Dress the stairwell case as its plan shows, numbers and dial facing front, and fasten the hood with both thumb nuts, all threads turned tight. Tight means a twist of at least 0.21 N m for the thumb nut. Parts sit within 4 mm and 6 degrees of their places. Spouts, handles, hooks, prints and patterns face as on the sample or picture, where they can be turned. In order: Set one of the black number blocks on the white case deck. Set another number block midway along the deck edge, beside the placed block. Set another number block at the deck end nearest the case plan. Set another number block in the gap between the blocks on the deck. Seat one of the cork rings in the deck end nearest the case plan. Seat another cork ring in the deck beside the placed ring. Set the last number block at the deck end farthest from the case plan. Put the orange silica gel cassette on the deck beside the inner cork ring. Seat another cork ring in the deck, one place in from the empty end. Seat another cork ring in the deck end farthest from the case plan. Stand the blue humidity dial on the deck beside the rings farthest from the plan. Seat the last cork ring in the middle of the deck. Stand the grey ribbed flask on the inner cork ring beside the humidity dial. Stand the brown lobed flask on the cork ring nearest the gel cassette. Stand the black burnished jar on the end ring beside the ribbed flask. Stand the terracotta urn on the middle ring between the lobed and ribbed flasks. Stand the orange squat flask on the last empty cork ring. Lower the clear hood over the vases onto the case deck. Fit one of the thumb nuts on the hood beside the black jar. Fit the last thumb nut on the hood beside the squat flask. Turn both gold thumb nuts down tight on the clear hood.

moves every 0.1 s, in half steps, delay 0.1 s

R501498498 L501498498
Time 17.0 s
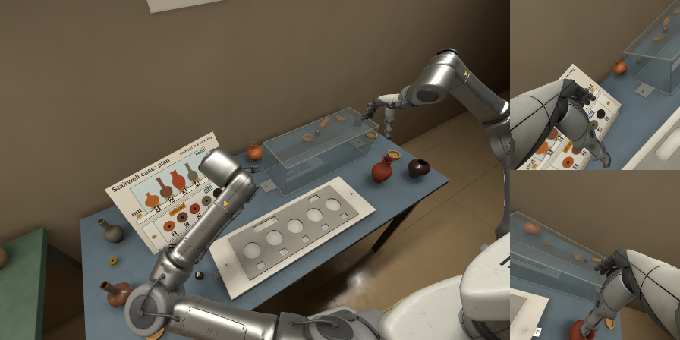C548 R603633419500600500472500596104t509490633i525612635m507613635r489613631e686619375 L472650369500600500528500404104t509510633i525388635m506387635r489387631e438647281

R501496498 L501494498
R503486499e497490501 L501486498e500490504
R503474497e499478502 L503474499e501478503
R502462496e499466502 L503462497e501466503
R502454496e497458503 L502452496e500458504
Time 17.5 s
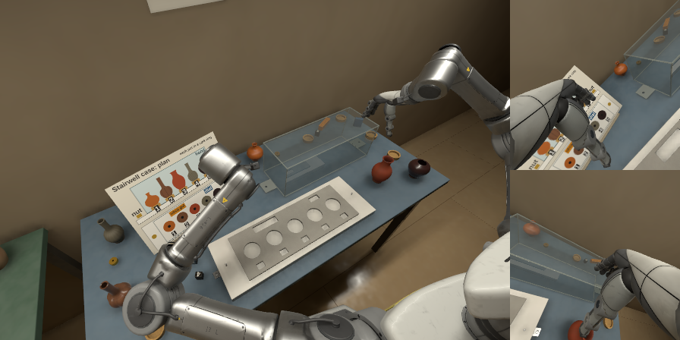C548 R603628419500600500472500596104t509490633i525612635m507613635r489613631e686614376 L472645369500600500528500404104t509510633i525388635m506387635r489387631e438643281

R501446498e495452502 L501444498e501452507
R501442498e495450502 L501442498e501450507
R503446499e496452500 L503446499e502452505
R503458499e497462501 L502458496e500462504
R501464498e497466501 L502464496e500468504
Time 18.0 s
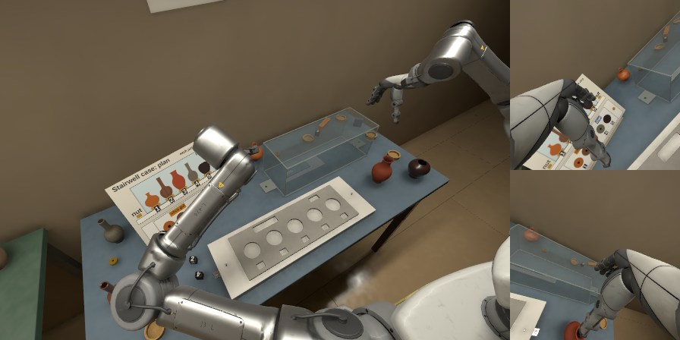C548 R603615419500600500472500596104t509490633i525612635m507613635r489613631e686602375 L472632369500600500528500404104t509510633i525388635m506387635r489387631e439630282

R501466498e497470503 L501468498e500470504
R502464496e497468503 L503464499e500468504
R502464496e499466502 L503462499e500466504
R503458497e497462501 L503458497e500462504
R503462499e497466503 L502462496e501466503
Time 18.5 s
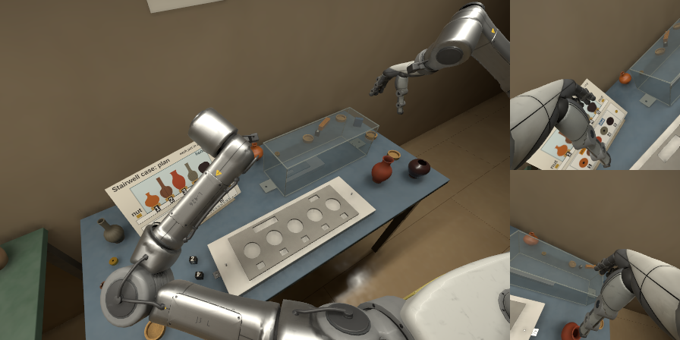C548 R603605419500600500472500596104t509490633i525612635m507613635r489613631e686592375 L472622369500600500528500404104t509510633i525388635m506387635r489387631e438621282

R501460498e497464503 L501458498e500464504
R501458498e497462503 L501458498e502462505
R503454497e497458501 L501454498e502458505
R502456496e497460501 L502456496e500460504
R502462496e497466501 L503462497e500466504
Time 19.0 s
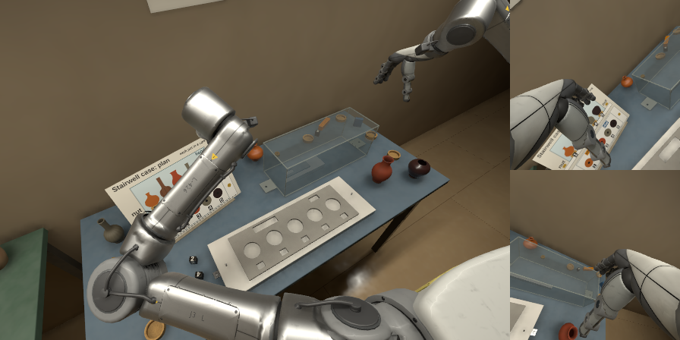C548 R603594419500600500472500596104t509490633i525612635m507613635r489613631e686582375 L472611369500600500528500404104t509510633i525388635m506387635r489387631e438610282

R501468498e497470503 L503468497e500472504
R503468499e498470504 L501468498e501470503
R503472499e501470503 L501472498e500470500
R502482496e499480502 L501482498e502480501
hold
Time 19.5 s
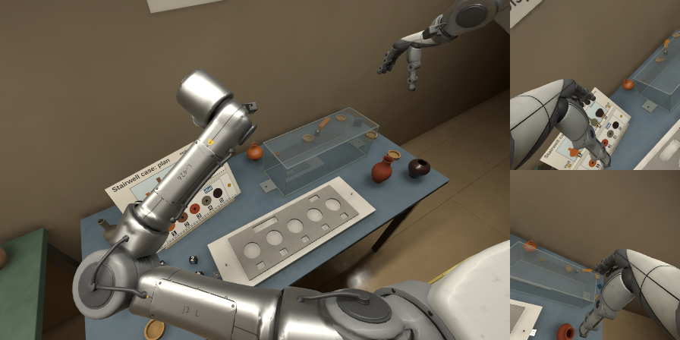C548 R603587419500600500472500596104t509490633i525612635m507613635r489613631e686574375 L472605369500600500528500404104t509510633i525388635m506387635r489387631e438602281

hold
hold
hold
L503496497
hold
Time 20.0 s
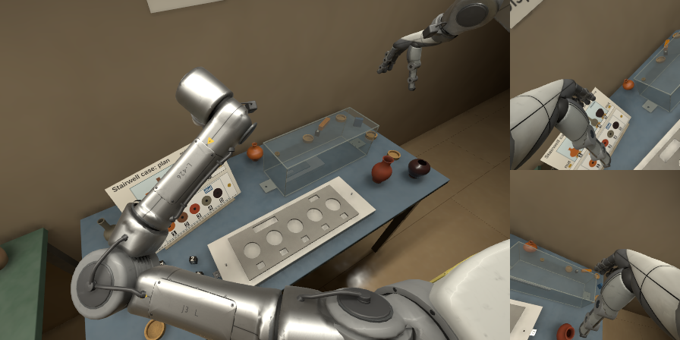C548 R602588419500600500472500596104t509490633i525612635m507613635r489613631e686574376 L472605369500600500528500404104t509510633i525388635m506387635r489387631e438602281

Lr500507501
R503498499 Lr499535497
Li501500500r500565471
Lr500558448
Lr503531446
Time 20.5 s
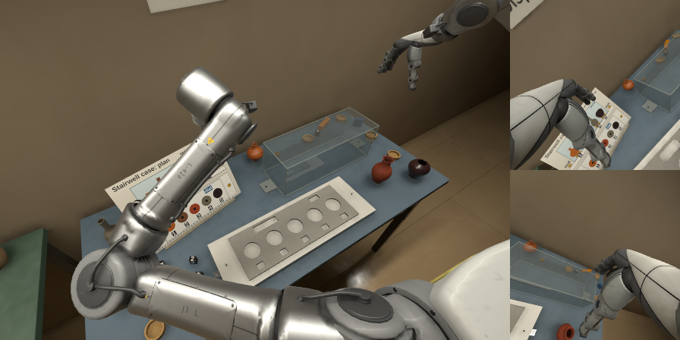C548 R603587419500600500472500596104t509490633i525612635m507613635r489613631e686574375 L472605369500600500528500404104t509510633i526388635m506387635r488450604e438602281

Lr501507467
hold
Lr500500497
L499502493t501495501i500504501m500503500
L493508480500502500500t501492501i500507501m500507500
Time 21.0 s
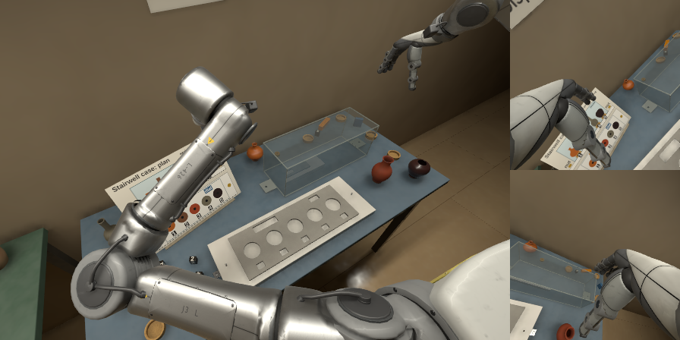C548 R603587419500600500472500596104t509490633i525612635m507613635r489613631e686574375 L472605369500600500528500404104t509509633i526389635m506388635r489456572e438602281

L484526465t502489500i500510500m500510500
L478550454500504500500t502490500i500510500m500511500
L475572446500506500500t502490500i500510500m500511500
L472584443500506500500t502491500i500510500m500511500
L472588443500506500500t502490500i500510500m500511500e503548408
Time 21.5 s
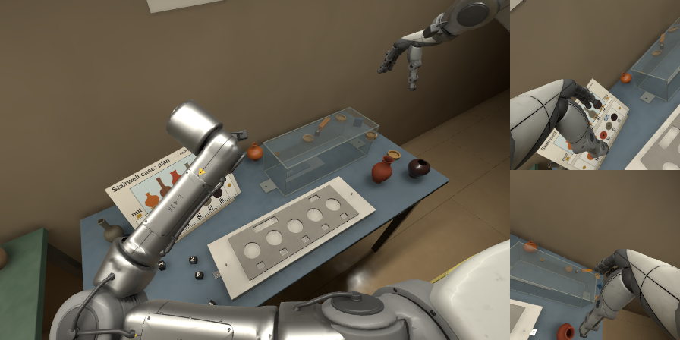C548 R603587419500600500472500596104t509490633i525612635m507613635r489613631e686574375 L466619358500600500524500403072t511493634i526405636m506404635r489456572e436608261

L473590444500506500500t502489500i500510500m500511500e510554413
L473592444500506500500t502490500i500510500m500511500e516560414
L473592444499506502500t502490500i500511500m500511500
L473590444497506501500t501491500i500511499m500511500
L473590444498506499500t501492500i500506499m500505500
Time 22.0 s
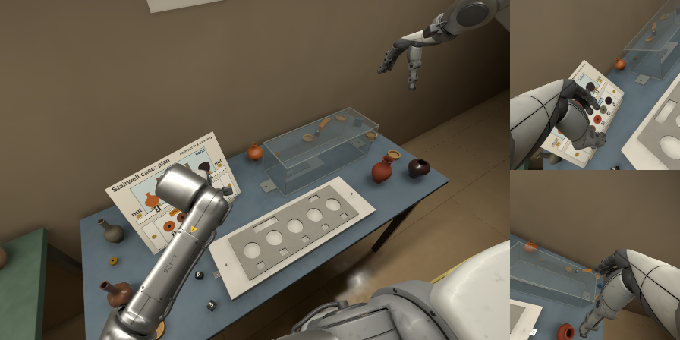C548 R603587419500600500472500596104t509490633i525612635m507613635r489613631e686574376 L458644344500600500518500402040t514478634i526422636m506422635r489456572e441623237

L473590444500506500500t500498500i500505500m500505500
L473590444499506502500t500498500
L473590444499506502500t500499500i500501500r500500499
L473590444t501489498i499505499m500505498r500500497
L475588446500504500500t500499500i500501500m501500500r500501500
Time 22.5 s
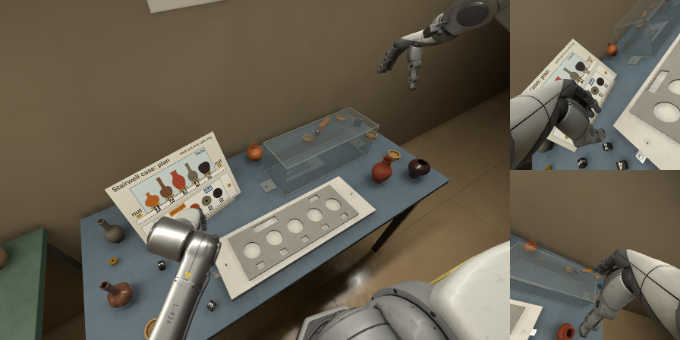C548 R603587419500600500472500596104t509490633i525612635m507613635r489613631e686574376 L450668329500600501513501401029t515472634i526427635m506427635r489456571e451636217

L477584451500506500500t500501500i500499500r500500501
L479576457499506502500t499504501i500498500m500497501
L483568463499504502500i500499500
L487558469500504500500e524520478
L490546477
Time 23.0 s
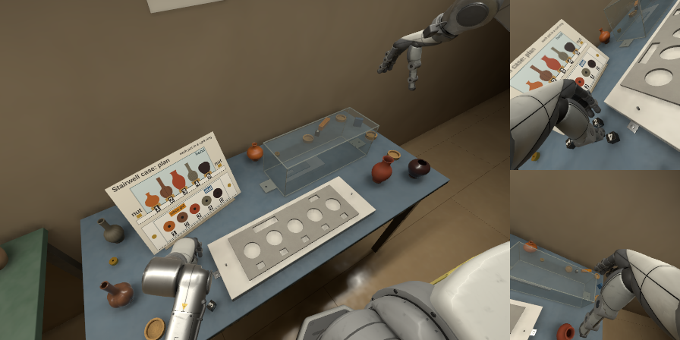C548 R602587419500600500472500596104t509490633i525612635m507613635r489613631e686574376 L445688319500600500508500400030t515472634i525426635m507426635r489456572e460641206

L493534484500502500500
L497524490
L500516494
hold
hold
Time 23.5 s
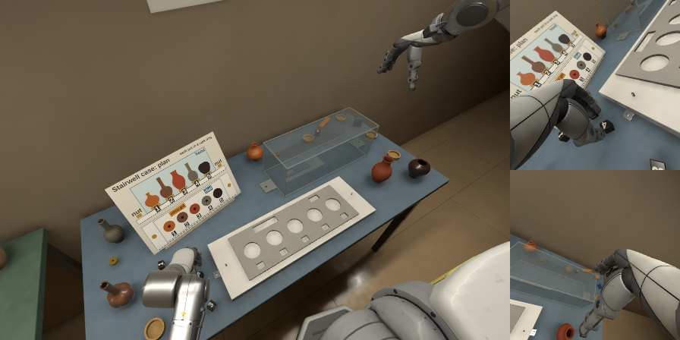C548 R602587419500600500472500596104t509490633i525612635m507613635r489613631e686574376 L444694316500600500507500400030t515472634i525426635m507426635r489456572e462643205

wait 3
L503496499
hold
L503496497
hold
hold
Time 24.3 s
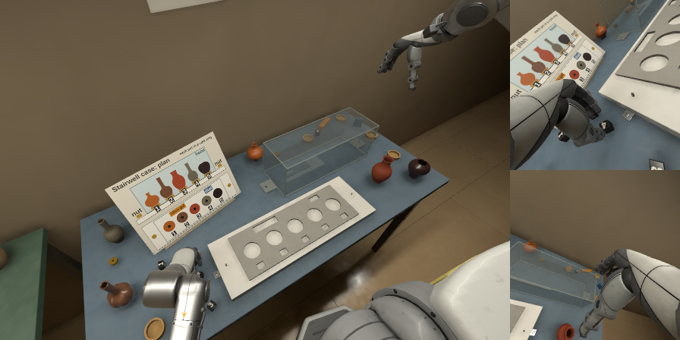C548 R603587419500600500472500596104t509490633i525612635m507613635r489613631e686574376 L444694316500600500507500400030t515472634i525426635m507426635r489456572e462643205

L502518501499510502500
L502538501499518502500
L500544500500514500500
L501536498500506500500
L501520498
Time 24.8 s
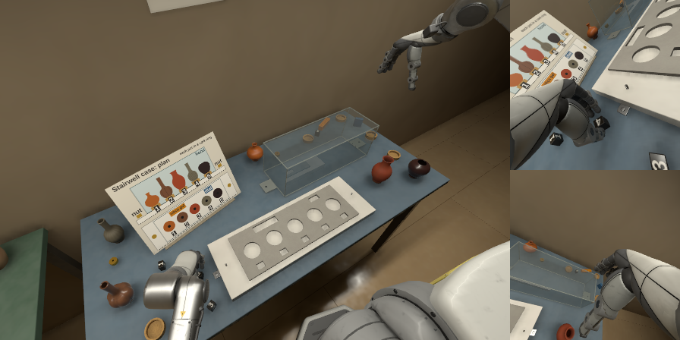C548 R602587419500600500472500596104t509490633i525612635m507613635r489613631e686574376 L444702316500600500498500400030t515472634i525426635m507426635r489456572e462644206

L503506499
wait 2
Lt500498500i500501500m500502500
Lt501495500i500505500m500505500
Lt501492500i500508500m500508500
Lt502491500i500510500m500505500
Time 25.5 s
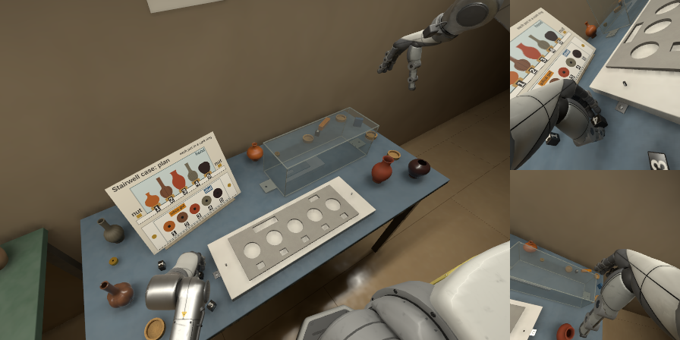C548 R602587419500600500472500596104t509490633i525612635m507613635r489613631e686574376 L444703316500600500498500400024t515469634i525429635m507429635r489456572e462644206

Lt501496500i500505500m500505500
Lt500501500i500501500m500501500
Lt500494498i499502499m500503499r500500499
Lt501487496i499505498m500505498r500500497
L501496498t502482494i499507497m500507496
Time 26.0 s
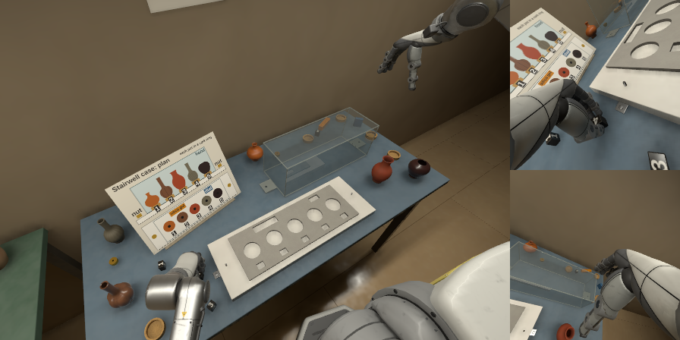C548 R603587419500600500472500596104t509490633i525612635m507613635r489613631e686574376 L444703316500600500498500400015t516465634i525434636m507434635r489456571e462644206

L501482498t501484495i499508497r500500497
L504462500500502500500t501484495i499509497m499508497r500500497
L514444502500508500500t501485495r500500497
L529434508500518500500t501485495r500500497
L555446518500534500500t501484495m500508497r500499497e466460520
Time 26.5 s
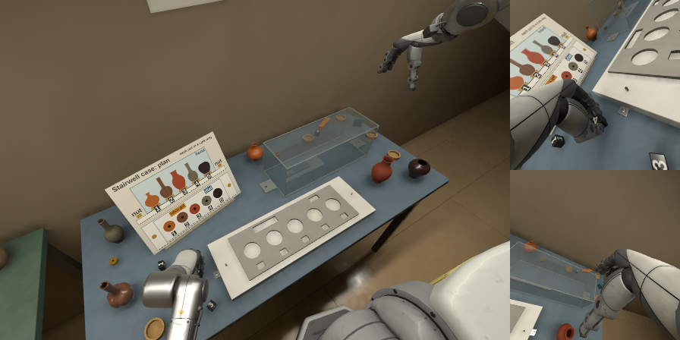C548 R602587419500600500472500596104t509490633i525612635m507613635r489613631e686574376 L445695317500600500494500400013t516464634i526435635m506435635r489456566e458638206

L577466527500550500500t501484495r500499497e463468537
L587482531500558500500t501484495r500499497
L589492530500560500500t501484495r500499497
L591496531501558498500t501484495
L591496531499558497500t501484495r500499498
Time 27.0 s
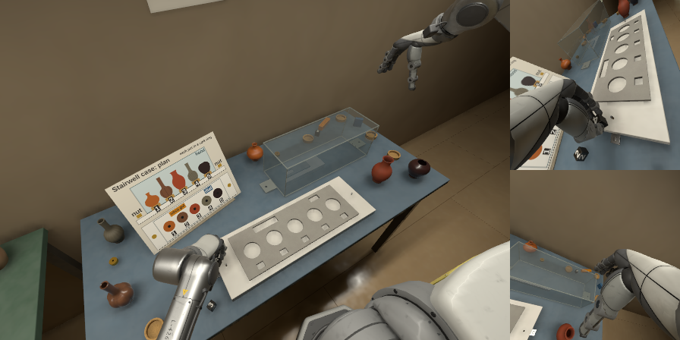C548 R602587419500600500472500596104t509490633i525612635m507613635r489613631e686574376 L465689324498600500450499413013t516464634i526435635m507435635r489455561e449631218

L589496530499560497500t501484495r500499499
L589498530501560498500t501484495e483524588
L591498531501558498500t501484495e492536594
L593496532501558498500t501484495
L590496533501560498500t501484495
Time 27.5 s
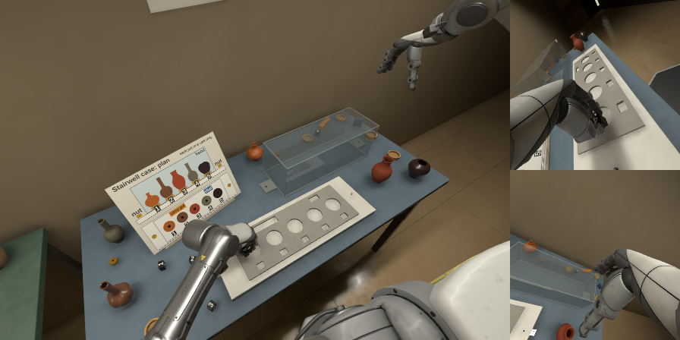C548 R602587419500600500472500596104t509490633i525612635m507613635r489613631e686574376 L488688332499600500413499450013t516464634i526435635m507435635r489454560e445637240

L590496533500560500500t501484495
L590496533498558499500t501484495
L591496531498558499500t501484495
L589496530501558498500t501484495
L589496530501558498500t501484495
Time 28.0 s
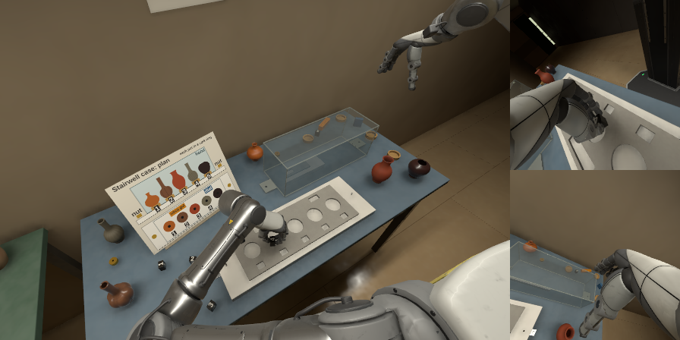C548 R603587419500600500472500596104t509490633i525612635m507613635r489613631e686574376 L512688341499600500400499502013t516464634i526435635m507435635r489454560e449645271

L589496530500558500500t501484495
L588496532500558500500t501484495
L589496530500556500500t501484495e566518618
L587496529500556500500t501484495
L584496528500554500500t501484495
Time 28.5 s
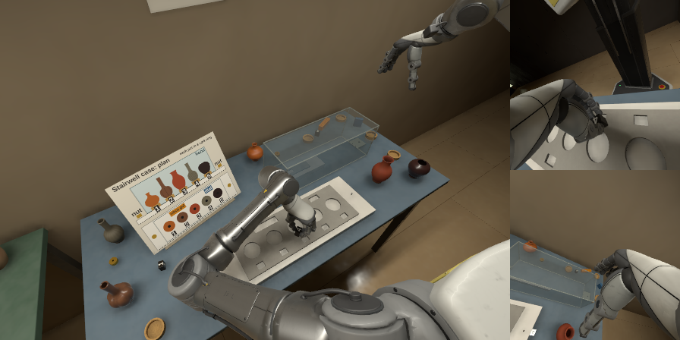C548 R603588420500600500472500596104t509490633i525612635m507613635r489613631e686574376 L535688349499600500415499552013t516464634i526435635m507435635r489454560e465649302

L576496525500550500500t501484495
L567500521500544500500t501484495e563482584
L558504517501538498500t501484495e550470573
L546508515501530498500t501484495e542476556
L534514512500522500500t501484495e534480544
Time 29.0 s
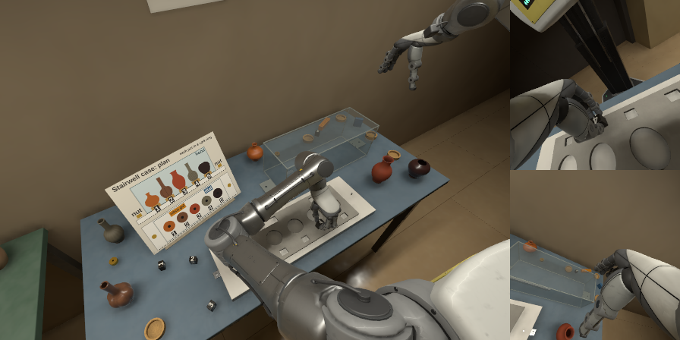C548 R603587420500600500472500596104t509490633i525612635m507613635r489613631e686574375 L553688356499600500443500582013t516464634i526435635m507435635r489454560e480645322

L519516506500514500500t501484495e520482530
L508514501t501484495e507484516
L503508499501502498500t501484495
Lt501484495
Lt501484495
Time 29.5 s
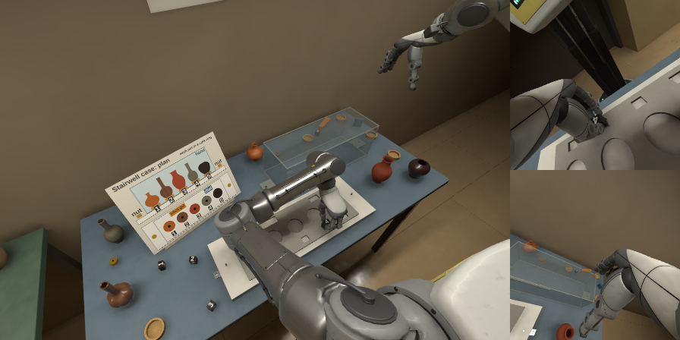C548 R603587419500600500472500596104t509490633i525612635m507613635r489613631e686574375 L557692358500600500451500587013t516464634i526435635m507435635r489454560e482642327

Lt501484495
Lt501484495
Lt501484495
L497498497t501484495
L495500496t501484495
Lt501484495
Lt501484495
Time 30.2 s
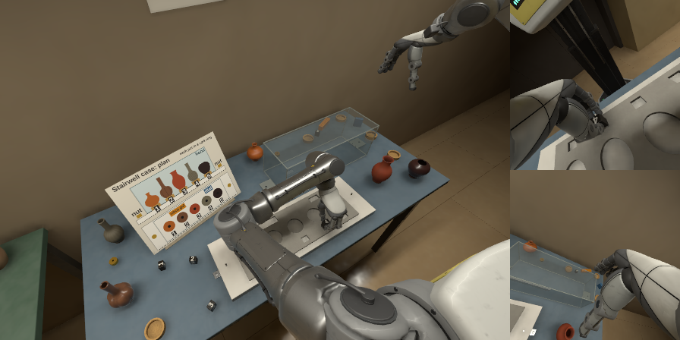C548 R603587419500600500472500596104t509490633i525612635m507613635r489613631e686574375 L557692357500600500451500587013t516464634i526435635m507435635r489454560e482642326

Lt501484495
Lt501484495
L501500498500502500500t501484495
L503504499500506500500t501484495
L503508497t501484495
L507510494t501484495
L505510493502502501500t501484495
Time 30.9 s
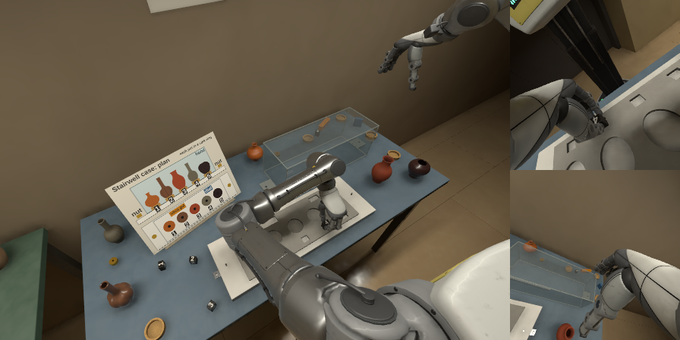C548 R603588420500600500472500596104t509490633i525612635m507613635r489613631e686574375 L558694357500600500453500588013t516464634i526435635m507435635r489454560e483643326

L502510496t501484495
L498508499t501484495
Lt501484495
Lt501484495
Lt501484495
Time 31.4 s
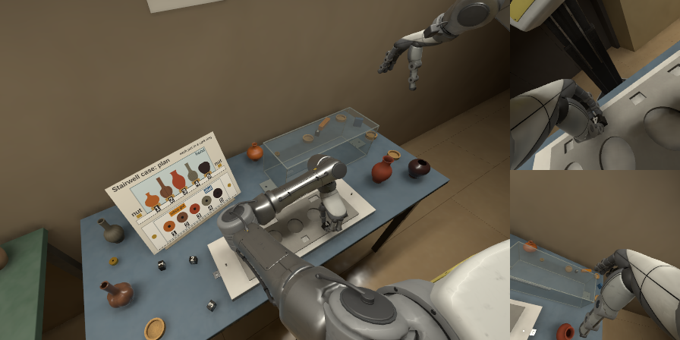C548 R603587419500600500472500596104t509490633i525612635m507613635r489613631e686574375 L558696357499600500454500589013t516464634i526435635m507435635r489454560e484644326

Lt501484495
Lt500492498i499504499m500504498
L499498497500498500500t500501500i500501500m500501500
Li500499500m500499500
hold
Lt500500499i500498500m500499500
Lm500498500
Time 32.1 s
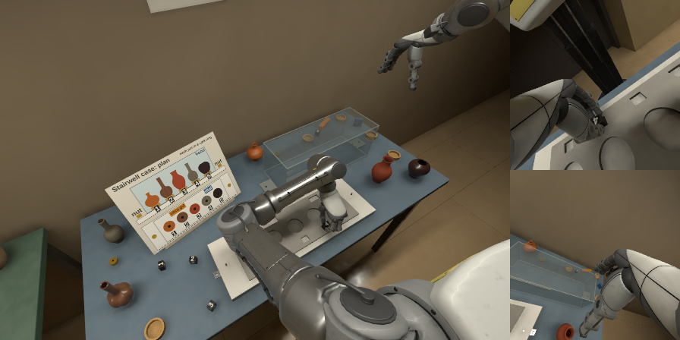C548 R603588419500600500472500596104t509490633i525612635m507613635r489613631e686574375 L558696357499600500453500588017t516466634i526434635m507433635r489454560e484644326

Lt499504500i500495500m500494500
Lt499506501i500494500m500493500r500502505
L499486497m500495500r500503507
L499466497r500502508
L482454486500498500500t500501500r500501506
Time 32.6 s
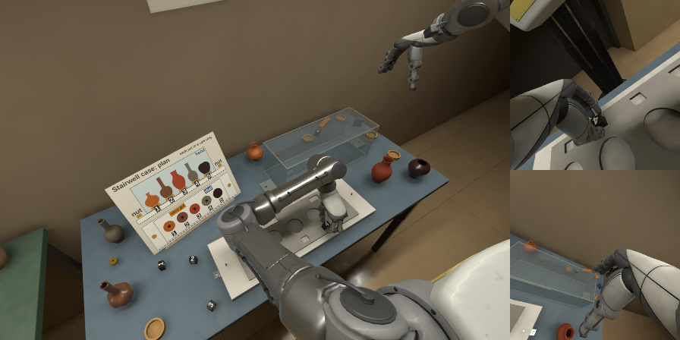C548 R603588420500600500472500596104t509490633i525612635m507613635r489613631e686574375 L558694357499600500453500588029t515472634i526427635m507426635r489456566e483642327

L453458468500494500500r500500504
L424472449500490500500
L408486440499488497500
L401496436498486499500r500500501
L401500436498486499500
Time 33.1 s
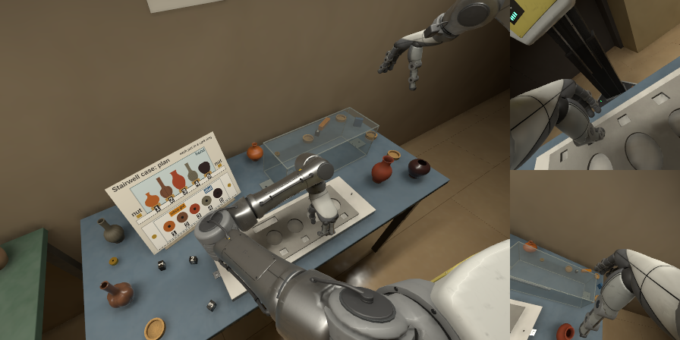C548 R603587419500600500472500596104t509490633i525612635m507613635r489613631e686574375 L542686347500600501447499585030t515472634i526427635m507426635r489456571e464638311

L403502436500486500500
L403504436499486502500
L403502436497486501500
L403502436498486499500
L403504436500488500500
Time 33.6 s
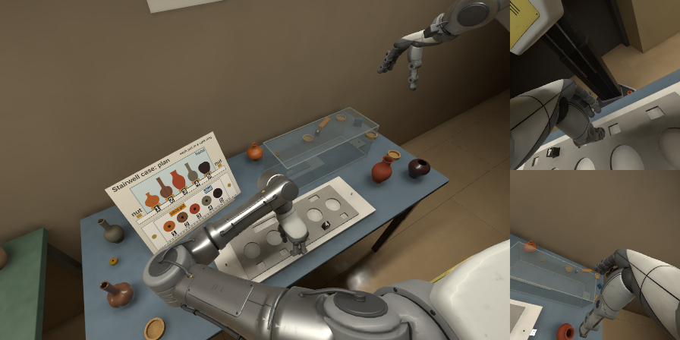C548 R603587419500600500472500596104t509490633i525612635m507613635r489613631e686574375 L516687331500600500436500577030t515472634i526427635m507426635r489456571e445630284

L402504438499488502500
L405502437499486502500
L405502437499486502500
L405502437499486502500
L405502437498486499500
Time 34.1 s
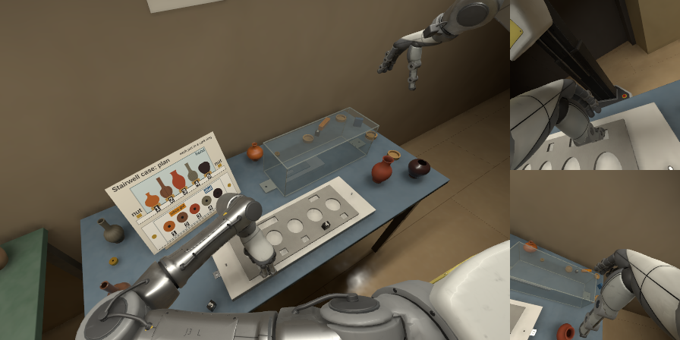C548 R603587419500600500472500596104t509490633i525612635m507613635r489613631e686574375 L490688314500600501427499568030t515472634i526427635m507426635r489456571e437613257

L407502438500488500500
L410504441499488502500
L420506448499488502500
L430508454499490502500
L442510461499492502500
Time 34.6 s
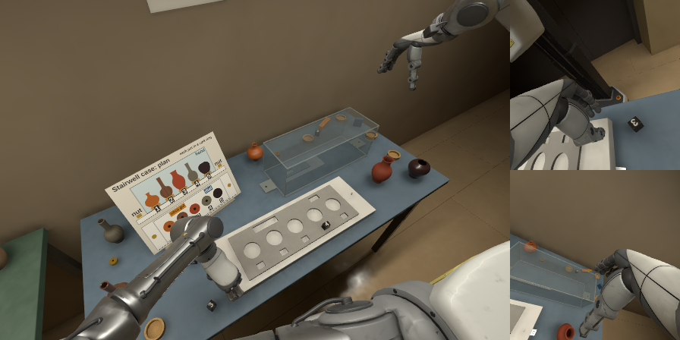C548 R603587419500600500472500596104t509490633i525612635m507613635r489613631e686574376 L467690300500600501419500559030t515472634i526427635m507426635r489456571e436597242

L455512468500494500500
L468514478500496500500
L482514486499496502500
L492510492
hold
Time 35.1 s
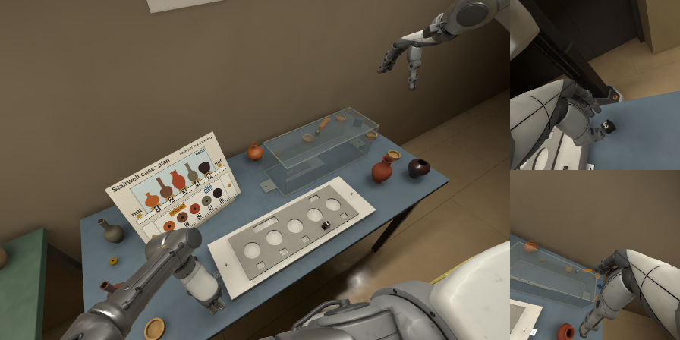C548 R602587419500600500472500596104t509490633i525612635m507613635r489613631e686574376 L457693294500600500417500555030t515472634i526427635m507426635r489456571e437595239

hold
hold
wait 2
L506498500
hold
hold
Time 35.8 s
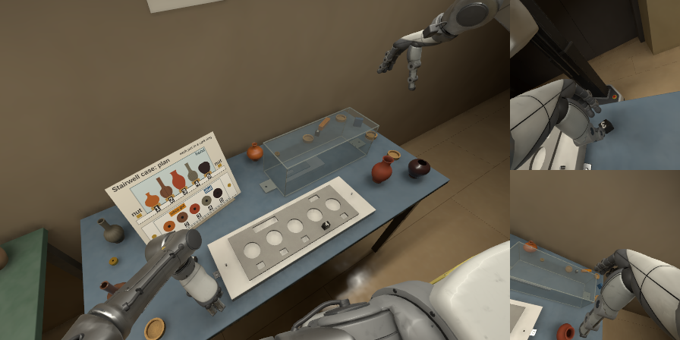C548 R602587419500600500472500596104t509490633i525612635m507613635r489613631e686574376 L457694294500600500417500555030t515472634i526427635m507426635r489456571e437595239

hold
L503518499501494498500
L503538499501490498500
L503544499500492500500e499534508
L502536501
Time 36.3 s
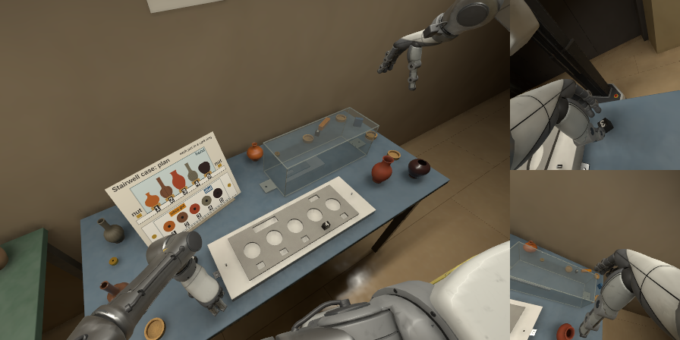C548 R603587419500600500472500596104t509490633i525612635m507613635r489613631e686574376 L457699294501600500414500551030t515472634i526427635m507426635r489456571e437600240

L502520501
hold
hold
hold
Lt500498500i500501500m500502500
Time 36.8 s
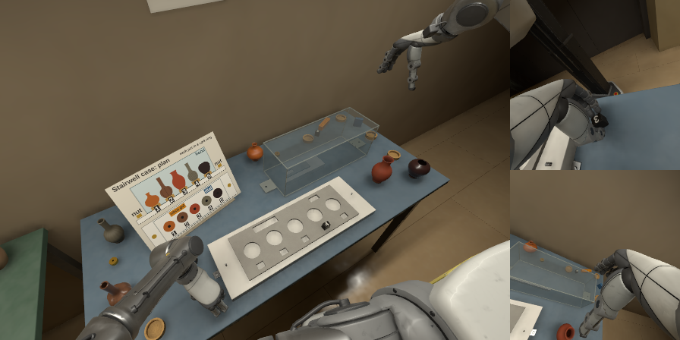C548 R603587419500600500472500596104t509490633i525612635m507613635r489613631e686574376 L457703294500600500414500551030t515472634i526427635m507426635r489456571e437602240

Lt501495500i500505500m500505500
Lt501491500i500508500m500509500
Lt501495500m500505500
Lt501496500i499505500m500505500
Lt500498499i499501499m500502499
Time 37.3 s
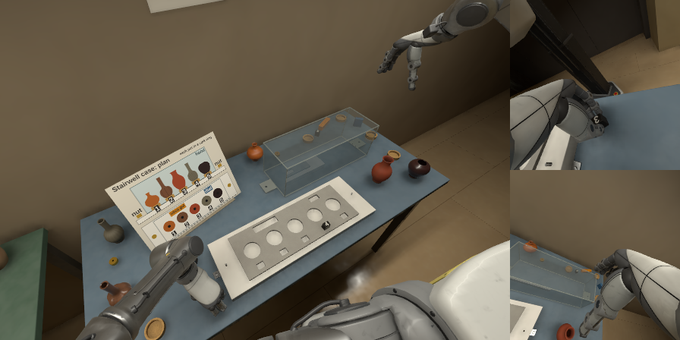C548 R602587419500600500472500596104t509490633i525612635m507613635r489613631e686574376 L457703294500600500414500551016t516466635i526434636m507433636r489456571e437602240

Lt501491497i499503499m500504498r500500498
Lt501484495i499506498m499506497r500500497
L503494499t501483495i499508498m499507497r500500497
L503480499t501484495m499508497r500500497
L504464500t501485495i499509497r500500497
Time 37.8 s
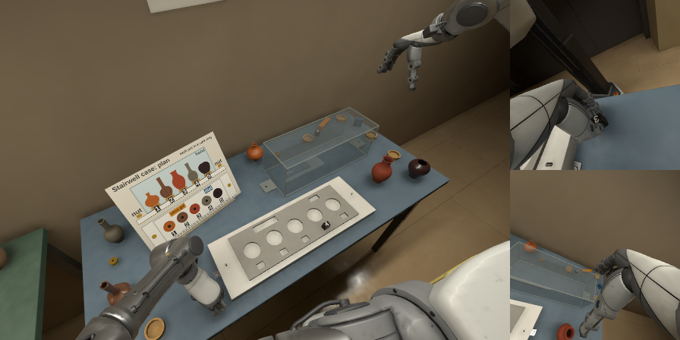C548 R602587419500600500472500596104t509490633i525612635m507613635r489613631e686574376 L457702294500600500414500551013t516463634i526434635m506434635r489456568e437600240

L518450509500504500500t501485495r500500497
L537442522500510500500t501485495r500499497
L560450538500514500500t501485495r500499497
L577462549500516500500t501485495r500499497
L587476557500516500500t501485495r500499497
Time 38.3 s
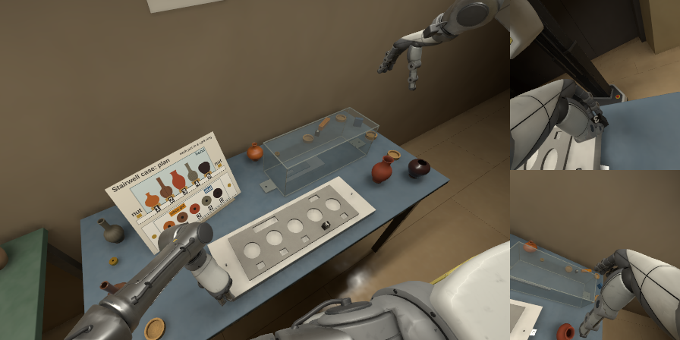C548 R603587419500600500472500596104t509490633i525612635m507613635r489613631e686574376 L469690301500600500419500559013t516464634i526434635m506435635r489455563e436599244

L590486559500516500500t500484495
L593492558501516498500t500484495r500499498
L593494558501516498500t500484495r500499499
L593496558500516500500t500484495
L593496558500516500500t500484495
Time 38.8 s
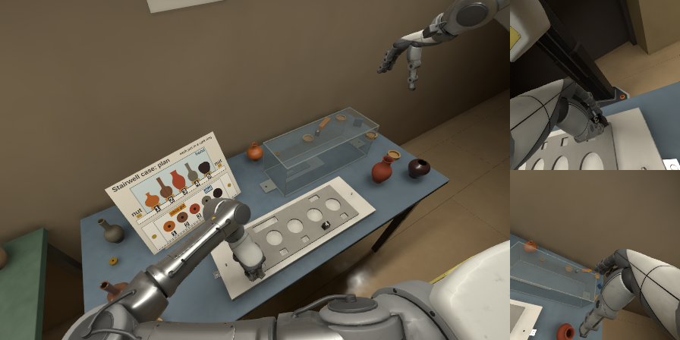C548 R602587419500600500472500596104t509490633i525612635m507613635r489613631e686574376 L492688317500600500429500570013t516464634i526434635m506435635r489454560e438618263

L593496558501516498500t500484495e529556603
L592496560501514498500t500484495e537552604
L590496559501514498500t500484495e545550605
L591496557501516498500t500484495
L586498553502516501500t500484495
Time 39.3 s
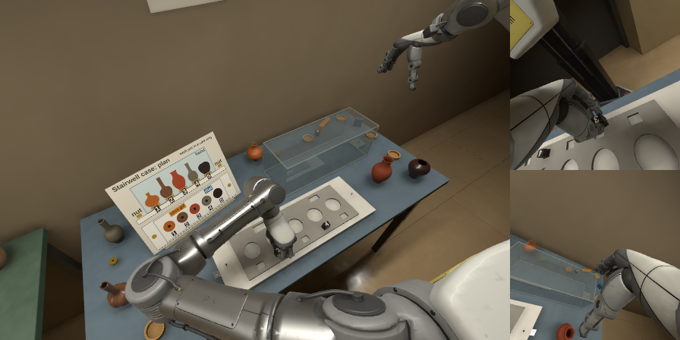C548 R603588419500600500472500596104t509490633i525612635m507613635r489613631e686574376 L516687333501600500440501580013t516464634i526434635m506435635r489454560e448632290

L579500550502514501500t500484495
L569502543503512499500t500484495
L559504535501510498500t499484495
L547508528501508498500t499484495
L535512521502506501500t499484495
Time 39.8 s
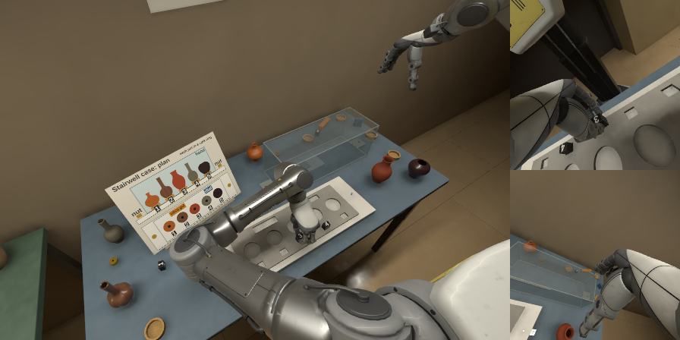C548 R603587419500600500472500596104t509490633i525612635m507613635r489613631e686574375 L534688344500600500448501586013t516464634i526435635m506435635r489454560e461638308

L523512514502504501500t499484495
L513510505t499484495
L504506502501502498500t499484495m500507497
Lt499485495
Lt499485495
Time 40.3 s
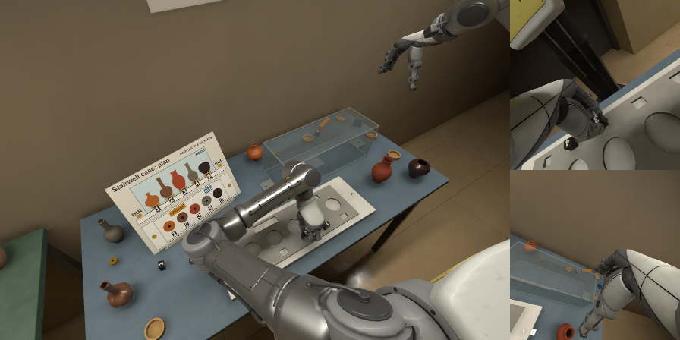C548 R603587419500600500472500596104t509490633i525612635m507613635r489613631e686574375 L537691346501600500451500587013t516464634i526435635m507435635r489454560e465640311

Lt499485495
Lt499484495
Lt499484495
L499500497t499485495
L497500497t499485495
Lt499485495
Lt498485495
Lt498485495
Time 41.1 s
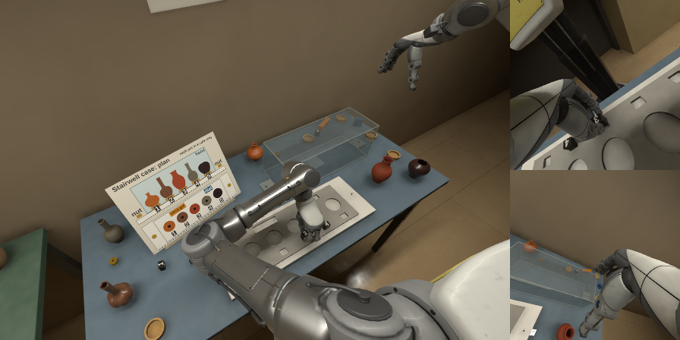C548 R603587419500600500472500596104t509490633i525612635m507613635r489613631e686574375 L536691346501600500451500587013t516464634i526435635m507435635r489454560e464640311

Lt498485495
L501500498t498485495
L502504496t498485495
L502508496499502502500t498485495
L503510497t498485495
L505510498500502500500t498485495
L506510496t498485495
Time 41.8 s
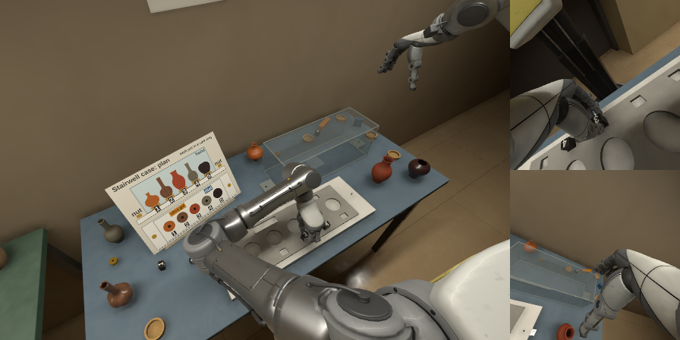C548 R603587419500600500472500596104t509490633i525612635m507613635r489613631e686574375 L537693346500600500452500588013t516464634i526435635m507435635r489454560e466641311

L504510495t498485495
L502510496t498485495
L499508497t498485495
Lt498485495
Lt498485495
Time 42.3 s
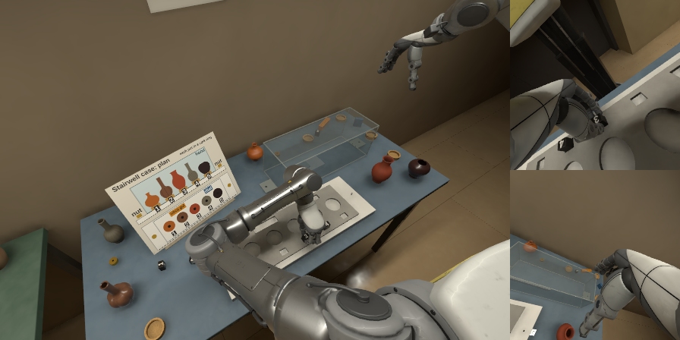C548 R603587419500600500472500596104t509490633i525612635m507613635r489613631e686574375 L538696346500600500452500588013t516464634i526435635m507435635r489454560e466642311

Lt498485495
Lt498485495
Lt499492498i499504499m500504499
Lt500501500i500501500m500501500
Li500499500m500499500
L499500497500498500500
Lt500500499i500498500m500499500
Lm500498500
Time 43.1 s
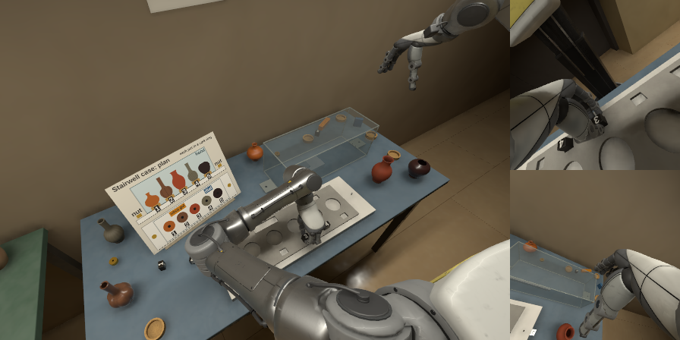C548 R603587419500600500472500596104t509490633i525612635m507613635r489613631e686574375 L538696346500600500451500587017t516466634i526433635m507433635r489454560e466642311

L501498498t499504500i500495500m500494500
L501498498503502499500t499506501i500494500m500493500r500502505
L501486498m500495500r500501506
L499466497500502500500r500501506
L480454496500494500500t500501500r500501506
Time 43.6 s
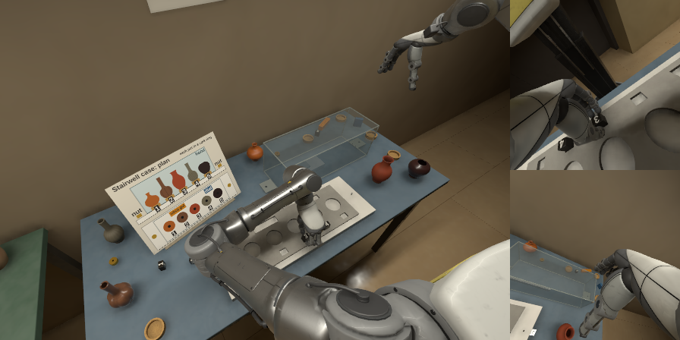C548 R603587419500600500472500596104t509490633i525612635m507613635r489613631e686574375 L538694346501600501452500588029t515472634i526427635m507426635r489455565e465641311

L445458491500480500500r500501505
L412470483500470500500
L394484478500468500500
L387494480500466500500
L387500480498464499500
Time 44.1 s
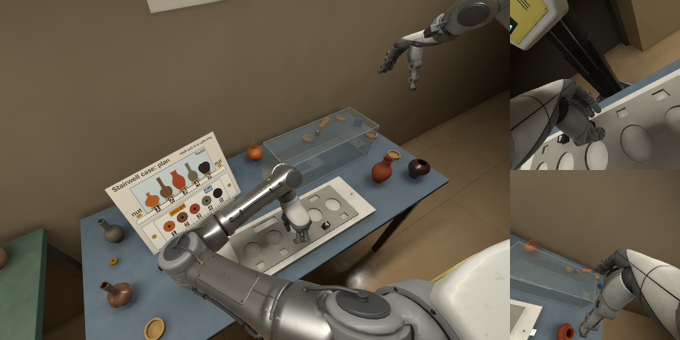C548 R603587419500600500472500596104t509490633i525612635m507613635r489613631e686574375 L519686343500600501435500576030t515472634i526427635m507426635r489456571e450632294

L387502480500464500500
L387502480499466502500
L387502481499466502500
L389502480499466502500
L389502480499466502500
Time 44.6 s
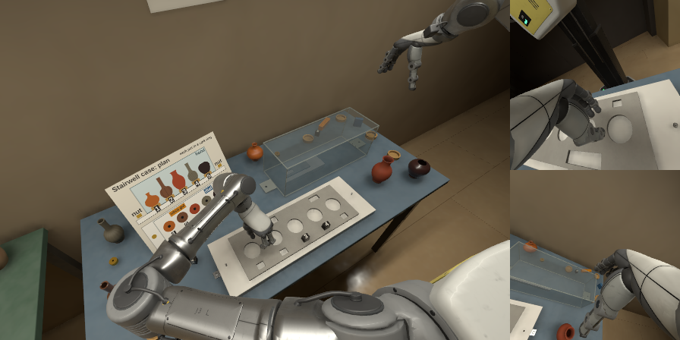C548 R603587419500600500472500596104t509490633i525612635m507613635r489613631e686574375 L489687338500600500414500551030t515472634i526427635m507426635r489456571e440622271

L389500480500466500500
L387500480500466500500
L387502480501466503500e491466459
L390502479501466503500e493472469
L389500480499464502500e496478472
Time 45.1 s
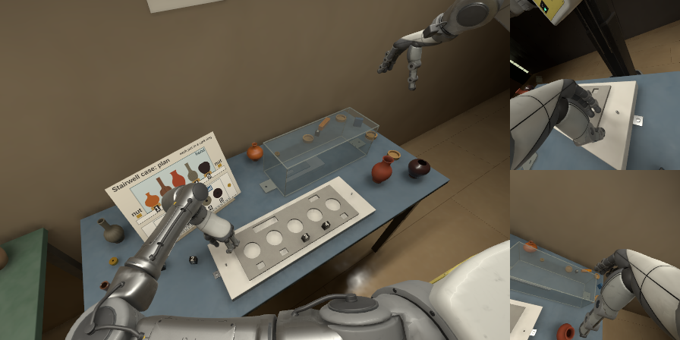C548 R602587419500600500472500596104t509490633i525612635m507613635r489613631e686574375 L459688333500600500402500522030t515472634i526427635m507426635r489456571e437613258

L389500480499464502500e498488484
L389502480499466502500e499494491
L394502480501466503500e499500497
L397504482501468503500e500506506
L407504484499470502500e502510512
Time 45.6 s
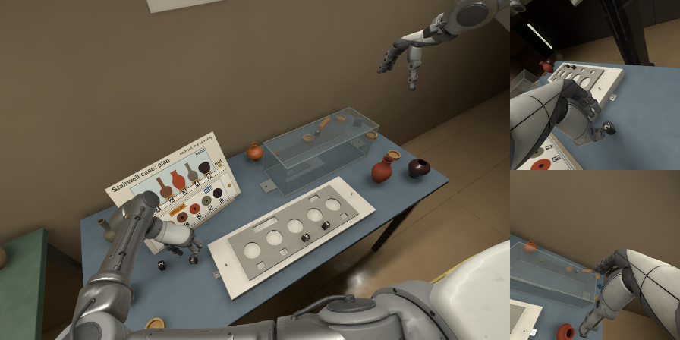C548 R602587419500600500472500596104t509490633i525612635m507613635r489613631e686574376 L429689328500600500401500490030t515472634i526427635m507426635r489456571e436611254

L420506484499474502500e501514518
L434510488499478502500e502516520
L449512492501484503500
L466514494499488502500
L481512494499492502500
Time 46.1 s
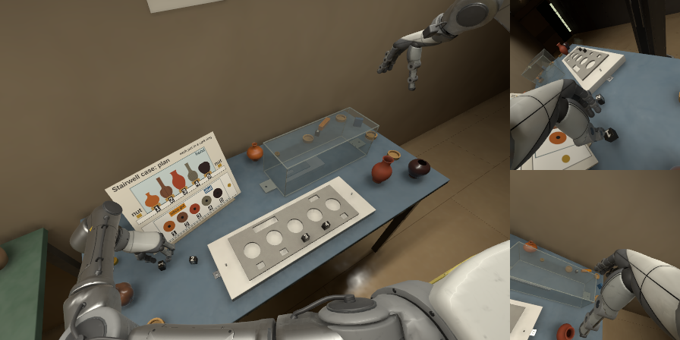C548 R602587419500600500472500596104t509490633i525612635m507613635r489613631e686574375 L410692325500600500405501470030t515472634i526427635m507426635r489456571e437614258

L493510497499494502500
hold
hold
hold
hold
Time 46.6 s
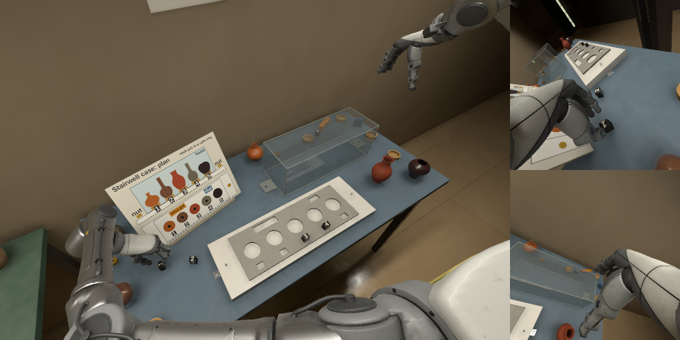C548 R602587419500600500472500596104t509490633i525612635m507613635r489613631e686574375 L408694325500600500406500466030t515472634i526427635m507426635r489456571e437615259

hold
hold
L505496498
hold
L504496500
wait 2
L503520499502506501500
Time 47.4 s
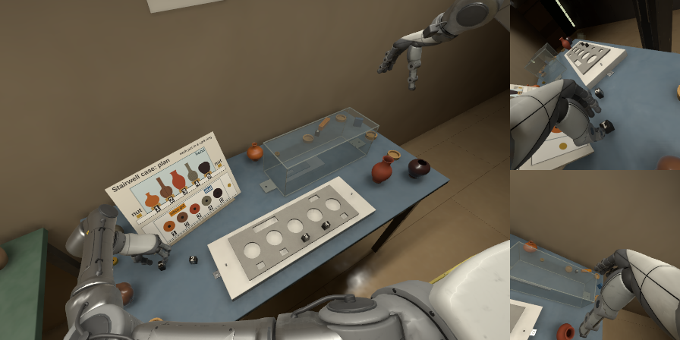C548 R602587419500600500472500596104t509490633i525612635m507613635r489613631e686574375 L408693325500600500406500466030t515472634i526427635m507426635r489456571e437615258

L504540502502510501500
L504546502500508500500
L502538501
L503522499
hold
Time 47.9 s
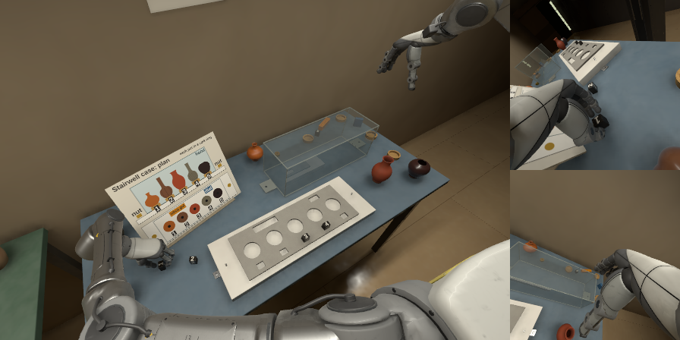C548 R602587419500600500472500596104t509490633i525612635m507613635r489613631e686574375 L408703326500600500404500471030t515472634i526427635m507426635r489456571e439622263

hold
hold
Lt500498500i500502500m500502500
Lt501494500i500505500m500505500
Lt501491500i500508500m500509500
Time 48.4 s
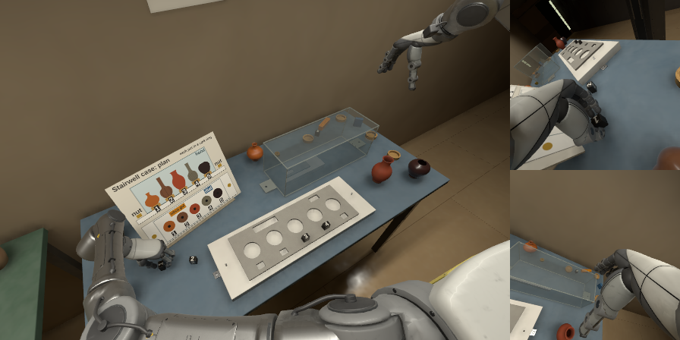C548 R602587419500600500472500596104t509490633i525612635m507613635r489613631e686574375 L409703326500600500404500471026t515470634i526428635m507428635r489456571e439622263

Lt501495500i500505500m500505500
Lt501496500i500505500m500505500
Lt500497499i499502499m500502499
Lt501490497i499504499m500505498r500500498
Lt502484495i498506498m499507497r500500497
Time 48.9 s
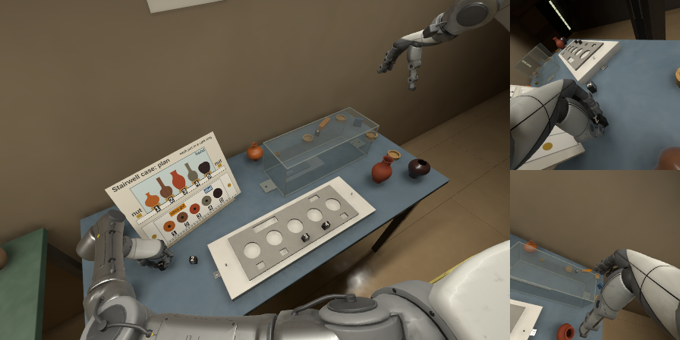C548 R602587419500600500472500596104t509490633i525612635m507613635r489613631e686574375 L409703325500600500404500471015t516465634i526434635m507434635r489456570e439622263

L503494499t502483494i499508497r500500497
L503480499500502500500t501483494i499509497m499508496r500500497
L507462499500506500500t501484495r500500497
L525446497500516500500t501484495r500500497
L547438496500530500500t501484495m500508497r500499497
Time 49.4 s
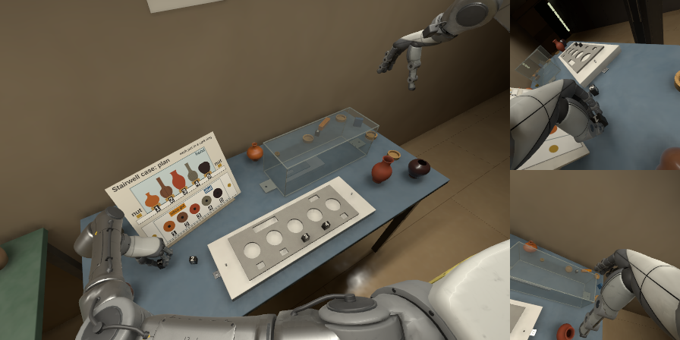C548 R602587419500600500472500596104t509490633i525612635m507613635r489613631e686574375 L410697326500600500403500476013t516464634i526434635m506435635r489456565e438618261

L576448494500540500500t501484495r500499497e492462477
L599462495500544500500t501484495r500499497e493466480
L612478496501546498500t501484495r500499497
L614486495501548498500t501484495
L614492495499548497500t501484495r500499499
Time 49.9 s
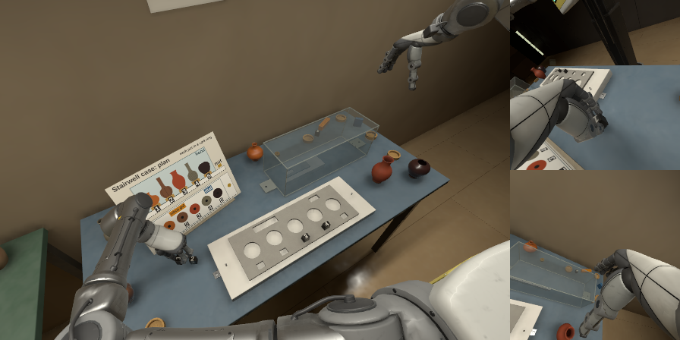C548 R603587419500600500472500596104t509490633i525612635m507613635r489613631e686574375 L434688325499600501401499515013t516464634i526434635m507434635r489454561e436610254

L614496495499546497500t501484495r500499499
L616496496499546497500t501484495
L616496496500548500500t500484495
L616496496500548500500t500484495e504524532
L614496495499546497500t500484495e507530542
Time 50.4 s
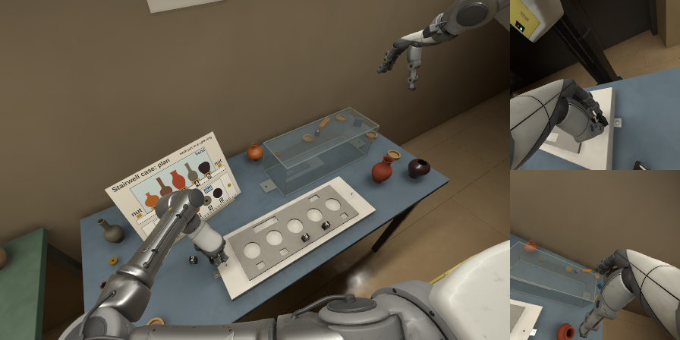C548 R602587419500600500472500596104t509490633i525612635m507613635r489613631e686574376 L464688324499600501416499555013t516464634i526434635m507435635r489453560e437614258

L607496497499544497500t500484495e509534547
L601500496501540498500t500484495
L588502497500536500500t500484495
L575504496500530500500t500484495
L562508497498524499500t500484495
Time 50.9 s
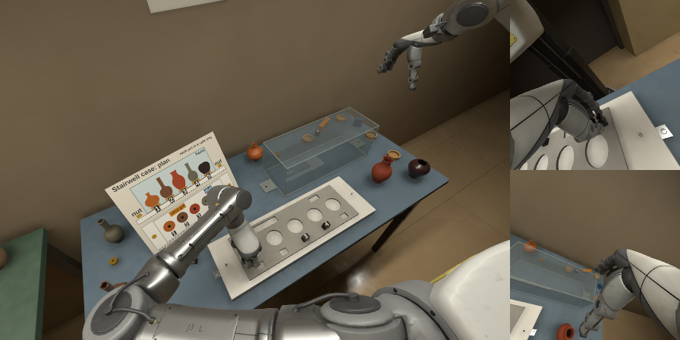C548 R603587419500600500472500596104t509490633i525612635m507613635r489613631e686574376 L488688323499600501441499580013t516464634i526434635m507435635r489453560e440622269

L549512496499520497500t500484495
L531512498501514498500t500484495
L516512498501510498500t500484495
L507506499t500484495
Lt500484495
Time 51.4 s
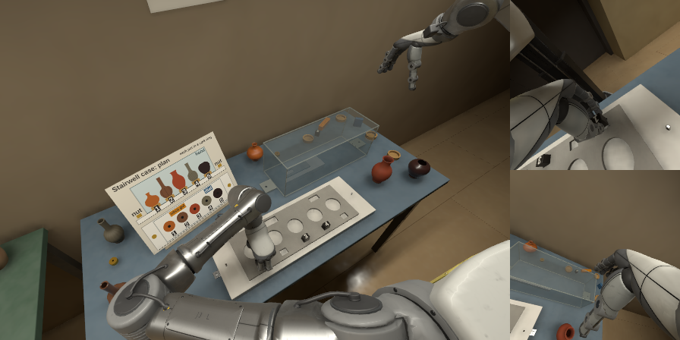C548 R603587419500600500472500596104t509490633i525612635m507613635r489613631e686574375 L496691323501600500451500587013t516464634i526434635m507435635r489453560e442628274

Lt500484495
Lt500484495
Lt500484495
Lt500484495
L499500497t500484495
L499500497499500502500t500484495
Lt500484495
Lt500484495
Lt499484495
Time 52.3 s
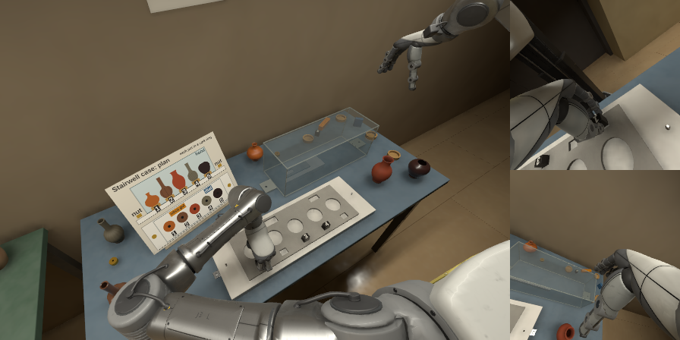C548 R603587419500600500472500596104t509490633i525612635m507613635r489613631e686574375 L496691323500600500451500587013t516464634i526434635m507435635r489453560e442628274

Lt499484495
L501502498t499484495
L503504497500502500500t499484495
L505506498t499484495
L505508498502504501500t499484495
L506510496t499484495
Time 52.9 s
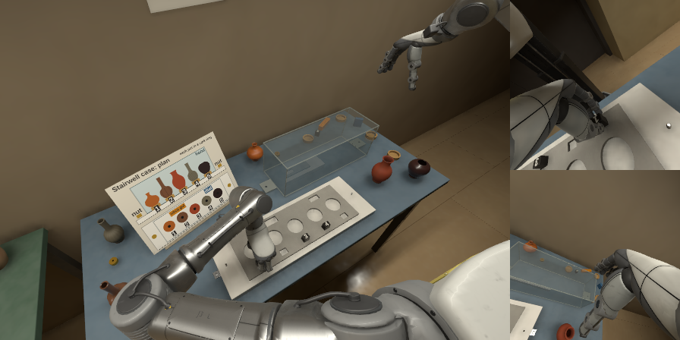C548 R603587419500600500472500596104t509490633i525612635m507613635r489613631e686574375 L496693323500600500452500588013t516464634i526434635m507435635r489453560e443629275

L509510495t499484495
L506510496t499484495
L503510499t499484495
L500508500t499484495
Lt499484495
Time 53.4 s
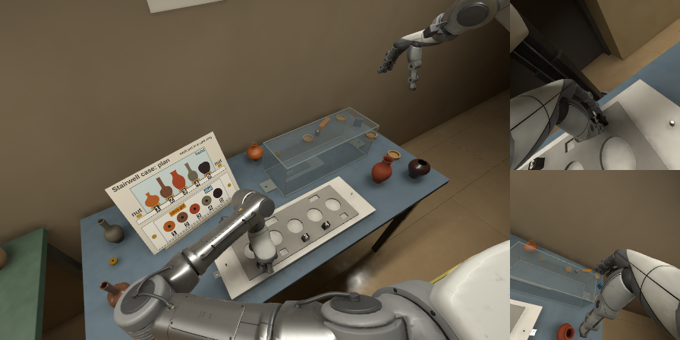C548 R603587419500600500472500596104t509490633i525612635m507613635r489613631e686574375 L497696323500600501453499588013t516464634i526434635m507435635r489453560e443631275

Lt499484495
Lt499484495
Lt499484495
Lt499492498i499504499m500504499
L499500497500498500500t500499500i500501500m500501500
Lt500501500i500499500m500499500
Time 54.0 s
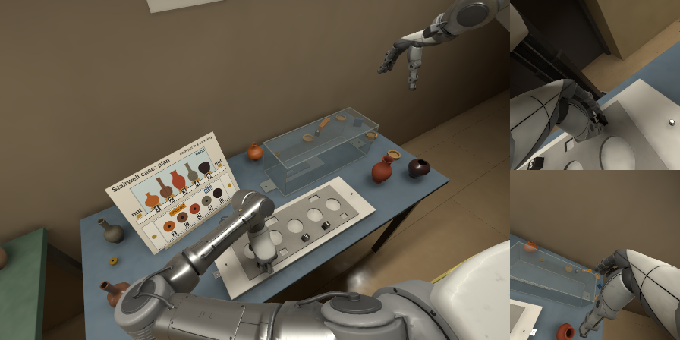C548 R603587419500600500472500596104t509490633i525612635m507613635r489613631e686574375 L497696323500600501452499588015t516465634i526434635m507434635r489453560e443631275

L501500498i500499500
Lt500500499i500499500m500499500
Lt500501500i500498500m500498500
Lt499505500i500495500m500494500r500500501
L501498498500502500500t499507500i500494500m500493500r500502505
L501486498t499505500m500495500r500503507
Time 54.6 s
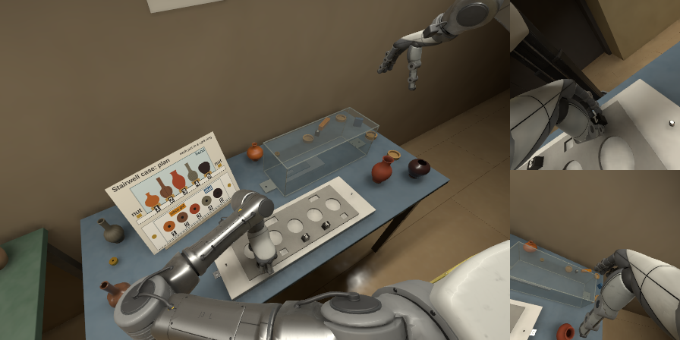C548 R603587419500600500472500596104t509490633i525612635m507613635r489613631e686574376 L497696323500600500452499588023t515469634i526430635m507430635r489453560e443631275

L501470498r500503507
L486458498500502500500r500501506
L458458502500508500500r500500504
L430468506500514500500r500500503e482440501
L409484510500518500500e483440499
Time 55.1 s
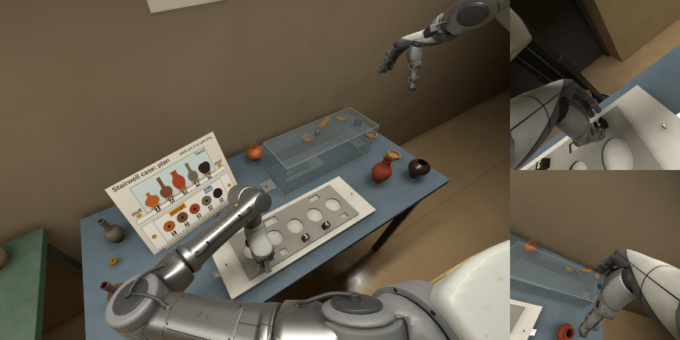C548 R603587419500600500472500596104t509490633i525612635m507613635r489613631e686574375 L491688323500600501456499590030t515472634i526427635m507426635r489457570e440622274

L398494512500518500500e487442501
L396500511500518500500e491458501
L397502509499518502500e494464504
L397506509499518502500e496470505
L399506510501518503500e499482508
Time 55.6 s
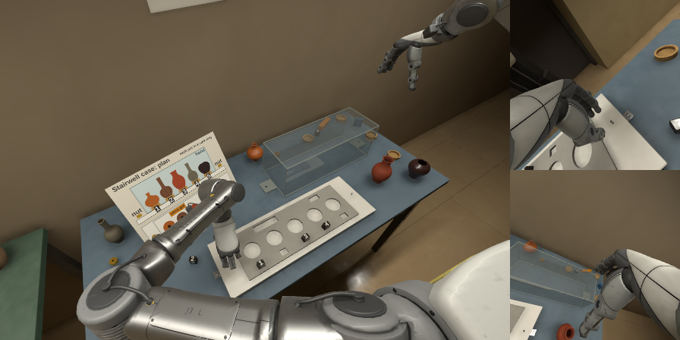C548 R603587419500600500472500596104t509490633i525612635m507613635r489613631e686574375 L464688326501600500471500596030t515472634i526427635m507426635r489457571e438610273

L407508510501516503500e501494509
L419508508501516503500e503506510
L430510506501514503500e503506514
L444514505501510503500e503500519
L457514504501508503500e502494520
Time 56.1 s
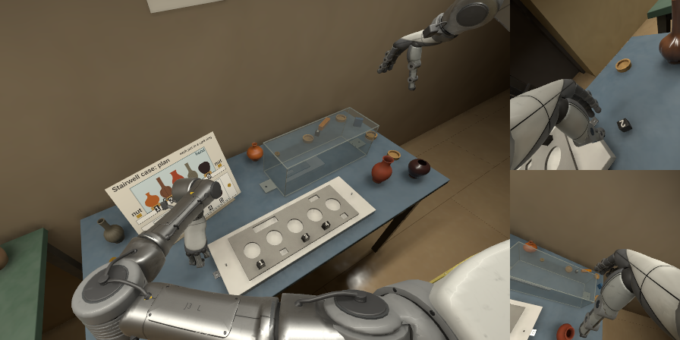C548 R602587419500600500472500596104t509490633i525612635m507613635r489613631e686574375 L442690329501600500484500599030t515472634i526427635m507426635r489457571e438608275

L471514503501508503500
L485514500
L494510500499502502500
hold
hold
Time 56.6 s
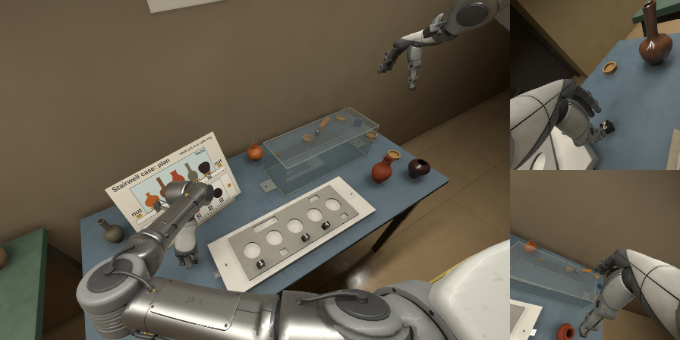C548 R602587419500600500472500596104t509490633i525612635m507613635r489613631e686574375 L436694330500600500488500599030t515472634i526427635m507426635r489457571e438609277

hold
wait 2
L503498497
hold
L503496499
hold
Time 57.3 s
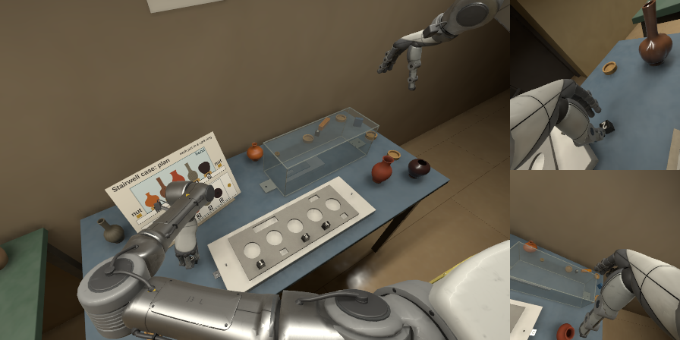C548 R603587419500600500472500596104t509490633i525612635m507613635r489613631e686574375 L436694329500600500488500599030t515472634i526427635m507426635r489457571e438609277

hold
L504518500500514500500
L504538502500524500500
L504544502500518500500
L504536502500508500500
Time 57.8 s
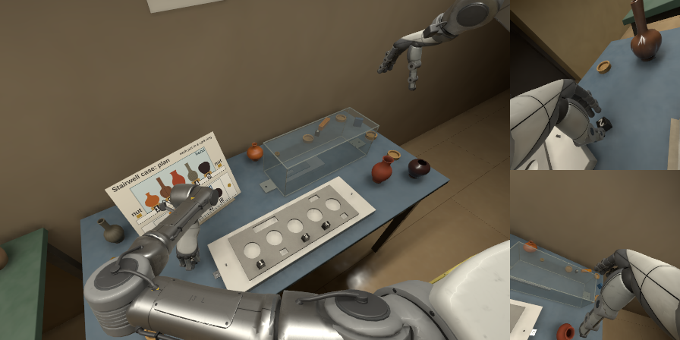C548 R603587419500600500472500596104t509490633i525612635m507613635r489613631e686574375 L436700330501600500499500600030t515472634i526427635m507426635r489457571e439612278

L503520499
hold
L501498498
L501498498
Lt500498500i500502500m500502500
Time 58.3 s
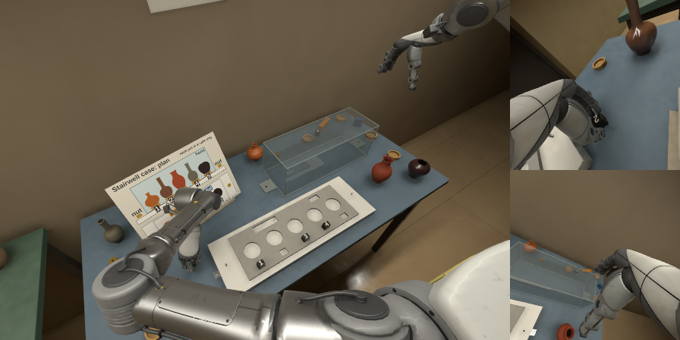C548 R603587419500600500472500596104t509490633i525612635m507613635r489613631e686574375 L436703330500600500501500600030t515472634i526427635m507426635r489457571e439614279

Lt501495500i500505500m500505500
Lt501492500i500508500m500509500
Lt502491500i500505500m500505500
Lt501496500i500505500m500505500
Lt500500499i499501500m500501500
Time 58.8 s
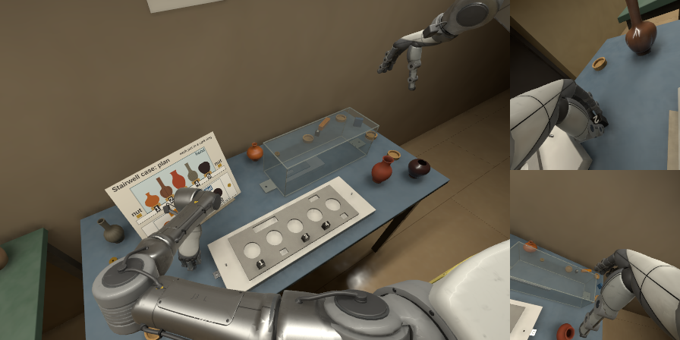C548 R603587419500600500472500596104t509490633i525612635m507613635r489613631e686574375 L436703330500600500501500600016t516465635i526433636m507433636r489457571e439614279

Lt500494498i499504499m500505498r500500499
Lt501487496i498506498m499507497r500500497
L503494499t501483495i499508497m499508496
L503480499t501484495r500500497
L507460499502498501500t501484495i499509497m500508497r500500497
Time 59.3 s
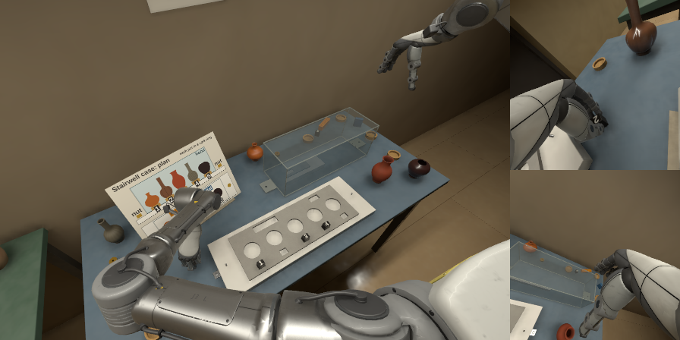C548 R602587419500600500472500596104t509490633i525612635m507613635r489613631e686574375 L436702330500600500501500600014t516464634i526435635m506435635r489457568e439613278

L526446500502492501500t501484495r500500497
L552440500500486500500t501484495i499508498r500500497
L583448504498482499500t501484495r500499497
L605462507498480499500t501484495r500499497
L616480507498480499500t501484495r500499497
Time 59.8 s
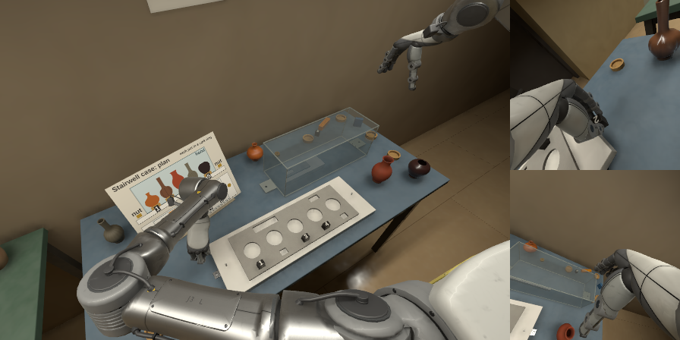C548 R603587419500600500472500596104t509490633i525612635m507613635r489613631e686574375 L452689331499600500488500599013t516465634i526435635m507435635r489456563e438608278

L619488506501480498500t501484495r500499498
L619494506501478498500t501484495r500499498e510514532
L619494506499478497500t501484495r500498499
L621496506499480497500t501484495
L620498504499480497500t501484495
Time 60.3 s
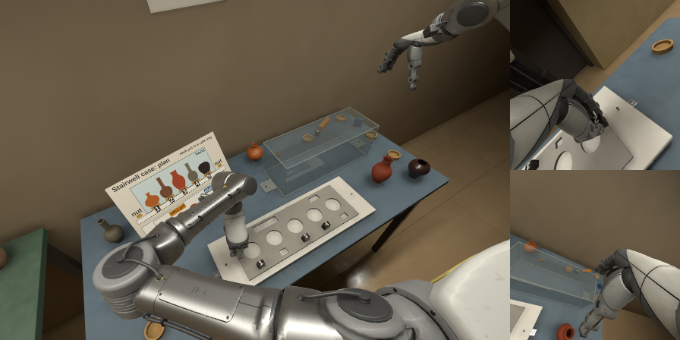C548 R603587419500600500472500596104t509490633i525612635m507613635r489613631e686574375 L482688333499600500470500596013t516465634i526435635m507435635r489454561e441612285

L615498504501480498500t501484495
L609498504501480498500t501484495
L597502505501484498500t501484495
L585504505499486497500t501484495
L568508502499488497500t501484495
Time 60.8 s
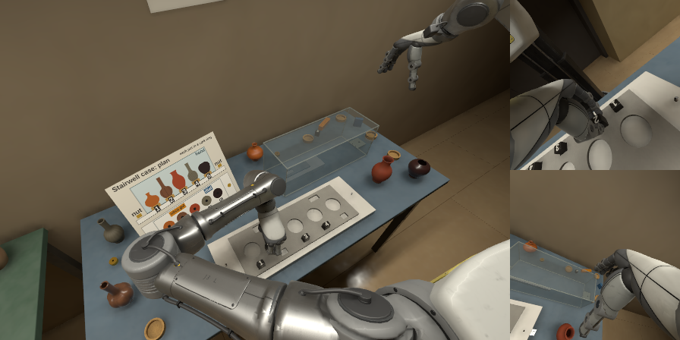C548 R603587419500600500472500596104t509490633i525612635m507613635r489613631e686574375 L508688334499600500456500590013t516465634i526435635m507435635r489453561e446620295

L551512502501490498500t501484495e516518524
L532514500501492498500t501484495
L520512499t500484495
L508508497t500484495
Lt500484495
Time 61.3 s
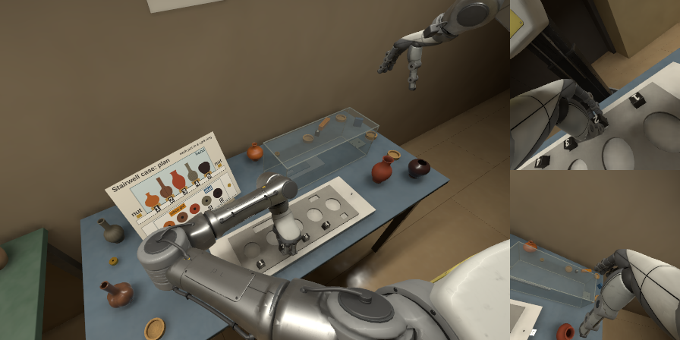C548 R603587419500600500472500596104t509490633i525612635m507613635r489613631e686574375 L516691334500600500451500587013t516465634i526435635m507435635r489453561e449624298

Lt500484495
Lt500484495
Lt500484495
Lt500484495m499507497
Lt500484495
Lt500484495
Lt500484495
Lt500484495
Lt500484495
Lt500484495
L501504498t500484495
L502510496502504501500t500484495
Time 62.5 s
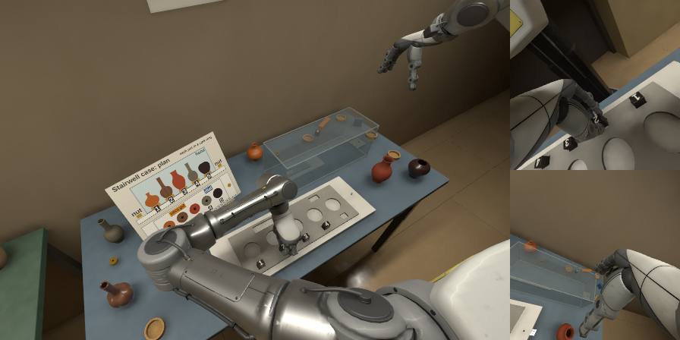C548 R603587419500600500472500596104t509490633i525612635m507613635r489613631e686574375 L516691334500600500451500587013t516464634i526435636m507435635r489453561e449624298

L504514495t500484495
L506512496t500484495i498508497
L506512496t500484495
L502510496t500484495
L499508497t500484495
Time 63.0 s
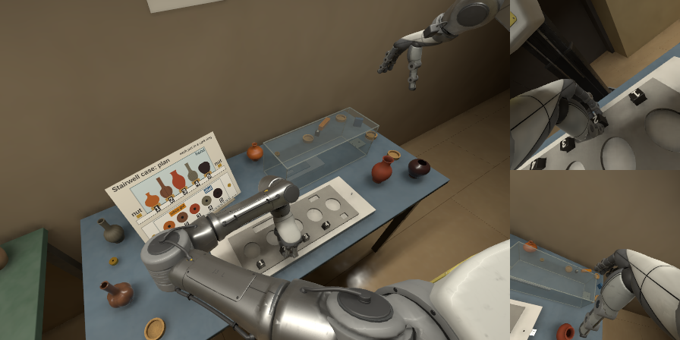C548 R603587419500600500472500596104t509490633i525612635m507613635r489613631e686574375 L517695334500600500453500588013t516465634i525435635m506435635r489453561e450626298

Lt500484495
Lt499484495
Lt499484495
Lt499484495
Lt499492498i500504499m500504499
Lt500501500i500501500m500501500
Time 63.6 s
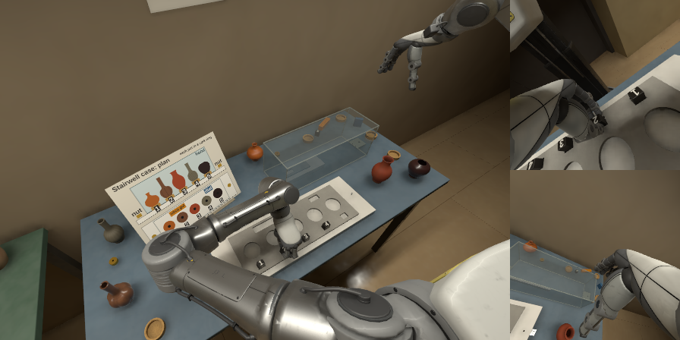C548 R603587419500600500472500596104t509490633i525612635m507613635r489613631e686574375 L517696334500600500453500588014t516465634i525435635m507435635r489453561e450626298

L500498500500498500500i500499500m500499500
hold
Lt500500499i500499500m500499500
Lt500501500i500499500m500499500
Lt499505500i500495500m500494500
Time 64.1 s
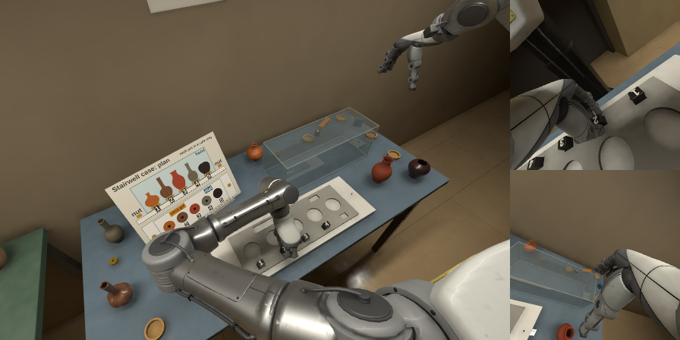C548 R603587419500600500472500596104t509490633i525612635m507613635r489613631e686574375 L517696334500600500452500588018t516467634i525433635m507433636r489453561e450626298

L499498497500502500500t499508500i500490500m500491500r500502505
L500488496t498510500i500488500m500489500r500501506
L502468496t498511500i500489500m500489500r500501506
L485456489t498511500i500489500m500489500r500501506
L455460473500496500500t498511500i500489500m500489500
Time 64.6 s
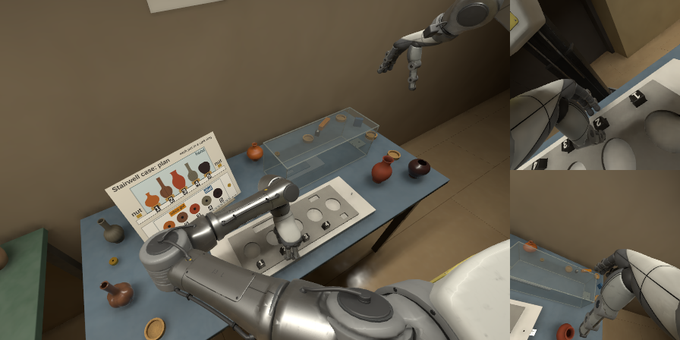C548 R603588420500600500472500596104t509490633i525612635m507613635r489613631e686574375 L516691333500600500453500588047t513481634i525418635m507418636r489455568e448623297

L427472457500494500500t499509500i500490500m500490500r500501503
L410486446500492500500i500494500
L402498443498492499500
L402504443498492499500r500500501
L404504445499492502500
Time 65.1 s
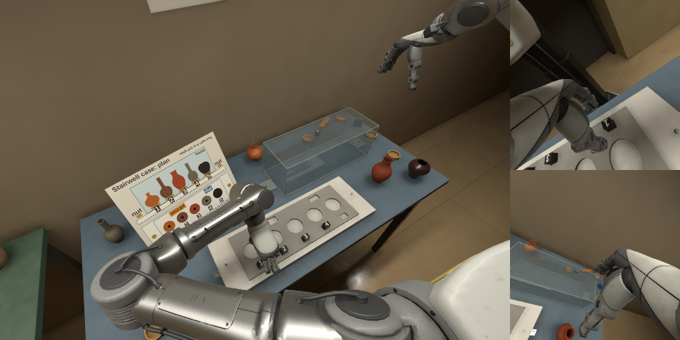C548 R603587419500600500472500596104t509490633i525612635m507613635r489613631e686574375 L493688320501600500447500585065t512489634i526409636m507408636r489456571e438611275

L404504445499492502500
L402504444499492502500
L402506444499492502500e493448439
L404506443499492502500
L404504443500492500500
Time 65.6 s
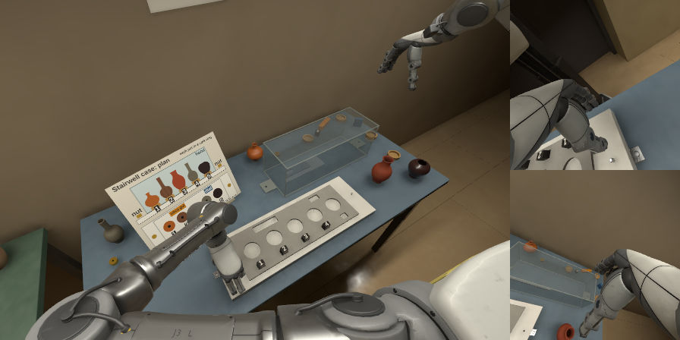C548 R603587419500600500472500596104t509490633i525612635m507613635r489613631e686574376 L467689306500600500440500580065t512490634i526409636m507408636r489456571e435597256

L404504445500494500500
L404504445499494502500
L404506443499492502500
L406504444501492503500
L407504447501492503500
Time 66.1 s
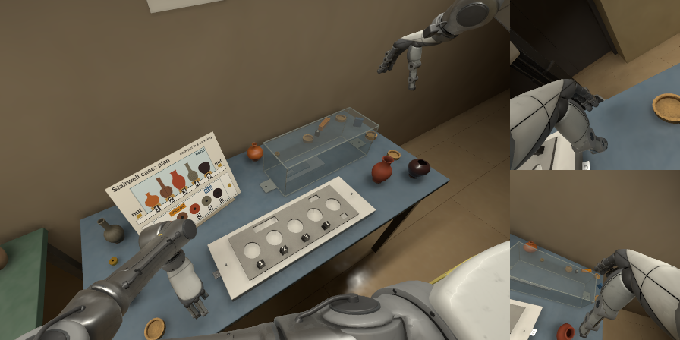C548 R602587419500600500472500596104t509490633i525612635m507613635r489613631e686574376 L441691292501600501435500576065t512490634i526409636m507408636r489456571e436589245

L413506449499492502500
L422510453499494502500
L432510459499496502500
L445512466499496502500
L457514474499496502500
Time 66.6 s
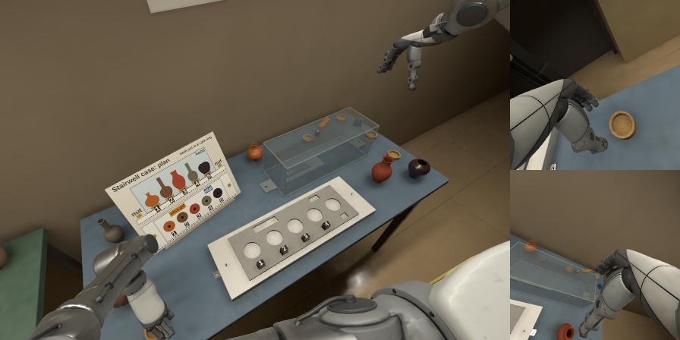C548 R602587419500600500472500596104t509490633i525612635m507613635r489613631e686574376 L421694281501600501431500572065t512490634i526409636m507408636r489456571e437588243

L471514482
L483514489499498502500
L494510493
hold
L503498499
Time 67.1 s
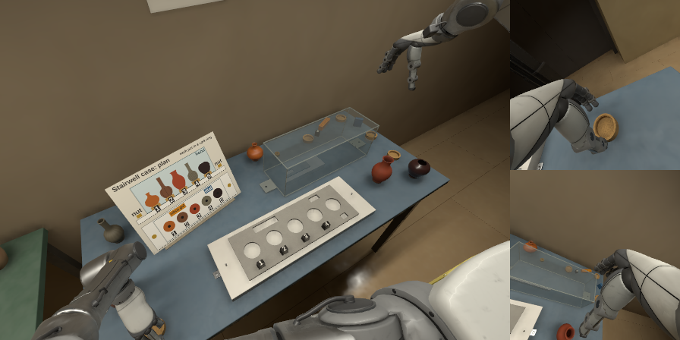C548 R602587419500600500472500596104t509490633i525612635m507613635r489613631e686574376 L416697278500600500430500571065t512490634i526409636m507408636r489456571e436591243

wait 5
L504496500
hold
hold
hold
L501516503
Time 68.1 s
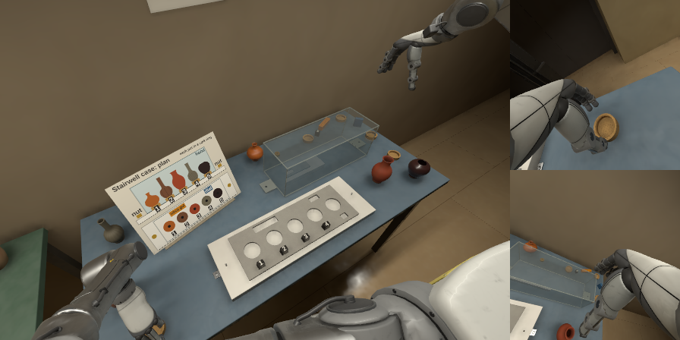C548 R602587419500600500472500596104t509490633i525612635m507613635r489613631e686574376 L416697278500600500430500571065t512490634i526409635m507408636r489456571e436591243

L500532504
L501536503
L502528501e496522516
L503516499
hold
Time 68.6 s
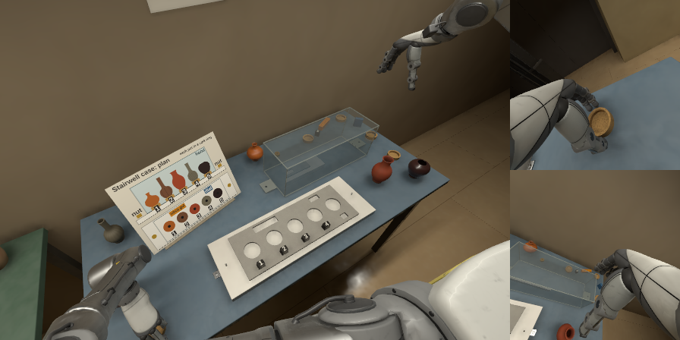C548 R602587419500600500472500596104t509490633i525612635m507613635r489613631e686574376 L416705279500600500430500571065t512490634i526409635m507408636r489456571e436597246

hold
hold
Lt500498500i500502500m500502500
Lt501495500i500505500m500505500
Lt501492500i500508500m500509500
Lt502491500i500505500m500505500
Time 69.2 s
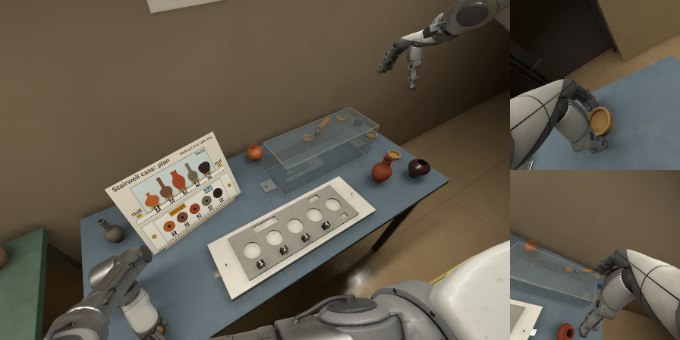C548 R602587419500600500472500596104t509490633i525612635m507613635r489613631e686574376 L416705279500600500430500571059t512487634i526412636m507412636r489456571e436597246

Lt501496500i500505500m500505500
Lt500498500i500502500m500502500
Lt500492499i499505500m500505499r500500498
Lt501484498i499507499m500507498r500500497
L503496499t501482497i499508498m500508497r500500497
L504480500t501481497i499510499m500510498r500500497
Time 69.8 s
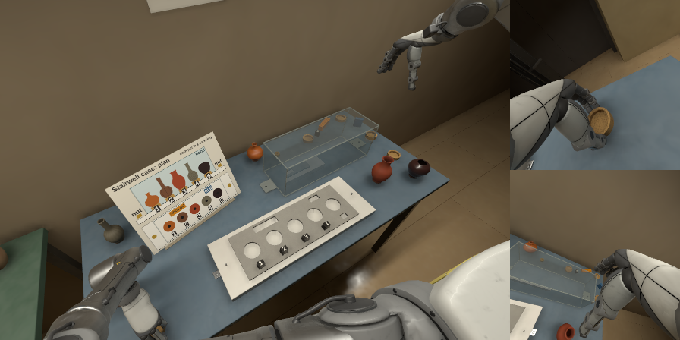C548 R602587419500600500472500596104t509490633i525612635m507613635r489613631e686574376 L416705279500600500430500571052t513483634i525416635m507416635r489456569e436597246

L509462504500498500500t501482497r500500497
L530456521500492500500t501482497r500500497
L555458540500488500500t501482497r500500497
L576464557500486500500t501482497r500499497
L586470565500484500500t501482497r500499497
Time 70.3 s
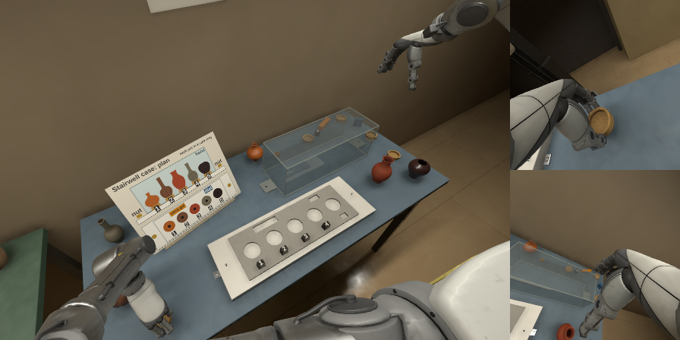C548 R603587419500600500472500596104t509490633i525612635m507613635r489613631e686574375 L426695287499600500425500566051t513483634i525416636m507416636r489456564e436590245

L590476570501482498500t501482497r500499497
L591478572501480498500t501482497
L592480570501482498500t501482497r500499498
L594480571501482498500t501482497
L594480571501482498500t501482497r500499499e497516538
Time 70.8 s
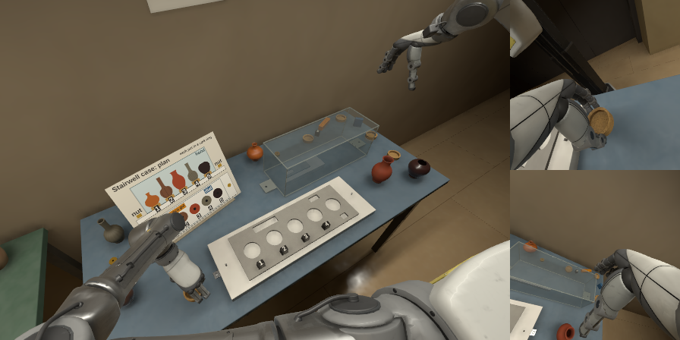C548 R602587419500600500472500596104t509490633i525612635m507613635r489613631e686574376 L449690305500600500415500553051t513483634i525416636m507416636r489454561e436593250

L592480570501482498500t501482497
L591480572501482498500t501482497
L591482572503482499500t501482497
L590486570503482499500t501482497
L586492565501482498500t501482497
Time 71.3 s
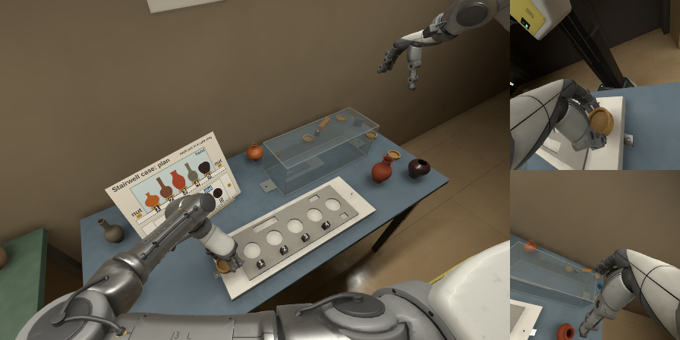C548 R602587419500600500472500596104t509490633i525612635m507613635r489613631e686574376 L472686324499600500408500538051t513483634i525416636m507416636r489454560e435598260

L576502557501484498500t501482497
L565514548502488501500t501482497
L546524534502490501500t501482497
L532528522501492498500t500482497
L517526511501494498500t500482497
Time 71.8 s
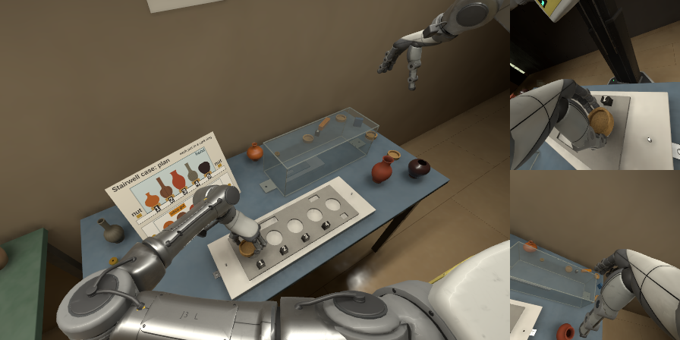C548 R603587419500600500472500596104t509490633i525612635m507613635r489613631e686574376 L487690335500600499404500528051t513483634i525416636m507416636r489454560e437607270

L507520505503496499500t500482497
L503512499t500482497
Lt500482497
Lt500482497
Lt500482497
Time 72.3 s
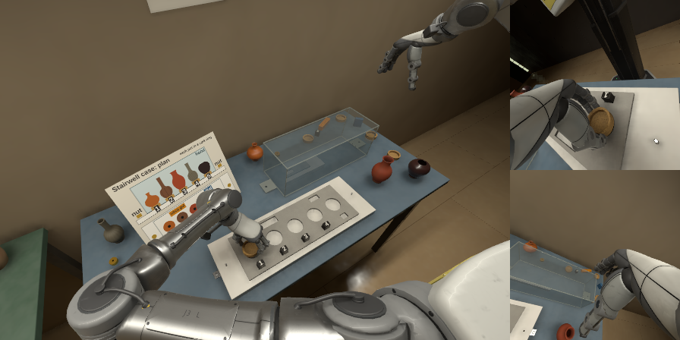C548 R603587419500600500472500596104t509490633i525612635m507613635r489613631e686574375 L488693336500600500404500526051t513483634i525416636m507416636r489454560e437610270

L503498499t500482497
L504504500t500482497
L506510500t500482497e504506512
L508512501t500482497
L508512501t500482497
L504510500t500482497
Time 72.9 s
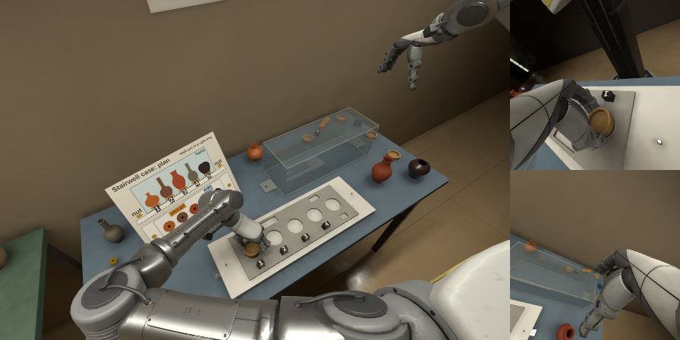C548 R603587419500600500472500596104t509490633i525612635m507613635r489613631e686574376 L489696336500600500404500527051t513483634i525416636m507416636r489454560e438611272

L501506498t500482497i500510498
L499504497t500482497
Lt500482497
Lt500482497i499509499
Lt500482497
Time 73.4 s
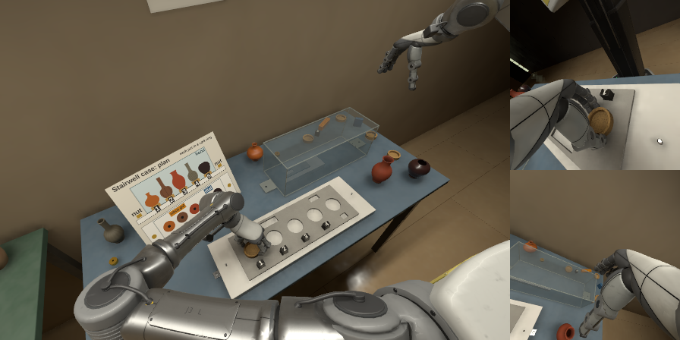C548 R603587419500600500472500596104t509490633i525612635m507613635r489613631e686574375 L489697336500600500404500527051t513483634i526417635m507417636r489454560e438612272

Lt500482497
Rr500499500 Lt500482497
Rr499479500 Lt500482497
Ri501500500r499445485 Lt500482497
Rr500436458 Lt500482497
Rr501455444 Lt500482497
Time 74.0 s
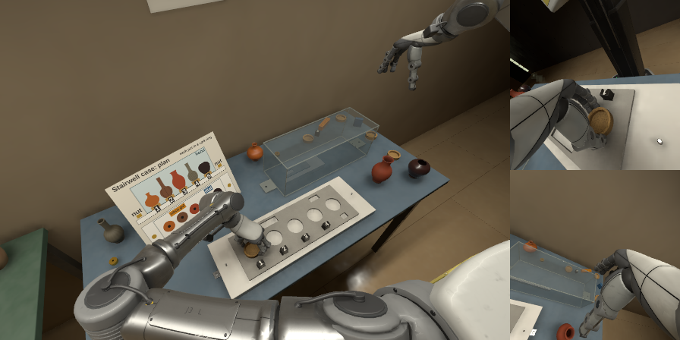C548 R603587419500600500472500596104t509490633i525612635m507613635r487573625e686574375 L489697336500600500404500527051t513483634i526416635m507417636r489454560e438612272

Rr502484456 Lt500482497
Rr501498480 Lt500482497
Rr501500494 Lt500482497
R503500499t501504501i500498501m500498500r500500498 Lt500486498i499507499m500507498
R513506505t501507501i500494501m500495500 L503498499499498502500t500495500i500502500m500502500
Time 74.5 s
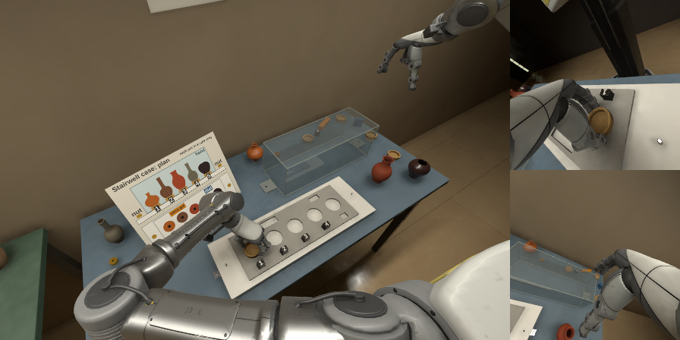C548 R603587419500600500472500596104t509490633i526612635m507613635r489543572e686574375 L489697336500600500404500527051t513483634i526416635m507417636r489454560e438611272

R527518513500502500500t502510500i500491500m500492500 Lt500501500i500499500m500499500
R539542520500506500500t502510500i500492499m500490500
R548566526500506500500t502510500i500495498m500489500 Li500499500m500499500
R552582530500506500500t501505500i500495499m500489500 Lt500501500i500499500m500499500
R554588531502506501500t501504500i500495500m500495500 Lt500502500i500497500m500496500
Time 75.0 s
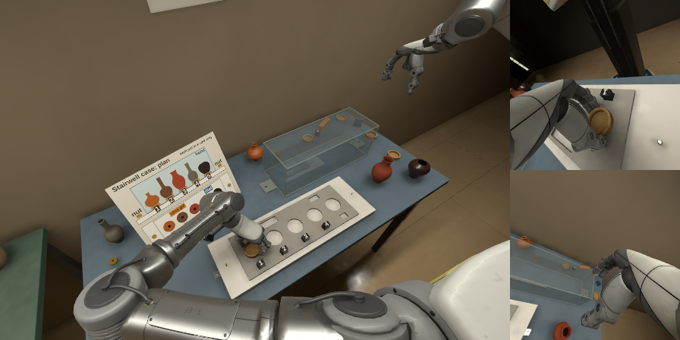C548 R611598425500600499476501597079t511505634i526600635m506599635r489543571e695581372 L489697336500600500403500526055t513486634i526415636m507415636r489454560e438611272

R555590529502506501500t501504500i500494500m500495500 Lt499504500i500496500m500495500
R553590528500508500500t501504500i500494500m500496500 L501494498m500495500
R551590529500508500500t500508500m500495499r500500499 L500478500t500501500
R552590530500508500500t500501500i500498500m500499500r500501500 L495456507500496500500r500502504
R552590530502506501500r500500501 L484440528500482500500m500501500r500503507
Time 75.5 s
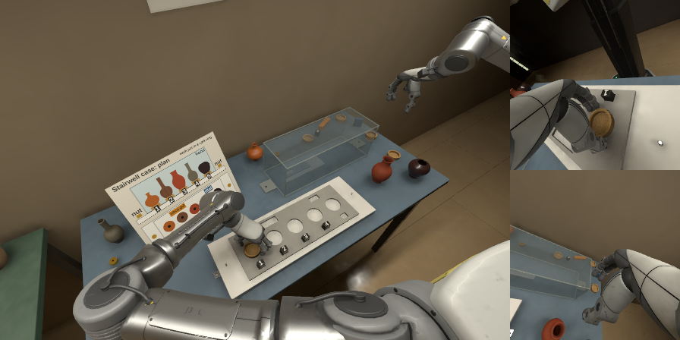C548 R624622433500600500482500598063t512512634i526592635m506591635r489543571e705591366 L489694337500600500403500525063t512489634i527411636m507410636r489454560e437609271

R552590530502506501500t500498500r500500501 L472432551500470500500t500499500i499500500m500501500r500503507
R552590530500508500500 L464430572500464500500r500501506
R552592530500508500500 L461432579500460500500r500500504
R552592530502506501500 L457432584500460500500r500499503e503476529
R552590530502506501500 L457434584502460501500
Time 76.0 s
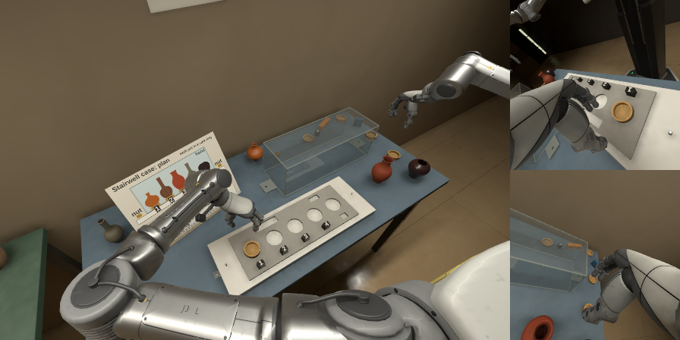C548 R638647442500600499488501599065t512510634i526592635m506592635r489544572e710600361 L481677353500600499400500496062t512488634i526411636m507410636r489457570e437602275

R553590528501508498500 L458438580502462501500r500500501
R551590528501508498500 L461444575502464501500
R551590529502506501500 L464450567502468501500
R551588529502506501500 L469460559502472501500
R548586526502508501500 L476470548502478501500
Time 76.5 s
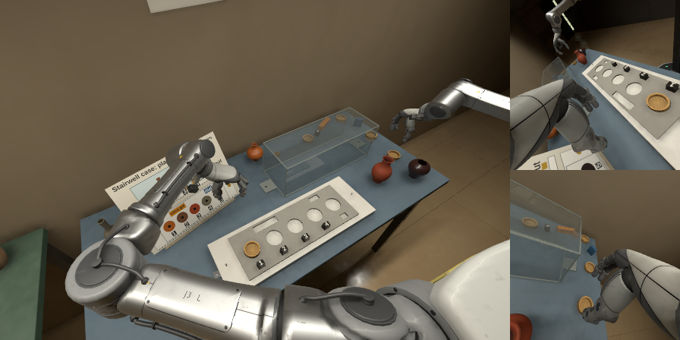C548 R652671450500600499494501600065t512510634i526592635m506592635r489544572e711610359 L470662373500600500406500465062t512488634i526411636m507410636r489457571e439599282

R544580525 L480478539502482501500
R537570522503506499500e484546502 L486492524500488500500
R530560517 L492502514500492500500
R521550511500504500500 L496504505
R516540509500504500500
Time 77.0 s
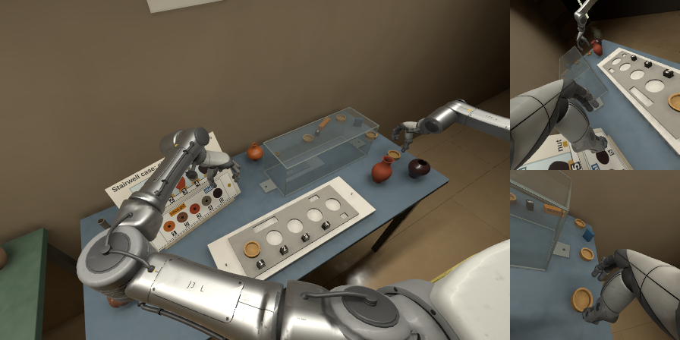C548 R662691456500600500499500600065t512510634i526592635m506592635r489544572e708619359 L466659382500600499412500453062t512488634i526411636m507410636r489457571e440600286

R509528504
R506518502
R503508499
hold
hold
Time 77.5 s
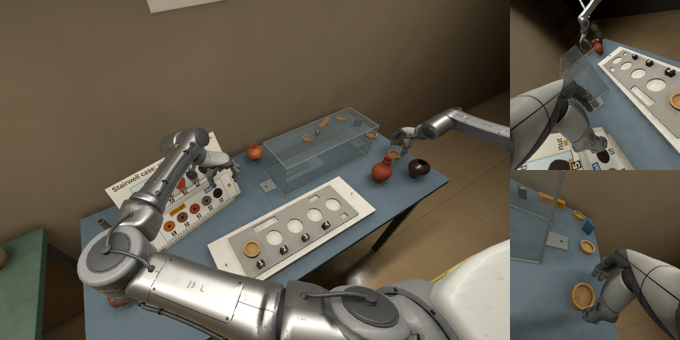C548 R664697457500600500500500600065t512510634i526592635m506592635r489544572e707622359 L466660382500600500412500453062t512488634i526411636m507410636r489457571e440600286

hold
hold
R499496497 L499498497
hold
R499496497
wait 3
R500516496502502501500
R498534495
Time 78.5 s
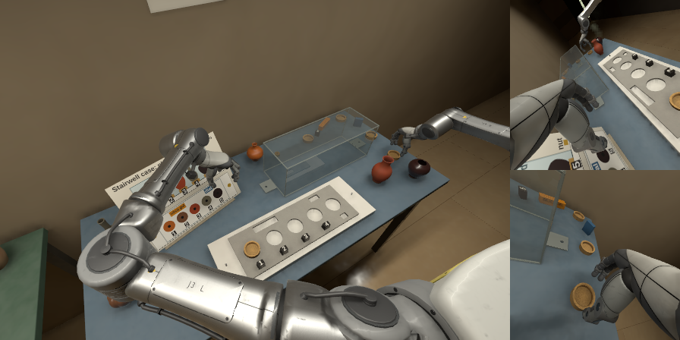C548 R664698457500600500501500600065t512510634i526592635m506592635r489544572e707622359 L466659382500600500412500453062t512488634i526411636m507410636r489457571e440600286

R498540495
R499532497
R499518497
hold
L500498496
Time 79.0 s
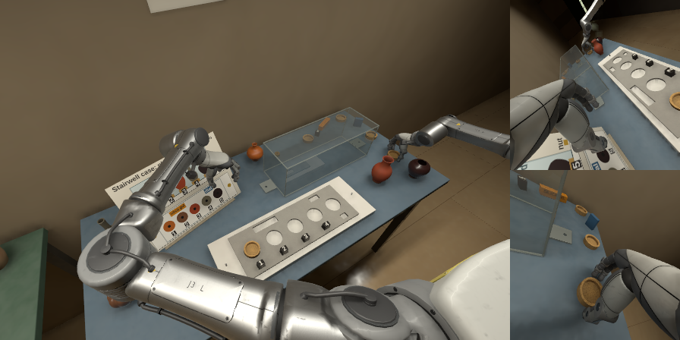C548 R663705457500600500501500600065t512510634i526592635m506592635r489544572e705626359 L466660382500600500412500453062t512488634i526411636m507410636r489457571e440600286

hold
Rt500502500i500498500m500498500
Rt501505500i500494500m500495500
Rt501508500i500491500m500492500
Rt502509500i500495500m500490500
Rt501504500i500495500m500495500
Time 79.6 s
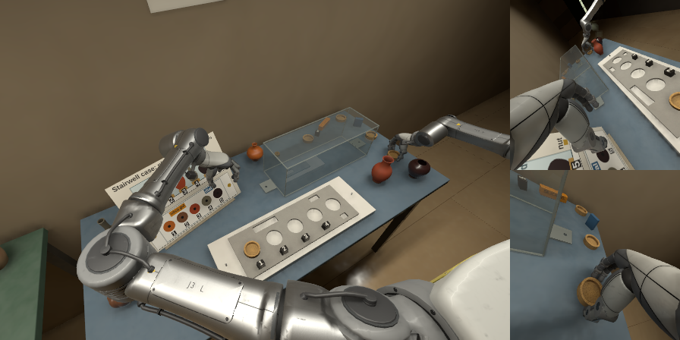C548 R663705457500600500501500600054t513516634i526585635m506586635r489544572e705626359 L466660381500600500412500453062t512488634i526411636m507410636r489457571e439599286

Rt499500500i500499500m501500500
R501498498t500507499i500496500m500498499r500500498
Rt501514498i499494499m500494498r500500497
R501494498t501518497i499492499m500492498r500500497
R499480497t501516497r500500497
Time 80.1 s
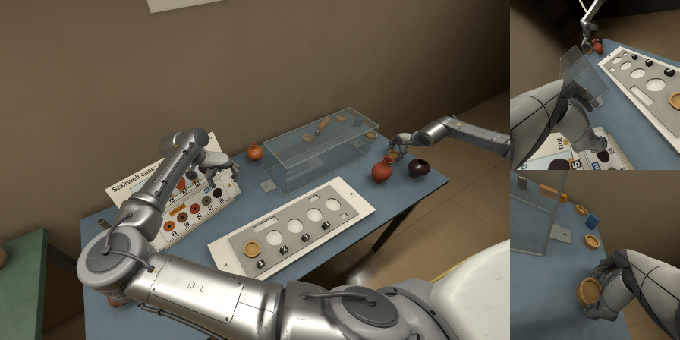C548 R663705457500600500501500600051t513517634i526584635m507584635r489544570e705626359 L466660381500600500412500453062t512488634i526411636m507410636r489457571e439599286

R499460497500498500500t501518497i499490499m500491498r500500497
R501436498500492500500t501517497r500500497
R501416498500488500500t501517498r500500497
R500400496500484500500t501517498r500501497
R494390493500482500500t501517497r500501497
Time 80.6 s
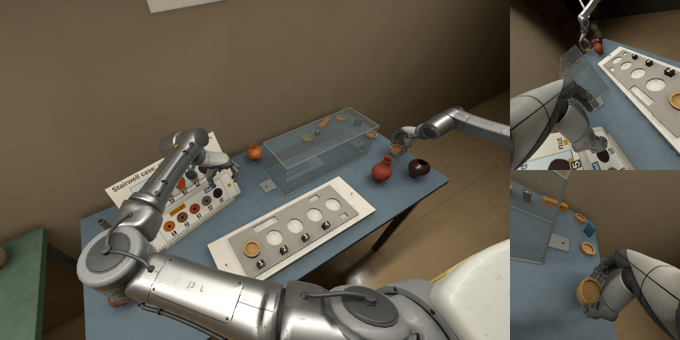C548 R663690457500600501495499600050t513517634i526583635m507583635r489544565e710617359 L466660381500600500412500453062t512488634i526411636m507410636r489457571e439599286

R483390484500482500500t501518497r500501497
R468396474500482500500t501518497r500501497
R448416459498480499500t501518497
R429438447497480501500t501518497r500501499
R416466437499480502500t501518497r500501499
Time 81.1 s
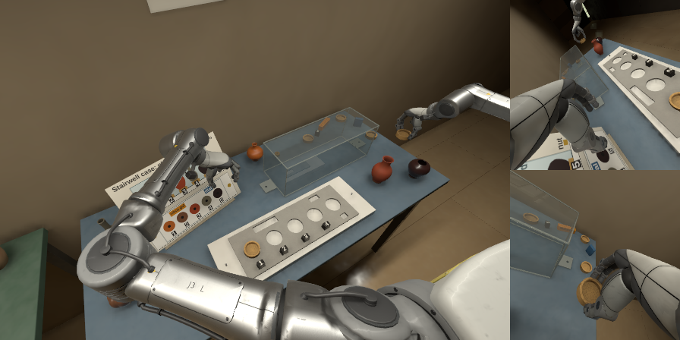C548 R655665451501600501478499597050t513517634i526583635m507583635r489545561e714606357 L466659381500600500412500453062t512488634i526411636m507410636r489457571e439600286

R408486434499482502500t501518497e490508509
R407502432498482499500t501518497
R409510432498480499500t501518497
R409512432499480502500t501518497
R409512432499482502500t501518497
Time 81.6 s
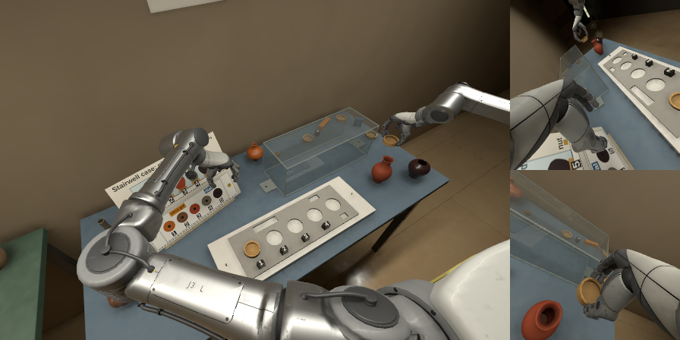C548 R631664434501600501461499592050t513517634i526583635m507583635r489546560e711608359 L466660381500600500412500453062t512488634i526411636m507410636r489457571e440599286

R409512432499482502500t501518497
R409512432498480499500t501518497
R409514432498480499500t501518497
R410512435500480500500t501518497
R411512433499482502500t501518497
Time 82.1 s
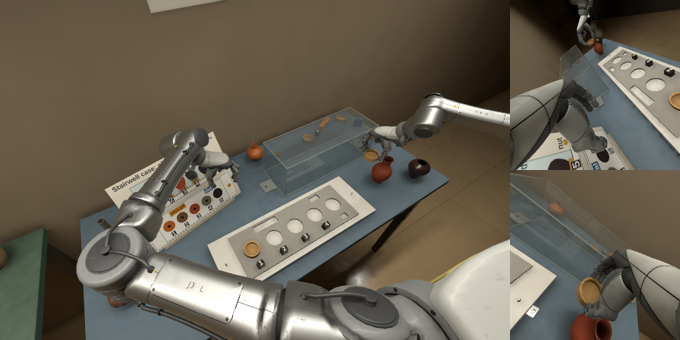C548 R607668417500600501446500584050t513517634i526583635m507583635r489546560e702614366 L466660381500600500412500453062t512488634i526411636m507410636r489457571e440599286

R411512433499482502500t501518497
R411512433500480500500t501518497
R411512433500480500500t501518497e432538528
R411510433500482500500t501518497
R411512433499482502500t501518497
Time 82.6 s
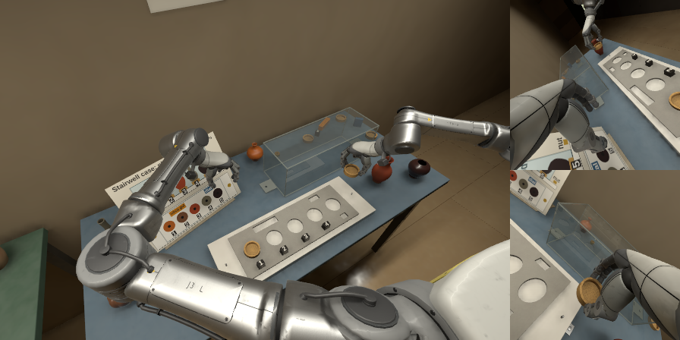C548 R583671400500600501433500574050t513517634i526583635m507583635r489546560e685622374 L465660381500600500412500453062t512488634i526411636m507410636r489457571e439599286

R411512433499480502500t501518497
R411512433500480500500t501518497
R412512431500482500500t501518497
R411512433500482500500t501518497e409530512
R411512433499480502500t501518497 Le503496510
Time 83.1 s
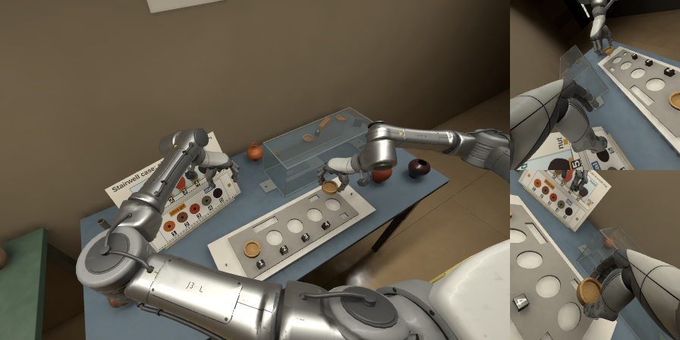C548 R559675382500600500421500561050t513517634i526583635m507583635r489546560e663629379 L465660381500600500412500453062t512488634i526411636m507410636r489457571e439599286

R413512434499480502500t501518497
R413512434499482502500t501518497
R413512434500482500500t501518497
R413512434502482501500t501518497m500492499e407518490
R413514432501480503500t501518497e409520484
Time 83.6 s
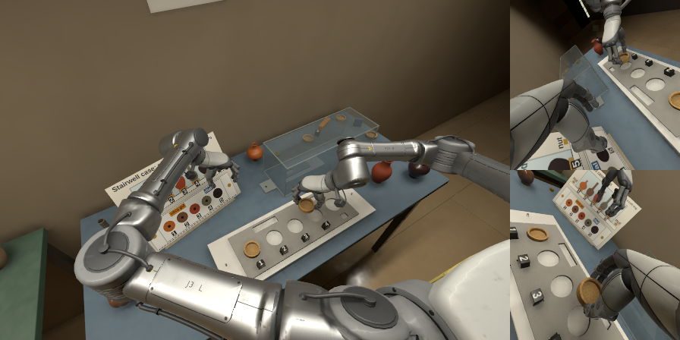C548 R535679365501600500412501547050t513517634i526583635m507583635r489546560e638633379 L465660381500600500412500453062t512488634i526411636m507410636r489457571e439598286

R418518436499482502500t501518497e415520480
R424522443499484502500t501518497e421516476
R436528450499486502500t501518497e434516475
R449532460501486503500t501518497e447504482
R466536473501490503500t501518497e462492493
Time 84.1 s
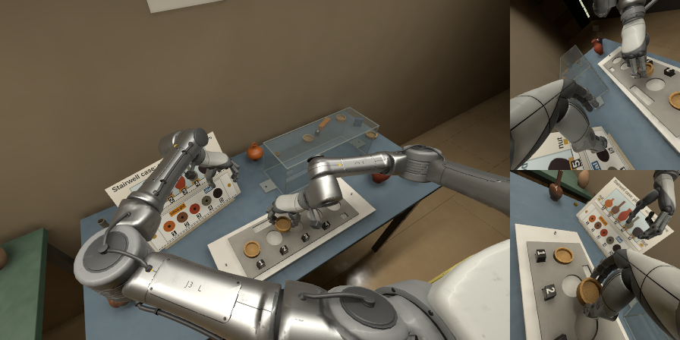C548 R514686350501600500406501533050t513518634i526583635m507583636r489546560e619637373 L465660381500600500412500453062t512488634i526411636m507410636r489457571e439598286

R479534483499492502500t501518497e476494495
R491530490499494502500t501518497
R498522495t501518497
R503510499500498500500t501518497
R503500499t501518497
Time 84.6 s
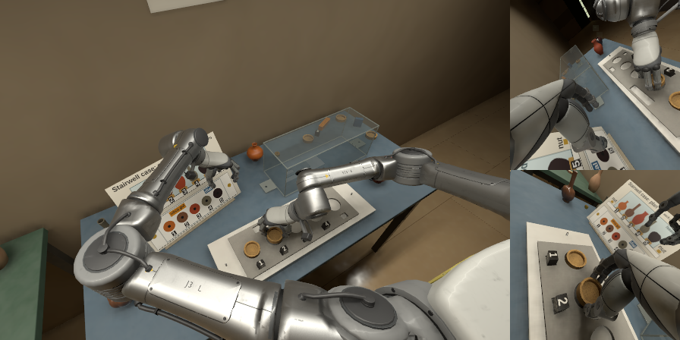C548 R510694347500600500404500527050t513518634i526583635m507583636r489546560e615637372 L465660381500600500412500453062t512488634i526411636m507410636r489457571e440598286

Rt501518497
Rt501518497
Rt501518497
Rt501518497
R504498500t501518497
Rt501518497
Rt501518497
Rt501518497
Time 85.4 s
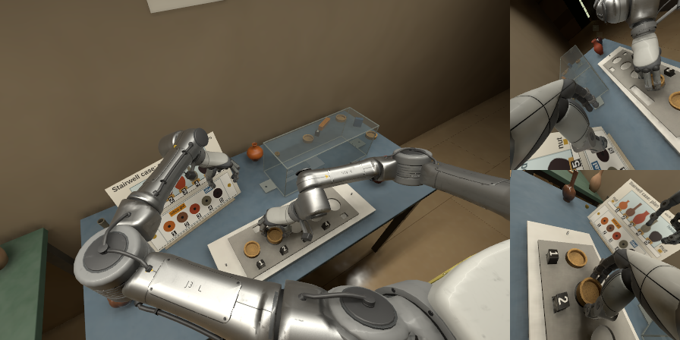C548 R510693347500600500404500527050t513518634i526583635m507583636r489546560e616637372 L465660381500600500412500453062t512488634i526411636m507410636r489457571e439598286

Rt501518497
Rt501518497
R503502497t501518497
R502506496t501518497
R501510498t501518497
R498510504t501518497
R498510504t501518497
R500508500t501518497
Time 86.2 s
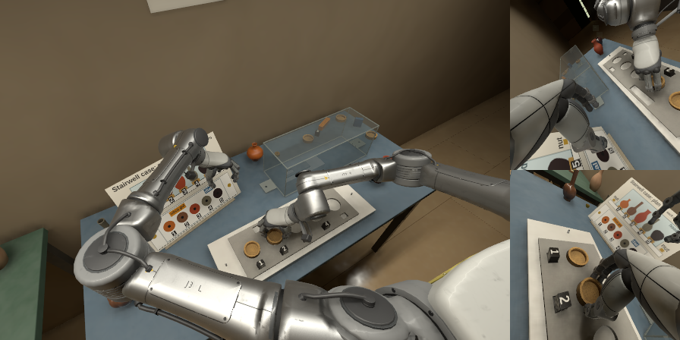C548 R509696348500600500404500527050t513518634i526583635m507583636r489546560e615638372 L465660381500600500412500453062t512488634i526411636m507410636r489457571e439598286

R503506497t501518497
Rt501518497
Rt501518497
Rt501518497
Rt501518497
Rt500509499i500495499m500496499
R503498497500498500500t500501500i500499500m500499500e497492503
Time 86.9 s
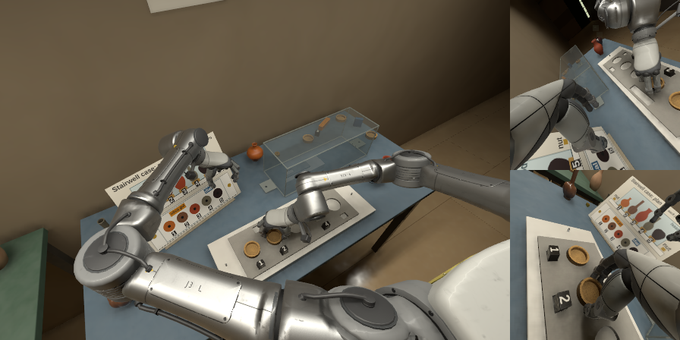C548 R509697348500600500404500527050t513517634i526584635m507583636r489546560e616638371 L465660381500600500412500453062t512488634i526411636m507410636r489457571e440598286

Rt500499500i500501500m500501500e496488505
hold
Rt500500499i500501500m500502500
Rt500499500i500502500
Rt499496500i500505500m500506500r500500501
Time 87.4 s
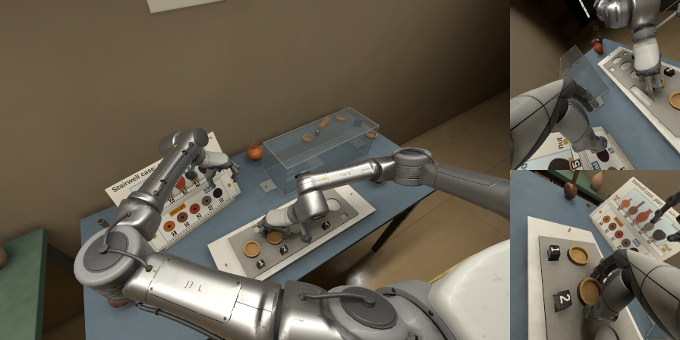C548 R509697348500600500403500526054t513515634i526585635m507585636r489546560e615637372 L465660381500600500412500453062t512488634i526411636m507410636r489457571e439598286

R503498499500502500500m500506500r500498505e494488504
R503488499t500498500m500506500r500497507e492478510
R503470499m500503500r500497507
R501456498m500499500r500499506
R503450499r500500504
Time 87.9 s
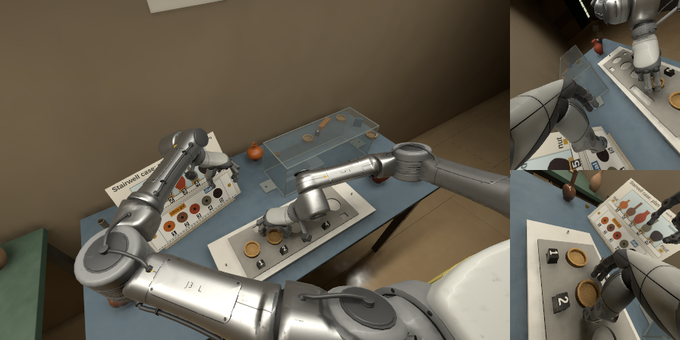C548 R509692348500600500404500527062t512512634i526590635m507592635r489543568e614632374 L465660381500600500412500453062t512488634i526411636m507410636r489457571e439599286

R503458499
R503478499
Rr500500501
hold
hold
B500498503
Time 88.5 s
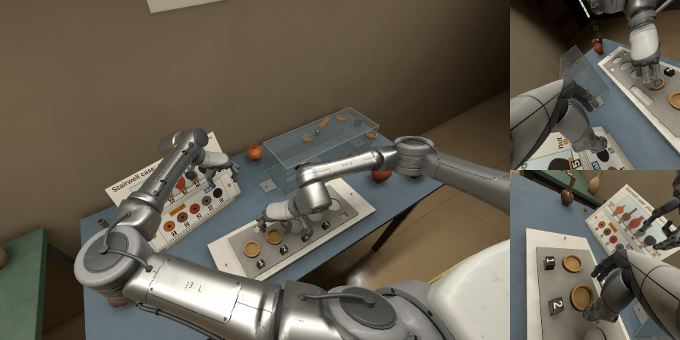C548 R509687348500600500404500527062t512512634i526590635m507590636r489543571e614628376 L465660381500600500412500453062t512488634i526411636m507410636r489457571e439599286

B501492510
B502483521
B503474533
B504465543
B506457553
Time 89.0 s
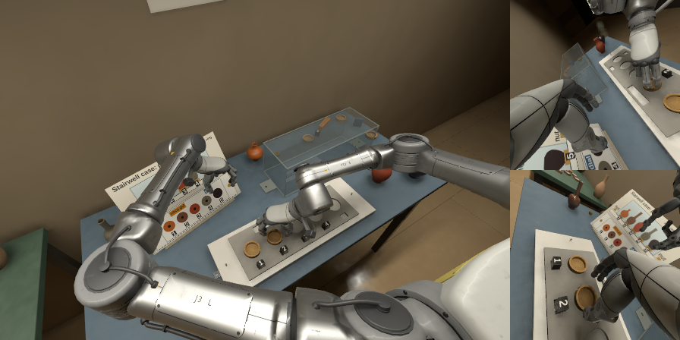C548 R511687344500600500402500518062t512512634i526590635m507590636r489543571e613629381 L464660373500600500416500445062t512488634i526411636m507410636r489457571e447599276

B507451561
B508445569
B509441574
B511438579
B511436581
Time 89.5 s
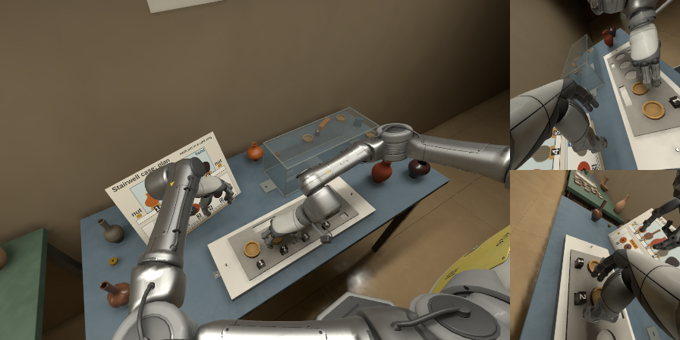C548 R517687333500600500400500493062t512512634i526590635m507590636r489543571e605629395 L464659350500600500433500426062t512488634i526411636m507410636r489457571e471599252

B511435582
B510435581
B510438578
B509441574
B509446568
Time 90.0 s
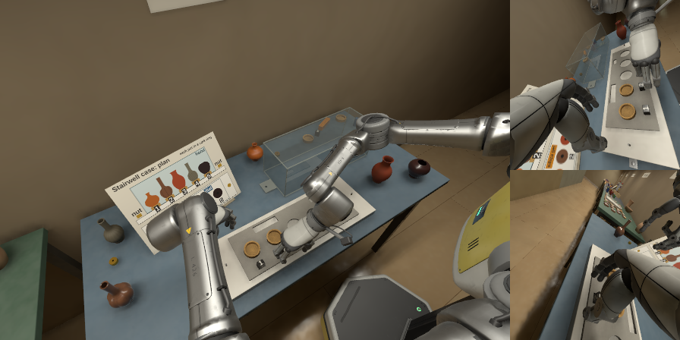C548 R526687324500600500407500464062t512512634i526590635m507590636r489543571e593629409 L471659326500600500457500410062t512488634i526411636m507410636r489457571e506599233

B507452561
B506459552
B504466543
B503474532
B502484521
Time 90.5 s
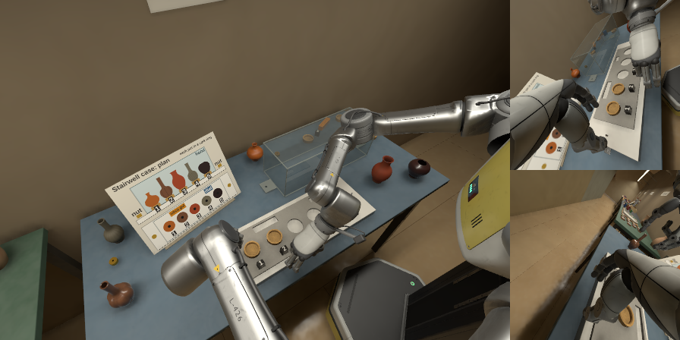C548 R533687320500600500414500448062t512512634i526590635m507590636r489543571e584629415 L478660311500600500474500404062t512488634i526411636m507410636r489457571e530599227

B501493509
hold
hold
hold
hold
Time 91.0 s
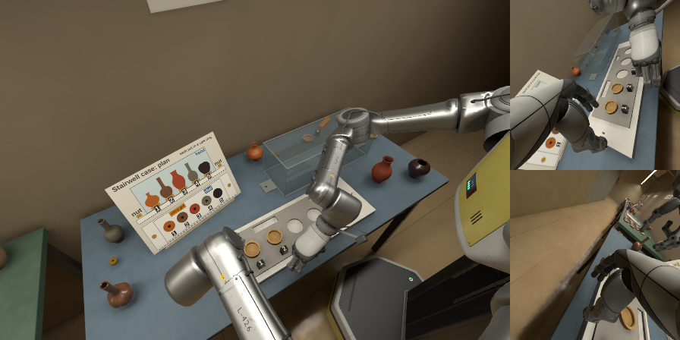C548 R533687319500600501415500447062t512512634i526590635m507590636r489543571e583628416 L478660310500600500475500403062t512488634i526411636m507410636r489457571e532599226

hold
hold
hold
hold
R508478508500502504500t501503500i500497500m500497500
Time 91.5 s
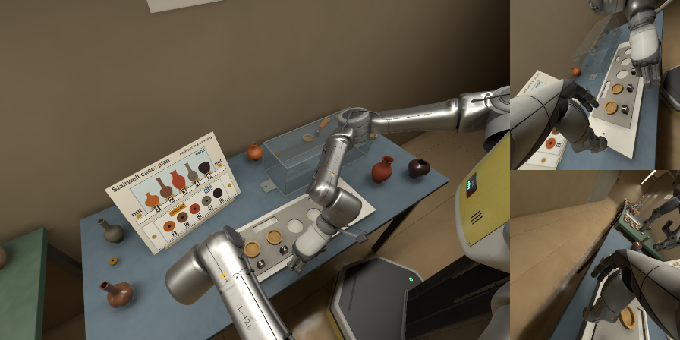C548 R533687320500600500415500447062t512512634i526590635m507590636r489543571e583629416 L479660310500600500475500403062t512488634i526411636m507410636r489457571e532599227

R515456517503504510500t501507500i500493500m500493500
R522436526503506514500t502510500i500490500m500490500
R528430537504508517500t502511501i500489500m500489500
R532428548505508519500t502510501i500495500m500495500e510468543
R536434556505508519500t500502500i500495500m500495500e517472548
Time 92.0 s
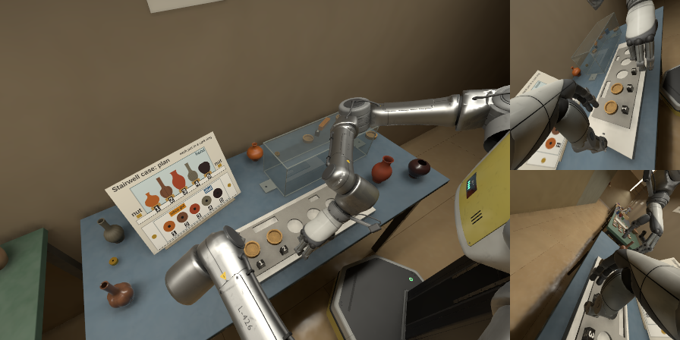C548 R538672328487599503413490452037t514524635i526578636m507578636r489543571e584621425 L479660310500600500475500403062t512488634i526411636m507410636r489457571e532599227

R538446565505506519500t500503500i500496500m500496500e525472556
R539456572506502518500t500503499i499497499m500497499e533474561
R539468579507500516500t501510498i499496499m500496498r500500498
R537476582506498511500t500501500i499500500m500499500r500501500
R537482584506496511500t500503499i500498500m500498500r500500499
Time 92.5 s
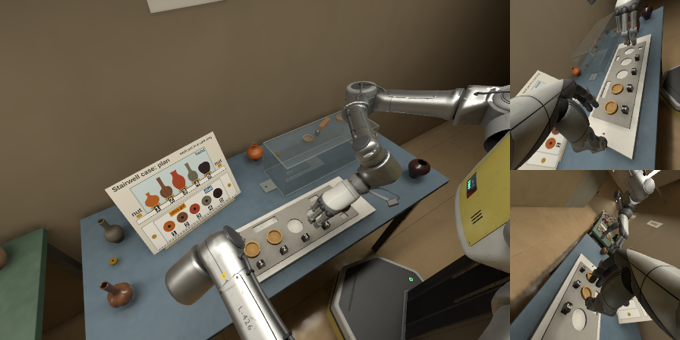C548 R547661347472596508414479453025t516532633i525573635m507573634r489543570e594614442 L479660310500600500475500403062t512488634i526411636m507410636r489457571e532599227

R539484585505494509500t499496501i501501501m500501501r500500501
R538486587503492508500
R536486586503492508500
R536488586503492508500
R536490586503492508500
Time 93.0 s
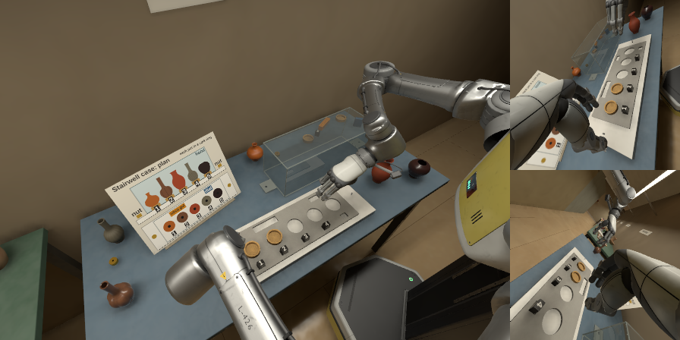C548 R555657369463593508420473446030t515528634i526574636m507574635r489543571e616606463 L479660310500600500475500403062t512488634i526411636m507410636r489457571e532599227

R535492588504492506500
R535492588504492506500
R533492587503490508500
R533492587501490507500
R531494588502492505500
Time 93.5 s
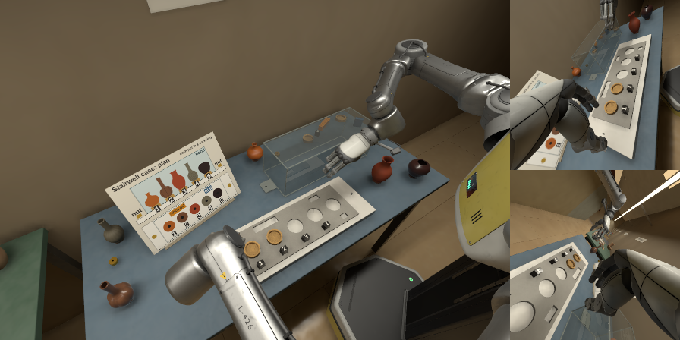C548 R564655392456590508427470439030t515528634i526574636m507574635r489543571e647593476 L479660310500600500475500403062t512488634i526411636m507410636r489457571e532599227

R526494589502492505500
R524496590502490505500
R522496589503490503500e570422494
R518496587503492503500e541410484
R514494586502492505500e515402478
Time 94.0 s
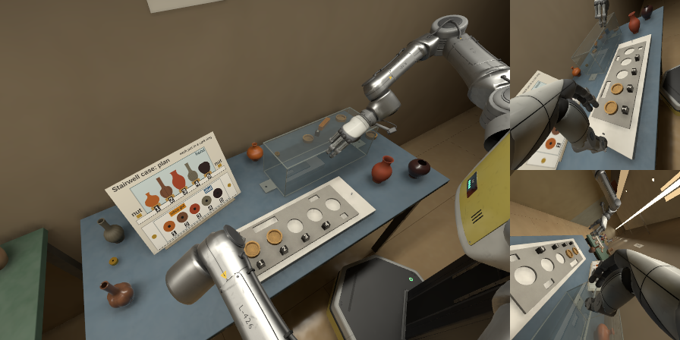C548 R569654416452587506433468432030t515528634i526574636m507574635r489543571e669575476 L479659310500600500475500403062t512488634i526411636m507410636r489457571e532599227

R512496587503492503500e502406475
R513496590506492502500e495420476
R510498591506492502500e491442481
R508498592506494502500
R505502593506492500500
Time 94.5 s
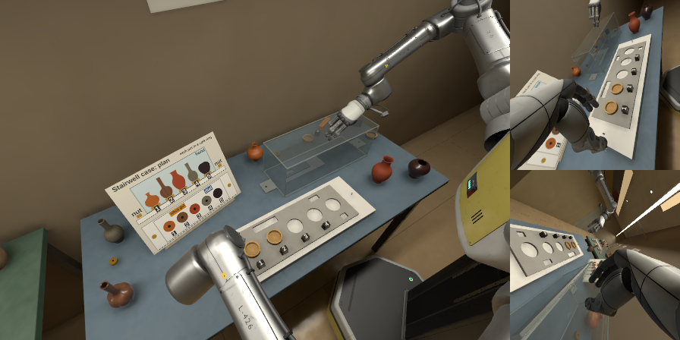C548 R572653439447585505440467427030t515528634i526574636m507574635r489543571e672558470 L479660310500600500475500403062t512488634i526411636m507410636r489457571e532599227

R503500592506492500500
R500500591506494500500
R498502590504494500500
R498502590506492500500
R498504590506492500500
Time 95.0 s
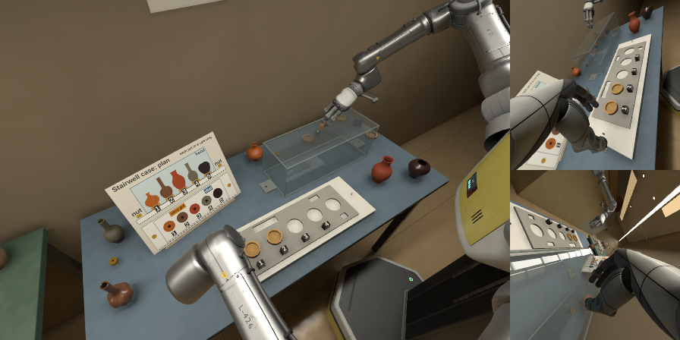C548 R572654464446584505446470421030t515528634i526574636m507574635r489543571e669556470 L479659310500600500475500403062t512488634i526411636m507410636r489457571e532599227

R498506590506494500500
R498508590506494500500
R498510590506494500500e451526508
R498516588506492500500
R498526584508492497500
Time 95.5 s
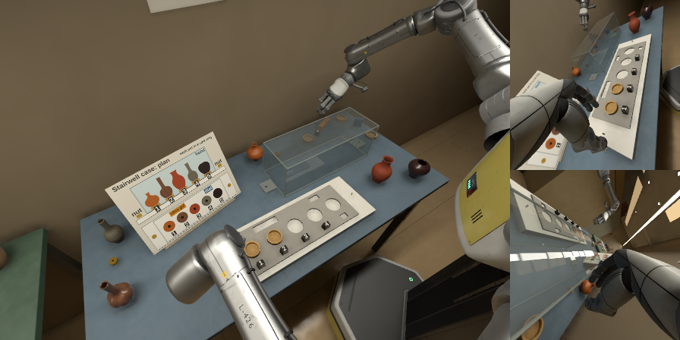C548 R571657488445584505452473416030t515528634i526574636m507574635r489543571e659562472 L479659310500600500475500403062t512488634i526411636m507410636r489457571e532599227

R500536578509490493500
R503554562509492489500
R509572541510494487500
R514582523511498483500
R517582511512500481500
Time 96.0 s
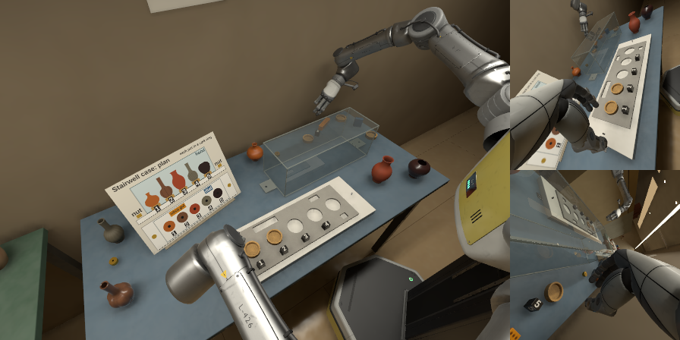C548 R573673503454589507456484412030t515528634i526574636m507574635r489543571e646575473 L479660310500600500475500403062t512488634i526411636m507410636r489457571e532599227

R518578503509500482500e455538494
R519572497509500484500e452532491
R515560495508500486500
R512546496507500488500
R510532496506502492500
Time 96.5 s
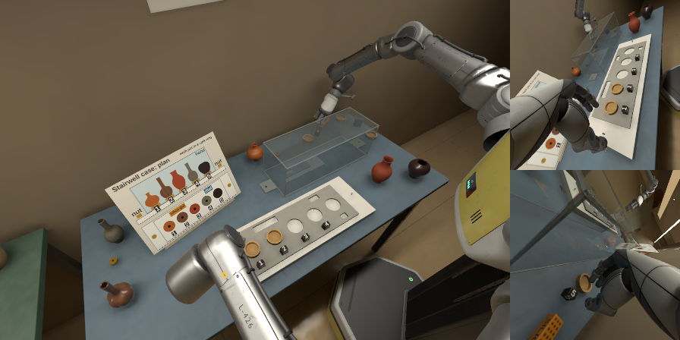C548 R577691503467593514455497411030t515528634i526574636m507574635r489543571e637582472 L479660310500600500475500403062t512488634i526411636m507410636r489457571e532599226

R509522495504502495500
R506510496
hold
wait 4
R502498496
hold
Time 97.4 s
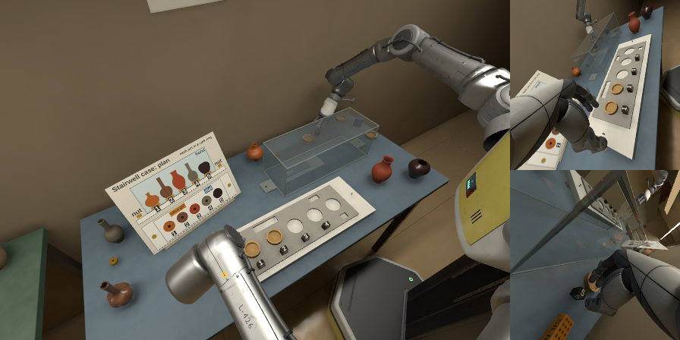C548 R578694503469594515454500411030t515528634i526574636m507574635r489543571e636583472 L479660310500600500475500403062t512488634i526411636m507410636r489457571e532599226

hold
hold
R502516501501500498500
R504534502
R502542501
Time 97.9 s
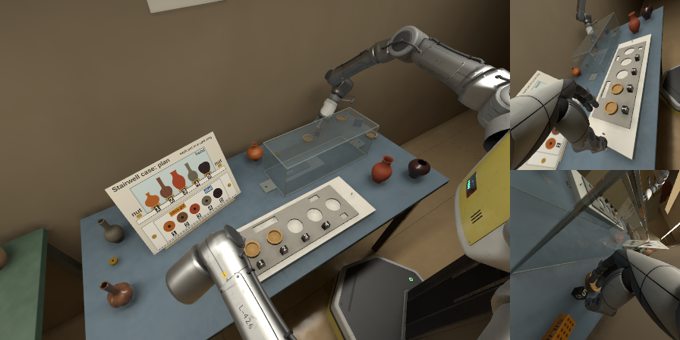C548 R578698503470594516454500411030t515528634i526574636m507574635r489543571e634587472 L479659310500600500475500403062t512488634i526411636m507410636r489457571e532599226

R502534501
R503520499
hold
hold
hold
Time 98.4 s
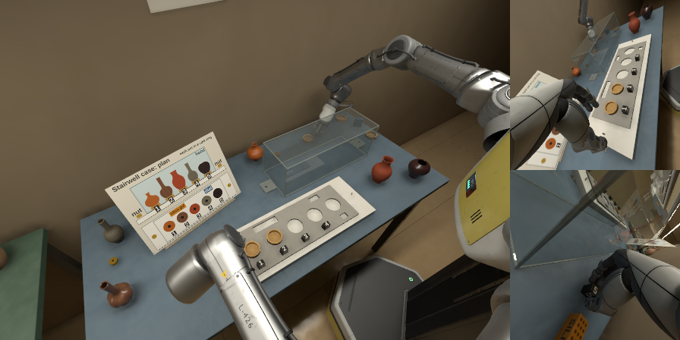C548 R578703503470594516454500411030t515528634i526574636m507574635r489543571e634591472 L479659310500600500475500403062t512488634i526411636m507410636r489457571e532599226

Rt500502500i500497500m500498500
Rt501506500i500493500m500495500
Rt501509500m500492500
Rt501505500i499493500m500495500
Rt501504500i499494500m500495500
Rt500501500i500498500m500499500
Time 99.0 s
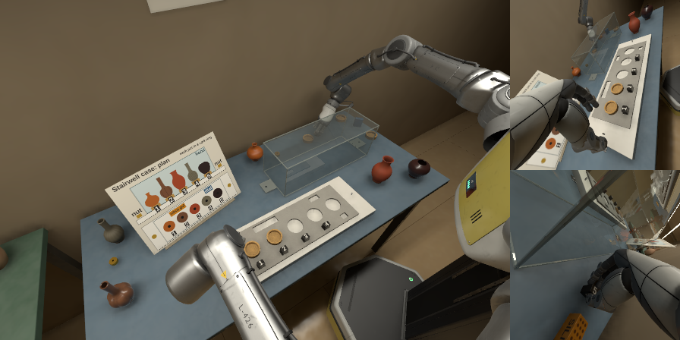C548 R578703503470594516454500411016t516534635i526567636m507567635r489543571e634591472 L479660310500600500475500403062t512488634i526411636m507410636r489457571e532599226

Rt501508498i500497499m500497499r500500499
Rt501515495i499494497m500495497r500500497
R501494498t502518494i498492497m500493497
R501480498t501516495r500500497
R499462497500498500500t501516495i498490497m499491497r500500497
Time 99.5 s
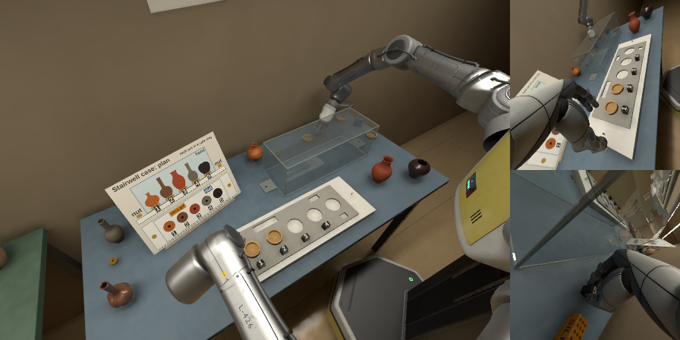C548 R578702503470594516454500411013t516537634i526566636m507566635r489544568e634590472 L479660310500600500475500403062t512488634i526411636m507410636r489457571e532599226

R490442498499496502500t501516495r500500497
R481426499499494502500t501516495i499490497m499492497r500500497
R476416496498494504500t501517495r500501497
R471414490498496504500t501517495r500501497
R472414489497498503500t501517494r500501497
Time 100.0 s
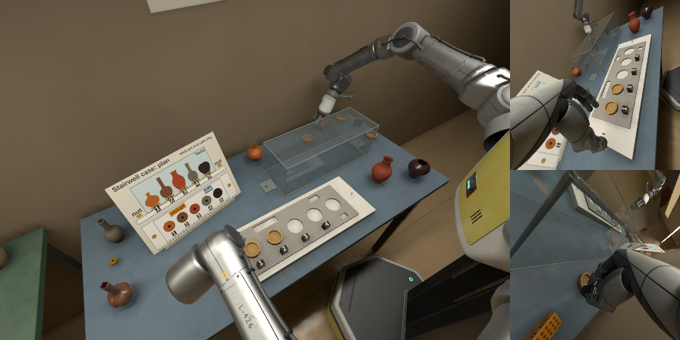C548 R573685503467593514458499409013t516536634i526565636m506565635r489544564e635577471 L479660310500600500475500403062t512488634i526411636m507410636r489457571e532599226

R474414485494500504500t501517494
R474416479491504505500t501517494r500501498
R473418472491508507500t501517495e505452489
R474424457488514508500t501517495r500502499
R477432445485522509500t501517495
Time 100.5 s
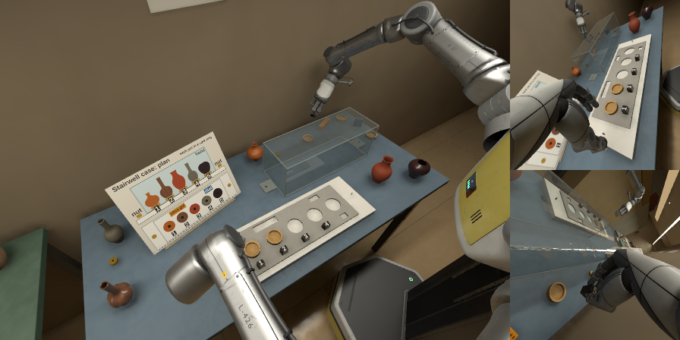C548 R565664497463593510455491411013t516536634i526565636m506565635r489546560e639562468 L479659310500600500475500403062t512488634i526411636m507410636r489457571e532599226

R483446430488530508500t501517494
R489456422491538507500t501517494
R493468413494544504500t501517494e558454491
R497476408497546503500t501517494e557464493
R498484404499548502500t501517495
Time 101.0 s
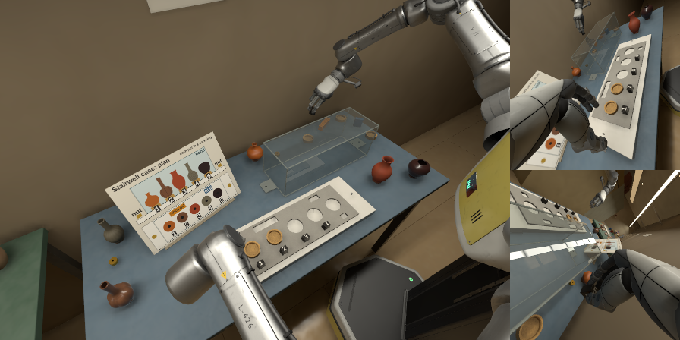C548 R561653478462591515429481432013t516536634i526565636m506565635r489547560e653548466 L479660310500600500475500403062t512488634i526411636m507410636r489457571e532599227

R500490405500550500500t501517495
R500496405501550498500t500517495
R504498406502550496500t500517494e528550527
R508500408502550494500t500517494e512574535
R512500412502550494500t500517494
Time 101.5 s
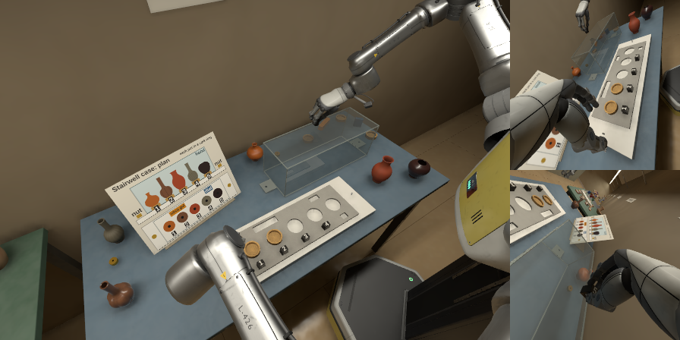C548 R561651453474592531406483470013t516536634i526565636m506565635r489547560e660554469 L479660310500600500475500403062t512488634i526411636m507410636r489457571e532599227

R509498411502550496500t500517494
R506496407501548498500t500517494
R506498407500548496500t500517494
R508500408500548496500t500517495
R509502411500548496500t500517495e348502438
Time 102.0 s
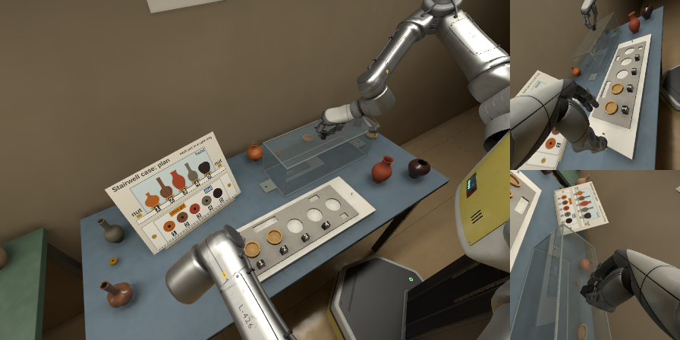C548 R564651430494593537402488514013t516536634i526565636m506565635r489547560e633558465 L479660310500600500475500403062t512488634i526411636m507410636r489457571e532599227

R510502411499548493500t500517495
R510502411499548493500t500517494e364504414
R510504411498546495500t500517494e378508409
R512506412498544495500t500517494
R512510412495544496500t500517494
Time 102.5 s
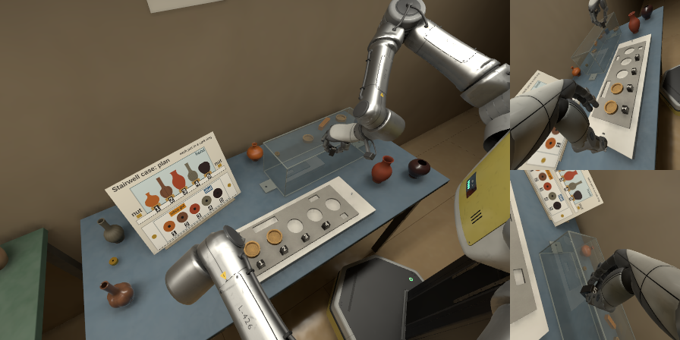C548 R568652406513593534416493553013t516536634i526565636m506565635r489547560e600560444 L479660310500600500475500403062t512488634i526411636m507410636r489457571e532599227

R515520415495542496500t500517494e418512404
R516526418495540496500t500517495e428490391
R517532423497534497500t500517495e439506406
R516542429496530498500t500517495e448542427
R518558440496522498500t500517494e456558445
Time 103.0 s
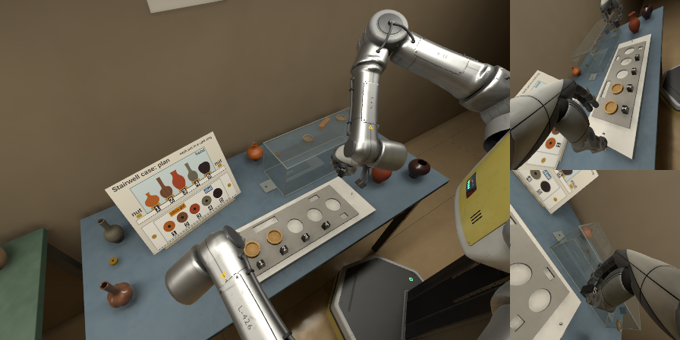C548 R572659384527594523439497579013t516536634i526565636m506565635r489547560e582565420 L479660310500600500475500403062t512488634i526411636m507410636r489457571e532599227

R518570451496516498500t500517494e461556443
R517576457496510498500t500517494
R515576463497508501500t499517494
R513574469t499517494
R512566477497502501500t499517494
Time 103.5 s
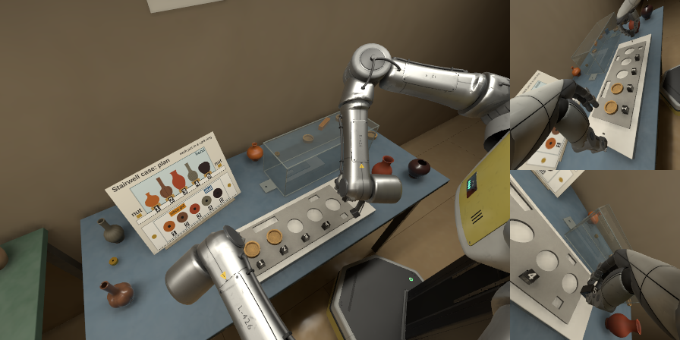C548 R576678371530594518449499586013t516536634i526565636m506565635r489547560e574582407 L479660310500600500475500403062t512488634i526411636m507410636r489457571e532598227

R511556483498502499500t499517495
R509544489t499517495
R505532493t499517495
R504522495499500502500t499517494
Rt499517494
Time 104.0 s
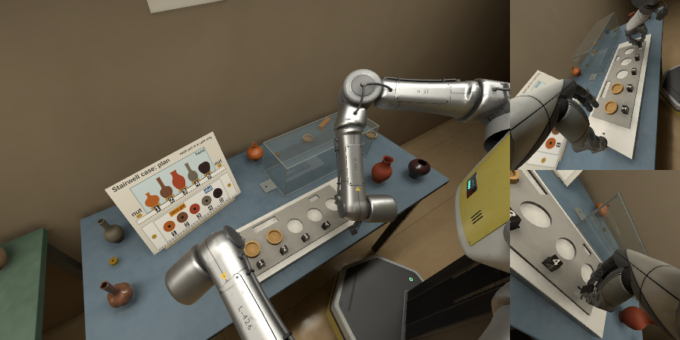C548 R578690368530594517450500587013t516536634i526565636m506565635r489547560e572591403 L479660310500600500475500403062t512488634i526411636m507410636r489457571e532598227

R504502500t499517494
Rt499517494
Rt499517494
Rt499517494
Rt499517494
Rt499517495
R503500503t499517495
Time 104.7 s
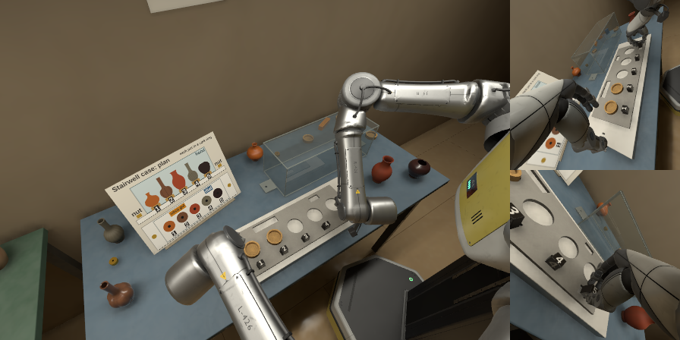C548 R578691367530594517450500587013t516536634i526565636m506565635r489547560e572592403 L479660310500600500475500403062t512488634i526411636m507410636r489457571e532598227

Rt499517495
Rt499517494
Rt499517494
Rt499517494
R502502501t498517494
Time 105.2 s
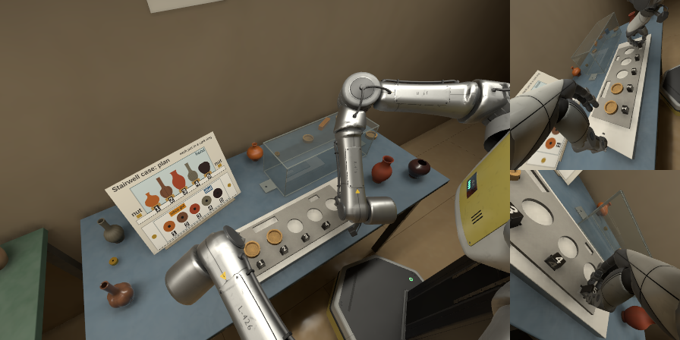C548 R578691368530594517450500587013t516536634i526565636m506565635r489547560e572592403 L479660310500600500475500403062t512488634i526411636m507410636r489457571e532598227

R499508502500498500500t498517494
R500512504500496500500t498517494
R503512508t498517494
R504512506t498517494
R503510503t498517495
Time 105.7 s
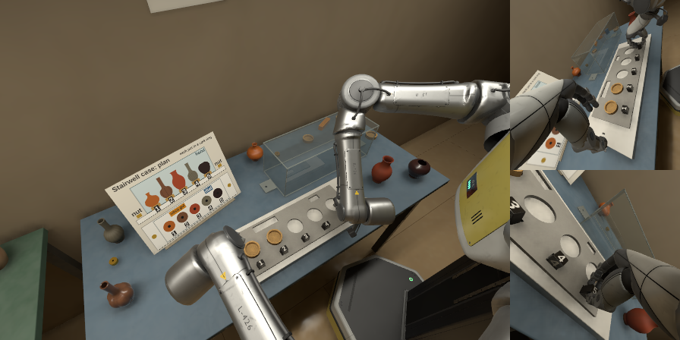C548 R578695369530594518449500586013t516536634i526565636m506565635r489547560e572594403 L479660310500600500475500403062t512488634i526411636m507410636r489457571e532598227

R503508499t498517495
Rt498517495
Rt498517494
Rt498517494
Rt498517494
Rt499509498i499496499m500496499
R502498501500498500500t500500501i500499500m500499500
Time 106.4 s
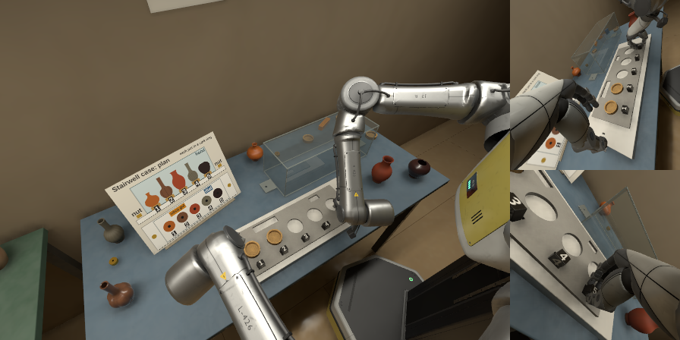C548 R578696368530594518449500586013t516536634i526565636m506565635r489547560e572595403 L479660310500600500475500403062t512488634i526411636m507410636r489457571e532598227

Rt500499500i500501500m500501500
hold
Rt500500499i500501499m500501499
Rt500499500i500501500m500501500
Rt499496500i500505500m500505500
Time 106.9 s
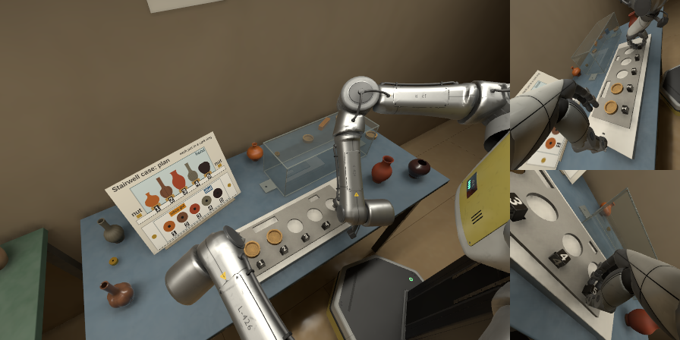C548 R578696368530594518448500585017t516533634i526567635m506567635r489547560e572594403 L479660310500600500475500403062t512488634i526411636m507410636r489457571e532598227

Rt499492499i500508500m500508500r500498505
R502488501500502500500t499492500i500509500m500509500
R504468502r500499506
R501448513498500504500r500499506
R499436534497500507500t500499500r500499505
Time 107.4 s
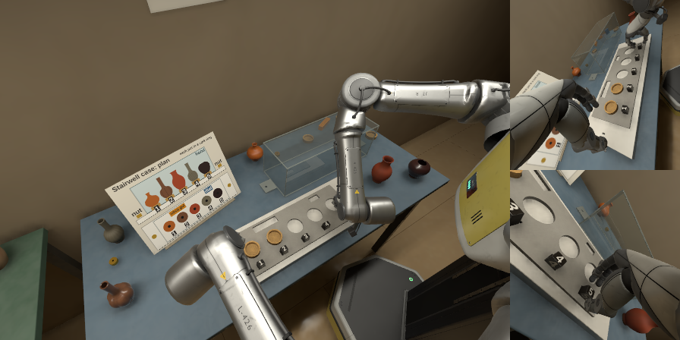C548 R577690369529594517449500586036t514525635i526577636m507577635r489545567e572590405 L479660310500600500475500403062t512488634i526411636m507410636r489457571e532598227

R496430552498500510500r500499504
R495430560498500510500
R492430562499498508500
R492430562499498508500
R493434564498500510500
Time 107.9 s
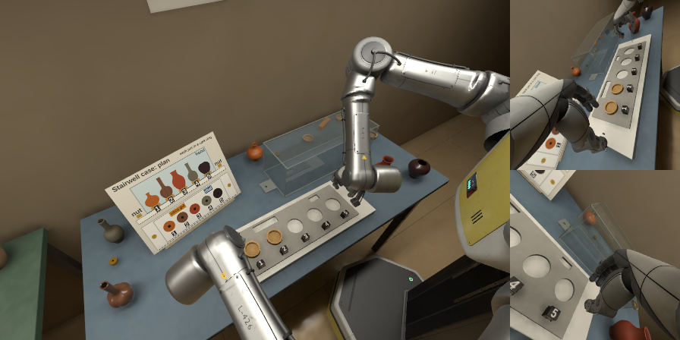C548 R575672384521597515448497585036t514525634i526577636m507577635r489544571e581571421 L479660310500600500475500403062t512488634i526411636m507410636r489457571e532598227

R494436567500500511500
R493440569500500511500
R492444572499498513500
R492448577499498513500
R493454579499498513500
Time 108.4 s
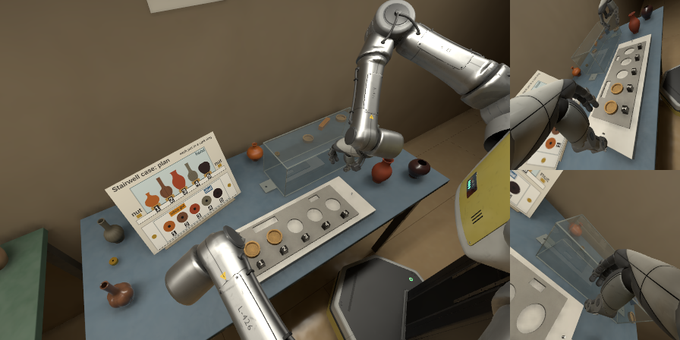C548 R572657403510599514448493585036t514525634i526577636m507577635r489544571e598555438 L479660310500600500475500403062t512488634i526411636m507410636r489457571e532599227

R493460581497498512500
R493466586497498512500
R492470588499496513500
R492474588499496513500
R493480590499496513500
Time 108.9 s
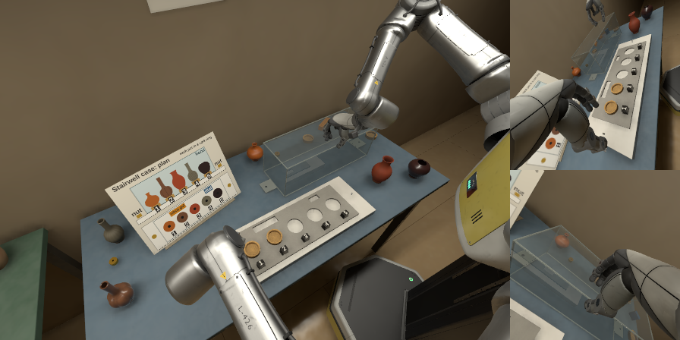C548 R568648425499599512446490583036t514525634i526577636m507577635r489544571e622549455 L479660310500600500475500403062t512488634i526411636m507410636r489457571e532599227

R495486591498496514500e590500544
R495490591498494514500
R497494592498494514500
R499500592497494514500
R499506592497494514500
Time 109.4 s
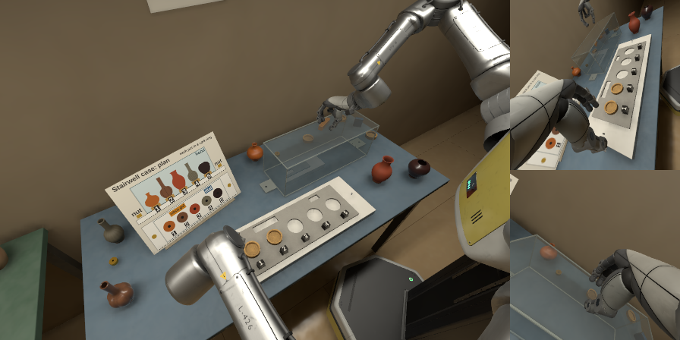C548 R566646449487599509443485581036t514525634i526577636m507577635r489544571e646552466 L479660310500600500475500403062t512488634i526411636m507410636r489457571e532599227

R499508592497494514500
R500514591497492514500
R502518590495492513500e555524514
R504522590495492513500e547520511
R505524588495492513500
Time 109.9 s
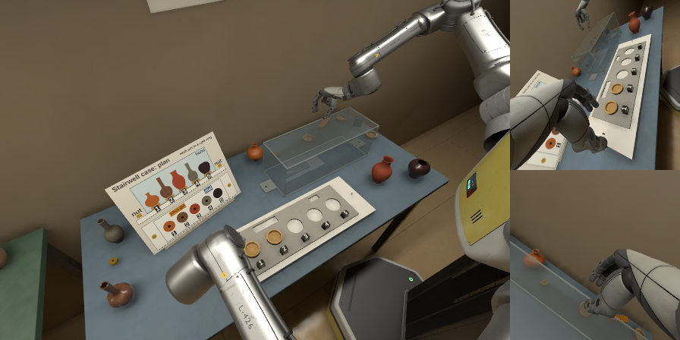C548 R565651473476597504439482577036t514525634i526577636m507577635r489544571e664558471 L479660310500600500475500403062t512488634i526411636m507410636r489457571e532599227

R507528587493492512500
R513532585493494512500
R515536584493494512500
R517542579491494511500
R523546576492494510500
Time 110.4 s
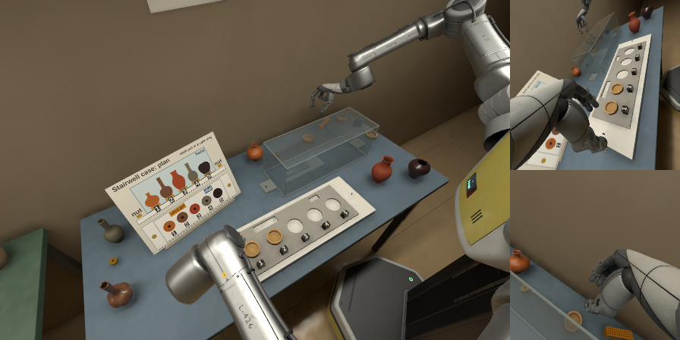C548 R568660495467594495436481575036t514525634i526577636m507577635r489544571e671565473 L479659310500600500475500403062t512488634i526411636m507410636r489457571e532599227

R527550572490494509500
R534554566491492507500
R536556560491492507500
R542558556490492504500
R544560551490490503500
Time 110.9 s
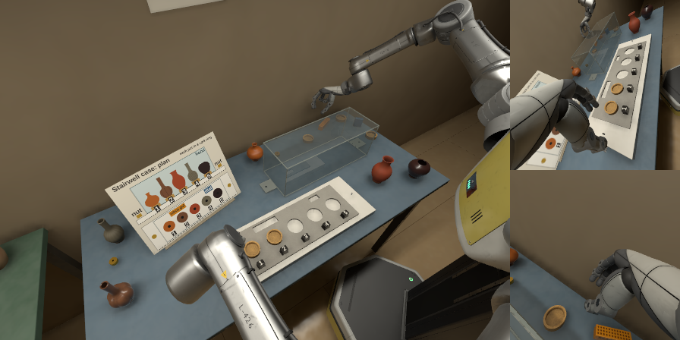C548 R577675512462591484432484571036t514525634i526577636m507577635r489544571e665570475 L479659310500600500475500403062t512488634i526411636m507410636r489457571e532599227

R546560547490490503500
R548562541491490501500
R544556535493490501500
R538548529494492500500
R532538522494494500500
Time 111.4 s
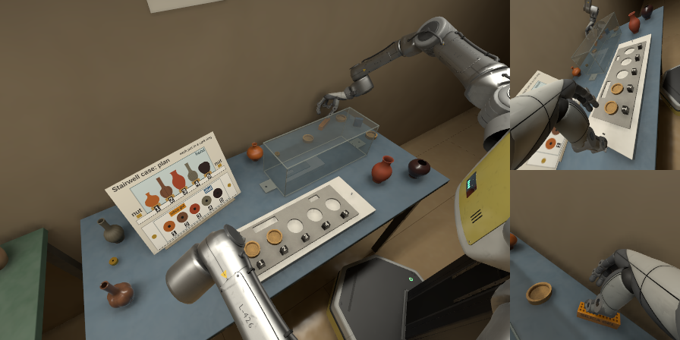C548 R588690522464589473425489565036t514525634i526577636m507577635r489544571e658583477 L479659310500600500475500403062t512488634i526411636m507410636r489457571e532599227

R524528514496496500500
R518518509498496499500
R510510506
hold
hold
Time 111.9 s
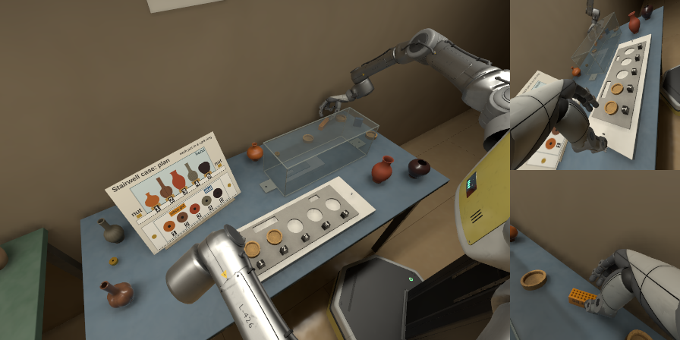C548 R592695525465589470423491563036t514525634i526577636m507577635r489544571e656589477 L479659310500600500475500403062t512488634i526411636m507410636r489457571e532599227

hold
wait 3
R502496496
R500496496
hold
hold
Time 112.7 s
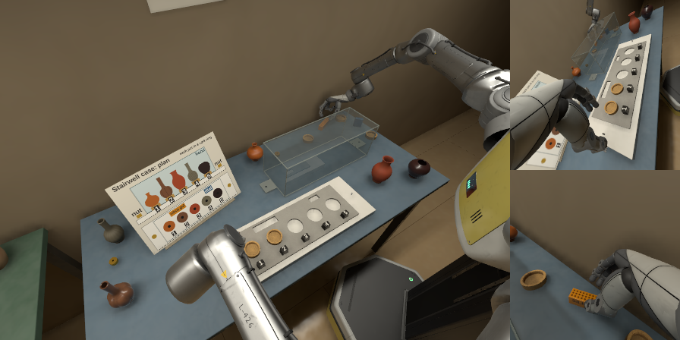C548 R591695525465589470423491563036t514525634i526577636m507577635r489544571e656589477 L479659310500600500475500403062t512488634i526411636m507410636r489457571e532599227

hold
R504518500499504502500
R506538500501506503500
R504544500
R503536499
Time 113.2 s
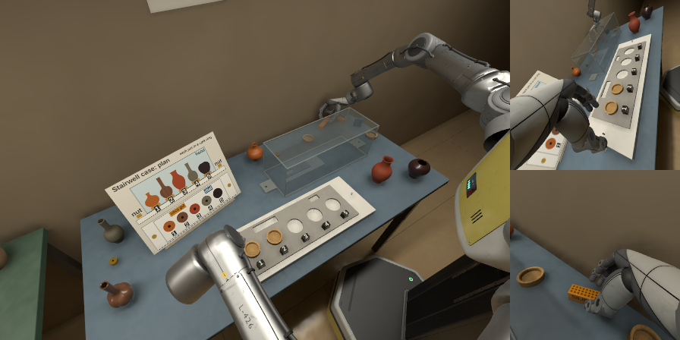C548 R592701525463588471425490565036t514525634i526577636m507577635r489544571e656595477 L479659310500600500475500403062t512488634i526411636m507410636r489457571e532599227

R502520496
hold
hold
hold
R501498498t500502500i500497500m500498500
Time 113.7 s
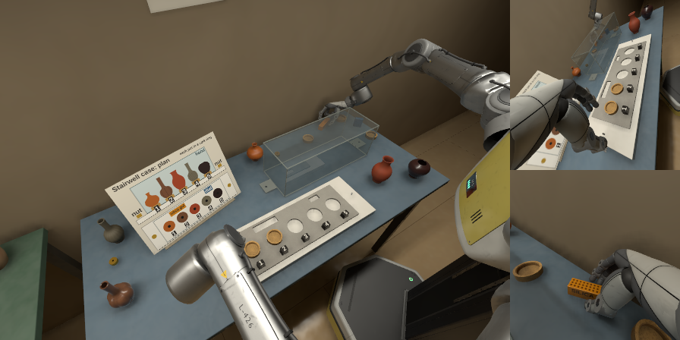C548 R592704525463588471425490565036t514525634i526577636m507577635r489544571e656597477 L479659310500600500475500403062t512488634i526411636m507410636r489457571e532599227

Rt501506500i500494500m500495500
Rt501509500i500490500m500491500
Rt501505500i500494500m500495500
Rt501504500i499494500m500495500
Rt500502499i499497499m500498499
Rt501509497i499494498m500496498r500500499
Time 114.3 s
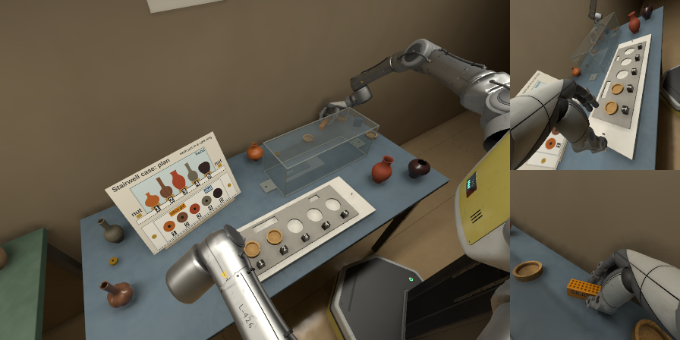C548 R592704525463588471425490565022t515531635i526568636m507569636r489544571e656597477 L479659310500600500475500403062t512488634i526411636m507410636r489457571e532599227

Rt501516495i499492497m500494497r500500497
R501494498t502518494i499492497m500493497
R502478496t501517495r500500497
R502458496502502501500t501516496i499491498r500500497
R501436492506504502500t501516496r500500497
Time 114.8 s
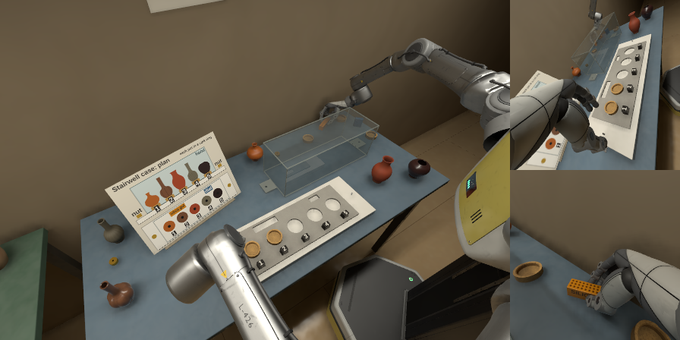C548 R592702525463588471425490565019t516533634i526568635m507568635r489544567e657594477 L479659311500600500475500403062t512488634i526411636m507410636r489457571e532599227

R500418485507506503500t501516496r500500497
R498408480509506504500t501516495r500501497
R493406480509506504500t501517495r500501497
R487406479507506505500t501517495r500501497
R481408479506504507500t501516495
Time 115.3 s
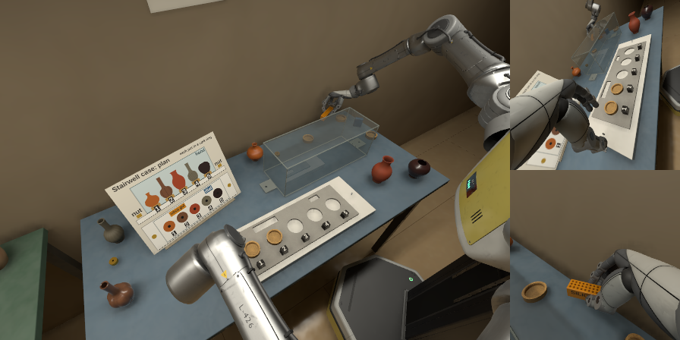C548 R590680521459589480429483569019t516532634i526567636m507568635r489545563e671575475 L479659310500600500475500403062t512488634i526411636m507410636r489457571e532599227

R472412478505502509500t501516495r500501498
R463418474503502510500t501516495
R456432460t501516495r500501499
R452446443498500504500t501516495
R451458430497500501500t501516495
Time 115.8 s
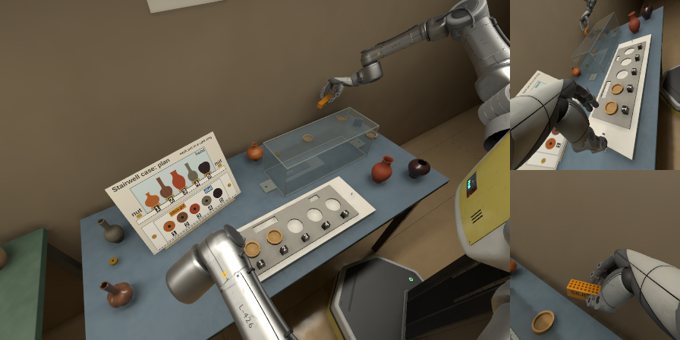C548 R581660514453587484432476570019t516532634i526567636m507568635r489546560e676564472 L479659310500600500475500403062t512488634i526411636m507410636r489457571e532599227

R454466423496502498500t501516495
R455472419495502496500t501516495
R458478418495500496500t501516495i498491497
R458482418495500496500t501516495m499494498
R459486416495500496500t501516495e482510506
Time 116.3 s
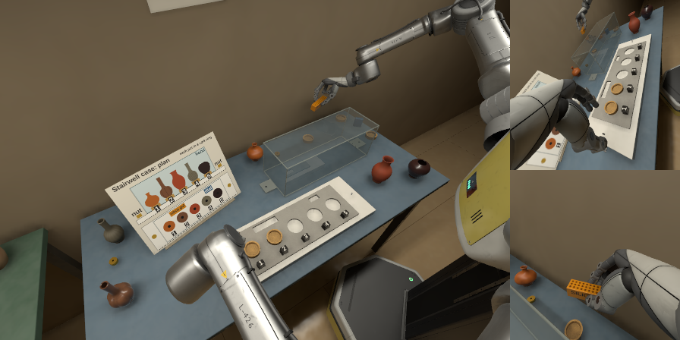C548 R569653494455587482433480571019t516532634i526567636m507568635r489546560e674560471 L479659310500600500475500403062t512488634i526411636m507410636r489457571e532599227

R460488414496502494500t501517495e480514507
R461490415496502494500t501516495m500494498e464508504
R460490412495502496500t501516495e452498502
R460490412495502496500t501516495e442498500
R460492414495502496500t501516495e438496498
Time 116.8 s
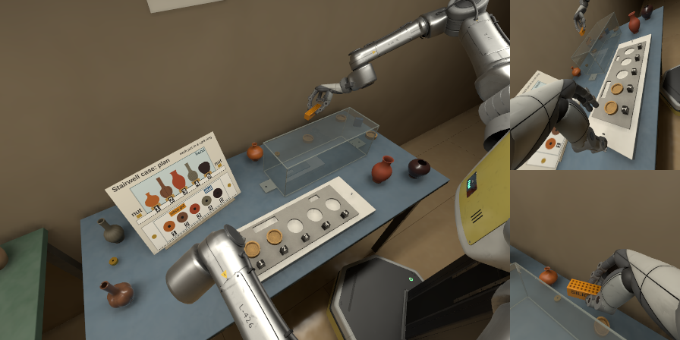C548 R558650472459589479434486574019t516532634i526567636m507568635r489546560e667562472 L479659310500600500475500403062t512488634i526411636m507410636r489457571e532599227

R461494415497502497500t501516495e432496496
R461494415497502497500t501516495
R461494415497502497500t501516495
R460496414497504497500t501516495
R460498414497504497500t501516495e414498482
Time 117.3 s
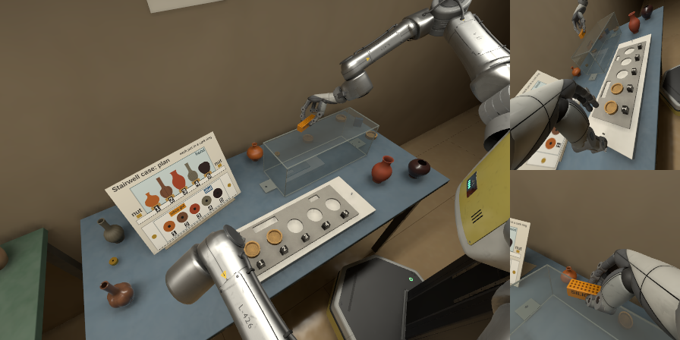C548 R547649449461590478435491575019t516532634i526567636m507568635r489546560e649561470 L479660310500600500475500403062t512488634i526411636m507410636r489457571e532599227

R461498415497504497500t501516495e409496474
R461498415496504498500t501516495e414500473
R462498413498506499500t501516495e413504471
R461500415498506499500t501516495e408506462
R461502415498506499500t501516495e409506458
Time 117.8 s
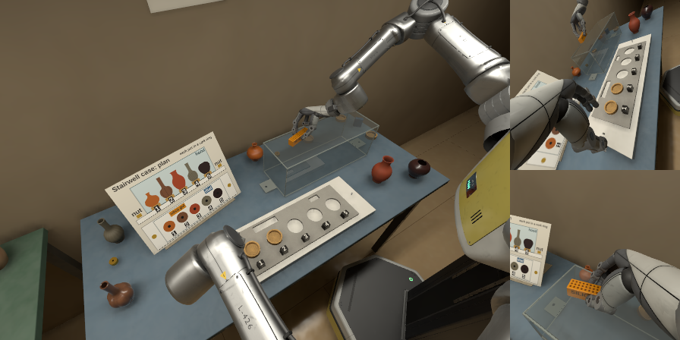C548 R536649427462590477439494579019t516532634i526567636m507568635r489546560e627560463 L479660310500600500475500403062t512488634i526411636m507410636r489457571e532599227

R461502417498504499500t501516495e413508454
R463504416498506499500t500516495
R461504415498506499500t500516495
R463506418499506502500t500516495
R463508418499506502500t500516495
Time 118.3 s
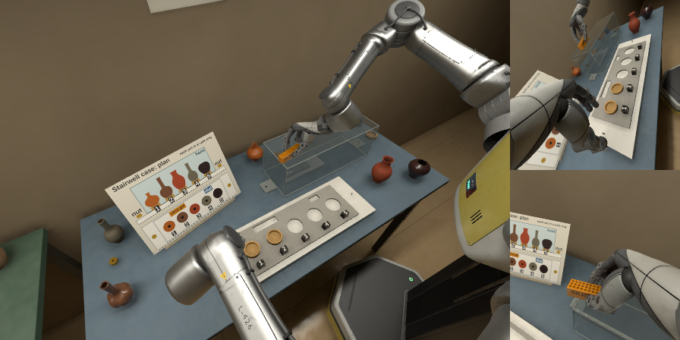C548 R525651405462590478443496582019t516532634i526567636m507568635r489546560e605563450 L479660310500600500475500403062t512488634i526411636m507410636r489457571e532599226

R463510418499506502500t500516495e424520432
R463512418497506501500t500516495e428520427
R463514418497506501500t500516495
R464520418500506500500t500516495
R464526420500506500500t500516495
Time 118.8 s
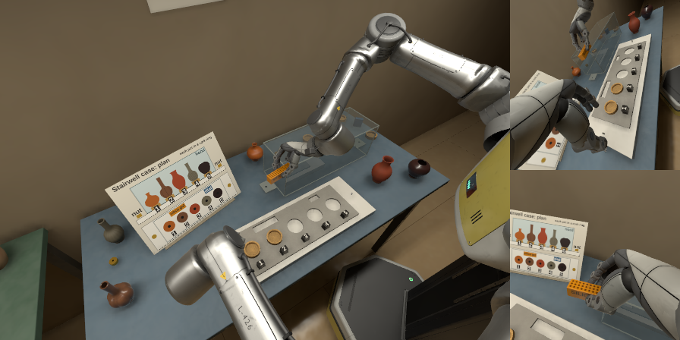C548 R514654383461590479448497585019t516532634i526567636m507568635r489546560e587568431 L479660310500600500475500403062t512488634i526411636m507410636r489457571e532599226

R466534425499506502500t500516495
R470550436t500516495
R478564448498502504500t500516495
R484576461498502504500t500516495
R490582472501502503500t500516495
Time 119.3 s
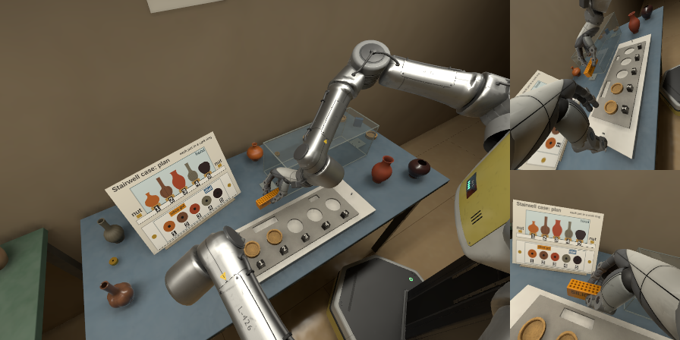C548 R505668365459589481451497587019t516532634i526567636m507568635r489546560e576582415 L479660310500600500475500403062t512488634i526411636m507410636r489457571e532598227

R494582482t500516495
R496576488t500516495
R499562493t500516495
R500550496499502502500t500516495
R501534498t500516495
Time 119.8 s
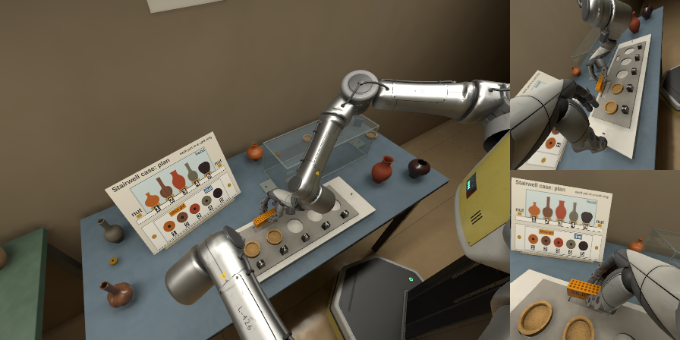C548 R503687361459589482452496588019t516532634i526567636m507568635r489546560e573596408 L479660310500600500475500403062t512488634i526411636m507410636r489457571e532598226

R503524499t500516495
Rt500516495
R504502502t500516495
Rt500516495
Rt500516495
Rt500516495
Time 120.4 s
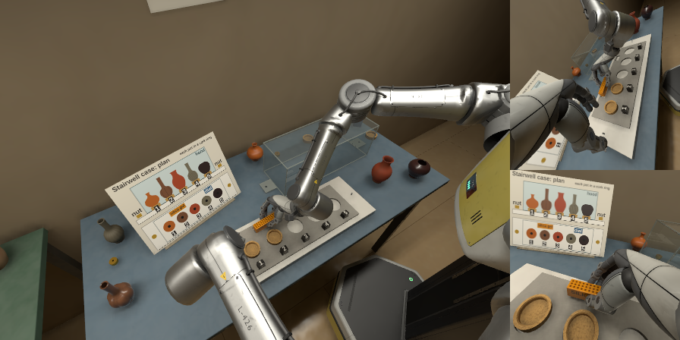C548 R503692360458589482453496588019t516532634i526567636m507568635r489546560e573599407 L479660310500600500475500403062t512488634i526411636m507410636r489457571e532599227

Rt500516495
R504496502t499516495
R505496504t499516495
Rt499516495
R504498502t499516495
Rt499516495
Rt499516495
R502500501t499516495
R501504503500504500500t499516495
R499508502500506500500t499516495
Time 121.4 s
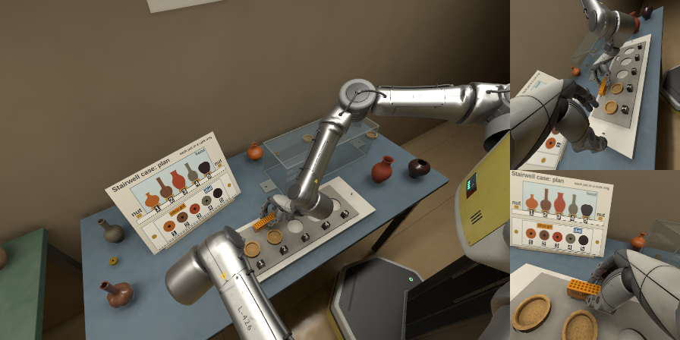C548 R503692361458589482453496588019t516532634i526567636m507568635r489546560e573599407 L479660310500600500475500403062t512488634i526411636m507410636r489457571e532599227

R499508502500508500500t499516495
R499508502t499516495
R500510504t499516495
R500510504t499516495
R503506503t499516495
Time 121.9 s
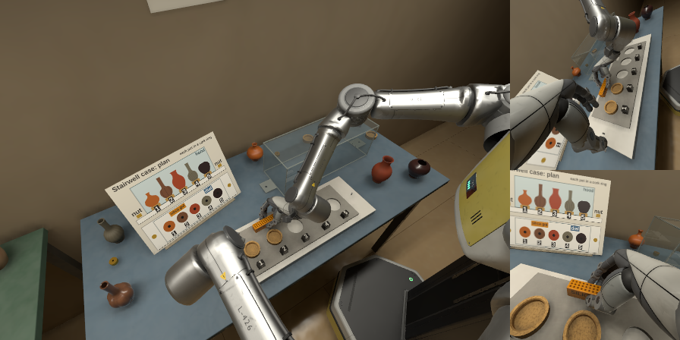C548 R502695362457589484457496590019t516532634i526567636m507568635r489546560e573602405 L479660310500600500475500403062t512488634i526411636m507410636r489457571e532599227

R504502500t499516495
R504500500t499516495
Rt499516495
Rt499516495
Rt499516495
R502500501t499508498i499496499m500497500
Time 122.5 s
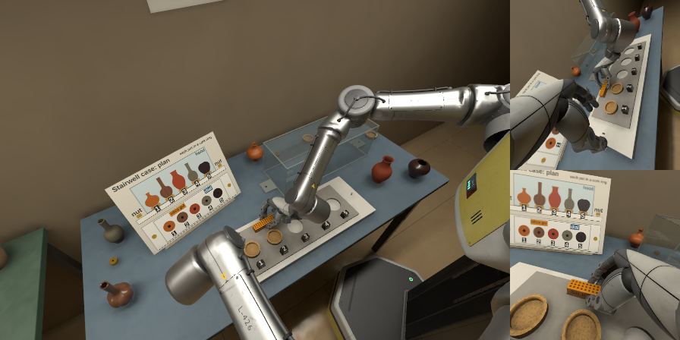C548 R502696362457589484457495590019t516532634i526567636m507568635r489546560e573603405 L479660310500600500475500403062t512488634i526411636m507410636r489457571e532599227

Rt500501500i500499500m500499500
Rt500499500i500501500m500501500
Ri500501500
Rt500500499i500501500m500502500
Ri500502500m500503501
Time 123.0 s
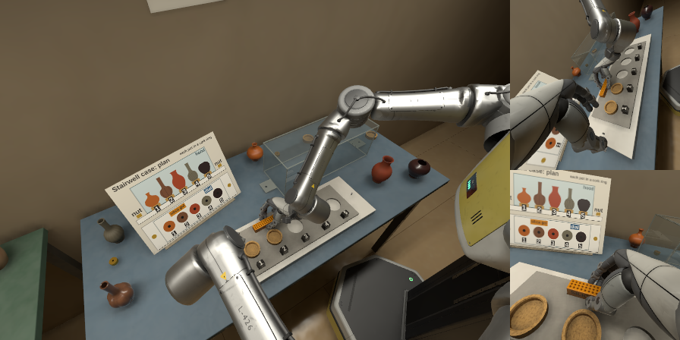C548 R502696362457589484457495590023t515530634i526569636m507569634r489546560e573603405 L479660310500600500475500403062t512488634i526411636m507410636r489457571e532599227

Rt499496500i500505500m500507501r500500501
R502498501t499495500i500506500m500509501r500498505
R502486501t499496500m500509501r500499506
R502466501t500499500m500507501r500499506
R504462502t500501500m500500501r500499506
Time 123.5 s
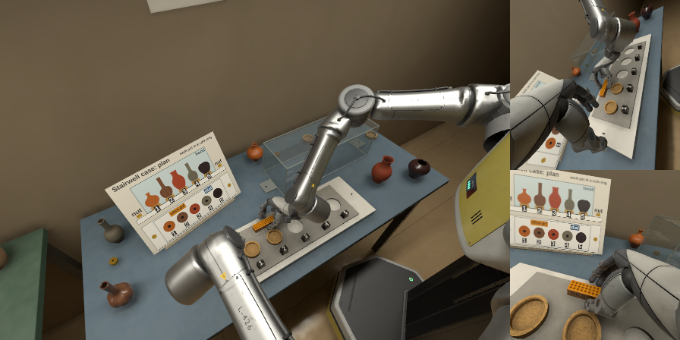C548 R502694362457589484457496590035t514525634i526575636m507578635r489545566e573601406 L479660310500600500475500403062t512488634i526411636m507410636r489457571e532599227

R504476500m500497500r500499505
hold
Rm500497499
hold
Rm500499500
R504492502t500498500i500502499m500502500
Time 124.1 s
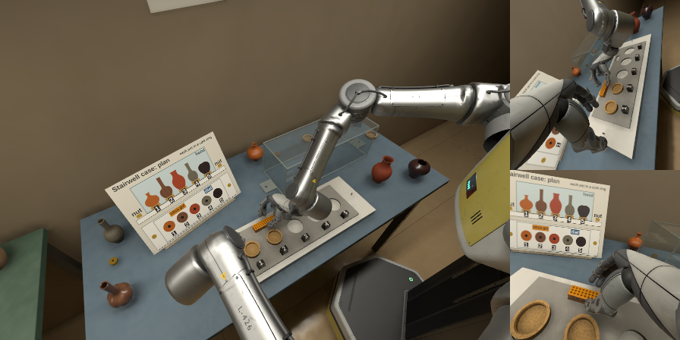C548 R502691361457589484457496590032t515526634i526575636m507575635r489544571e573599406 L479660310500600500475500403062t512488634i526411636m507410636r489457571e532599227

R505462504t499495500i500505499m500506500
R508428506t499492500i500509500m500509500
R515410506t498490500i500511500m500511500
R520408510501502498500t498489500i500511500m500511500
R525412517501504498500t499491500i500508500m500508500
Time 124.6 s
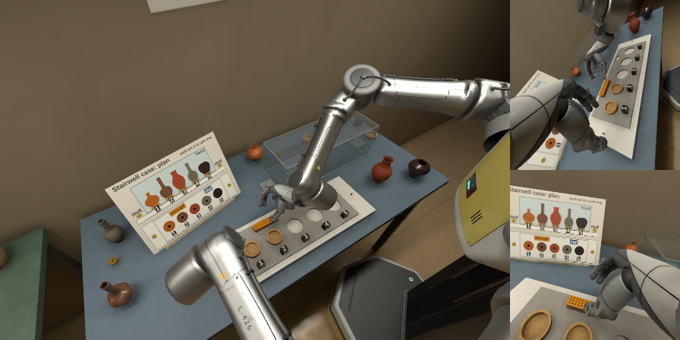C548 R505674363457589484457495590055t513515634i526587635m507587635r489544571e574586411 L479660310500600500475500403062t512488634i526411636m507410636r489457571e532599227

R533418524502504496500
R548434537502508496500
R558448548502512494500
R563464556502514494500
R566474560502516494500
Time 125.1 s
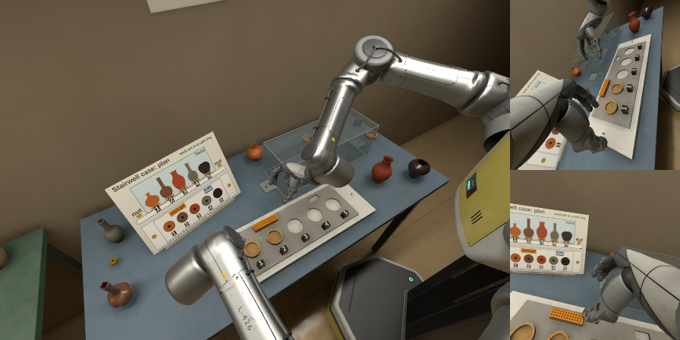C548 R517658373459591489464495593065t512510634i526591635m507591635r489544571e580572421 L479660310500600500475500403062t512488634i526411636m507410636r489457571e532599227

R567482562502518494500
R569486563501518492500
R568488565501516492500
R568490565503518493500
R568492565502518494500
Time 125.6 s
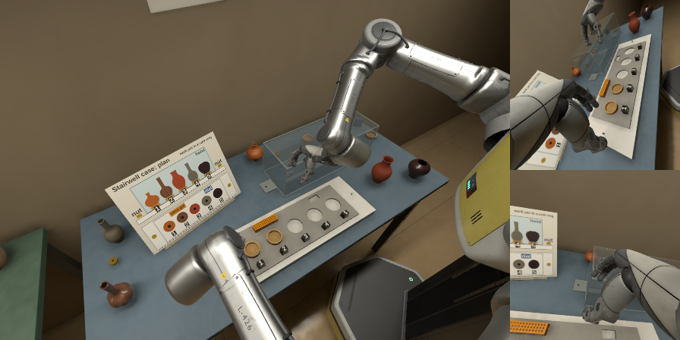C548 R534654390463593496479495598065t512510634i526591635m507591635r489544571e589567433 L479660310500600500475500403062t512488634i526411636m507410636r489457571e532599227

R568494565501518492500
R568496565501518492500
R568496567501518492500
R565496568500518494500
R564496570500518494500
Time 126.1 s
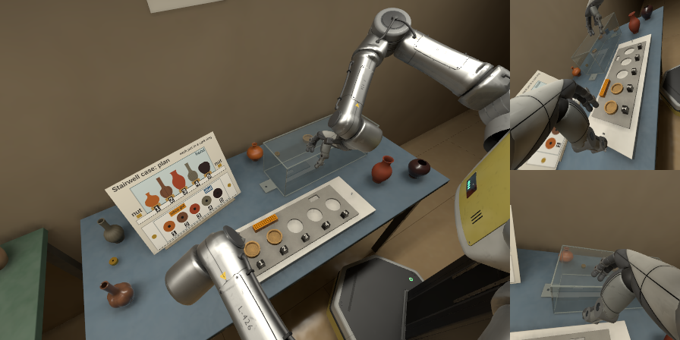C548 R551653407468595502494496600065t512510634i526591635m507591635r489544571e600564446 L479660310500600500475500403062t512488634i526411636m507410636r489457571e532599227

R562496571500518494500e552490543
R559496572500518494500
R557496573500518494500
R556498575500518494500
R555498577499518493500
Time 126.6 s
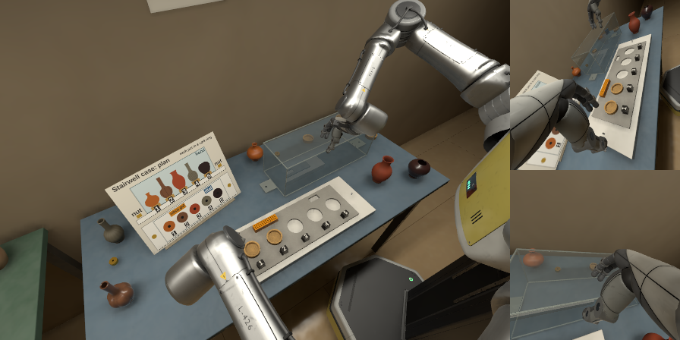C548 R566652426473596507509496599065t512510634i526591635m507591635r489544571e616562458 L479660310500600500475500403062t512488634i526411636m507410636r489457571e532599226

R552498578499518493500
R550500579500516494500
R547500580500516494500e568496530
R545500579500518496500e567496526
R545500581500518496500e568500524
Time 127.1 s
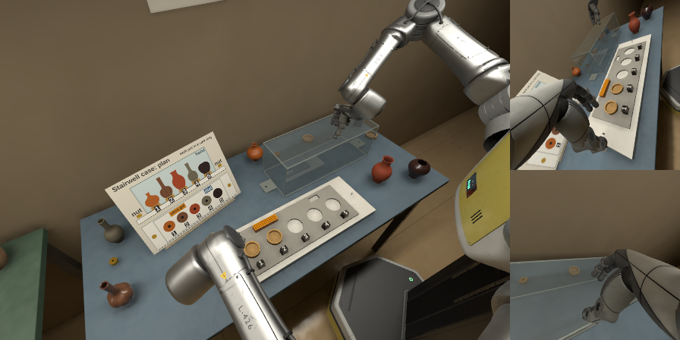C548 R579652447479597509524496597065t512510634i526591635m507591635r489544571e636561467 L479660310500600500475500403062t512488634i526411636m507410636r489457571e532599227

R542500582499516493500e567504521
R539500583498516495500e562504517
R539500585498516495500
R539502585500516496500
R535502584500516496500
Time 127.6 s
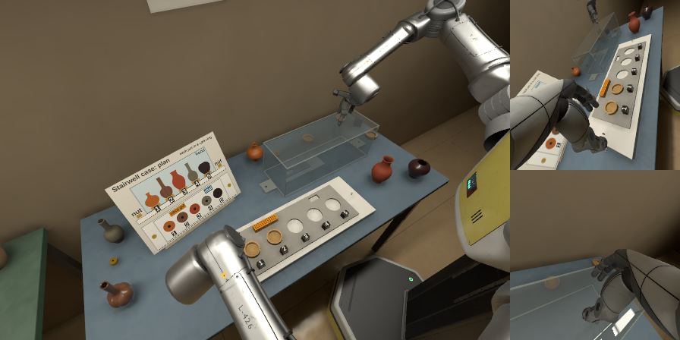C548 R589653469486599509538497592065t512510634i526591635m507591635r489544571e654562471 L479660310500600500475500403062t512488634i526411636m507410636r489457571e532599227

R532502585500516496500
R532502586498514495500
R532502586497514497500
R532502586499516497500e521504502
R532504585500516496500
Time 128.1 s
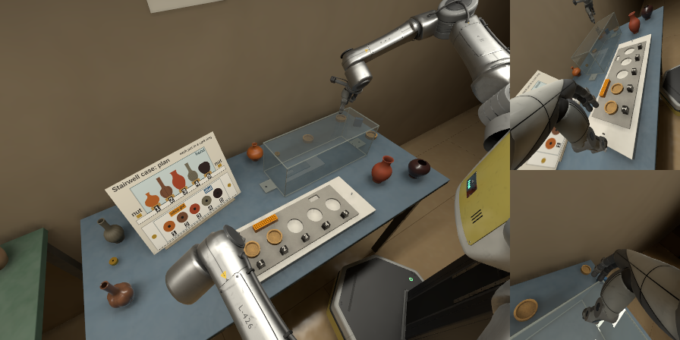C548 R597654492491599508550497586065t512510634i526591635m507591635r489544571e664564473 L479659310500600500475500403062t512488634i526411636m507410636r489457571e532599227

R530506584500514496500
R532508585497514497500
R532508585499514497500
R532510585499514497500
R533514583499514497500
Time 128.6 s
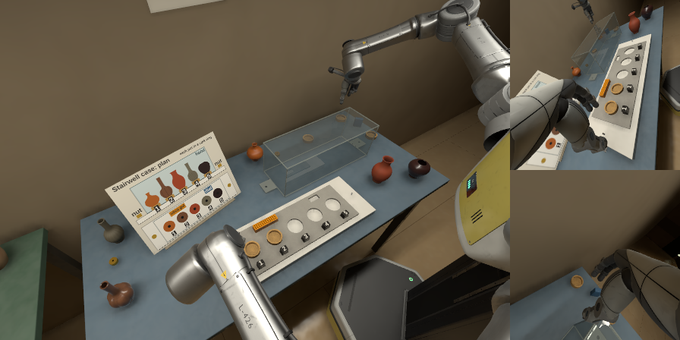C548 R605657514496600506561497579065t512510634i526591635m507591635r489544571e667567474 L479659310500600500475500403062t512488634i526411636m507410636r489457571e532599227

R534518581497514497500
R533526576499512497500
R534538570499510497500e472526506
R530558553498508499500
R527574535498504499500
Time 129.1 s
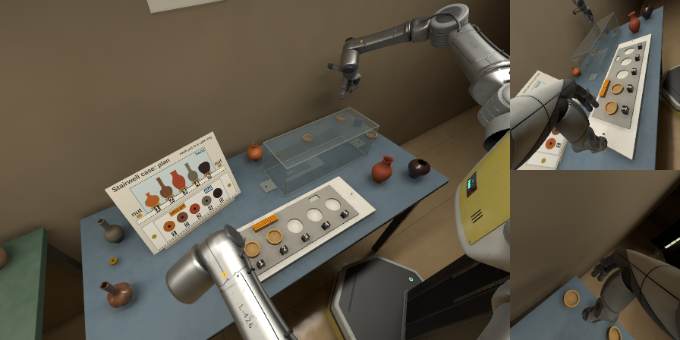C548 R614666534499600503569498572065t512510634i526591635m507591635r489544571e663574475 L479659310500600500475500403062t512488634i526411636m507410636r489457571e532599227

R519584521
R514586512500502500500
R510580508498502499500
R507572505498502499500
R506560502497502501500
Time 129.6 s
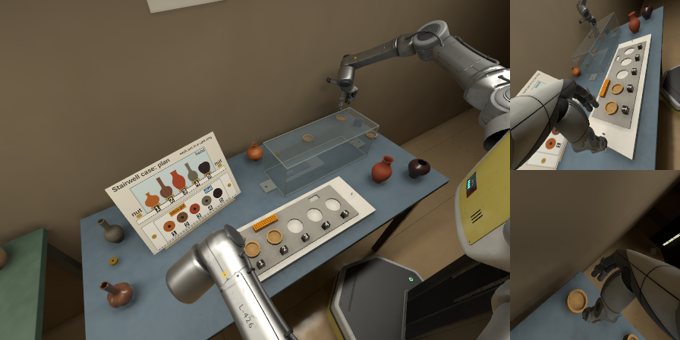C548 R617688538500600501570499571065t512510634i526591635m507591635r489544571e656587477 L479659310500600500475500403062t512488634i526411636m507410636r489457571e532599227

R504548502
R503534499
R503522499500500500500
R501510498
hold
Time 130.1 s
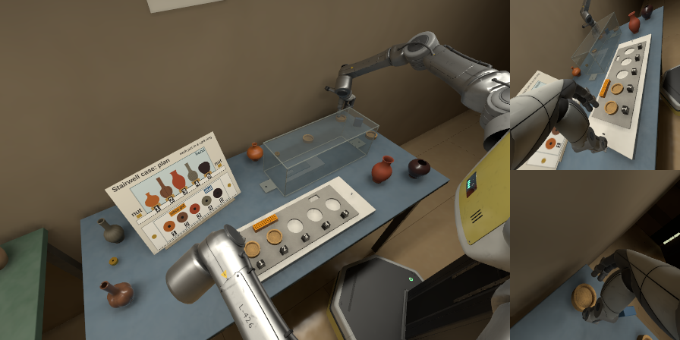C548 R618697538500600500571500570065t512510634i526591635m507591635r489544571e653593477 L479659310500600500475500403062t512488634i526411636m507410636r489457571e532599227

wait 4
R502496496
hold
hold
hold
R502516496
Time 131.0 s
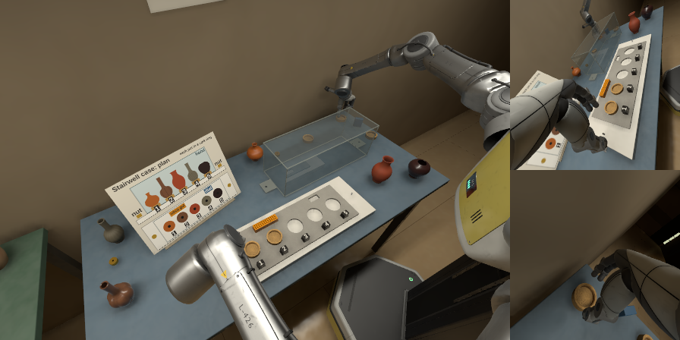C548 R618697538500600500571500571065t512510634i526591635m507591635r489544571e654593477 L479659310500600500475500403062t512488634i526411636m507410636r489457571e532599227

R502532494500502500500
R502538496
R501530498
R503518497
hold
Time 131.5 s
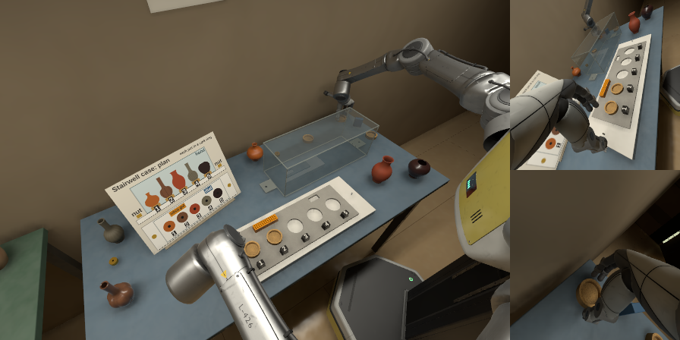C548 R618705538500600500572500570065t512510634i526591635m507591635r489544571e651599476 L479660310500600500475500403062t512488634i526411636m507410636r489457571e532599227

hold
hold
Rt500503500i500498500m500498500
Rt501506500i500495500m500495500
Rt502509500i500492500m500492500
Rt501505500i500495500m500495500
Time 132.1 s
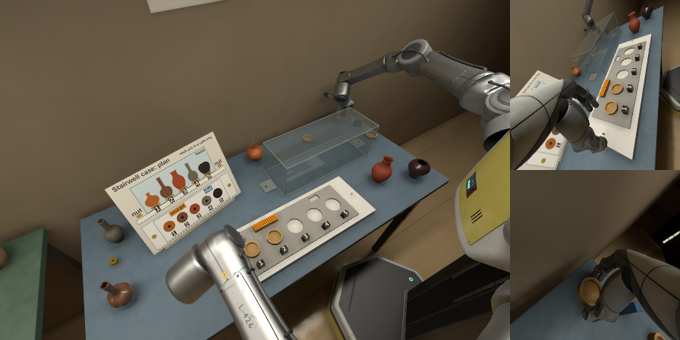C548 R618705538500600500572500570058t513514634i526588635m507588635r489544571e651599476 L479660310500600500475500403062t512488634i526411636m507410636r489457571e532599227

Rt501504500i500495500m500495500
Ri499498500m500499500
Rt501511499i499496500m500496499r500500498
Rt501518497i499493499m500493498r500500497
R501494498t501517497i499492499r500500497
R501480498t501518497i499490498m500490498r500500497
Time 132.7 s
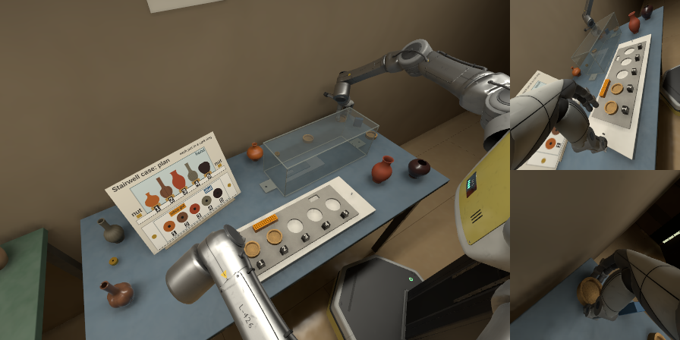C548 R618705538500600500572500570051t513518634i526585636m507585635r489544569e651598476 L479659310500600500475500403062t512488634i526411636m507410636r489457571e532599227

R501460498502500501500t501517497r500500497
R502438496504498502500t501517497r500500497
R504420495504496502500t501518497r500501497e523442501
R502410494504496502500t501518497i499491499r500501497e522440500
R499406493504496500500t501518497r500501497
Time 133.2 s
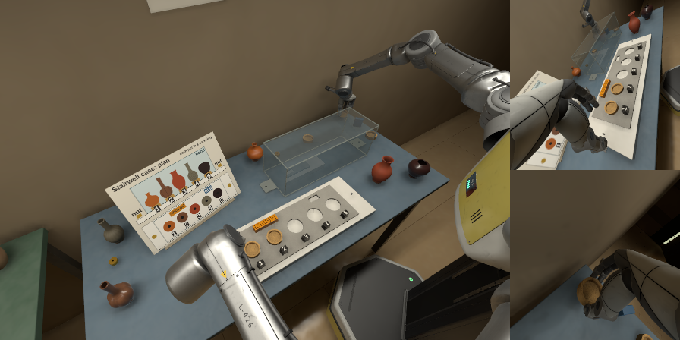C548 R618691538499600502570499571051t513517634i526584635m507584635r489545564e657586477 L479659310500600500475500403062t512488634i526411636m507410636r489457571e532599227

R495406496506496500500t501518497r500501497
R493406497506496502500t501518497
R486408498504496502500t501518497r500501499
R479412493504496502500t501518497
R471426475t501518497
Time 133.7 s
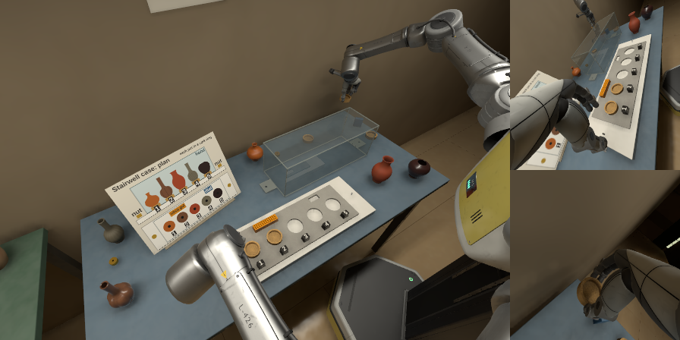C548 R615667537498600507567496574051t513517634i526584635m507584635r489546561e665573475 L479659310500600500475500403062t512488634i526411636m507410636r489457571e532599227

R468442452501498503500t501518497
R471460430499500502500t501518497
R476472417t501518497
R481480410496502498500t501518497e489482495
R483486409t500518497e484484496
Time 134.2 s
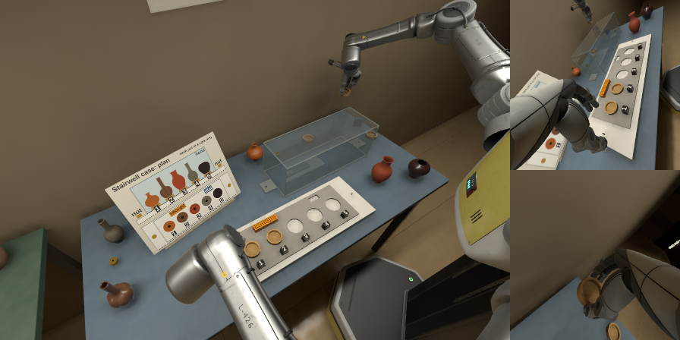C548 R608655522496600508567497574051t513517634i526584635m507584635r489546561e667567474 L479659310500600500475500403062t512488634i526411636m507410636r489457571e532599227

R484490407496502500500t500518497e486488497
R486492408496502500500t500518497
R486492408496504498500t500518497
R487494406494504498500t500518497
R487496406t500518497
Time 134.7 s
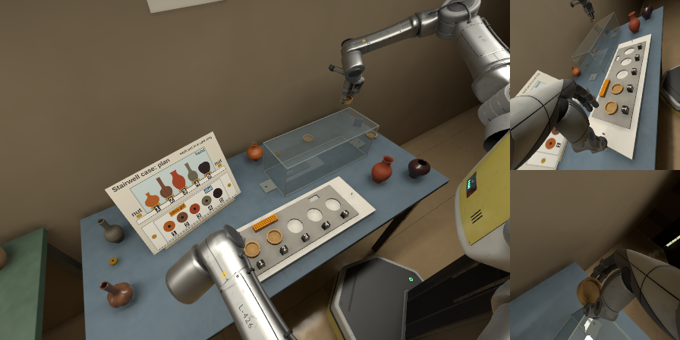C548 R603652498496600506569498573051t513517634i526584635m507584635r489546561e664564473 L479659310500600500475500403062t512488634i526411636m507410636r489457571e532599227

R489496407494502498500t500518497
R487496406t500518497e458494496
R484498407496502500500t500518497e453492494
R484498407496504500500t500518497
R482498406t500518497
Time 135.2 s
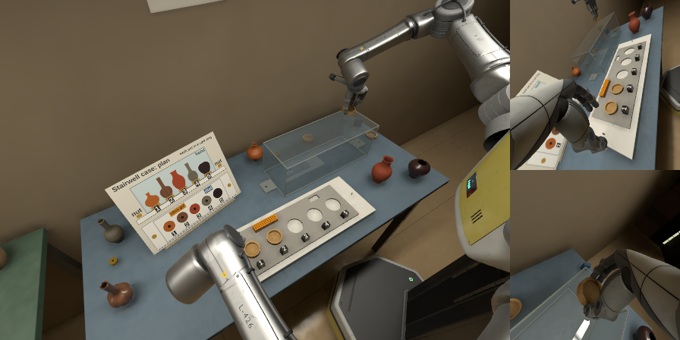C548 R599651474497600504570500572051t513517634i526584635m507584635r489546561e655562472 L479660310500600500475500403062t512488634i526411636m507410636r489457571e532599227

R480498407494502498500t500518497
R479500409t500518497
R477502408496502500500t500518497
R476502410496502500500t500518497e426502480
R474500411t500518497e420500474
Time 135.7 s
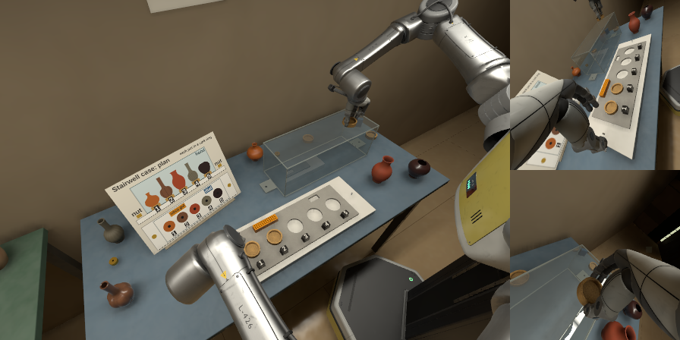C548 R594651450497600501571501570051t513517634i526584635m507584635r489546561e639563469 L479660310500600500475500403062t512488634i526411636m507410636r489457571e532599227

R472500411496502498500t500518497
R469502412t500518497i500491499
R467504413496502500500t500518497
R463504416t500518497
R463504418t500518497
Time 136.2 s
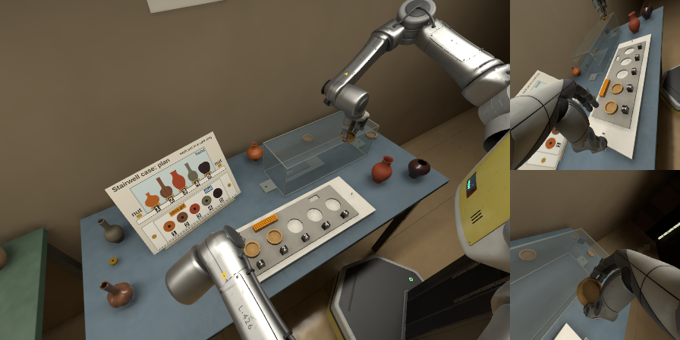C548 R585652427498600500572502569051t513517634i527584635m507584635r489546561e619564460 L479660310500600500475500403062t512488634i526411636m507410636r489457571e532599227

R460504419t500518497m499491498e423510451
R460506419497500501500t500518497e426510448
R457506422t500518497
R456508423t500518497
R454510423t500518497
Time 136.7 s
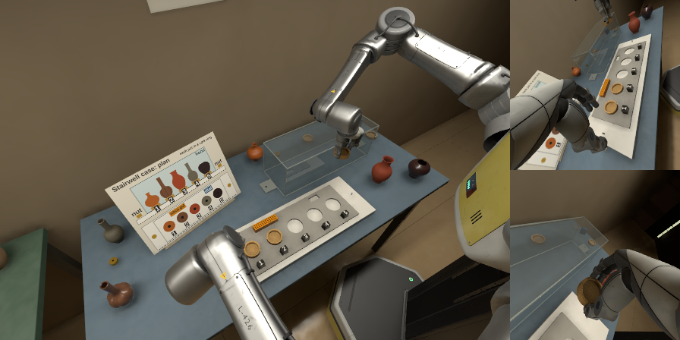C548 R573653406498600499572502569051t513517634i527584635m507584635r489546561e599568446 L479660310500600500475500403062t512488634i526411636m507410636r489457571e532599226

R454512423t500518497
R455516425t500518497
R457520426497498501500t500518497
R456526428t500518497i498491499
R456534432t500518497
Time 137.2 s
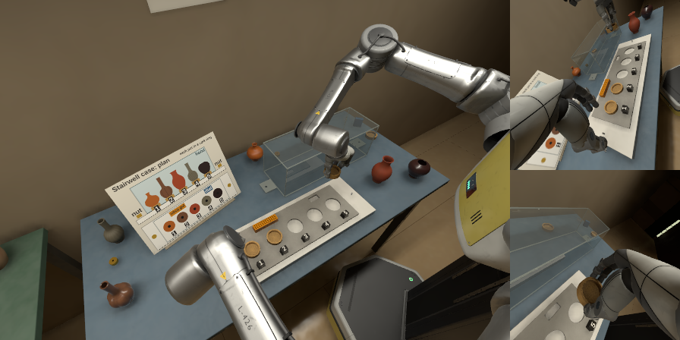C548 R561658386499600498572502569051t513517634i527584635m507584635r489546561e584575429 L479660310500600500475500403062t512488634i526411636m507410636r489457571e532599226

R461550443t500518497
R468566457502500501500t500518497m500491498e464550440
R475578470t500518497e472552447
R481582479500498500500t500518497e479558457
R487580488500498500500t500518497
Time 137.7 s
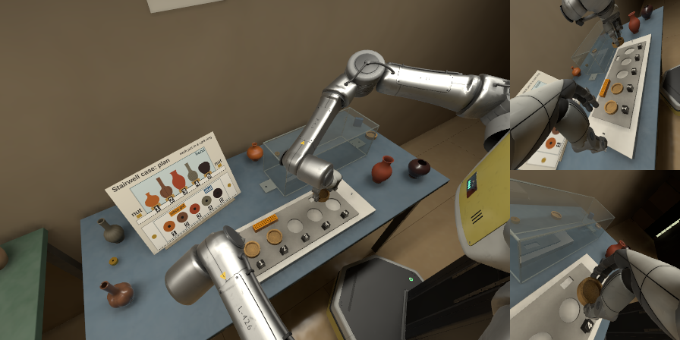C548 R551674373499600499572501569051t513517634i526584635m507584635r489546561e575588414 L479660310500600500475500403062t512488634i526411636m507410636r489457571e532599227

R492572492t500518497
R495562496502500501500t500518497
R497550497t499518497
R499534497t499518497
R501522498t499518497
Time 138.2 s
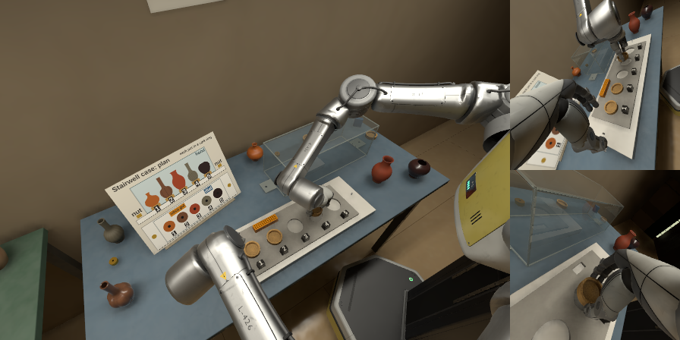C548 R548691371501600500572499570051t513517634i526584635m507584635r489546561e574599408 L479660310500600500475500403062t512488634i526411636m507410636r489457571e532599226

R502510501t499518497
Rt499518497
Rt499518497
Rt499518497
Rt499518497
Rt499518497
R504498502t499518497
R505500504t499518497
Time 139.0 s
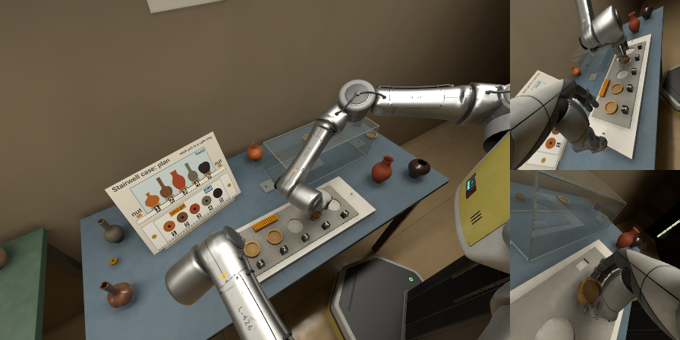C548 R548693371500600500572500570051t513517634i526584635m507584635r489546561e574600408 L479660310500600500475500403062t512488634i526411636m507410636r489457571e532599226

Rt499518497
R504498502t499518497
Rt499518497
Rt499518497
R504500500t499518497
R505504498t499518497
R507506499t498518497
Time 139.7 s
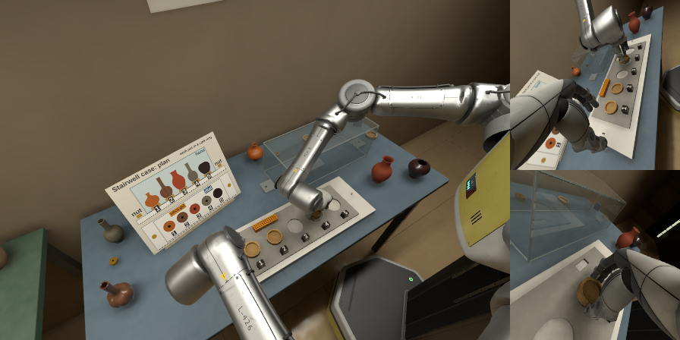C548 R549694371500600500572500570051t513517634i526584635m507584635r489546561e574600408 L479660310500600500475500403062t512488634i526411636m507410636r489457571e532599226

R507506499t498518497
R509506499t498518497
R511510500t498518497
R510510502t498518497
R504508502t498518497
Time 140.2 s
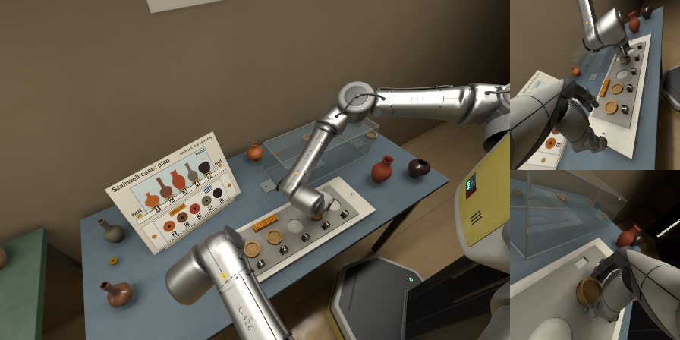C548 R550696370500600500572500570051t513517634i526584635m507584635r489546561e574602408 L479660310500600500475500403062t512488634i526411636m507410636r489457571e532599226

Rt498518497
R502500501t498518497
Rt498518497
Rt498518497
Rt498518497
Rt499509499i500496500m500495499
R502498501501498498500t500501500i500499500m500499500
Rt500499500i500501500m500501500
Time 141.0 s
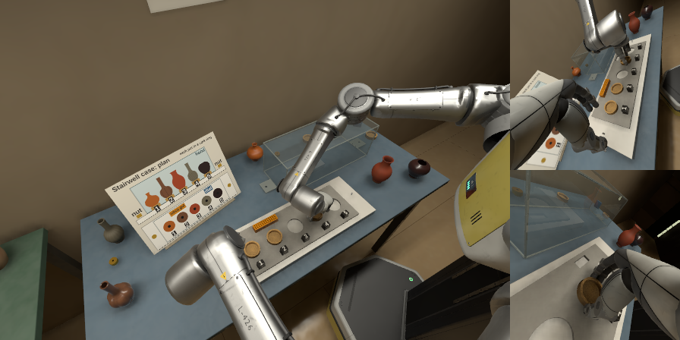C548 R550697371500600500572500570051t513517634i526584635m507584635r489546561e574602408 L479660310500600500475500403062t512488634i526411636m507410636r489457571e532599226

hold
Rt500499500i500501500m500501500
Ri500501500m500501500
Rt499495500i500505500m500505500
Rt499495500i500506500m500506500r500498505
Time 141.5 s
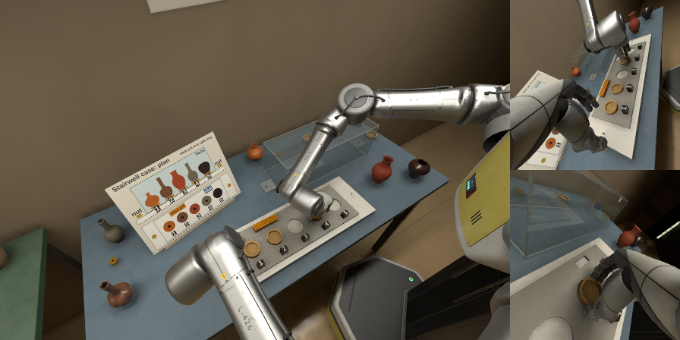C548 R550697370501600500571499570057t513514634i526587635m507587635r489546561e574602408 L479660310500600500475500403062t512488634i526411636m507410636r489457571e532599227

R502486501499502502500r500499506
R502468501t500499500m500502500r500499506
R504444502r500499506
R504424500
R504412502r500499503
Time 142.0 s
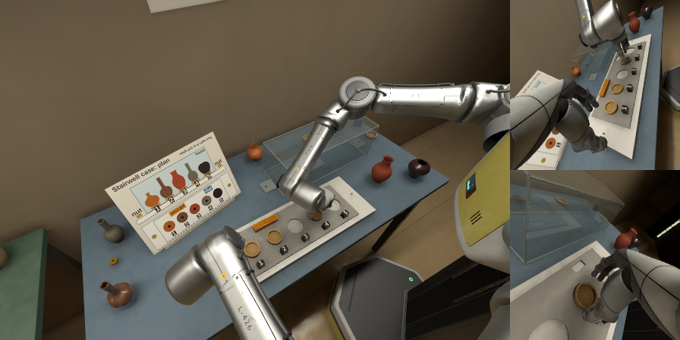C548 R550686371500600500572500570065t512510634i526592635m507592635r489544570e574595410 L479660310500600500475500403062t512488634i526411636m507410636r489457571e532599226

R506408502
R507406503500500500500r500500501
R507408503
R514414512498500499500e513424510
R525422528498502499500e522420524
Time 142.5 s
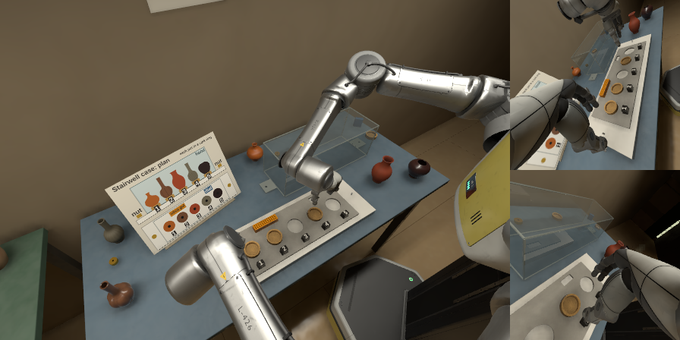C548 R552663372499600500571501570065t512510634i526592635m507592635r489544571e577578415 L479660310500600500475500403062t512488634i526411636m507410636r489457571e532599227

R540436545498504499500
R551456560498506499500
R555474570499508497500
R556486575497508497500
R555494577497508497500
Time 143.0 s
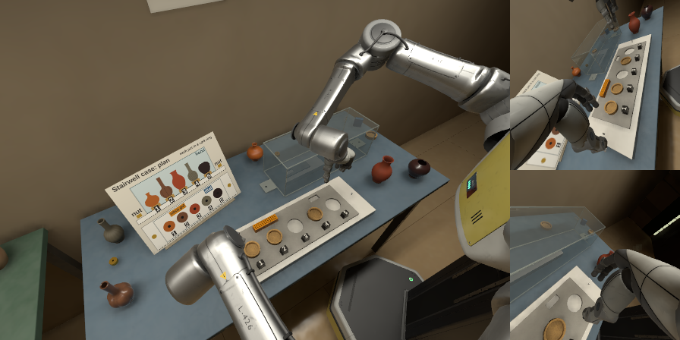C548 R564652387500600497575502566065t512510634i526592635m507592635r489544571e588567431 L479660310500600500475500403062t512488634i526411636m507410636r489457571e532599227

R550496579499508497500
R541498584499508497500
R533498587499506497500e554494557
R526500590499506497500e553494550
R517498591499506497500
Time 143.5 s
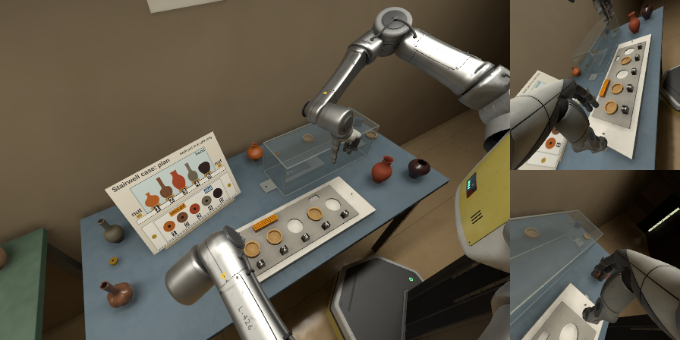C548 R573652408501600495579502561065t512510634i526592635m507592635r489544571e603564449 L479660310500600500475500403062t512488634i526411636m507410636r489457571e532599226

R510500593499506497500
R505500593500504500500
R501500593500504500500
R497500592500506500500
R493502590498506499500
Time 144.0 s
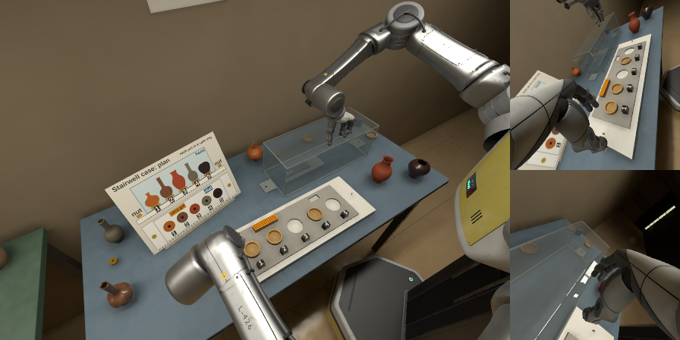C548 R573652433502600494582502557065t512510634i526592635m507592635r489544571e616565459 L479660310500600500475500403062t512488634i526411636m507410636r489457571e532599226

R491502591
R489502591500504500500e515504511
R487502590
R485502589500504500500
R485504589
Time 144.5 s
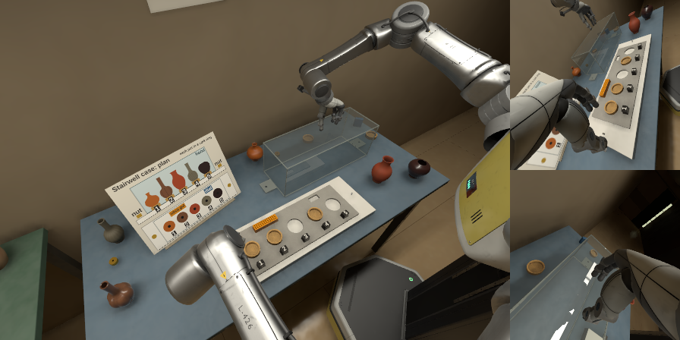C548 R570653456503600492584502554065t512510634i526592635m507592635r489544571e622567463 L479660310500600500475500403062t512488634i526411636m507410636r489457571e532599226

R484506591500504500500
R485508589
R485512589502502501500
R486518587502502501500
R486530581
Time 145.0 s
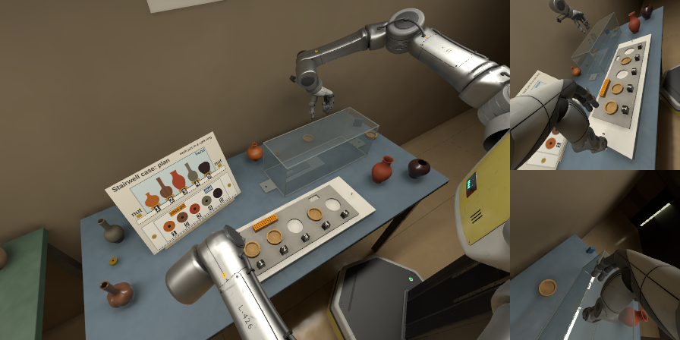C548 R566656480504599490586502552065t512510634i526592635m507592635r489544571e621572464 L479660310500600500475500403062t512488634i526411636m507410636r489457571e532599226

R487542573503502499500
R493560553
R498578527
R499588508
R499590502
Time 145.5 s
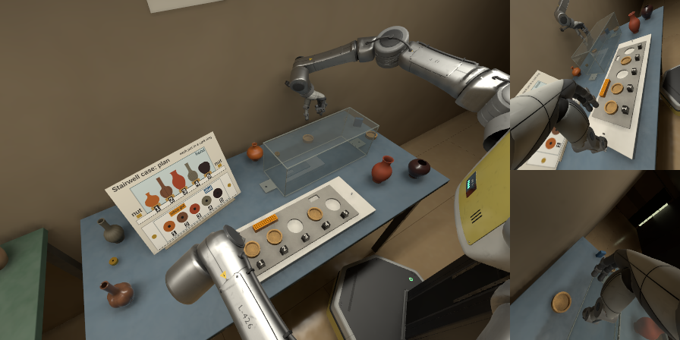C548 R564673492505599491586501551065t512510634i526592635m507592635r489544571e615586463 L479660310500600500475500403062t512488634i526411636m507410636r489457571e532598226

R497586501502500501500
R498580504
R498568504500502500500
R498554504500502500500
R499540502
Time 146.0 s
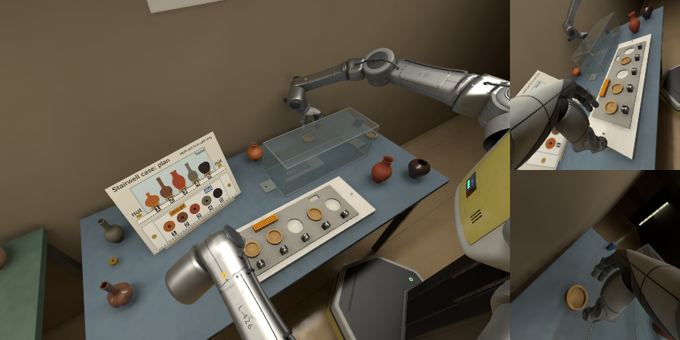C548 R563693494505599491587500550065t512510634i526592635m507592635r489544571e610601459 L479660310500600500475500403062t512488634i526411636m507410636r489457571e532598226

R502528501
R502514501
R503504499500500500500
hold
R503498499
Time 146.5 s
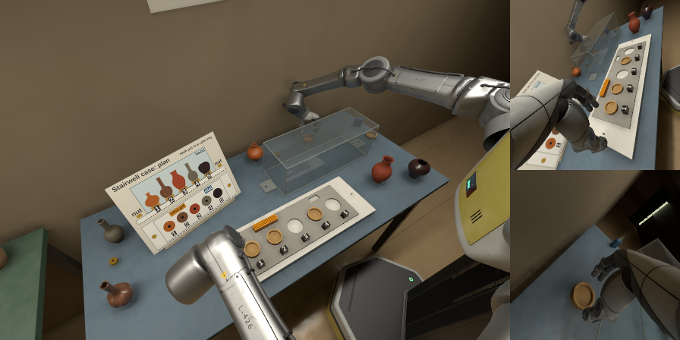C548 R563697494505599491587500550065t512510634i526592635m507592635r489544571e608605458 L479660310500600500475500403062t512488634i526411636m507410636r489457571e532598226

hold
R503508499
R503524499
R503536497
R504536500502502501500
R503526499
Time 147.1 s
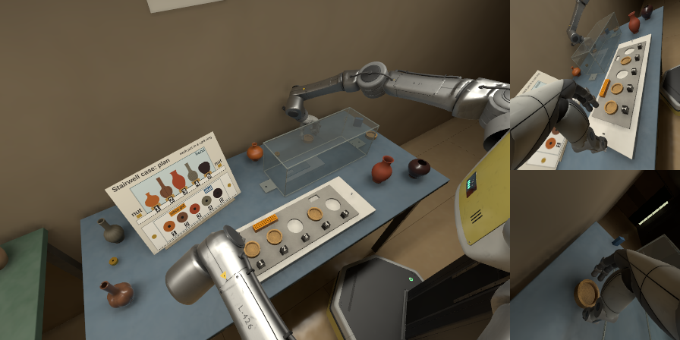C548 R563703494505599491587500549065t512510634i526592635m507592635r489544571e607610456 L479660310500600500475500403062t512488634i526411636m507410636r489457571e532599226

hold
hold
hold
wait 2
R503498497
hold
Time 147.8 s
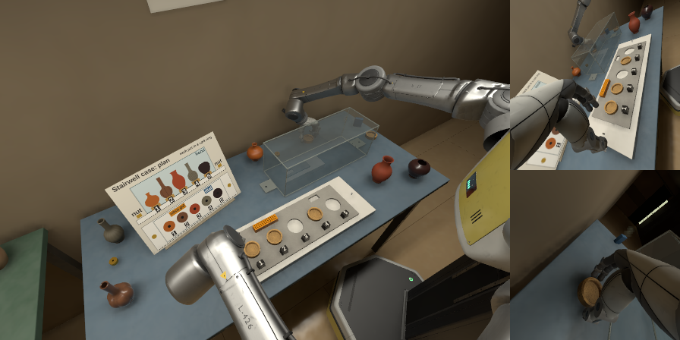C548 R563705494505600491587500549065t512510634i526592635m507592635r489544571e607611455 L479660310500600500475500403062t512488634i526411636m507410636r489457571e532598226

hold
R504498500
hold
Rt500502500i500498500m500498500
Rt501505500i500495500m500495500
Rt501508500i500491500m500491500
Rt501505500i500498500m500497500
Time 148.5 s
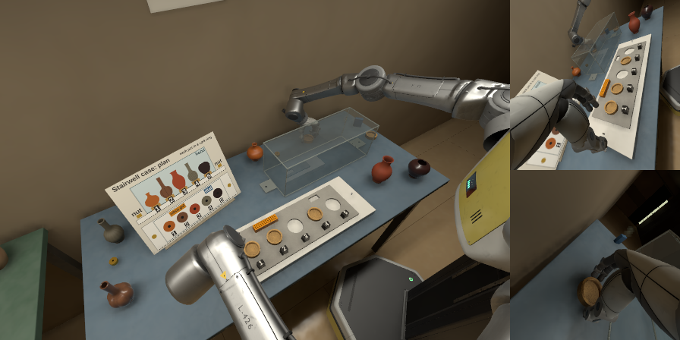C548 R563705494505600491587500549056t513515634i526587635m507587635r489544571e607611455 L479660310500600500475500403062t512488634i526411636m507410636r489457571e532598226

Rt500505500i499498500m500498500r500500499
Rt501511499i499496500m500496499r500500497
Rt501517497i499491499m500492498
Rt501516498m500491498r500500497
R503494499t501517498i499490499m500490498r500500497
R503480497t501516497i499490499m500490498r500500497
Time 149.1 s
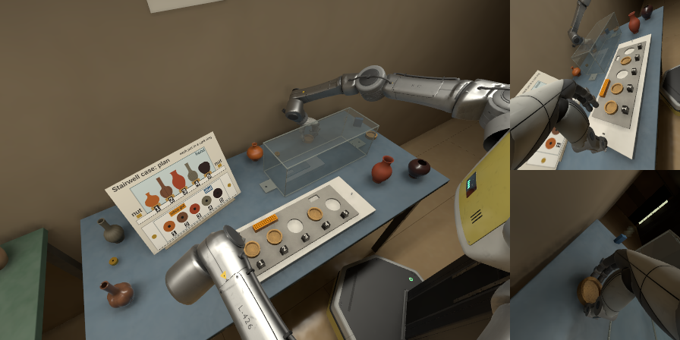C548 R563705494505600491587500549051t513518634i526585635m507585635r489544568e607611455 L479660310500600500475500403062t512488634i526411636m507410636r489457571e532598226

R505462498t501517497r500500497
R506440496500498500500t501517497r500501497
R508422492499496502500t501518497r500501497
R510410491t501518497r500501497e516430519
R509406493500498500500t500518497e515430511
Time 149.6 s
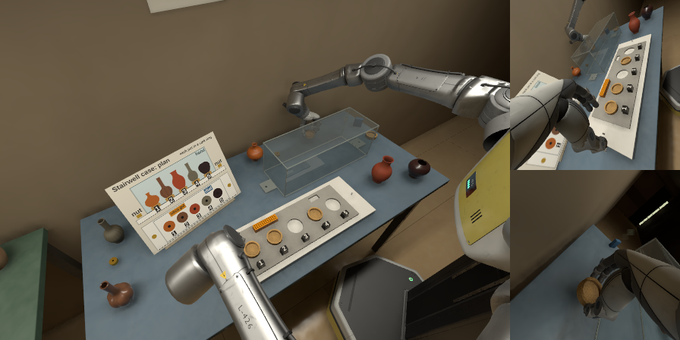C548 R563691492504600492586500551050t513518634i526584636m507584635r489545563e612596461 L479660310500600500475500403062t512488634i526411636m507410636r489457571e532599226

R506406492t500518497r500501498
R506408492498500499500t500518497
R504408495t500518497r500501499
R505408493496502500500t500518497
R508414480496504500500t500517497
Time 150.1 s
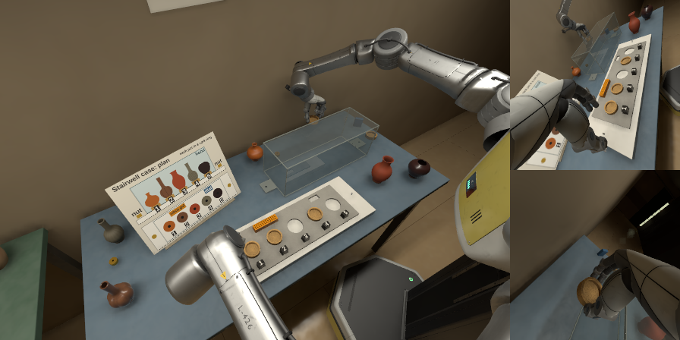C548 R564667491504600492586501551050t513518634i526584636m507584635r489546560e617580463 L479660310500600500475500403062t512488634i526411636m507410636r489457571e532599226

R514422465496504498500t500518497
R521440444t500518497
R524458426498502499500t500518497
R528474416t500517497
R529482413t500517497
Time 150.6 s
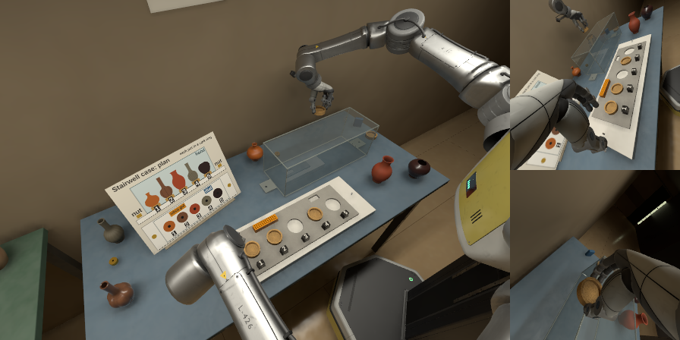C548 R568651477503599490587502549050t513518634i526584636m507584635r489546560e625569465 L479660310500600500475500403062t512488634i526411636m507410636r489457571e532599226

R529488413t500518497
R529490413t500518497e502486496
R530494411t500518497e498486495
R530496411t500517497e494488493
R530498411500500500500t500517497
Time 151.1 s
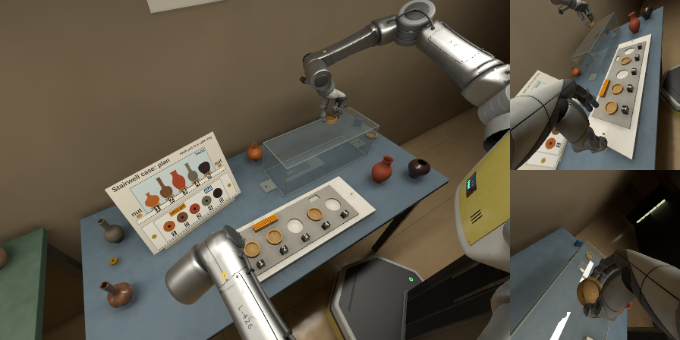C548 R576648455503599490587502549050t513518634i526584636m507584635r489546560e627564464 L479659310500600500475500403062t512488634i526411636m507410636r489457571e532599226

R528498410t500518497
R525498408t500518497
R523500408t499518497
R520500409t499517497
R518500408t499517497
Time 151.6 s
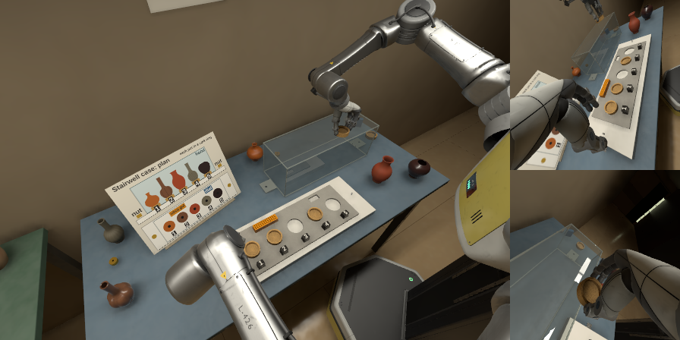C548 R582648431503600491587502549050t513518634i526584636m507584635r489546560e622563462 L479660310500600500475500403062t512488634i526411636m507410636r489457571e532599227

R515500407498500499500t499518497
R508502406t499518497e444502464
R499502407t499518497
R489502407498500499500t499518497
R476502410t499518497
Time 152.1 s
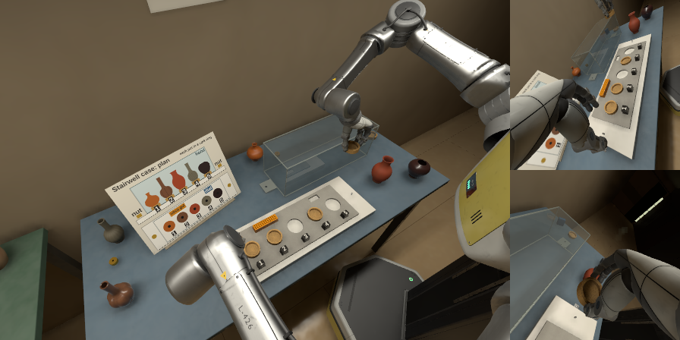C548 R583648408503600491587501549050t513518634i526584636m507584635r489546560e608563452 L479660310500600500475500403062t512488634i526411636m507410636r489457571e532599227

R465506416t499517497
R458514422500500500500t499517497
R458526429t499518497e433526436
R463548442498500499500t499518497e441538443
R474566459498500499500t499518497
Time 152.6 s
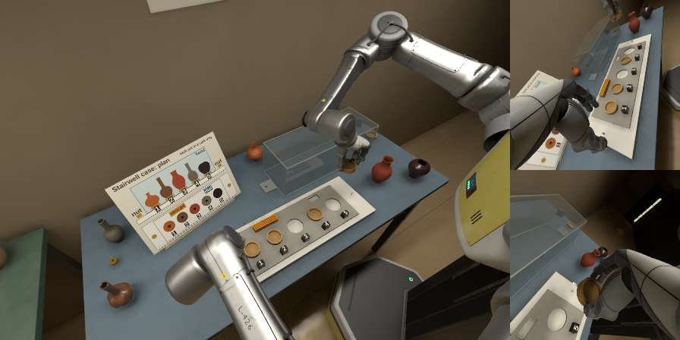C548 R573652387505600492587500549050t513518634i526584636m507584635r489546560e591569437 L479660310500600500475500403062t512488634i526411636m507410636r489457571e532599227

R485582479t499517497
R495588491t499517497
R501590498t499518497
R502588501t499518497
R502582501t499518497
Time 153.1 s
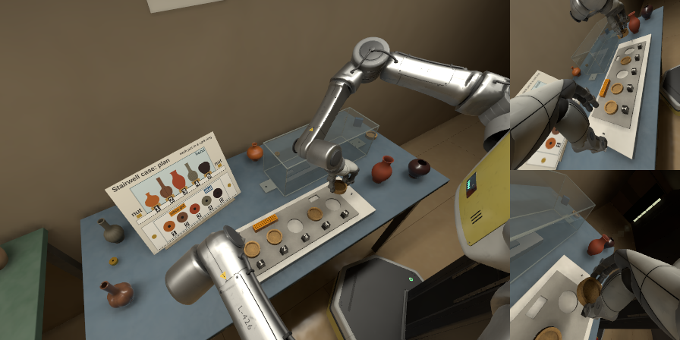C548 R570674382506599491587499549050t513518634i526584636m507584635r489546560e584585432 L479660310500600500475500403062t512488634i526411636m507410636r489457571e532599227

R502574501t499517497
R502560501t498517497
R504548502t498518497m500492499
R504534502t498518497
R504522502t498518497
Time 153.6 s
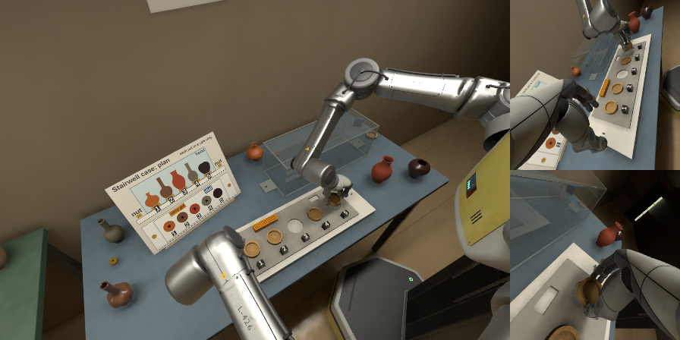C548 R570692382505599491587500549050t513518634i526584636m507584635r489546560e583596430 L479660310500600500475500403062t512488634i526411636m507410636r489457571e532599226

Rt498517497
R502502501t498517497
Rt498517497
Rt498517497
Rt498517497
Rt498517497
Rt498517497
R503498503t498517497
Rt498517497
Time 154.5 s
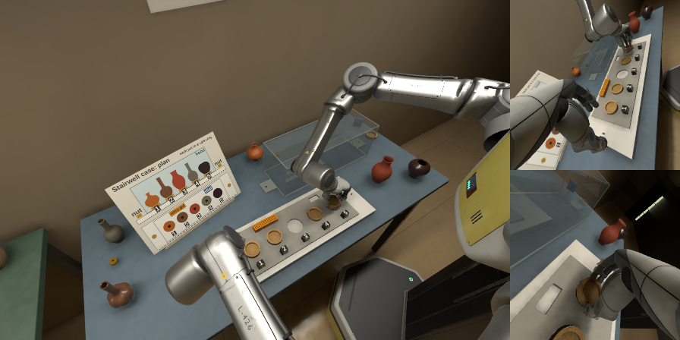C548 R569694382505599491587500549050t513518634i526584636m507584636r489546560e583597430 L479660310500600500475500403062t512488634i526411636m507410636r489457571e532599227

Rt498517497
Rt498517497
Rt498517497
R503502499t498517497
R504506500499500497500t498517497
R507510499t498517497
R509512499499500497500t497517497
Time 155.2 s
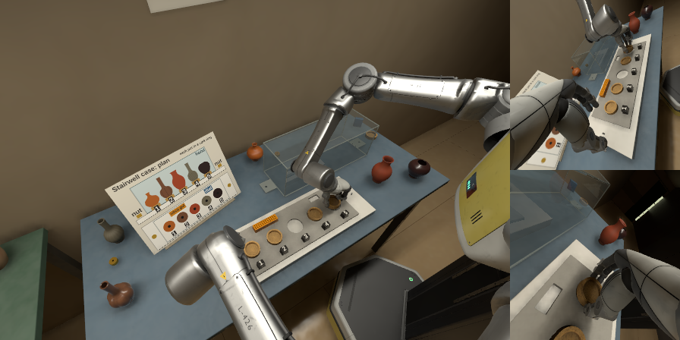C548 R570695383506599491587499549050t513518634i526584636m507584636r489546560e583598430 L479660310500600500475500403062t512488634i526411636m507410636r489457571e532599226

R509510499t497517497
R506506502t497517497
R502504501t497517497
Rt497517497
Rt497517497
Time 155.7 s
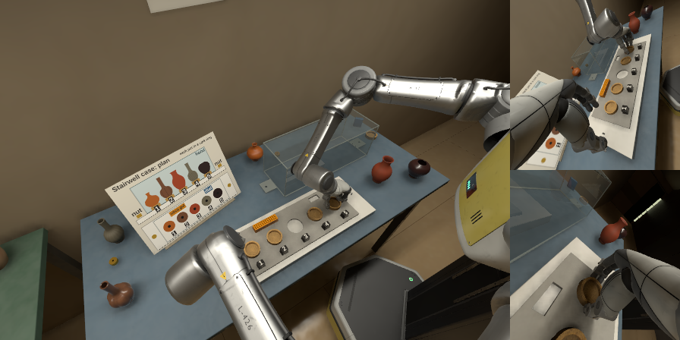C548 R570697382507599491587498549051t513518634i526584636m507584636r489546560e583600429 L479660310500600500475500403062t512488634i526411636m507410636r489457571e532599226

Rt497517497m500491498
Rt497517497
Rt498509499i500496500m500496499
R502500501499498502500t500501500i500500501m500500501
Rt500499500i500501500m500501500
R504500502
Rt500499500i500501500m500501500
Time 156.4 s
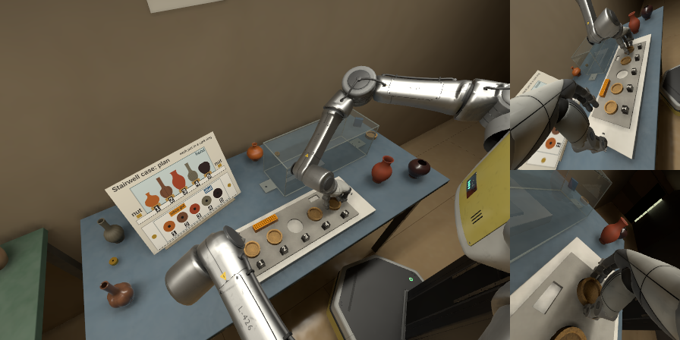C548 R570697382507599491587499550054t513516634i526585636m507586636r489546560e583599429 L479660310500600500475500403062t512488634i526411636m507410636r489457571e532599227

Ri500502500m500501500
Rt499496500i500506500m500505500r500500501
R504500502500502500500i500507500m500504500r500498505
R504488502i500507500r500497507e497492497
R504466502t500499500r500498507e499476502
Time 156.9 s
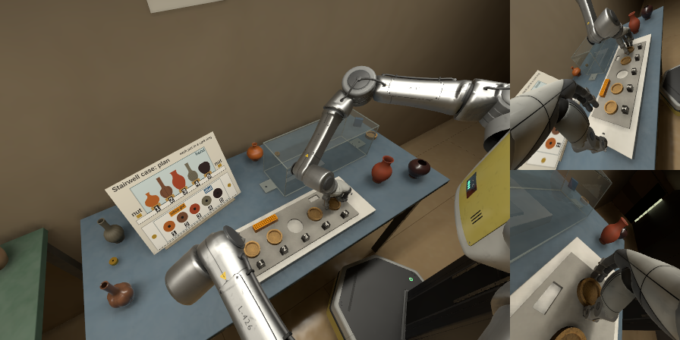C548 R571697382507599491587499549062t512512634i526590636m507590636r489545563e583599429 L479660310500600500475500403062t512488634i526411636m507410636r489457571e532599227

R502462501i500499500r500499506e502474505
R502478501t500501500i500497500m500500499r500500504e497488503
hold
hold
hold
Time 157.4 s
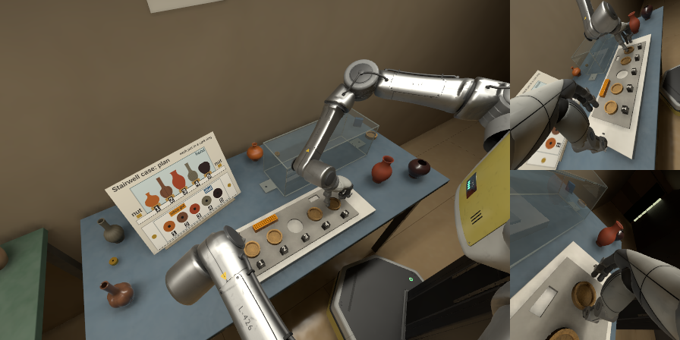C548 R571691382507599491587499549062t512512634i526590636m507590635r489543571e583595430 L479660310500600500475500403062t512488634i526411636m507410636r489457571e532599226

hold
R503462503t500501500i500499500m500498500
R505424509t501505500i500495500m500495500
R506406511t501508500i500492500m500492500
R509406515500498500500t502510500i500490500m500490500
R512410522t502511500i500489500m500489500
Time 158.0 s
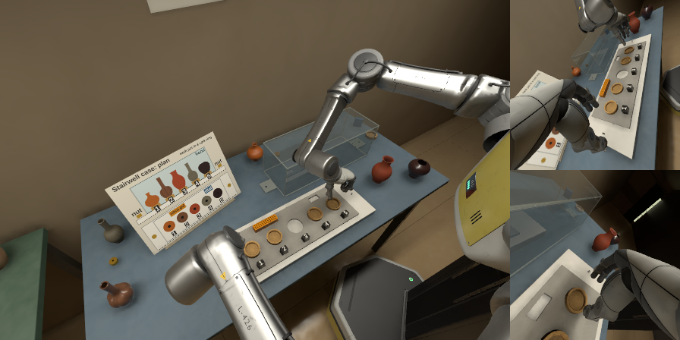C548 R571677384506599491587499549050t513518634i526584636m507584635r489543571e586583434 L479660310500600500475500403062t512488634i526411636m507410636r489457571e532599226

R515414532500498500500t500501500i500498500m500499500
R523430550500494500500t500507499i499496499m500497499r500500499
R531448567500490500500t500500499i500497500m500498500r500500501
R539464579500490500500t501504500m500496500e557460551
R542474582499490502500t500501500i500499500m500500501r500500501
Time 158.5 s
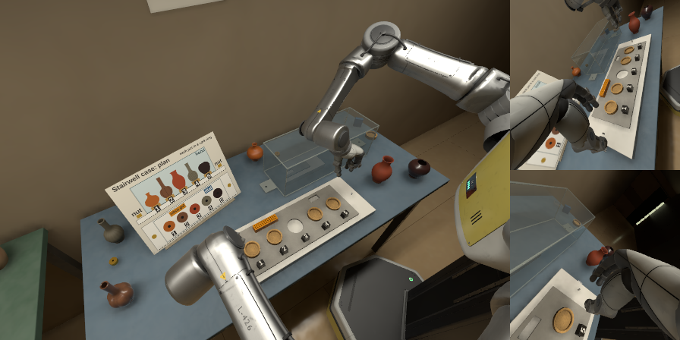C548 R576659396506599491584500554033t515526634i525575635m507576635r489543571e598569446 L479660310500600500475500403062t512488634i526411636m507410636r489457571e532599227

R540482581499488502500t501509499i499496499m500497499r500500498
R539486583500486500500t500500501i500499500m500499500r500500499
R540488586502486501500t500502500i500498500m500498500
R540492586501488503500t499497501i501501501m500500501r500500501
R540494586499488502500i500501500
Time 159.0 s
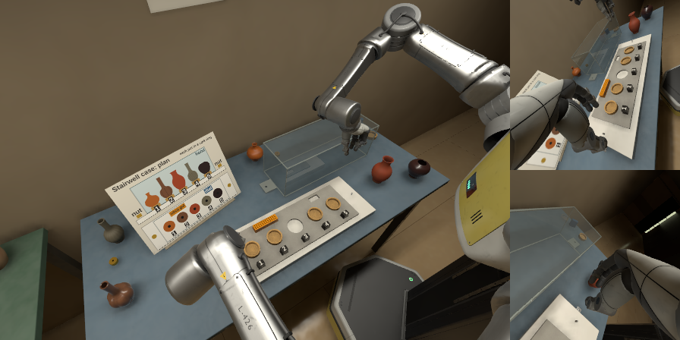C548 R586654418505599490577502563028t515529634i525573635m507574635r489543571e618564459 L479660310500600500475500403062t512488634i526411636m507410636r489457571e532599226

R542496587499488502500e576486536
R543496585499488502500
R541496584501488503500
R541496584501486503500
R540498586499486502500
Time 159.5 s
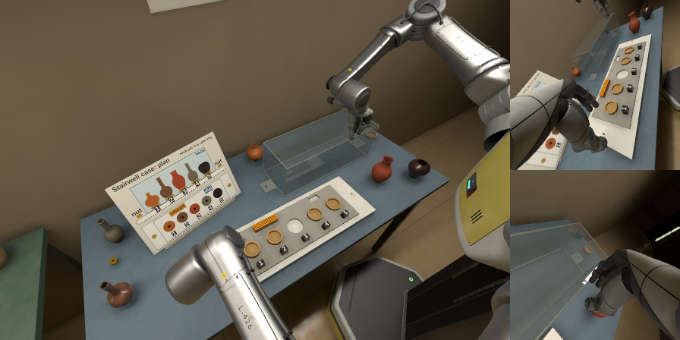C548 R597654440504599489570505572029t515528634i525574635m507574636r489543571e640561468 L479660310500600500475500403062t512488634i526411636m507410636r489457571e532599227

R540500586499488502500
R540500586499488502500
R539500585499488502500e576500510
R539500583499488502500e574496504
R539500583501486503500
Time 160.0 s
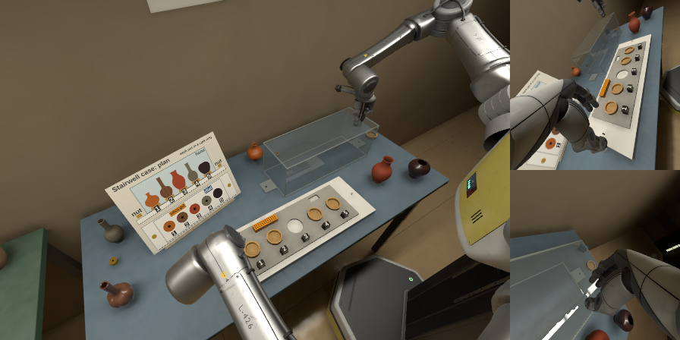C548 R607654463503599487561508579029t515528634i525574635m507574636r489543571e663561472 L479659310500600500475500403062t512488634i526411636m507410636r489457571e532599227

R541502584498486504500
R539502585498488504500
R539504585498488504500
R539506583499488502500
R539506583498488504500
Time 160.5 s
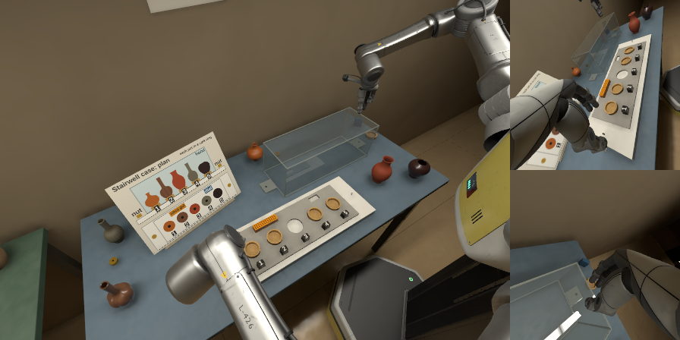C548 R617655485503599485550511586029t515528634i525574635m507574636r489543571e682564471 L479659310500600500475500403062t512488634i526411636m507410636r489457571e532599227

R539508583498488504500
R539510583498486504500
R538514581498486504500
R538520581498488504500
R536532575498490506500e506506500
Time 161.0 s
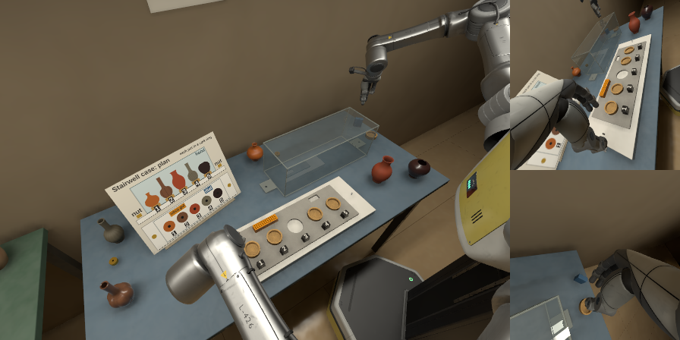C548 R627658507502598483540515591029t515528634i525574635m507574636r489543571e692567470 L479659310500600500475500403062t512488634i526411636m507410636r489457571e532599227

R535544566497490507500e497506503
R530562549499492508500
R524576531499494508500
R519578517501496509500
R515574506501498509500
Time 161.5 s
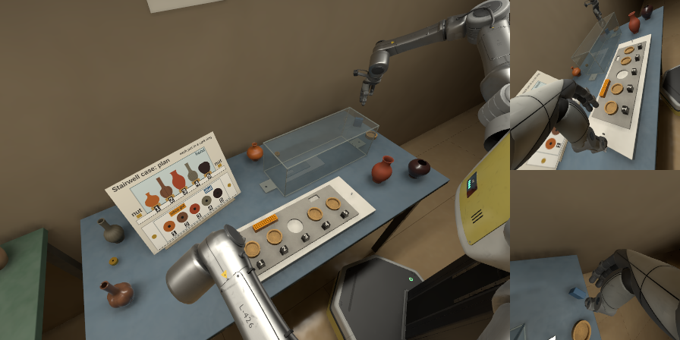C548 R635674521499598480532520593029t515528634i525574635m507574636r489543571e690570471 L479659310500600500475500403062t512488634i526411636m507410636r489457571e532599227

R511562500501498507500
R509550499
R505534498500498504500
R505522498
R503510497
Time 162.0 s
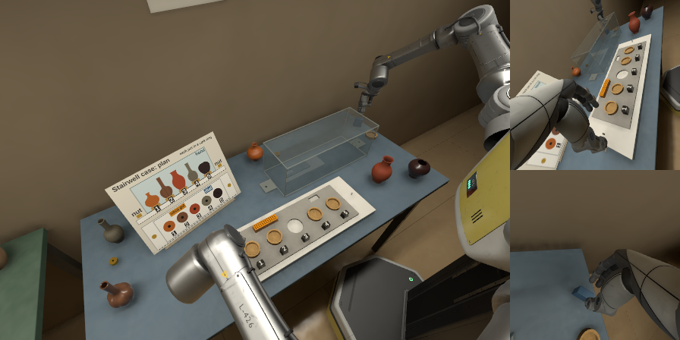C548 R637688522494598480529521593029t515528634i525574635m507574636r489543571e687574473 L479659310500600500475500403062t512488634i526411636m507410636r489457571e532599227

hold
hold
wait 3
R500496496
hold
hold
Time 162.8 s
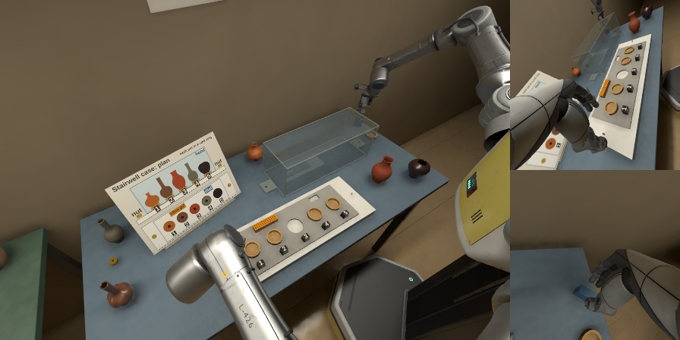C548 R637689522494598480529521593029t515528634i525574635m507574636r489543571e687574473 L479659310500600500475500403062t512488634i526411636m507410636r489457571e532599227

R501498498
hold
R501502498
R503520499502500501500
R505540498
R505548498
R503542499
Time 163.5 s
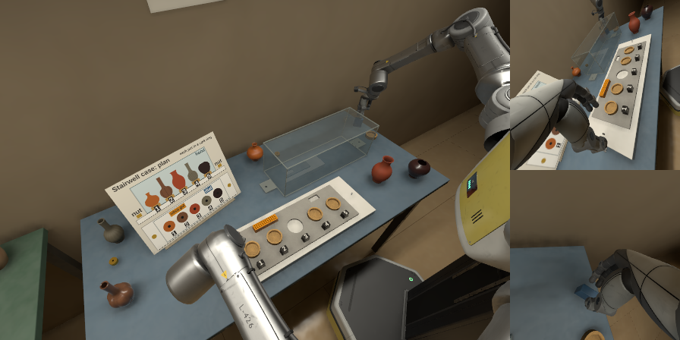C548 R638694522494598480529521593029t515528634i525574635m507574636r489543571e683577474 L479659310500600500475500403062t512488634i526411636m507410636r489457571e532599227

R503524499
hold
hold
R501496498
Rt500503500i500498500m500498500
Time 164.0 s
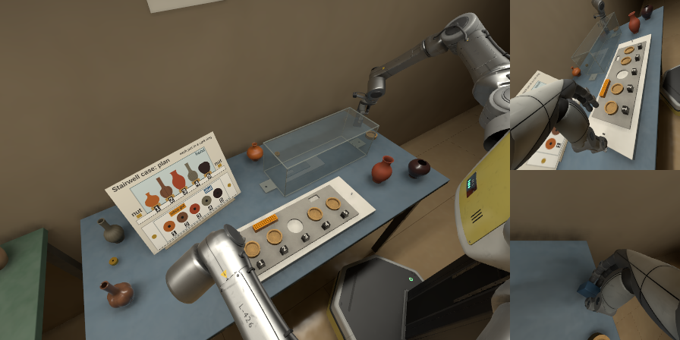C548 R638699522494598480529521594029t515528634i525574635m507574636r489543571e681579475 L479659310500600500475500403062t512488634i526411636m507410636r489457571e532599227

Rt501506500i500495500m500494500
Ri500492500m500491500
Rt501505500i500495500m500494500
Rt501505500i500495500m500494500
Rt500501499i500499499m500498499
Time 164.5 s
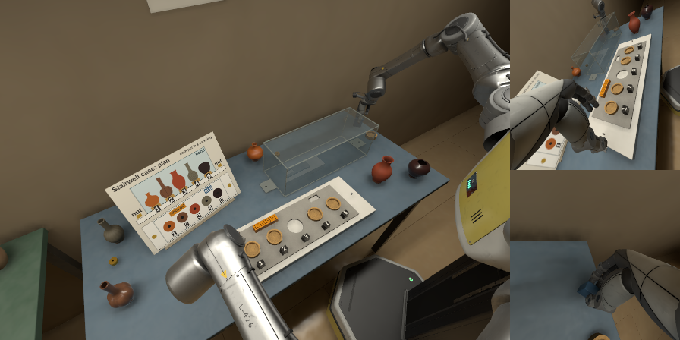C548 R638699522494598480529521594017t516533635i525567636m507566636r489543571e681579475 L479659310500600500475500403062t512488634i526411636m507410636r489457571e532599227

Rt501507498i500496499m500496498r500500499
Rt501514495i499494498m500493496r500500497
R501494498t502518494i499492498m500492496
R501480498t501517495r500500497
R499460497t501516495i499492497m499491496r500500497
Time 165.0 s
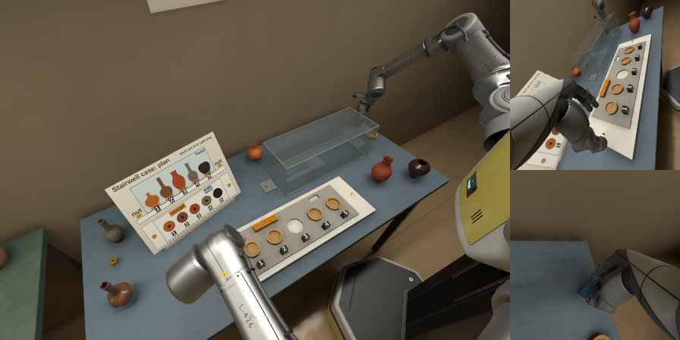C548 R638699522494598480529521594014t516536634i526566635m507565635r489543568e682578475 L479659310500600500475500403062t512488634i526411636m507410636r489457571e532599227

R495438496501500498500t501515495r500500497
R492422494500502496500t501515495r500500497
R486414492499504493500t501515495r500501497
R483410493499506493500t501515495r500501497
R482408491500506494500t501515495r500501497
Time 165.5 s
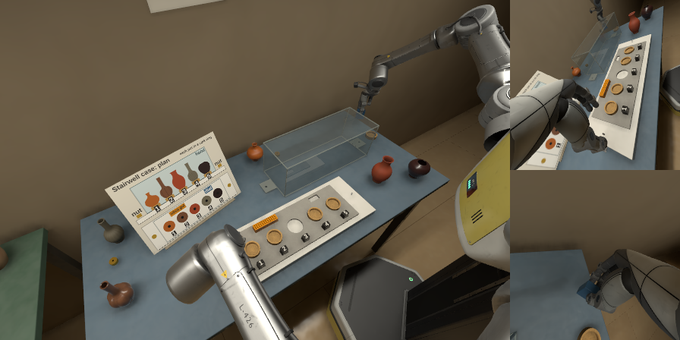C548 R635681521497598481531519593013t516536634i526566635m507565635r489544564e689571472 L479659310500600500475500403062t512488634i526411636m507410636r489457571e532599227

R482408486500506496500t501515495
R481410479500508496500t501515495r500501498
R477414471500512496500t501515495
R470428457502518496500t501515495r500502499
R463440444502526496500t501515495
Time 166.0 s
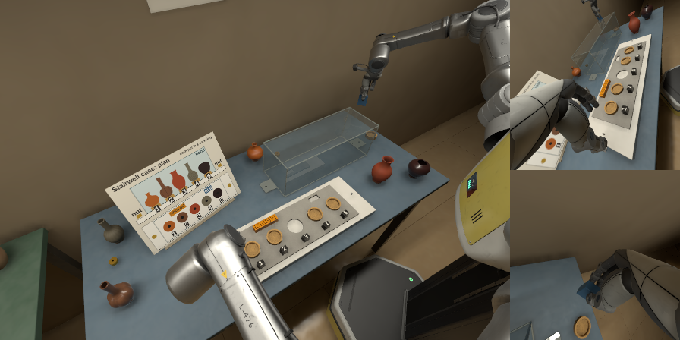C548 R630658516499598481540518590013t516536634i526566635m507565635r489545561e693567469 L479659310500600500475500403062t512488634i526411636m507410636r489457571e532599227

R456454432501532498500t501515495
R455466425501536498500t501515495
R455476421501538498500t501515495
R453480420500540500500t501515495e435488510
R454486418500542500500t501515495e432488509
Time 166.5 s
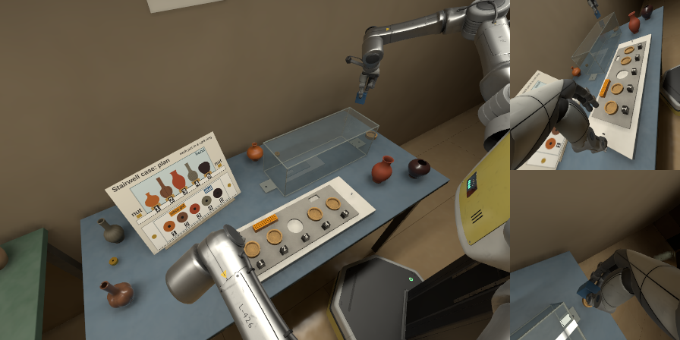C548 R618648499494599485565515574013t516536634i526566635m507565635r489547560e683564471 L479659310500600500475500403062t512488634i526411636m507410636r489457571e532599227

R454488418501542498500t501515495e430492508
R454492418501542498500t501515495e426496506
R452494417501542498500t501515495e420496504
R454494418501542498500t501515495
R454494418500542500500t501515495
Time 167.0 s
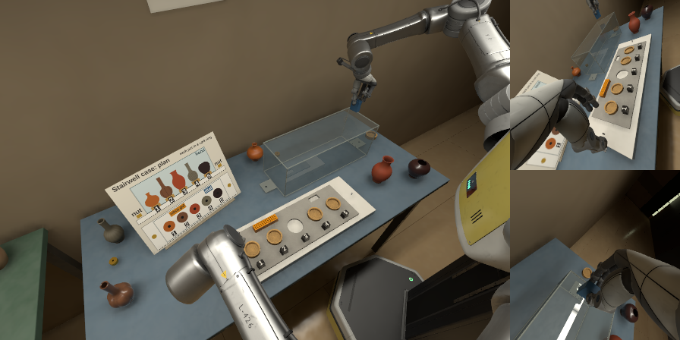C548 R606646478490599490588514545013t516536634i526566635m507565635r489547560e666563472 L479659310500600500475500403062t512488634i526411636m507410636r489457571e532599227

R454496416500542500500t501515495
R454498416501542498500t501515495
R454500418501542498500t501515495
R452500417498542499500t500515495e427504489
R452500417498542499500t500515495e430500486
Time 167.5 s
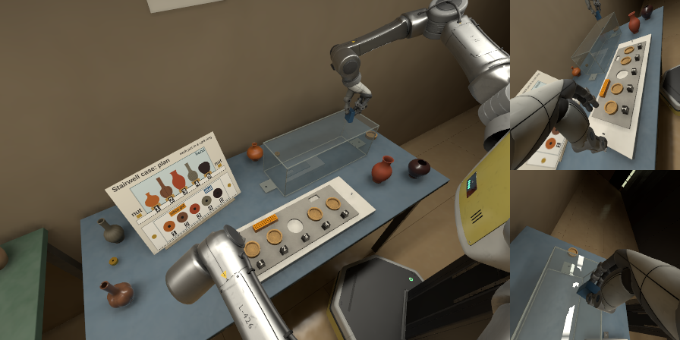C548 R593645458488599496599512510013t516536634i526566635m507565635r489547560e649564471 L479660310500600500475500403062t512488634i526411636m507410636r489457571e532599227

R452500417500542500500t500515495
R454502418500542500500t500515495
R454502418500544500500t500515495
R454504418498544499500t500515495
R454504418498542499500t500515495
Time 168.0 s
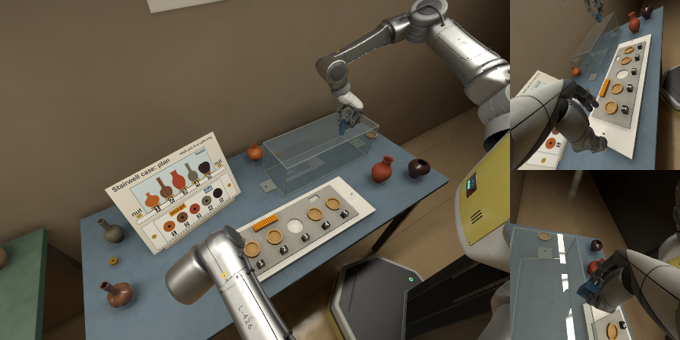C548 R580645437489599502595511472013t516536634i526566635m507565635r489547560e633565467 L479660310500600500475500403062t512488634i526411636m507410636r489457571e532599227

R453506420500542500500t500515495
R453506420500544500500t500515495e445510477
R454510418497544501500t500515495e445510475
R454512418497542501500t500515495
R453516420497540501500t500515495
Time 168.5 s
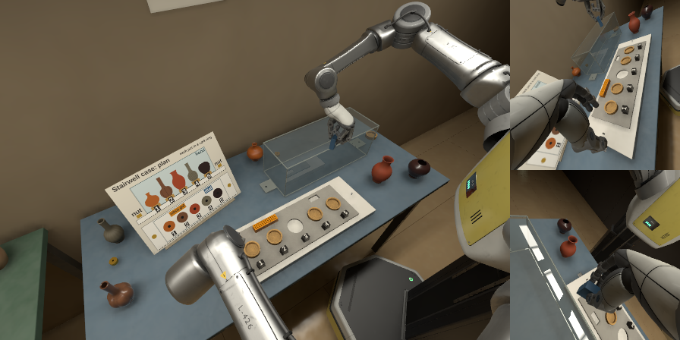C548 R568647416491599506579510439013t516536634i526566635m507565635r489547560e619567461 L479660310500600500475500403062t512488634i526411636m507410636r489457571e532599226

R454522423498540499500t500515495
R457532426498538499500t500515495
R461544432499534502500t500515495i498491497
R470562447499526502500t500515495
R479578461499518502500t500515495
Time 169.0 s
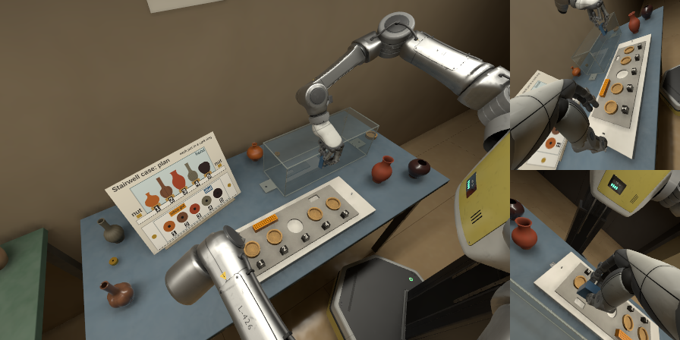C548 R556655398495599509555510417013t516536634i526566635m507565635r489547560e607574455 L479660310500600500475500403062t512488634i526411636m507410636r489457571e532599226

R486588475499510502500t500515495
R492590484499506502500t500515495
R497584486t500515495e474556485
R497574490499502502500t500515495e478546485
R499562493t500515495
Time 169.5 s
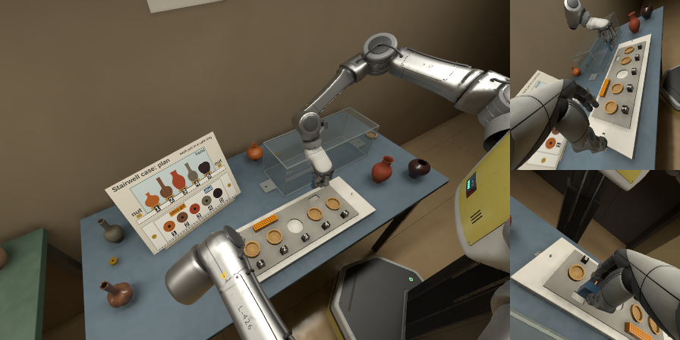C548 R553677392496600509550510414013t516536634i525566635m507565635r489547560e600587451 L479660310500600500475500403062t512488634i526411636m507410636r489457571e532599226

R500550496t500515495
R501532498t500515495
R504522500t500515495
R503510499t500515495
Rt499515495
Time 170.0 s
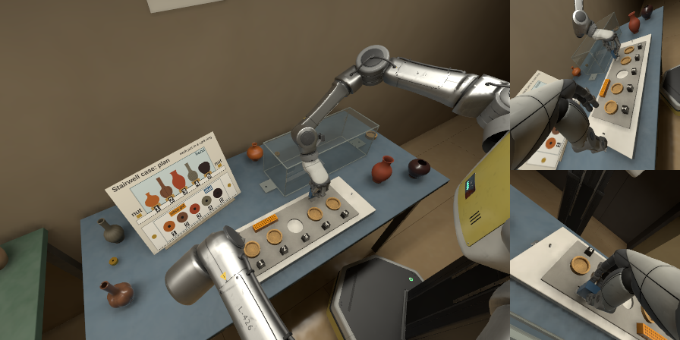C548 R552687391495600509549510414013t516536634i525566635m507565635r489547560e599593450 L479660310500600500475500403062t512488634i526411636m507410636r489457571e532599226

Rt499515495
R504498502t499515495
Rt499515495
Rt499515495
R504500502t499515495
R505500504t499515495
Rt499515495
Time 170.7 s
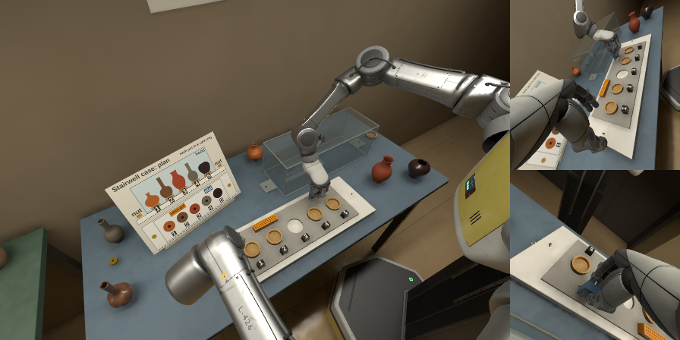C548 R552688391495599509549510414013t516536634i525566635m507565635r489547560e599593450 L479660310500600500475500403062t512488634i526411636m507410636r489457571e532599226

Rt499515495
Rt499515495
Rt499515495
R504500500t499515495
R506506496t499515495
R507510494500498500500t499515495
R505512493t499515495
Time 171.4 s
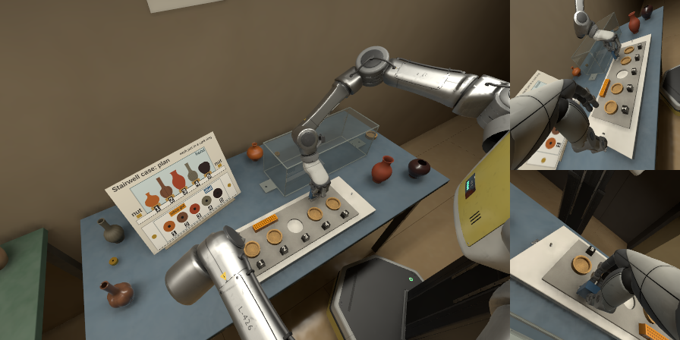C548 R553689391495599509549510414013t516536634i525566635m507565635r489547560e599594450 L479660310500600500475500403062t512488634i526411636m507410636r489457571e532599226

R502512494t499515495
R503510499t498515495
R504508502t498515495
Rt498515495
Rt498515495
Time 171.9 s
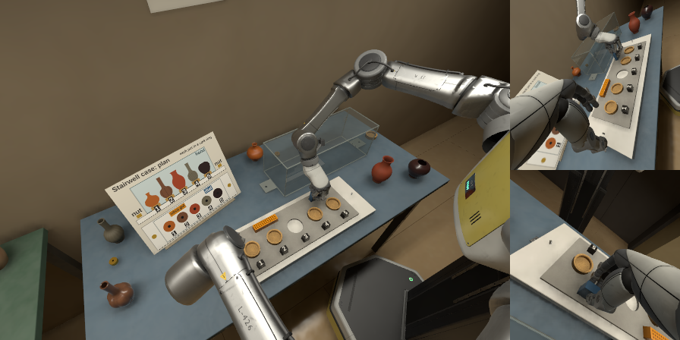C548 R553692390495600509550510414013t516536634i525566635m507565635r489547560e598596450 L479660310500600500475500403062t512488634i526411636m507410636r489457571e532599226

Rt498515495
Rt498515496i499492498
Rt499509498i499495499m500495498
R502500501500498500500t500502500i500499500m500499500
Rt500500499i500501500m500501500
Rt500500499
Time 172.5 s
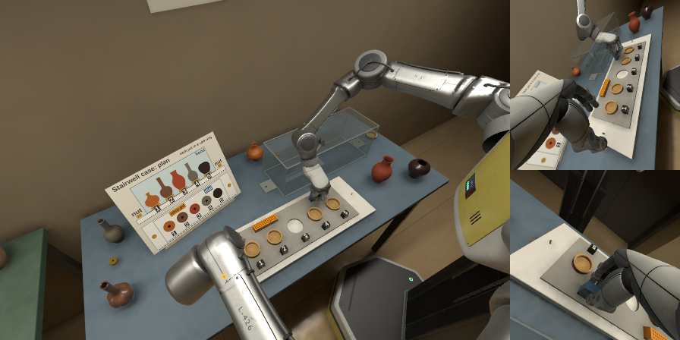C548 R553692390495599509551510414015t516534634i525566635m507566636r489547560e598596449 L479660310500600500475500403062t512488634i526411636m507410636r489457571e532599226

Rt500500499i500501499m500501499
Rt500499500i500501500m500501500
R504498502t499496500i500505500m500504500
Rt499491500i500508500m500509500r500498504
R502488501500502500500t498489500i500511500m500511500r500497507
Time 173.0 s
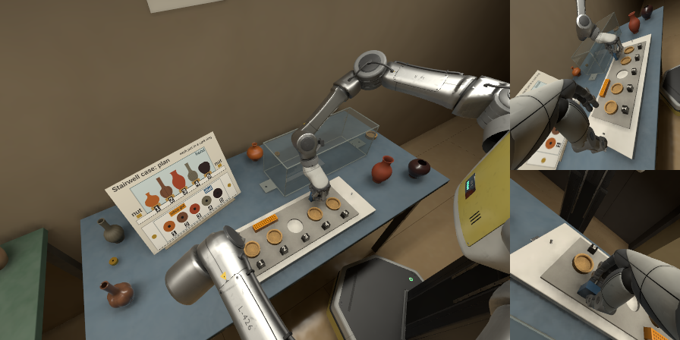C548 R553692390495600509551510414022t515532634i525570635m507569635r489547560e598596449 L479660310500600500475500403062t512488634i526411636m507410636r489457571e532599226

R502468501t498489500i500512500m500512500r500498508
R504444502t498489500i500512500m500511500r500499506
R506420502498498499500t498489500i500511500m500511500r500500504
R510402508498496499500t498491500i500509500m500510500
R518394518m500506500r500500502
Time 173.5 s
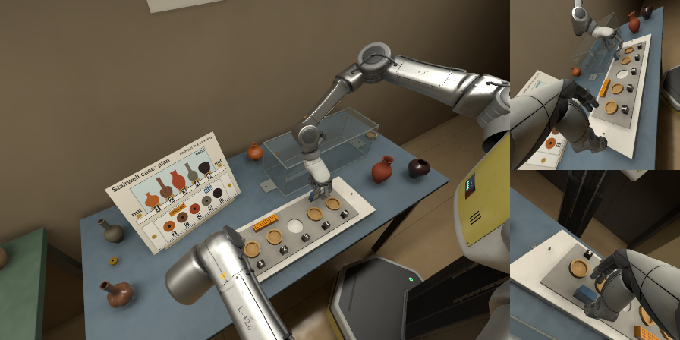C548 R554679391495600508551509414057t513514634i525588635m507587635r489544570e601585452 L479660310500600500475500403062t512488634i526411636m507410636r489457571e532599226

R531398534498496499500
R550414553499496497500
R562434569499496497500
R573458580499496497500e579468545
R578476584499496497500
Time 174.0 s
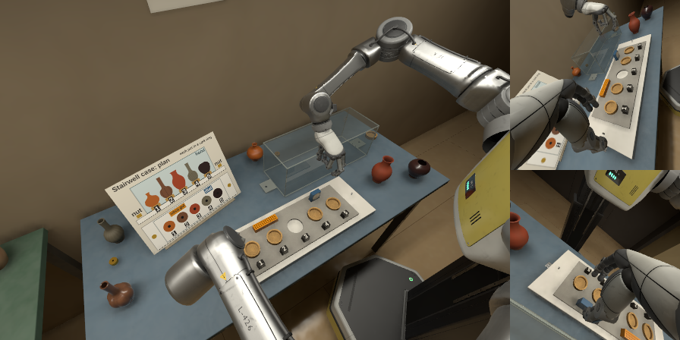C548 R564657403495600507554509416064t512511634i525592635m507591635r489544571e619572462 L479660310500600500475500403062t512488634i526411636m507410636r489457571e532599226

R581490587499496497500
R581500587499496497500
R582502590499496497500
R583502588499494497500
R583500588499494497500e583496519
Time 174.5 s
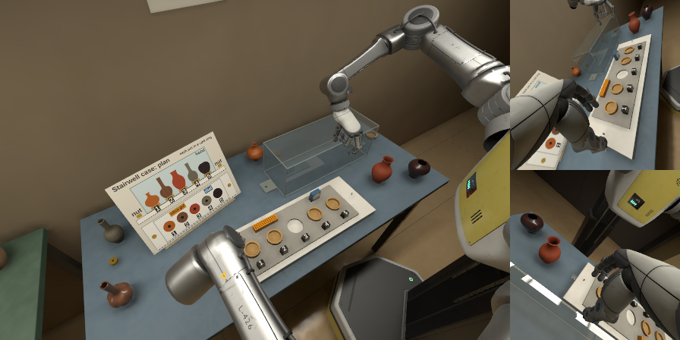C548 R585655425495600505557507418064t512511634i525592635m507591635r489544571e644571472 L479660310500600500475500403062t512488634i526411636m507410636r489457571e532599226

R581500587500496496500e581494514
R581500587500496496500e581494509
R581502587499496497500
R581500587501496498500
R583502588502496496500
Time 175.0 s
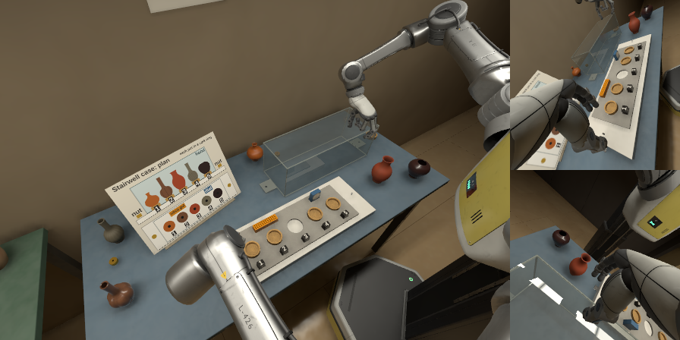C548 R605654447496600503560505420064t512511634i525592635m507591635r489544571e667569474 L479660310500600500475500403062t512488634i526411636m507410636r489457571e532599227

R583500588500496496500
R581500587499496497500
R581500587501496498500
R581502587501496498500
R581504587502496496500e535498493
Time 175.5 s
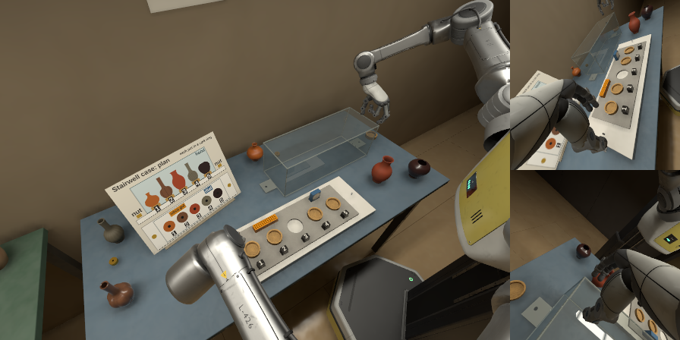C548 R626654470497600502563503423064t512511634i525592635m507591635r489544571e685570472 L479659310500600500475500403062t512488634i526411636m507410636r489457571e532599227

R579512587502494496500e526498494
R576528583501494498500
R571548575499496497500
R561572562502496496500
R546590547502496496500
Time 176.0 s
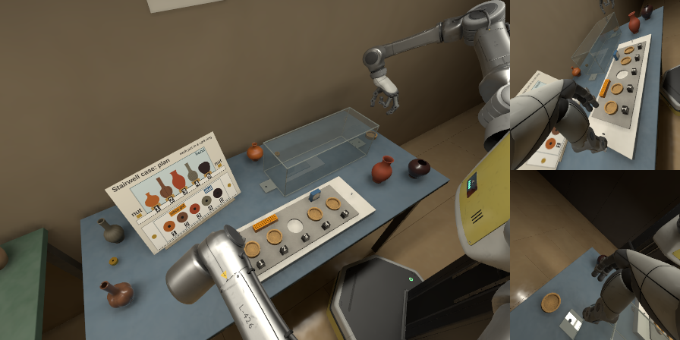C548 R645662491499600500566501425064t512511634i525592635m507591635r489544571e689572472 L479659310500600500475500403062t512488634i526411636m507410636r489457571e532599227

R529600529501496498500
R515598515501496498500
R508590506503496499500e453538515
R504576500502496501500
R503560497
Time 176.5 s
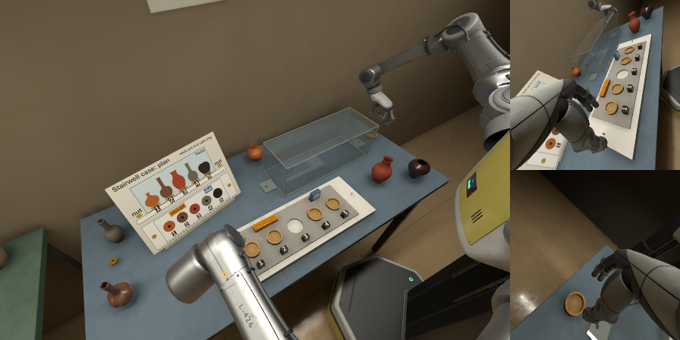C548 R650687497500600500569500427064t512511634i525592635m507591635r489544572e679581476 L479659311500600500475500403062t512488634i526411636m507410636r489457571e532599227

R503546497500498500500
R501532498
R501518498
R501506498
hold
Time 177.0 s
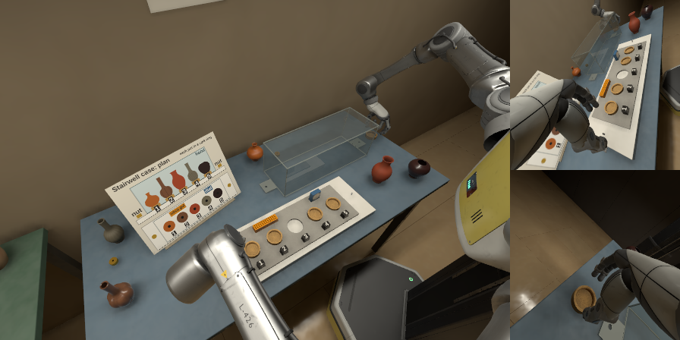C548 R650697497501600500570499428064t512511634i525592635m507591635r489544572e676586477 L479659310500600500475500403062t512488634i526411636m507410636r489457571e532599227

hold
hold
R501498498
R500498496
hold
hold
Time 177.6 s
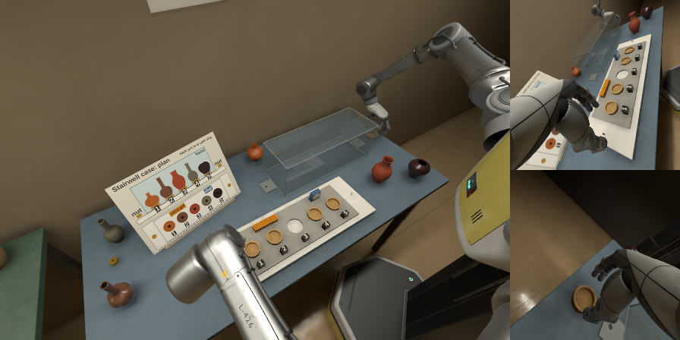C548 R650697497500600500570500428064t512511634i525592635m507591635r489544572e676586477 L479659310500600500475500403062t512488634i526411636m507410636r489457571e532599227

R501498498
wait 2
R498512499500498500500
R494530500
R494538500
R497536501
R500522500
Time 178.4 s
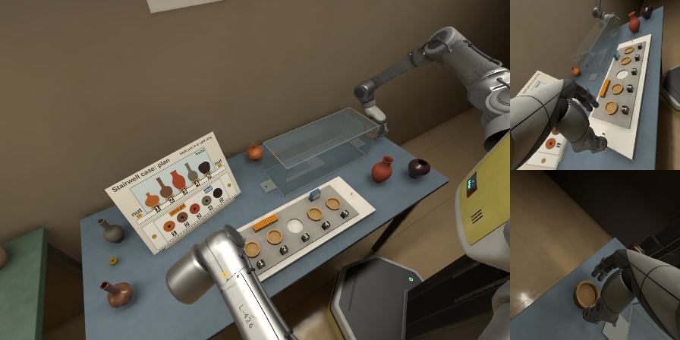C548 R649703497501600500570499429064t512511634i525592635m507591635r489544572e672591477 L479660310500600500475500403062t512488634i526411636m507410636r489457571e532599227

hold
hold
hold
Rt500503500i500498500m500499500
Rt501506500i500495500m500496500
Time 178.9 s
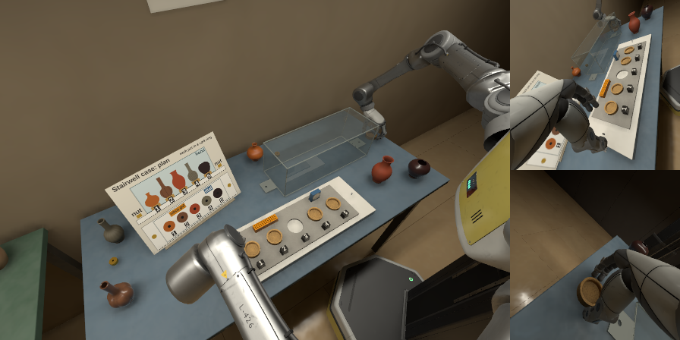C548 R649705497500600500570500429064t512511634i525592635m507591635r489544572e671592477 L479659310500600500475500403062t512488634i526411636m507410636r489457571e532599227

Rt501506500i500492500m500492500
Rt501505500i500495500m500490500
R503498497t501504500i500495500m500495500
Rt500501500i500499500m500500499
Rt500508500i500497500m500498499r500500498
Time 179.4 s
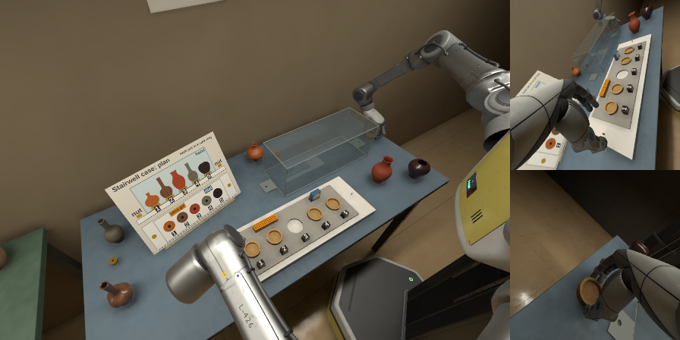C548 R649705497500600500570500429052t513516634i525584635m507584636r489544572e671592477 L479659310500600500475500403062t512488634i526411636m507410636r489457571e532599227

Rt501515498i500494499m500494498r500500497
R501496498t501518497i499492499m500492498r500500497
R501484498500498500500t501516497r500500497
R499466497t501517497i499490499m500490498r500500497
R493442495500496494500t501517498r500500497
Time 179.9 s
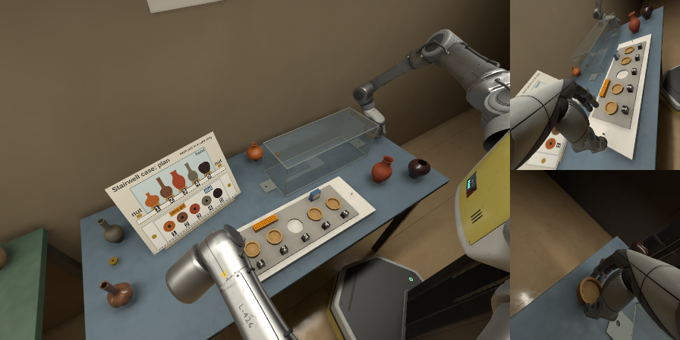C548 R649702497500600500571500429050t513518634i526584635m507584635r489544567e673590477 L479659310500600500475500403062t512488634i526411636m507410636r489457571e532599227

R487424488498494488500t501517498r500500497
R482414486496492483500t501517498r500501497e482462497
R481410483494490482500t501518497m500492499r500501497
R478410480496490483500t501518497i499492499r500501497
R479410478496492483500t501518497
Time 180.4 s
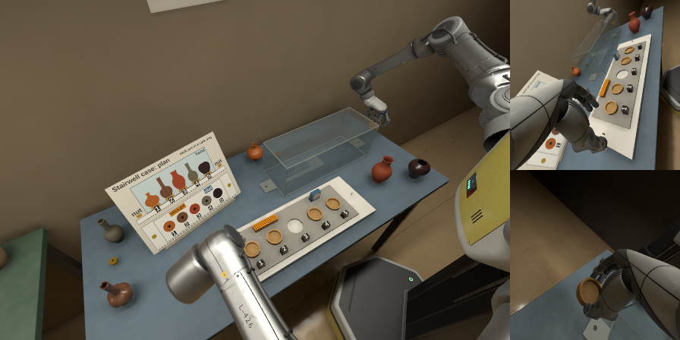C548 R644680494513599498575489435050t513517634i526583635m507583635r489545562e672580476 L479660310500600500475500403062t512488634i526411636m507410636r489457571e532599227

R478410474497494481500t501518497r500501498
R477412471497494481500t501518497
R475416466496496483500t501518497r500501499
R473418461495498485500t501518497
R470422451495500487500t501518497e476474495
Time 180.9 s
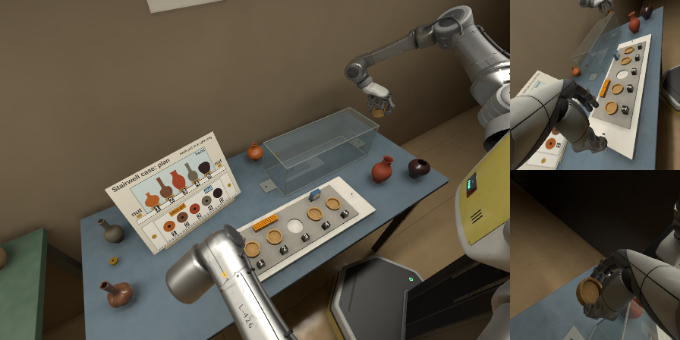C548 R639658486526596496576477439050t513517634i526583635m507583635r489546560e670573475 L479660310500600500475500403062t512488634i526411636m507410636r489457571e532599227

R468428446495502487500t501518497
R464436440496506490500t501518497
R462444435495510491500t501518497
R459452431494514493500t501518497
R457460431494518493500t501518497
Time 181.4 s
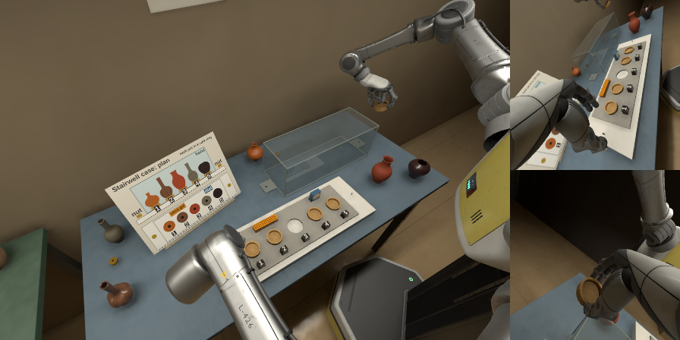C548 R629642470534594491569468435050t513517634i526583635m507583635r489546560e666568474 L479660310500600500475500403062t512488634i526411636m507410636r489457571e532599227

R454466427495520496500t501518497
R453470425494522498500t501518497e471492497
R451474424494524500500t501518497e471492497
R451478424494526500500t501518497e473496498
R451480424496526500500t501518497e475498498
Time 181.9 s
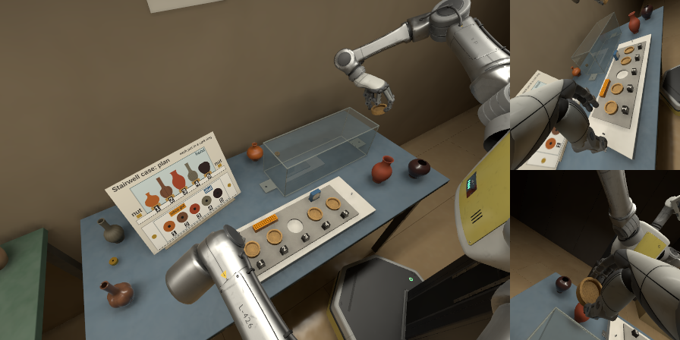C548 R617635451534592481555464424050t513517634i526583635m507583635r489546560e660566473 L479659310500600500475500403062t512488634i526411636m507410636r489457571e532599227

R451484424496526500500t501518497e473500498
R449486423495528502500t501518497e477498497
R449490423495528502500t501518497
R449492423497528503500t501518497
R447494424497528503500t501518497
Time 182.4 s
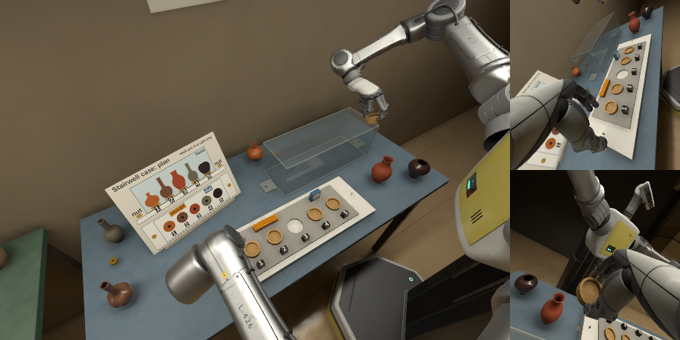C548 R603632431528592472536463414050t513517634i526583635m507583635r489546560e655565472 L479660310500600500475500403062t512488634i526411636m507410636r489457571e532599227

R446498426498528504500t501518497
R445502428498528504500t501518497
R443504427498530504500t501518497e474498496
R443506427500530506500t502518497
R443508429500530506500t502518497
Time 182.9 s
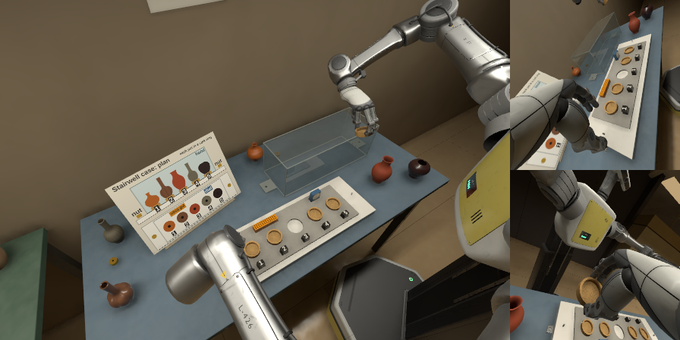C548 R587632412518592466515463408050t513517634i526583635m507583635r489546560e648565471 L479660310500600500475500403062t512488634i526411636m507410636r489457571e532599227

R442512431500530504500t502518497
R441516433502528505500t502518497
R441520433502528505500t502518497
R441522433502530505500t502518497
R440524434504530506500t502518497e451508487
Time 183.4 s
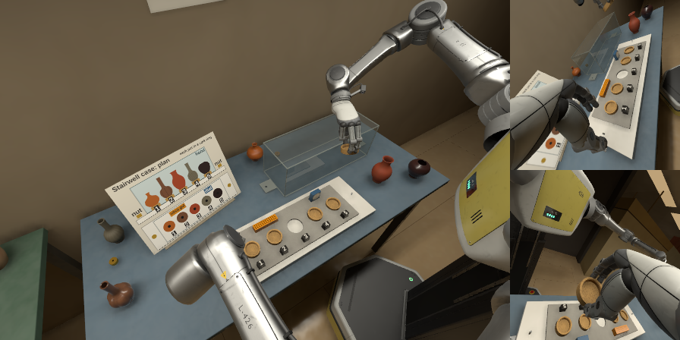C548 R571637395507593465492466406050t513518634i526584635m507583635r489546560e638567470 L479660310500600500475500403062t512488634i526411636m507410636r489457571e532599227

R440526434505528504500t502518497
R442530437505526504500t502518497
R443538438507524503500t502518497
R444542440509524504500t502518497
R446548443509522504500t502518497
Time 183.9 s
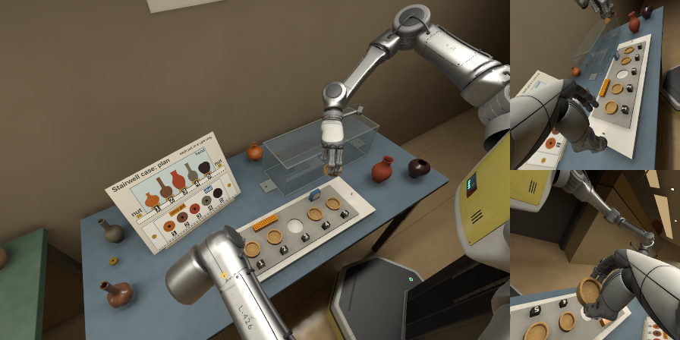C548 R555646379499596471472472408050t513518634i526584635m507583635r489546560e623569464 L479660310500600500475500403062t512488634i526411636m507410636r489457571e532599227

R448554448510520502500t502518497
R452562454513518501500t502518497
R455568458513516499500t502518497
R459576464513514499500t502518497
R464578466515512500500t502518497
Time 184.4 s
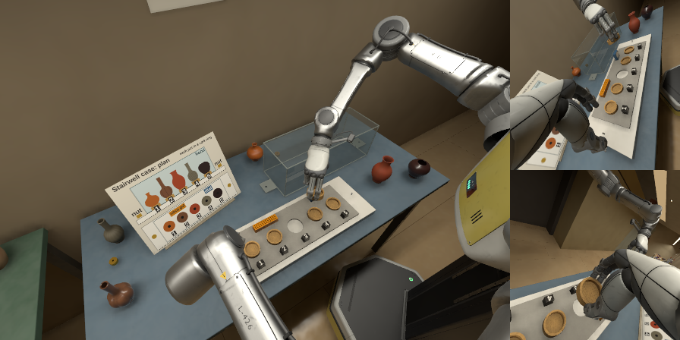C548 R542663367497598482459482411050t513518634i526584635m507583635r489546560e605575453 L479660310500600500475500403062t512488634i526411636m507410636r489457571e532599226

R467582469515510500500t502518497
R470582473516508498500t502518497
R473578476514508497500t502518497
R478572480513506499500t502518497
R483562484512506498500t502518497
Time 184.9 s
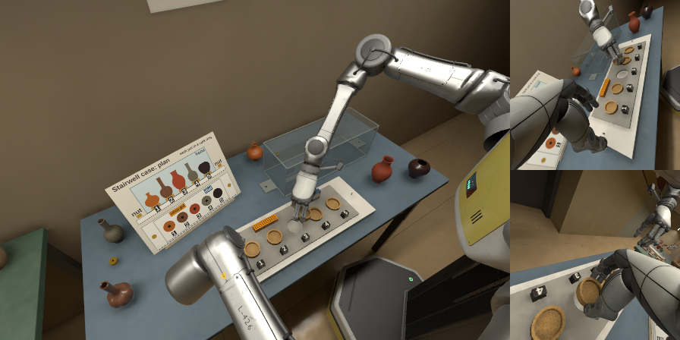C548 R534684361499600494452495412050t513518634i526584635m507583635r489546560e590582439 L479660310500600500475500403062t512488634i526411636m507410636r489457571e532599226

R487550488509504499500t502518497
R493536491507502499500t502518497
R496524494504502500500t502518497
R497510497
hold
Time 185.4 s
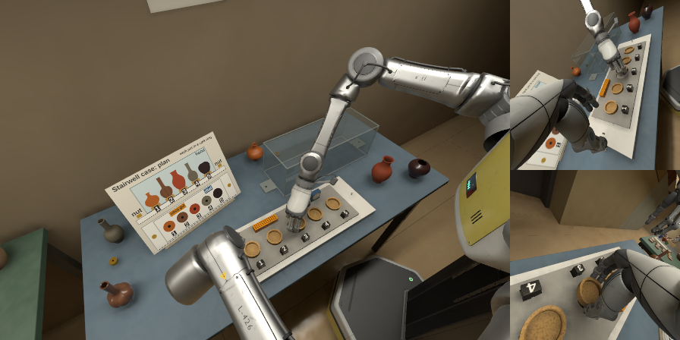C548 R531693359500600500450500414050t513518634i526584635m507583635r489546560e585586432 L479660310500600500475500403062t512488634i526411636m507410636r489457571e532598226

hold
R504498502
hold
R504500502
R505500504
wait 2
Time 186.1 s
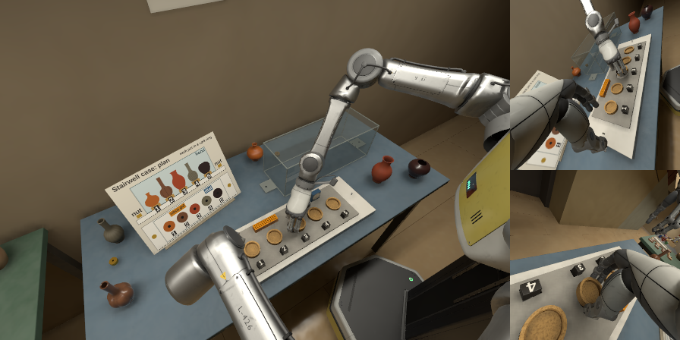C548 R532693359500600500450500414050t513518634i526584635m507583635r489546560e585586433 L479660310500600500475500403062t512488634i526411636m507410636r489457571e532599226

hold
R499500502501500498500
R497504503
R495506502501500498500
R495506502501500498500
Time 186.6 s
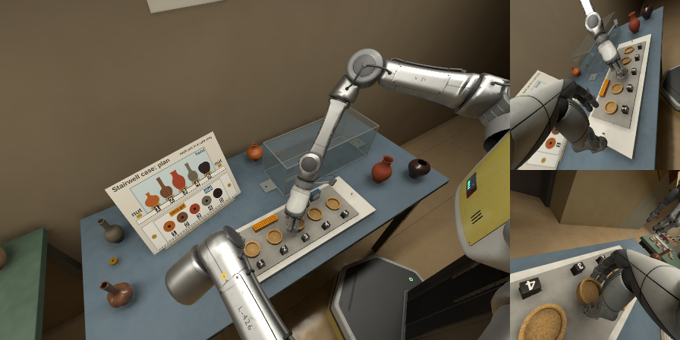C548 R531694359501600500450501414050t513518634i526584635m507583635r489546560e584587432 L479660310500600500475500403062t512488634i526411636m507410636r489457571e532599226

R496508500501500498500
R497510497
R501508498
R504504502
hold
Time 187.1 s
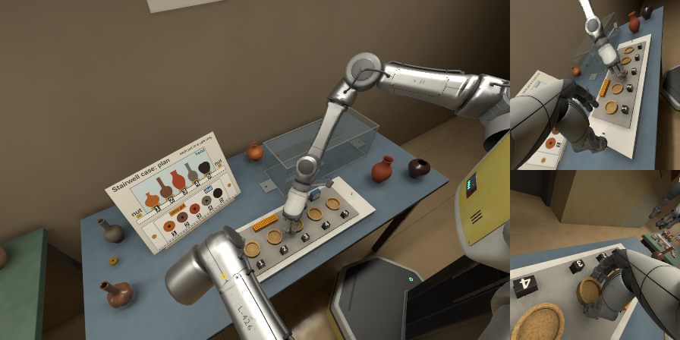C548 R530697359502600501450502414050t513518634i526584635m507583635r489546560e583589430 L479660310500600500475500403062t512488634i526411636m507410636r489457571e532599226

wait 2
Rt501509499i499495499m500496499
R504498502500498500500t500501500i500499500m500499500
Rt500499500i500501500m500501500
hold
Rt500499500i500501500m500501500
Rt500499500i500501500m500501500
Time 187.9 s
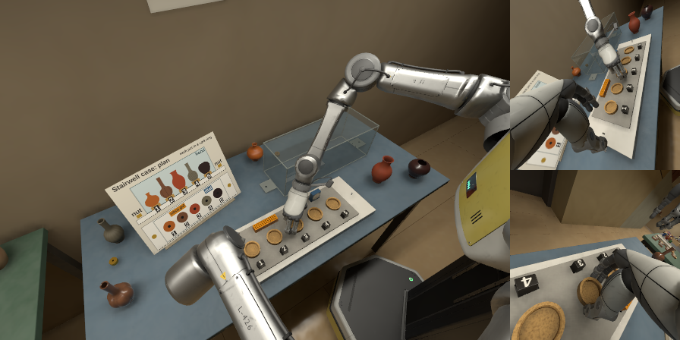C548 R530697359502600501451502413053t513516634i526585635m507585636r489546560e583589431 L479660310500600500475500403062t512488634i526411636m507410636r489457571e532599226

Rt499495500i500505500m500505500r500500501
R502496501500502500500t499496500m500505500r500498505
R502482501i500503500m500505500r500499506
R503464499m500502500r500499506
R503446499m500499500r500499506
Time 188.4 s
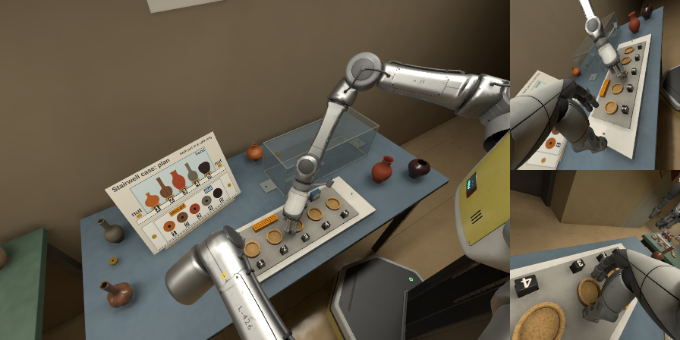C548 R530695359502600501450502414062t512512634i526590635m507591636r489545565e583585430 L479660310500600500475500403062t512488634i526411636m507410636r489457571e532599226

R502436501
R502440501t500501500r500499503
R504452502
R504472502r500500501
hold
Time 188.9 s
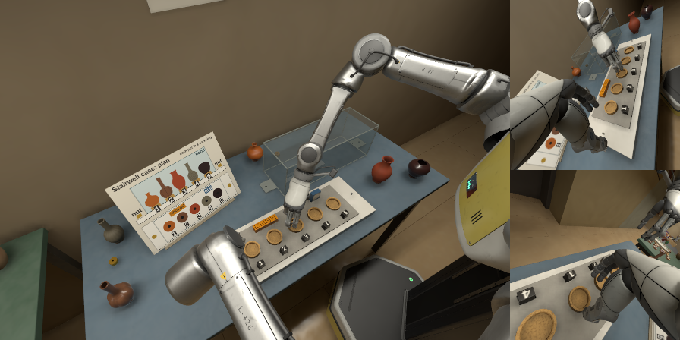C548 R530681359502600501450502414062t512512634i526590635m507590636r489543571e585574430 L479660310500600500475500403062t512488634i526411636m507410636r489457571e532599227

hold
R502498501
hold
B501504496
B503512490
B505521482
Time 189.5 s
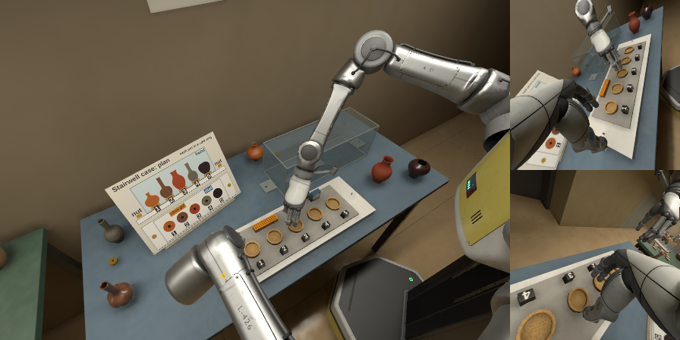C548 R530680360502600500449502414061t512512634i526590635m507590636r489544571e585573429 L478659311500600500474500403062t512488634i526411636m507410636r489457571e529599227

B508530475
B510538468
B512545461
B514550456
B516555451
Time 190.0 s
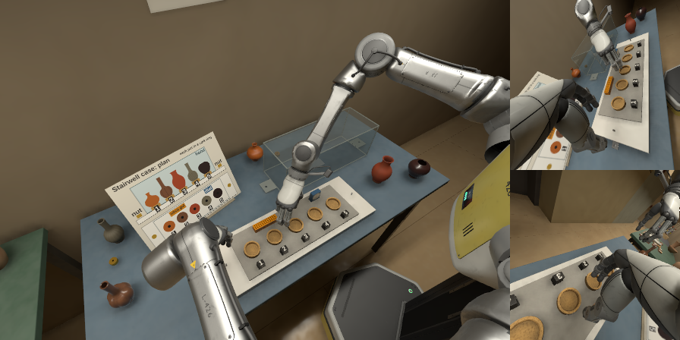C548 R522681360503600500440502420061t512512634i526590635m507590636r489544571e585574422 L465660317500600500464500407062t512488634i526411636m507410636r489457571e504599228

B517560448
B517563445
B518565444
B519565443
B519565444
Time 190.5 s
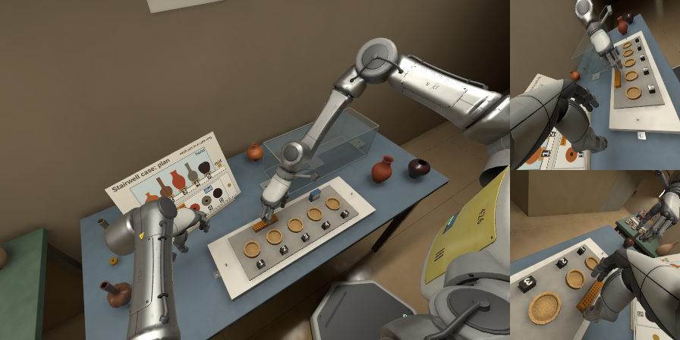C548 R509681362503600500425502433061t512512634i526590635m507590636r489544571e583574411 L445660331500600500446500416062t512488634i526411636m507410636r489457571e465599237

B518562445
B517559448
B516556451
B514551456
B512544462
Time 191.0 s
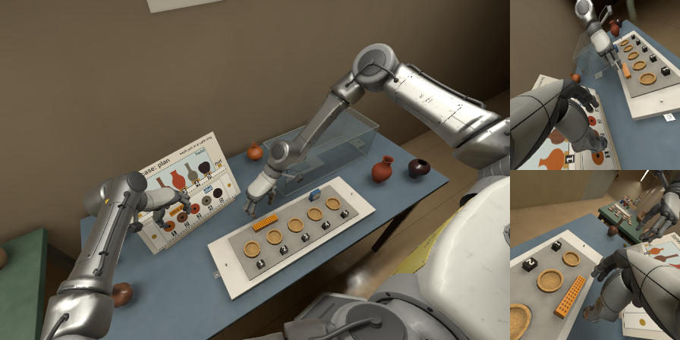C548 R496681367502600499414502449061t512512634i526590635m507590636r489544571e579574402 L428660349500600500431500428062t512488634i526411636m507410636r489457571e431598252

B510537468
B507529475
B505521482
B503512489
hold
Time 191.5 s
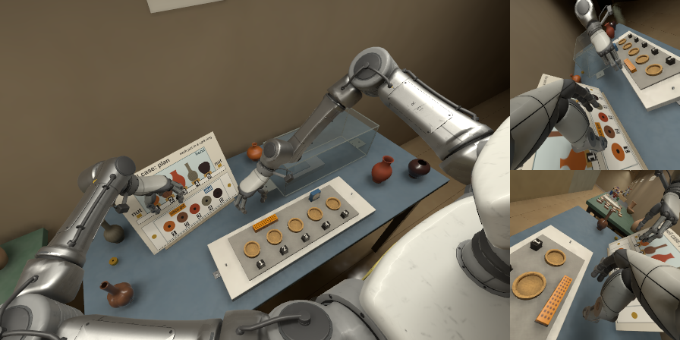C548 R491681371502600499410502457061t512512634i526590635m507590636r489544571e577573398 L420660359500600500424500435062t512488634i526411636m507410636r489457571e416598261

hold
hold
hold
hold
R512484503500488500500 L494478498500494500500t500499500i500501500m500501500
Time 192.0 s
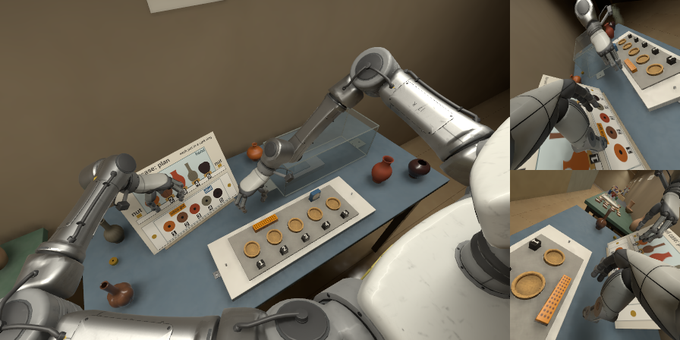C548 R491681371502600499409502458061t512512634i526590635m507590636r489544571e576573397 L421659360500600500424500435062t512488634i526411636m507410636r489457571e416599261

R527466507500476500500 L486454497500486500500t501496500i500504500m500505500
R550454514500462500500 L466436494500476500500t501492500i500508500m500508500
R570450518500450500500 L443432492500470500500t502490500i500510500m500510500
R583450523500444500500 L419436491500466500500t502489500i500511500
R586452527498440499500 L404442491500466500500t501496500i500505500m500506500
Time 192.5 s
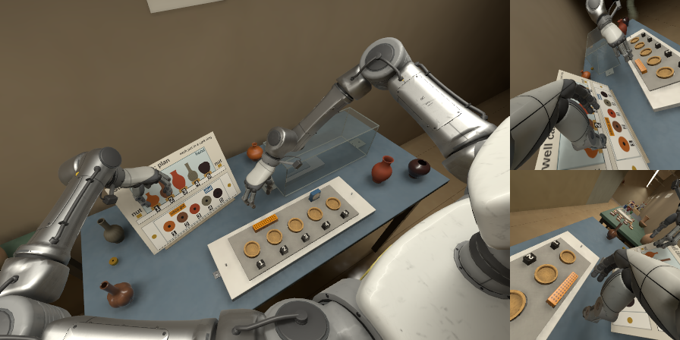C548 R502671374502600501426502432061t512512634i526590635m507590636r489544571e587566399 L411647358501600500437500422044t514480634i526420636m507420636r489457571e416592257

R590454528498438499500 L398450491499464502500t500497500i500504500m500505500e501482509
R592454529498438499500 L397456488499464502500t500501500i500501500m500501500e500482515
R594454528499438497500 L395458487501464503500t500495499i500504499m500502499r500500499e503482519
R595456526499438497500 L396462485501464503500t500499500i500501500m500501500r500500501
R593454527499438497500e534488501 L391472486499464502500t500499500i500501500m500501500r500500501
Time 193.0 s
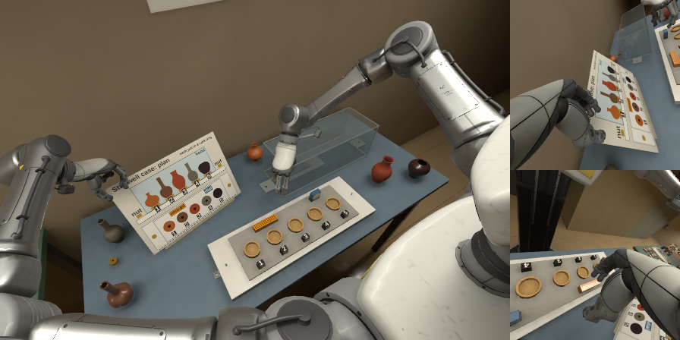C548 R525660381501600501473501404061t512512634i526590635m507590636r489544571e600560400 L383635356501600500466500406033t515474634i526426635m507425635r489457571e417587259

R593454527499438497500e535490504 L392492488499464502500t500495499i500502499m500504499r500500499
R592456529501438498500e532486500 L406530492499464502500t500499500i500499500m499500500r500500499
R592456529501438498500 L425566493498464504500m500499500
R593454527499438497500 L451588493500466504500r500500501
R595456526500438496500 L476596495500468504500
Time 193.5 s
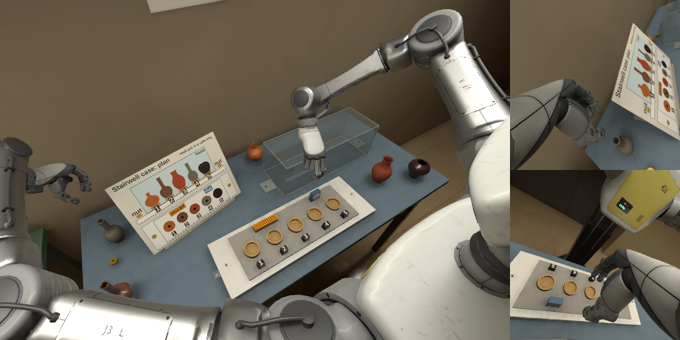C548 R548648389499600501528501404061t512512634i526590635m507590636r489544571e612554400 L358642354502600500498500400031t515473634i526426635m507425635r489457571e417592267

R595456526500438496500 L495590496501470503500
R595456526499438497500e535468484 L503580497501474503500
R594456528499438497500 L507566499501480503500
R593456527501438498500 L506552500499484502500
R593454527501438498500 L504536500499488502500
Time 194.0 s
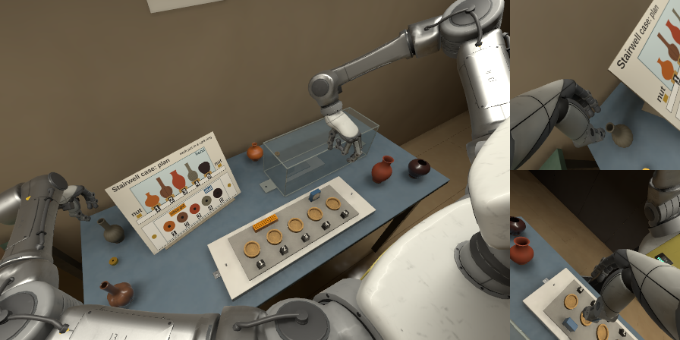C548 R572637396499600500575501434061t512512634i526590635m507590636r489544571e625546395 L356663353501600500521500402032t515473634i526425635m507425635r489457571e417600262

R593454527502440496500 L504522500
R589458526502442496500e562476471 L504510500502498501500
R585462524501444498500e562480469
R578468521499450497500
R568476519501458498500
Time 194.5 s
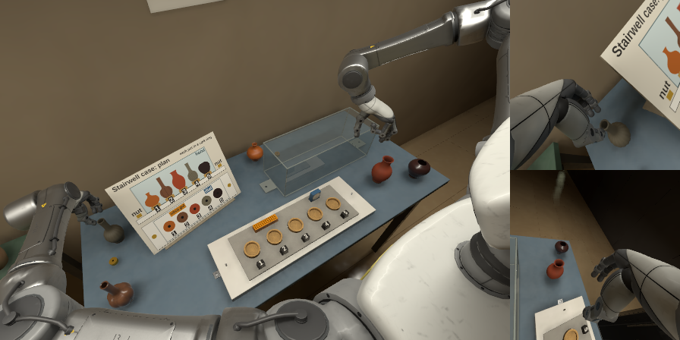C548 R594626403499600500598501480061t512512634i526590635m507590636r489544571e645541387 L356667353500600500525500403032t515473634i526425635m507425635r489457571e417601262

R556486516502466496500
R544492514501472498500 L503498499
R531500508501480498500
R520506504501486498500
hold
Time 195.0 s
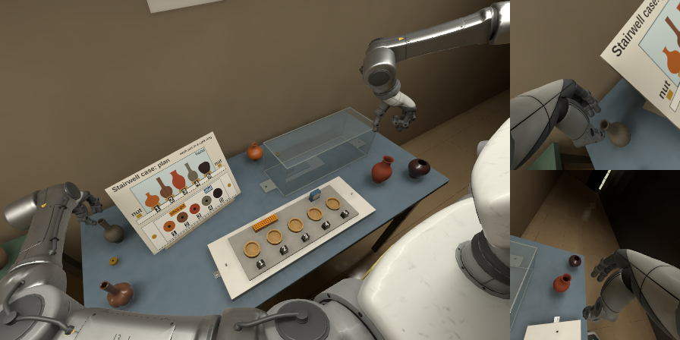C548 R606624406500600500600500506061t512512634i526590635m507590636r489544571e655542382 L356667353500600500525500403032t515473634i526425635m507425635r489457571e417601262

hold
R503500499500500500500
hold
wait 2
L504496500
hold
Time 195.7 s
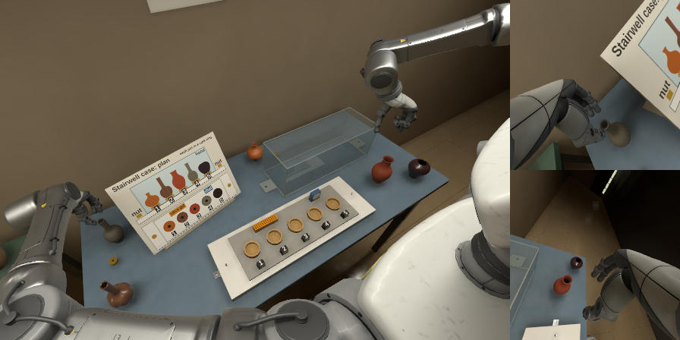C548 R606624406500600500600500508061t512512634i526590635m507590636r489544571e655542382 L356667353500600500525500403032t515473634i526425635m507425635r489457571e417601262

L505496498
hold
hold
L503496499
L503506499499498502500
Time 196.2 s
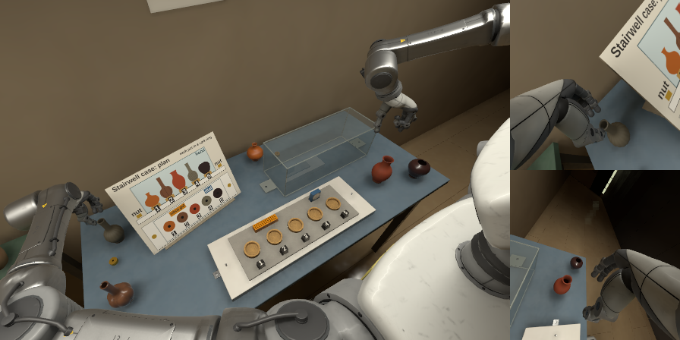C548 R606624406500600500600500508061t512512634i526590635m507590636r489544571e655542382 L357667353500600500525500403032t515473634i526425635m507425635r489457571e417601262

L504522502
L504538500
L503548499
L503552499
L503552499500500500500e505526524
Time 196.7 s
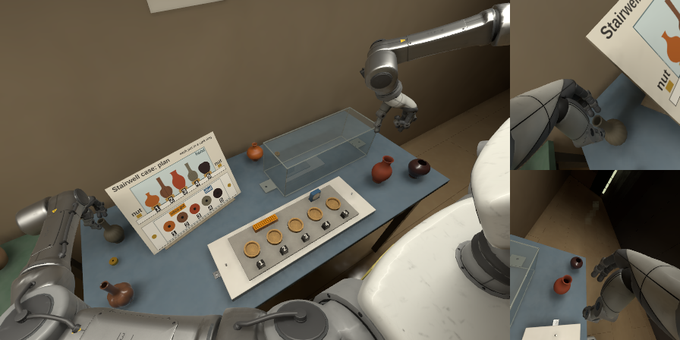C548 R606624406500600500600500508061t512512634i526590635m507590636r489544571e655542382 L357677354500600500526500403032t515473634i526425635m507425635r489457571e417607264

L503548497
L503536499
L504524500
hold
hold
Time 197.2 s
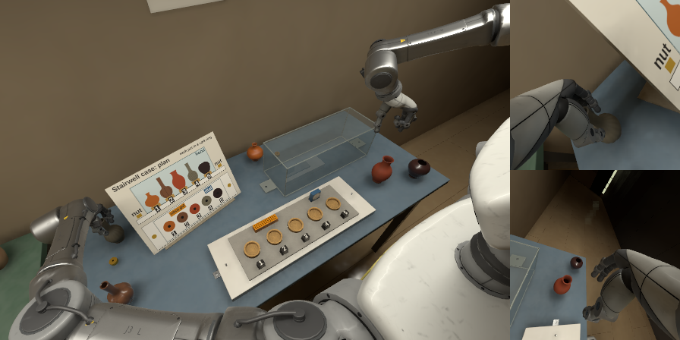C548 R606624407500600500600500508061t512512634i526590635m507590636r489544571e655542382 L357687354500600500526500403032t515473634i526425635m507425635r489457571e418611266

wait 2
Lt500499500i500502500m500502500
Lt501495500i500505500m500505500
Lt501492500i500508500m500508500
Lt502490500i500510500m500510500
Lt500499500i500501500m500501500
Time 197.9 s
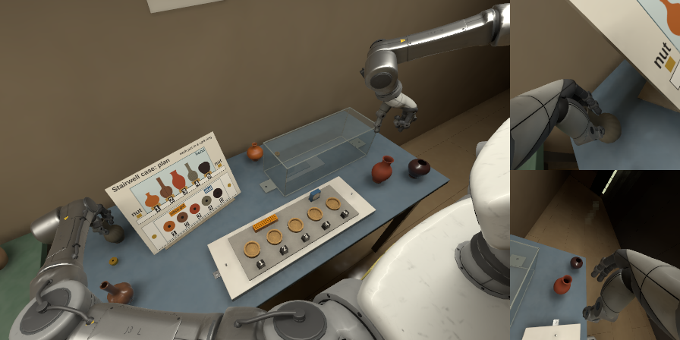C548 R606624406500600500600500508061t512512634i526590635m507590636r489544571e655542382 L357686354500600500526500403018t516466634i526433636m507432635r489457571e418611266

Lt500491497i499504498m500504498r500500498
Lt502481493i498508497m499508496r500500497
Lt502475490i498512495m499512494r500500497
L503494497t501481493i499510497m499510496r500500497
L503482497t501485495i499509497m500509496r500500497
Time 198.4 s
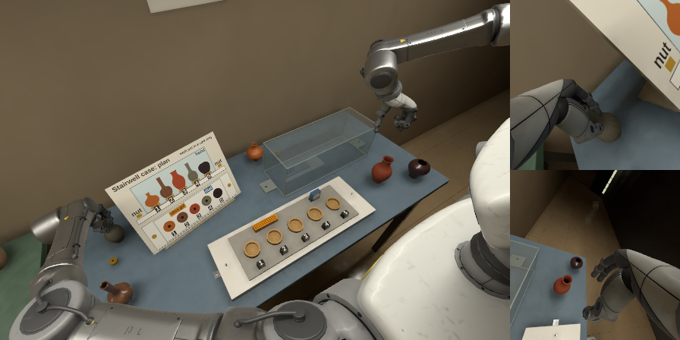C548 R606624407500600500600500508061t512512634i526590635m507590636r489544571e655542382 L357686354500600500526500403013t517463633i525434635m506434634r489457568e418611266

L503466497t500486496r500500497
L503446497t500486496m500508497r500500497
L506432496498500499500t500485495r500499497
L508418497496500500500t501482493i498509497m500509496r500499497
L510408497t501479492i498510497m500511496r500499497
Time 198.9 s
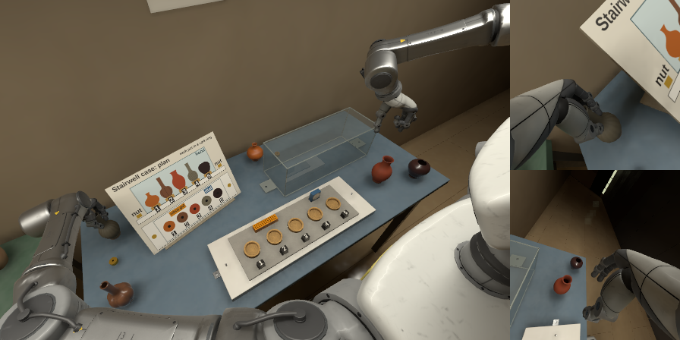C548 R606624406500600500600500508061t512512634i526590635m507590636r489544571e655542382 L357673353500600499526499403013t516463633i526435635m507434635r489456563e417603262

Re494500504 L510406496498502499500t501477491i498512496m500512495r500499498e497452492
L513404495498502499500t501477491r500499498
L515404495496502498500t501477491r500499499
L519406497496504498500t501477491r500498499
L521408496496504498500t501477491
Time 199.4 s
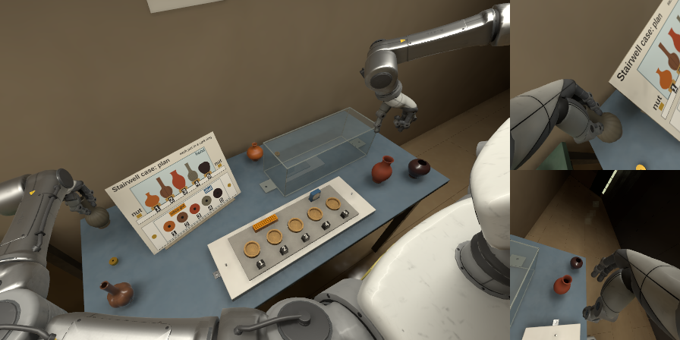C548 R606624406500600500600500508061t512512634i526590635m507590636r489544571e655542382 L360649352500600496524496403012t516463633i526435635m507434635r489454560e416591258

L528408496496504498500t501477491
L532408496496506498500t501477491
L539412499496508498500t501477491e504462502
L550420499498512499500t501477491e504462495
L560428501498514499500t501477491
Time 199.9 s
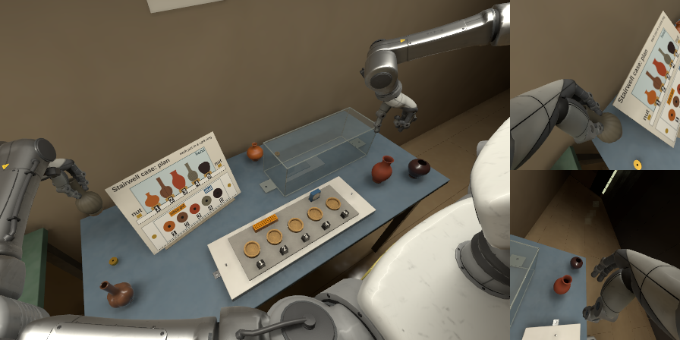C548 R606624406500600500600500508061t512512634i526590635m507590636r489544571e655542382 L369626352500600494517494402012t516463633i526435635m507434635r489453560e417581255

L572440504498518499500t501477491
L579448507498520499500t501477491
L586458507498522499500t501477491
L589464509499524497500t501477491
L591472511499526497500t501477491
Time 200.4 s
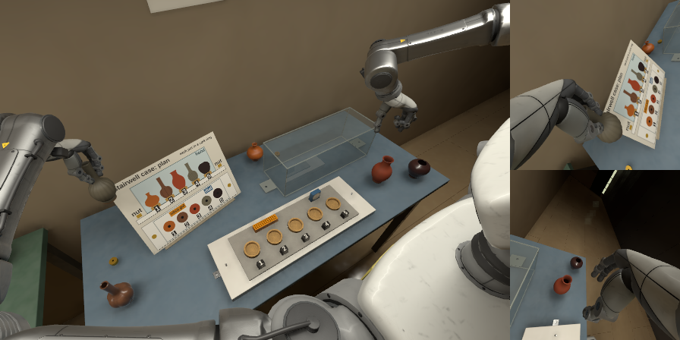C548 R606624406500600500600500508061t512512634i526590635m507590636r489544571e655542382 L389614353499600492499492400012t516463633i526435635m507434635r489453560e418576251

L592478512501528498500t501477491
L592480512501528498500t501477491e501492507
L594484513501528498500t501477491e502492512
L594486513501528498500t501478491m499513494e500496515
L594490513502528496500t501478491e499500517
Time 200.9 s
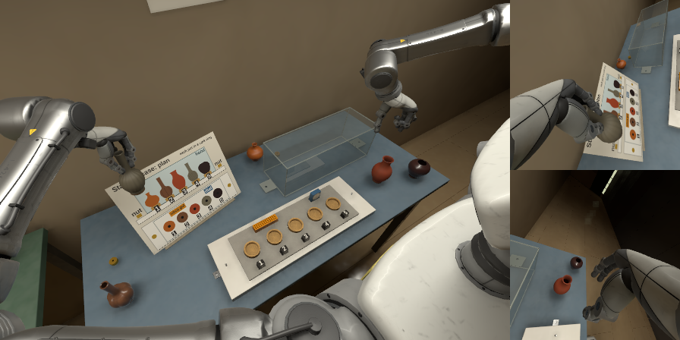C548 R606625406500600500600500508061t512512634i526590635m507590636r489544571e655542382 L413610357497600493475492404012t516463633i526435635m507434635r489453560e418574251

L594490513502528496500t501478491
L594492513501528498500t501478492
L594494513501528498500t500478492
L592496512501528498500t500478492
L592496512501528498500t500478491
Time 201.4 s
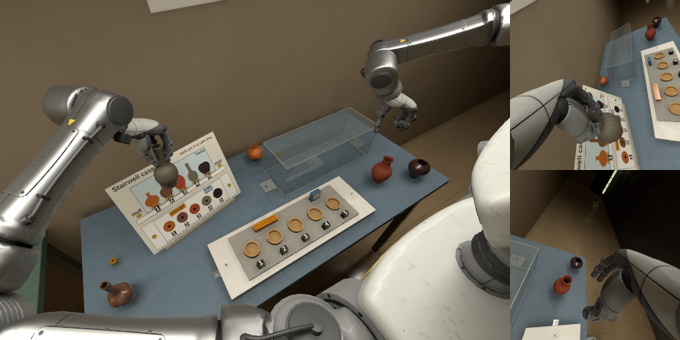C548 R606625407500600500600500508061t512512634i526590635m507590636r489544571e655542382 L437608360496600494451493413012t516463633i526435635m507434635r489453560e418574257

L593496510501528498500t500477491
L593498510502526496500t500477491e502500542
L593498510502526496500t500478491
L594500508501528498500t500478491
L592504508501528498500t500478491
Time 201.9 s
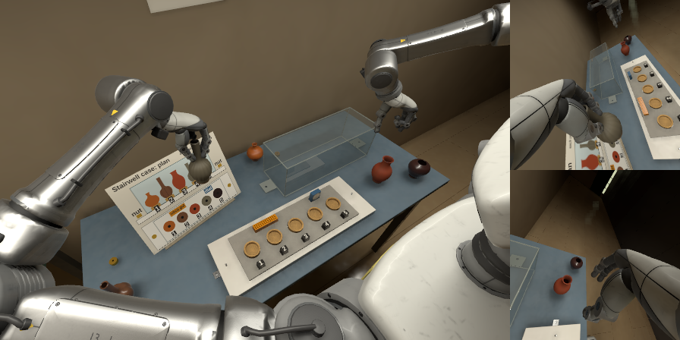C548 R606625407500600500600500508061t512512634i526590635m507590636r489544571e655542382 L461609363496600496431495428012t516463633i526435635m507434635r489453560e419574267

L592504508501528498500t500478492
L592504508501526498500t500478492
L592506508501526498500t500478492e514506562
L590508507501526498500t500478491e515506563
L593510506501528498500t500477491e518508566
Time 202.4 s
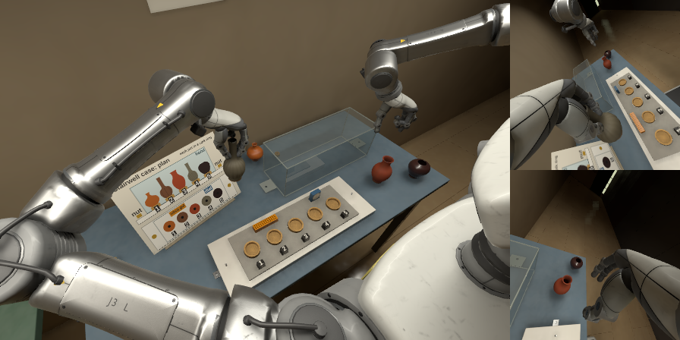C548 R607625407500600500600500508061t512512634i526590635m507590636r489544571e655542382 L485611366496600497415495447012t516463633i526435635m507434635r489453560e422576282

L590510507502528496500t500477491
L590512507502526496500t500478492
L590514507501526498500t500478492
L591518505501526498500t500478492
L589520504501524498500t500478491
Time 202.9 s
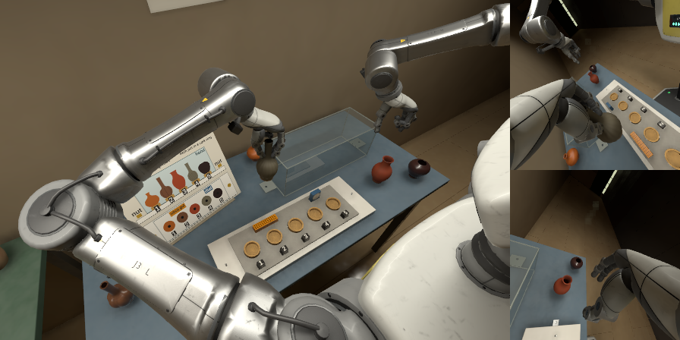C548 R607625407500600500600500508061t512512634i526590635m507590636r489544571e655542382 L509615368497600498405497469013t516463633i526435635m507434635r489453560e429579300

L586524505502524496500t500477491e537518567
L585526505502524496500t500477491e542518567
L583534504501522498500t500478492e541522562
L578540504501520498500t500478492
L570552503501516498500t500478492
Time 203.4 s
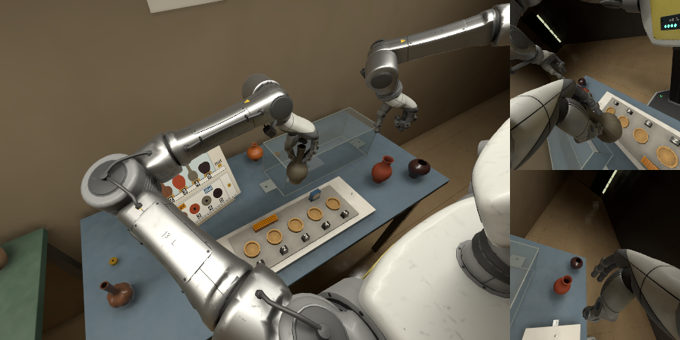C548 R607625407500600500600500508061t512512634i526590635m507590636r489544571e655542382 L531623370498600499401498490012t516463633i526435635m507434635r489453560e439584317

L562562502501512498500t500478491
L549572501503510499500t500477491
L541578500503508497500t500478491
L533582498t500478492
L529584497501504498500t500478492e518554514
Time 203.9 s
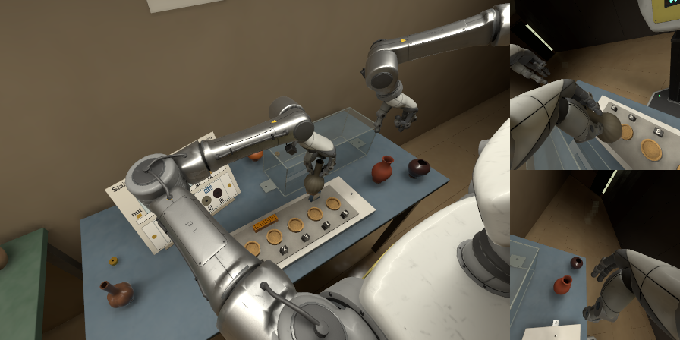C548 R607625407500600500600500508061t512512634i526590635m507590636r489544571e655542382 L544643372499600500400499498012t516463633i526435635m507434635r489453560e447597326

L523582497t500478492e519548512
L518580499t500478492e513550505
L514572497t500478491e512550503
L510562497501502498500t500478491e512540503
L508550497t500478491e512534503
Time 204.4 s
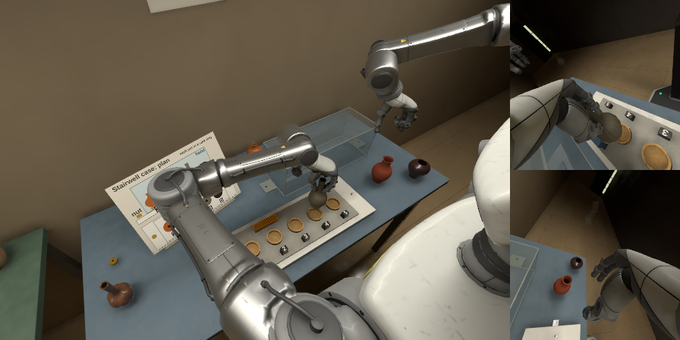C548 R607625407500600500600500508061t512512634i526590635m507590636r489544571e655542382 L550663372500600499400500500012t516463633i526435635m507434635r489453560e451609328

L506540496t500478492
L503528497t500478492
L502518496t500478492
Lt500478492
Lt500478492
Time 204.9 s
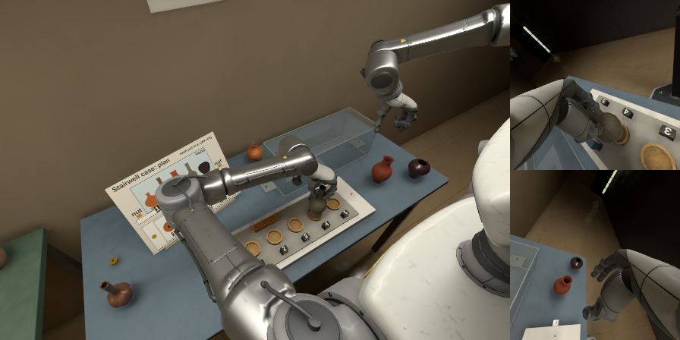C548 R607625407500600500600500508061t512512634i526590635m507590636r489544571e655542382 L551671372500600499400500501013t516463633i526435635m507434635r489453560e452614327

L499498497t500478492
Lt500478491
Lt500478491
Lt499478492
Lt499478492
L497498497t499478492
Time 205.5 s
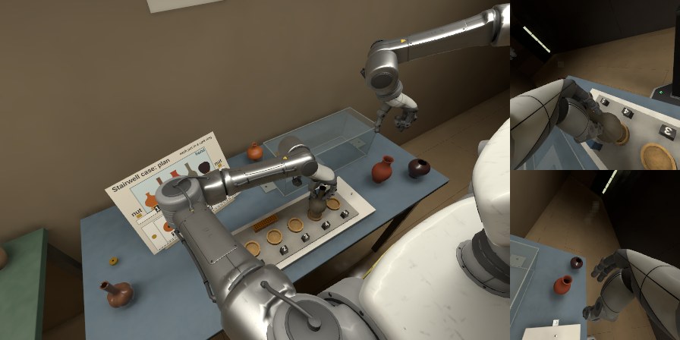C548 R607625407500600500600500508061t512512634i526590635m507590636r489544571e655542382 L551671372500600499400500500013t516463633i526435635m507434635r489453560e452614327

Lt499478492
L497498497t499478492
Lt499478491
Lt499478491
L500500496t499478492
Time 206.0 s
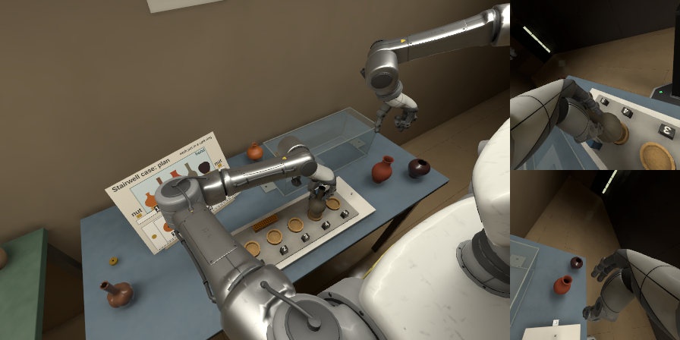C548 R607625407500600500600500508061t512512634i526590635m507590636r489544571e655542382 L550671372500600499400500500012t516463633i526435635m507434635r489453560e452614327

L499504493503500499500t499478492
L497508492502500496500t499478492
L495510491502500494500t499478492
L496512494t499478492
L502512496501500498500t499478492
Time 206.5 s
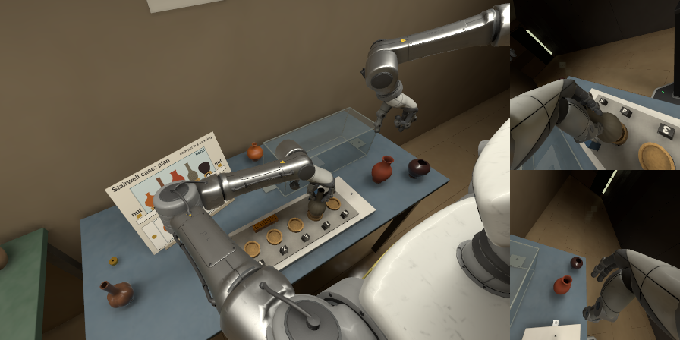C548 R607625407500600500600500508061t512512634i526590635m507590636r489544571e655542382 L550674371503600501400503501013t516463633i526436635m507434635r489453560e450617325

L503512499t499478491
L501514498t499478491
L499512497t499478492
Lt499478492
Lt499478492
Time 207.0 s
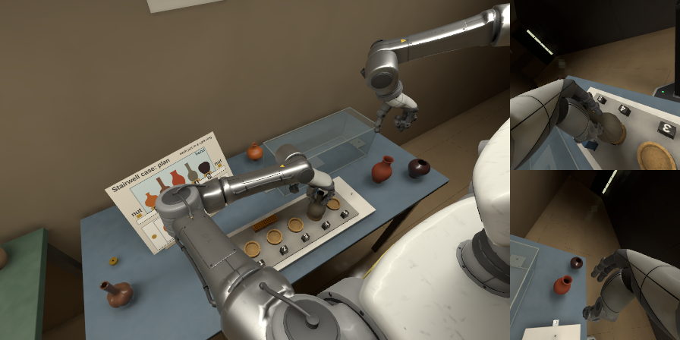C548 R607625407500600500600500508061t512512634i526590635m507590636r489544571e655542382 L550677371503600501400503501012t516463633i526436635m507434635r489453560e451619325

Lt499478492
Lt499478492
Lt499487496i499506498m499507497
L499500497500498500500t500499500i500501500m500501500
Lt500501500i500499500m500499500
hold
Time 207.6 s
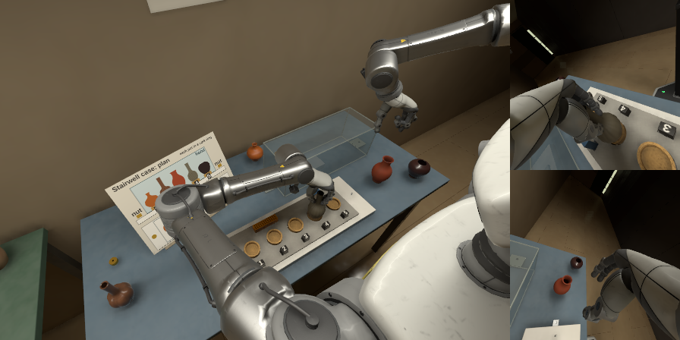C548 R607625407500600500600500508061t512512634i526590635m507590636r489544571e655542382 L550677371503600501400503500015t516465634i526435635m507433635r489453560e451619325

Lt500500499i500499500m500499500
Lt500501500i500499500m500499500
Lt499504500i500495500m500495500
Lt499508501i499491500m500492500r500502505
Lm500494500r500503507
L500496496t499504500i500496500r500503507
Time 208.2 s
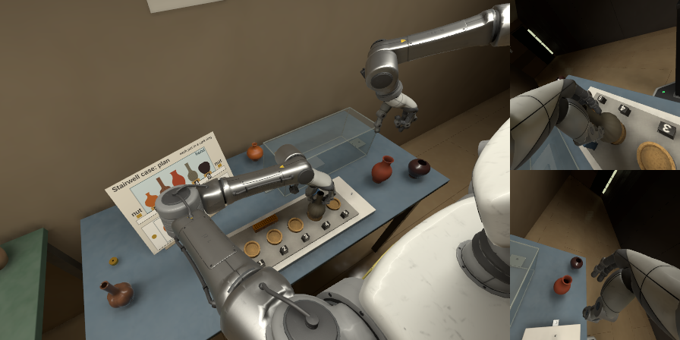C548 R607625407500600500600500508061t512512634i526590635m507590636r489544571e655542382 L550677371503600501400503500030t515472634i526426635m507426635r489455564e451619325

L500486496500502500500r500501506
L499468497r500501504
L499444497r500500503
L499418497
L483416489r500500501
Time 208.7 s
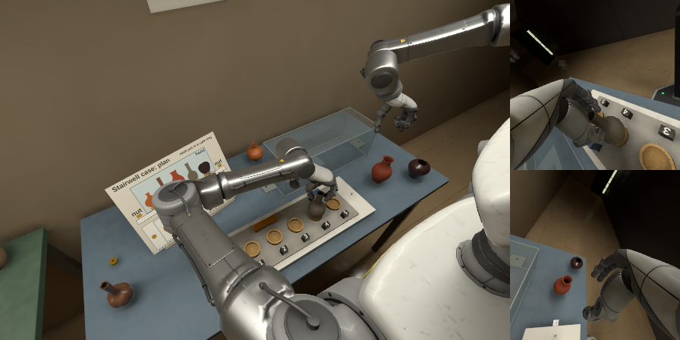C548 R607625407500600500600500508061t512512634i526590635m507590636r489544571e655542382 L550666371503600501400503500032t515473634i526425635m507425635r489456571e450613326

L444438473500502500500
L412464457500504500500e437468442
L396484453500506500500
L394494452
L395500450497504501500
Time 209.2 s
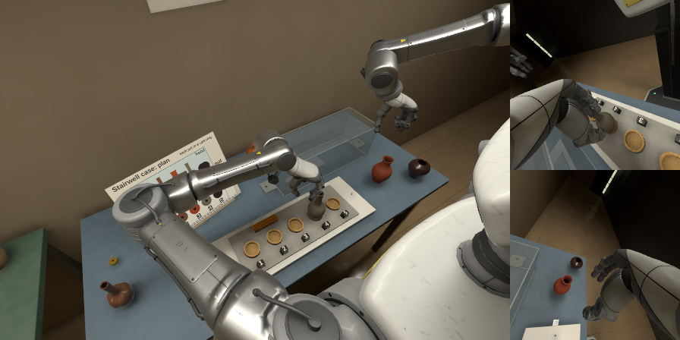C548 R606625407500600500600500508061t512512634i526590635m507590636r489544571e655542382 L529657362503600502400503503032t515473634i526425635m507425635r489457571e434606310

L395500450497506501500
L395502450497506501500
L392504451499506502500e457482411
L392504451499506502500
L392502451
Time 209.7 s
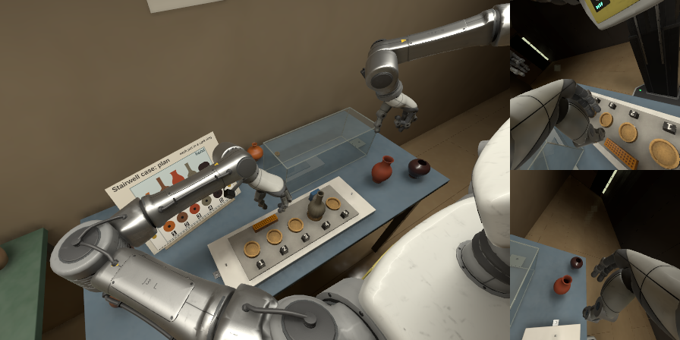C548 R607625407500600500600500508061t512512634i526590635m507590636r489544571e656542382 L502657350503600501400503508032t515473634i526425635m507425635r489457571e422602286

L394502452497504503500
L394502452497506503500
L394502452499506502500e485476425
L394504452499506502500
L394504452
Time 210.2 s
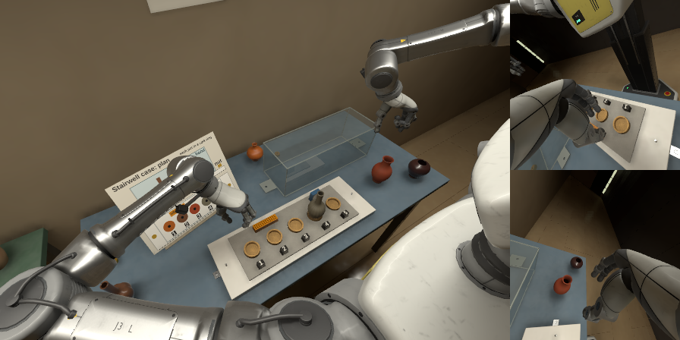C548 R607625407500600500600500508061t512512634i526590635m507590636r489544571e655542382 L474658338502600501401502513032t515473634i526425635m507425635r489457571e417596264

L394502452497504501500
L394502452499506502500
L394502452499506502500e501482451
L394502452498504504500e502482458
L395504450498504504500e502484468
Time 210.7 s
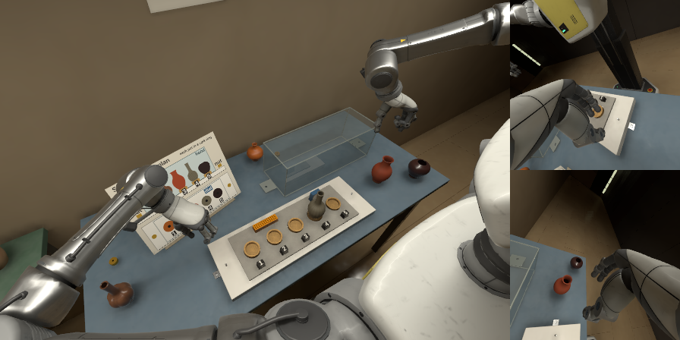C548 R606624407500600500600500508061t512512634i526590635m507590636r489544571e655541383 L446658326502600501401501517032t515473634i526425635m507425635r489457571e416591249

L395506450497506501500e503494471
R501496498 L394500452499506502500e503494477
L394502452e502496486
L394502452498504504500e501498492
L394502452498506504500
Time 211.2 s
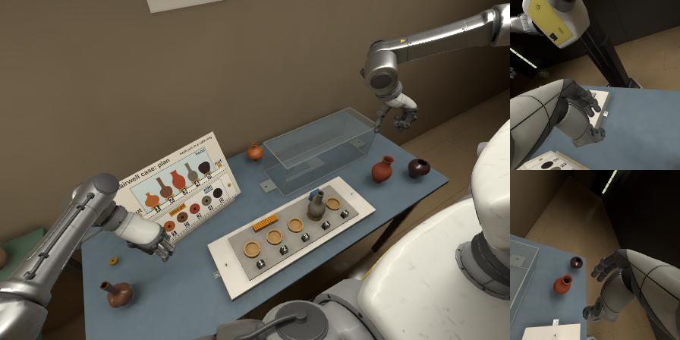C548 R606624406500600500600500508061t512512634i526590635m507590636r489544571e655542382 L419659314501600501402501521032t515473634i526425635m507425635r489457571e417589242

L397504451
L402506453499504502500
L410506456499504502500
L422508464498504504500
L435510469498504504500
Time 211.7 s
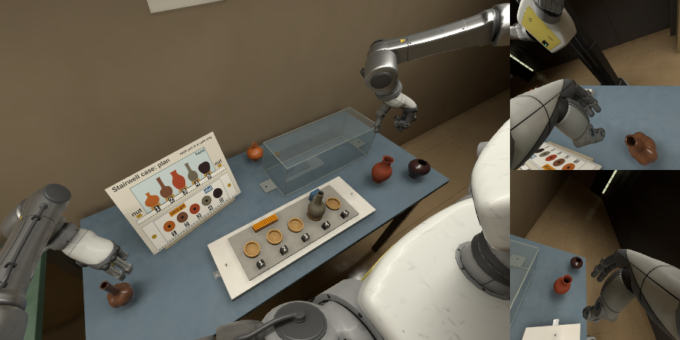C548 R606624406500600500600500508061t512512634i526590635m507590636r489544571e655542382 L394660303501600501403500524032t515473634i526425635m507425635r489457571e417591243

L448514474
L463516480
L477516486498502504500
L490512494
hold
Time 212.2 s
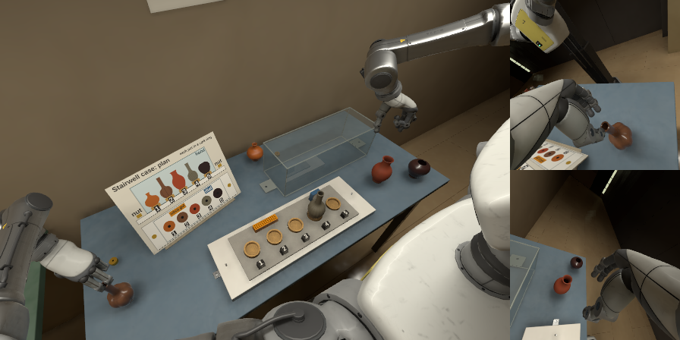C548 R606624406500600500600500508061t512512634i526590635m507590636r489544571e655542382 L385664299500600501403500526032t515473634i526425635m507425635r489457571e416595246

hold
L503498497
L503498497500500500500
L504506500e497500512
L505522504498500499500
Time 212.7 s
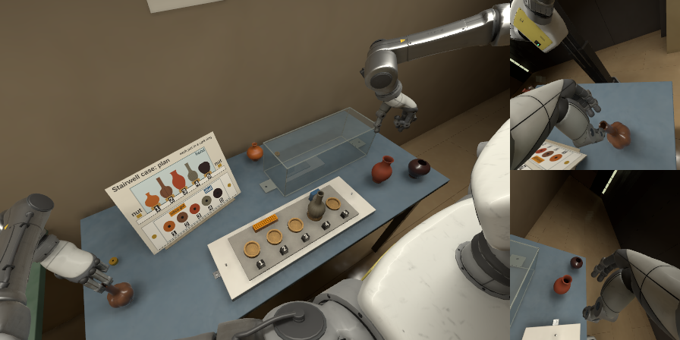C548 R606624406500600500600500508061t512512634i526590635m507590636r489544571e655542382 L385665299500600501404500526032t515473634i526425635m507425635r489457571e416595246

L507538505
L506550502
L504554500
L503554499
L503550499
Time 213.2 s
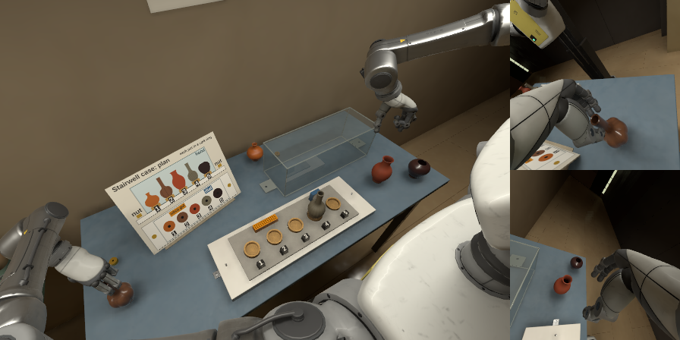C548 R606624406500600500600500508061t512512634i526590635m507590636r489544571e655542382 L385678300500600500404500526032t515473634i526425635m507425635r489457571e416601250

L503540499
L504526500
L504512500500502500500
hold
L503496499
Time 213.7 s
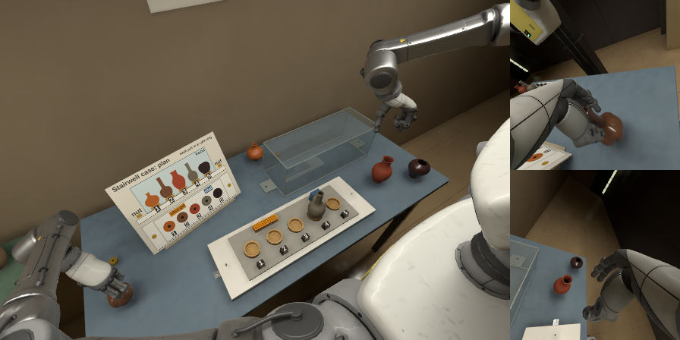C548 R606624406500600500600500508061t512512634i526590635m507590636r489544571e655542382 L385684300500600500404501527032t515473634i526425635m507425635r489457571e417605251

hold
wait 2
L504496500
L506496500
hold
hold
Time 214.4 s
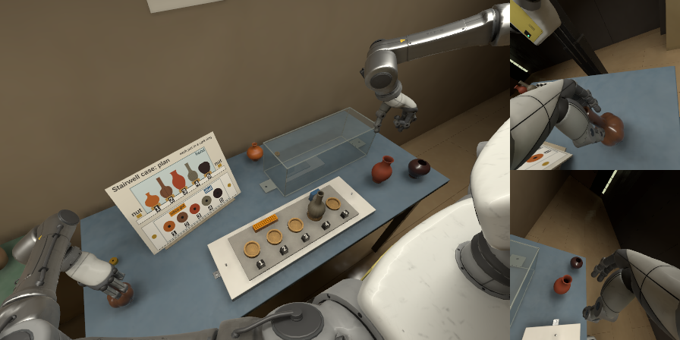C548 R606624406500600500600500508061t512512634i526590635m507590636r489544571e655542382 L386684300500600499404500527032t515473634i526425635m507425635r489457571e417605251

hold
Lt500498500i499502500m500503500
Lt501495500i499506500m500507500
Lt501492500i500509500m500510500
Lt502490500i500510500m500511500
Lt501491500i500504500m500505500
Lt500499499m500501499
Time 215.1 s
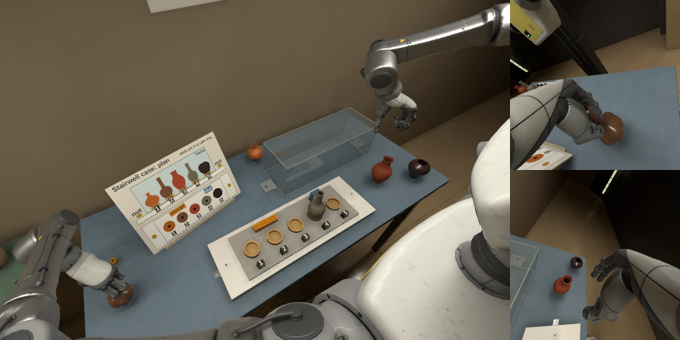C548 R606624406500600500600500508061t512512634i526590635m507590636r489544571e655542382 L386684300500600499404500527016t516466634i526434636m507436636r489457571e417605251

Lt501488496i499505498m499505497r500500498
Lt502479492i498511496m499511495r500500497
L503490499t502474490i498513495m499512494r500500497
L503476499t502475490r500500497
L514464503t502475490i498514495m499512494r500500497
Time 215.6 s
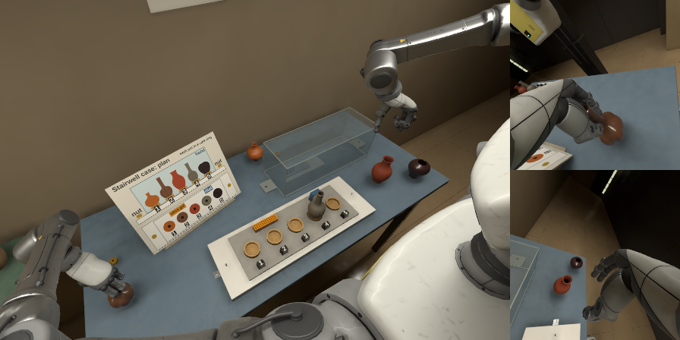C548 R606624406500600500600500508061t512512634i526590635m507590636r489544571e655542382 L386683300500600499404500527013t516464633i526434635m507437635r489457568e416604251

L535462510500502500500t502475490r500500497
L559464520500504500500t502475490i497514495m500512495r500500497e499474487
L579470528500504500500t502475490r500499497e500472485
Re493496501 L593476536500504500500t502475490r500499497
L603482538501506498500t502475490r500499497
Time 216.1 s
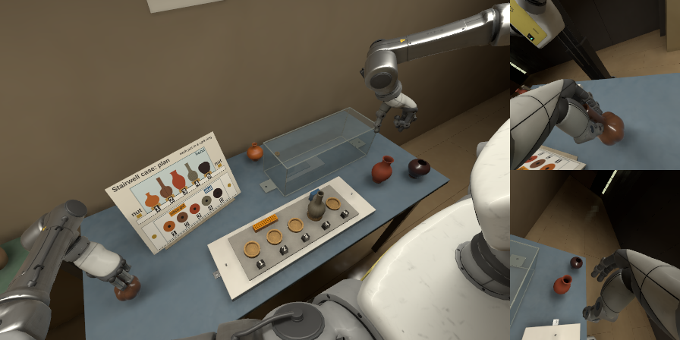C548 R606624406500600500600500508061t512512634i526590635m507590636r489544571e655542382 L399675305499600499404500529013t516464633i526434635m507437635r489456564e416597246

L609484540501506498500t502475490r500499498
L611486541501506498500t502475490
L611486541501506498500t502475490r500498499
L611486541501506498500t502475490
L609486540501506498500t502475490
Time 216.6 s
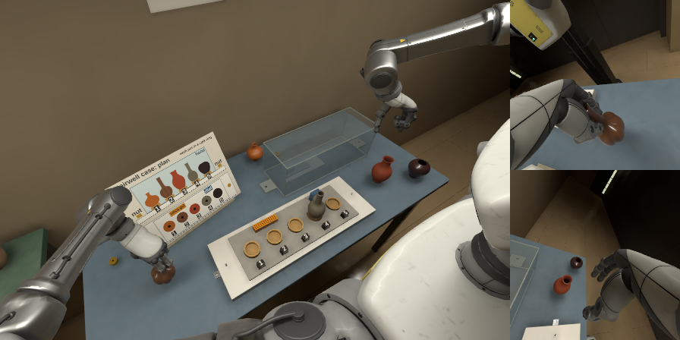C548 R606624406500600500600500508061t512512634i526590635m507590636r489544571e655541382 L426672316499600499406500535013t516464633i526434635m507437635r489454561e416597248

L609486540501506498500t502475490e497510538
L611488541501506498500t501475490e499512549
L611486541501506498500t501475490e501514556
L611486541501506498500t501475490
L611488541501506498500t501475490
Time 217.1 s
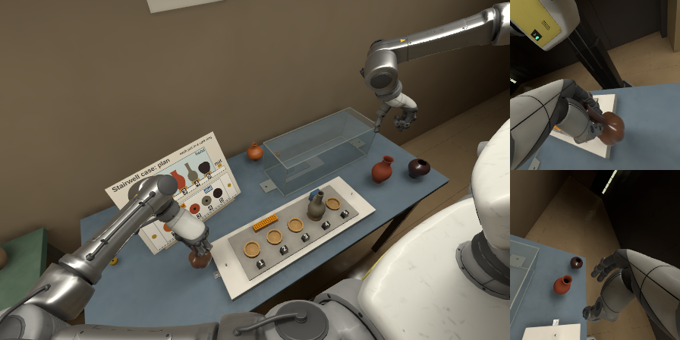C548 R606624406500600500600500508061t512512634i526590635m507590636r489544571e655541382 L454669326499600499408499540013t516464633i526434635m507437635r489453560e416600260

L611488541501506498500t501475490
L609488540501506498500t501475490
L609488540501506498500t501475490e516518582
L605488539501506498500t501475490
L600488537503506499500t501475490
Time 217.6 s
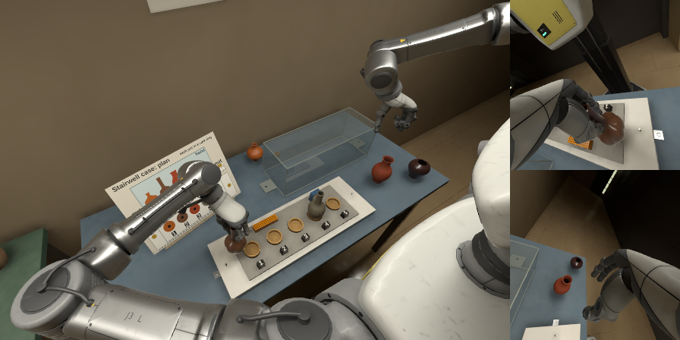C548 R606624407500600500600500508061t512512634i526590635m507590636r489544571e655541382 L482666337499600499411500545013t516464633i526434635m507437635r489453560e420605280

L592490534503506499500t501475490
L580494526501504498500t501475491
L568498524501504498500t501475491
L557502519t501475490
L546506515501502498500t501475490
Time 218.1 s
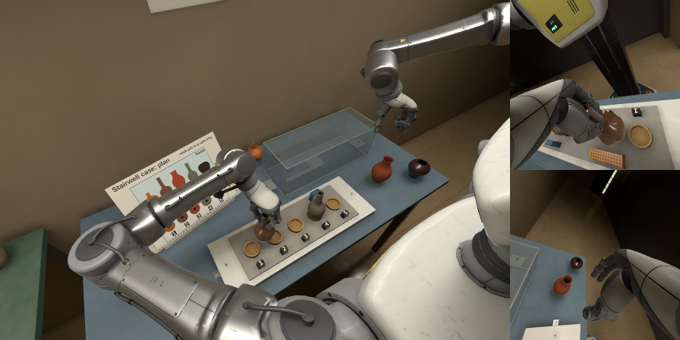C548 R607625407500600500600500508061t512512634i526590635m507590636r489544571e655541382 L504665345499600499413500550013t516464634i526434635m507437635r489453560e428610298

L533508509501502498500t501475490
L519510506t501475490
L510508502t501475490e505504509
Lt501475490e502498505
Lt501475490
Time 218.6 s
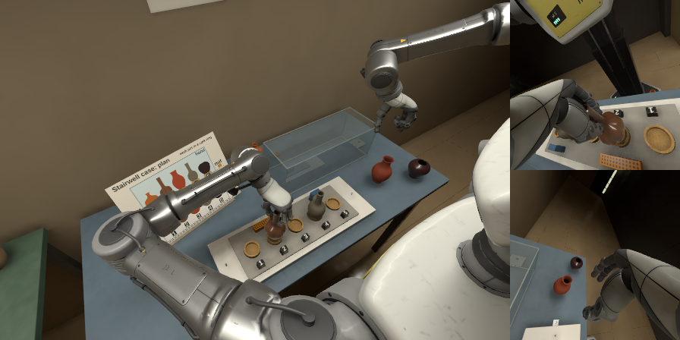C548 R607625407500600500600500508061t512512634i526590635m507590636r489544571e655541382 L510668348500600499414500550013t516464634i526434635m507437635r489453560e430612302

Lt501475490
Lt501475490
Lt501475490i497515495
Lt501475490
L498500495t501475490
Lt501475490
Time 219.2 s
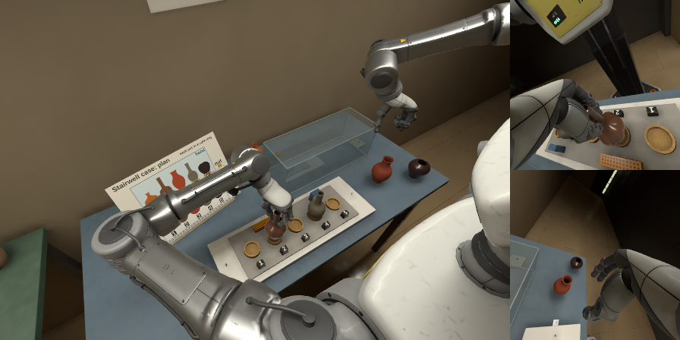C548 R607625407500600500600500508061t512512634i526590635m507590636r489544571e655542382 L510668348500600499414501550013t516464634i526434635m507437635r489453560e430612302

L497500497t501475490
Lt501475490
L499498497t500475490
Lt500475490
L498502499499502497500t500475490
L496508500499502493500t500475490
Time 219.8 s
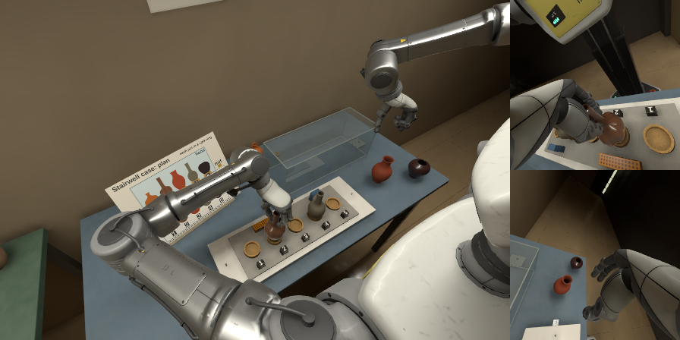C548 R607625407500600500600500508061t512512634i526590635m507590636r489544571e655542382 L510669347501600499414501551013t516464634i526434635m507437635r489453560e430613301

L493512501499500493500t500475490
L492512503499498493500t500476490
L497510501498500495500t500476490
L503510499t500476490
L503512497t500475490
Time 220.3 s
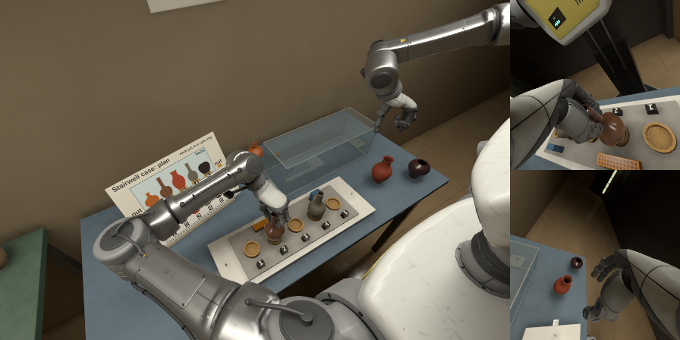C548 R606625407500600500600500508061t512512634i526590635m507590636r489544571e655542382 L509672348506600497414507551013t516464633i526434635m507437635r489453560e430616300

L501514498t500475491
L499510497t500475491
Lt500475491
Lt500475490
Lt500475490
R503498497t500498500i499501500m500502500 Lt500480493i498512496m499509496
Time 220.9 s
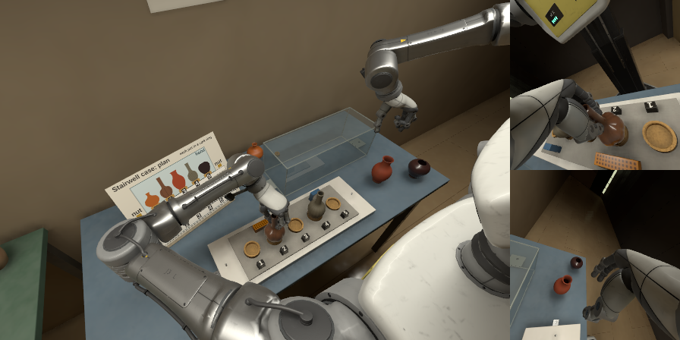C548 R607625407500600500600500508061t512512634i526590635m507590636r489544571e655542382 L509675348506600497414507551013t516464634i526434635m507437635r489453560e431617300

R517500501500506500500t499495500i499504500m500505500 L501498498500498500500t500492498i499505499m500504499
R534506506502516501500t499492500i500508500m500508500 Lt500501500i500499500m500499500
R557524515502526501500t498490500i500510500m500510500
R574544520500532500500t498489500i500511500m500511500 Lt500501500i500499500
R584560522500538500500t499491500i500508500m500509500 Lm500499500
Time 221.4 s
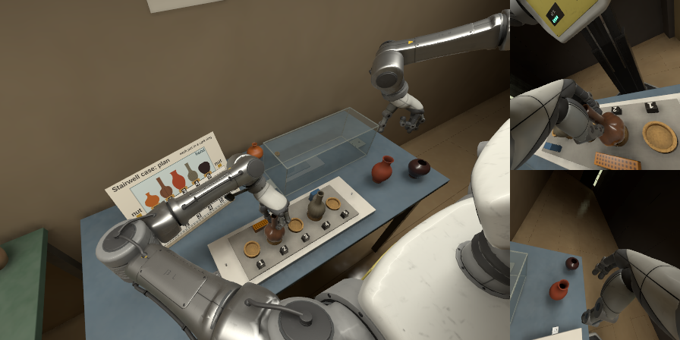C548 R617630410500600500600500492084t510501634i526601636m507601636r489544571e663547381 L509674348506600497414507550017t516467634i526432636m507435635r489453560e430617300

R588566523500540500500i500505500 Lt500502500i500498500m500497500
R588568523500542500500e540548497 Lt499506499i499494499m500492499r500501503
R587568520500542500500e540554497 Lt499506500i499493499m500491499r500502506
R587570520501540498500e533548498 Lt499503500i500496500m500495500r500503507
R587570520503540499500e524544499 L499496497i500500501r500502507
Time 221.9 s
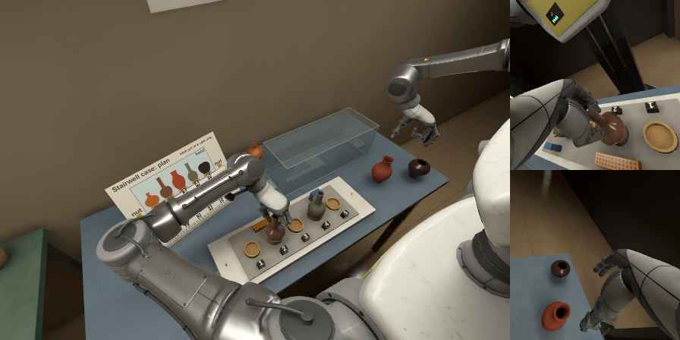C548 R641648416500600499590500455094t510496634i526606636m507606636r489544571e674560379 L509674348506600497414507550030t515472634i525426635m507426635r489455566e430617300

R584568522503540499500e519542501 L499480497500502500500i500502500r500501505
R584568522502542501500 L500458496
R582566521502540501500e510542508 L499430497
R577564519503536499500 L497414501500498500500r500500501
R567558515503532499500 L493428534500484500500
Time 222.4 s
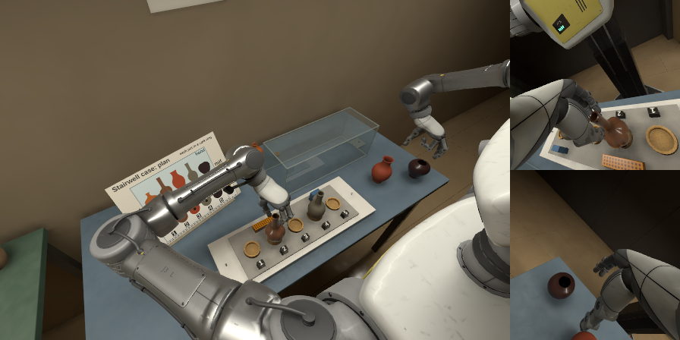C548 R663667422500600500568500426094t510496634i526606636m507606636r489544571e678570379 L509661349506600498414506550028t515472634i525428635m507427635r489457571e429610301

R555552514502528501500 L486454572501470503500e508472523
R541544510500524500500 L480478600501460503500e518480535
R529538508500518500500 L478492606500458504500e519488534
R518528503503512499500 L479500604502460505500e523494538
R512518498503508499500 L482502596502464505500
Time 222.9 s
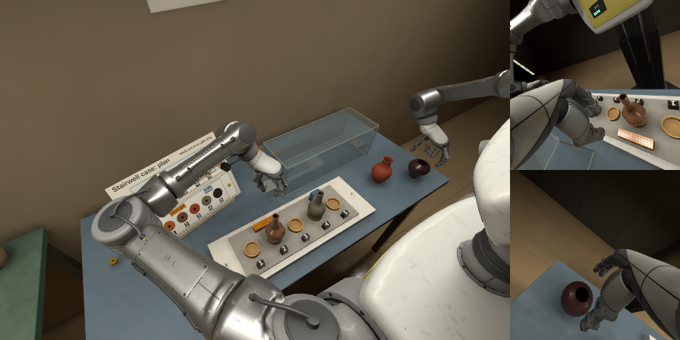C548 R673679426500600500551500414094t510496634i526606636m507606636r489544571e677577383 L505655373503600499402503520028t515472634i525428635m507427635r489457571e433605308

R503508497 L485504583503468503500
R499500497500502500500 L486506570503470503500
L487510557503476503500
L490512546503482503500
L494514530501486503500
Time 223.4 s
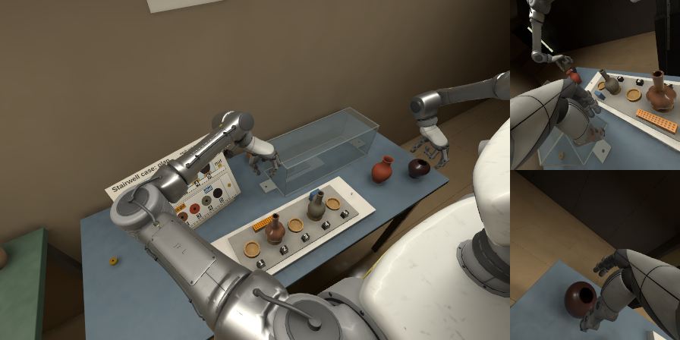C548 R674680426500600500549500413094t510496634i526606636m507606636r489544571e677578383 L502658391501600500400501497028t515472634i525428635m507427635r489457571e438606315

L496512516501490503500
L497508503
hold
hold
hold
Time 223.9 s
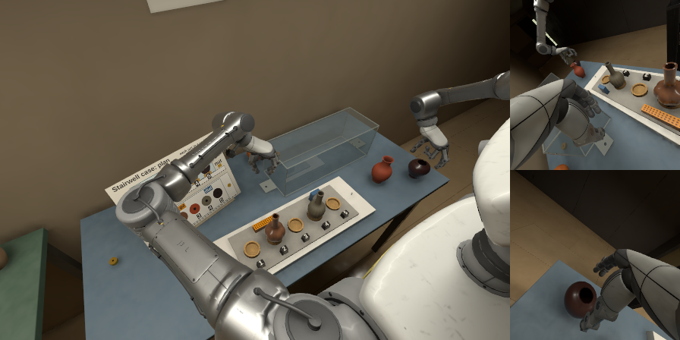C548 R674680426500600500549500413094t510496634i526606636m507606636r489544571e677578383 L501659393500600500400500493028t515472634i525428635m507427635r489457571e439606316

hold
hold
R498496495
R496496494
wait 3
R499516497
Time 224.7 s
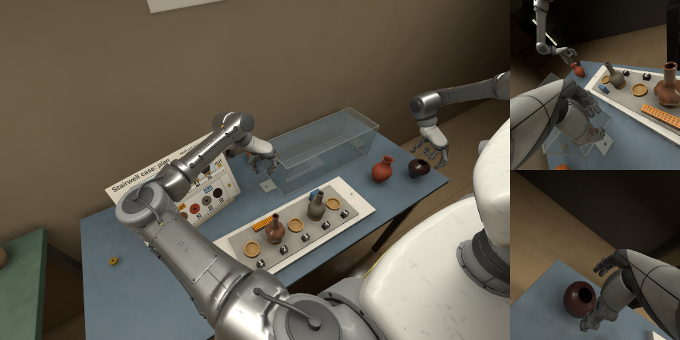C548 R673680425500600500549500413094t510496634i526606636m507606636r489544571e677578383 L501659393500600500400500493028t515472634i525428635m507427635r489457571e439606316

R501536498
R501550498
R501554498502500501500
R499548497
R500534496
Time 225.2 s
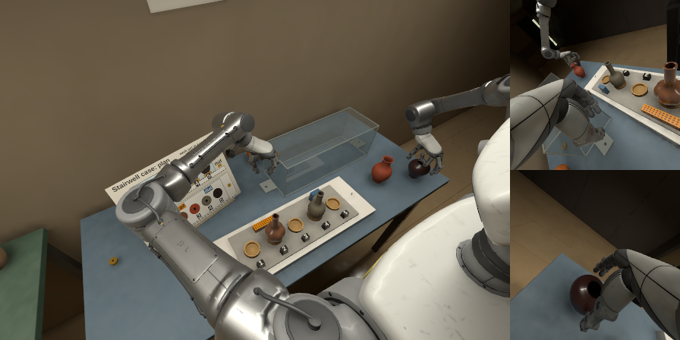C548 R674693425500600500549500413094t510496634i526606636m507606636r489544571e674585387 L501660394500600500400500493028t515472634i525428635m507427635r489457571e439606316

R498516495
R500504496
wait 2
Rt500501500i500497500m500497500
Rt501505500i500494500m500494500
Rt501508500i500491500m500491500
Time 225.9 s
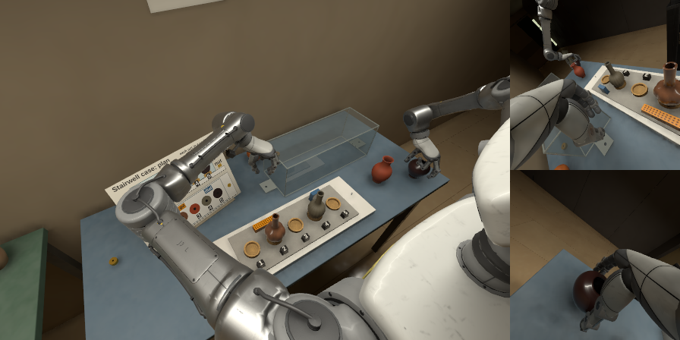C548 R674695425500600500549500413092t510497634i525604636m507605636r489544571e673586387 L501659393500600500400500493028t515472634i525428635m507427635r489457571e439606316

Rt502509500i500490500m500490500
Rt501509500i500496500m500496500
Rt500499500i500496500m500495500
Rt500504500i500498500m500497499
Rt500515500i499492500m500492499r500500497
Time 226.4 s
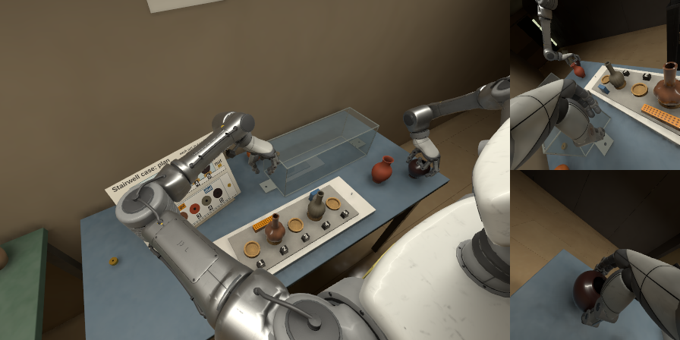C548 R674695425500600500549500413076t511503634i526595636m507595636r489544571e673586387 L501659393500600500400500493028t515472634i525428635m507427635r489457571e439606316

Rt501528498i499489500m500488498
Rt501529498i499487500m499487498r500500497
R499488497t501530497i499484499m499484498r500500497
R499474497t501529497r500500497
R499456497t501528497r500500497
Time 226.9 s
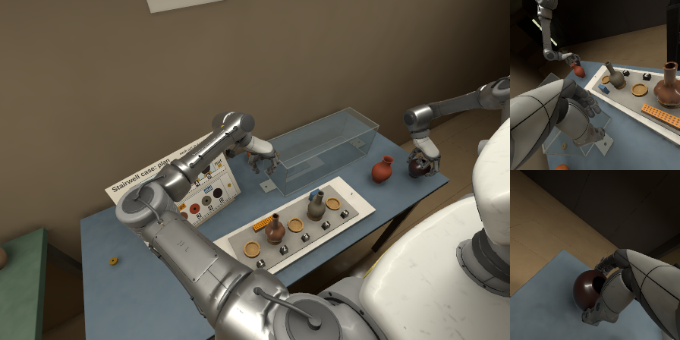C548 R674693426500600500550501413071t511506634i526594635m506594635r489544566e674585387 L501660394500600500400500493028t515472634i525428635m507427635r489457571e439606316

R500440496t501528497i499485499r500501497
R491430490t501526498i499486500m500486498r500501497
R479422478t501525498i499487500m500487498r500501497e515460480
R458432461t500524498i499488499m500488498r500501497e513460479
R435458443t500523498i499488499
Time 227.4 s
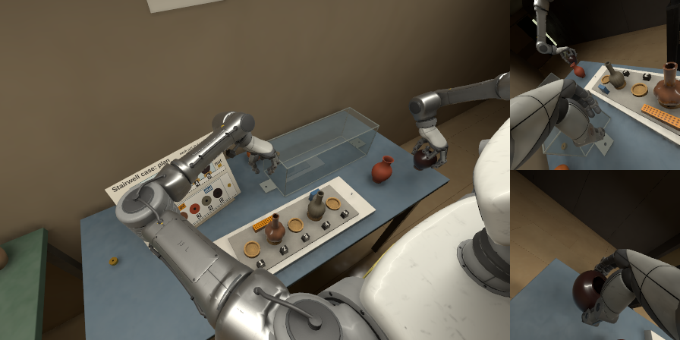C548 R669677421500600501550501413072t511506634i526594636m507594635r489545562e679574380 L501659393500600500400500493028t515472634i525428635m507427635r489457571e439606316

R419482430t500523498r500501499
R414494426t500523499i499489500m500489499
R414498426t500521499i499490500m500490499 L501498498
R414498426t500519499i499491500m500491499
R412498425t500519499e476498521
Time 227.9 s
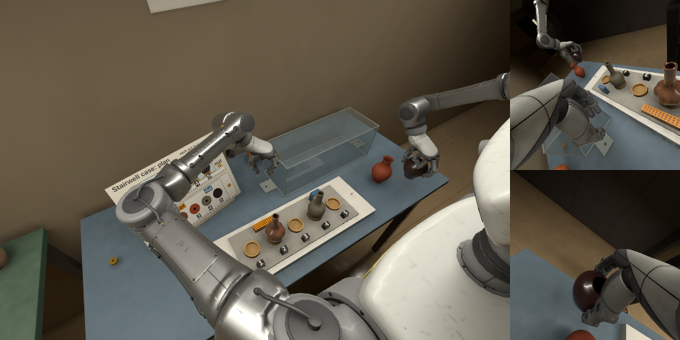C548 R648675404500600501550501413072t511506634i526594635m507594635r489546561e680572379 L501659394500600500400500493028t515472634i525428635m507427635r489457571e439606316

R412498425t500518499i499491500e470498526
R407498432t500518500e462502534
R401498440t500518500e450506542
R395500455t499518500m500491499
R391498470t500520499
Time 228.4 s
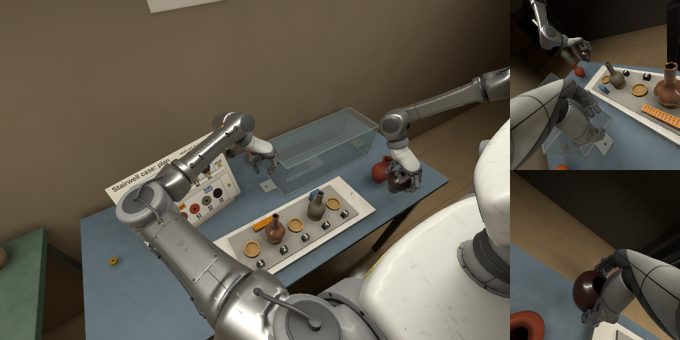C548 R623675388500600501550501413072t511505634i526594635m507594635r489546561e669572388 L501660393499600500400499493028t515472634i525428635m507427635r489457571e439607316

R387498480t500523499i499489500m500489499
R386500483t500524498
R388500484t500524498
R391498486t500523498e403514542
R398498486t499522499e406512535
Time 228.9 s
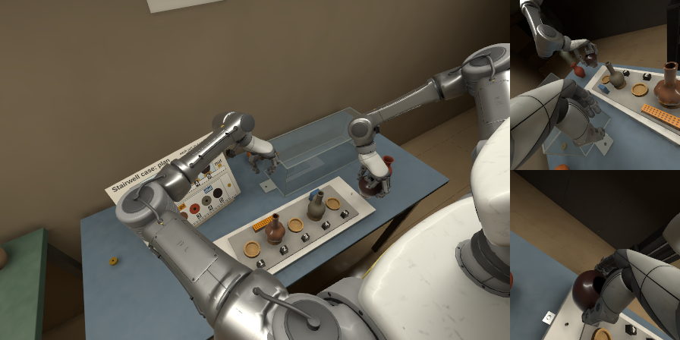C548 R595675384501600501550500413072t511506634i526594636m507594636r489546561e647576400 L501659394499600500400499493028t515472634i525428635m507427635r489457571e439606316

R406498487t499521499e413512527
R418502490t499519499i499490499m500490498
R430504491t499519499
R445508492t499519499i499490500
R457512493t499518499i499491500m501491499
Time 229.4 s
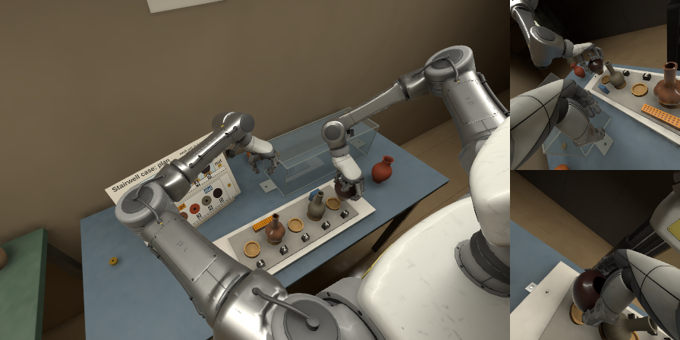C548 R575676383500600500549500413072t511505634i526594635m507594635r489546561e628579405 L501659393500600500400500493028t515472634i525428635m507427635r489457571e439606316

R472516495t499517499i499492500
R486516497t499517499m500492499
R495510496t499517500
Rt499516500
Rt499515500i499493500
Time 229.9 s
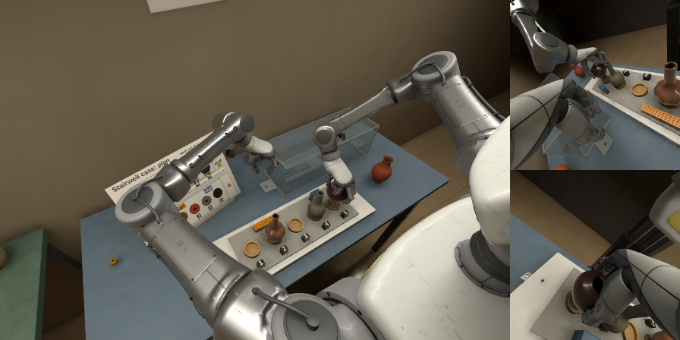C548 R571679382500600500549500413072t511505634i526594635m507594635r489546561e624582406 L501659393500600500400500493028t515472634i525428635m507427635r489457571e439606316

Rt499517499
Rt499518499i499492500
R499502497t499519499
R498508499t499518500
R498512499t499517500
R499514497t499516500
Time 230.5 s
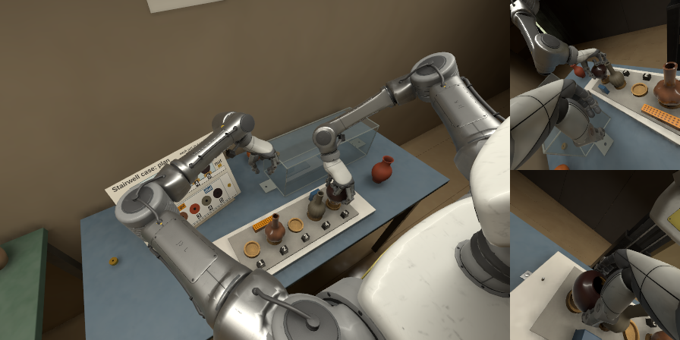C548 R570681382500600500549500413072t511505634i526594635m507594635r489546561e624583406 L501659393500600500400500493028t515472634i525428635m507427635r489457571e439606316

R500514496t499517499
R499512493t499520499i499491500m500491499
R499512493t499520499
R502514496t499519499
R503510499t499519499
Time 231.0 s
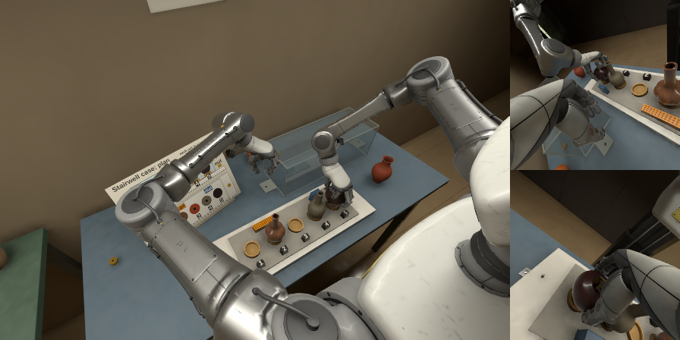C548 R570685382500600500549500413072t511506634i526594635m507594635r489546561e622586407 L501659393500600500400500493028t515472634i525428635m507427635r489457571e439606316

Rt499519499
R499498497t499518499
R499498497t499518499
Rt499517499
Rt499509500i499496500m500496500 L489494495501496498500
R501498498500498500500t500500501i500500501m500500501 L471488492501492498500e485490483
Rt500499500i500501500m500501500 L447486487501488498500
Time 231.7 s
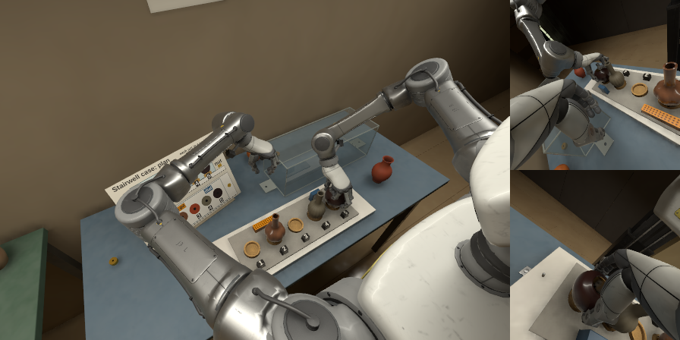C548 R570686382500600500550500413073t511505634i526594635m507594635r489546561e622587407 L500659393500600500400500491028t515472634i525428635m507427635r489457571e437606314

R499498497 L423488483500484500500
Ri500501500m500501500 L413496481500482500500
Rt500499500i500501500m500501500 L416500483500484500500
Rt499496500i500506500m500506500 L431502484500486500500
Rt499492500i500508500m500508500r500498505 L444504488500488500500
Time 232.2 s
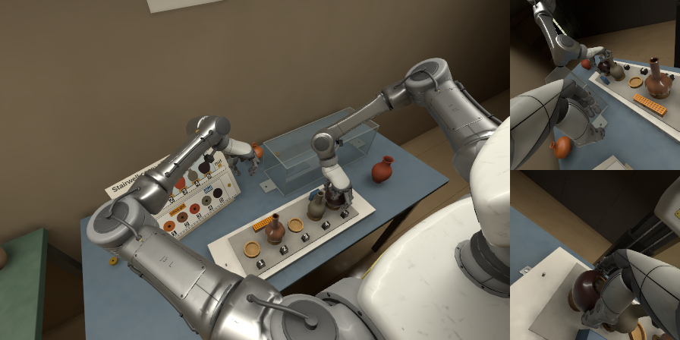C548 R570686382500600500550500414077t511503634i526596636m507596636r489546561e622587407 L480658390501600500403501477028t515472634i525428635m507427635r489457571e429605302

Rt499495500r500499506 L461508490499492502500e492500484
Rt500499500r500499507 L474510494499494502500e497500492
R501486498500502500500r500499506 L489506495
R501468498 L497502497500498500500
R506446500r500499503
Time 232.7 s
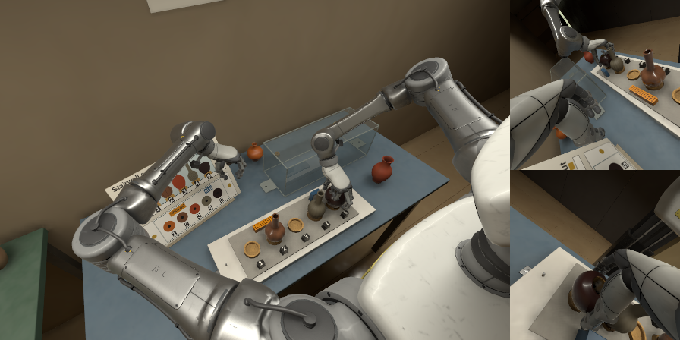C548 R570684382500600500549500413090t510498634i526604636m507604636r489544569e623585407 L472660388500600500404501471028t515472634i525428635m507427635r489457571e427605299

R515426506500498500500
R515434506500496500500
R508466501
R503492499
L500500500
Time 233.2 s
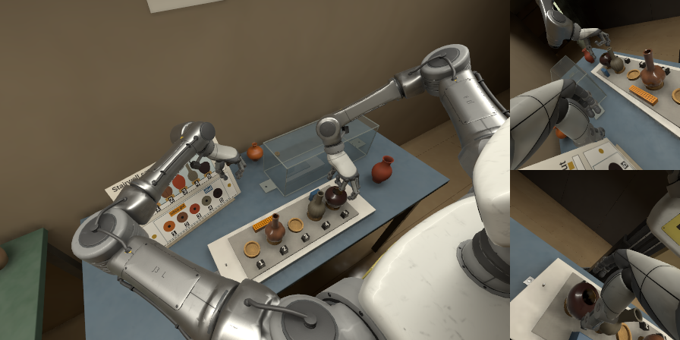C548 R572671383499600500551501414090t510498634i526604636m507604636r489543571e628578405 L472660388500600500404501471028t515472634i525428635m507427635r489457571e427605299

hold
hold
hold
R503500499 L503496497
R503500499
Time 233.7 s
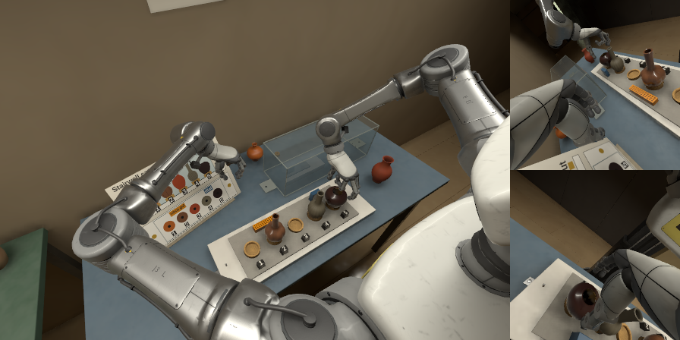C548 R572672383500600500551500414090t510498634i526604636m507604636r489543571e628578405 L472660388500600500404501471028t515472634i525428635m507427635r489457571e427605299

hold
hold
R538486522500496500500t500502500i500499500m500499500
R574476546500492500500t501506500i500496500m500495500e558476485
R596476557500490500500t501509500i500492500m500492500
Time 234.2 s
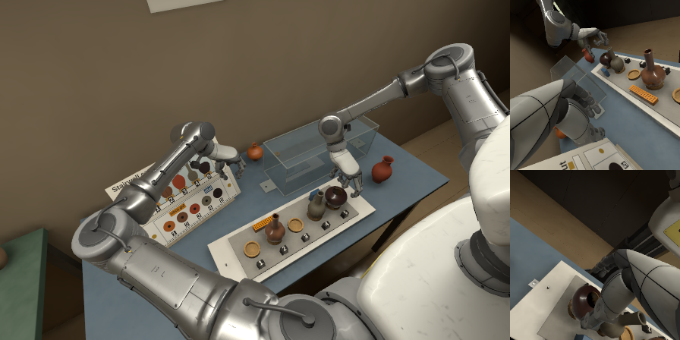C548 R580670388500600500553500415086t510500634i526603636m507603636r489543571e634575404 L472660388501600500404501471028t515472634i525428635m507427635r489457571e427605299

R598482557500488500500t502510500i500490500m500490500
R596484557501488498500t502510500i500489500m500489500
R593486558501488498500t502510501i500489500m500489500 L501500498
R593488558501488498500t501504500i500496500m500495500e549484477
R593488558501490498500t501503500i500496500m500496500e544486477
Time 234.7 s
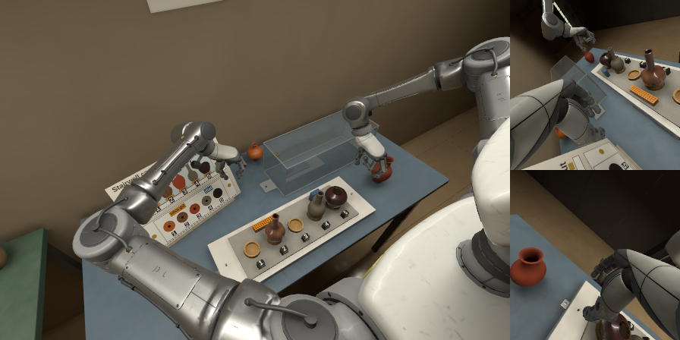C548 R604666403499600499562500421056t513515634i526587636m507587636r489543571e652571397 L472660388500600500404501471028t515472634i525428635m507427635r489457571e428605299

R590490554503490499500
R583492549503490499500t500509499i499494499m500494498r500501498
R573496543501490498500t500501500i500499500m500499500r500501500
R562498538501492498500
R550502531501494498500r500500501
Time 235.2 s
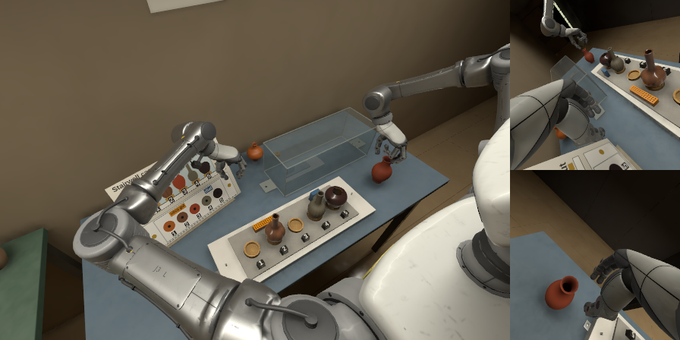C548 R625665416499600499568500427050t513518634i526585636m507584635r489544571e663570391 L472660388500600500404500471028t515472634i525428635m507427635r489457571e428605299

R538506522501494498500m500501500
R525510512r500499500
R513510505503498499500
R504506502
hold
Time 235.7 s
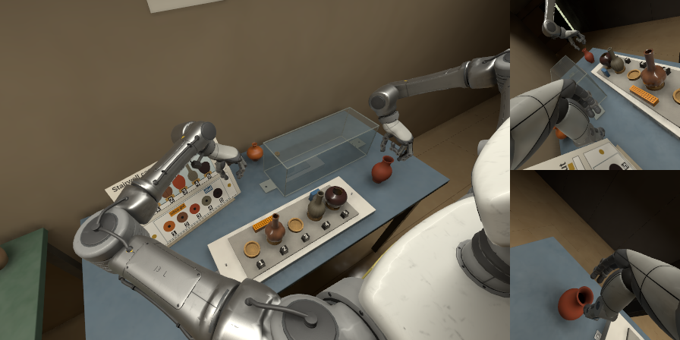C548 R631667420500600500570500429052t513517634i526585636m507585635r489543571e664571391 L472660388500600500404500471028t515472634i525428635m507427635r489457571e428605299

hold
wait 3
R497496497 L497498497
hold
hold
hold
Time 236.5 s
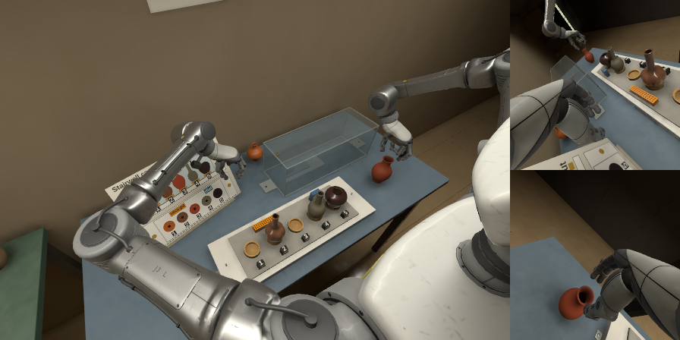C548 R631667420500600500570500429052t513517634i526585636m507585635r489543571e664571391 L472660388500600500404500471028t515472634i525428635m507427635r489457571e427605299

R500516496
R500534496501498498500
R500546496
R499548497500500500500e477524519
R499542497e478520517
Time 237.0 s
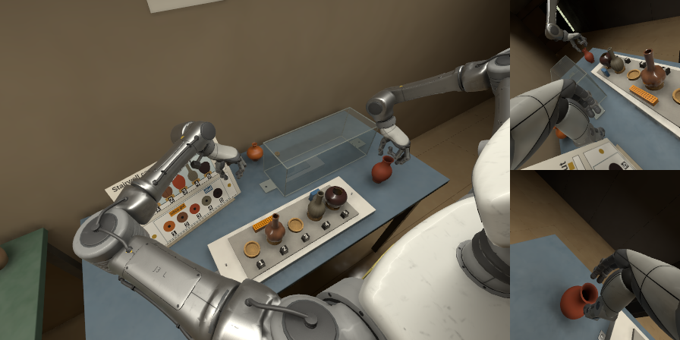C548 R631675420501600500571500429052t513517634i526585636m507585635r489543571e661575393 L472660388500600500404500471028t515472634i525428635m507427635r489457571e427605299

R500532496
R500516496
hold
hold
Rt500502500i500498500m500498500
Rt501505500i500494500m500495500
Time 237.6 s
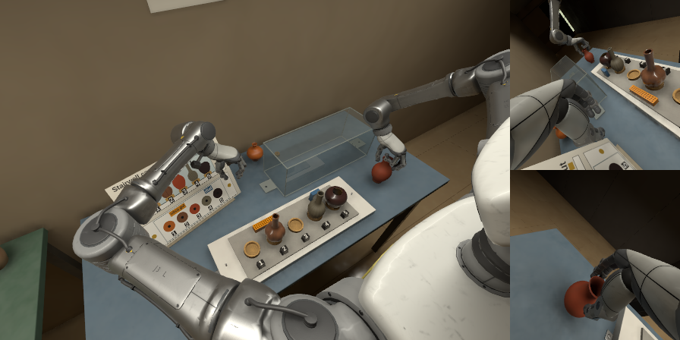C548 R631681420500600500571500429052t513517634i526585636m507585635r489543571e660577395 L472660388500600500404500471028t515472634i525428635m507427635r489457571e427605299

Rt501508500i500491500m500491500
Rt502510500i500489500m500490500
Rt502510500i500489500m500489500
Rt501509500i500494500m500495500
Rt500498500i500498500m500495500
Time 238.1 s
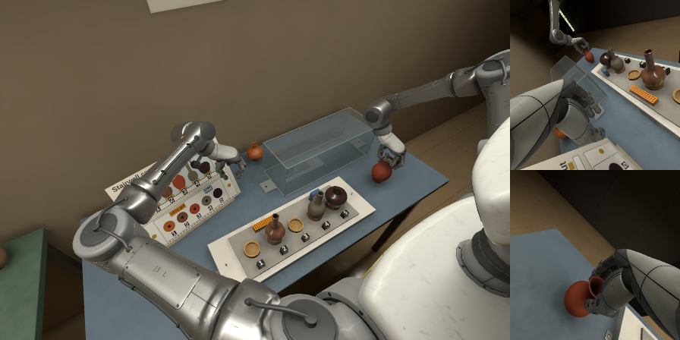C548 R631681420500600500571500429030t515527634i526572636m507573636r489543571e660577395 L472660388500600500404500471028t515472634i525428635m507427635r489457571e427605299

Rt501509498i499494498m500496498r500500499
Rt502519494i498489496m499491496r500500497
Rt503530490i498486495m499488494
R499496497t503528491i498487496r500500497
R499482497t503528491i498486496m500486495r500500497
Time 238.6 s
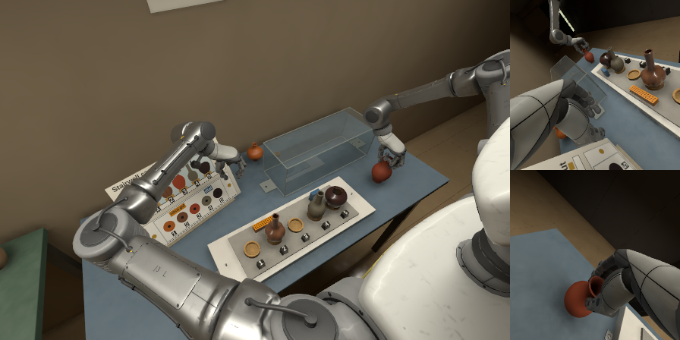C548 R631681420500600500570500429027t515528634i526570635m506572635r489543568e660577395 L472660388500600500404500471028t515472634i525428635m507427635r489457571e428605299

R499464497t502527491r500500497
R494446493t502527491r500500497
R486432488t502527491r500501497
R470422479t502527491r500501497
R452420469t502527491r500501497
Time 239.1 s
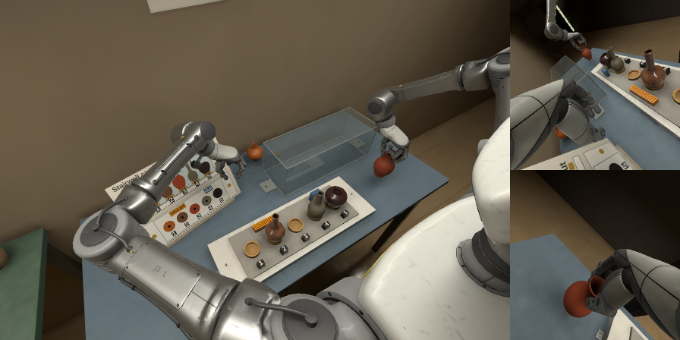C548 R628667418500600500571500429026t515528634i526570635m507572636r489544563e663571391 L472660388500600500404500471028t515472634i525428635m507427635r489457571e427605299

R433426457t502527491r500501498e477470503
R420436448t502527491e465474512
R411446444t502527491r500502499e454480518
R407456442t502527491e445484523
R404462439t502527491e440488525
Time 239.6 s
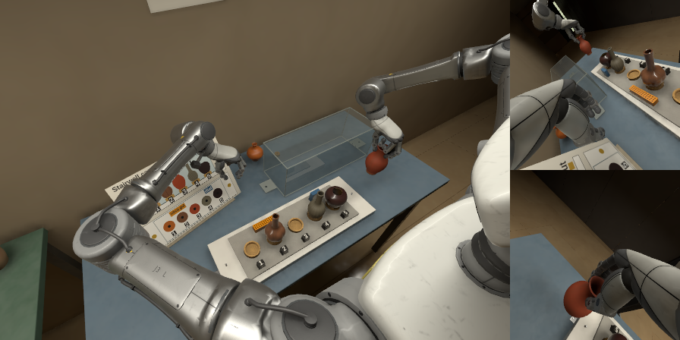C548 R607652406501600501571500429026t515528634i526570635m507572636r489546561e655564393 L472660388500600500404500471028t515472634i525428635m507427635r489457571e427605299

R404462439t502527491e434488525
R404464439t502527491e427488524
R402464438t502527491e422486522
R404464439t502526491e419484519
R404464439t502526491
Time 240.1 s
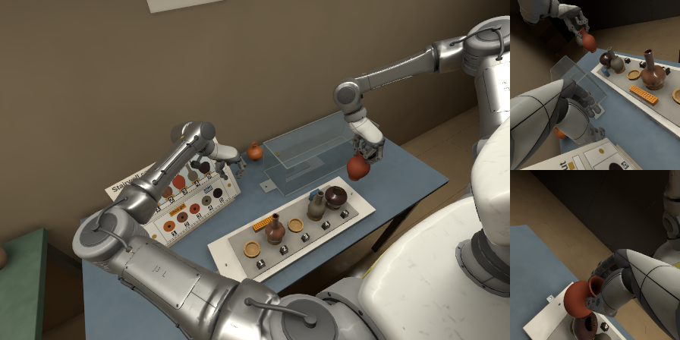C548 R582642390501600501571500429026t515528634i526570635m507572636r489546561e637559398 L472660388500600500404500471028t515472634i525428635m507427635r489457571e427605299

R404464439t502526491
R404464439t502527492m499486494
R404464439t502527492
R404464439t502527491e401486498
R402468438t502526491e399486493
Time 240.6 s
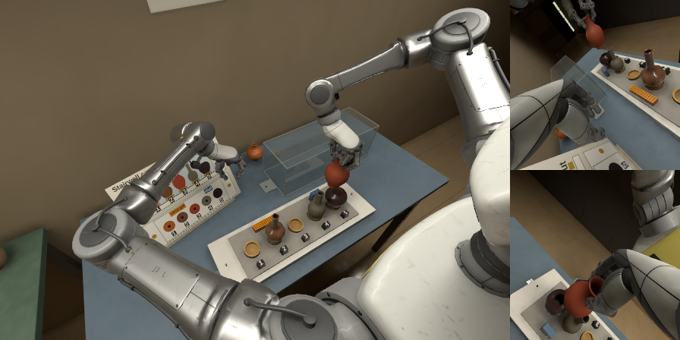C548 R557633375501600500571500429026t515528634i526570635m507572635r489546561e614555400 L472660388500600500404500471028t515472634i525428635m507427635r489457571e427605299

R402474438t502525492e399492489
R404496439t502525492i497487496m499487494e395506487
R409520443t502525492e397520488
R426556454t502525492e410540493
R449582466t502526492i498486496e427554498
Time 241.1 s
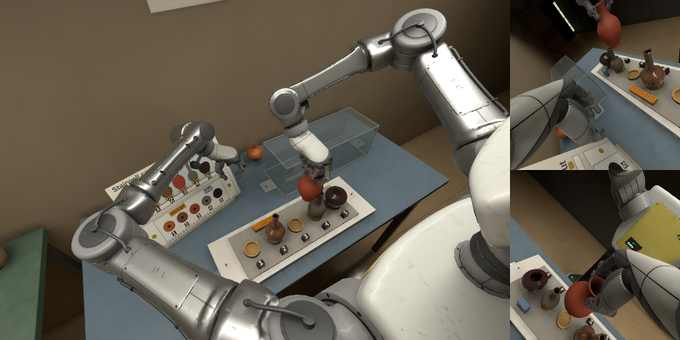C548 R534635361501600500571499429027t515528634i525571635m506572635r489546561e589557397 L472660388501600500404501471028t515472634i525428635m507427635r489457571e427605299

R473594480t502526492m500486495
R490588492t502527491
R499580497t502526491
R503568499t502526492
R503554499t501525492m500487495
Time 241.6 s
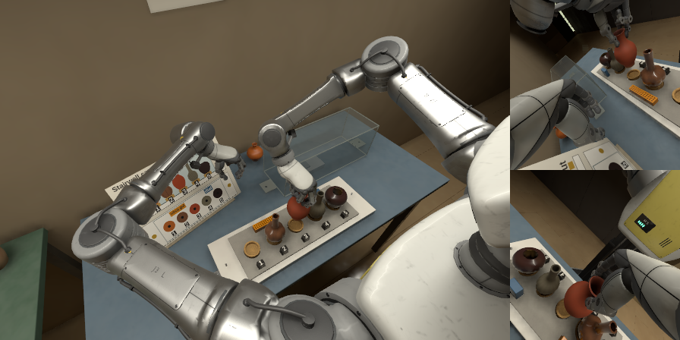C548 R530658359501600500570499429026t515528634i526570636m506571636r489546561e580571398 L472660388501600500404501471028t515472634i525428635m507427635r489457571e427605299

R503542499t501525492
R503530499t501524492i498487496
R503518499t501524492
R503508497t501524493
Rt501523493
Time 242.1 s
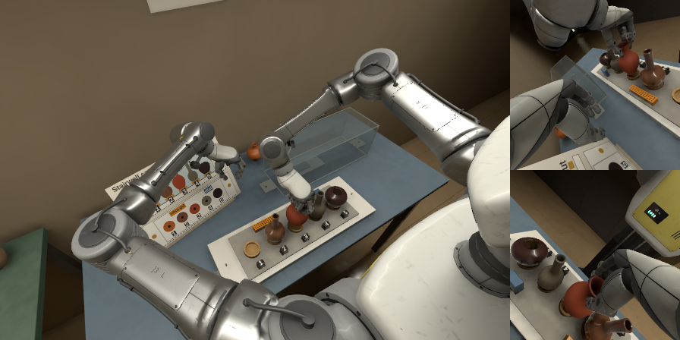C548 R530665359500600500570500429026t515528634i526570636m507572636r489546561e579576399 L472660388501600500404501471028t515472634i525428635m507427635r489457571e427605299

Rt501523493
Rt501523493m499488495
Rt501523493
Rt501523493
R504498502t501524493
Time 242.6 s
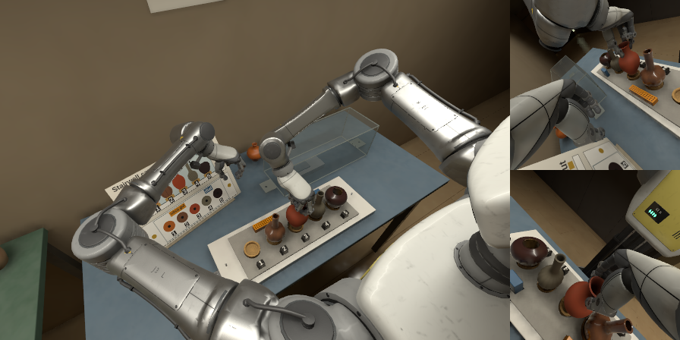C548 R530665358500600500570500429026t515528634i526570636m506571635r489546561e579576399 L472660388501600500404501471028t515472634i525428635m507427635r489457571e427605299

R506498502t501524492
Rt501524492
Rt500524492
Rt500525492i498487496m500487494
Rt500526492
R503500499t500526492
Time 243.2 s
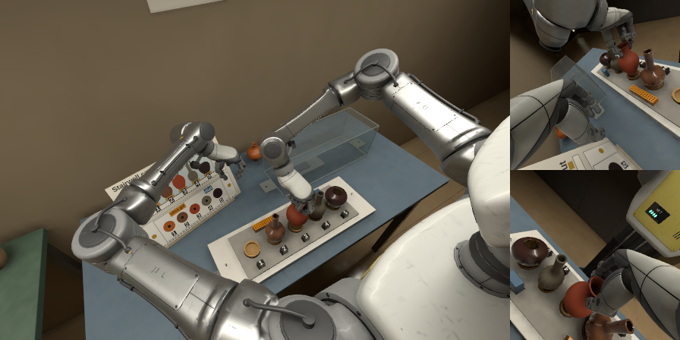C548 R530666359500600500570500429026t515528634i526570636m506571635r489546561e579576399 L472660388501600500404501471028t515472634i525428635m507427635r489457571e427605299

R502504501498500499500t500526492
R501508503497500497500t500526492
R501510503t500525492
R501510498t500525492
R502510496500500500500t500525492
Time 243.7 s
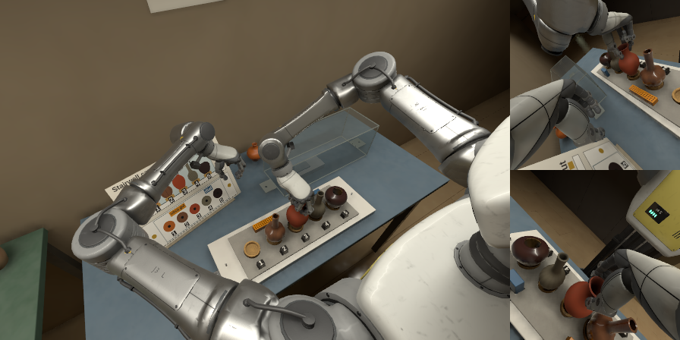C548 R530668359502600499570498429026t515528634i526570635m506571635r489546561e578578399 L472660388501600500404501471028t515472634i525428635m507427635r489457571e427605299

R504512495t500525492
R505514498t500526492
R503510499t500526492
R502504501t500525492
Rt500525492
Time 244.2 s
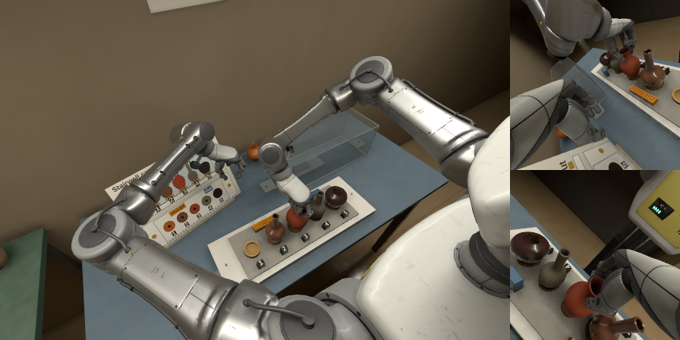C548 R530671359502600498570497429026t515528634i526570635m506571635r489546561e577581399 L472660388501600500404501471028t515472634i525428635m507427635r489457571e427605299

Rt500525492
Rt500525492
Rt499513497i499493499m500493498 L496492498
R503498499500498500500t500501500i500499500m500499500 L487478501499498502500
Rt500499500i500501500m500501500 L468466504499494502500
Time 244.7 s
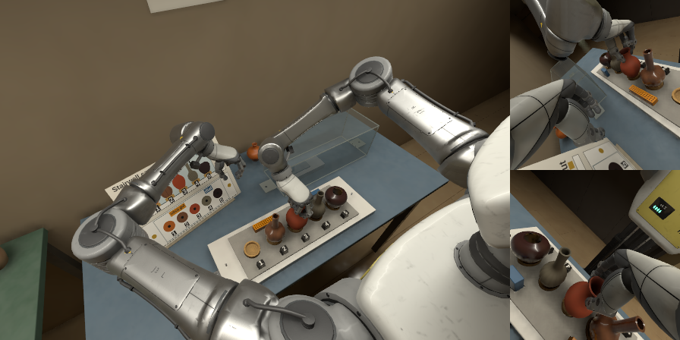C548 R530671359502600498571497429027t515528634i526570636m506572635r489546561e577581399 L471659388500600500404501471028t515472634i525428635m507427635r489457571e427604299

L449460507500490500500
Rt500500499i500501500m500501500 L432458509500488500500e497478497
Ri500501500m500501500 L422456511500488500500e499470502
Rt499496500i500505500m500505500 L421456513502488501500e503476510
Rt499492500i499510499m500509499r500498505 L428462512499488502500
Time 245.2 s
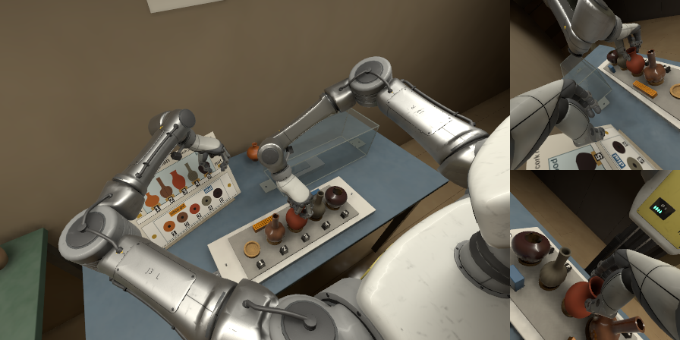C548 R530671359502600498571497430031t515526633i527572636m506574636r489546561e577581399 L454649391501600500408501462028t515472634i525428635m507427635r489457571e426598297

Ri499511499m500510499r500499506 L437468511499488502500
R503498499500502500500i499507500m501506500r500499506 L445474508499490502500
R503486499r500499506 L452480506501492503500
R503466499 L461486506502494501500
R500446506500492500500r500499503 L472492504500496500500
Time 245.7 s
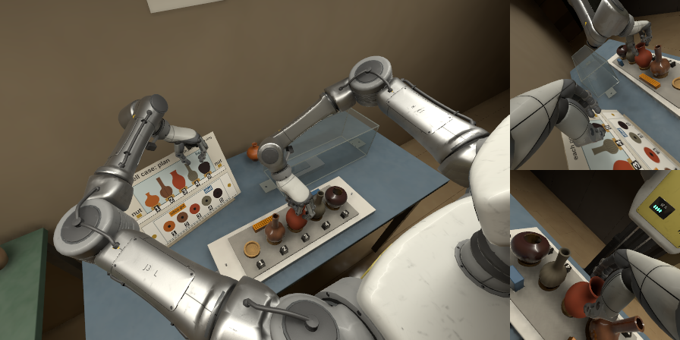C548 R530670359502600498570497429049t513518634i525583636m507584635r490544569e578578399 L438642394500600500411500454028t515472634i525428635m507427635r489457571e427595299

R496436520500480500500 L485500500
R487444542500464500500r500500501 L494502500499498502500
R478464564500448500500
R470480578500440500500e456488475
R469490585502438501500e456494475
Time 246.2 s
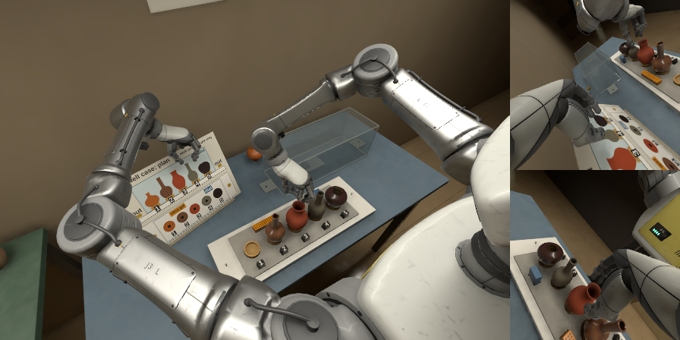C548 R526657370502600498588497453050t513518634i525583636m507584635r489544571e573571395 L434642394500600500412500452028t515472634i525428635m507427635r489457571e427595300

R469492585502438501500e460496477
R469494585502438501500e463496478
R471494586502438501500e467494480
R471496586504436502500
R469498585504436502500
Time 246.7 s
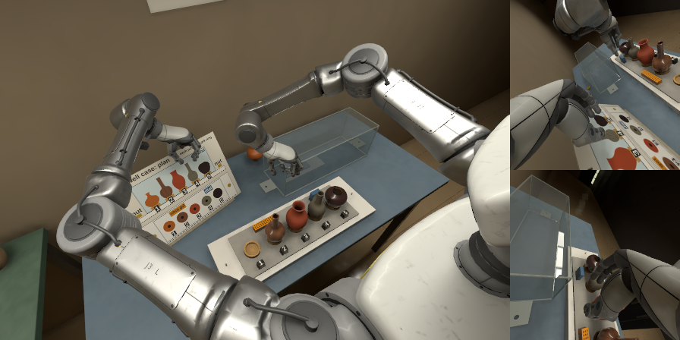C548 R517655392502600499600498507050t513518634i525583636m507584635r489544571e565569391 L434642394500600500412500452028t515472634i525428635m507427635r489457571e427595300

R469496587504436502500
R471494587502438501500 L503498499
R471496587501438503500
R469496585503436503500
R469496585503436503500
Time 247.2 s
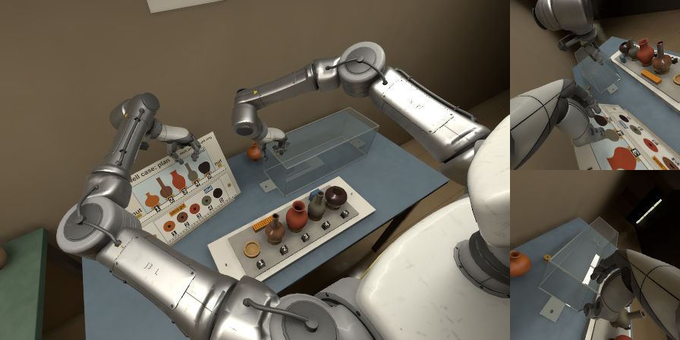C548 R509655415502600499581499559050t513518634i525583636m507584635r489544571e565567389 L434642394500600500412500452028t515472634i525428635m507427635r489457571e427595300

R471496586501436503500
R471496587501436503500
R471498587501436503500
R471502587503438503500
R471510586503438503500
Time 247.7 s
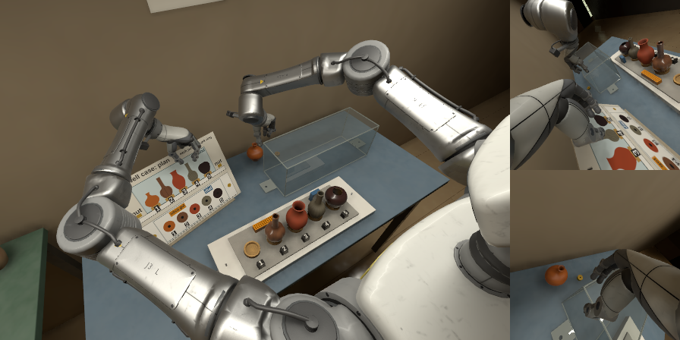C548 R500654437501600499536500593050t513518634i525583636m507584635r489544571e569569393 L434642394500600500412500452028t515472634i525428635m507427635r489457571e427595300

R471522581501436503500
R476536574501438503500
R480550563501440503500
R487558549501446503500
R492560531503452503500
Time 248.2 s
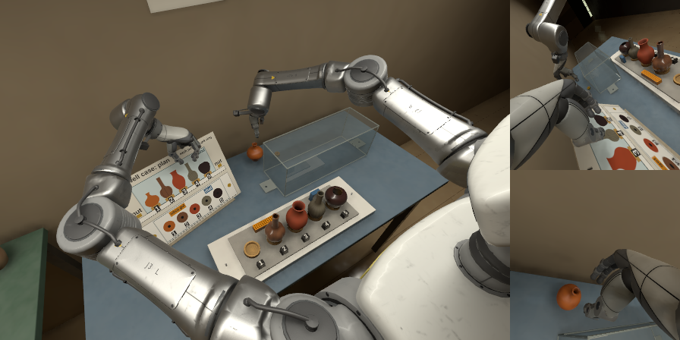C548 R493663456502600499482501598050t513518634i525583636m507584635r489544571e573584398 L434642394500600500412500452028t515472634i525428635m507427635r489457571e427595299

R497554518502460505500
R501546509500468504500
R503536503501476503500
R503526499501482503500
R503514499501488503500
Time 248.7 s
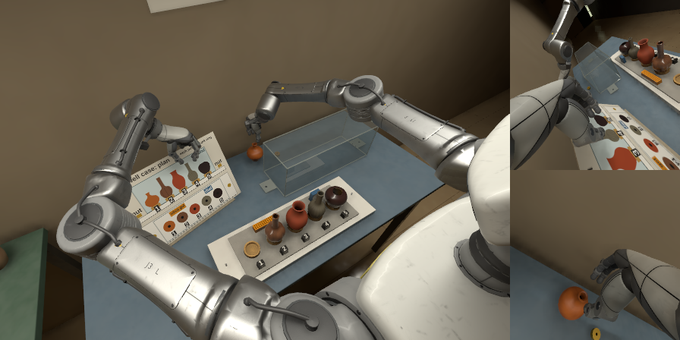C548 R491675460501600500454500589050t513518634i525583636m507584635r489544571e577595400 L434642394500600500412500452028t515472634i525428635m507427635r489457571e427595299

R503506497
R503500497500500500500
hold
hold
hold
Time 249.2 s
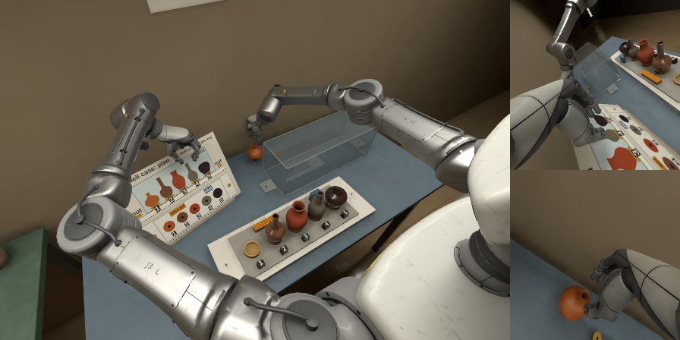C548 R491676461500600500451500587050t513518634i525583636m507584635r489544571e577596400 L434642394500600500412500452028t515472634i525428635m507427635r489457571e427595299

R504496495
R505496493 L506496500
hold
L507498499
L505498498
hold
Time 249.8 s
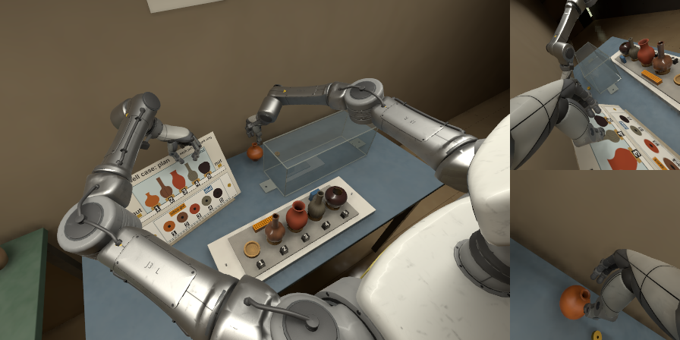C548 R491676460500600500451500587050t513518634i525583636m507584635r489544571e578596400 L435642394500600500412500452028t515472634i525428635m507427635r489457571e427595300

R503500497t500501501i500498500m500498500
R503512497t501504501i500495500m500495500
R502526496500498500500i500494500m500495500
R502536496t501505500i500494500m500495500
R503540497t501505500m500495500
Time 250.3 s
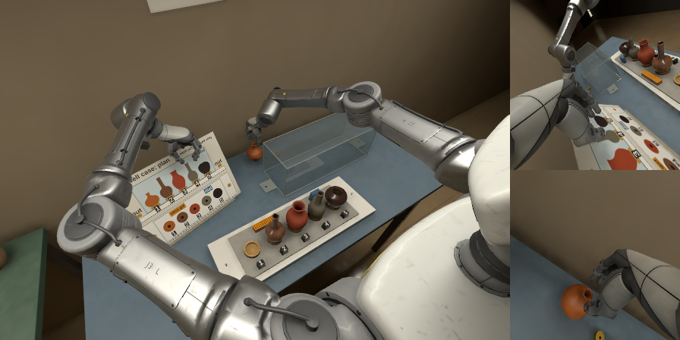C548 R491681460501600500450501587040t514522634i525577636m507579635r489544571e576600399 L435642394500600500412500452028t515472634i525428635m507427635r489457571e427595300

R503534497t500504499m500498499
R504526495t501512497i500494498m500494498r500500498
R503512497t500501500i500499500m500499500r500499500
Rt500504499i500497499m500498500r500500499
Rt499496501i500503501m500502501r500500501
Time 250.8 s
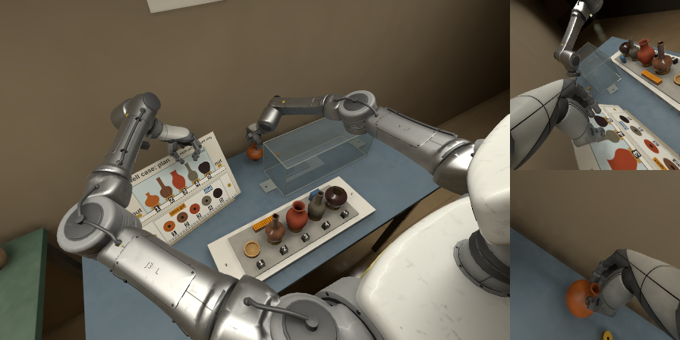C548 R491687460500600500450500587030t515528634i525574635m507575635r489544571e575604398 L435642394500600500412500452028t515472634i525428635m507427635r489457571e427595300

hold
Rt500498501i500500501m500500501
Rt500503501i500495500m500496501
Rm500495500
Rt501505500i500494500m500494500
Rt501505500i500495500m500494500
Rt501505500i500495500m500495500
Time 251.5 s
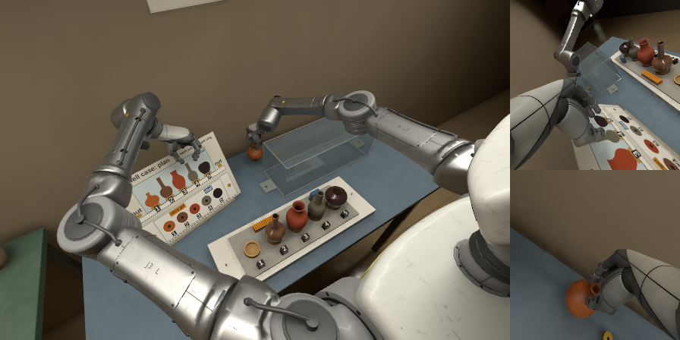C548 R491687460500600500450500587019t516532634i525567636m507568636r489544571e575604398 L435642394500600500412500452028t515472634i525428635m507427635r489457571e427595300

Rt501504500i500494500m500494500
Rt501504500i500494500m500494500
Rt500500499i500494500m500499500
Rt500502499i500498499m500498499
Rt501509498i499497499m499496498r500500499
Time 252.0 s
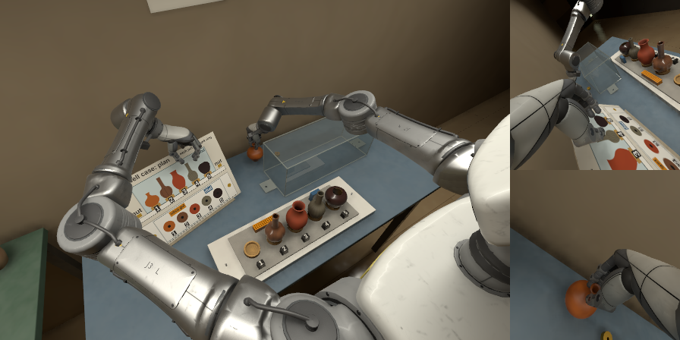C548 R491687460500600500450500587013t516534634i526561636m507564636r489544571e575604398 L435642394500600500412500452028t515472634i525428635m507427635r489457571e427595300

Rt502515496i499496498m499493497r500500497
R505494498t501514496i499495498
R505482498t501513496i499494497m500493497r500500497
R503466497t501512497r500500497
R503446493502498501500t501513497i499493498r500500497
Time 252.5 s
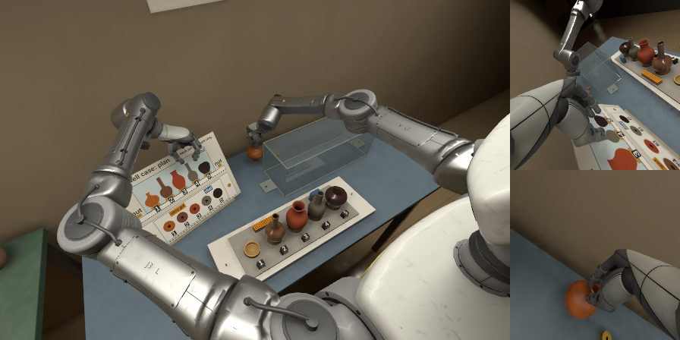C548 R491684460500600500450500587010t516536634i526561635m507563636r489544567e576602399 L435642395500600500412500452028t515472634i525428635m507427635r489457571e427595300

R501432487500494500500t501512496i499494498r500500497
R496420472500492500500t501514496i498493498m500492497r500501497
R492416456499490502500t501515495i498492497m499491496r500501497
R484424433500488500500t501517494i498491497m499490495r500501497
R478440411498488499500t501517494e498440495
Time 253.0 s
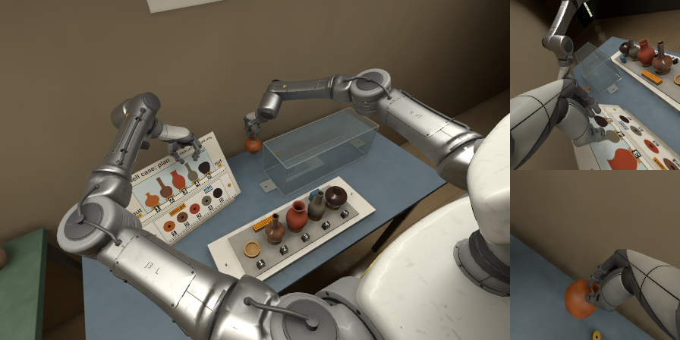C548 R489666452500600501444499583009t516537634i526561635m506563636r489545562e581586401 L435642394500600500412500452028t515472634i525428635m507427635r489457571e427595300

R472460395498488499500t501517495r499501498
R471476391498488499500t501516495
R470490388498488499500t501516495r500502499
R472496389498488499500t501517494m500491496
R475498388498488499500t501517494
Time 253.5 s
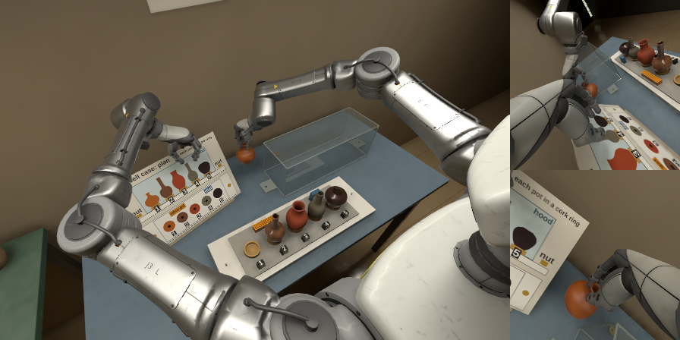C548 R481660424500600500435500576009t516537634i526561635m506563636r489547560e577573398 L435642394500600500412500452028t515472634i525428635m507427635r489457571e427595300

R480498386500488500500t501517494
R486498386500488500500t501516495
R493498385498488499500t501516495
R501498386498488499500t501516495
R508498386500488500500t501516495
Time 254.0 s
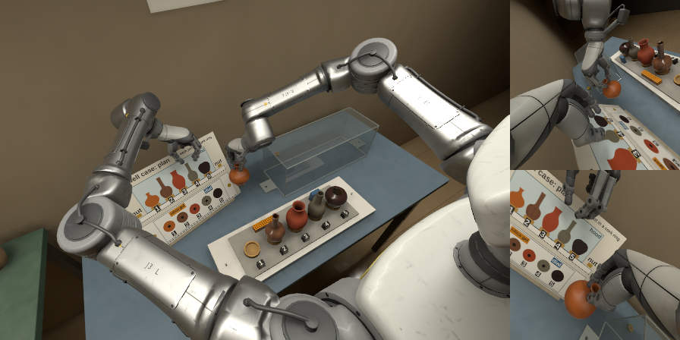C548 R477661395500600500427500569009t516537634i526561635m507563636r489547560e570566393 L435642394500600500412500452028t515472634i525428635m507427635r489457571e427595300

R514498387500488500500t501516495e471476475
R520498387498490499500t501516495
R527498388499490497500t501516495
R530498389498488499500t500516495
R531500392500488500500t500516495
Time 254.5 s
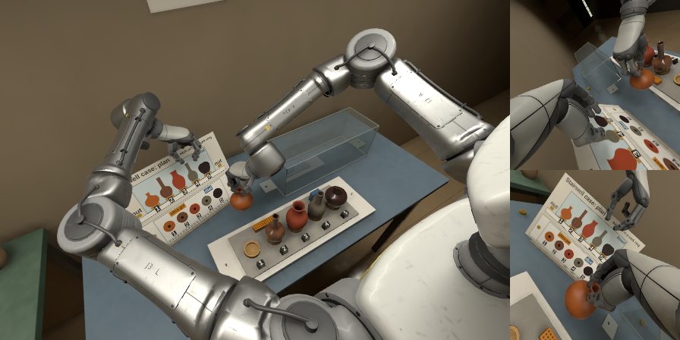C548 R481661365500600500421499561009t516537634i526561635m507563636r489547560e564560386 L435642394500600500412500452028t515472634i525428635m507427635r489457571e427595300

R530504396500488500500t500516495
R528508406499490497500t500516495
R525514417499492497500t500516495
R520520430500492500500t500517495
R518526445500492500500t500517495
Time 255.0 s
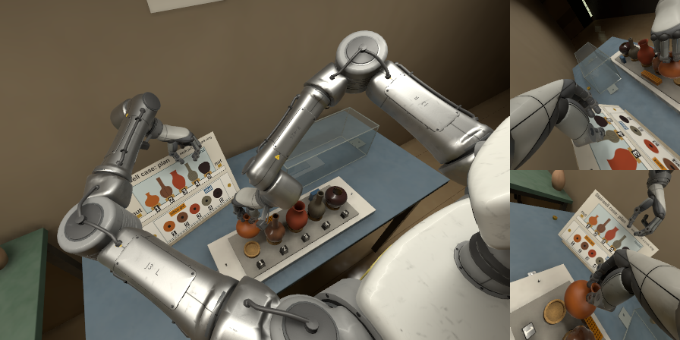C548 R488664342500600501416500554009t516537634i526561635m507563636r489547560e555560380 L435642394500600500412500452028t515472634i525428635m507427635r489457571e427595300

R514530460498494499500t500516494
R511530474498496499500t500516494
R507524488500496500500t500516494
R504516495t500516495
R503508499t500516495
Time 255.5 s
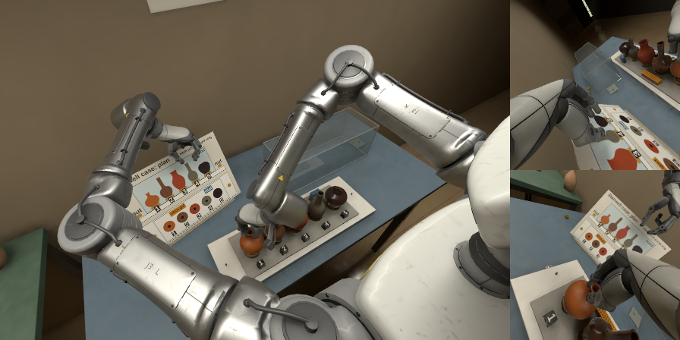C548 R489671336500600500414500550009t516537634i526561635m507563636r489547560e551566378 L435642394500600500412500452028t515472634i525428635m507427635r489457571e427595300

Rt500516495
Rt500516495
Rt500516495
Rt500516495
Rt500516495
Rt500516495
R502498501t500516495
Rt500516495
Rt500516495
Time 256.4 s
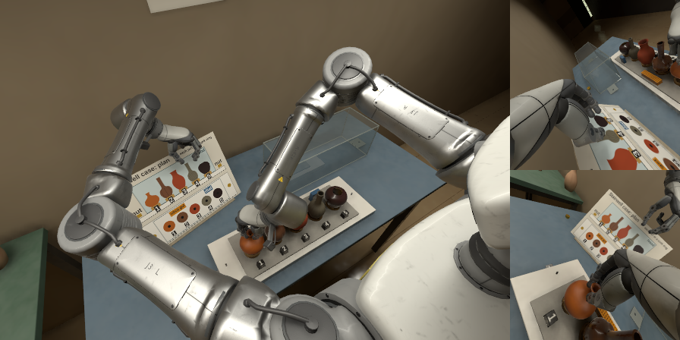C548 R489672336500600500414500550009t516537634i526561635m507563636r489547560e551566378 L435642394500600500412500452028t515472634i525428635m507427635r489457571e427595300

Rt500516494
Rt500516494
R503500497t500516495
R503504497503500503500t500516495
R504508495505500504500t500516495
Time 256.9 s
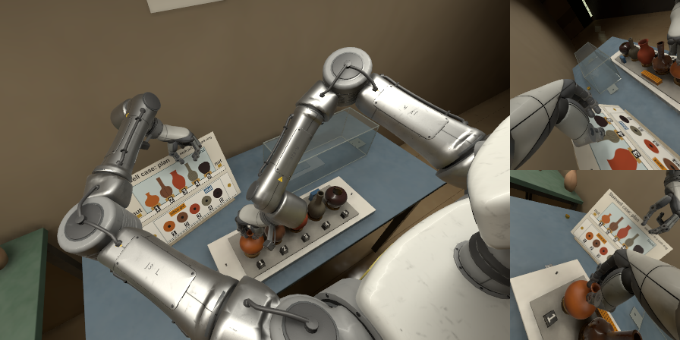C548 R489672336500600500414500550009t516537634i526561635m507563636r489547560e550567378 L435642394500600500412500452028t515472634i525428635m507427635r489457571e427595300

R503508493506500502500t500516495
R502510496504500502500t500516495
R501510503t500516495
R503512503t500516495
R504514500t499516495
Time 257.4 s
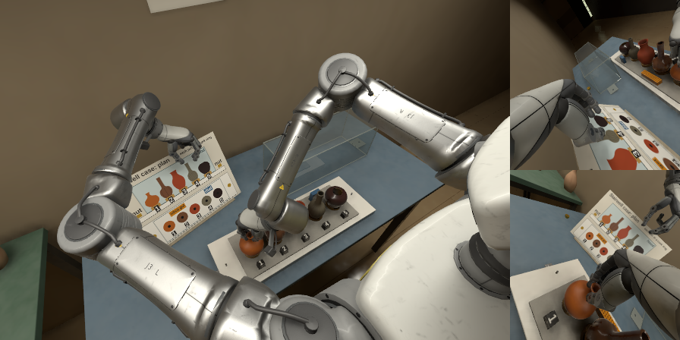C548 R489675336498600503414497550009t516537634i526561635m507563636r489547560e548570377 L435642394500600500412500452028t515472634i525428635m507427635r489457571e427595300

R503512497t499516495
Rt499516495
Rt499516494
Rt499516494
Rt499516494
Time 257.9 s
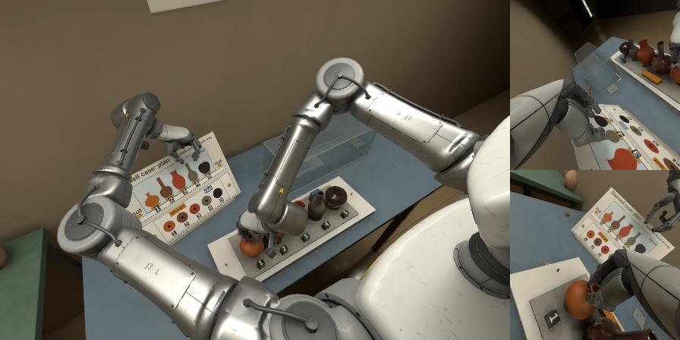C548 R489677336498600503414497550009t516537634i526561635m507563636r489547560e548571377 L435642394500600500412500452028t515472634i525428635m507427635r489457571e427595300

Rt500508498i499495498m500495498
R503498499500498500500t500500501i500499500m500499500
Rt500499500i500501500m500501500
hold
Rt500500499i500501499m500501499
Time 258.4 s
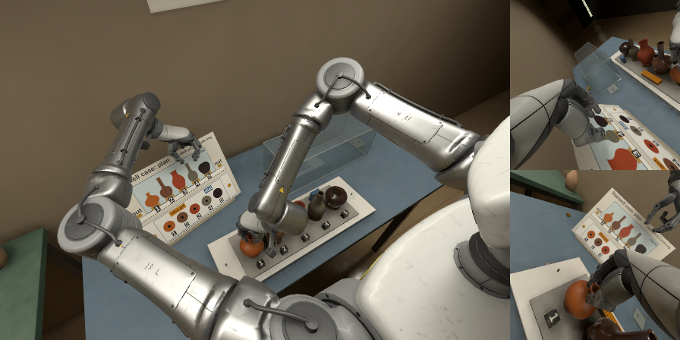C548 R489677336498600503413497549012t516535635i526562636m507564636r489547560e548571377 L435642394500600500412500452028t515472634i525428635m507427635r489457571e427595300

Ri500502500m500501500
Rt499496500i500506500m500506500
Rt499492500i499510500m500508500r500498505
Ri499509500m500508499
R503498499502502501500t499496500r500499506
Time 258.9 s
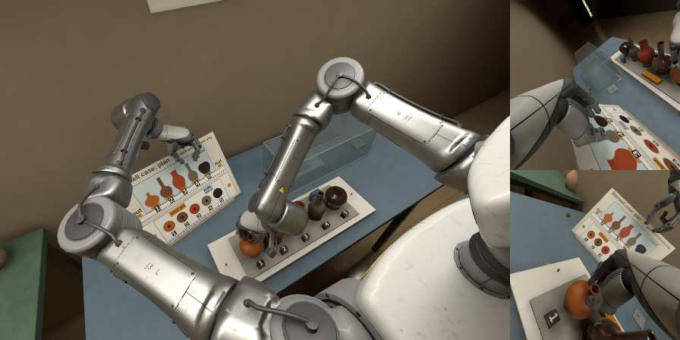C548 R489677336498600503413497550027t515528634i526571635m507572635r489545564e548571377 L435642394500600500412500452028t515472634i525428635m507427635r489457571e427595300

R503490499t500499500r500499506
R503476499t500501500r500499505
R504458500r500498504e513464501
R504442500r500499502e516454498
R503434497m500499500e522448500
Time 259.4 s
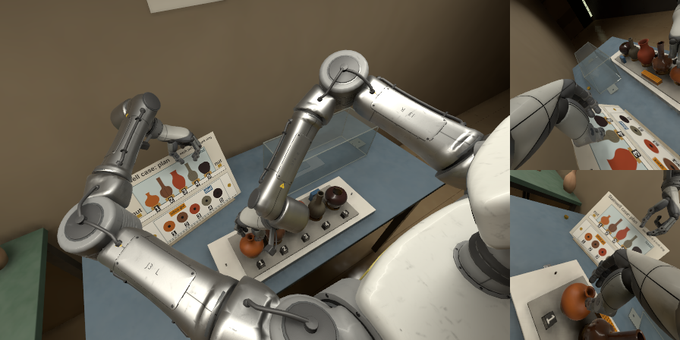C548 R489670336498600504414496550029t515528634i525573635m507574635r489543571e550564377 L435642394500600500412500452028t515472634i525428635m507427635r489457571e427595300

R503434499e523450501
R503444499
R503456499
R503472499
hold
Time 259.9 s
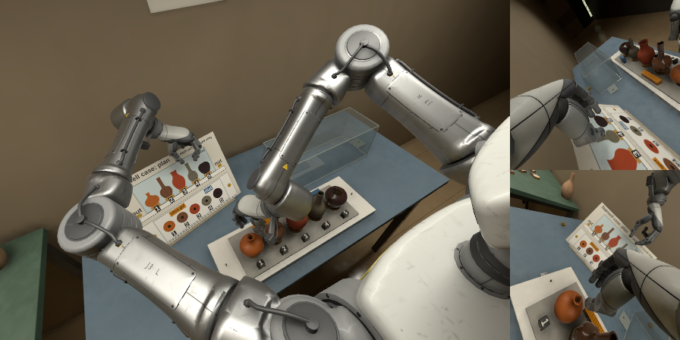C548 R489657336498600504414496550029t515528634i525573635m507573635r489543571e554554376 L435642394500600500412500452028t515472634i525428635m507427635r489457571e427595300

R503496499
hold
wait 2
R504500495496502500500
R503500488490504503500
R503498482484508502500
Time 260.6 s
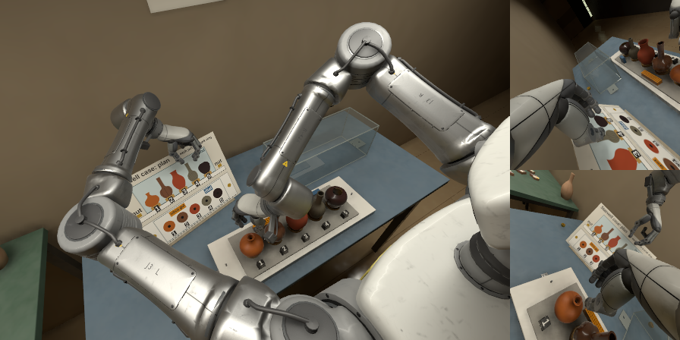C548 R489657335498600501414497552029t515528634i525573635m507573635r489543571e555555377 L435642394500600500412500452028t515472634i525428635m507427635r489457571e427595300

R504498476479510504500
R501496470472514504500
R502492464465518505500e519542534
R501488461459522505500e525550540
R501484460455524505500e526556541
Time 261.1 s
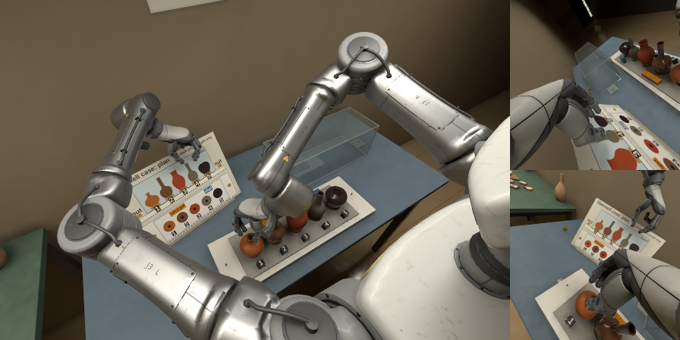C548 R489655326492596475422510562029t515528634i525573635m507573635r489543571e558563383 L435642394500600500412500452028t515472634i525428635m507427635r489457571e427595300

R500478459448528505500e532562543
R497470460442532504500e537570546
R496462464438536505500e542580545
R496454472433540505500e549584544
R496446483428544503500e558592543
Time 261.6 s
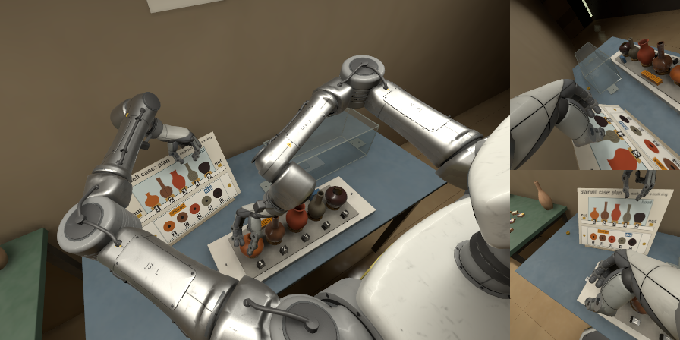C548 R486646314474571435442543569029t515528634i525573635m507573635r489543571e567581394 L435642394500600500412500452028t515472634i525428635m507427635r489457571e427595300

R494438498422546500500e566598540
R497434512418548499500e572606534
R499432530416550498500e579608528
R503430551413552497500e589610521
R510432571409552495500e595614511
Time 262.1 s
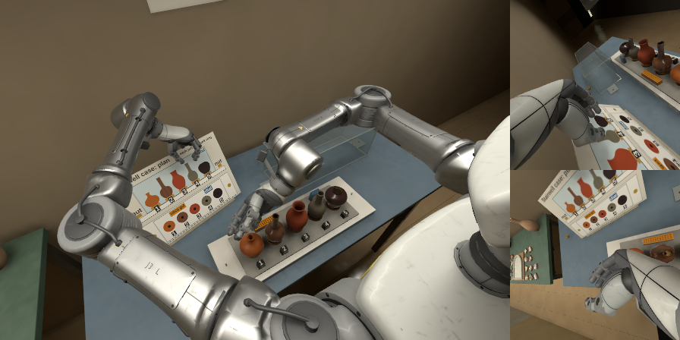C548 R483626319440516421470587540029t515528634i525573635m507573635r489543571e586606402 L435642394500600500412500452028t515472634i525428635m507427635r489457571e427595300

R517438589405554494500e601618501
R529446609404554493500e610614491
R542456625404554493500e616610481
R556468638402554492500e621606468
R570482646401552494500e624600456
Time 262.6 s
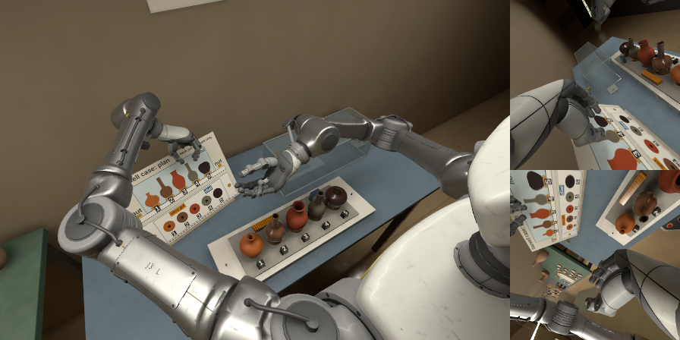C548 R490612351410471468481593469029t515528634i525573635m507573635r489543571e615632400 L435642394500600500412500452028t515472634i525428635m507427635r489457571e427595300

R587496650400552496500e629592445
R604508653401552498500e629584434
R620514649398550501500e629572423
R632506647390546509500e624556419
R625486638389536522500e601538429
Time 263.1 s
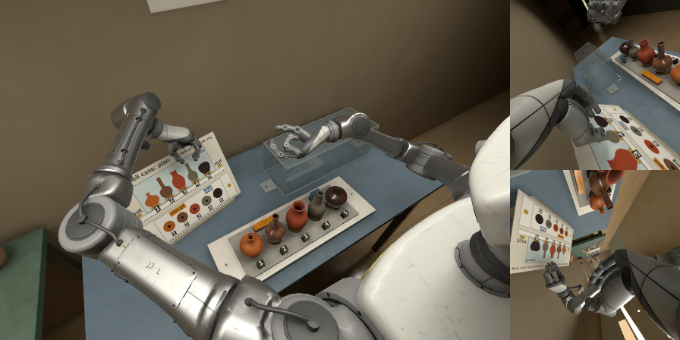C548 R518613393411477538456535418029t515528634i525573635m507573635r489543571e649650383 L435642395500600500412500452028t515472634i525428635m507427635r489457571e427595300

R605472629399528530500e568526446 Le503496508
R592472629408526534500e545518458
R589480636410528534500e536512465
R593492648409532536500e530504475
R594500666403536536500e523492490
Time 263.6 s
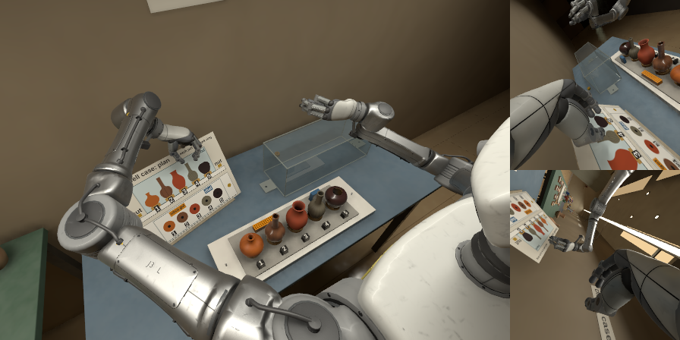C548 R545609431427503568440451437029t515528634i525573635m507573635r489543571e664652373 L435642395500600500412500452028t515472634i525428635m507427635r489457571e427594300

R595510680394542537500e514478508
R598518683389548539500e509466521
R602532674387552538500e504460528
R606544654391554539500e504456528
R605556623394552537500e502456527
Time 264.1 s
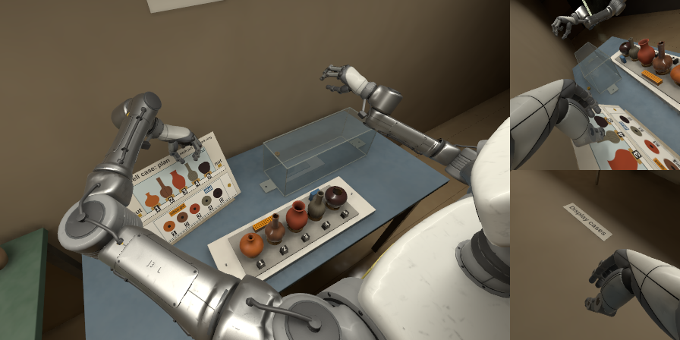C548 R572618476446553565459415534029t515528634i525573635m507573635r489543571e669642377 L435642395500600500412500452028t515472634i525428635m507427635r489457571e427594300

R607560598400554537500e500456526
R600564572406554535500e501456524
R595562548411552533500
R587558525417550529500
R577552508422548526500e498458521
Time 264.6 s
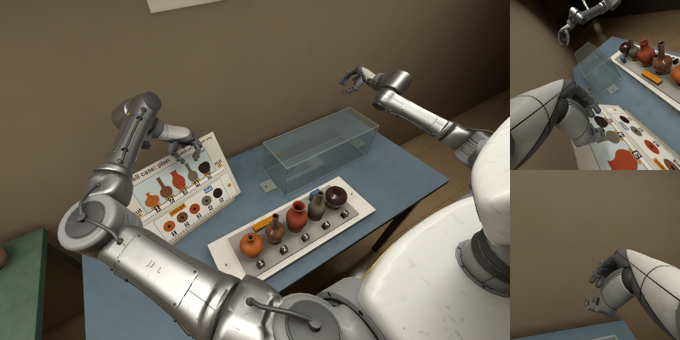C548 R598636493446578532511469595029t515528634i525573635m507573635r489543571e671630382 L435642395500600500412500452028t515472634i525428635m507427635r489457571e427595300

R568544491426544522500e501454518
R560534479434540518500e499458517
R551528471439536516500e498464514
R542520467445532512500e497468514
R534514464451528510500e495472513
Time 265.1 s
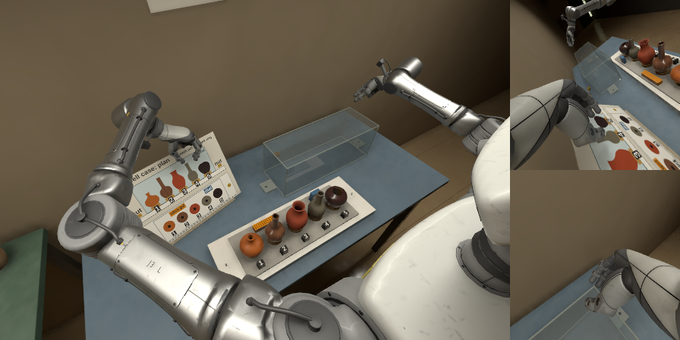C548 R612646487437578506545530584029t515528634i525573635m507573635r489543571e674620384 L435642395500600500412500452028t515472634i525428635m507427635r489457571e427595300

R530506465458524509500e495474511
R523502466465518507500e496478509
R519500469470514505500e494482510
R512498475475512503500e492486510
R508496480481508503500
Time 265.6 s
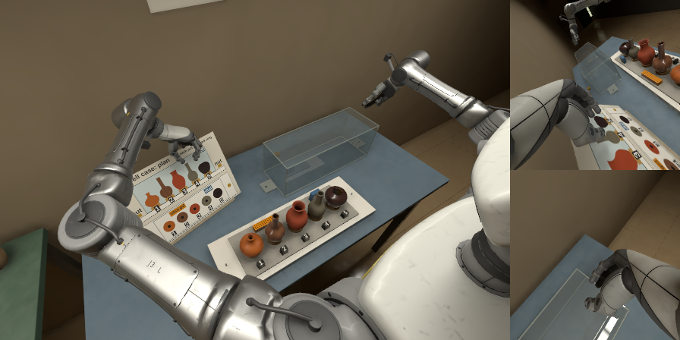C548 R618648479432573493555557562029t515528634i525573635m507573635r489543571e675615384 L435642395500600500412500452028t515472634i525428635m507427635r489457571e427594300

R506496485488506502500
R504496491
R500496494498500499500
hold
hold
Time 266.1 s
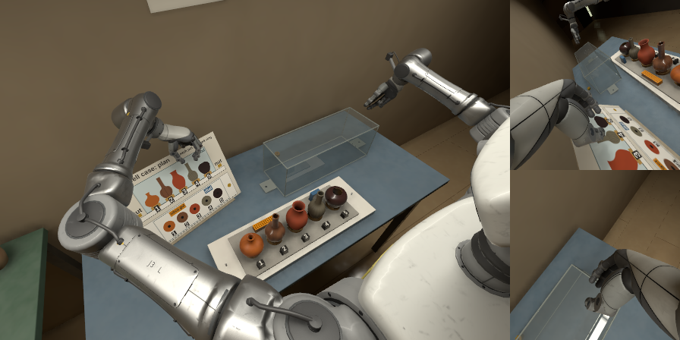C548 R619647477431572491556560557029t515528634i525573635m507573635r489543571e675614385 L435642395500600500412500452028t515472634i525428635m507427635r489457571e427595300

hold
hold
hold
R498496495
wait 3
L507492499501488503500t499504500i500496500m500496500
L516484502498476504500t499507500i500492500m500493500
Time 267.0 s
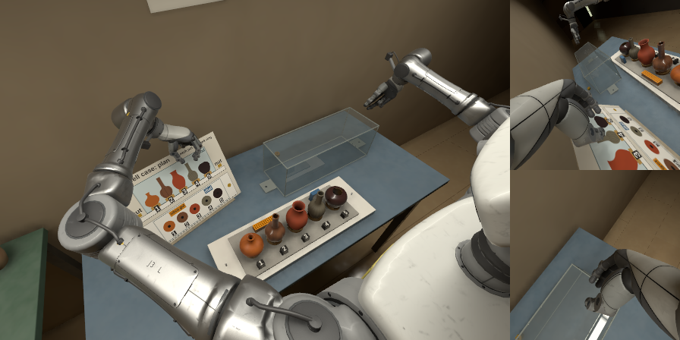C548 R619647477431572491556560557029t515528634i525573635m507573635r489543571e675614385 L435642395500600500413500451029t515472634i525428635m507427635r489457571e427594299

L530482506495462507500t498510500i500489500m500490500
L542486513494452508500t498510500i500489500m500489500
L550492516492446508500t498511500i500489500m500489500
R499498497 L553494518492442508500t498511500i500489500m500489500e504470506
L553498518491440507500t498511500i500489500m500489500
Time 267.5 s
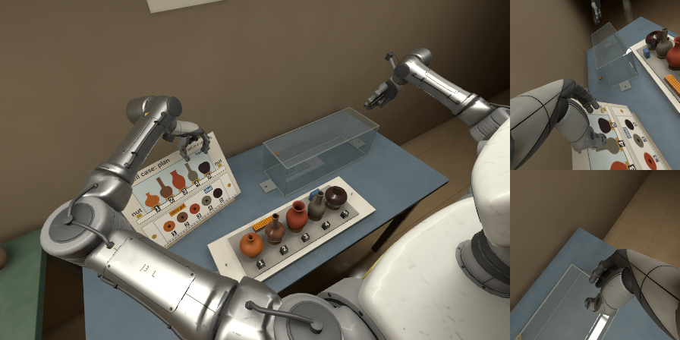C548 R619647477431572491556560557029t515528634i525573635m507573635r489543571e675614385 L445639398495600493439491422059t513486634i525412635m507412635r489457571e426588296

L553498518489440506500t498511500i500489500m500489500
L553500518490440504500t498511500i500489500m500489500
L553500518490440503500t498511500i500489500m500489500
L551502517488442502500t498511499i500490500m500489500
L551502519487442501500t499508499i500496501m500491500
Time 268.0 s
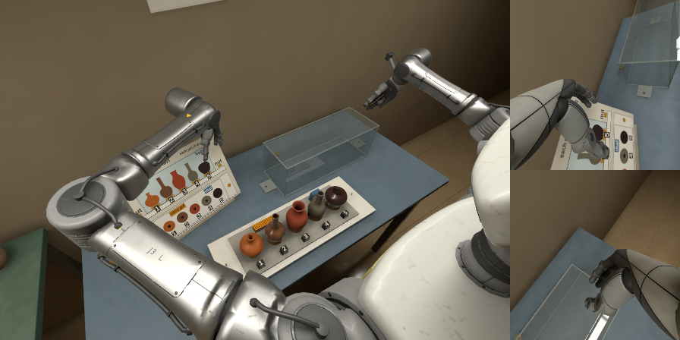C548 R619647477431572491556560557029t515528634i525573635m507573635r489543571e675614385 L459639403497598480488480403094t510504634i526393635m507394635r489457571e431583305

L551502519487440499500i500496500
L551502519488440497500e545486559
L551502517489440495500e546490558
L550500516489440495500e548494557
L548502515490442494500
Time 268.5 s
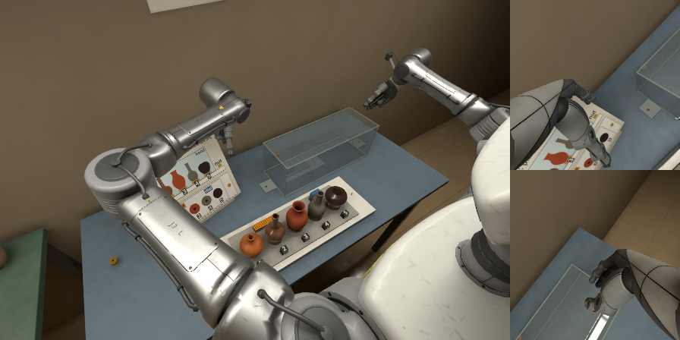C548 R619647477431572491556560557029t515528634i525573635m507573635r489543571e675614385 L473640408514595471539468414104t509510633i525390636m507387635r489457571e441580319

L548504515490442494500
L550502514490440492500
L551502512491440490500
L549502513494442489500
L549502513494442489500
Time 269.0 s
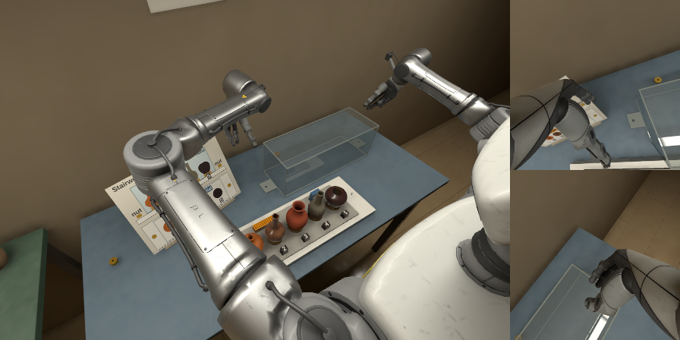C548 R619647477431572491556560557029t515528634i525573635m507573635r489543571e675614385 L487641413536590476574457449104t509510633i525390636m507387635r489457571e452581329

L549504512495442487500e541504532
L549504512496442488500
L550504510498440488500
L550506510499440487500
L550508510502442486500
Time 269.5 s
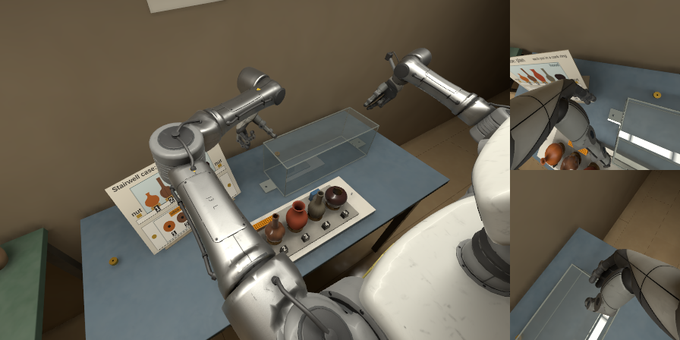C548 R619647477431572491556560557029t515528634i525573635m507573635r489543571e675614385 L501642418553584497584446495104t509510633i525390636m507387635r489457571e460583335

L548510509502442486500
L547512506503446488500
L541514506504450491500e517514511
L529516503503462493500e512512507
L516516498503474493500e505510504
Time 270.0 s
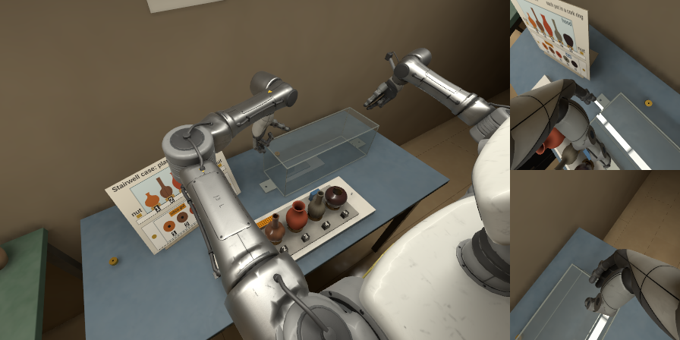C548 R619647477431572491556560557029t515528634i525573635m507573635r489543571e675614385 L514646422556578526571438532104t509510633i525390636m507387635r489457571e463586337

L506510496502486496500e505510504
hold
hold
hold
hold
hold
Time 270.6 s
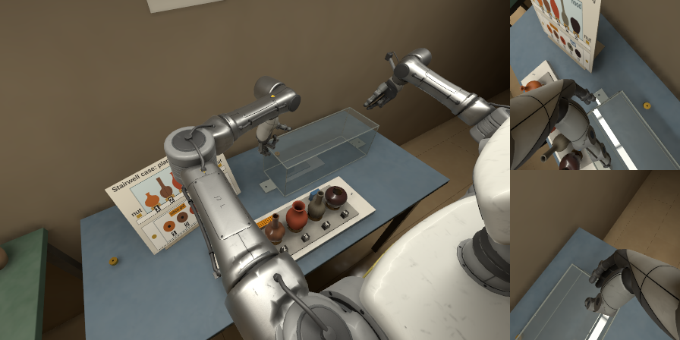C548 R619647477431572491556560557029t515528634i525573635m507573635r489543571e675614385 L515648422556577532567436538104t509510633i525390636m507387635r489457571e463587337

L497498497
L495498496
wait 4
Lr500501504
Lm499500500r499501522
Li499498499r498476551
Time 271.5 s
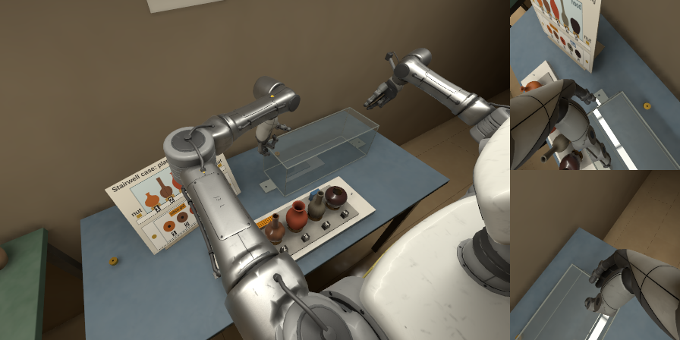C548 R619647477431572491556560557029t515528634i525573635m507573635r489543571e675614385 L515648422556577532567436538104t509510633i525390636m507387635r489457574e462587337

Lr498447555
Lr500434535
Lr501452510
Lr501477499
Lr501491499
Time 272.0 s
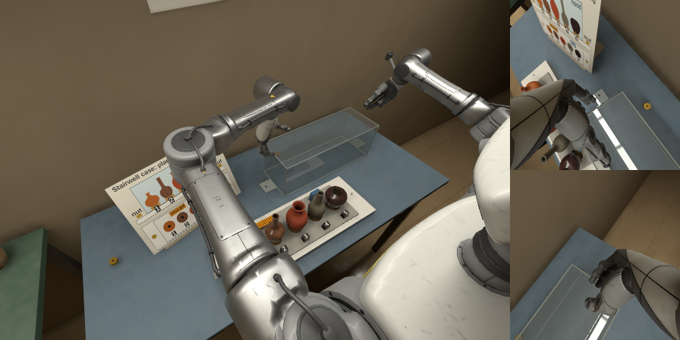C548 R619647477431572491556560557029t515528634i525573635m507573635r489543571e675614385 L515648422556577532567436538104t509510633i524392636m506387635r488392632e462587337

Rt500499500i500501500m500501500
Rt499492501i501510502m500506501r500499504
Rt496479502i500524502m500518502r499500524
Rt495469500i499530501m500528502r498526553
Rt495470498i499526498m500531500r498556555
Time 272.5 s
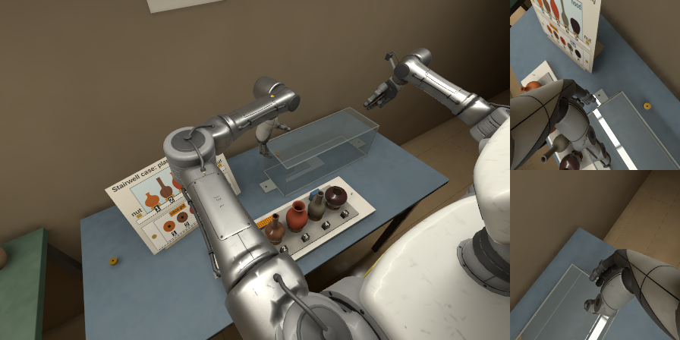C548 R619647477431572491556560557056t513515636i526590638m507584637r489541586e675614385 L515648422556577532567436538104t509510633i524392636m506387635r489386632e462587337

Ri499516497m500523498r500568534
Rr501541509
Rr501519498
Rr501508498
R498504495 L502504496
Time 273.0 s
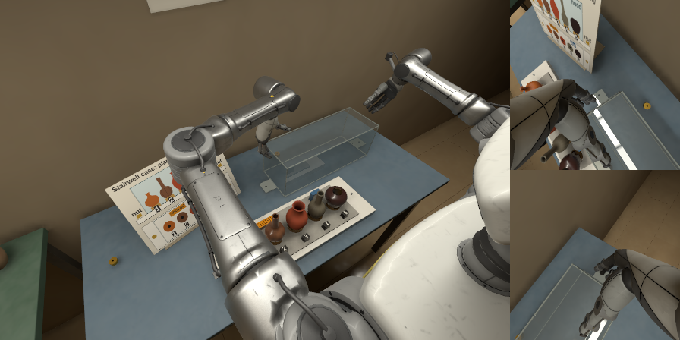C548 R619647477431572491556560557104t509490633i525612635m507613635r488608632e675614385 L515648422556577532567436538104t509510633i524392636m506387635r489386632e462587337

R496520494i500501500 L505518498
R494536493 L509534499501500498500
R494546493 L508546501
R494552493 L504554500
R494554493 L503554499
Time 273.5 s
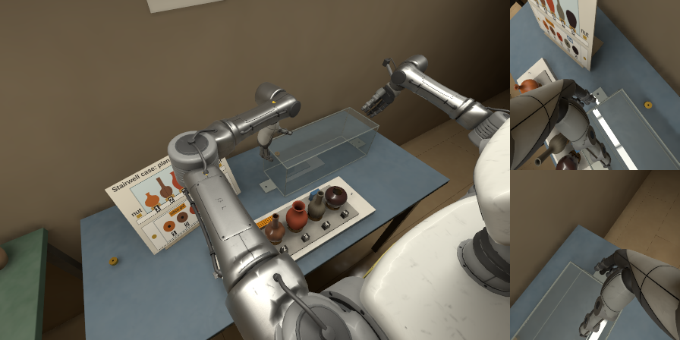C548 R618656476431572491556560557104t509490633i525612635m507613635r489613631e675619383 L516656423556576532566435538104t509510633i524392636m506387635r489386632e464593338

R490546492 L507548499
R484532487 L515532506
R478516485 L520518508
R476506484 L522506509
R478500485 L522502509i501497499
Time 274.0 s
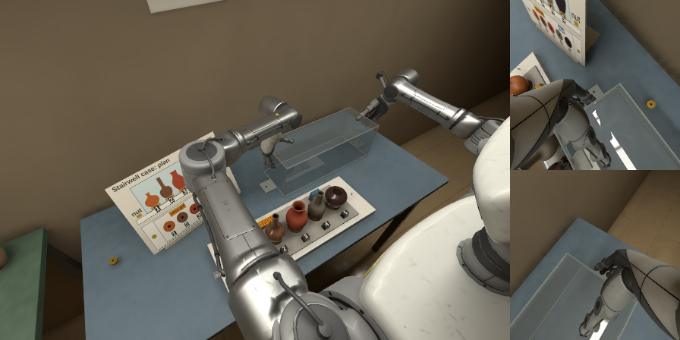C548 R614665474431572491556560557104t509490633i525613635m507613635r489613631e674623382 L519665425556577532566436538104t509510633i524389635m506387635r489386632e468598340

R478500485499500502500 L524500510
R477502486i500495502m499495502 L524502510i501502501m500504501e528500516
R477502486i500492503m499491502r499496501 L524502510i501505502m500507502r500504500
R477502488i499489504m499488503r499493502 L525502508i501508503m500510502
R477502488i499487505m498486503r499491503 L525502508i501511504m500513503r500508502
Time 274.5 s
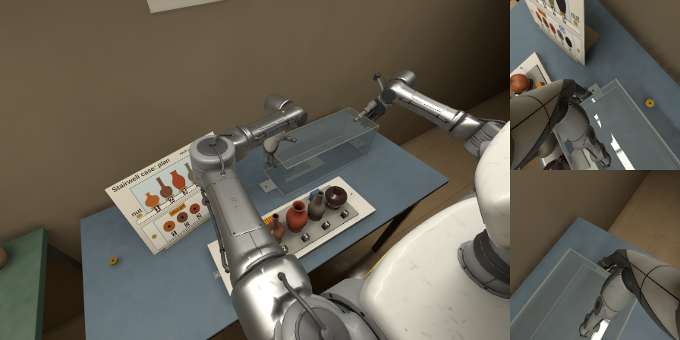C548 R612665472433574493558558557104t509490633i526621632m507622633r489619629e674624382 L522665426553579531568439539104t509510633i524379632m506378633r489381629e473596343

Ri499485505m498484503r499490503 Li501513505m501516503r500510503
R479500487i499483506m499482504r499489504 L521498507i501516506m501518504r500512503
R479494487i499482506m499480504r499488504 L521494507i501518506m501520504r500514504
R477488486i500481506m499479504r500487504 L522488505i501519506m500522504r499515504
R477478488i500479506m499478503r500486503 L522478505i501521507m500524504r499516504
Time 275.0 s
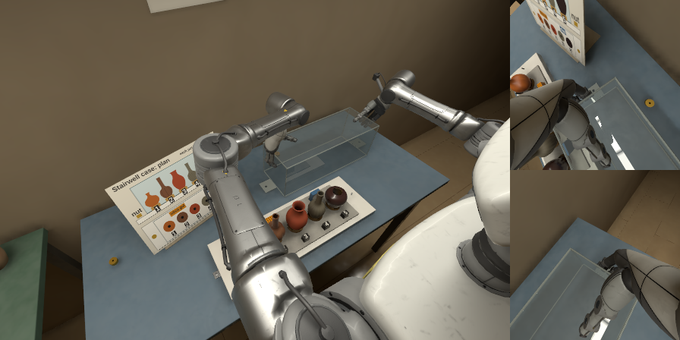C548 R612664472434574493559558557104t509490633i524620632m506621633r488619630e675623382 L522665427553580530569440540104t509510633i525379631m507378633r489380629e473596343

R477464486i501477507m500476503r501485503 L523464503i500523507m500526504r499517504
R476450484i501476507m500474503r501484503 L523448501i500525507m500528504r499519505
R475442483i501474507m500473503r501483503 L524438499i500525507m499529504r499519504
R474434485i501474507m500472503r501483503 L525430502i500526507m499530504r499519504
R473426487i501473507m500471503e487474516 L526422504i500527507m499530503r499519504
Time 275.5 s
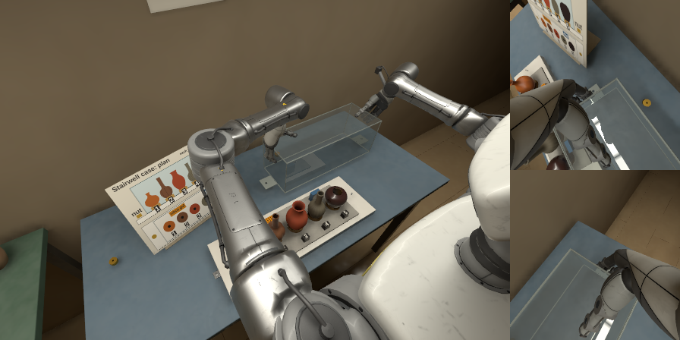C548 R613655472434575493559557556104t509490633i524618633m506619634r488616630e675618383 L521656426553579530569439539104t509510633i525382633m507380634r489383630e471590342

R473416487i501472507m501471503r501483503e485466520 L527410507i500527507m499531503r499519504
R471404486i501472507m501470502 L528402505i500528506m499531502r499519504
R467398484i500472507m500470502r501483503 L526394504m499531501r499519504
R458394481i500471506m500469501 L521388502i500527506m499531501
R445396477i500470506r501483504 L507392499e509450495
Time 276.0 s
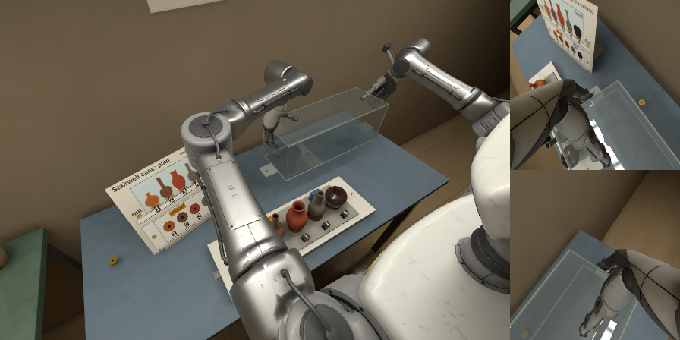C548 R613633473434575494560557556104t509490633i525616633m507617635r489614631e674607387 L520634426552580530569440540104t509510633i525387635m506386635r489388632e472577341

R423406473i500470506m500469501 L487402495
R404422469m500470501 L471418492m500530500
R391442466 L458438491i500526505r499516502
R389460465m499470500 L456458491507502488500r499515502
R393474465r500487502 L461472490i499526505
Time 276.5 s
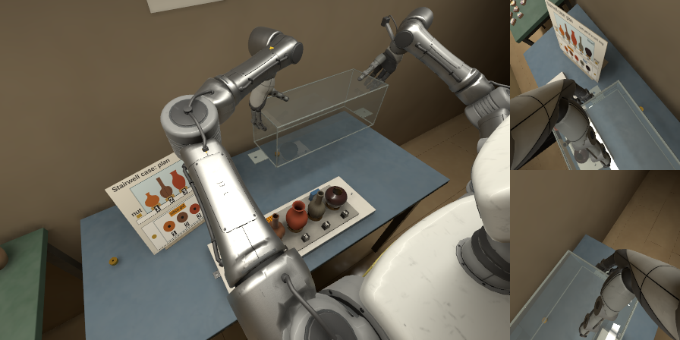C548 R599614470435576495561556556104t509490633i525612635m507613635r489611632e664601394 L506614423552580530569440540104t509510633i525387635m507386635r489388632e464568335

R403484467i499472505r500488502 L471482492m499531500
R412492468 L479488493i499527505
R420494469i500473505r500489502 L488492497
R430494471497494514500i500474505e467502517 L496492498m499532499
R442494474r501490501e478498511 L508492501r499515502
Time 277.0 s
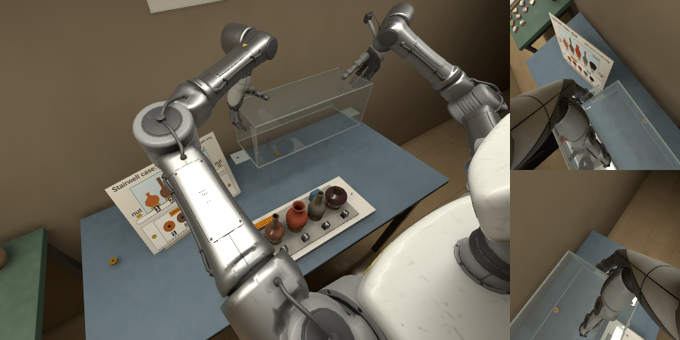C548 R585611467435575495561556556104t509490633i525612635m506613635r488611632e657601397 L491613420552580529569440540104t509510633i525386634m506385635r489387631e457568330

R455496477i500475504e481502509
R465496481495492511500i500476505r501491501 Lm500532499r499514502
Ri500476504 Lm500533499
Ri500477504 Li500527505
R465494479r501492502
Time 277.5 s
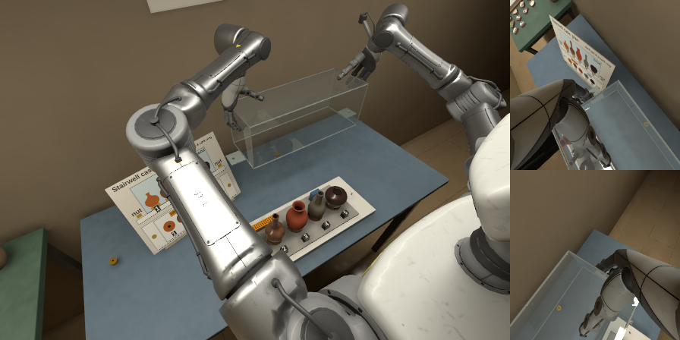C548 R582612466435576495561556556104t509490633i525612635m506613635r489611632e657600398 L489612420552580530569440540104t509510633i525387635m506386635r488388631e456568329

Ri501478504 Lr499513503
Ri501479504 Li500528505
Rr500493501 Lm500533499 B499500500
Ri500480504m500470499 B498500500
Lm499534499r500513502 B496500500
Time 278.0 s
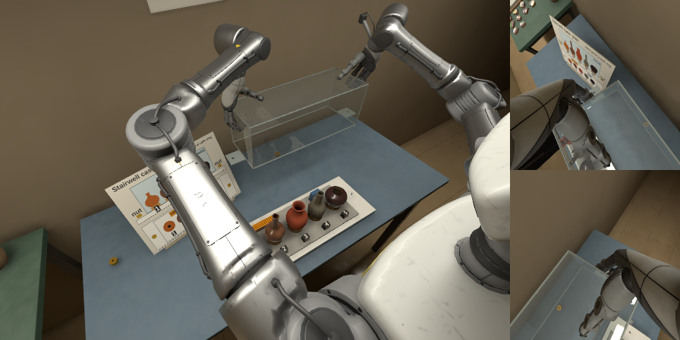C548 R582612466435576495561556556104t509490633i525613635m507613635r489612632e657600397 L489612419552580530569440540104t509510633i525387635m507386635r488387632e456568329

Ri500481504 B495501500
Ri501482504r500494501 Lr499512502 B494501500
Li499528505 B493501500
Ri501482504 B492501500
Ri501482504m499469500 B492501500
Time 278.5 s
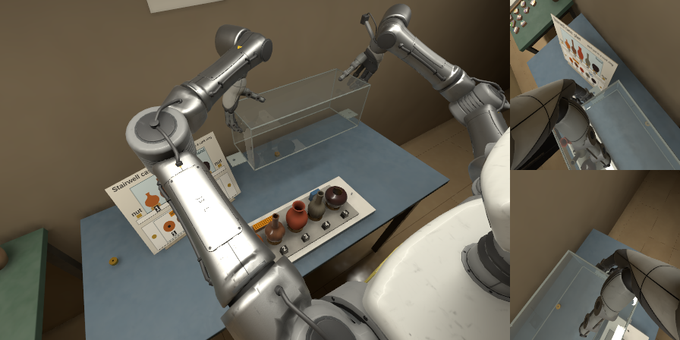C548 R583611463435576495561556556104t509490633i525613634m507614635r489613631e658600394 L490612417552580530569440540104t509510633i525387635m506386635r489388631e457568326

Ri500483504m499468500 B491501500
B490501500
Rr501494502 Lr499511502 B489501500
Ri501484504r501494502 B489501501
Rm500467499 B489501501
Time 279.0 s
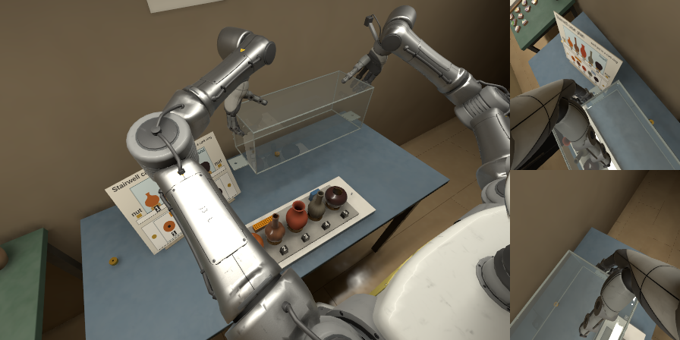C548 R585612458435575495561556556104t509490633i525614634m506614635r489613631e660600389 L492612412552580530569440540104t509510633i525387635m506386635r489388631e459568321

B490501500
Ri501484504m500466499 Lr500510502 B490502500
B490502500
Ri501485504 Li499529505 B489501500
B490501500
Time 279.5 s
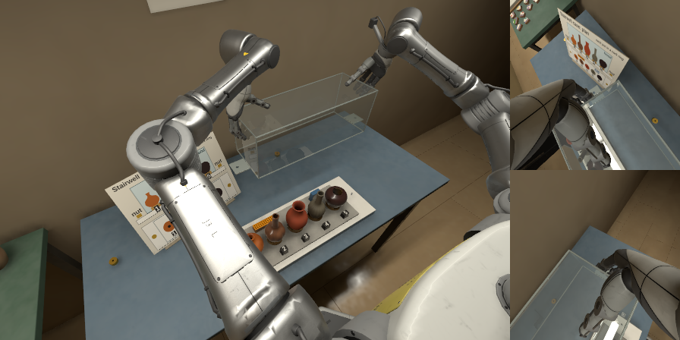C548 R587612453435575495561557556104t509490633i525614634m507615635r489614631e662600384 L494613407552580530569440540104t509510633i525387635m506386635r489388631e461568316

B491501500
B492501500
Ri501485504 Lr499509502 B493501500
B494501500
Lm500534499 B495500500
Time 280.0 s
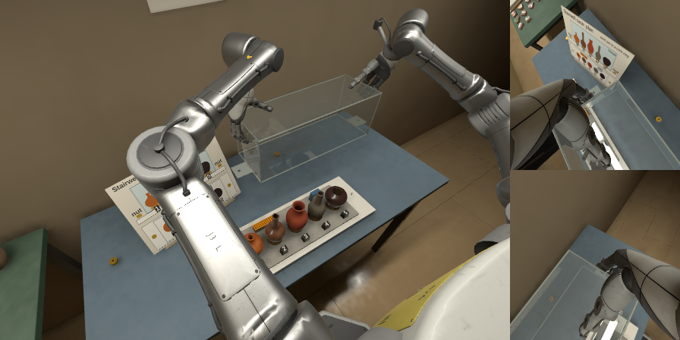C548 R589612449435575495561557556104t509490633i525614634m507615635r489614631e663600381 L495612403552580530569440540104t509510633i525387635m506386635r489387631e463568312

Ri501486503 Li500529505 B496500501
hold
Rr500492501
Lr499509502 B499500499
Lr499508502
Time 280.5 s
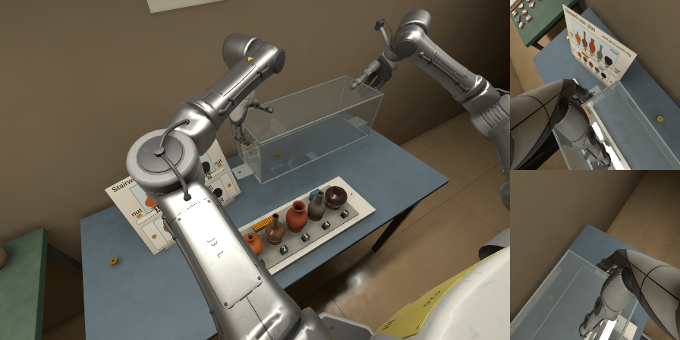C548 R589611448435575495561557556104t509490633i525615634m507615635r489614631e664600380 L496612401552580530569440540104t509510633i525387635m507386635r489387631e463568311

B498501500
Ri501487503r500492502 B496501501
Rm499465499 B494501500
Li499530505 B494500500
B493501500
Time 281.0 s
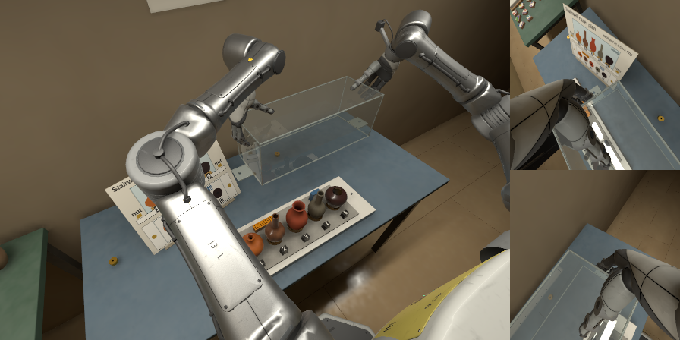C548 R589612446435575495561556556104t509490633i525615634m506615634r489614631e665600377 L496612399552580530569440540104t509510633i525387635m507386635r489387631e464568309

Lm499534499 B492501500
Lr499508502 B491501500
B490501500
Rr500491503 Li498530505 B490501501
B490501500
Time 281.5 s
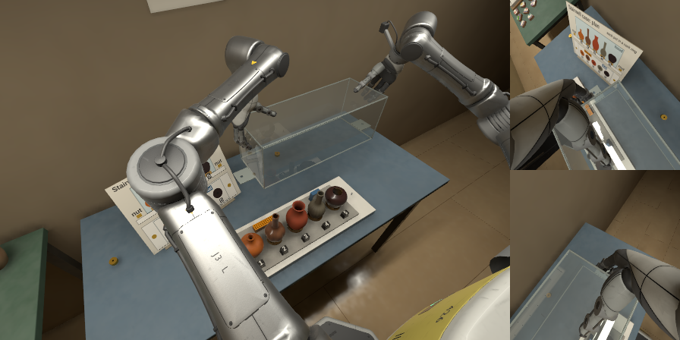C548 R591612442435575495561557556104t509490633i525615634m506615634r488614631e666600373 L498612395552580530569440540104t509510633i525387635m507386635r489387631e466568304

B489501500
B489502500
Lr499507502 B489502501
B490501500
Rr501490502 Li499530505 B490501500
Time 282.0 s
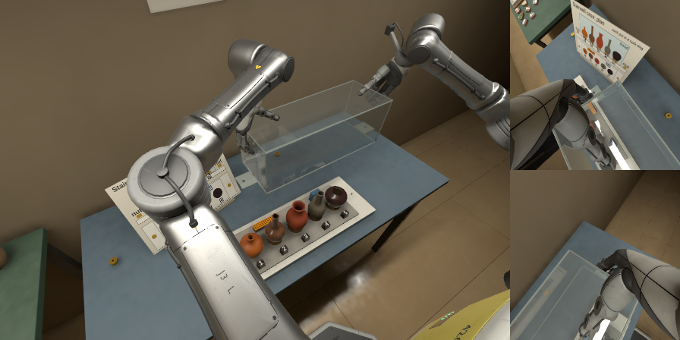C548 R593612436435575494560557556104t509490633i525615634m506615634r488614632e668600368 L500612390552580530569440540104t509510633i525387635m506386635r488387632e468568299

B490501500
B490501500
B492501500
Ri502488503 L533492505r500507501 B493501500
Rr500490501 B494501500
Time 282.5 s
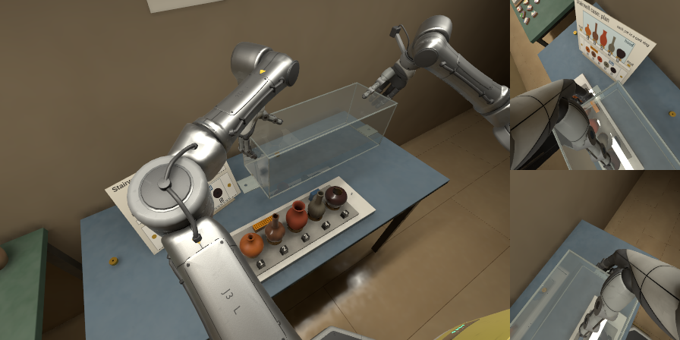C548 R595611432435575495560557556104t509490633i525615634m506615634r489614632e670600364 L502612385552580530569440540104t509510633i525387635m506386635r488387632e469568294

B494501500
B496500500
Rr501490502 B497500500
Li499531505
hold
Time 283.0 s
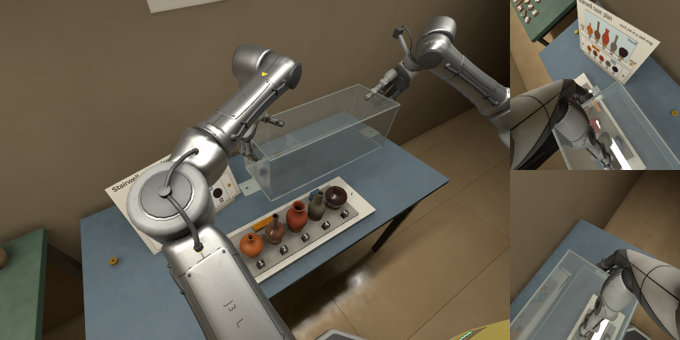C548 R596611430435575495560557556104t509490633i525615634m506615634r489614631e671600362 L503612383552580530569440540104t509510633i525387635m506386635r489387631e470568293

Rm500465499 B499500500
B498500501
B496501501
Rr500489503 Lr499506502 B495501500
B494501500
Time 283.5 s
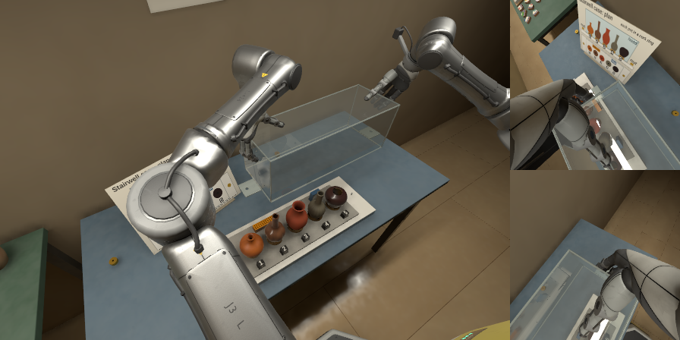C548 R596612429435575494560557556104t509490633i525615634m507615634r489614631e671600361 L503613382552580530569440541104t509510633i525387635m507386635r489387631e470568291

Ri501488503 B493500500
B492501500
B491501500
B491501500
B490501500
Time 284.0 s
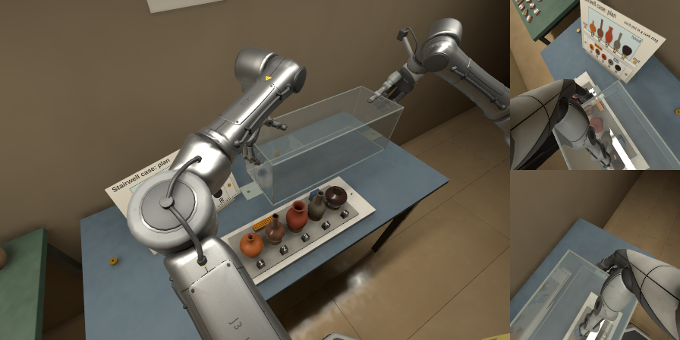C548 R597612425435575494560557556104t509490633i525615634m507615634r489614631e673600357 L505613378552580530569440540104t509510633i525387635m507386635r489387632e472568287

B490502500
B489502500
Lr499506501 B489501500
Rr500488503 B489501501
B489501501
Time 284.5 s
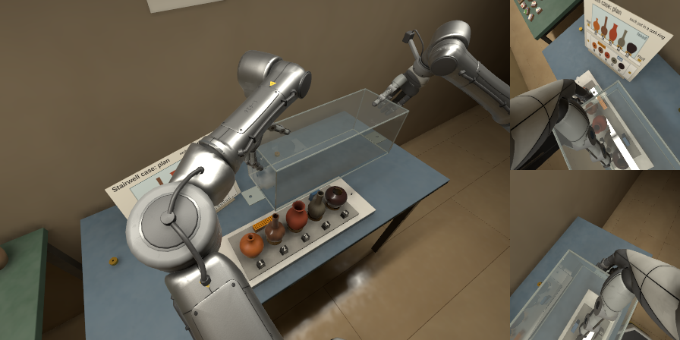C548 R599611420435575494560556556104t509490633i525615634m507615634r489614631e675600352 L506612373552580530569440540104t509510633i525387635m507386635r489387631e474568282

B490501500
Ri501489503r500488502 Li499532505 B490501500
Lm499534499 B491501500
Lr500506501 B492501500
Rr500488502 B493501500
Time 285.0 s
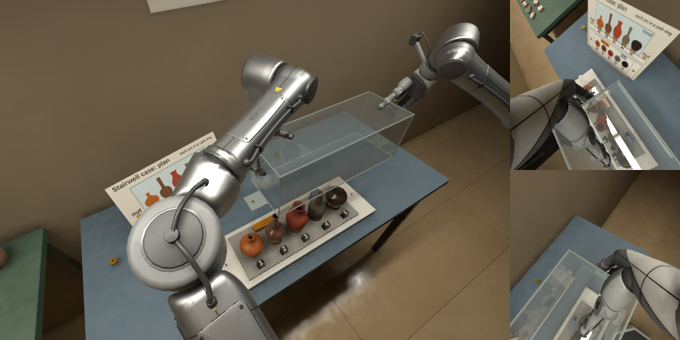C548 R601612415435575494560557556104t509490633i525615634m507615634r489614631e677600347 L508612368552580530569440541104t509510633i525387635m506386635r489387631e476568277

B493501500
B494501500
Lr499505502 B496501500
B497500500
Ri501489503
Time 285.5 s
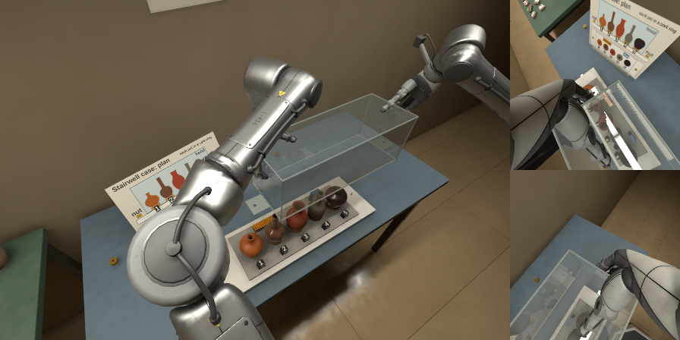C548 R602611412435575494560556556104t509490633i525615634m507615634r489613631e678600344 L509612365552580530569440541104t509510633i525387635m506386635r489387631e477568275

hold
Rm499465499 B499500500
B498500500
B497501500
Rr500487503 B495501500
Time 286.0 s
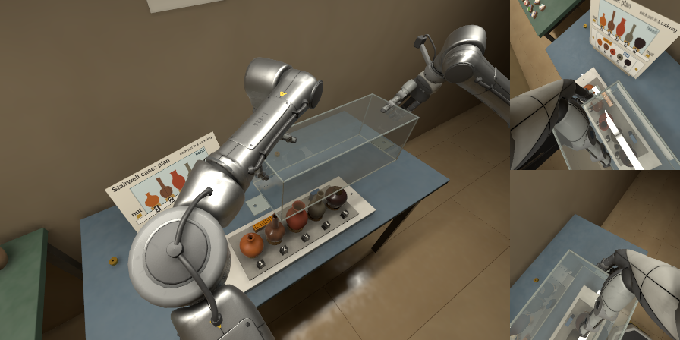C548 R603612412435575494560557556104t509490633i525615634m506615634r488614631e678600344 L510613365552580530569440541104t509510633i525387635m506386635r489387632e478568274

Lr500505501 B494501500
B493501501
B492501500
B491501500
Rr501487502 B491501500
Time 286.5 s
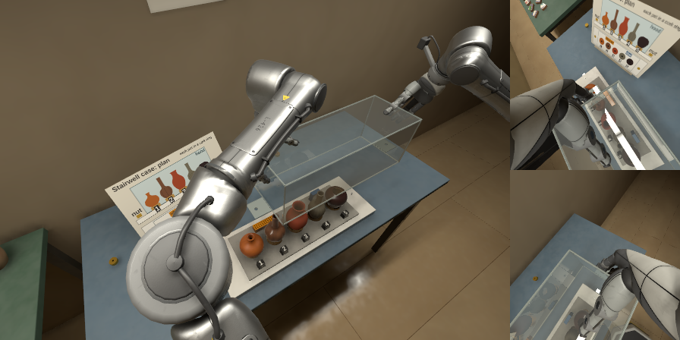C548 R604612408435575494560556556104t509490633i525615634m506615634r488614631e679600340 L511612361552580530569440541104t509510633i525387635m506386635r489387631e479568270

Lr499505501 B490501501
B490501500
Ri502490503 B489501500
B489501500
B489501500
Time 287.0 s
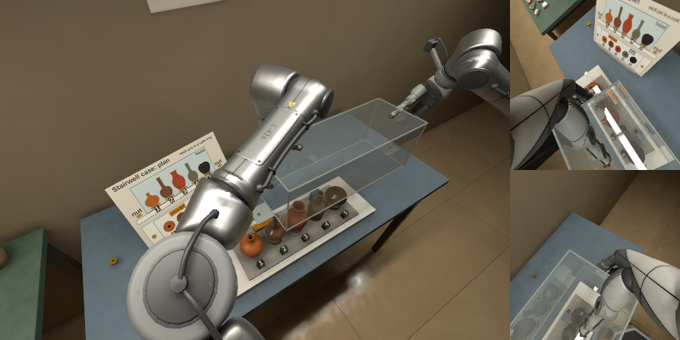C548 R606612403435575494560556557104t509490633i525615634m506615634r488613631e681600335 L513612356552580530569440541104t509510633i525387635m506386635r489387631e481568265

Li499533505 B490502500
B490502500
B490501501
Rm500465500 B490501501
B491501500
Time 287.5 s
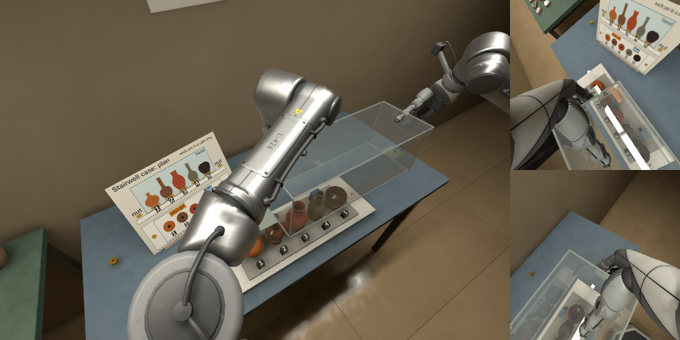C548 R607612398435576494560556557104t509490633i525615634m506615634r488613631e683600330 L515612351552580530569440541104t509510633i525387635m506386635r489387631e483568260

Rm500465499r501487503 B492501499
B493501500
B494501501
B496500500
B497500500
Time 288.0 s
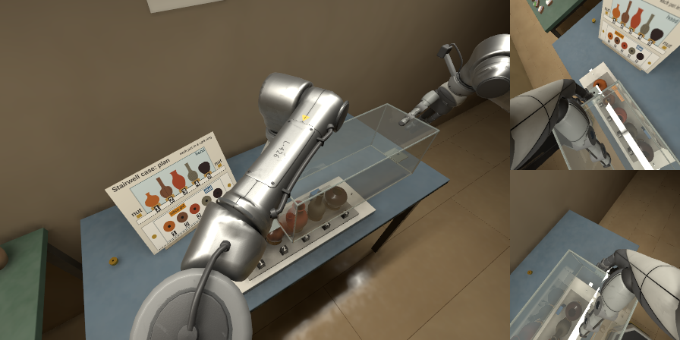C548 R609612395435575494560557557104t509490633i525615634m507615634r489614631e684600327 L516612347552580530569440541104t509510633i525387635m506386635r489387631e484568257

hold
hold
B499500500
B498500500
Lr500504501 B497501500
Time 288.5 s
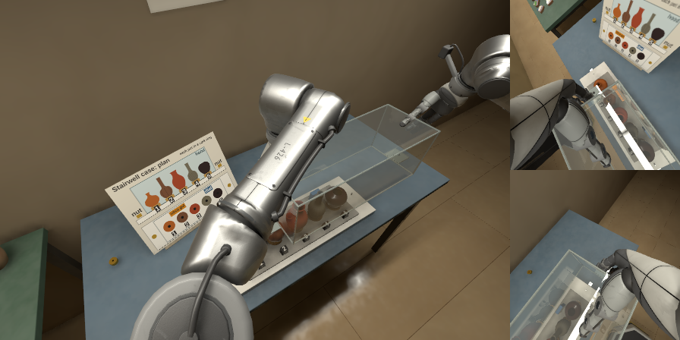C548 R609612394435575494560557557104t509490633i525615634m507615634r489614631e685600326 L516613347552580530569440541104t509510633i525387635m506386635r489387631e485568256

B496501500
Rr500486502 B494501500
B493500500
B492501500
B491501500
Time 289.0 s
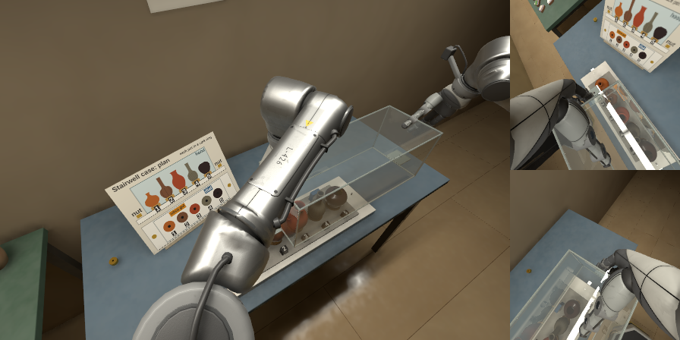C548 R610612391435576494560556557104t509490633i525615634m507615634r489613631e686600323 L517612344552580530569440541104t509510633i525387635m506386635r489387631e486568253

B490501500
B490501500
B490501500
B490501500
B489501501
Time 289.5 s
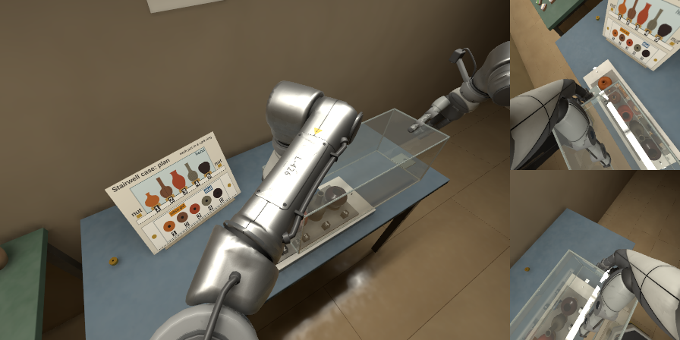C548 R612612387435575494560556557104t509490633i525615634m507615634r489613631e688600319 L520612339552580530569440541104t509510633i525387635m506386635r489387631e488568248

Lr499504502 B489502501
B489502500
Rr500487503 B490501500
B491501500
Lr499505501 B491501500
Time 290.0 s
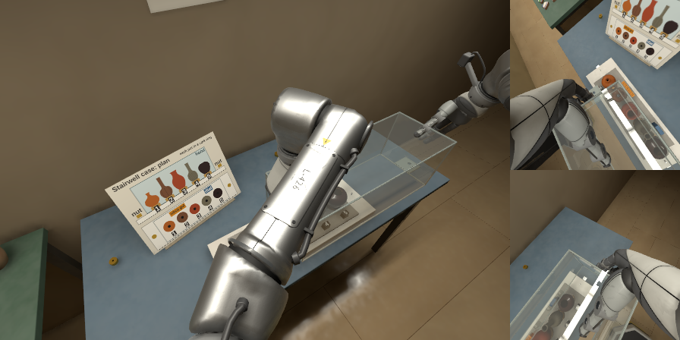C548 R614611381435575494560556557104t509490633i525615634m507615634r489613631e690600314 L521612334552580531569440541104t509510633i525387635m506386635r489386632e490568243

Ri501491502 B492501500
B493501500
Lm500534499 B494501500
Rr501486503 Lr499504500 B495501500
B496500501
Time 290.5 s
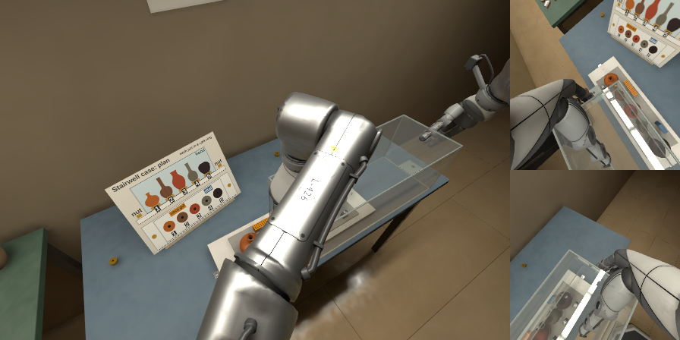C548 R615612378435575494560556557104t509490633i525615634m506616634r488614631e691600310 L523612330552580530569440541104t509510633i525387635m507386635r489387632e491568239

hold
hold
Ri502490503 Lr500504501
Lm499534499
hold
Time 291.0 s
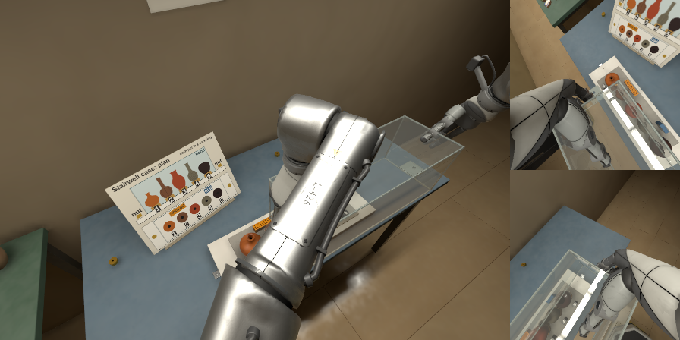C548 R616612377435575494560557557104t509490633i525615634m507615634r489614631e691600310 L523613330552580531569440541104t509510633i525387635m507386635r489387631e491568239

Lr499504502
Rr500485502
hold
Lm498534499
hold
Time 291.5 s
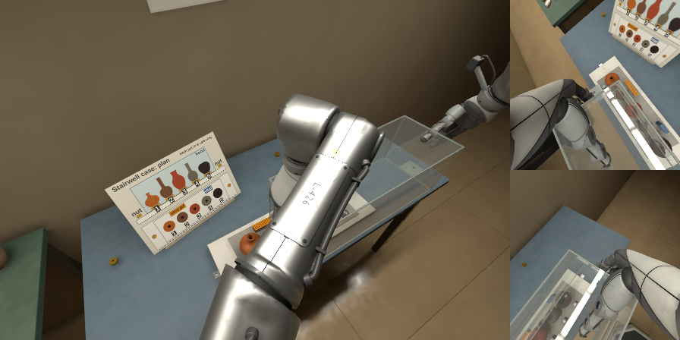C548 R616612377435575494560556557104t509490633i525615634m507615634r489613631e691600310 L523612330552580531569440541104t509510633i525387635m507386635r488387632e491568239

hold
R455496484 L518492508r500504501
R439496486497494514500 L503492510508504490500
R419496486 L484492513
R408494488499494513500r500486503 L471492514510502491500
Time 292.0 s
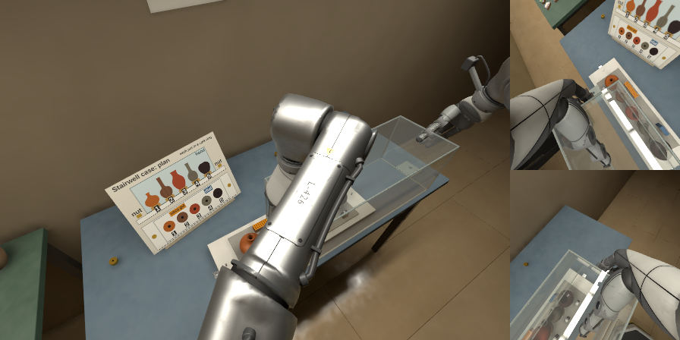C548 R610612378434575494559557557104t509490633i525615634m507615634r489613631e687601312 L518612331552580530569440540104t509510633i525387635m506386635r488387632e490569238

R396494490499494513500 L459492516
R387494490 L450492516510502491500
R380494492498494514500 L443490518510502491500r501504501
R376496492500494515500 L440492519512502492500i499533505
R378508493 L442504520511502494500
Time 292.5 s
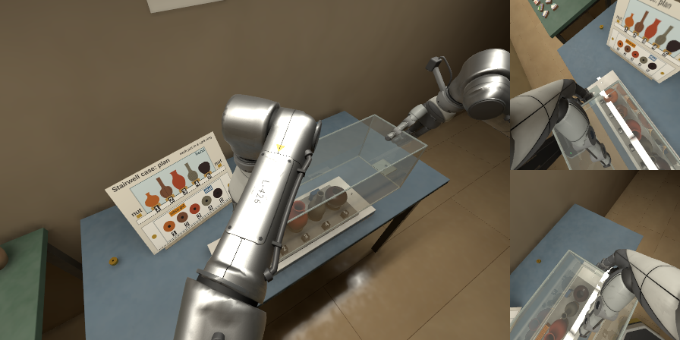C548 R589612381433574495558557558104t509490633i525615634m507615634r489613631e670601317 L496612333551580532570440539104t509510633i525387635m506386635r489387632e488571237

R385522491499494513500i501491502 L451522519m500533499
R410550487499494513500 L476550516509502493500
R438574483 L504574512r500503500e497548507
R459590479 L524588510e495552507
R470590479 L533588509
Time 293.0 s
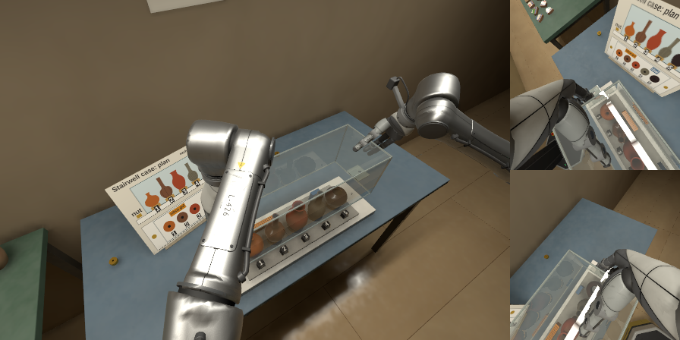C548 R576628383432573496558556559104t509490633i525615634m506615634r488613631e662610317 L483628335549580534571440538104t509510633i525388635m507387635r489388631e486579237

R470586479 L536586508
R467578480r501486503 L536580508i498532504m498533499
R467566480e490538492 L533566509
R468554478e488534493 L533552509i498531504r500502501
R470536479e485528494 L535536510r500502501
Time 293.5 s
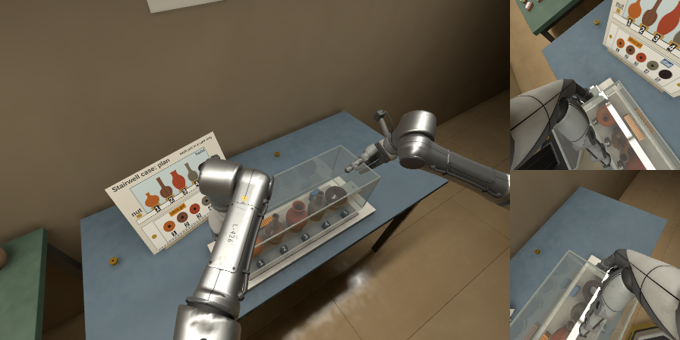C548 R576649383432573496558557559104t509490633i525615634m506615634r489613631e664621315 L483649335549580534571440538104t509510633i525388635m506387635r489388631e484590236

R470524479 L537526509
R469508481 L537508511r500502501
L535498510i499531505
hold
Lm500532499r500502500
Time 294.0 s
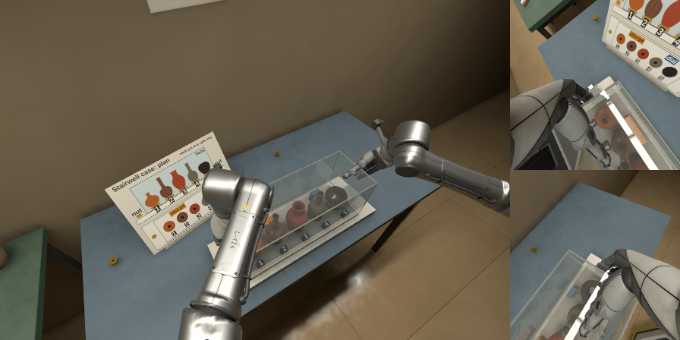C548 R576654383432573496558557559104t509490633i525615634m506615634r489613632e664623314 L483653335549580534571440538104t509510633i524388635m506387635r488387632e484593236

hold
R467494480497494512500m500466500 L535492510
R469496481499494513500i502492502r501486502 L535494510508504490500r501501501
R469498481 L537496511
R469498481499494513500 L537496511508504492500
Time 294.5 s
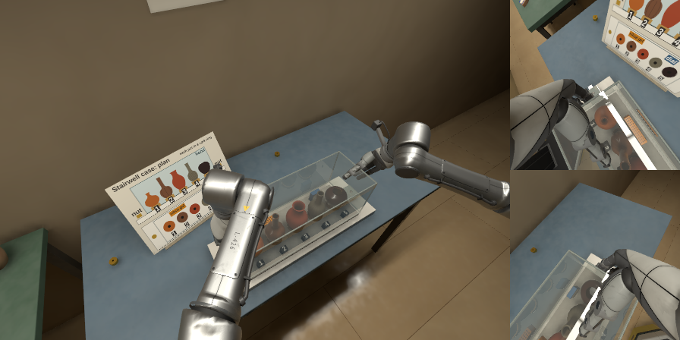C548 R576654383431573497557556560104t509490633i525615634m507615635r489613631e665624314 L483654335549580534571440538104t509510633i525388635m506387635r489387632e483593236

R469500481r500487502 L536496513509502493500r500501500
R468502483 L536498513
R468506483497494514500i501493502 L536500513
R466512482r500489502 L536502513508504490500i499530505m500532500
R469516481 L536506513
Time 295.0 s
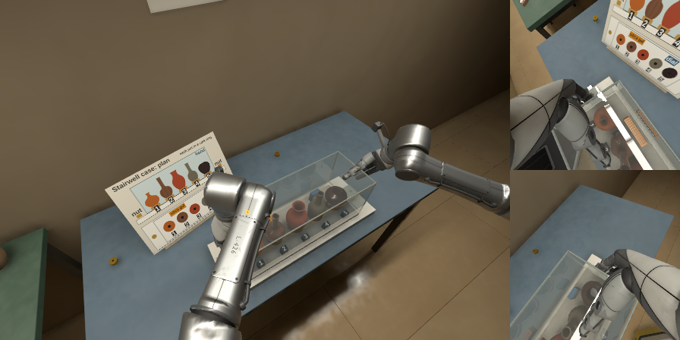C548 R576655383431572499556556561104t509490633i526613634m507613635r490611631e665625313 L483655335548580536572441537104t509510633i525388635m507387635r489387631e483594236

R469520481i500495501r499490503 L537510515
R468520483r499491503 L537510515i499529504m499531500
Ri499497501m498470500r498492503 Li499527504r499500500
Rr498493502 L538508518m498529500r500499500
Ri499498500m497472501r498494502
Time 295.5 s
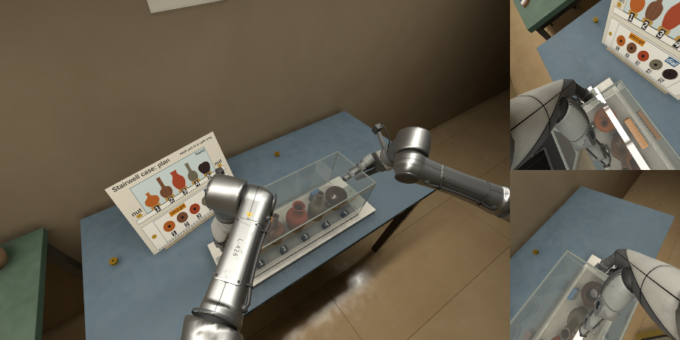C548 R576656383431572500557554562104t509490633i526612635m508611634r489610632e665625313 L483656335546581536572442537104t509510633i526389635m507389635r489387632e483595236

Ri499499500r498494501 Li498526504
Ri499499500m497473502r499495501 Lm499528501
Rr499495501 Li498525504
Ri499500500r499496501 Li499525504m499527501
Rm497473503r499496501
Ri499500499m497474503r499497501 Li499524504
Rr500497501 Lm499527501
Lm499526501
Rm498473503
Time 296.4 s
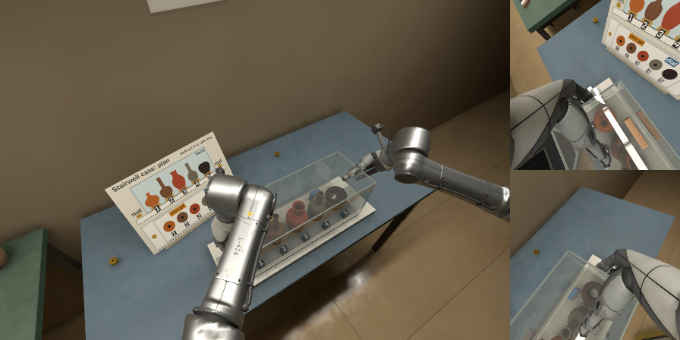C548 R576656383431572500557554562104t509490633i525614634m507613635r488612632e665625313 L483656335546581536572442537104t509510633i525388635m507388635r489387632e484595236

Ri500500499r500497501 Li499525505m499528501
Li499527505
R475514481m498474503 Lm499530501r500502500
R475508483i500501499r500497500 L537484515m500531501r500503500
R475500483 L537476515i500529505m500532501
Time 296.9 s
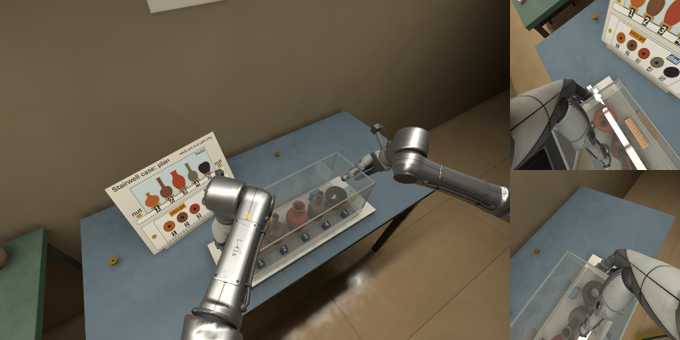C548 R575656383431572499556554562104t509490633i525614634m507613635r488613632e665625313 L483658335548580536571441537104t509510633i524385634m506384635r489385631e483596236

R475494483 L537472515r500503501
R475490481m498472503r501496501 L536474513i499529505m500532501r500503501e512490513
L534478512i499530506
Rm499469502r501494502 Lr500503501
Ri501497501m500467502 Lm499532500
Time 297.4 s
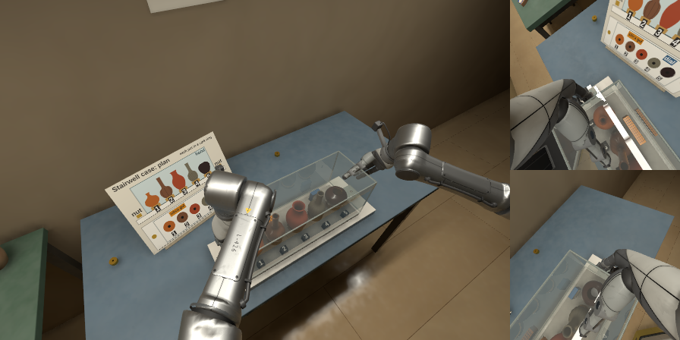C548 R576654383431572498556556561104t509490633i524617633m505618635r488616631e665624313 L484654335548580536571440537104t509510633i525386634m507385635r489386631e483593236

Rr501492502 Lm499532500r499503501
Ri501496501m500466501 Li499529505
R472498478i501495501m500465501r502491502 L533492509i499529505
R473498476495496511500 L533494509m500532500
R473502476i502495501m500464500r502490502 L533498509506506492500
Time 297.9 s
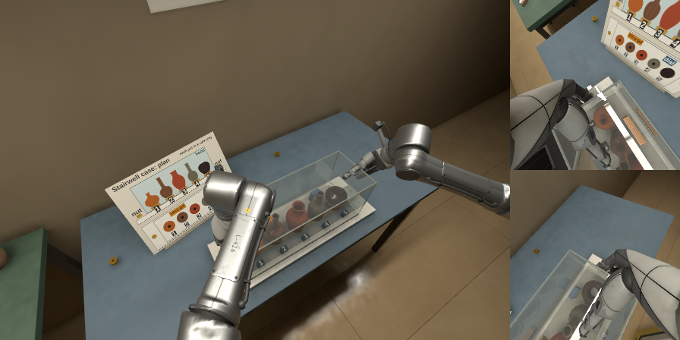C548 R576654383431572498556556561104t509490633i524617633m506618635r488616631e666624313 L483654335548580536571441537104t509510633i525388635m506387635r488387631e483593235

R472508478i502494502 L533502509
R472512480r501489502 L535504510m499532499r500502500
R471512482m499465500 L534504512
R469512481i500495501r500491502
hold
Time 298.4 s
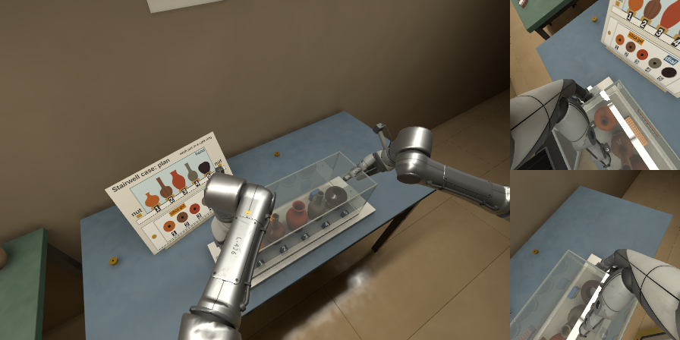C548 R576655382431572500557555561104t509490633i526615634m507615635r490613631e666625313 L483655334548581535572441536104t509510633i525388635m507388635r488388631e483594236

R468510483r499492502 Lr501501500
Ri499496501m498467500 Lr501500500
Lm499530500
Ri499497501r499493502
hold
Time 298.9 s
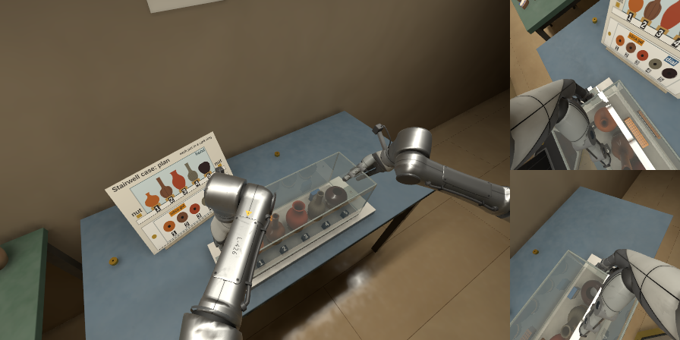C548 R576655382431572500557555561104t509490633i525614634m507613634r489612631e666625313 L483655334547581535573442537104t509510633i525388635m507388635r489388631e483594236

Li499527504r500500501
Ri500496501 L537500511m499529500r499499500
R469500481m499467501 L537498511i499526504
R469494481r500493503 L537492511
R469488481 L537486511
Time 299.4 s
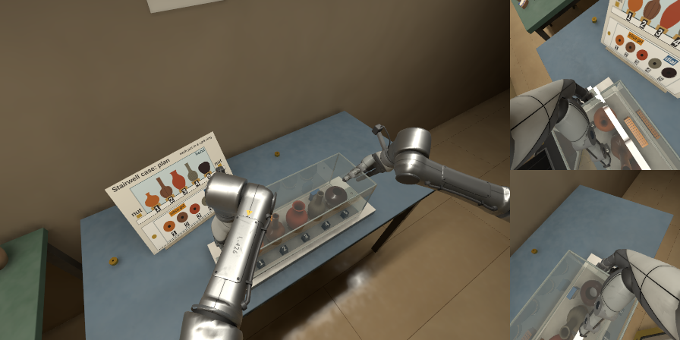C548 R576656382431572499557555561104t509490633i524615634m505615635r488613631e666625313 L483655335547581535573442537104t509510633i525388635m507388635r488387631e483594236

R469484481 L535480510
R470480479m500466500 L535478510
Rr501491502 L535480510
Ri502495501m501465500 Lm499530500
R469490481i502494502r502490501
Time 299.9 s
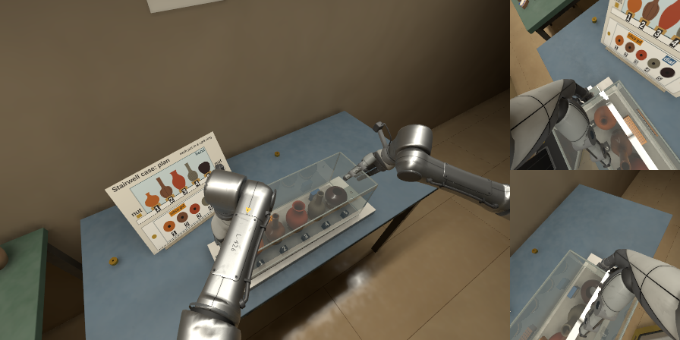C548 R576654382431572498557556560104t509490633i524617633m505617635r487615632e666625313 L483653335548580535572441537104t509510633i525387635m507387635r488386631e483593235

R468490483r502489501 L533492509
Ri502494502m501464500 Lr501501500
R469488481496494509500i502493502r501489502
R469488481m501464499r501489502 L533492509507502488500
R468488483496494509500 Lm499531500
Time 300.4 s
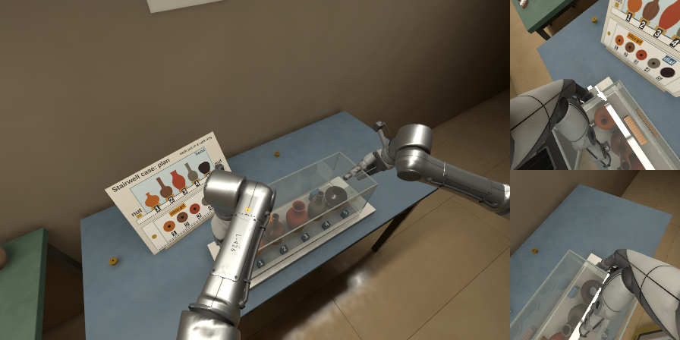C548 R576654382431572498557556560104t509490633i525616633m506616634r489615631e666624313 L483653335549580535572441537104t509510633i525387635m506387635r489387631e483593235

Rr501488502 L532494511
R466490482496494509500i501493502 L532494511506504490500r500500501
R466492482r501488503 L532494511
R469496481496492509500i501493502 L532496511
R469500481i501493502 L533500509506502490500r499501500
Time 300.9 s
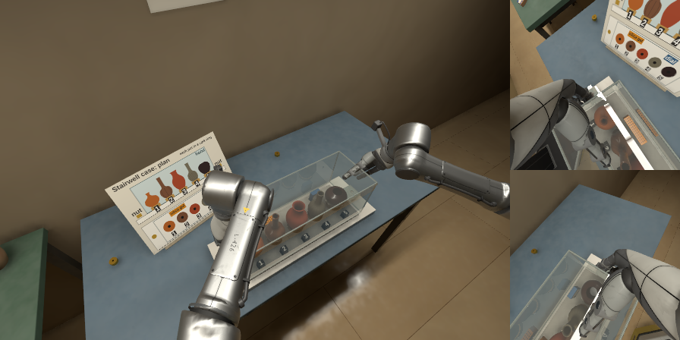C548 R576654383432573498558556560104t509490633i525616633m507616634r489614631e665624313 L483654335549580535571440537104t509510633i525387635m506387635r489386632e483593236

R469504481496494509500 L535504510
R469504481 L535504510
Li499526505r500501500
Ri501492502r500488502 L532502511507504488500
Li499525505
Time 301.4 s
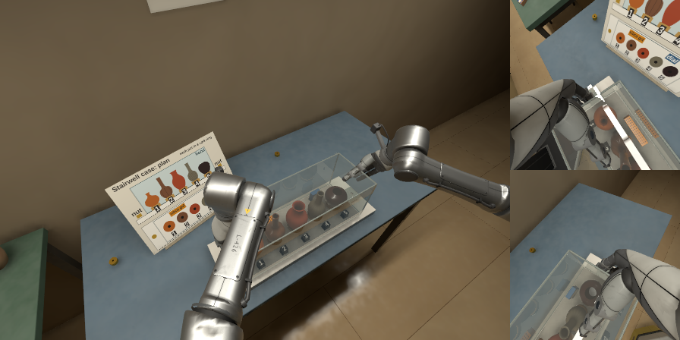C548 R576656383432573498558556560104t509490633i525616634m506616634r489614631e664625313 L483657335549580535571440537104t509510633i525387635m506387635r488386631e483595236

hold
Rr500488503
hold
Li499526505
R469494481 L535492510m500532500
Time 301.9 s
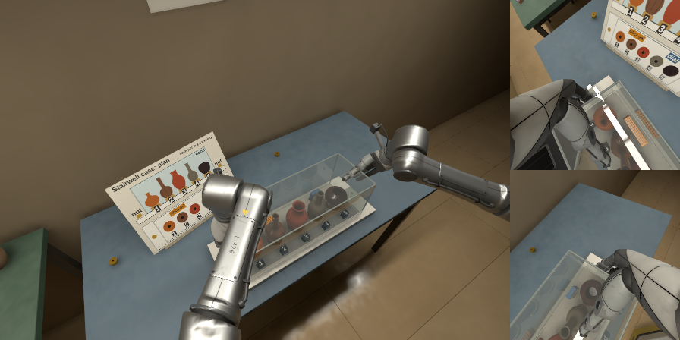C548 R576656383432573498558556560104t509490633i525616634m506615634r489614631e664625313 L483657335550579535571440537104t509510633i525387635m506387635r488387631e483595236

R469498481i500492502r500487502 L535496510r501501500
R469502481 L535500510
R469502481 L535502510
R469502481 L535502510
hold
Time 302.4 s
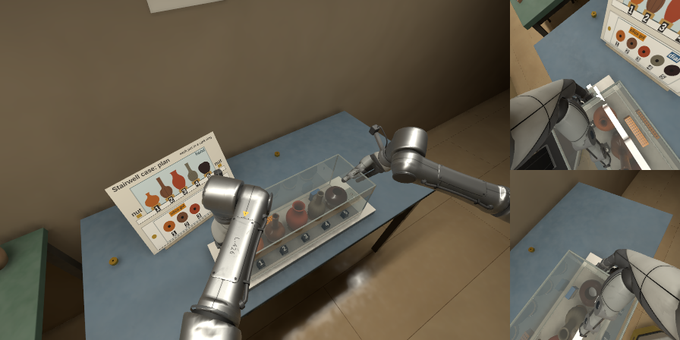C548 R576658383432573498558555560104t509490633i525615634m506615634r488613631e664626313 L483658335550580535571440537104t509510633i524388635m506387635r489387631e483596236

Rm501466500 Lm500531499
L533498514
Ri501493502
R470496483 L532496511
R482496491 L518496503r499500500
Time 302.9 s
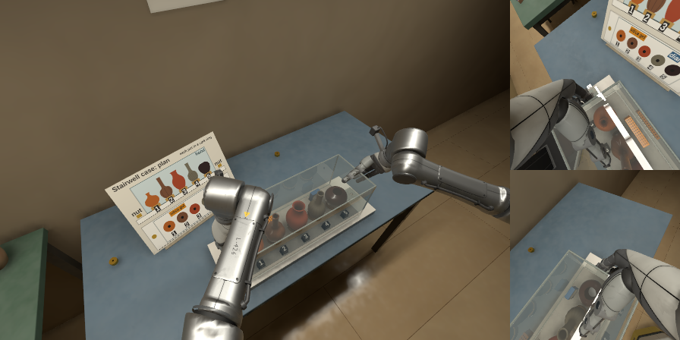C548 R576658383432573498558555560104t509490633i525615634m507614634r489613631e664626313 L483658335549580535571440537104t509510633i524388635m506388635r489387631e484596236

R496496498 L502496494
R512490507r501490502 L488490487i500523504
R523478512i500499500m500473499r500495502 L479478483i500518502m500523499
R522456509i500504498m500479499r500501501 L481458483i500511501m500515500e492482492
R516444502i500508498m500489499r500509498e503472510 L488444487i500502500m500506500e498472499
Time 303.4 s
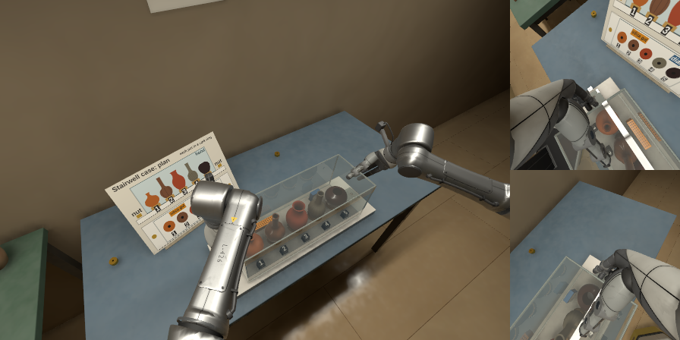C548 R581655386430571495555558560091t509490633i525604637m507591636r489603634e668624313 L478655332553577536569437535083t509510633i524409639m506412636r488387631e479595232

R510442502i500508498r500510498e497468512 L491440490i500494499m500497500
R507450503m500504500r500508498 L491452490i500483497m500491500
R504470502m500517501 L492470492i500482496m500479500
Rm499523501 Li500485497m500479500
R501496498m499520500 Lm500484499
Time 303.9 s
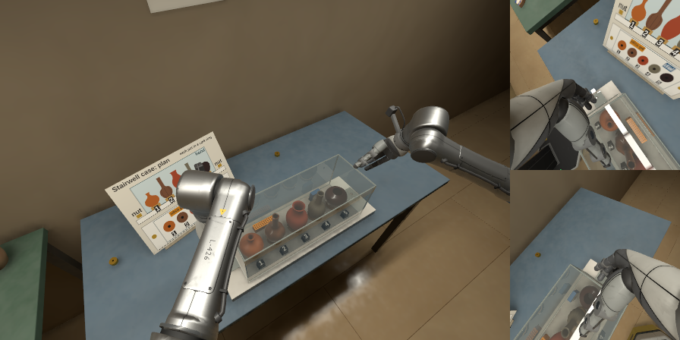C548 R582646387429570495554559560100t509490633i525612635m507601636r489613632e669619314 L476646330553576536568436534102t509510633i525390635m506395636r488387631e478589230

hold
R502496496m500505499
Lm500499500
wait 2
L502498496
hold
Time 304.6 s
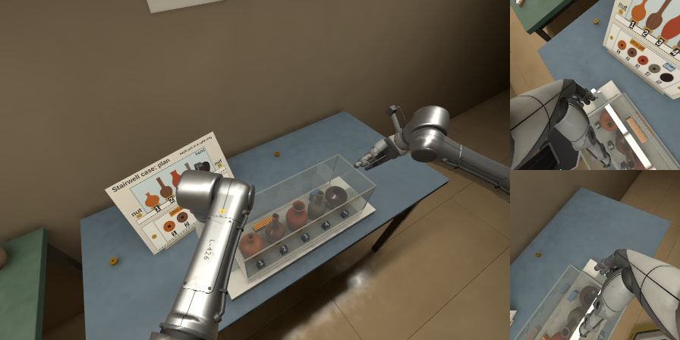C548 R583645387429570495554559560104t509490633i525612635m506613635r489613632e669619314 L477646330554576536568436534104t509510633i525387635m506387635r488387631e478590230

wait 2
Ri499500500m500499500
Ri497500500m499482498r499491501
Ri494500500m499453485r498459494
Ri493500500m500440459r499438471
Ri494500500m501457452r501443444
Rm501481466r500471451
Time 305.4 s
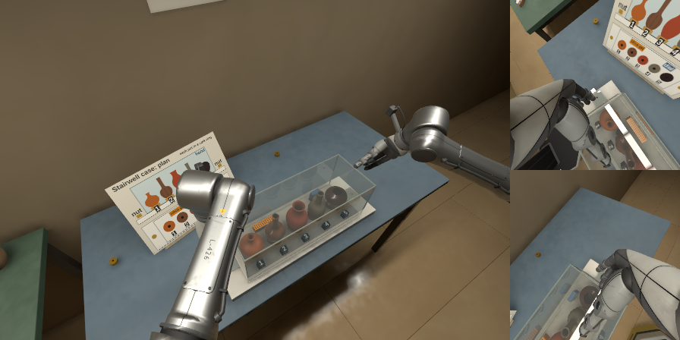C548 R583645387429570495554559560075t509490633i518612634m506551598r488550603e669619314 L477646330554576536568436534104t509510633i525387635m506387635r488387631e478589230

Rr501493469
Rm500498493r502499493
Rr501500495
hold
hold
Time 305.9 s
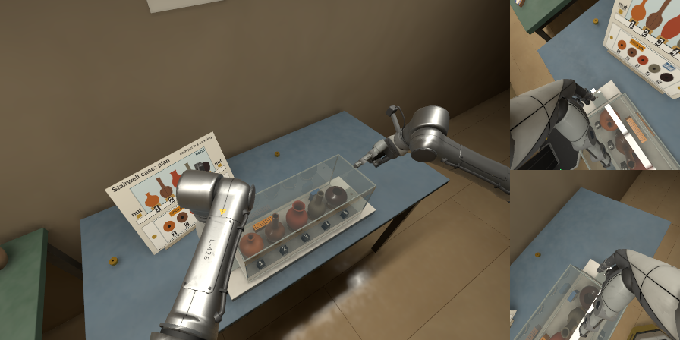C548 R583645387429570495554559560073t509490633i516612634m506547581r489543572e669619314 L477646330554576536568436534104t509510633i525387635m506387635r488387631e478589230

hold
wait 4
L500486496
L500470496497500501500
L502456496
L503450497500500500500
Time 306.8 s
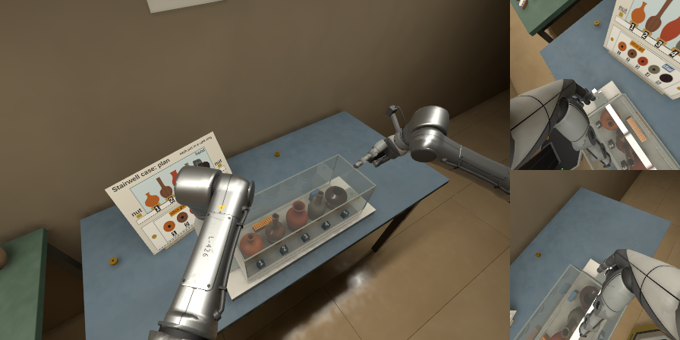C548 R583645387429570495554559560073t509490633i516612634m506547581r489543571e669619314 L477641330553577535569436535104t509510633i525387635m506387635r488387631e479587231

L500454496
L500462496
L500478496
hold
L501498498
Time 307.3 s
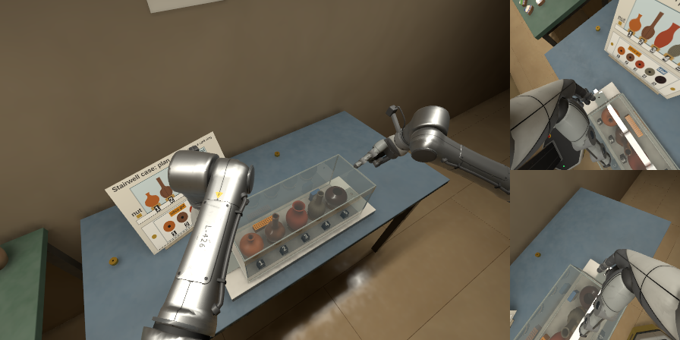C548 R583645387429570495554559560073t509490633i516612634m506547581r489543571e669619314 L477633330553577536568436535104t509510633i525387635m506387635r488387631e479583231

hold
hold
hold
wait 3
R499490497e490490503 L500490496e508490508
R500474496e490474503 L502474496e508474508
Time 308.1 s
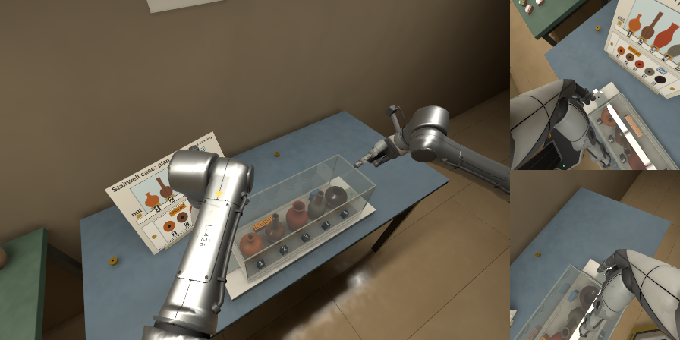C548 R583645387429570495554559560073t509490633i516612634m506547581r489543571e669618314 L477633331553577536568436535104t509510633i525387635m506387635r488387631e479582231

R502454496e491458501 L502454494e509460510
R502446496e490452503 L500446494e509456510
R500446496e488452504 L500446496e511456511
R499452497e488454502 L500452496e511458511
R499462497e491460501 L502464496e509464510
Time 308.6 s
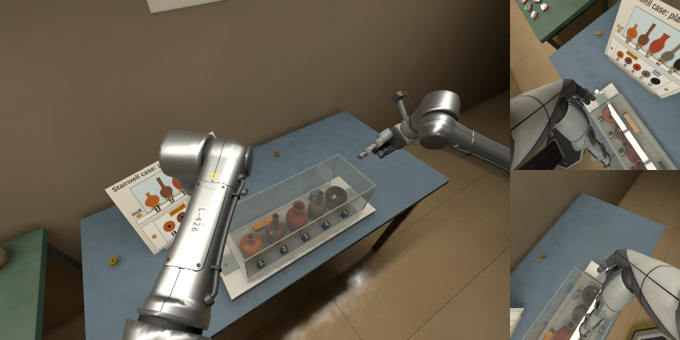C548 R583632387429570495554559560073t509490633i516612634m506547581r489543571e669606314 L477620330553577536568436535104t509510633i525387635m506387635r488387631e479570231

R499480497 L502480496
hold
L500500496
hold
R502496496
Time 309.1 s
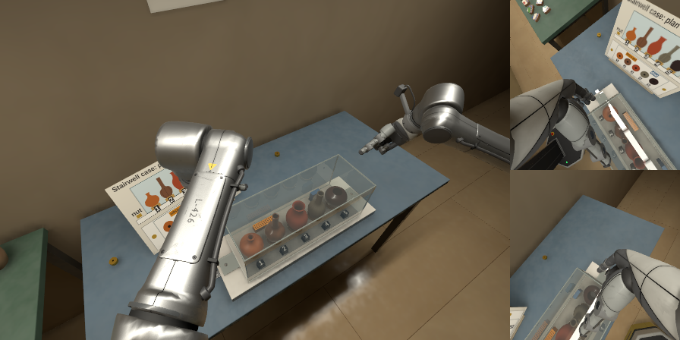C548 R582630387429570495554559560073t509490633i516612634m506547581r489543571e669604314 L477618330553577536568436535104t509510633i525387635m506387635r488387631e479568231

hold
hold
hold
hold
B501500500
B505499500
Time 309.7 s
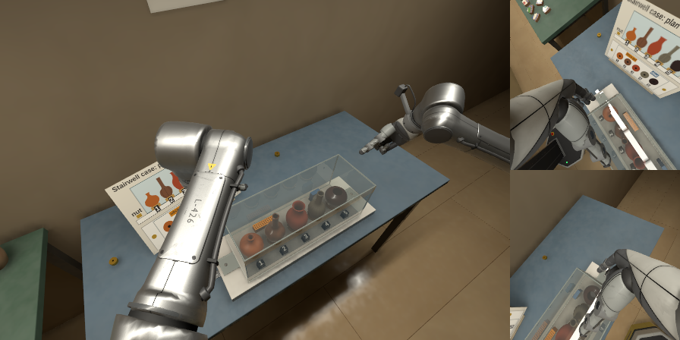C548 R583630387429570495554559560073t509490633i516612634m506547581r489543571e669604314 L477618330553577536568436535104t509510633i525387635m506387635r488387631e479568231

B510498500
B515497500
B520496500
L500500500 B525495500
B530494500
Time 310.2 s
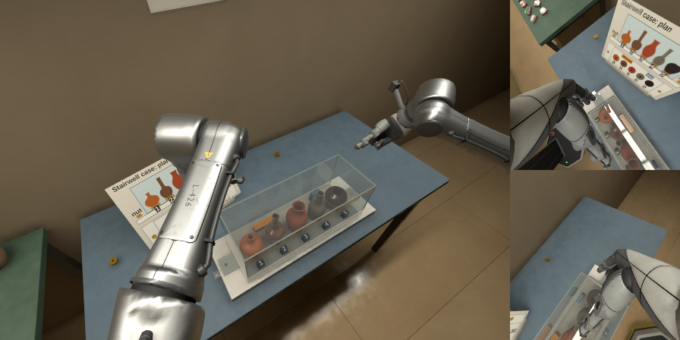C548 R580630395429570495554559560073t509490633i516612634m506547581r489543571e666604323 L474618339553577536568436535104t509510633i525387635m506387635r488387631e477568240

B534493499
B538493499
B541492500
B544491500
B546491500
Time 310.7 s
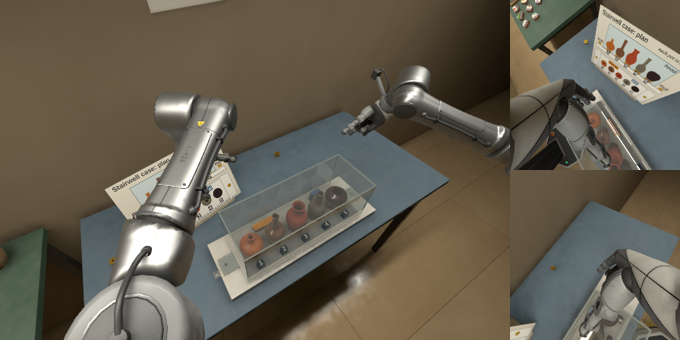C548 R574630415429570495554559560073t509490633i516612634m506547581r489543571e660604342 L468618359553577536568436535104t509510633i525387635m506387635r488387631e470568260

B548491499
B550490499
B551490500
B550490500
B550490499
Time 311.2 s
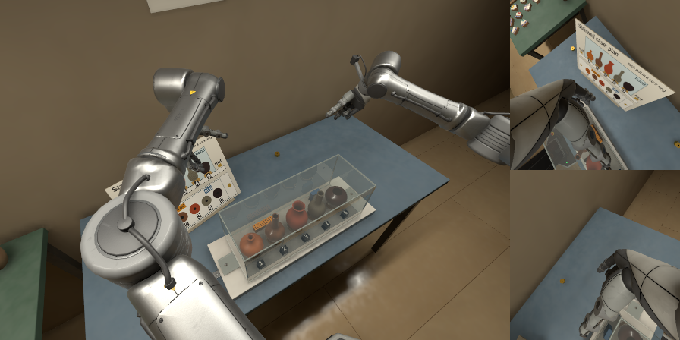C548 R566630440429570495554559560073t509490633i516612634m506547581r489543571e652604367 L460618384553577535569436535104t509510633i525387635m506387635r488387631e462568285

B549490499
B548491500
B546491500
B544491500
R500496496 B540492500
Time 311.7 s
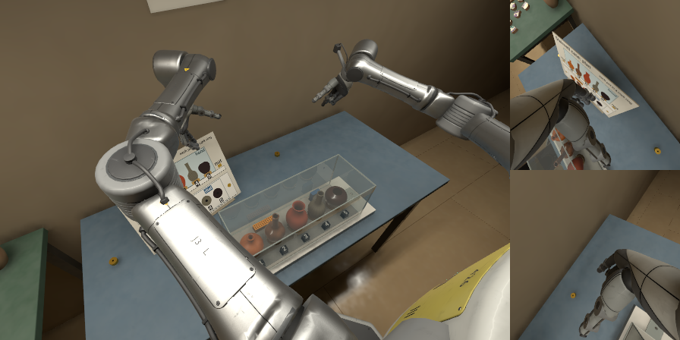C548 R558630464429570495554559560073t509490633i516612634m506547581r489543571e644604391 L452618408554577535569436535104t509510633i525387635m506387635r488387631e454568309

B537493500
B533494499
B528494499
B524495500
B519496500
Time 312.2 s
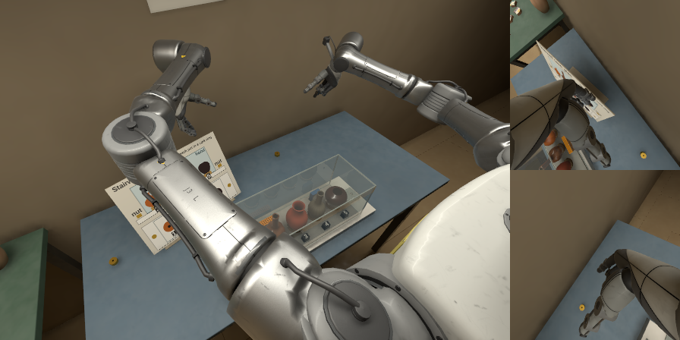C548 R553630480429570495554559560073t509490633i516612634m506547581r489543571e640604407 L447618425554577535569436535104t509510633i525387635m506387635r488387631e449567325

B514497500
B509498500
hold
hold
hold
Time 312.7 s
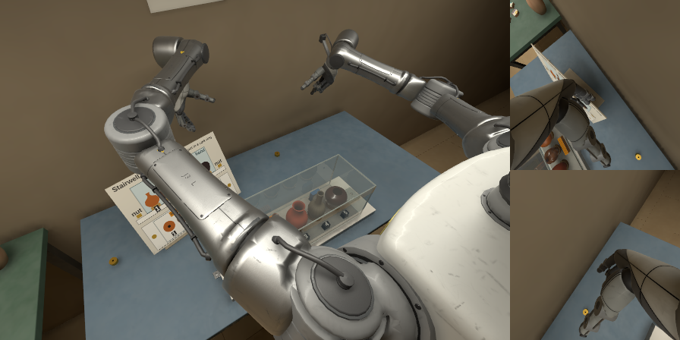C548 R552630484429570495554559560073t509490633i516612634m506547581r489543571e638604411 L446618429554577535569436535104t509510633i525387635m506387635r488387631e447567329

hold
hold
hold
hold
hold
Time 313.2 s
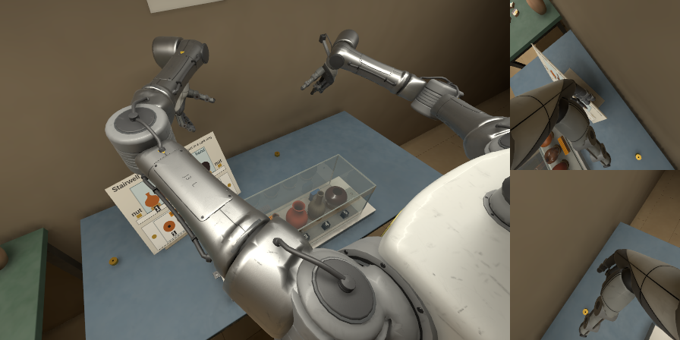C548 R552630484429570495554559560073t509490633i516612634m506547581r489543571e638604411 L446618429554577535569436535104t509510633i525387635m506387635r488387631e448568329

hold
hold
hold
hold
hold
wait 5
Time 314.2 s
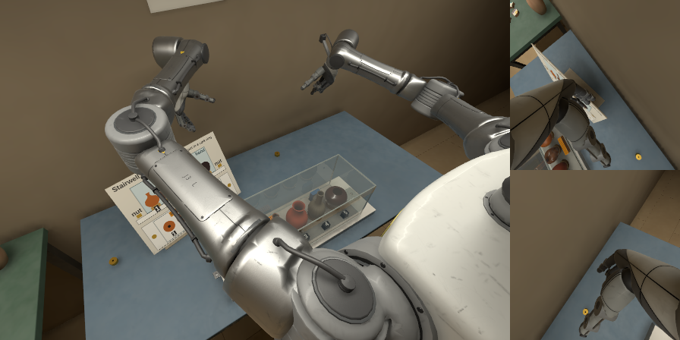C548 R552630484429570495554559560073t509490633i516612634m506547581r489543571e638604411 L446618429554577535569436535104t509510633i525387635m506387635r488387631e448568329

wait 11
R490508492505492498500t501504501i500493502
R480520485510484496500t501508501i500490502
R470540479517474496500t502510501i500488501
R464554477520468498500t502511500i500489500
R460566475524464499500t502509499i500491499
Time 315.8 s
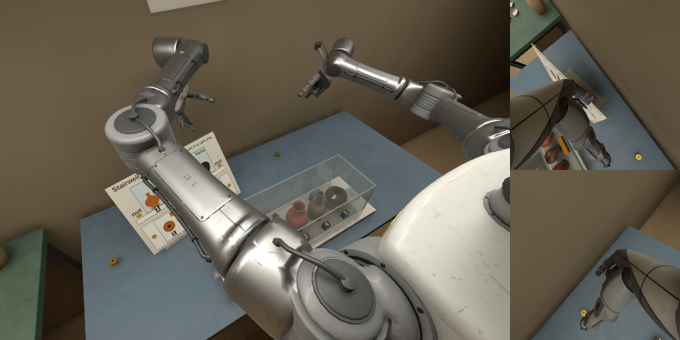C548 R546638481432573491544551574055t510501634i516598636m506547581r489543571e638609410 L446618428554577535569436535104t509510633i525387635m506387635r488387631e448568329

R459570473526462500500t502509500i500491500
R459574473527460502500t502509500i500490500
R461574473526460506500t502510500i500490500
R465576475525462508500t502510500i500489500e499546480
R466578477523464512500t502510500i500495500e498544480
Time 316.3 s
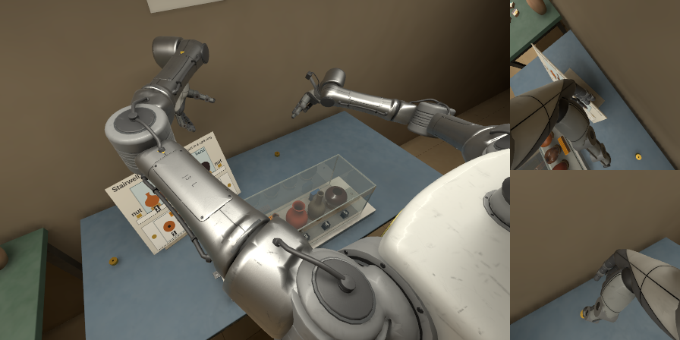C548 R536658474435574484512532594033t513516634i516583636m506547581r489543571e639621405 L446618428554577535569436535104t509510633i525387635m506387635r488387631e448568329

R471582482523464514500t500503500i500499500
R475582483522464515500t500507499i501490498m500500498r500501499
R478584485518466518500t500497500i500498500m500501500r500501500
R482586486516466519500t500500501i500499500
R487580490514468519500t500502500i500498500r500500501
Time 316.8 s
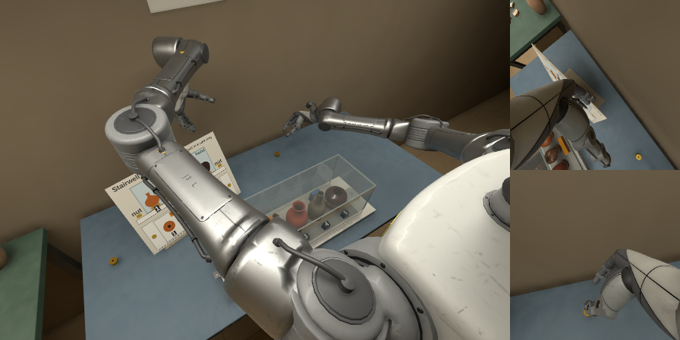C548 R529680470432568474477514596027t514520634i517578635m506547580r489544571e637630400 L446618428554577535569436535104t509510633i525387635m506387635r488387631e448568329

R492572494510472517500t501517497i501484496m500500498r500500498
R496562500509478515500t500502500i499500500m501500500r500499500
R497554501507480514500
R497546497504482510500m500500501
R498538495503484510500r500500501
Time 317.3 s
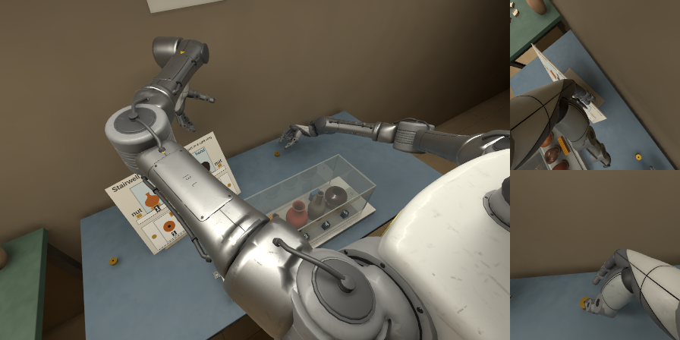C548 R527697470430561464456503590022t514524634i516577635m507547580r489543571e625634400 L446618429554577535569436535104t509510633i525387635m506387635r488387631e448568329

R500526496504488506500i500501500
R500518494502492505500
R500506494
R500500494
hold
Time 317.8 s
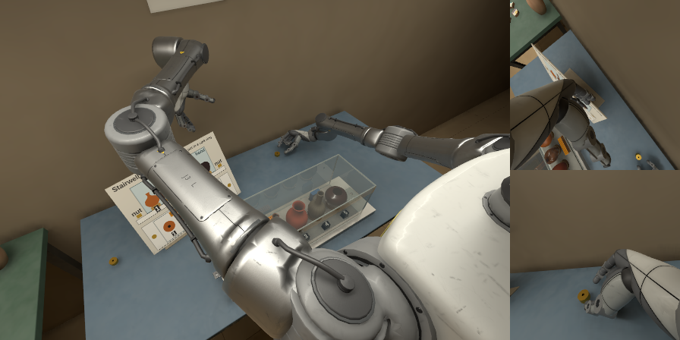C548 R527702469429558460451500587024t514523634i516578635m507547580r489543572e615636398 L446618429554577535569436535104t509510633i525387635m506387635r488387631e448568329

hold
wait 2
R502494494
R502492494
hold
hold
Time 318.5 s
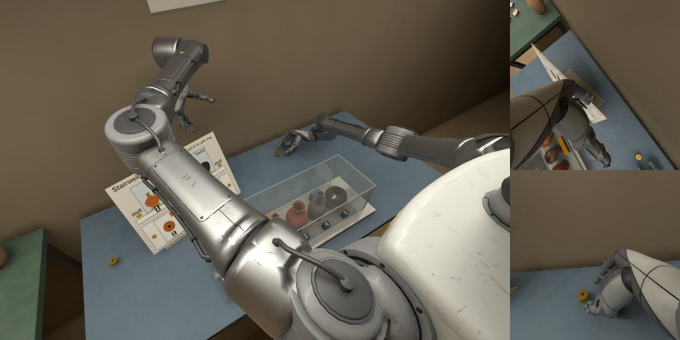C548 R527702469430559460451500587024t514523634i516578635m507547580r489543572e616636398 L446618428554577535569436535104t509510633i525387635m506387635r488387631e448568329

hold
R489506485
R475516477
R469520474
R472516478
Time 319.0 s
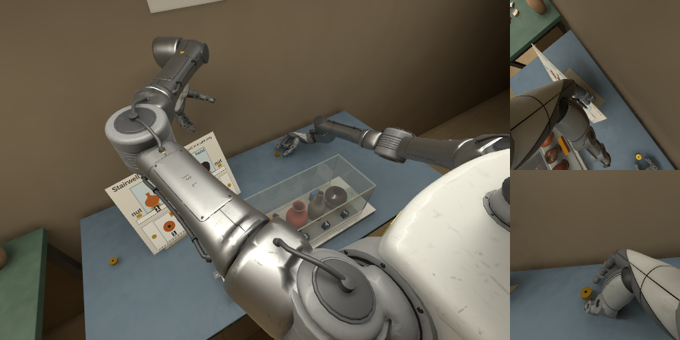C548 R523705466430559460451500587024t514523634i516578635m507547580r489543572e612638397 L446618428554577535569436535104t509510633i525387635m506387635r488387631e448568329

R485508485
hold
hold
hold
hold
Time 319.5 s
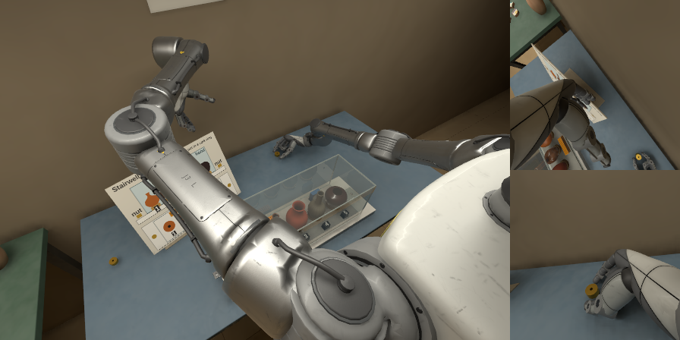C548 R521707465430559460451500587024t514523634i516578635m507547580r489543572e610638396 L446618428554577535569436535104t509510633i525387635m506387635r488387631e448568329

Rt500503500i500499500
Rt501506500i500495500
Rt501509500i500492500
Rt501505500i500490500
Rt501504500i500495500
Rt500500499i500499500
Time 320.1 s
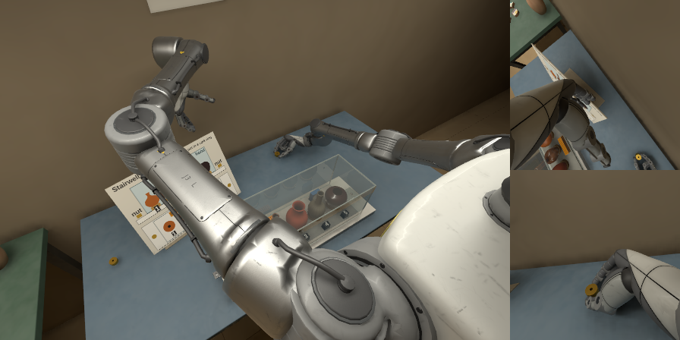C548 R521707465430559460451500587013t515530635i516571636m507547580r489543572e610638396 L446618428554577535569436535104t509510633i525387635m506387635r488387631e448568329

Rt500505499i500496499m500500499r500500499
Rt501509498i501492498m500500496r500500497
R502492494502498501500t501509498
R504478495t501510498i501491498m500500497r500500497
R509460493500498500500t501509498m500500497r500500497e534488512
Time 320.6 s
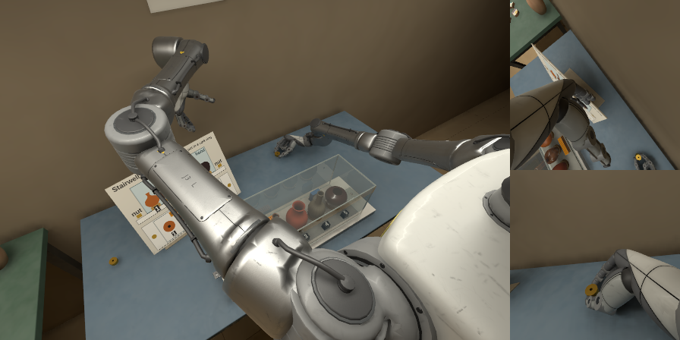C548 R521705465430559460450500587011t515531634i516570635m507547576r489543569e611638396 L446618429554577535569436535104t509510633i525387635m506387635r488387631e448568329

R535456482500492500500t500509498m500500497r500500497e564488513
R562458469500484500500t500509498m500500497r500500497
R586470460500478500500t500509498m500500497r500501497
R596474455500474500500
R601482453499474502500t500509498m500500497r500501497
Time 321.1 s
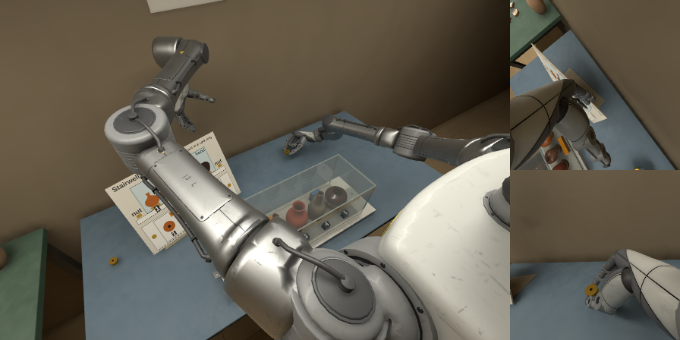C548 R537697457437559450438500579011t515531634i516570636m507547572r489544564e634637397 L446618428554577535569436535104t509510633i525387635m506387635r488387631e448568329

R601484453499474502500 L500498496
R599486448499474502500t500509498m500501497r500501498
R595484442500472500500t500509498e564488487
R590486433498472499500t500509498r500501499e563486485
R584486427497474501500t500509498r500501499e562488480
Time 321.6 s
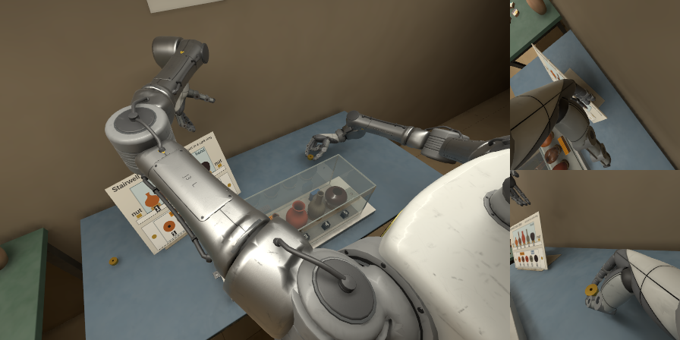C548 R563694443450560438422500563012t515531634i516570636m507548568r489545561e655635392 L446618428554577535569436535104t509510633i525387635m506387635r488387631e448568329

R578488420499474502500t500509498e560490475
R572486413499472502500t500509498e558488474
R562486407498472499500t500509498e554488473
R555488404498474499500t500509498e550486473
R550490406499474502500t500509498e546486473
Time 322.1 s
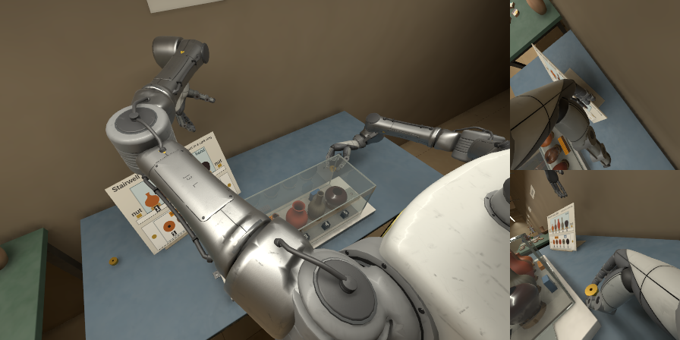C548 R581691420465560428410500544012t515531634i516570636m507548568r489546560e673630383 L446618428554577535569436535104t509510633i525387635m506387635r488387631e448568329

R546492409499476502500t500509498
R540494419499478502500t500509498
R534498432498482499500t500509498
R527502444498484499500t500509498
R521506455500488500500t500509498
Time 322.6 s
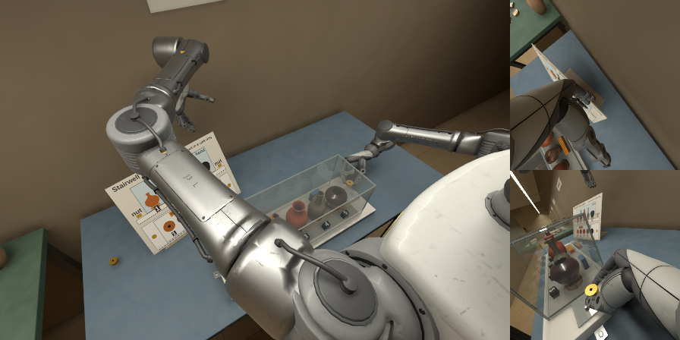C548 R592691400478559422404500528012t515531634i516570636m507548568r489546560e683627377 L446618428554577535569436535104t509510633i525387635m506387635r488387631e448568329

R512510470499492502500t500509498
R505512483500494500500t500509498
R501508492500496500500t500509498
Rt500509498
Rt500509498
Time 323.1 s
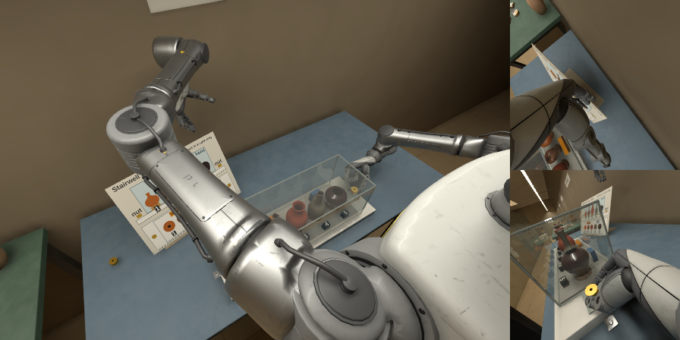C548 R594694396481559421403500523012t515531634i516570636m507548568r489546560e683628375 L446618429554577535569436535104t509510633i525387635m506387635r488387631e448568329

Rt500509498
Rt500509498
Rt500509498
R498498499t500509498
R497500501t500509498
Rt500509498
Rt500509498
Rt500509498
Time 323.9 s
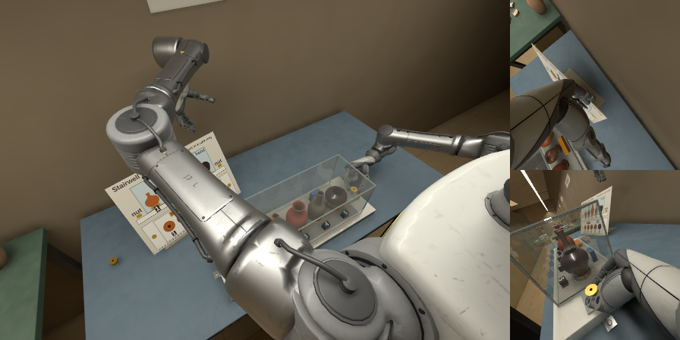C548 R593694396481559421403500523012t515531634i516570636m507548568r489546560e683629376 L446618428554577535569436535104t509510633i525387635m506387635r488387631e448568329

Rt500509498
Rt500509498
R499502497500502500500t500509498
R497508497t499509498
R497510497t499509498
R499508497t499509498
R499506497t499509498
R499506497t499509498
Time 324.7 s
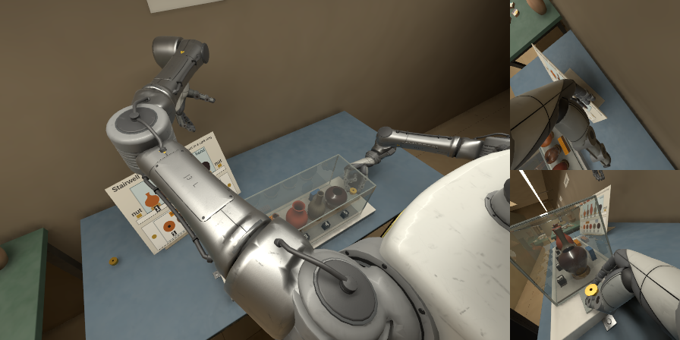C548 R593696397481559422403500524012t515531634i516570636m507548568r489546560e682630375 L446618428554577535569436535104t509510633i525387635m506387635r488387631e448568329

Rt499509498
Rt499508498
Rt499508498
Rt499508498
Rt499508498 Lm500501500
Rt499508498 Li498500500m499516499r500509501
Rt499508498 Li495500500m499549483r499539495
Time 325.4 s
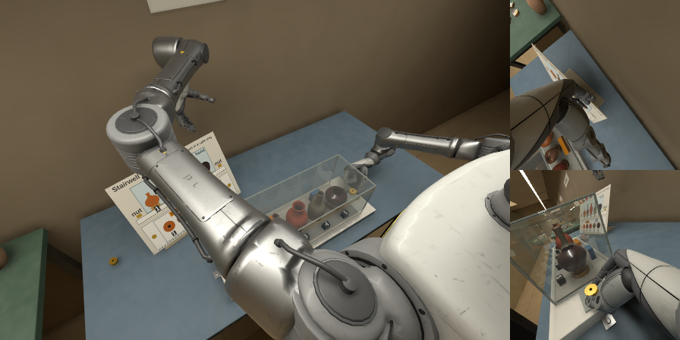C548 R593697397481559421403500524011t515532634i516570636m507548568r489546560e682631375 L446618428554577535569436535104t509510633i524387635m506391635r488389631e448568330

Rt499508498 Li493500500m500558462r500566467
Rt499508498 Li494500500m501545449r501556446
Rt499508498 Lm502519462r502528451
Rt499508498 Lm501505482r501506474
Rt499508498 Lm500501495r501502491
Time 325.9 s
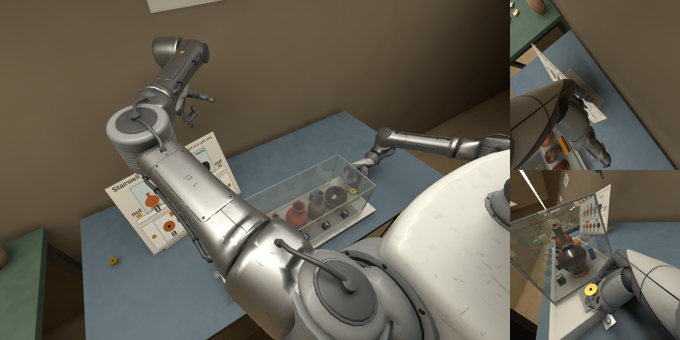C548 R593697397481559422403500524011t515532634i516570636m507548568r489546560e682631375 L446618428554577535569436535074t509510633i517388634m507453582r489457577e448568330

Rt499508498 Lr500500495
Rt499508498 Lm500500499
Rt499508498
Rt499508498
Rt499508498
Rt499508498
Rt499508498
Rt499508498
Rt499508498
Rt499508498
Rt499508498
Rt498508498
Rt498508498
Rt498508498
Rt498508498
Rt498508498
Rt498508498
Rt498508498
Rt498508498
Rt498508498
Rt498508498
Rt498508498
Rt498508498
Rt498508498
Rt498508498 L497498490t501496500i500507501
Rt498508498 L491494475502504505500t501492501i499511501
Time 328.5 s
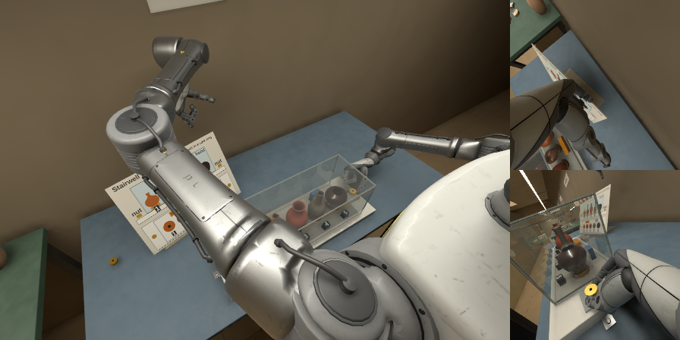C548 R593697397481559421403500524011t515532634i516570636m507548568r489546560e682631375 L446618428554577535569436535072t509509633i517390635m507453580r489457572e448568329

Rt498508498 L481494456505506509500t502490501i500512501
Rt498508498 L471506430506508511500t502489500i500511500
Rt498508498 L462522413507510516500t502489500i500510500
Rt498508498 L458532403508512516500t502490500i500511500
Rt498508498 L457538400510514517500t502490500i500511500
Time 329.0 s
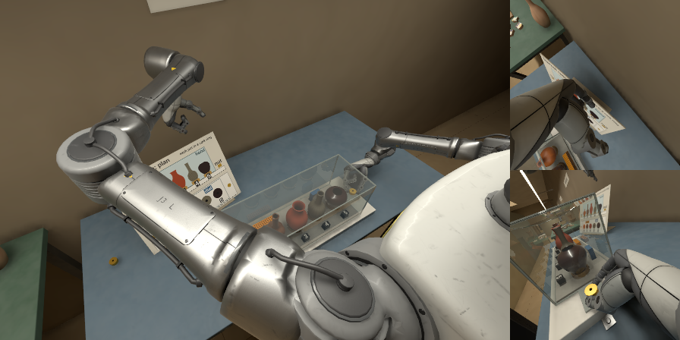C548 R593697397481559422403500524011t515531634i516570636m507548568r489546560e682631375 L438621411546581536579444525046t512493634i516408635m507453580r489457572e433569308

Rt498508498 L457542400510514517500t502490500i500511500e452510391
Rt498508498 L459542401510512517500t502490500i500505500
Rt498508497i502491497 L459542401511512515500t502491500i500505500
Rt498508497 L457542400511512515500t500498500i501506500r500500499
Rt498508498 L453542403511510515500t499504500i500501500
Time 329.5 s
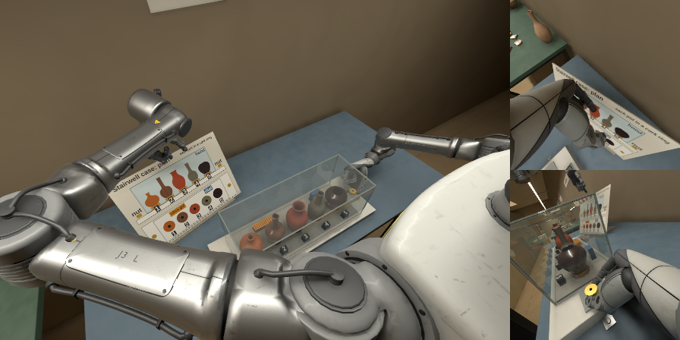C548 R593697396481559422403500524011t515531634i517569635m507548568r489546560e682631375 L426633385538584540589455510027t514479634i517420635m507453580r489457572e422571278

Rt497508498i501492498 L451544404513510516500t500502500i500501500
Rt497509498 L445544408514510514500t500497500
Rt498509498 L440544410514510514500e503496404
Rt497509498 L435544415514508514500t500494499i500506499
Rt497508498 L432544418516508513500t501482497i502519496m500500497r500499498
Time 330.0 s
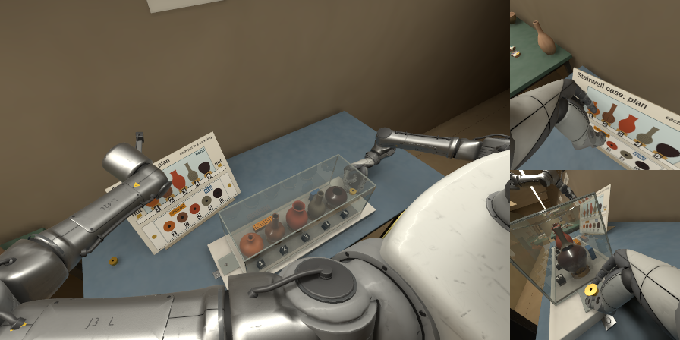C548 R593697396481559422403500524011t515531634i517570635m507548568r489546560e682631375 L410645362530583547595468498025t514478634i517422635m507453580r489457571e422572251

Rt497508498 L428544423516508513500t500499500i499500500m499500500r500500501
Rt497508498 L422544427516508513500i499494501m500500501r500500501
Rt497508498 L418544432517506511500
Rt497508498 L417544433517506511500
Rt497508498 L415542433519506512500
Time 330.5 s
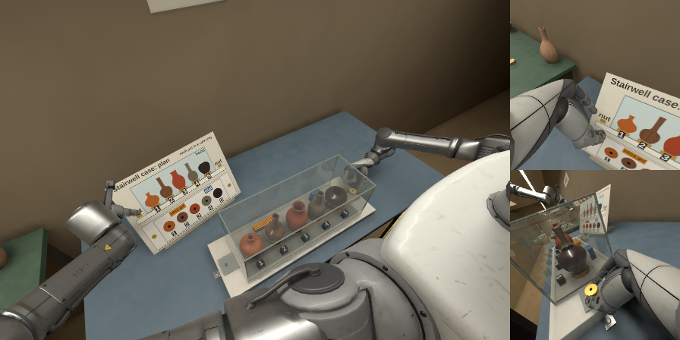C548 R593697396481559422403500524011t515531634i517570635m507548568r489546560e682631375 L390656344525579556597479487023t514477634i516422635m507453580r489457571e425574235

Rt497508498 L416544435520506510500
Rt497508498 L420552437518506509500
Rt497508498 L425562441518506508500
Rt497508498 L430572443518504508500
Rt497508498 L437582448518502508500
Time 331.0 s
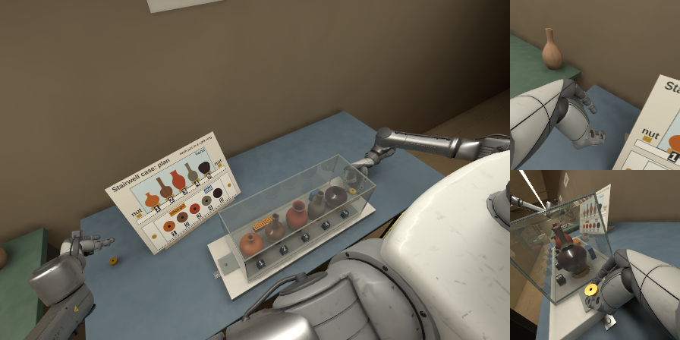C548 R593697396481559422403500524012t515531634i517570635m507548568r489546560e682631375 L369671329523571566597490477024t514477634i516422635m507453580r489457571e428595226

Rt497509498 L450588458518502508500
Rt497509498 L465592470519502506500
Rt497508498 L478586480517500505500
Rt497509498 L489576491514500503500
Rt497508498 L495560496511500505500
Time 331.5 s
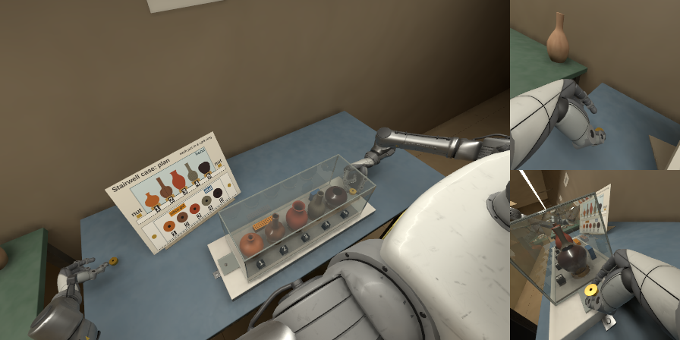C548 R593697396481559422403500524012t515531634i517569635m507548568r489546560e681631375 L360693321522562575596497474024t514477634i516422635m507453580r489457571e437626230

Rt497509498 L498546499509500504500
Rt498509498 L502532501506500502500
Rt498509498 L502520501
Rt498509498 L502508501502500501500
Rt498509498
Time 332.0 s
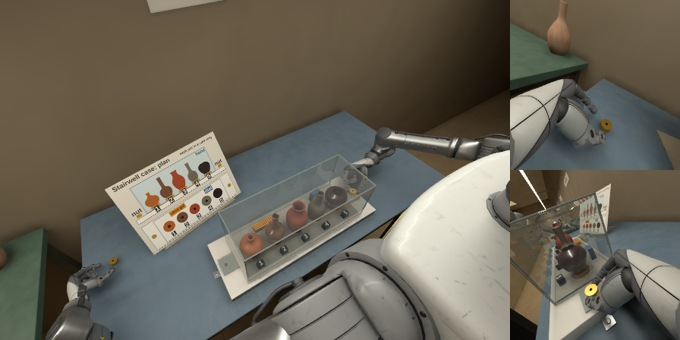C548 R593697396481559422403500524012t515531634i517569635m507548568r489546560e681631375 L360702322522559578596500473024t514477634i516422635m507453580r489457571e441635236

Rt498509498
Rt498509498
Rt498509498
Rt498509498
Rt498509498 L502496501
Rt498509498 L501496503
Rt498509498
Rt498509498
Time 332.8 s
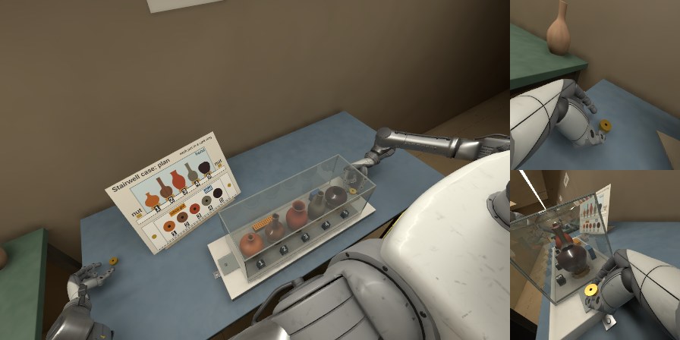C548 R593697396481559422403500524012t515531634i517569635m507548568r489546560e681631375 L360701322522559578596500473024t514477634i516422635m507453580r489457571e441635237

Rt498509498
Rt498509497
Rt498509497 L508506508
Rt498509498 L515518521500498500500
Rt498509498 L516524528
Rt498509498 L512520529
Rt498509498 L508512518
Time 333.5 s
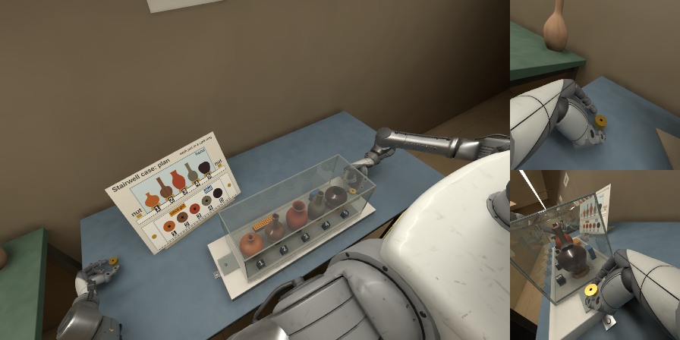C548 R593697396481559422403500524012t515531634i517569635m507548568r489546560e681631375 L362706327521559578597500474024t514477634i516422635m507453580r489457571e442639241

Rt498509498
Rt498509498 L503500499
Rt498509498
Rt498509498
Rt498509498
Rt498509498 Lt500498500i500502500
Rt498509498 Lt501494500i500506500
Rt498509498 Lt501491500i500509500
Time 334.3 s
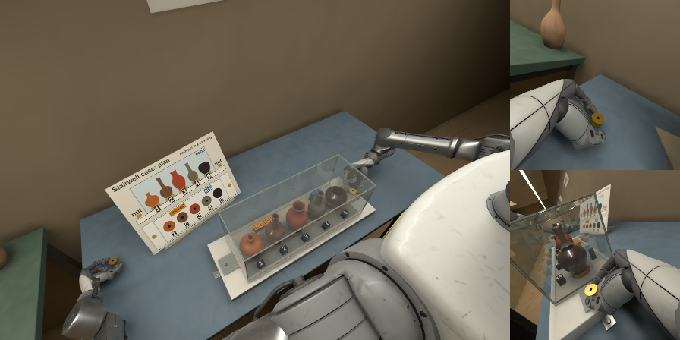C548 R593697396481559422403500524012t515531634i517569635m507548568r489546560e681631375 L363707329521559578597500474021t514475634i516424635m507453580r489457571e442640242

Rt498509498 Lt501496500i500505500
Rt498509498 Lt500497499i501504499m500500499r500500499
Rt498509498 Lt500492498i501508498m500500496r500500497
Rt498509497 L503492499t501492498
Rt498509497 L503478499t500493499m500500496r500500497
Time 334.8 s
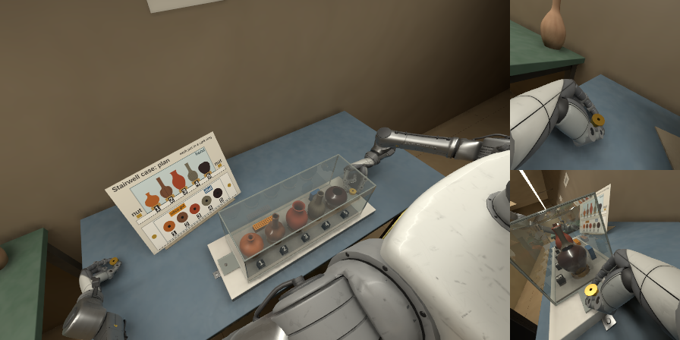C548 R593697396481559422403500524012t515531634i517569635m507548568r489546560e681631375 L363706329521559578597500474011t515469633i517431635m507453577r489457569e442639241

Rt498509498 L512464498t500493499m500500497r500500497
Rt498509498 L536458496500498500500t500493499m500500497r500500497
Rt498509498 L565460494501496498500t500493498i501507498m500500497r500500497
Rt498509498 L589466493502494501500t500493498m500500497r500499497
Rt498509498 L602472494502494501500t500493498m500500497r500499497
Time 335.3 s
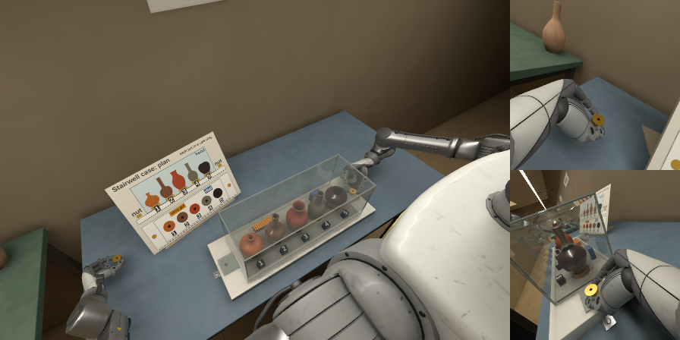C548 R593697396481559422403500524012t515531634i517569635m507548568r489546560e681631375 L374698328519559578597500477011t515469634i517431635m507453573r489456564e447637224

Rt498509498 L609476493502494501500t500492499m500500497r500499497
Rt498509498 L608478495503494499500t500492499m500500497
Rt498509498 L609484493503494499500t500492498m500499497r500499498
Rt498509498 L609484493503494499500t500492498e562528454
Rt498509498 L609482493500494500500t500492498m500499499r500498499e562524460
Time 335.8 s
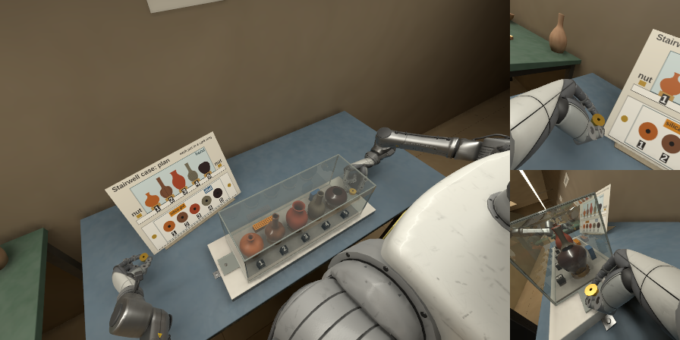C548 R593697396481559422403500524011t515531634i517569635m507548568r489546560e681631375 L402692326513559580599500484011t515469634i517431635m507452568r489455561e464644208

Rt498509498 L610482495500494500500t500492498e566526466
Rt498509497 L610484495503496499500t500492498e570528472
Rt498509497 L608486495503496499500t500493498e573528476
Rt498508498 L609484493501494498500t500493498e576526479
Rt498509498 L609484493500494500500t500492498e578526484
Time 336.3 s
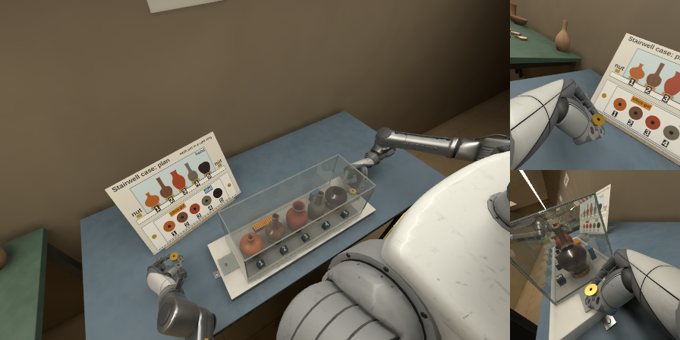C548 R593697396481559422403500524011t515531634i517569635m507548568r489546560e681631375 L430688324508559580600500490012t515469634i517431635m507452568r489453560e483651200

Rt498509498 L608486495502494501500t500492498e581526488
Rt498509498 L606488494503494499500t500492498e584526491
Rt498509498 L600494494501496498500t500492498
Rt498509498 L591500494500496500500t500492498
Rt498509498 L578510495500496500500t500492498
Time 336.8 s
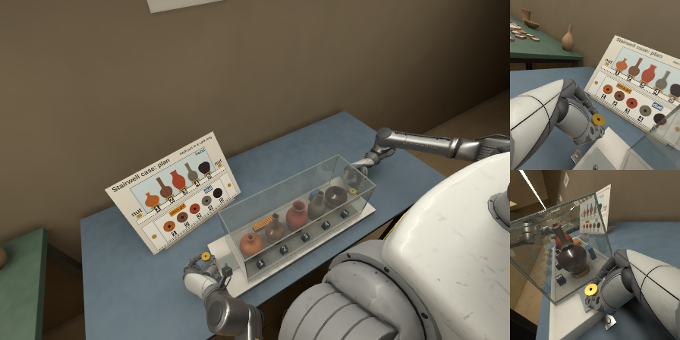C548 R593697396481559422403500524011t515531634i517570635m507548568r489546560e681631376 L456686323503559581600500496012t515469634i517431635m507452568r489453560e506658198

Rt498508498 L562520497t500492498
Rt498508498 L542526498503498499500t500492498e558508506
Rt498508498 L528530496t500492498e544504507
Rt498508498 L514526497t500492498e528504505
Rt498508498 L503518497t500492498e515504506
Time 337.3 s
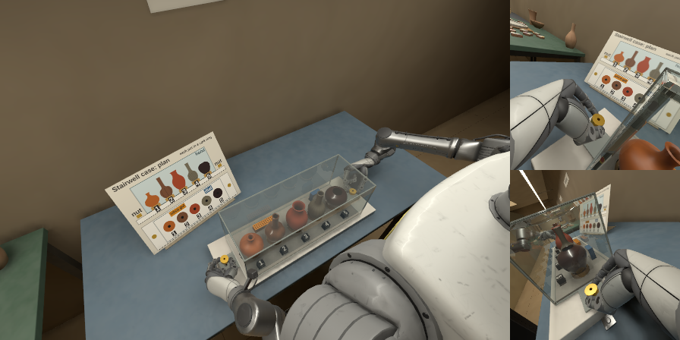C548 R593697396481559422403500524011t515532634i517570635m507548568r489546560e681631376 L467692323501559581600500498012t515469634i517431635m507452568r489453560e521660200

Rt498508498 L500508496t500492498e506502502
Rt498508498 Lt500492498
Rt498508498 Lt500492498
Rt498508498 L501500498500498500500t500492498
Rt498508498 Lt500492498
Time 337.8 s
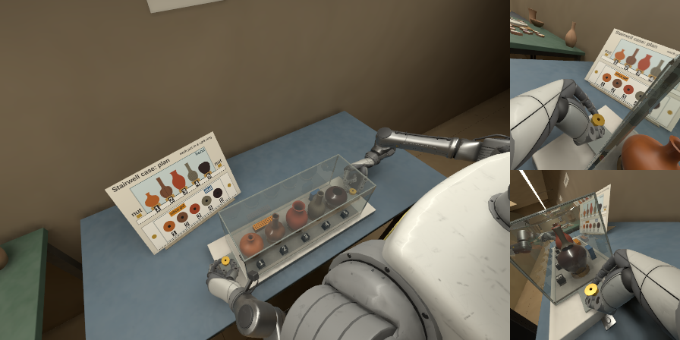C548 R593697396481559422403500524011t515532634i517570635m507548568r489546560e681631376 L467693322501559581600500499012t515469634i517431635m507452568r489453560e523661200

Rt498508498 Lt500492498
Rt498508498 L499498497t500492498
Rt498508498 Lt500492498
Rt498508498 L497500497t500492498
Rt498508498 L497500497t499492498
Rt498508498 Lt499492498
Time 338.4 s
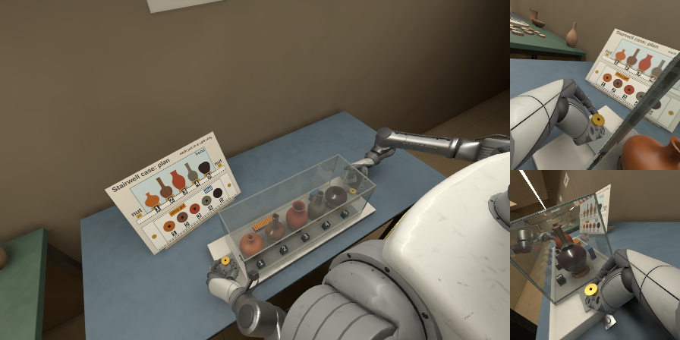C548 R593697396481559422403500524011t515532634i517570635m507548568r489546560e681631376 L467693322501559581600500499012t515469634i517431635m507452568r489453560e523661200

Rt498508498 Lt499492498i501507499
Rt498508498 Lt499492498
Rt498508498 Lt499492498
Rt498508498 L497502497500502500500t499492498
Rt498508498 L495508496t499492498
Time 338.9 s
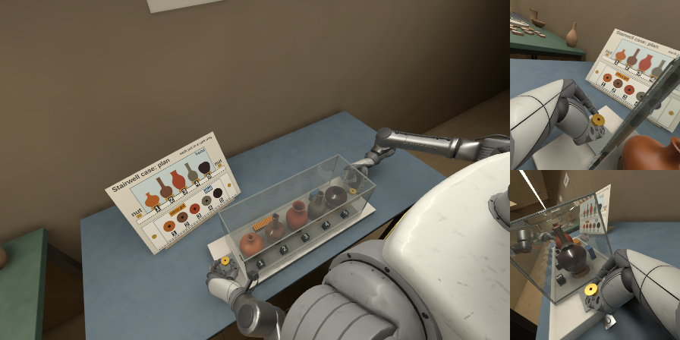C548 R593697396481559422403500524011t515532634i517570635m507548568r489546560e681631376 L467694322501559581600500499012t515469634i517431635m507452568r489453560e522661200

Rt498508498 L495510496501502498500t499492498
Rt498508498 L499510497t499492498
Rt498508498 L499508497t499492498
Rt498508498 L499510497t499492498
Rt498508498 Lt499492498
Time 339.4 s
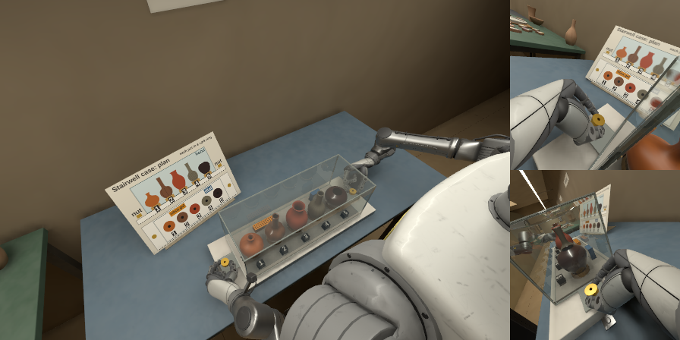C548 R593697396481559422403500524011t515532634i517570635m507548568r489546560e681631376 L466696322502558581600499498011t515469634i517431635m507452568r489453560e523661200

Rt498508498 Lt499492498e494498500
Rt498508498 Lt499493498
Rt498508498 Lt499493498
Rt498508498 Lt499493498
Rt498508498 L502496496t499493499
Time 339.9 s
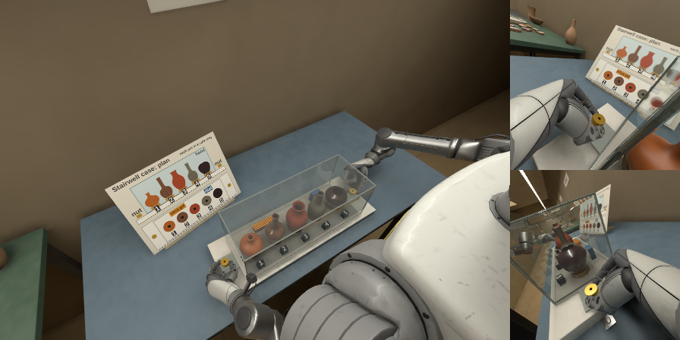C548 R593697396481559422403500524011t515532634i517570635m507548568r489546560e681631376 L466696322502558581600499498011t516468634i517430635m507452568r489453560e522660200

Rt498508498 L502488496t499493499
Rt498508498 L501486498t499493498
Rt498508498 Lt499492498
Rt498508498 L499496497t499492498
Rt498508498 Lt499492498
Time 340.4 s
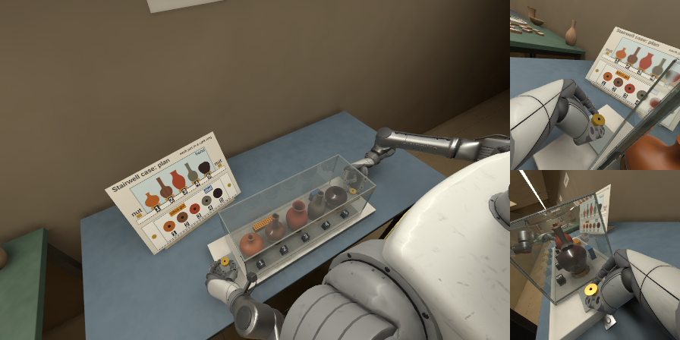C548 R593697396481559422403500524011t515532634i517570635m507548568r489546560e681631376 L466694322502559581600499498012t515469634i517431635m507452568r489453560e521660199

Rt498508498 Lt499492498
Rt498508498 L501498498502498501500t499492498
Rt498508498 L502498496503496503500t499492498
Rt498508498 L502502496t499492498
Rt498508498 L500506496t499492498
Rt498508498 L499510497t499492498
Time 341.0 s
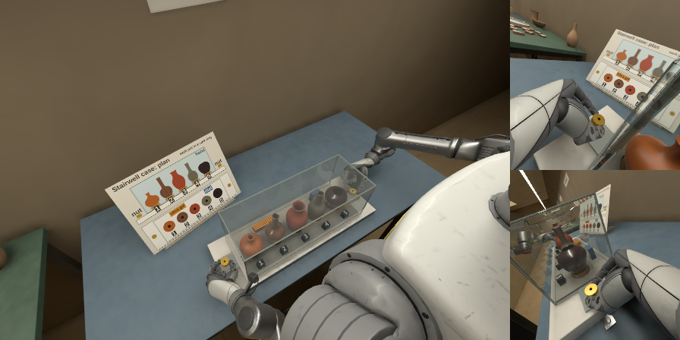C548 R593697396481559422403500524011t515532634i517570635m507548568r489546560e681631376 L467695322500558582600501499012t515469634i517431635m507452568r489453560e525661200

Rt498508498 L499510497t499492498
Rt498508498 L499506497t499492498
Rt498508498 Lt499492498
Rt498508498 Lt499492498
Rt498508498 Lt499492498
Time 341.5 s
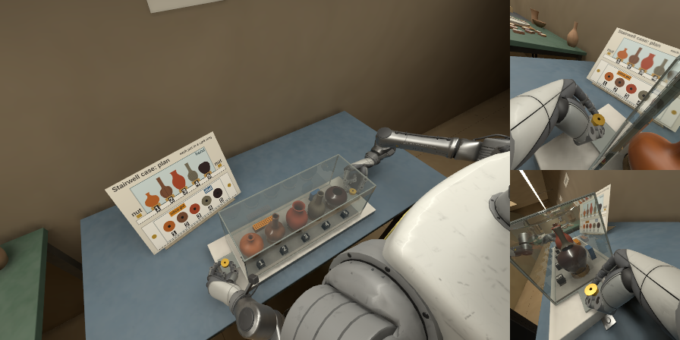C548 R593697396481559422403500524011t515532634i517570635m507548568r489546560e681631376 L466696322500558582600501499012t515469634i517431635m507452568r489453560e526661201

Rt498509498i501491498 Lt499492498i501508498
R502498496500512500500t499515496i502485496m500500501r500500501 L496500498502512501500t500485496i502514496m500500501r500501501
R506498496500530500500t500521493i503479493 L494500498502528501500t500480493i503520493
R509498495500552500500t500521493r499500500e563474448 L490498498500552500500t500479493e346450448
R512498492502572501500t499521493i503478492m500500499e579464429 L487498499501572498500t501478493i503520493r500499499e293422452
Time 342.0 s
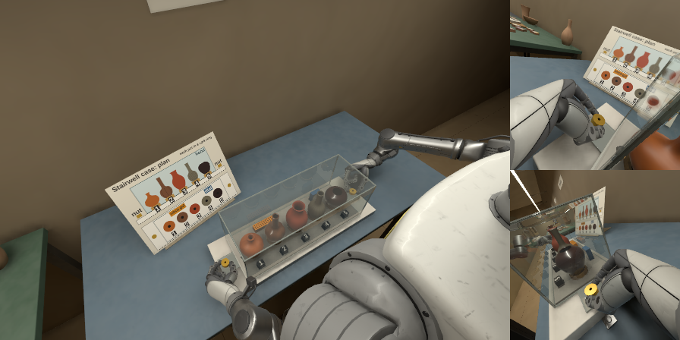C548 R593697396470559425407500537010t516532634i517569635m507548569r489546561e688628370 L466697322511557581599501486010t516468634i517432635m507452568r489454561e511656195

R513500490503584499500t500520494e579454422 L484500502501582498500t500479494m500500499e277406480
R511500489500586500500t500520494r500501499e568442439 L485498505500584500500t500479494
R507500488499578502500t500521493i504479493 L486498507500586500500t500479493
R503498488501564503500t500521493 L487496510500586500500t500479493
R504498491499542502500t500522493 L488496513498586499500t500479493
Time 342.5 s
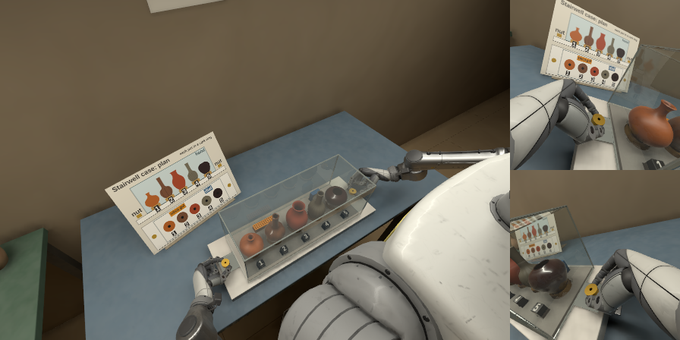C548 R594697396429559461452500588010t516532634i517569635m507548568r489547560e702613361 L466697322563557553564502423010t516468634i517432635m507452568r489453560e461635201

R502498496500518500500t500521493 L490496513498586499500t500479493
Rt500521493 L492496514500586500500t500478493
Rt499521493 L497496514499586502500t500478493
Rt500521493 L497494512499578502500t500478493
Rt500521493 L500496511499564502500t500478493
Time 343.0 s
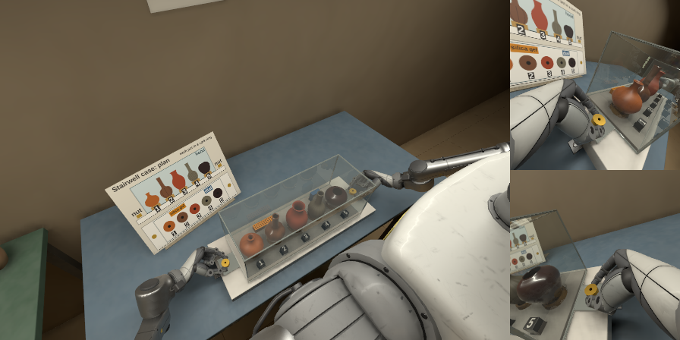C548 R594697396425559471464500593010t516532634i518569635m507548568r489547560e702609364 L465697323582557495494501400010t515468634i517432635m507452568r489453560e437628232

Rt500521493i502480493 L500496506499542502500t500478493
Rt500521493 Lt500479493
Rt500521493 Lt500479493
Rt500522493 Lt500479493
Rt500520494i503482494 Lt500481494i502519494
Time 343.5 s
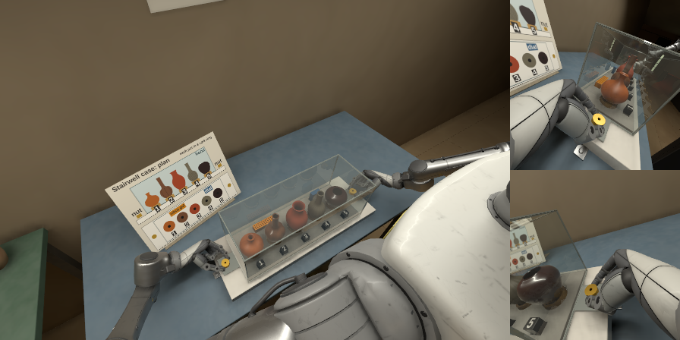C548 R594697396425559471463500593010t515532634i516569635m507548568r489547560e702609364 L465697324578557476470501405010t516468634i517431635m507452568r489453560e435628242

Rt500509498i501492498 Lt500491498i501509498
Rt500499500i500501500 Lt500501500i501500500
R499500497500498500500 L498498499500498500500i501500500
L500498500t500501500i500500499
R501498498t500499500i500501500 Li500500499
Rt500498500i500502500 Lt500502500i500499500
R511490505501498498500t499494500i500506500m500500502r500499502 L494488493503502503500t499506499i500495500m500500502r500501502
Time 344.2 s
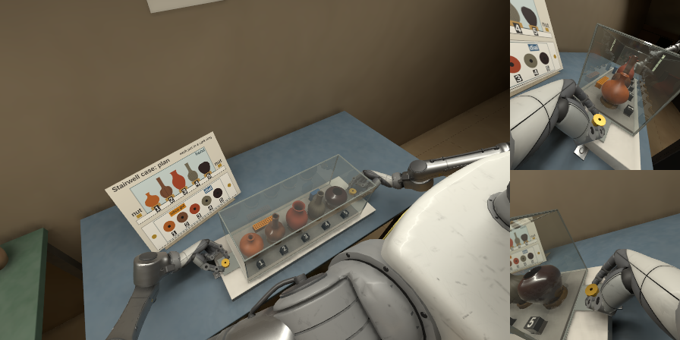C548 R594697396425559470463500593014t515529634i516571635m507548568r489547560e702610364 L465697324579557476471501404014t515470634i517429635m507452568r489453560e435628241

R523478512505492493500t499492500i500509500m500499506r500498505 L482474486506502511500t498509500i499491500m500501506r500502505
R540474523511480485500t498490500i500511500m500499506r500499505 L473472472515502528500t498510500i499489500m500501506r500501506
R554476531517468479500t498490500i500511500m500500507r500499506 L467476458523502544500t498510500i499488500m500500507r500501506
R553482524523460475500t498489500i500511500m500500506r500499506 L473486450528502553500t498510500i499489500m499500506r500501505
R542492509528454475500t498489500i500511500m500500506 L483496447532502554500t498511500i500490500m499500506r500502504
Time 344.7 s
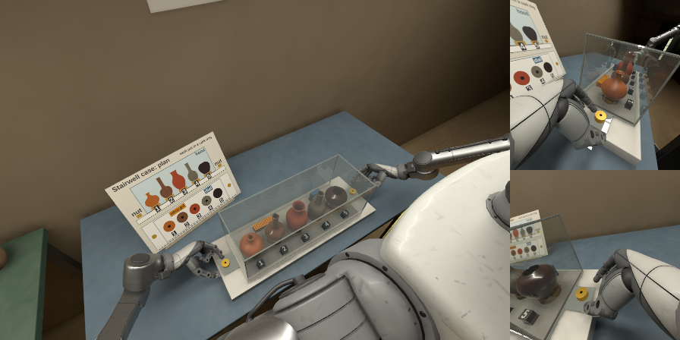C548 R603693401439571464447497585033t513517634i516585635m507547575r489545567e705600363 L458692318562577483468505405033t513482634i516415636m507453575r489455567e433615228

R525496497531452476500t498489499i500511500r501499503 L489504448534502553500t498511500i500490500r500501503e524458410
R516500492533450477500t498489499i500511500 L491508449535504551500t498511500i500490500m500500502e534472412
R515500489535450482500t498489500i500511500r500499501 L497518460529504540500t498511500i500489500r500500501
R516502487538448487500t498490500i500509500 L507528477519504527500t498510500i500490500
R516504483541448491500 L510524491510502513500
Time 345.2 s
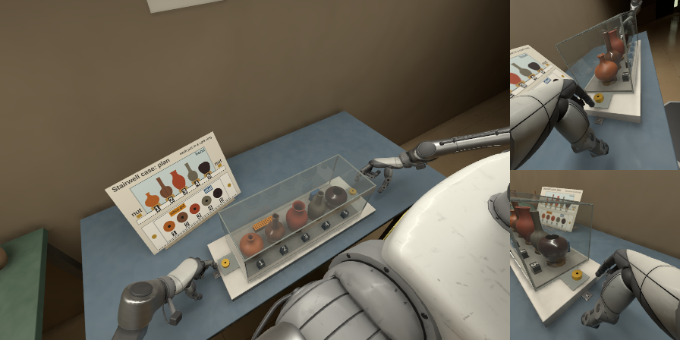C548 R611693400470590469415490551059t510500634i516603636m507547580r489543571e704597365 L454696307524597507461516409058t510500634i516398636m506453580r489456571e440609209

R514508482539450494500e502504494
R509516484531458498500e503512493 L501502498
R502524486522470500500e498526495 L501500498500500500500
R498520488513484501500
hold
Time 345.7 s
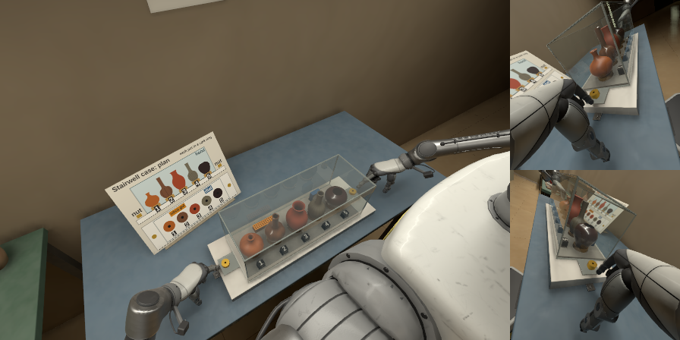C548 R613698397482597487402483513065t510495634i516606635m507547580r489543571e704600363 L455699307520597510460517410065t510504634i516393636m506453580r489456571e441611208

hold
R501500498500500500500
hold
hold
hold
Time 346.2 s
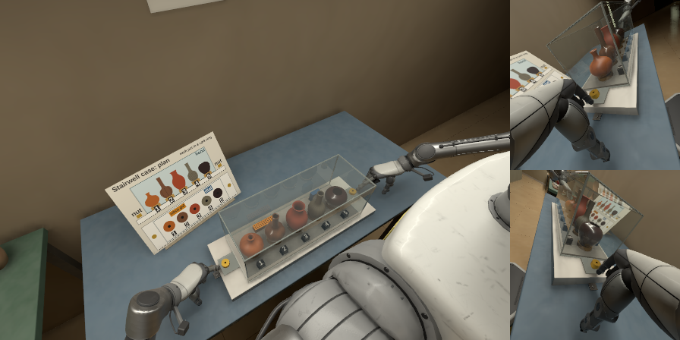C548 R613698396482598488402483512065t510495634i516606635m507547580r489543571e704600363 L455699307520597510460517410065t510504634i516393636m506453580r489456571e441611208

hold
R502498501 L504498502
hold
L503500499
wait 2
R493500480 L507498516
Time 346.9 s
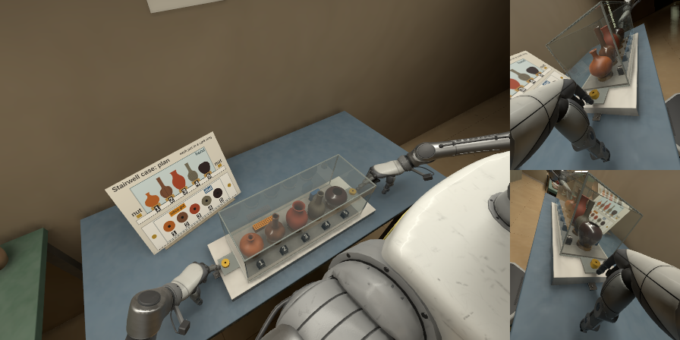C548 R613698397482598488402483512065t510495634i516606635m507547580r489543571e704600363 L455699307520597510460517410065t510504634i516393636m506453580r489456571e441611208

R485500463 L512496533
R481500462 L516496535501500503500
R480498470 L520498525i501496499
R476498479 L528498516i501495499
R471498490i501506499 L534498506i502494498
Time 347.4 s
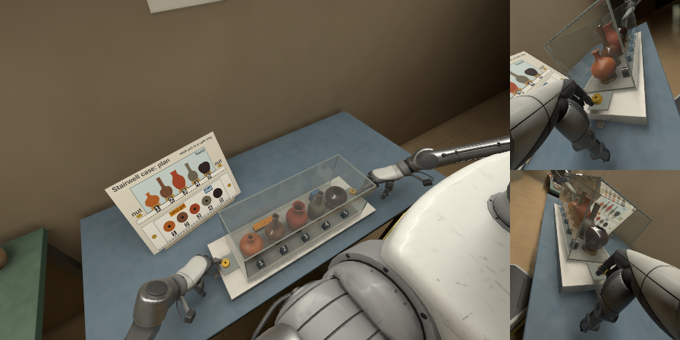C548 R609698390482598488402484512063t510495634i516601636m507547580r489543571e705601363 L458699314519598510460517410064t510504634i514397636m506453580r489456571e438612214

R472500506i500507498 L536498491i504496499
R476498516i499508498 L530500480
R485498526 L522500472i504503501
R494498534i497507498 L511500468i503506502
R507498535 L498500469i501507502
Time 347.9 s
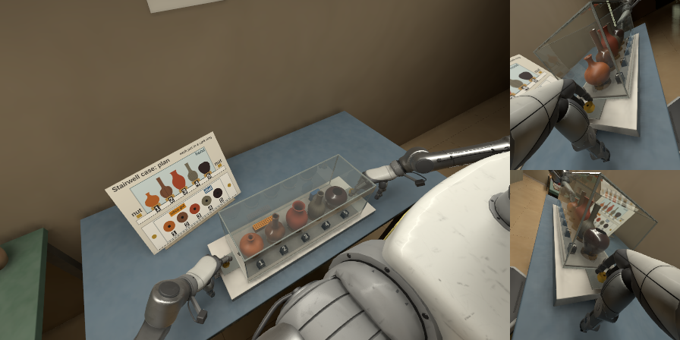C548 R603699392482598488402483511068t510495634i519611635m507547580r489543571e702606365 L465698311519598510460517410067t510504634i518389634m506453580r489456571e439611211

R516498528i496497500 L487500473i500506502
R527500520i497494501 L477498482i499504501
R529500508500500500500i498493502 L471498492i498502501
R530500495i500493502 L470498505i498501500
R524500484i501494502 L471500518i498499500
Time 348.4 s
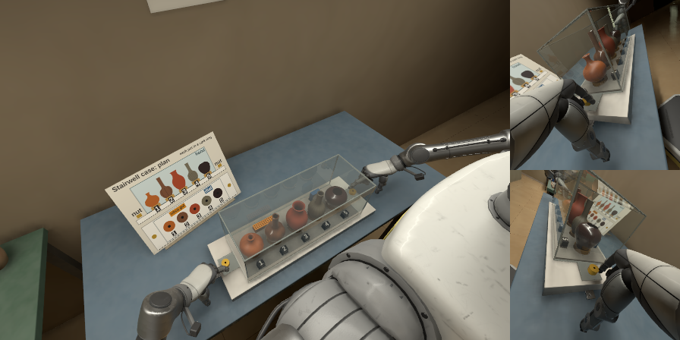C548 R608699397482598488402483512067t510495634i513611634m507547580r489543571e703602366 L460698306519598510459517410064t510504634i520397637m506453580r489456571e441610208

R516500472i503495502 L480500527i497497499
R509500467i503497501 L492500529i496494498
R497500464i505498501 L506498526i496491497
R485500468i504501500 L519498523i497489497
R477498482i501503500 L528498516i499490498
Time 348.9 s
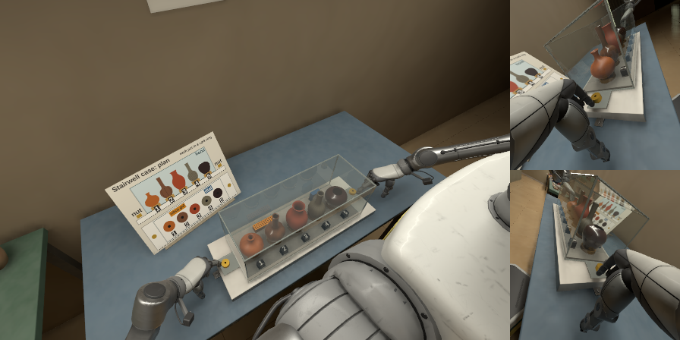C548 R610699391482598488402483512064t510495634i516603636m507547580r489543571e704600364 L457699313519598510460517410063t510504634i514398636m506453580r489456571e438612213

R473498493i500505499 L534498507i501491498
R474498505 L535498495i503495499
R477498514i499505498 L531498482i505499500
R485498526i498507498 L521500474i504502501
R493498534 L510500470i503505502
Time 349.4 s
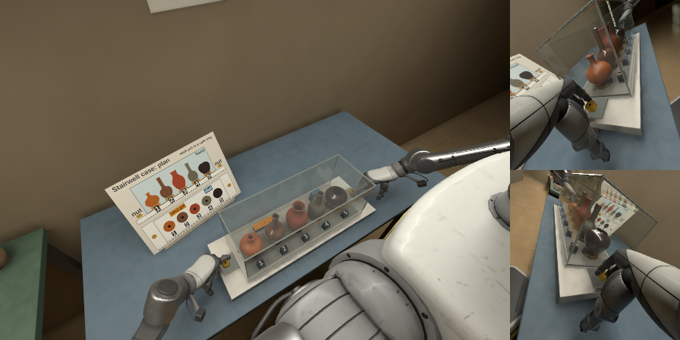C548 R604699390482598487402483511064t510495634i519603636m507547580r489543571e702605365 L464699312519598510460517410069t510504634i516386633m506453580r489456571e439611212

R504498536i496504499 L499500471i501506502
R518500531i496498500 L486500475i500507502
R528500522i496495501 L476498484i499506501e511504485
R533500509i496493502 L471498492i498506501
R532500496i498491502 L469498507i498503501
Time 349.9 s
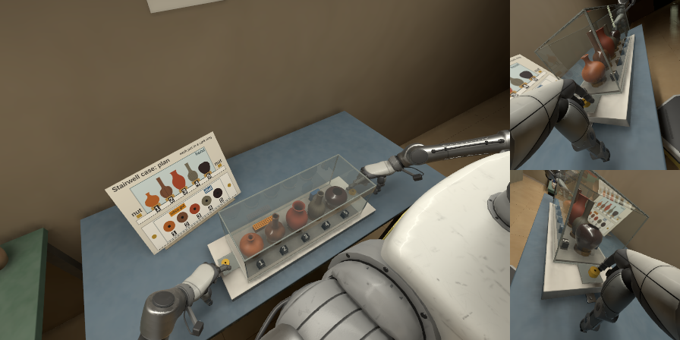C548 R606699397481598488402483511069t510495634i515614633m507547580r489543571e702603366 L462699306520598510459517410065t510504634i521394636m506453580r489456571e441611207

R527500483i501492502 L469500518i495501500
R517498475i502494501e509476495 L480500528i496498500
R508498469i503497501 L492500531i496496499
R497500464i504498501 L506498528i497492498
R486502466i504501501 L517498522i498490497
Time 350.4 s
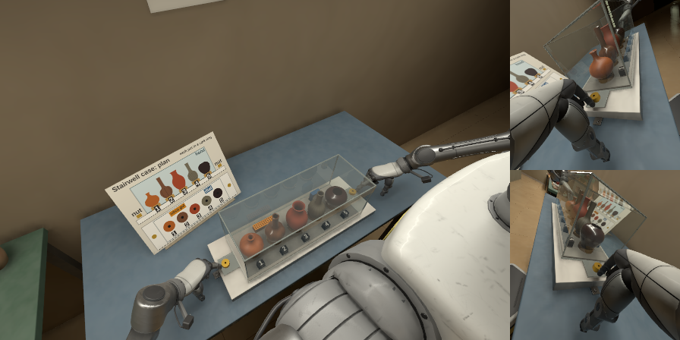C548 R611699393482598488402483512063t510495634i513602636m507547580r489543571e704599365 L457699312519598510460517410062t510504634i515400637m506453580r489456571e439613212

R476500479i504502500 L526496515i500490497
R471498492i503504500 L534498507i502491498
R474498505i501506499 L535498495
R479498515i499507498 L531498482i505499500
R487498527i498507498 L524498473i505503501
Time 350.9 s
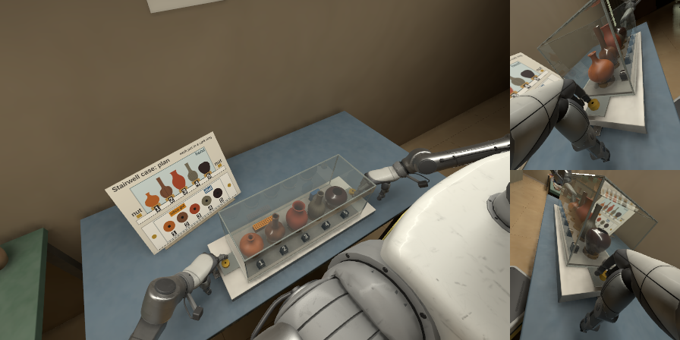C548 R605699390482598487402483511063t510495634i519602637m507547580r489543571e703603365 L463699313519598510460517410069t510504634i513386633m506453580r489456571e439612213

R493498532i498507498 L512500470i504506502
R504496536i495504498 L499500471i501507502
R517498533i494499500 L486500475i500507503
R528500522i496495501 L476498484i499505502
R531500508i496492502 L471498492i498505501
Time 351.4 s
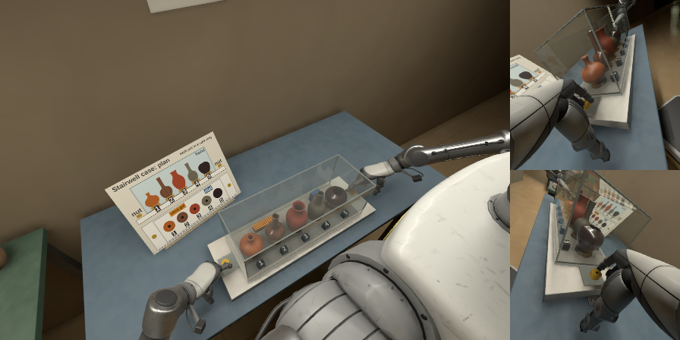C548 R605699397482598488402483511069t510495634i516614633m507547580r489543571e701603368 L463699307519598510459517410066t510504634i520391636m506453580r489456571e441610208

R528500494i499492502 L469498507i498503500
R526500485i500492502 L472500516i495501500
R513498488i501495501 L483500515i497498499
R505498493i502497501 L492500508i496496499
Ri503499501 Li497494498
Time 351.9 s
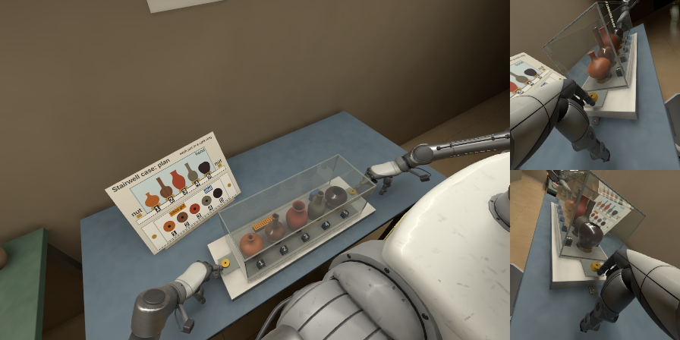C548 R610699396482598488402483512064t510495634i513605635m507547580r489543571e703600366 L457699308519598510459517410062t510504634i517399637m506453580r489456571e440611209

Li497493498
Ri504499501 Li498493498
Ri504500500 Li499492498
Ri504500500 Li500492498
Ri504501500 Li501492498
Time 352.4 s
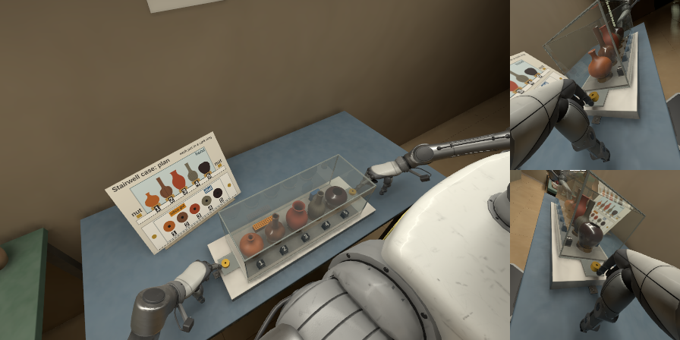C548 R611699396482598488402483512064t510495634i515604636m507547580r489543571e703600366 L457699309519598510460517410064t510504634i514396636m506453580r489456571e440611210

Ri504502500
Ri504503500 Li502493498
hold
Ri503504500 Li503494498
hold
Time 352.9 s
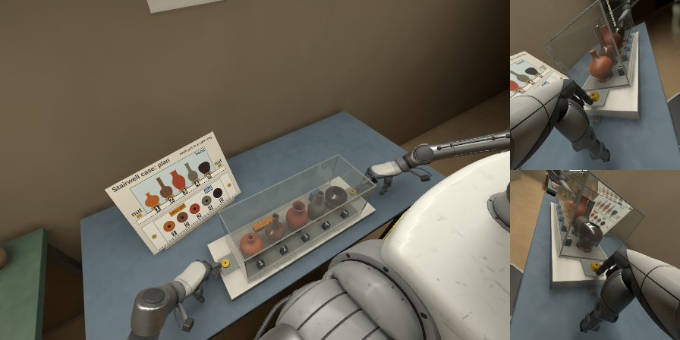C548 R611699396482598488402483512064t510495634i516604636m507547580r489543571e703600366 L457699309519598510460517410065t510504634i514394635m506453580r489456571e440611209

R499500491i503505499 L504498502i504494499
R502500479i503506499 L504498512
R500500468 L505498524
R493502465i503508498 L513500527
R481500473 L519500521i503493499
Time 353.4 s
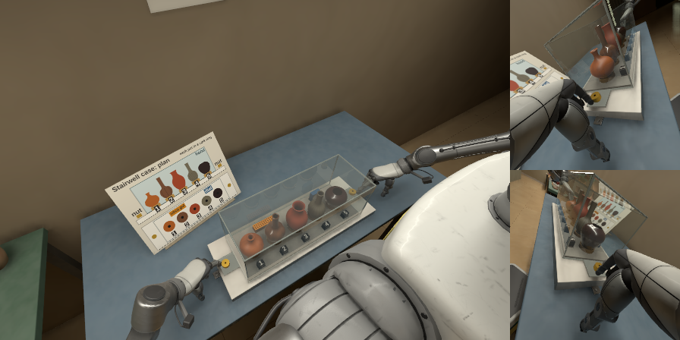C548 R611699392482598488402483512064t510495634i518604637m507547580r489543571e704598365 L457699312519598510460517410065t510504634i516393635m506453580r489456571e439612213

R475498483i501508497 L530498512
R472498495 L533498503i504498500
R474498506 L534498490i503502501
R478498517 L527498481i502504501
R488498525i498498501 L517500475i500506502
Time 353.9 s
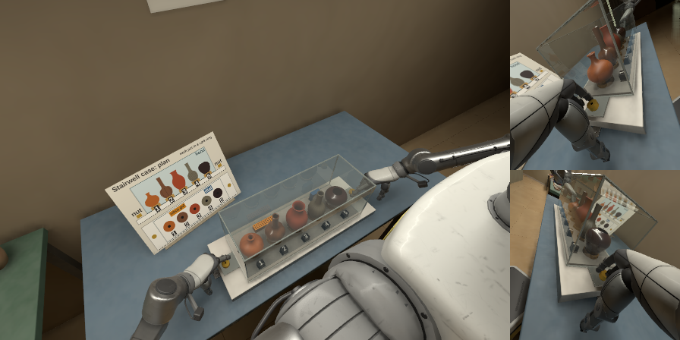C548 R605699390482598488402483511068t510495634i519611634m507547580r489543571e702603366 L464699313519598510460517410069t510504634i519386634m506453580r489456571e439612213

R497498529i498497501 L507500473i499506501
R508498529i497494502 L497500471i499506501
R518500525i497493502 L485500474i498505501
R528500516i496491502 L475498483
R533502505i497490502 L471498497i497502500
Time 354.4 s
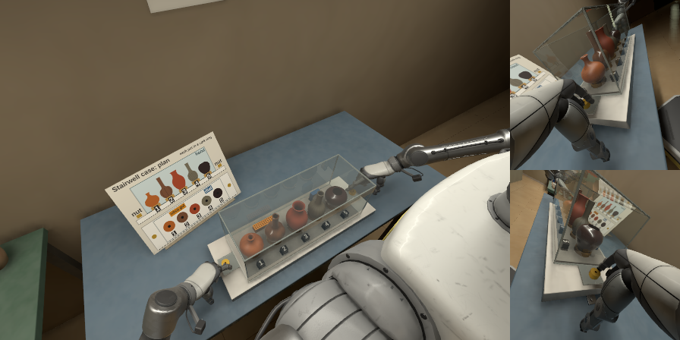C548 R605699397481598488402483511068t510495634i517613634m507547580r489543571e701602368 L463699306519598510460517410065t510504634i519393636m506453580r489456571e441610208

R532502491i499489502e509480493 L469498511i497502500
R525500480i501491502e510480491 L472500521i497499499
R516500472e509480493 L482500527i496496499
R507500468i502502500 L495500528i497494499
R497500466i503503500 L508498527i497491498
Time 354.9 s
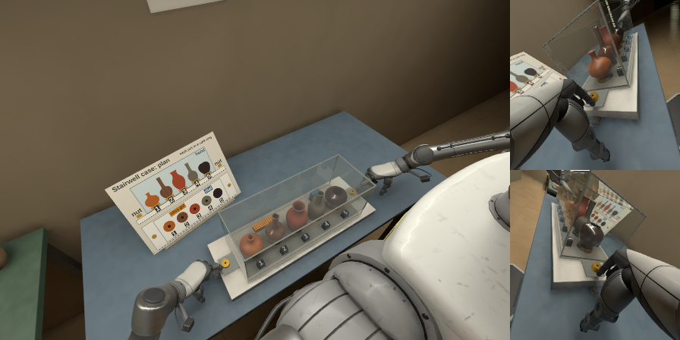C548 R611699394482598488402483512063t510495634i514601636m507547580r489543571e703598366 L457699310519598510459517410062t510504634i516400637m506453580r489456571e439612211

R485500472i501504500 L519498523i499491498
R477498482i500504499 L529498514e498508510
R471498492i501507499 L535498504i502493499
R471498508i500508498 L534498490i504496499
R477498519i500509498 L527498481i505500501
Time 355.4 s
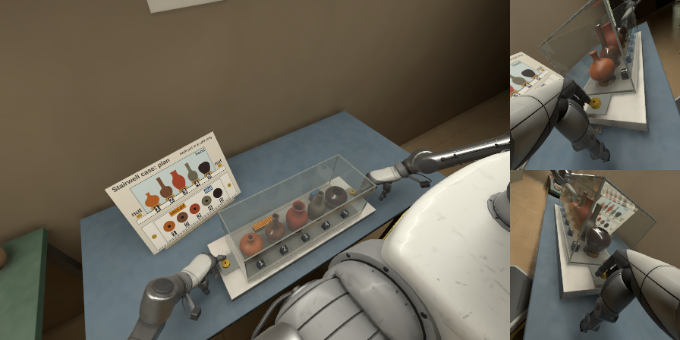C548 R606699389482598487402483512064t510495634i517603637m507547580r489543571e702601367 L462699314519598510460517410068t510504634i512387633m506453580r489456571e439613213

R486498529i498508497 L520500473i504505502
R494498534 L508502469i503506501
R507498535i497502498 L497502471i501508502
R518498529i496497500 L486500475i499508501
R527500518i497495501 L476498484i498506501
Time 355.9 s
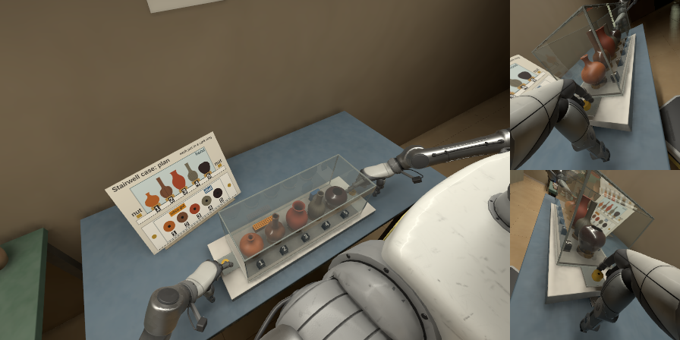C548 R604699396482598488402483511069t510495634i517614633m507547580r489543571e700602370 L464699308519598510460517410067t510504634i519390635m506453580r489456571e441611208

R530500506i497494502 L470498494
R529500492i499493502 L468500509
R523498481i501493502 L470500520
R514498471i502495502 L482500527i497497500
R507498468i503497501 L497498529i497495499
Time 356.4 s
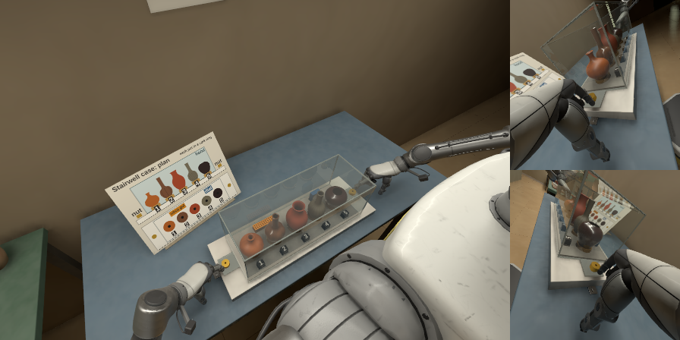C548 R611699396482598488402483512065t510495634i513606635m507547580r489543571e703598367 L457699309519598510459517410062t510504634i518400636m506453580r489456571e440612210

R495500465 L509498525i498492498
R482500469i503502500 L519498521i500492498
R475500483i501503500 L528498511i501491498
R472498495i501505499 L533498503i502491499
R473498508i500507499 L534498490i503495499
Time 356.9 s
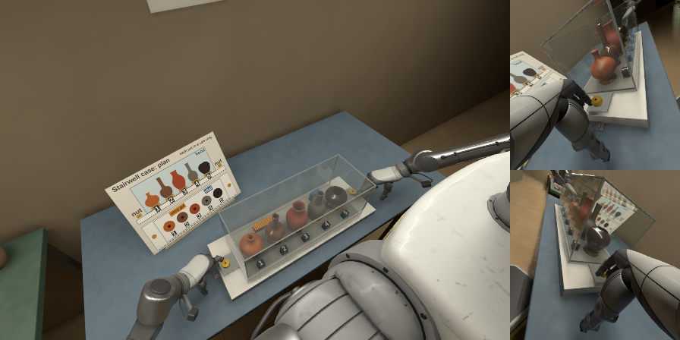C548 R607699389482598488402483512063t510495634i517602637m507547580r489543571e703599367 L460699314519598510460517410066t510504634i513392634m506453580r489456571e438613214

R479498519i499508498 L530498480i504500501
R486498529i498508498e486508518 L520500472i503504501
R494498534i497507498 L508502469i502506502
R506498537 L497500464i501507502
R518500529i496497500 L487500462i499507502
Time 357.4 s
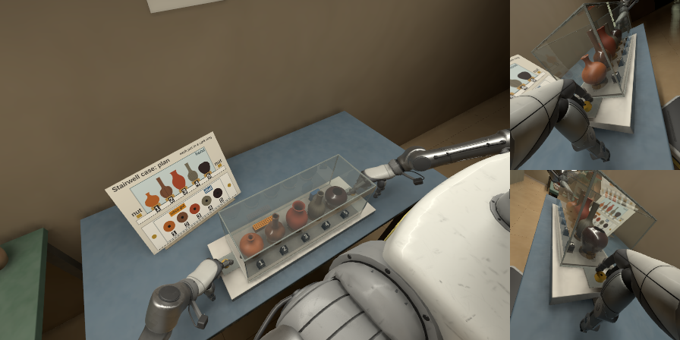C548 R603699394482598488402483511069t510495634i519614634m507547580r489543571e700601370 L465699309519598510460517410067t510504634i518389634m506453580r489456571e441611209

R529500518i496493501 L474498474i499505501
R533500505i497493501 L463498489i499501500
R529500492i499492502 L462498508
R523498481i501494501 L468500519
R516498472i502496501 L483500515
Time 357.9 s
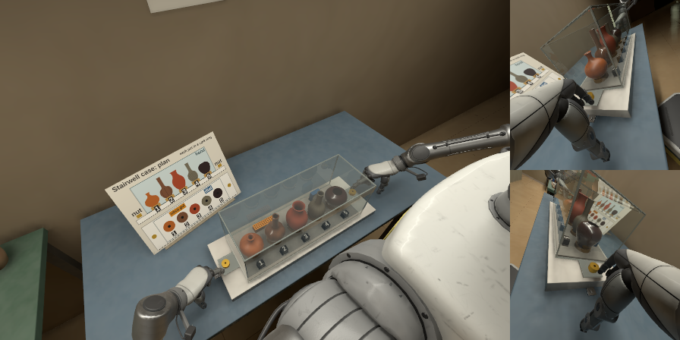C548 R610699397482598488402483512065t510495634i513607635m507547580r489543571e702598368 L457699306519598510460517410065t510504634i517394636m506453580r489456571e441611208

R507500468i503498501 L494498504
R495500465
R482498469i503502500 L501498498
R475498483i501502500
R469498496i500505499e492518508
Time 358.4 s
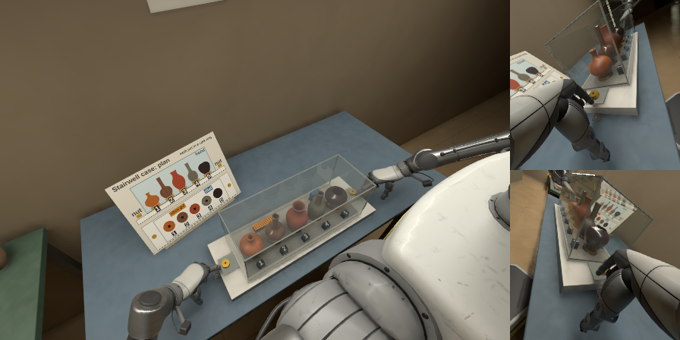C548 R609699389482598488402483512064t510495634i516603636m507547580r489543571e702597368 L455699307519598510460517410065t510504634i517394636m506453580r489456571e441611209

R473500508
R477498519i498506499
R486498529
R496498537i497506498
R504500543i496500499
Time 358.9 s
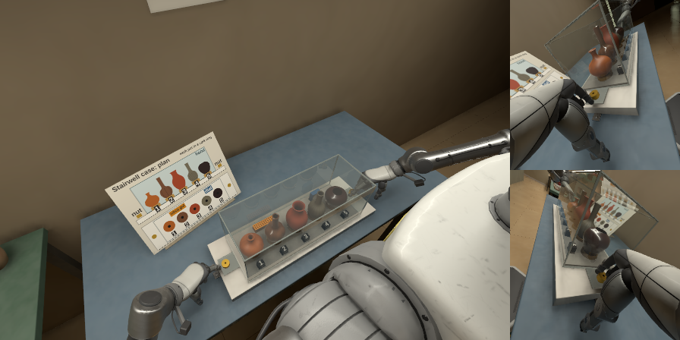C548 R603699392482598488402483511068t510495634i519611635m507547580r489543571e700601371 L455699307519598510460517410065t510504634i517394636m506453580r489456571e441611209

R514500538i496496500
R531500524i497496500
R543498507i500497501
R542498487
R534498481i502499501
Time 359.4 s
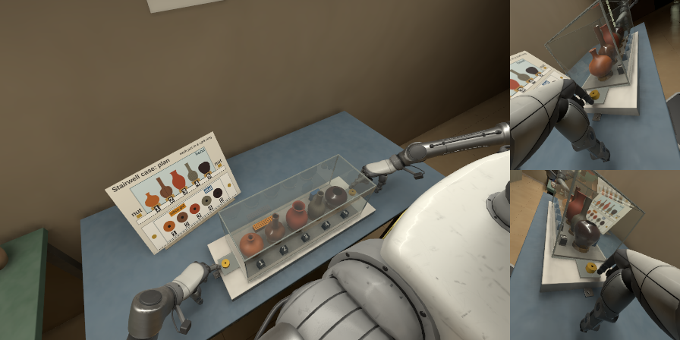C548 R609699399481598488402483512066t510495634i515607635m507547580r489543571e701598370 L455699307519598510460517410065t510504634i517394636m506453580r489456571e441611209

R519498486
hold
hold
hold
R497500481 L507498516e497512512
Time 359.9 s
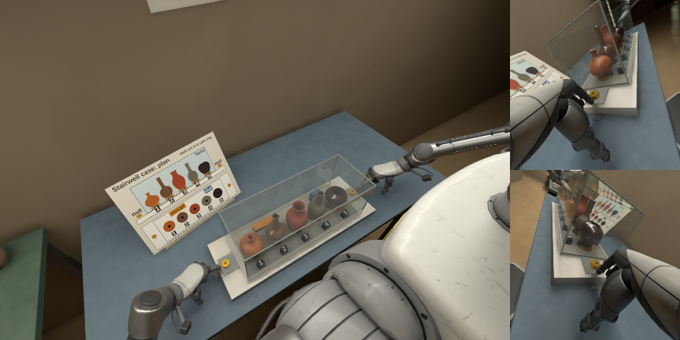C548 R612699397482598488402483512065t510495634i516607636m507547580r489543571e702597368 L455699307519598510460517410065t510504634i517394636m506453580r489456571e441611209

R492500467 L511498531
R485498463 L515500532
R482498471 L518500525i500495499
R475498481i500504499 L527498513i501494499
R471498490 L535498504i502493499
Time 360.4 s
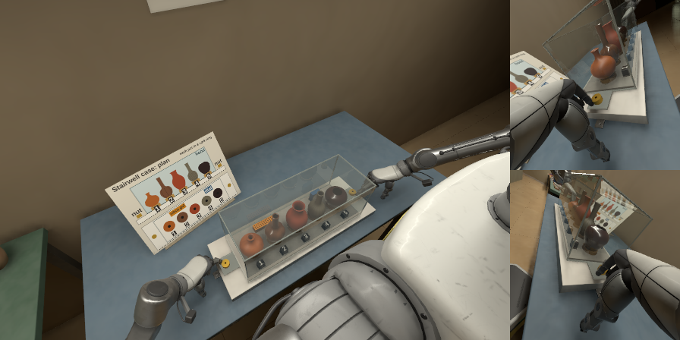C548 R609699390482598488402483512063t510495634i516602637m507547580r489543571e702595369 L458699314519598510460517410064t510504634i514396636m506453580r489456571e439613214

R472500504i500508498e490522509 L543498496
R476500516i499508498 L541500489i504500500
R475498529i498508498 L530500475i503503501
R478498538i497507498 L513500462i500503500
R498498542i496503499 L494500456
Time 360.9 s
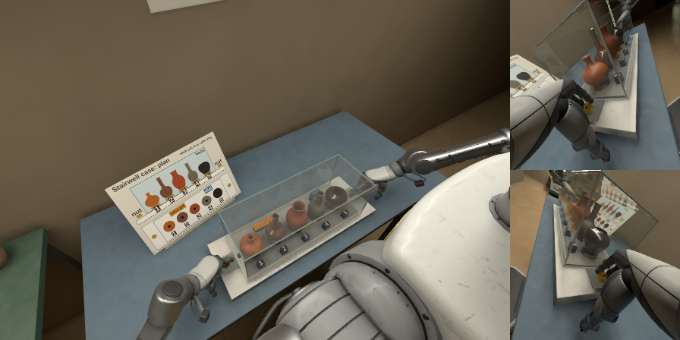C548 R602699393482598488402483511067t510495634i518610635m507547580r489543571e699600373 L466699311519598510460517410066t510504634i518391635m506453580r489456571e440612211

R520500534i499498500 L480498459i499502500
R537498522i500496501 L468498472
R542498509i501496501 L460498488
R542498493 L460500507
R537498483i500499500 L466500519
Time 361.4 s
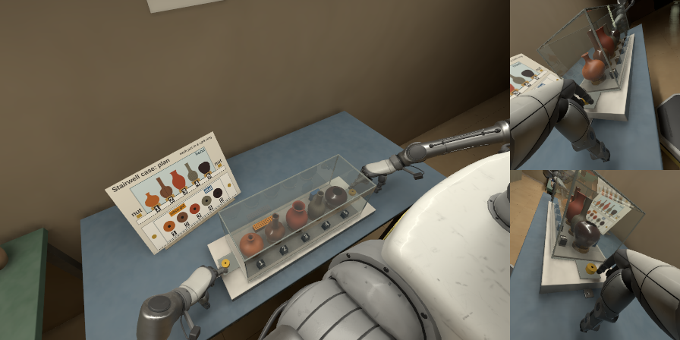C548 R609699399481598488402483512066t510495634i516607635m507547580r489543571e700597371 L459699304519598510460517410065t510504634i517393635m506453580r489456571e442611207

R522500483 L479500515
L493498506
hold
R503498499
hold
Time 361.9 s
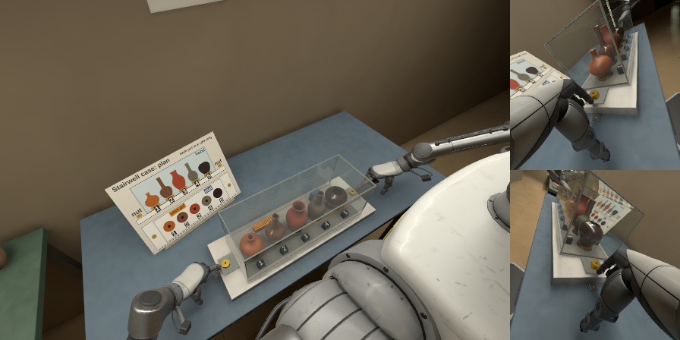C548 R612699397482598488402483512065t510495634i516607635m507547580r489543571e702595370 L455699307519598510460517410065t510504634i517393635m506453580r489456571e441611209

hold
hold
Re505516487
R499498497e514538467
Re516552455
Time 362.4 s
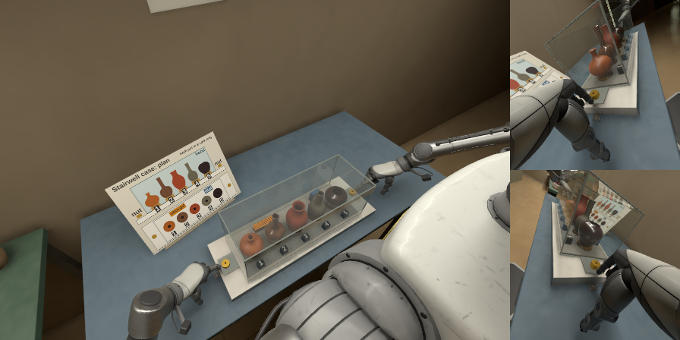C548 R612699397482598488402483512065t510495634i516607635m507547580r489543571e703599366 L455699307519598510460517410065t510504634i517393635m506453580r489456571e441611209

Re515560448
Re513566443
Re506576438
Re500586433
Re491590432
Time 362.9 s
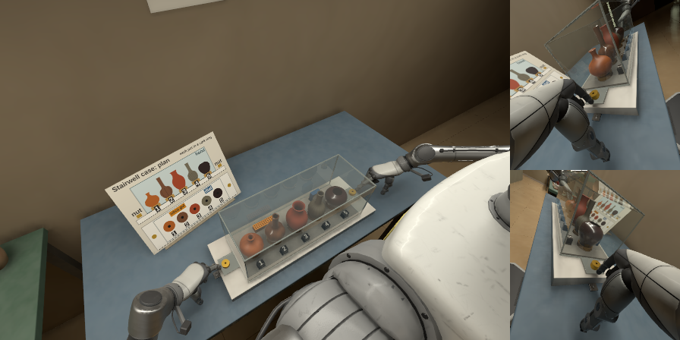C548 R612699396482598488402483511065t510495634i516607635m507547580r489543571e706617351 L455699307519598510460517410065t510504634i517393635m506453580r489456571e441611209

Re482592432
Re471594434
Re459594436
R502500501e467566458
hold
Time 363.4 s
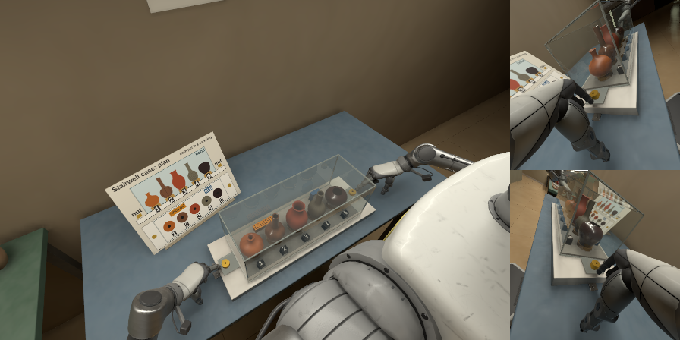C548 R613699397481597488402483512065t510495634i516607635m507547580r489543571e699639335 L455699307519598510460517410065t510504634i517393635m506453580r489456571e441611209

hold
hold
hold
R501484503494504500500t500502500i500497500 L494486498498492495500i500504500
R499472508486508498500t501505500i500494500 L492474499494480489500t501497499i500508500
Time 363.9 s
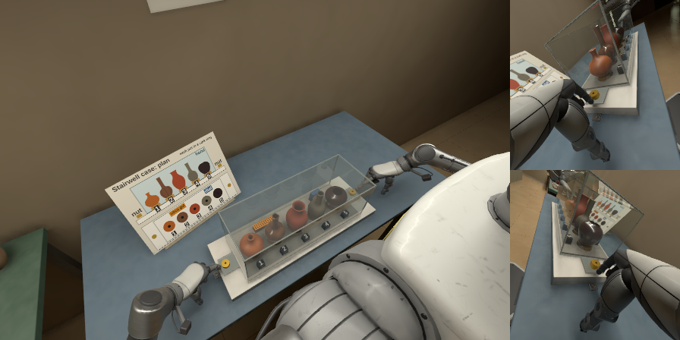C548 R613698397482597486402483513065t510496634i516606635m507547580r489543571e699639335 L455698307520597510462517409065t510504634i517394635m506453580r489456571e441611208

R481472514468512498500t501508500i500491500 L495476507488466482500t501493499i499510500
R461480512453518498500t501510500i500490500 L503484514486454475500t502491499i500510500
R447484513446522499500t502510500i500489500 L507490520489448469500t502490500i500510500
R447488508444522501500t502511500i500489500 L509492521491446468500t502490500i500511500
R449500498446520504500t502511500i500489500 L509492519496446468500t502489500i500511500
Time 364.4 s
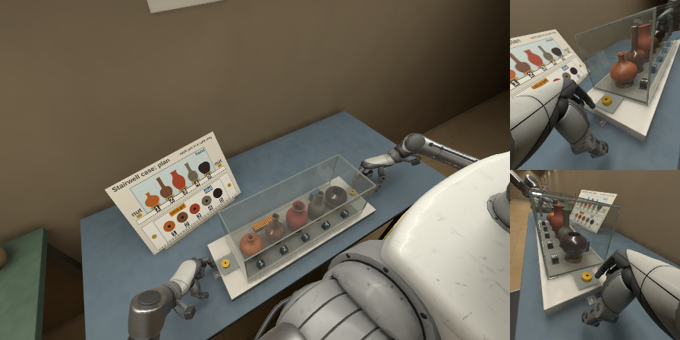C548 R603693399478585452406494533043t512510634i516590635m507547580r489543571e692641349 L456694311539592512504511401044t512492634i516411635m506453580r489456571e439606208

R452512491454516507500t502510500i500489500 L513492516498448467500t502489500i500511500
R464522487469510507500t501510500i500495500 L514494514503448467500t502489500i500505500
R477526488483506504500i500495500 L513496516505448467500t501497500i500501500
R490518492t500501500i501495500 L515500515508448469500t499498500i500505500m500500499
Rt499496500i500499500 L519502517513448469500t499504500i500501500m501500500
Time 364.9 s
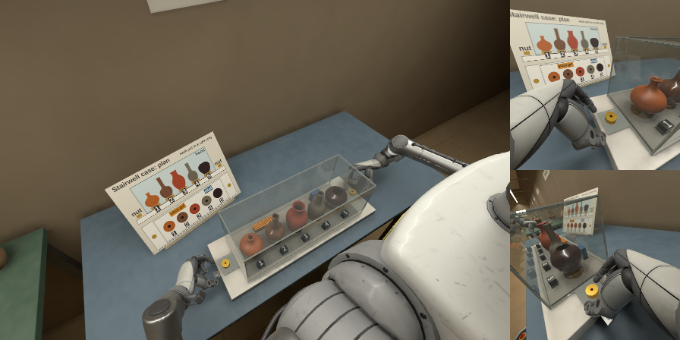C548 R594697396470569434409500542025t514522634i516579635m507547580r489543571e685647352 L459693317554576535551504414028t514480634i516420635m507453580r489456571e448616201

Rt500499500i500499500 L524508514518450473500t500500501i500502500m500500501
Rt500502500i500498500 L528516511518454477500m500500501
Rt501511498i501490498m500500498r500501498 L527524509514464482500t501491499i501508499m500500499r500500499
R500500500t501502500i500501500m499500500r501500500 L523526507511476489500t500498500i499500500m500500499r500500501
Rr500500501 L513518505506488496500t500497500i500501500r500500501
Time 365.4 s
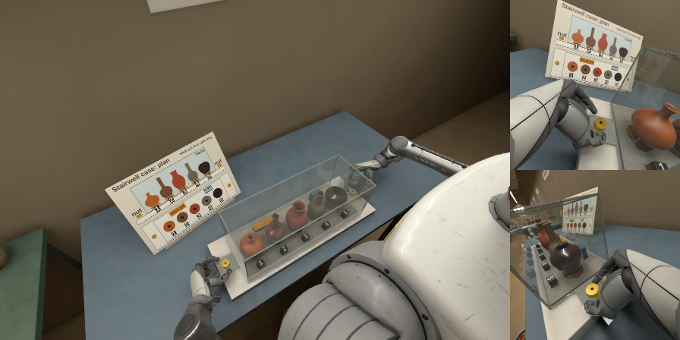C548 R594697396470570435409500542018t515526633i517574635m507547579r489544570e685647352 L465696321550560563578500438021t514476634i517426635m507453579r489456571e473639193

Rm500500501 Lt500501501i499496501m500500501r500500501
hold
hold
Rt500502500i499499500 Lt501497500i500502500
Rt501505500i500495500 Lt501494500i500506500
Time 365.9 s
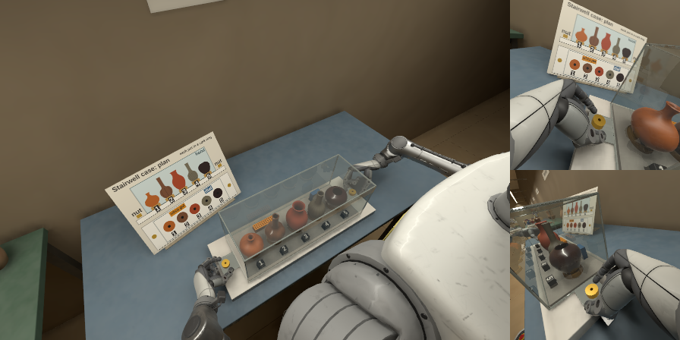C548 R594697396470570435409500542024t514523634i516579635m507547580r489543572e684647352 L465697322549559564580500439024t514477635i516422636m507453580r489456572e476641193

R501498498t502509500i500492500 Lt501491500i500509500
Rt502510500i501489500 Lt501494500i500506500
Rt500503499i500496499 Lt501495500i500507500
Rt500509498i501489497m500500498r500500498 Lt500498499i500504499
Rt502519494i503480493m500500496r500500497 Lt501487496i502513496m500500498r500500498
Rt502525491i504474490 Lt502477492i504522491m500500496r500500497
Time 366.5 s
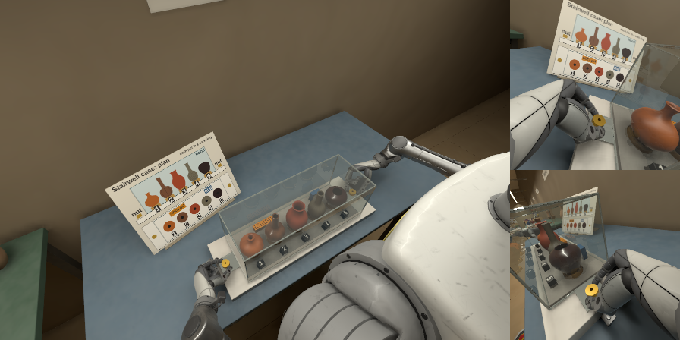C548 R594697396470570435409500542011t515532634i516571635m507547579r489543571e685647352 L465697322549559564580500439012t515470635i516431636m507453580r489456572e476641193

R501498498500502500500t502524491m500500497r500500497 L501498498500502500500t502474491i504525490r500500497
R503498497499512502500t502526491i504474490m500500497r500500497 L500498500500512500500t502473490i504526489m500500497r500500497
R504498495499524502500t502525491m500500497r500500497 L497498501500524500500t503473490m500500497r500500497
R507498494500538500500t502525491m500500497r500501497 L497498503501540498500t503473490m500500497r500500497
R507500494500548500500t502525491m500500497r500501497 L496498505500550500500t502473490m500500497r500500497e409458547
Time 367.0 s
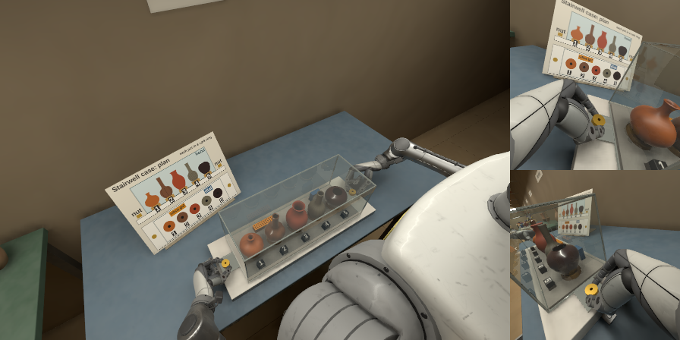C548 R594697396462569439415500552009t516533633i516570635m507547574r489543566e688648345 L466698322556559558572500430009t516468634i516432635m507453575r489456567e466636197

R508500492500554500500t502525491m500500497r500501497e519512406 L496498505500556500500t502474490m500500497r500499497
R508498492500556500500t502526491m500500497r500501497e509520398 L497498507500556500500t502474491m500500497r500499497
R506498492500556500500t502525491m500500497e495528392 L497498507500556500500t502475491i505526490m500500497r500499497
R504498491500556500500t502526491m500501498r500501498e476538384 L499498508500556500500t502475491m500500497r500499497
R502498490501556503500t502526491m500501498r500501498e450550375 L501498509500558500500t502476491i505525490m500499497
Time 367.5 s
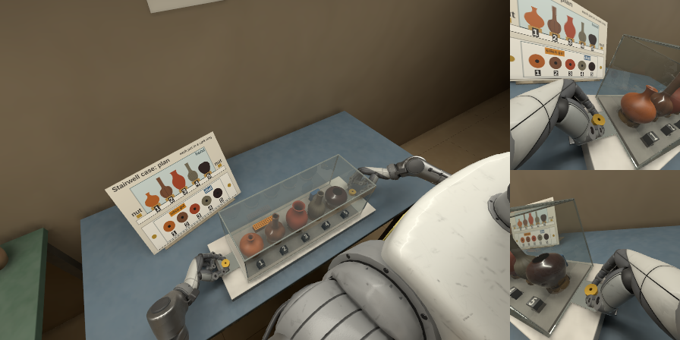C548 R594697396439570462448501586009t516533634i516569635m507548569r489545561e689653319 L465698323577559525530501405010t516468634i517432635m507453570r489455562e446629215

R502498490501556503500t502526491r500501499e420558368 L503496508499558502500t502476491i503525490r500499499
R502498490502556501500t502526490e392560367 L505496509499558502500t502476491r500499499
R502498490500556500500t502526491e369556372 L505496509500556500500t502475491i503527489
R502500490500556500500t502526491e358544383 L506498507498548499500t502474491i505526490
R502500490500556500500t501525491e364528401 L507498505497538501500t502474491
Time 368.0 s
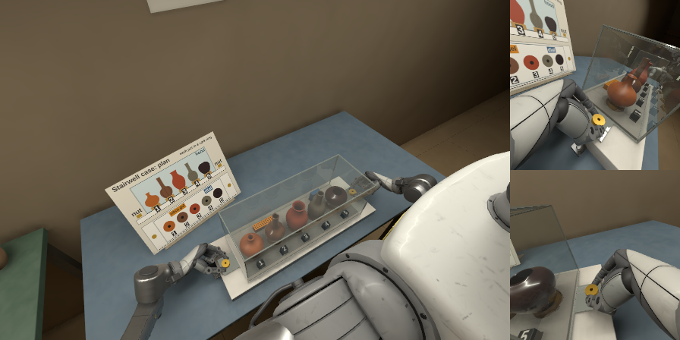C548 R594697395428569496495501600009t516533633i516569635m507548567r489546560e662666287 L465698324580559485481501402010t516468634i518432635m507452568r489454560e436628237

R501498492500548500500t501526491e387514423 L506496500499522502500t502474490
R500498494500538500500t501525491e410506446 L507496499502510501500t503474491i502527489
R502498494500522500500t501526491 Lt503474491
Rt501526491 Lt503475491i500528488
R503500499t501525490 Lt503474491
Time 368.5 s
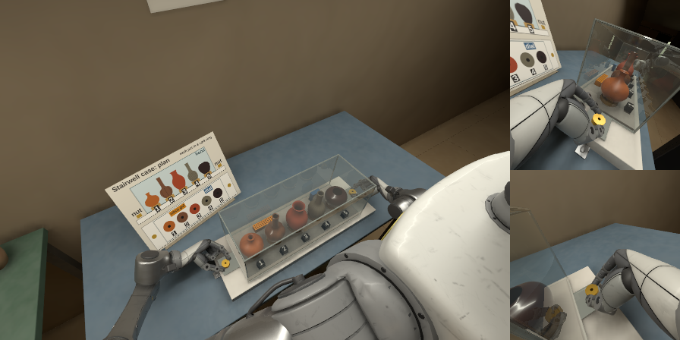C548 R594697394431570518526501597009t516533634i516569635m507548567r489546560e644668275 L465698324577559474468500405009t516467634i527433635m507452568r489454560e435628242

Rt501525490 Lt502475491i494518492
Rt501519494i504481494 Lt501481494i496517493
Rt500507498i501493498e508500501 L500502500t500493498i500505498
R502498501501498498500t500499500i500500499 L496506500t500500499i506500500
R501498503500494500500i499500500e540496514 L497502501t500501500i505499500
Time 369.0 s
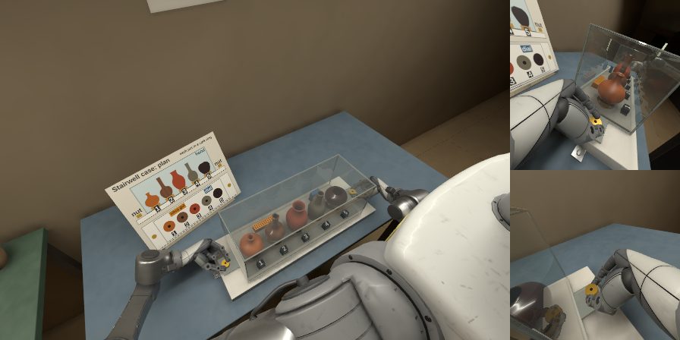C548 R594697394430569518526501597010t516533633i517570635m507548567r489546560e645668276 L466696323577559474467501406006t516467634i522438634m507452568r489454560e435628242

R502498501500490500500t500499500i500501500e559492524 Lt500501500
R504498502500484500500e585486539 Lt500501500i502498500
R506498502502474501500t500498500i500503500e602480557 Lt499505500i499492501m500501504r500501503
R503498508501452503500t499492500i500507500m500499504r500499503e626470593 L504500500t499509500i498487502m500501506r500502505
R503498510499430502500t499490500i500507500m500499506r500498506e644452635 L503502499i496488502m500502508r500501506
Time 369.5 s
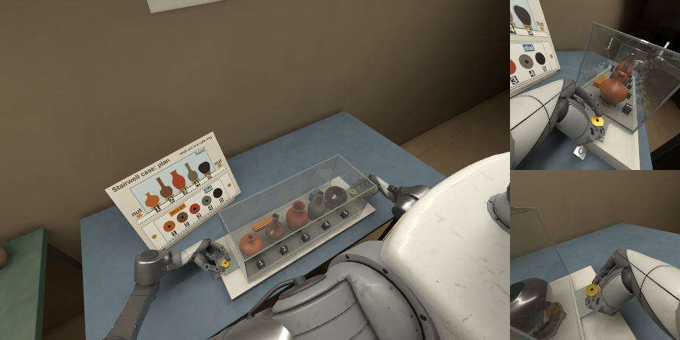C548 R594697394429570507510500600015t515530634i516573635m507548567r489546560e668664289 L466696323577559474468500405013t515471634i525433634m507452570r489454561e435628242

R501496513499418502500t499494500m499500507r500497507e657420681 L503504499500498500500t499504500i495491501m499500507r500501506
R499498513500418500500i500501500m499500507r500498507 L502504501i496496500m499500506r500501506
R501498509500432500500m500500506r500499505 L501502498500494500500i495498500
R501498507500448500500m500499505 L499498497500488500500r500501503
R501496503500470500500m500500502 L499498493500480500500
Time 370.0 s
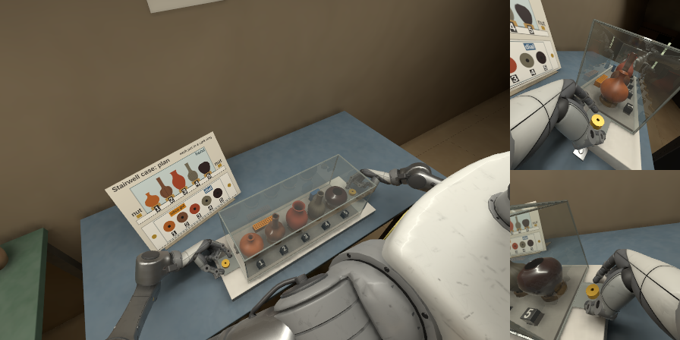C548 R594698396439569462448500585024t514522634i517579635m507547578r489543570e697641333 L466698324577559476471500404024t514477634i518422636m506453579r489456570e435628240

R500496500500486500500m500500501r500500501 L499496491500470500500i499500500r500500501
Rm500500501 L499496487502446501500
L501496483502422501500m500500501
L504498480500410500500
L508498482500408500500
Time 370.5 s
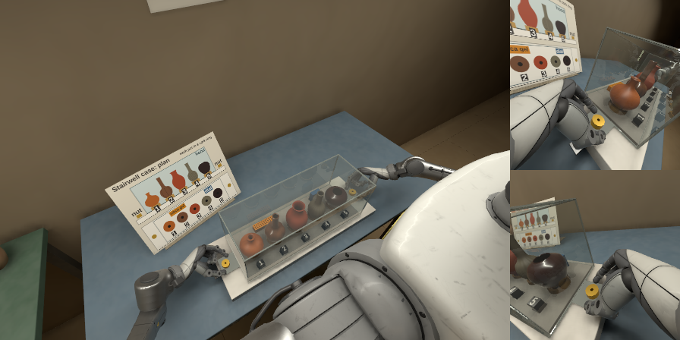C548 R594697395443569456439500580024t514522634i517579635m507547580r489543571e698639337 L465697323580559513516500401024t514477634i517422636m506453580r489457571e444627215

L511500485501408498500
L512500486503408499500
L512502486502408501500
L513502488499408502500e707602455
L514502493500420500500e694592491
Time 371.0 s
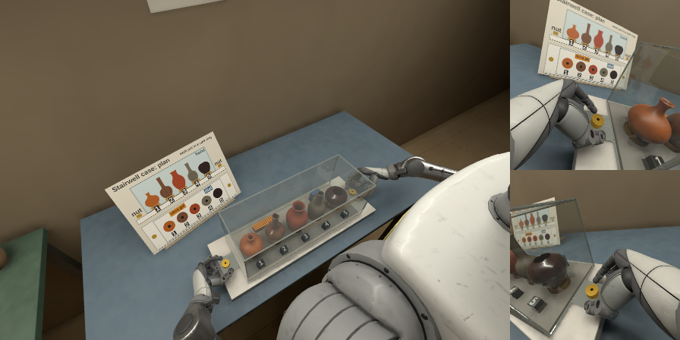C548 R594697396443569456440500580024t514522634i517579635m507547580r489543571e698639338 L466697321545559567583500444024t514477634i517421636m506453580r489457571e485645192

L510500497502438501500e664574516
L506502500502464501500
hold
hold
hold
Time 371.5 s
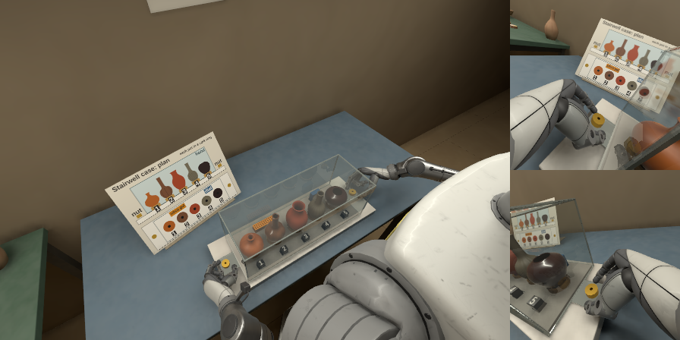C548 R594697396443569456440500580024t514522634i517579635m507547580r489543571e698639338 L467697321518559579598500478024t514477634i517421636m506453580r489457571e507655194

hold
R501498498
Rt500502500i499498500 Lt500498501i499505500
Rt501506500i500494500 Lt501494501i500508500
Rt501509500i500491500 Lt501491500i500511499
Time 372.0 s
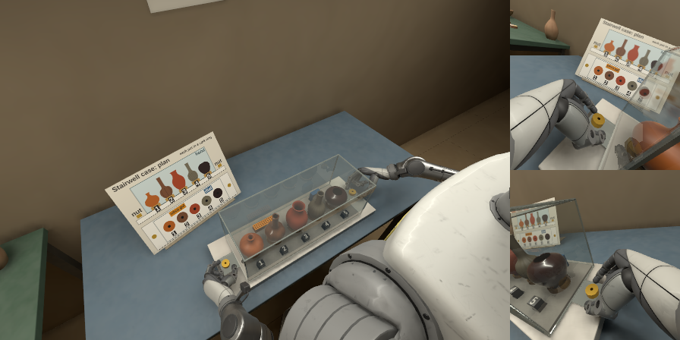C548 R594697396443569456440500580023t514523634i516578635m507547580r489543571e698639337 L467698321518559579598500478022t514476634i516423636m506453580r489457571e507655194

Rt502510500i501489500 Lt501494500i500507500
Rt500501500i500498500 Lt501495500i500502500
Rt500508498i501490497m500500498r500501498 Lt501496500
Rt501518494i503481493m500500496r500500497 Lt500498500i500504499
Rt502525491i504475490 Lt500492498i501514497m500500498r500500499
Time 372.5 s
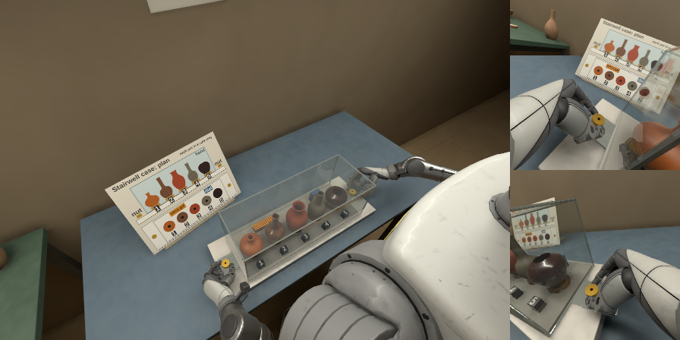C548 R594697396443569456440500580010t516532633i517570635m507547578r489544570e698639338 L467698321518559579598500478011t515468635i516428636m507453580r489457571e507655194

Rt502523492m500500497r500500497 Lt501484494i503522493m500500496r500500497
Rt502524491i504474490m500500497r500500497 Lt501480493i504526491
R501498498500506500500t502524492m500500497r500500497 L501498498500506500500t501482494i504523492m500500497r500500497
R502498496500516500500t502524492m500500497r500501497 L499498497500516500500t501483494m500500497r500500497
R503498493500528500500t502525491i504475491m500500497r500501497 L496500498501530498500t501482494m500500497r500500497
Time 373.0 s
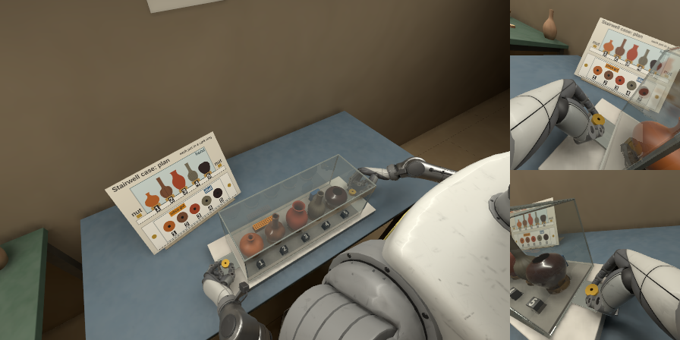C548 R594697396441569459444501583009t516533633i516569635m507547573r489544565e698640335 L467698322521559578596500473009t516467634i516430636m507453576r489456567e504654193

R504498491502540501500t502525491m500500497r500501497 L494500500501546498500t501482494m500500497r500500497
R504498491502548501500t502524491m500500497r500501497 L493498501500556500500t501481494m500500497r500499497
R502498490500550500500t502524492i505474490m500500497 L492498503500558500500t501481494i504523492m500500497r500499497
R502498490500550500500t502524492m500501498r500501498 L493498506500558500500t501481494m500500497r500499497
R503500493500552500500t502523492m500501498r500502499 L493498506500558500500t501481494m500500497r500499497
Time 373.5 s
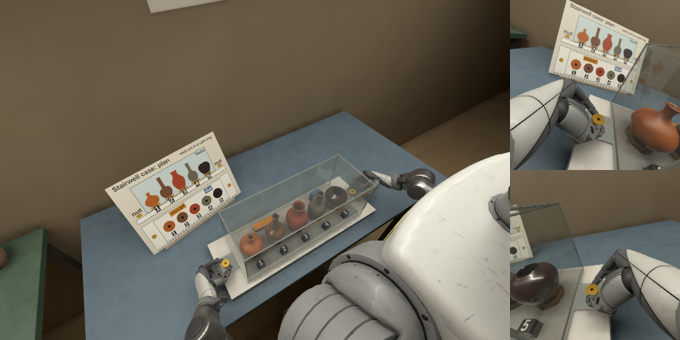C548 R594697395430570485480500598008t516534633i519570636m507547569r489545561e683657304 L466698322554558561575500434010t516468634i516431636m507453571r489455563e472639195

R501498492500552500500t501522492i502473489m500501499 L493500506498560499500t501481494i504522493m500499497
R499498491500552500500t501522492m500501499e358546388 L495500507498560499500t501481494i503521493r500499499e396452568
R499500491500548500500t502522492e377526410 L497498507499560502500t501481494m500499499r500499499
R500500494502540501500t502523492i505474490e402514434 L499498508499558502500t501481494i503520494
R502500496502528501500t502523492 L504498510500560500500t501481494
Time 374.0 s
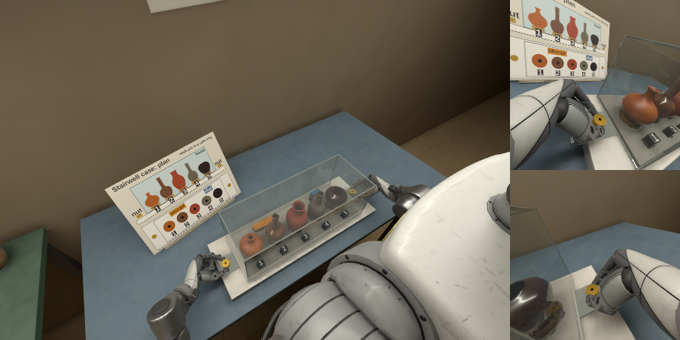C548 R594697394430570515521500598010t516533633i517570635m507549568r489547560e654667279 L464698323577559526532500405010t516468634i516432635m507452568r489454560e447628212

R502500496t501523492i504474489e463504478 L508498512500560500500t501481494
Rt502523492i502473489e487500495 L511498511500560500500t501481494
Rt502522492 L506498511499558502500t501483495
Rt502523492 L505498509499554502500t501483495i503518494
Rt502523492 L505498509500546500500t501484495
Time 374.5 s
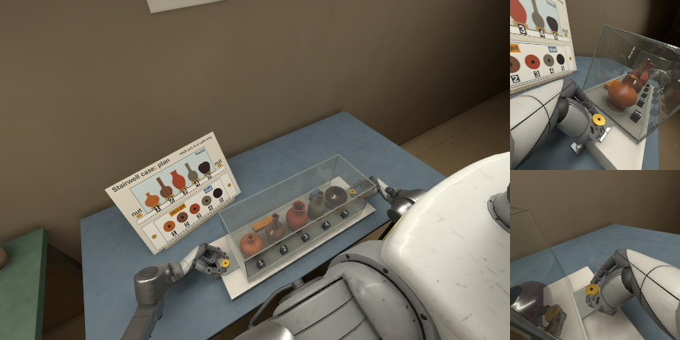C548 R594697394431570519526500596009t516534633i520570636m507549567r489547560e650667277 L465698324580559486482500402011t515469634i516431636m507452568r489454560e436627235

Rt502522492 L505498504500532500500t501484495i503517495
Rt502522492 Lt501484495i503516495
Rt503522492 Lt501483495i503516495
Rt503522492 Lt501483495i503518494
Rt503522492i501473488 Lt501483495i503519494
Rt502511497i500486495 Lt500491498i501510498
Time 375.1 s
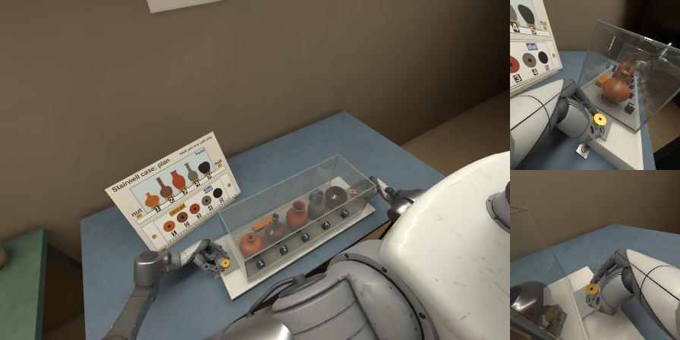C548 R594697394431570519527500596009t516534633i520570636m507549567r489547560e650667276 L464698324577559475469500405010t516467634i516431636m507452568r489454560e434627242

R502498501500500500500t500500501i500500501e510500506 Lt500501500i501500500
R502498501500496500500t500499500i500501500e528498516 L510498497500496500500i500499500
R502498501502492501500e543496522 L510498497500492500500t500501500
R502500501502486501500t500500499i500500499e558492532 L508498497500484500500t500501500i500500499
R503498503499480502500i501501500 L504498495500476500500t500501500
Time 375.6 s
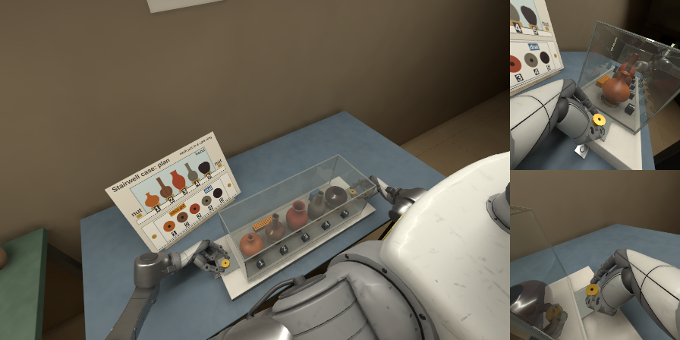C548 R594697394430570515521500598012t516532633i520572636m507549567r489547560e658666281 L465698324578559479474500403014t515470634i516429636m507452568r489454560e435627239

R506496507499464502500t499495500i501505500m500500501e603472577 L503496493500456500500t499504500i500496500m500500501r500500501
R504496510500440500500t499491501i499507500m500499506r500498505e634454620 L503496488502430501500t498509500i500492500m500500502r500502505
R504498512500424500500i497505500r500499505e641434657 L506498485502412501500m500502508r500501506
R502500512500418500500i496502500m500500506r500499506e627416686 L509500482500404500500t499504500i500496500m500502508r500501506
R499498513500424500500m500500506r500499505e601402691 L509500484501410498500m500501508r500501506
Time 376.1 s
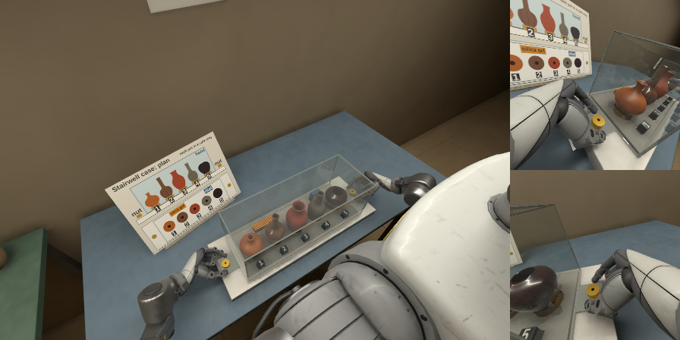C548 R594697395432569477468500595024t514523634i518578636m507548574r489546565e689653313 L466697323576559527534500406025t514478634i516421636m507454575r489455566e447628212

R500498511500438500500m500499506r500499505 L505502487501426498500m500499505r500501505
R500498506500458500500r500498504 L504502491500448500500t500499500i500501500m500500502
R501498503500480500500 L502500494500474500500m500499502
Rm500500501 Lm500500501
hold
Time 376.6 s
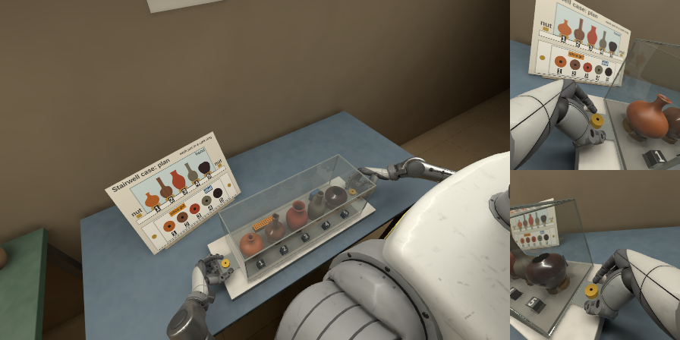C548 R594697396442569457440500580024t514523634i517578636m507547579r489543571e698640337 L466698322561559553566499425024t514477634i516421636m507453580r489456571e464635198

L499500497
R501498498t500503500i499495499 Lt501496500i500504500r500500501
Rt501506500i500491499 Lt501493500i500508500
Rt501509501i500489500 Lt501490500i500511500
Rt502510500i500495500 Lt500497499i500504499
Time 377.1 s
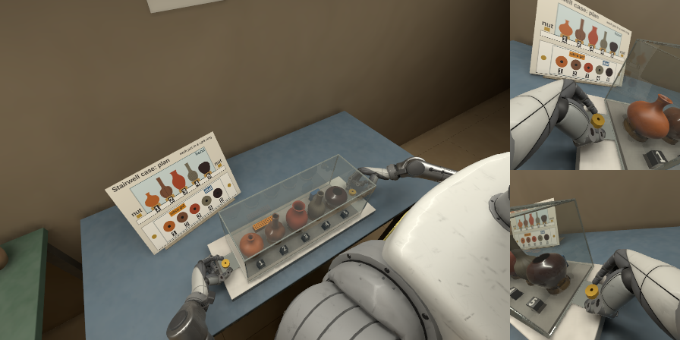C548 R594697396442569457440500580015t515528634i517571635m507547580r489543571e698640337 L466698322561558554566500425014t515471634i516428636m507453580r489456572e464635198

Rt501503500i499500500 Lt501488497i502512497m500500498r500500498
Ri500496499 Lt502479493i504521492m500500496r500500497
Rt501510497i502486496m500500499r500500499 Lt503472490i505527489r500500497
Rt502521493i504476492m500500496r500500497 Lt503474491i504526490m500500497r500500497
Rt502528490i505470488 Lt502474491m500500497r500500497
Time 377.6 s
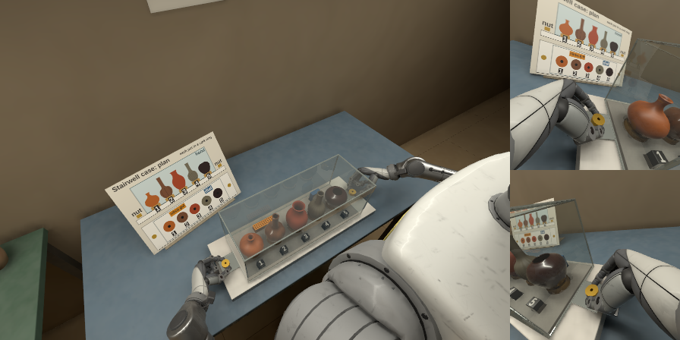C548 R594697396442569457440500580010t515531634i516568635m507547579r489543570e698640337 L466698322561559554567499425010t516468634i520431635m507453576r489456568e464635198

Rt502527490m500500496r500500497 Lt502474491m500500497r500500497
R502498496500504500500t502526490m500500497r500500497 L501496498502506501500t503474490m500500497r500500497
R502496496500514500500t502526491m500500497r500500497 L500496500502516501500t503474490m500500497r500499497
R502496494500526500500t503526491m500500497r500501497 L497498503501532503500t503474491m500500497r500499497
R501498492500538500500t503525491m500500497r500501497 L496498505501546503500t503474491m500500497r500499497
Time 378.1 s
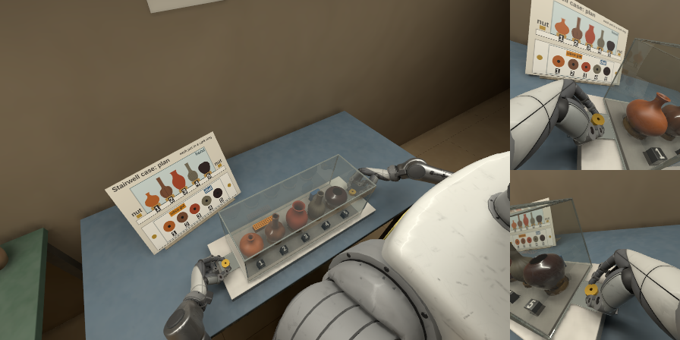C548 R594698396439570462449501586008t516533634i524568636m507547573r489544565e697642331 L466698323566559547558500418010t516468634i517431635m507453571r489455563e459633201

R502496490502546501500 L495498507500554500500t503474490m500499497e421468571
R500496489501550503500t504523492i497474489m500500497r500501497 L497498507500558500500t504473490r500499498
R499496491503552503500t504520493i496474489 L499498508500560500500t504472490
R499496491504552502500t504519494i496475490m500501498r500501498 L503498508500560500500t503474490m500499499r500499499
R505500493503552499500t505518494i499477491m500501498r500501499 L503498508500558500500t503474490
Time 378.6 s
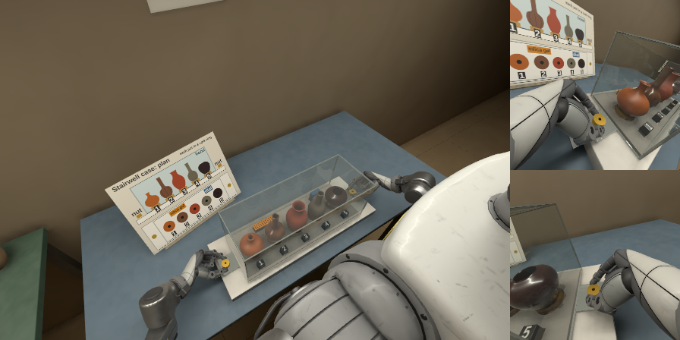C548 R592697395428569491488500599008t516534633i517568636m507547569r489545561e677661298 L465698323581558510512501401010t516467634i518431635m507452568r489454560e441627221

R512502492500552500500t505517495i503480493e366544389 L503498508499558502500t503474490
R515502491498548499500t505517495i503481493m500501499r500501499e388524411 L504496506499554502500t503474490
R514502493498542499500t505516495e411512433 L505496504499546502500t503474490
R514500493501530498500t505515496e438504455 L508496501499532502500t503476491
R518500494t504514496i502482493e471500477 L510496497499516502500t503477492
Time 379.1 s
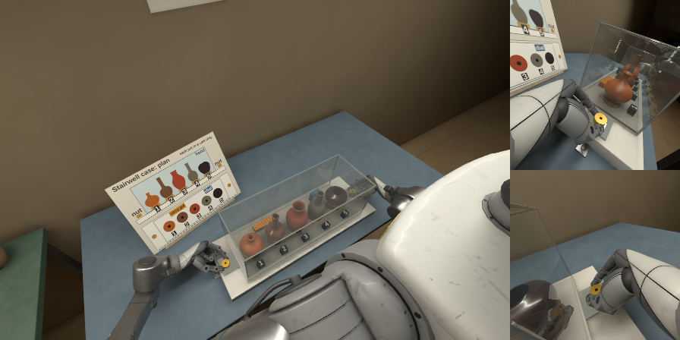C548 R591697395430569517524501597006t516535633i517567636m507549567r489547560e651667278 L464698324578559477471501404007t516465633i518431635m507451568r489454560e434627241

Rt504514496i502481493e490500492 Lt503478492
Rt501515495 Lt502478492
Rt501514495 Lt503478491
Rt500507498i501490497 Lt501489496i501513496
R519500495498500499500t500500501i501500500e518496503 L510498496500500500500t500500501i500501500
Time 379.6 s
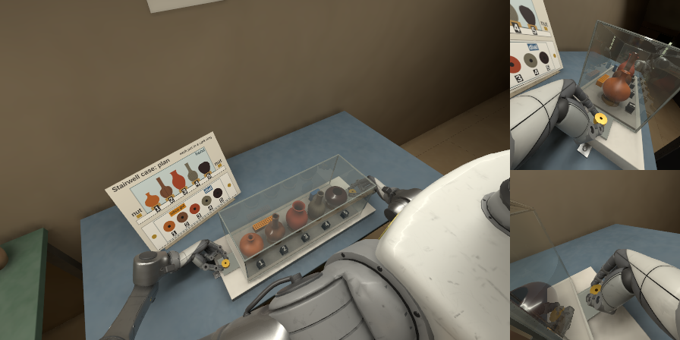C548 R592697395430569519526500597007t516535633i517567636m507549567r489547560e649667277 L464698324577559475469500405008t516465633i517431635m507451568r489454560e434627242

R519500495498496499500t500499500i500501500e536492513 L511498494500496500500t500501500i500499500
R514500497500492500500e550490521 L510498496500492500500
R509500499500486500500t500501499i499499499e562490534 L509498495500484500500t500500499i501500500
R506498502500480500500i500498499e576486546 L502498494500474500500
R504498506500464500500t499496500i500502499m500500501r500500501e604474577 L503498493500456500500t500503500i501497500m500500501r500500501
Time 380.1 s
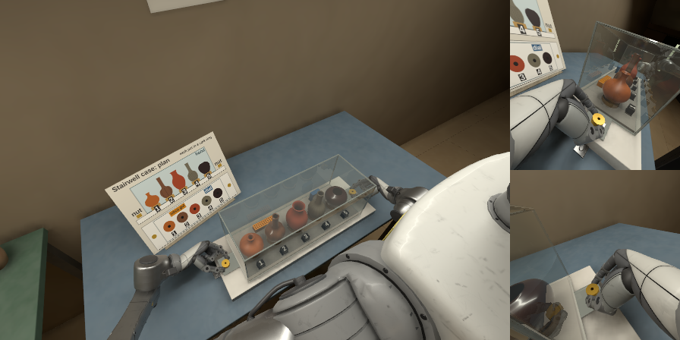C548 R594697394429569512517500599012t516532633i517572636m507549567r489547560e663665283 L465698323579559483479500402013t516468633i517427636m507451568r489454560e435626236

R504498510500440500500t498490500i500507499m500499506r500498505e636452623 L505496489501430498500t498509500i500493499m500501506r500502505
R504498512500422500500t498488500i500508499r500497507e641432662 L506498485501412498500t498511501i499492500r500501506
R503498514500416500500t499493500i499505500m499500506r500497507e627412691 L509500482500404500500t499507500i499496500m500500506r500501506
R501498513500424500500t500499500m499500506r500499506e601398695 L511502485500412500500i499500500m500500506r500501506
R499498513500438500500m500499506e564406671 L507502488500426500500t500499500m500501506
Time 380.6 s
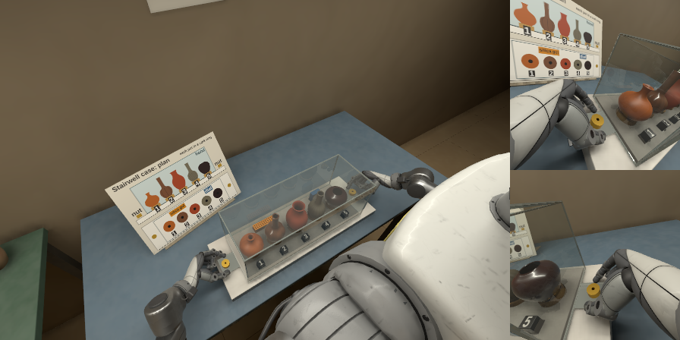C548 R594698395435569468456500590026t514522634i516579635m507548575r489543568e694647323 L466697322571559538547500412026t514478634i516421635m507452575r489456568e452629206

R501498509500458500500i500499500r500500503e530434616 L504502491500448500500i500501500r500501503
R500496504500480500500m500500502 L500500494500472500500
Rt500500501m500500501 L498500495r500500501
Lm499500501
Rm500500501
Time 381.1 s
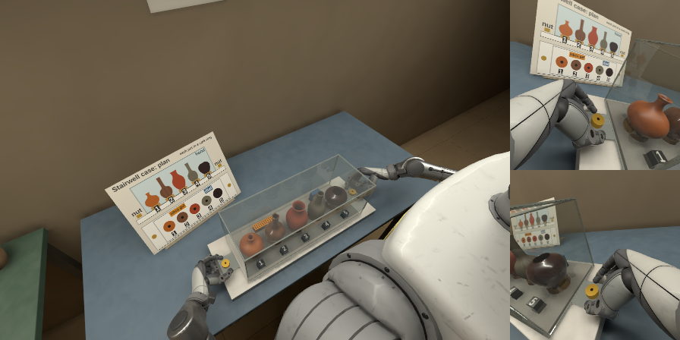C548 R594697396443569457440500580024t514523634i516579635m507547580r489543571e698639338 L466698322560559554567500425024t514477634i516421635m507453580r489456571e464635198

R503498499
hold
R503498499
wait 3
Rt501505500i500497500 Lt501497500i500503500
Rt501508500i500494500 Lt501494500i500506500
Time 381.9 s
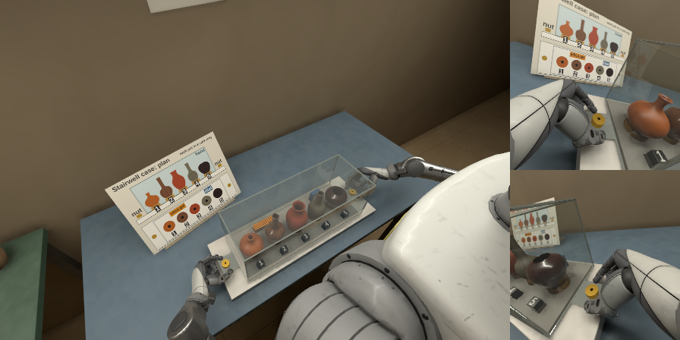C548 R594697396443569457440500580024t514523634i516579635m507547580r489543571e698639338 L466698322560559554567500426024t514477634i517421635m506453580r489456571e464635198

Rt502510500i500491500 Lt502491500i500509500
Rt501505500i500490500 Li500508500
Rt501504500i500495500 Lt500494499i500506499m500500499r500500499
Rt500501500i500499500 Lt501486496i502515495m500500497r500500497
Rt501512497i501490497m500500498r500500499 Lt502476492i504524491m501500496
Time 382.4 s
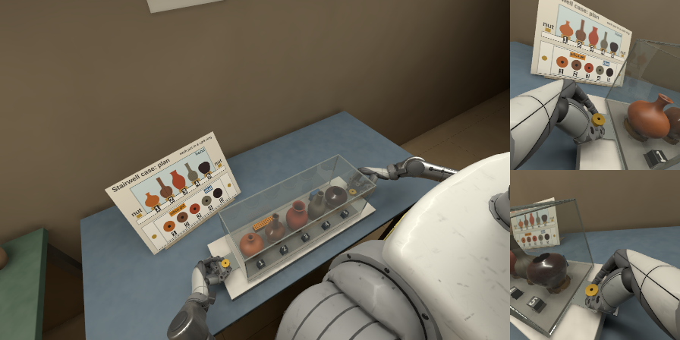C548 R594697396443569457440500580012t515531635i516571636m507547580r489543571e698639338 L466698322560559554567500426011t516468634i517430635m506453579r489456570e464635198

Rt502522493i503480493m500500496r500500497 Lt502475491i504525490r500500497
R501498498500504500500t503527490i504475491 L500498500502506501500t502474490i504526490m500500497r500500497
R503498497500514500500t502526490i504476491m500500497r500500497 L499498502502518501500t502474491m500500497r500500497
R504498495500528500500t503527490i505475490m500500497r500500497 L498498504500534500500t502475491m500500497r500500497
R503498493500540500500t502526490m500500497r500500497 L498498506500548500500t502474490m500500497r500499497
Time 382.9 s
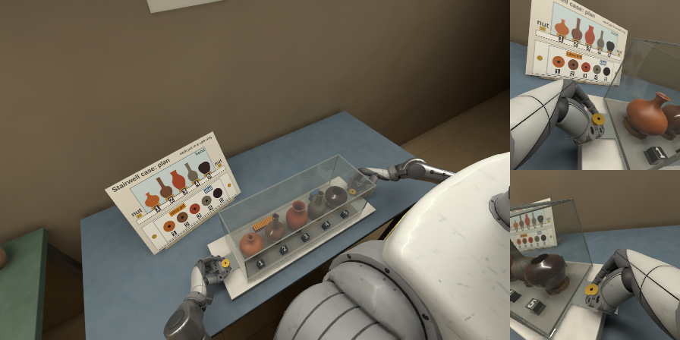C548 R594697396439570462448501585009t516533634i517569635m507547575r489543567e698641332 L466698322566559547557500418010t516468634i517431635m507453574r489456565e458633201

R503498493502546501500t503526491i504474490m500500497r500501497 L497498507500556500500t502474490m500500497r500499497e418466572
R503498493502550501500t502527490i501472489m500500497r500501497 L499498508500558500500t503473490i504525491m500500497r500499497e427476583
R501496492501552503500t503527490i500472488m500500497r500501497 L504496510500558500500t502474490m500500497e434480587
R501498492501552503500t503527490m500500497r500501497 L506496511500560500500t502474491i503524491m500499497r500499498e442486593
R497500490501552503500t503526490i505475490m500500497 L509496510500560500500t502474491
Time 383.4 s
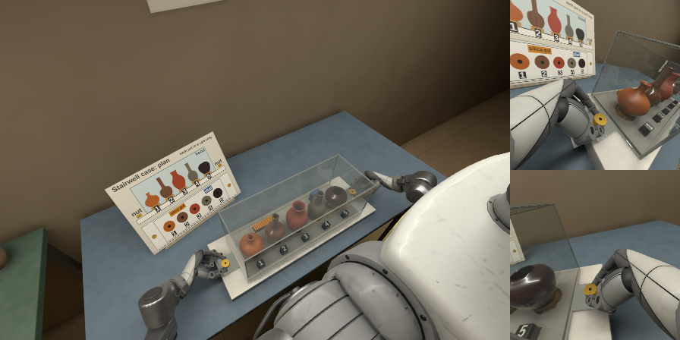C548 R595698395429570491488500599008t516533634i516568635m507547571r489545562e679659299 L465698323580559510512501401009t516467634i519432635m507453569r489455561e440626222

R494500489500552500500t503525491i504477491m500501498r500501498 L506498511500560500500t502474490m500499499r500498499
R493498491500548500500t503525491m500501498r500501499e358534403 L505498509500554500500t503473489m500499499
R490498492500540500500t503525491i503476490r500502499e389518433 L504498506499546502500t503473490
R487498495501528503500t502522492i503480492e423510460 L502498505499532502500t503473490
Rt501516495i502486495m500500501 Lt503472490
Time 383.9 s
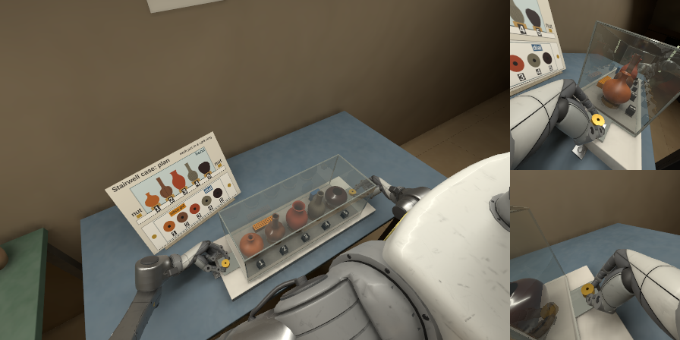C548 R596698394431570517525500597005t516535633i518566634m507548568r489547560e651667277 L466698324577559477471501404012t515469634i516432634m507451567r489453560e434627242

Rt500510497i500492497m500500502r500499502 L500498500500506500500t503472490i504523492
Rt500506499i500496499m500500503r500498503 L503498499500504500500t503471489
Rt500506499m500499504r500498504 Lt503471489
Rt500504499i500497499m500500501r500500501 Lt501485496i502512497
R490500503t500502500i500499500m500500498r500502498e505502509 L503498499500500500500t500501500i500501500
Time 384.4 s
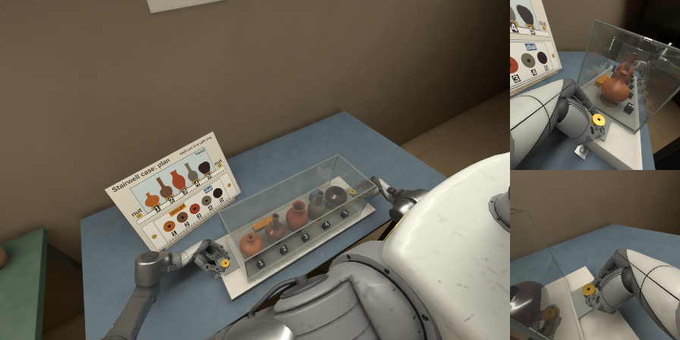C548 R596697394431570519526500596008t516533634i517568635m507547571r489545564e650667276 L465698324577559475469501405011t515469634i516431635m507451567r489453560e434627243

R490500503500494500500t500501500i500499500m500500498e525500517 Li500500499
R493500501500490500500i500499500m500500498r500501498e543496526 L505500498t500501500i500499500
R495500502499484502500t500501499i500498499e561490536 Lt500501500
R499498502499478502500t500501499i500499499 Li500499500
R502498505500462500500t500497499i501502499m500500501e605474576 Lt499505500i500496500m500500501
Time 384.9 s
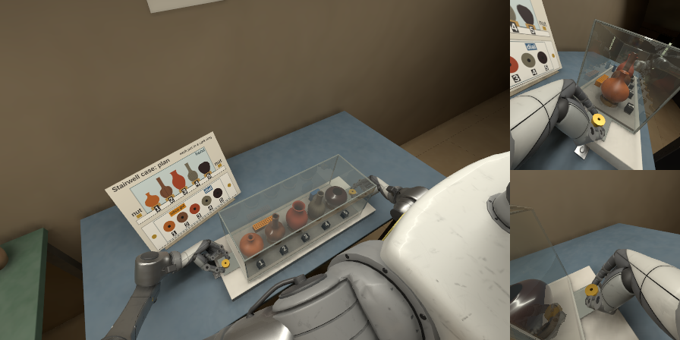C548 R594697395429570511516500599012t515531634i516571635m507548568r489547561e662665283 L465698324577559475469501405015t515471634i516429635m507451567r489453560e434627242

R503498510500440500500t499492499i501508500m500500502r500498504e635456618 L503496499500502500500t499507500i500491500m500501506r500502505
R502498512500424500500t498490500i500510501m500499507r500497507e644434659 L503486499i500490501
R499498513499420502500t499494501i500507501m500498508r500497507e642402697 L502470501i500495501m500500506r500501506
R498498510499426502500i500501501m499499508r500499506e615380709 L502450501t500501500i500501500m500500506r500501506
R503498510500438500500t500501500i500499500m499501505e571388685 L501426498m500500506r500501505
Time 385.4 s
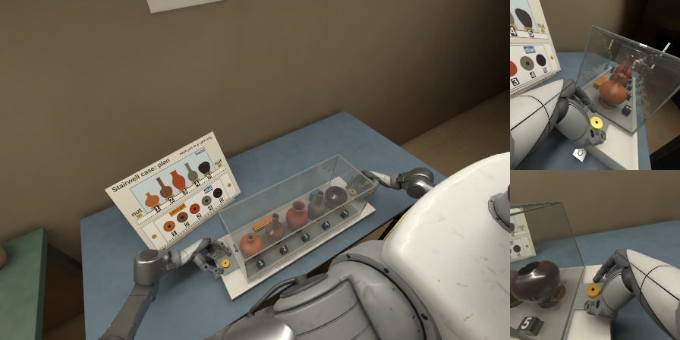C548 R593698395435569469456500590025t514522634i517580636m507546577r489544569e695646324 L466692324577559475468500405026t514478634i516420636m507452575r489455567e432623241

R501496507500456500500t500501500r500500503e530424627 L501412498m500501505r500502504
R501496503500478500500 L502410496t500499500m499500502r500501502
Rm500500501 L502422496m499500501
L502440496m500500501
L501460498
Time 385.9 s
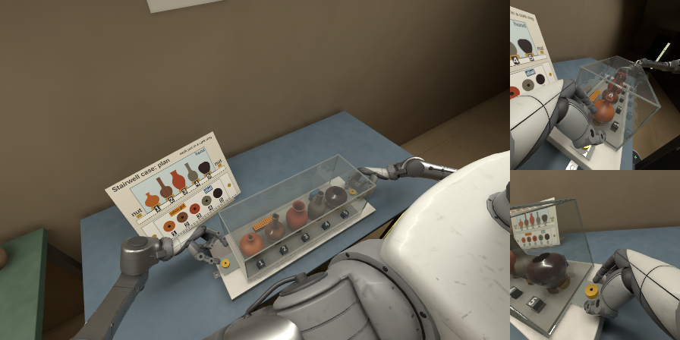C548 R594697396443570457440500580024t514523634i517579635m506547580r489544571e699636340 L466672324576559475468500405024t514477634i516421635m506453580r489457571e428610236

hold
hold
R501498498
hold
hold
Rt500502500i499499500
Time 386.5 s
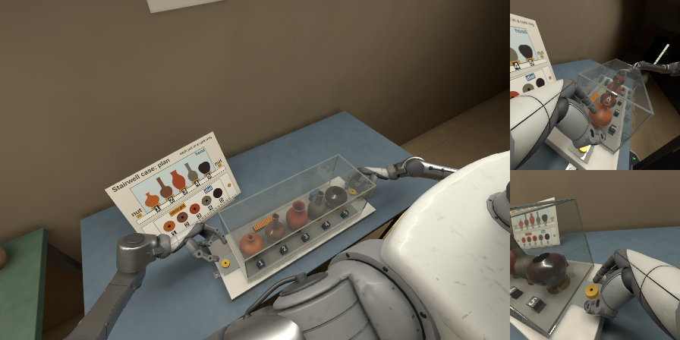C548 R594697396443570457440500580024t514523634i517579635m506547580r489544571e699636340 L466670324577559475468501405024t514477634i516421635m507453580r489457571e428609236

Rt501505500i500495500 L501498498
Rt501508500i499492500
Rt502510500i500489500
Rt500502499i500497499
Rt501510497i502490497m500500498r500500498
Rt502520494i503482494m500500496r500500497
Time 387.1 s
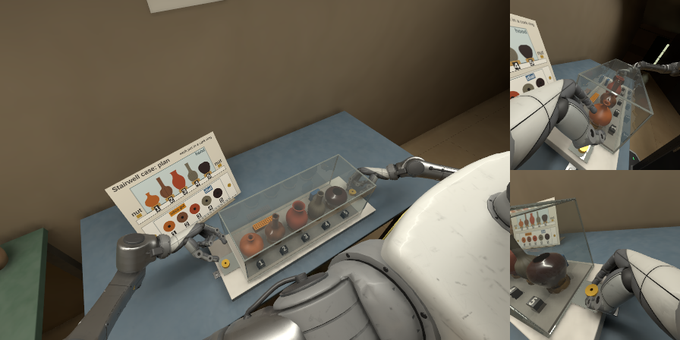C548 R594697396443570457440500580012t515530634i517571635m507547580r489544571e699636340 L466670324577559475468501405024t514477634i516421635m507453580r489457571e428609236

Rt503527491i504475491r500500497
Rt502526491m500500497r500500497
R503498499500508500500t503527490i504476490m500500497r500500497
R503498497500520500500t503527490m500500497r500500497
R503498493500532500500t503527490m500500497r500501497
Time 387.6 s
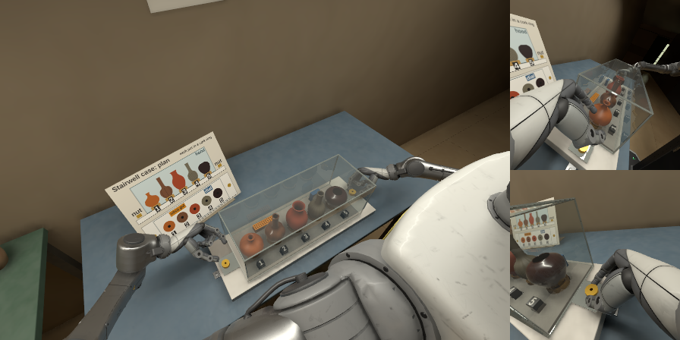C548 R594698396441570459443501582009t516533634i519568635m507547575r489544567e699637337 L466670324577559475468500405024t514477634i516421635m507453580r489457571e428609236

R503498493502542501500t503526490m500500497r500501497
R502498490502550501500t503526491i501475490m500500497r500501497
R502496490502552501500t503525491m500500497r500501497
R501498492502552501500t504525491m500501497
R500498494502552501500
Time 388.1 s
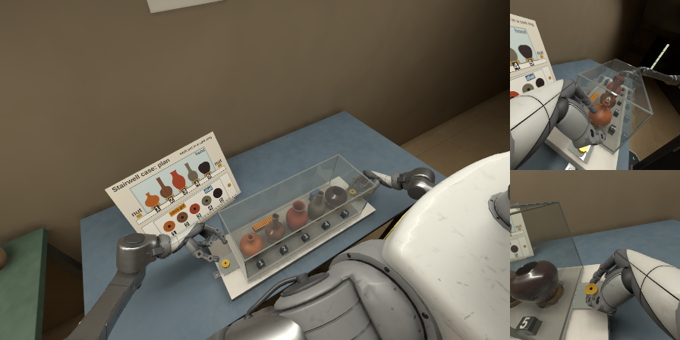C548 R594698395430570484478501598009t516534633i522570636m507547570r489545562e684657304 L466670323577559475468501405024t514477634i516421635m507453580r489457571e428609236

R501498492501554503500t504525491i499472488m500501498r500501499
R495498491501552503500e348550386
R493500491500544500500i502476490r500501499e373530415
R490500492500536500500t502526491e402516443
R486498497500522500500t502520493i503483494e438510468
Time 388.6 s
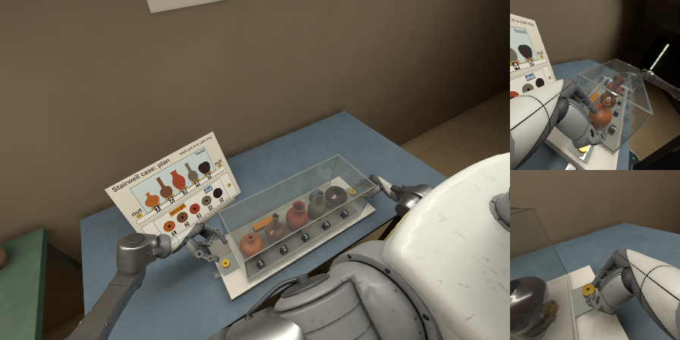C548 R596698394430570514520500598006t516535633i518566634m507548567r489547560e654666278 L466670324577559475468501405024t514477634i516421635m507453580r489457571e428609236

Rt501514496i501488496m500500501r500500501
R487498501501502503500t500508498i499493498m500500503r500499502
Rt500505499i500496499m500499504r500499503
Rt500505499m500499504r500499503
Rt500505499i501496499m500500502r500499502
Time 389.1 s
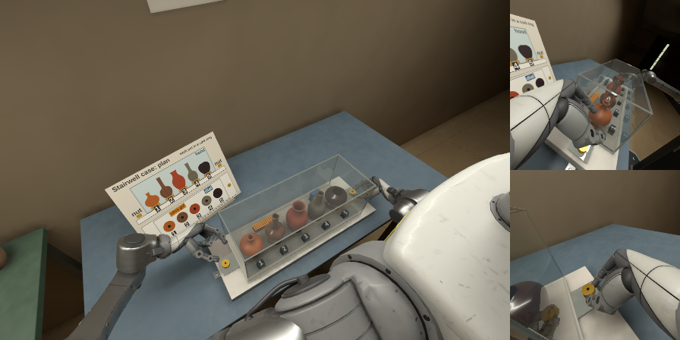C548 R596697394431570519527500596009t516533634i517568635m507547570r489546563e651667277 L466670323577559475468501405024t514477634i516421635m507453580r489457571e428609236

R491500501499498502500t500503499i500498499m500501499r500500499
Rt500501500i500499500m500500498e513500512
Rt500500499i501500500m500500498r500501498
R493502501500498500500i501499500m500500499
Rt500500499i501499500 L503498499
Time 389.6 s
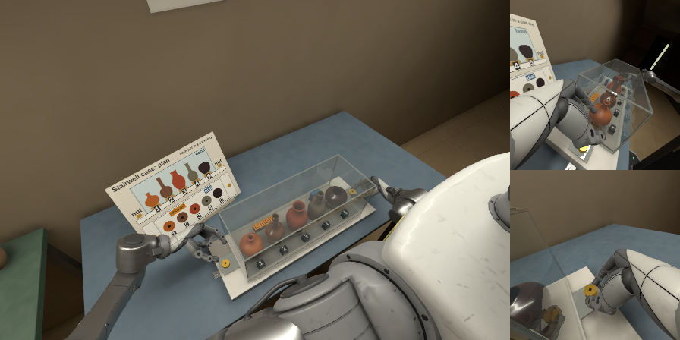C548 R594697394431570518526500597012t515531634i517571635m507547570r489546562e652667278 L465670324577559475468501405024t514477634i516421635m507453580r489457571e428609236

R501500498t500499500i500501500
Rt499493501i500506500m500500503r500499502
R503496499t498489501i499511500m500500506r500499505e509498504
R503480499500502500500t498491500i499510500m500500507r500498507e524496510
R501460503t499496500i499505500m500500506r500499506e539494520
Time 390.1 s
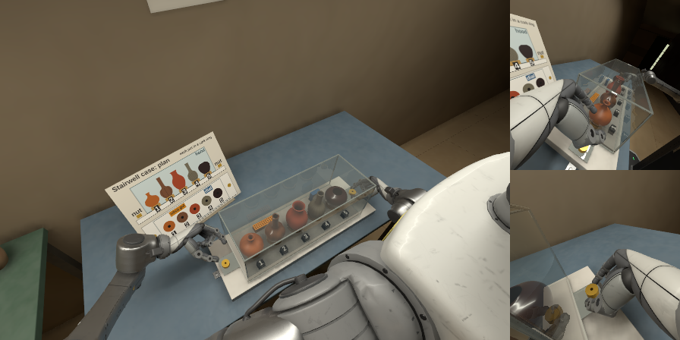C548 R594697394431570518526501597024t514523634i517579635m507547574r489545565e655666279 L465670323577559475468501405024t514477634i516421635m507453580r489457571e428609236

R493444523m500500505r500499504e549500555
R484436550i500499500r500499503e538512587
R478432569e515524606
R476432579e496528615
R474434580
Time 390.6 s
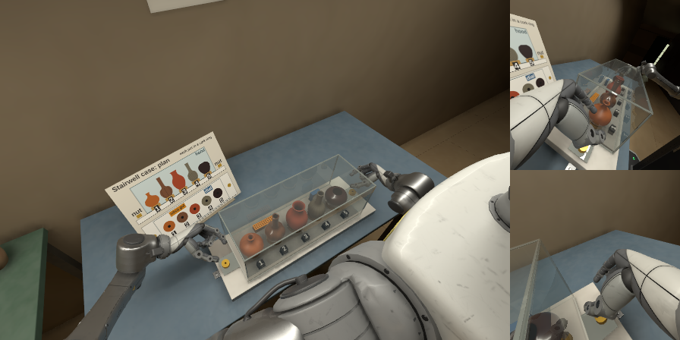C548 R590682405431570519527501596027t514521634i516581635m507547580r489543571e661670300 L466670324577559475468501405024t514477634i516421635m507453580r489457571e428609236

R475440576
R480456563m500500501
R487472549
R493486527
R500494511502500501500
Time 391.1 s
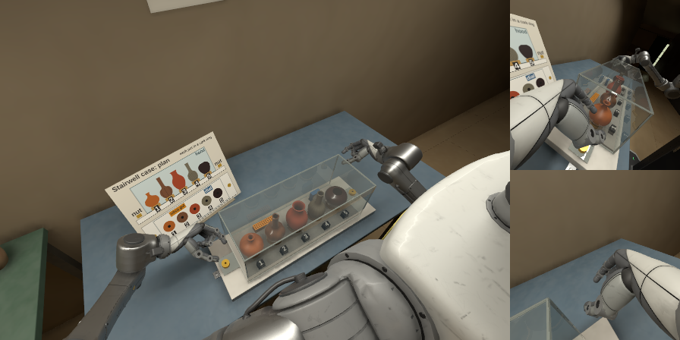C548 R584670422431570518526501596027t514521634i516581635m507547580r489543571e657672321 L465670324577559475468501405024t514477634i516421635m507453580r489457571e428609236

hold
hold
hold
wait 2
R501500498
hold
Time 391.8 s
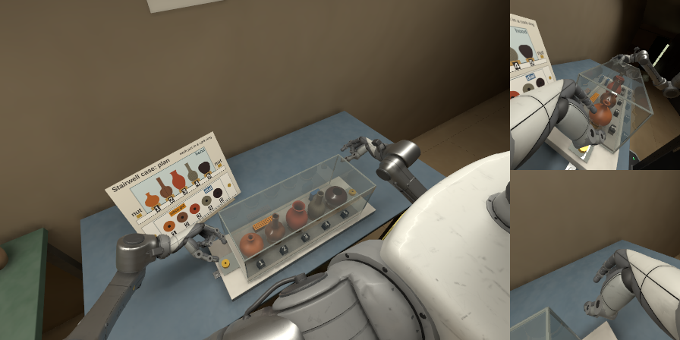C548 R584670423431570519526500596027t514521634i516581635m507547580r489543571e657672321 L465670324577559475468501405024t514477634i516421635m507453580r489457571e428609236

R503500499
hold
hold
R516488509 L489486491
R534478518 L471476482
R555470529 L450470469
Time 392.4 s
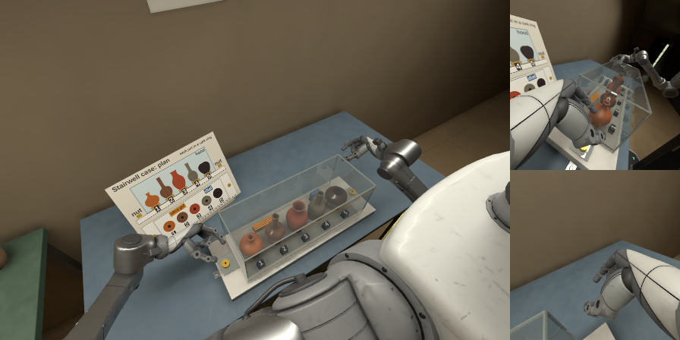C548 R587668425431570519526500596027t514521634i516581635m507547580r489543571e660671323 L462668322577559475468501405024t514477634i516421635m507453580r489457571e428606235

R568472534e559470531 L440472462
R564480533e555470525 L442480463
R551490528 L456490471
R531496515 L475496483
R511498505
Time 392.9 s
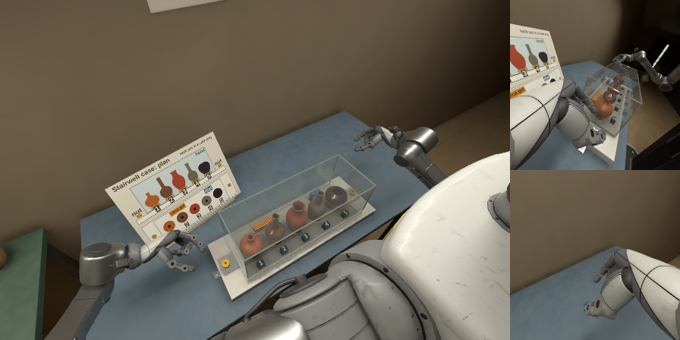C548 R600664432431570519526500597027t514521634i516581635m507547580r489543571e671665328 L449664314577559475469501405024t514477634i516421635m507453580r489457571e428601231

L500498500
hold
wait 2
L504498500
hold
hold
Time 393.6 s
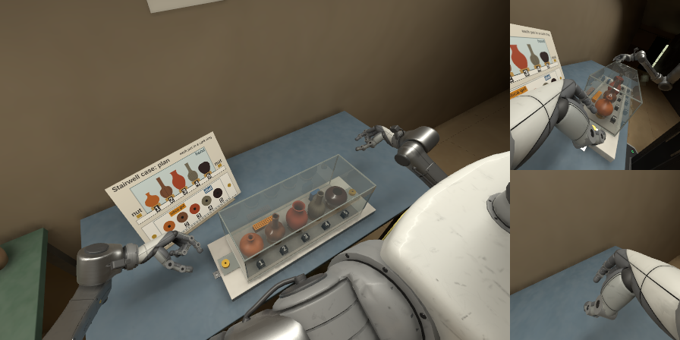C548 R600664432431570519526500596027t514521634i516581635m507547580r489543571e671665328 L449664314577559475468501405024t514477634i516421635m507453580r489457571e427601231

hold
hold
hold
hold
hold
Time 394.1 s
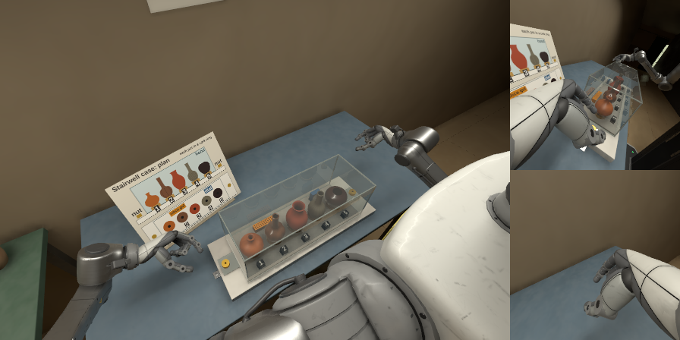C548 R600664432431570519526500596027t514521634i516581635m507547580r489543571e671665328 L449664314577559475468501405024t514477634i516421635m507453580r489457571e427601231

hold
hold
hold
hold
hold
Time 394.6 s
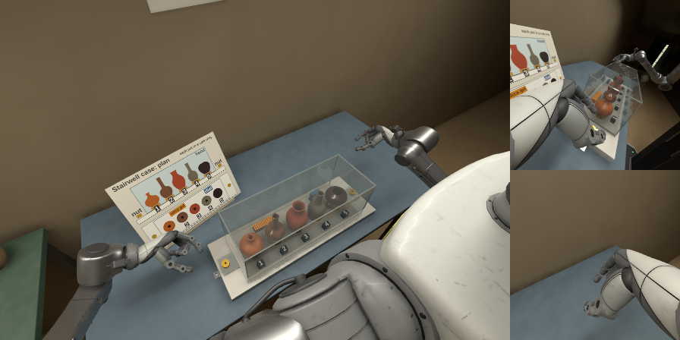C548 R600664432431570519526500596027t514521634i516581635m507547580r489543571e671665328 L449664314577559475468501405024t514477634i516421635m507453580r489457571e427601231

done
